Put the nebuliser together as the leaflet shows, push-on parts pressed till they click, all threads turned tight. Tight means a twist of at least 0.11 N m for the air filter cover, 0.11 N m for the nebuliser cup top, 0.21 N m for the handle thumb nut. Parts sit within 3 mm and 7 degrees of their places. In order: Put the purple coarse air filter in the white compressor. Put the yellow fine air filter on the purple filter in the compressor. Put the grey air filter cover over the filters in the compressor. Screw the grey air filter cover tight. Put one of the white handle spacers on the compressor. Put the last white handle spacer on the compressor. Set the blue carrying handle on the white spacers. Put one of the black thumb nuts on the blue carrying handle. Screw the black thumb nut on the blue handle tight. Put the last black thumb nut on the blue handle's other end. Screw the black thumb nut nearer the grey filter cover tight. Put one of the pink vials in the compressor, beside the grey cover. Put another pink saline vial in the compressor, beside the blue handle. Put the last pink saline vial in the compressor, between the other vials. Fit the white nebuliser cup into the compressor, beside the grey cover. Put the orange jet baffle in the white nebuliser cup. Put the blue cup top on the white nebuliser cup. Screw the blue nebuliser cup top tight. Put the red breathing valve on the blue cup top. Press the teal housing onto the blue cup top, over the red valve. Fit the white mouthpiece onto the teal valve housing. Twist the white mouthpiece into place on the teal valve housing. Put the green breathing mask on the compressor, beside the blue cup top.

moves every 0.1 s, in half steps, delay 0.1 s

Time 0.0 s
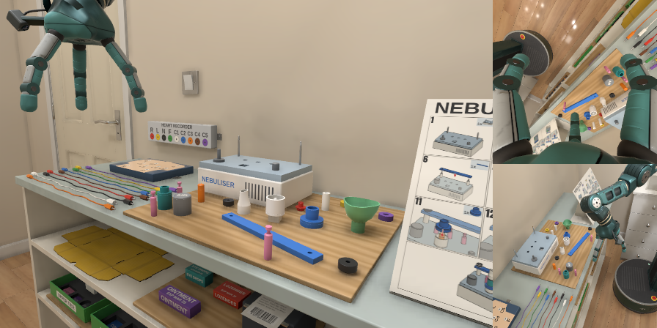C511 R438500372500600500545500589148t500416653i573542653m427542653e472434328

hold
R507504505502498502500t500506500i495497500m505497500
R515512515506496503500t500512500i490494500m510494500
R533526531515490505500i490494500m510494500
R555540545523484506500t500509500i491495500m509495500
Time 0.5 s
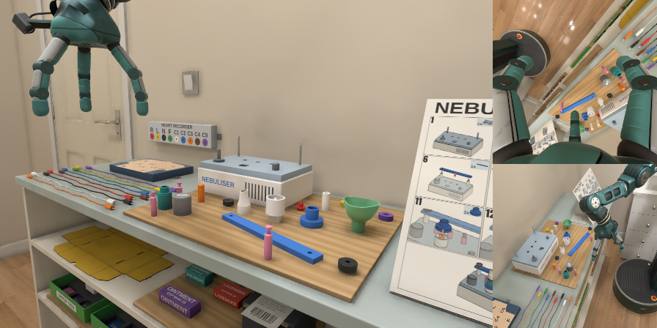C511 R440502375498600503543498590135t500424653i566538653m434538653e473436328

R569548552527478505500t500506500i491495500m509495500
R577548551529476505500t500505500i491495500m509495500
R581546544528476503500t500505500i491495500m509495500
R586546536526474499500t500507500i491495500m509495500
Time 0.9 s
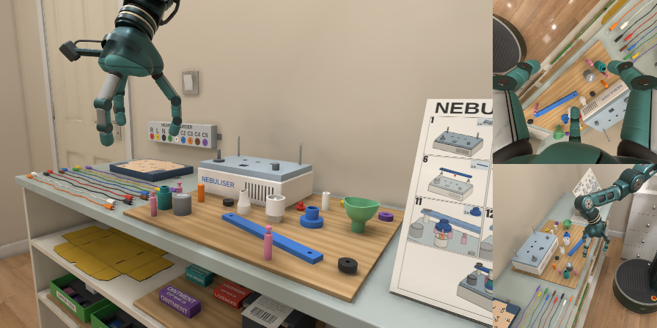C511 R455512386492597522529481594113t500433653i555532653m445532653e481446327

R587542528526472497500t500508500i490495500m509495500
R588540522526470497500t500508500i490494500m510494500
R592540511524470496500t500508500i490494500m510494500
R593536501521470492500t500508500i490494500m510494500
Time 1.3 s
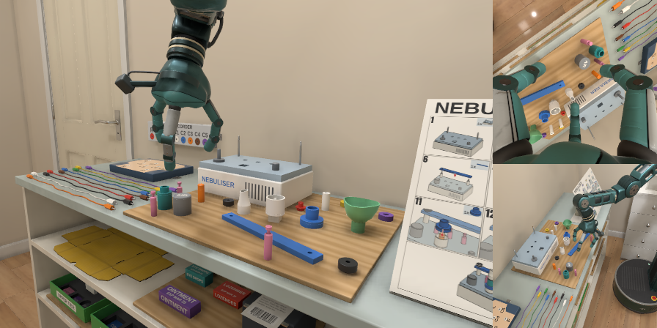C511 R474521392487592537508464593091t500442653i544526653m455526653e491459322

R594534491519468490500t500508500i490494500m510494500
R593534481517468488500t500508500i489494500m511494500
R593532469515468487500t500511500i489494500m511494500
R594530459511468485500t500512500i495497500m505497500
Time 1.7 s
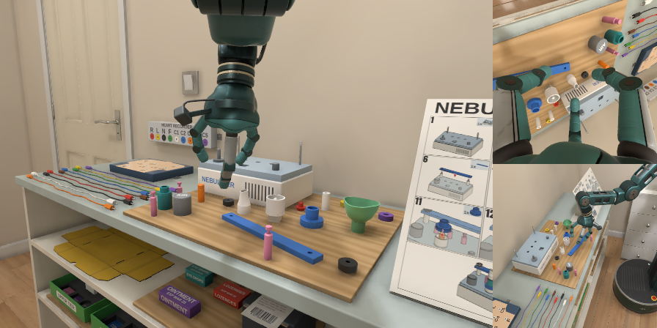C511 R494528389483587546484452586066t500451653i533519653m467519653e501471314

R592528451508468483500t500512500i495497500m505497500
R589526441504468482500t500513500m503498500
R584524434502468482500t500506498i490494497m510494497
R579522428498470482500t500521492i472484486m528484486
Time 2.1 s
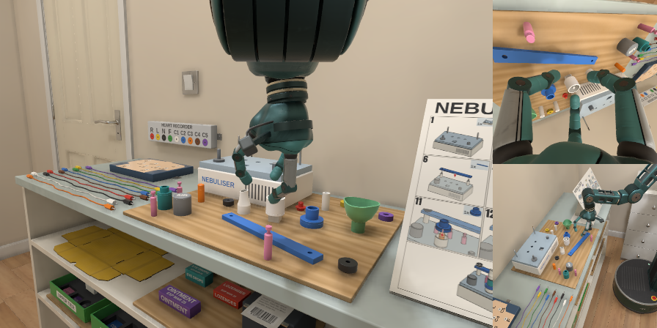C511 R513534378483587546459451577047t500467653i527515653m473515653e508482301

R573520421496472480500t500502499i498499499m502499499
R568516415492472481500t500514496i488493494m512493494
R564512411490474483500t500493504i515509506m485509506
R560510410488476483500m489506504
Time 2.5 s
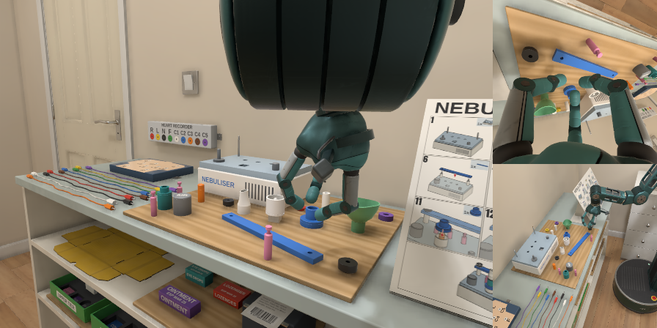C511 R529538361485591540437460567018t500478649i513507647m487507647e511490288

R555508406486478483500i513507505
R551506405485478485500
R547502401483480486500
R541498400481482486500
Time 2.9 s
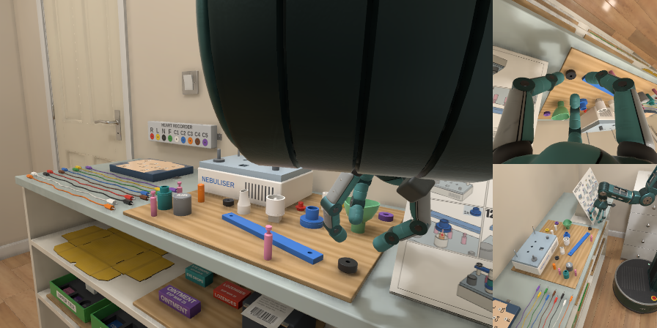C511 R541539340490595528423474559041t500471652i525514652m476514652e512494275

R534494398481482488500
R532492398479484488500
R528490399477486488500
R523488401477486490500
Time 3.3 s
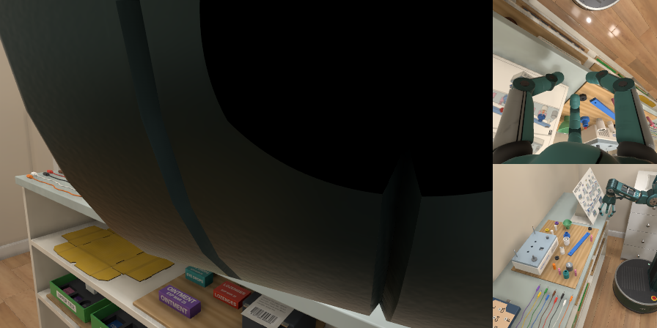C511 R549538318496599513415490551041t500471652i525515652m475514652e509497263

R516488418481488494500
R509490443485492495500
R505494469
hold
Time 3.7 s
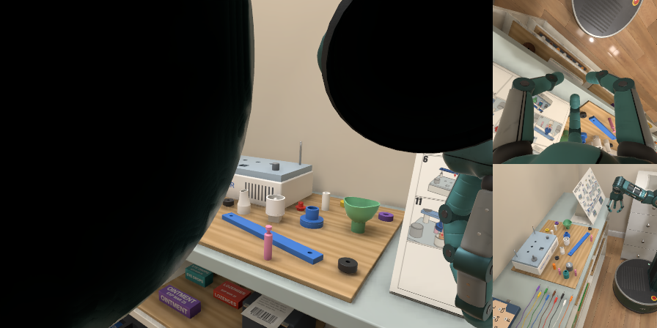C511 R551535302500600501411499545041t500471652i525515652m475514652e506498255

hold
R500502500
hold
hold
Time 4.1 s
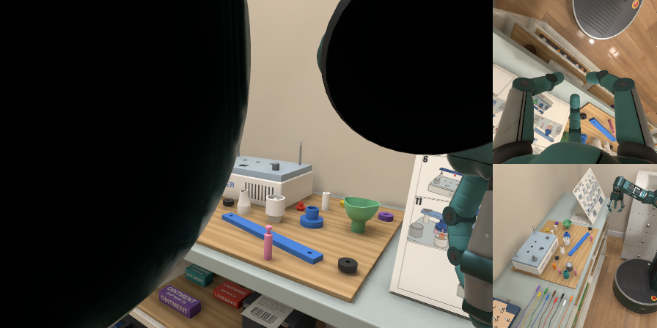C511 R552536301500600500411500545041t500471652i525515652m475514652e505498254

B500500505
B500500514
B500500524
B500500533
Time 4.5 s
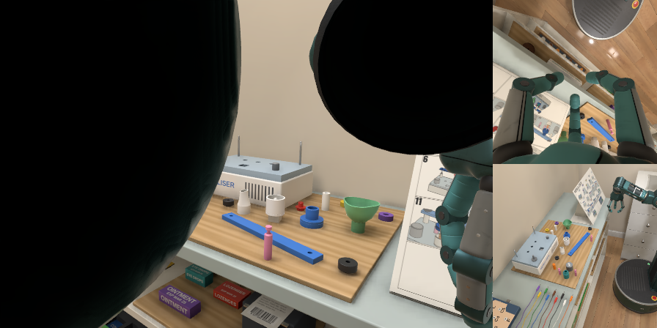C511 R550536302500600501410500543041t500471652i525515652m475514652e505498254

R498498502 B500500542
B500500550
B500500557
B500500563
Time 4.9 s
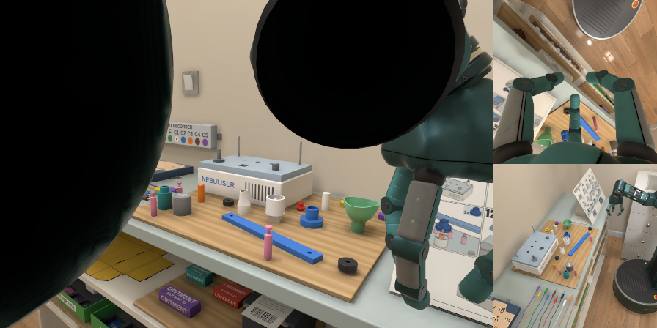C511 R540535309500600500405500531041t500471652i525515652m475514652e502498256

B500500569
B500500574
R498500500 B500500578
B500500581
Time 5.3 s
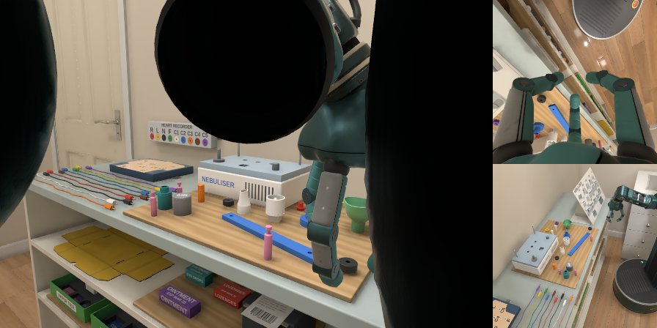C511 R524535317500600500401500511041t500471652i525515652m475514652e498498257

B500500583
B500500584
B500500583
B500500582
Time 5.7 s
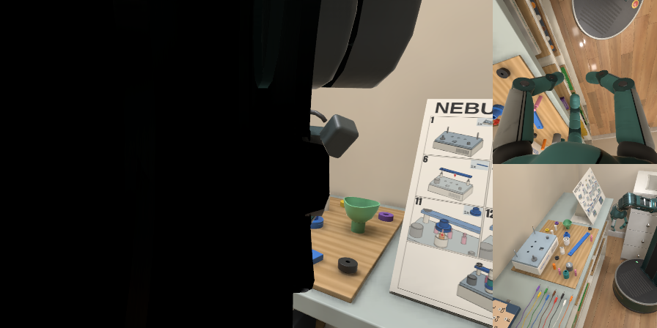C511 R502535322500600500401500486041t500471652i525515652m475514652e492498257

B500500580
B500500576
B500500571
B500500565
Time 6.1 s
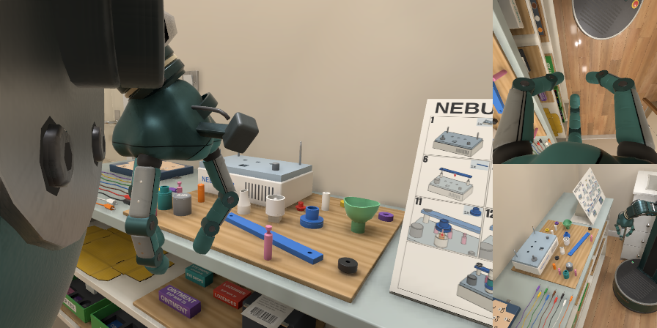C511 R481535321500600500407500464041t500471652i525515652m475514652e487498256

B500500559
B500500552
R501500502 B500500543
B500500535
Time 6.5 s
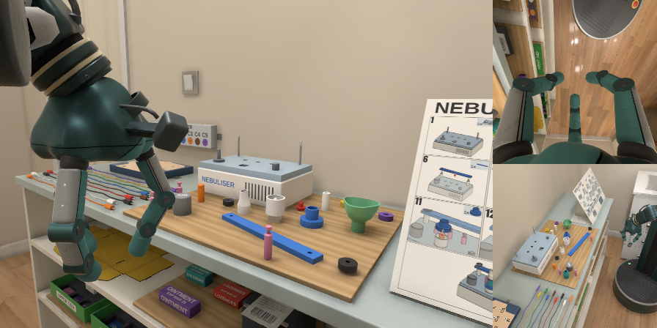C511 R467535318500600500414500449041t500471652i525515652m475514652e483498254

B500500527
B500500518
R503500501 B500500508
B504500501
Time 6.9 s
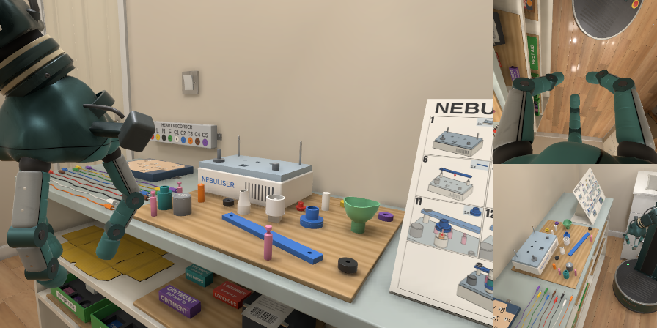C511 R461535316500600500418500443041t500471652i525515652m475514652e481498253

B514500499
R498502501499500498500 B526500499
B537500500
B546500500
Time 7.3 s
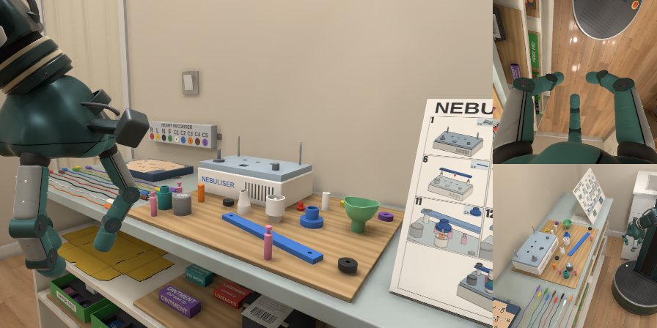C511 R458535321500600500418500443041t500471652i525515652m475514652e478498257

B554500501
B560500501
B565500501
B567500500
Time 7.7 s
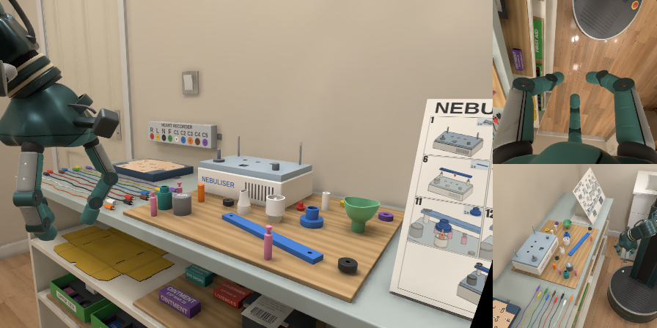C511 R443536341500600500418500442041t500471652i525515652m475514652e465498275

B567500500
B565500500
B561500500
B555500500
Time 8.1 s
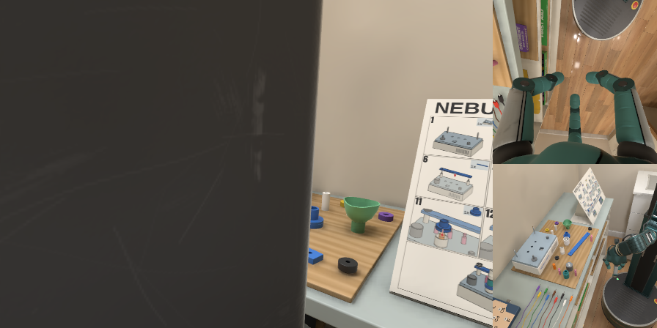C511 R427536364500600500418500442041t500471652i525515652m475514652e448498298

B547500501
B538500501
B527500500
B515500500
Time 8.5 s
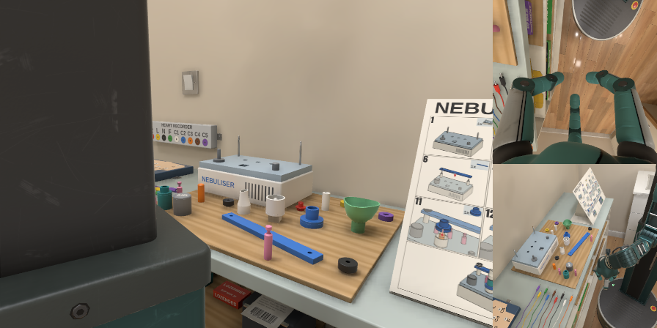C511 R416536380500600499418500442041t500471652i525515652m475514652e436498315

hold
R504496495 B501500500
hold
B502500500
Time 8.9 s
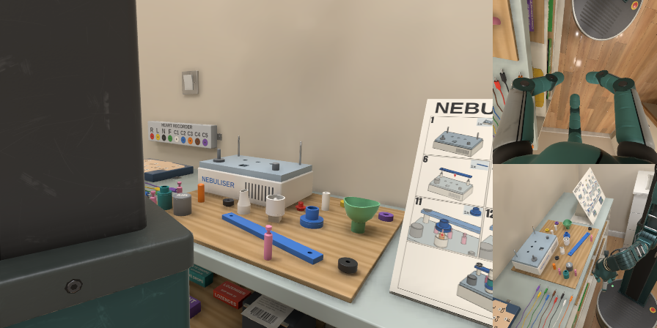C511 R415535381500600500418500442041t500471652i525515652m475514652e434498319

B504500500
B505500500
B506500500
B506500500
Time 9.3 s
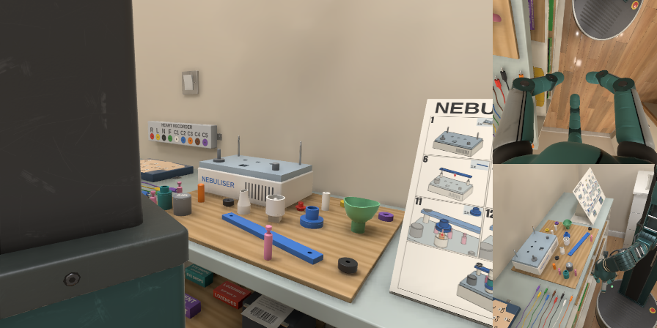C511 R413536383500600500418500442041t500471652i525515652m475514652e433498320

B507500500
B508500500
B509500500
B509500500
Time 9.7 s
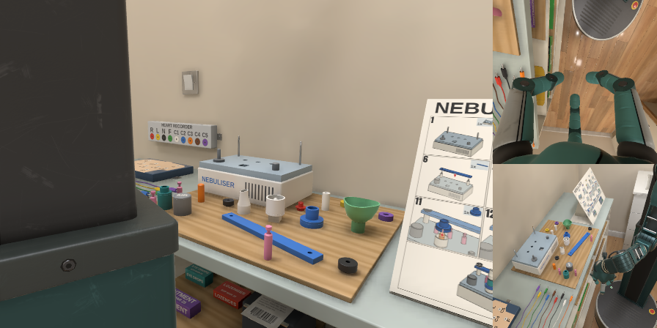C511 R412535385500600500418500442041t500471652i525515652m475514652e432498322

B509500500
B510500500
B510500500
B511500500
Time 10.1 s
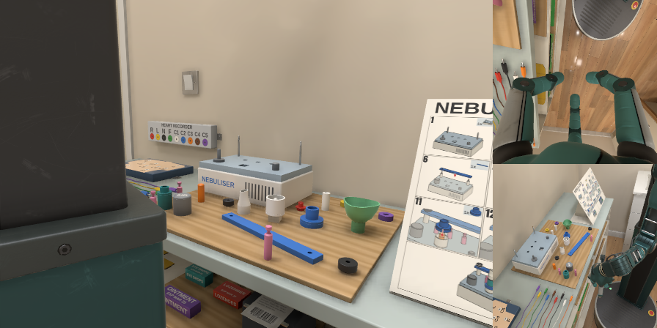C511 R409535389500600500418500442041t500471652i525515652m475514652e429498326

B511500500
B511500500
B511500500
B511500500
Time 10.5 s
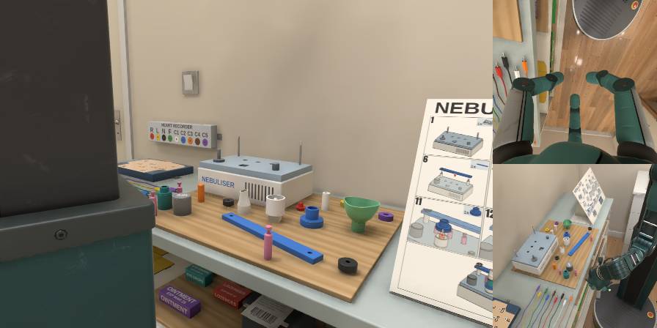C511 R407536393500600500418500442041t500471652i525515652m475514652e427498329

B511500500
B510500500
B510500500
B510500500
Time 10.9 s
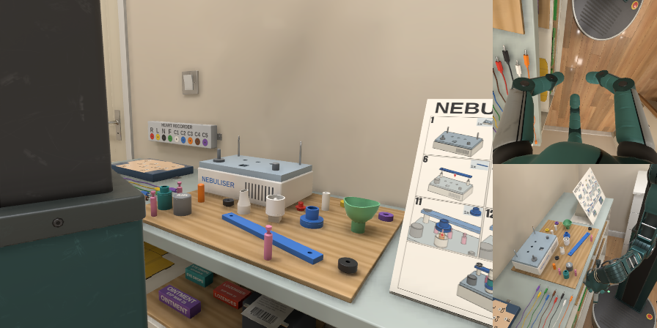C511 R404536396500600500418500442041t500471652i525515652m475514652e424498333

B510500500
B509500500
B508500500
B508500500
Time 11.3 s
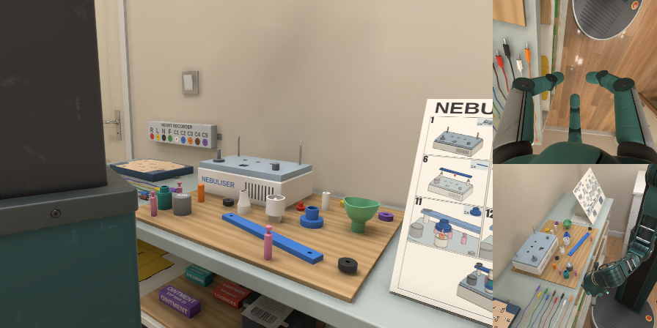C511 R402536400500600500418500442041t500471652i525515652m475514652e422498336

B507500500
B506500500
B506500500
B505500500
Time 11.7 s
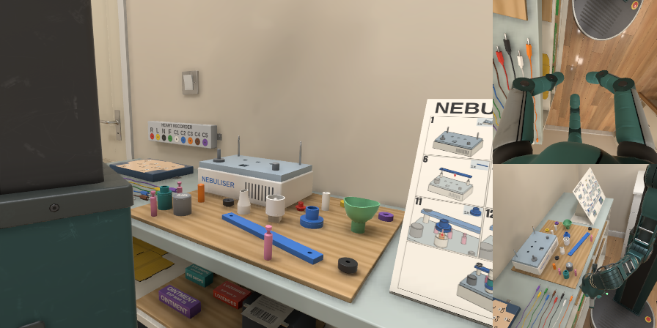C511 R400536402500600500418500442041t500471652i525515652m475514652e420498339

B504500500
hold
B502500500
hold
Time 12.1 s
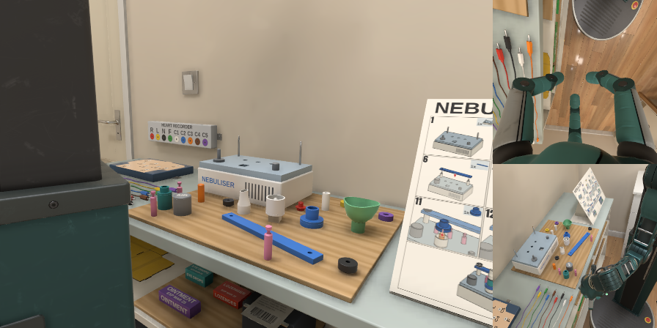C511 R399536403500600500418500442041t500471652i525515652m475514652e419498340

hold
hold
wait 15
B500500499
B500500494
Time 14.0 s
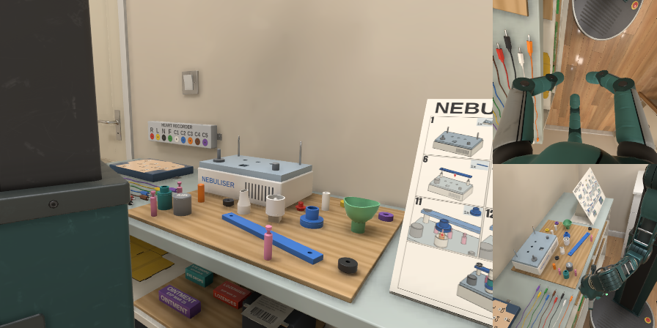C511 R399535403500600500418500442041t500471652i525515652m475514652e419498340

B500500485
B500500475
B500500466
B500500458
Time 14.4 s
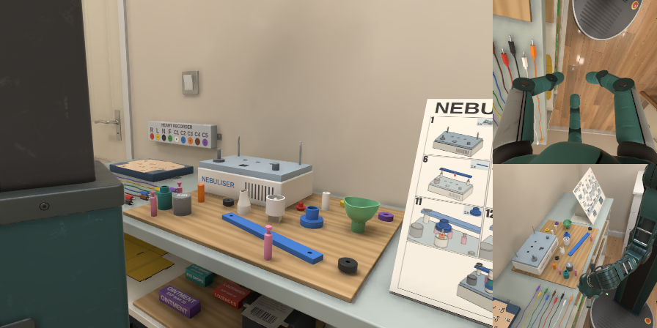C511 R402535404500600500416500446041t500471652i525515652m475514652e419498341

R503500500 B500500450
B500500442
B500500436
B500500430
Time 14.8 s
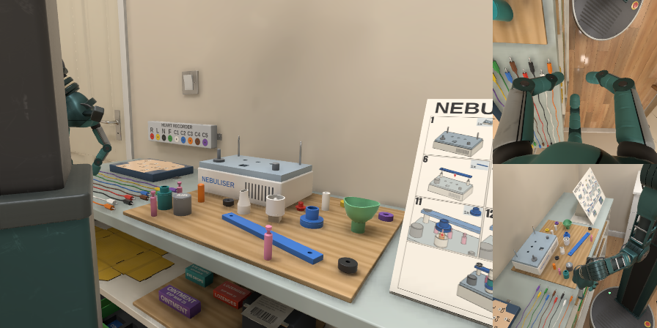C511 R415536408500600500409500458041t500471652i525515652m475514652e422498343

B500500426
B500500422
B500500419
B500500417
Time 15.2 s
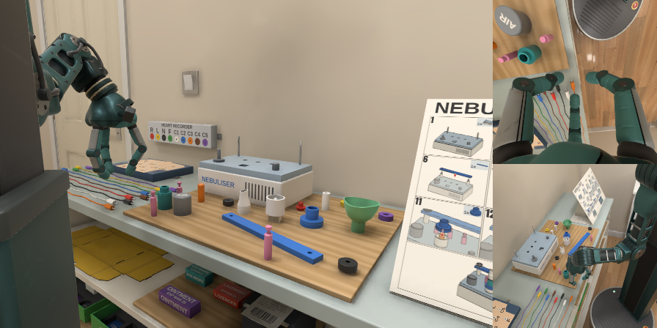C511 R434536410500600500402500479041t500471652i525515652m475514652e427498344

B500500416
B500500417
B500500418
B500500421
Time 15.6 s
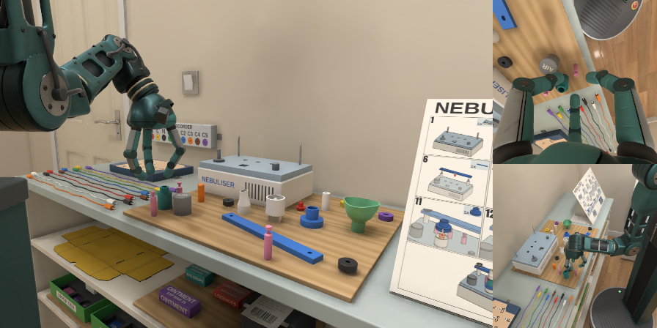C511 R456536407500600500400500503041t500471652i525515652m475514652e433498345

B500500425
B500500430
B500500435
B500500441
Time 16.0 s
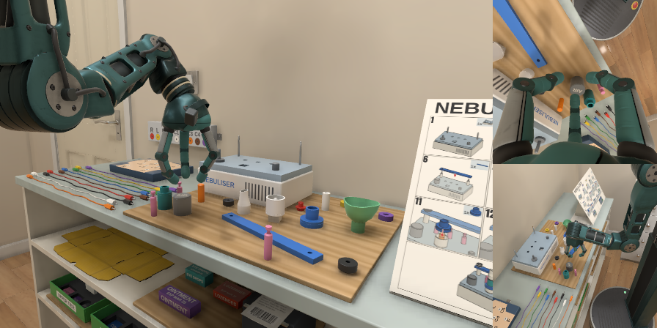C511 R474536399500600500403500525041t500471652i525515652m475514652e438498344

B500500449
B500500457
B500500466
B500500474
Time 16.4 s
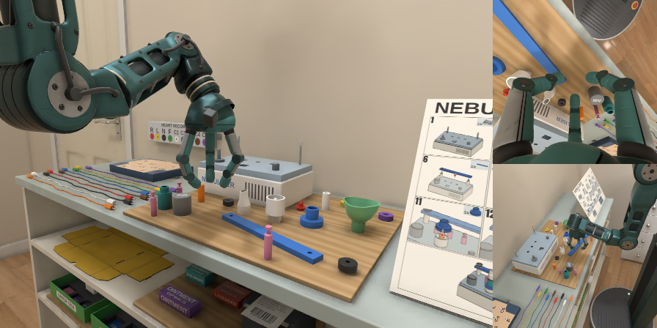C511 R486536392500600500408500540041t500471652i525515652m475514652e442498343

B500500484
R498500502 B500500493
hold
hold
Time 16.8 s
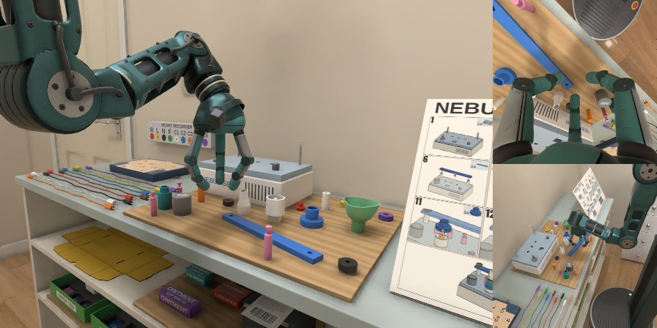C511 R490536389500600500411500545041t500471652i525515652m475514652e443498342

hold
R502484500500498500500
R510468501500494500500
R537458509500488500500
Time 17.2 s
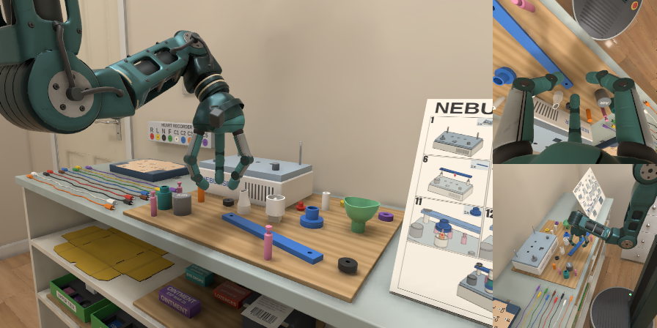C511 R489534389500600500410500545041t500471652i525515652m475514652e443498342

R566456514500482500500
R590464520500478500500
R605474522500478500500
R613478524500478500500
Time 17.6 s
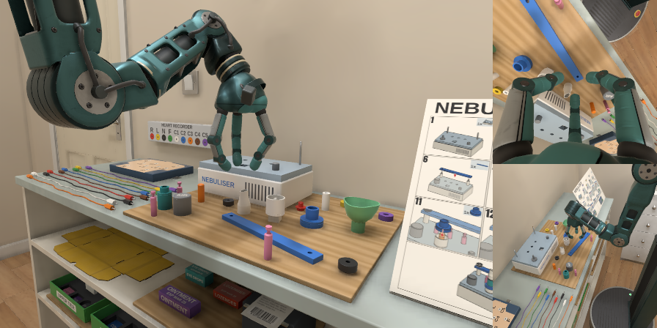C511 R502526392500600500406500534041t500471652i525515652m475514652e450497350

R612480522500478500500
R610480522500478498500
R611480524502478498500
R609480526502478498500
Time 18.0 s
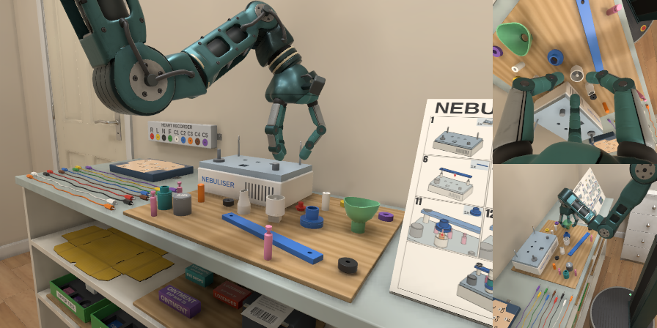C511 R525521396499600499402499518041t500471652i525515652m475514652e465492360

R611480526502478498500
R611480524500476498500
R611480524500476498500
R609480524502478498500
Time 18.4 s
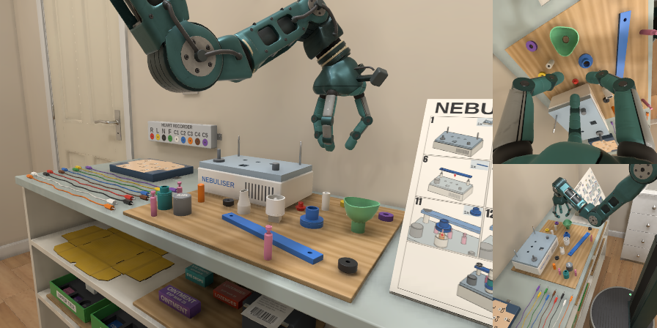C511 R549517401499600499400499501041t500471652i525515652m475514652e481483367

R607480524502478498500
R599484523502480498500
R584490520502482498500
R554506515
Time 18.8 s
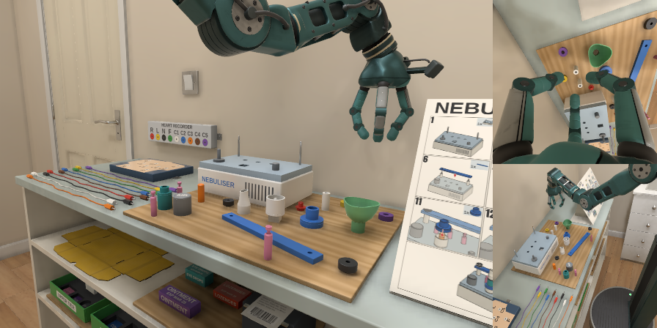C511 R572513406500600499401500485041t500471652i525515652m475514652e498468372

R525518510502494500500
R507518505
hold
hold
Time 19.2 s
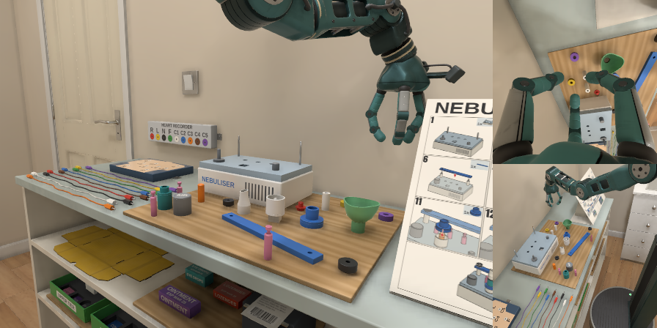C511 R580515408499600500402499479041t500471652i525515652m475514652e505459373

hold
R498502500
R498508500e498510500
R500520500e498522502
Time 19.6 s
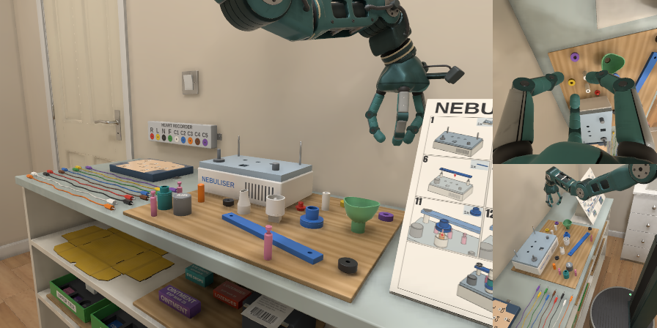C511 R580515408500600500402500479041t500471652i525515652m475514652e504460373

R500534500e500536502
R500546500e500544502
R500556502e498546502
R500554500e498546502
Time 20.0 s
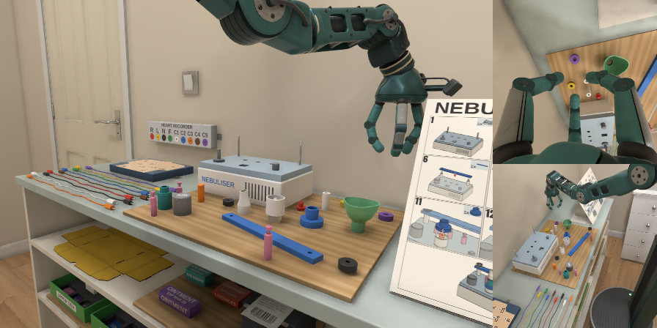C511 R579522408500600500402500479041t500471652i525515652m475514652e504466373

R500548500e498544500
R500542500e500542500
R500542500e500542500
R500542500e498544500
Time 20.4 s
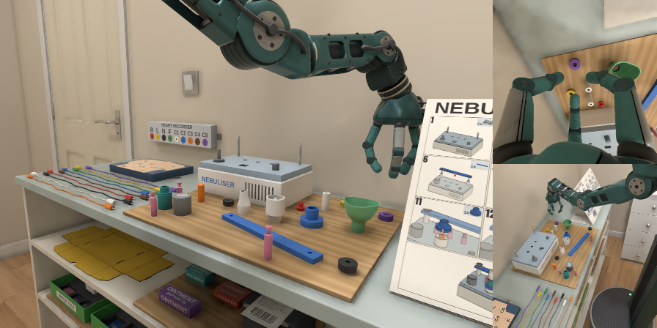C511 R580533408500600500402500479041t500471652i525515652m475514652e504476373

R500542500e498544500
R500542500e498542500
R500540500e500542502
R500536500e500544502
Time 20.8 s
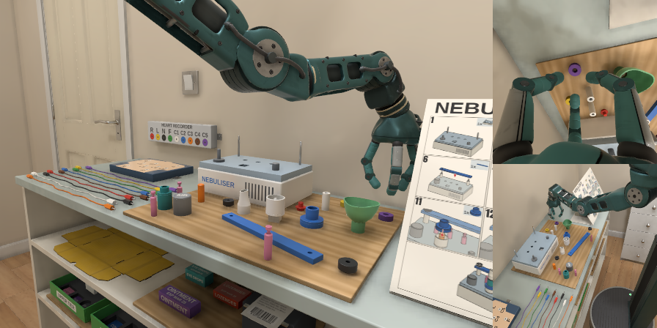C511 R580542408500600500402500479041t500471652i525515652m475514652e504485373

R500526500e500540502
hold
hold
hold
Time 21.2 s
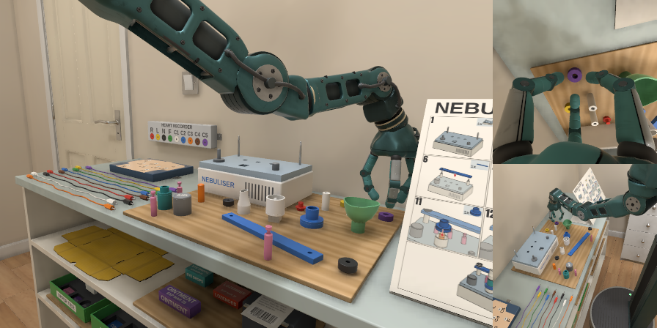C511 R580548408500600500402500479041t500471652i525515652m475514652e504493373

hold
hold
R498518502
R498532504
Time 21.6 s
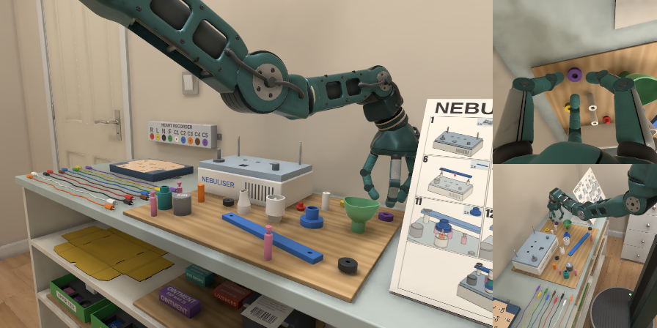C511 R580548408500600500402500479041t500471652i525515652m475514652e504492373

R498542502
R498540502500500498500t500503500i498499500m502499500
R498528500t500505500i496498500m503498500
R500512500
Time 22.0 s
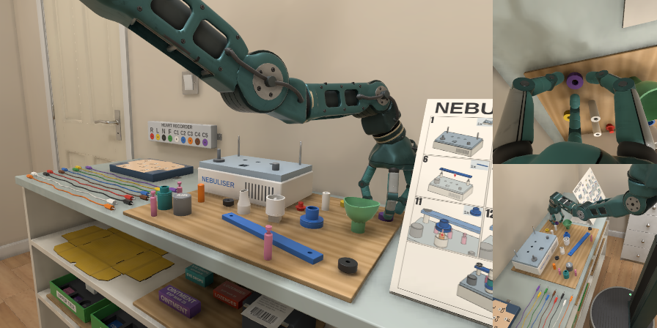C511 R579555409500600500402500479041t500471652i525514652m475514652e504492373

Rt500505500i496498500m504498500
Rt500505500i496498500m504498500
Rt500505500i496498500
Rt500505500i496498500m504498500
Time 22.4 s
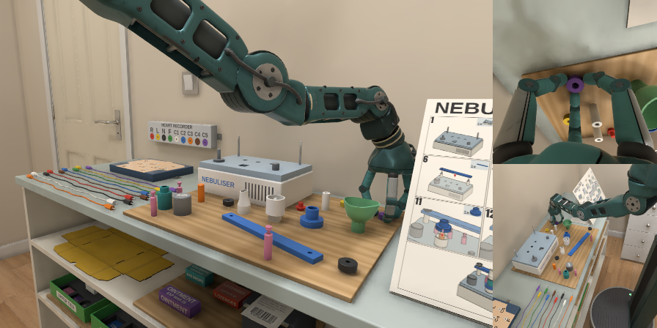C511 R579557409500600500402501479030t500478652i521512652m479512652e504492373

Rt500501500i499500500m500500501
Rt500508496i489494495m511494495
Rt500517491i478488487m521488487
Rt500523487i471483480m529484480
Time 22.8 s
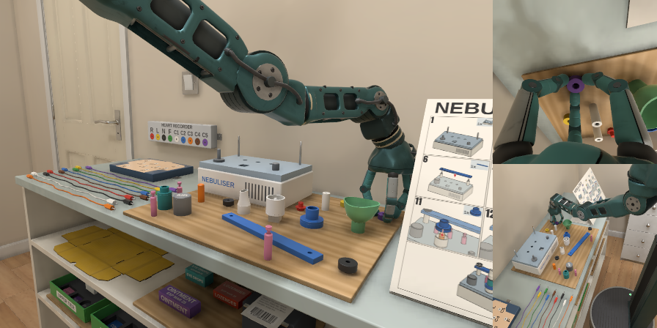C511 R579557409501600500402501479026t500480653i519511653m481511653e504492373

R500498500i472484481m527484482
R498484500
R496464502i473485482
R485436509t500521489
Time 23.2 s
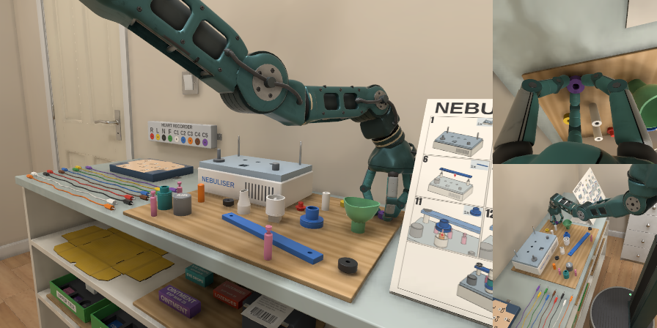C511 R579556408500600500402500479023t500482651i518510651m482510651e504492373

R467416517
R440422530
R420442542
R404462551498498502500
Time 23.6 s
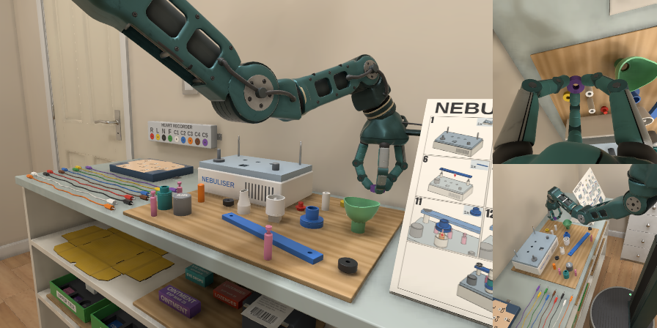C511 R573540412501600501402501479023t500482651i518510651m482510651e500497374

R401474553
R399480554
R399482554
R398480552500498502500
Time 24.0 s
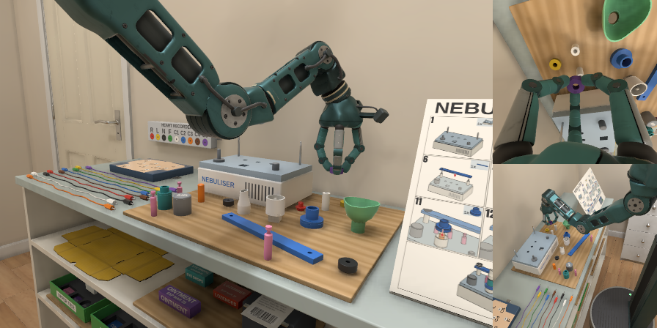C511 R552534423501600500402501479023t500482651i518510651m482510651e489503380

R398480552
R401480553
R401480553498498500500
R401480553
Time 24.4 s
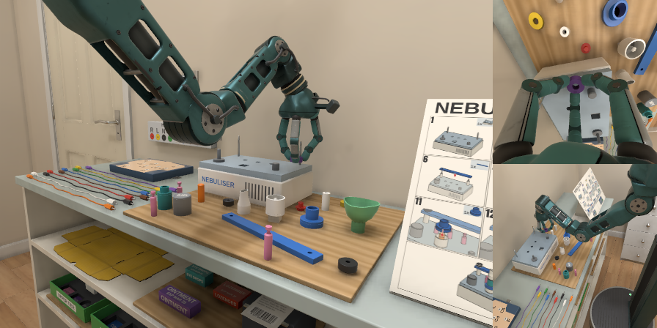C511 R530529434501600500402501478023t500482651i518510651m482510651e478507386

R399480554500498502500
R401480553500498502500
R400480551
R400480551
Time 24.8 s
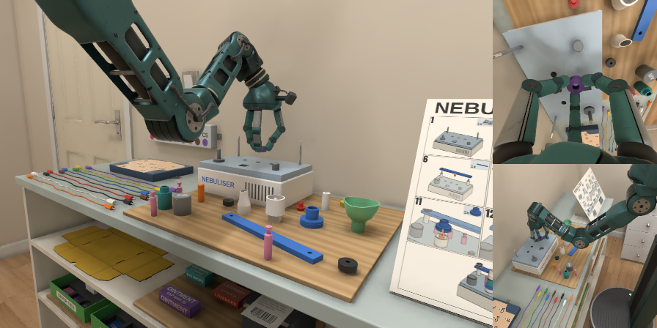C511 R509525445501600500403501476023t500482651i518510651m482510651e468506393

R402482551500498500500
R414488546
R429500537500498502500
R458516522
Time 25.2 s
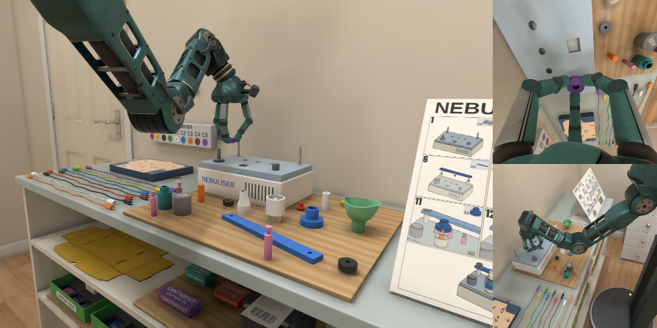C511 R489522456501600500403501475023t500482651i518510651m482510651e457503400

R485526509
R498522502
hold
hold
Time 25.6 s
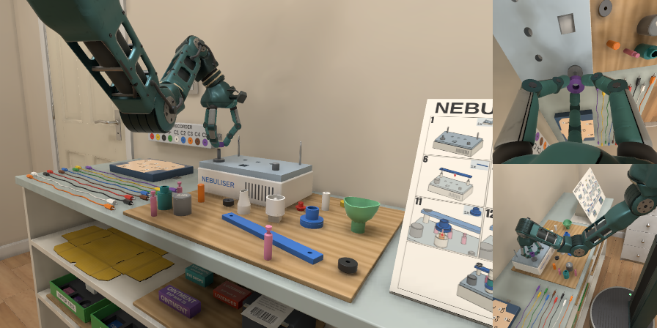C511 R483526459500600500403500475023t500482651i518510651m482510651e454503400

hold
hold
hold
hold
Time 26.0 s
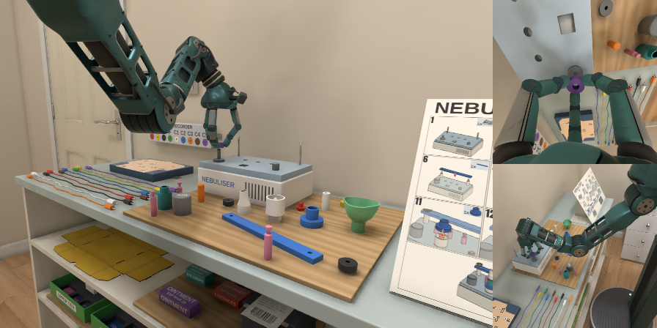C511 R483526459500600500403500475023t500482651i518510651m482510651e454503400

hold
R500502500
R500506500
R500508498
R502510498
R502510500
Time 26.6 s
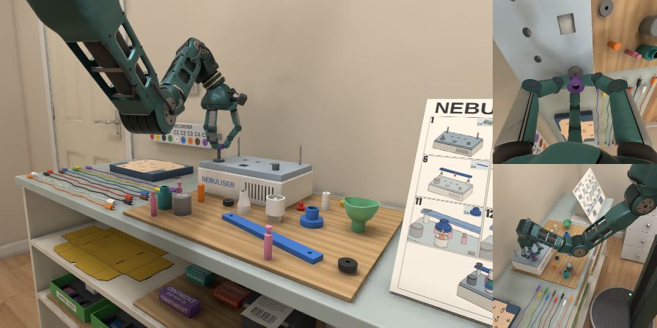C511 R483527459500600500403500475023t500482651i518510651m482510651e454504400

R500510500
R500510500
R500512500
R500512500
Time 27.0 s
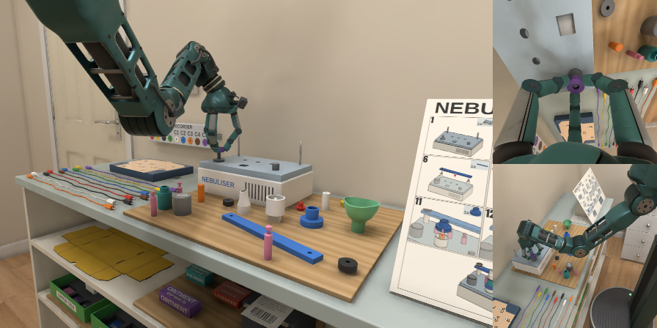C511 R483529459500600500403500475023t500482651i518510651m482510651e454505399

R500514500
R500516500
R500518500
R498518500
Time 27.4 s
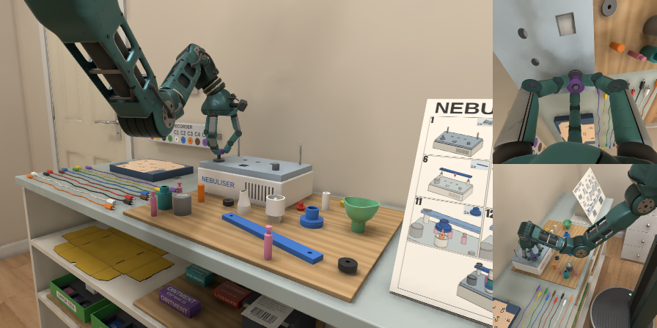C511 R483530459500600500403500475023t500482651i518510651m482510651e454505398

R498516500
R500516500
R500516500
R500516500
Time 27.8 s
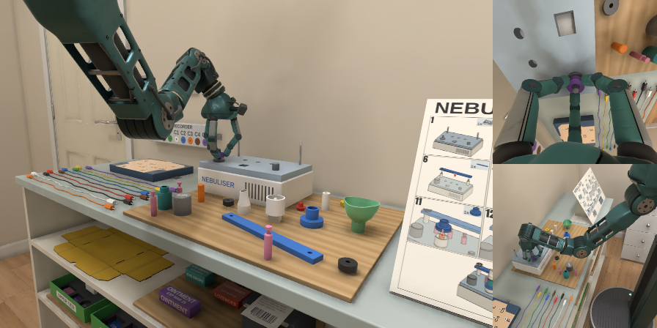C511 R483533459500600500403500475023t500482651i518510651m482510651e454506398

R500514500
hold
hold
R500504500t500511495i486492493m514492493
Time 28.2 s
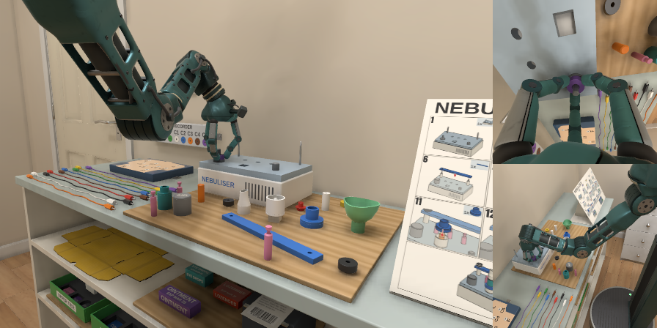C511 R483534459500600501403500475023t500482651i518510651m482510651e454507397

R500498500t500501500i499500500m501500500
Rt500499500i501500500m499500500
Rt500499500i501501500m499501500
Rt500498499i501501499m499501499
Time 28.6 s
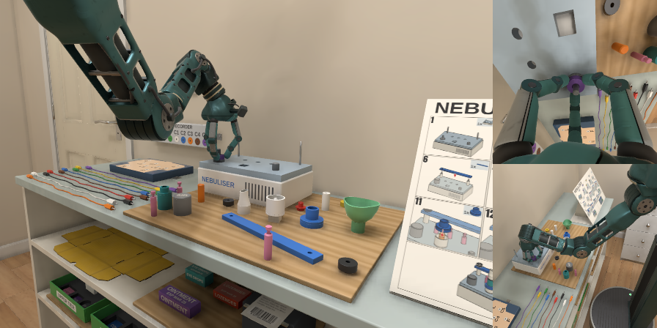C511 R483534459500600500403500475027t500480652i520511652m480511652e454506397

Rt500498500i502501500m498501500
Rt500496500i503502500m497502500
Rt500497500i502501500
R500496500t500496500
R500482500i501501500
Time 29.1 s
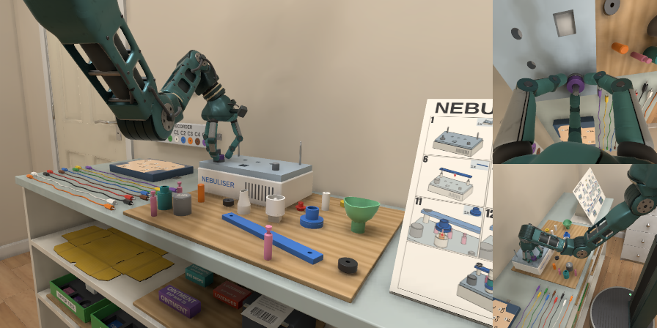C511 R483534459500600500403500475034t500476652i522513652m477513652e454506397

R502466500t500496501i503502501m498501501
R510448497m498501501
R523442490t500497501
R554458481
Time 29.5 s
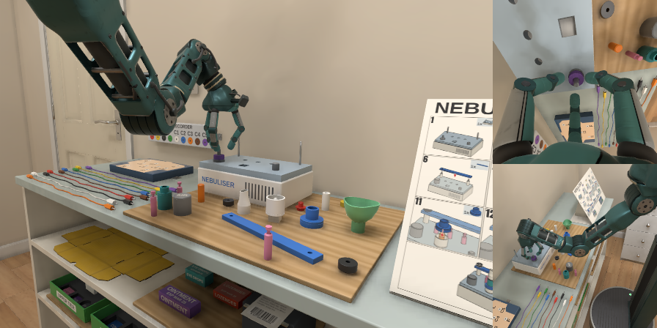C511 R485526459500600500403500475039t500472653i524514652m476514652e455504399

R584486470t500499500
R601502464
R607506462
R607508462
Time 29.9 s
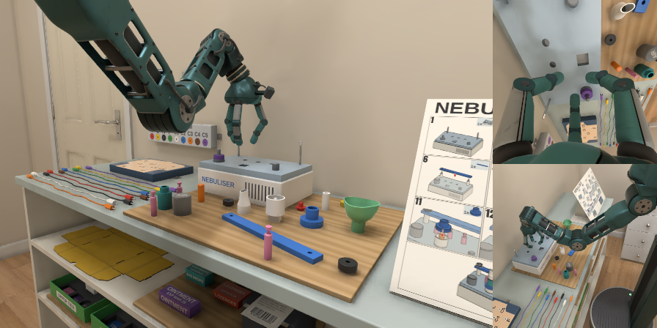C511 R502523452500600500403500475041t500471653i525514652m475514653e463503398

R605506462500502498500
R605506462500506498500
R605506462500508500500
R607506460500512500500
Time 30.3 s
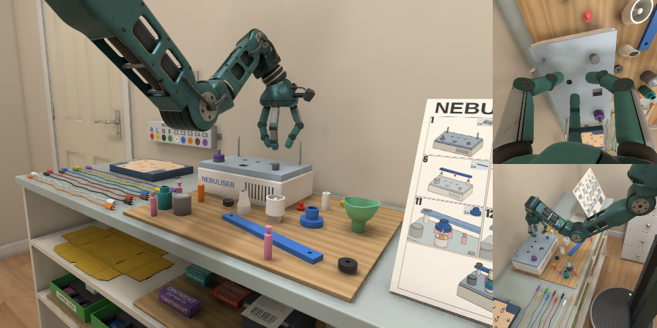C511 R525524444500600500403500477041t500471653i525514652m475514653e475501394

R607506462500514498500
R605508462502518498500
R601514462502520498500
R595532465500520498500
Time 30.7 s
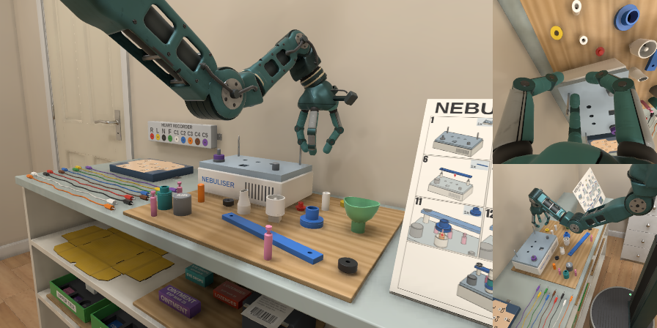C511 R548526436500600500401500489041t500471653i525514652m475514653e487496390

R586554470500516498500
R562576478500512500500
R535588489500508498500
R514574497
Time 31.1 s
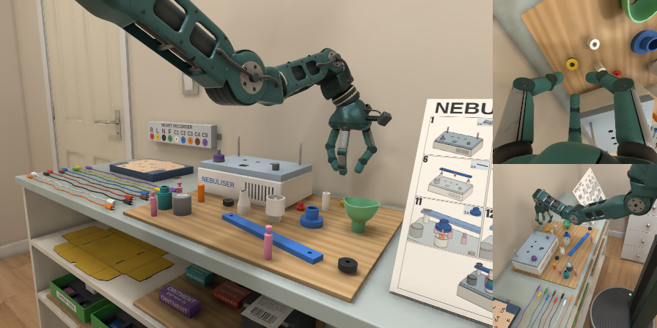C511 R563538430499600499400499499041t500471653i525514652m475514653e496489387

R502550500
R498524502
R498510502502500500500
R500502500
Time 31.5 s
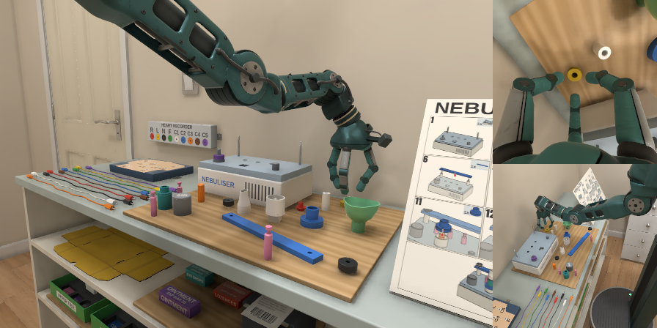C511 R564548430500600499400500500041t500471653i525514652m475514653e497489387

hold
hold
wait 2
R500514500
R502530500
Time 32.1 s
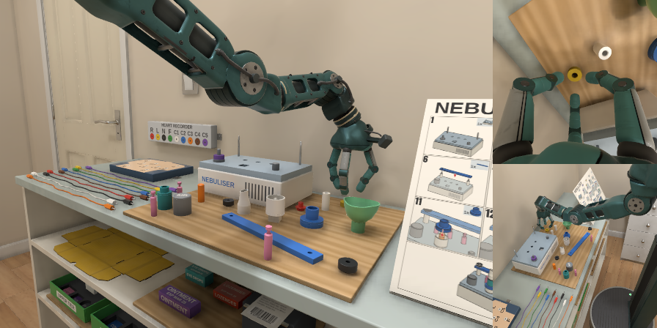C511 R564548430500600500400500500041t500471653i525514652m475514653e497490387

R502540500
R502538502t500503500i498499500m503498500
R500526500t500505500i496498500m505497500
R500512500t500505500
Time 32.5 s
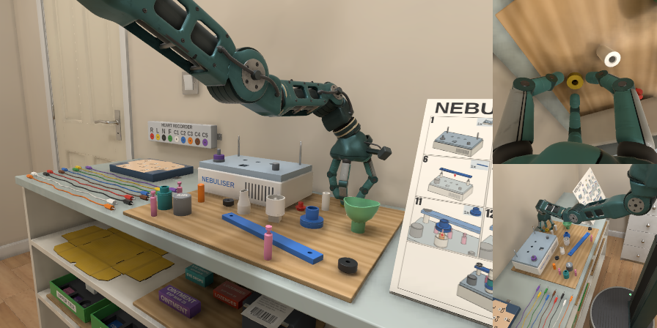C511 R565555430500600500400500500040t500471653i525514652m476514653e498488387

Rt500505500i496497500m505497500
Rt500505500i496497500m505497500
Rt500505500i496497500m505497500
Rt500505500i495497500m505497500
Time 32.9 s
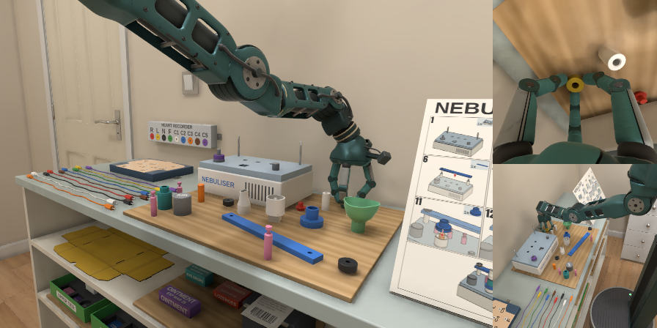C511 R565557430500600500400500500028t500478653i520512653m481511653e498487388

Rt500508496i489494495m511494494
Rt500517491i479488487m521488486
Rt500524486i471483479m529483478
Rt500523487i472484480m528484480
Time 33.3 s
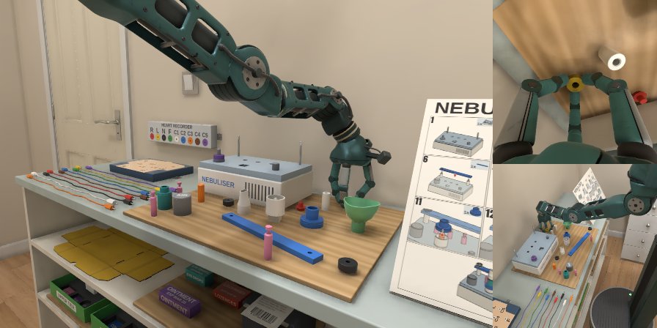C511 R565557430500600500400500500024t500480652i518511653m483510653e498487387

R500496500t500522488i473484481
R498482500
R498464500
R492436503
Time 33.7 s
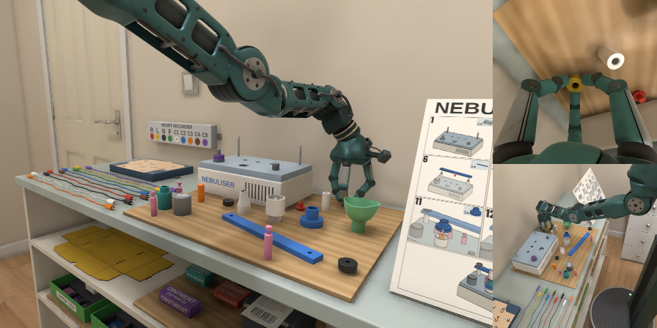C511 R565555430500600500400500500023t500481652i518510652m484509652e497488387

R483410508500498500500
R463402513500496500500
R444410519498494500500
R424426527498494502500
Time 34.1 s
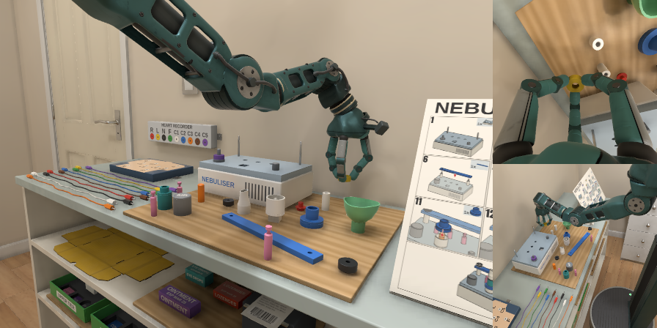C511 R561538431501600501400501499023t500481652i518510652m484509652e495492387

R409442535498492502500
R399462538498490502500
R395476538500490500500
R393484538500490500500
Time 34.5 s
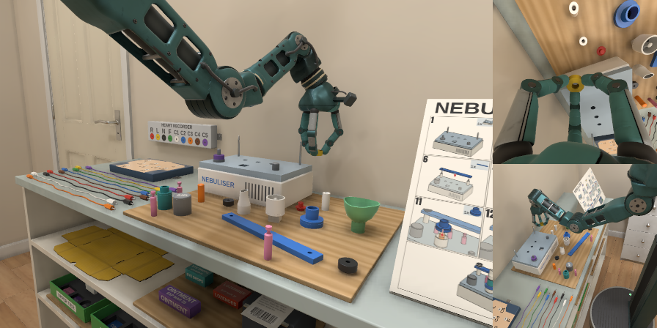C511 R543525438501600500400501493023t500481652i518510652m484509652e486496391

R393484540498490502500
R395482540498490502500
R395484538500490502500
R395484538500492502500
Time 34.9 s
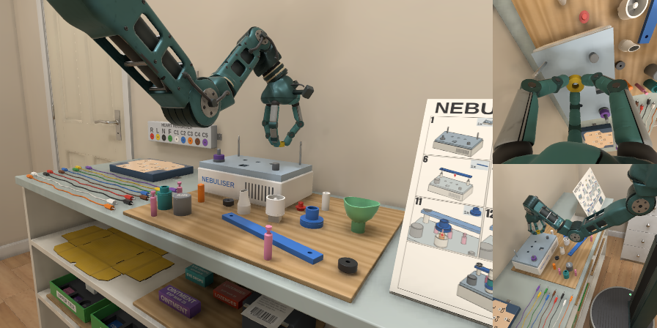C511 R520522446501600500401501486023t500481652i518510652m484509652e474500396

R395482538500492500500
R393482538500490500500
R397488538498490502500
R413506532498492502500
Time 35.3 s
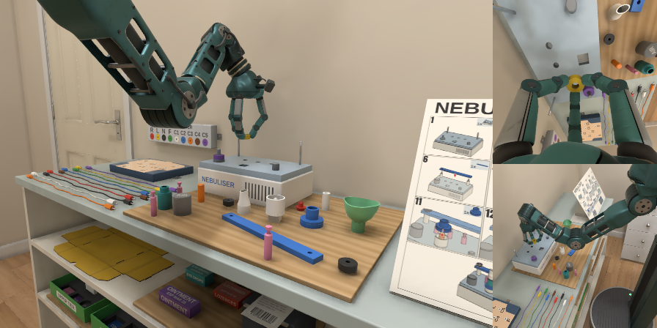C511 R498518454501600500402501479023t500481652i518510652m484509652e463501401

R434528524500494500500
R463540513500496500500
R486536505
R498522500
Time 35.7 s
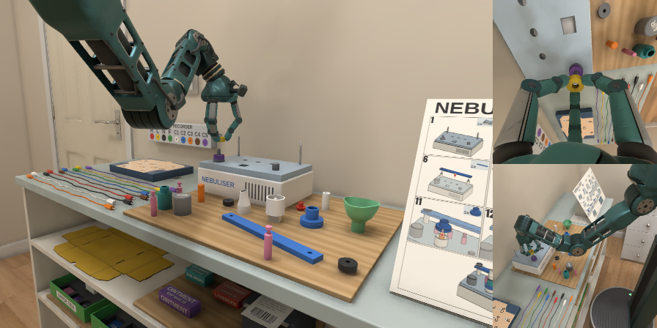C511 R483522460501600500403501475023t500481652i518510652m484509652e454502402

R502508500
hold
hold
hold
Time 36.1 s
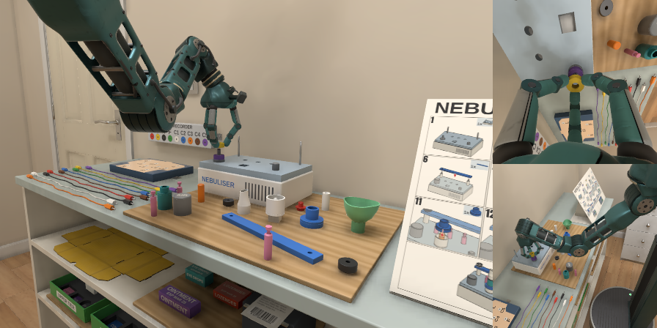C511 R483525460500600500403500474023t500481652i518510652m484509652e454503401

hold
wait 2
R500504498502500502500
R500506498
R500508498
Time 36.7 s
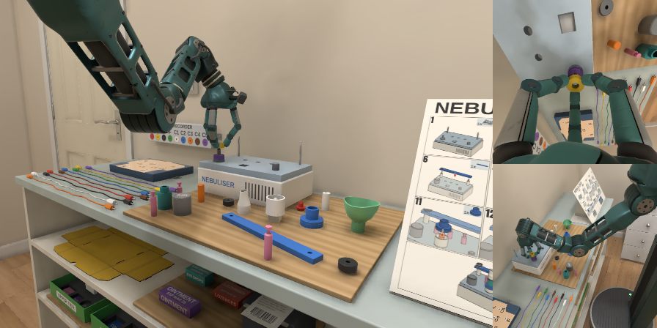C511 R483526459500600500403500475023t500481652i518510652m484509652e454503400

R500510500
R500510500
R500510500
R498512500
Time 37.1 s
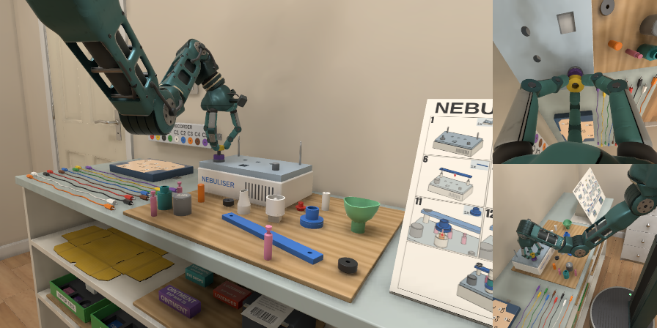C511 R483527459500600501403500474023t500481652i518510652m484509652e454504400

R498514500
R500516500
R500516500
R500520500
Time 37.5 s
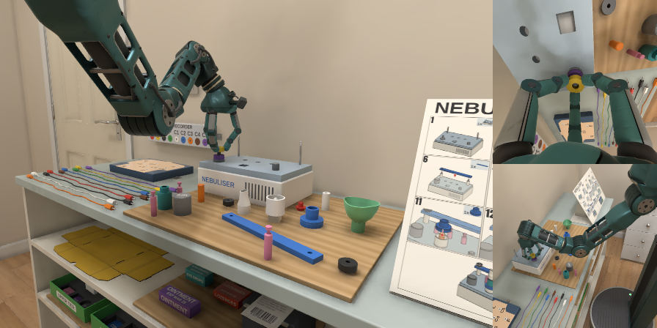C511 R483529459500600501403500474022t500481652i518510651m484509652e454505399

R500522500498500500500
R500522500
R500520500
hold
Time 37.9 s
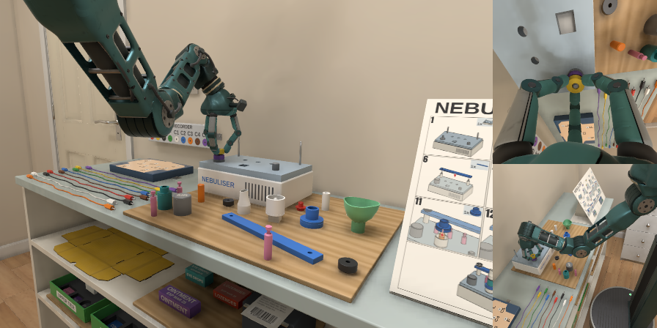C511 R483530459500600501403500475022t500481652i518510651m484509652e454505398

hold
R498514500
hold
R500510500t500511495i485492493m515492493
R500504500t500501500i499500500m501500500
R500502500t500499500i501500500m499500500
Rt500499500i501501500m499501500
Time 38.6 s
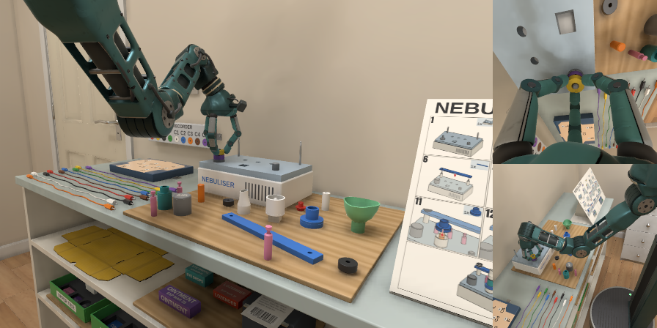C511 R483530459500600501403500475024t500480652i518511652m483510652e454505398

Rt500498499i501501499m499501499
Rt500498500i501501500m498501500
Rt500495500i504502500m495503500
Rm495503500
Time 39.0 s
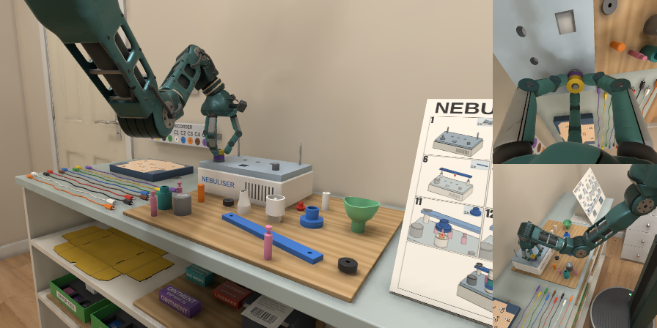C511 R483531459500600500403500475029t500477652i520512651m481511652e454505398

R500492500m496502500
R500478500i501501501
R497466494500498500500t500494500i505503500m495503500
R495460484500492500500t500492500i506504500m493504500
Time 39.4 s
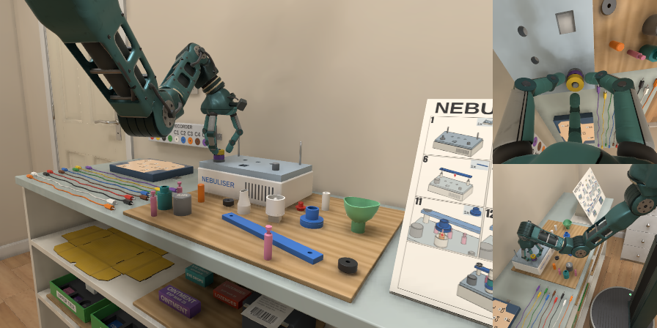C511 R483529459500600500403500474038t500473652i524514652m477513652e454505399

R489470469500484500500i506503500
R483496449500476500500
R478516434500468500500
R475522428500464500500
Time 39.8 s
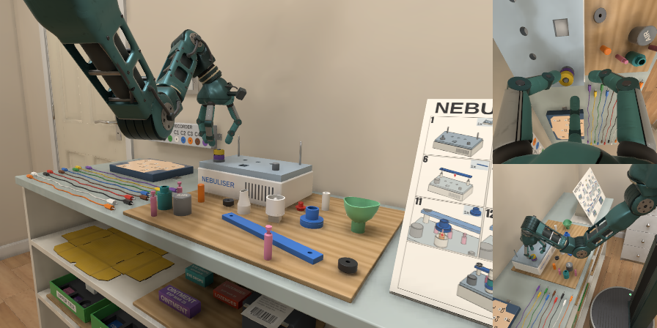C511 R480524453500600501407500464052t500466652i529517652m470517652e453508396

R475522428498464500500
R475524428498466500500
R475524426498464500500
R475524426498464500500
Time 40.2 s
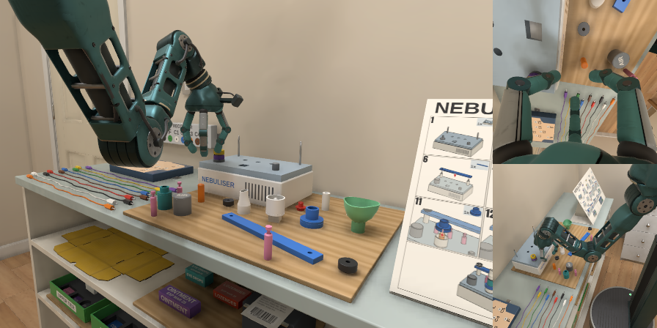C511 R475528438500600501419500441053t500465652i530517652m470517652e451518382

R475524426500464500500
R475524428500464500500
R476526434498468502500
R481534444498474502500
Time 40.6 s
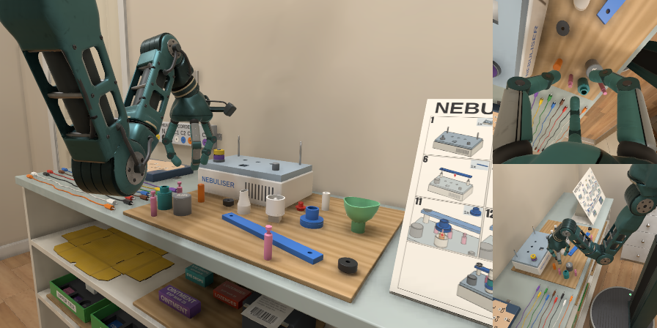C511 R470533422501600501438501422053t500465652i530517652m470517652e448526366

R486538461500482500500
R494536482500490500500
R498528496
hold
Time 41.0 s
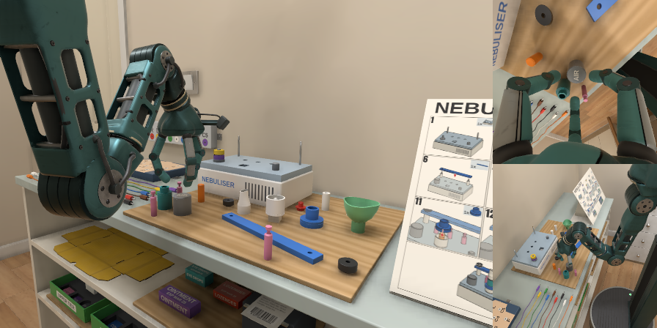C511 R467541413500600500450501413053t500465652i530517652m470517652e445530353

hold
hold
hold
hold
hold
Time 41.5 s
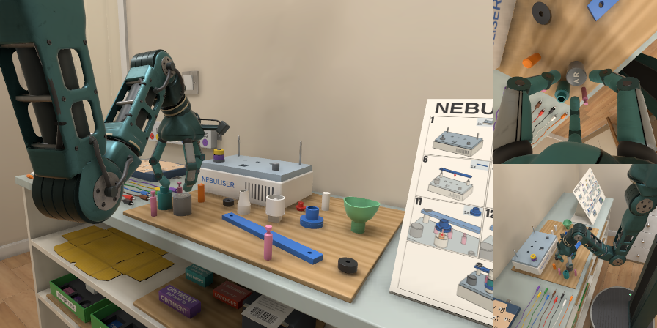C511 R467542413500600500450500413053t500465652i530517652m470517652e445530351

hold
R500516498
R500532496
R499540494
R500538496t500502500i498499500m502499500
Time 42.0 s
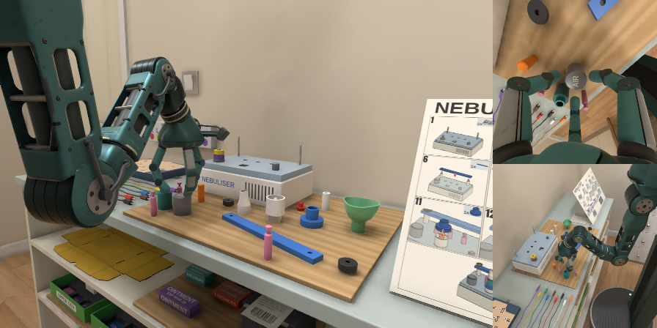C511 R467547413500600500450500413053t500465652i530517652m470517652e444530349

R500526498t500504500i496498500m504498500
R500512500t500504500
Rt500504500i496498500m504498500
Rt500504500i496498500m504498500
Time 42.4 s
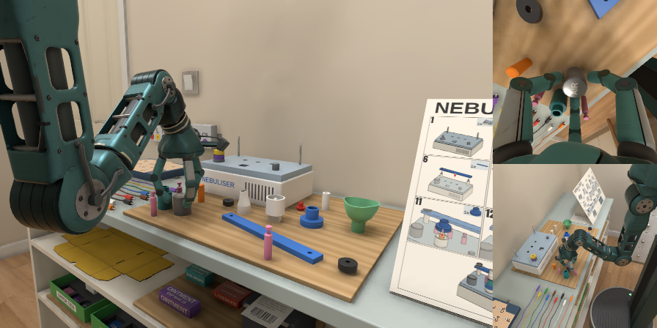C511 R467551412500600500450500413046t500469652i527515652m473516652e443531345

Rt500504500m504498500
Rt500504500i496498500m504498500
Rt500501500i496498500m501500500
Rt500502499i496498499m504498499
Rt500508497i490494496m511494496
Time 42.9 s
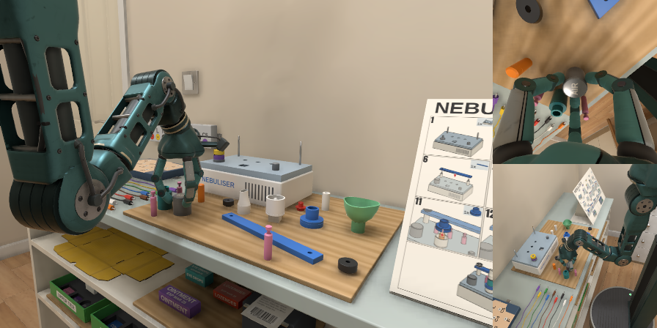C511 R467551412500600500450500413039t500472652i524514653m476514653e443531344

Rt500512495i486492493m516491493
Rt500510497i489493495m512493495
Rt500509497
hold
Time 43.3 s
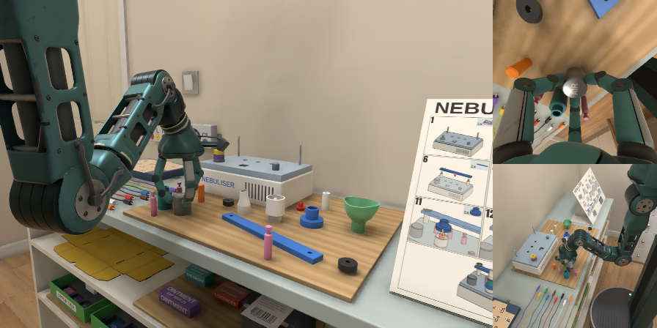C511 R467551412500600500450500413036t500474652i522513652m477513652e443531344

hold
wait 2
R500486502
R503470506
R508452525500502500500
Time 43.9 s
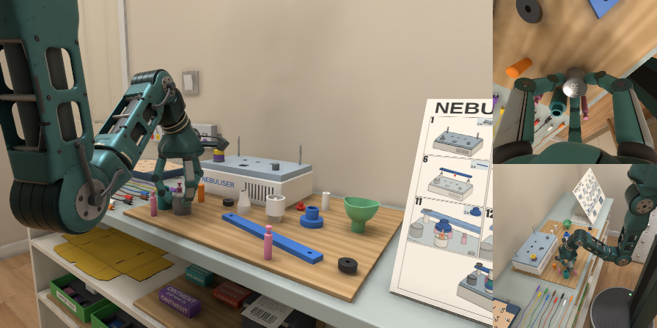C511 R467550413500600500450500413036t500473652i522513652m477513652e443531345

R517442549498504500500
R522440568498506500500
R528444580
R530444584500504500500
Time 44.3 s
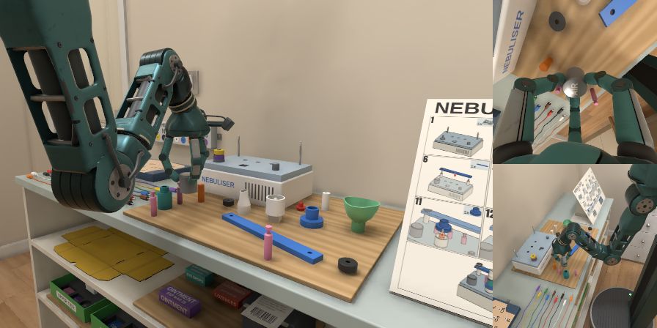C511 R470539421500600500448500415036t500473652i522513652m477513652e448528361

R530442584500504500500
R528444582
R528444582502502500500
R530446582i489493495m512492494
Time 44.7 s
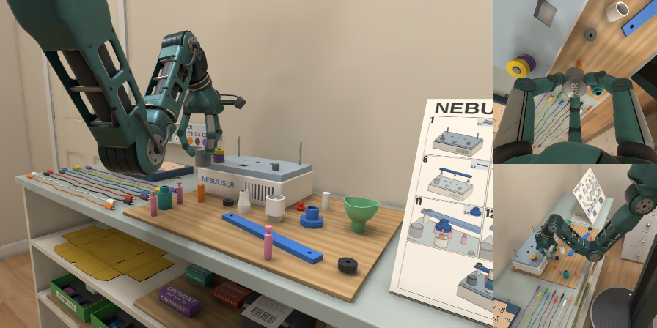C511 R476527439500600499446499416036t500473652i522513652m477513652e454518382

R527450578t500510496i488493494m513492493
R522466564t500511496i487492494m514491493
R516484547t500512495i485491493m515490493
R508508525t500513495i484491493m516490493
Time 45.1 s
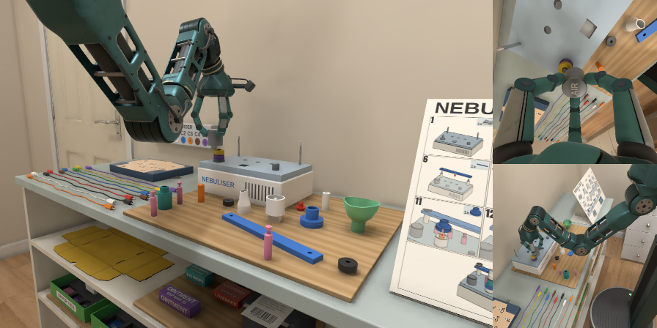C511 R481517455500600499445499416036t500473652i522513652m477513652e459506396

R503520510m516490493
R500518502m516490492
hold
hold
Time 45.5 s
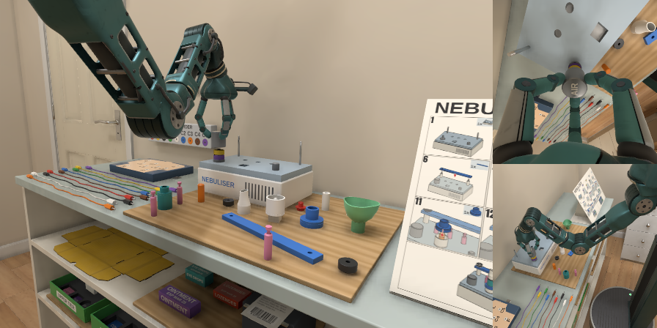C511 R483520459500600500445500416036t500474652i522513652m477513652e459506397

hold
hold
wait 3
R502504500m516489493
R502506500m516489493
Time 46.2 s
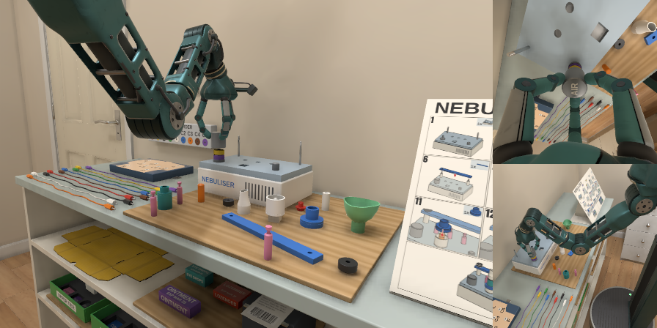C511 R483520459500600500445500416036t500474652i522513652m477513652e459506397

R502508498m516489493
R502510500m516489492
R500510500m516489492
R500510500m516489492
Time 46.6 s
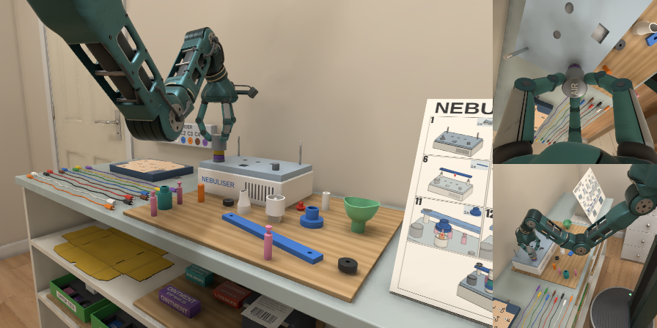C511 R483522459500600500445500416036t500474652i522513652m477513652e459507396

R500510500m516489492
R500510500m516489492
R500510500m516489492
R500510500m516489492
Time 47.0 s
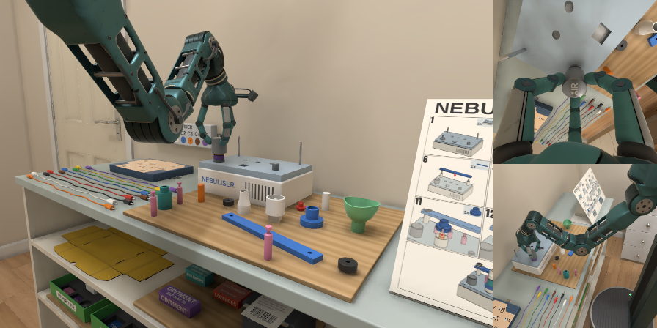C511 R483524459500600500445500416036t500474652i522513652m477513652e458507395

R500510500m516489492
R500510500i485490493m516489492
R500510498i485490493m516489492
R500512498i485490493m516489492
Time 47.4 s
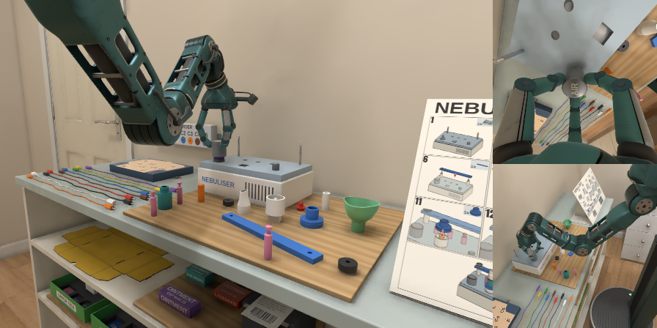C511 R483526459500600500445500416036t500474652i522513652m477513652e458508394

R500512500i485490493m516489492
R500510500i485490493m516489492
R500510500i485490493m516489492
R500508500i485490493m516489492
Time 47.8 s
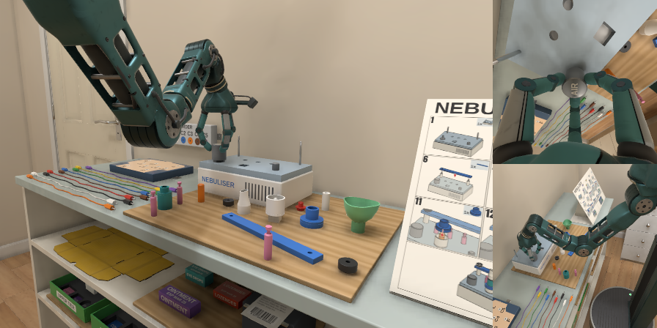C511 R483529459500600500445500416036t500474652i522513652m477513652e458509393

Ri485490493m516489492
Ri485490493m516489492
Ri485490493m516489492
Ri485490493m516489492
R502504500498522500500t500512495i486491493m514489492
R502504500498562500500t500511496i487491494m514490493
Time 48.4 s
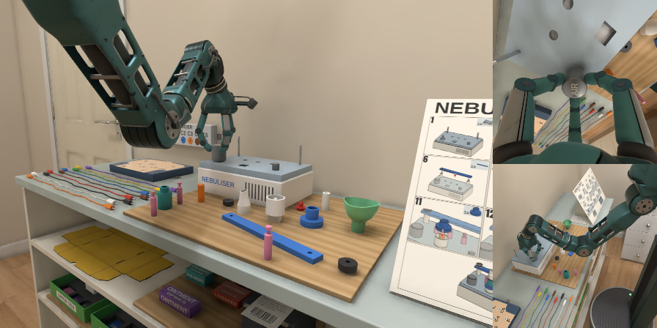C511 R483529459500600500445500416035t500474652i522513652m477513652e458510393

R500504500498592500500i488492494m513490493
R500504500500602498500t500510496i488492495m513490494
R500504500500602498500i488492495m512490494
R500504500500604500500i488492495m512490495
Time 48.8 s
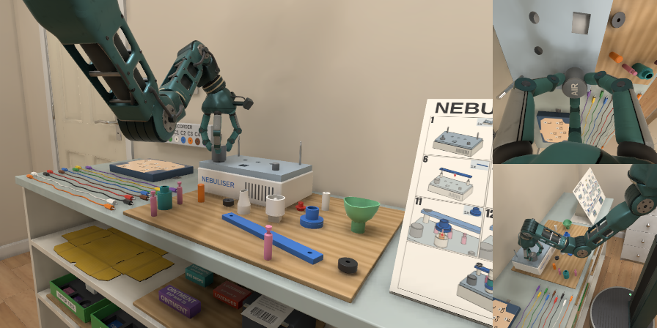C511 R483529459500600500409500459036t500474652i522513652m477513652e455506397

R502502500498582500500t500505499i494496498m506495498
R502502500498542498500t500501500i499500500m501500500
Rt500499500i501500500m499500500
Rt500498500i501501500m499501500
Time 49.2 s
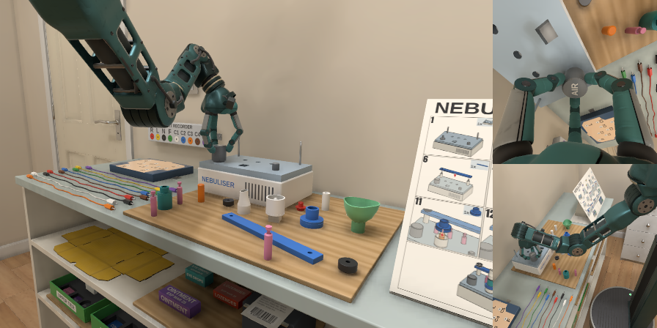C511 R483529459500600500401500512037t500473652i523513652m477514652e454501403

R500500500500502500500t500498500i502501500m498501500
R500496500500506502500t500498500
R500496500500482502500
R500498500500436500500t500499500i501501500
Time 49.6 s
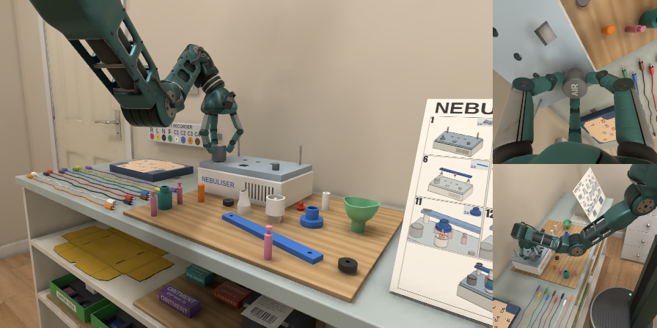C511 R483529459500600500401500515042t500471652i525514652m474515652e454500403

R500500498500402500500t500498500i502501500m499501500
R500498498500392500500
R500498500500392500500
R500500500500390500500
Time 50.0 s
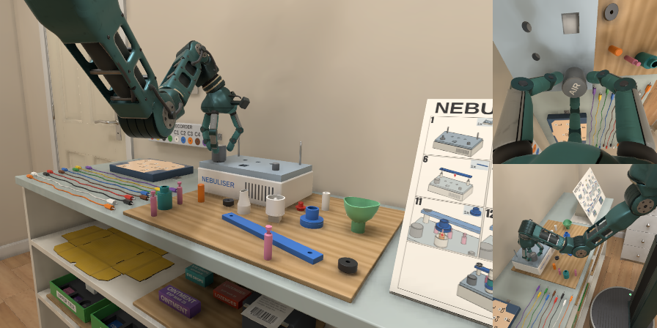C511 R483529459500600499410499456045t500469652i527515652m473515652e455506397

R502500500502416500500t500504500i496498500m504498500
R502500500
R500500500500518500500
R498500500500566500500t500504500i496498500m501499500
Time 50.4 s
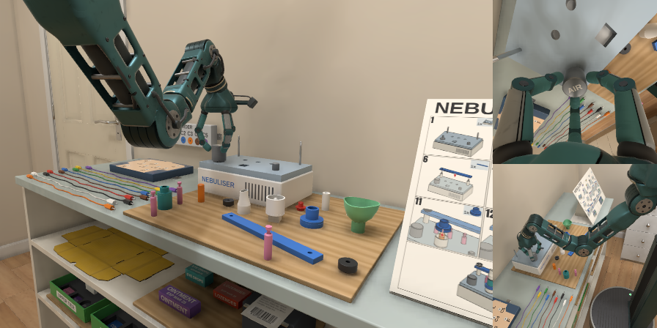C511 R483528459500600500448500414041t500472652i525514652m475514652e458510393

R498500500500594500500t500499500i496498500m499500500
R500502500500604500500t500499500i499500500m501500500
R500500500500606500500t500504499i495497498m506496498
R500500500500606500500t500509497i490494495m512493495
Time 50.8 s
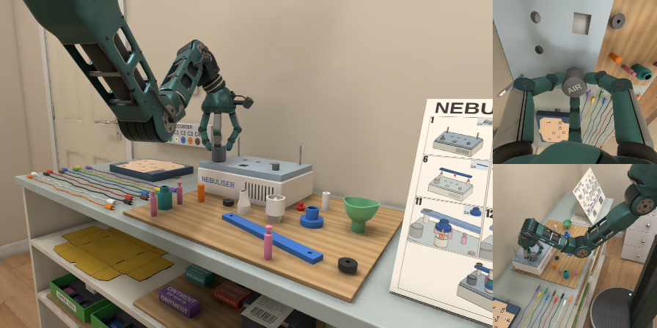C511 R483529459500600500409500457039t500471652i523513653m475514653e455506397

R500500502498584498500t500507498i491495496m510494496
R500500502498546498500t500502499i498499498m504498498
R500500500500492500500t500496500i504502500m498501500
R502500500500436502500t500495501i506503501m495503501
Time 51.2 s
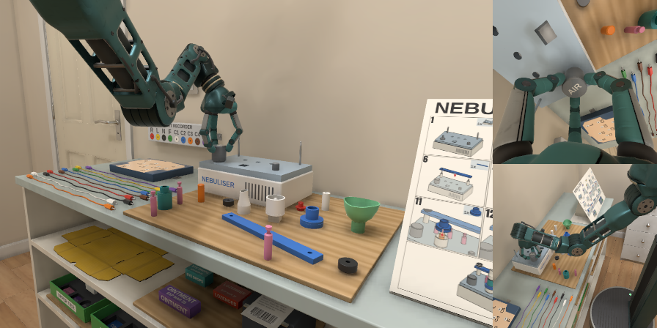C511 R483529459500600499401500515036t500474652i522513652m477513652e454500403

R502500500500402500500t500495501i506503501
R500500498500392500500i504502501
R500500498500392500500t500499500i501501500m499501500
R500500500500390500500
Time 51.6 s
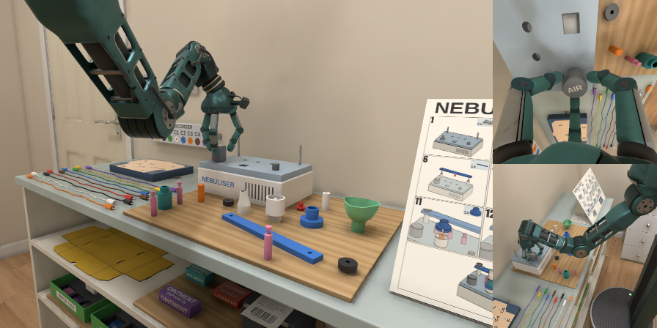C511 R483529459500600499410500456047t500468653i528516653m473516653e455506397

R502500500502416500500t500506500i495497500m505497500
hold
R500500500500516502500
R498500500500566502500t500506500i495497500
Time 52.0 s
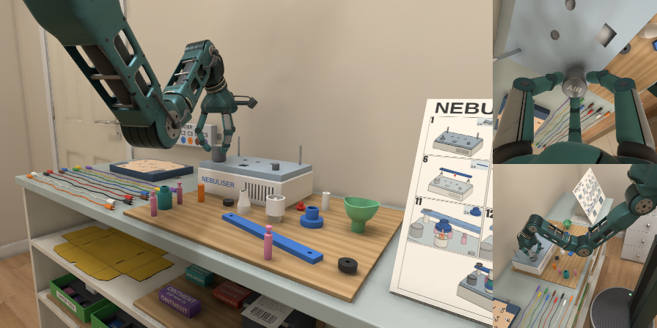C511 R483529459500600500448500415040t500472653i525514653m475514653e458510393

R498500500500594500500t500501500i495497500m501500500
R500500500500604498500t500502499i499499499m502499499
R500500500498604500500t500506497i494497497m508496497
R500500500498606500500t500511496i489494495m513493495
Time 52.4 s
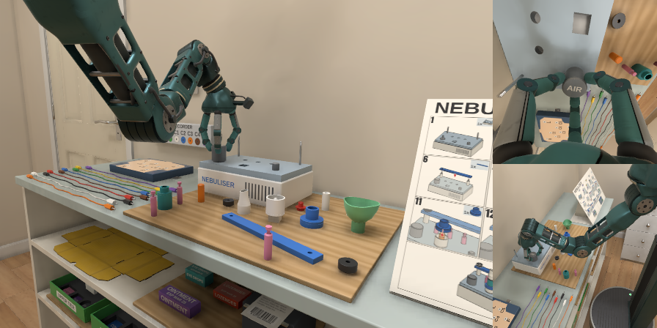C511 R483529459500600500409500458037t500473653i522513653m476514653e455506397

R500500500500584498500t500505498i495497498m506496498
R500500500500546498500t500499501i500500501m499501501
R500500500500492500500t500498501i501501501m498501501
R500500500500436500500t500497500i502501500m497502500
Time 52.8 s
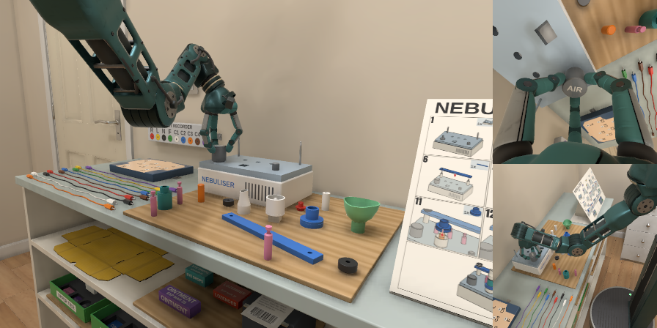C511 R483529459500600500401500515036t500474653i522513653m477513653e454500403

R500502500500402500500t500497500i502501500m497502500
R500500500500392500500t500497500i503502500m497502500
R502500500500390500500t500496500i505503500m497502500
R502500500500390500500t500497499i503502499m499501499
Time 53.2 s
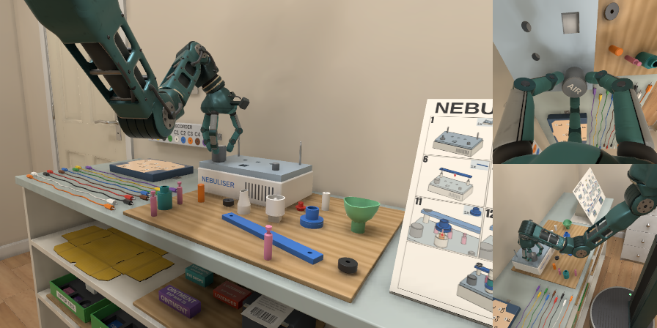C511 R483529459500600500410500456043t500470653i525514653m473515653e455506397

R502500498502418500500t500507499i494497499m506496499
R500498500502462500500t500507499i495497499m506497499
R500500500500516500500
R498500500500566500500t500500499i496498500m501500500
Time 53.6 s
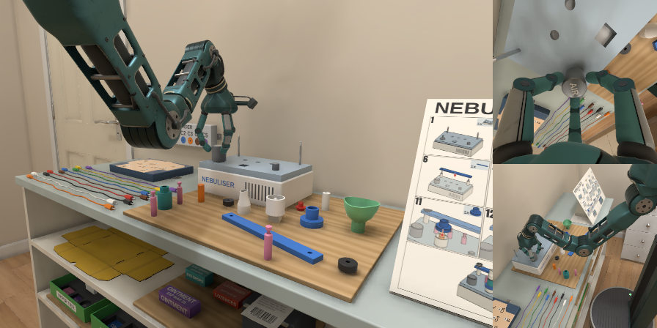C511 R483529459500600500448500414039t500473653i524514652m476514653e458510393

R498500500500596500500i496498500
R500500500500604500500t500505499i496498499m505497498
R500500500500604500500t500510497i492495496m511494496
R500500500500604500500t500513496i487493493m515491493
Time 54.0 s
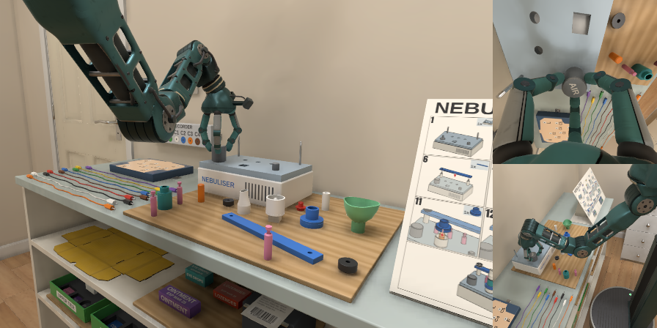C511 R483529459500600500409500458037t500473652i522513653m476514653e455507397

R500500502498584500500t500505498i494496497m507496497
R500500502498546498500t500498500i501500501m499501500
R500500500500492500500t500497500i501501501m498501501
R500500500500436500500t500497500i502501501m497502501
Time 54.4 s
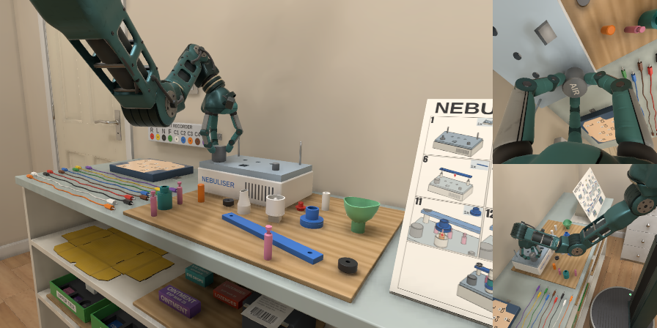C511 R483529459500600500401500515036t500474652i522513652m477513652e454500403

R502500500500402500500t500497500i502501500m497502500
R502500500500392500500t500497500i503502500m497502500
R500500500500390500500
R500500498500390500500t500499500i503502500
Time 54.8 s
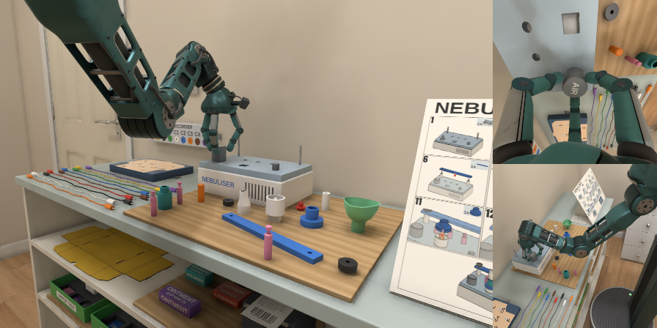C511 R483529459500600499410500456043t500470652i525514653m473515653e455506397

R502500498502416500500t500504500i494497499m505497499
R502500500i494497499
R500500500500516502500t500504500
R498500500500566502500t500504500i495497500m500500501
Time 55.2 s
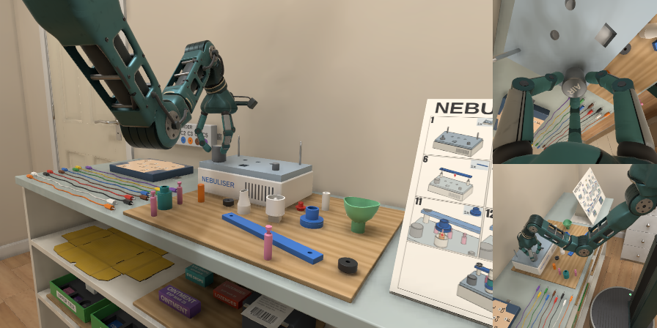C511 R483529459501600500448500414039t500471652i523513653m475514652e458510392

R498500500500596500500t500501500i499499500m501499500
R498500502500604500500t500504498i494496497m507496497
R498500502500604500500t500508496i488493494m512493494
R500500502498606498500t500511496i485492493m514492494
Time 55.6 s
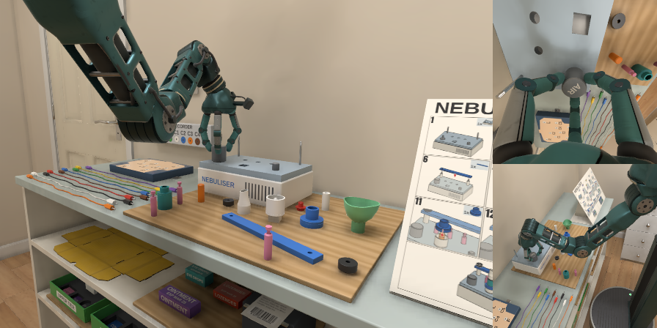C511 R483529459499600500410500457037t500473652i522513653m476514653e455507397

R500498502498584498500
R500498502500542498500
R502498500m512493495
R502498500500502500500
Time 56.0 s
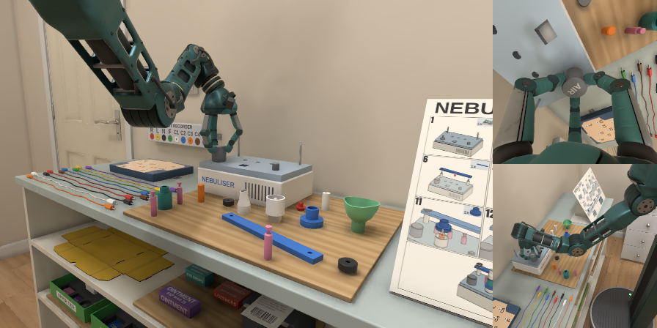C511 R483529459500600500401500512035t500474652i521512652m477513652e454501403

hold
R502498502500502500500t500505498i493496497m506496498
R502498502500504500500t500499500i499500500m501500500
R502498502500482500500i501500500m499500500
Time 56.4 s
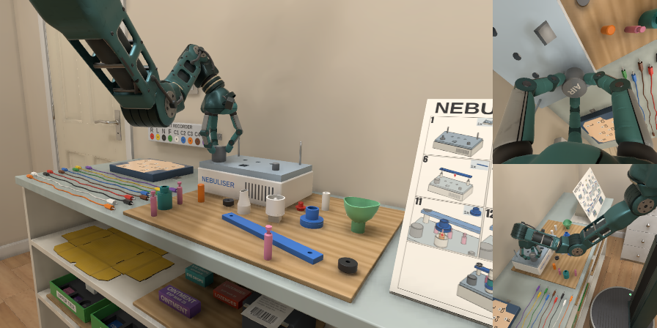C511 R483529459500600500401500513035t500474652i521512652m477513652e454500403

R502500502500436500500t500498500i501501500m499501500
R500500500500404500500t500498500i501501500m498501500
R500500498500392500500t500497500i501501499m497502500
R502500498500390500500i501501499
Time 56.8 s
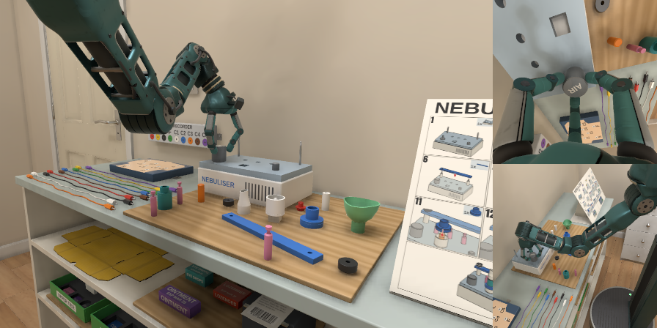C511 R483529459500600500403500475040t500472652i524514653m476514652e454505399

R502502500500390500500
R500502500502418500500t500504500i496498500m504498500
R500500500502462500500i496498500m504498500
R500500498500516502500
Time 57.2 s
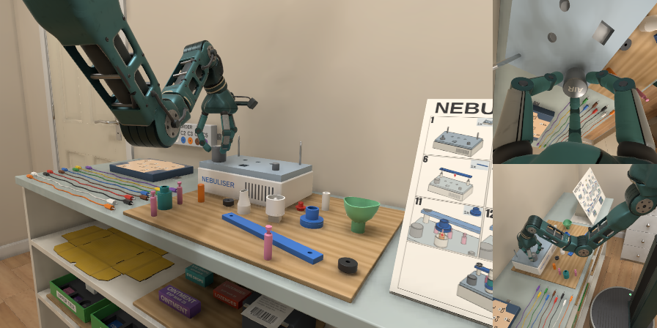C511 R483529459500600500445500417043t500470652i525514652m474515652e458510393

R500500500500566502500t500504500i501500500m499500500
R498500500500594500500t500502500i497498499m503498499
R498500500498604500500t500506498i492495497m509495497
R498500500498606500500t500509496i486492494m514492494
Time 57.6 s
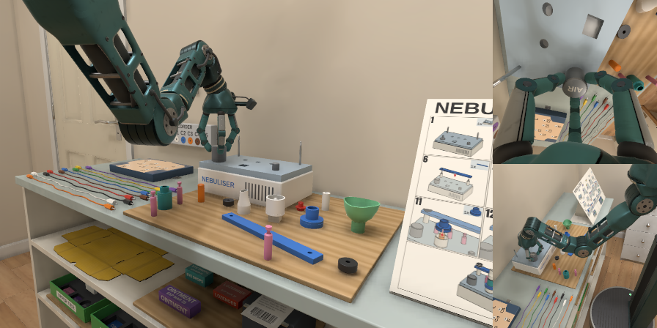C511 R483529459500600500419500441038t500474653i523514653m475514653e456508395

R500500500500606498500t500510496i485492494m514492494
R500498500500582498500t500505498i493496497m507496497
R500498502500544498500t500499500i501500500m499500500
R500500502500492500500t500498500i502501500m498501500
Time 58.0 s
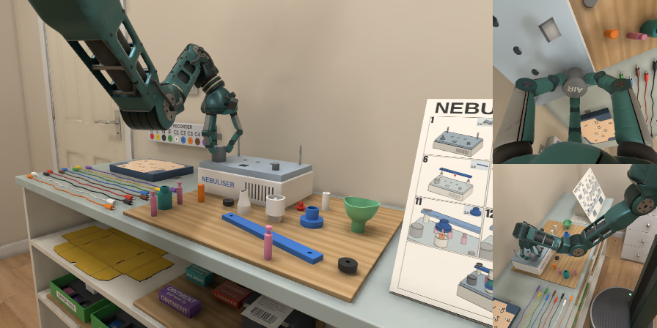C511 R483529459500600500400500509035t500475652i522513652m477513652e454501402

R500500500500438500500t500498500i502501500m498501500
R500500500500402500500t500498500i502501500m497502500
R500500500500392500500t500497500i502501500m497502500
R502500500500390500500t500497500i503501500
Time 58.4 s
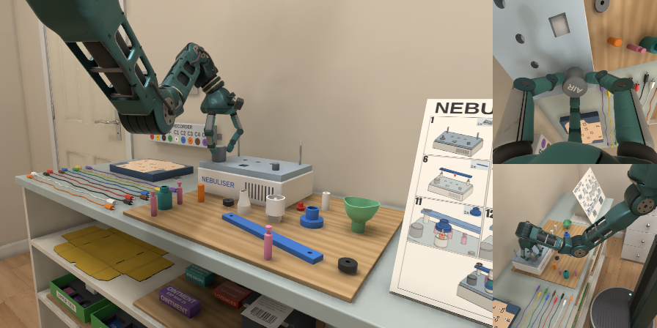C511 R483529459500600500403500475041t500472652i525514653m475514652e454505399

R502500498500390500500t500497500
R502500498500418500500t500504500i496497500m504498500
Ri496497500m504498500
R500500500500516500500
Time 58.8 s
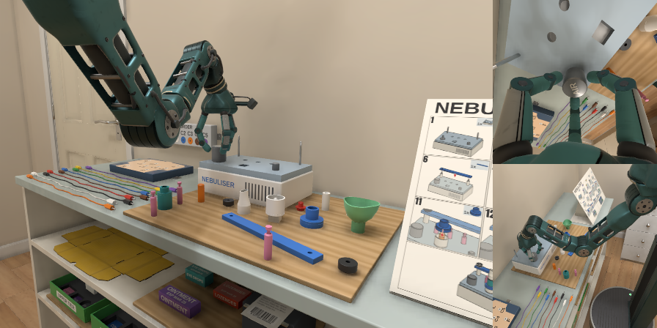C511 R483529459500600499445500416045t500469652i526515653m473516652e458510393

R498500500500564500500t500505500i495497500m504498500
R498500500500594500500t500499500m499500500
R500500500500604500500t500501499i498499499m501499499
R500500502500606500500t500505498i494496497m506496498
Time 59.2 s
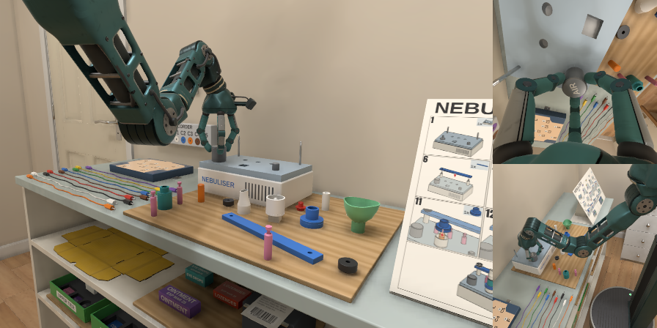C511 R483529459500600500419500441037t500473653i522513653m476514653e455508395

R500500502500606500500t500510496i489494494m512493495
R500500502500584498500t500504499i494497498m506497498
R500500502500546498500t500498501i500500501m499501501
R500500502500494500500t500497501i501501501m498501501
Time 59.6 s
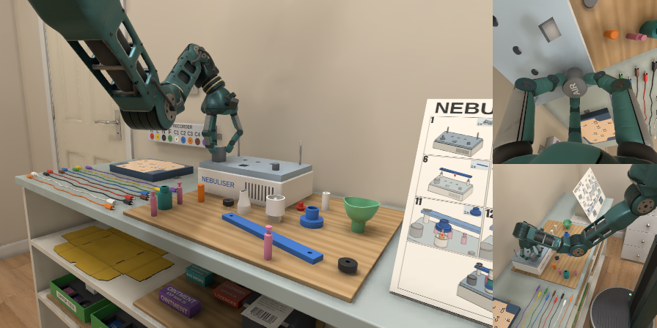C511 R483529459500600500400500508036t500474652i522513652m477514652e454501402

R500500502500438500500t500497500i502501500m497502500
R500502500498402500500t500497500i502501500m497502500
R502500498500392500500t500496500i502501500m496502500
R502500498500390500500t500497500i502501500m498501500
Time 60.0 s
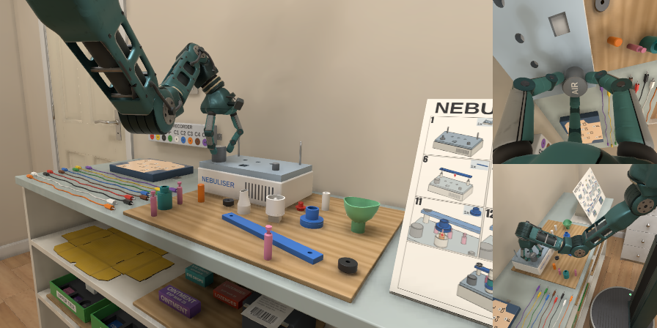C511 R483529459500600499403500475042t500471653i525514653m474515653e454505399

R500500498500390500500i504502500
R500500500502416500500t500506500i494496499m505497500
Rt500505500i494496499
R500500500500516500500t500505500
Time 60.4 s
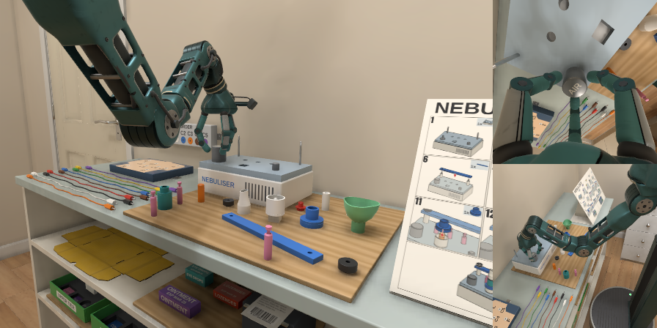C511 R483529459500600500445500416046t500469653i527515653m473516653e457510393

R500500500500566500500t500505500i499499500m505497500
R498500500500594500500t500502499i498499499m502499499
R498500502500604500500t500505498i492495497m508496497
R500500502500604500500t500509496i486492494m512493494
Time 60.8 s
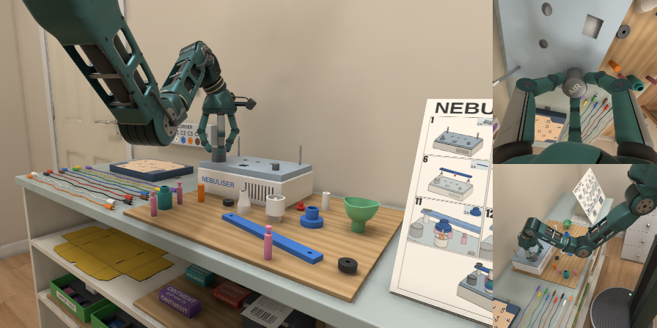C511 R483529459500600500419500441037t500473653i523513653m476514653e455508395

R500500502500606500500t500511495i484491492m514492493
R500498502500584498500t500505498i492496497m507496497
R500498502498546498500t500499500i501500500m499500500
R502498502500492500500t500498501i502501501m498501501
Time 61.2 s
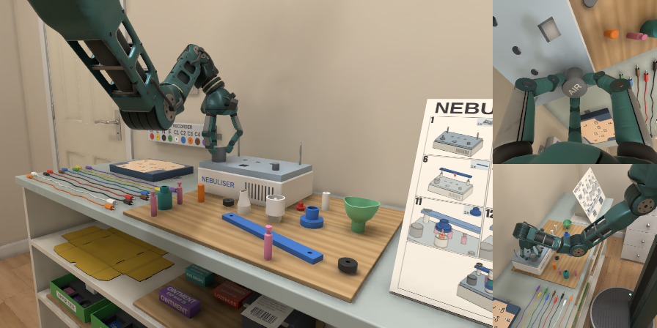C511 R483530459500600500400500509035t500474652i522512653m477513652e454501402

R502498500500436502500t500497500i502501500
R500500498500402500500t500497500i502501500m497502500
R500500498500392500500t500497500i502501499m497502500
R500500500500392500500t500497500i503502500m497502500
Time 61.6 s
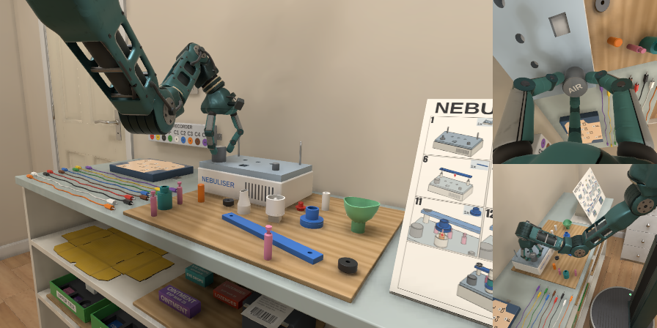C511 R483529459500600500403500475041t500471652i525514653m475514653e454505399

R502500500500390500500i503502500m498501500
R502500500500416500500t500505500i495497500m505497500
R502500500502462500500t500505500i495497500m505497500
R500500500500516500500t500505500
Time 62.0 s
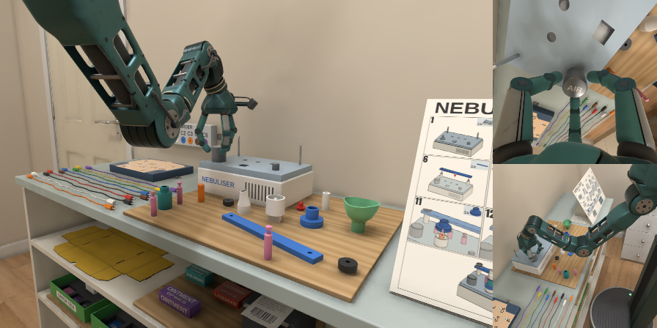C511 R483529459500600499445500416045t500469652i527515653m473515653e458510393

R500500500500566500500t500505500i494497499m501499499
R498500500500596500500t500501500i497499499m503498499
R498502500500604500500t500505498i493496497m508495497
R498500502500604500500t500509496i488493494m514492494
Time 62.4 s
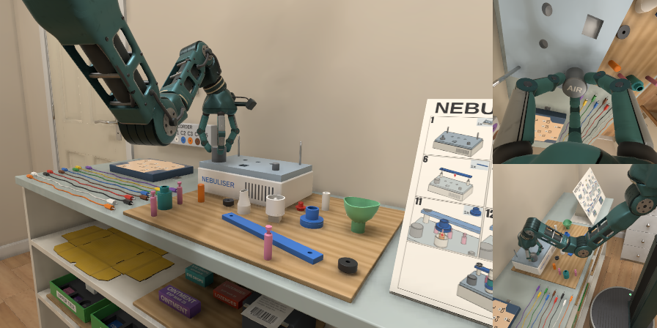C511 R483529459500600500419500441037t500474653i522513653m476514653e455508395

R500500502500606500500t500511495i485491493m516491493
R500500502500584498500t500505498i493496497m507496497
R500500502500546498500t500499500i500500501m499500500
R500500502500494500500t500498501i501501501m498501501
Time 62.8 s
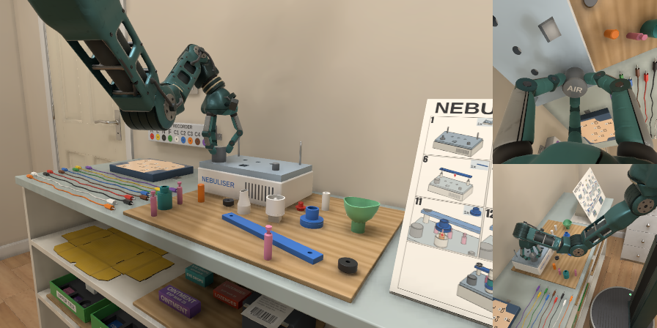C511 R483530459500600500400500508035t500475652i522513653m477513652e454501402

R500500500498438500500t500497500i502501500m498501500
R500500500498402500500t500497500i502501499m497502500
R502500500500392500500t500497500i502501499m497502500
R502500500500392500500t500496500i504502499m497502500
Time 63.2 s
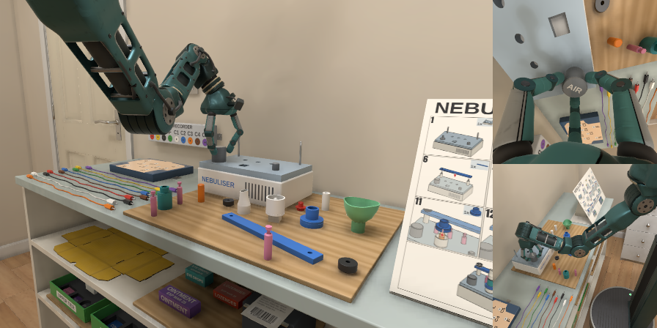C511 R483530459500600499403500475041t500471652i525514653m475514653e454505399

R500500498500392500500t500498500i503502500
R500500498502416500500t500505500i495497500m505497500
R502500500t500505500i496498500m505497500
R500500500500516502500t500505500i495497500
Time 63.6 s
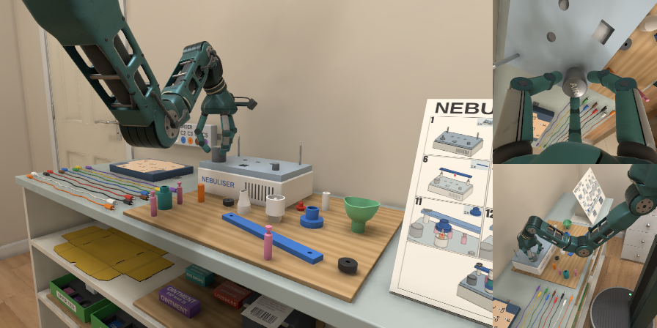C511 R483530459501600500445500416046t500469653i527516653m473516653e457510393

R500500500500566502500t500505500i495497500m501499500
R500500500500594500500t500501500
R498500500500604500500t500503499i497498499m505497498
R498500500498606500500t500506498i492495496m511494496
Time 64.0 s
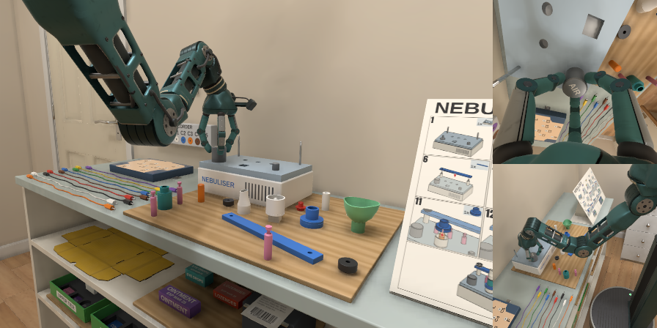C511 R483530459500600500419500441038t500474653i523513654m475514653e456508395

R500500502498606498500t500510495i487493493m515491493
R500498502498582498500t500512495i485492493m516491493
R500498500500542498500
R502498500
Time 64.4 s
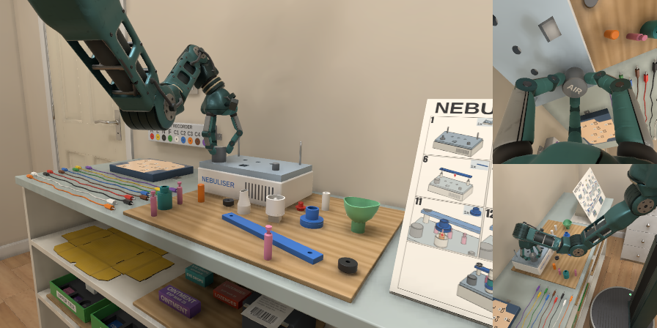C511 R483530459500600500400500507036t500474652i523513653m477513652e454501402

Rt500511496
hold
R500498500500502500500t500505498i492496497m508496497
R500498500500506500500t500500499i499500500m501500500
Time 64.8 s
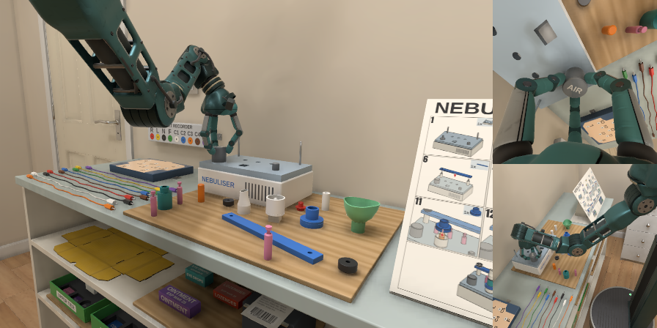C511 R483530459500600500401500513036t500474652i523513653m477513652e454501403

R500500500500482500500t500499500i501500500m499500500
R500500500500438500500t500498500i501501500m499501500
R500500500500404502500t500498500i501501500m498501500
R500500498500392500500t500497500i502501500m497501500
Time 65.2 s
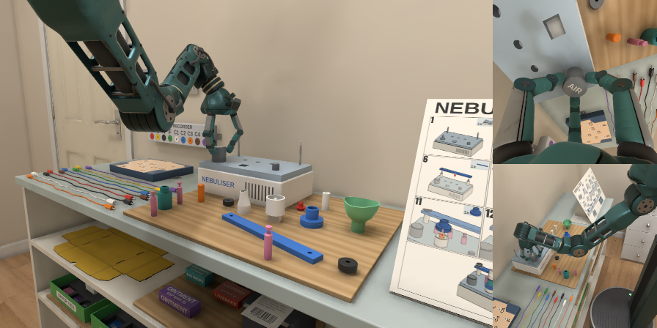C511 R483530459500600500401500485039t500472652i524514653m476514653e454503401

R502500498500390500500t500497500i503502500m497502500
R502500500500390500500
R502500500502416500500t500505500i494496499m505497500
Rt500505500i494497499m505497500
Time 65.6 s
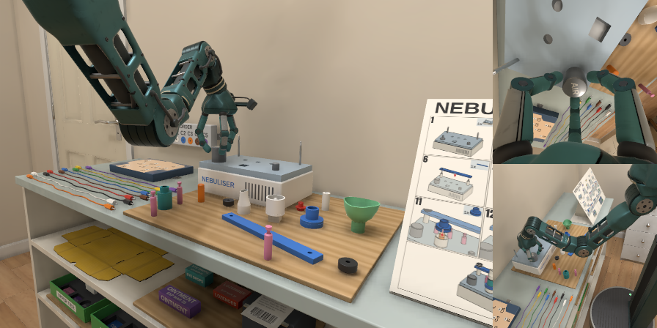C511 R483529459500600499441500419046t500469652i527516653m473516653e457509394

R500500500500518500500t500505500
R500500500500566502500t500501500i498499499m502499499
R498500500500594500500t500504498i493496497m508495496
R498500500500604500500t500508497i488493495m513492494
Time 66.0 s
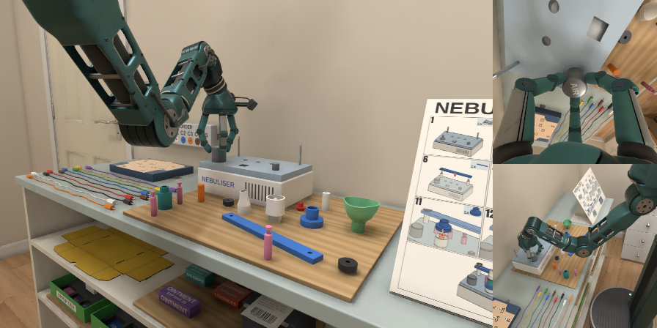C511 R483530459499600500425500434038t500473653i523513653m476514653e457509394

R500500502500606500500t500511495i486492493m515491493
R502500502500604500500i486492494m514492494
R502498502498582498500t500510496
R500498502498544498500
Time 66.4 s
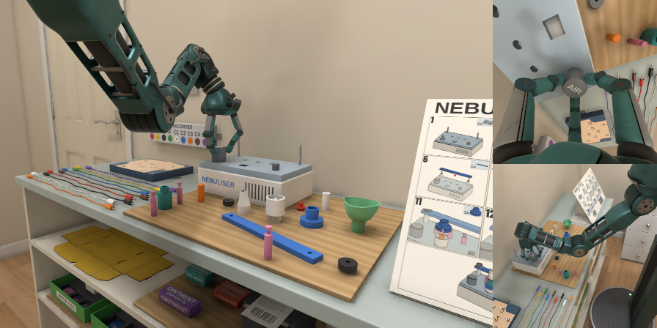C511 R483530459500600500400500502035t500474652i522513652m477513652e454503401

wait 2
R502500500t500507498i489494496m511494496
Rt500503499i496498499m504498499
Rt500499500i501500500m499500500
Rt500499500m499501500
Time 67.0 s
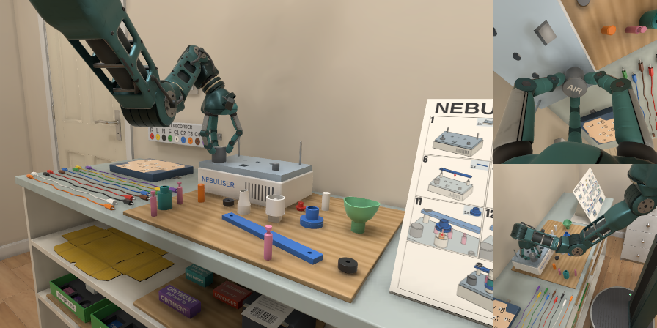C511 R483530459500600500401500513037t500474652i523513653m476514653e454500403

Rt500498500i501501500m498501500
Rt500497500i502501500
Rt500496500i503502500m497502500
Rt500498500
Rt500498500i503502500
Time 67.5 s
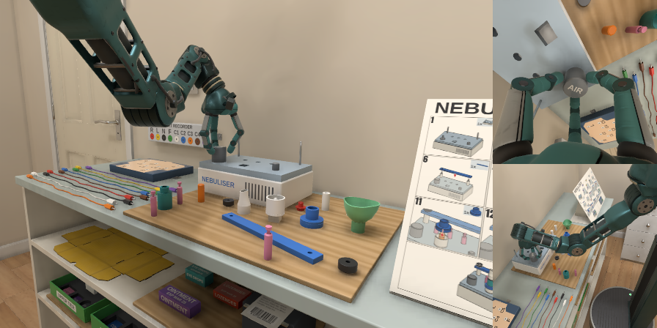C511 R483530459500600499401500513044t500470652i526515653m473515653e454500403

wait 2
Rt500499501
hold
Rt500499500
hold
R500500500500492500500
R498500500500456500500
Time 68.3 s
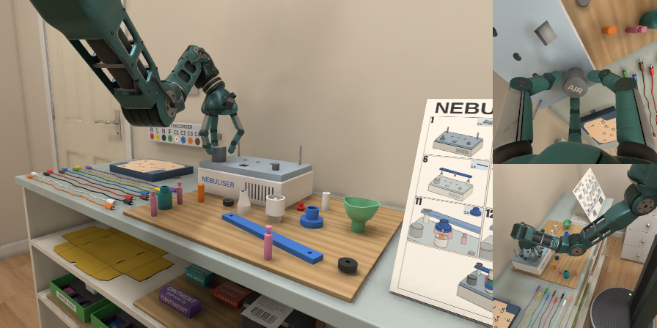C511 R483530459500600499401500513049t500467652i529516653m472516653e454500403

R498500500500418502500
R500500498500398500500
R502500498502394500500
R502500500502392500500
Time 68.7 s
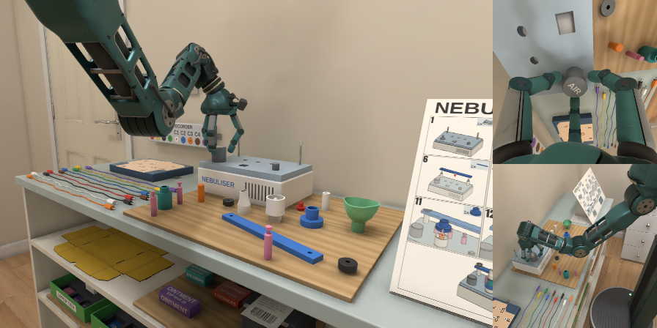C511 R483530459500600499407500464049t500467652i529516653m472516653e454506398

R502500500500400500500t500502500i497498499m503498499
R500500500500440500500t500504500i495497499m505497499
R500500500500488502500i495497500m505497500
R500500500500544502500t500504500i496498500m504498500
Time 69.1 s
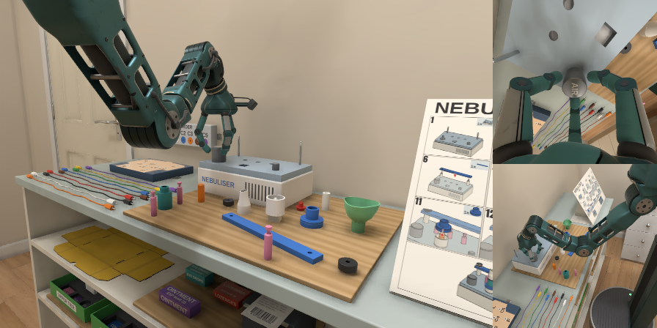C511 R483530459500600499448500415045t500469652i527515652m474515652e458510392

R500500500500584500500t500504500i496498500m499500500
R500500500500602498500t500504500i495497500
R500500500500604498500t500499500i498499500
R498500502500604500500t500503499i495497498m508496498
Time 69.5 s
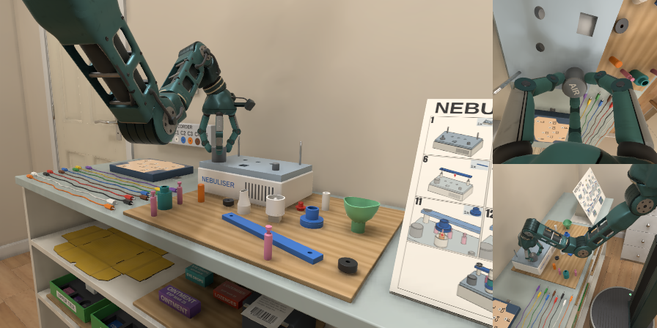C511 R483530459500600500414500450038t500473652i523513653m475515652e455507396

R498500502500598500500t500507497i489494495m513492496
R500498502500562498500t500511496i485491493m516491494
Rt500511496i485491493
hold
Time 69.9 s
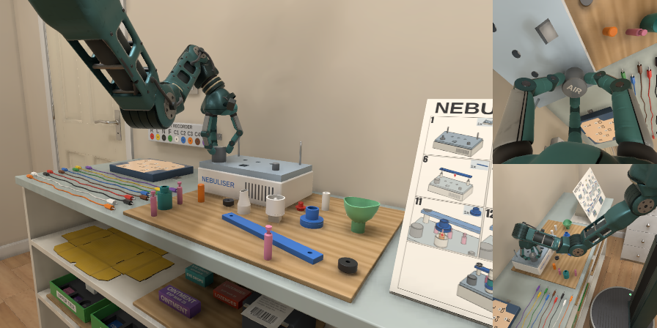C511 R483530459500600500401500511036t500473652i522513653m477513652e454501403

hold
Rt500505498i492495497m507496497
Rt500499500i499500500m501500500
Ri501500500m499500500
Rt500498500i501501500m499501500
Rt500498500i501501500m498501500
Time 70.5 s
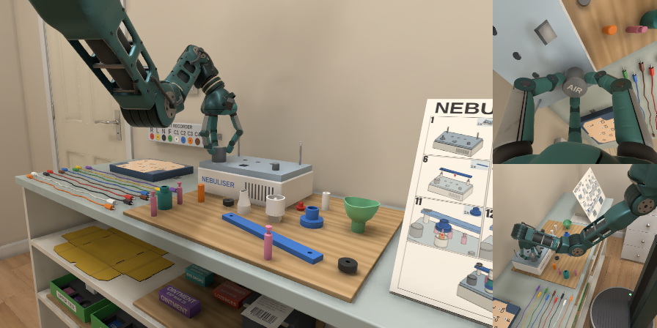C511 R483530459501600500401501513039t500473652i524514653m476514653e454501403

Rt500497500i502501500m498501500
Rt500496500i505503499m497502500
Ri504502499
Rm498501500
hold
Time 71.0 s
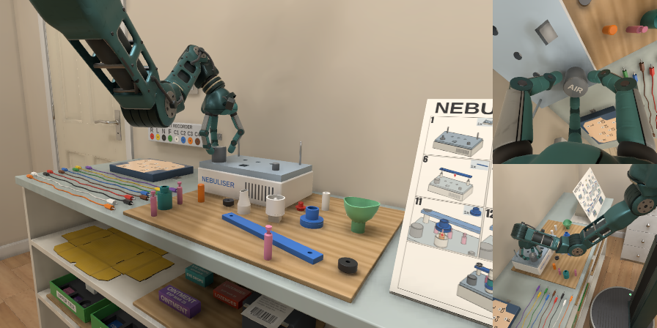C511 R483530459501600500401500513048t500468652i529516653m473516653e454501403

Ri499500500
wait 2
R500500500500458502500
R500500500500414502500
R500502498500394500500
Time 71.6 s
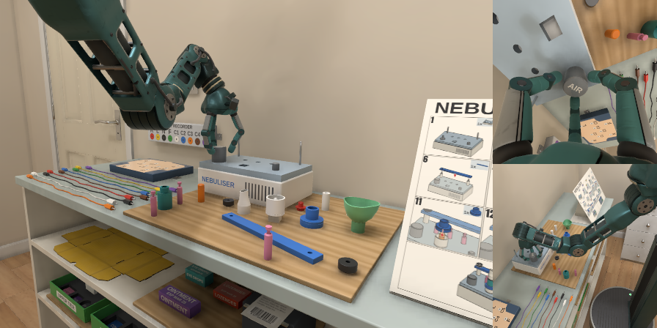C511 R483530459499600500400499492048t500468652i528516652m472516653e454502402

R500500498500394498500
R500500498500394500500
R502500500500400500500t500502500i498499500m503498500
R502500500502440500500t500504500i496498500m505497500
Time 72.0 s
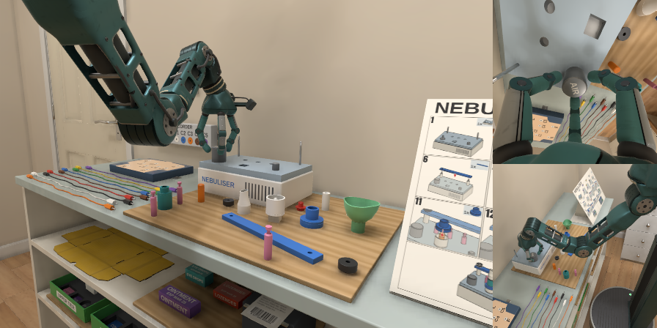C511 R483530459500600499435499424048t500468652i528516652m472516653e456509394

R500500500502490500500i496498500
R500500500500544500500t500504500i496498500m505497500
R500500500498582500500t500504500i496498500m501500499
R500500500500602500500t500504500i496498500
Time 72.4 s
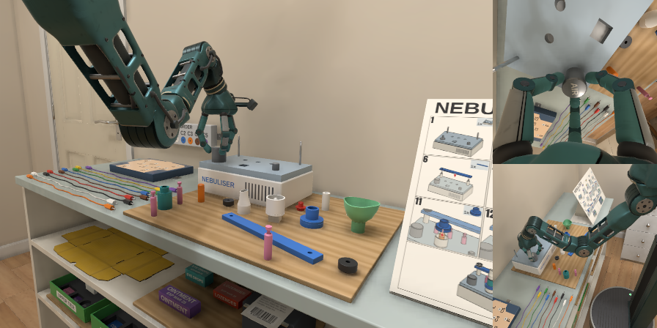C511 R483530459500600500431500427039t500472652i524514652m476514653e457510393

R500500500500604500500t500499500i496497500
R500500500500604500500t500503499i495497498m507496498
R500498502500598500500t500509497i488493495m515492495
R498498502500562498500t500514494i482490490m520488491
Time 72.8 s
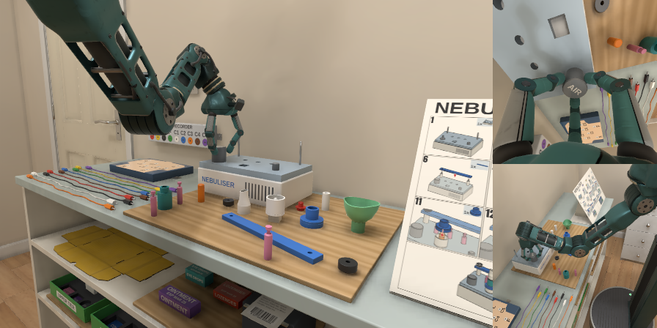C511 R483530459499600500400499494037t500473652i522513653m476514652e454504400

R500500502500524498500t500515494i481489490m521488490
Rt500514494
hold
hold
Rt500507497i490494496m510494496
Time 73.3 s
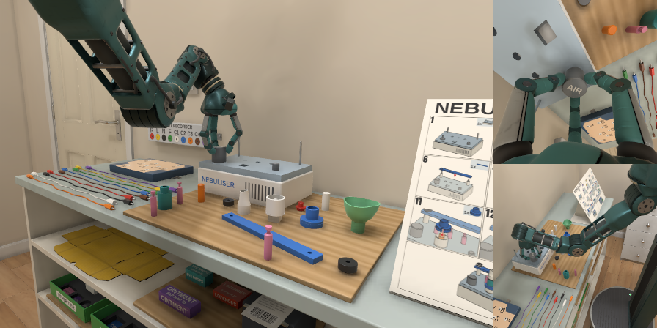C511 R483530459500600500401500513035t500474652i522513652m477513652e454501403

Rt500500501i499500500m501500500
Rt500499500i501500500m499500500
Rt500498500i501501500m499501500
Rt500498499i501501499m498501499
R500500500t500497500i502501500m498501500
Rt500496500i504503499m496502500
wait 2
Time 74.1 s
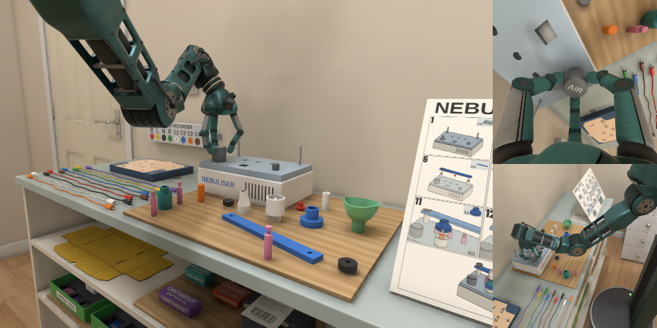C511 R483530459500600500401500513044t500470652i526515653m474515652e454501403

Rt500499500i501501500
hold
hold
R500492500500496500500
R500484500500490500500t500502500i498499500m503499500
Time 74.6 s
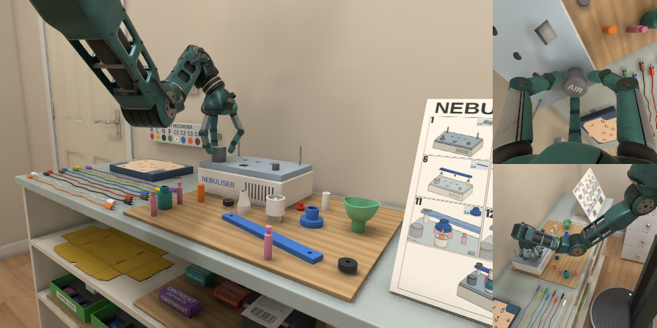C511 R483530459500600500401500512049t500468652i529517652m472516653e454501403

R500470500500480500500t500504500i494496500m504497500
R502462498500472500500t500504500i492495500
R511464493500474500500t500504500i496498500m504497500
R527474485500480500500t500504500i496498500m504497500
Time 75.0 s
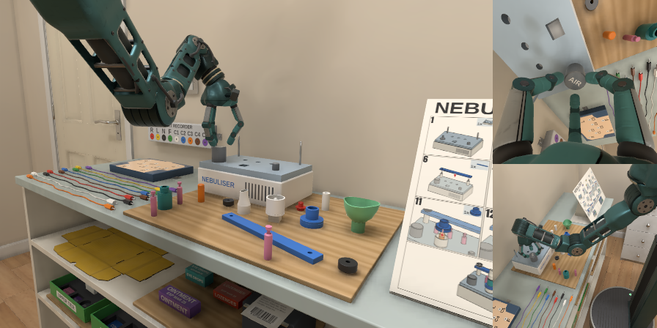C511 R483523459500600500400500497039t500472652i523513652m475514653e454500403

R554492473t500504500m504498500
R575508461498502500500t500501500m502499499
R588516452498508500500t500506498i492495497m508495497
R592516449500508500500t500501500i499499500m502499500
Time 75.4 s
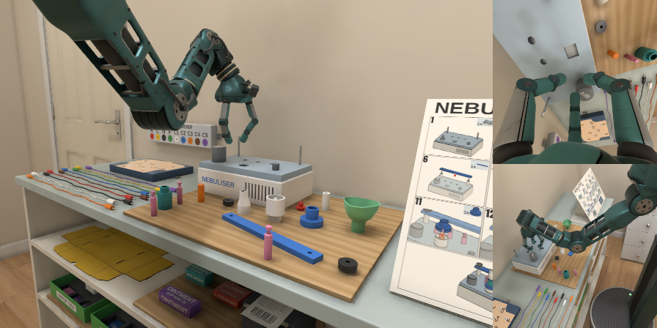C511 R496522452500600499400500493032t500475652i521512652m479512652e460502400

R592516449502510500500t500506498i493496497m508495497
R592516449500510500500t500499502i503502502m497502502
R592518449500508500500t500499501
R594518449500508500500
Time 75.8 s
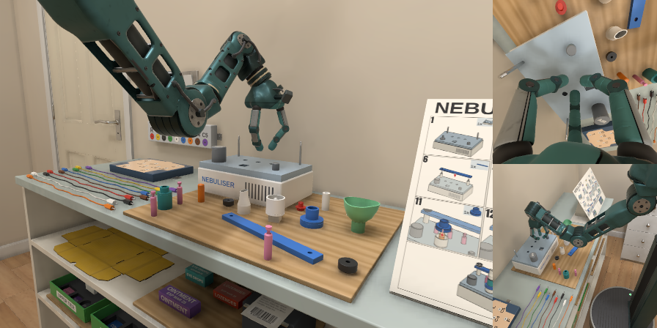C511 R515526441500600500400500499024t500479652i517510651m483510651e470504394

R594516449500510500500
R592516449500510498500
R592516449500508498500
R588520452500508498500
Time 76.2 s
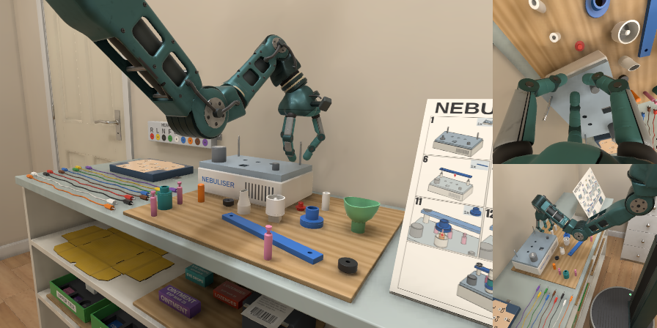C511 R535529431500600500400500506030t500477652i520511653m480512653e480504388

R573538461500508500500
R554554471
R531552483500502498500
R510540495
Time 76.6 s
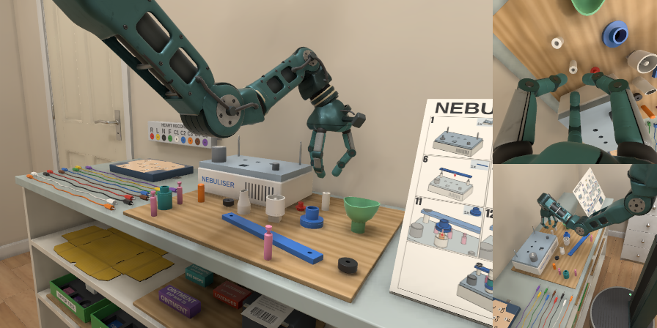C511 R549538423499600500401499510030t500477652i520511653m480512653e487503383

R498522500
hold
hold
hold
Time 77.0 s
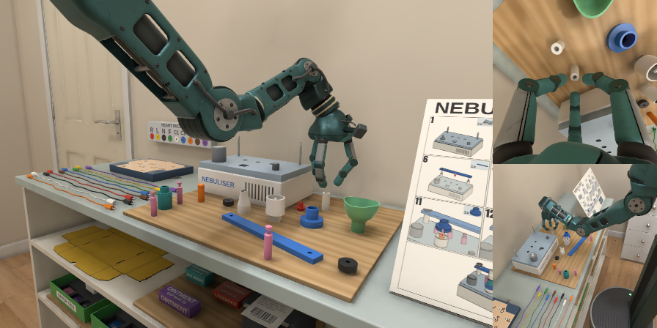C511 R550542423500600500401500510030t500477652i520511653m480512653e486504381

hold
hold
hold
R500514500
R502530500
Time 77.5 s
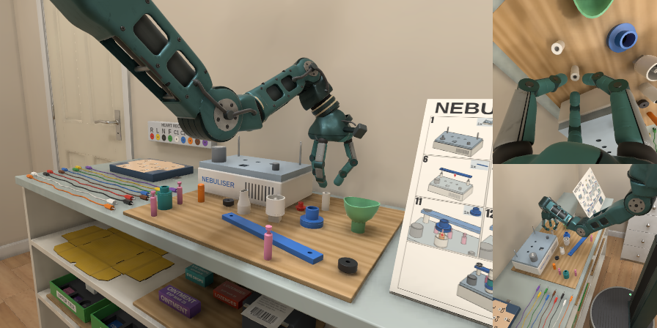C511 R550542423500600500401500510030t500477652i520511653m480512653e486504381

R502540500
R500540500502502500500t500503500i497498500m503498500
R498528500t500505500i495497500m505497500
R500512500500500500500
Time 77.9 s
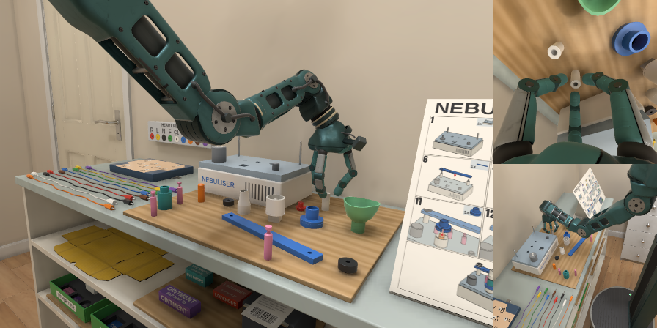C511 R550549423500600500401500511029t500477652i520511653m480512653e485506380

Rt500505500i495497500m505497500
Rt500505500i495497500m505497500
Rt500505500i495497500m505497500
Rt500505500i499499499m505497499
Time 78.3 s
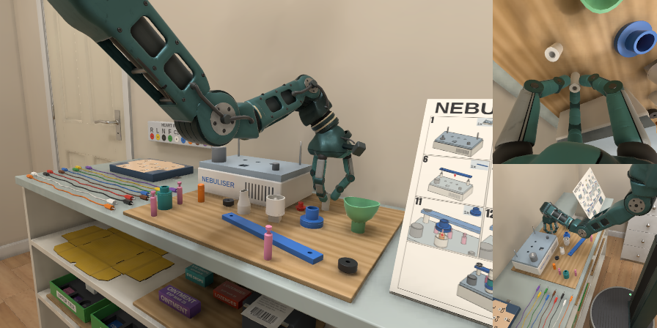C511 R550551423500600500401500511016t500484652i514508653m486508653e485506380

Rt500503498i494496496m506497496
Rt500509495i487492492m513493492
Rt500510494i484491491m514492491
Ri486492492
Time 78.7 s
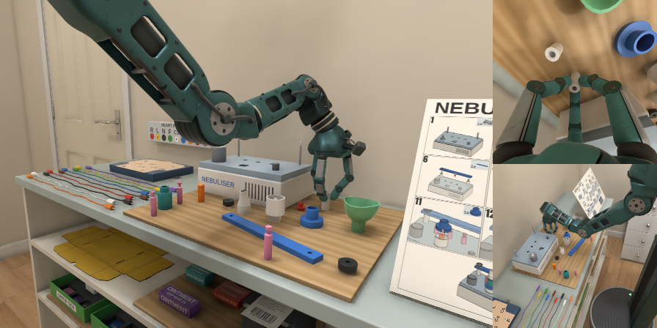C511 R550551423500600500401500511013t500485652i513507652m487507653e485506380

R500496500
R500484500
R500464502
R497436506
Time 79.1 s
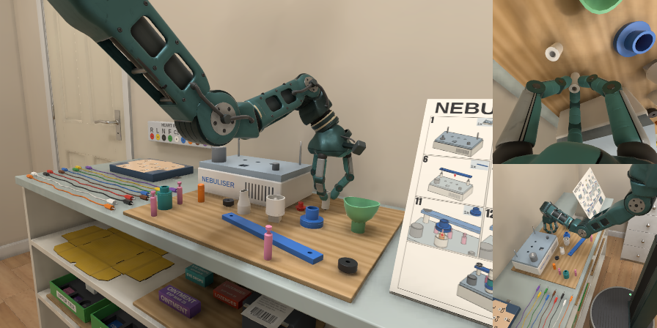C511 R550550423500600500401500511012t500485652i512507652m488507652e485506380

R493412513
R488400527
R484402544
R477412560
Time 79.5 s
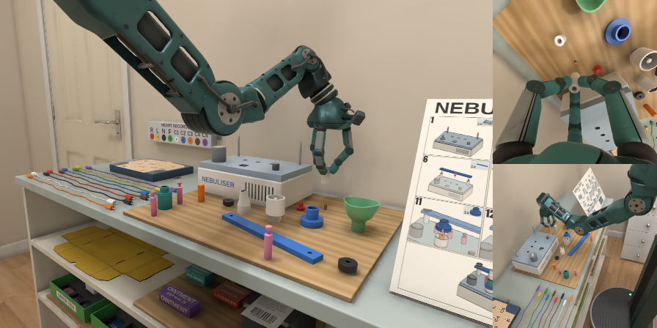C511 R549533426500600500401500511012t500485652i512507652m488507652e488501385

R471424573
R469430579
R469436579
R472454567
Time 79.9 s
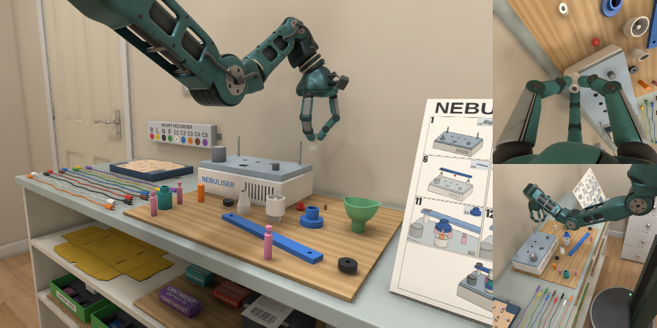C511 R543516440500600500401500511012t500485652i512507652m488507652e488488397

R479474550
R489502529
R497520512
R500520502
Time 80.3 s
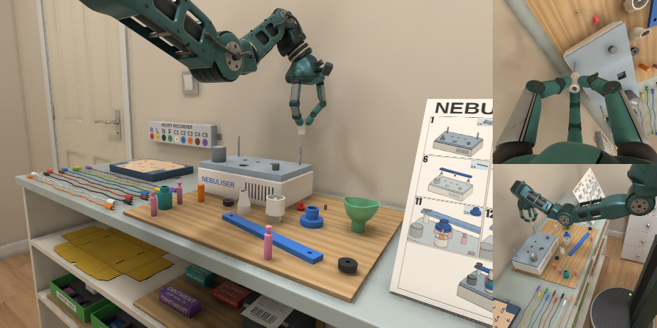C511 R538510452500600500401500511012t500486652i512507652m488507652e486478404

hold
hold
R500500500
hold
hold
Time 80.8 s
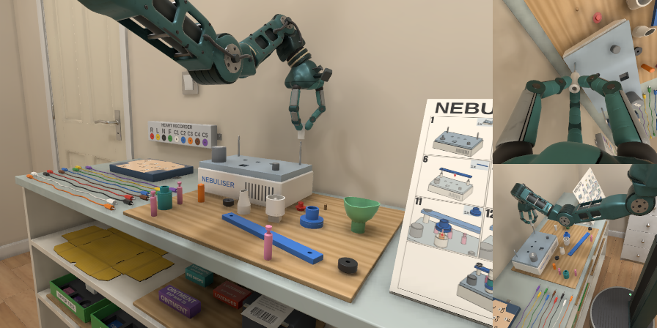C511 R538512452500600500401500511012t500486652i512507652m488507652e486479404

hold
R500502498502500498500
R498504496504500496500
R498508496
R498510498
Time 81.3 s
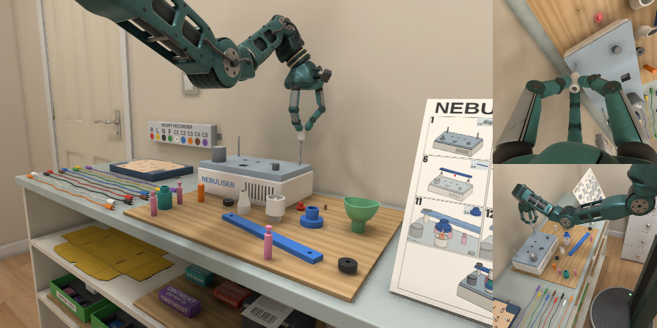C511 R538513451502600502401502511012t500486652i512507652m488507652e485481403

R500512500
R500512500
R500512500
R500512500
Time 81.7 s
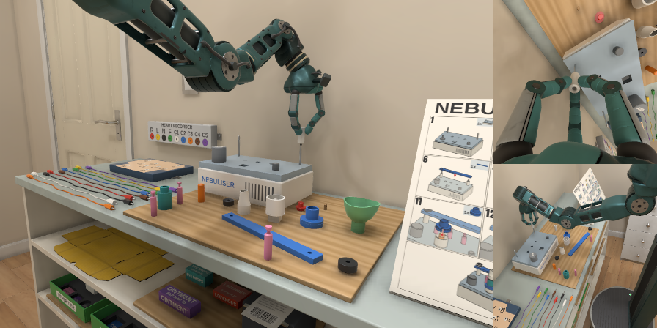C511 R538515451502600501401502511012t500486652i512507652m488507652e485483402

R500512500
R500512500
R500512500
R500510500t500510495i488492493m513492493
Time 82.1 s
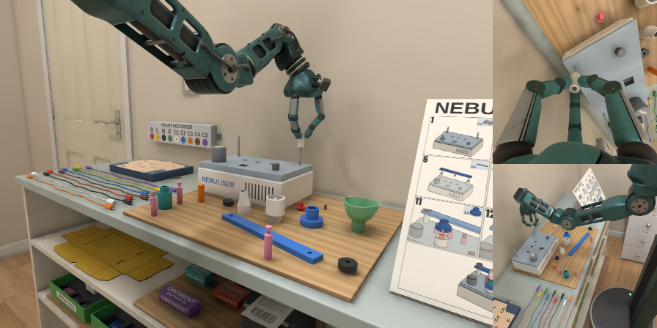C511 R538518451502600501401502511012t500486652i512507652m488507652e485484402

R500510500
R500512500
R500512500
R500510500
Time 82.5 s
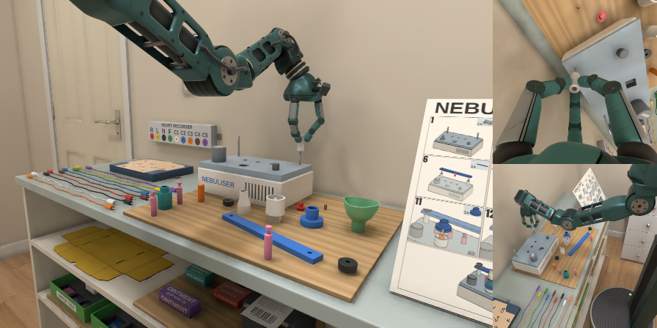C511 R538520451502600501401502511012t500486652i512507652m488507652e484485401

R500512500
R500512500
R500512500
R500512500500500498500
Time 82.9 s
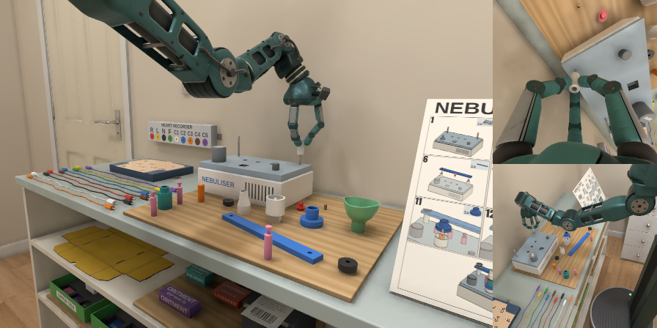C511 R538523451502600501401502511012t500486652i512507652m488507652e484486401

R500512500
R500510500
R500510500
R500512500
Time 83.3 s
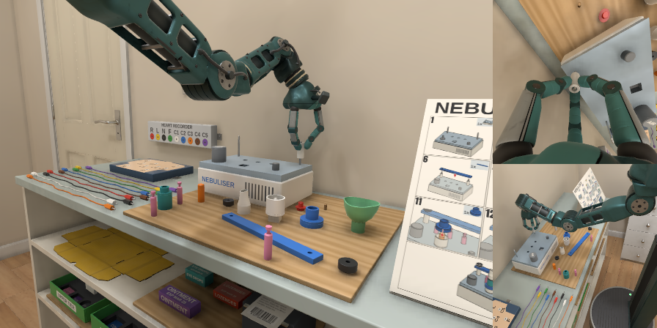C511 R538525451503600501401503511012t500486652i512507652m488507652e484487401

R500512500
R500510500
R500510500
R500512498i488492493
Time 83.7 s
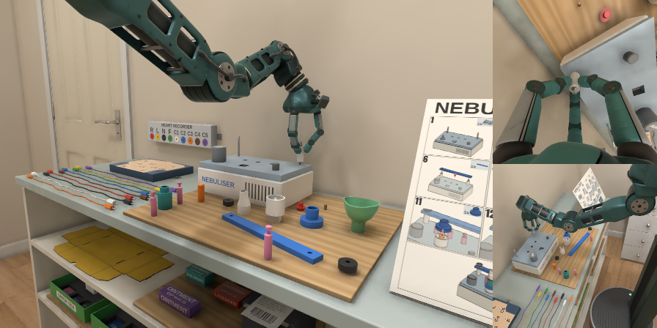C511 R538528452503600501401503511012t500486652i512507652m488507652e483488400

R500514498i488492493
R500512500i488492493
R500508500i488492493
Rt500511494i487491493m514492492
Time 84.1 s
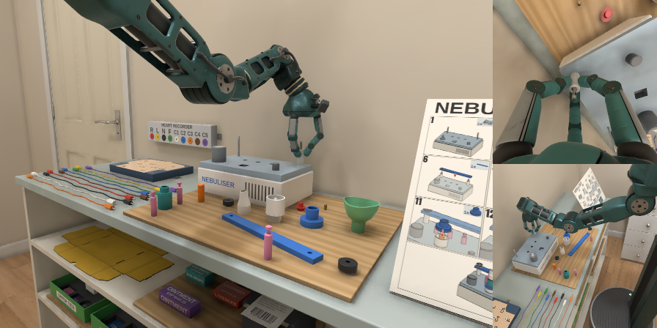C511 R538530451503600501401503511012t500486652i512507652m488507652e483489400

Rt500513493i485490491m516491490
R500506502t500514493i483489490m517489489
Rt500515492i482488489m518489488
Ri482488489m518489489
R500502500t500507496i491494495m509494495
R500500502t500500501i500500501m501500500
R500498502t500499500i501501500m499500500
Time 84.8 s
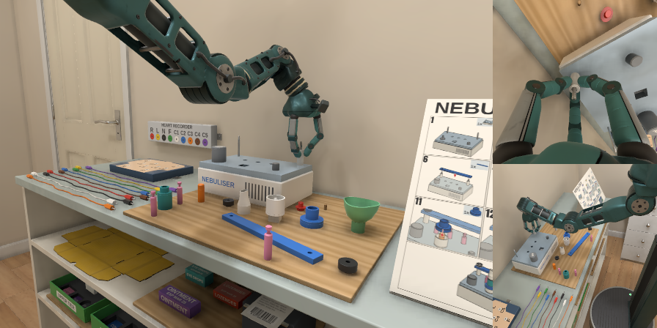C511 R538530451503600501401503511012t500486652i512507652m488507652e483489400

Rt500499500i501501500m499501500
Rt500498499i502501499m498501499
Rt500498499i502501499m498501499
Rt500495500i504503500m495503500
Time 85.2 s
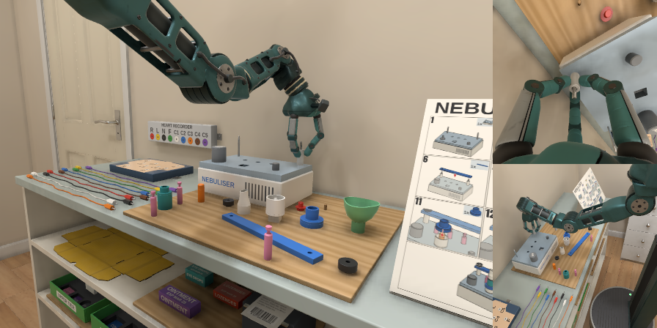C511 R538530451503600501401502511016t500483652i514508653m486508652e483489400

Rt500496500m496502500
Rt500497501
R500492500
R500478500
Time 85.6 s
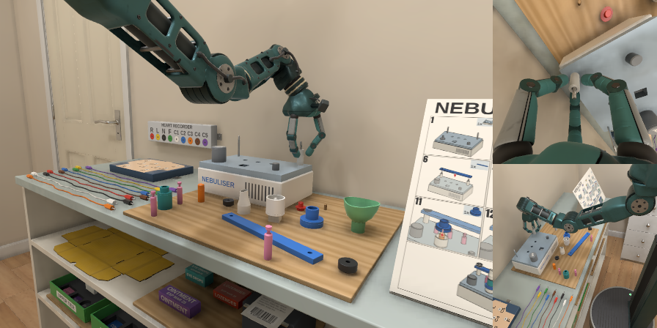C511 R538530451503600501401503511025t500479652i518510653m482510652e483489400

R500458498t500498500i502501500m498501501
R502438496
R509440487
R519466470
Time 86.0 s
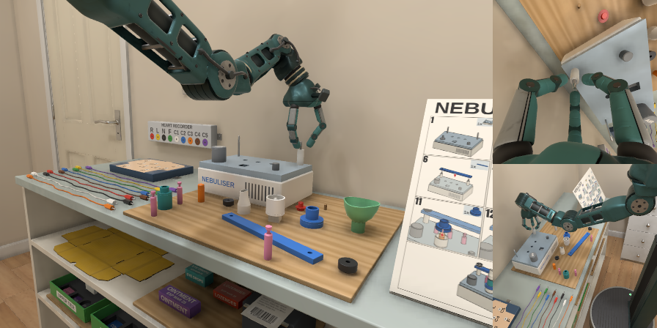C511 R538522451503600501401503511028t500477652i519511653m481511653e484486401

R531504449498500502500
R544530432
R551544421
R553546417500500502500
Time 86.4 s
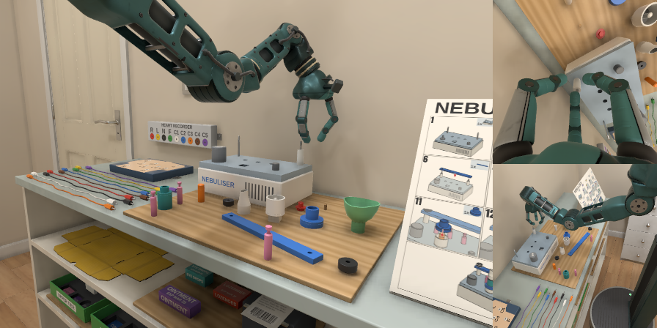C511 R545520442502600501401502511030t500477652i520512653m480511653e488489396

R551546419
R549546419498500502500
R547550423
R542552434
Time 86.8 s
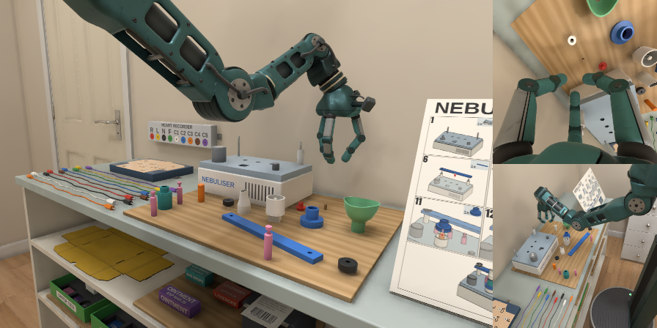C511 R555530424500600500401500511030t500477652i520512653m480511653e492497385

R530552453
R514544479
R503528494
R498512500
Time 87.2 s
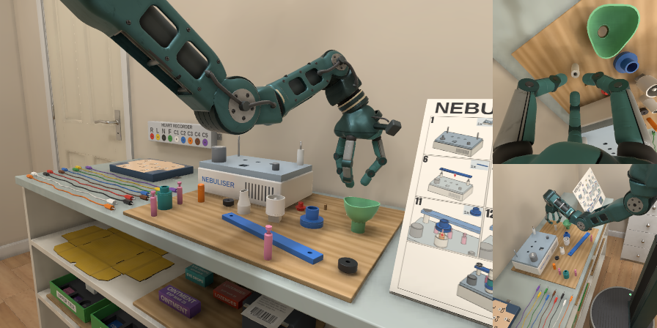C511 R562540414500600500401500511030t500477652i520512653m480511653e493501378

hold
hold
hold
hold
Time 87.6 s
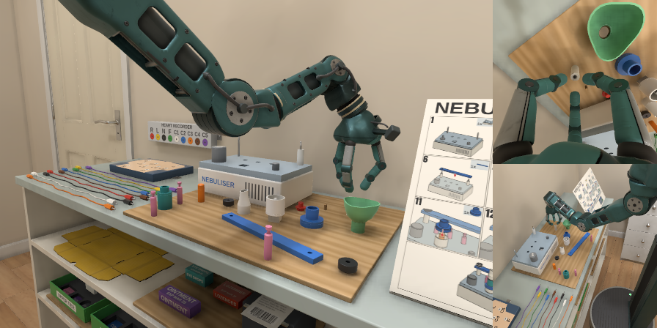C511 R562542414500600500401500511030t500477652i520512653m480511653e493502377

hold
hold
R500514500
R500530500
R500542500
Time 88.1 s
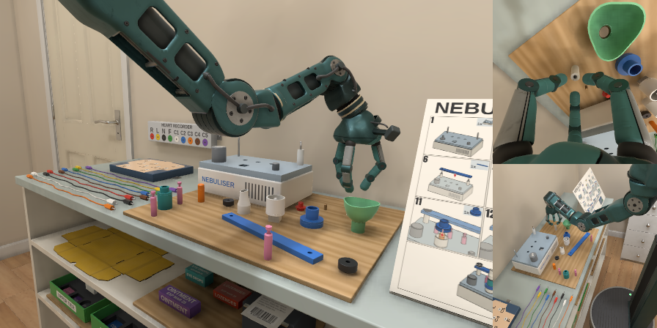C511 R562543414500600500401500511030t500477652i520512653m480511653e493502377

R500540500t500503500i497498500m503498500
R500528500t500505500i495497500m505497500
hold
R500502500t500505500i495497500m505497500
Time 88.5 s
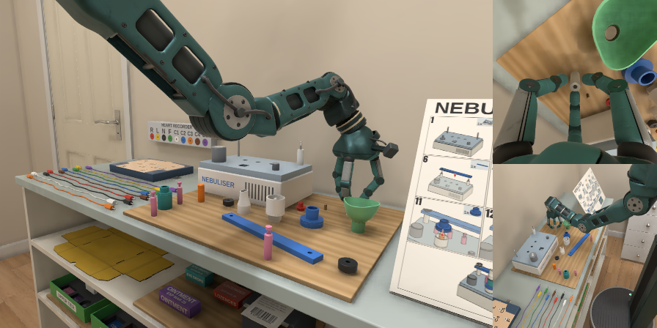C511 R562551414500600500401500511025t500479652i518510653m482510653e492503377

Rt500505500i495497500m505497500
Rt500505500i495497500m505497500
Rt500505500i499499499m506497499
Rt500503498i494497496m506497496
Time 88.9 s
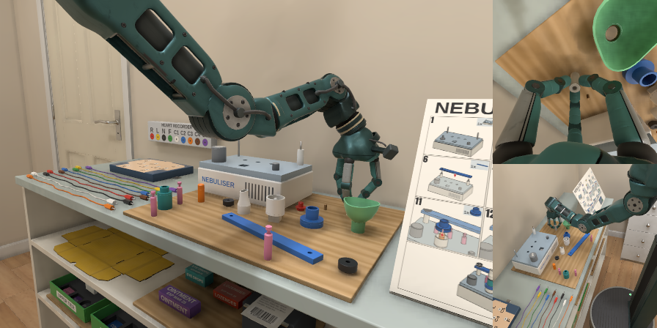C511 R562551414500600500401500511015t500484653i514508653m487508654e492503376

Rt500509495i487492492m513493492
Rt500512492i482489489m517490488
Rt500510495i486492493m514492492
hold
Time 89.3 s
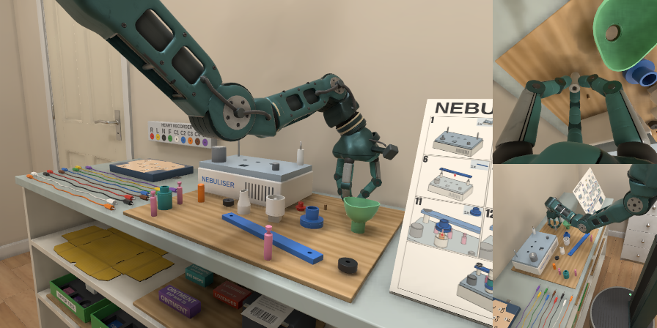C511 R562551414500600500401500511012t500485652i513507652m488507652e492503376

hold
hold
hold
hold
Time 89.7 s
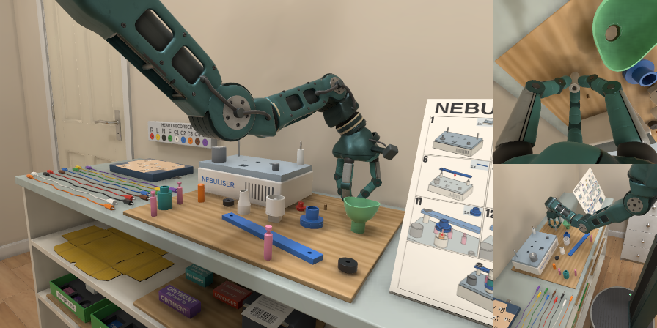C511 R562551414500600500401500511012t500485652i512507652m488507652e492503376

hold
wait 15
R500484500
R500466502
R495440507i488491493m512492493
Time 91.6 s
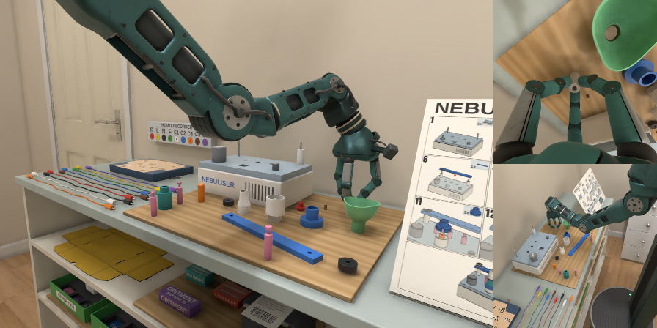C511 R562550414500600500401500511012t500485652i512507652m488507652e492503377

R485420515i488491493m512492493
R467418533500496502500i488491493m512492493
R450430551498492502500i488491493m512492493
R436448566498490500500t500512494i486490491m514491491
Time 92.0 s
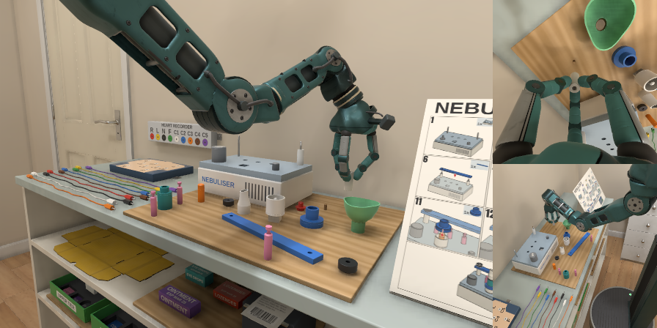C511 R559535417500600501400500510012t500485652i512507652m488507652e492500380

R431464575500490500500t500513494i485490491m515490491
R429472575500490500500i485490491m515490491
R429470575500490502500i485490491m515490491
R429470575500492502500i485489491m515490491
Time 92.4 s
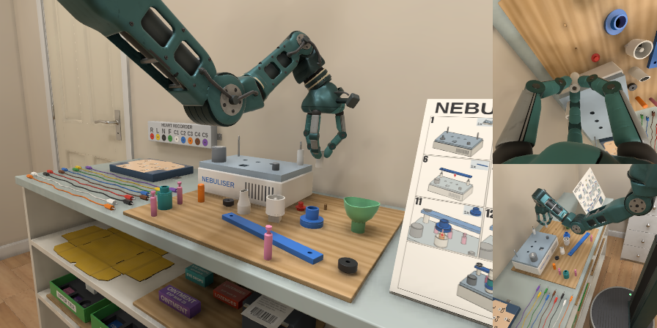C511 R544526432501600500400501502012t500485652i512507652m488507652e487498389

R428472573500492500500i485489491m515490491
R429472575500490500500i485489491m515490491
R429472575500490500500i485489491m515490491
R429470575500490502500i485489491m515490491
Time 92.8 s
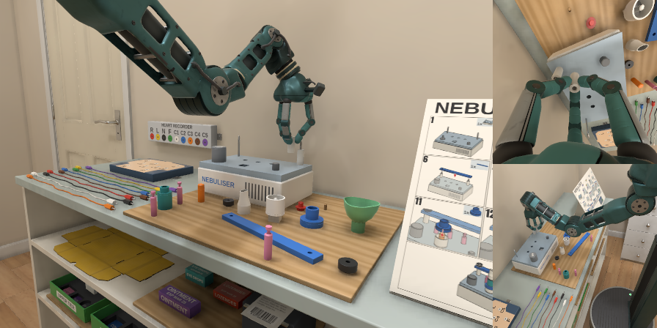C511 R529520448500600500400500496012t500485652i512507652m488507652e480493398

R429470575500490502500i485489491m515490491
R429470575500490500500i485489491m515490491
R429472575502490500500i485489491m515490491
R429472575502490500500i485489491m515490491
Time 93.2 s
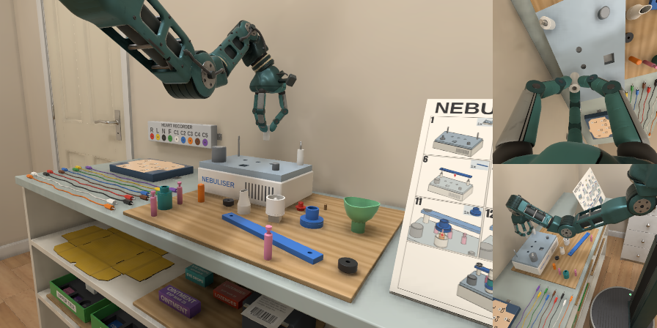C511 R514514464500600500401500488012t500485652i512507652m488507652e472485408

R430472573500490500500i485489491m515490491
R441482562500492500500i485489491m515490491
R456496546502494500500i485489491m515490491
R474514526i485489491m515490491
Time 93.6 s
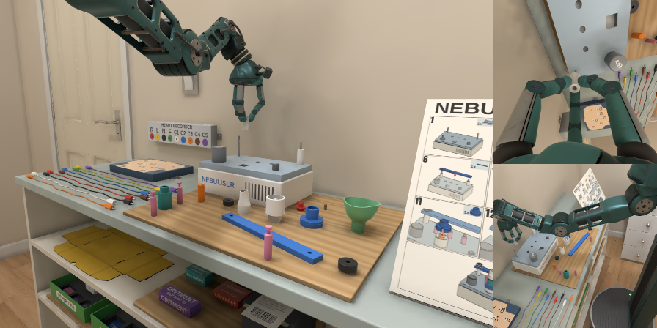C511 R499508479500600500402500481012t500485652i512507652m488507652e464473416

R489524511i485489491m515490491
R500520502i485489491m515490491
R502508500i485489491m515490491
Ri485489491m515490491
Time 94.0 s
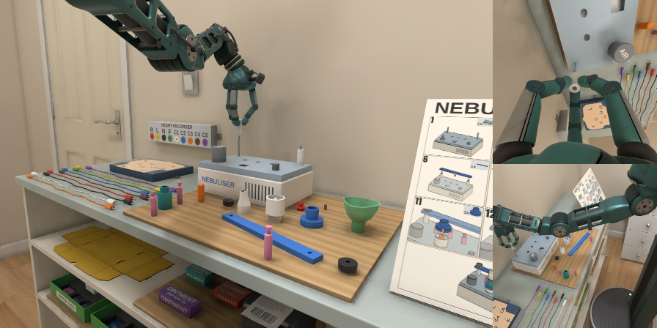C511 R496512483500600500402500480012t500485652i512507652m488507652e462472418

Ri485489491m515490491
R500500500i485489491m515490491
Ri486489491m515490491
Ri486489491m515490491
Ri486489491m515490491
Ri485489491m515490491
Ri486489491m515490491
Ri486489491m515490491
R500502500498500500500i486489491m515490491
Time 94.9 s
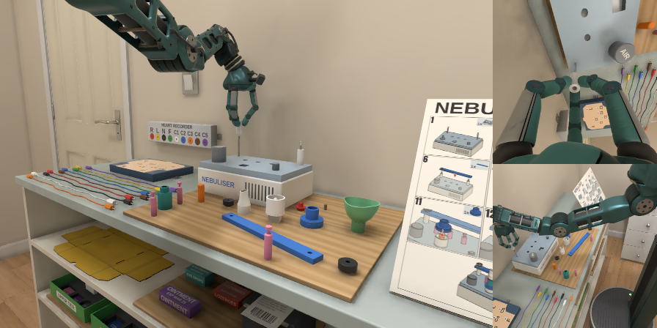C511 R496512483500600501402500480012t500485652i512507652m488507652e462472417

R500504498496500500500i486489491m515490491
R498508498i486489491m515490491
R498512500i486489491m515490491
R500512500i486489491m515490491
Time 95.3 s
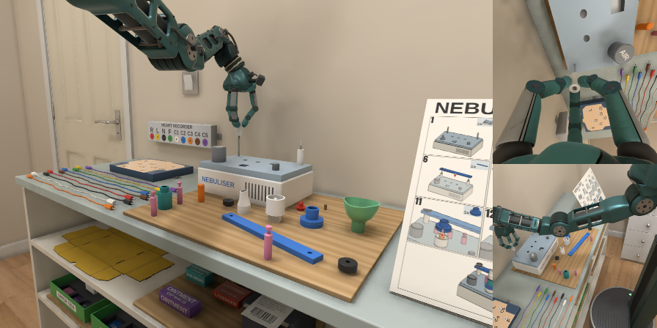C511 R496514483500600499402500480012t500485652i512507652m488507652e462471418

R500512500t500513493i486489490m515490491
R500512500i486489490m515490491
R500512500i486489491m514490491
R500510500i486489491m515489491
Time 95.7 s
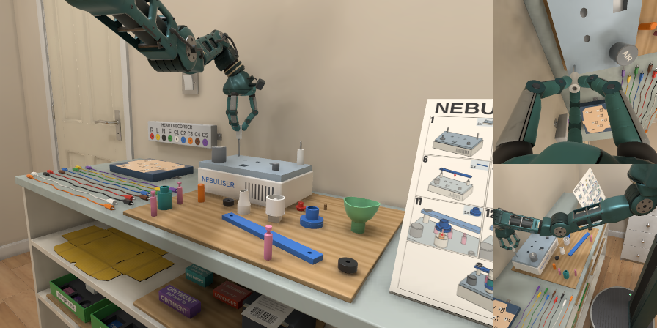C511 R496516483500600499402500480012t500486652i512507652m488507652e462472417

R500512500i486489491m515489491
R500512500i486489491m515489491
R500512500i486489491m515489491
R500510500i486489491m515489491
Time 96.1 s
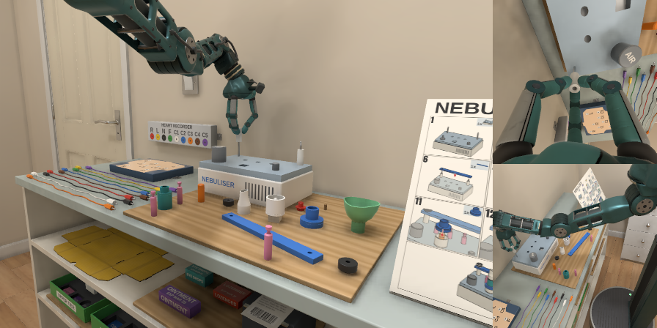C511 R496519483500600499402500480012t500486652i512507652m488507653e462473417

R500512500i485489490m515489490
R500512500i485488490m516489490
R500512500i485488490m516489489
R500512500t500514493i484488490m516488489
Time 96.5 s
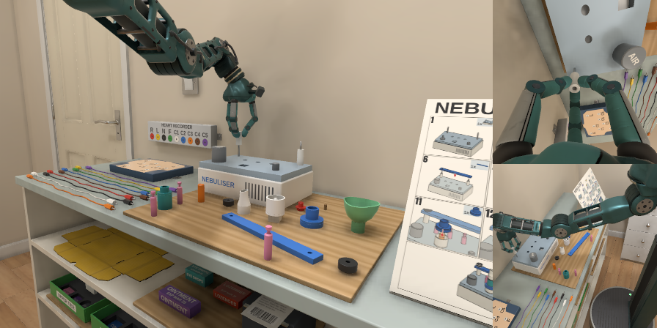C511 R496521483500600499402500480012t500486652i512507652m488507653e462474417

R500512500i484488490m517488489
R500510500i484488489m516488489
R500510500i484488489m516488489
R500512500t500514492i484488489m516488489
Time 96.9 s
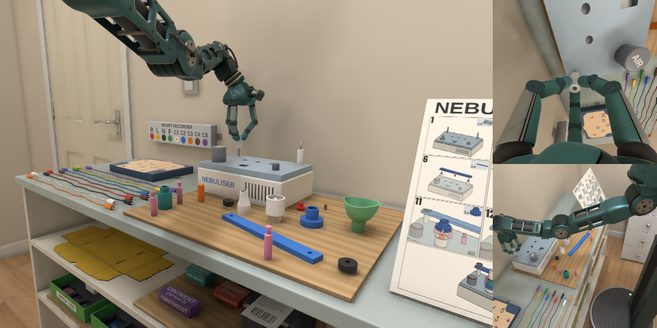C511 R496524483500600499402500480012t500486652i512507652m488507652e462475417

R500512500i484488489m516488489
R500512500i484488489m516488489
R500512500i484488490m516488490
R500512500i484488490m516488490
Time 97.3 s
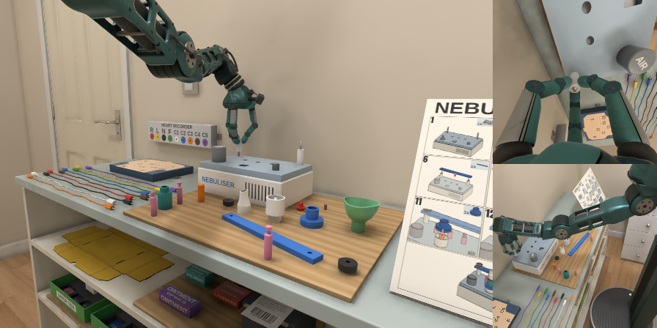C511 R496526483500600499402500480011t500486652i512507652m488507652e462475416

R500510500i484488490m516488490
R500510500t500514493i484488490m516488489
R500512500i484488489m516488489
R500512500i484488489m516488489
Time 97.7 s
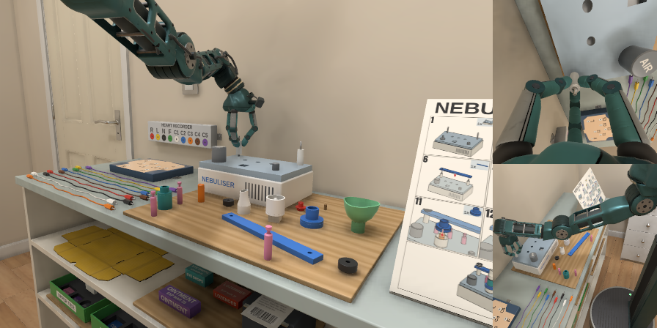C511 R496528483500600499402500480012t500486652i512507652m488507652e462476416

R500512500i484488489m516488489
Ri484488489m516488489
R500504500t500515492i484487489m517488489
Ri484487489m517488489
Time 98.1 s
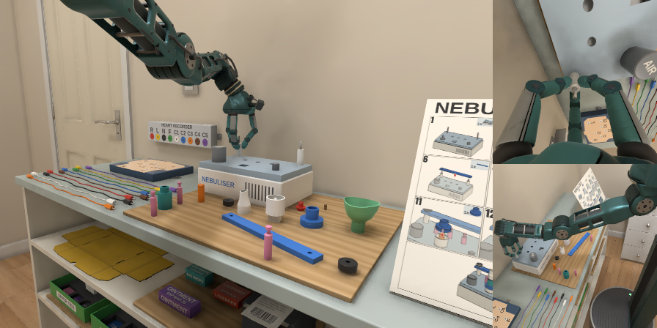C511 R496530483500600499402500480011t500486652i512507652m488507652e462476416

Ri484487489m517488489
Rt500511494i487490492m513491492
R500500500t500504499i496497498m505497498
R500498500t500499500i501500500m499500500
Rt500499500
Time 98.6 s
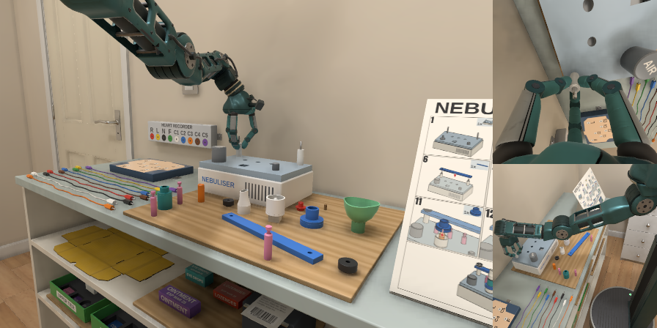C511 R496530483500600499402500480012t500485652i512507652m488507652e462476416

Rt500498500i501501500m499501500
Rt500498499i502501499m498501499
Rt500496499i503502499m496502499
hold
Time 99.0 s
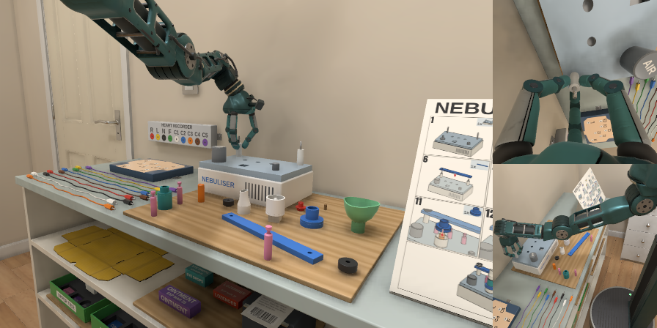C511 R496530483500600499402500480017t500482652i515508652m486508652e462476416

R500496500t500498500i503502500m496502500
R500484500t500499501i502501501
R500468500t500496501i505503501m495503501
R500440498t500490501i509505501m491505501
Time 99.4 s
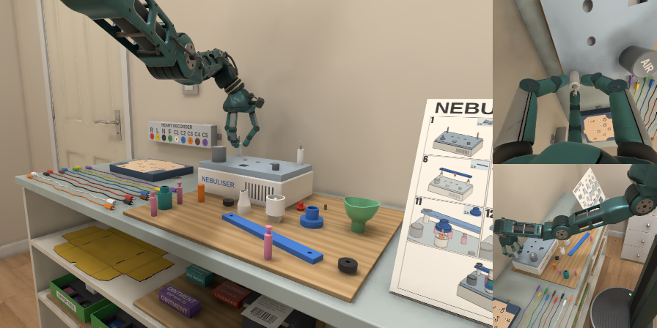C511 R496528483500600499402500480025t500479652i518510652m482510652e462476416

R501422492t500486500i512507500m488507500
R507434471500504498500t500489500
R511464445500508500500
R515500420498512500500
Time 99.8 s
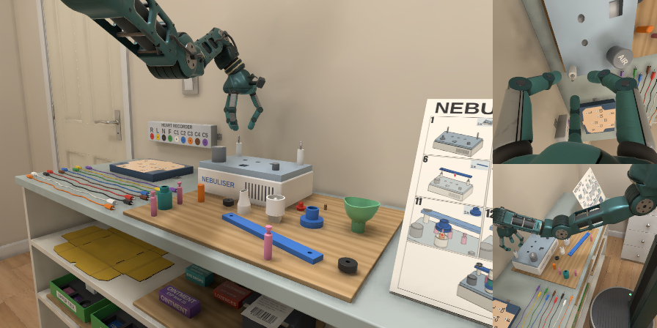C511 R497514479501600499402501482051t500466652i529517652m471517652e462476416

R517524404498516500500
R519536398498518500500
R519536398500518500500
R519536398500516500500
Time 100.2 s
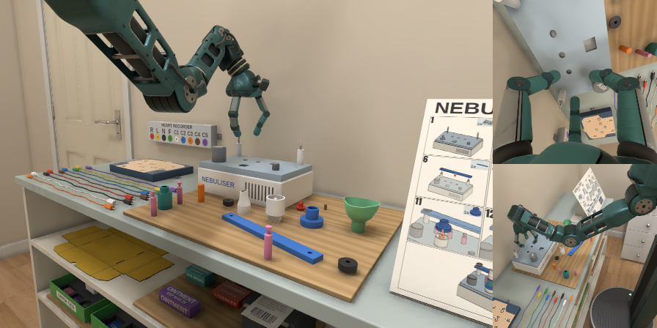C511 R500518459501600500400501493053t500465652i530517652m470518652e464493406

R519536398498516500500
R519536402498516502500
R519534404498516500500
R521534404500514498500
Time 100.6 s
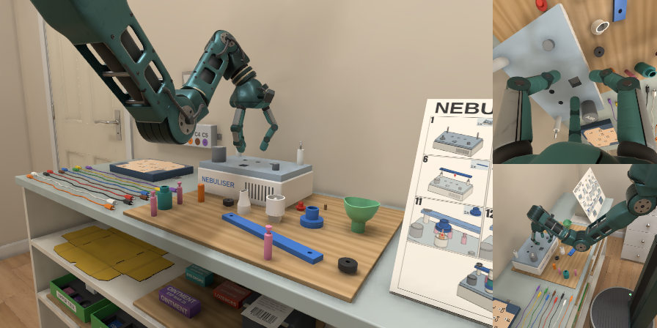C511 R504526438500600500400500505054t500465652i530517652m470518652e465507393

R521534404500514498500
R521534402500516498500
R521534402500516500500
R517534400498516502500
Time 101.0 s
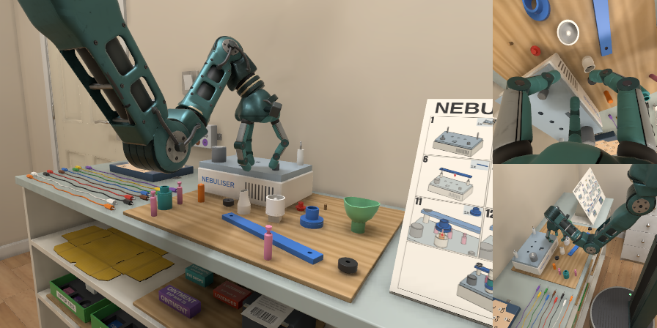C511 R509533417502600501401502516054t500465652i530517652m470518652e464518378

R513534402498516502500
R512532409498516502500
R510532415498514502500
R511536425498514500500
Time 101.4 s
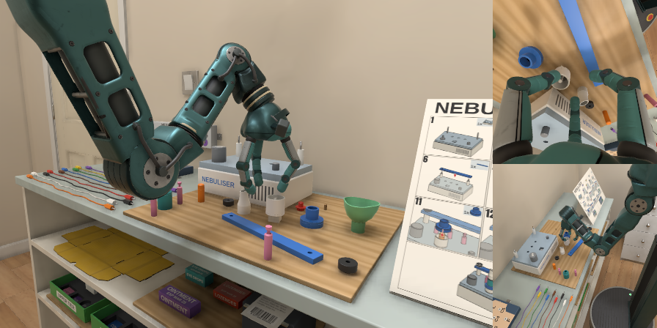C511 R512540396500600501404500528054t500465652i530517652m470518652e462524364

R512542435498512500500
R508542459
R503536484
R500522498
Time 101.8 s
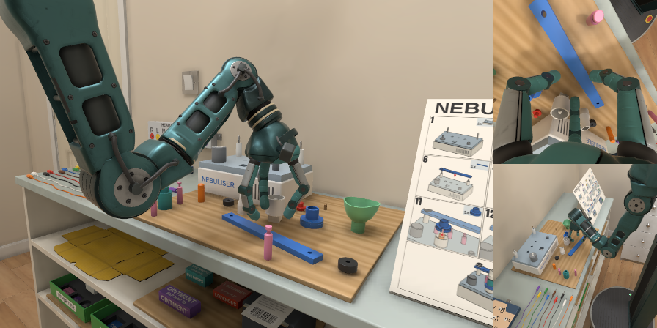C511 R513548385499600500406499534054t500465652i530517652m470518652e458528354

hold
hold
hold
hold
hold
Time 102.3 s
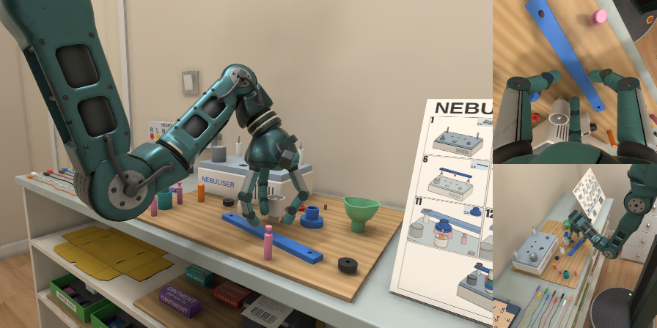C511 R513550385500600500406500534054t500465652i530517652m470518652e456528353

hold
R500510500
R500520498
R500526498500502500500
R500528498t500502500i498499500m502499500
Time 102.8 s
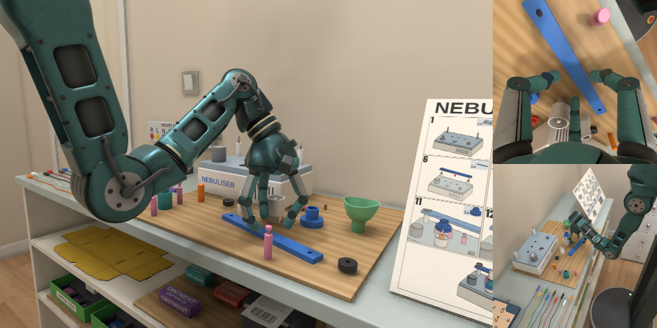C511 R513553385500600500406500534054t500465652i530517652m470518652e456529352

R500522500t500504500i496498500m504498500
R500510500t500504500
R500502500t500504500i496498500m504498500
Rt500504500i496498500m504498500
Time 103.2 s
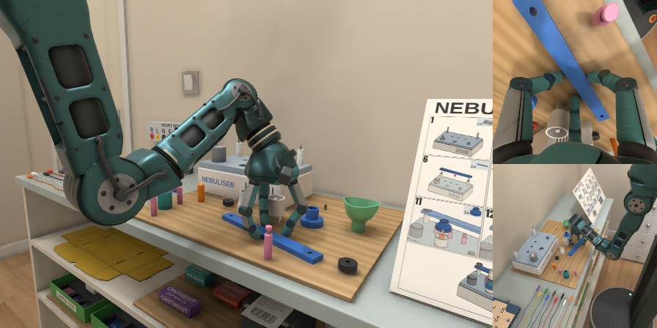C511 R513557385500600500406500534046t500469652i527516652m473516652e454529351

R500502500t500501500i499500500m501500500
Rt500504499i495497498m505497498
R500504500t500507498i490494497m509495497
Ri491495497
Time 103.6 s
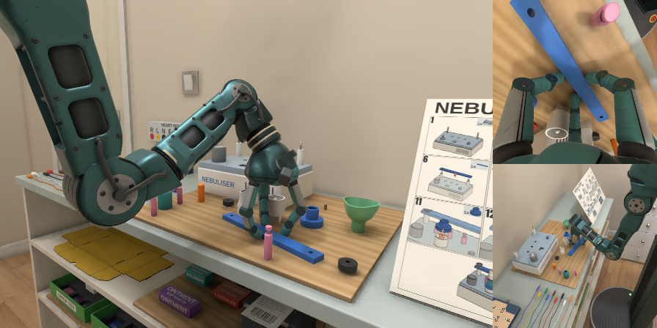C511 R513557385500600500406500535039t500472652i524514652m476514651e454529351

Rt500508498i489494496m510494497
Rt500506498
hold
Rm507496497
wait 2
R500498500
R500496500
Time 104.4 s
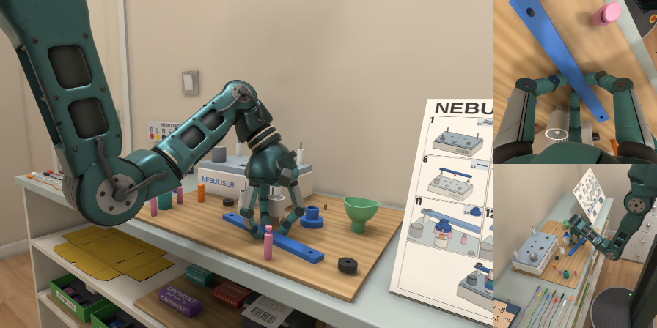C511 R513557385500600500406500534032t500476651i523513651m480511651e454529351

R500496500
hold
hold
hold
R500484500
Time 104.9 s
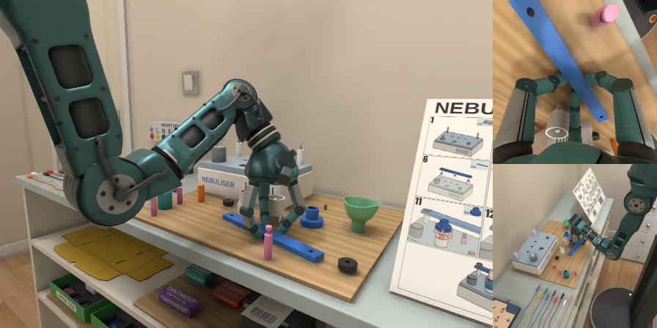C511 R513557384500600500406500534032t500477651i523513652m481511651e454529351

R500464504
R502438518500498500500
R501424534500496500500
R505430554500496498500
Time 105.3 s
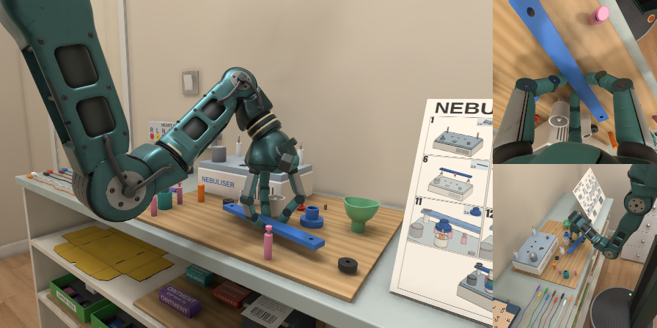C511 R513550386500600500406500534032t500477651i523513652m481511651e457528354

R506446570500494498500
R510458583500492498500
R511462593502490498500
R509464600502492500500
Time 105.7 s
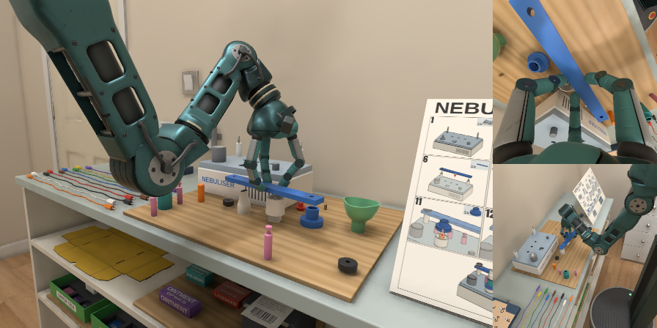C511 R515537400502600500405501530032t500477651i523513652m481511651e465523367

R505464602500492500500
R502462604500492502500
R499462602500494504500
R501462600500494502500
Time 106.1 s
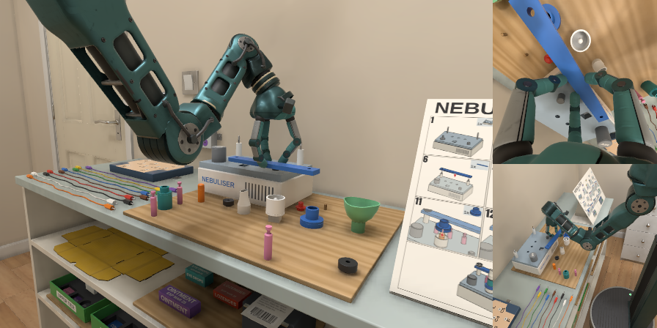C511 R516529422501600500403501524032t500477651i523513652m481511651e470513383

R503462600500492500500
R505462600500492500500
R507462602502492500500
R505462602502492500500
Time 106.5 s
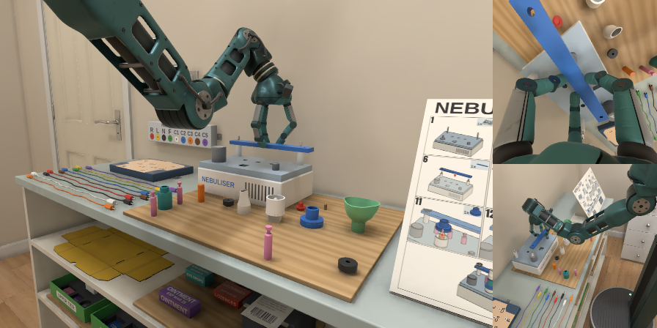C511 R517521443500600499402500519032t500477651i523513652m481511651e473498398

R505464600502492500500
R504476586502492500500
R504492566
R504512538502498500500
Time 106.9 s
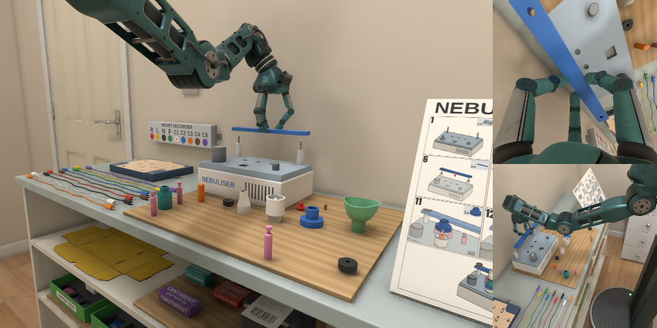C511 R518515464499600499401500513032t500477651i523513652m481511651e474479410

R503524514
R502520502
hold
hold
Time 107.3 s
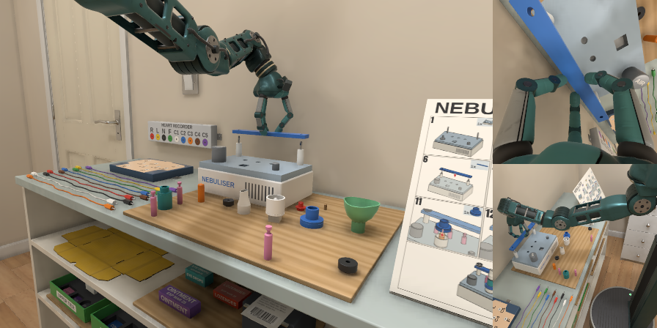C511 R518518469499600499401500512032t500477651i523513652m481511651e475474413

hold
hold
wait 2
R500500500
R500502500498498502500
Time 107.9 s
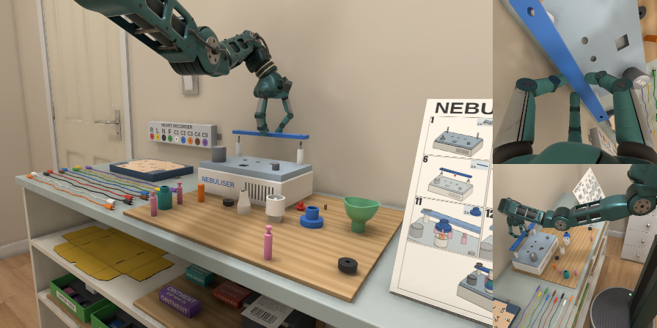C511 R518518469500600500401500512032t500477651i523513652m481511651e475474412

R500504500
R500504500498498502500
R500506500
R500506500
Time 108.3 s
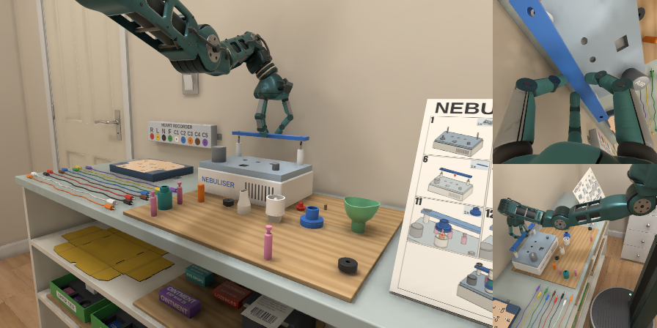C511 R518519469498600498401498511032t500477651i523513652m481511651e475473413

R500506500
R500506500
R500506500
R500508500
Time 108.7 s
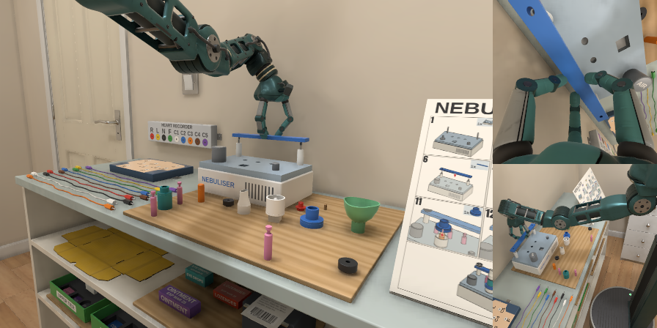C511 R518520469498600498401498511031t500477651i523513652m481511651e475473413

hold
hold
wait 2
R500502500
R500506500
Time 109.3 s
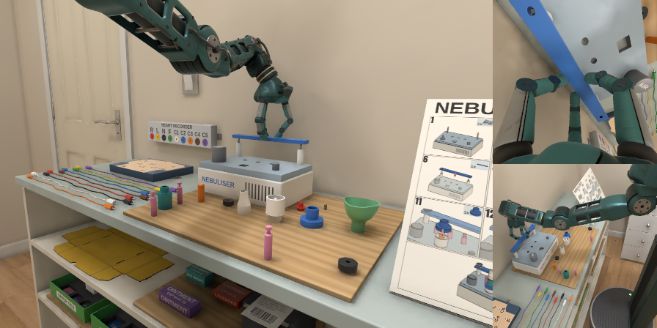C511 R518521469498600498401498511031t500477651i523513652m481511651e475473412

R500510500
R500512500
R500512498
R500512498
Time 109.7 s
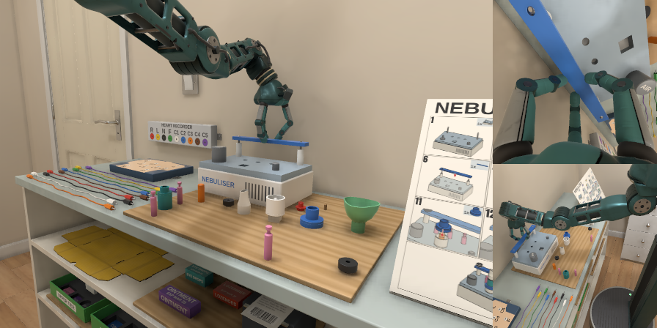C511 R518523469498600498401498511031t500477650i523513652m481511650e475474412

R500516500498500502500
R500512502
R500506500
hold
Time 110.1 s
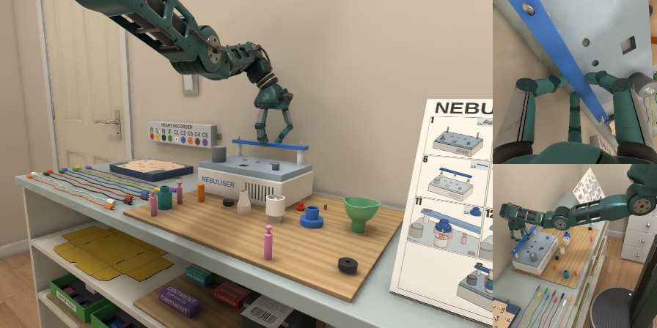C511 R518525469497600498401498511031t500478650i523513652m481511650e475473412

hold
hold
hold
R500504500
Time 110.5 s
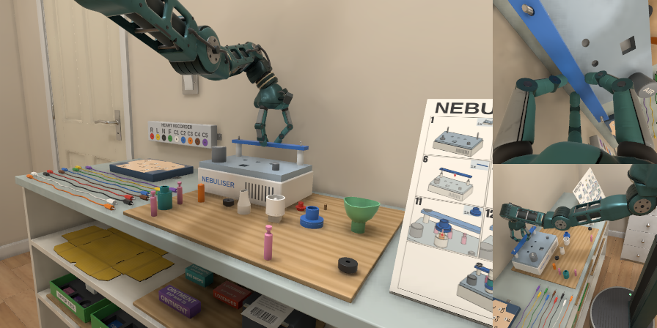C511 R518525469497600498401498511031t500478650i523513652m481511650e475474412

Rt500502499i490494496m504497498
R500502500t500497500i496498498m499501500
Rt500492502i503502500m493504502
Rt500490502i505503500m491505502
Rt500491502i505503501m490506502
Rt500495501m494503501
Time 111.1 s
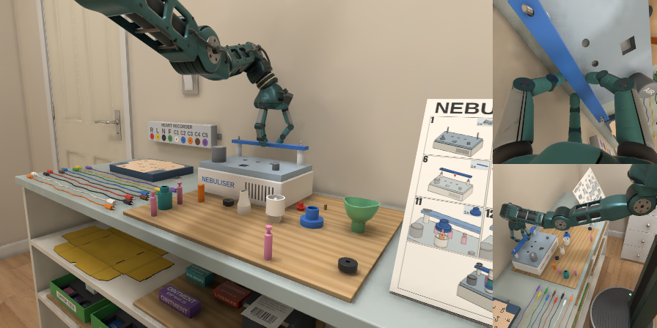C511 R518526469497600498401497511040t500471652i525515652m476514652e475474412

R500498500t500499500
Rm500500501
R500496500t500503500i498499500m502499500
R500482500t500505500i496497500m505497500
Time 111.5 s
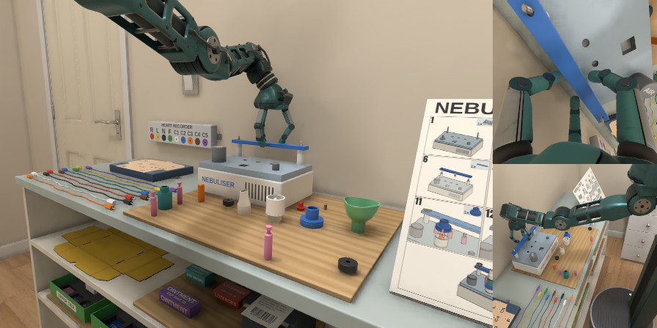C511 R518526469497600498401498511050t500467652i529517653m471517653e475474412

R502466498t500501500i498499500m502499499
R504452482500504500500t500504499i494496498m507496498
R508450459500506500500t500501500i498499500m502499500
R513476428500510500500t500503499i496498499m504498499
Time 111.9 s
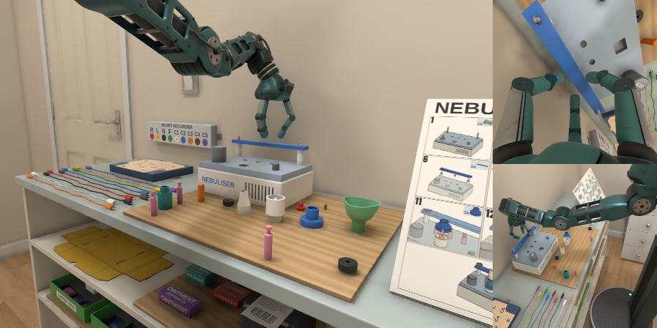C511 R519518466497600498401498512040t500471652i524514652m476514652e475474412

R519504404500514498500t500506499i493496498m507496498
R520524392500518500500t500500501i501500501m499501501
R522528390498518500500
R522528390498518500500t500497501
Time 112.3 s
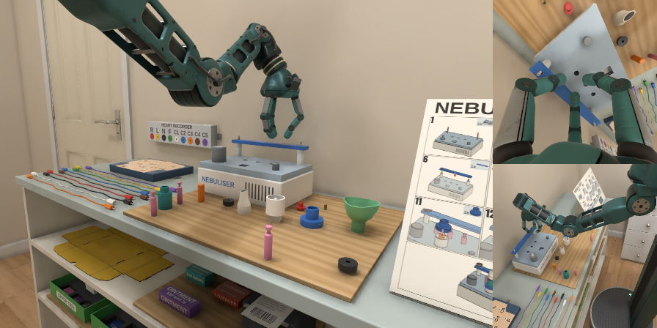C511 R523519446498600499403498523033t500474652i521512651m479512651e477490402

R522528391498518500500
R523526397500516498500
R525524401500514496500
R527524399500514496500
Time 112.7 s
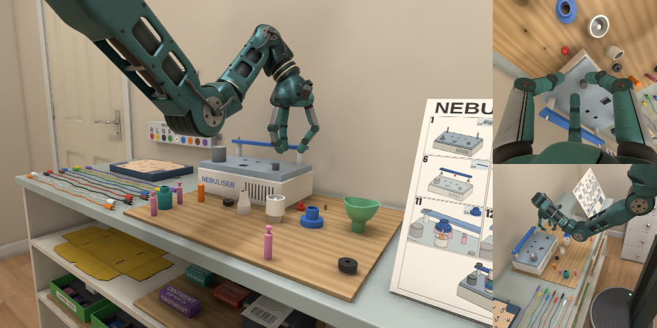C511 R528524424499600500406499534039t500472652i524514653m476514653e479503389

R526526395500516498500
R524526393500516498500
R522526391498516500500
R516528392498518502500
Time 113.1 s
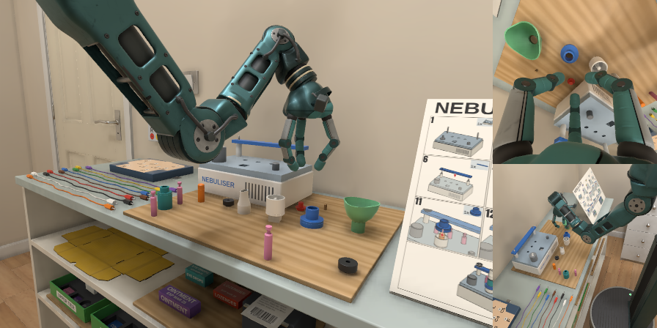C511 R533529402501600500411501545039t500472652i524514653m476514653e479512376

R512528394498518502500
R513526398498518502500
R517524402498516500500
R519524400500516500500
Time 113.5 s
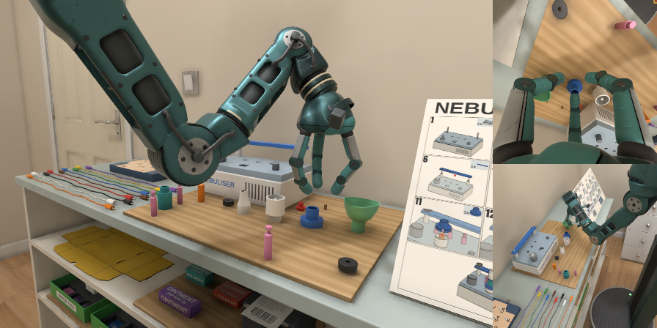C511 R536535379499600500417500556039t500472652i524514653m476514653e478518363

R521526398500516498500
R519532402500516498500
R516536418500514500500
R509538451
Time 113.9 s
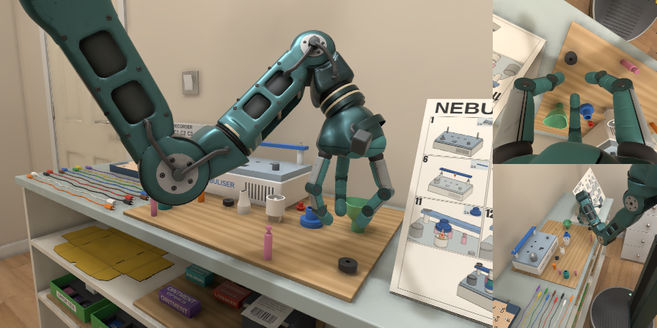C511 R540541358500600501424500566039t500472652i524514653m476514653e477522353

R502538482
R500524498498500498500
R500508502
hold
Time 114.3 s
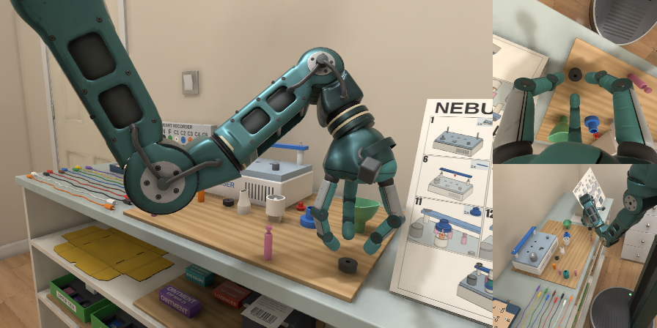C511 R541548354500600500426500567039t500472652i524514653m476514653e474524349

hold
hold
hold
hold
R500508500
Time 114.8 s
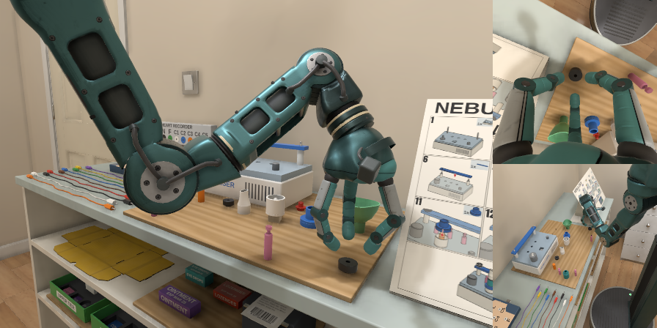C511 R541548354500600500426500567039t500472652i524514653m476514653e474524349

R498516500
R498526500
R500532500
R500534500
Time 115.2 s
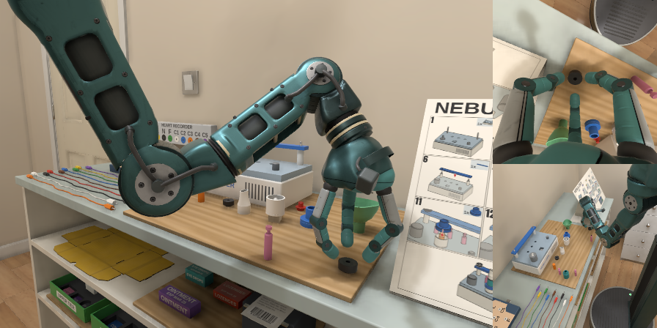C511 R541552354500600500426500567039t500472652i524514653m476514653e472524349

R498528500t500503500i497498500m503498500
R498516500t500505500i495497500m505497500
R500508500t500505500
Rt500505500i495497500m505497500
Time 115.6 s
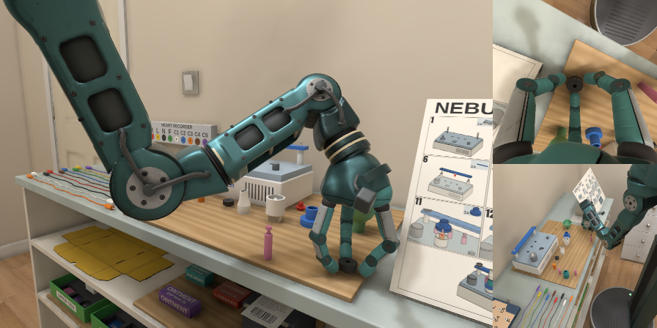C511 R541557354500600500426500567032t500476652i521512653m479512653e470525348

Rt500505500i495497500m505497500
Rt500505500i495497500m505497500
Rt500501500i498499499m502499499
Rt500508496i488493494m512493494
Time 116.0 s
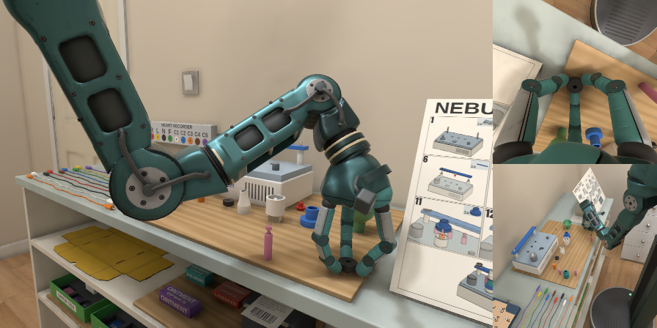C511 R541557354500600500426500567025t500480653i518510654m482510654e470525348

Rt500516492i479488487m521488487
Rt500522488i473484482m527484482
hold
R500498500t500520489
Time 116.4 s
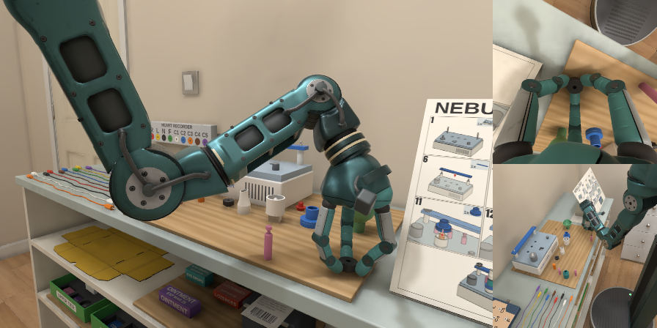C511 R541557354500600500426500567021t500481652i516509652m484509652e470525348

R500484500500498500500
R500466500500494500500
R501438506500488500500
R499416514500480500500
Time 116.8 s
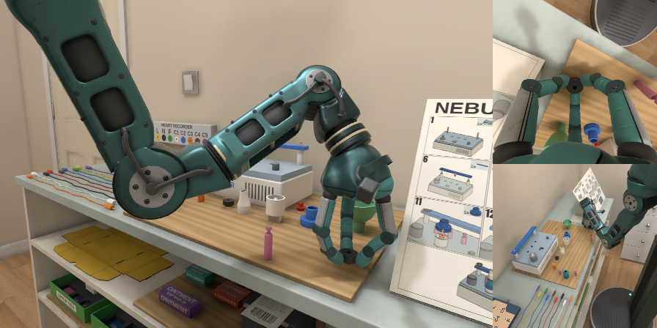C511 R541552354500600500424500565021t500481652i516509652m484509652e471525348

R499406530500472500500
R500410546500468502500
R500424564500466502500
R499440578500464500500
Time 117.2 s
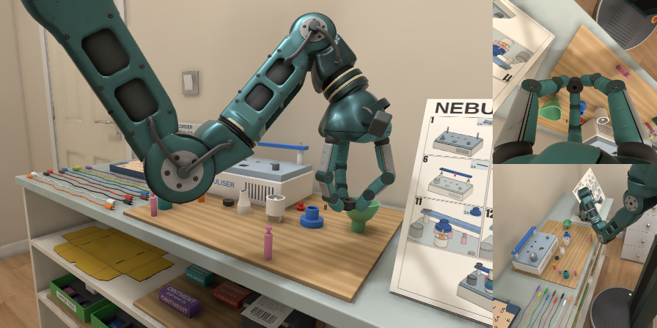C511 R541533362500600500412500548021t500481652i516509652m484509652e479521352

R498458589500462500500
R497472595500462500500
R497480599500464502500
R497482601502464500500
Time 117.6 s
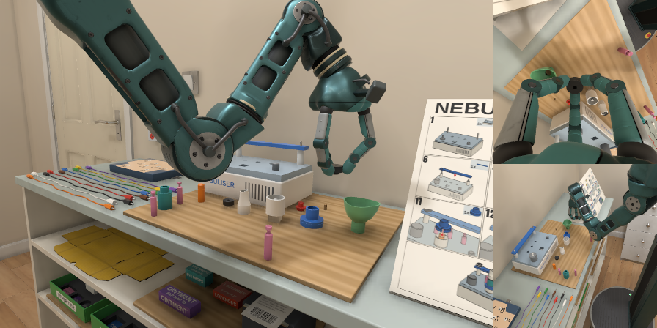C511 R540525381500600499402500522021t500481652i516509652m484509652e484516362

R499482600502464500500
R497482601502464500500
R497482601502464500500
R497482601502462500500
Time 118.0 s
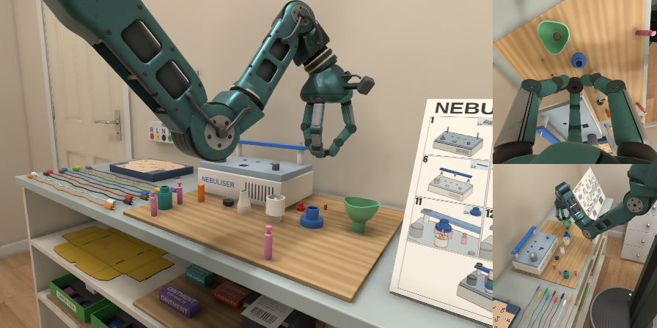C511 R540521402500600500400500495021t500481652i516509652m484509652e485511372

R499482600500462500500
R499482600500464500500
R497482601502464500500
R497482601502464500500
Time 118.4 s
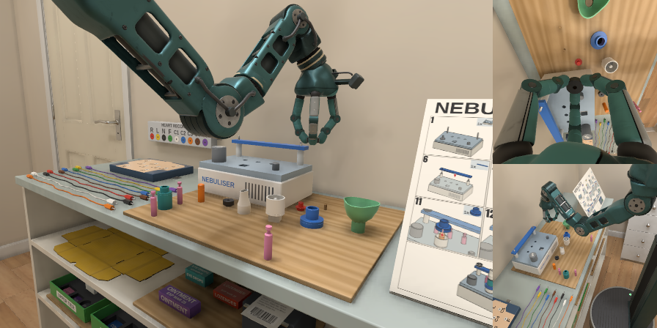C511 R540517424500600499405499469021t500481652i516509652m484509652e487503382

R497482601502462500500
R499484597502464500500
R498494583502470500500
R500504564502476498500
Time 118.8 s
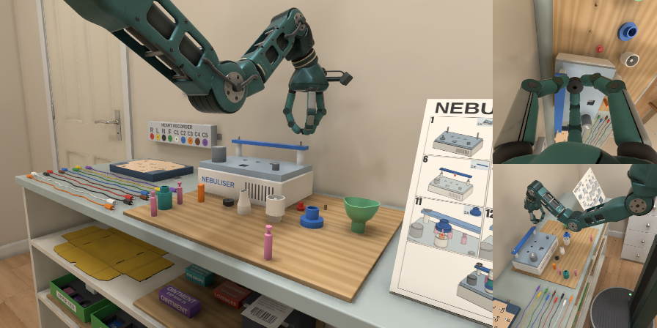C511 R539514445499600499417499445021t500481652i516509652m484509652e488493392

R501518536502486498500
R501526514
R500520502
R500506500502500500500
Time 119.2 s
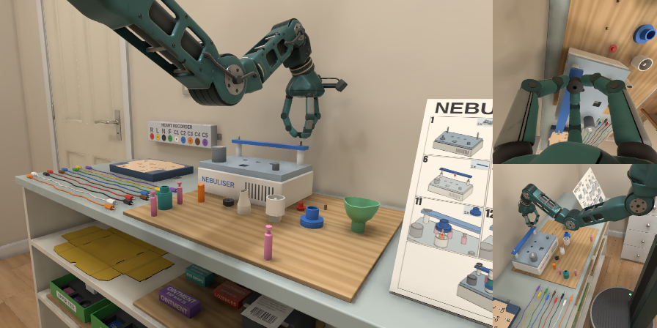C511 R539518452500600499422500438021t500481652i516509652m484509652e488489396

hold
hold
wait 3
R498502498
R496506498
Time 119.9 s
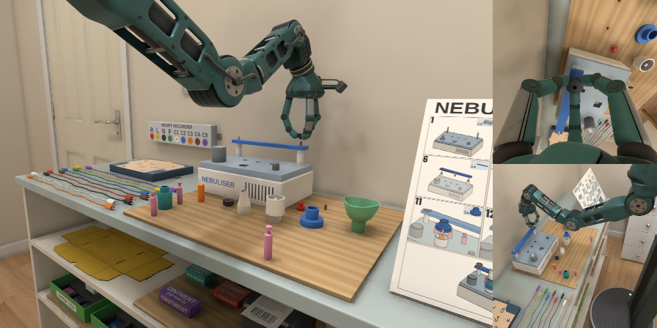C511 R539518452500600500422500438021t500481652i516509652m484509652e488490395

R496508500
R498508500
R500508500
R500508500
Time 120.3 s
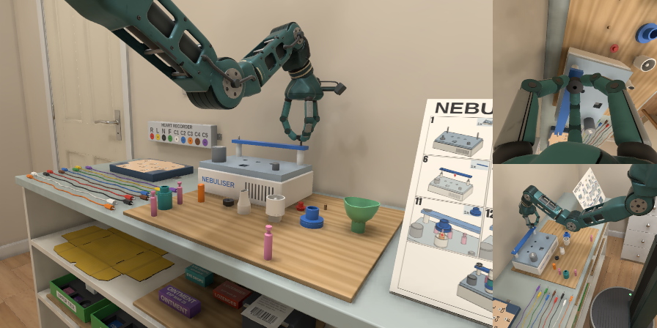C511 R538519452500600500422500437021t500481652i516509652m484509652e487491395

R500508500
R500508500
R500508500
R500510500
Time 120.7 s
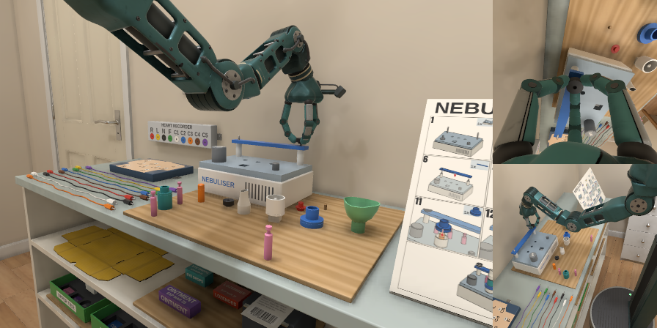C511 R538521452500600500422500438021t500481652i516509652m484509652e487492394

R500508500
hold
hold
R500506500498536502500t500516492i477487486m522487486
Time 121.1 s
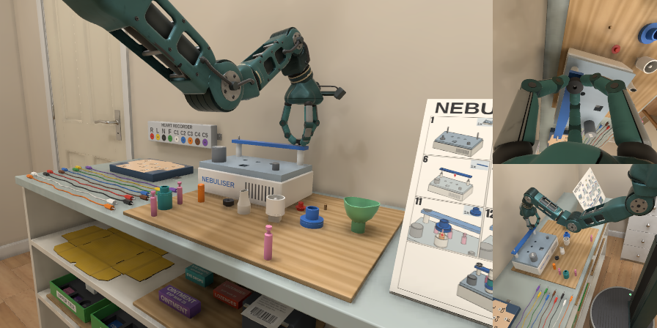C511 R538522451500600500422501438021t500481652i516509652m484509652e487492394

R500506500498572502500t500514493i480488488m520489488
R500506500500588500500t500513494i482490489m518490489
R500506500500590498500t500512495i483490491m517491491
R500506500498590500500t500511495i484491491m516491491
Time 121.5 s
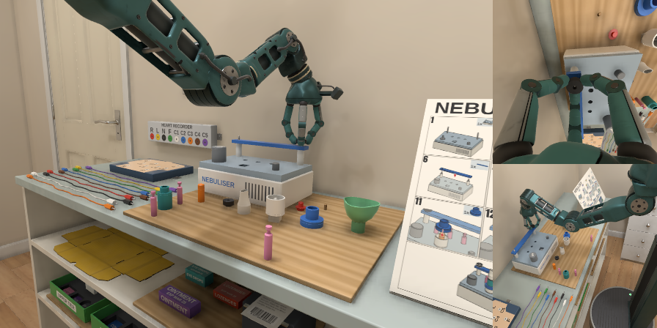C511 R538522451500600500404500474021t500481652i516509652m484509652e485489398

R500506500498588500500i485491492m515492492
R500506500498582500500t500510495
R500504500498576500500t500510496i486492493m514492493
R500504500498558500500t500505498i492496497m507496497
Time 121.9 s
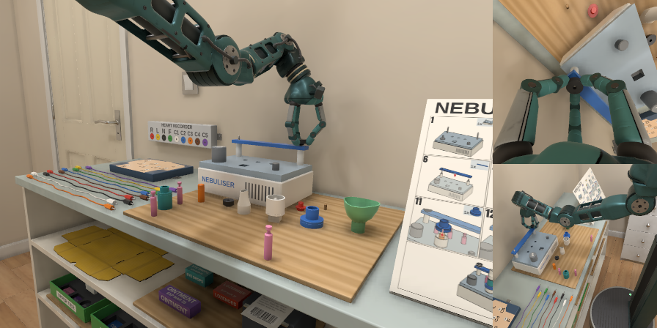C511 R538522451500600500406500535022t500481652i516509652m483510652e486478404

R500502500500530500500t500501500i499500500m501500500
Rt500499500i501500500m499500500
Rt500499500i501501500m499501500
R500502500498502500500t500498500i501501500m498501500
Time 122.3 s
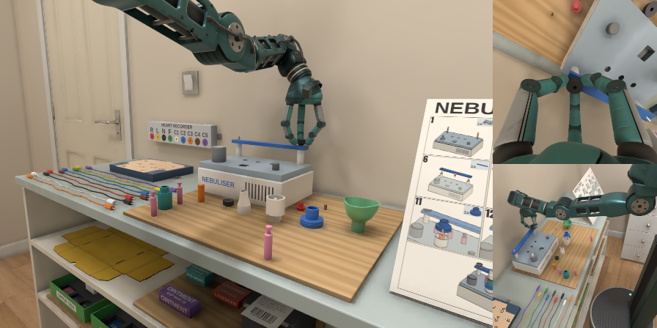C511 R538522451500600500419500558024t500480652i518510653m482510653e487469407

R500500500498504500500t500497500i502501500m498501500
R500498502500488500500i502501499m498501499
R500498500500458500500t500499500
R500500498500436500500t500499500i502501500m498501500
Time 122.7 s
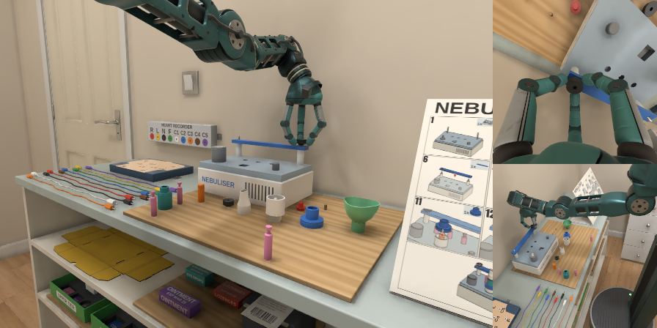C511 R538522452500600500418500557029t500477652i519511653m480511652e487469407

R500500498500422500500
R500500500502404500500
R500500500500390500500t500499500
R502500498500386500500
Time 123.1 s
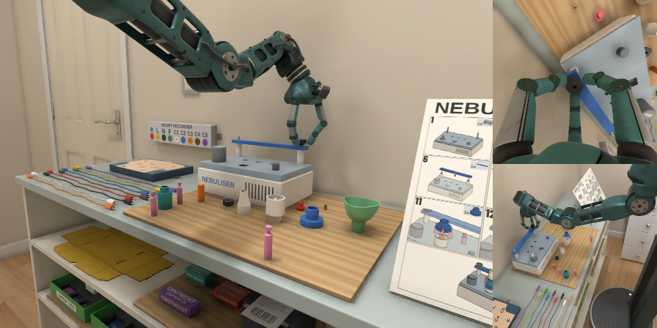C511 R538522452500600500400500503032t500476652i521512652m479512652e485485401

R502500498500410500500t500504500i496498500m504498500
R502500498502456500500
R500500500500510500500t500504500i496497500
R500500500500564500500t500504500i495497500m504498500
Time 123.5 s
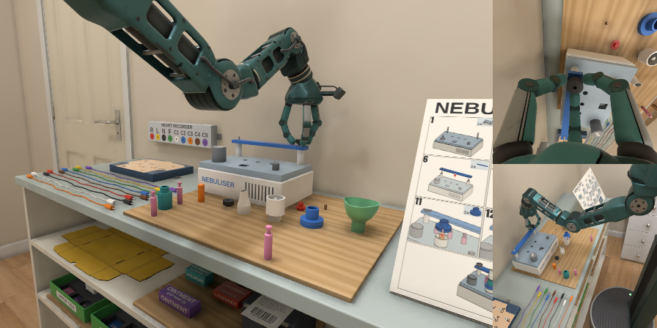C511 R538522451500600500416500445027t500478652i519511653m481511652e486492395

R498500500500596500500t500502500i500500499m501500500
R498500502500608500500t500503499i495497498m505497498
R500500502500604500500t500507496i490494494m510494495
R500500500498588500500t500511495i485492493m513492493
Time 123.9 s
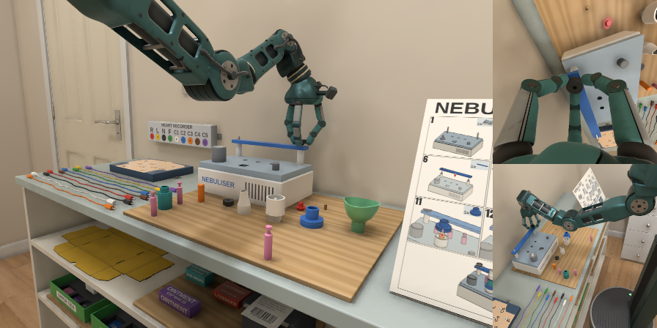C511 R538522451499600500400499502025t500479653i518510653m482510653e485485401

R500498500498576500500
R500498500500560498500t500505498i492496497m507496497
R500498500500536498500t500500501i499500500m501500500
R500498500500502500500t500499500i501501500m499501500
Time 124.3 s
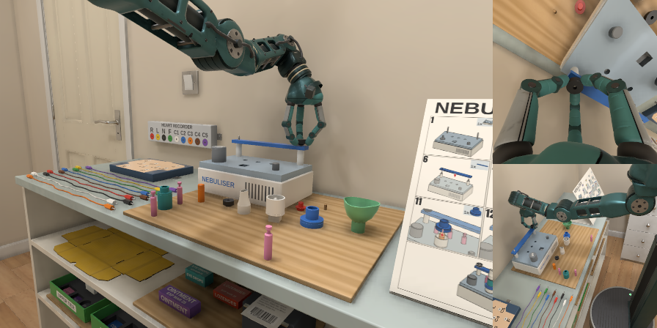C511 R538522452500600500417500555022t500480652i517510652m483510652e487471407

R500498500500462500500t500498500i502501500m498501500
R500500500500436500500t500498499i502501499m498501499
R500500500500420500500t500497500i502501500m497502500
R500500500500406500500i502501500
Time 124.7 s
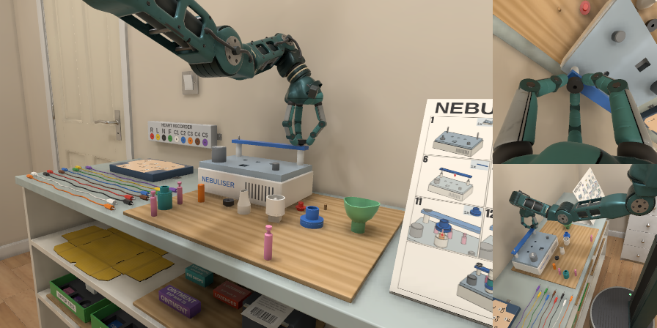C511 R538522452500600500407500538027t500478652i519511653m481511652e486477405

R500502498500392500500
R500502498500386500500
R502500498500406500500t500504500i496498500m503498500
R502498498500452500500t500505500i495497500m504498500
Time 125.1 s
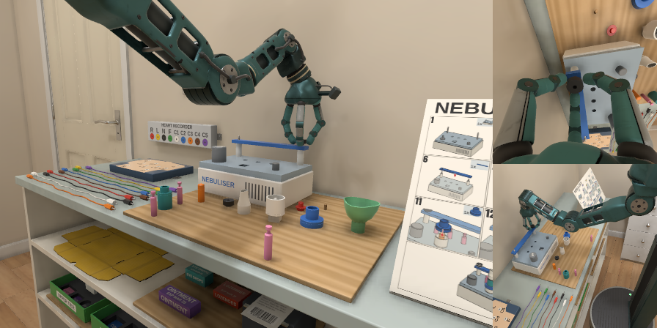C511 R538522452500600500407500464032t500476652i521512653m479512652e485490397

R500500500500504500500t500505500
R500500500500558500500t500505500i495497500m504498500
R498500500500594500500t500502499i497498498m503498499
R498502502500608500500t500506497i492495495m508495496
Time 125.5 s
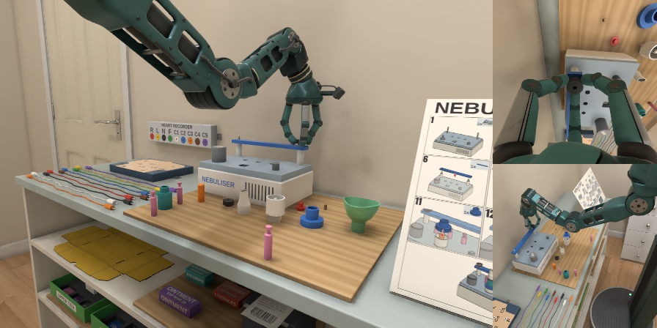C511 R539522451500600500408500461025t500480653i517510653m481511653e486490397

R500502502500604500500t500510495i487492492m513493493
R500500500500592500500t500511495i486492493m513492493
R500498500498580500500i486492493
R500498502498564500500t500506498i492496497m507496497
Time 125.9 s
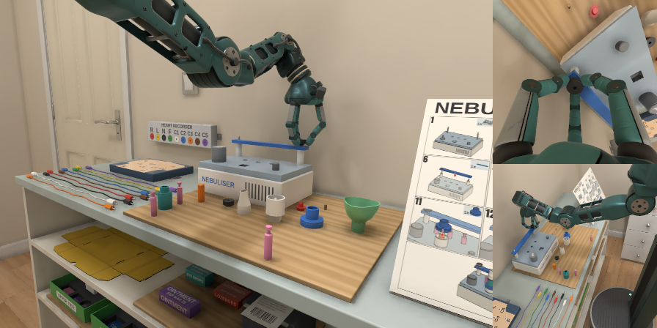C511 R538522451500600501406499533022t500481652i517510652m483510652e486479404

R500498500500536498500t500501500i499500500m501500500
R500498500500502498500t500499500i501500500m499501500
R500500500500462500500t500498500i501501500m498501500
R500500500500436500500t500498499i502501499
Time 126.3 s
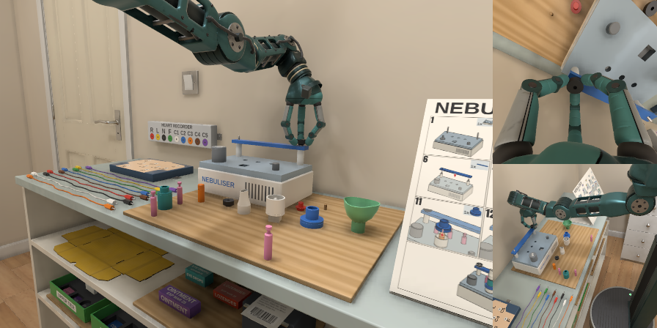C511 R538522451500600500418500557025t500480653i518510653m482510652e487470407

R500500500500422500500t500497500m498501500
R500500500500406500500t500497500i502501500m498501500
R500500498500392500500t500498500i502501500
R500502498500386500500
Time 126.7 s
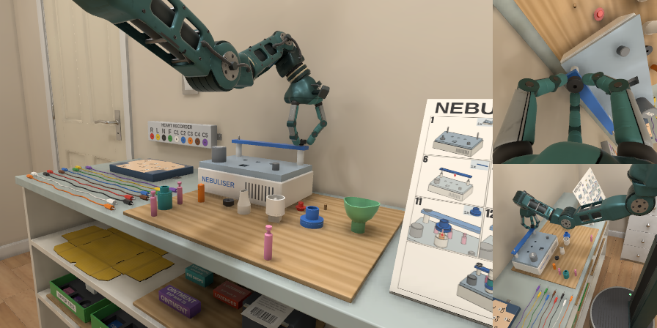C511 R538522452500600500400500505030t500477652i520511652m480511652e485484401

R502500498500406500500t500505500i496498500m504498500
R502500498500452500500
R500500500500504500500
R500500500500558500500t500501500i496497500m499500500
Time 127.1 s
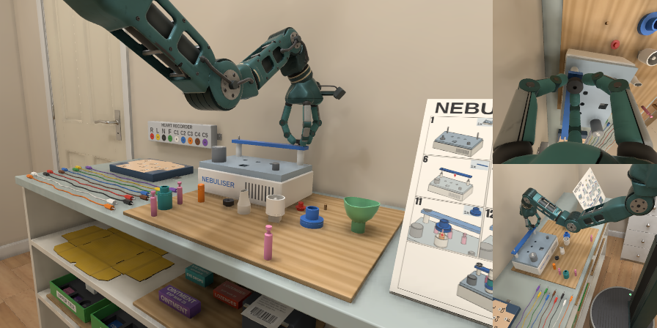C511 R538522451500600500416500445026t500479652i519511653m481511652e486492395

R498500500500594500500t500503499i496497498m505497498
R498500502500608500500t500508496i491495495m510494495
R500500502500604500500t500512494i487492492m515491492
R500500502500592500500t500511495m513492493
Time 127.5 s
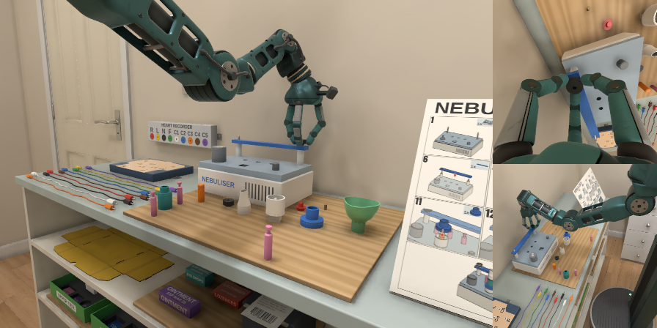C511 R538522451499600500400499499024t500480653i517510652m482510652e485486400

R500498502498582498500
R500498502498564498500t500505498i493496497m507496497
R500498500500538500500t500501500i499500500m501500500
R500498500500500500500t500499500i501500500m499501500
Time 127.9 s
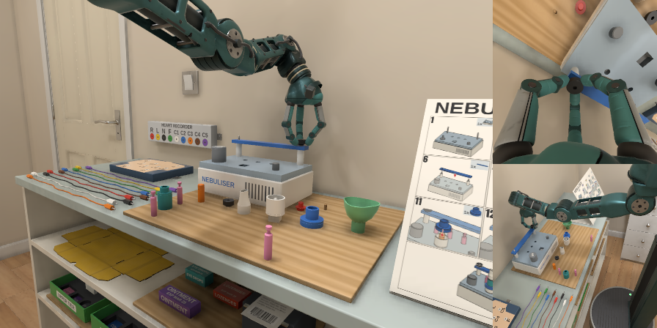C511 R538522451500600500417500555022t500481652i517510652m483510652e487470407

R500498500500462500500t500499500i501501500m498501500
R500500500500436500500t500498500i501501500m498501500
R500500500500422500500t500497500i502501500m498501500
R500500500500406500500t500497499i502501499
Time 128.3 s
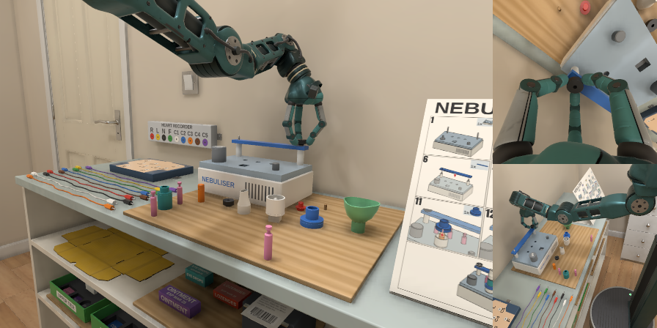C511 R538522452500600500407500538027t500479652i519511653m481511652e486477405

R500500498500392500500t500499499
R500502498500386500500t500499500i501501500m499501500
R502500498500404500500t500503501i497498501m503498501
R502500498500452500500
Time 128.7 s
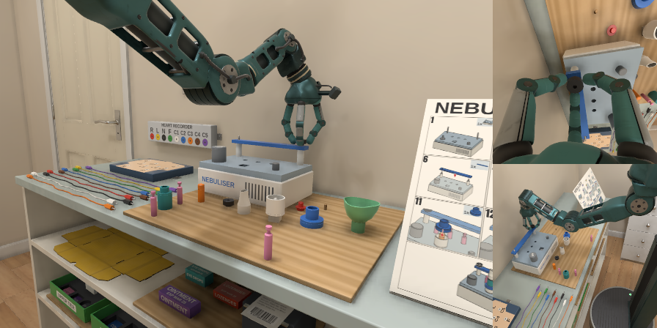C511 R538522452500600500407500464031t500476652i521512652m480512652e485490397

R500500500500504500500t500504500i496498500m504498500
R498500500500558500500t500505500i495497500
R498500500500594500500t500505500i499499499m501499499
R500500502500608500500t500503499i495497498m506497498
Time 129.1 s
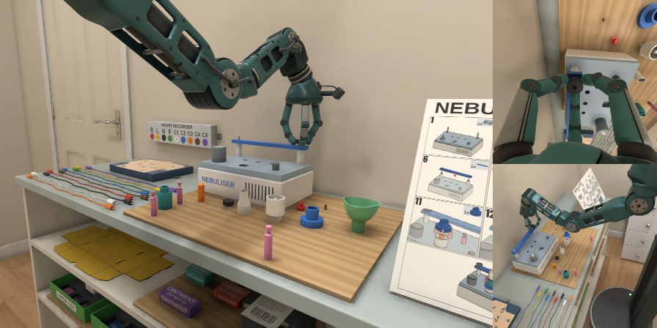C511 R538522451500600500408500461025t500479653i518510653m482511653e485491397

R500500500500604500500t500507496i490494495m511494495
R500500500498592500500t500511494i485491492m516491492
R500500500498582500500
R500498500498562498500t500508496i488493494m512493494
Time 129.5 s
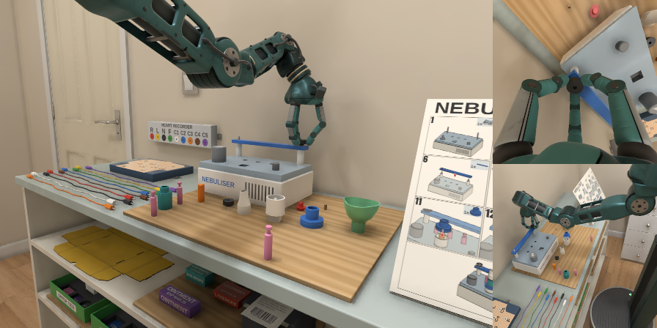C511 R538522451499600500406499533022t500481652i517510653m483510653e486479404

R500498500500532498500t500506497i490494495m510495495
hold
Rt500507497
hold
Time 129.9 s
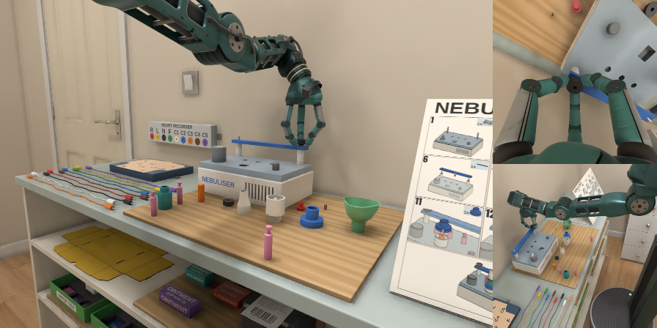C511 R538522452500600500419500558023t500480652i517510653m483510652e487469407

R500498500500502500500t500504499i494497498m505497498
R500498500500504500500t500501500i499500500m501500500
R500500500500492500500t500499500i501500500m499500500
R500500500500462500500t500498500i501501500m499501500
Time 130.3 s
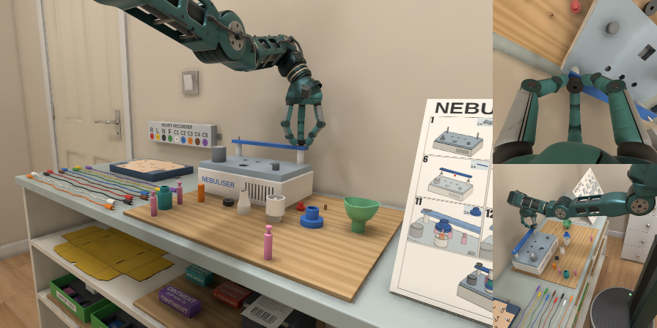C511 R538522452500600500419500559024t500480653i518510653m483510653e487468407

R500500500500436500500t500498499i501501499m498501499
R500500500500422500500t500497500i502501500m498501500
R500500500500406500500i503502500m497502500
R500500498500392500500t500499500i502501500m498501500
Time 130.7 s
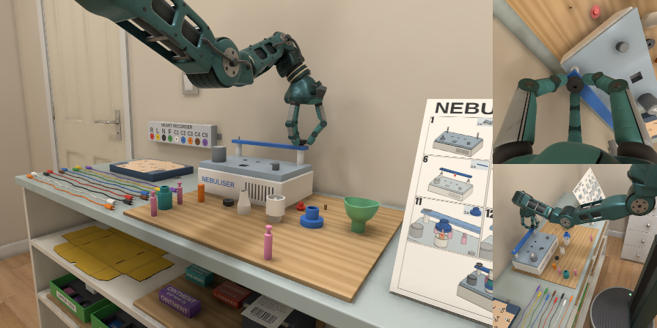C511 R538522452500600500401500515029t500477652i520511653m481511652e485481403

R500502496500386500500m498501500
R502500498500404500500t500504500i495497499m505497500
R502500500500450500500t500504500m504497500
R500500500500506500500t500504500
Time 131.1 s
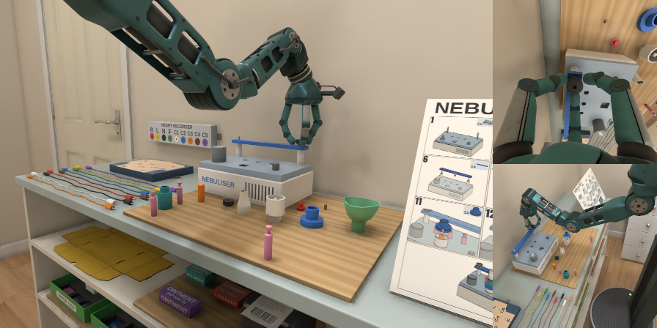C511 R539522451500600500416500446028t500478652i520511653m481511653e486491396

R500500500500560500500t500505500i499500500m501500500
R498500500500594500500t500503499i497498499m505497498
R498500500500608500500t500507497i491495496m510494495
R500500500500604500500t500510495i486492493m515491492
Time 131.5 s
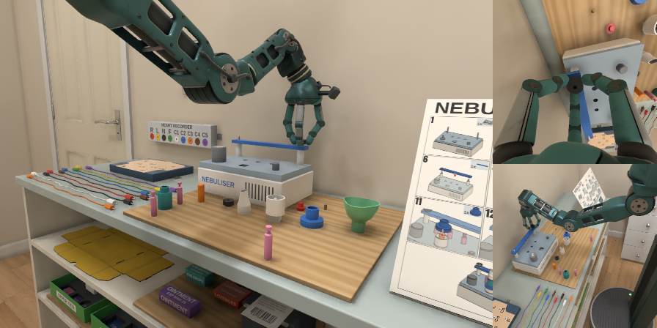C511 R538522452500600500401500489024t500480653i518510653m482510653e485489398

R500500500498592500500t500511495i486492493
R500498500498580500500t500510495
R500498500500562498500t500505498i493496497m508496497
R500498500500536498500t500501500i499500500m501500500
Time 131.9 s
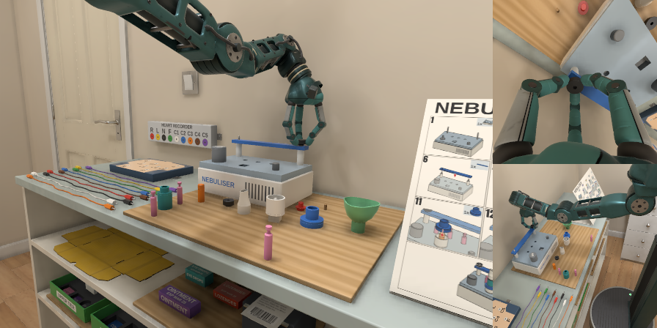C511 R538522451499600500414500551022t500481652i517510652m483510652e487474406

R500498500500502500500t500499500i501501500m499501500
R500500500500462500500t500498500i501501500m499501500
R500500500500436500500t500498499i502501499m498501499
R500500500500422500500t500497500i502501500m498501500
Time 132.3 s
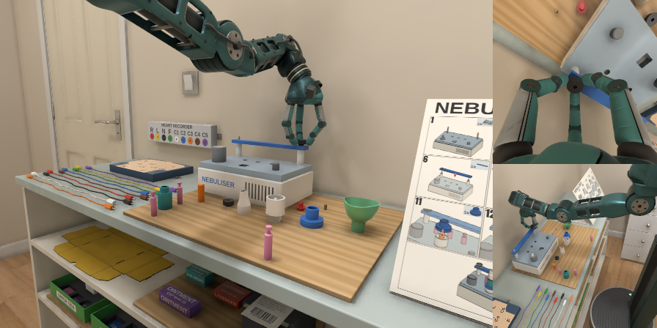C511 R538522452500600500410500544026t500479652i519511653m482511653e487473406

R500500500500406500500t500497500i503501500m497502500
R500502498500392500500t500498500m498501500
R500500498500386500500
R502500498500404500500t500505500i496497500m504497500
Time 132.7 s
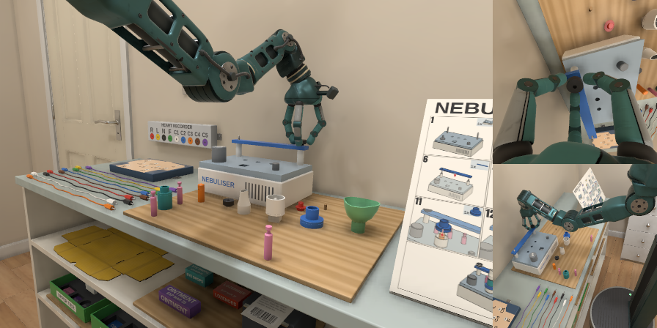C511 R538522452500600500403500474032t500476652i521512653m479512652e485488399

R502500498500450500500t500504500
R500500500500506500500t500504500
R500500500500560500500t500505500i495497500m500500499
R498500500500594500500t500501500i498499499m502499499
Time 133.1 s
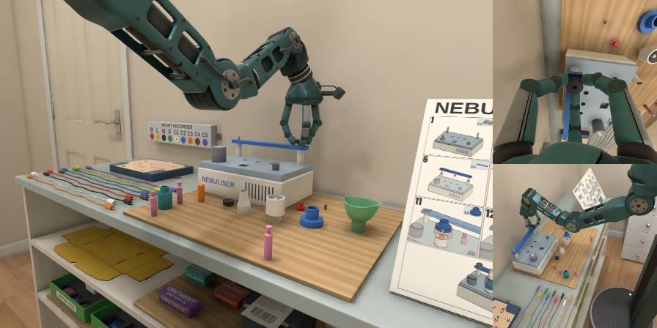C511 R539522451500600500411500454025t500479652i518510653m482511653e486491395

R498500502500606500500t500504498i493496497m508496497
R500500502500604500500t500508495i488493493m513492494
R500500500500592500500t500511495i486492492m515492493
R500500500500582500500i486492492
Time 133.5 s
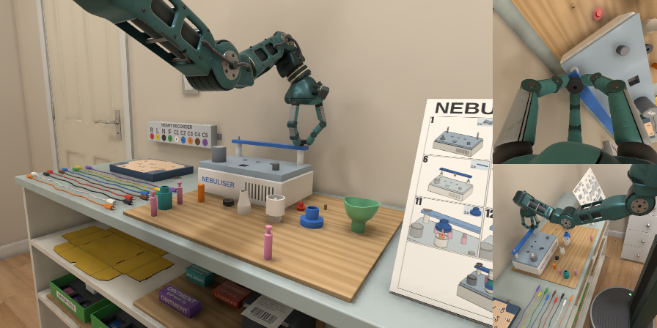C511 R538522451499600500403499526023t500480652i517510652m483510652e485482402

R500498500498564500500t500505498i492496497m507496497
R500498500498536498500t500501500i499500500m501500500
R500498500500502498500t500499500i501501500m499501500
R500500500500462500500t500498500i502501500m498501500
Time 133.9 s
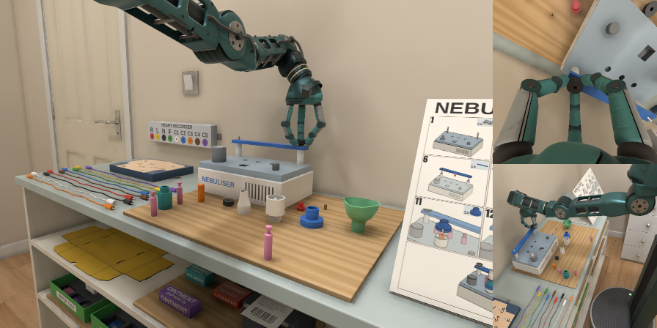C511 R538522452500600500419500559024t500480652i518510653m482510653e487468407

R500500500500436502500t500498500i502501500m498501500
R500500500500422500500t500497500i502501500m498501500
R500500500500406500500i502501500m498501500
R500502498500392500500
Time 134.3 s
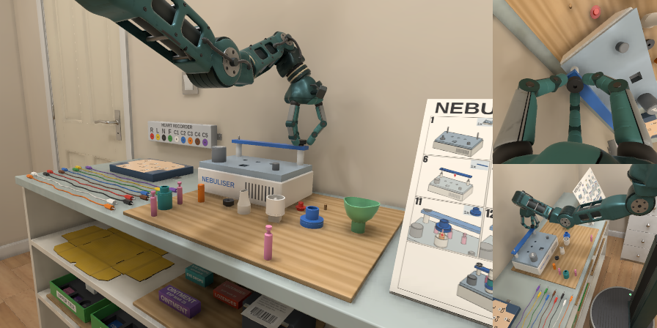C511 R538522452500600500401500515029t500477652i520512653m480511653e485481403

R500500498500386500500i502501500m498501500
R500500498500404500500t500504500i495497500m504498500
R502498498502450500500t500505500
R502500500502506500500
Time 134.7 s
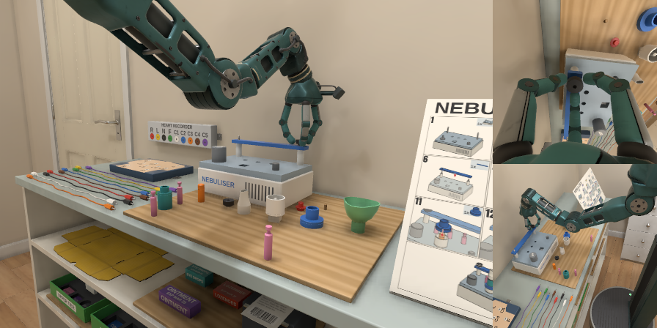C511 R538522451500600500416500446029t500478652i520511653m480511653e486491396

R500500500500560500500t500501500m505497500
R498502500498594500500t500503498i494497497m506497497
R498502502498608500500t500507496i489494494m511494494
R500500502500604500500t500512495i485491492m514492492
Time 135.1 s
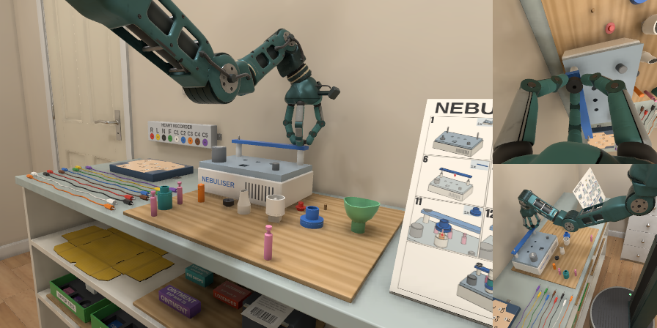C511 R538522451500600500401499489024t500479652i517510653m483510653e485489398

R502498500500590498500
R502498500500580498500m512493494
R500498500500564500500t500505498i492495497m507496497
R500498500500538500500t500500499i499500500m501500500
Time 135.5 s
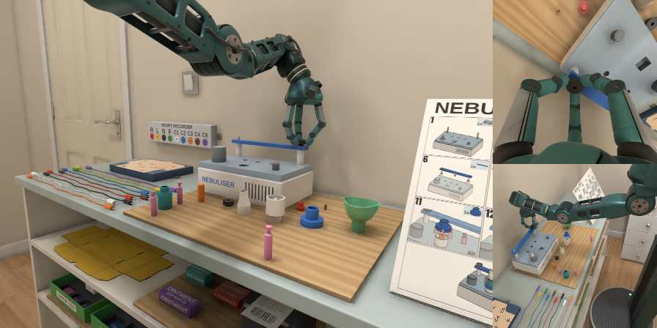C511 R538522451500600500414500551022t500480652i516509653m483510652e486475406

R502498500500500500500t500499500i501500500m499500500
R500500500500462500500t500498500i501501500m499501500
R500500500500436500500t500498500i501501499m498501499
R500500500500420500500t500497499i502501499m498501499
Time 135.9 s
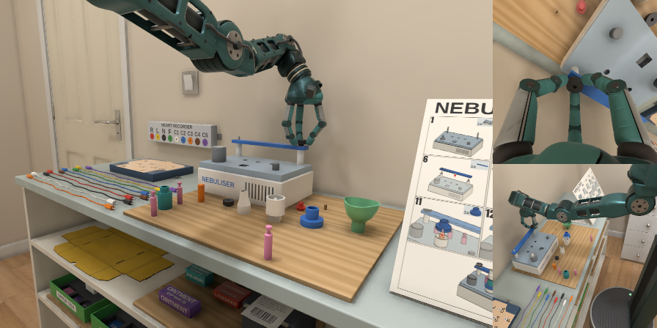C511 R538522452500600500410500544026t500478652i518511653m482511653e487473406

R500500500500406500500i502501499
R500502498500394500500t500499500
R500502498500386500500i502501500m498501501
R502500498500404500500t500502501i496498500m503499501
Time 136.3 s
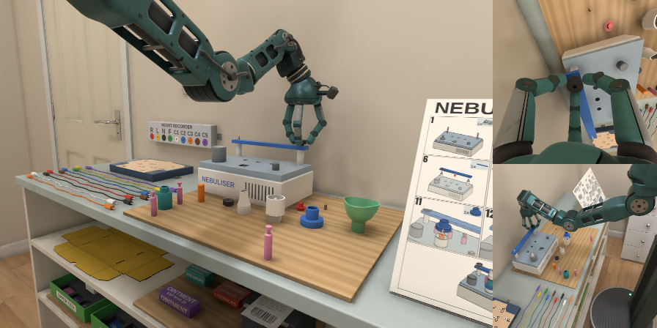C511 R538522452500600500403500475030t500476652i520512652m480511652e485488399

R502498500502450500500t500503501
R500500500500506500500t500504500m504498500
R500500500500560500500t500505500i499500500m505497500
R498500500500594500500t500505500m501499500
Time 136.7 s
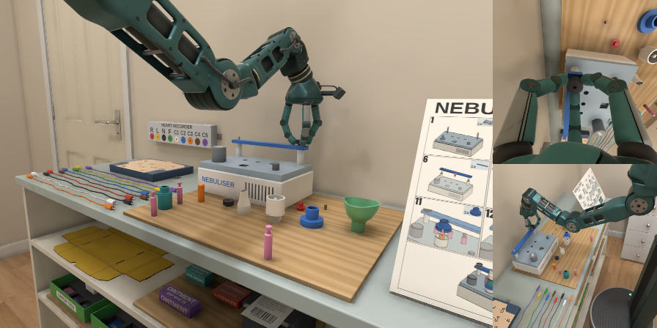C511 R538522451500600500411500454025t500479652i518510653m482511653e486491395

R500500502500606500500t500502499i497498498m504498498
R500500500500604500500t500506497i490494496m508495495
R500500500500592500500t500509495i485492493m514492493
R500500500500580500500t500511495i485491493m514492493
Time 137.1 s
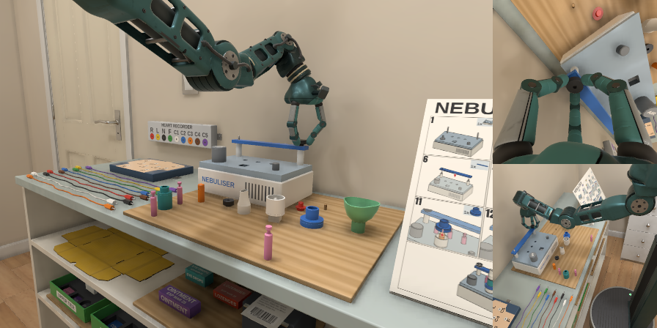C511 R538522451500600500403500526023t500480652i517510652m483510652e485482402

R500498500498562500500t500505498i492495497m508496497
R500498500498536500500t500500501i500500499m501500500
R500500500500502500500t500498500i501501500m499501500
R500500500502464500500t500498500i502501500m498501500
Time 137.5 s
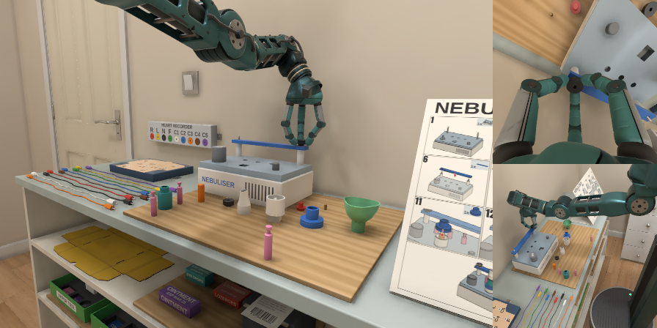C511 R538522452500600500419500559024t500479653i518510653m483510653e488468407

R500500500500436500500t500497500i502501500m498501500
R500500500500420500500t500497500i502501500m497502500
R500502500500404500500i503501500
R500502498500394500500m497501500
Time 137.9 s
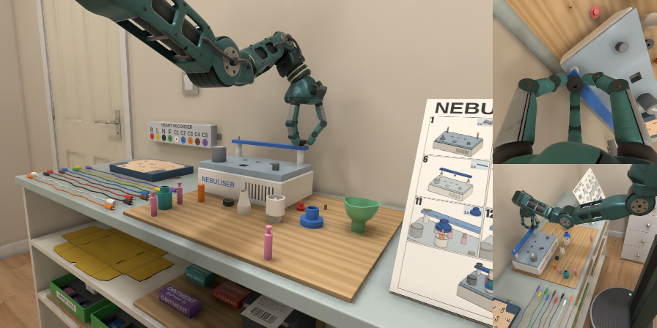C511 R538522452499600500401499514030t500476653i520512653m480511653e485481403

R500500498500388500500
R502498498502404500500t500505500i495497500m505497500
R502500498502450498500i495497500
R500502500500506500500t500505500
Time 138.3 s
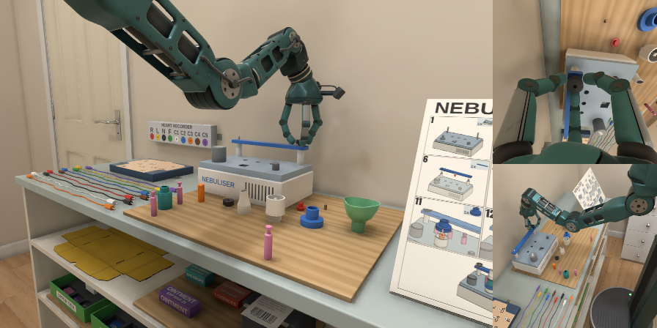C511 R539522451500600500416500446029t500478653i520511653m480511653e486491396

R498500500500560502500t500505500i495497500m501499500
R498500500500594502500t500504498i495497497m506497497
R500502500498606500500t500508496i490494495m511494494
R500500500498604498500t500512494i486492492m516491492
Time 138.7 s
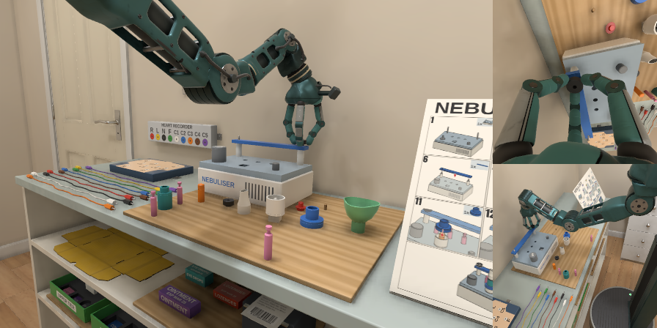C511 R538522451499600500401499489024t500480653i517510653m482510653e485489398

R500498500498592498500t500511495
R500498500500580498500m514492493
R500498500500562500500t500509496i488493494m512493494
R500498500500532500500t500507497i491494495m509494495
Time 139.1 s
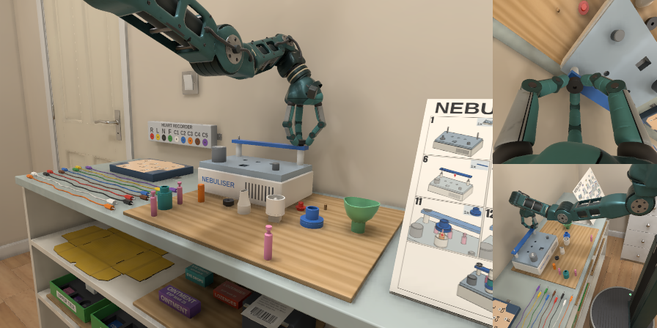C511 R538522451500600500414500551022t500481652i517510652m483510652e486475406

hold
hold
hold
R500498500500504500500t500504499i495497498m505497498
R500498500500502500500t500501500i499500500m501500500
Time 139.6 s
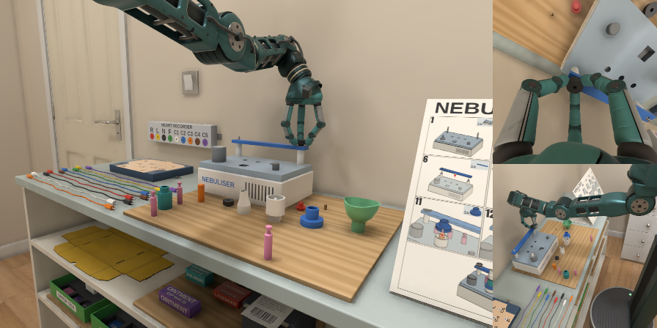C511 R538522452500600500419500558022t500480652i517510652m483510652e487469407

R500498500500474500500t500499500i501500500m499500500
R500500500500444500500t500499500i501501500m499501500
R500500500500428500500t500498499i501501499m498501499
R500500500500412500500t500497499i502501499m498501499
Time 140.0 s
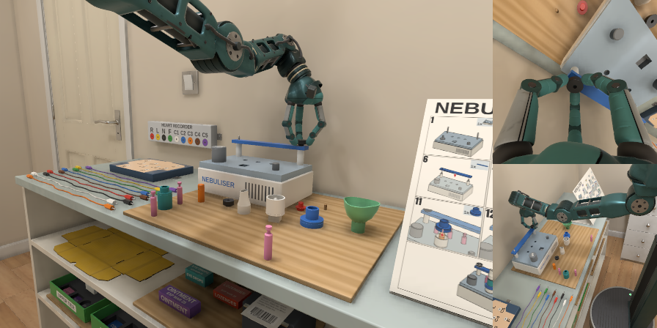C511 R538522452500600500409500542026t500479653i519511653m482510653e486475405

R500500498500396500500t500496499i503502499m497502499
R500502498500388500500t500498500m498501500
R502500498500392500500t500502500i499499500m501499500
R502500498502430500500t500504501i497498501m503498501
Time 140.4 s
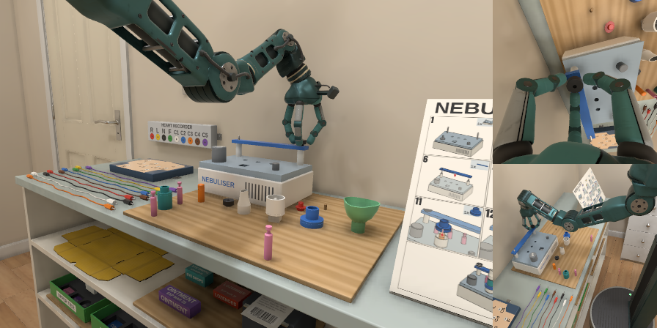C511 R538522452500600499404500472032t500475652i521512652m479512652e485489398

R502500500502482500500t500504500
R498500500500540500500t500504500i496498500m504498500
R498500500498584502500t500505500i495497500m501500500
R500500500500604500500t500501500i495497500
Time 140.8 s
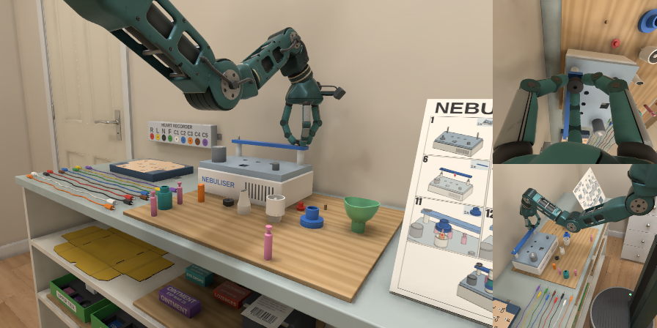C511 R538522451500600500411500455026t500479652i518511653m481511653e486491396

R500500500500606500500t500503498i496498498m504498498
R500500500500596500500t500506497i491495495m510494496
R500500502498584498500t500511495i487492492m515491493
R500500502498572498500t500508497i489494495m511493495
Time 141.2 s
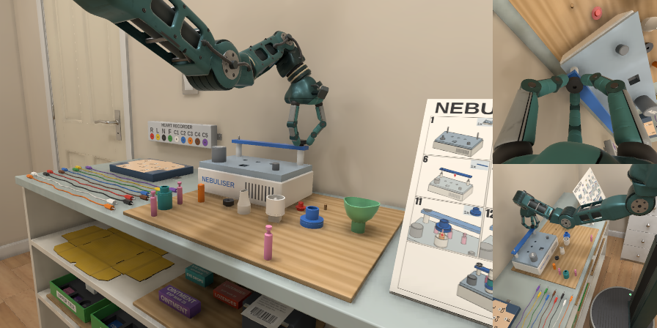C511 R538522451499600501404499527024t500480652i517510653m482510653e486480403

R500498500500548500500t500502499i497498499m503498499
R500498500500518500500t500499500i501500500m498501500
R500500500500478500500t500498500i501501500m497501500
R500500500500444500500t500497500i502501500m497502500
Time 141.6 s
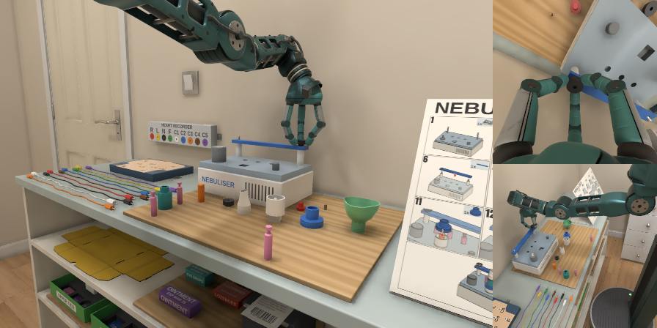C511 R538522451500600500419500559024t500479652i518510653m482510653e487468407

R500500500500426500500t500497500i502501500m497502500
R500500500500412500500t500496500i503502500m497502500
R500502498500396500500t500498500
R500500498500388500500i503502500
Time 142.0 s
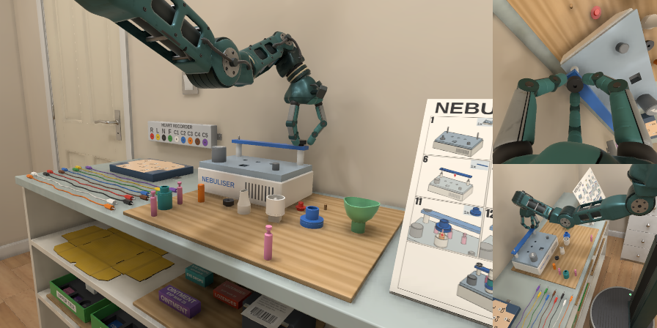C511 R538522452500600500401500513031t500476652i520512653m479512653e485483402

R502500498500392500500t500503500i496498499m502499500
R502500498502432500500t500505500i494497499m505497500
R502500500502482500500t500505500
R500500500500540500500t500505500i495497500m505497500
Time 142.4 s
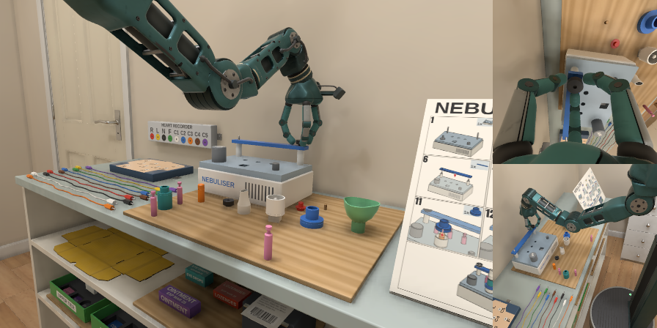C511 R539522451500600500416500446029t500477653i519511653m480512653e486492395

R498500500498582500500t500505500i500500499m501500500
R498500502500604500500t500502499i497499499m504498498
R498500502500608500500t500506497i492495496m509495496
R500500500500598500500t500510495i486492493m514492493
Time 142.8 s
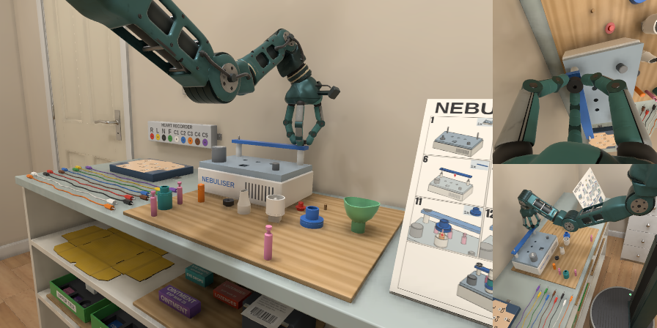C511 R539522451500600500400500491025t500480653i518510653m482511653e485487399

R500500500498584500500t500511495i485491492m514492493
R500500500498572500500t500508497i489494495m510494495
R500498500500548498500t500502499i497498499m503498499
R500498500500518498500t500499500i501500500m499500500
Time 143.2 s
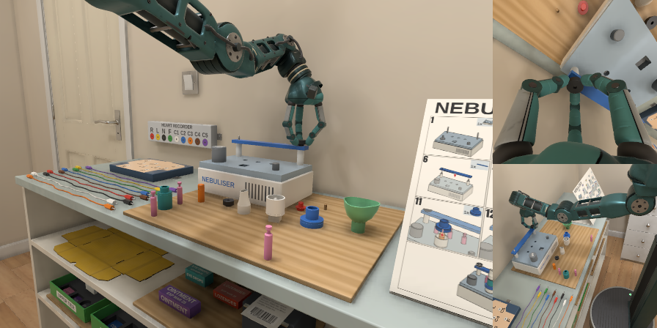C511 R538522451500600500415500552022t500481652i517510652m483510652e487472406

R500498500500478500500t500498500i502501500m498501500
R500500500500444502500t500498500i502501500m498501500
R500500500500426500500t500497500i502501500m498501500
R500500500500412500500t500496500i503502500m497502500
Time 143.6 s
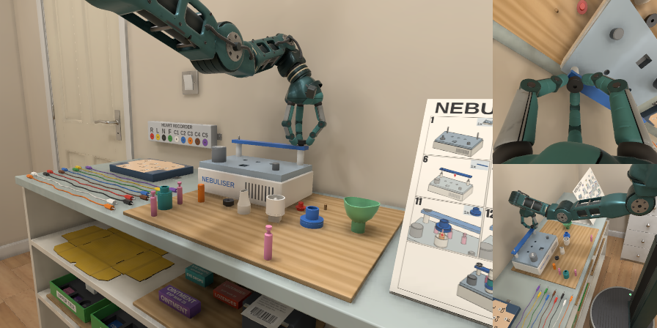C511 R538522452500600500410500543027t500478653i519511653m481511653e486475405

R500502498500398500500t500497500
R500502498500388500500
R500500498500390500500t500503500i497498500m503499500
R502498498500430500500t500505500i495497500m505497500
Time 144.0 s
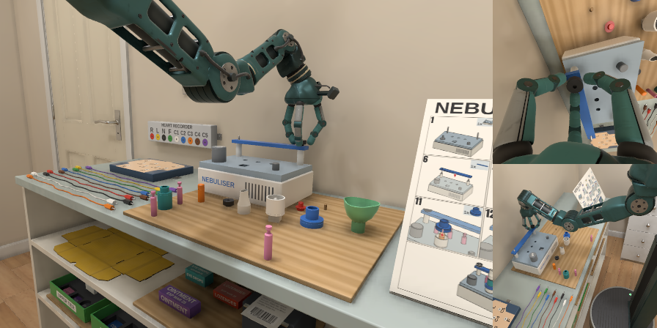C511 R538522452500600500404500473033t500475653i522513653m479512653e485489398

R502500500502482500500t500505500
R500500500500540500500t500505500i495497500m505497500
R498502500500584500500t500505500i499500500m501500500
R498500502500604500500t500503499i497498498m504498498
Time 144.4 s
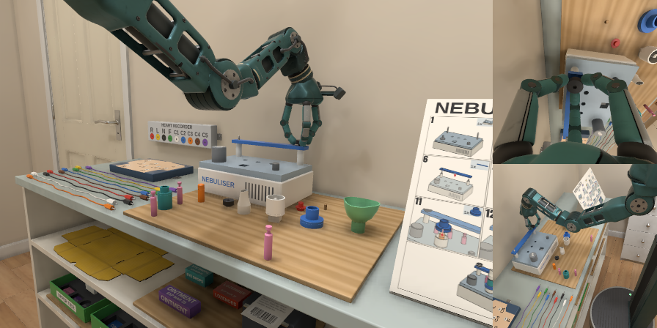C511 R538522451500600500411500455025t500479653i518510653m482511653e486491396

R500500500500608500500t500507496i491495495m509495495
R500500500498598500500t500510494i486492492m514492492
R500500500498584500500t500511494i485491492m515492492
R500498500498572498500t500508497i489494495m511494495
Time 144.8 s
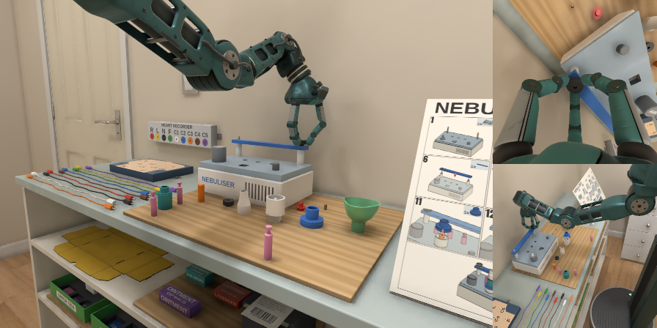C511 R539522451499600500404499527023t500481652i517510652m483510652e486480403

R500498500500548498500t500502500i496498499m503498499
R500498500500518500500t500499500i501500500m499500500
R500498500500476500500t500498500i501501500m498501500
R500500500500444500500t500498500i502501500m498501500
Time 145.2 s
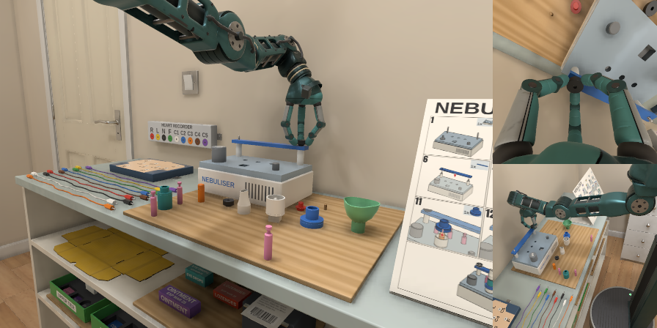C511 R538522451500600500419500559024t500480653i518510653m482510653e487468407

R498500500500428500500t500497500i502501500m498501500
R500500500500412500500t500496500i503502500m497502500
R500502498500396500500t500497500
R500502498500388500500
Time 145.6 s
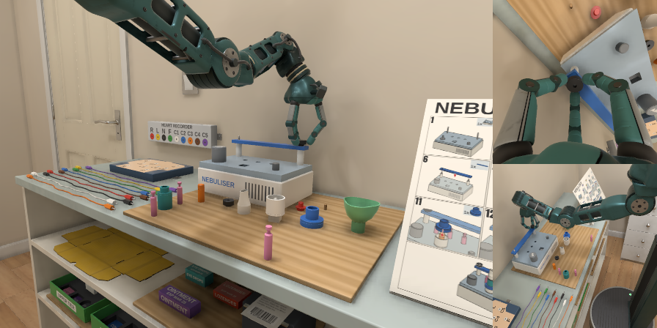C511 R538522452500600500401500513030t500477653i520512653m480511653e485483402

R502500498500392500500t500503500i497498500m502499500
R502498498500430500500t500505500i495497500m504497500
R502500500500480500500t500505500
R500500500500540500500t500505500i495497500m505497500
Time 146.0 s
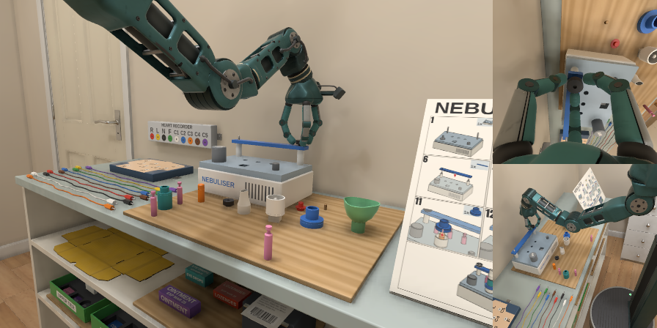C511 R539522451500600500416500446029t500477653i520511653m480511653e486492395

R498500500500584500500t500505500i499499500m501500500
R498500502500604500500t500502499i497498498m503498498
R500502502500608500500t500506497i492495496m508495496
R500500500500598500500t500510494i486492492m513492493
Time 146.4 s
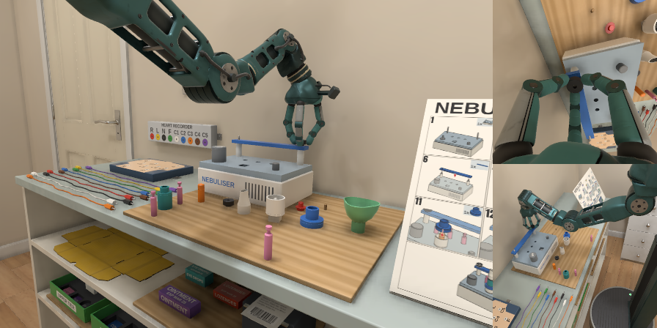C511 R539522451500600500400500491025t500480653i518510653m482511653e485487400

R498498500500584498500t500511495i485491492m514492493
R498498500498572500500t500508496i489493494m510494495
R500498500498548500500t500502500i497498499m503498499
R500498500500518500500t500499500i501501500m499501500
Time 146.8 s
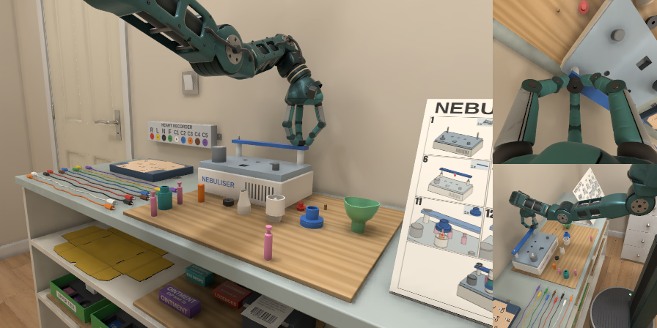C511 R538522451500600500415500552022t500481652i517510652m483510652e487472406

R498498502500476500500t500498500i502501500m498501500
R500500500500444500500t500498500i502501500m498501500
R500500500500428500500t500498500i502501500m498501500
R500500500500412500500t500497500i503502500m497502500
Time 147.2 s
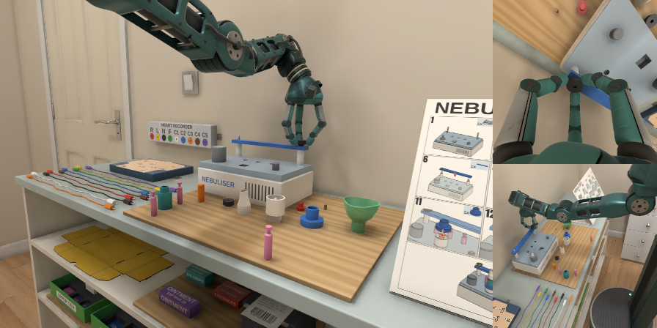C511 R538522452500600500409500542027t500478653i519511653m481511652e486475405

R500500500500396500500m498501500
R500502496500388500500
R502500496500392500500t500503500i497498500m502499500
R502500498502432500500t500505500i495497500m504498500
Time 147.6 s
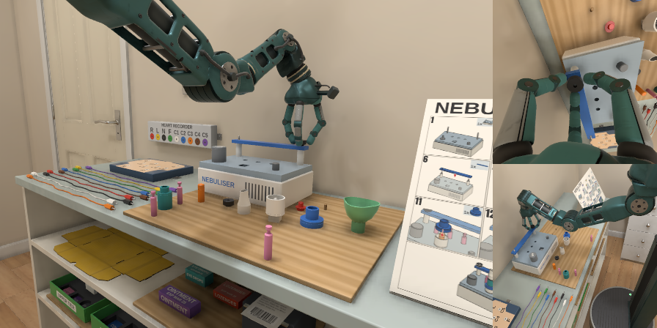C511 R538522452500600499404500472033t500476653i522513653m479512652e485489398

R502500500502482500500t500505500
R500500500500538500500t500505500i495497500m504498500
R498500500498582500500t500501500i497499500m501500500
R498500502500604500500t500504498i495497497m506497497
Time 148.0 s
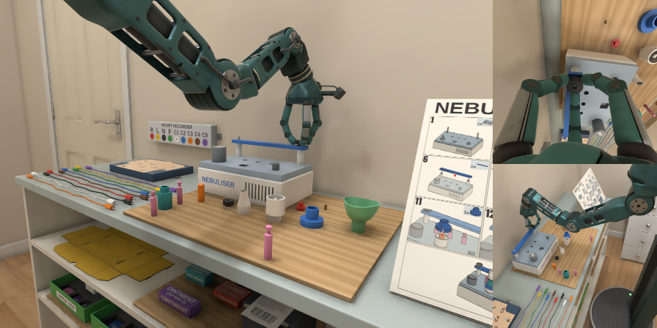C511 R539522451500600500411500455025t500480653i518510653m481511653e486491396

R498500502500608500500t500509496i490494494m511494495
R500500500500598500500t500512494i486492491m514492492
R500500500498586500500i486492493
R500498502498572500500t500509496i488493494m511494495
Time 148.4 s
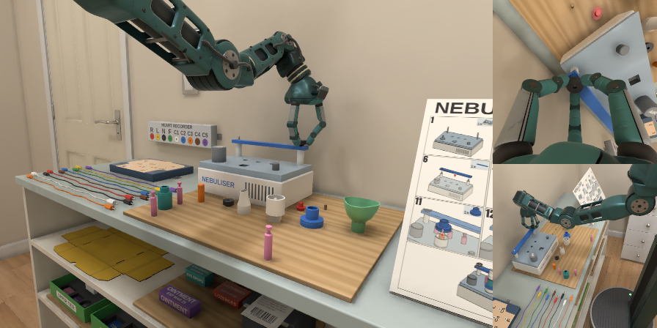C511 R538522451499600501404499527022t500481652i517510652m483510652e485480403

R500498500500544498500t500507497i491494496m508495496
R500498500500516498500i490494495m509495496
Rm508495496
hold
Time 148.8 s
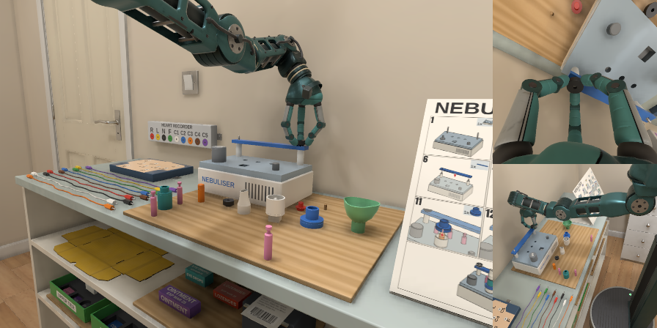C511 R538522451500600500419500558022t500481652i517510652m483510652e487469407

Rt500506498i493496497m506496497
R500498500500504500500t500502499i497498499m502499499
R500498500500502500500t500499500i501500500m499500500
R500500502500474500500t500499500i501501500m499501500
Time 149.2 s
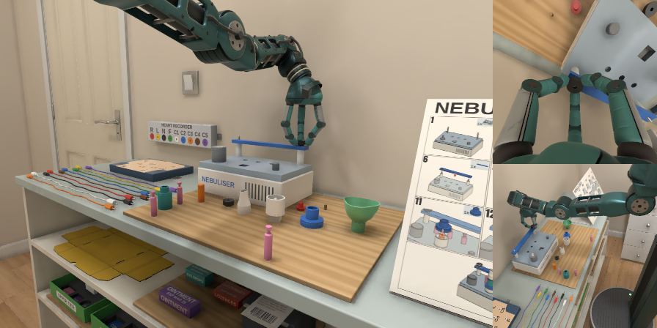C511 R538522451500600500419500559024t500480652i517510653m482510652e487468407

R500500500500444500500t500498500i502501500m498501500
R498500498500428500500t500498500m498501500
R500500498500412502500t500497499i502501499m498501500
R500500500500396502500
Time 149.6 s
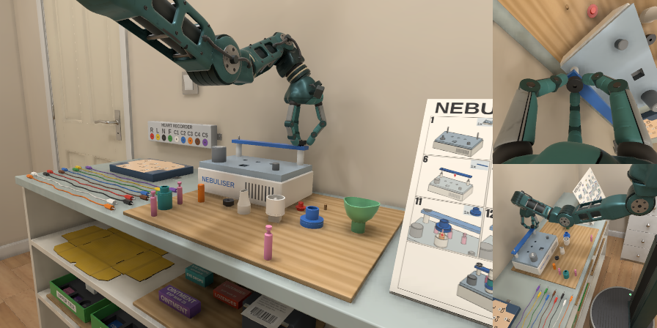C511 R538522452500600500402500522028t500478653i519511653m480511652e485480404

R500500498500388500500
R502500498502392498500t500502500i498499500m501499500
R502500498502432498500t500503501i497498501m504498501
R502500500500482500500t500503501
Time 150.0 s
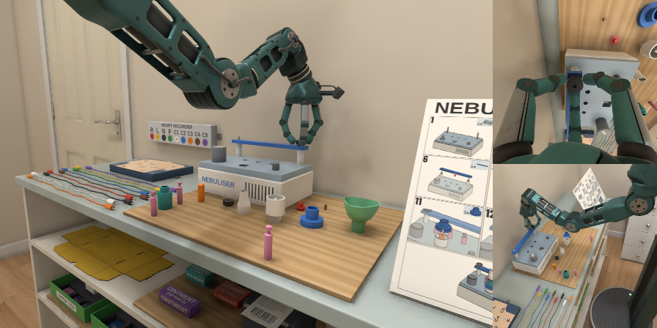C511 R539522451500600500414500448030t500477652i520512652m480511652e486491396

R500502500500538502500t500504500i496498500m504498500
R498502500500584502500t500505500i495497500m501500500
R498500500500604500500t500501500i497498500m500500499
R500500502498608500500t500507497i491495496m510494495
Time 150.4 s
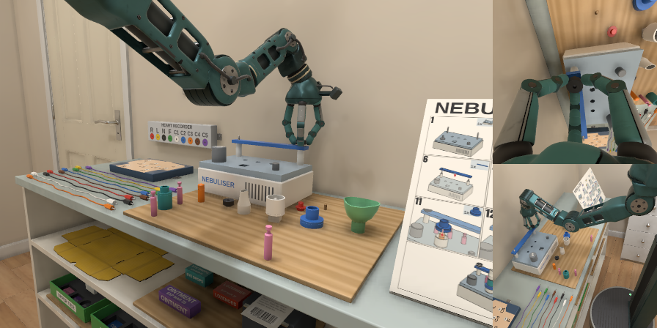C511 R538522451499600500402500481025t500480653i517510653m482511653e485490397

R500500502498598500500t500513493i483490490m519489490
R500500502498584498500t500519490i476486484m525485485
R500498500500572498500t500514493i482490489m518489490
R500498500500548500500t500504499i494497498m506497498
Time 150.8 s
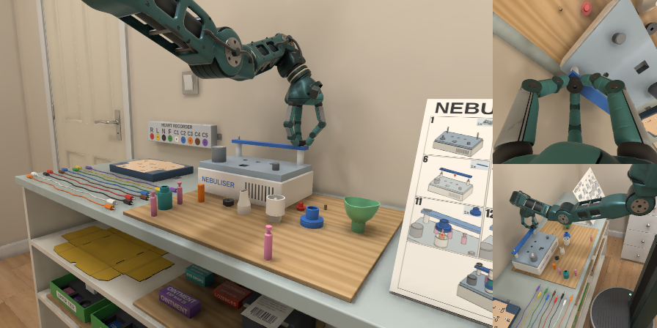C511 R538522451500600500412500547021t500481652i516509653m484509652e486476405

R500498500500518500500t500499501i501501501m499501501
R500498500500476500500t500498500i502501500m498501500
R500500500500444500500t500498500i502501500m498501500
R500500500500428500500t500497499i502501499m497502499
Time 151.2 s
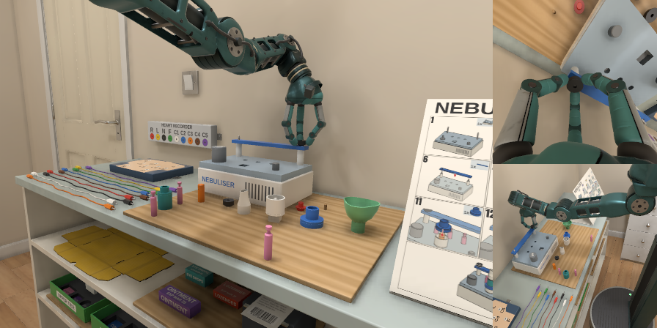C511 R538522452500600500412500548026t500479653i518511654m482511653e487471406

R500500500500412500500t500495500i505503500m496502500
R500502498500396500500t500497500i503502500
R500502498500388500500i502501500
R502500498500392500500t500503500i496498499m503498500
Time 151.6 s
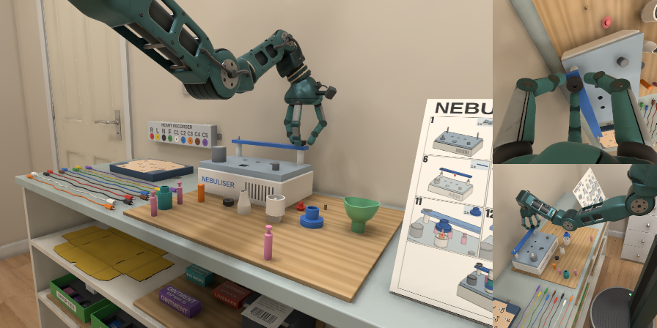C511 R538522452500600500402499482034t500475653i522513653m478513653e485486400

R502498500500432500500t500505500i494496499m505497500
R502500500502482500500t500505500
R498500500500538500500t500505500i495497500m505497500
R498500500500584500500t500505500i500500499m501499500
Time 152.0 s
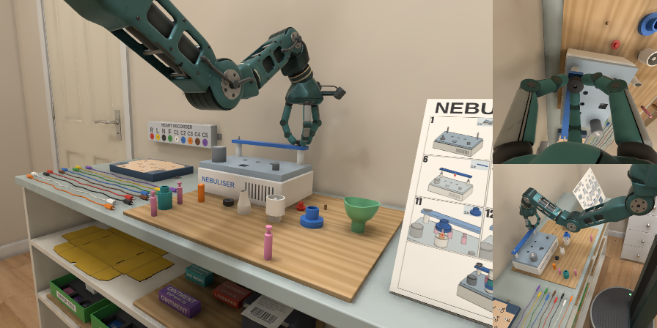C511 R539522451500600500414500449025t500479653i518510653m481511653e486491395

R498500502500604500500t500503499i496498499m505497498
R500502500500606500500t500510495i487493493m513493493
R500500500498598500500t500516491i478487487m521488487
R500500500498584498500t500519490i476486485m523487485
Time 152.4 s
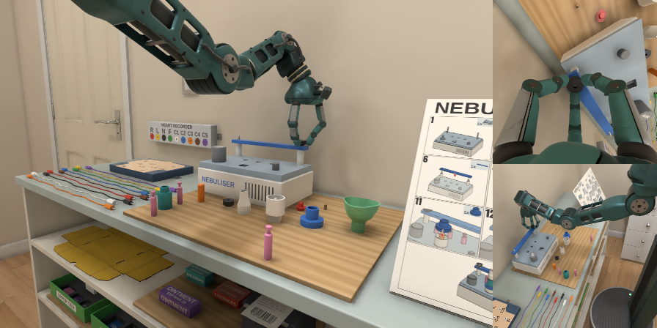C511 R538522452499600501402499519022t500481652i517510652m483510653e485484401

R500498500498572498500t500514493i482490490m517490490
R500498500500548500500t500504499i494496498m506497498
R500498500500518500500t500499500i501500500m499501500
R500498500500476500500t500498500i501501500m498501500
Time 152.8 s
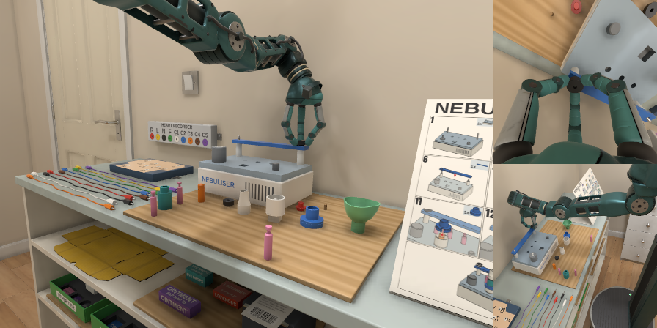C511 R539522452500600500419500559023t500481652i517510653m483510652e487469407

R500500500500444500500t500498500i502501500m498501500
R500500500500428500500t500498500i502501500m498501500
R500500500500412500500t500496500i503502500m497502500
R500500498500396500500
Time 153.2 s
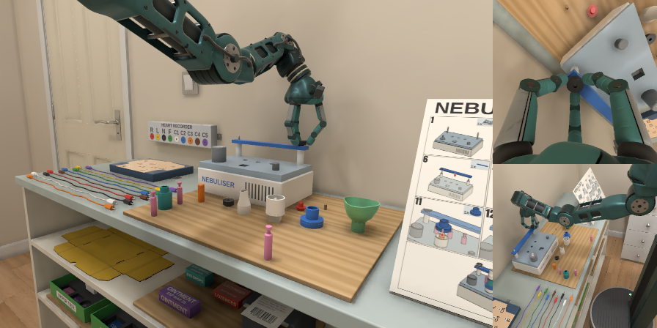C511 R538522452500600500402500522028t500478653i520511653m481511653e486479404

R500500498500388500500
R500500498500392500500t500503500i497498500m502499500
R502500498502430500500t500505500i495497500m504498500
R502500500502480500500t500505500
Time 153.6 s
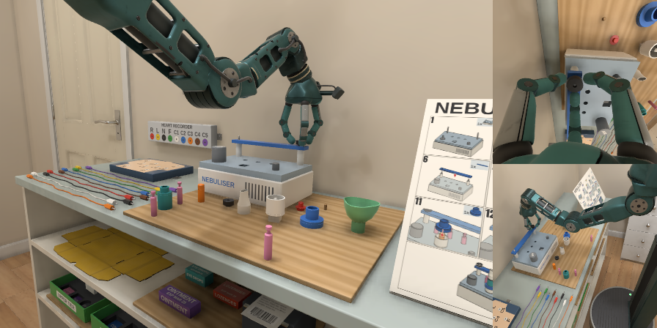C511 R538522452500600499414500448031t500476653i521512653m480512652e486491396

R500500500500540500500t500505500i495497500m504497500
R498502500498584500500t500505500i499499500m501500500
R498500502500606500500t500503499i495497498m505497498
R498500502500608500500t500510495i486492493m513492493
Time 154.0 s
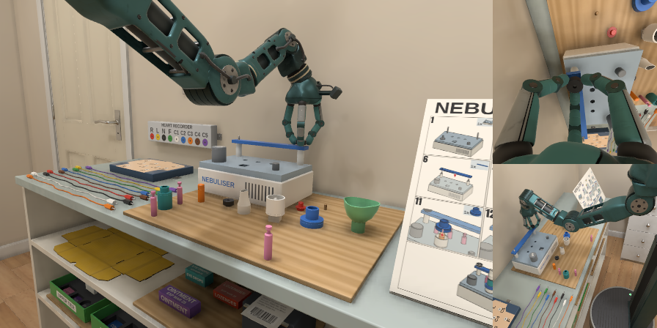C511 R539522451500600500402500481024t500480653i518510654m482511653e485489398

R498502500500596500500t500516491i478487486m521488487
R500500500498584500500t500519490i476486485m522487486
R500498502498572500500t500513494i482490490m517490491
R500498500500548498500t500504499i494497498m506497498
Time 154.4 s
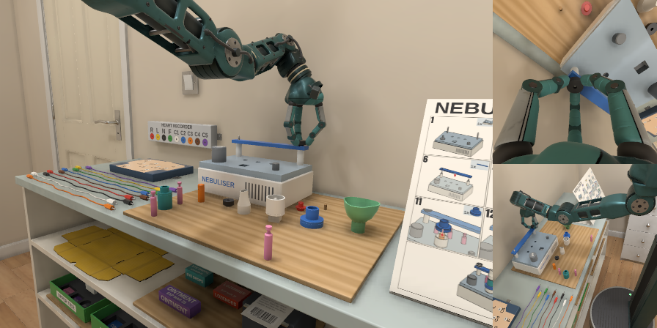C511 R539522451499600500412500547021t500482652i516509652m483510652e486476405

R500498500500518498500t500499500i501500500m499500500
R500498502500478500500t500498500i502501500m499501500
R500500500500444502500t500498500i502501500m498501500
R500500500500426500500t500498500i502501500m498501500
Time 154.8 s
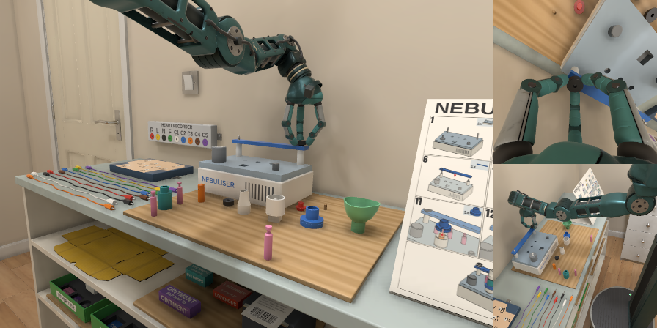C511 R538522452500600500413500549026t500479653i519511653m482510652e487471407

R500500500500412500500t500496500i503502500m496502500
R500500498500398500500
R500502498500388500500m498501500
R500500498500392500500t500503500i496498499m502499500
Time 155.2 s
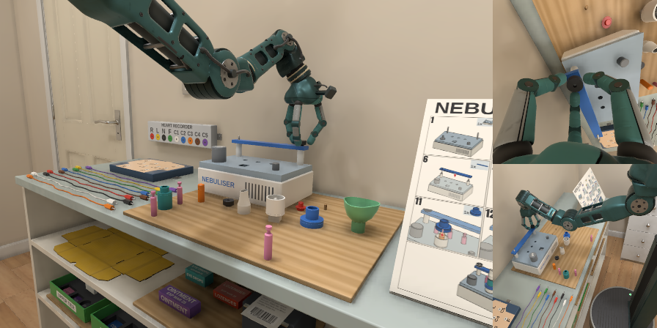C511 R538522452500600500402500482033t500475653i521512653m479512652e485486400

R502500498500430500500t500506500i494497499m504498500
R502500498502480500500
R500500500500540500500t500506500i495497500m504498500
R498500500500584500500t500502499i499499499m501499499
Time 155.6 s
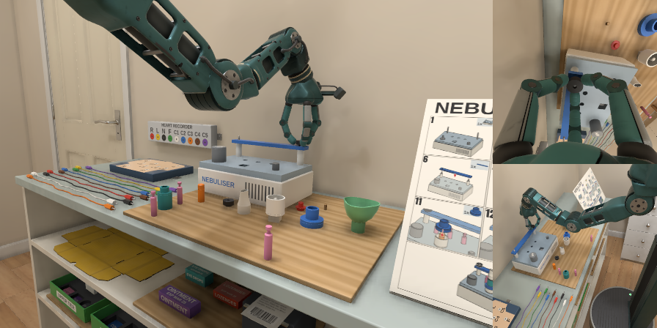C511 R539522451500600500414500448025t500480653i518510653m481511653e486492395

R498500502500604500500t500508497i492495496m509495496
R498502502500608500500t500514493i483490490m517490491
R500500500500598500500t500519490i476486485m522487487
R500498500498586500500
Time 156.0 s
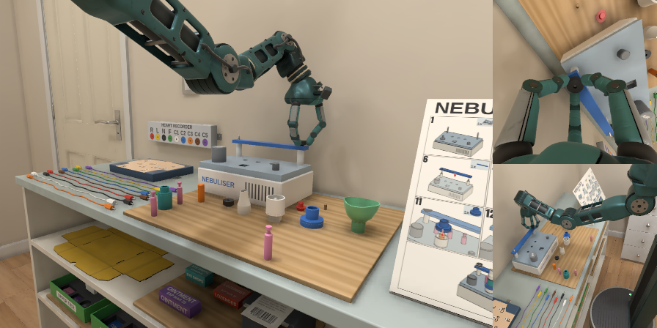C511 R539522452500600500402500519022t500481653i517510652m483510652e485484401

R498498500498574500500t500514493i482490490m516491491
R498498500498548498500t500504498i494497497m506497497
R498498500500516498500t500499500i501500500m499500500
R500498500500478500500t500498500i501501500m499501500
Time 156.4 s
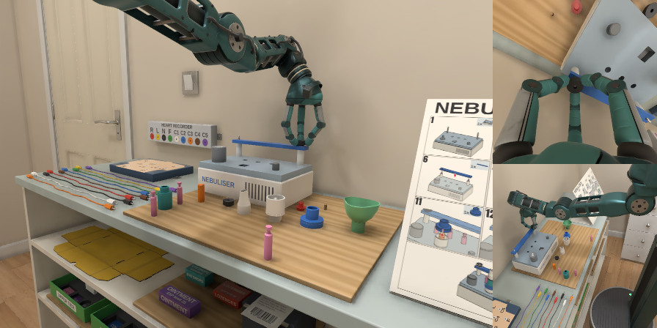C511 R539522451500600500419500558023t500481652i517510652m483510652e487469407

R500498500500446500500t500498500i502501500m498501500
R500500500500428500500t500498500i502501500m498501500
R500500500500412500500t500497500i503502500m497502500
R500500498500396500500i502501500m499501500
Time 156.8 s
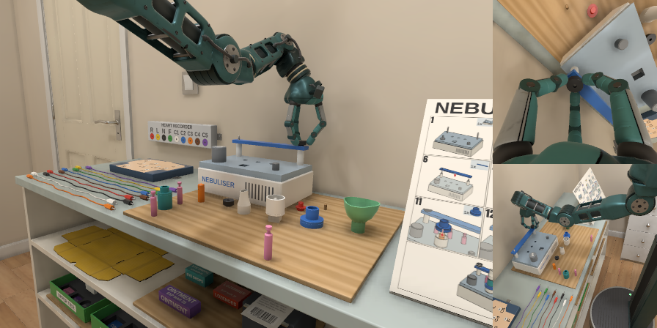C511 R538522452500600500402500522028t500478653i520511653m481511652e485479404

R500500498500388500500t500498500
R502500498500392500500t500503500i498499500m501499501
R502500498500430500500t500505500i495497500m503498501
R502502500500482500500t500505500m504498500
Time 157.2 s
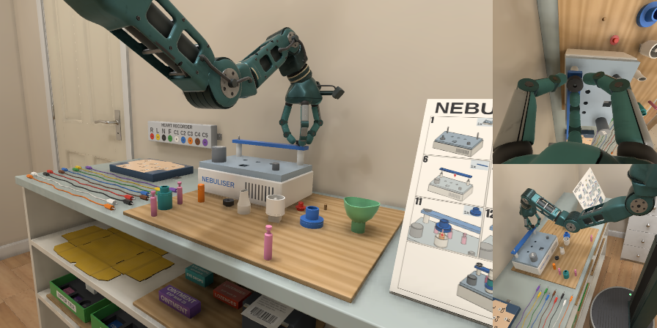C511 R539522452500600500415500448030t500477653i520512653m480512652e486491396

R500502500500540500500t500505500i495497500m505497500
R498500500500584500500t500501499i499499499m502499499
R498500500500604500500t500507497i491495496m510495496
R500500502500606500500t500514493i483490490m518490490
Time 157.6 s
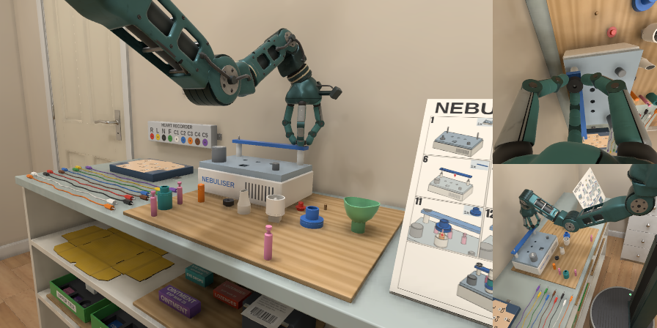C511 R538522451500600500402500481025t500479653i518510653m482510653e485489398

R500498500500596500500t500520490i477487486m523487486
R500498500500584498500
R500498500500572498500t500518491
R500498500500546500500
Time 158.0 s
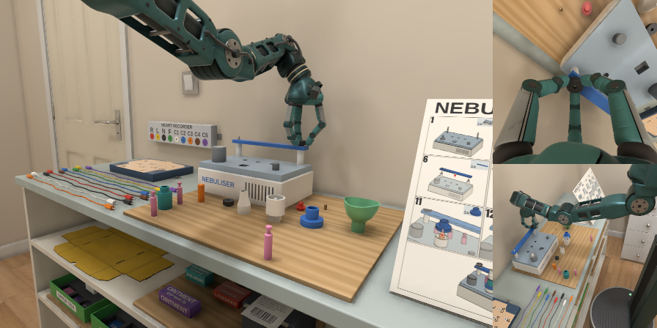C511 R538522451500600500411500546021t500481652i517510652m484510652e486477405

R500498500500518500500i478487486
hold
hold
hold
hold
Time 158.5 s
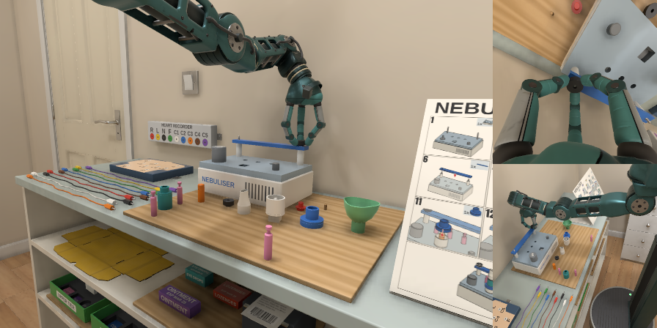C511 R538522451500600500418500557021t500481652i517510652m483510652e487469407

R500496500
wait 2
R500496500500506500500t500509496i488493494m511493494
R500496500500504500500t500499500i499500500m501500500
R500496500500476500500i501500500m499500500
R500498500500444500500t500499500i501501500m499501500
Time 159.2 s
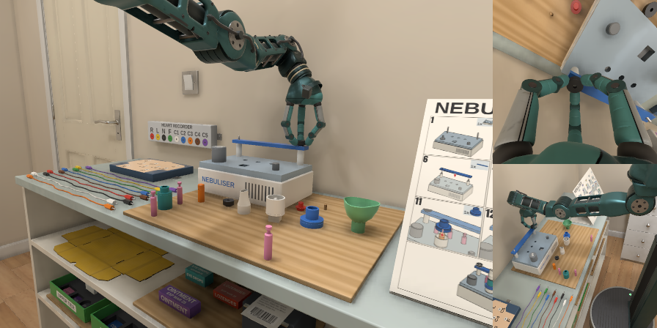C511 R538522452500600500419500558023t500480652i517510653m483510652e487468407

R498500498500426500500t500498499i501500499m498501499
R498500498500410500500t500497500i501501499m497501500
R500502498500396500500t500497500i502501500m497502500
R502500498500388500500t500498500i502501500
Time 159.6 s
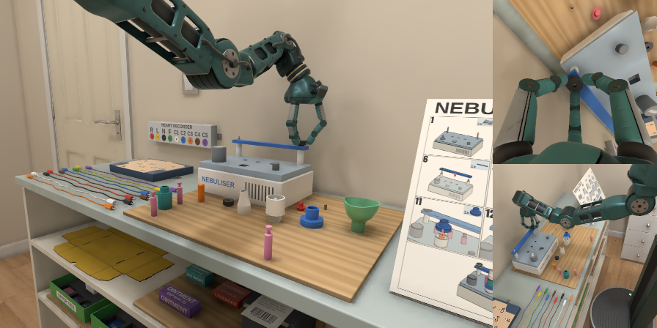C511 R538522452500600500401500511028t500477652i519511652m481511652e485483402

R502500498500394500500t500502500i498499500m502499500
R502500500502436500500t500505500i496498500m504498500
R500502500502488500500
R498500500500544500500t500505500i496498500m504498500
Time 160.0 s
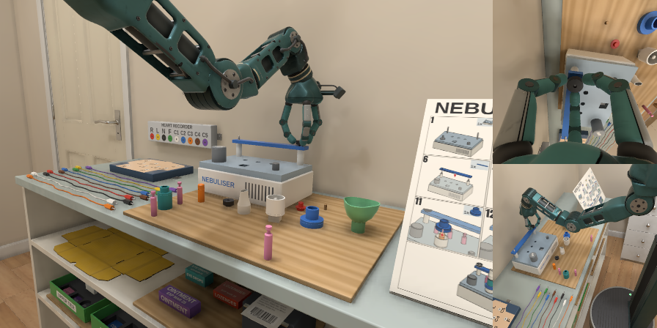C511 R539522452500600500416500445028t500478652i519511652m481511652e486492395

R498500500498586502500t500501500i499499500m501499500
R500500500498606500500t500507497i491495496m509495496
R500500500500606500500t500514493i482490490m517490490
R500500500500594498500t500519490i477486485m523487485
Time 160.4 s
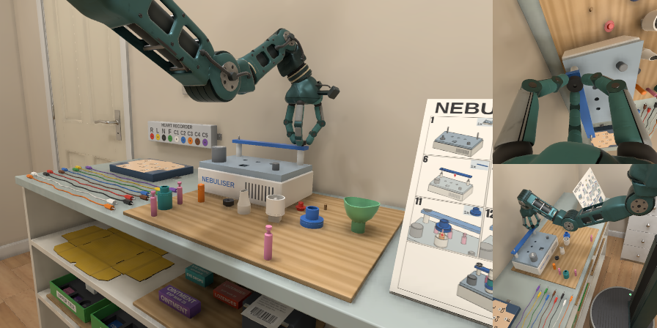C511 R538522451499600500400499494024t500480653i518510653m482510653e485486400

R500498500500584498500m522487487
R498498502500570500500m522487487
R500498502500542500500
R500498500m521488487
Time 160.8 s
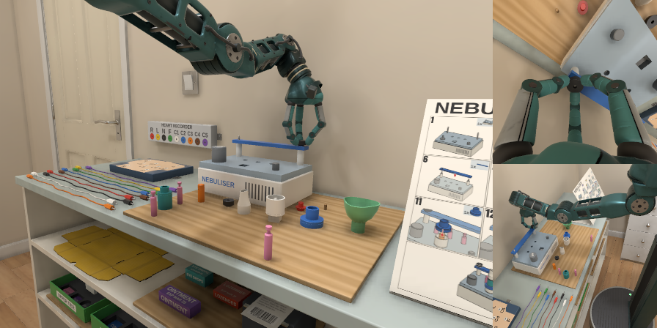C511 R538522452500600500415500552021t500481652i516510652m484509652e487472406

hold
hold
Rt500512494i484491491m515491492
R500498500500502500500t500504499i495497498m505497498
Rt500499500i501500500m499500500
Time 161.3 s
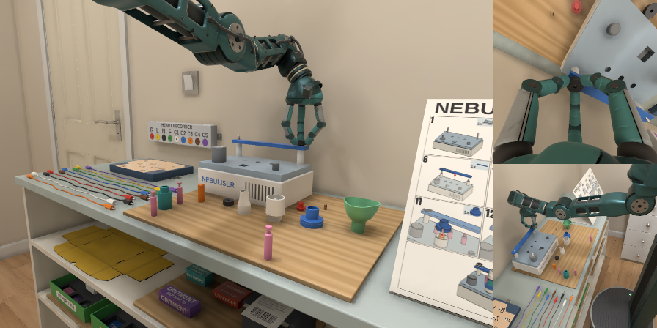C511 R539522451500600500418500557021t500481652i517510652m484509652e487469407

Rt500499500m499501500
Rt500498500i501501500m498501500
Rt500498499i501501499
Rt500496499i503502499m497502499
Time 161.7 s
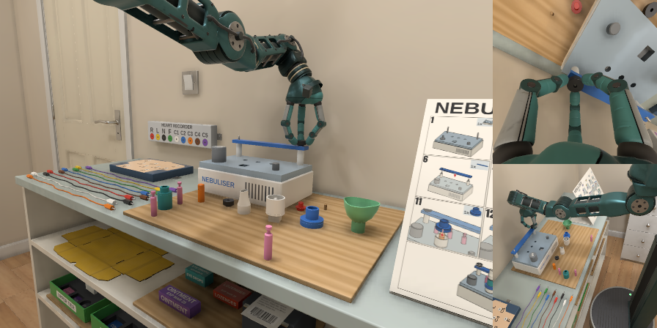C511 R539522452500600500418500558027t500479652i519511653m481511652e487469407

hold
Rt500498500m497501500
Rt500499501
Rt500499501i501501501
Rm499501501
Rt500499500
hold
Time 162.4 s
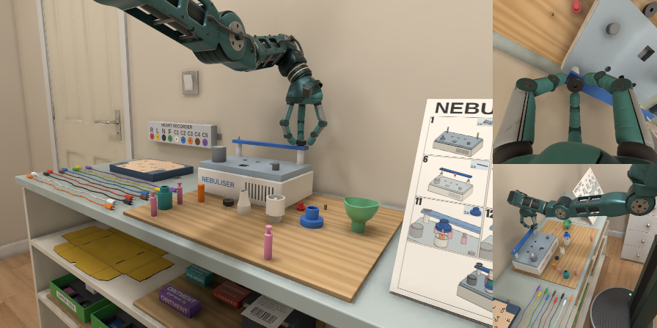C511 R539522452500600500419500558036t500474652i523513653m478513653e487468407

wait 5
R500502500500468500500
R500502500500436500500
R498502498500418500500
R500498500500404500500
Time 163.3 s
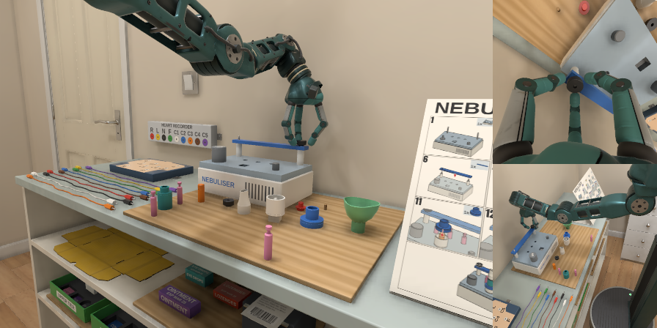C511 R538522452500600500408500539036t500474652i523513653m477513653e486477405

R500500498500394500500
R502500498500390500500
R502500498502404500500t500503500i496498500m504498500
R502498500502446500500t500504500i495497500m505497500
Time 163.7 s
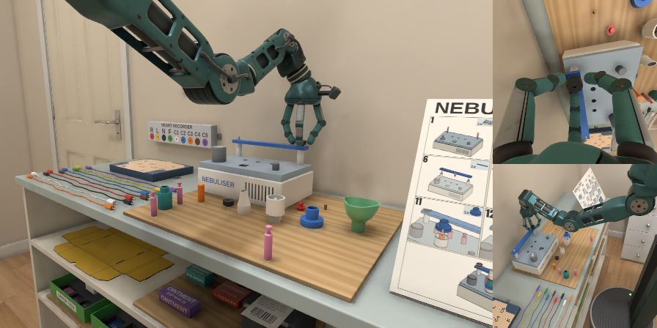C511 R538522452500600499406499466036t500474652i523513653m477513653e485490397

R500500500500498500500t500504501
R500500500500554500500t500504501i495497500m505497500
R498500500500592500500t500505500i495497500m501499500
R498500502500606500500t500506499
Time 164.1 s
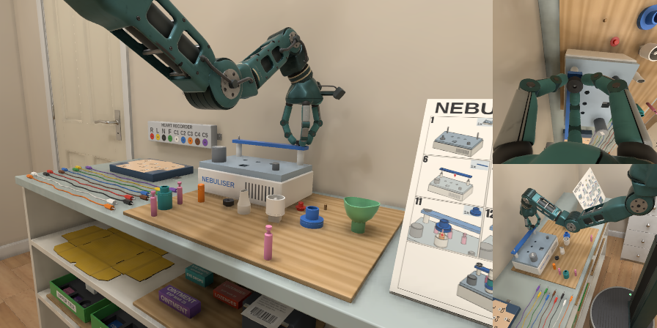C511 R538522451500600500409500459026t500478653i518510653m481511653e486491396

R500500502498606500500t500507497i493496496m508495496
R500500500498592500500t500513494i484491490m517490491
R498500500500582498500t500519490i475486483m525486484
R498498502500566498500i474485483m526485483
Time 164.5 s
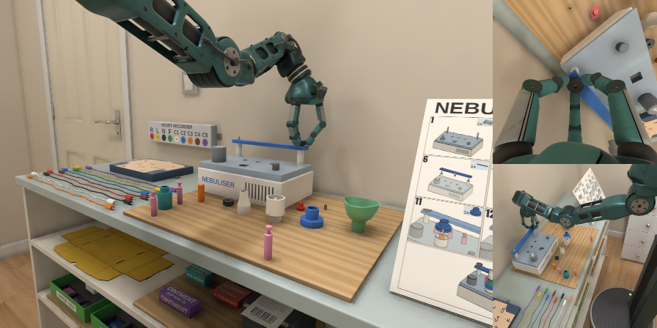C511 R539522451499600500405499531023t500481652i518510653m482510653e486479404

R498498502498536500500m525486484
Ri475486484m524487485
R500498500500502500500
hold
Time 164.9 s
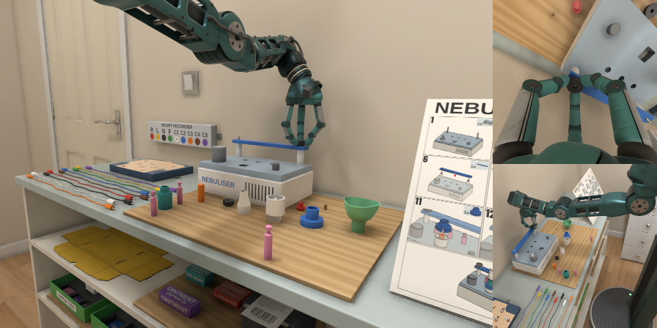C511 R539522452500600499418500557021t500482652i517510652m484509652e487468407

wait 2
Rt500516492i479488487m521489488
Rt500507497i491495496m509495496
Rt500499500i500500501m499500500
Rt500499500i501500500
Rt500498500i501501500m499501500
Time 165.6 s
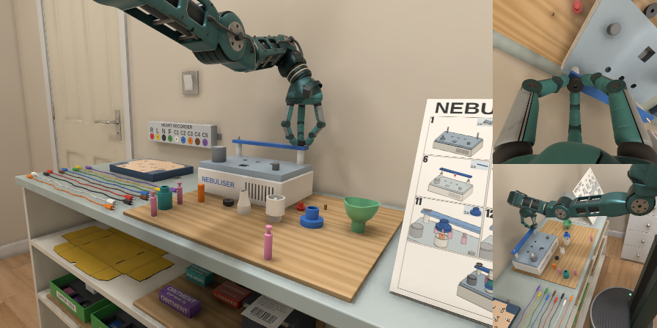C511 R539522452500600500418500557024t500480653i518510653m483510653e487469407

Rt500498500i501501499m498501500
Rt500496499i503502499m496502499
Rt500495500i504502499m496503500
hold
Ri502501500
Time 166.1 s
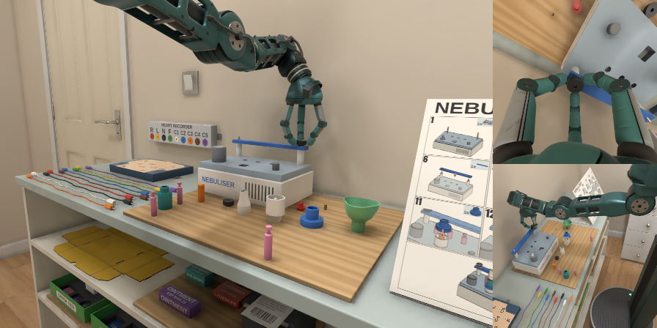C511 R539522452500600500418500558033t500475652i522512652m479512652e487468407

hold
hold
R498484500t500498500i502501500m498501500
R496468498
R483462490500494500500
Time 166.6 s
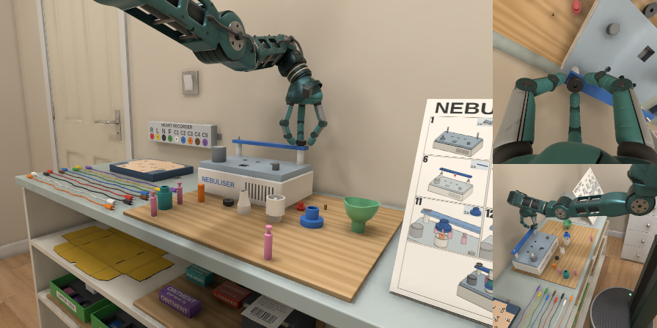C511 R538521452500600500418500558036t500474653i523513652m477513652e487468407

R464466481500488500500
R447484473500484500500
R441500467500482500500
R445508471502478498500
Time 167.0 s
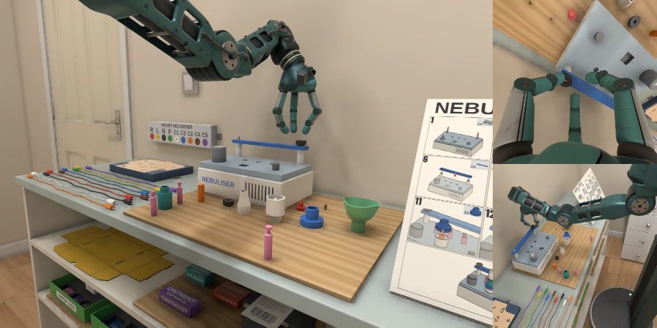C511 R532514448501600500415500552039t500472653i524514652m476514652e483480405

R452506476503474492500
R447504475503470490500
R437506470503466488500
R426516461501466490500
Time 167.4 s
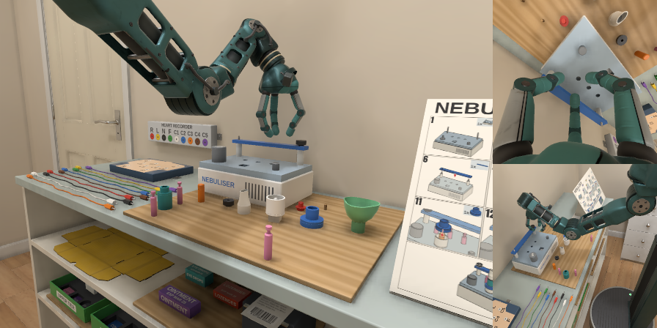C511 R521516442505600503406504535039t500472653i524514652m476514652e475496399

R418530457501468492500
R418550459500474498500
R426570463497482506500
R439582466493492513500
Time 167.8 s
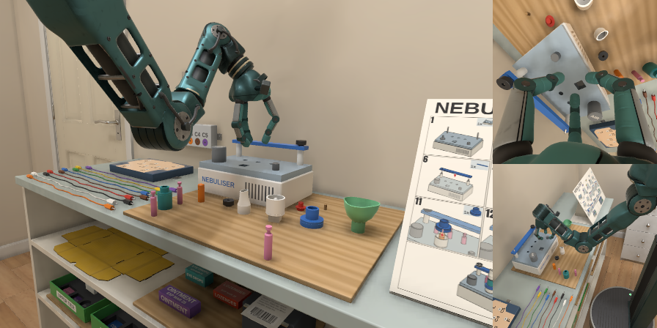C511 R504522434511599506401510513039t500472653i524514652m476514652e462512388

R451586468491500513500
R464576475493502511500
R476564482495504509500
R489550491
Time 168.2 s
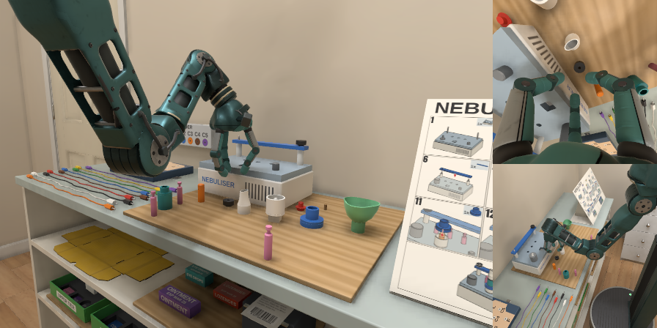C511 R493539427502600501400502510040t500472653i524514652m476514652e455520378

R498538498498500502500
R500522500
hold
hold
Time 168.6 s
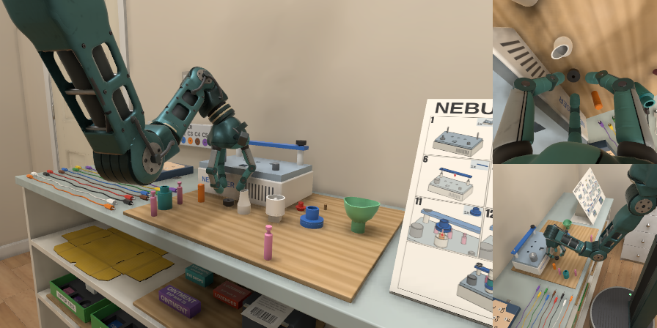C511 R491548426500600499401500510040t500472653i524514652m476514652e454522374

hold
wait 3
R500516502
R500532502
R500542500
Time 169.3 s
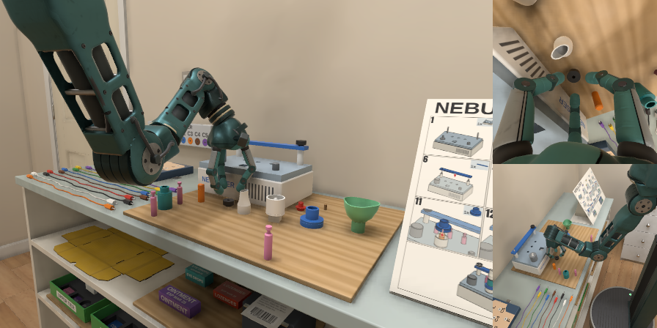C511 R491549426500600500401500511040t500472653i524514652m476514652e454522374

R500540500t500503500i498499500m502499500
R500526500t500505500i496498500m504497500
R500510498t500505500
R500502500t500505500i496498500m504497500
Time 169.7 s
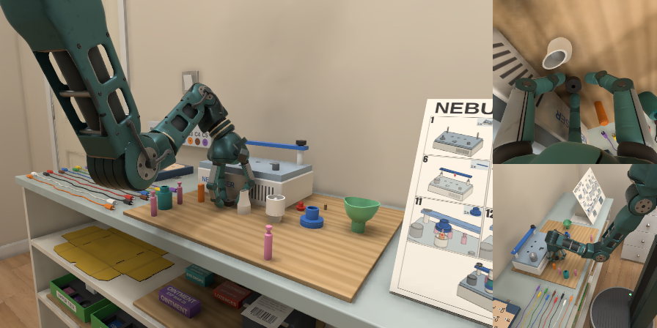C511 R491557426500600499401500511036t500474653i523513652m477513653e453524371

Rt500505500i496498500m504497500
Rt500505500i496498500m504497500
Rt500505500i496498500m505497500
Rt500500499i496498500m500500499
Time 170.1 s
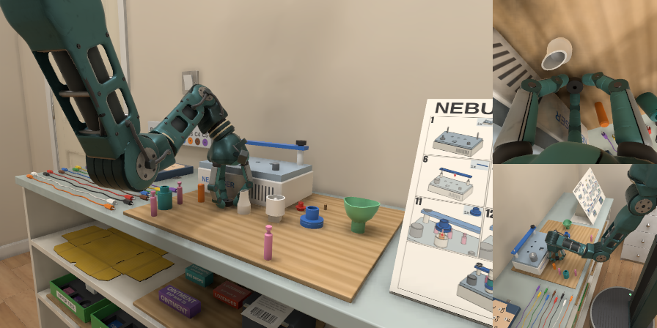C511 R491557426500600500401500510026t500480653i519511652m481511653e453524371

Rt500502499i499499500m503498499
Rt500510495i490494494m513493493
Rt500519491i481489488m523487487
R500498500t500520490i478487486m524486485
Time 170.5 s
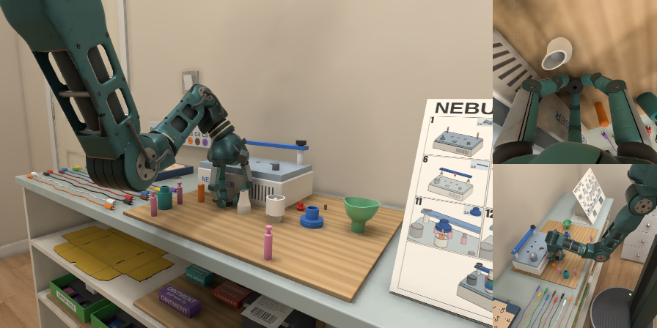C511 R491557426500600500401500510023t500481653i517510652m482510653e453524371

R500488500500496500500t500517492i482490490m520488488
R500472500502488500500t500515493i483490491m519489489
R500452500500476500500
R500434502500468500500
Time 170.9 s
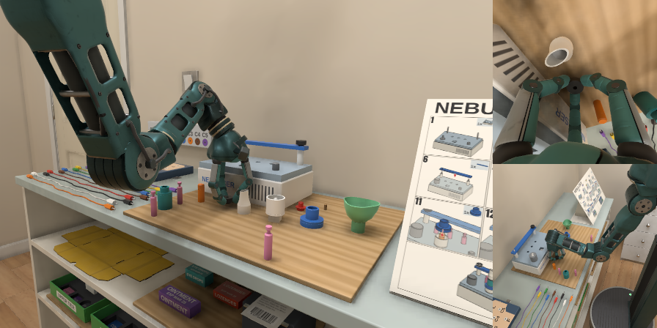C511 R491554426500600500400500507021t500482652i516509651m483510652e453524371

R501426510500462500500
R502426518500462500500
R505432530500462500500
R506436542500460500500
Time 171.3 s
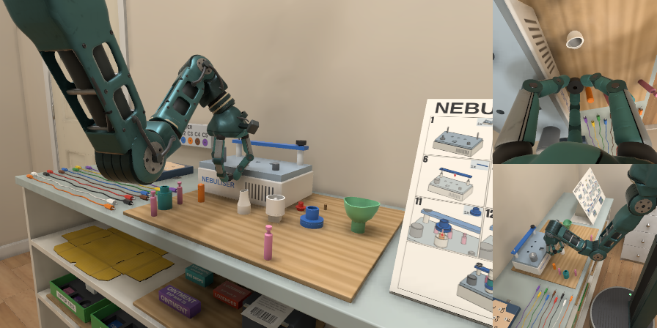C511 R491539428500600500402500481021t500482652i516509652m483510652e455521375

R505442554500460500500
R504448566500462500500
R506454584500462502500
R509460596500460502500
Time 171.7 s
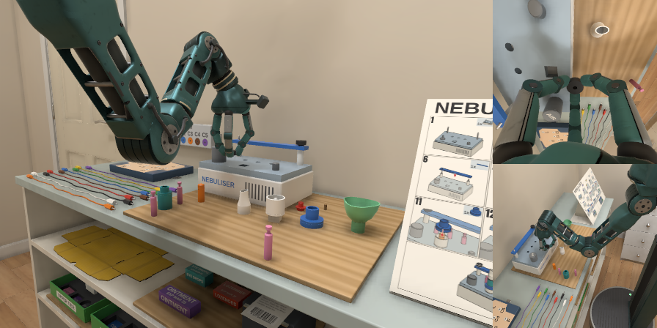C511 R492527439500600500411500454021t500482652i516509652m483510652e459514386

R510464604500460500500t500516492i482489489m520488488
R510468608502462500500t500518491i479488487m523486486
R510468610502462500500t500520489i477486485m525485484
R510468608502462500500t500521489i476486484m526484483
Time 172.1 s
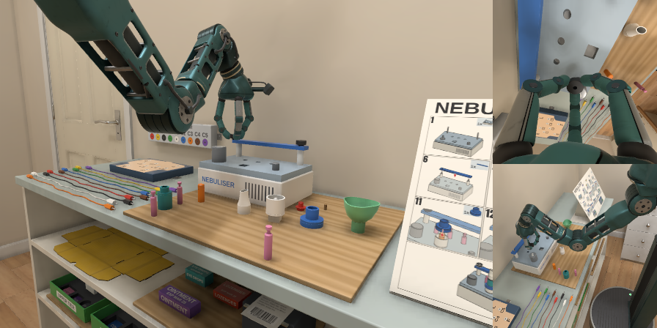C511 R494519461500600499429499430021t500482652i516509651m483510652e464501400

R509478594504468500500m526484483
R507492572504476500500m526484483
R504514542502486500500
R502526518502494500500
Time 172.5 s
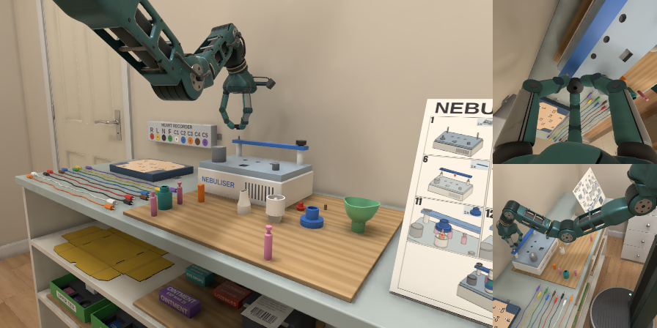C511 R496514480500600499447499415021t500482652i516509651m483510652e467486410

R498524504
Rt500516492i483490490m520488488
R500502500t500515493i483490491m519488489
Rm519488489
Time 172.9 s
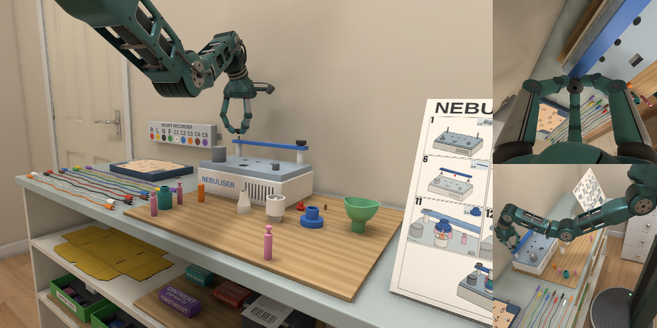C511 R496518483500600500450500414021t500482652i516509651m483510652e467486410

Rm519488489
hold
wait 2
R500504500
R498506502
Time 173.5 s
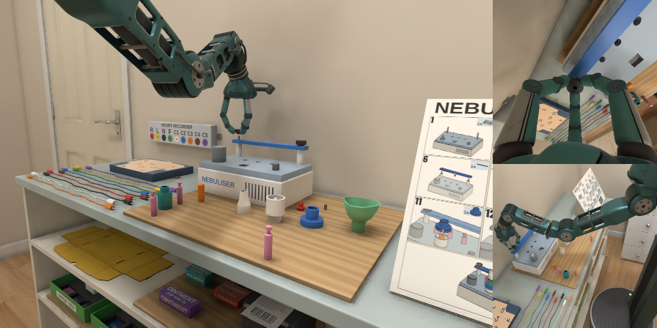C511 R496518483500600500449500414021t500482652i516509652m483510652e467486410

R498508500
R500508500
R500508500
R500508500
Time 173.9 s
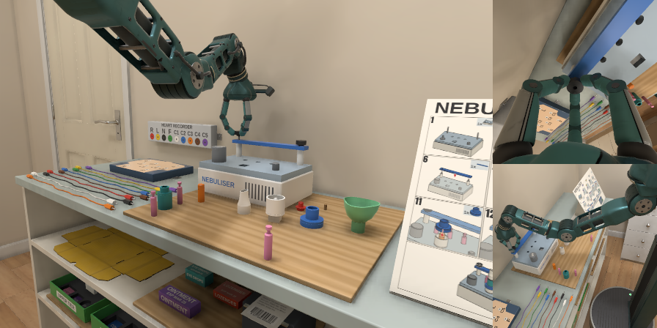C511 R496520483500600500449500414021t500482652i516509652m483510652e467486410

R500508500
R500508500
R500508500i483490490m519488489
R500508500m519488489
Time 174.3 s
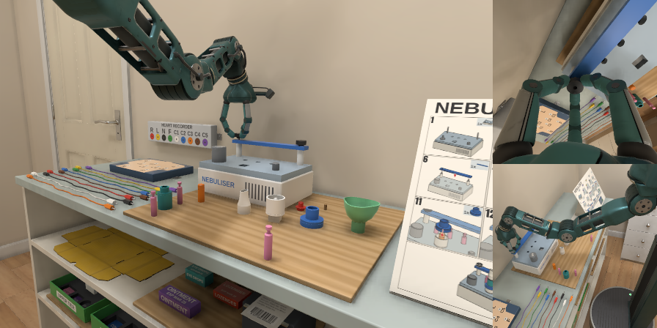C511 R496522483500600500449500414021t500482652i516509652m483510652e466487409

Rt500516492i481489489m520487488
Rt500518491i479488487m522486486
Rt500520490i477486485m525484484
Rt500521489i476486484m526484483
R500504500498520500500t500518491i479488487m522485486
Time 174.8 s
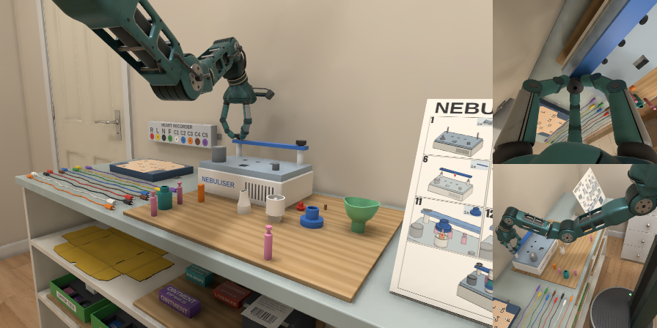C511 R496522483500600500449500414021t500482652i516509651m483510652e466487409

R500504500498556500500t500516492i481489489m520487488
R500504500500584500500t500515494i483490491m518488490
R500504500500594500500t500514494i485491492m517488491
R500504500500590500500t500513494i486491492m516489491
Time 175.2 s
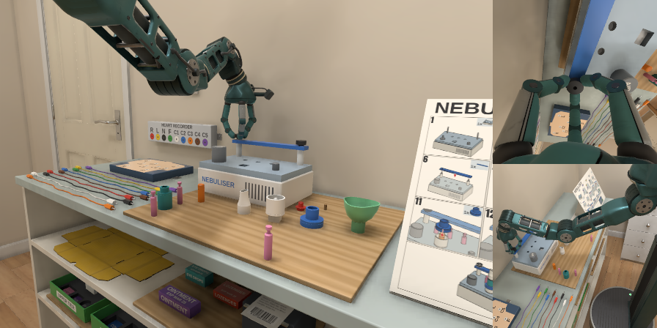C511 R496522483500600500418500443021t500482652i516509651m483510652e464485411

R500506502498582500500m515489491
R500504502498574500500t500510496i489493495m512491494
R500504502498548498500t500504499i495497498m505497498
R500502502500520498500t500499500i499500500m499500500
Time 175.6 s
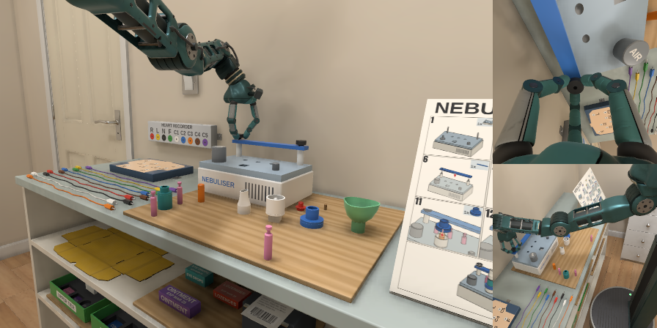C511 R496522482499600500400499495022t500482652i517510652m483510652e462471418

Rt500499500i501500500m499501500
Rt500498500i501501500m498501500
R500502500500504500500t500498500i501501500m498501500
R498498500500502500500t500496500i503502500m497502500
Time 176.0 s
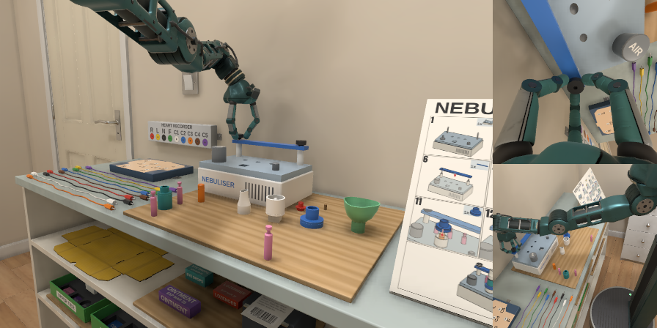C511 R496522483500600500400500499026t500480653i519511652m481511653e462468419

R498498500500478500500i503502499
R500500498500448500500i502501500
R502500498500430500500t500498500
R502498498500416500500
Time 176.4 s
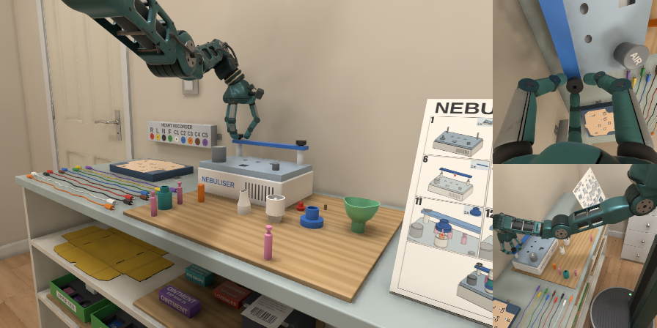C511 R496522483500600500403500476033t500476653i522512652m478512653e462475417

R502500500500408500500
R500502500500404500500
R502500500500416500500t500505500i497498500m504498500
R502500500500454500500t500506500i496498500m505497500
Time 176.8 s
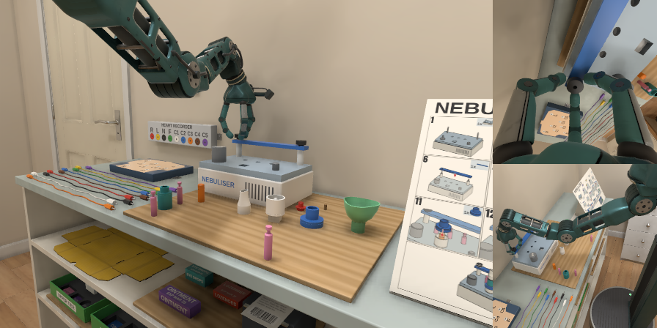C511 R496522483500600500438500421034t500475653i522512652m478513653e465486411

R502500500500500500500t500506500i496498500
R498500498500546500500t500506500i496498500m505497500
R498500498500578500500t500501499i496498500m501500499
R500500500500590500500t500503499i499499500m502499499
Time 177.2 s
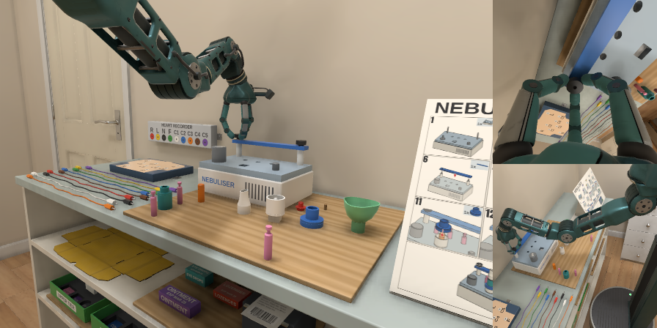C511 R496522483500600500431500428025t500480654i518510653m482510653e465486410

R500500500500590500500t500507497i494497497m507496496
R500500500500584500500t500512495i489494494m513493494
R500500502500578500500t500510496i490494495m512493495
R500498500500554500500t500503499i496498499m504498499
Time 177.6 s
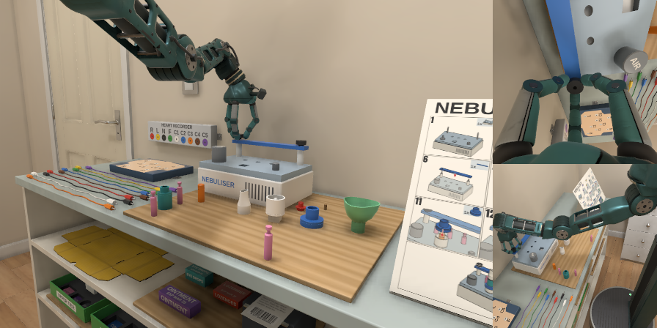C511 R496522482500600500401500483023t500481653i517510652m483510652e462477416

R500498500500524498500t500499501i501500501m499501501
R500500500500484500500t500498500i502501500m498501500
R500500500500450500500t500497500i502501500m497501500
R500502500500428500500t500497500i502501500m497502500
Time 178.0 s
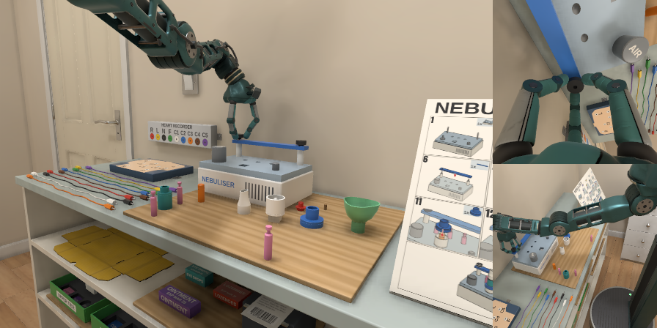C511 R496522483500600500401500490026t500479653i519511653m481511653e462470418

R500500500500414500500t500495500i504502500m496502500
R500500500500406500500
R500500500500404500500i502501500m499501500
R502500498500416500500t500507499i495497499m505497499
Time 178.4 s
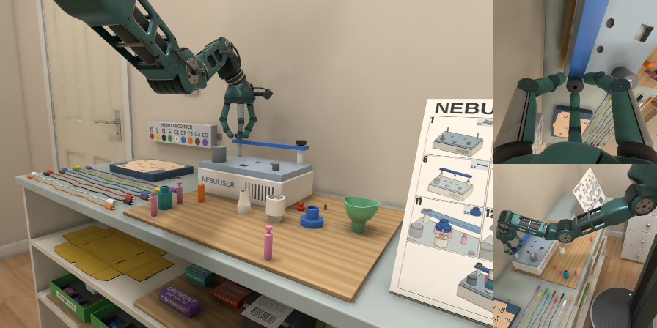C511 R496522483500600500426500433035t500474653i522513653m478513653e464484412

R502500498502454500500t500507499
R502500500500500500500t500507499m506497499
R500500500500546502500t500501500i496498500m505497500
R498500500500578502500t500502499i499499500m502499499
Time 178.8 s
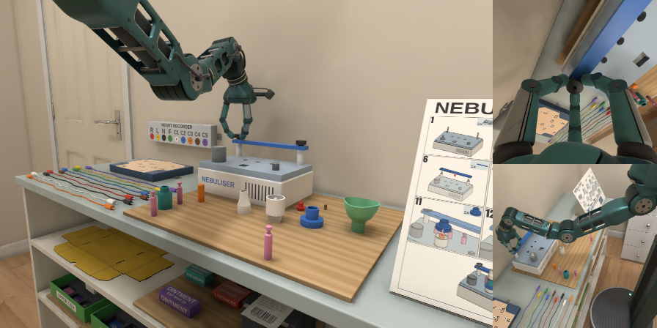C511 R496522483500600500442500418025t500480653i518510652m481511653e466487409

R498500500500592500500t500506497i494496497m507496496
R500500500498590498500t500511495i489493493m512493493
R500500500500584498500t500512495i487492493m513492493
R500498502500578498500t500508497i491495496m509495496
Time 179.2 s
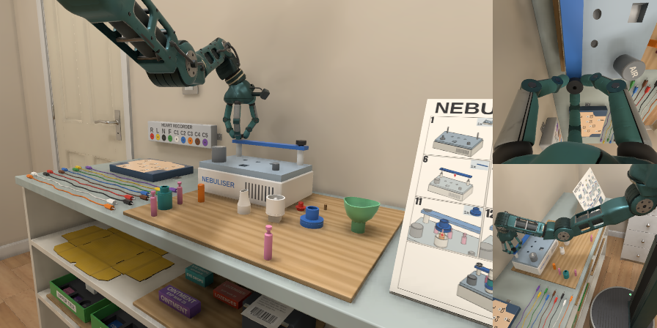C511 R496522482500600500405499469023t500481652i517510652m482510652e463480414

R500498500500554500500t500503499i496498499m504498499
R500498500500524500500t500499500i501500500m499500500
R500498502500484500500t500498500i501501500m499501500
R500500502500450500500t500498500i502501500m498501500
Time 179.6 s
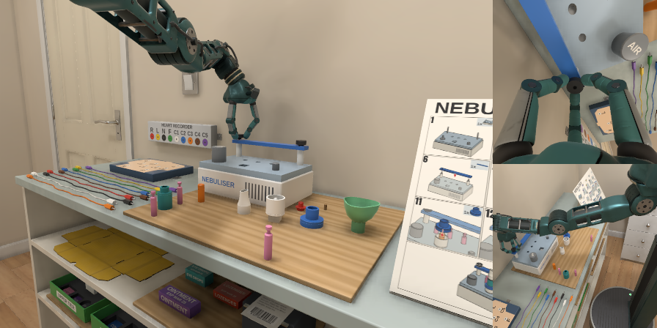C511 R496522483500600500400500499025t500479653i518510652m482511652e462468419

R500502498500428500500t500497500i501501500m498501500
R500500498500414500500t500497500i502501500m498501500
R502500500500406500500
R502500500500404500500m499501500
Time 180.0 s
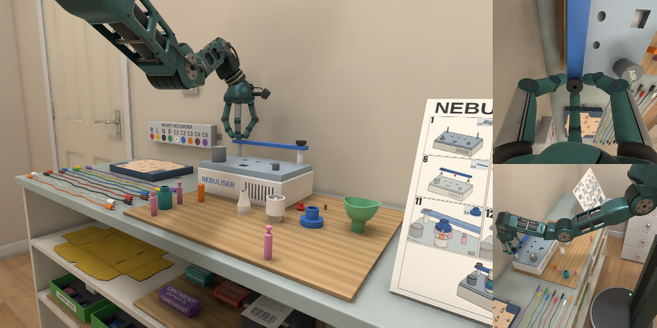C511 R496522483500600500415500447030t500476653i520512653m480512652e463481413

R502500498500416500500t500504500i496498500m503498500
R500500500502454500500t500505500m504498500
R500500500500500500500t500505500
R500500500500546502500t500505500m499500500
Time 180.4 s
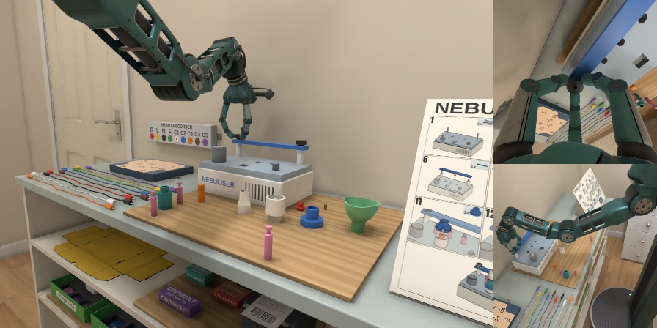C511 R496522483500600500448500415026t500479653i518511653m481511653e466487409

R500500500500578502500t500503499i496498498m504498498
R500502500500590500500t500507496i491495495m509495495
R498500500498590498500t500509495i486492493m515492493
R498498500498586498500t500508496i488493494m512493495
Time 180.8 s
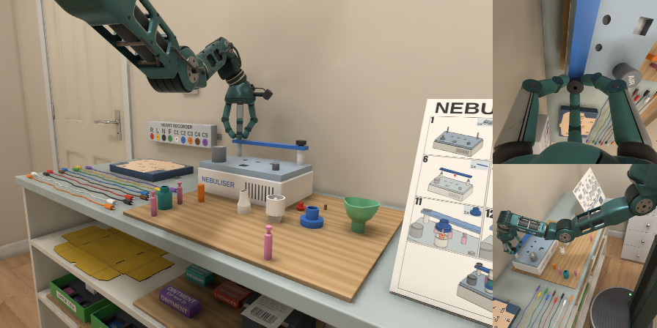C511 R496522482499600500411499454023t500481652i517510652m482510652e463483412

R498498500500578498500i489494495m510494496
R500498500502554500500t500503499i496498498m504498498
R500498500500524500500t500499500i501500500m499500500
R500498500500484500500i501501500m498501500
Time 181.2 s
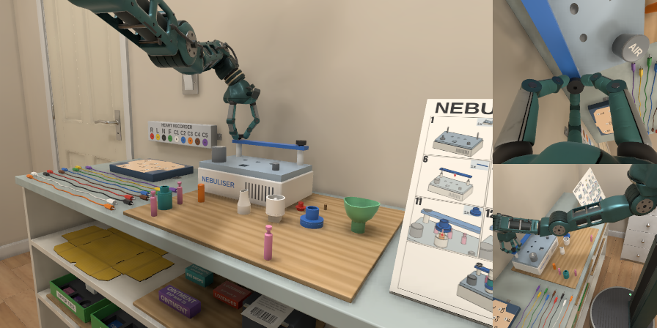C511 R496522482500600500400500500023t500481652i517510652m482510652e462470418

R498498500500448500500t500498500i501501500m498501500
R500500500500428500500t500498500i502501500m498501500
R500500500500414500500t500498500m498501500
R502502500500406500500m499500500
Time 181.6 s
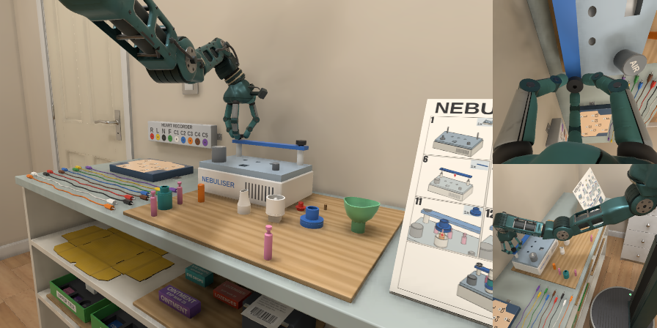C511 R496522483500600500407500462029t500478652i520511652m480511652e462478415

R502502500500404500500t500498500i501501500
R502500498502416500500t500504500i496498500m503498500
R502498500502454500500t500505500m504498500
R500500500500500500500
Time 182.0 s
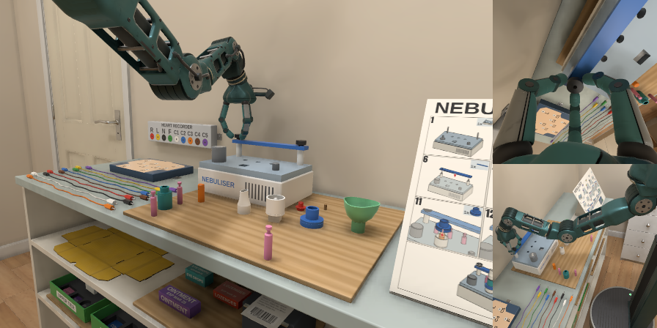C511 R496522483500600500447500415028t500478652i519511653m481511652e466487409

R498500500498546500500t500505500i495497500m499500500
R498500500500578500500t500503499i495497498m505497498
R500500500500592500500t500507496i491495495m509495495
R498500500500592500500t500510495i486492492m514492493
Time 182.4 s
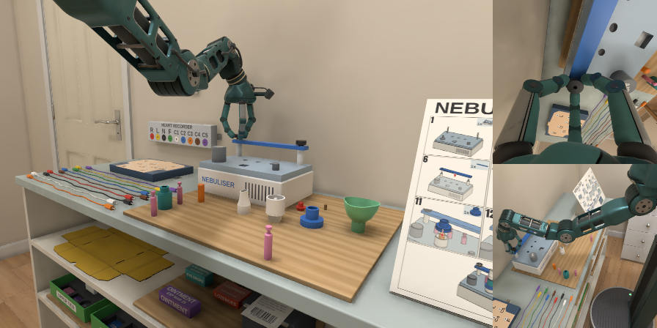C511 R496522483500600500420500440024t500481653i517510653m482511652e464485411

R500500500500586500500t500511495i486492492
R498500500500578500500t500509496i488493494m511494495
R500498500500552498500t500510495i486492492m512493494
hold
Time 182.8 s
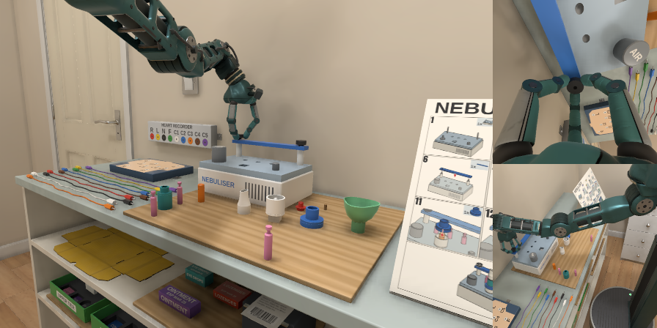C511 R496522482499600500400500495022t500481652i517510652m483510652e462473417

Rt500508496i488493494m511494495
Rt500506497i491495495m508495496
hold
Rt500507497
Ri490494495
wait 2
R500496500500504500500t500504498i494496497m505497498
R500496500500502500500t500501500i499499500m501500500
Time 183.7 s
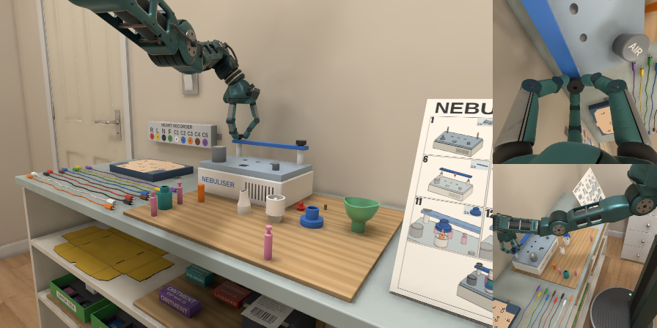C511 R496522483500600500400500499023t500481652i517510652m483510652e462469418

R500498500500474500500t500499500i501500500m499500500
R500498500500444500500t500498500i501501500m499501500
R500500500500426500500i501501499m498501499
R500500500500412500500t500498500i502501500m497501500
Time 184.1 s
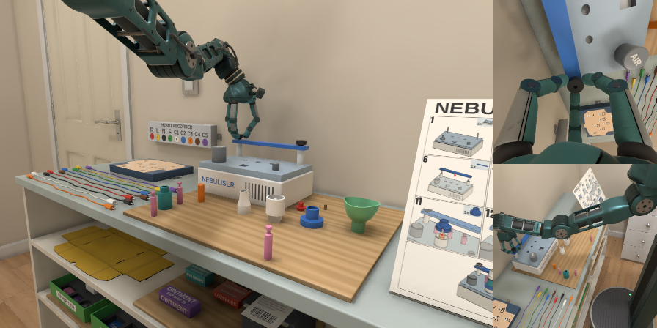C511 R496521483500600500403500474027t500479652i519511653m481511652e462475416

R500502498500406500500t500498500i502501500
R500502498500404500500i501501500m499500500
R502500498500422500500t500505500i496497500m503498501
R502500500t500505500
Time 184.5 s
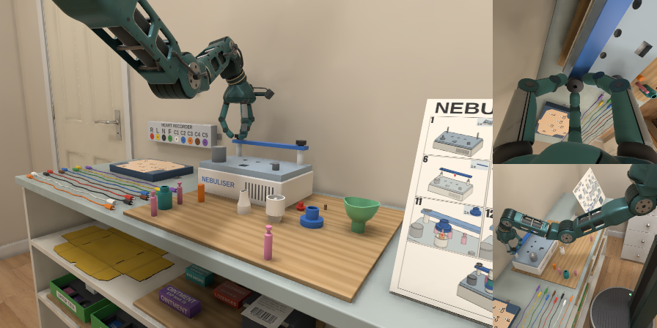C511 R496522483500600500441500419031t500477652i521512653m480512652e465486410

R502500500500510500500
R500500500500554502500t500499500m500500499
R498500500500582500500t500504498i495497497m506497497
R498502500498592500500t500509496i490494495m511494495
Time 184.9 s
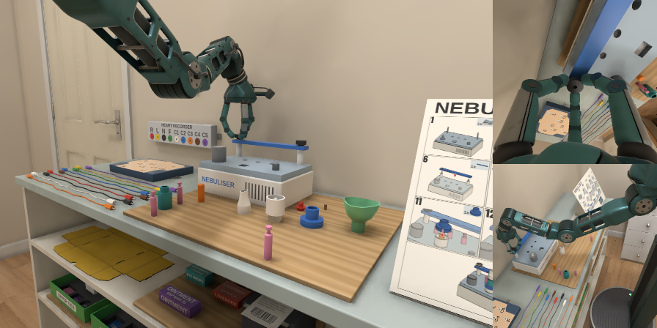C511 R496522483499600500429500430026t500480653i518510653m481511653e465486410

R498500500500590500500t500512495i486492493m515491493
R500500500500584500500m513492494
R500500502498574498500t500508496i490494495m510494495
R500498500498548498500t500502499i497498499m503498499
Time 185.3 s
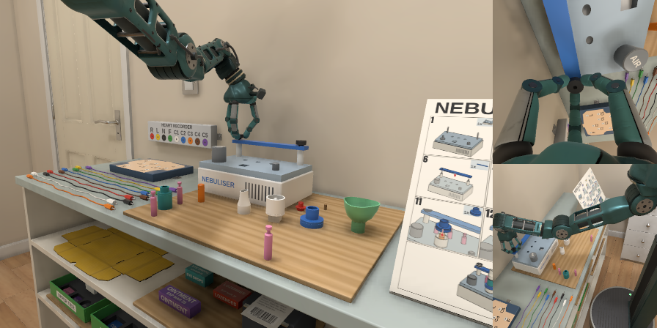C511 R496522482499600500401499486022t500481652i517510652m483510652e462476416

Rt500499500i501500500m499500500
R500500502500478500500t500498500i501501500m499501500
R500500500500444500500t500498500i502501500m498501500
R500500498500424500500t500497500i502501500m497501500
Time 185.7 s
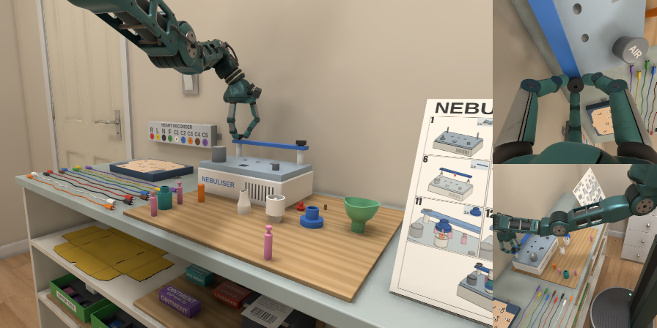C511 R496522483500600499401500488026t500479652i519511653m481511652e462470418

R500500500500412500500
R500500500500406502500t500498500i502501500
R502500498500404502500t500498500
R502500500502422500500t500505500i495497500m504498500
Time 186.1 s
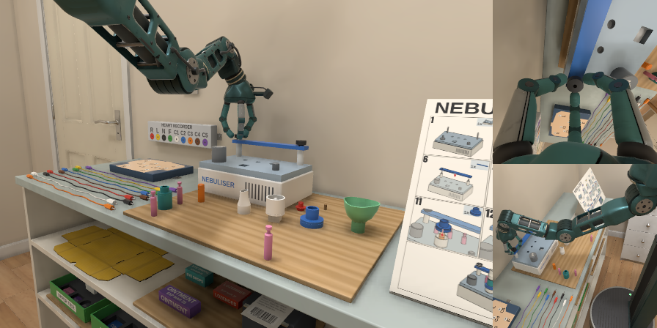C511 R496522483500600499428499431031t500476652i521512653m479512652e464484412

R502500500t500505500i495497500
R500500500500510500500
R500500500500554500500t500501500i498499499m501500500
R498500500500582500500t500504498i494496497m506496497
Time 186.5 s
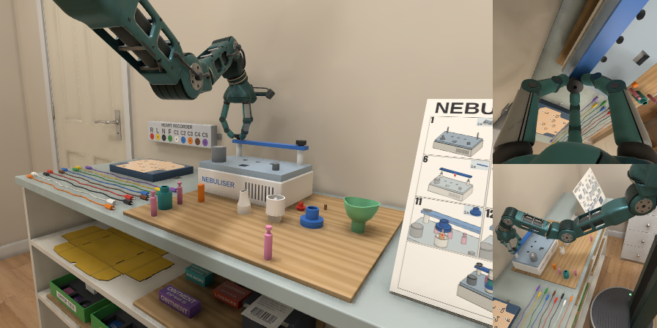C511 R496522483500600500440500420025t500480653i518510653m481511653e466487410

R498500500500592500500t500508496i489494494m511494495
R498500500500588500500t500511495i485491492m515492492
R500500500500582500500m513492493
R500498502498572500500t500508497i489493495m511494495
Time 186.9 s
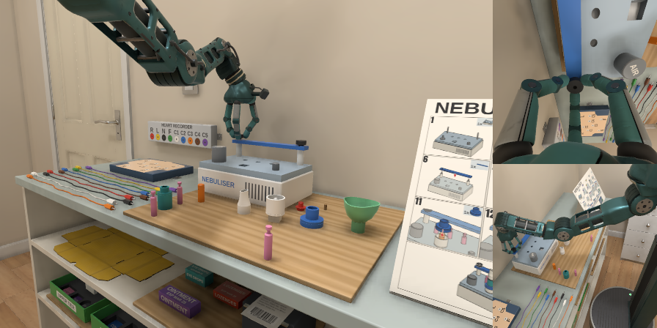C511 R496522482499600500404500472023t500481652i517510652m482510652e463480414

R500498502498550498500t500503499i496498498m504498499
Rt500499500i501500500m499500500
R500498500502480500500t500498500i501501500m499501500
R500500500502446500500t500498500i501501500m498501500
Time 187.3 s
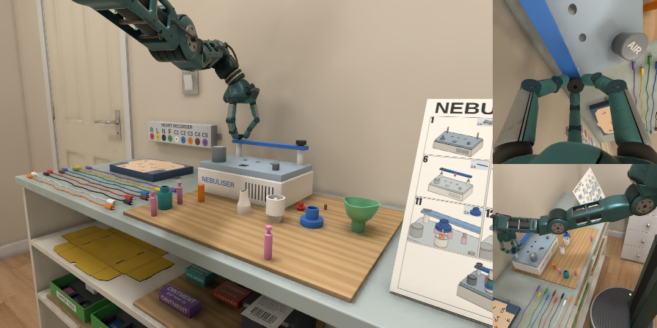C511 R496522483500600500400500499025t500480652i519511653m482511652e462467419

R500502498500426500500t500498500i501501500m497502500
R500500500500414500500t500497500i502501500
R500500500500406500500t500498500
R502500498500404500500i502501499
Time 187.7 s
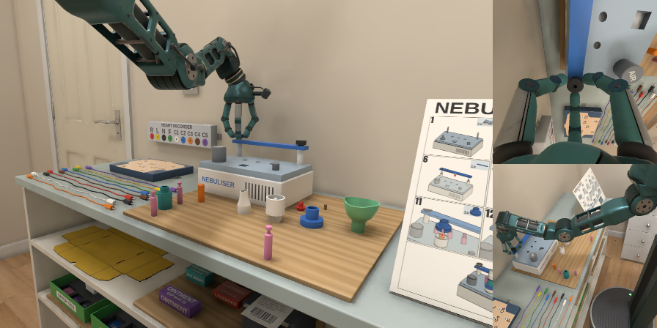C511 R496522483500600500416500446031t500477652i520512653m479512652e463482413

R502500498500420500500t500505500i495497499m504498500
R502500500500458500500t500505500i495497500
R500500500500504500500i496498500
R500500500500550500500t500501500i499500500m501500500
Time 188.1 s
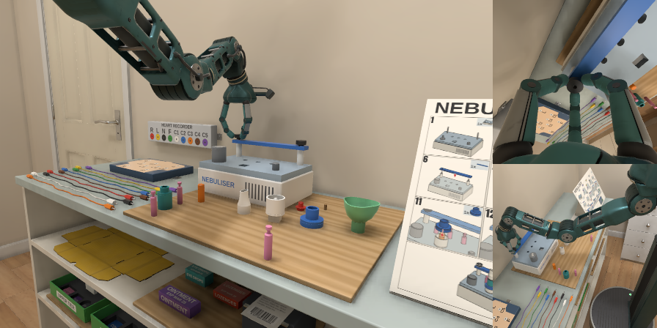C511 R496522483500600500447500415026t500480653i518510653m481511653e466487409

R498502500500580500500t500504498i495497497m506497497
R498502500500590500500t500508496i490494495m510494495
R500500500500588500500t500511495i486492492m514492493
R500498500500582500500m512493494
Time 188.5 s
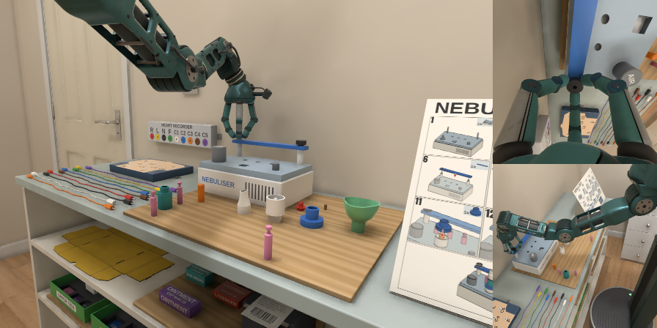C511 R496522482500600500410500456023t500481652i517510652m483510652e463483413

R500498502500576500500t500508496i489494494m510494495
R500498502500552500500t500503498i496497498m504498498
R500498500500524498500t500499500i501500500m499500500
R500498500500484500500t500499500i501501500m499501500
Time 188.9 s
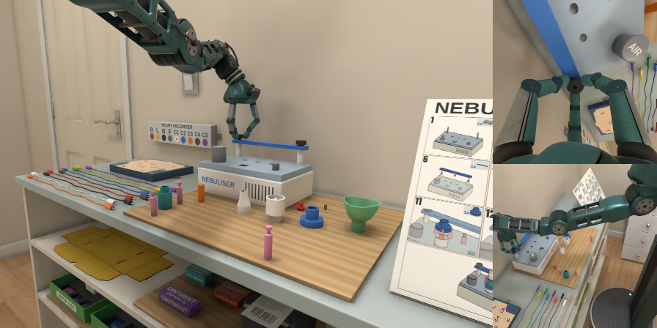C511 R496522482500600500400500500023t500481652i517510652m482510652e462469418

R500498500500448500500t500498500i501501500m498501500
R500500500500428500500t500498500i502501500m498501500
R500500500500416500500t500498500m498501500
R500500500500406500500
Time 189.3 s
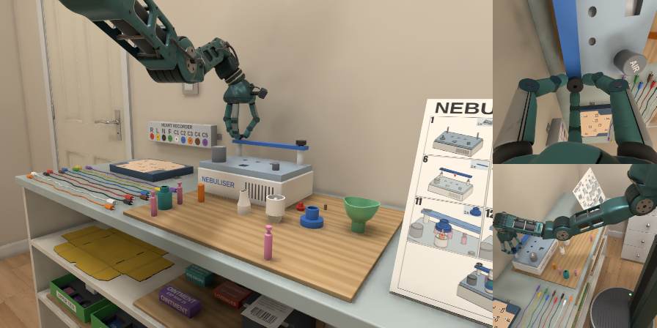C511 R496522483500600500407500463028t500478652i520511652m480511652e462478415

R500500500500402500500t500498500i501501500
R502500500500416500500t500503500i497498500m502499500
R502500500502454500500i496498500m503498500
R502500498502500500500
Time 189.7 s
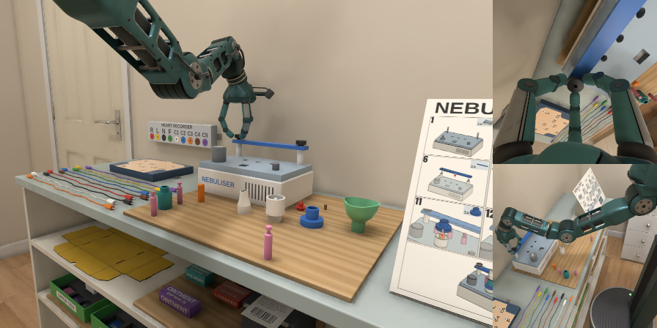C511 R496522483500600500447500415029t500478652i519511652m480511652e466486410

R500500498500546502500t500504501i499500500m503498501
R498500500498578502500t500501500i501500500m499500500
R500500500498590500500t500503499i495497498m504498498
R500502500500590498500t500507496i489493495m509495495
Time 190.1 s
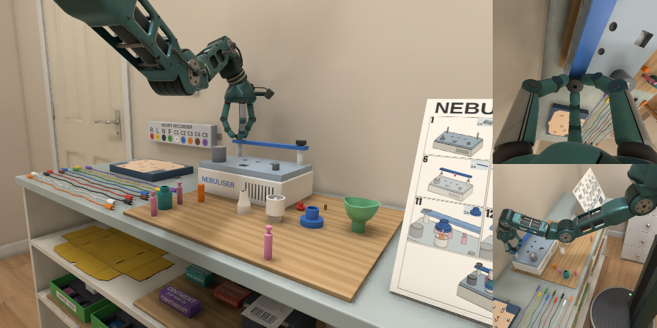C511 R496522483499600500420499441026t500480653i519511653m481511653e464485411

R500500500500584498500t500510495i484491492m514492493
R500500500500576500500t500507497i489494495m510494496
R500500500500554500500t500503499i496497498m504498498
R500498500500526500500t500499500i501500500m499501500
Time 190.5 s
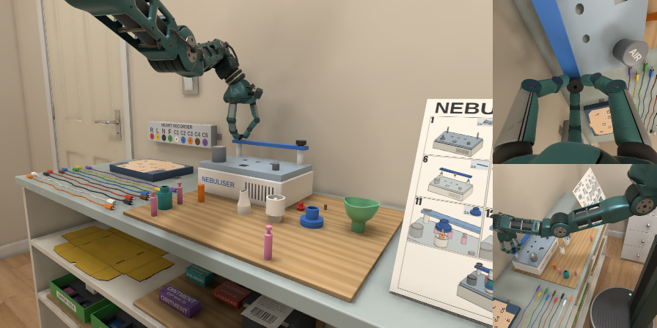C511 R496522482499600500400499495023t500481652i517510652m482510652e462472417

R500498500500488500500t500498500i502501500m498501500
R500500500500452500500t500498500i502501500m498501500
R500502500500430500500t500498500i502501500m498501500
R500500500500416500500t500497500i502501500m498501500
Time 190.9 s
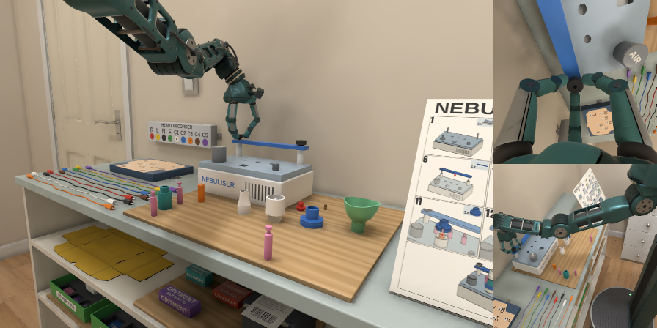C511 R496522483500600500402500478028t500478652i519511652m481511652e462474417

R500500500500408500500t500497500i502501500
R500500500502404500500
R502500500502412500500t500503500i497498500m502499500
R502500500500448500500t500504500i496497500m503498500
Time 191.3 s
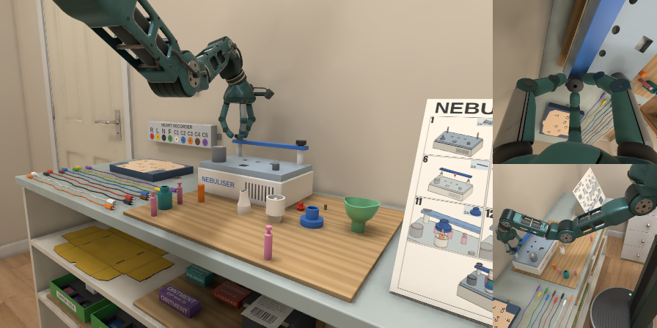C511 R496522483500600500437500423032t500475652i521512653m479512652e465485411

R502500500500496500500t500504500
R500500500500542500500t500504501i495497500m503498501
R498500500500576500500t500504500i499500499m499500500
R498500500500590500500t500502499i497498498m503499499
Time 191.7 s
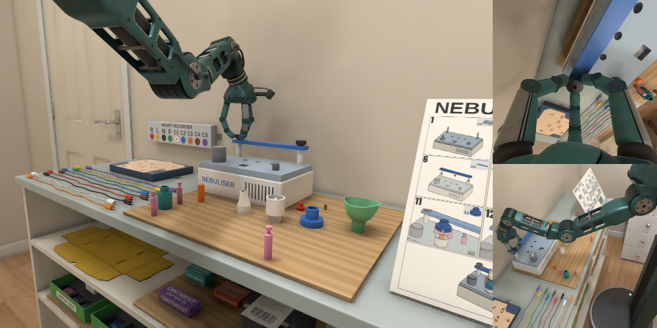C511 R496522483500600500432500427025t500480653i518510653m481511653e465486410

R498500500500590500500t500505497i491495495m508496496
R500500500500584500500t500509495i486492493m512493494
R500498500500578500500t500510495i485491492m513493493
R500498500498556498500m512493494
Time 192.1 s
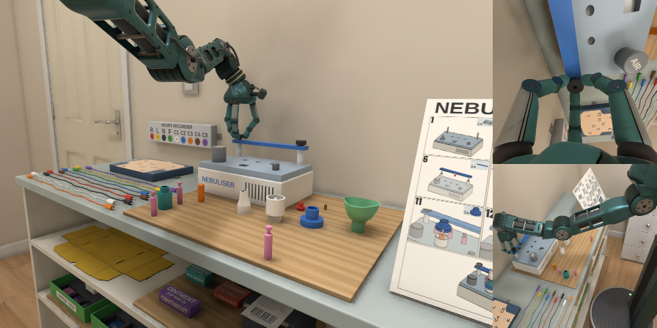C511 R496522483499600500402499481022t500481652i517510652m483510652e462477415

R500498500498526498500i486492493
hold
hold
R500498500502502500500t500506497i490494495m508496496
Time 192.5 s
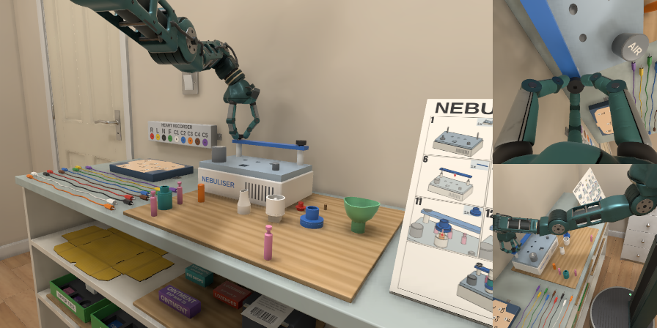C511 R496522483500600500400500499022t500481652i517510652m483510651e462468419

R500498500500500500500t500502499i497498499m502499499
R500498500500474500500t500499500i501500500m499500500
R500498500500444500500t500499500i501501500m499501500
R500498500500424500500t500498500i501501500m498501500
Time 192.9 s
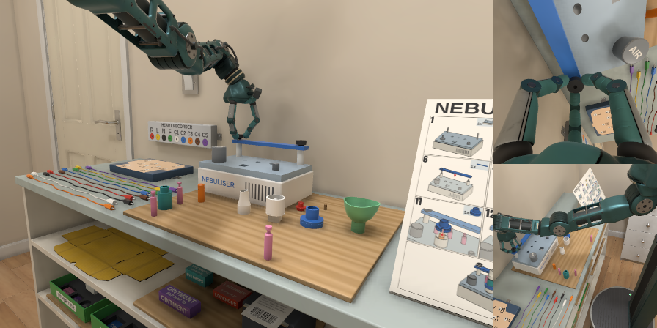C511 R496522483500600500401500487025t500480652i518511653m482510652e462470418

R500500500500414500500t500498500i502501500m498501500
R500502498500406500500t500498500m498501500
R500502498500404500500i501501499m499500500
R502500500500424500500t500504501i495497500m503498501
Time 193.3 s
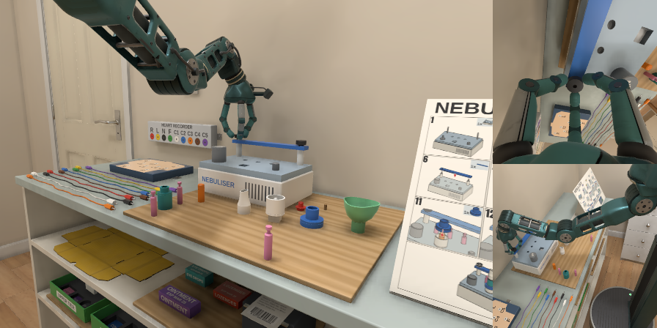C511 R496522483500600500428500430030t500477652i520512653m480512652e464484412

R502500500500462500500i496497500m503498501
R502500500500508502500
R500500500500554502500t500502499i498499499m502499499
R498500500500582500500t500506497i493496496m508496496
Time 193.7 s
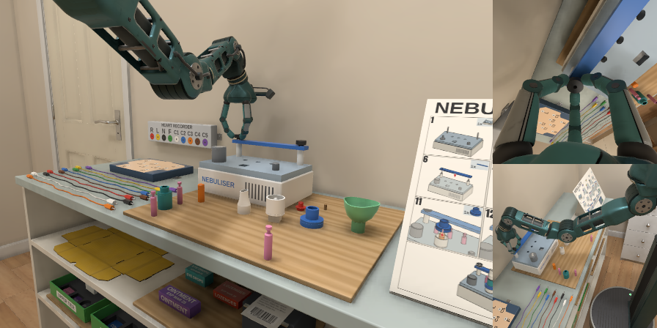C511 R496522483500600500440500420025t500480653i518510653m481511653e466487410

R498502500500592498500t500510495i488493493m513493493
R498500500500590498500t500512495i486492493m514492493
R500498500500582500500t500511495
R500498502500572500500t500509496i489494495m511494495
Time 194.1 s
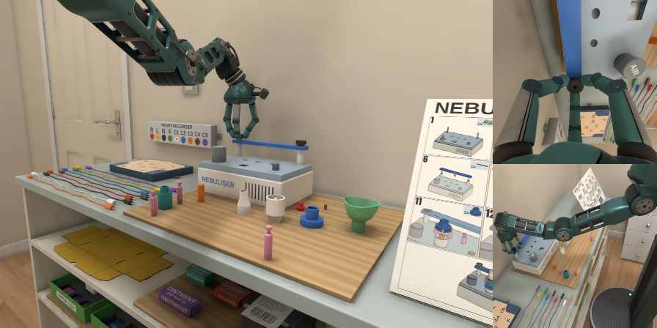C511 R496522482500600500404500472022t500481652i517510652m483510652e462479414

R500498500500550500500t500503498i496498498m504498498
Rt500499500i501500500m499500500
R500498502500480500500t500498500m499501500
R500500502500446500500t500498500i501501500m498501500
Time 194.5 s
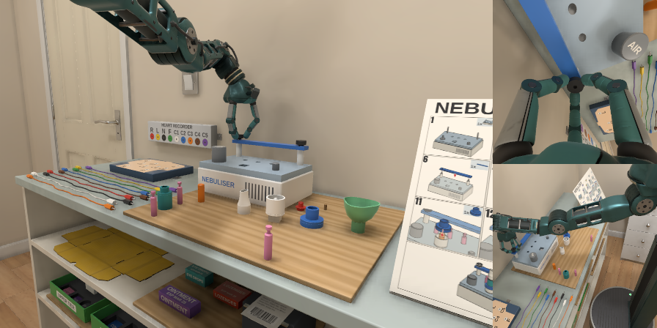C511 R496522483500600500400500499025t500480652i518511652m481511652e462468419

R500500498500426500500t500498500i501501500m498501500
R500500498500414500500t500497500i502501499m498501500
R500500500500406500500
R500500500500402500500t500498500
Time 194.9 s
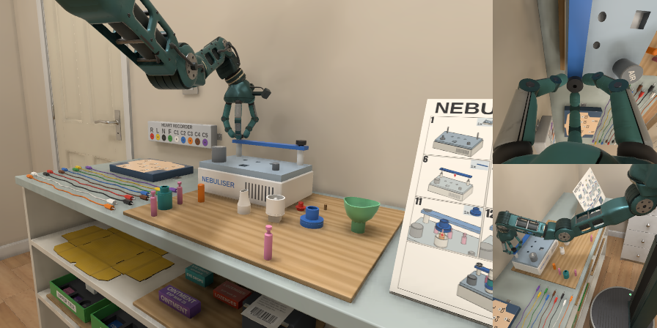C511 R496522483500600500416500446030t500477652i520512652m480512652e463481413

R502500500500418500500t500505500i497498500m503498500
R502500500502458500500t500505500i497498501
R502500498502506500500t500505500
R500500498500550500500t500505500i496498500m499500500
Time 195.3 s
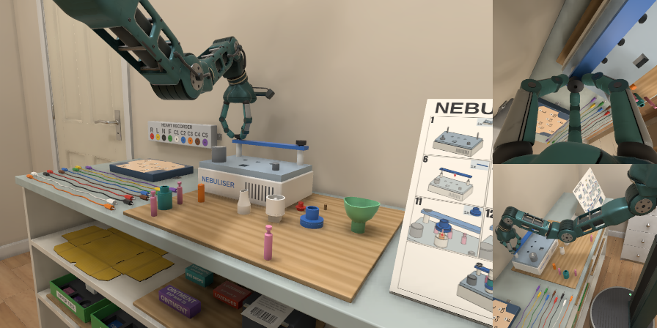C511 R496522483500600500447500415026t500480653i519511652m481511652e466487409

R498502500498580500500t500504498i497498498m504498498
R500502500498592500500t500508496i492495496m509495496
R498500500500590500500t500510495i487493493m513492494
R498498500500582500500t500510495
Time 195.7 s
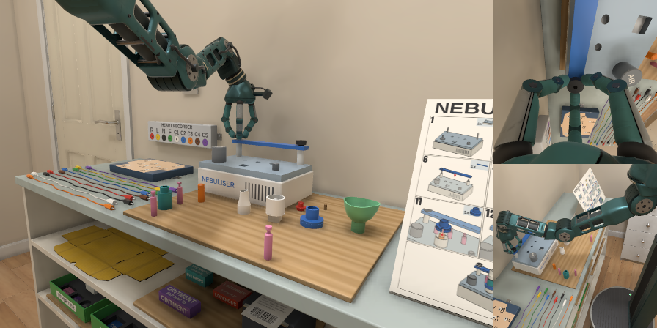C511 R496522483499600500410499456023t500482652i518510652m482510652e463482413

R498498500500574498500t500508496i489494494m510494495
R498498500500552498500t500504498i496497498m504498498
R498498500500524500500t500499500i501500500m499500500
R498498500500484500500t500499500i501501500m498501500
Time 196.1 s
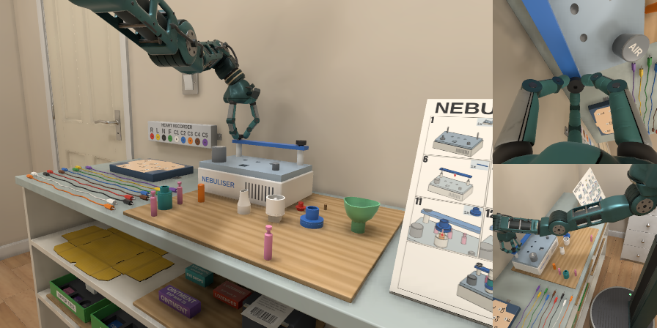C511 R496522483500600500400500500023t500481652i518510652m483510652e462469418

R500498500500450500500t500498500i502501500m498501500
R498500500500428500500t500498500i502501500m498501500
R500500500500414500500t500498500i502501500m497501500
R502502498500406500500m499501500
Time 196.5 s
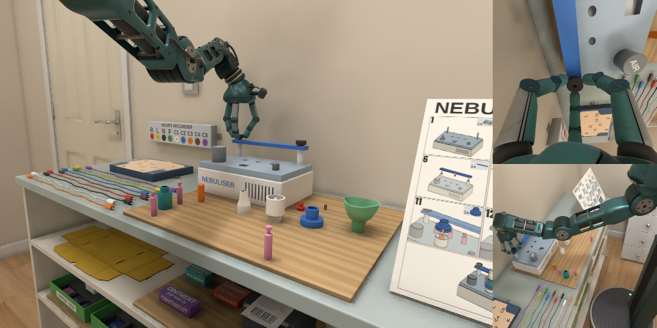C511 R496522483500600500407500462029t500478652i520512652m480511652e462478415

R502500498500404500500t500499500
R502500500500416500500t500504500i497498500m502499501
R502500500500454500500t500505500i496498500m503498501
R502500500500500500500t500505500
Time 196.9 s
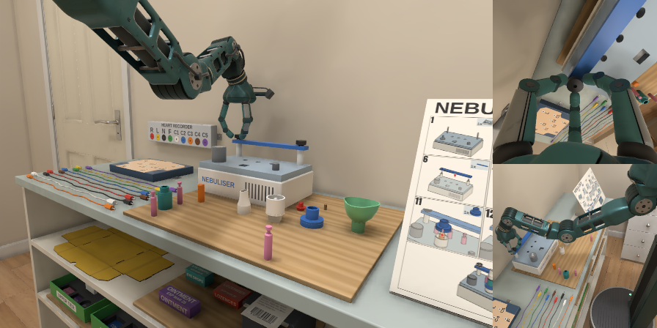C511 R496522483500600500447500415028t500479652i520511652m480512652e466487410

R500500500500546500500t500501500i496498500m504497500
R498500500500578500500t500502499i499500500m502499499
R498500500500592500500t500506497i494497497m507496496
R500500500500590500500t500510495i489494494m511493494
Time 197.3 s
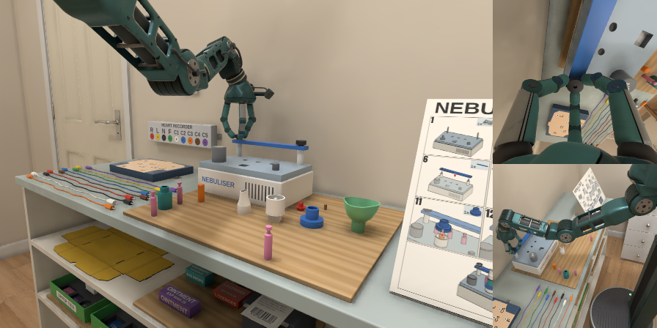C511 R496522483500600500420500441025t500480653i518510653m482511653e464485411

R500500500500582500500t500513494i486492492m513492493
R500498500500576498500t500509496i490494495m510494495
R500498500500554498500t500504499i496497498m504498498
R500498500500528500500t500499500i501500500m499500500
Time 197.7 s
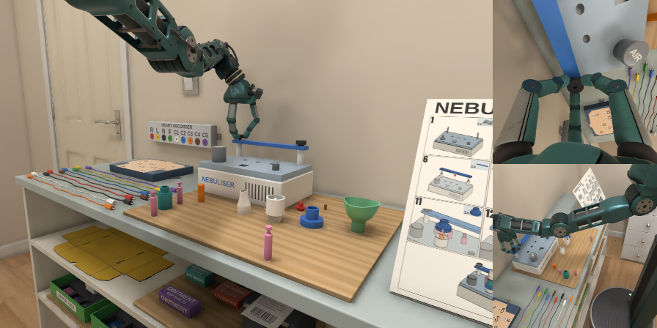C511 R496522483500600500400500495022t500481652i517510652m483510652e462472417

R500498500500490500500t500498500i501501500m499501500
R500498500500454500500t500498500i502501500m498501500
R500500500500432500500t500498500i502501500m498501500
R500500500500418500500t500497500i503502500m497502500
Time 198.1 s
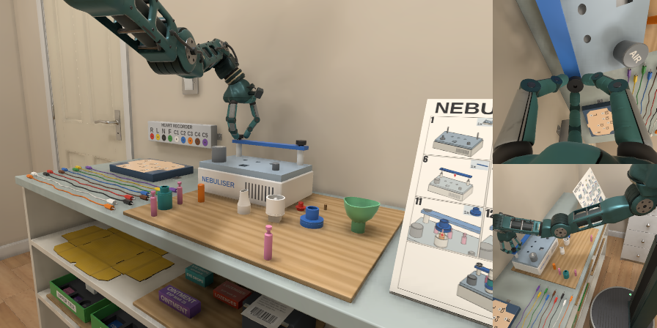C511 R496522483500600500402500480027t500479652i519511652m481511652e462473417

R500502500500408500500i502501500m498501500
R500500498500404500500t500498500
R502500498500410500500t500503500i498499500m502499500
R502500500502446500500t500505500i496498500m504498500
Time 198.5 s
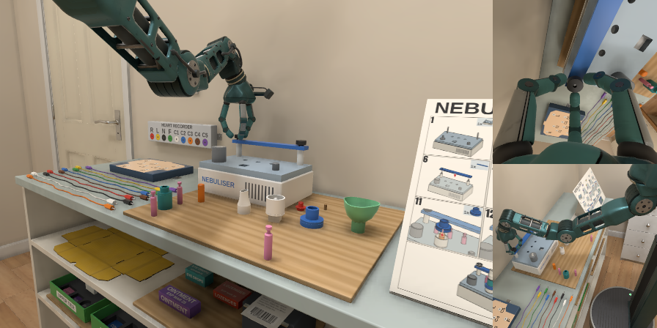C511 R496522483500600500435500424032t500476652i521512652m479512652e464485411

R502500500502490502500t500505500
R500500500500538502500t500505500i496498500m504498500
R500500500498572500500t500500499i496498500m499500500
R498500500498588500500t500502500i499500500m501499500
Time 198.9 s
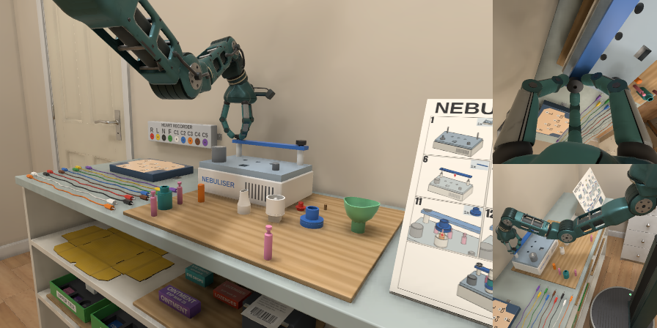C511 R496522483499600500433500426025t500480653i518511653m481511653e466486410

R498500500500592500500t500505497i494497497m506496497
R500500500500586498500t500510496i490494494m512493494
R498500500500578498500t500513494i486492492m515491492
R498500500500560500500t500506498i493496497m507496497
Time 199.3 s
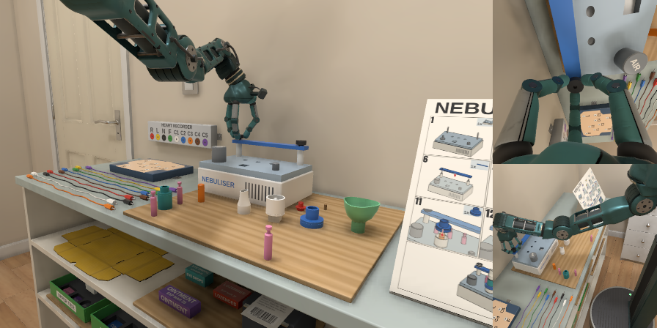C511 R496522483500600500402500480023t500481652i517510652m482510652e462477415

R500498500500534500500t500499501i501500501m499501501
R500498500500496500500t500498501i502501501m498501501
R498500500500458500500t500497500i502501500m498501500
R500502500500436500500t500497500i502501500m497502500
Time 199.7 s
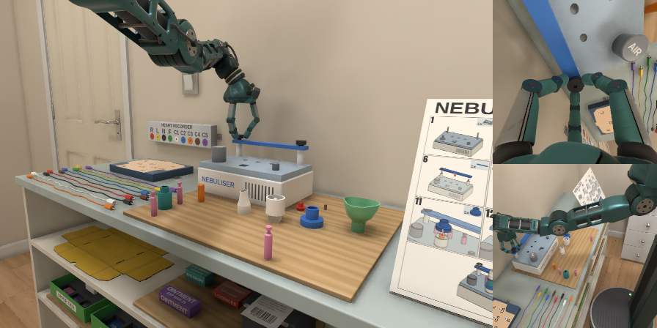C511 R496522483500600500400500494027t500479653i519511653m481511653e462469418

R500500500500422500500t500497500i503502500
R500500500500410500500t500496500
R502500498500404500500t500498500
R502500498500406500500t500504499i497499499m502499499
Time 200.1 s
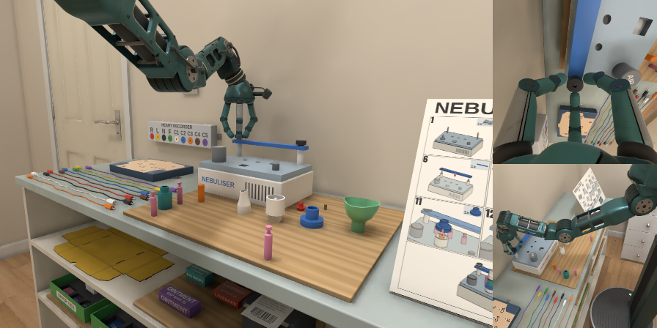C511 R496522483500600500421500438033t500475653i522512653m478513653e463483413

R502500500502438500500t500507499i495497499m505497499
R502500500502480500500m505497500
R500500500500530500500t500505500i496498500
R498500500498568500500t500501500i500500501m501500500
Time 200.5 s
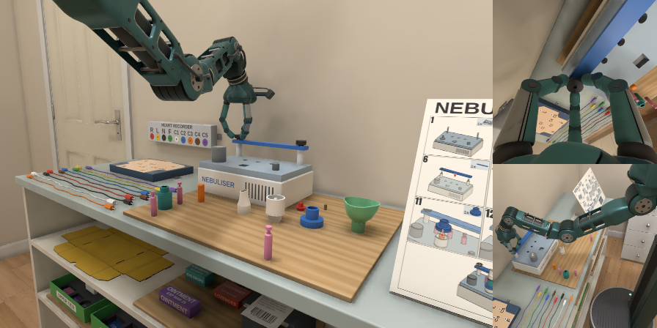C511 R496522483500600500446500416026t500480653i518510652m481511653e466487409

R498500500500588500500t500504498i496497498m506497497
R500500500500592500500t500508496i490494495m510494495
R500498500500586500500t500510495i488493493m511494494
R500498500500578500500t500508497i491495495m508495496
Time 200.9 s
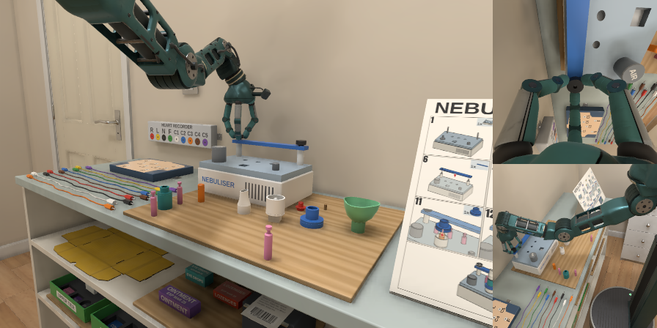C511 R496522483499600500407499464023t500481652i518510652m483510652e463481414

R500498500500564500500
R500496500500536498500t500507497
hold
R500498500500500500500
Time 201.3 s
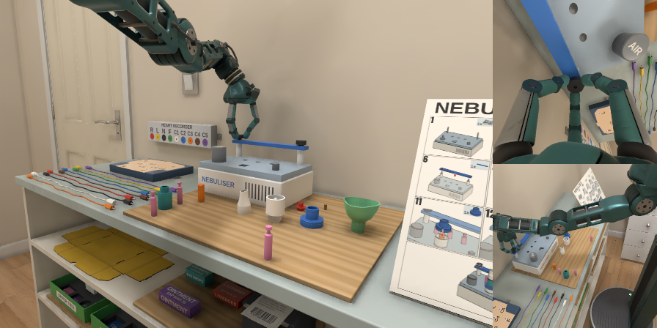C511 R496522483500600500400500500023t500481652i518510652m483510652e462468419

hold
R500498500500500500500t500504498i494496497m504497498
R500498500500504500500t500501500i499499500m501500500
R500498500500494500500t500499500i501500500m499500500
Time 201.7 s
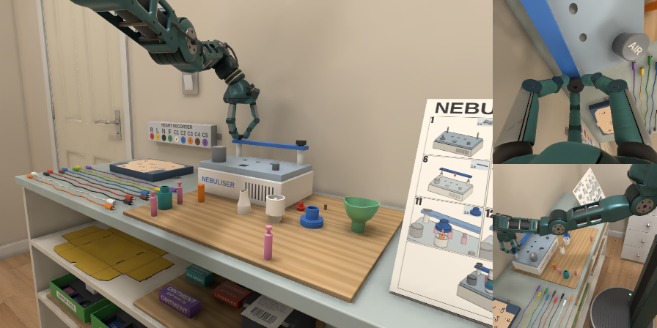C511 R496522483500600500400500500023t500481652i518510652m483510652e462468419

R500498500500466500500t500499500i501501500m499501500
R500500500500440500500t500498500i502501500m498501500
R500500498500424500500t500497500m497501500
R500500498500412500500i502501500
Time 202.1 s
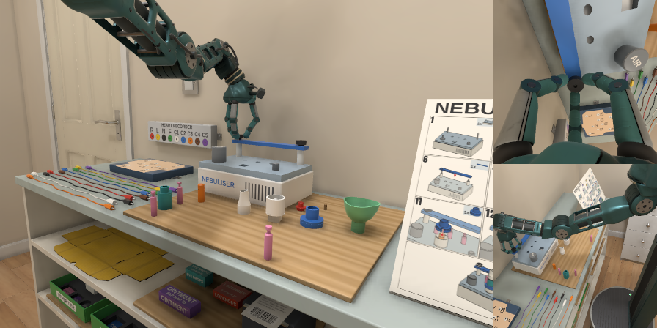C511 R496522483500600500404500471028t500478653i520512653m481511652e462476416

R500500498500406500500t500497500
R502500500500404500500t500501500i499500500
R502500500500430500500t500506500i496497500m504498500
Rt500506500
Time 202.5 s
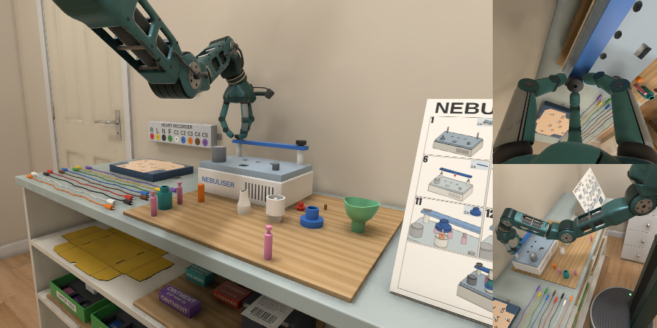C511 R496521483500600500443500418031t500477653i521512653m479512652e465486410

R500502500500520502500t500506500i495497500
R500500500500562502500t500502500i499499500m501500500
R500500498500586500500t500505497i494497497m506497497
R500502500500592498500t500509495i489494494m511494494
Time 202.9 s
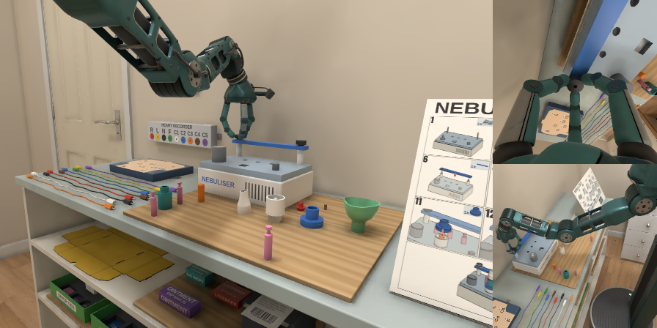C511 R496521483499600500426500433025t500481654i518510653m481511653e465485411

R498502500498588498500t500512493i486492492m514492492
R498500500500580500500t500512495m513492493
R500498500500568500500t500507498i492496497m508496497
R500498500500544500500t500502499i498499499m502499499
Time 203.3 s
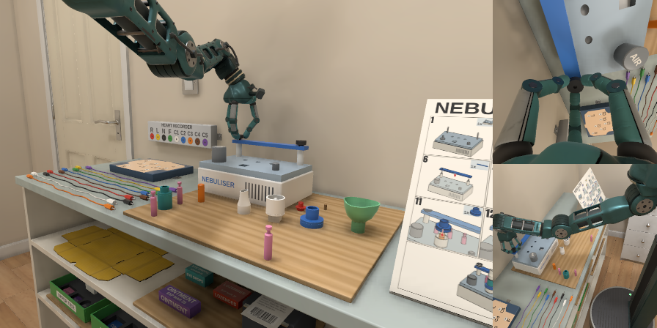C511 R496522482500600500401500488022t500482652i517510652m483510651e462475416

R498498500500512500500t500499500i501500500m499500500
R498500500500474500500t500498500i501501500m499501500
R500500500500444500500t500498500i502501500m498501500
R500500500500426500500t500498500i502501500m497501500
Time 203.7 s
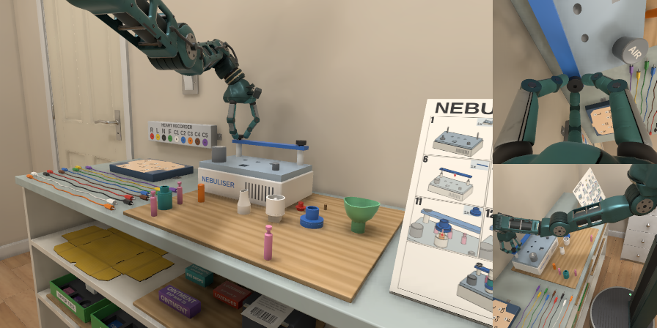C511 R496522483500600500401500487026t500479653i519511653m481511652e462471418

R500500500500414500500t500497500i503501500
R500500500500406500500m499500500
R502500500500404500500
R504500500502422500500t500506500i496497500m503498501
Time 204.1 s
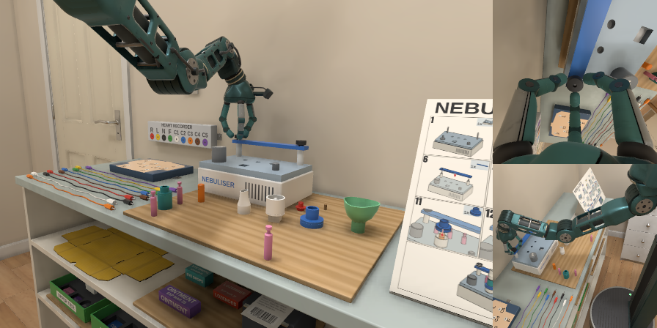C511 R496522483500600499428500431032t500476653i521512653m479512652e464484412

hold
R500500498500510502500m504498501
R498500500498554502500t500501500i495497500m500500499
R498500500498582500500t500504498i496498498m505497498
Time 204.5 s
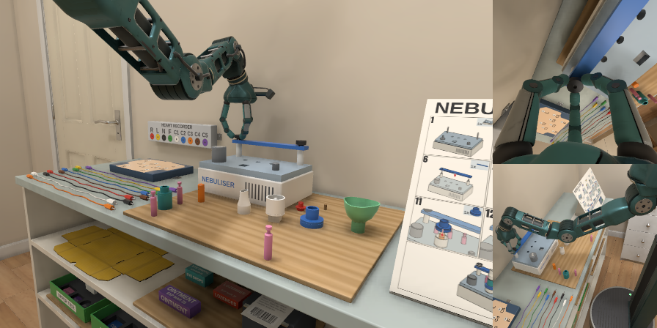C511 R496522483499600500440500420025t500480653i518510653m481511653e466487409

R498500500500592498500t500509496i491495495m509495495
R498500500500590498500t500513494i487492492m515492493
R498500500500582500500t500513494i486492492
R498498500500574500500t500510496i489493495m511493495
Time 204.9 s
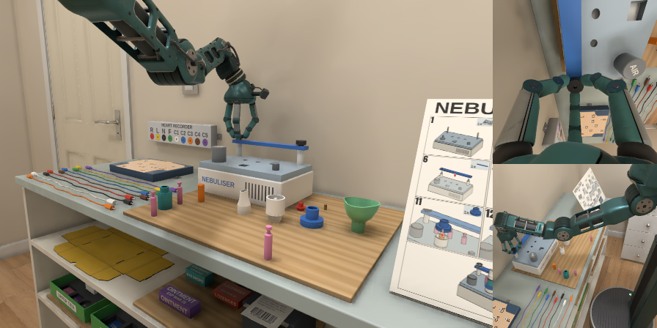C511 R496522483499600500404499472023t500481653i517510652m482510652e463479414

R498498500500550498500t500503499i496498499m504498499
Rt500499500i501500500m499500500
R498498502500482500500t500498500i501501500m498501500
R498500502500448500500t500498500i502501500m498501500
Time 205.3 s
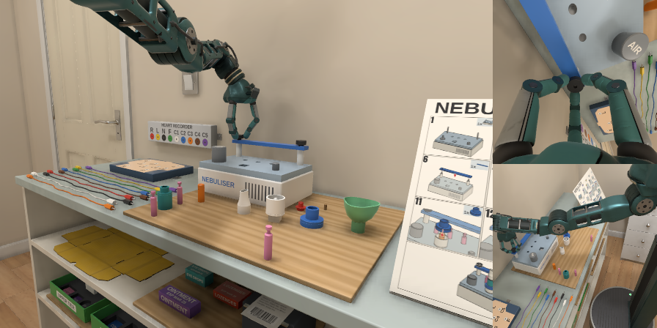C511 R496522483500600500400500499025t500480653i518511653m481511653e462468419

R500502500500428500500t500498500m497502500
R502500498500416500500t500497500i503502500m497502500
R502500498500408500500t500497500m499501500
R502500498500404500500t500497500
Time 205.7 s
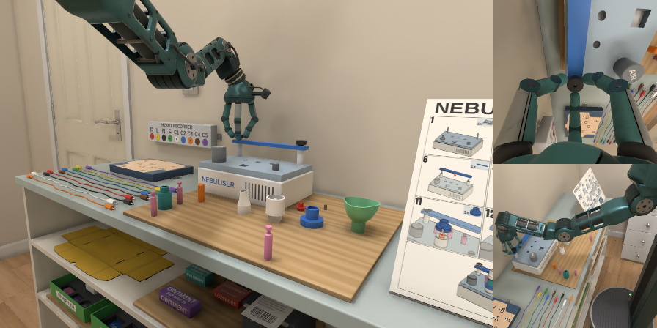C511 R496522483500600500415500447031t500477653i521512653m479512652e463481414

R502500498500416500500t500506499i495497499m504498500
R502500500500454500500
R502500500500500500500i495497500m504497500
R500500500500546500500t500500499i496498500m502499500
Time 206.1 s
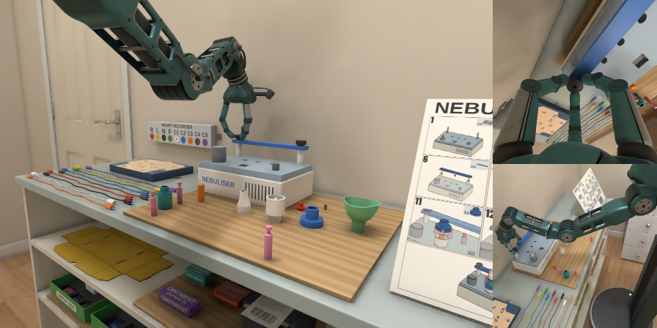C511 R496522483500600500448500415026t500480653i518510652m481511653e466487409

R498500500500578500500t500504498i496498498m505497497
R498500500500590500500t500508497i491495495m510494495
R500500500500590500500t500511496i487493493m514492493
R500500500500584500500t500511496i487492493
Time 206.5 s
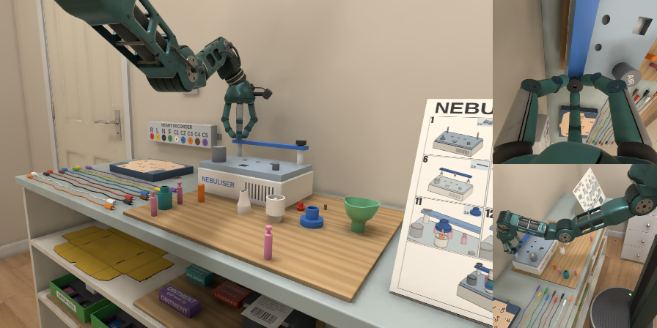C511 R496522482499600500411500454023t500481652i517510652m482510652e463483413

R500498502500576498500t500509496i489493494m511493494
R500498500500554498500t500504499i495497498m505497498
R500498500500528500500t500499500i501500500m499500500
R500498502500490500500t500499500m499501500
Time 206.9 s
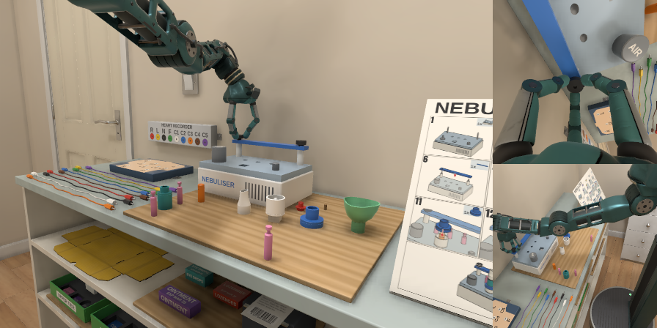C511 R496522482500600500400500500023t500481652i517510652m482510652e462470418

R500500500500454500500t500498500i501501500m498501500
R500500500500432500500t500498500i501501500m498501500
R500500500500418500500t500497500i502501500m497502500
R500500500500408500500m498501500
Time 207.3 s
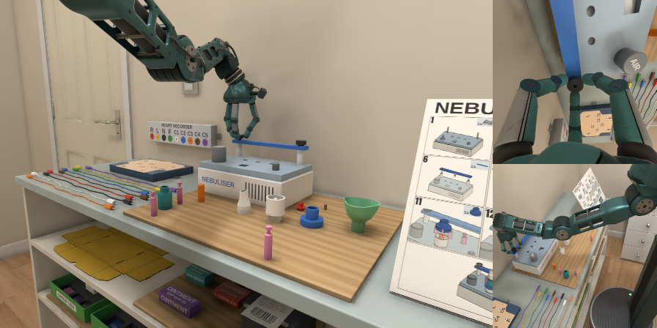C511 R496522483500600500406500466028t500478653i520511653m480511652e462477415

R502502498500404500500
R502500498500410500500t500503500i497498500m502499500
R502500500500446500500t500505500i495497500m504498500
R502500500500490500500t500505500
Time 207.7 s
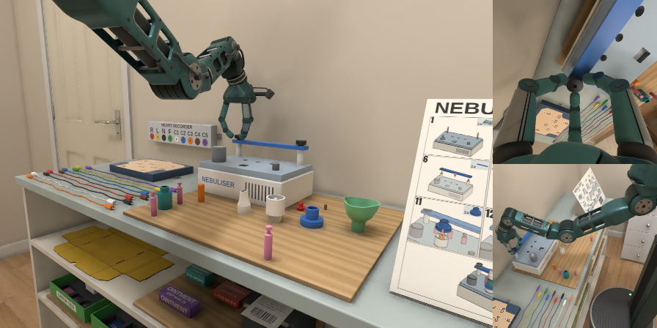C511 R496522483500600500446500416029t500478653i520511653m480512652e466487410

R498500500500538502500t500505500i495497500m504498500
R498500500500574500500t500502499i497498498m502499499
R498500500500590500500t500506497i492495496m507496497
R498500500500590500500t500510495i487492493m512493494
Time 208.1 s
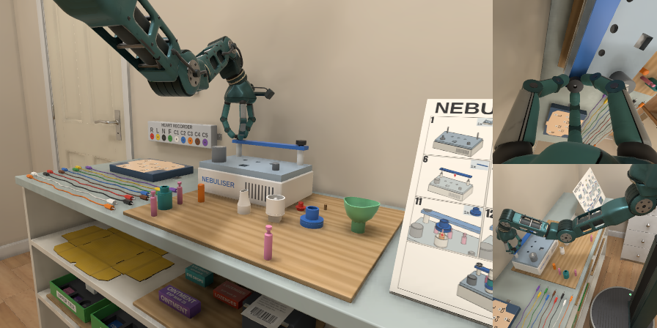C511 R496522482500600500422500438024t500480653i517510653m481511653e464485411

R500500500500584500500t500512494i485491492m513492493
R498500502500578498500t500511495
R498498502498562498500t500505498i493496497m506496497
R500498500500534500500t500499500i500500501m499500500
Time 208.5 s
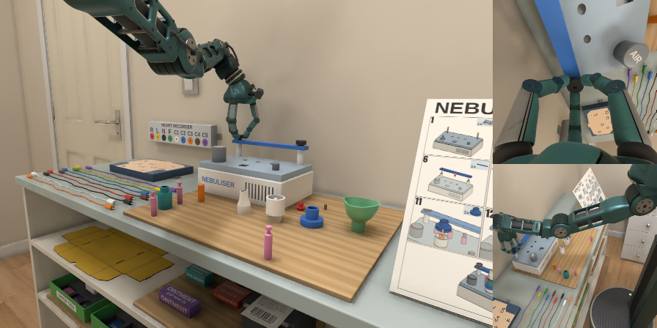C511 R496522482500600500400500493022t500481652i517510653m483510652e462474417

R500498502500498500500t500499500i501501500m499501500
R500498502500460500500t500498500i501501500m498501500
R500500500500436500500t500498500i501501499m498501500
R500502498500420500500t500497500i502501499m497502500
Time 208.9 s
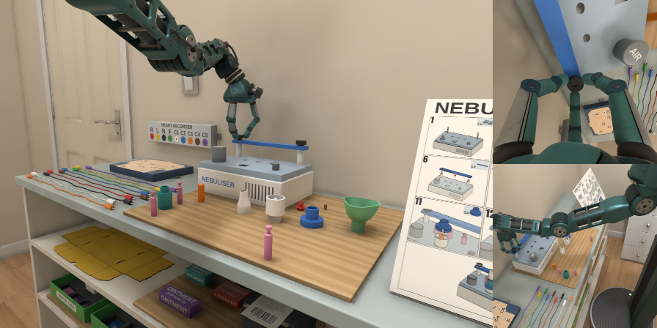C511 R496522483500600500402500482027t500479653i519511654m481511652e462472417

R500502498500410500500t500497500i503502499
R502500500500404500500i502501500m499501500
R502500500500406500500t500502500i498499500m501500501
R502500500502438500500t500505500i495497500m503498501
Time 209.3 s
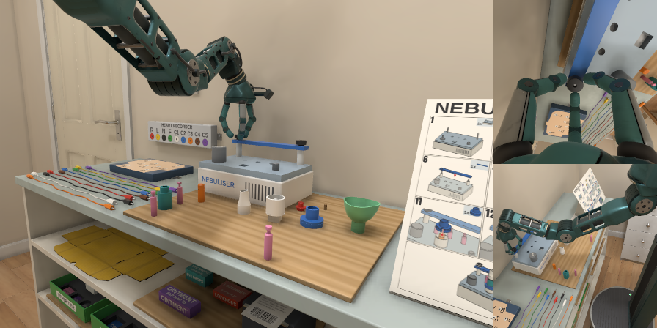C511 R496522483500600500433500426033t500476653i521512653m479512652e464485411

R502500498502480500500t500505500m504498500
R500500500500530500500t500505500i495497500m505497500
R498500500498568500500t500501500i497499500m503498500
R498500500500586500500t500504498i495497497m506497497
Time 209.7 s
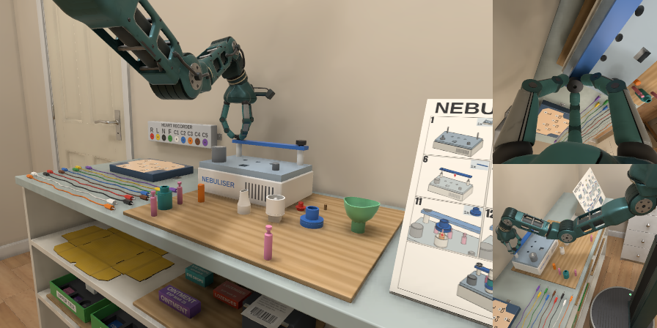C511 R496522483500600500435500424025t500480653i518510653m481511653e466487410

R498500500500592500500t500508496i490494494m510494495
R500500500500588500500t500512494i485491491m514492492
R500500502500580500500
R500498502500564498500i486492493
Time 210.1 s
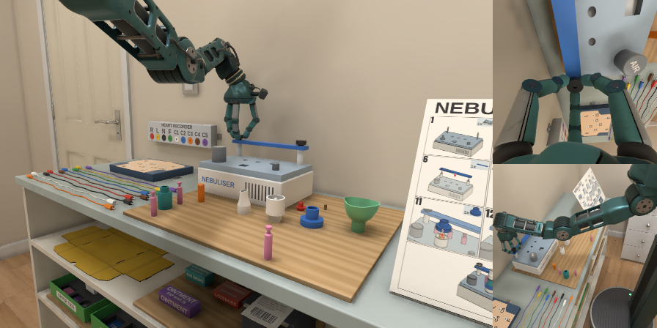C511 R496522482499600500403499478022t500481652i517510652m483510652e462478415

R500498500500534498500
hold
R500498502t500509496i488493494m511493494
Rt500507497i490494495m509495496
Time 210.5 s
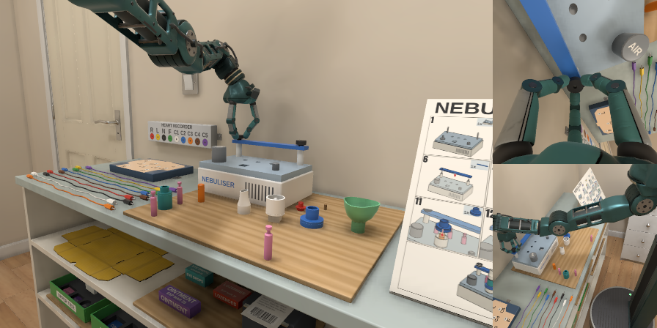C511 R496522482500600500400500499022t500481652i517510652m483510652e462469418

hold
R500498502500502500500t500505498i494496497m506497497
R500498500500504500500t500501500i499499500m501499500
R500498500500494500500t500499500i501500500m499500500
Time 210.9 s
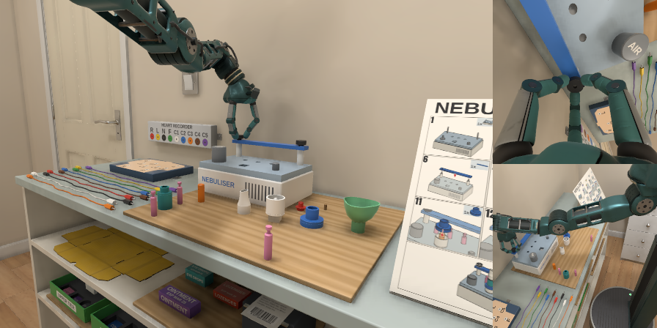C511 R496522483500600500400500500023t500481652i517510652m482510652e462468419

R500500502500466500500t500499500i501501500m499501500
R500500500500442500500t500498499i501501499m498501499
R500500498500424500500t500498499i501501499
R500500498500412500500t500497500i502501500m498501500
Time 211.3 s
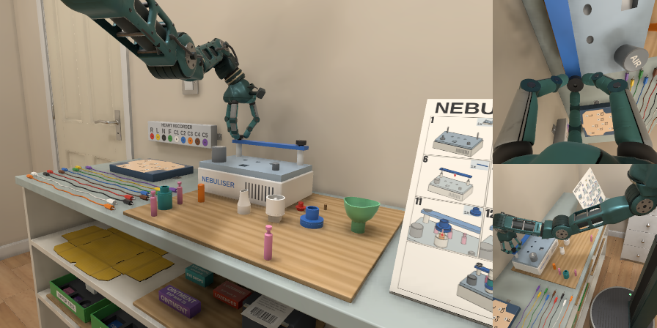C511 R496522483500600500404500472027t500478652i519511653m481511652e462476416

R502502500500406500500t500498500i502501500
R502502500500404500500i500500501
R502500500500430500500t500504500i496497500m504498500
hold
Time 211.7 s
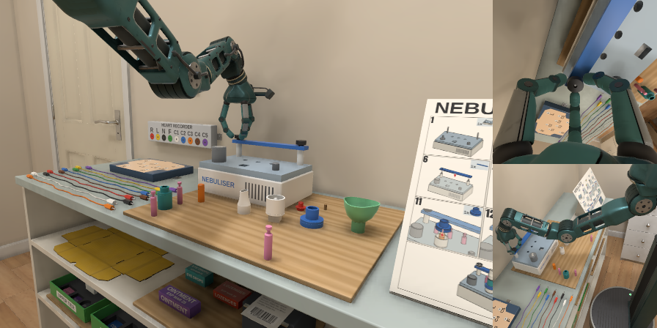C511 R496522483500600500442500418031t500476652i521512653m480512652e465486410

R500500498500520500500i495497499m504498500
R500500498500562500500t500504500i499499499m499500500
R498500500500586500500t500503499i494497498m506497498
R500500500500592500500t500509496i488493494m512493494
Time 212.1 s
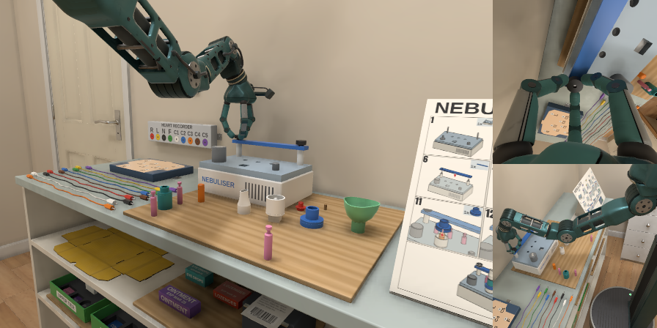C511 R496522483500600500426500433026t500480653i518510653m481511653e465486410

R498500500500588500500t500513493i482489490m519489490
R498500500498580500500t500515492i480488488m520488488
R498500502498568500500t500508496i488493494m512493494
R500498500500544498500t500502500i497498499m503498499
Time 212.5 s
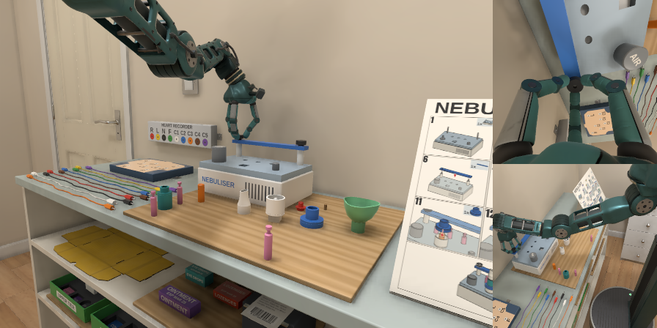C511 R496522482499600500401499488022t500481652i517510652m483510652e462475416

R500498500502514498500t500499500i501500500m499501500
R500498502500474500500t500498500i501501500m498501500
R500500500500444500500t500498500i502501500m498501500
R500500500500426500500t500498500i502501500m497502500
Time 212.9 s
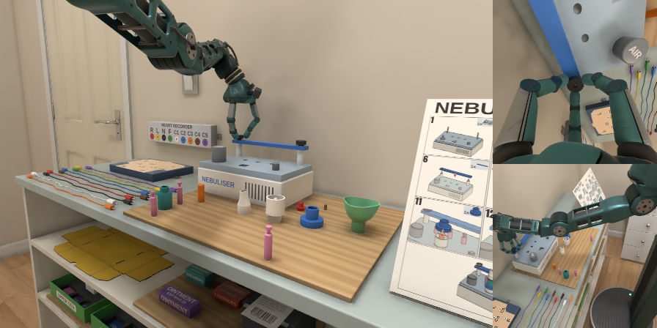C511 R496522483500600500401500487027t500479652i519511653m481511652e462471418

R500502498500414500500t500497500i502501499
R502500500500406500500t500498500i502501500
R502500498500404500500i502501500
R502500500500422500500t500504500i496498500m504498500
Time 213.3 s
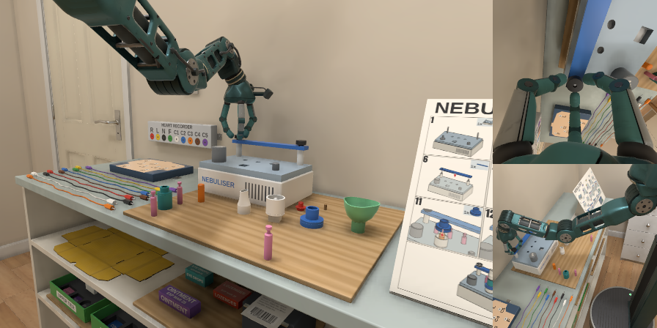C511 R496522483500600500428500431032t500476652i521512652m478512652e464484412

hold
R500500500500510502500t500504500i495497500
R500500500500554502500t500504500i495497500
R498500500500582500500t500503499i496497498m505497498
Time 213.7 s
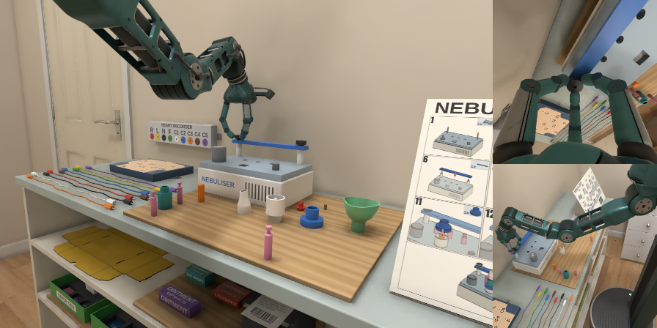C511 R496522483499600500439500420026t500479652i518510653m481511653e466487410

R498500500500592498500t500509496i488493493m513493494
R498500500500590498500t500514492i480489487m520488488
R500498500500582500500t500517491i478487486m522487487
R500498502500572500500t500513493i482490489m517490490
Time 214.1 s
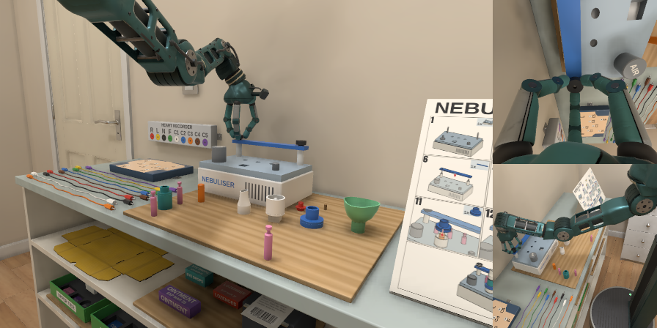C511 R496522482500600500404500472022t500481652i516509652m483510652e462479414

R500496502500548498500t500505498i493496497m507496497
R500496500500522498500t500499500i501500500m499500500
R500496502500482500500t500498500i501501500m498501500
R500498502500448500500t500498500i502501500m498501500
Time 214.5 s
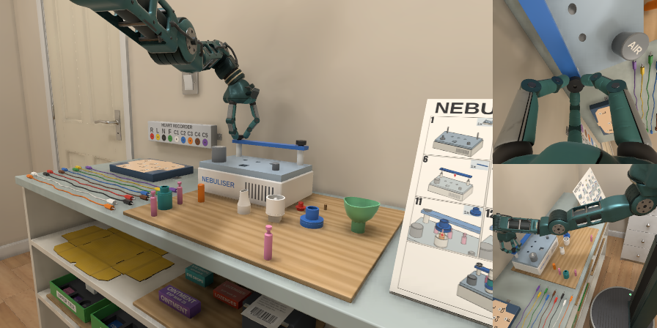C511 R496522483500600500400500500024t500480652i518510653m482510652e462468419

R500500498500428500500t500498500m498501500
R500500498500416500500t500497500i501501499m498501500
R502500498500408500500
R502502500500404500500i502501500m499501500
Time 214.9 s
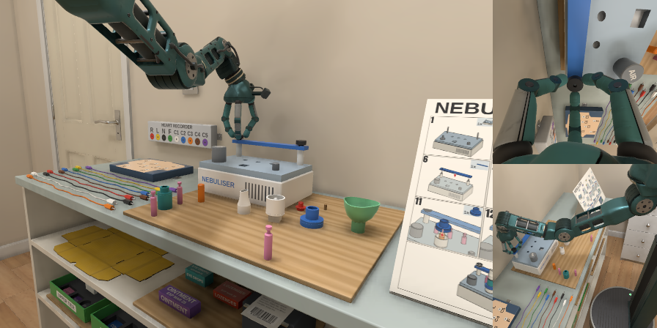C511 R496521483500600500415500447029t500477652i520511652m480511652e463481413

R502502500500416500500t500503501i497498501m502499501
R500500500500454500500m503498501
R500500498500500500500t500504500i496498500
R500500498500546500500t500505500i495497500m505497500
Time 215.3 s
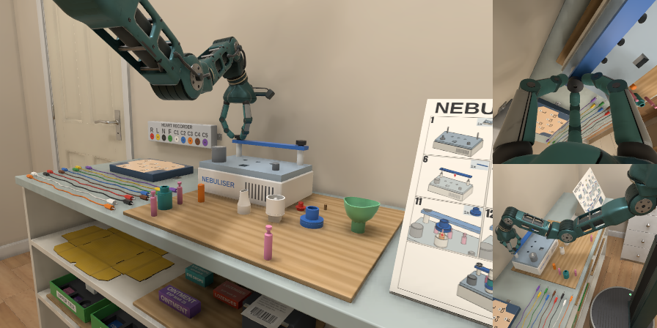C511 R496522483500600500447500415026t500479653i518511653m481511653e466487409

R498500500500578500500t500503500i499499499m501500499
R500500502500592500500t500506497i492495496m508495496
R500500500500590500500t500512494i484491491m516491491
R500500500500584500500t500517491i476486486m522487487
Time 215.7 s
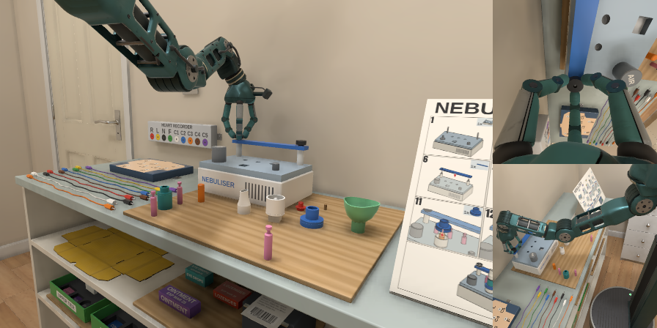C511 R496522483500600500411500455023t500481652i517510653m482510653e463483413

R500498502500576500500t500514493i481489489m518489490
R500498500500554498500t500506497i492495496m508495496
R500498500500528498500t500499500i501500500m499501500
R500498500500490500500t500498500i501501500m498501500
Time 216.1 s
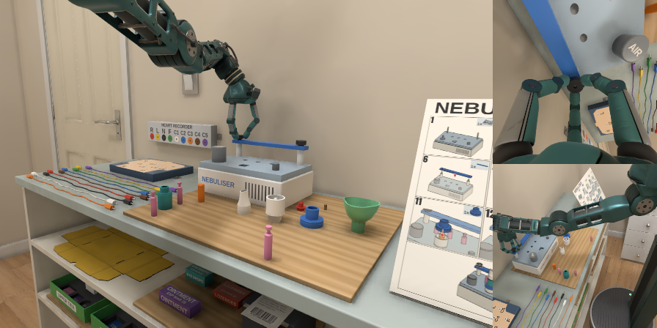C511 R496522482500600500400500500022t500481652i517510653m483510652e462469418

R500498500500454500500t500498500i502501500m498501500
R500500500500432500500t500498500i502501500m498501500
R500500500500418500500t500496500i503502500m497502500
R500500500500408500500t500497500
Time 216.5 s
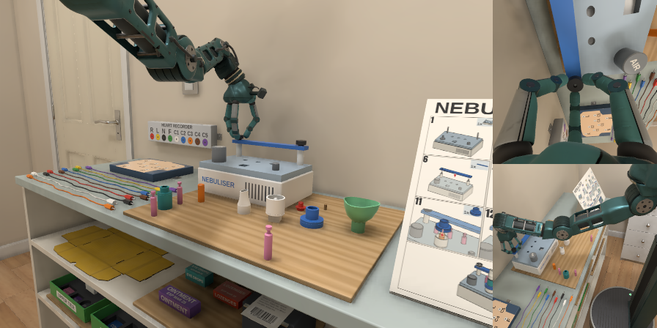C511 R496522483500600500406500466028t500478652i520511653m480511652e462477415

R500500500500404500500
R502500500500412500500t500503500i496498499m502499500
R502500498500446500500t500504500i495497499m504498500
R502500498500490500500t500504500
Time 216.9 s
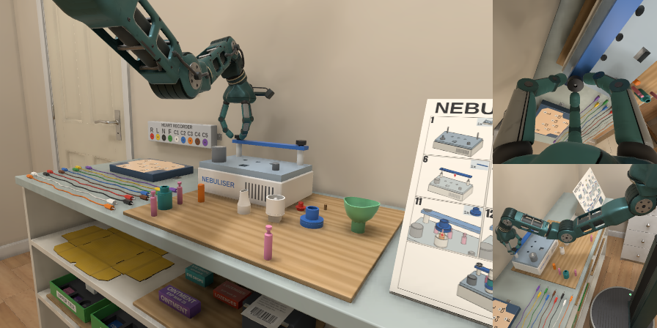C511 R496522483500600500445500416030t500477652i520512653m479512652e465486410

R500500500500538502500t500504500i496498500m504498500
R498500500500574502500t500499500i496498500m501500500
R498500500500588500500t500506497i492496496m508495496
R500500500500590498500t500512494i484491490m517490491
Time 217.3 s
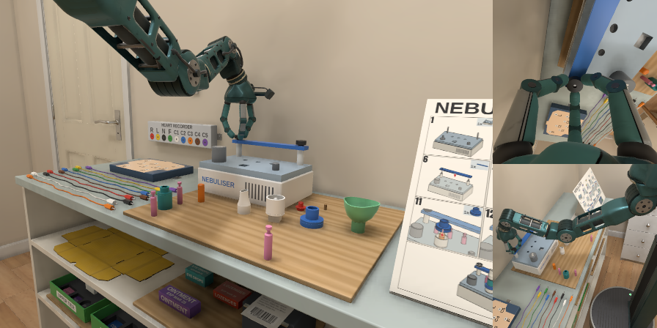C511 R496522482499600500421499438025t500479653i517510653m481511653e465485411

R500500502500586498500t500519491i478487485m523487486
R500498502500580498500t500517492i479488487
R500498502500560500500t500508497i489494495m511494495
R500498502500534500500t500499500i500500501m499500500
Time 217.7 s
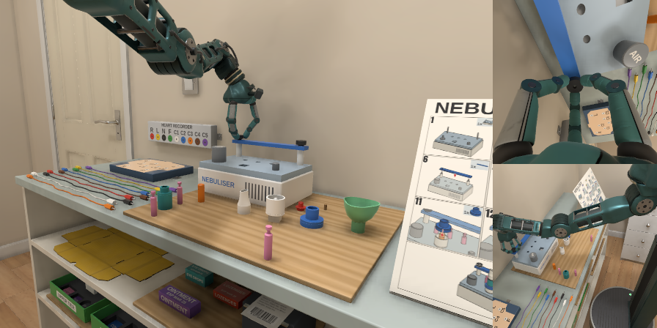C511 R496522482500600500400500493022t500481651i516509652m483510652e462473417

R500498502500498500500t500498500i501500500m498501500
R500498502500460500500t500498500i501501500m498501500
R500500500500436500500t500498500i501501499m498501500
R500500500500422500500t500498500m498501500
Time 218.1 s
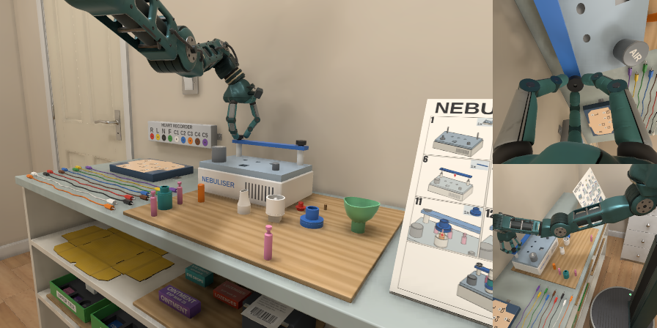C511 R496522483500600500402500482027t500479652i519511653m481511652e462472417

R500500498500412500500
R502500498500406500500
R502502498500406500500t500500501i499499500m501500501
R502500500500438500500t500504500i496498500m503498500
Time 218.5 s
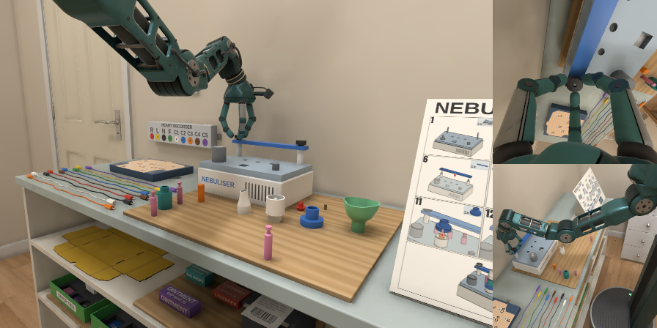C511 R496522483500600500433500426030t500477652i519511652m479512652e464485411

R502500500500480500500m504498500
R500500500500528500500t500505500i496498500m505497500
R498500500500568500500t500502499i497498498m503498498
R498500500500588500500t500508496i489494494m513493493
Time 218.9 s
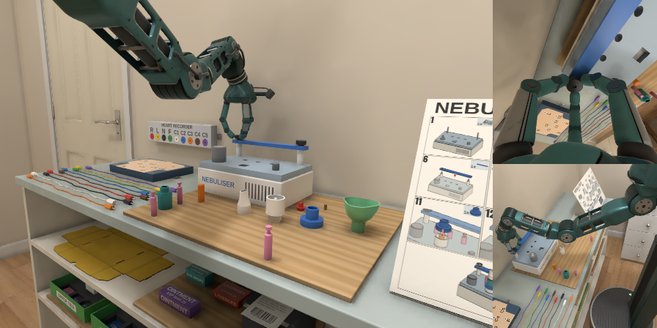C511 R496522482500600500435500424025t500480653i518510653m481511653e466486410

R500500500500592500500t500515492i480489488m519489488
R500500502500586500500t500518491i478487486m521488487
R500498502500580498500
R500498502500564498500
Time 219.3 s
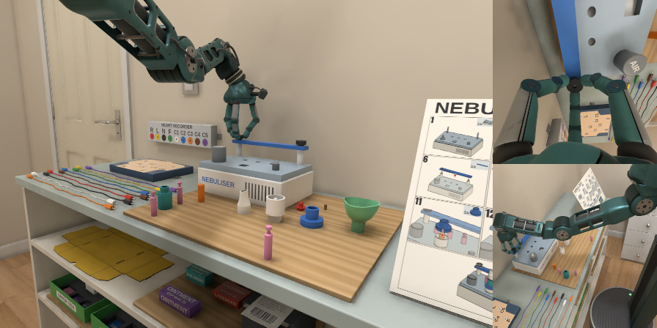C511 R496522482499600500403499477022t500481652i516509652m483510651e462478415

R500498502500536500500t500516492
hold
R500498500
hold
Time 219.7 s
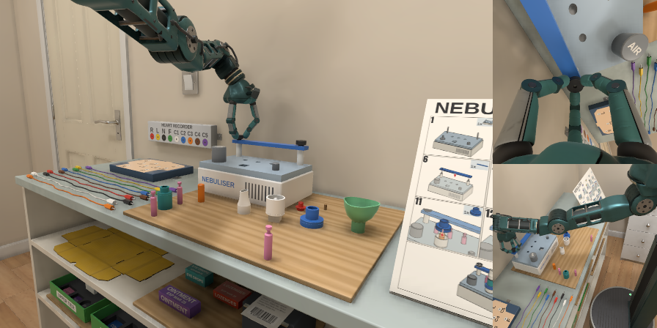C511 R496522483500600499400500499021t500482651i516509652m483510651e462467419

hold
R500498500502504500500t500510496i486492493m513493494
R500498500502502500500t500502499i497499499m502499499
R500498500500478500500t500499500i501500500m499500500
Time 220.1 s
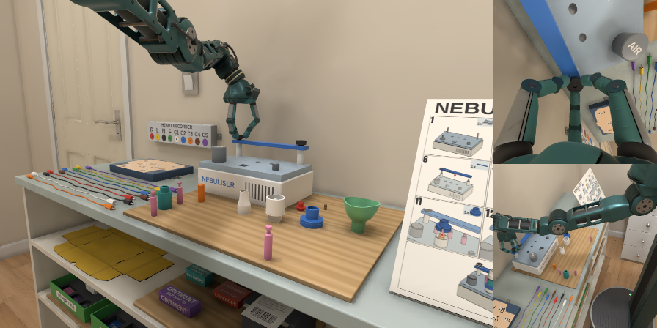C511 R496522483500600500400500500022t500481652i517510652m483510651e462468419

R500500500500448500500t500499500i501501500m499501500
R500500500500428500500t500498500i501501500m499501500
R500500500500416500500m498501499
R500500500500408500500t500498499i501500499
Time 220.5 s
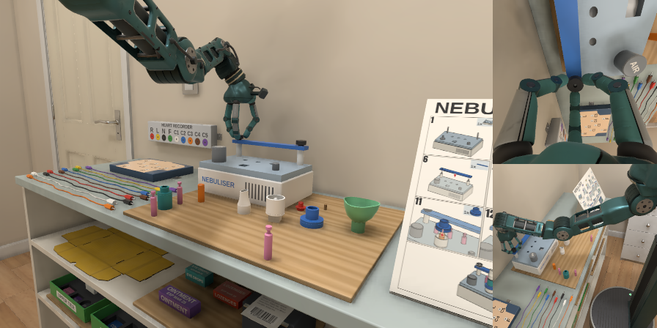C511 R496522483500600500408500461027t500479652i519511653m481511652e462478415

R500502498500404500500t500499500m499500500
R502500498500418500500t500503501i499499500m501499502
R502500500500458500500t500503501i501501501
R502500500500504500500t500504501m503498501
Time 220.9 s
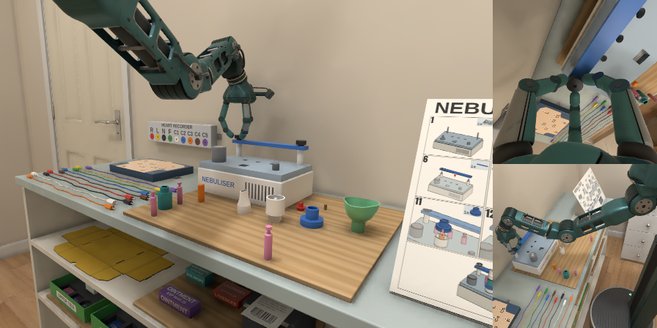C511 R496521483500600500447500415028t500479652i519511652m480511652e466487410

R500500500500550500500m505497500
R498500500500580500500t500504498i494497498m506496497
R500502500500592500500t500509495i489494495m511494494
R502500498500590500500t500513493i484491492m514492491
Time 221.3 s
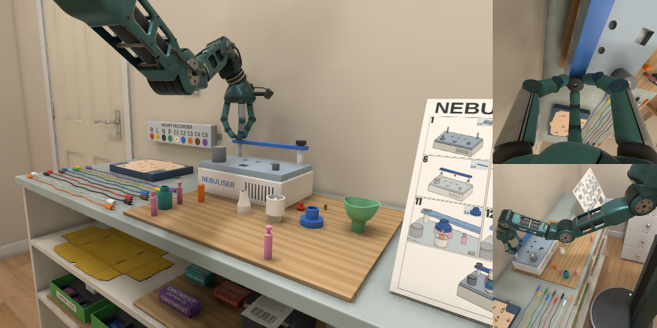C511 R496522483500600500418500442024t500480653i519511652m483510653e464484412

R502498498500582500500t500514493i485491492m514492492
R500498500500574498500t500515493i484490491m517490490
R498498498500550498500t500516493i481489490m519488489
R496498500500522500500t500516492i479488488m522487486
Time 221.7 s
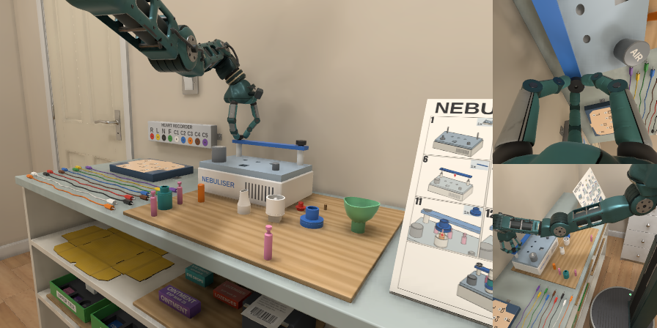C511 R497522483500600500400500495022t500483651i518510652m483510652e462472417

Rm522487486
hold
Rm521487487
hold
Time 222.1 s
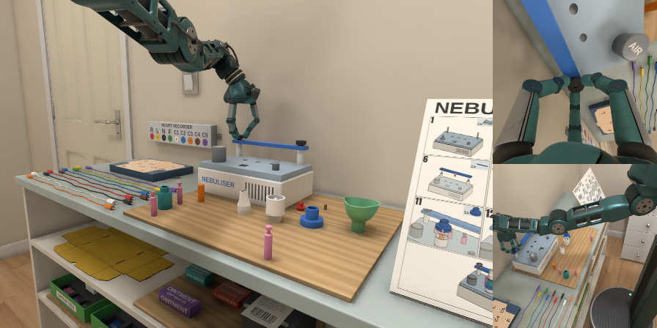C511 R496522483500600500400500500021t500483652i517510651m483510652e462468419

Rt500514493i483490490m518489489
Rt500506497i492496496m508495496
Rt500499500i501500500m499500500
Rt500499500
Rt500499500i501501500m498501500
Rt500499500i501501500m498501500
Rt500497500i503502500m497502500
Rt500497499
Ri501501500
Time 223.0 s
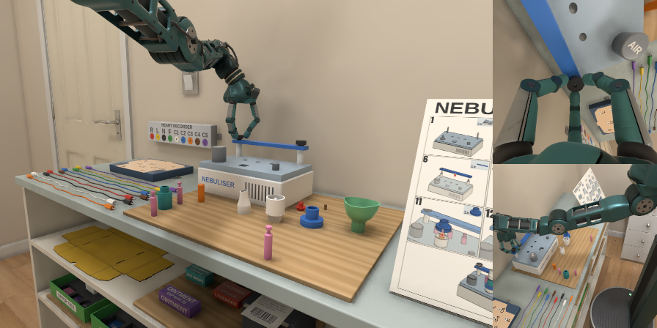C511 R496522483500600500400500500028t500479652i520512652m481511652e462468419

Rt500497500
Ri501500500m499501500
Rt500498501
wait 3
Rm499500500
hold
hold
R500502500500468500500
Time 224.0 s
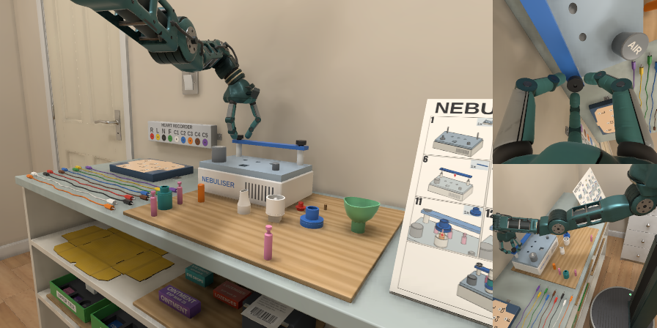C511 R496522483500600500400500500035t500474652i522513652m478513652e462468419

R500502498500436500500
R502502498500418500500
R502498500500412500500
R502500498500408500500
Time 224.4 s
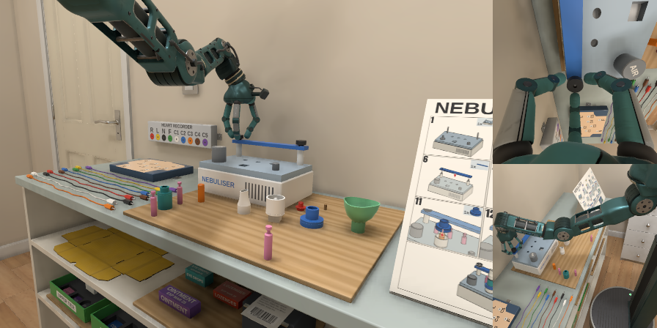C511 R496522483500600500410499455035t500474652i522513652m477513652e463479414

R500500498502406500500
R502500500502432500500t500505500i497498500m504498500
hold
R500500500500520500500t500505500
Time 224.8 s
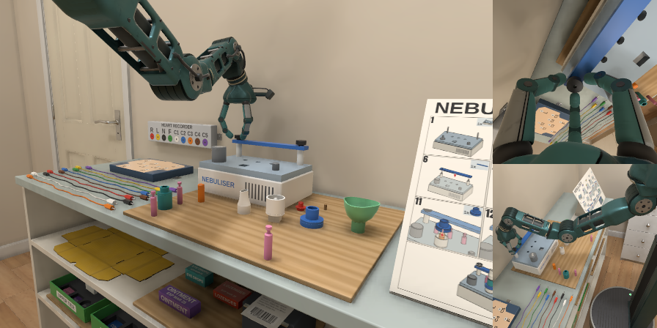C511 R496522483500600500447500415032t500476652i521512652m479512652e466487409

R498500500500562500500t500505500i497498500m504498500
R498500500500586500500t500505500i497498500m499500500
R500500500498592500500t500500499i497498500
R500500500498586500500t500505498i495497498m506497498
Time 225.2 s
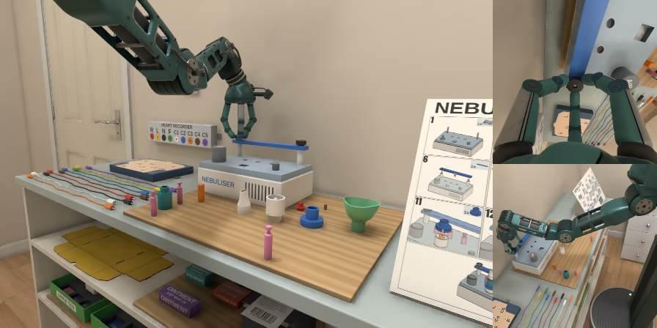C511 R496522483500600500415500447025t500480653i519511652m481511652e464484412

R500498500500580500500t500512494i487492493m515491493
R498498500500568498500t500519491i479488487m523487487
R498498500500540498500t500519490i477487485m523487486
Ri478487486
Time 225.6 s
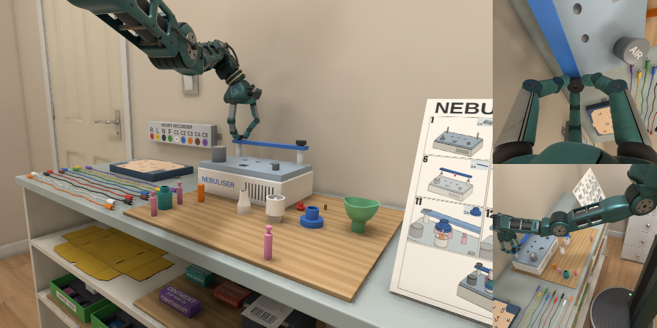C511 R496522483500600500400500497021t500482652i517510652m483510652e462471418

Rt500518491m521488487
R498498500500502500500
hold
hold
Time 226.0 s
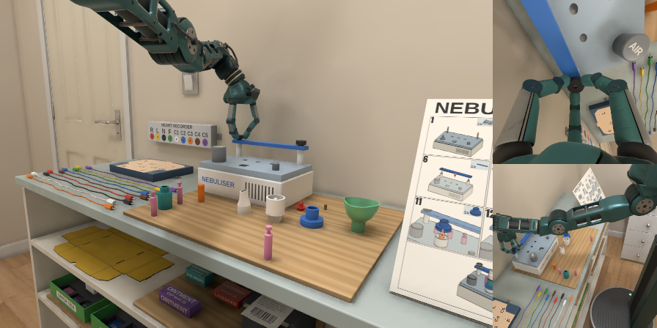C511 R496522483500600500400500500021t500482652i517510651m483510651e462468419

Rt500513494i484491491m515491492
Rt500504498i495497498m505497498
Rt500499500i501500500m499500500
Rt500499500m499501500
R500498498t500499500i501501500m498501500
Rt500498500i501501500m498501500
Rt500497500i503502500m497502500
Rt500497499
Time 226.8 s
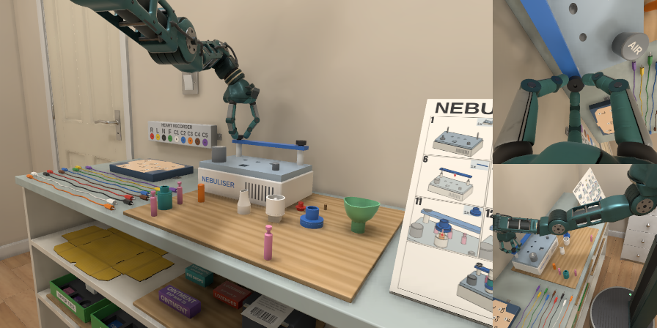C511 R496522483500600500400500500027t500479652i519511652m481511652e462468419

Rt500497500i501501500
Rt500497500i501500500
Rm499501500
hold
hold
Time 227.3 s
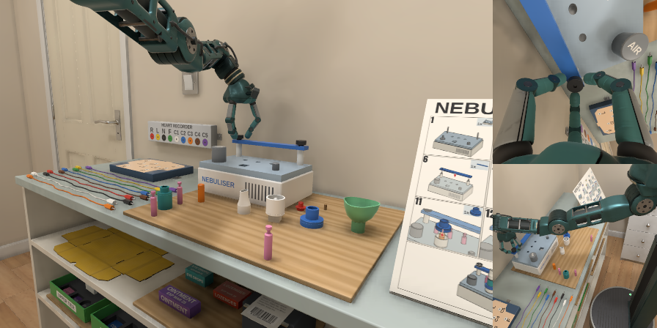C511 R496522483500600500400500500034t500474652i522513652m478513652e462468419

Ri501500500
R500496500
R500486500e500486500
R500470500e500470500
R500456500e500460500
R500450500e500458500
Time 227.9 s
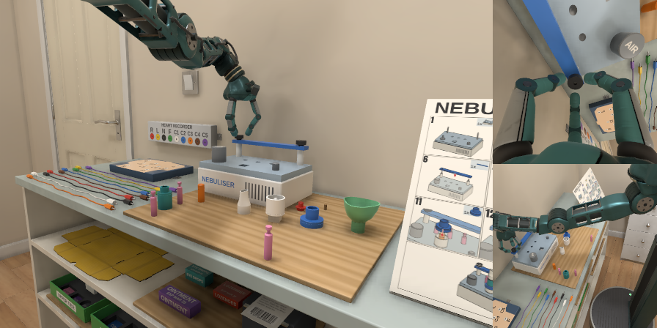C511 R496518483500600500400500500035t500474652i522513652m478513652e462465419

R500456500e500462500
R500460500e500464500
R500466500e500464498
R500462500e500462500
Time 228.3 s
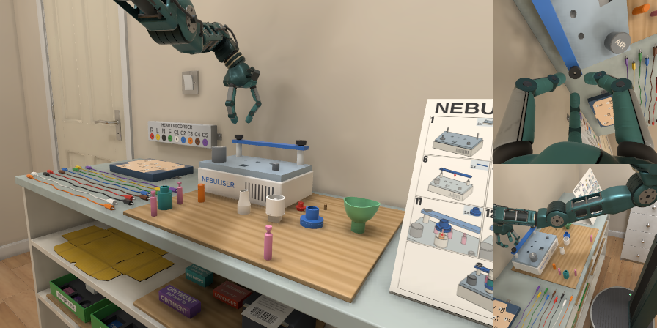C511 R496509482500600500400500500035t500474652i522513652m478513652e462457419

R500462500e500462500
R500464500e500464500
R500466500e500466500
R500470500e500468498
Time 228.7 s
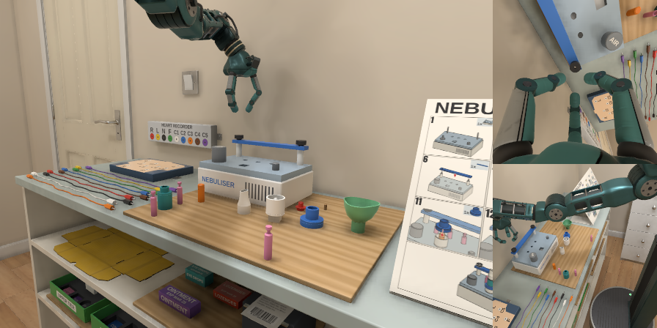C511 R496501483500600500400500500035t500474652i522513652m478513652e462448419

R500468500e500466498
R500464500e500462498
R500470500e500462498
R500484500e500476498
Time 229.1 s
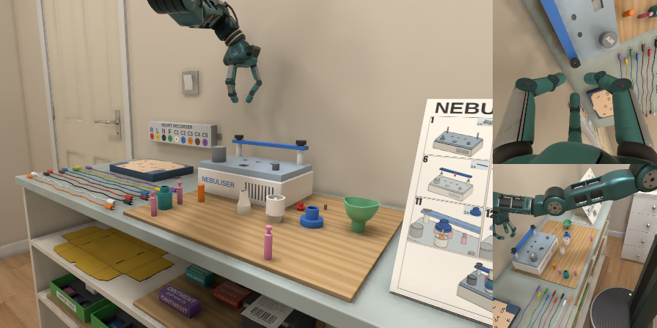C511 R496494483500600500400500500035t500474652i522513652m478513652e462441419

Re500490498
hold
hold
hold
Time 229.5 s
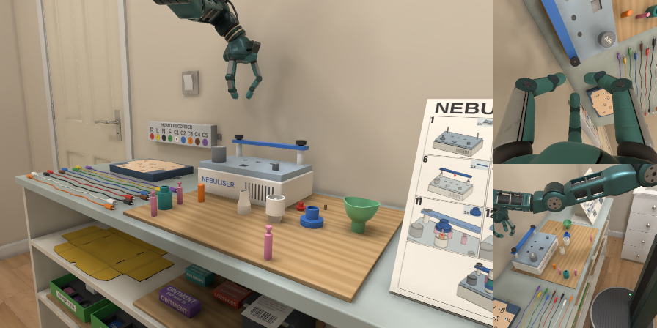C511 R496492483500600500400500500035t500474652i522513652m478513652e462438419

R500484498t500501500
R498468496t500505500i496498500m503498500
R493452487500498500500
R483450473t500505500
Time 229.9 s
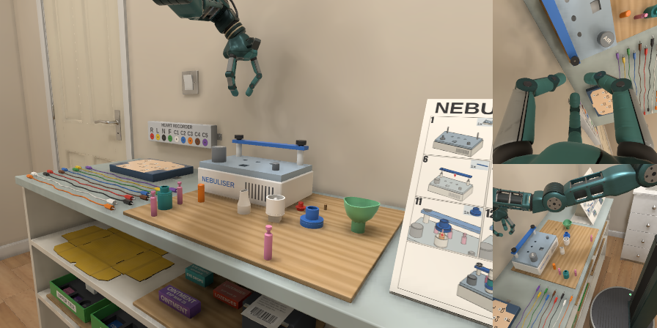C511 R496489482500600500400500500033t500475652i522513652m478513652e462438419

R471478452500496500500i497498500m503498500
R462512435500494500500t500502499i497498499m502499499
R455540424498492502500t500508497i490494496m510494496
R455550422498492502500t500500501i500500501m499500500
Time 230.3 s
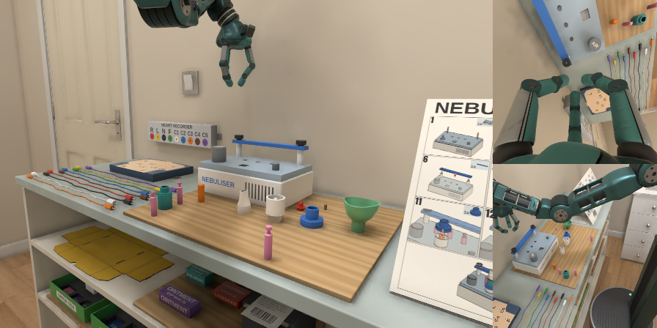C511 R491484473501600501400501497024t500480652i518510652m482510652e459453414

R454556420498492500500t500506498i493496497m507496497
R454558420498492500500t500496502i504502502m497502503
R453558422498492500500m498501502
R453556424500492500500
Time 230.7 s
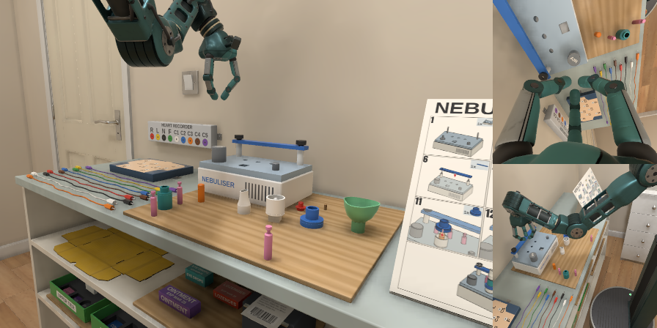C511 R481495456500600500400500491013t500485651i512507650m487508650e453474400

R455556422500492500500
R455556422498494500500
R455556422498494500500
R455556422498492502500
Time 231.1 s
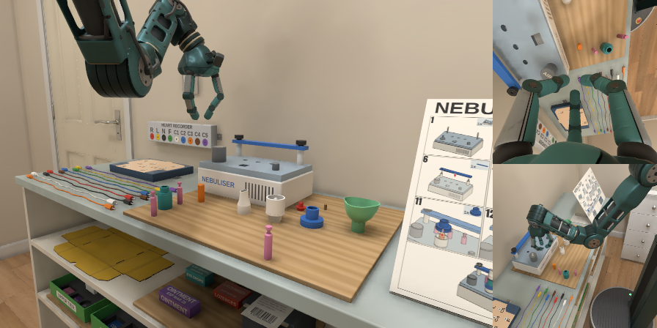C511 R471507440500600501401501486022t500481653i516509652m484509652e447488384

R455556422498492502500
R455554422500492500500
R455554422500492500500
R455556424498494500500
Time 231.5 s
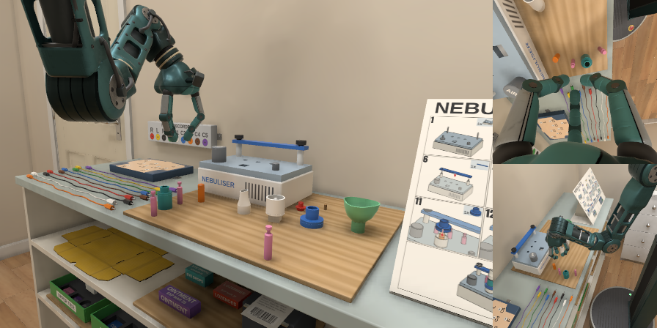C511 R461519423500600500402500480022t500481653i516510652m484509652e442497364

R460560433498494500500
R467560445500494500500
R481552468
R493540489
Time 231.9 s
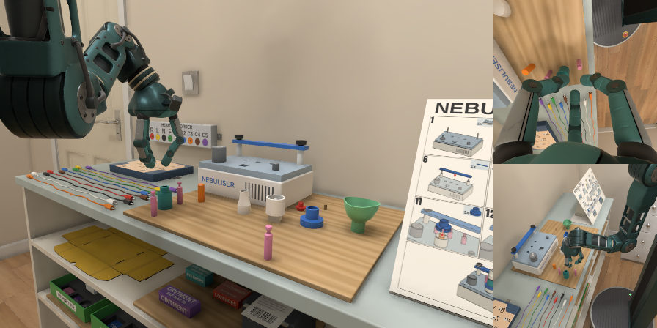C511 R453532409501600500403501475022t500481653i517510652m484510652e441501344

R500522500
R500506502
hold
hold
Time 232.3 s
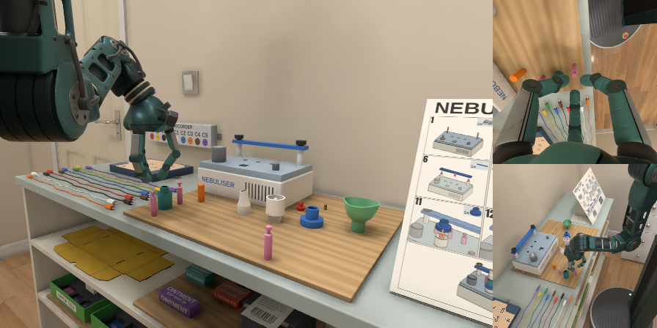C511 R452537407500600500403500475022t500481653i517510652m484510652e441501341

hold
hold
hold
R502508500
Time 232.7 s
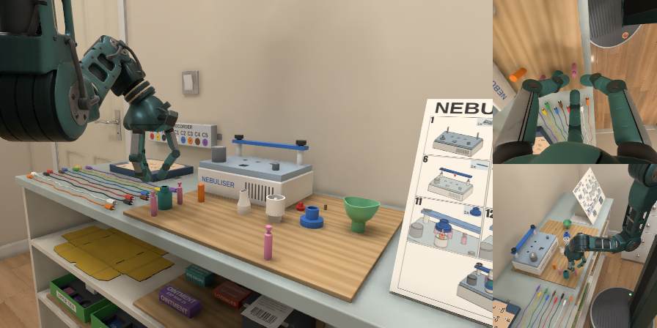C511 R452537407500600500403500475022t500481653i517510652m484510652e441501341

R502516500
R502526500
R502532500
R502532500500500502500
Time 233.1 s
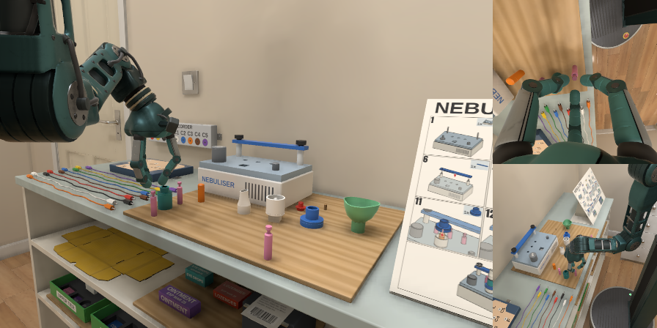C511 R452541407500600500403500475022t500481653i517510652m484510652e441501340

R500528500t500503500i498499500m502499500
R500518500500500500500t500505500i496498500m504498500
R500508500t500505500
Rt500505500i496498500m504498500
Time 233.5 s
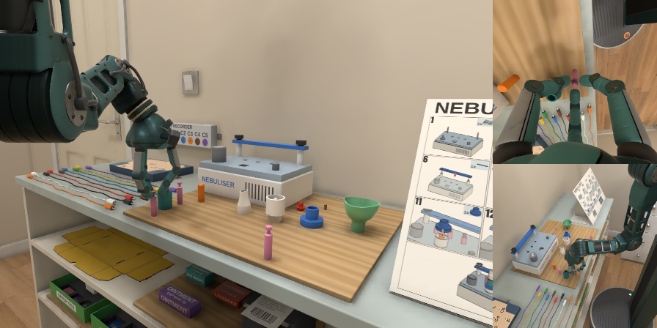C511 R452546407500600500403500475016t500484653i515508652m485508652e441501339

Rt500505500i496498500m504498500
Rt500505500i496498500m504498500
Rt500505500i496498500m504498500
Rt500501499i499499499m501499499
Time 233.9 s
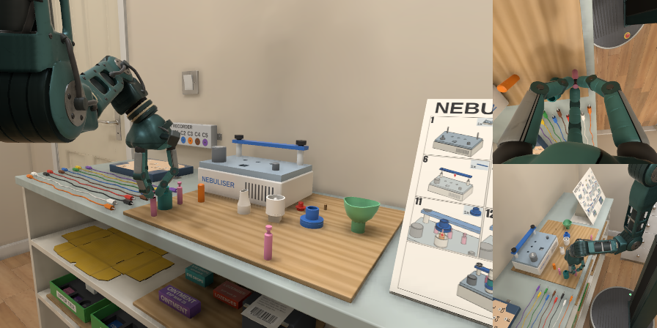C511 R452546407500600500403500475008t500489653i511506653m489506653e441501339

Rt500506496i492495495m508495495
Rt500512493i485491490m515491490
Rt500515491i482489487m519489487
Rt500514492i482490488m518490488
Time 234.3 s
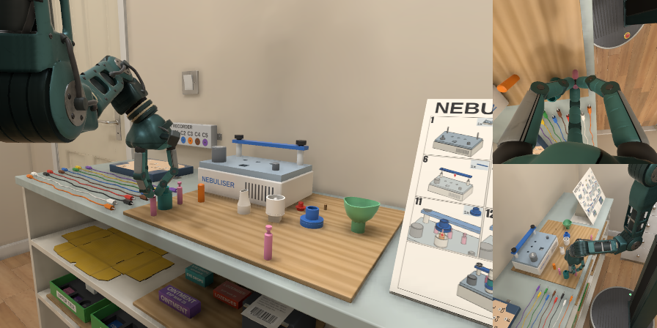C511 R452546407500600500403500475005t500491652i510506652m490506652e441501338

hold
Ri483490489
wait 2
R500486500
R500466502
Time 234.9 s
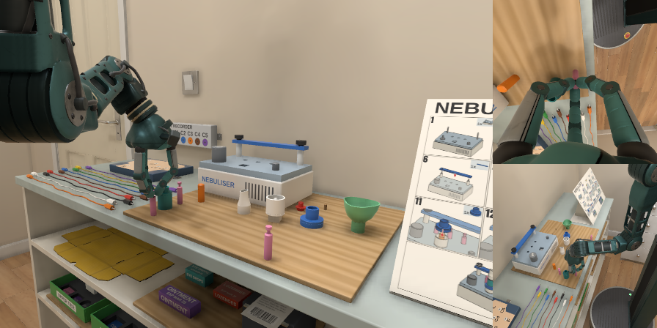C511 R452546407500600500403500475004t500491651i510506651m490506652e441501338

R507440511500502500500
R518424522500504500500
R536426543500508500500
R552442561498510500500
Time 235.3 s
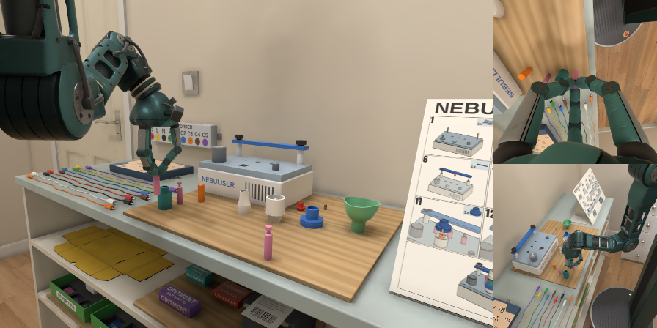C511 R455533411500600500403500477004t500491651i510506651m490506652e441501344

R563462574498512500500
R568476580500514500500
R570484582500516498500
R568484582502514498500
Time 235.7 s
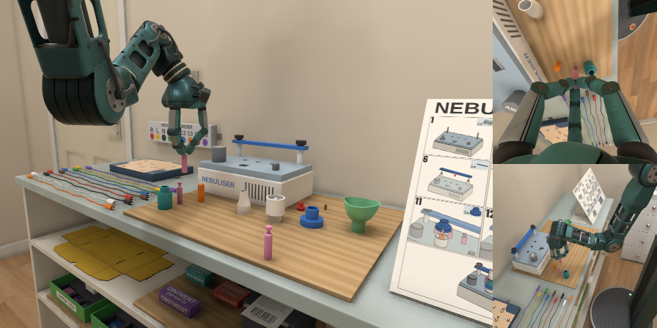C511 R468525427499600499401499486004t500491651i510506651m490506652e444497363

R568484580502514500500
R568484580502514500500
R568484580500514498500
R568484580500514498500
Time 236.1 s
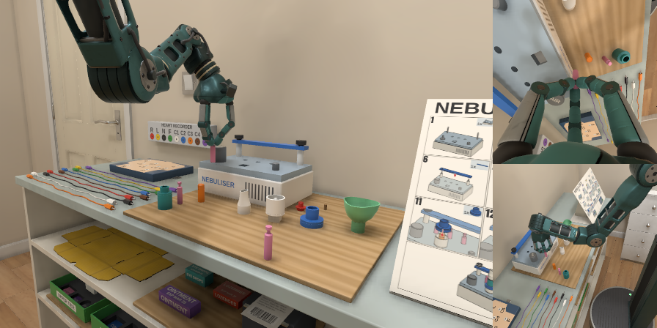C511 R483522444499600500400499497004t500491651i510506651m490506652e451489381

R568484582502516500500
R566486580502514500500
R558496567502512498500
R545508552502510498500
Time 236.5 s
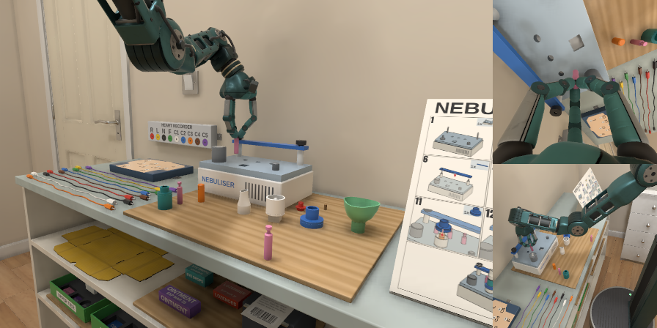C511 R497519461499600499400499507004t500491651i510506651m490506652e459474398

R525520530
R507526511
R500520500
hold
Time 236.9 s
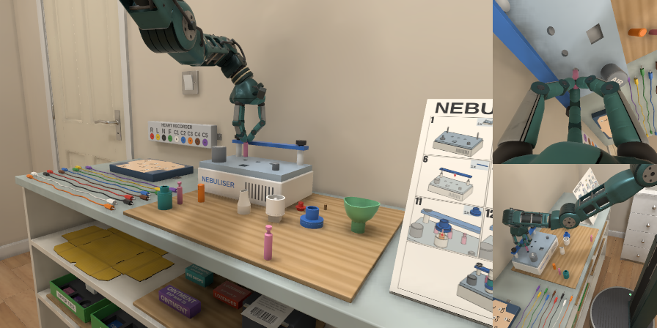C511 R502523466500600500401500511004t500491651i510506651m490506652e464464406

R500502500
hold
hold
hold
Rt500512493i482491489m519491488
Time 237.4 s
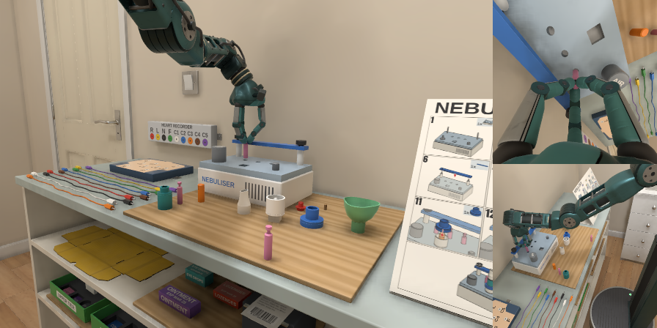C511 R502523466500600500401500511004t500491651i510506651m490506652e463464406

Ri482491489m519491488
Ri482491489m519491488
Ri482491489m519491488
Ri482491489m519491488
R500502500500502502500i482491489m519491488
R498504500502502504500i482491489m519491488
R500506500502500502500i482491489m519491488
R500510498i482491489m519491488
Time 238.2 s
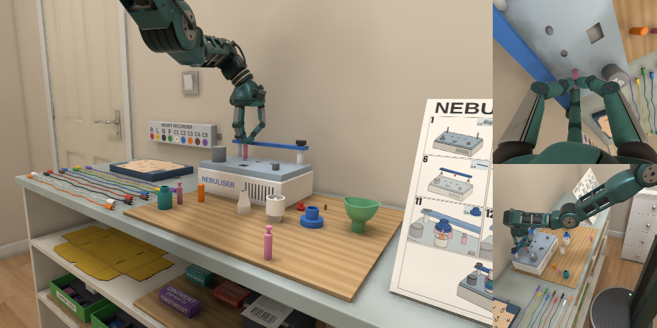C511 R502524466499600501401499512004t500491651i510506651m490506652e464464405

R500510498i482491489m519491488
R500510500i482491489m519491488
R500510500i482491489m519491488
R500510500t500512494i482491489m519491488
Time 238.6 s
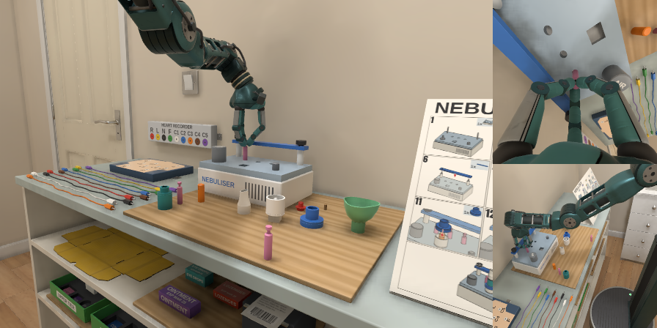C511 R502526466499600501401499511004t500491651i510506651m490506652e464464405

R500510500i482491489m519491488
R500510500i482491489m519491488
R500510500i482492489m519491488
R500510500i482492489m519491488
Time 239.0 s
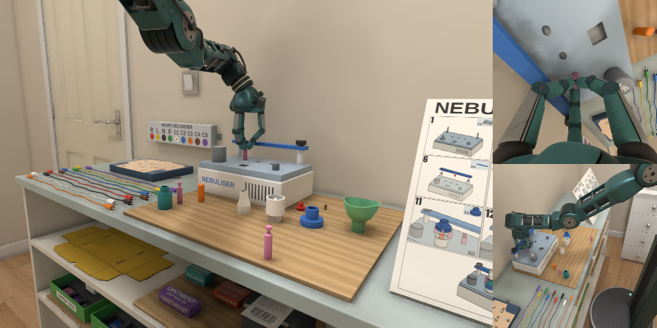C511 R502528466499600501401499511004t500491652i510506651m490506652e464464405

Ri481492489m519491488
Ri481492489m519491488
Ri481492489m519491488
Ri481492489m519491488
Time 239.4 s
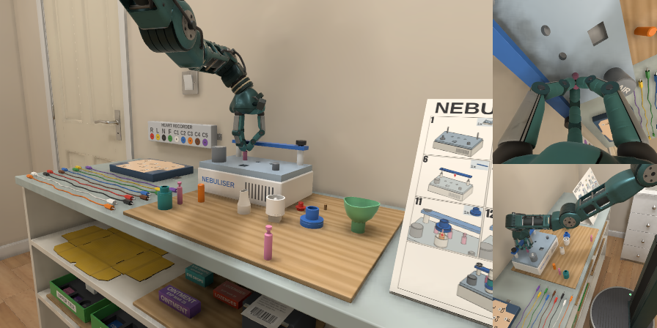C511 R502529466499600501401499511004t500492652i510506651m490506652e464464406

Rt500509495i486494492m515493491
R500500498t500503499i495498498m505498498
R498498496t500499500i501500500m499500500
Rt500499500
Rt500498499i501501499m499501499
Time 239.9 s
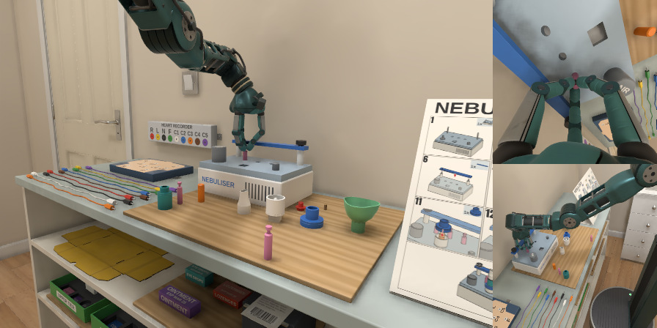C511 R502529466499600501401499511006t500491652i511506652m489506652e464465405

R500500500t500498499i502501499m498501499
Rt500496500i503502500m497502500
hold
Rt500496501
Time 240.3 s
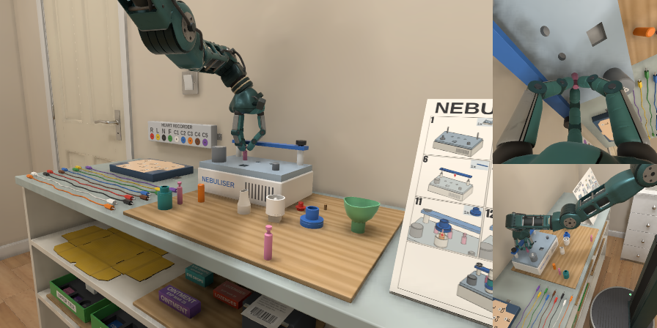C511 R501529466499600501401499511011t500488651i513507651m487507651e464465405

R500496500
R500484500t500498501
R500472496t500496500i502501500m498501500
R502464482i502501501m498501501
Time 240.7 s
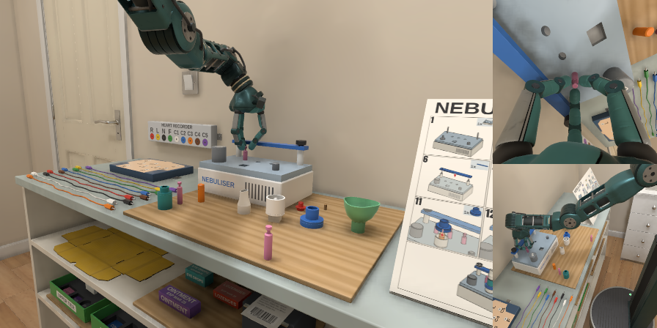C511 R501527466499600501401499511016t500484652i514508652m486508652e464465405

R504464459i502501501
R507480429
R507500405
R508512395
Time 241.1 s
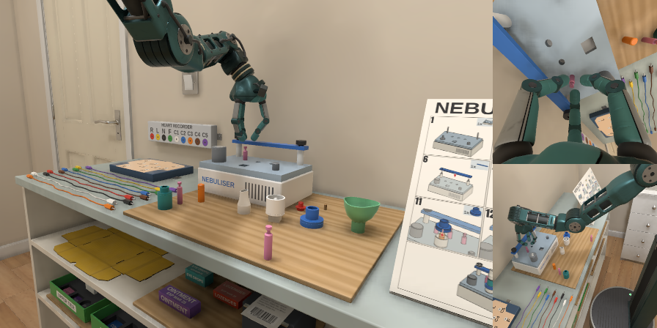C511 R502521458499600501401499511021t500481652i516509653m484509653e463473398

R510512393
R510512393
R510512393
R510510393498500498500
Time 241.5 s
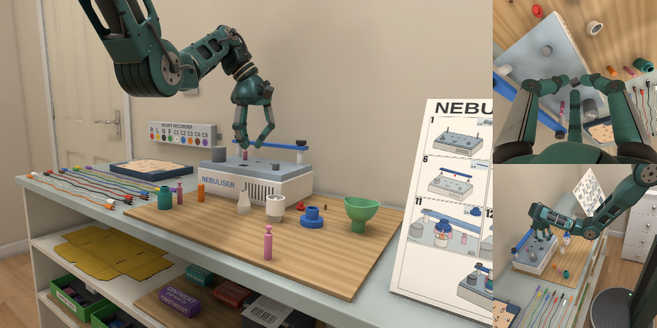C511 R504523435499600502401499511022t500481652i516509653m484509653e461488380

R510510395
R510512393
R510512393
R510512393498500500500
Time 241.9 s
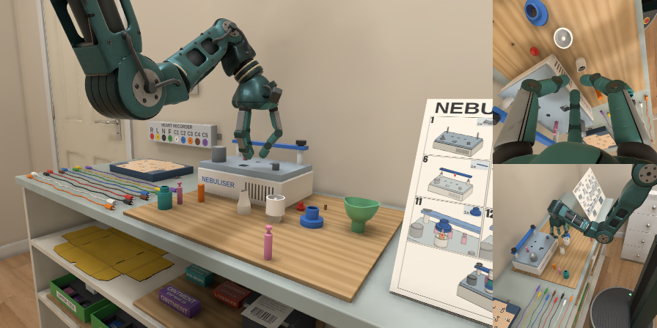C511 R506525412499600501401499511022t500480652i516509653m484509653e457496363

R508510395
R510510393
R510512393
R510512395
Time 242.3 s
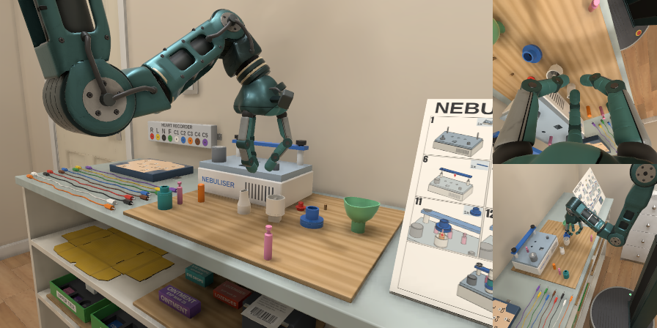C511 R508528389499600501401499511022t500480652i516509653m484509653e450500348

R508512397
R508518409498500498500
R505526427
R504532457
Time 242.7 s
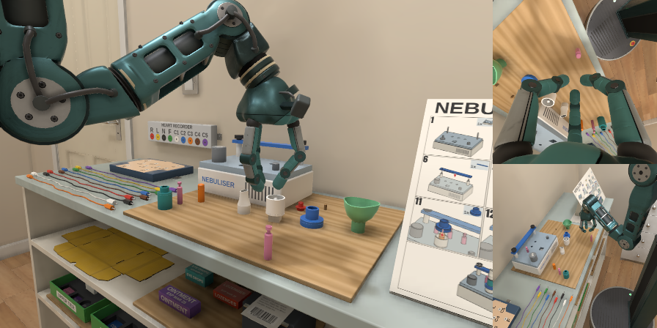C511 R510531368499600501401499511022t500480652i516509653m484509653e442501339

R503534484
R502522498
R500508502
hold
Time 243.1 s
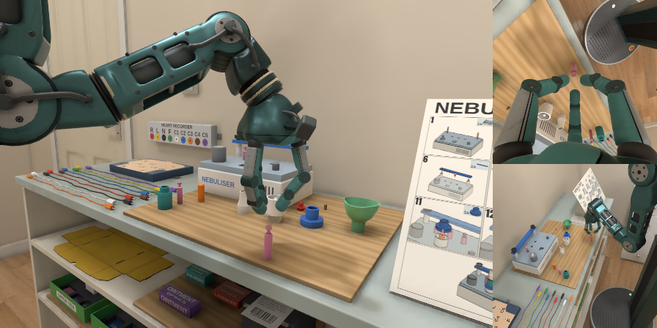C511 R511537362500600500401500511022t500480652i516509653m484509653e437501337

hold
hold
hold
hold
R502516500
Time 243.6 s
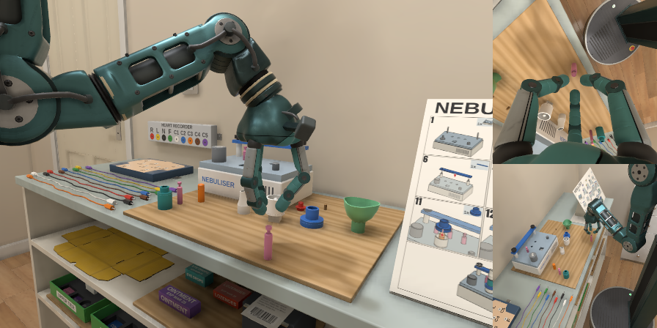C511 R511537362500600500401500511022t500480652i516509653m484509653e437501337

R504532498
R502540498
R502538500t500502500i497498500m503498500
R500526500t500505500i495497500m505497500
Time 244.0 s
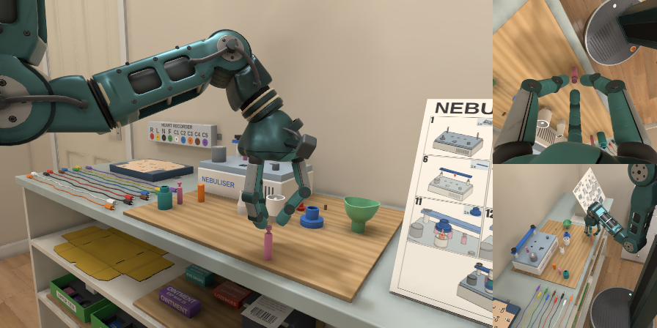C511 R511543362500600500401500511022t500481652i516509653m484509653e436501336

R500512500
Rt500505500i495497499m505497499
Rt500505500i495497499m505497499
Rt500505500i495497500m505497500
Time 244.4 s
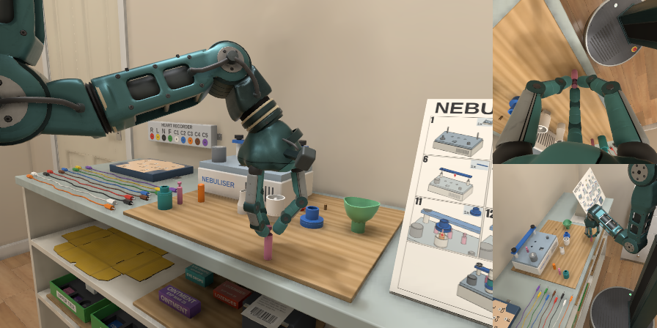C511 R511546362500600500401500511010t500486652i511506652m489506653e435501336

Rt500501500i499500500m501500500
Rt500505497i493496495m507496495
Rt500511494i486492490m514492490
R500498500t500515492i481489487m519489487
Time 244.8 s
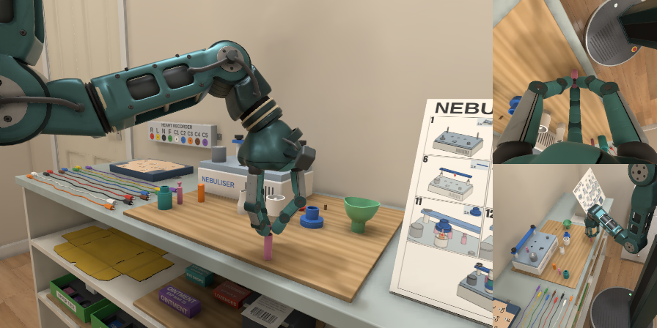C511 R511546362500600500401500511006t500488652i509505652m491505652e435501336

R500484500t500514492i483490488m518490488
R500466504i483490489
R503438516
R505420532
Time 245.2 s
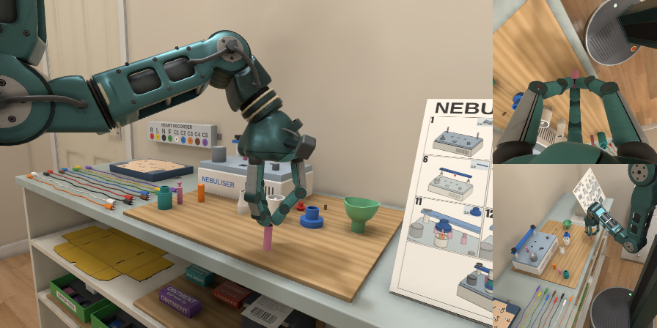C511 R511541362500600500401500511004t500489652i508505651m491505652e436501336

R506424560
R506442586
R509462602
R510476608
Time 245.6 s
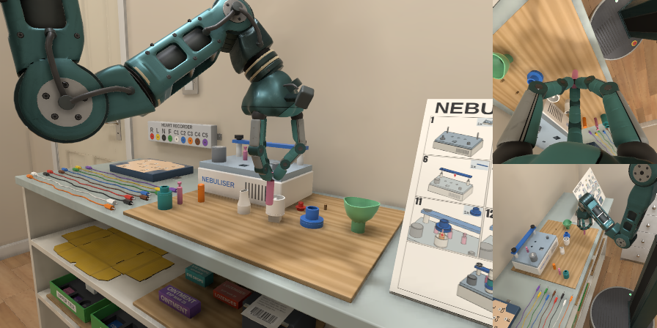C511 R513526376500600500401500511004t500489652i508505651m491505652e447501343

R508482610
R508482610
R510482612
R510482610
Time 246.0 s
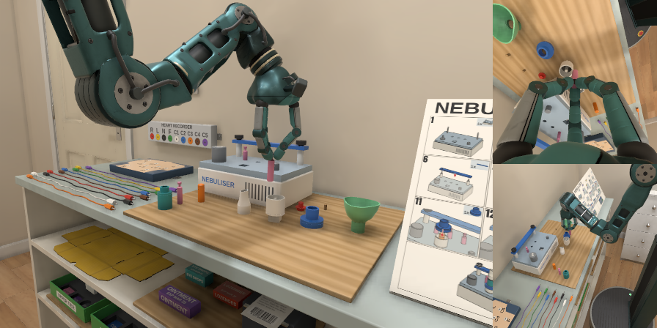C511 R515522400500600499401500511004t500489652i508505651m491505652e458497357

R510482610
R510482610
R508482610
R508482608
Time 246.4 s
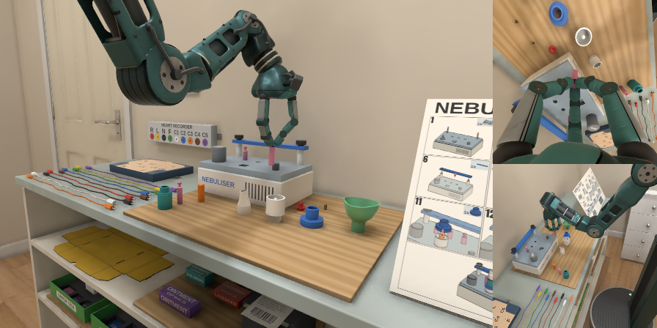C511 R517519423500600499401500511004t500489652i508505651m491505652e465490374

R510482610
R510486606
R508506590
R506528568
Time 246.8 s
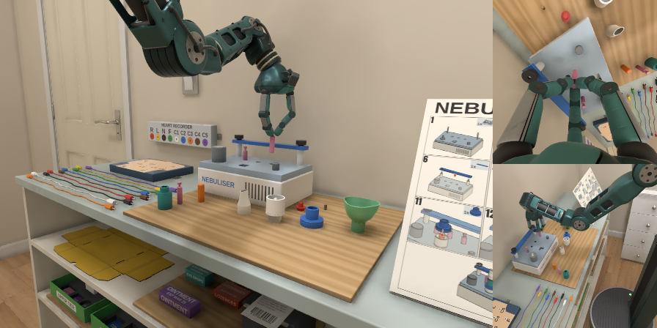C511 R519516446500600499401500511004t500489652i508505651m491505652e470477391

R501538536
R501536512
R500522500
R500508498
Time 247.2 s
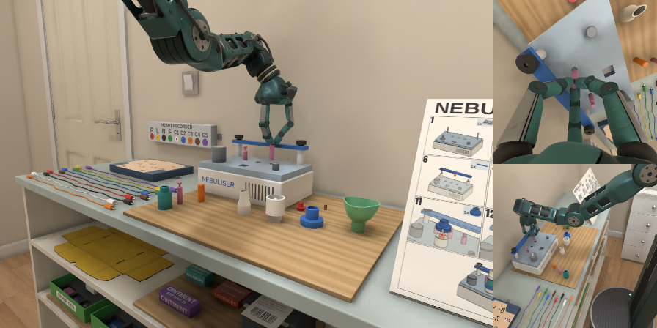C511 R519523453500600499401500511004t500489652i508505651m491505652e471470397

hold
hold
hold
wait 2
R502502500
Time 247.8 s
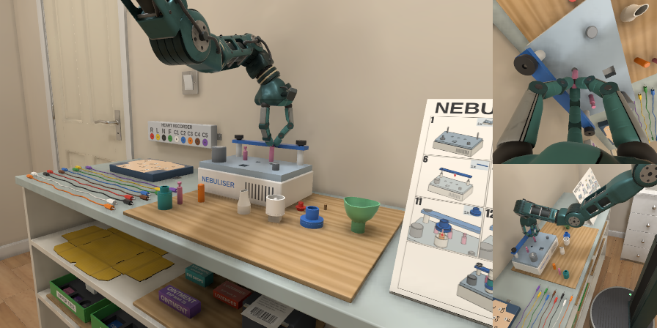C511 R519523453500600500401500511004t500489652i508505651m491505652e471471397

R502504500500500498500
R502506500
R500508500
R500510500
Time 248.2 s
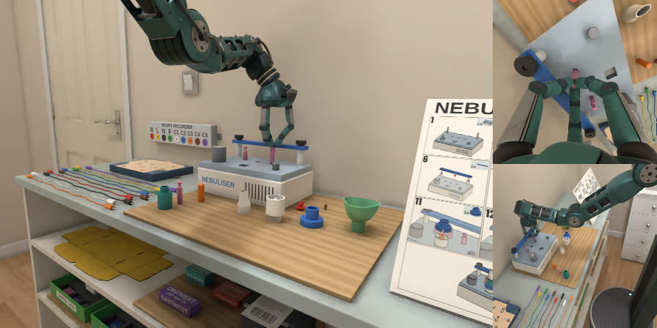C511 R520524453501600500401501511004t500489652i508505651m491505652e471471397

R500512500
R500510500t500514492i484491490m517489489
R500510500
R500510500
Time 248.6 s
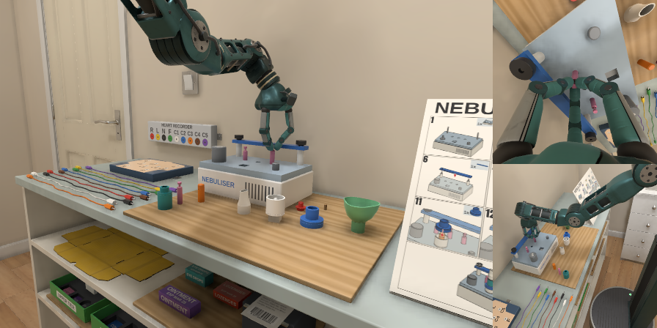C511 R520526453501600500401501511004t500489652i509505651m491505652e471471397

R500510500
R500510500
R500510500
R500508500
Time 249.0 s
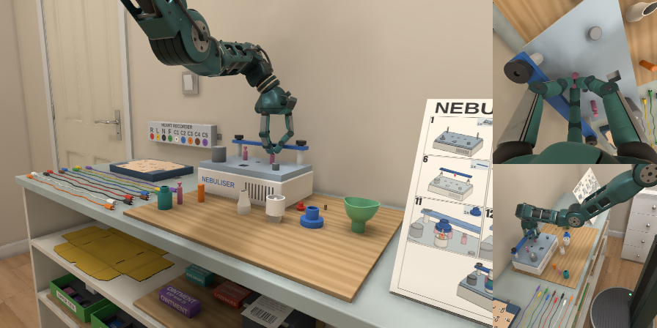C511 R520529453501600500401501511004t500489652i509505651m491505652e471471397

hold
hold
R498502498t500507496i492495495m509494495
R498498498t500501500i499500500m501500500
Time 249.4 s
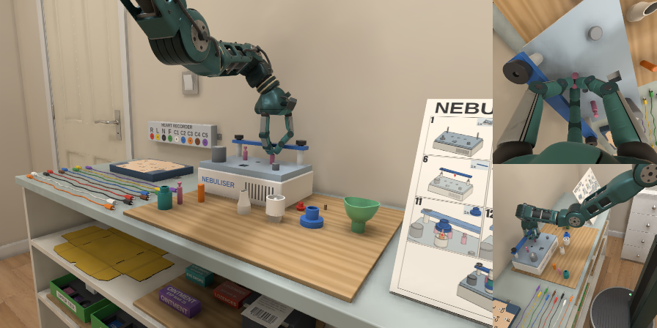C511 R520529453501600500401501511004t500489652i509505651m491505652e471471397

R498498498500500500500t500499500i501500500m499500500
Rt500499500i501501500m499501500
Rt500498499i502501499m498501499
R500500500t500498499m498501499
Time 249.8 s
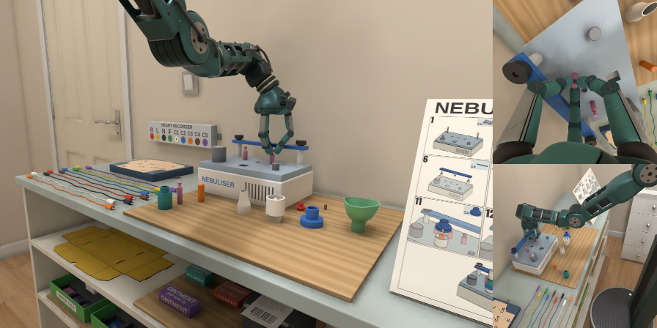C511 R519529453501600500401501511009t500486652i510506652m490506652e471472396

Rt500497500i502501500m497501500
Rt500498500i503501500m497502500
R500498500t500497501i504502501m496502501
R500484500t500497501i504502501m496502501
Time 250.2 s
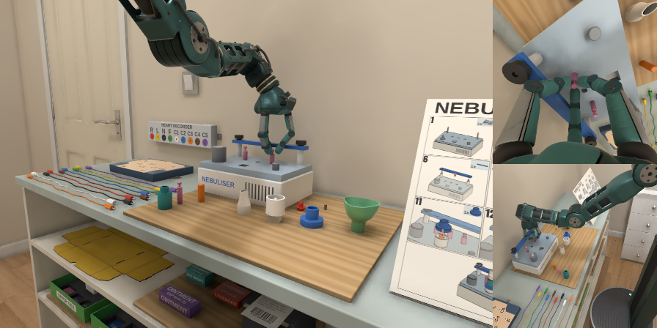C511 R519529453501600500401501511014t500484652i513507651m487508652e471472396

R496468498i503502501
R479462492500496500500m498501500
R456472482500488500500
R429490470500480500500
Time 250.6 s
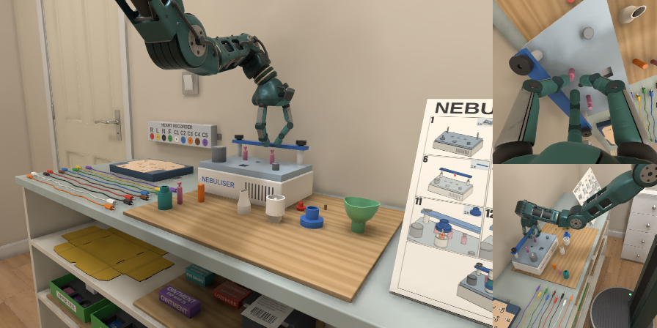C511 R516523452501600500400501509021t500481653i516509652m484509652e470473395

R408508460498476500500
R397518455498474500500
R395520455500474502500
R396520457500472502500
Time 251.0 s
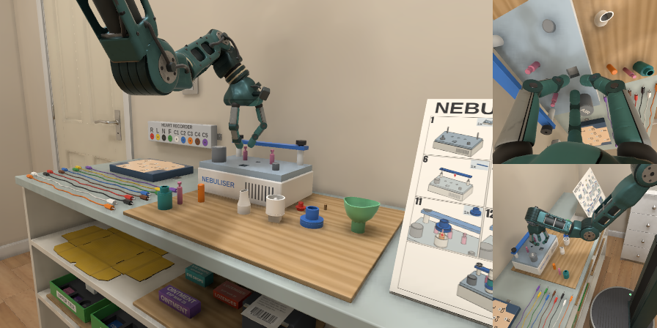C511 R497524443501600500400501491021t500481653i516509652m483510652e459485385

R396520457498472502500
R396520457498472502500
R400520457498474502500
R408524460500476502500
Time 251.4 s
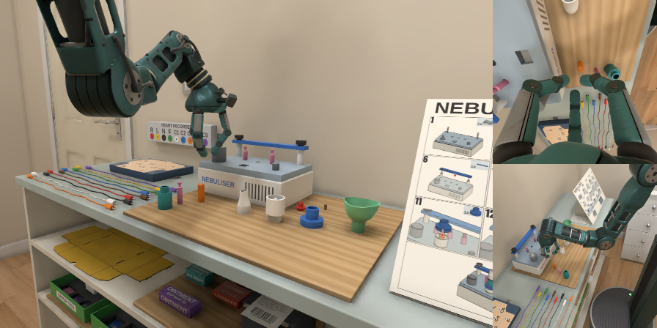C511 R475528434501600500404501471021t500481653i516509652m483510652e448494371

R425530469500480502500
R456536482
R483536494498496502500
R498524500
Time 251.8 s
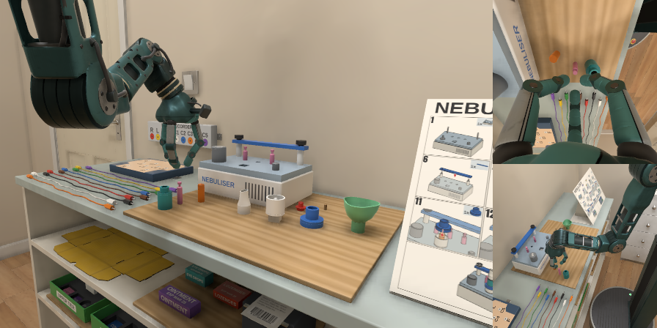C511 R461535429500600500408500460021t500481653i516509652m483510652e442498360

hold
hold
hold
hold
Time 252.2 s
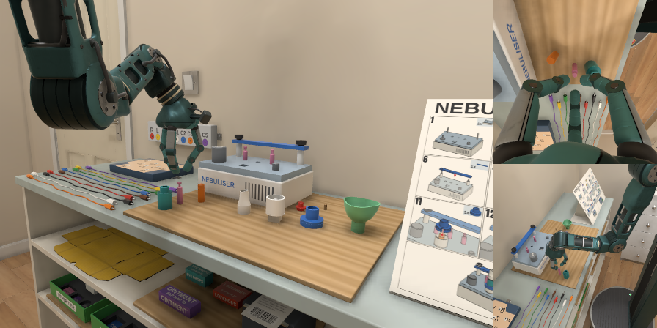C511 R461537429500600500408499460021t500481653i516509652m483510652e442498359

R500500500
hold
hold
R500508500
R500516500
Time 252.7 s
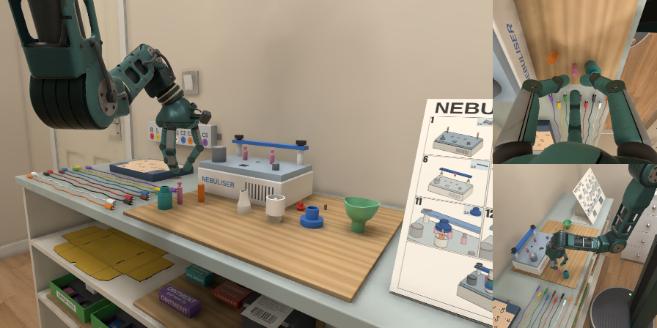C511 R461537429500600500408499460021t500481653i516509652m483510652e442498359

R502526500
R502532500
R502532498
R500528498t500503500i498499500m502499500
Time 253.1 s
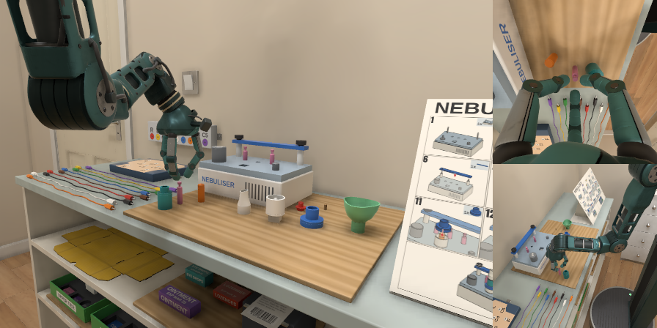C511 R462542429500600499408499460021t500481653i516509652m483510652e442499358

R500518500t500505500i496498500m504498500
Rt500506500
R500502502t500506500i496497500m504498500
Rt500505500i496497500m504498500
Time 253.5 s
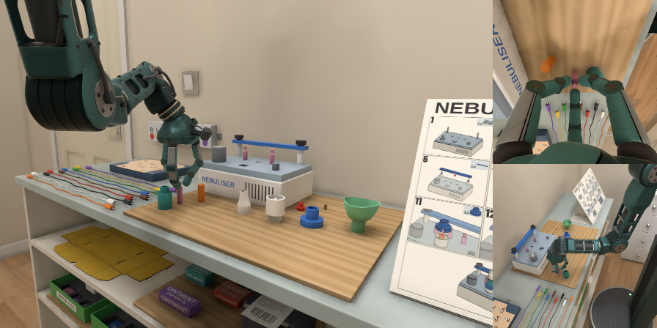C511 R462546429500600499408499460014t500485653i513508653m486508652e442499357

R500500500t500505500i496497500m504498500
Rt500506500i495497500m504497500
Rt500504498i496497498m504498498
Rt500508495i488493493m511494493
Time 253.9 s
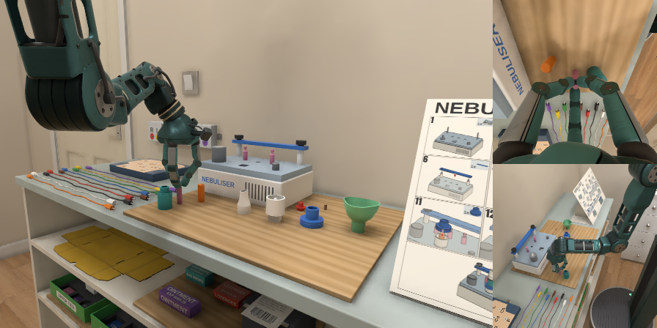C511 R462546429500600500408500460007t500490653i511506654m489507653e442499357

R500498500t500513491i482490487m518490488
R500486500t500515491i481489486m519489487
R500470502t500514492
R506444503502502500500
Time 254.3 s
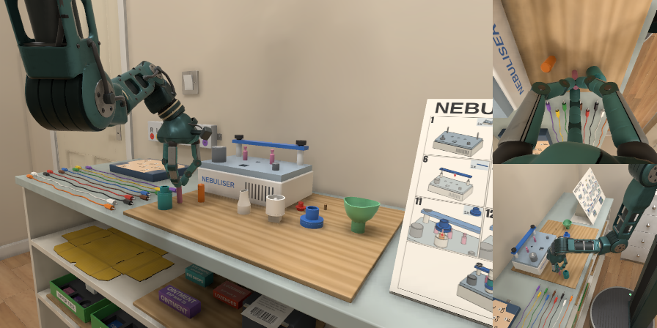C511 R462545429500600500408500460004t500492652i509505652m490506652e442499357

R515424509500504500500
R530418519500510500500
R547422532500514500500
R566442540498520500500
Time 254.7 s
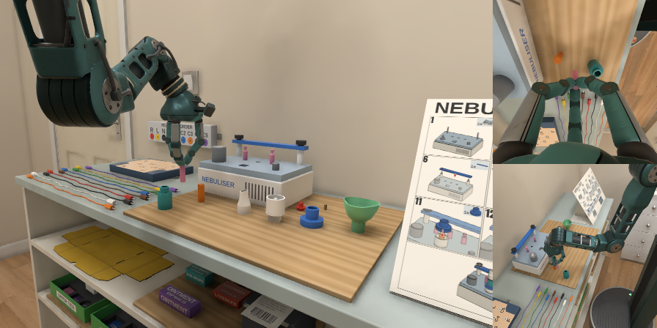C511 R465531431500600501407500463004t500492652i509505652m490506652e443497363

R579462549498524500500
R585478552498526500500
R587486554500526500500
R587488554500526500500
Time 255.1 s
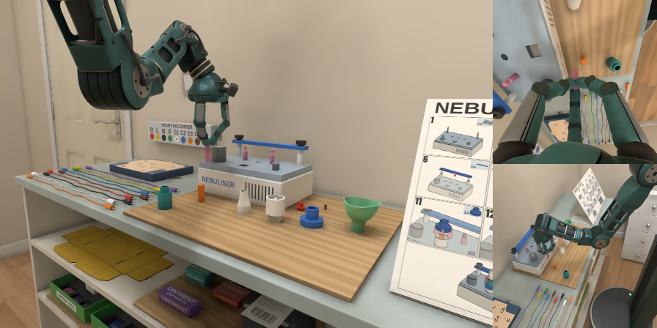C511 R480521441499600499402499479004t500492652i509505652m490506652e450491378

R587488554502526498500
R585488554502526498500
R583490553500526498500
R570500544500522500500
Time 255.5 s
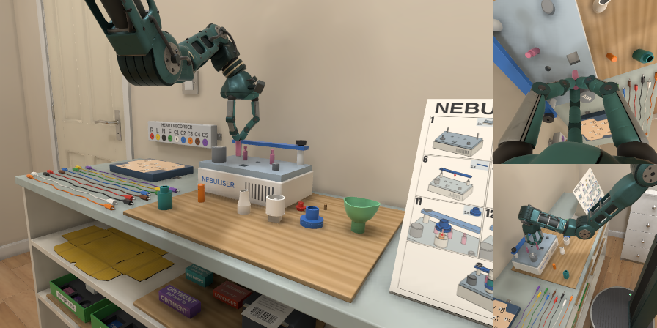C511 R499519452499600500400499498004t500492652i509505652m490506652e460479392

R553512531500516500500
R528522518502510500500
R511526507502504498500
R500520500
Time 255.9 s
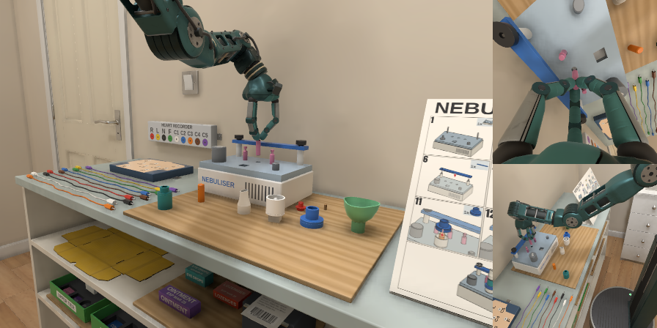C511 R511521459499600500401499511004t500492652i509505652m490506652e468468401

hold
hold
hold
hold
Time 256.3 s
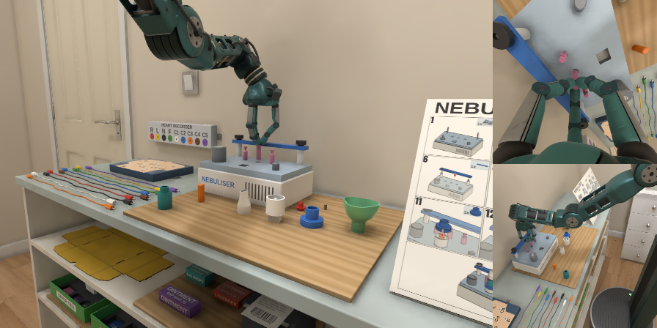C511 R511523459499600500401499511004t500492652i509505652m490506652e468468401

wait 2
R500500500500500502500
R500504502500500504500
R500506502500500504500t500513493i481491488m519490488
R500508500i481491488m519490488
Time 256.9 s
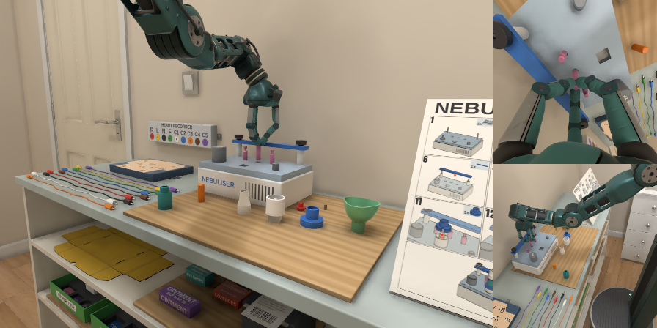C511 R511524460498600500401498511004t500492652i509505652m490506652e468468401

R500510500i481491488m519490488
R500512498i481491488m519490488
R500510498i481491488m519490488
R500510500i481491488m519490488
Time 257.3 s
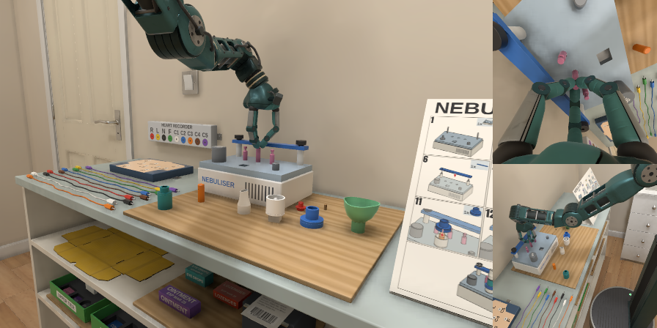C511 R511526460497600500401497511004t500492652i509505652m490506652e468467401

R500510500i481491488m519490488
R500510500i481491488m519490488
R500510500i481491488m519490488
R500510500i481491488m519490488
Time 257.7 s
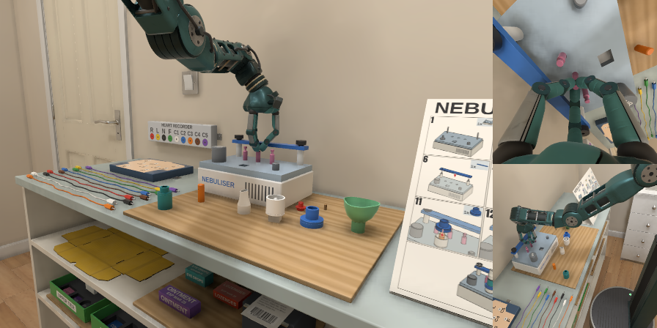C511 R511528460497600500401497511004t500492652i509505652m490506652e468468401

R500506500i481491488m519490488
R500504500i481491488m519490488
Ri481491488m519490488
Ri481491488m519490488
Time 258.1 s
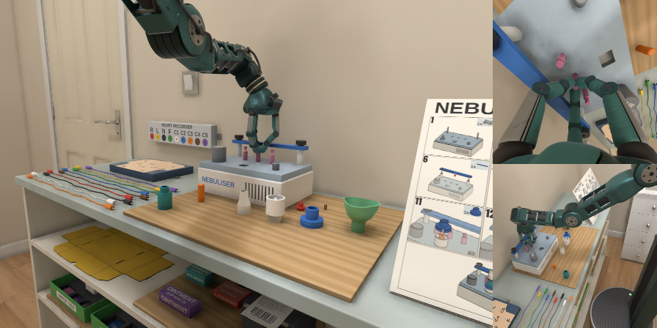C511 R511529460497600500401497511004t500492652i509505652m490506652e469467401

Ri481491488m519490488
R500502500t500506496i490495494m510495494
R498498498t500499500i499500500m501500500
Ri501500500m499500500
R500498498t500499500i501501500m499501500
Rt500498500i501501500m498501500
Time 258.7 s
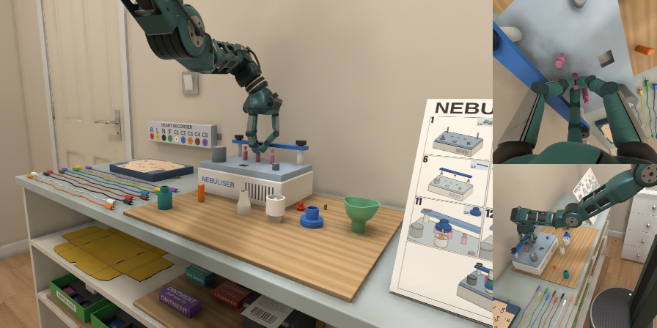C511 R511529459497600500401497511007t500490652i510506653m489507653e468468401

Rt500498500i502501500m498501500
Rt500494500i504502500m496503500
Rm497502500
Rm499501500
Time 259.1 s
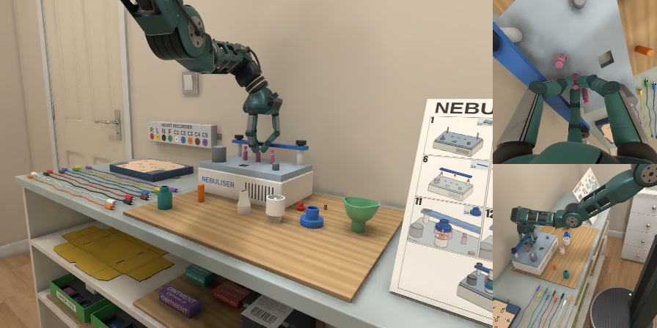C511 R511529459497600500401497511012t500487652i513507653m486508652e468468401

Rt500498500
R500492500
R500478500
R501468492500498500500t500494500i505503500m495503500
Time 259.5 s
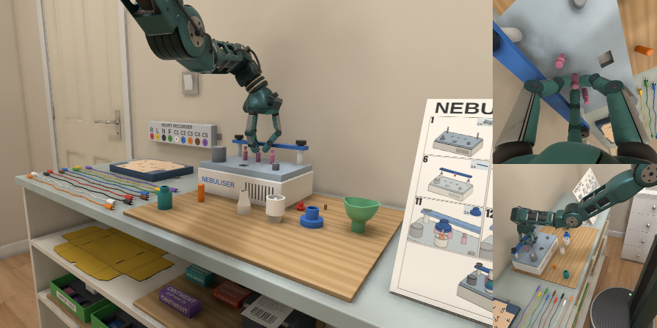C511 R511528459497600500401497511018t500483652i515509653m485509652e468468401

R504464478500496500500t500489500i509505500m490506500
R506478451500494500500t500484500i514508500m486508500
R509502423500490500500
R513520404500486500500
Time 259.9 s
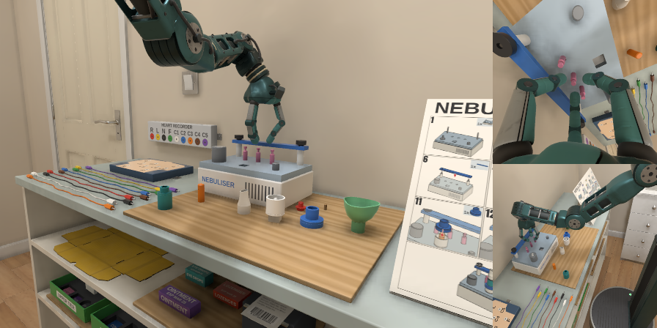C511 R511522454498600500400498509036t500473652i522513653m477513652e468473396

R514524396500486498500
R514524396500486498500
R514526396500486498500
R515526398498486498500
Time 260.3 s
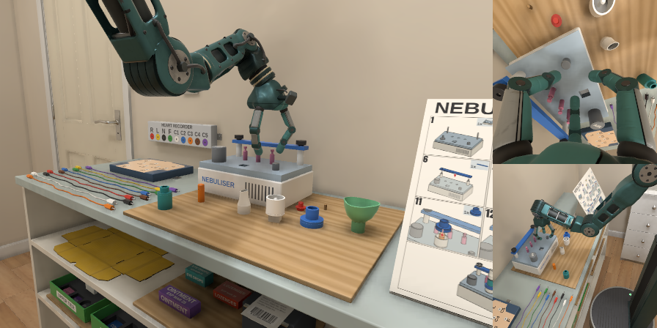C511 R514526433499600501400499499051t500466652i529517653m471517653e465487378

R515526398498486498500
R513528406500488498500
R511534419500490500500
R507538445500492500500
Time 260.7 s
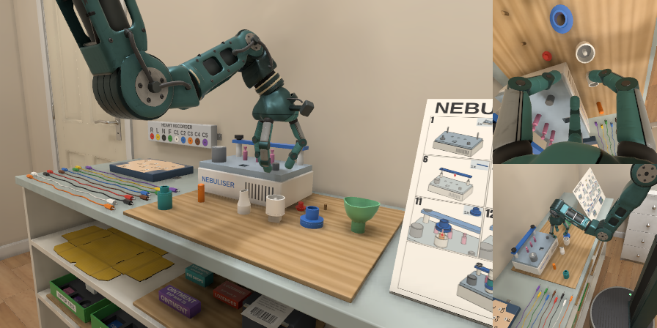C511 R517532412500600500401500489051t500466652i530517653m471517653e460496362

R504538474
R501530494
hold
hold
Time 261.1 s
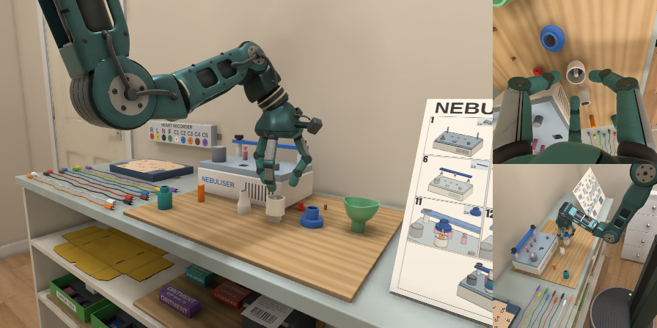C511 R518539404500600500401500485051t500466652i530517653m471517653e457498355

hold
hold
hold
hold
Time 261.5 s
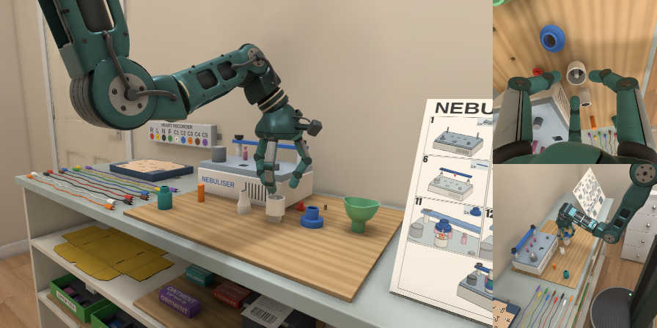C511 R518540404500600500401500485051t500466652i530517653m471517653e457498355

hold
R500508498
R498516498
R498526496
R498532496
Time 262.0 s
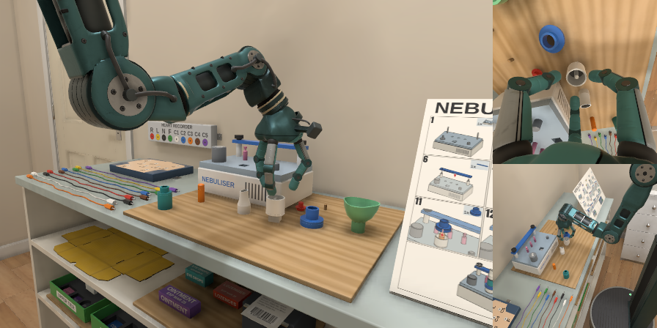C511 R518541404500600500401500485051t500466652i530517653m471517653e457498355

R498534498
R500528500t500502500i497498500m502499500
R500516500t500505500i495497500m504497500
R500508500
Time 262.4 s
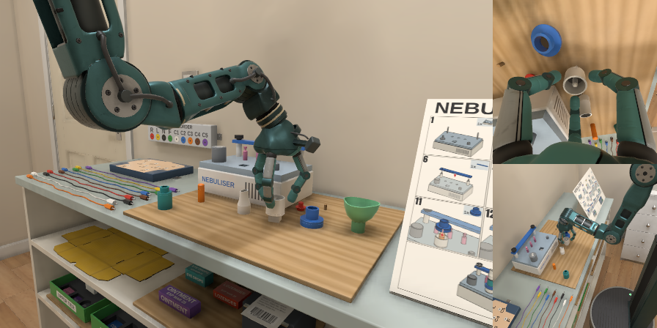C511 R518548404500600500401500485051t500466652i529517653m471517653e456498354

R500502500t500505500i495497500m504497500
Rt500504500i495497500m504497500
Rt500504500i495497500m504497500
Rt500505500i498499500m504497500
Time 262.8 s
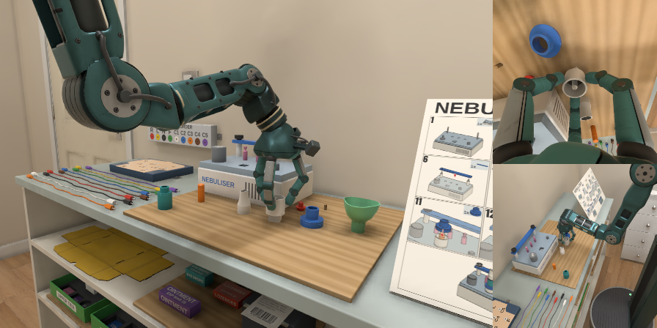C511 R518549404500600500401500485039t500472652i524514653m476514653e455498353

Rt500505498i492495496m507496497
Rt500515493i479488488m520489489
Rt500525487i468481479m531482480
hold
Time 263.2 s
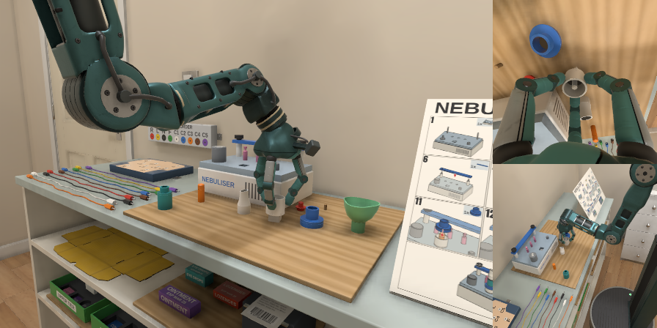C511 R518549404500600500401500485035t500474652i522513652m478513652e455498353

R500498500t500518492i476486486m523487487
R500486500
R500470502
R499446506
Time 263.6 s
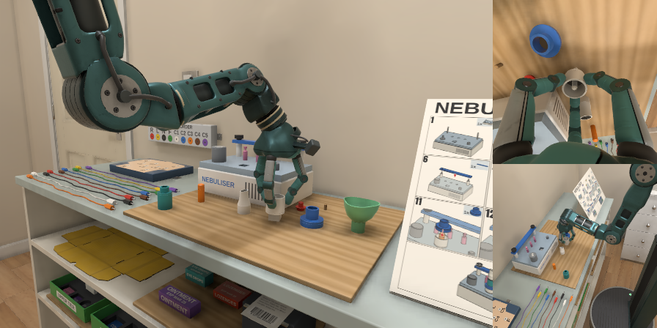C511 R518548404500600500401500485033t500475652i521512652m478513652e455498354

R493426515498502500500
R487418531498506500500
R479422550500508500500t500521491i473484484m526485485
R470438569500512500500t500523489i470483481m529483482
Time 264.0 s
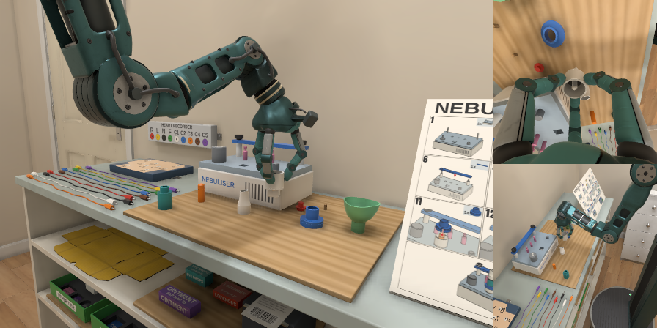C511 R517534407500600500401500487033t500475652i521512652m478513652e458497358

R465458582500514502500t500518492i476486487m523487487
R462474590500516502500
R461482594500516500500
R460486592500516500500
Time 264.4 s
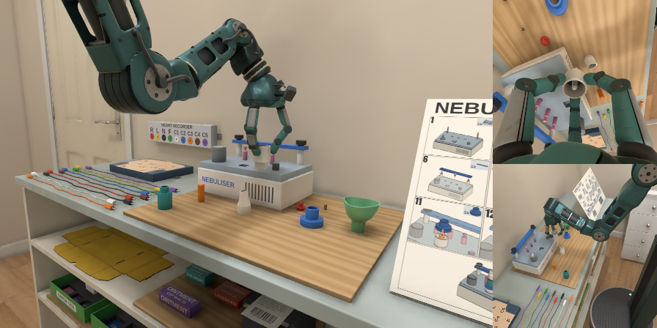C511 R510524424500600500400500497033t500475652i521512652m478513652e461492371

R462488588500514502500
R469498575500512502500
R477510556500510500500
R487522531
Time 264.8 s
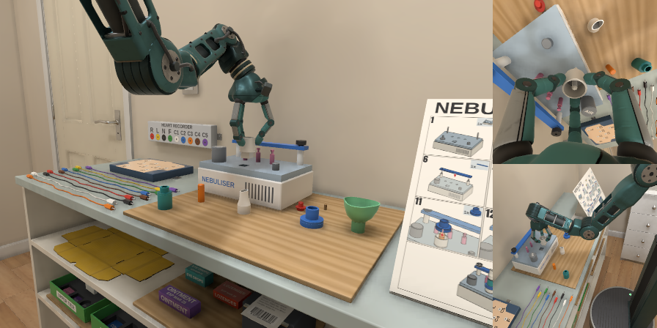C511 R502522442500600500400500508033t500475652i521512652m478513652e461484385

R495526513502502500500
R500518500
hold
hold
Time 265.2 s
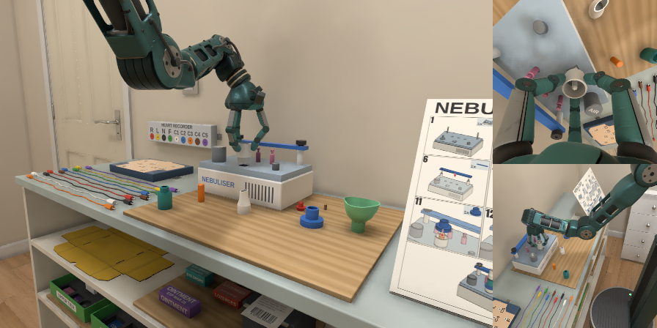C511 R500526446500600500401500510033t500475652i521512652m478513652e460483388

hold
hold
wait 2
R500502500500502500500
R500504502500504500500
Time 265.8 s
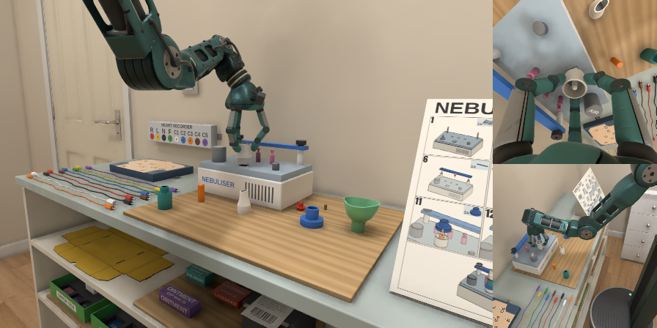C511 R500526446500600500401500510033t500475652i521512652m478513652e460483388

R500506502500504500500
R500508500
R500510500
R500510500
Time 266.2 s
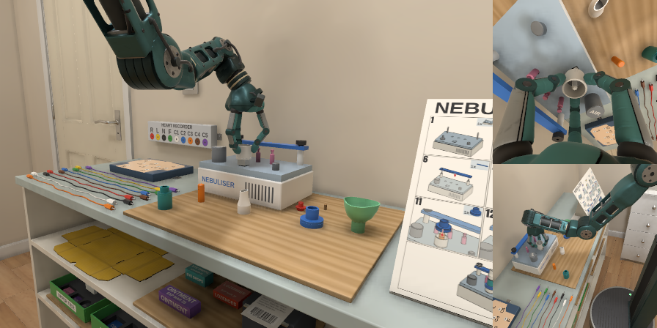C511 R500527446500600500401500513033t500475652i521512652m478513652e460483388

R500512500t500519491i475485485m524486486
R500516500t500522489i472483482m527484483
R500502502t500526487i467481478m532482479
hold
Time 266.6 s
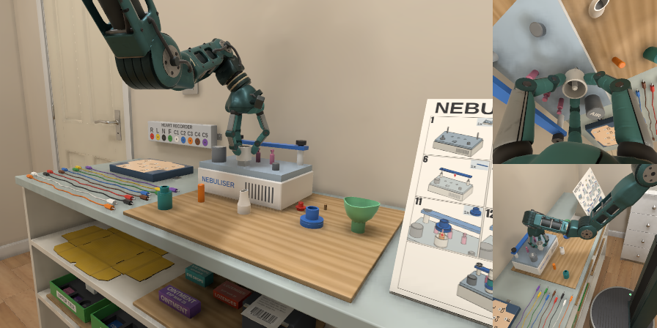C511 R500528446500600501401500513033t500475651i521512652m478512651e460483388

hold
hold
hold
hold
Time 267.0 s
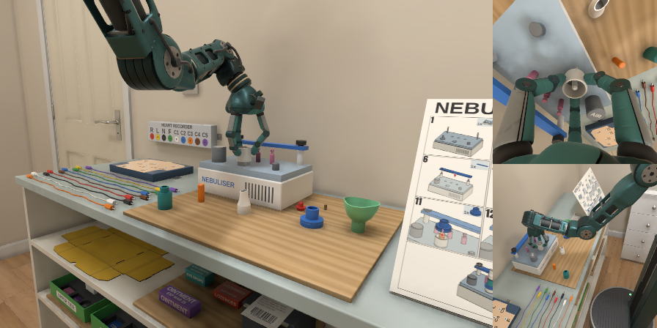C511 R500529446500600500401500513033t500475651i521512652m479512651e460483388

R500492502
R500488502
R500484500
R498486500
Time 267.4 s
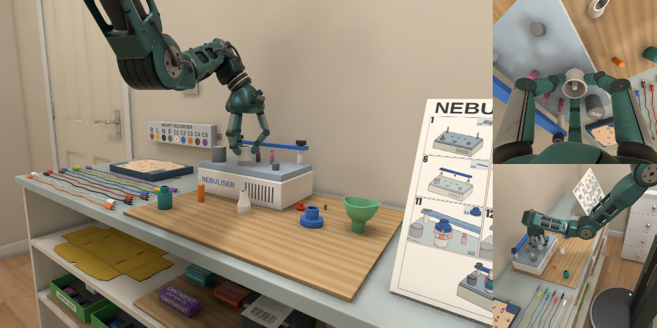C511 R501528447500600500401500513033t500475651i521512652m479512651e460483388

Rt500520490i474484484m525486485
Rt500518492i477486487m523487488
hold
Ri476486487
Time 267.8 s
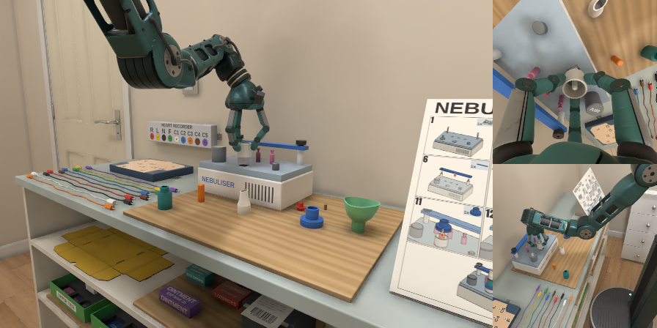C511 R500526447500600500401500513033t500475651i521512652m478512651e460482388

R500500498
hold
hold
hold
hold
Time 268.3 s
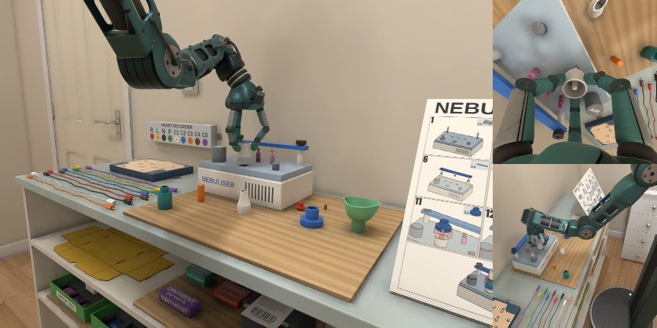C511 R500526446500600500401500513033t500475651i521512652m478513652e460483388

R500502500
R500504498
R502506498
R502506498500500502500
R500506498
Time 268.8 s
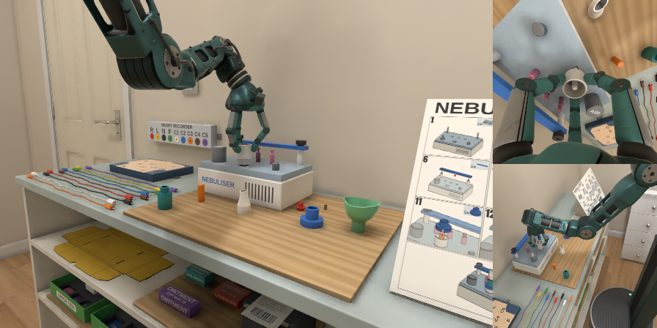C511 R500527446500600500401500513033t500475651i521512652m478513652e460483388

R500508500
R500510500
R500510500
R498514498t500521490i473484484m526485485
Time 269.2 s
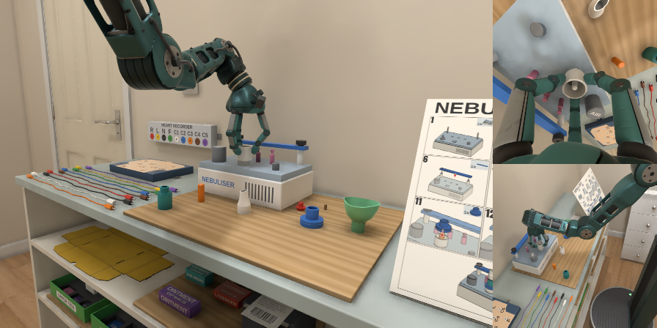C511 R501528446499600501401499513033t500475651i521512652m478513652e460483388

R500500500t500524488i469482480m531483481
Rt500526487i468481479m532482479
hold
hold
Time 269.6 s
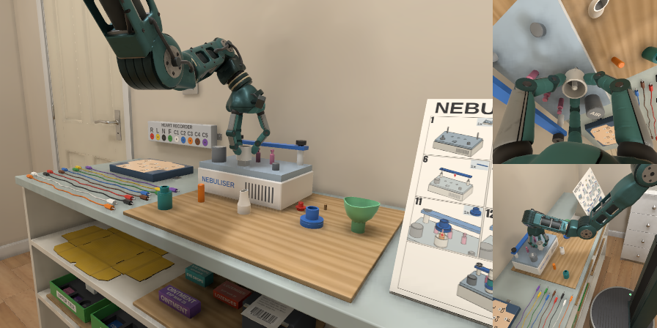C511 R501528446499600500401499513033t500475651i521512652m479512652e460483388

hold
hold
R500506498498492500500t500524488i470482481m530483481
R500510498498486498500t500518492i477486487m523487488
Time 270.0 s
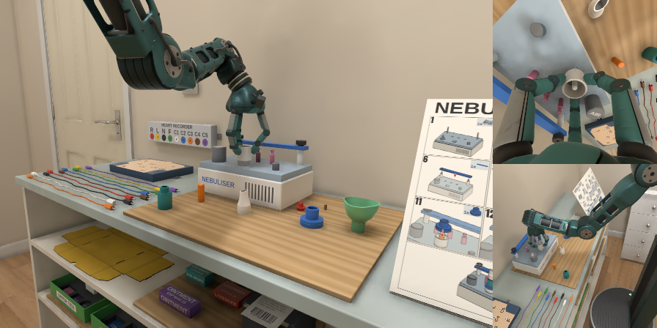C511 R500528446499600500401499512033t500475651i521512652m479512652e460483388

R498510498500482500500t500519491i475485486m524486486
R498510498500482500500t500522490i472483483m528485484
R500510498498486500500t500525488i469482480m530483481
Rt500526486i468481478m532482479
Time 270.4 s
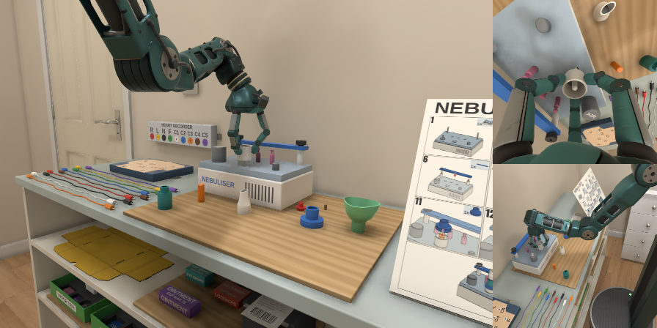C511 R500528446500600501400500501033t500475651i521512652m478512651e460484386

Rm532482479
Ri468481479
hold
R500510498500508500500
R500510498498516500500
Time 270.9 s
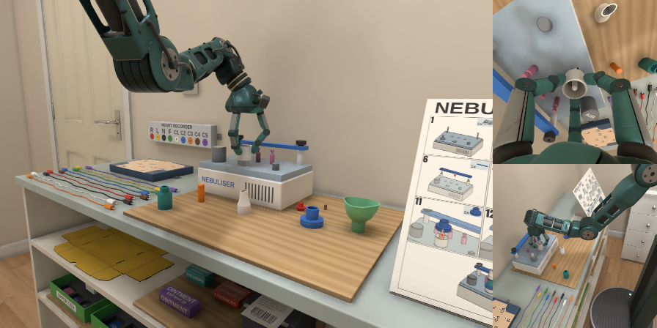C511 R500528446500600500400500499033t500475651i521512652m479512651e460484386

R500510498498518500500
R500510498498518500500
R500510498498520500500
R500510498500520500500
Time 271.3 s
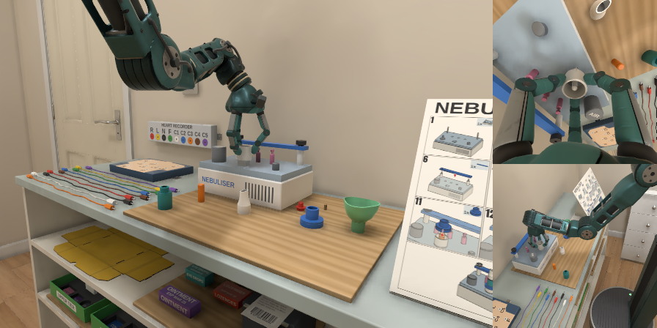C511 R500528446500600500401500511032t500475651i521512652m479512651e460483388

R498510500500520500500
R498510500498518500500
R500508500498512500500
Rt500523489i471483482m529484483
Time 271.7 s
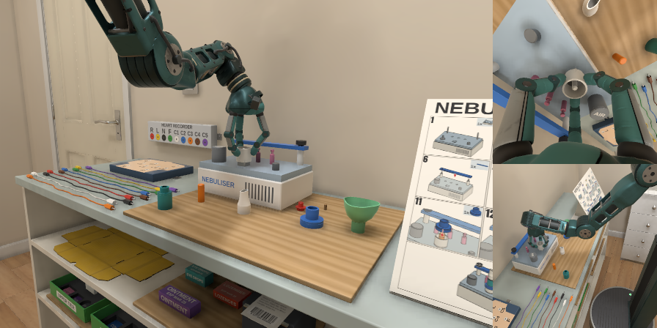C511 R500529446500600500403500525033t500475651i521512652m479512651e460482389

Rt500518492i477486487m523488488
Ri477486487
Ri477486487
R500504498t500521490i474484484m526486485
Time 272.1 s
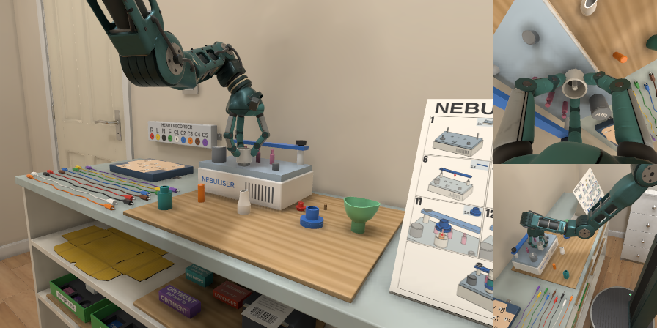C511 R500529446500600500404500527033t500475651i521512652m478512651e461481390

R500508498t500523488i471482481m529484482
R500512498t500521490i474484484m526486485
R500512498t500523488i471482481m529484482
R500510498t500526486i468481478m532482479
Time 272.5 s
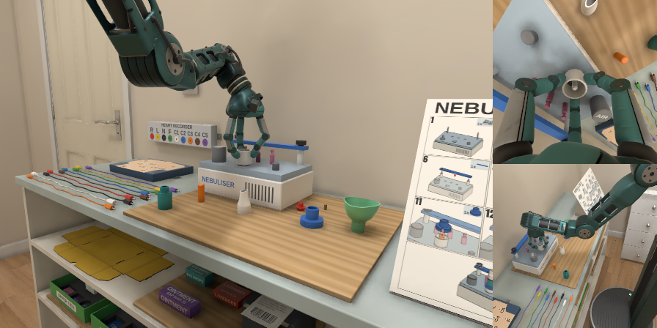C511 R500531446500600500404500527033t500475651i521512652m478512651e460482389

R500510498m532482479
R500510498t500525487
R500500500500500500500i468481479m532482479
hold
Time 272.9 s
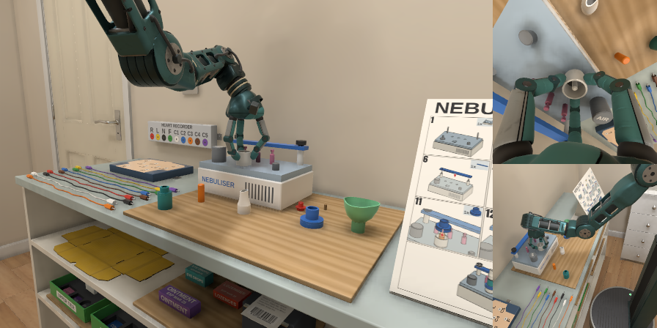C511 R500532446500600500404500527032t500476651i521512652m478512651e460481389

hold
hold
hold
hold
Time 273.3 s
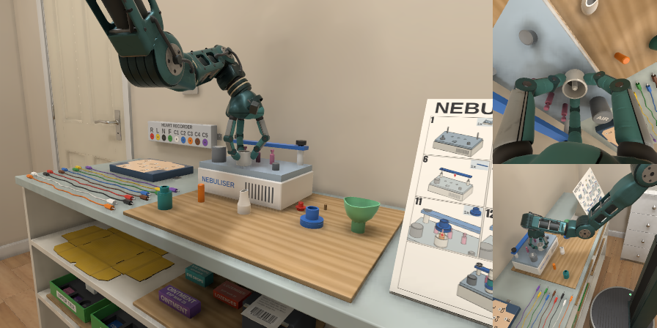C511 R500531446500600500404500527033t500475651i521512652m479512651e460482389

R500506498500500502500
R500512496t500527486i466480477m534482478
R500516496i466480476m534481477
R498522496i466480476m534481477
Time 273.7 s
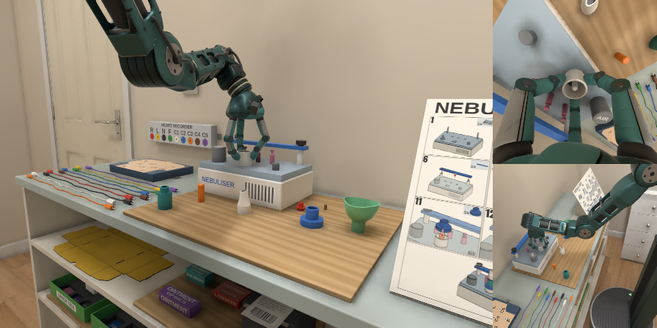C511 R500532446499600501404499527032t500476651i521512652m478512651e460482389

R498526496m534481477
R498530496
R497534494496500504500
R497538494
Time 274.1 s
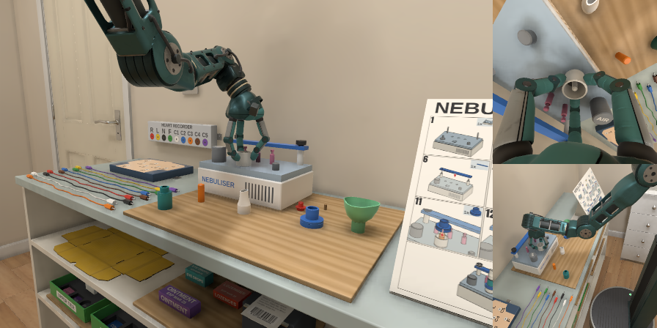C511 R500532446500600502404500527032t500476651i521512651m479512651e460482389

R497538494
hold
R499530494
R500520496
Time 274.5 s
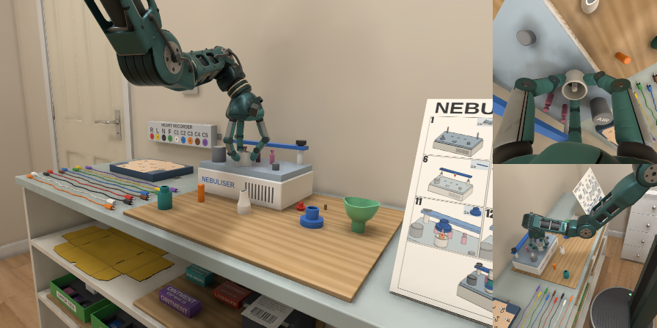C511 R500532446500600502404499527032t500476651i520512651m478512651e461481389

R500512496
R500504496
R500504496
hold
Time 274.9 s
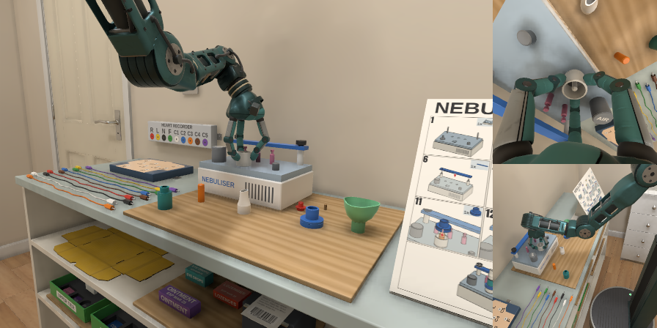C511 R500532446498600501404498527032t500476651i521512651m478513651e461482389

R500504496
hold
Rt500521490i473484483m527484484
R500502496t500507497i490494496m510494496
R500500496t500499500i500500501m500500501
Rt500499500i501500500m499500500
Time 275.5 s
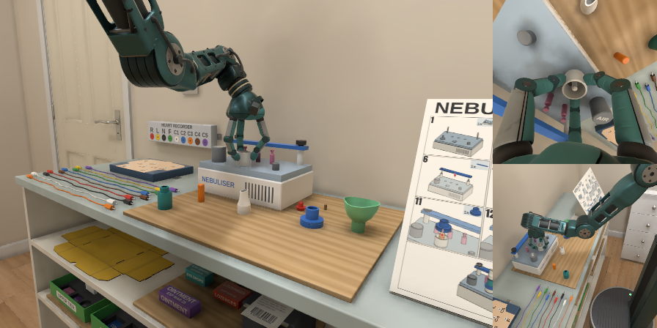C511 R500532446498600500404498527033t500475651i521512651m478513651e461482389

Rt500499500i501501500m499500500
R500502498t500498499i502501499m499501499
Rt500497500i503502500m499501500
Ri502501500m499501499
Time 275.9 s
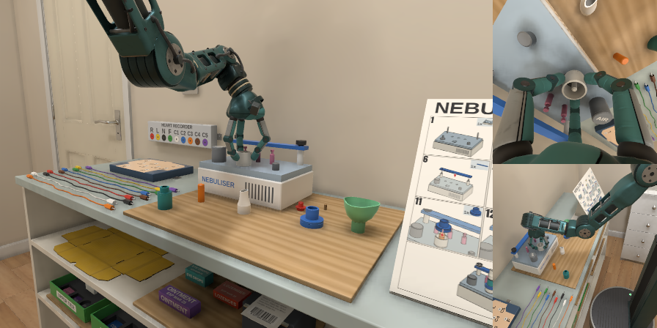C511 R500532446498600500404498527038t500473651i523513652m475515652e461482389

R500498500t500499500
R500484500
R498468500t500500501i499499501m501500501
R489454495500498500500t500502501i497498500m506497501
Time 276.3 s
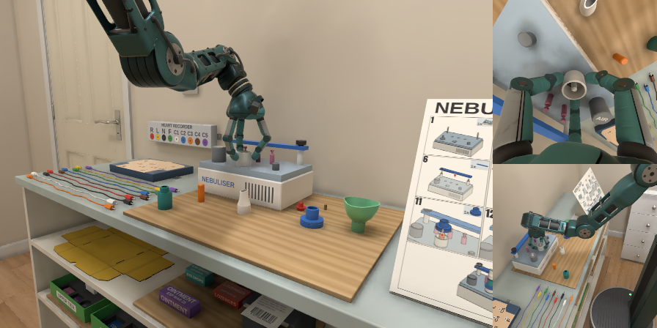C511 R500531445498600500404498527042t500471651i524514652m474515651e461482389

R475452488500496500500i497498500m507496501
R445472475500490498500t500504500i496498500m503498500
R420498463500486498500t500504500m503498500
R408520458500486500500
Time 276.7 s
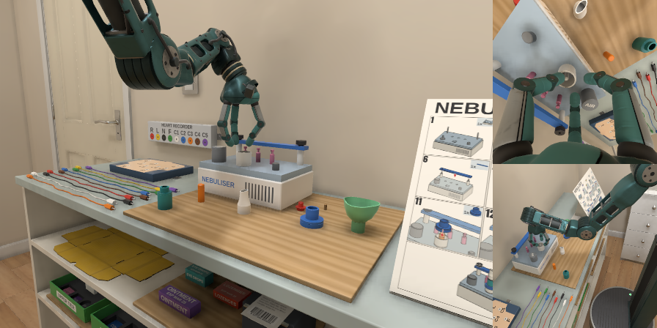C511 R495522443499600500403499523034t500473652i521512652m479512652e458484387

R410534460498490500500i496498499m504498499
R431556468498498500500t500511496i485491493m516491493
R456574478500506500500t500502500i496498499m503498499
R479568488500508502500t500511496i487493494m513493494
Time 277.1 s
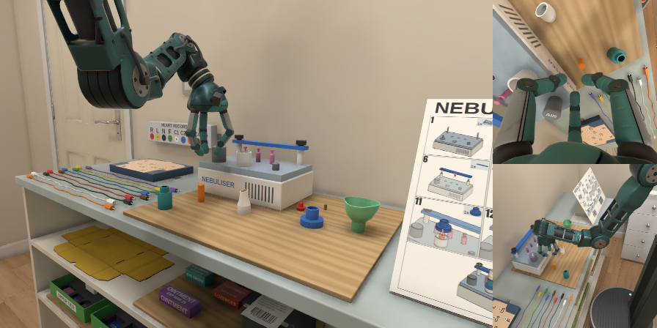C511 R477529435500600500401500516024t500478651i516509651m483510651e448492376

R494546497500508502500t500495503i509505504m492505504
R500522500t500496502
R500508500
hold
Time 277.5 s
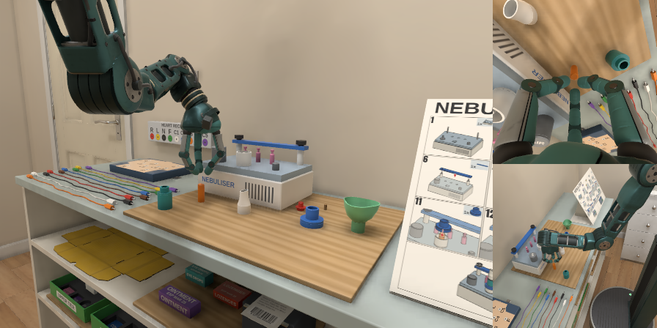C511 R474540433499600500402499521020t500480652i515509651m485509651e447493373

hold
hold
hold
hold
R500514502
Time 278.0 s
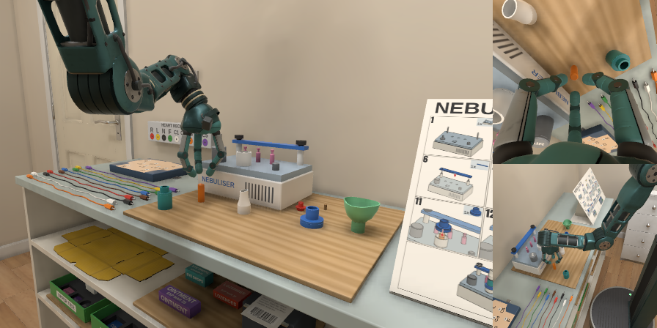C511 R474540433499600500402499521029t500478652i520511653m481511653e447494373

R500530504500500498500
R500540504
R500540502t500503500i497498500m503498500
R500528500t500505500i495497500m505497500
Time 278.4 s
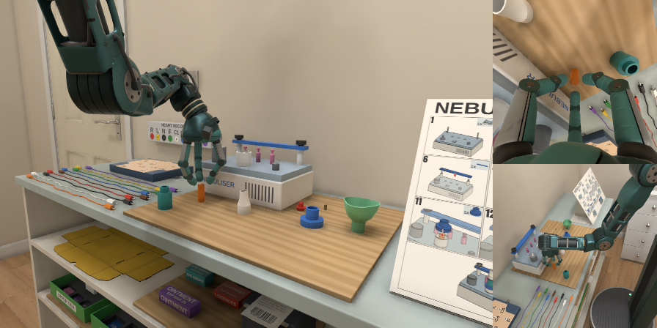C511 R474546434500600500402500521029t500478652i520511653m481511653e447494373

R500512500t500505500
Rt500505500i495497500m505497500
Rt500505500i495497500m505497500
Rt500505500i495497500m505497500
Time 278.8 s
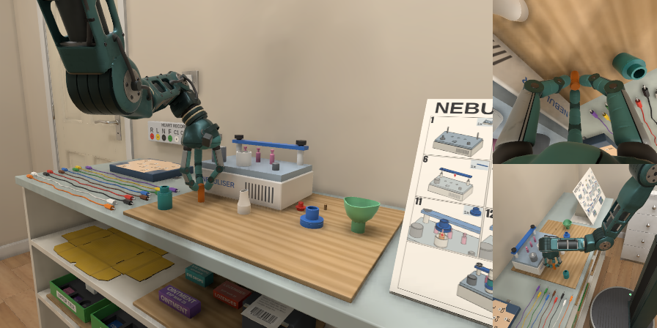C511 R474549434500600500402500521016t500484653i515508653m486508653e447494373

Rt500501499i498499499m502499499
Rt500506497i492495495m508495495
Rt500511494i485491490m515491490
Rt500515492i481489487m519489487
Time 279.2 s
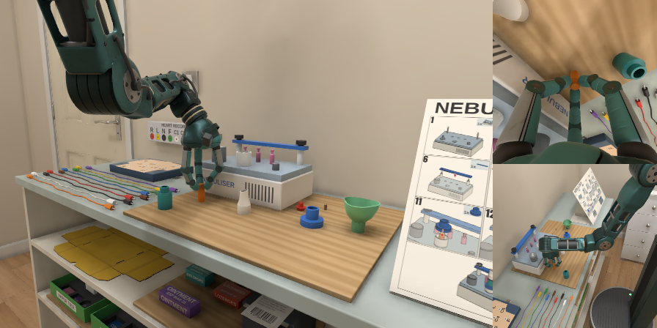C511 R474549434500600500402500521013t500485652i513507653m488507653e447494373

hold
R500498500i482489489m518490489
R500486500500498500500
R500470500
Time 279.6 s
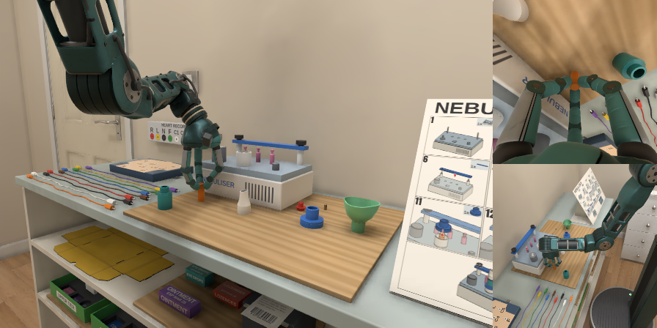C511 R474549434500600500402500521011t500486652i512507652m489507652e447494373

R504444502500496500500
R508420503500492500500
R521408510500492500500
R536410517498492500500
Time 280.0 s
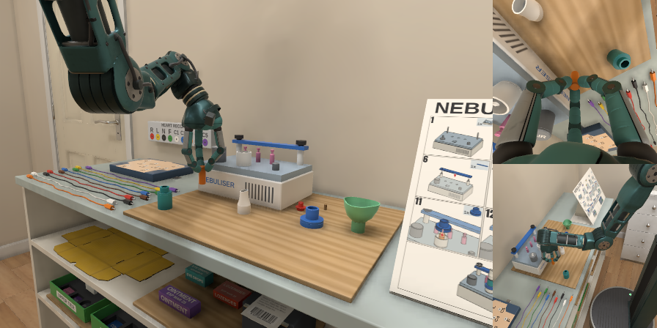C511 R475535434500600500401500517011t500486652i512507652m489507652e447493374

R555420525498494500500
R569432532500494500500
R578444537
R578454535500496500500
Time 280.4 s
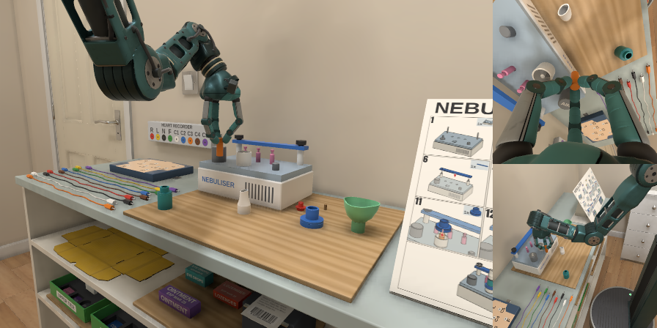C511 R487519440500600500401500513011t500486652i512507652m489507652e453488383

R565472530
R548490522
R525510512
R509522505
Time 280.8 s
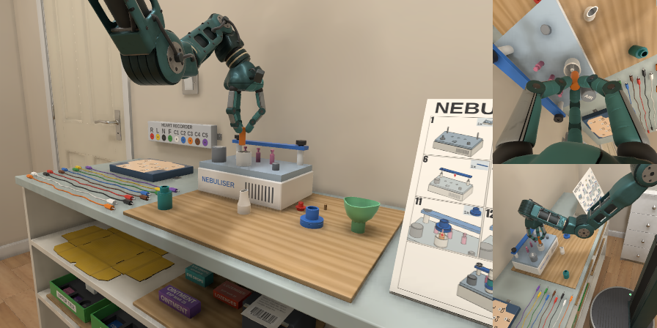C511 R500514446499600499401499511011t500486652i512507652m489507652e461481391

R500518500
R500506500
hold
hold
hold
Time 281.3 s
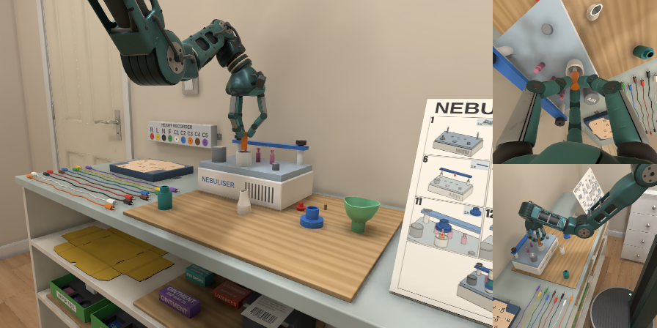C511 R501517446500600500401500511011t500486652i512507652m489507652e461481390

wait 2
R500502500
R500506500
R500508500
R500510500
R500510500
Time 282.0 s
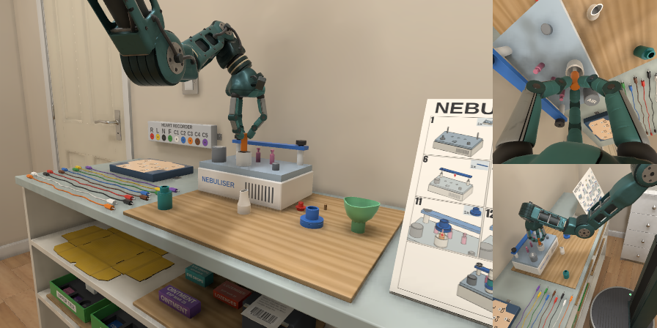C511 R500518446500600500401500511011t500486652i512507652m489507652e461481390

R500512500
R500510500
R500510500i483488489m517490490
R500510500i483488489
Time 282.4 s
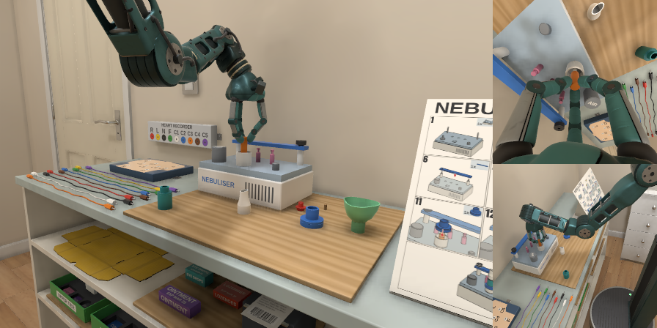C511 R500521446500600500401500511011t500486652i512507652m489507652e461482389

R500512500i483488489
R500512500i483488488
R500510500i483488488
R500510500i483488488m517489489
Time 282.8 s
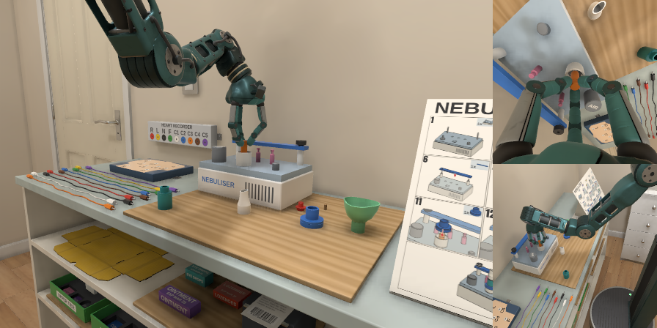C511 R500523446500600500401500511011t500486652i512507652m488507652e460482389

R500510500i483488489m517489489
R500510500i483488489m517489489
R500512500i483488489m517489489
R500512500i483488489m517489489
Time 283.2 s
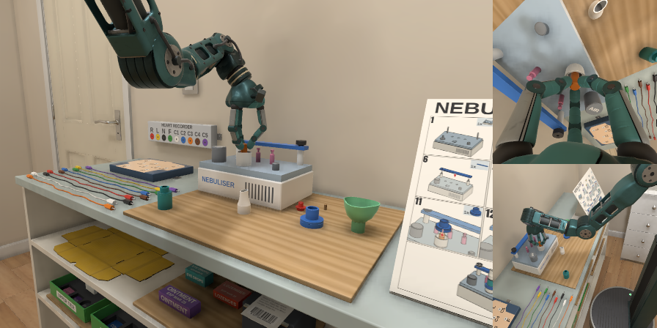C511 R500525446500600500401500511011t500486652i512507652m488507652e460482389

R500510500i483488489m517489489
R500508500i483488489m517489489
Rt500514492i483488489m517489489
Ri483488489m517489489
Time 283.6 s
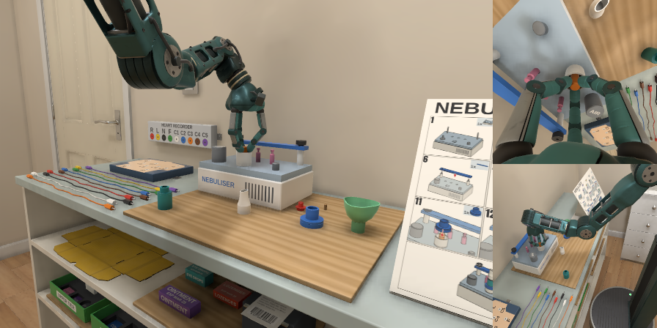C511 R500527446500600500401500511011t500486652i512507652m489507652e460482388

Ri483488489m517489490
Ri483488489m517489490
R500504500t500507497i491494495m509494495
R500500498t500500501i499500500m501500500
R500498500t500499500i501500500m499500500
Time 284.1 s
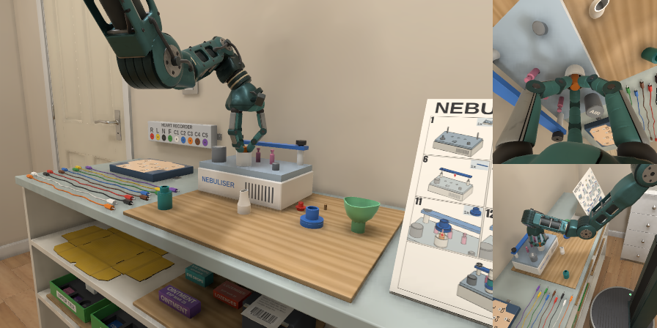C511 R500527446500600500401500511011t500486651i512507652m488507652e460483388

R500500500t500499500i501501500m499501500
Rt500498499i501501499m499501499
Rt500497499i502501499m498501499
Rt500496500i503502500m497502500
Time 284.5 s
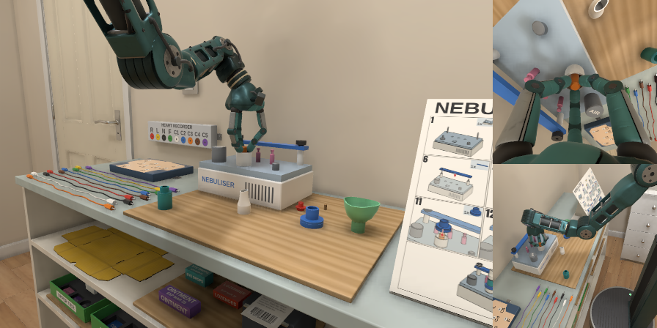C511 R500527446500600500401500511015t500484652i514508652m487508652e460483388

Rt500496500i502501500
hold
R500490500
R500476500t500501500
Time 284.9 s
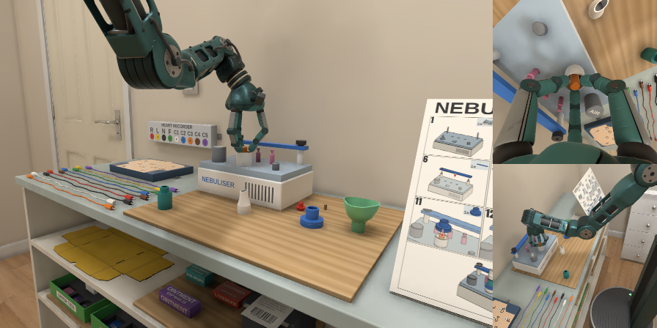C511 R500527446500600500401500511020t500480651i516509652m485509652e460483388

R507464491500496500500t500495501i507504501m493504501
R518464476500492500500t500493501m492505500
R534482455500488500500t500493501i507504500m493504500
R552506433500484500500
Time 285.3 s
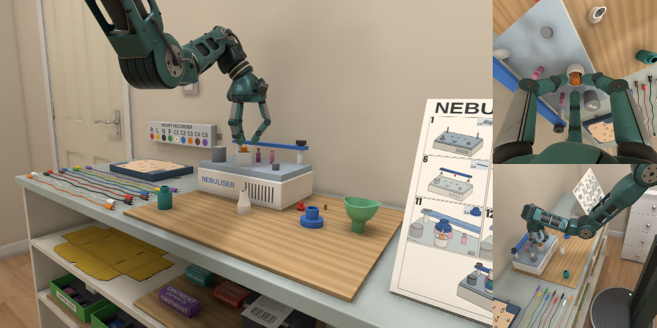C511 R502520444500600500400500509030t500476652i520512652m480512653e461483388

R565522418500480500500t500498500i502501500
R568528411500478500500
R568530411500478500500
R566530411500478500500
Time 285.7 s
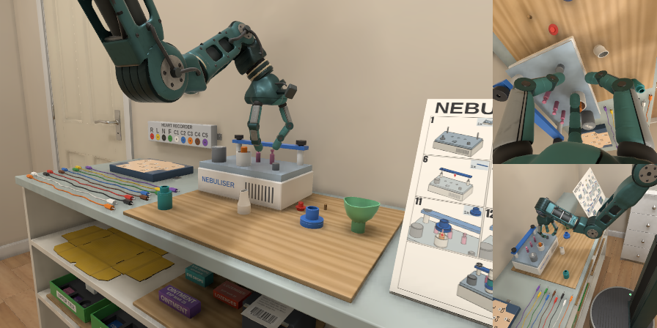C511 R515524428500600500400500495039t500472652i524514652m476514652e464489375

R566530413500478500500
R566530413500478498500
R563538420500478498500
R552554431500482500500
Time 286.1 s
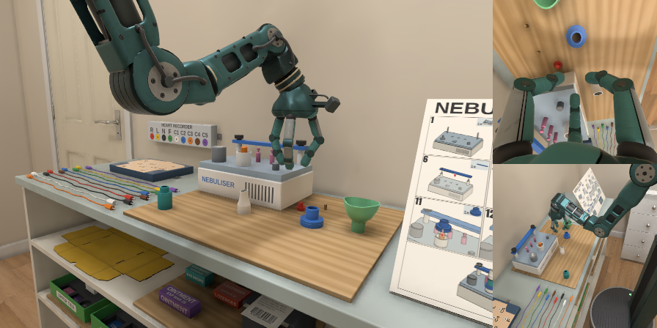C511 R529530409499600500402499479039t500472652i524514652m476514652e467493363

R534560453500488500500
R514552479
R504534496
R500516502
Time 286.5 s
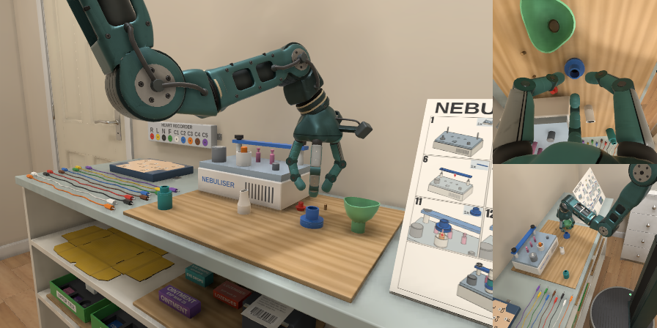C511 R537541399499600500405499469039t500472652i524514652m476514652e467495357

hold
hold
hold
hold
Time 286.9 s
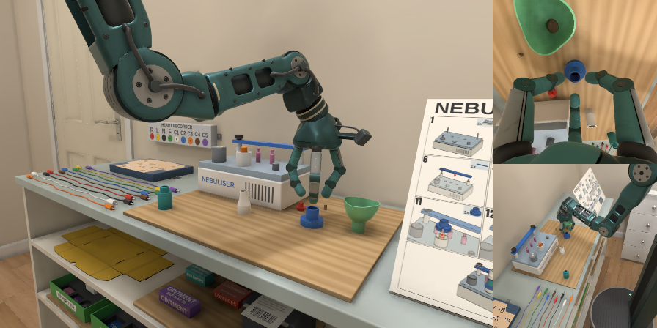C511 R537543399500600500405500469039t500472652i524514652m476514652e467495356

hold
hold
R500514500
R500530500
R500540500
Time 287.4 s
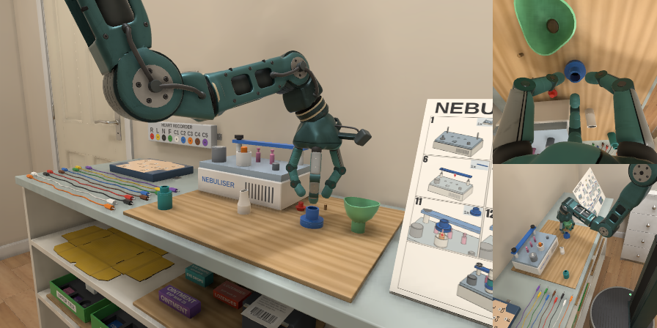C511 R537544399500600500405500470039t500472652i524514652m476514652e466495356

R500540500t500502500i498499500m502499500
R498528500t500504500i496498500m504498500
R498512500t500504500i496498500
R500502500t500504500i496497500m504498500
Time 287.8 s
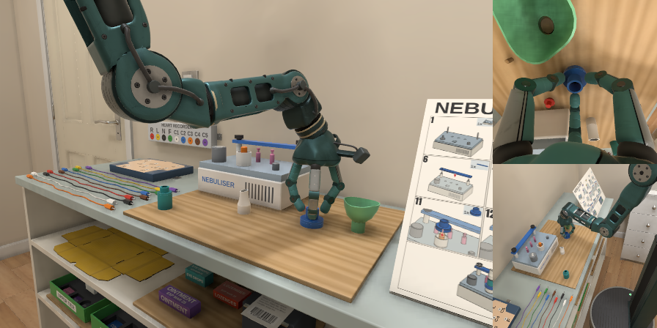C511 R537552399499600500405499470036t500474652i523513652m477513652e466495356

Rt500504500i496497500m504498500
Rt500504500i496497500m504498500
Rt500504500i496497500m504498500
Rt500504500i495497500m504497500
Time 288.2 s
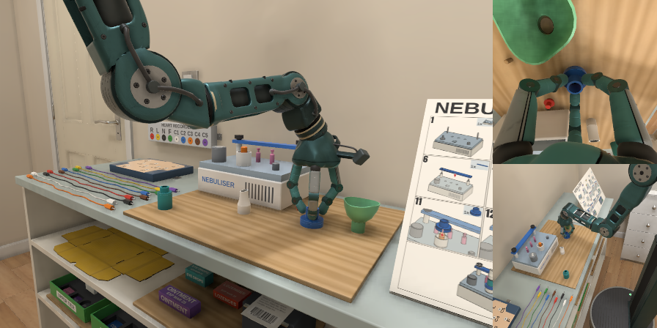C511 R537552399500600500405500470026t500479652i518511653m482511652e466495356

Rt500503499i495497498m505497498
Rt500511494i485491491m515491491
Rt500519490i476486484m524486484
Rt500520489i474485482m526485482
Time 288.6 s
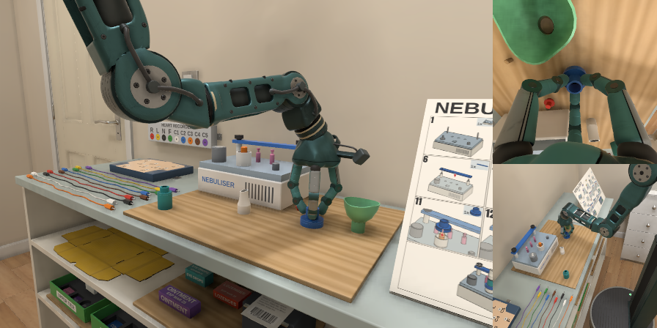C511 R537552399500600500405500470022t500480652i516509653m483510653e466495356

R500498500
R500486500i475486483m524486484
R498468502
R493440509500496500500
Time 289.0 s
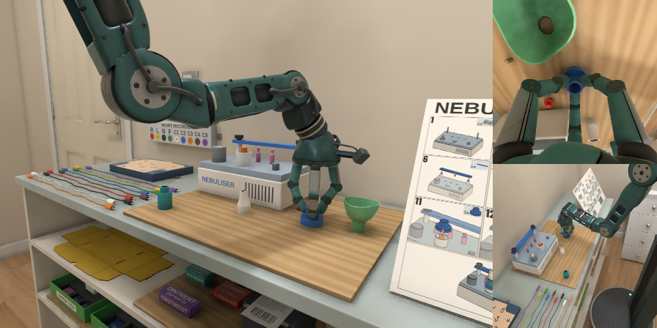C511 R537551399500600500405499470020t500482651i516509652m484509652e466495356

R486418519500492500500
R473414537500488500500
R459424554500482500500
R448440567500476500500
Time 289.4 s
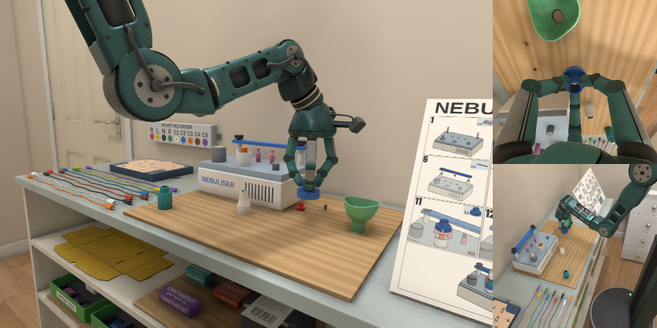C511 R534536403500600500406500465020t500482651i515509652m484509652e466495358

R443454576500474502500
R439458580500472502500
R439460580500472500500
R439460578500472500500
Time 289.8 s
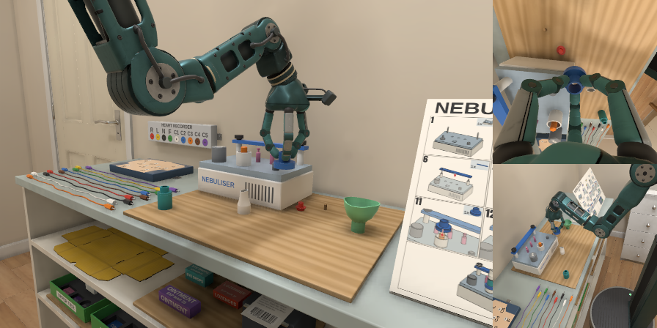C511 R522525419500600500415500448020t500482651i515509652m484509652e465493365

R439460578500472502500
R441460578500472502500
R443464576500474500500
R452476563500478500500
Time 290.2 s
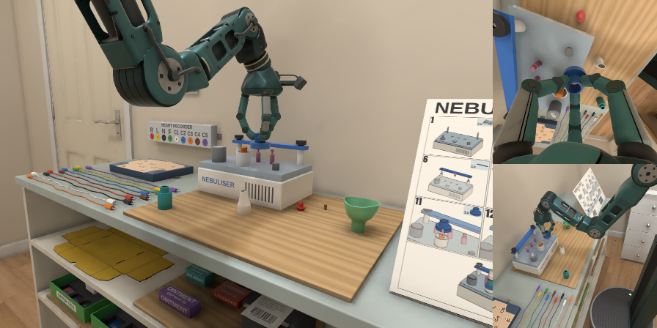C511 R509516435500600500427500431020t500482651i515509652m484509652e464490374

R462492548500484502500
R478512526502490502500
R493524511
R500520500
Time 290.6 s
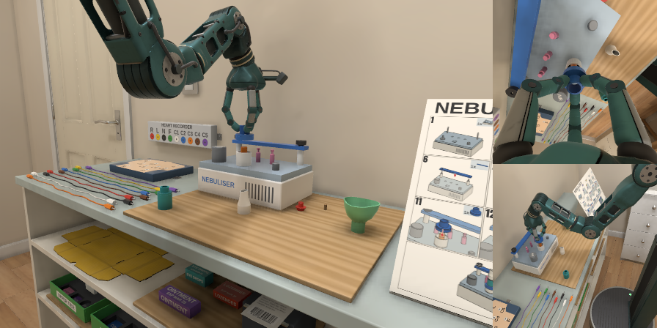C511 R500514446500600500437500423020t500482651i515509652m484509652e463487380

hold
hold
hold
hold
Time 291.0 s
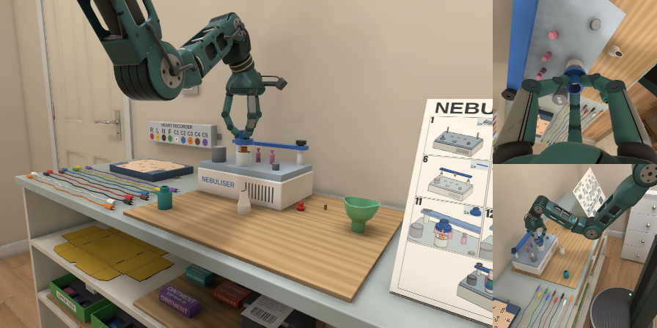C511 R500517446500600500437500422020t500482651i515509652m484509652e462488379

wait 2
R500500500
R500502500
R500504502
R500508500
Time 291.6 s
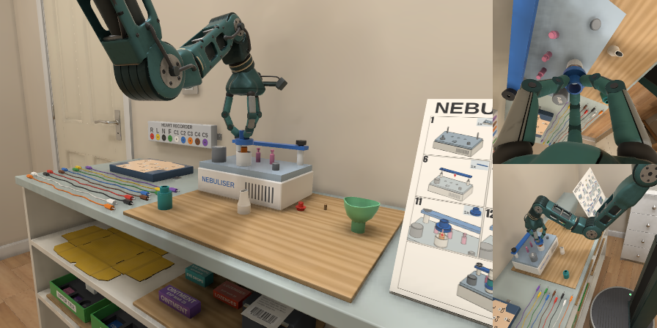C511 R501517446500600500437500423020t500482651i515509652m484509652e462488379

R500510500
R500512500
R500512500
R500512500
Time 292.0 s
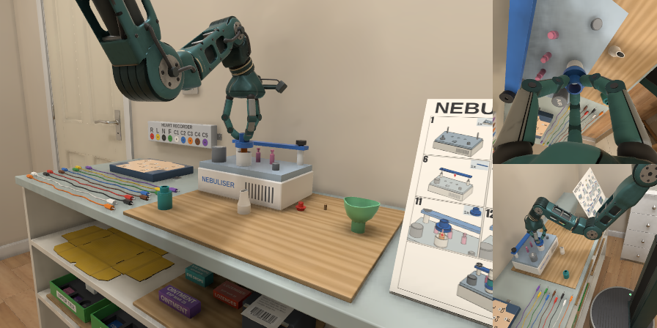C511 R501519446500600500437500423020t500482651i515509652m484509652e462488379

R500512500
R500512500
R500512500
R500510498
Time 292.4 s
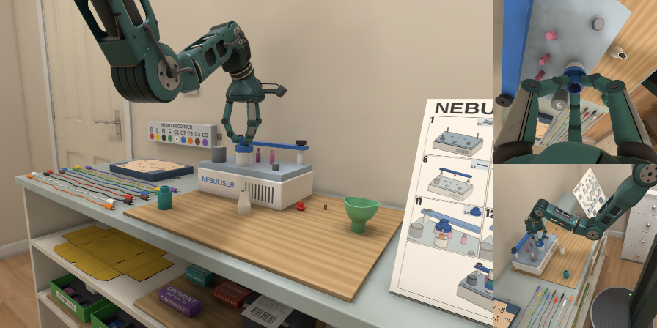C511 R501522446500600500437500423020t500482651i515509652m484509652e461489378

R500508498
R500504500
hold
hold
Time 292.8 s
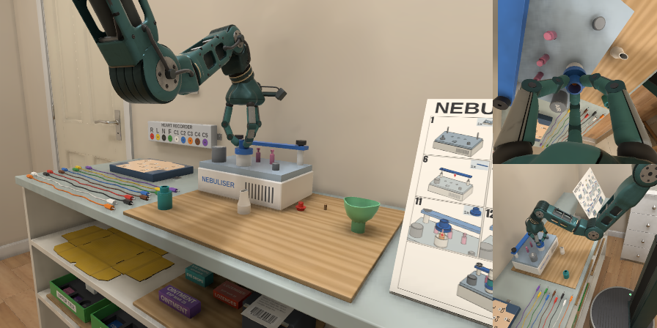C511 R500523446500600500437500423020t500482651i515509652m484509652e461489377

R500502500498542500500t500516492i479487487m521487487
R500502500498586500500t500514493i482489489m518488489
R500502500500604500500t500513494i484490490m516489490
R500502500500606498500t500512494i485491491m515490491
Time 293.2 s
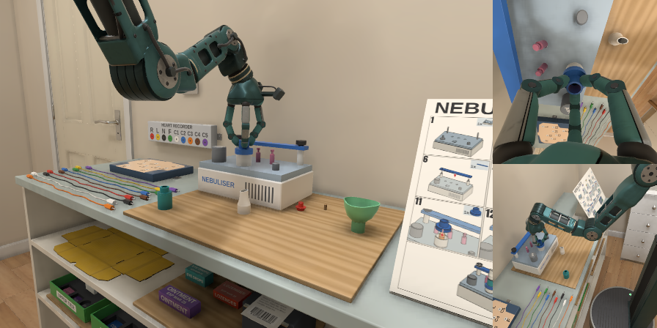C511 R500523446499600500412499453020t500481651i515509652m484509652e460488380

R500502500498606498500t500511495i486491492m514490492
R500502500498606500500i487492492m514490492
R500500500500604500500t500510496i487492493m513491493
R500500500500598500500t500508497i490494495m510493495
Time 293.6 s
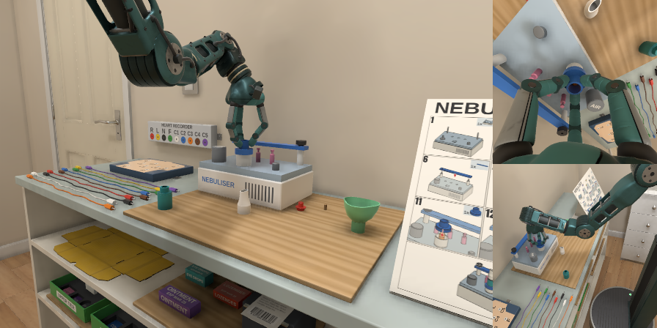C511 R500523446500600500404500528021t500481652i516509652m484509652e461481390

R500500502500566500500t500503499i496498499m503498499
R502498502500522500500t500499500i501500500m499500500
R500498502500464500500m499501500
R500500502500416500500t500498500i501501500m499501500
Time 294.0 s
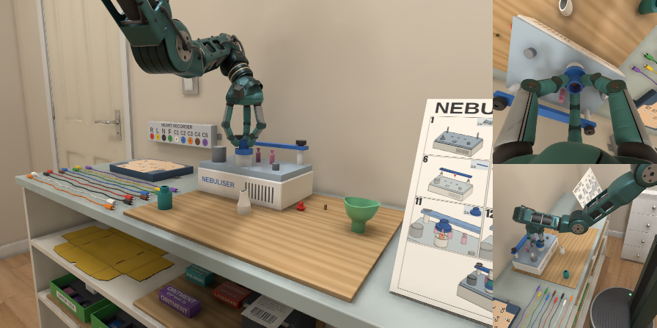C511 R500523446500600500419500559024t500480652i517510652m483510652e463475396

R500500500500394500500t500498500i501501500m498501500
R500500500500392500500t500498499i501501499
R502500498502392500500
R502500498502392500500t500500499
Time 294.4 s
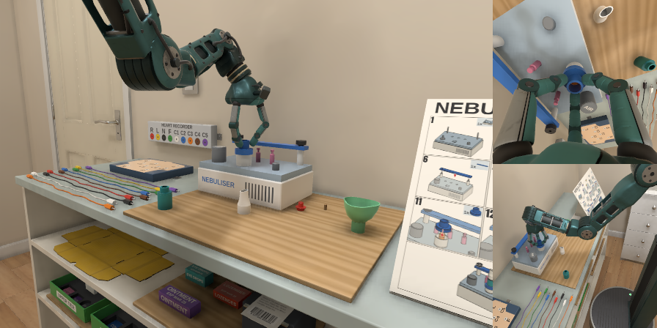C511 R500523446500600499401499488028t500477652i519511652m481511652e460483387

R500500498500392500500
R500500500500400500500t500500501i499500501m502499500
R502500500502438500500t500502501i498499501m504498500
R502500500502488500500
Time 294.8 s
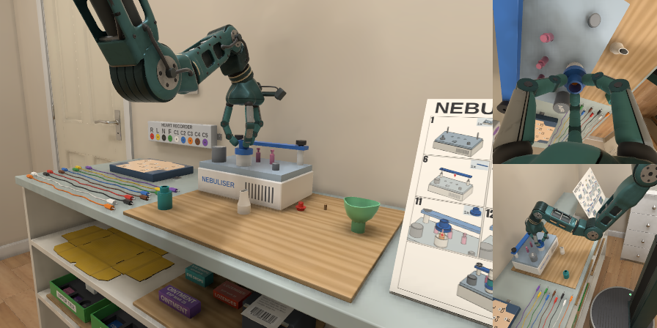C511 R500523446500600500435500424028t500477652i519511652m481511652e461488379

R500500500500544500500t500504500i496498500m499500500
R498500500498584500500t500504500i499500500
R498502500500602500500t500499500m502499499
R500500502500604500500t500503498i494497497m507496497
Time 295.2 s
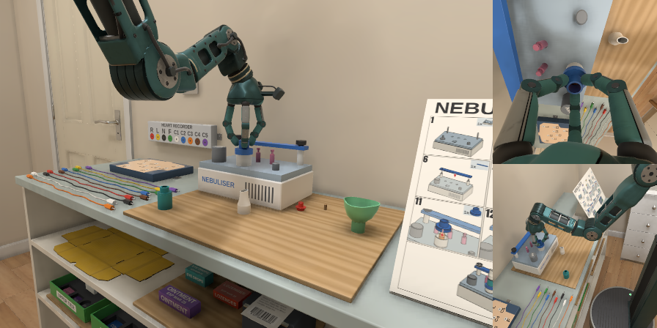C511 R500523446499600500412499453025t500480653i518510653m481511653e460488380

R500500500498604500500t500507496i488493494m512493494
R500498502498606498500t500511495i485492492m514492493
R500498502500606498500i487492493
R502498502500598500500t500507497i490494495m510494495
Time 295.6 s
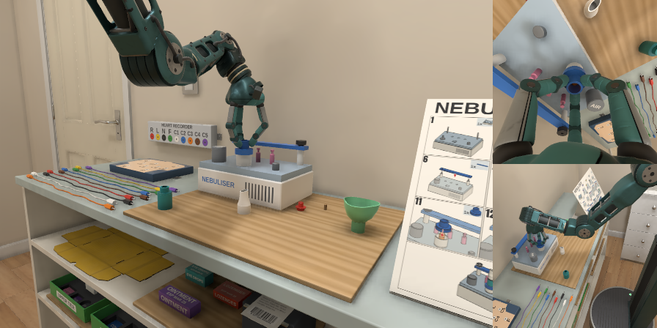C511 R500523446500600500404500528021t500480651i516509652m484509652e461481390

R502498500500564500500t500502499i497498499m503498499
R500498500500520500500t500499500i501500500m499500500
R500498500500464500500t500498500i501501500m498501500
R500500500500418500500t500498500i501501500m498501500
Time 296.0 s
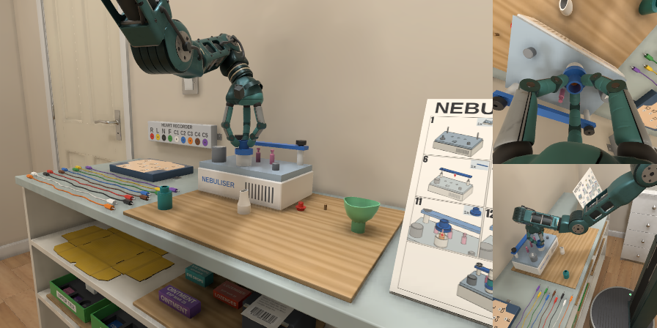C511 R500523446500600500419500559024t500479652i518510652m483510652e463475396

R500500500500396500500t500498500i501501500m498501500
R500500500500392500500
R502500498500392500500t500500499
R502502498502390500500t500501500
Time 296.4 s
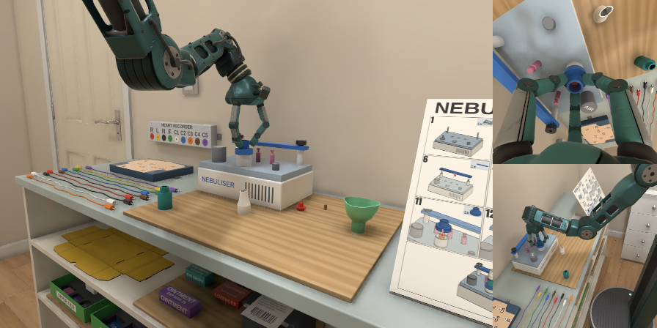C511 R500523446500600499401500488028t500477652i519511653m481511652e460483387

R500502498502392500500i501501499m499501500
R500500500500400500500t500500501i497498500m502499500
R502498500500440500500t500503501i496498500m503498500
R502500500500488500500
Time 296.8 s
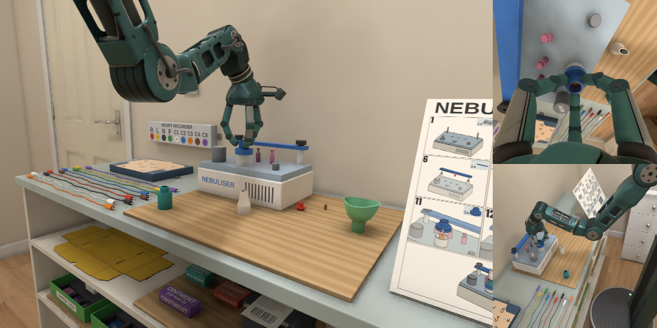C511 R500523446500600499435500424028t500478652i519511652m481511652e461488379

R498502500500542500500t500504501i499500500m501499501
R498502500500582500500t500505500m499500500
R498502500500602500500t500502499i496498498m503498499
R500500500500606500500t500506497i490494496m508495496
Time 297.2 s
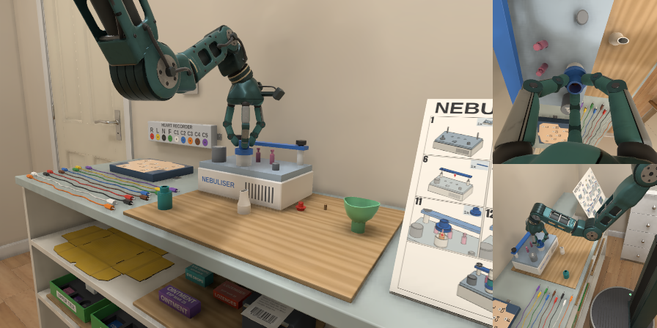C511 R500523446500600500412500453024t500481653i518511653m482511653e460488380

R500500500500606500500t500509495i485491493m513492494
R500500500498606500500t500511495i484491492m514492493
R498500502498604500500
R500498502498598498500t500508496i489494494m510495495
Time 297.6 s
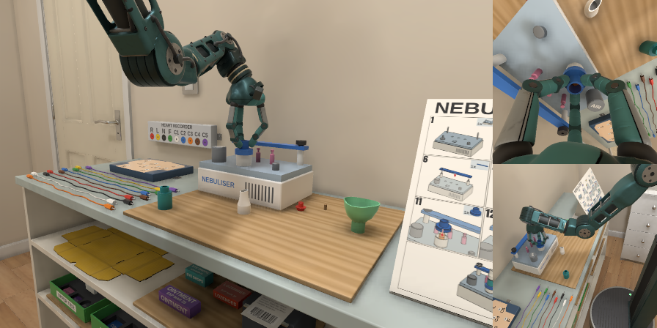C511 R500523446499600500404499528021t500481652i516510653m483510652e461481390

R500498500500564498500t500503499i496498499m503498499
R500500500500522500500t500499500i501500500m499500500
R500500500500464502500t500499500i501501500m499501500
R500500500500418502500t500498500i501501500m498501500
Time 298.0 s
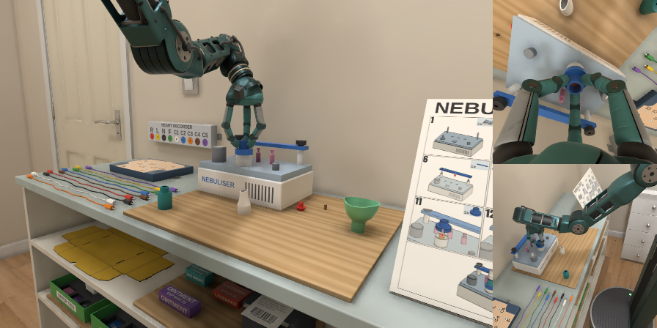C511 R501523446500600500419500559024t500480653i518510653m483510652e463475396

R498500500500396500500t500498500i502501500m497501500
R500500500500390500500t500496500i503502500m497502500
R500500500500390500500
R500500498502392500500
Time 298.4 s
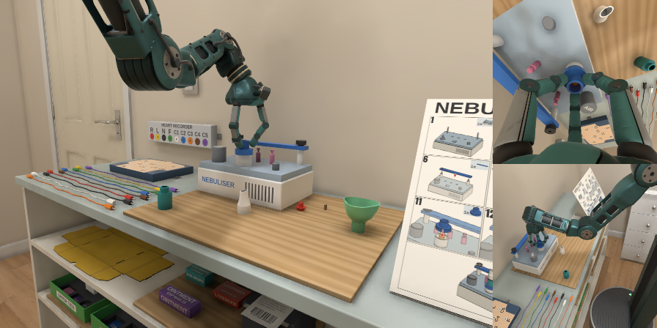C511 R500523446499600499401499487030t500477653i520512653m480512652e460483387

R500500498502394500500
R502500498502400500500t500504500i496498499m502499500
R502500500502438500500t500506500i494497499m504498500
R502500500500488500500
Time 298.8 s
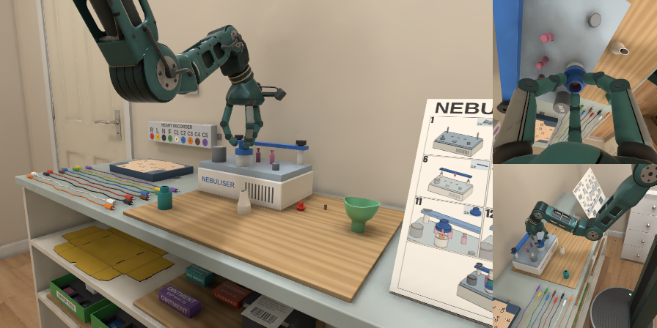C511 R500523446500600500435500424030t500477653i520512653m480512652e461489378

R500502500498544500500t500506500i496497500m504497500
R498502500500584500500t500502499i499499499m501499499
R498502500500600500500t500505498i494496497m507496497
R498500500500604500500t500509495i488493494m512493494
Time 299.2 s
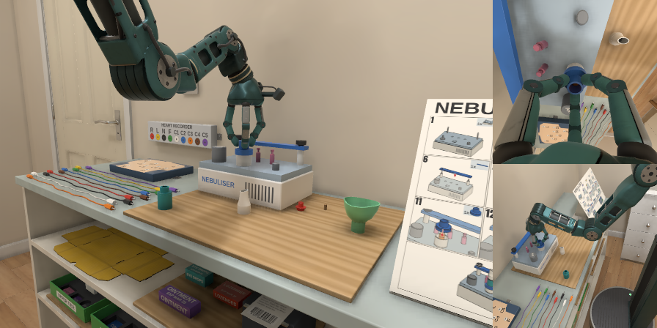C511 R501523446500600500412500453024t500480653i518510653m482511653e460488380

R498500500498606500500t500512494i485492492m514492493
R500500502498606500500
R500498502498606498500
R498498500498600498500m512493494
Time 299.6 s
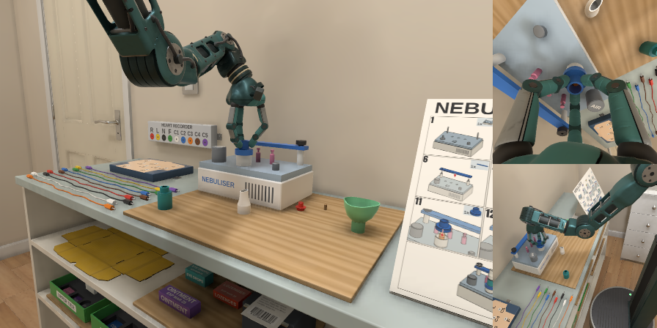C511 R501524446499600500404499527021t500482652i517510652m483510652e461482389

R500498502498562498500
R500498502500524500500
hold
hold
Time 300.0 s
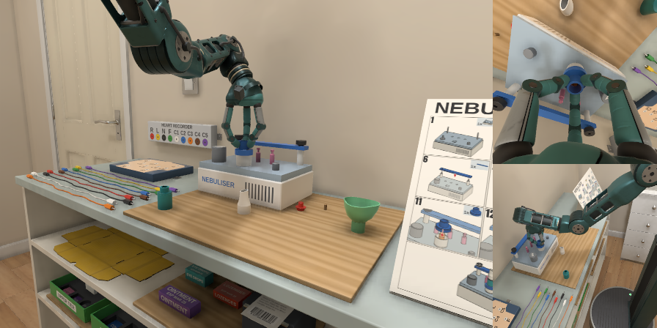C511 R501524446500600500421500561021t500481652i517510652m484509652e463475396

R500498500498502500500t500508497i490494495m509495496
R500498502498498500500t500503499i497498499m503498499
R500500502500460502500t500499500i501500500m499500500
R498500500502418502500t500499500m499501500
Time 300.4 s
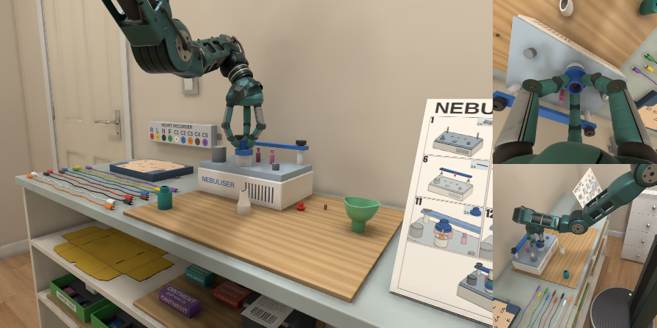C511 R501523446500600499419500559023t500480653i518510652m483510652e463475396

R498500500502396500500t500499500i501501500m498501500
R500500500500390500500t500498499i501501499m498501499
R500500500500390500500t500497499i503501500m497502500
R500502498500392500500
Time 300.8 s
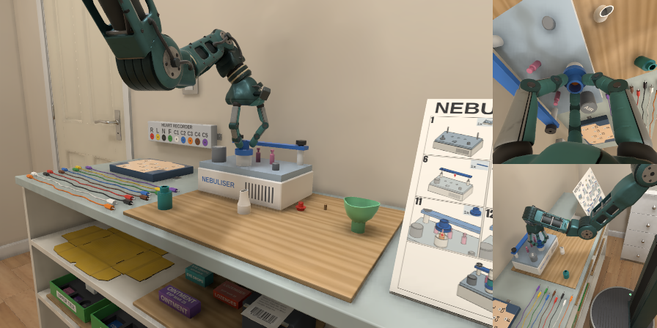C511 R500523447499600499401499487027t500478652i519511652m482511652e460483387

R502502498502394500500t500499500
R502500498502400500500t500502500i498499500m501499500
R502498498502438498500t500504500i496498500m503498500
R502500498500488500500
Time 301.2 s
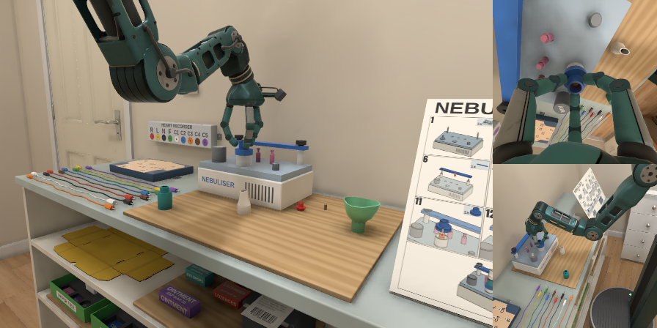C511 R500523446500600500435500424029t500477652i520512652m480512652e461489378

R498502500500544500500t500504500i496498500m503498500
R498502500500584500500t500504500i496498500m499500500
R498500500500600500500t500499500i499499500m501500500
R500500500498604500500t500504498i492495496m507496497
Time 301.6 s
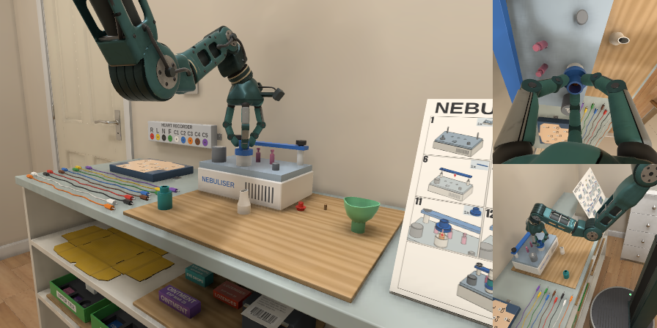C511 R500523446500600500412500453024t500480653i517510653m482511652e460488380

R500502502498606500500t500510495i486492492m514492493
R500500502498606500500t500514493i482490489m517490490
R500498502500606500500t500513494m516491491
R500498502500598498500t500509496i487492493m512493494
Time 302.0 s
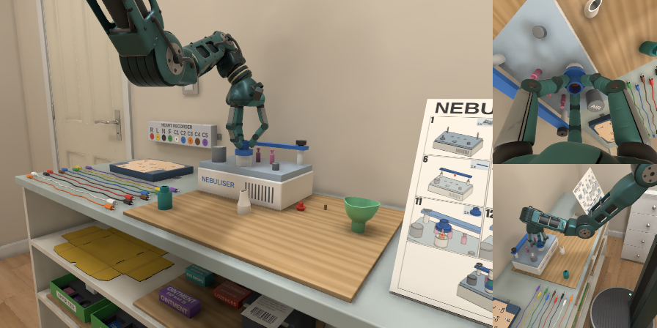C511 R500524446499600500404499528021t500481651i516509652m484510651e461481390

R500498502498564498500t500503499i496497498m504498498
R500498502498522500500t500499500i501500500m499500500
R500498502500464502500t500498500i501501500m499501500
R500500500500418502500t500498500i501501500m498501500
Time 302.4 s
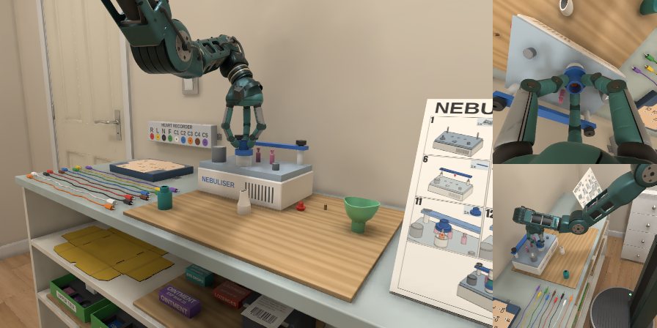C511 R500524446500600500419500559024t500480652i518510652m483510652e463475396

R500500498500396500500t500498500i501501500m497502500
R500500498500392500500t500498500m498501500
R500500498500392500500i501501499
R500500500500392500500i502501500m499501501
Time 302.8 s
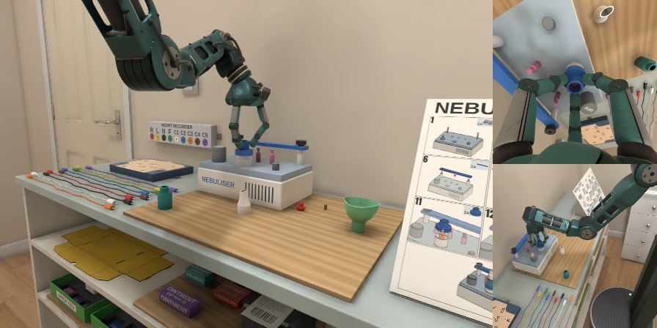C511 R500524446499600499401499488029t500477652i519511653m480511651e460483387

R502500500502392500500t500499500
R502500498502400500500t500502501i498499501m501500501
R502500498502438500500t500504500i496498500m504498500
R500500500500488500500t500504500
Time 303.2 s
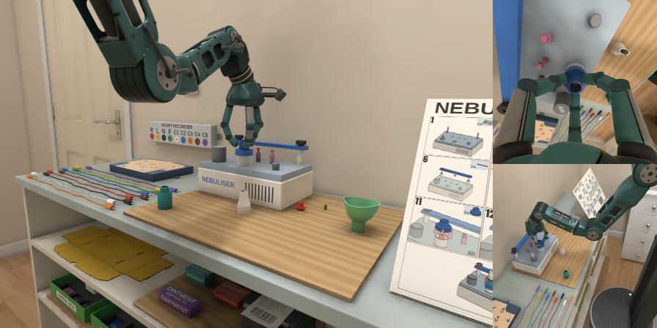C511 R501523446500600500434500424029t500477652i520511653m480512652e461489378

R498502500500544500500t500505500i495497500m504497500
R498502500500584500500t500504500i499500500m500500499
R500502500500600500500t500503499i495497498m505497498
R500500500498604500500t500508495i488493493m511494494
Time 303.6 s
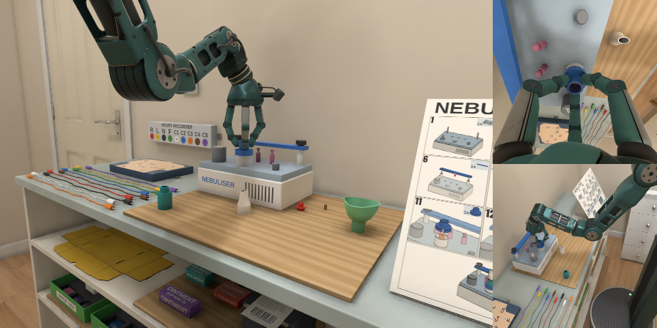C511 R500524446500600500411500454024t500481653i518510653m482510652e460488380

R498500500498604500500t500513493i482490489m517490491
R500498502500604500500i482490490
R500498502500604498500
R500498500500600498500t500509496i487492493m512493494
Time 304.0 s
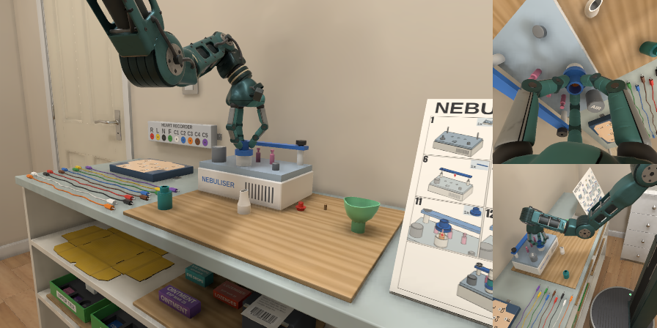C511 R500524446499600500404499527021t500481652i516509652m484509652e461482389

R500496500500566500500t500503499i495497498m504498498
R500498502500522500500t500499500i501500500m499500500
R500498502500464500500t500499500i501501500m499501500
R500498500500416502500t500498500i501501500m498501500
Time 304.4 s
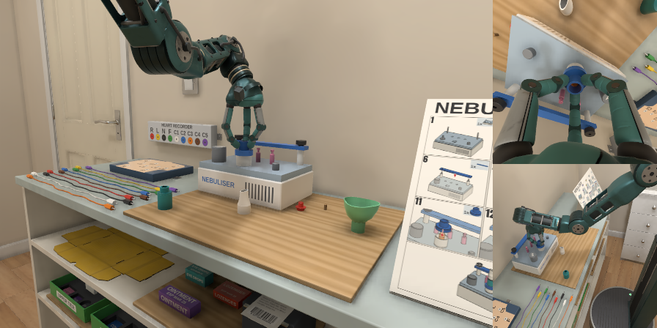C511 R501524446500600500419500559024t500480652i518510653m483510652e463475396

R500500498500394500500t500498499i501501499m498501500
R500500500500392500500t500498499i502501499m498501500
R500502500500392500500
R500500500500392500500t500499500i502501500m498501500
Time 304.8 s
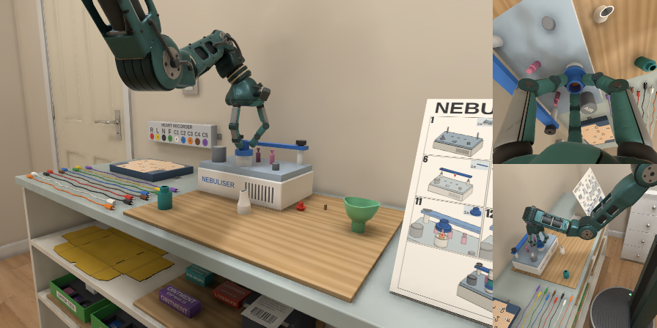C511 R500524447499600499401499488028t500477651i519511652m481511652e460483387

R500500498502392500500
R502500498502400500500t500500501i499499501m501499501
R502500498502440500500t500503501i497498501m503498501
R502500500500488500500
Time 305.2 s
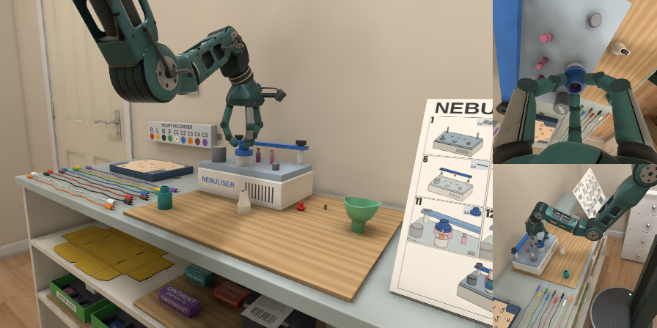C511 R501524446500600500435500424030t500477652i520512652m480511652e461489378

R498502500500542500500t500504500i495497500m505497500
R498502500500584500500t500505500i495497500m501499500
R500500500500602500500t500501500i498499499m502499499
R500500500498604500500t500506497i492495495m508495495
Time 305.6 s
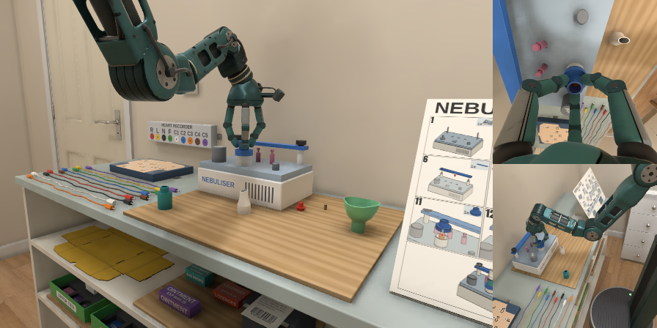C511 R500524446500600500412500453024t500480653i518510654m482510653e460488380

R500502502498606500500t500511494i485491491m516491491
R500500502498606500500t500515493i482489489m519489489
R500498502500606498500
R500498500500598498500t500513494m517490491
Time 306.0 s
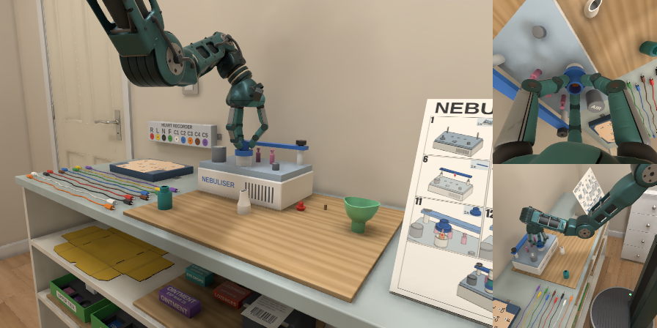C511 R500524446499600500404499528021t500481652i516509652m484509652e461481390

R500496500500562500500
hold
Rt500509496i488493494m512493494
R500498500500500500500
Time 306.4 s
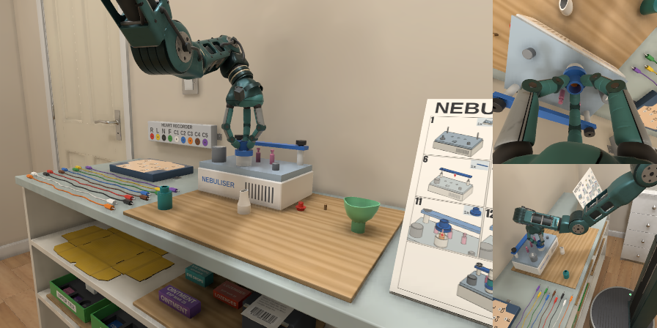C511 R500524446500600500421500561021t500481652i516509652m484509652e463475396

hold
hold
R500498500500502500500t500507497i491494496m509495496
R500498500500498500500t500502499i497498499m503498499
R500500502500460500500t500499500i501500500m499500500
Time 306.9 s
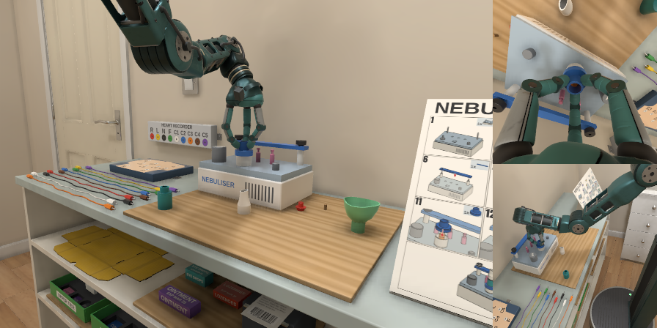C511 R500524446500600500421500562022t500481652i517510652m483510652e463475396

R500500500500418500500t500499500m499501500
R498500500500396500500t500498500i501501500m498501500
R500500498500392500500t500498500i502501500m497502500
R500500498500392500500t500497500i503502500m497502500
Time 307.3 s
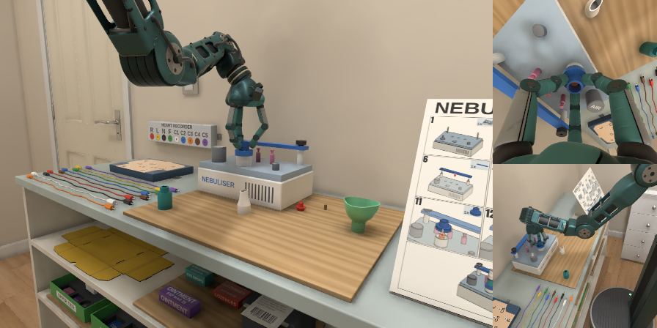C511 R500524447500600500400500507026t500478652i519511653m482510653e461481390

R502500498500392500500
R502500500502392500500m498501500
R502500500502400500500t500503500i496498500m503498500
R500500498500440500500t500505500i495497500m505497500
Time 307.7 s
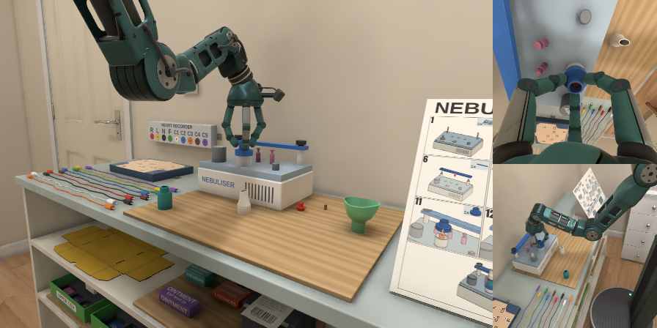C511 R500524446500600500424500435032t500476653i521512653m479512653e460488380

R500500498500488500500t500505500
R498502500500542500500t500505500i495497500m502499500
R498502500500582500500t500501500i497499499m502499499
R500502500500602500500t500506497i491495495m509495495
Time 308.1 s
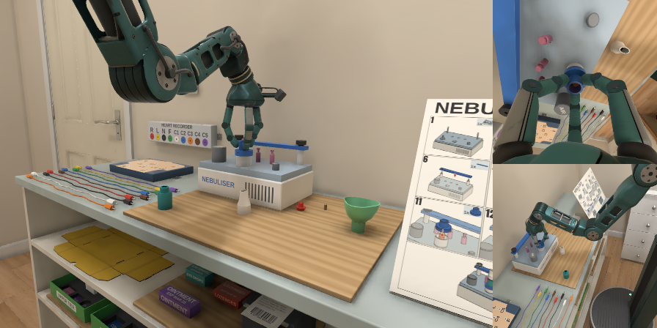C511 R500524446500600500422500437024t500480653i518510654m482510653e461489378

R500500500500606500500t500511494i485491491m515491492
R500500502498606500500t500515493i481489489m519489490
R500498502498606500500t500514493i482490490m518490490
R500498502500604498500t500512495i484491491m515491492
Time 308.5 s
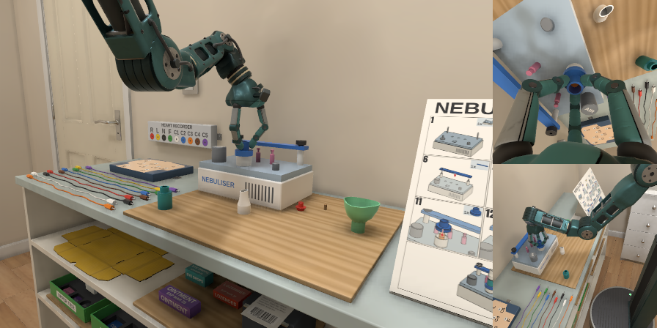C511 R500524446499600500400499509021t500481652i516509652m484509652e460484387

R500498500500598498500t500513494i482490490m517490491
R500496500500564500500
hold
R500498500500504500500
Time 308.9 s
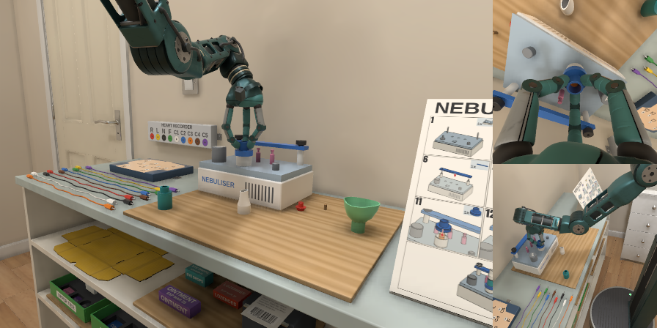C511 R500524446500600500420500560021t500481652i516509652m484509652e463476396

hold
hold
Rt500507497i491494496m508495496
Rt500501500i500500501m501500500
Rt500499500i501500500m499500500
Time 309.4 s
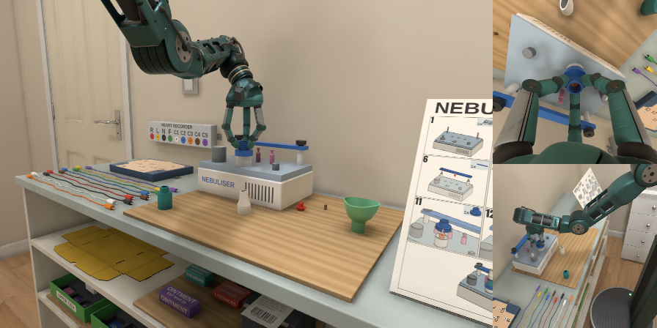C511 R500524446500600500420500560021t500481652i517510653m484509652e463475396

Rt500498500i501501500m499501500
Rt500498500i501501499m498501500
Rt500497499i502501499m498501499
Rt500496500i504502500m496503500
Ri504502500
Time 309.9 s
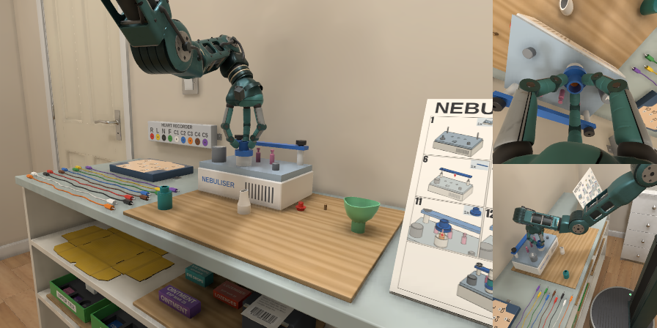C511 R500524446500600500421500561028t500477652i519511653m482511652e463475396

hold
hold
hold
hold
R500490500500496500500
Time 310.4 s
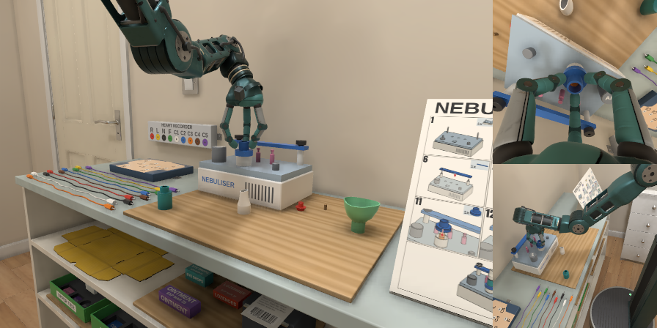C511 R500524446500600500421500561034t500475653i522513653m478513653e463475396

R500480500500488500500t500503500i497498500m503498500
R502468498500480500500t500502499i497498499m502499499
R506462495500474500500t500507498i491495497m508495497
R521472484502480502500t500503500i497498500m503498500
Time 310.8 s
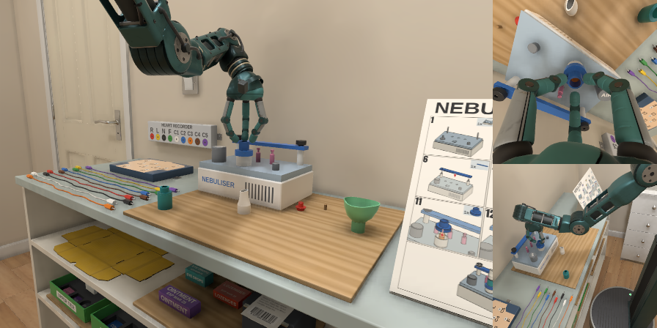C511 R501519446500600500415500552030t500477652i520512652m480511652e463476395

R539494470502490504500t500504499i495497498m505497498
R562518454503502506500t500499501i501501501m499501501
R579532442505510508500t500503499i496498499m503498499
R586538436505512508500t500507497i490494496m509495496
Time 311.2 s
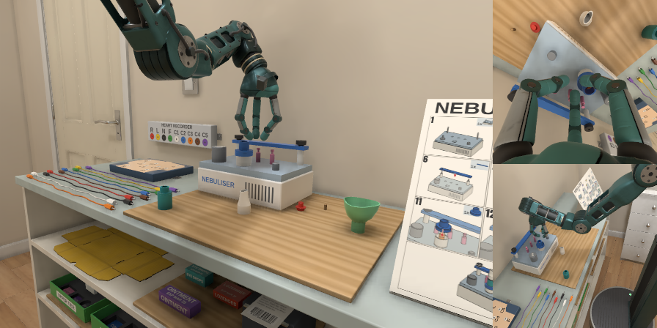C511 R510519439497600502412496548021t500480652i516509651m484509651e467478391

R588540434505512508500t500501500i499499500m501499500
R585546438505514508500t500497502i504502502m496502502
R577554445505512506500
R558572456502510504500
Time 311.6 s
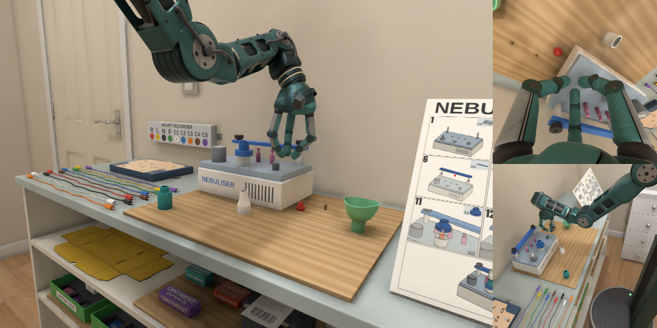C511 R529529425491599506418489556018t500482652i514508651m485508651e476480383

R539584470502506502500
R519570486
R506548495
R500524500
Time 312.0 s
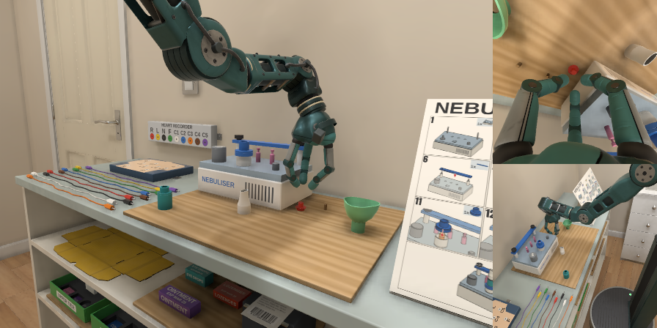C511 R536544420489599508420487558023t500480653i517510653m483510652e481479379

hold
hold
hold
hold
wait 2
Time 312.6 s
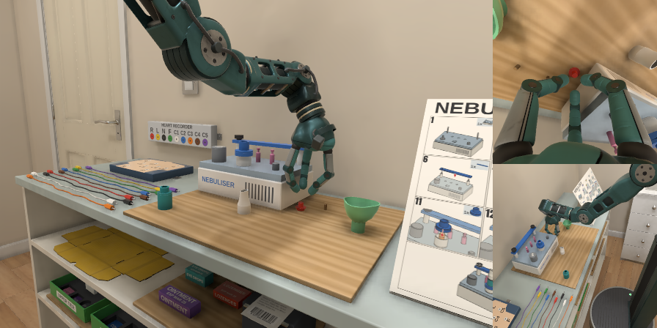C511 R536546420490599508420487558023t500480653i517510653m483510652e481479379

R500514500500502500500
R502530500
R502540500
R502538500t500504500i497499500m502499500
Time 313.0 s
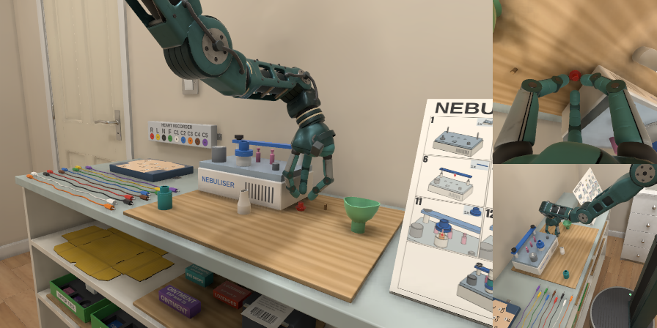C511 R536550420490599508420487559023t500480653i517510653m483510652e482478380

R500526500t500506500i496497500m504498500
R500512500500500500500
Rt500506500i495497500m504498500
Rt500506500i495497500m504498500
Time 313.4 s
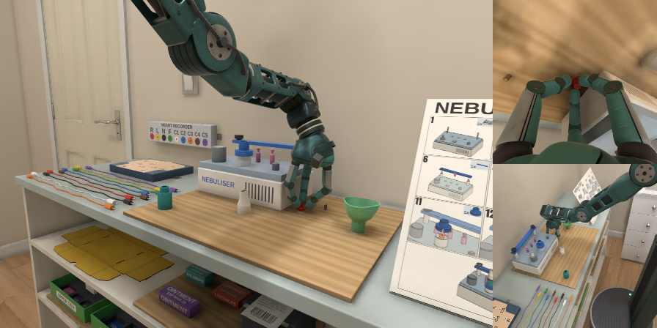C511 R536555420489599508420487559015t500485653i513508653m486508652e483477381

Rt500506500i495497500m504498500
Rt500506500i500500499m500500499
Ri498499499m502499499
Rt500506496i490494494m509495495
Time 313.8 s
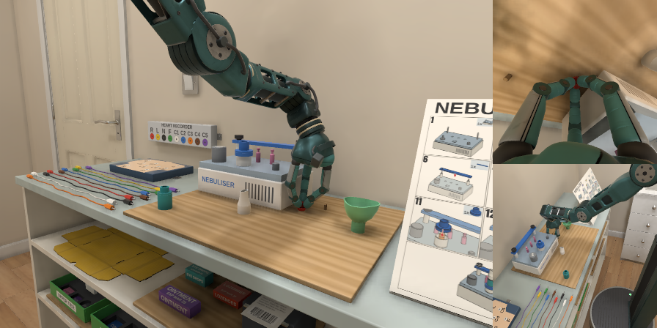C511 R536554420489599508420487559009t500492653i512507653m486508653e483477381

Rt500510493i482490490m517490491
Rt500513491i478488486m522488487
Ri480489487
Ri480489487
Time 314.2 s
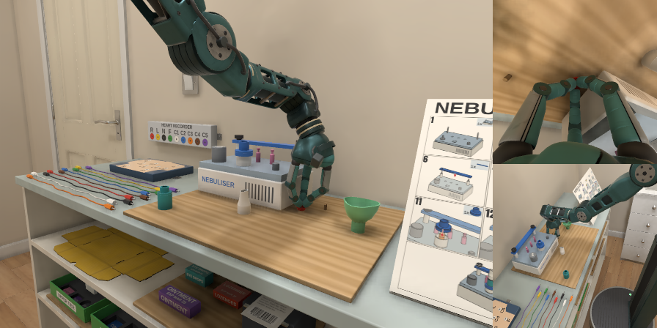C511 R536555420489599508420487559005t500494651i510506652m488507652e483477381

R500496500i480489487m520489488
R500484500i480489487
R498468500i480489487
R496438502500498500500
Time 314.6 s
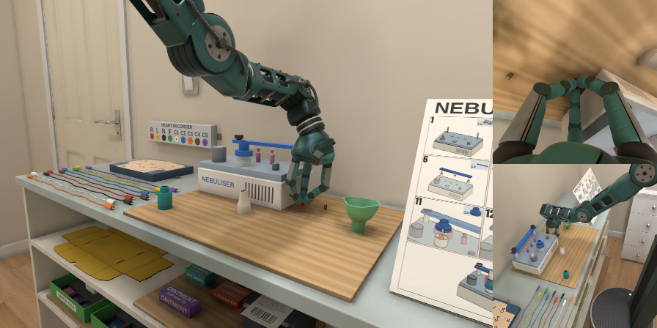C511 R536552420490599508420487559005t500494651i510506652m488507652e483477381

R491414509500496500500
R478402518500490500500
R464402525500484500500i479490487m521489487
R451410537498478500500i479490487m521489487
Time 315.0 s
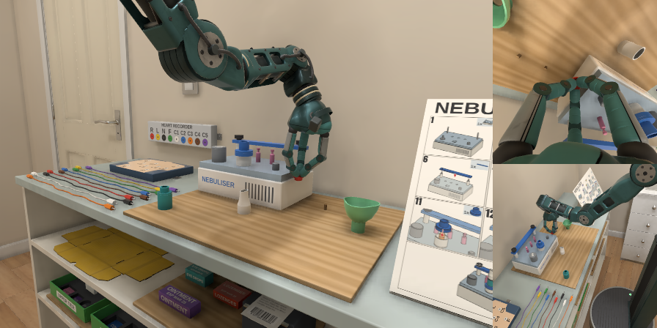C511 R533534423490599507417487555005t500494651i510506652m488507652e480480380

R440424546498474502500i479490487m521489487
R431440555498470502500i479490487m521490487
R423450559500466500500t500511494i479490487m521490487
R419456562500464500500i479490487m521490487
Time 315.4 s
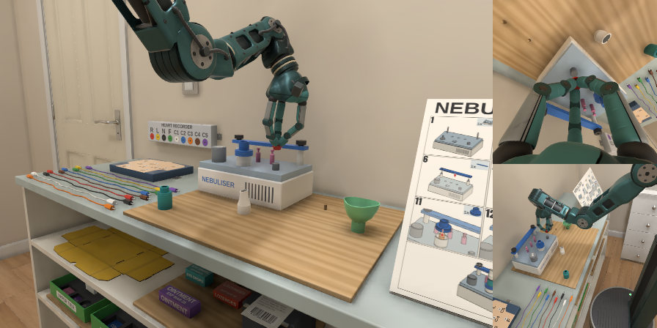C511 R520519433488599504408488537005t500494651i510506652m488507652e475480384

R423462559500466502500i479490487m521490487
R434474550500470502500i479491487m521490487
R451490539500478502500i479491487m521490487
R472512521500488502500i479491487m521490487
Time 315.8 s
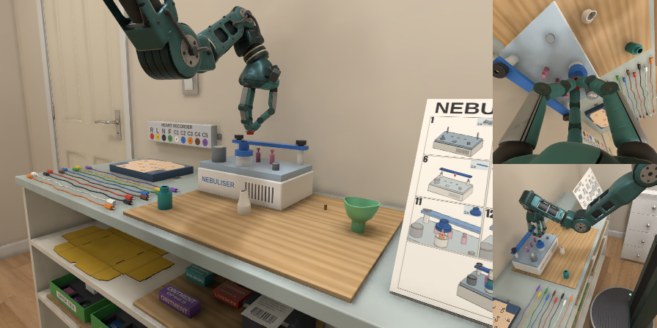C511 R504512444488599501402488515005t500494651i510506652m488507652e468478391

R489524509i479491487m521490487
R498522500i479491487m521490487
Ri479491487m521490487
Ri479491487m521490487
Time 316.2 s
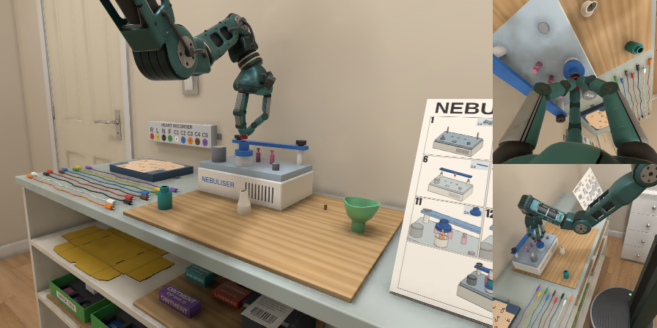C511 R502516446487599501402487511005t500494651i510506652m488507652e466478391

Ri479491487m522490487
Ri479491487m522490487
Ri479491487m522490487
Ri478492487m522490487
R500500500500498500500i478492487m522490487
Ri478492487m522490487
Ri478492487m522490487
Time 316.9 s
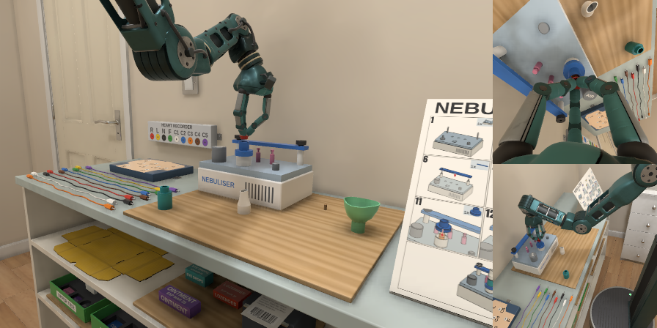C511 R502516446487599501401487511005t500494651i510506652m488507652e466479391

Ri478492487m522491487
R500502500502500500500i478492487m522491487
R500506500504502500500t500510494i478492487m522491487
R500508500i478492487m522491487
R500510500502500500500i478492487m522491487
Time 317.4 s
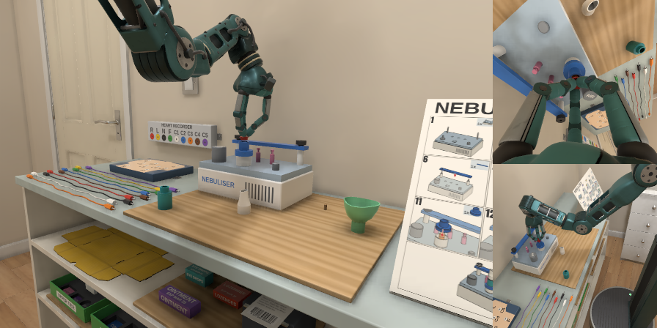C511 R502517446487599503402487511005t500494651i510506652m488507652e466479390

R500510500i478492487m522491487
R500510500i478493487m522491487
R500512500i478493487m522491486
R500510500i478493487m522491486
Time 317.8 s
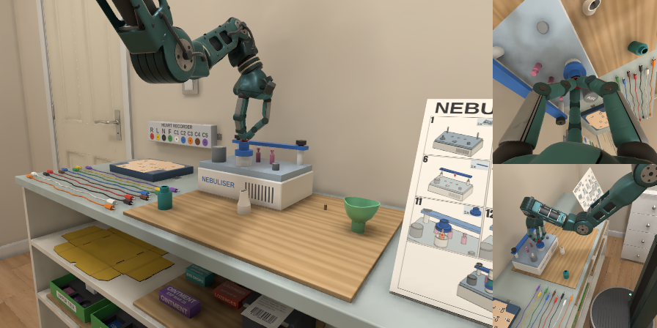C511 R502519446487599503401487511005t500494651i510506652m488507652e465480390

R500506500i478493487m522491486
Ri478493487m522491486
Ri478493487m522491486
Ri478493488m522491487
Rt500507496i483494491m517493491
R500502500t500503499i494498498m506498498
R500498500t500499500i501500500m499500500
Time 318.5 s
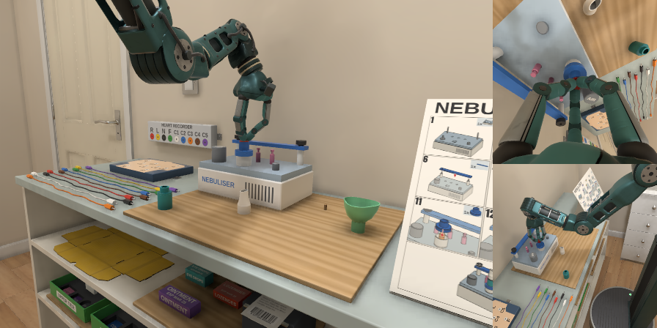C511 R502519446487599503401487511005t500494651i510506652m488507652e465480389

Rt500499500
Rt500498499i501501499m499501499
Rt500498499i502501499m499501499
Rt500492500i505503500m495503500
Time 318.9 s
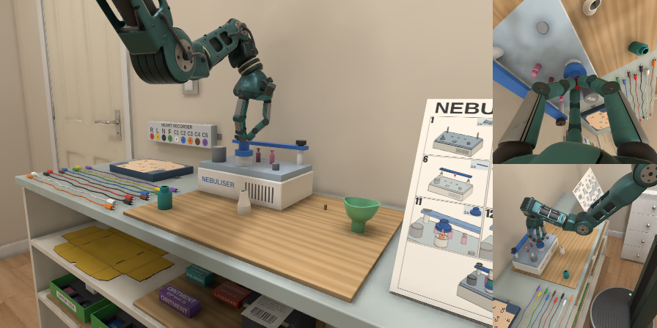C511 R502519446487599503401487511009t500492652i512507653m486508653e465480389

Rt500490501i507504500m493504500
Ri504502500m495503500
R500498500t500495501m499501500
R500484500t500492500i505503500m496502500
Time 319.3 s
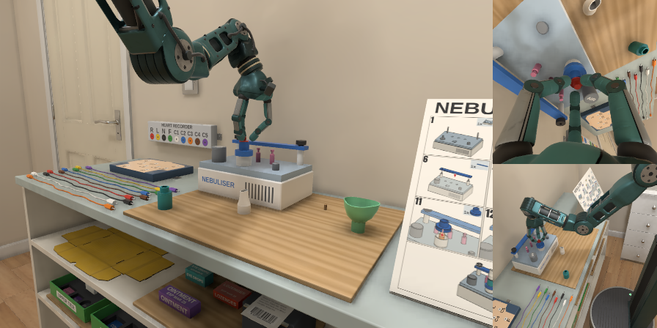C511 R502519446487599503401487511024t500483652i517510652m480511652e465480389

R496470498t500487500i509505500m491505500
R481468492500496498500i509505500m492505500
R462478481500492498500m495503500
R437498468500488496500
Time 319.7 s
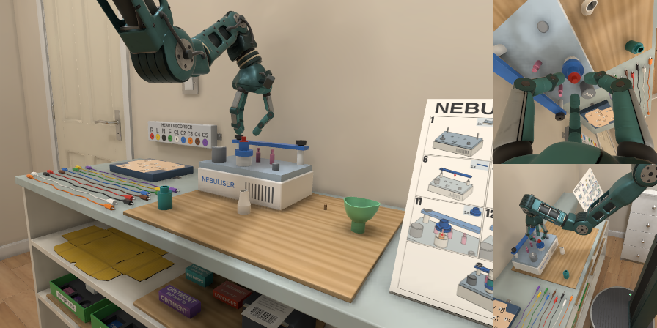C511 R500514445487599503401487510041t500471652i524514652m474515652e465480390

R418518455499484494500
R405528451499482492500
R405528449499482492500
R405530449499482492500
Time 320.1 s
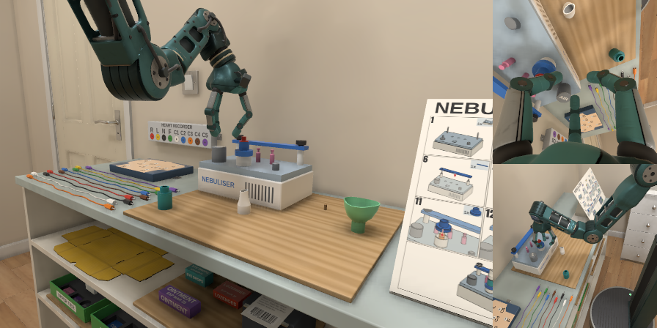C511 R484516437492600502400492499046t500469652i527515652m472516652e454489380

R407532450497482494500
R409538452497484494500
R416548456497488494500
R435566466498498496500
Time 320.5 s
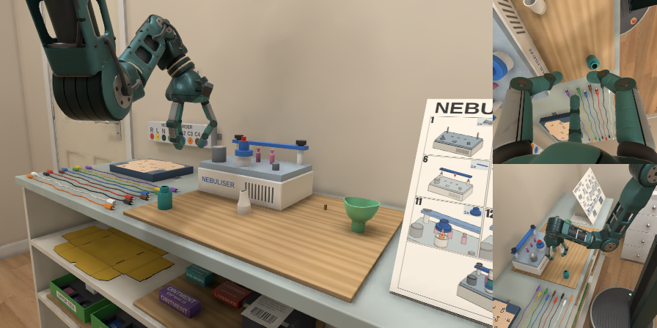C511 R465523426498600501401498487046t500469652i527515652m472516652e444496366

R458578478500506498500
R481568490500508500500
R494548497500508500500
R500524502
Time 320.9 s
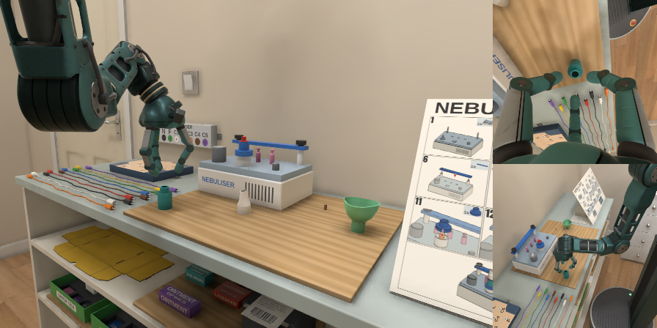C511 R455538421500600500401500488046t500469652i527515652m472516652e440499356

hold
hold
hold
hold
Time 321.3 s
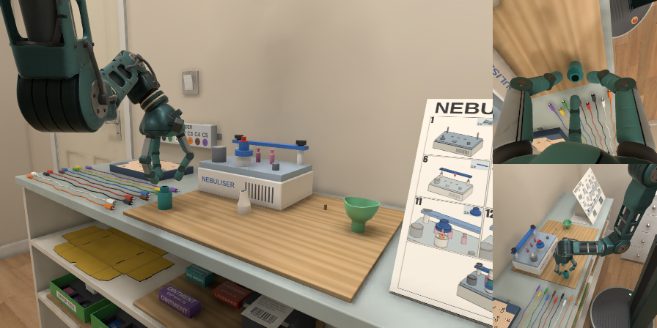C511 R455541421500600500401500490046t500469652i527515652m472516652e440499355

hold
hold
R500510500
R500520498
R500532498
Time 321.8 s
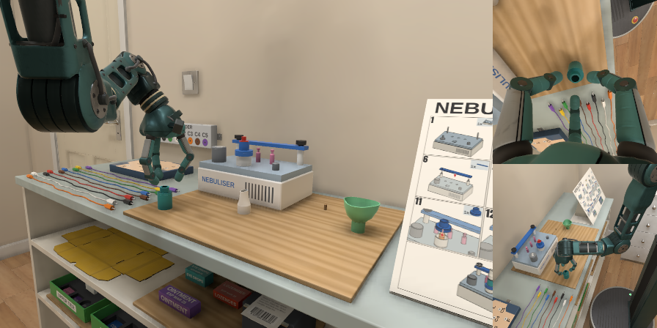C511 R455542421500600500401500490046t500469652i527515652m472516652e440499355

R500538498
R500536500
R500530500t500502500i498499500m502499500
R502520500t500504500i496498500m504498500
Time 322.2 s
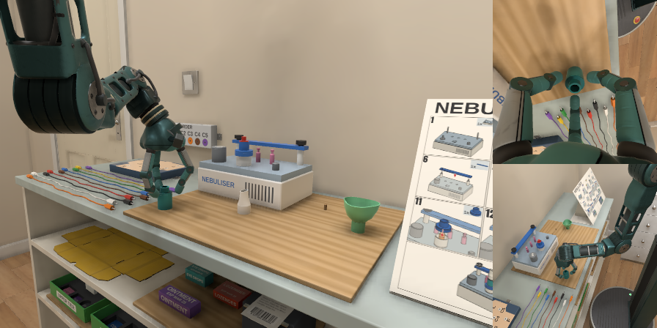C511 R455549421500600500401500490046t500469652i527515652m472516652e440500354

hold
R500502500t500504500i496498500m504498500
Rt500504500i496498500m504498500
Rt500504500i496498500m504498500
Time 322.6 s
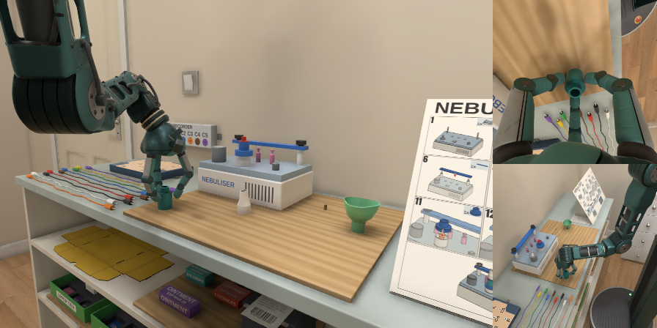C511 R455551421500600500401500490037t500473652i523513652m476514652e441500353

Rt500504500i496498500m504498500
Rt500504500i496498500m504498500
Rt500499500i499499500m501500500
Rt500509496i487492493m513493494
Rt500519490i475485484m525486484
R500498500t500527485i467481476m532481476
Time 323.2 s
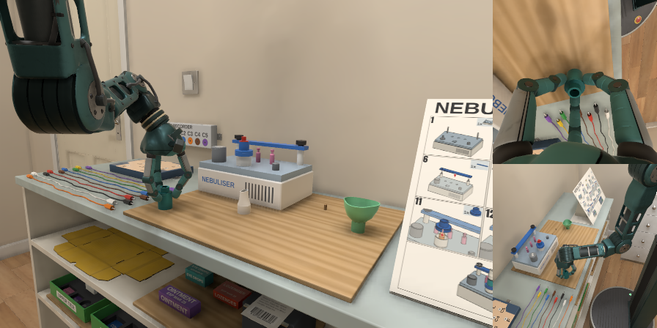C511 R455551421500600500401500490030t500476652i519511653m480512652e441500353

R500486500i469482478m531482478
R502470502t500525487
R511444505
R521424512500502500500
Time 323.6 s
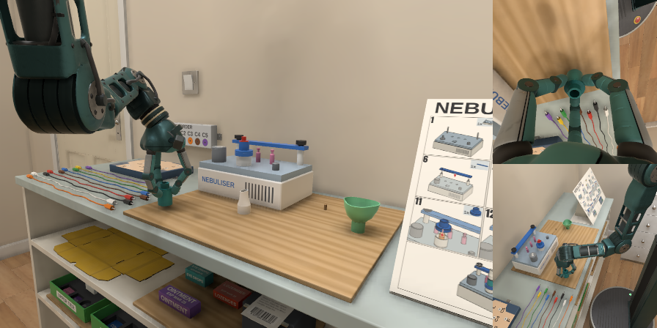C511 R455548421500600500401500490026t500478651i518510651m481511651e441500354

R540420522498506500500
R557426533498508500500
R570434540500510500500
R574440541500510500500
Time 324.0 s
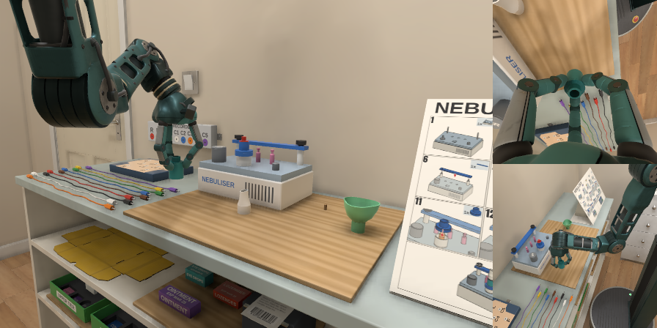C511 R463532425500600500400500493026t500478651i518510651m481511651e442497362

R576444541500510500500
R576444541500510500500
R576444543500510498500
R574444543500510498500
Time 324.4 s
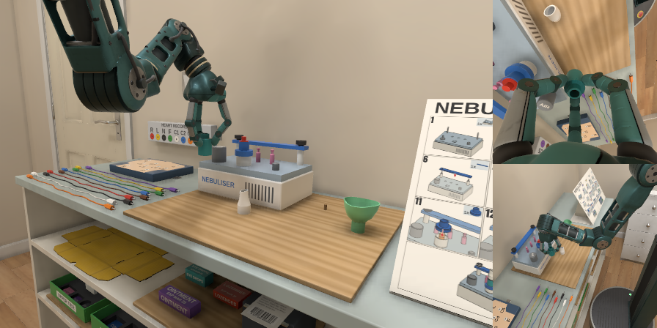C511 R479520434499600500400499501026t500478651i518510651m481511651e449492377

R574446543500510500500
R572450540500510500500
R559466531
R542484522502504498500
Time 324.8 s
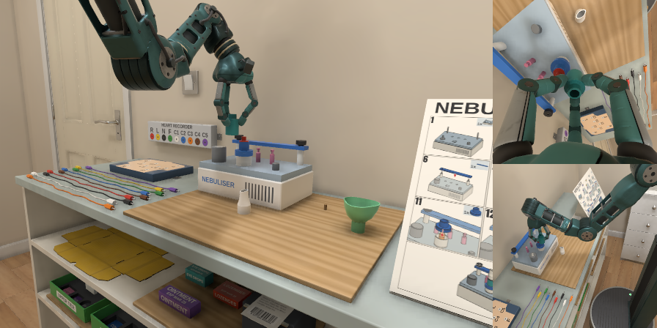C511 R495508443499600499400499508026t500478651i518510651m481511651e459482390

R523508514502504498500
R509520505
R500518500
hold
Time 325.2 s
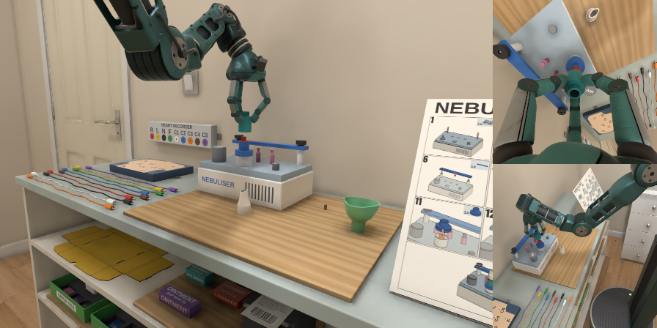C511 R501509446500600500401500511026t500478651i518510651m481511651e462479392

hold
hold
hold
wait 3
R498504500498500502500
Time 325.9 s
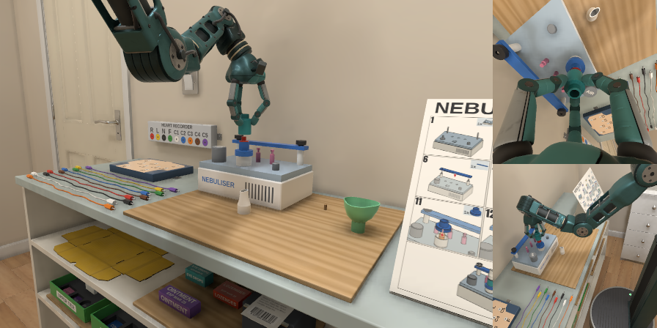C511 R501510446500600500401500511026t500478651i518510651m481511651e461479392

R498506500
R500508500
R500510498
R500512498
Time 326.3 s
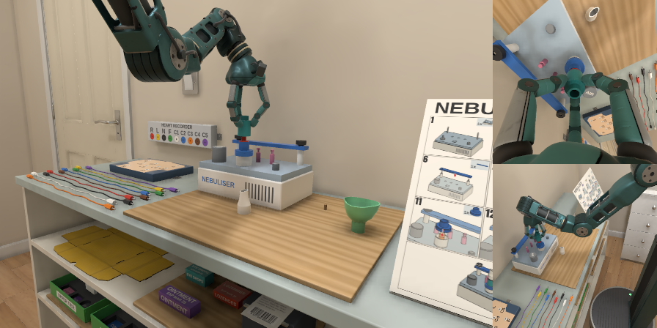C511 R500511446499600499401500511026t500478651i518510651m481511651e462479392

R500512500
R500510500
R500510500
R500510500
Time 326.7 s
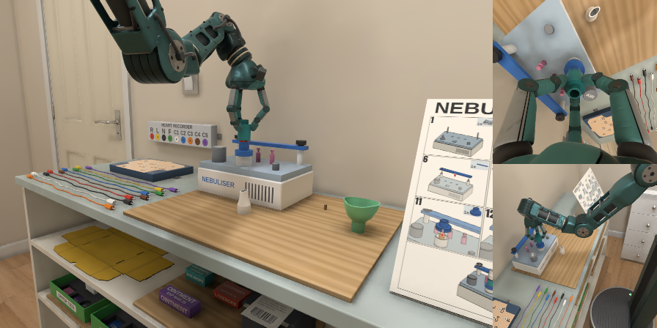C511 R500513446500600499401500511026t500478651i518510651m481511651e461480391

R500510500
R500510500
R500512500
R500512500
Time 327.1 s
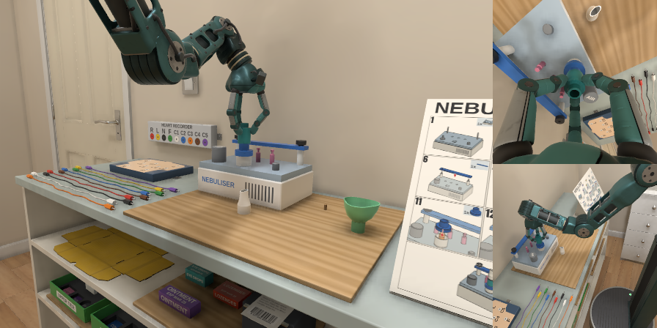C511 R500516446499600499401500511026t500478651i518510651m481511651e461480391

R500510500
R500510500
R500510500
R500510500
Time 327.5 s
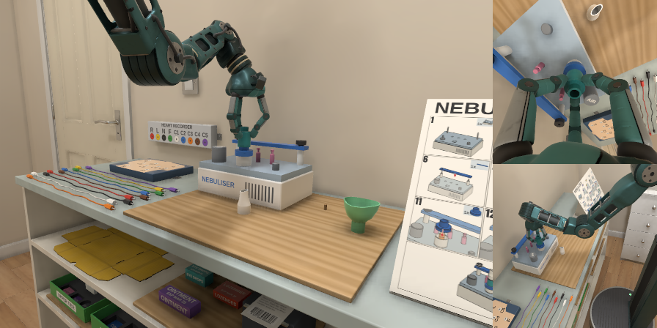C511 R500518446499600499401500511026t500478651i518510651m481511651e461481390

R500510500
R500512500
R500508500
Ri470481478m530482480
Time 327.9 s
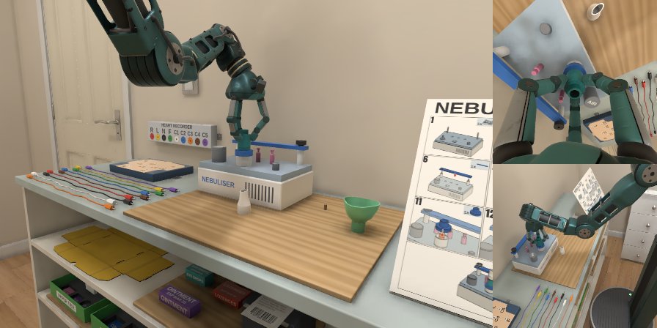C511 R500520446500600500401500511026t500478651i518510651m481511651e461481390

hold
hold
R500512498t500526486i468480476m531481478
R498518498t500526485i468480475m532481477
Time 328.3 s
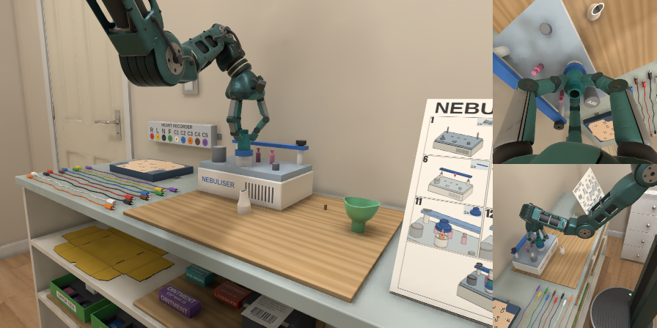C511 R500520446500600500401500511026t500478651i518510651m481511651e461481390

R498522498i468480476m532481477
R498528498
R498532498
R498536498
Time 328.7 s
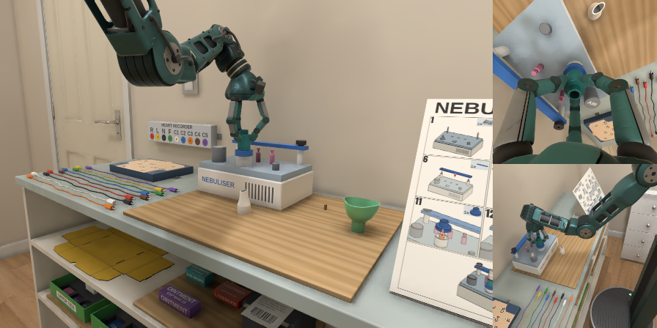C511 R500520446501600501401500511026t500479650i518510651m481511651e460482389

R498536498
hold
R498526498
R500516500
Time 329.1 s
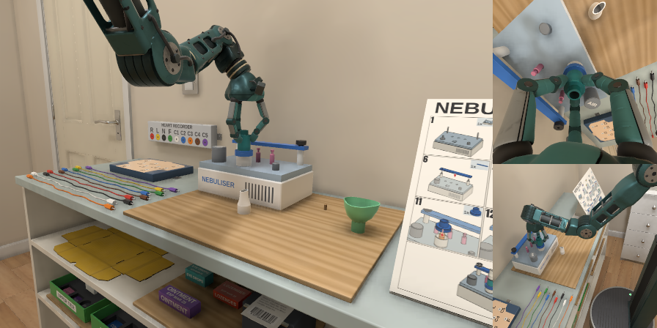C511 R500520446501600501401501511026t500479650i518510650m481511651e460482389

R500508500
R500502500
R500500500
hold
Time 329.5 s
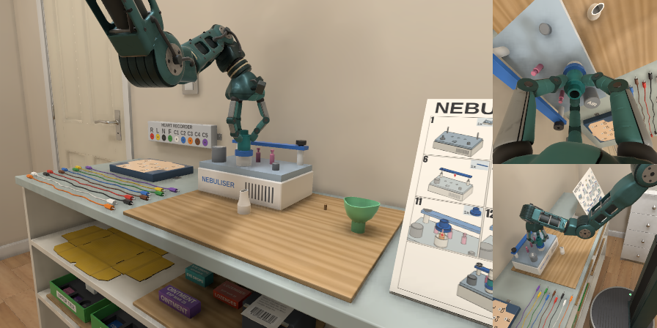C511 R500520446500600500401500511026t500479650i518510651m481511651e461482389

hold
R500500500t500514494i482489490m518490490
R500498500t500501500i499500500m501500500
Rt500499500i501500500m499500500
Rt500499500i501501500m499500500
Rt500498499i501501499m499501499
hold
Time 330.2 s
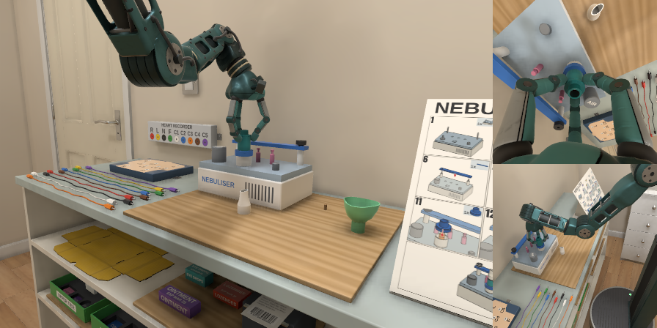C511 R500520446499600499401500511032t500476651i520512652m479512651e461482389

R500496500t500498499
R500482500t500499500m499500500
R500466500t500501500
R501448492500498500500
R500442476500496500500t500500501i503502501m498501501
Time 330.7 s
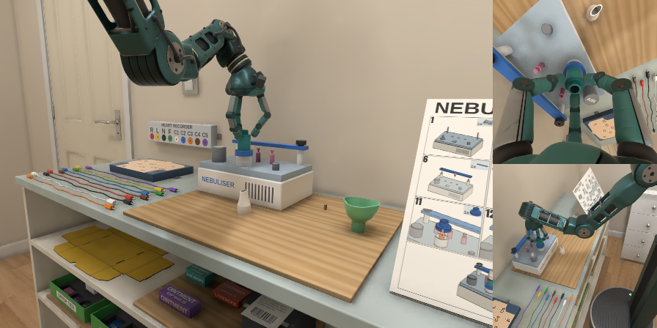C511 R500516446500600499401500511033t500474650i521512651m478512651e461481390

R501466444500492500500t500497501i504502501m497502501
R502500413500488500500t500496501
R504526397500486500500t500497501m498501501
R504542395500484500500t500498501i502501501
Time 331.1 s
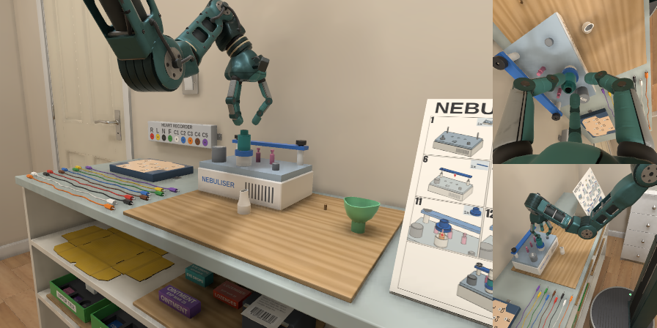C511 R501509436500600500400500505038t500473651i524514652m476514652e461485384

R502568413498488500500
R502590440498492500500
R501602470500496500500
R499604490500498500500
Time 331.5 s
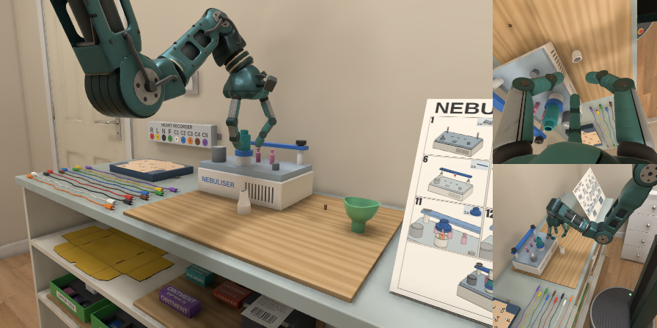C511 R501522417500600500400500496042t500471652i525515652m475514652e456495365

R500582498
R500552500
R500524500
R500508500
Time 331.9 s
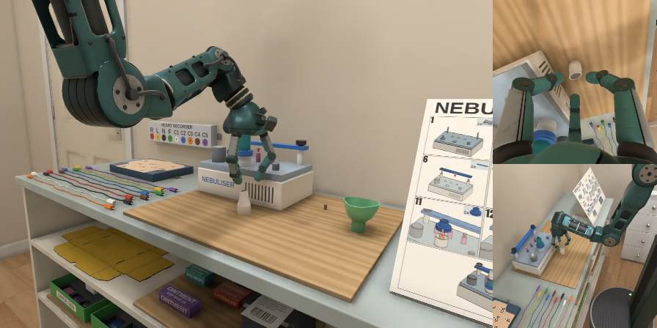C511 R501540416500600499400499495042t500471652i525515653m475514652e453498359

hold
hold
hold
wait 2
R500514498
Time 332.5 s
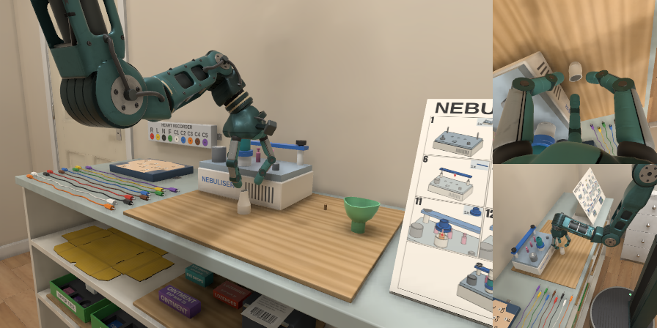C511 R501541416500600500400500495042t500471652i525515653m475514652e452498359

R500532498
R500546498
R500550498
R500548498
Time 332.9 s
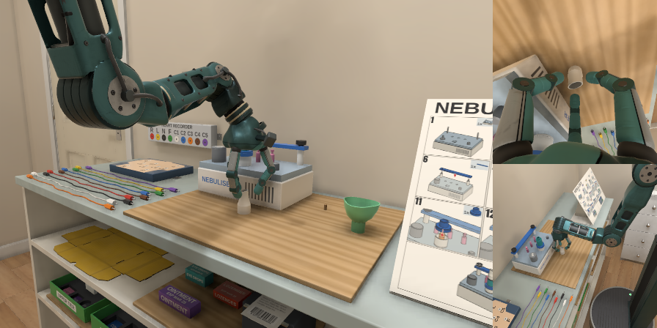C511 R501548415500600500400500495042t500471652i525515653m475514652e452498358

R500540500t500502500i497499500m502499500
R500526500t500504500i496497500m504498500
Rt500504500
R500502500t500504500i495497500m504498500
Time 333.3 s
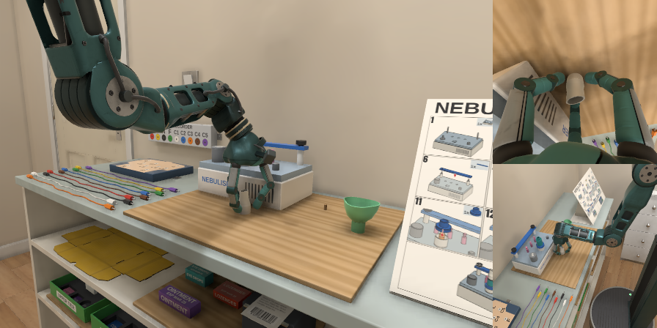C511 R501555415500600500400500495036t500473652i523513653m477513652e452498357

Rt500504500i495497500m504498500
Rt500504500m504498500
Rt500504500i495497500m504498500
Rt500501500i499499499m501499499
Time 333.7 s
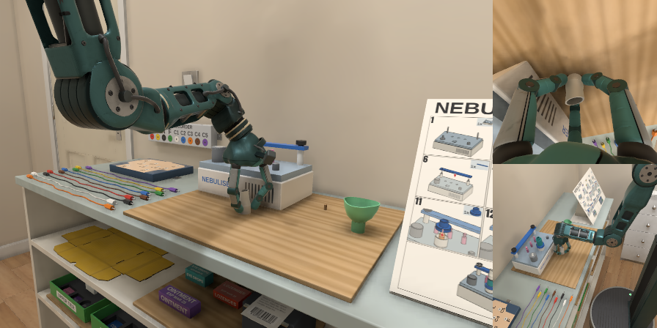C511 R501555415500600500400500495028t500478652i519511653m481511653e452498357

Rt500510496i486492493m513492493
Rt500520490i475485483m525485484
Rt500527484i467481475m532481476
R500498500t500525485i468482476m531482477
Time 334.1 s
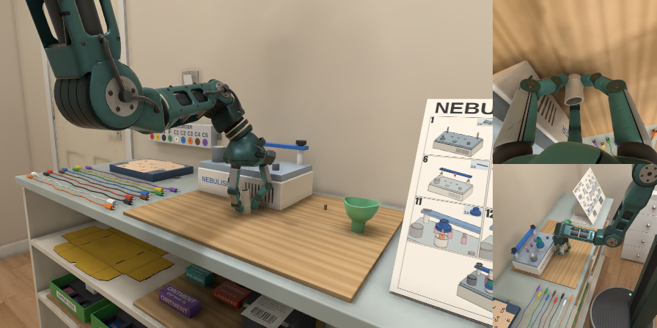C511 R501555415500600500400500495023t500480652i516510652m482510651e452498357

R500486500i469482477m531482478
R500466500t500524486
R500438502
R500414502
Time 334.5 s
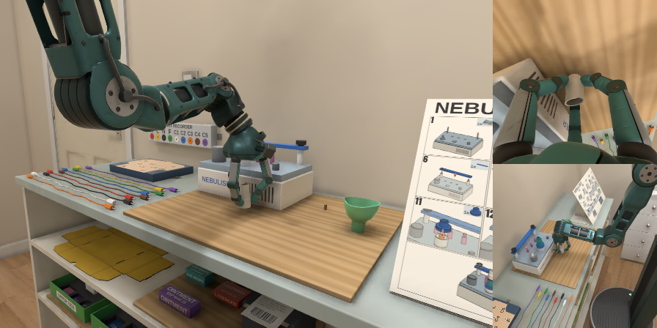C511 R501550415500600500400500495023t500480651i516509652m483510651e452498357

R501400506
R499396512
R499400528500504500500
R498406544500508500500
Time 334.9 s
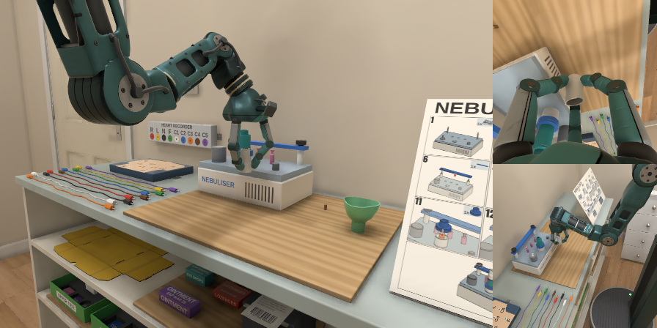C511 R501529417500600500400500496023t500480651i516509652m483510651e454497361

R498418564498510502500
R499428578498510502500
R498438587498512500500
R498448587500512500500
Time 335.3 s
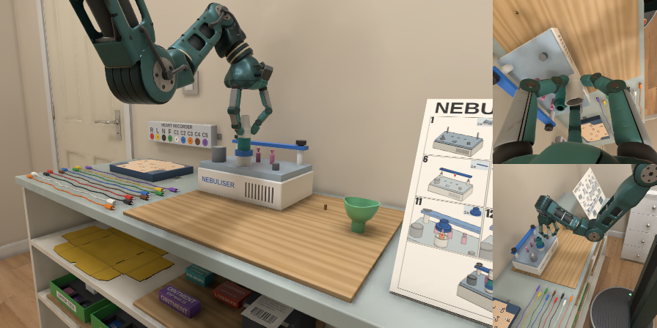C511 R501512431500600500400500503022t500480651i516509652m483510651e459489378

R497464575500510500500
R497484555500508500500
R499508530
R501522512502502500500
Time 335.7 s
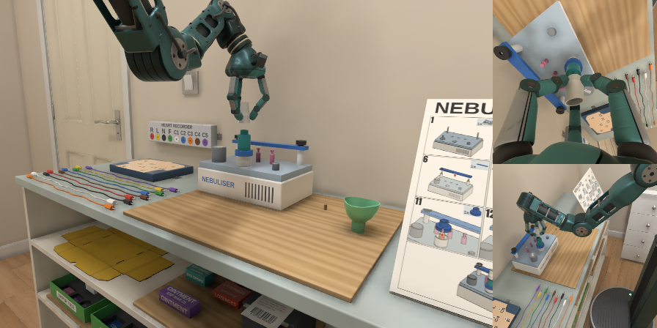C511 R500506446500600499401500510022t500480651i516509652m483510651e462479392

R500518502
hold
hold
hold
hold
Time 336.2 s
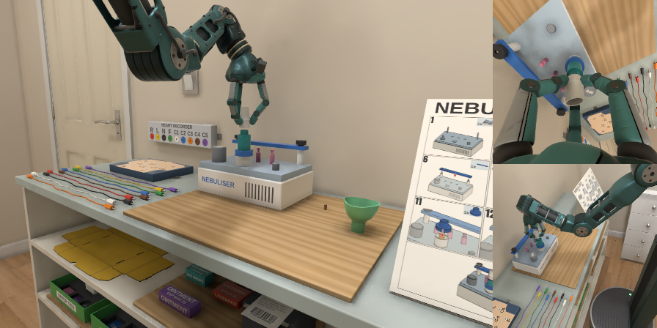C511 R500509446500600500401500511022t500480651i516509652m483510651e462479392

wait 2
R500502498
R500506498500500498500
R500508498
R500510498
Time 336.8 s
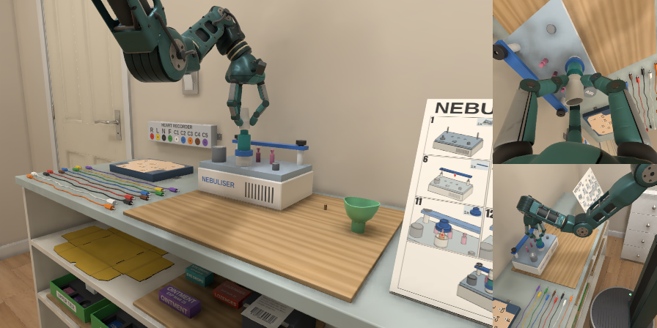C511 R500510446500600500401500511022t500480651i516509652m483510651e461479392

R502510500
R502510500
R500510500
R500514500
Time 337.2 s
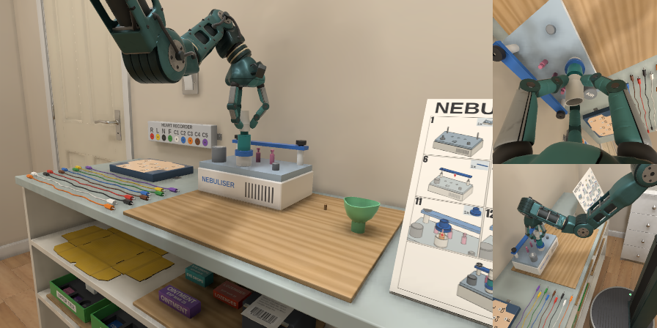C511 R500512446501600500401501511022t500480651i516509651m483510651e461480391

R500516500
R500500502
hold
hold
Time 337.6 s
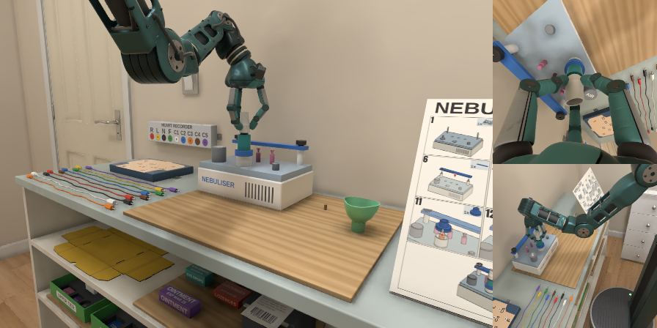C511 R500512446500600500401500511022t500480651i516509651m483510651e461480391

R500498500
hold
hold
R500506500
R500512498t500526485i467482475m532482476
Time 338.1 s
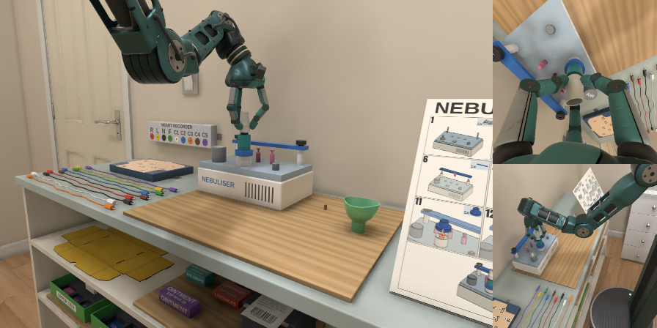C511 R500512446500600500401501511022t500480651i516509651m483510651e461480391

R500518498
R500522498
R500528498
R498532498
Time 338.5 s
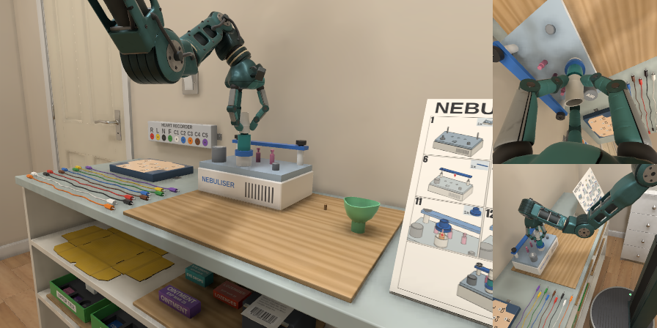C511 R500513446501600501401501511022t500480651i516509651m483510651e461480391

R498536498i467481475m533481476
R498534498
hold
hold
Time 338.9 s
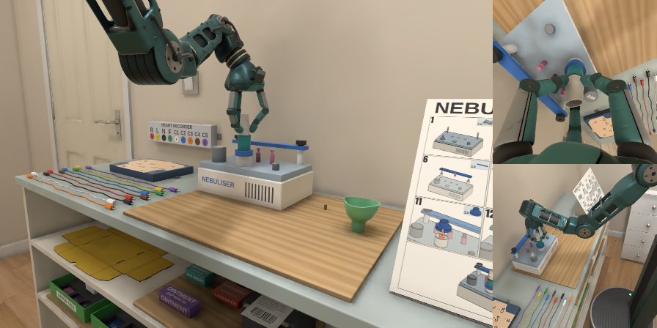C511 R500514446502600501401502511022t500480651i516509651m483510651e461481390

R500526500
R500516500
R500508500
R500502500
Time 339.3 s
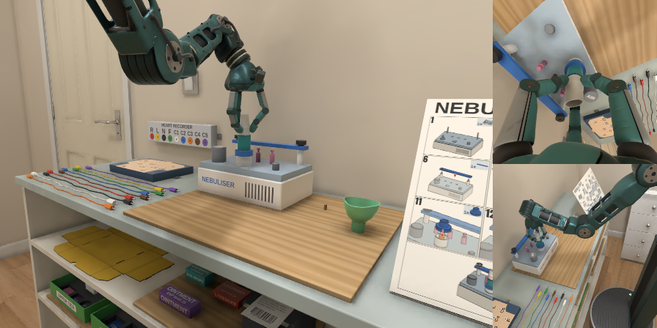C511 R500514446501600501401501511022t500480651i516509651m483510651e461481390

R500500500
hold
hold
R500500500t500514494i482489490m518489490
R500498500t500501500i499500500m501500500
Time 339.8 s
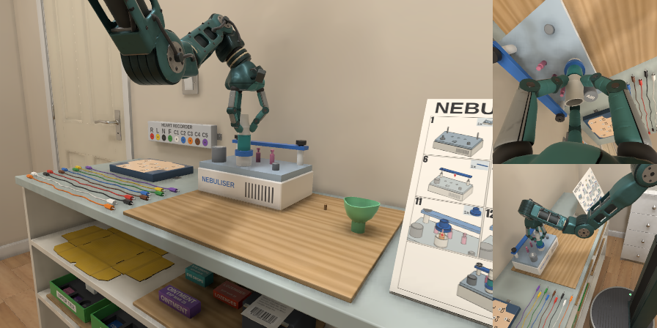C511 R500514446501600500401501511022t500480651i516509651m483510651e461481391

Rt500499500i501500500m499500500
R500498500t500499500i501501500m499501500
R502498502t500498499i501500499m499501499
R502498502500494500500t500498499i501501499m499501499
R500498502500462502500t500498499i501501499m498501499
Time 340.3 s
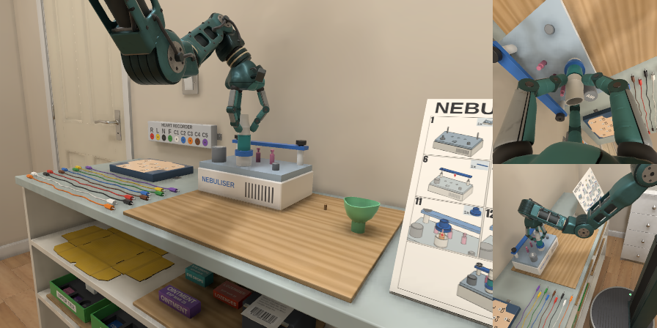C511 R500514446500600500401501511028t500477652i519511652m480511652e461480391

R500498500500432502500t500499500m499501500
R502500498500448500500
R500500498502480498500t500501500
hold
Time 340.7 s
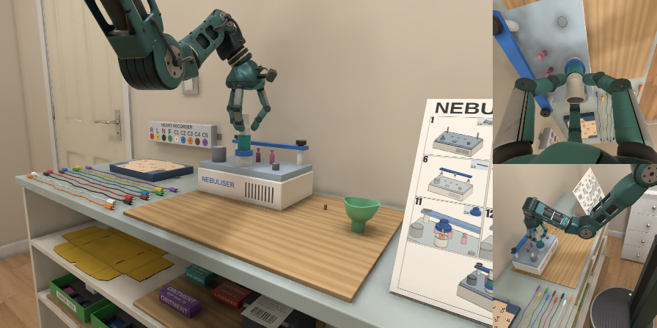C511 R501513446500600499403500478031t500476651i520512651m479512651e461483387

R500500502500500500500t500499501i500500501m500500501
Rt500501501i498499501m502499501
Rt500502501m502499501
Rt500503501i497498501m503498501
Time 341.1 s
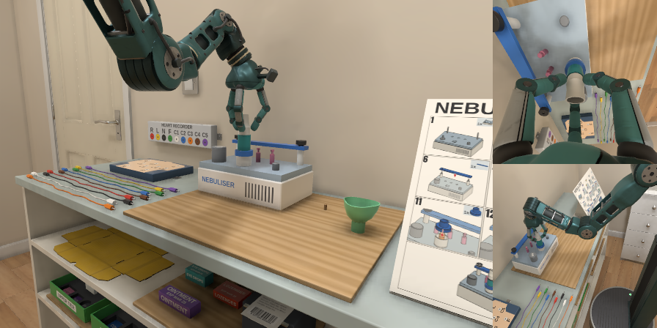C511 R501513446500600500403500476031t500476652i520512652m479512652e461483387

Rt500504500i501501500m503498500
Rt500504500m499500500
Rt500505497i492495496m507496496
R500502500t500515492i478487488m521488488
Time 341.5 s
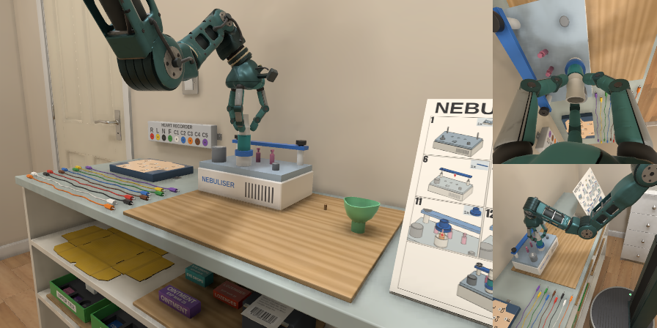C511 R501513446500600500403500476028t500479653i521512652m480511653e461483387

Rt500516492i476486487m523487487
Rt500517492i476486486m524486486
Rt500518491i474485484m525485484
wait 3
R498504500
R498508500500506500500
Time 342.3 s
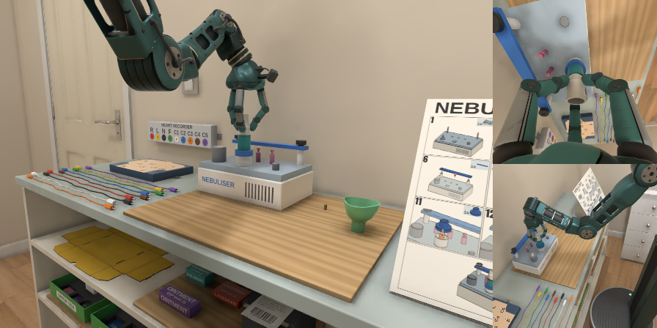C511 R501513446500600500403500476024t500481651i518510652m482510651e461483387

R498508500500538500500t500519490i472485483m527485483
R498508500500572500500t500521488i469483479m530483479
R498508500500590500500t500524486i467482476m533481476
R498508502498588500500t500526485i466481475m534481475
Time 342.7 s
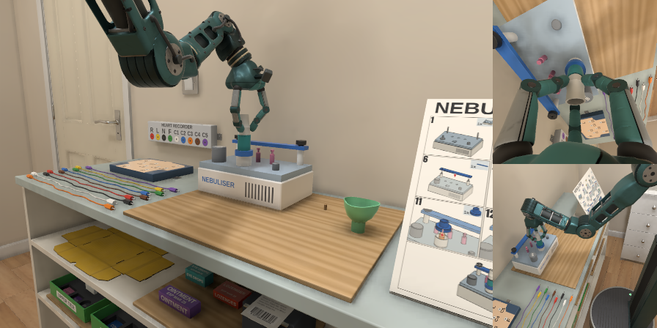C511 R501514446500600500400500502023t500481651i518510651m482510651e461481390

R500504502498558500500i466481475
R500502500i466481475
R500502500500506502500
hold
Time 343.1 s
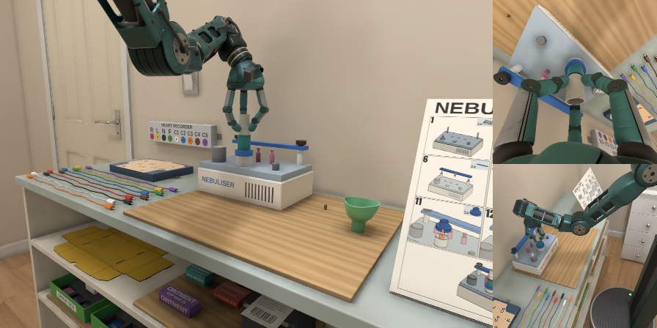C511 R501514446501600500409501542023t500481651i518510651m483510651e462476395

hold
hold
hold
R498500502t500514494i481490490m518489490
R498500502500500498500t500499500i499500500m501500500
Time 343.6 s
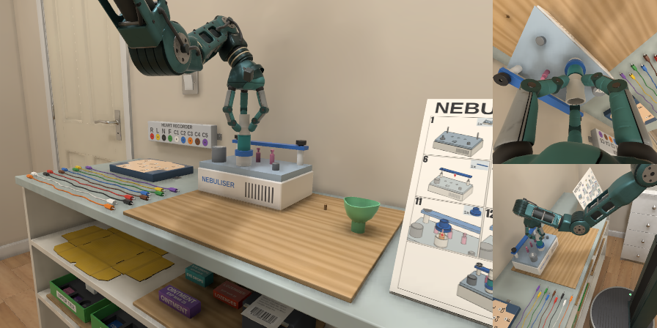C511 R501514446500600500410500543023t500481651i518510651m483510651e463476395

Ri501500500m499500500
Rt500499500i501501500m499501500
Rt500499499i501501499m499501499
R500502502500494500500t500498500i502501500m498501500
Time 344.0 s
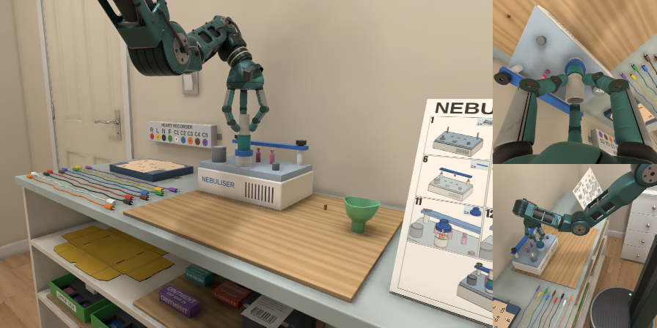C511 R500513446501600500410501543027t500479652i520511652m481511652e462476395

R498502502500454502500m498501500
R498502502500412502500t500498500
R500500498500392500500t500499499
R502498498500396498500
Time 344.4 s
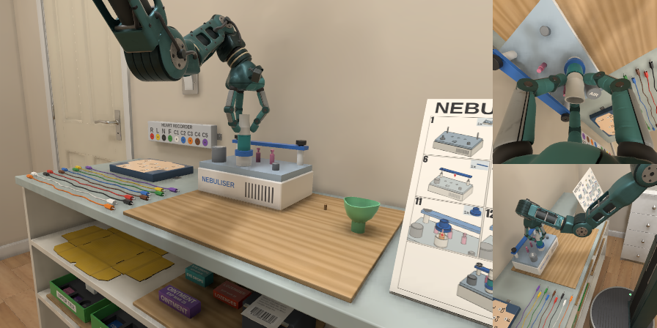C511 R500514447500600500401500512032t500476652i521512652m479512651e461480391

R502498498500434498500t500499500i501501500m499501500
hold
R500502500500496500500t500499501
Rt500500501i498499500m501500501
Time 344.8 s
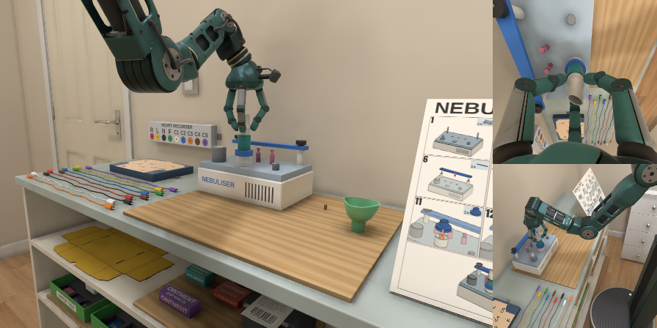C511 R500513446501600500407501463033t500475651i522513652m478512652e461484385

Rt500502501i497498500m503499501
Rt500503501
Rt500504500i496498500m504498500
Rt500505500i501500500m504497500
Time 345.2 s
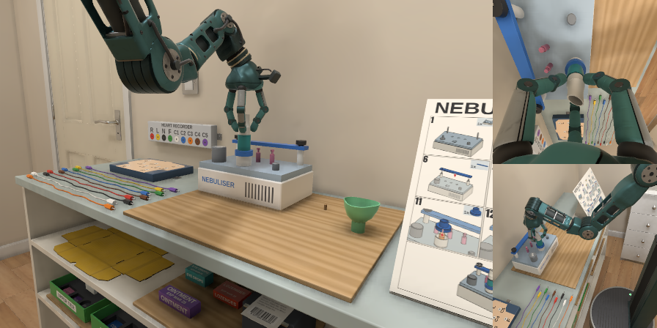C511 R500514447501600500407501462030t500476652i520512652m480512653e461485385

Rt500505500m504497500
Rt500501499i498499499m501499499
Rt500511495i484491493m515492492
Rt500519489i474485485m525486483
Rt500521489i474485484m526485483
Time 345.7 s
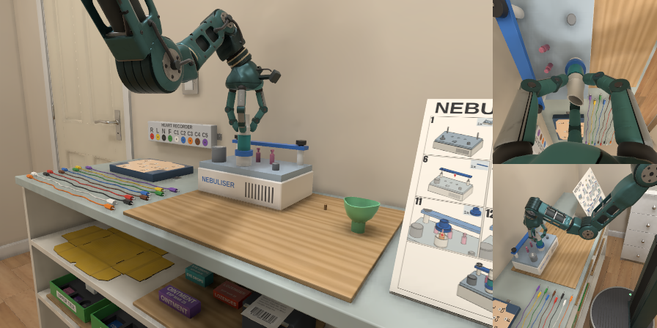C511 R500514447501600500407501463025t500480652i519511652m483510652e461484385

Ri475486485m525486484
Rt500519490
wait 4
R500504500
R500508500500508500500
R500508500500546502500t500520489i474485483m525484482
R500508500500588502500t500523487i471483480m529483479
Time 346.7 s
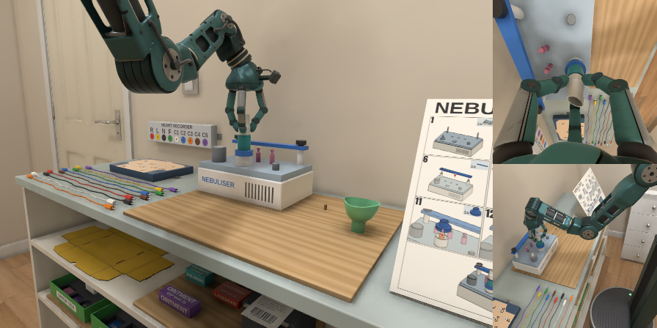C511 R500514446501600500407501464023t500481651i518510652m484509652e461484385

R500508502500610500500t500526485i468481477m531481476
R498508502500606500500t500527484i467481475m533480474
R498512500500568500500i467481476m532480475
R498518500498528500500m532480475
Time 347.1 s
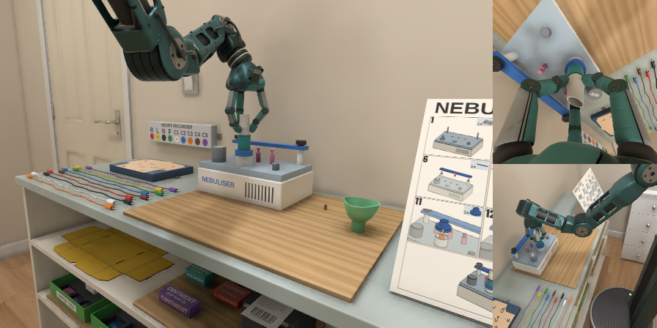C511 R501514447500600501405500531022t500481651i518510651m484509651e462478393

R498522500
R498524500
R498518502
R498512502
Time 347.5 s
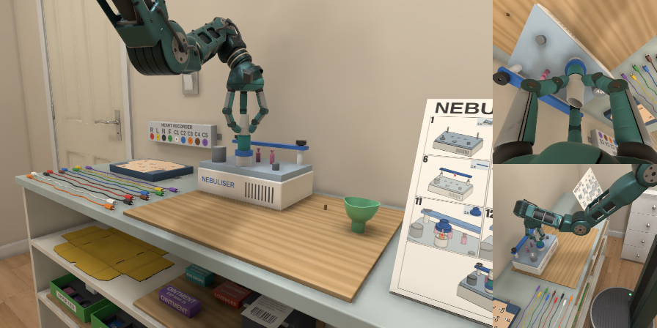C511 R501514446501600501409501542022t500481651i518510651m484509651e462476395

R498506502
R498500500
hold
hold
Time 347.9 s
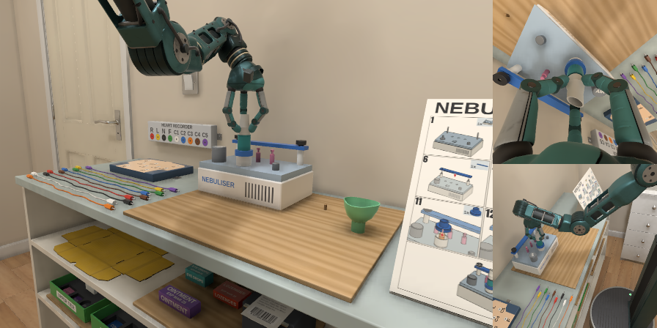C511 R501514446500600500409500542022t500481651i518510651m484509651e462476395

Ri466481475
hold
hold
R498500502500502502500t500514493i481489490m518489490
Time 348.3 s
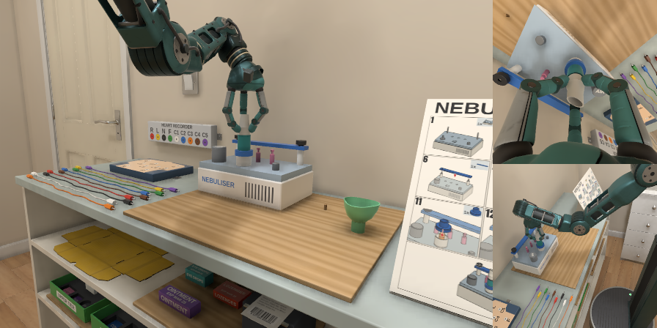C511 R501514446500600500409500542022t500481651i518510651m484509651e462476395

R498498502t500500501i499500500m501500500
R498498500500500502500t500499500i501500500m499500500
Rt500499500i501501500m499501500
Rt500499499i501501499m499501499
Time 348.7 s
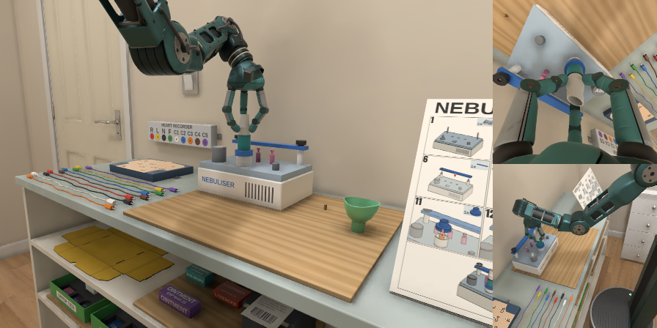C511 R500514446499600500410499543027t500479652i520511652m482510652e463476395

Rt500498499i502501499m498501499
R500500500t500498499i502501499m498501499
Rt500498499m498501500
R500490500500496500500t500499500
R500480500500488500500i501500501m498501501
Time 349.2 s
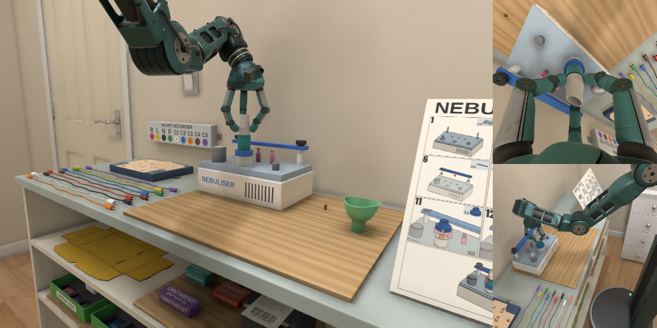C511 R500514446499600500409499542032t500476651i522512651m480512651e463476395

R500462500500478500500t500498501i501501501m497502501
R500448500500470500500t500495501i504502501m494503501
R502442500502466500500t500489501i509505501m490506501
R506448495500468500500t500485501i513508501m487508501
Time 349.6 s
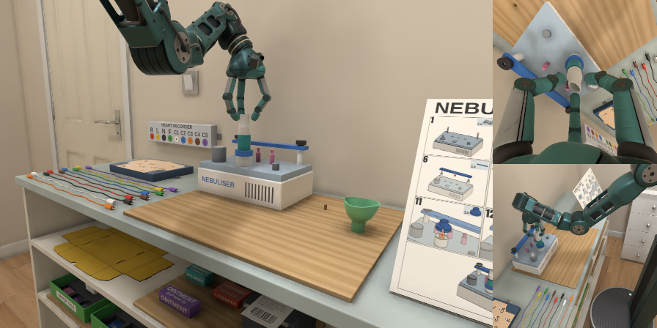C511 R500505447499600500403499526038t500472652i524514652m476514652e463476396

R522464478500478500500t500482500i516509500m484509500
R542484460i512507500
R563504442500502500500
R574516431500510500500
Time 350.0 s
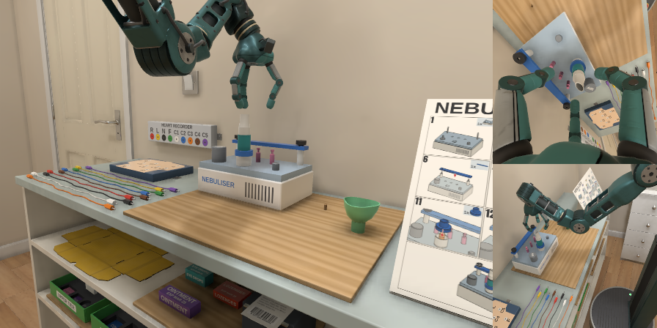C511 R506499441499600500401499513075t500454652i539523652m461523653e466476394

R577524425500514500500
R579526424500514500500
R577530425498512498500
R576534429500512498500
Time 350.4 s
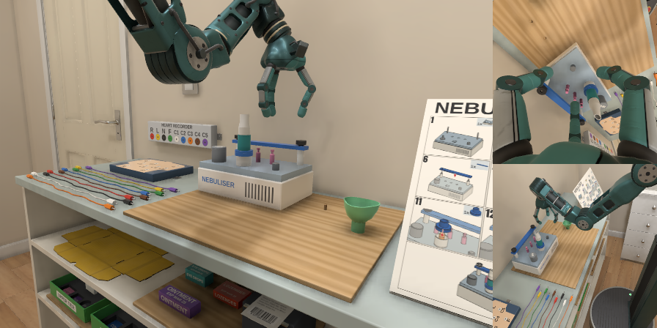C511 R523504425499600500403499522078t500453652i541524652m459524652e473480385

R574540429500512500500
R574544429500514498500
R572550431500512498500
R570552433500512498500
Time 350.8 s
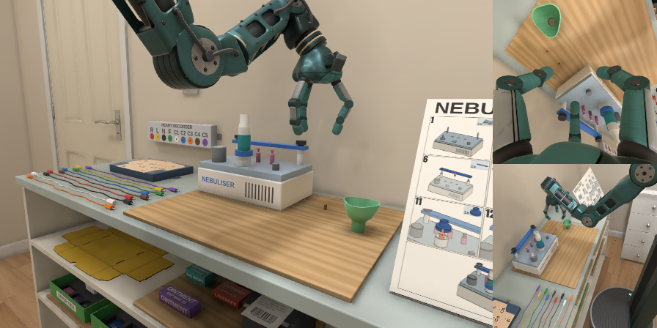C511 R539513410499600500405499531078t500453652i541524652m459524652e479483375

R568554433500512498500
R566556436500512498500
R555568447500510498500
R542574460500506498500
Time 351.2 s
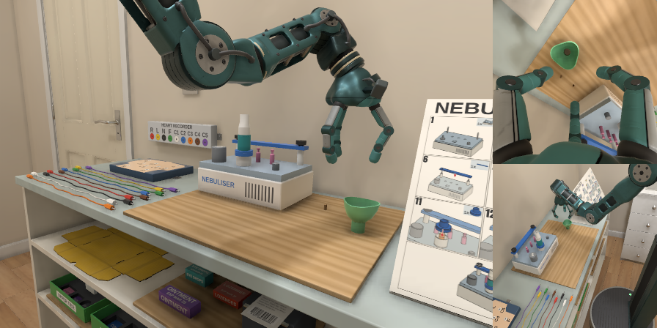C511 R554525396500600500408500539078t500453652i541524652m459524652e484484368

R522564478
R507544493500502498500
R498524502
R498508502
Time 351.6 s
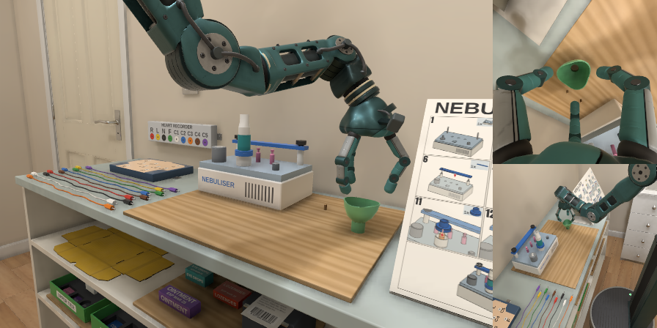C511 R558537392500600500409500542078t500453652i541524652m459524652e485484365

hold
hold
hold
hold
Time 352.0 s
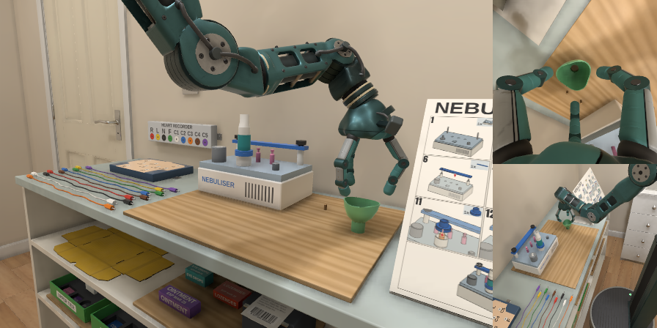C511 R558537392500600500409500542078t500453652i541524652m459524652e485484365

hold
R500506500
R500516500
R502526500
R502532500
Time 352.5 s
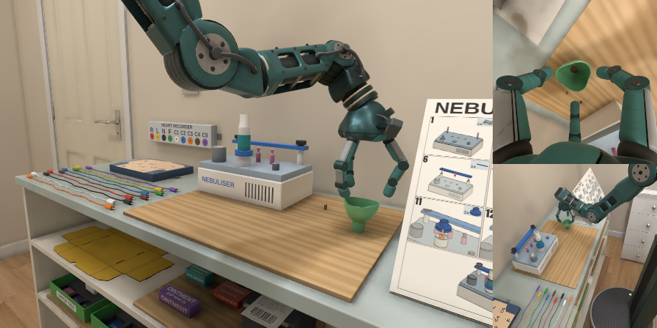C511 R558539392500600500409500542078t500453652i541524652m459524652e485484365

R502532500
R500528498t500502500i498499500m502499500
R500518500500500500500t500505500i496498500m504498500
R500508500
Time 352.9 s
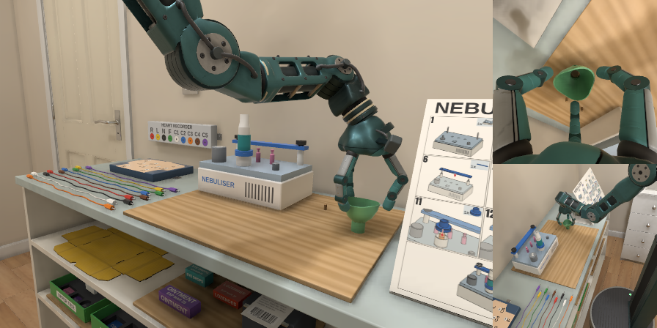C511 R558545392500600500409500542078t500453652i541524652m459524652e485484365

Rt500505500i496498500m504498500
Rt500504500i496498500m504498500
Rt500504500i496498500m504498500
Rt500504500i496498500m504498500
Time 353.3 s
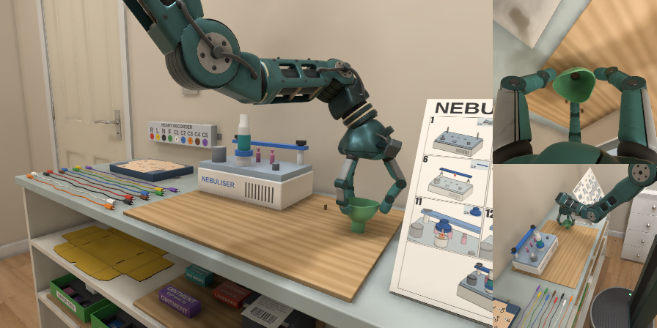C511 R558546392500600500409500542068t500459652i537521652m463521652e486484365

Rt500504500i496498500m504498500
Rt500504500i496498500m504497500
Rt500504500i496498500m504497500
Rt500501500i499499500m501499500
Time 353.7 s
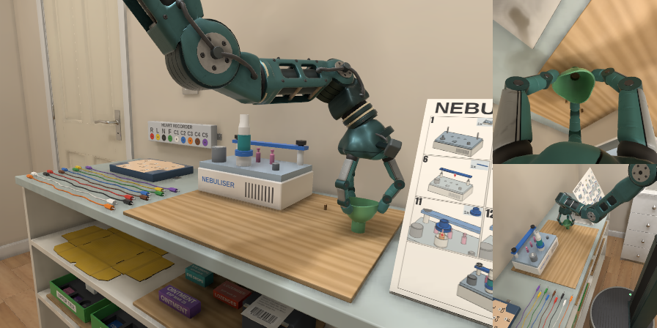C511 R558546392500600500409500542058t500463652i533519653m468519653e486484365

Rt500504499i493496498m506496498
Rt500509497i488493496m512493496
Rt500511497i485491495m515492495
hold
hold
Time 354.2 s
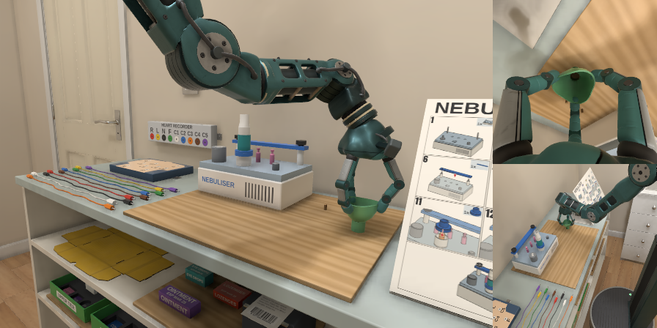C511 R558546392500600500409500542055t500465652i531518652m469518652e486484365

hold
R500484500
R498466502
R487446513
R473434529
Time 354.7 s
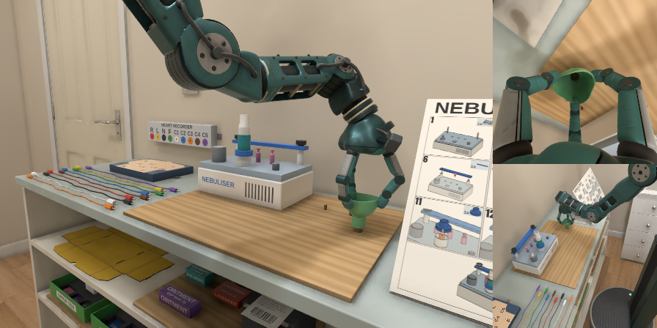C511 R558543392500600500409500542055t500465652i531518652m469518652e485484365

R454438550
R438452568
R429458577
R429458579
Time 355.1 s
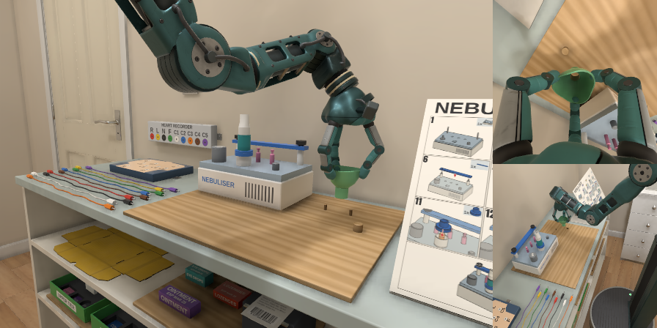C511 R549530401501600500409501541055t500465652i531518652m469518652e481485369

R431458577
R431460575
R431460577
R433460575
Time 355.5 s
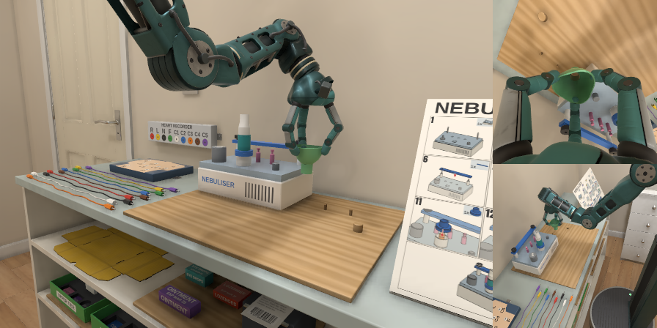C511 R534522418501600500409501542055t500465652i531518652m469518652e476483378

R442472564
R456488550
R475510528
R489522511
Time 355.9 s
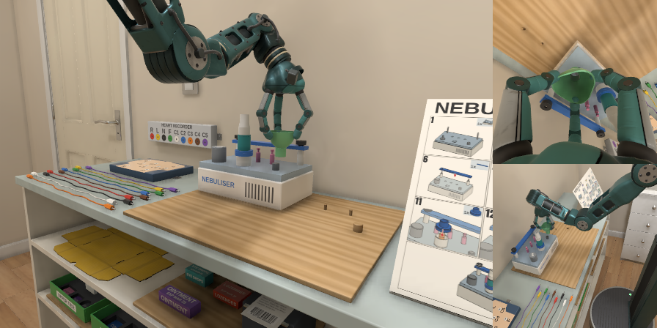C511 R522516432501600500409501542055t500465652i531518652m469518652e472480386

R498520500
hold
hold
hold
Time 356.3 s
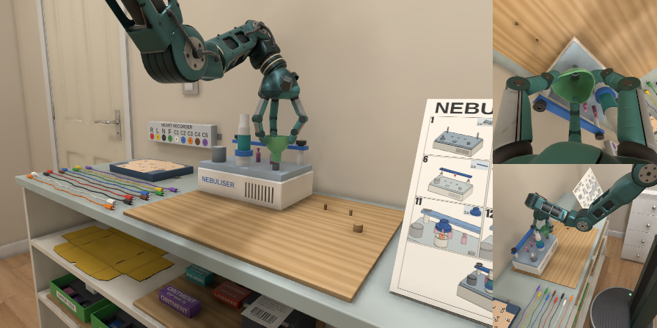C511 R520519433500600500409500542055t500465652i531518652m469518652e471480387

hold
hold
R500500500
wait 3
R498502500
R498504500502500498500
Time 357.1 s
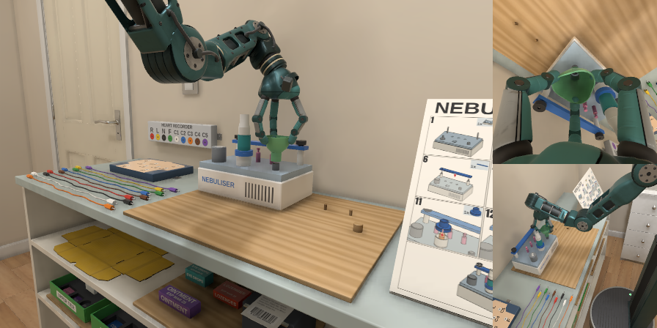C511 R520519433500600500409500542055t500465652i531518652m469518652e471480387

R498506500
R500506500
R500508500
R500510500
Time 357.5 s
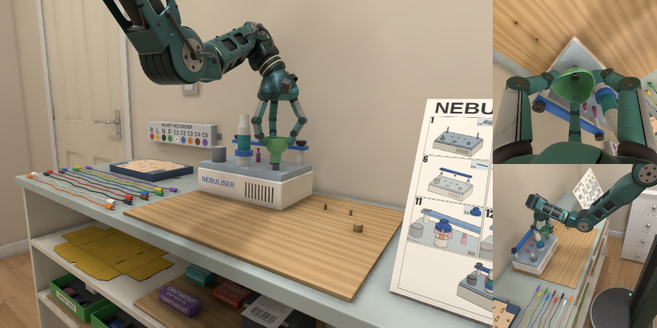C511 R520520433501600501409501542055t500465652i531518652m469518652e470481386

R500510500
R500510500
R500510500
R500510500
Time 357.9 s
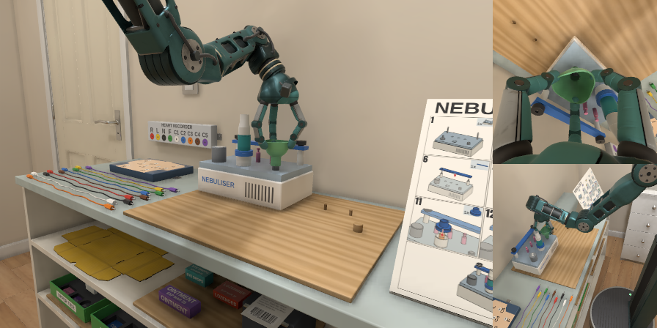C511 R520522433501600501409501542055t500465652i531518652m469518652e470481386

R500508500
R500508500
R500510500
R500508500
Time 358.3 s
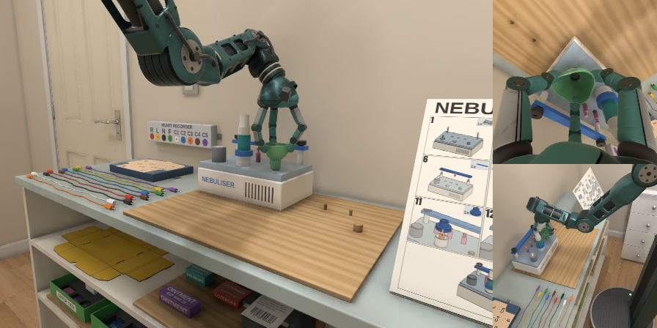C511 R520524433501600501409501542055t500465652i531518652m469518652e470481385

hold
hold
Rt500505498i493496498m506496498
R500500498t500501500i499500500m501500500
Rt500499500i501500500m499500500
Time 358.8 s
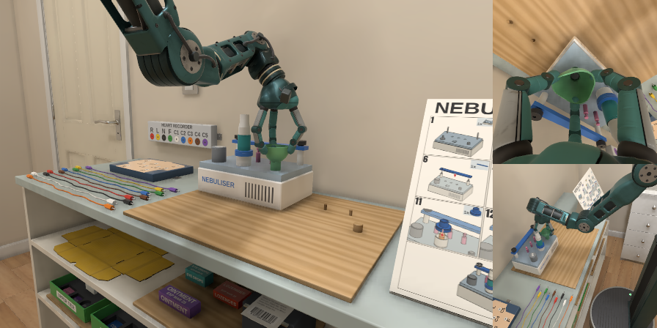C511 R520525433501600501409501542055t500465652i531518652m469518652e470481385

R500500500t500498500i501501500m499501500
Rt500498500i502501500m498501500
Rt500497500i502501500m498501500
Rt500492500i507504500m493504500
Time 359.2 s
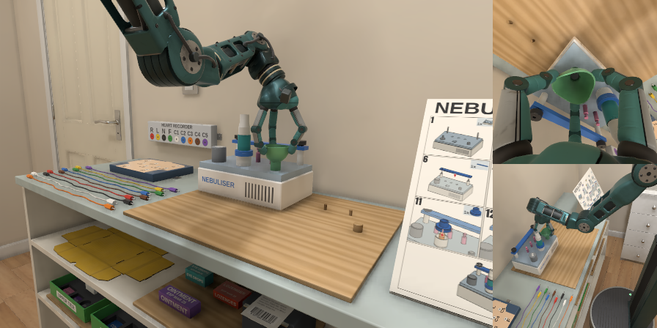C511 R520525433501600501409501542060t500462652i533519652m467519652e470481385

hold
Rt500494500
hold
hold
hold
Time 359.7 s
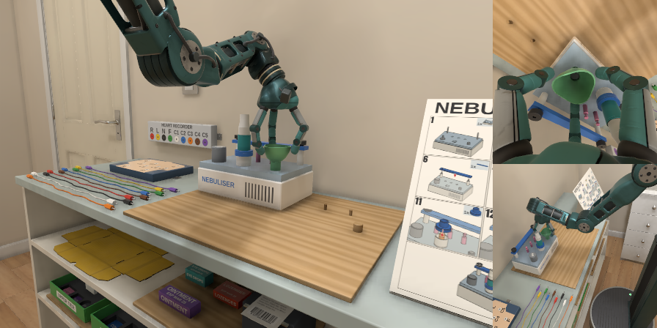C511 R520525433501600501409501542075t500454652i540523652m461523652e470481385

R500486500
R500470498
R497452488500494500500
R493442472500488500500
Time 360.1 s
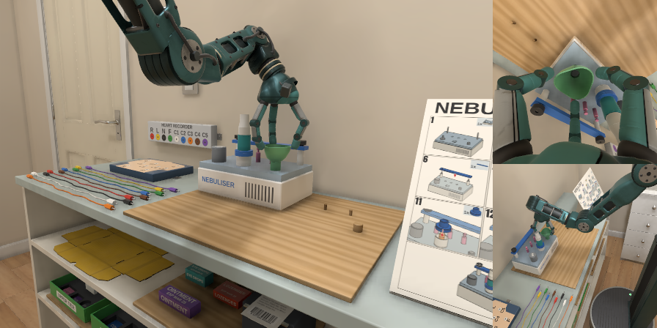C511 R520521433501600501409501541075t500454652i540523652m460523652e470481385

R485450449500480500500
R479464430498472500500
R476474416498466502500
R478474412498464502500
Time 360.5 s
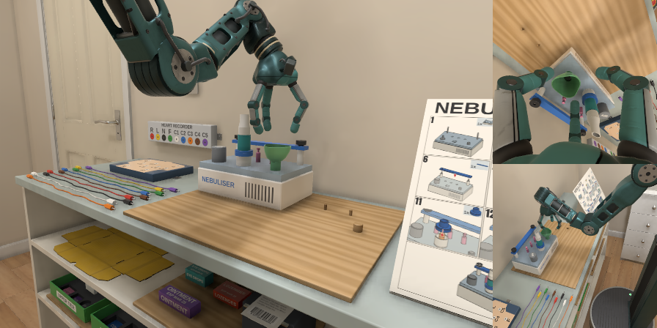C511 R517511421501600501403501525075t500454652i540523652m460523652e468486379

R476474414498464502500
R478476418498466500500
R481482427498470500500
R482488441498476502500
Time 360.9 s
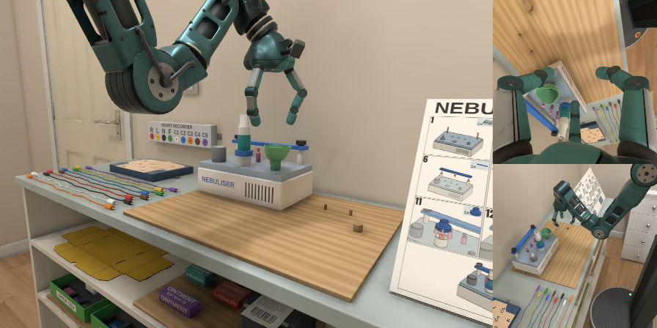C511 R512506403501600500400501500075t500454652i540523652m460523652e464493367

R489504463498486502500
R496518482500494500500
R500516496500498500500
hold
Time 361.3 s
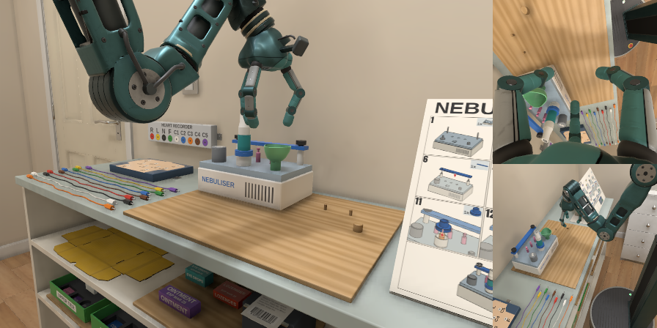C511 R510507396500600500400500491075t500454652i540523652m460523652e461496360

hold
hold
hold
hold
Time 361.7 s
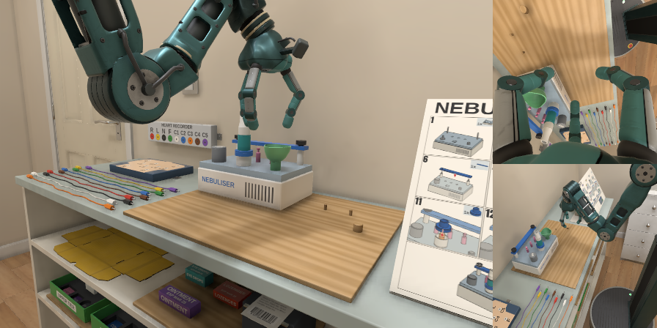C511 R510507396500600500400500490075t500454652i540523652m460523652e461496360

hold
hold
hold
hold
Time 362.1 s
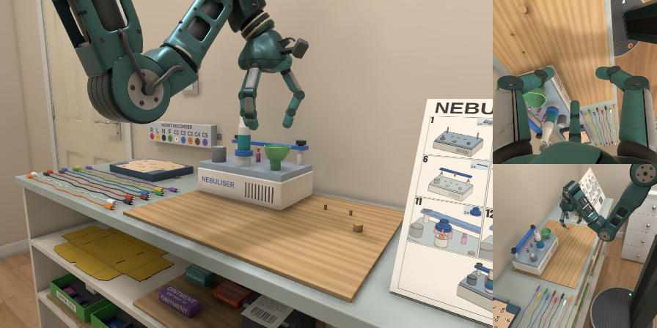C511 R510507396500600500400500490075t500454652i540523652m460523652e461496360

done
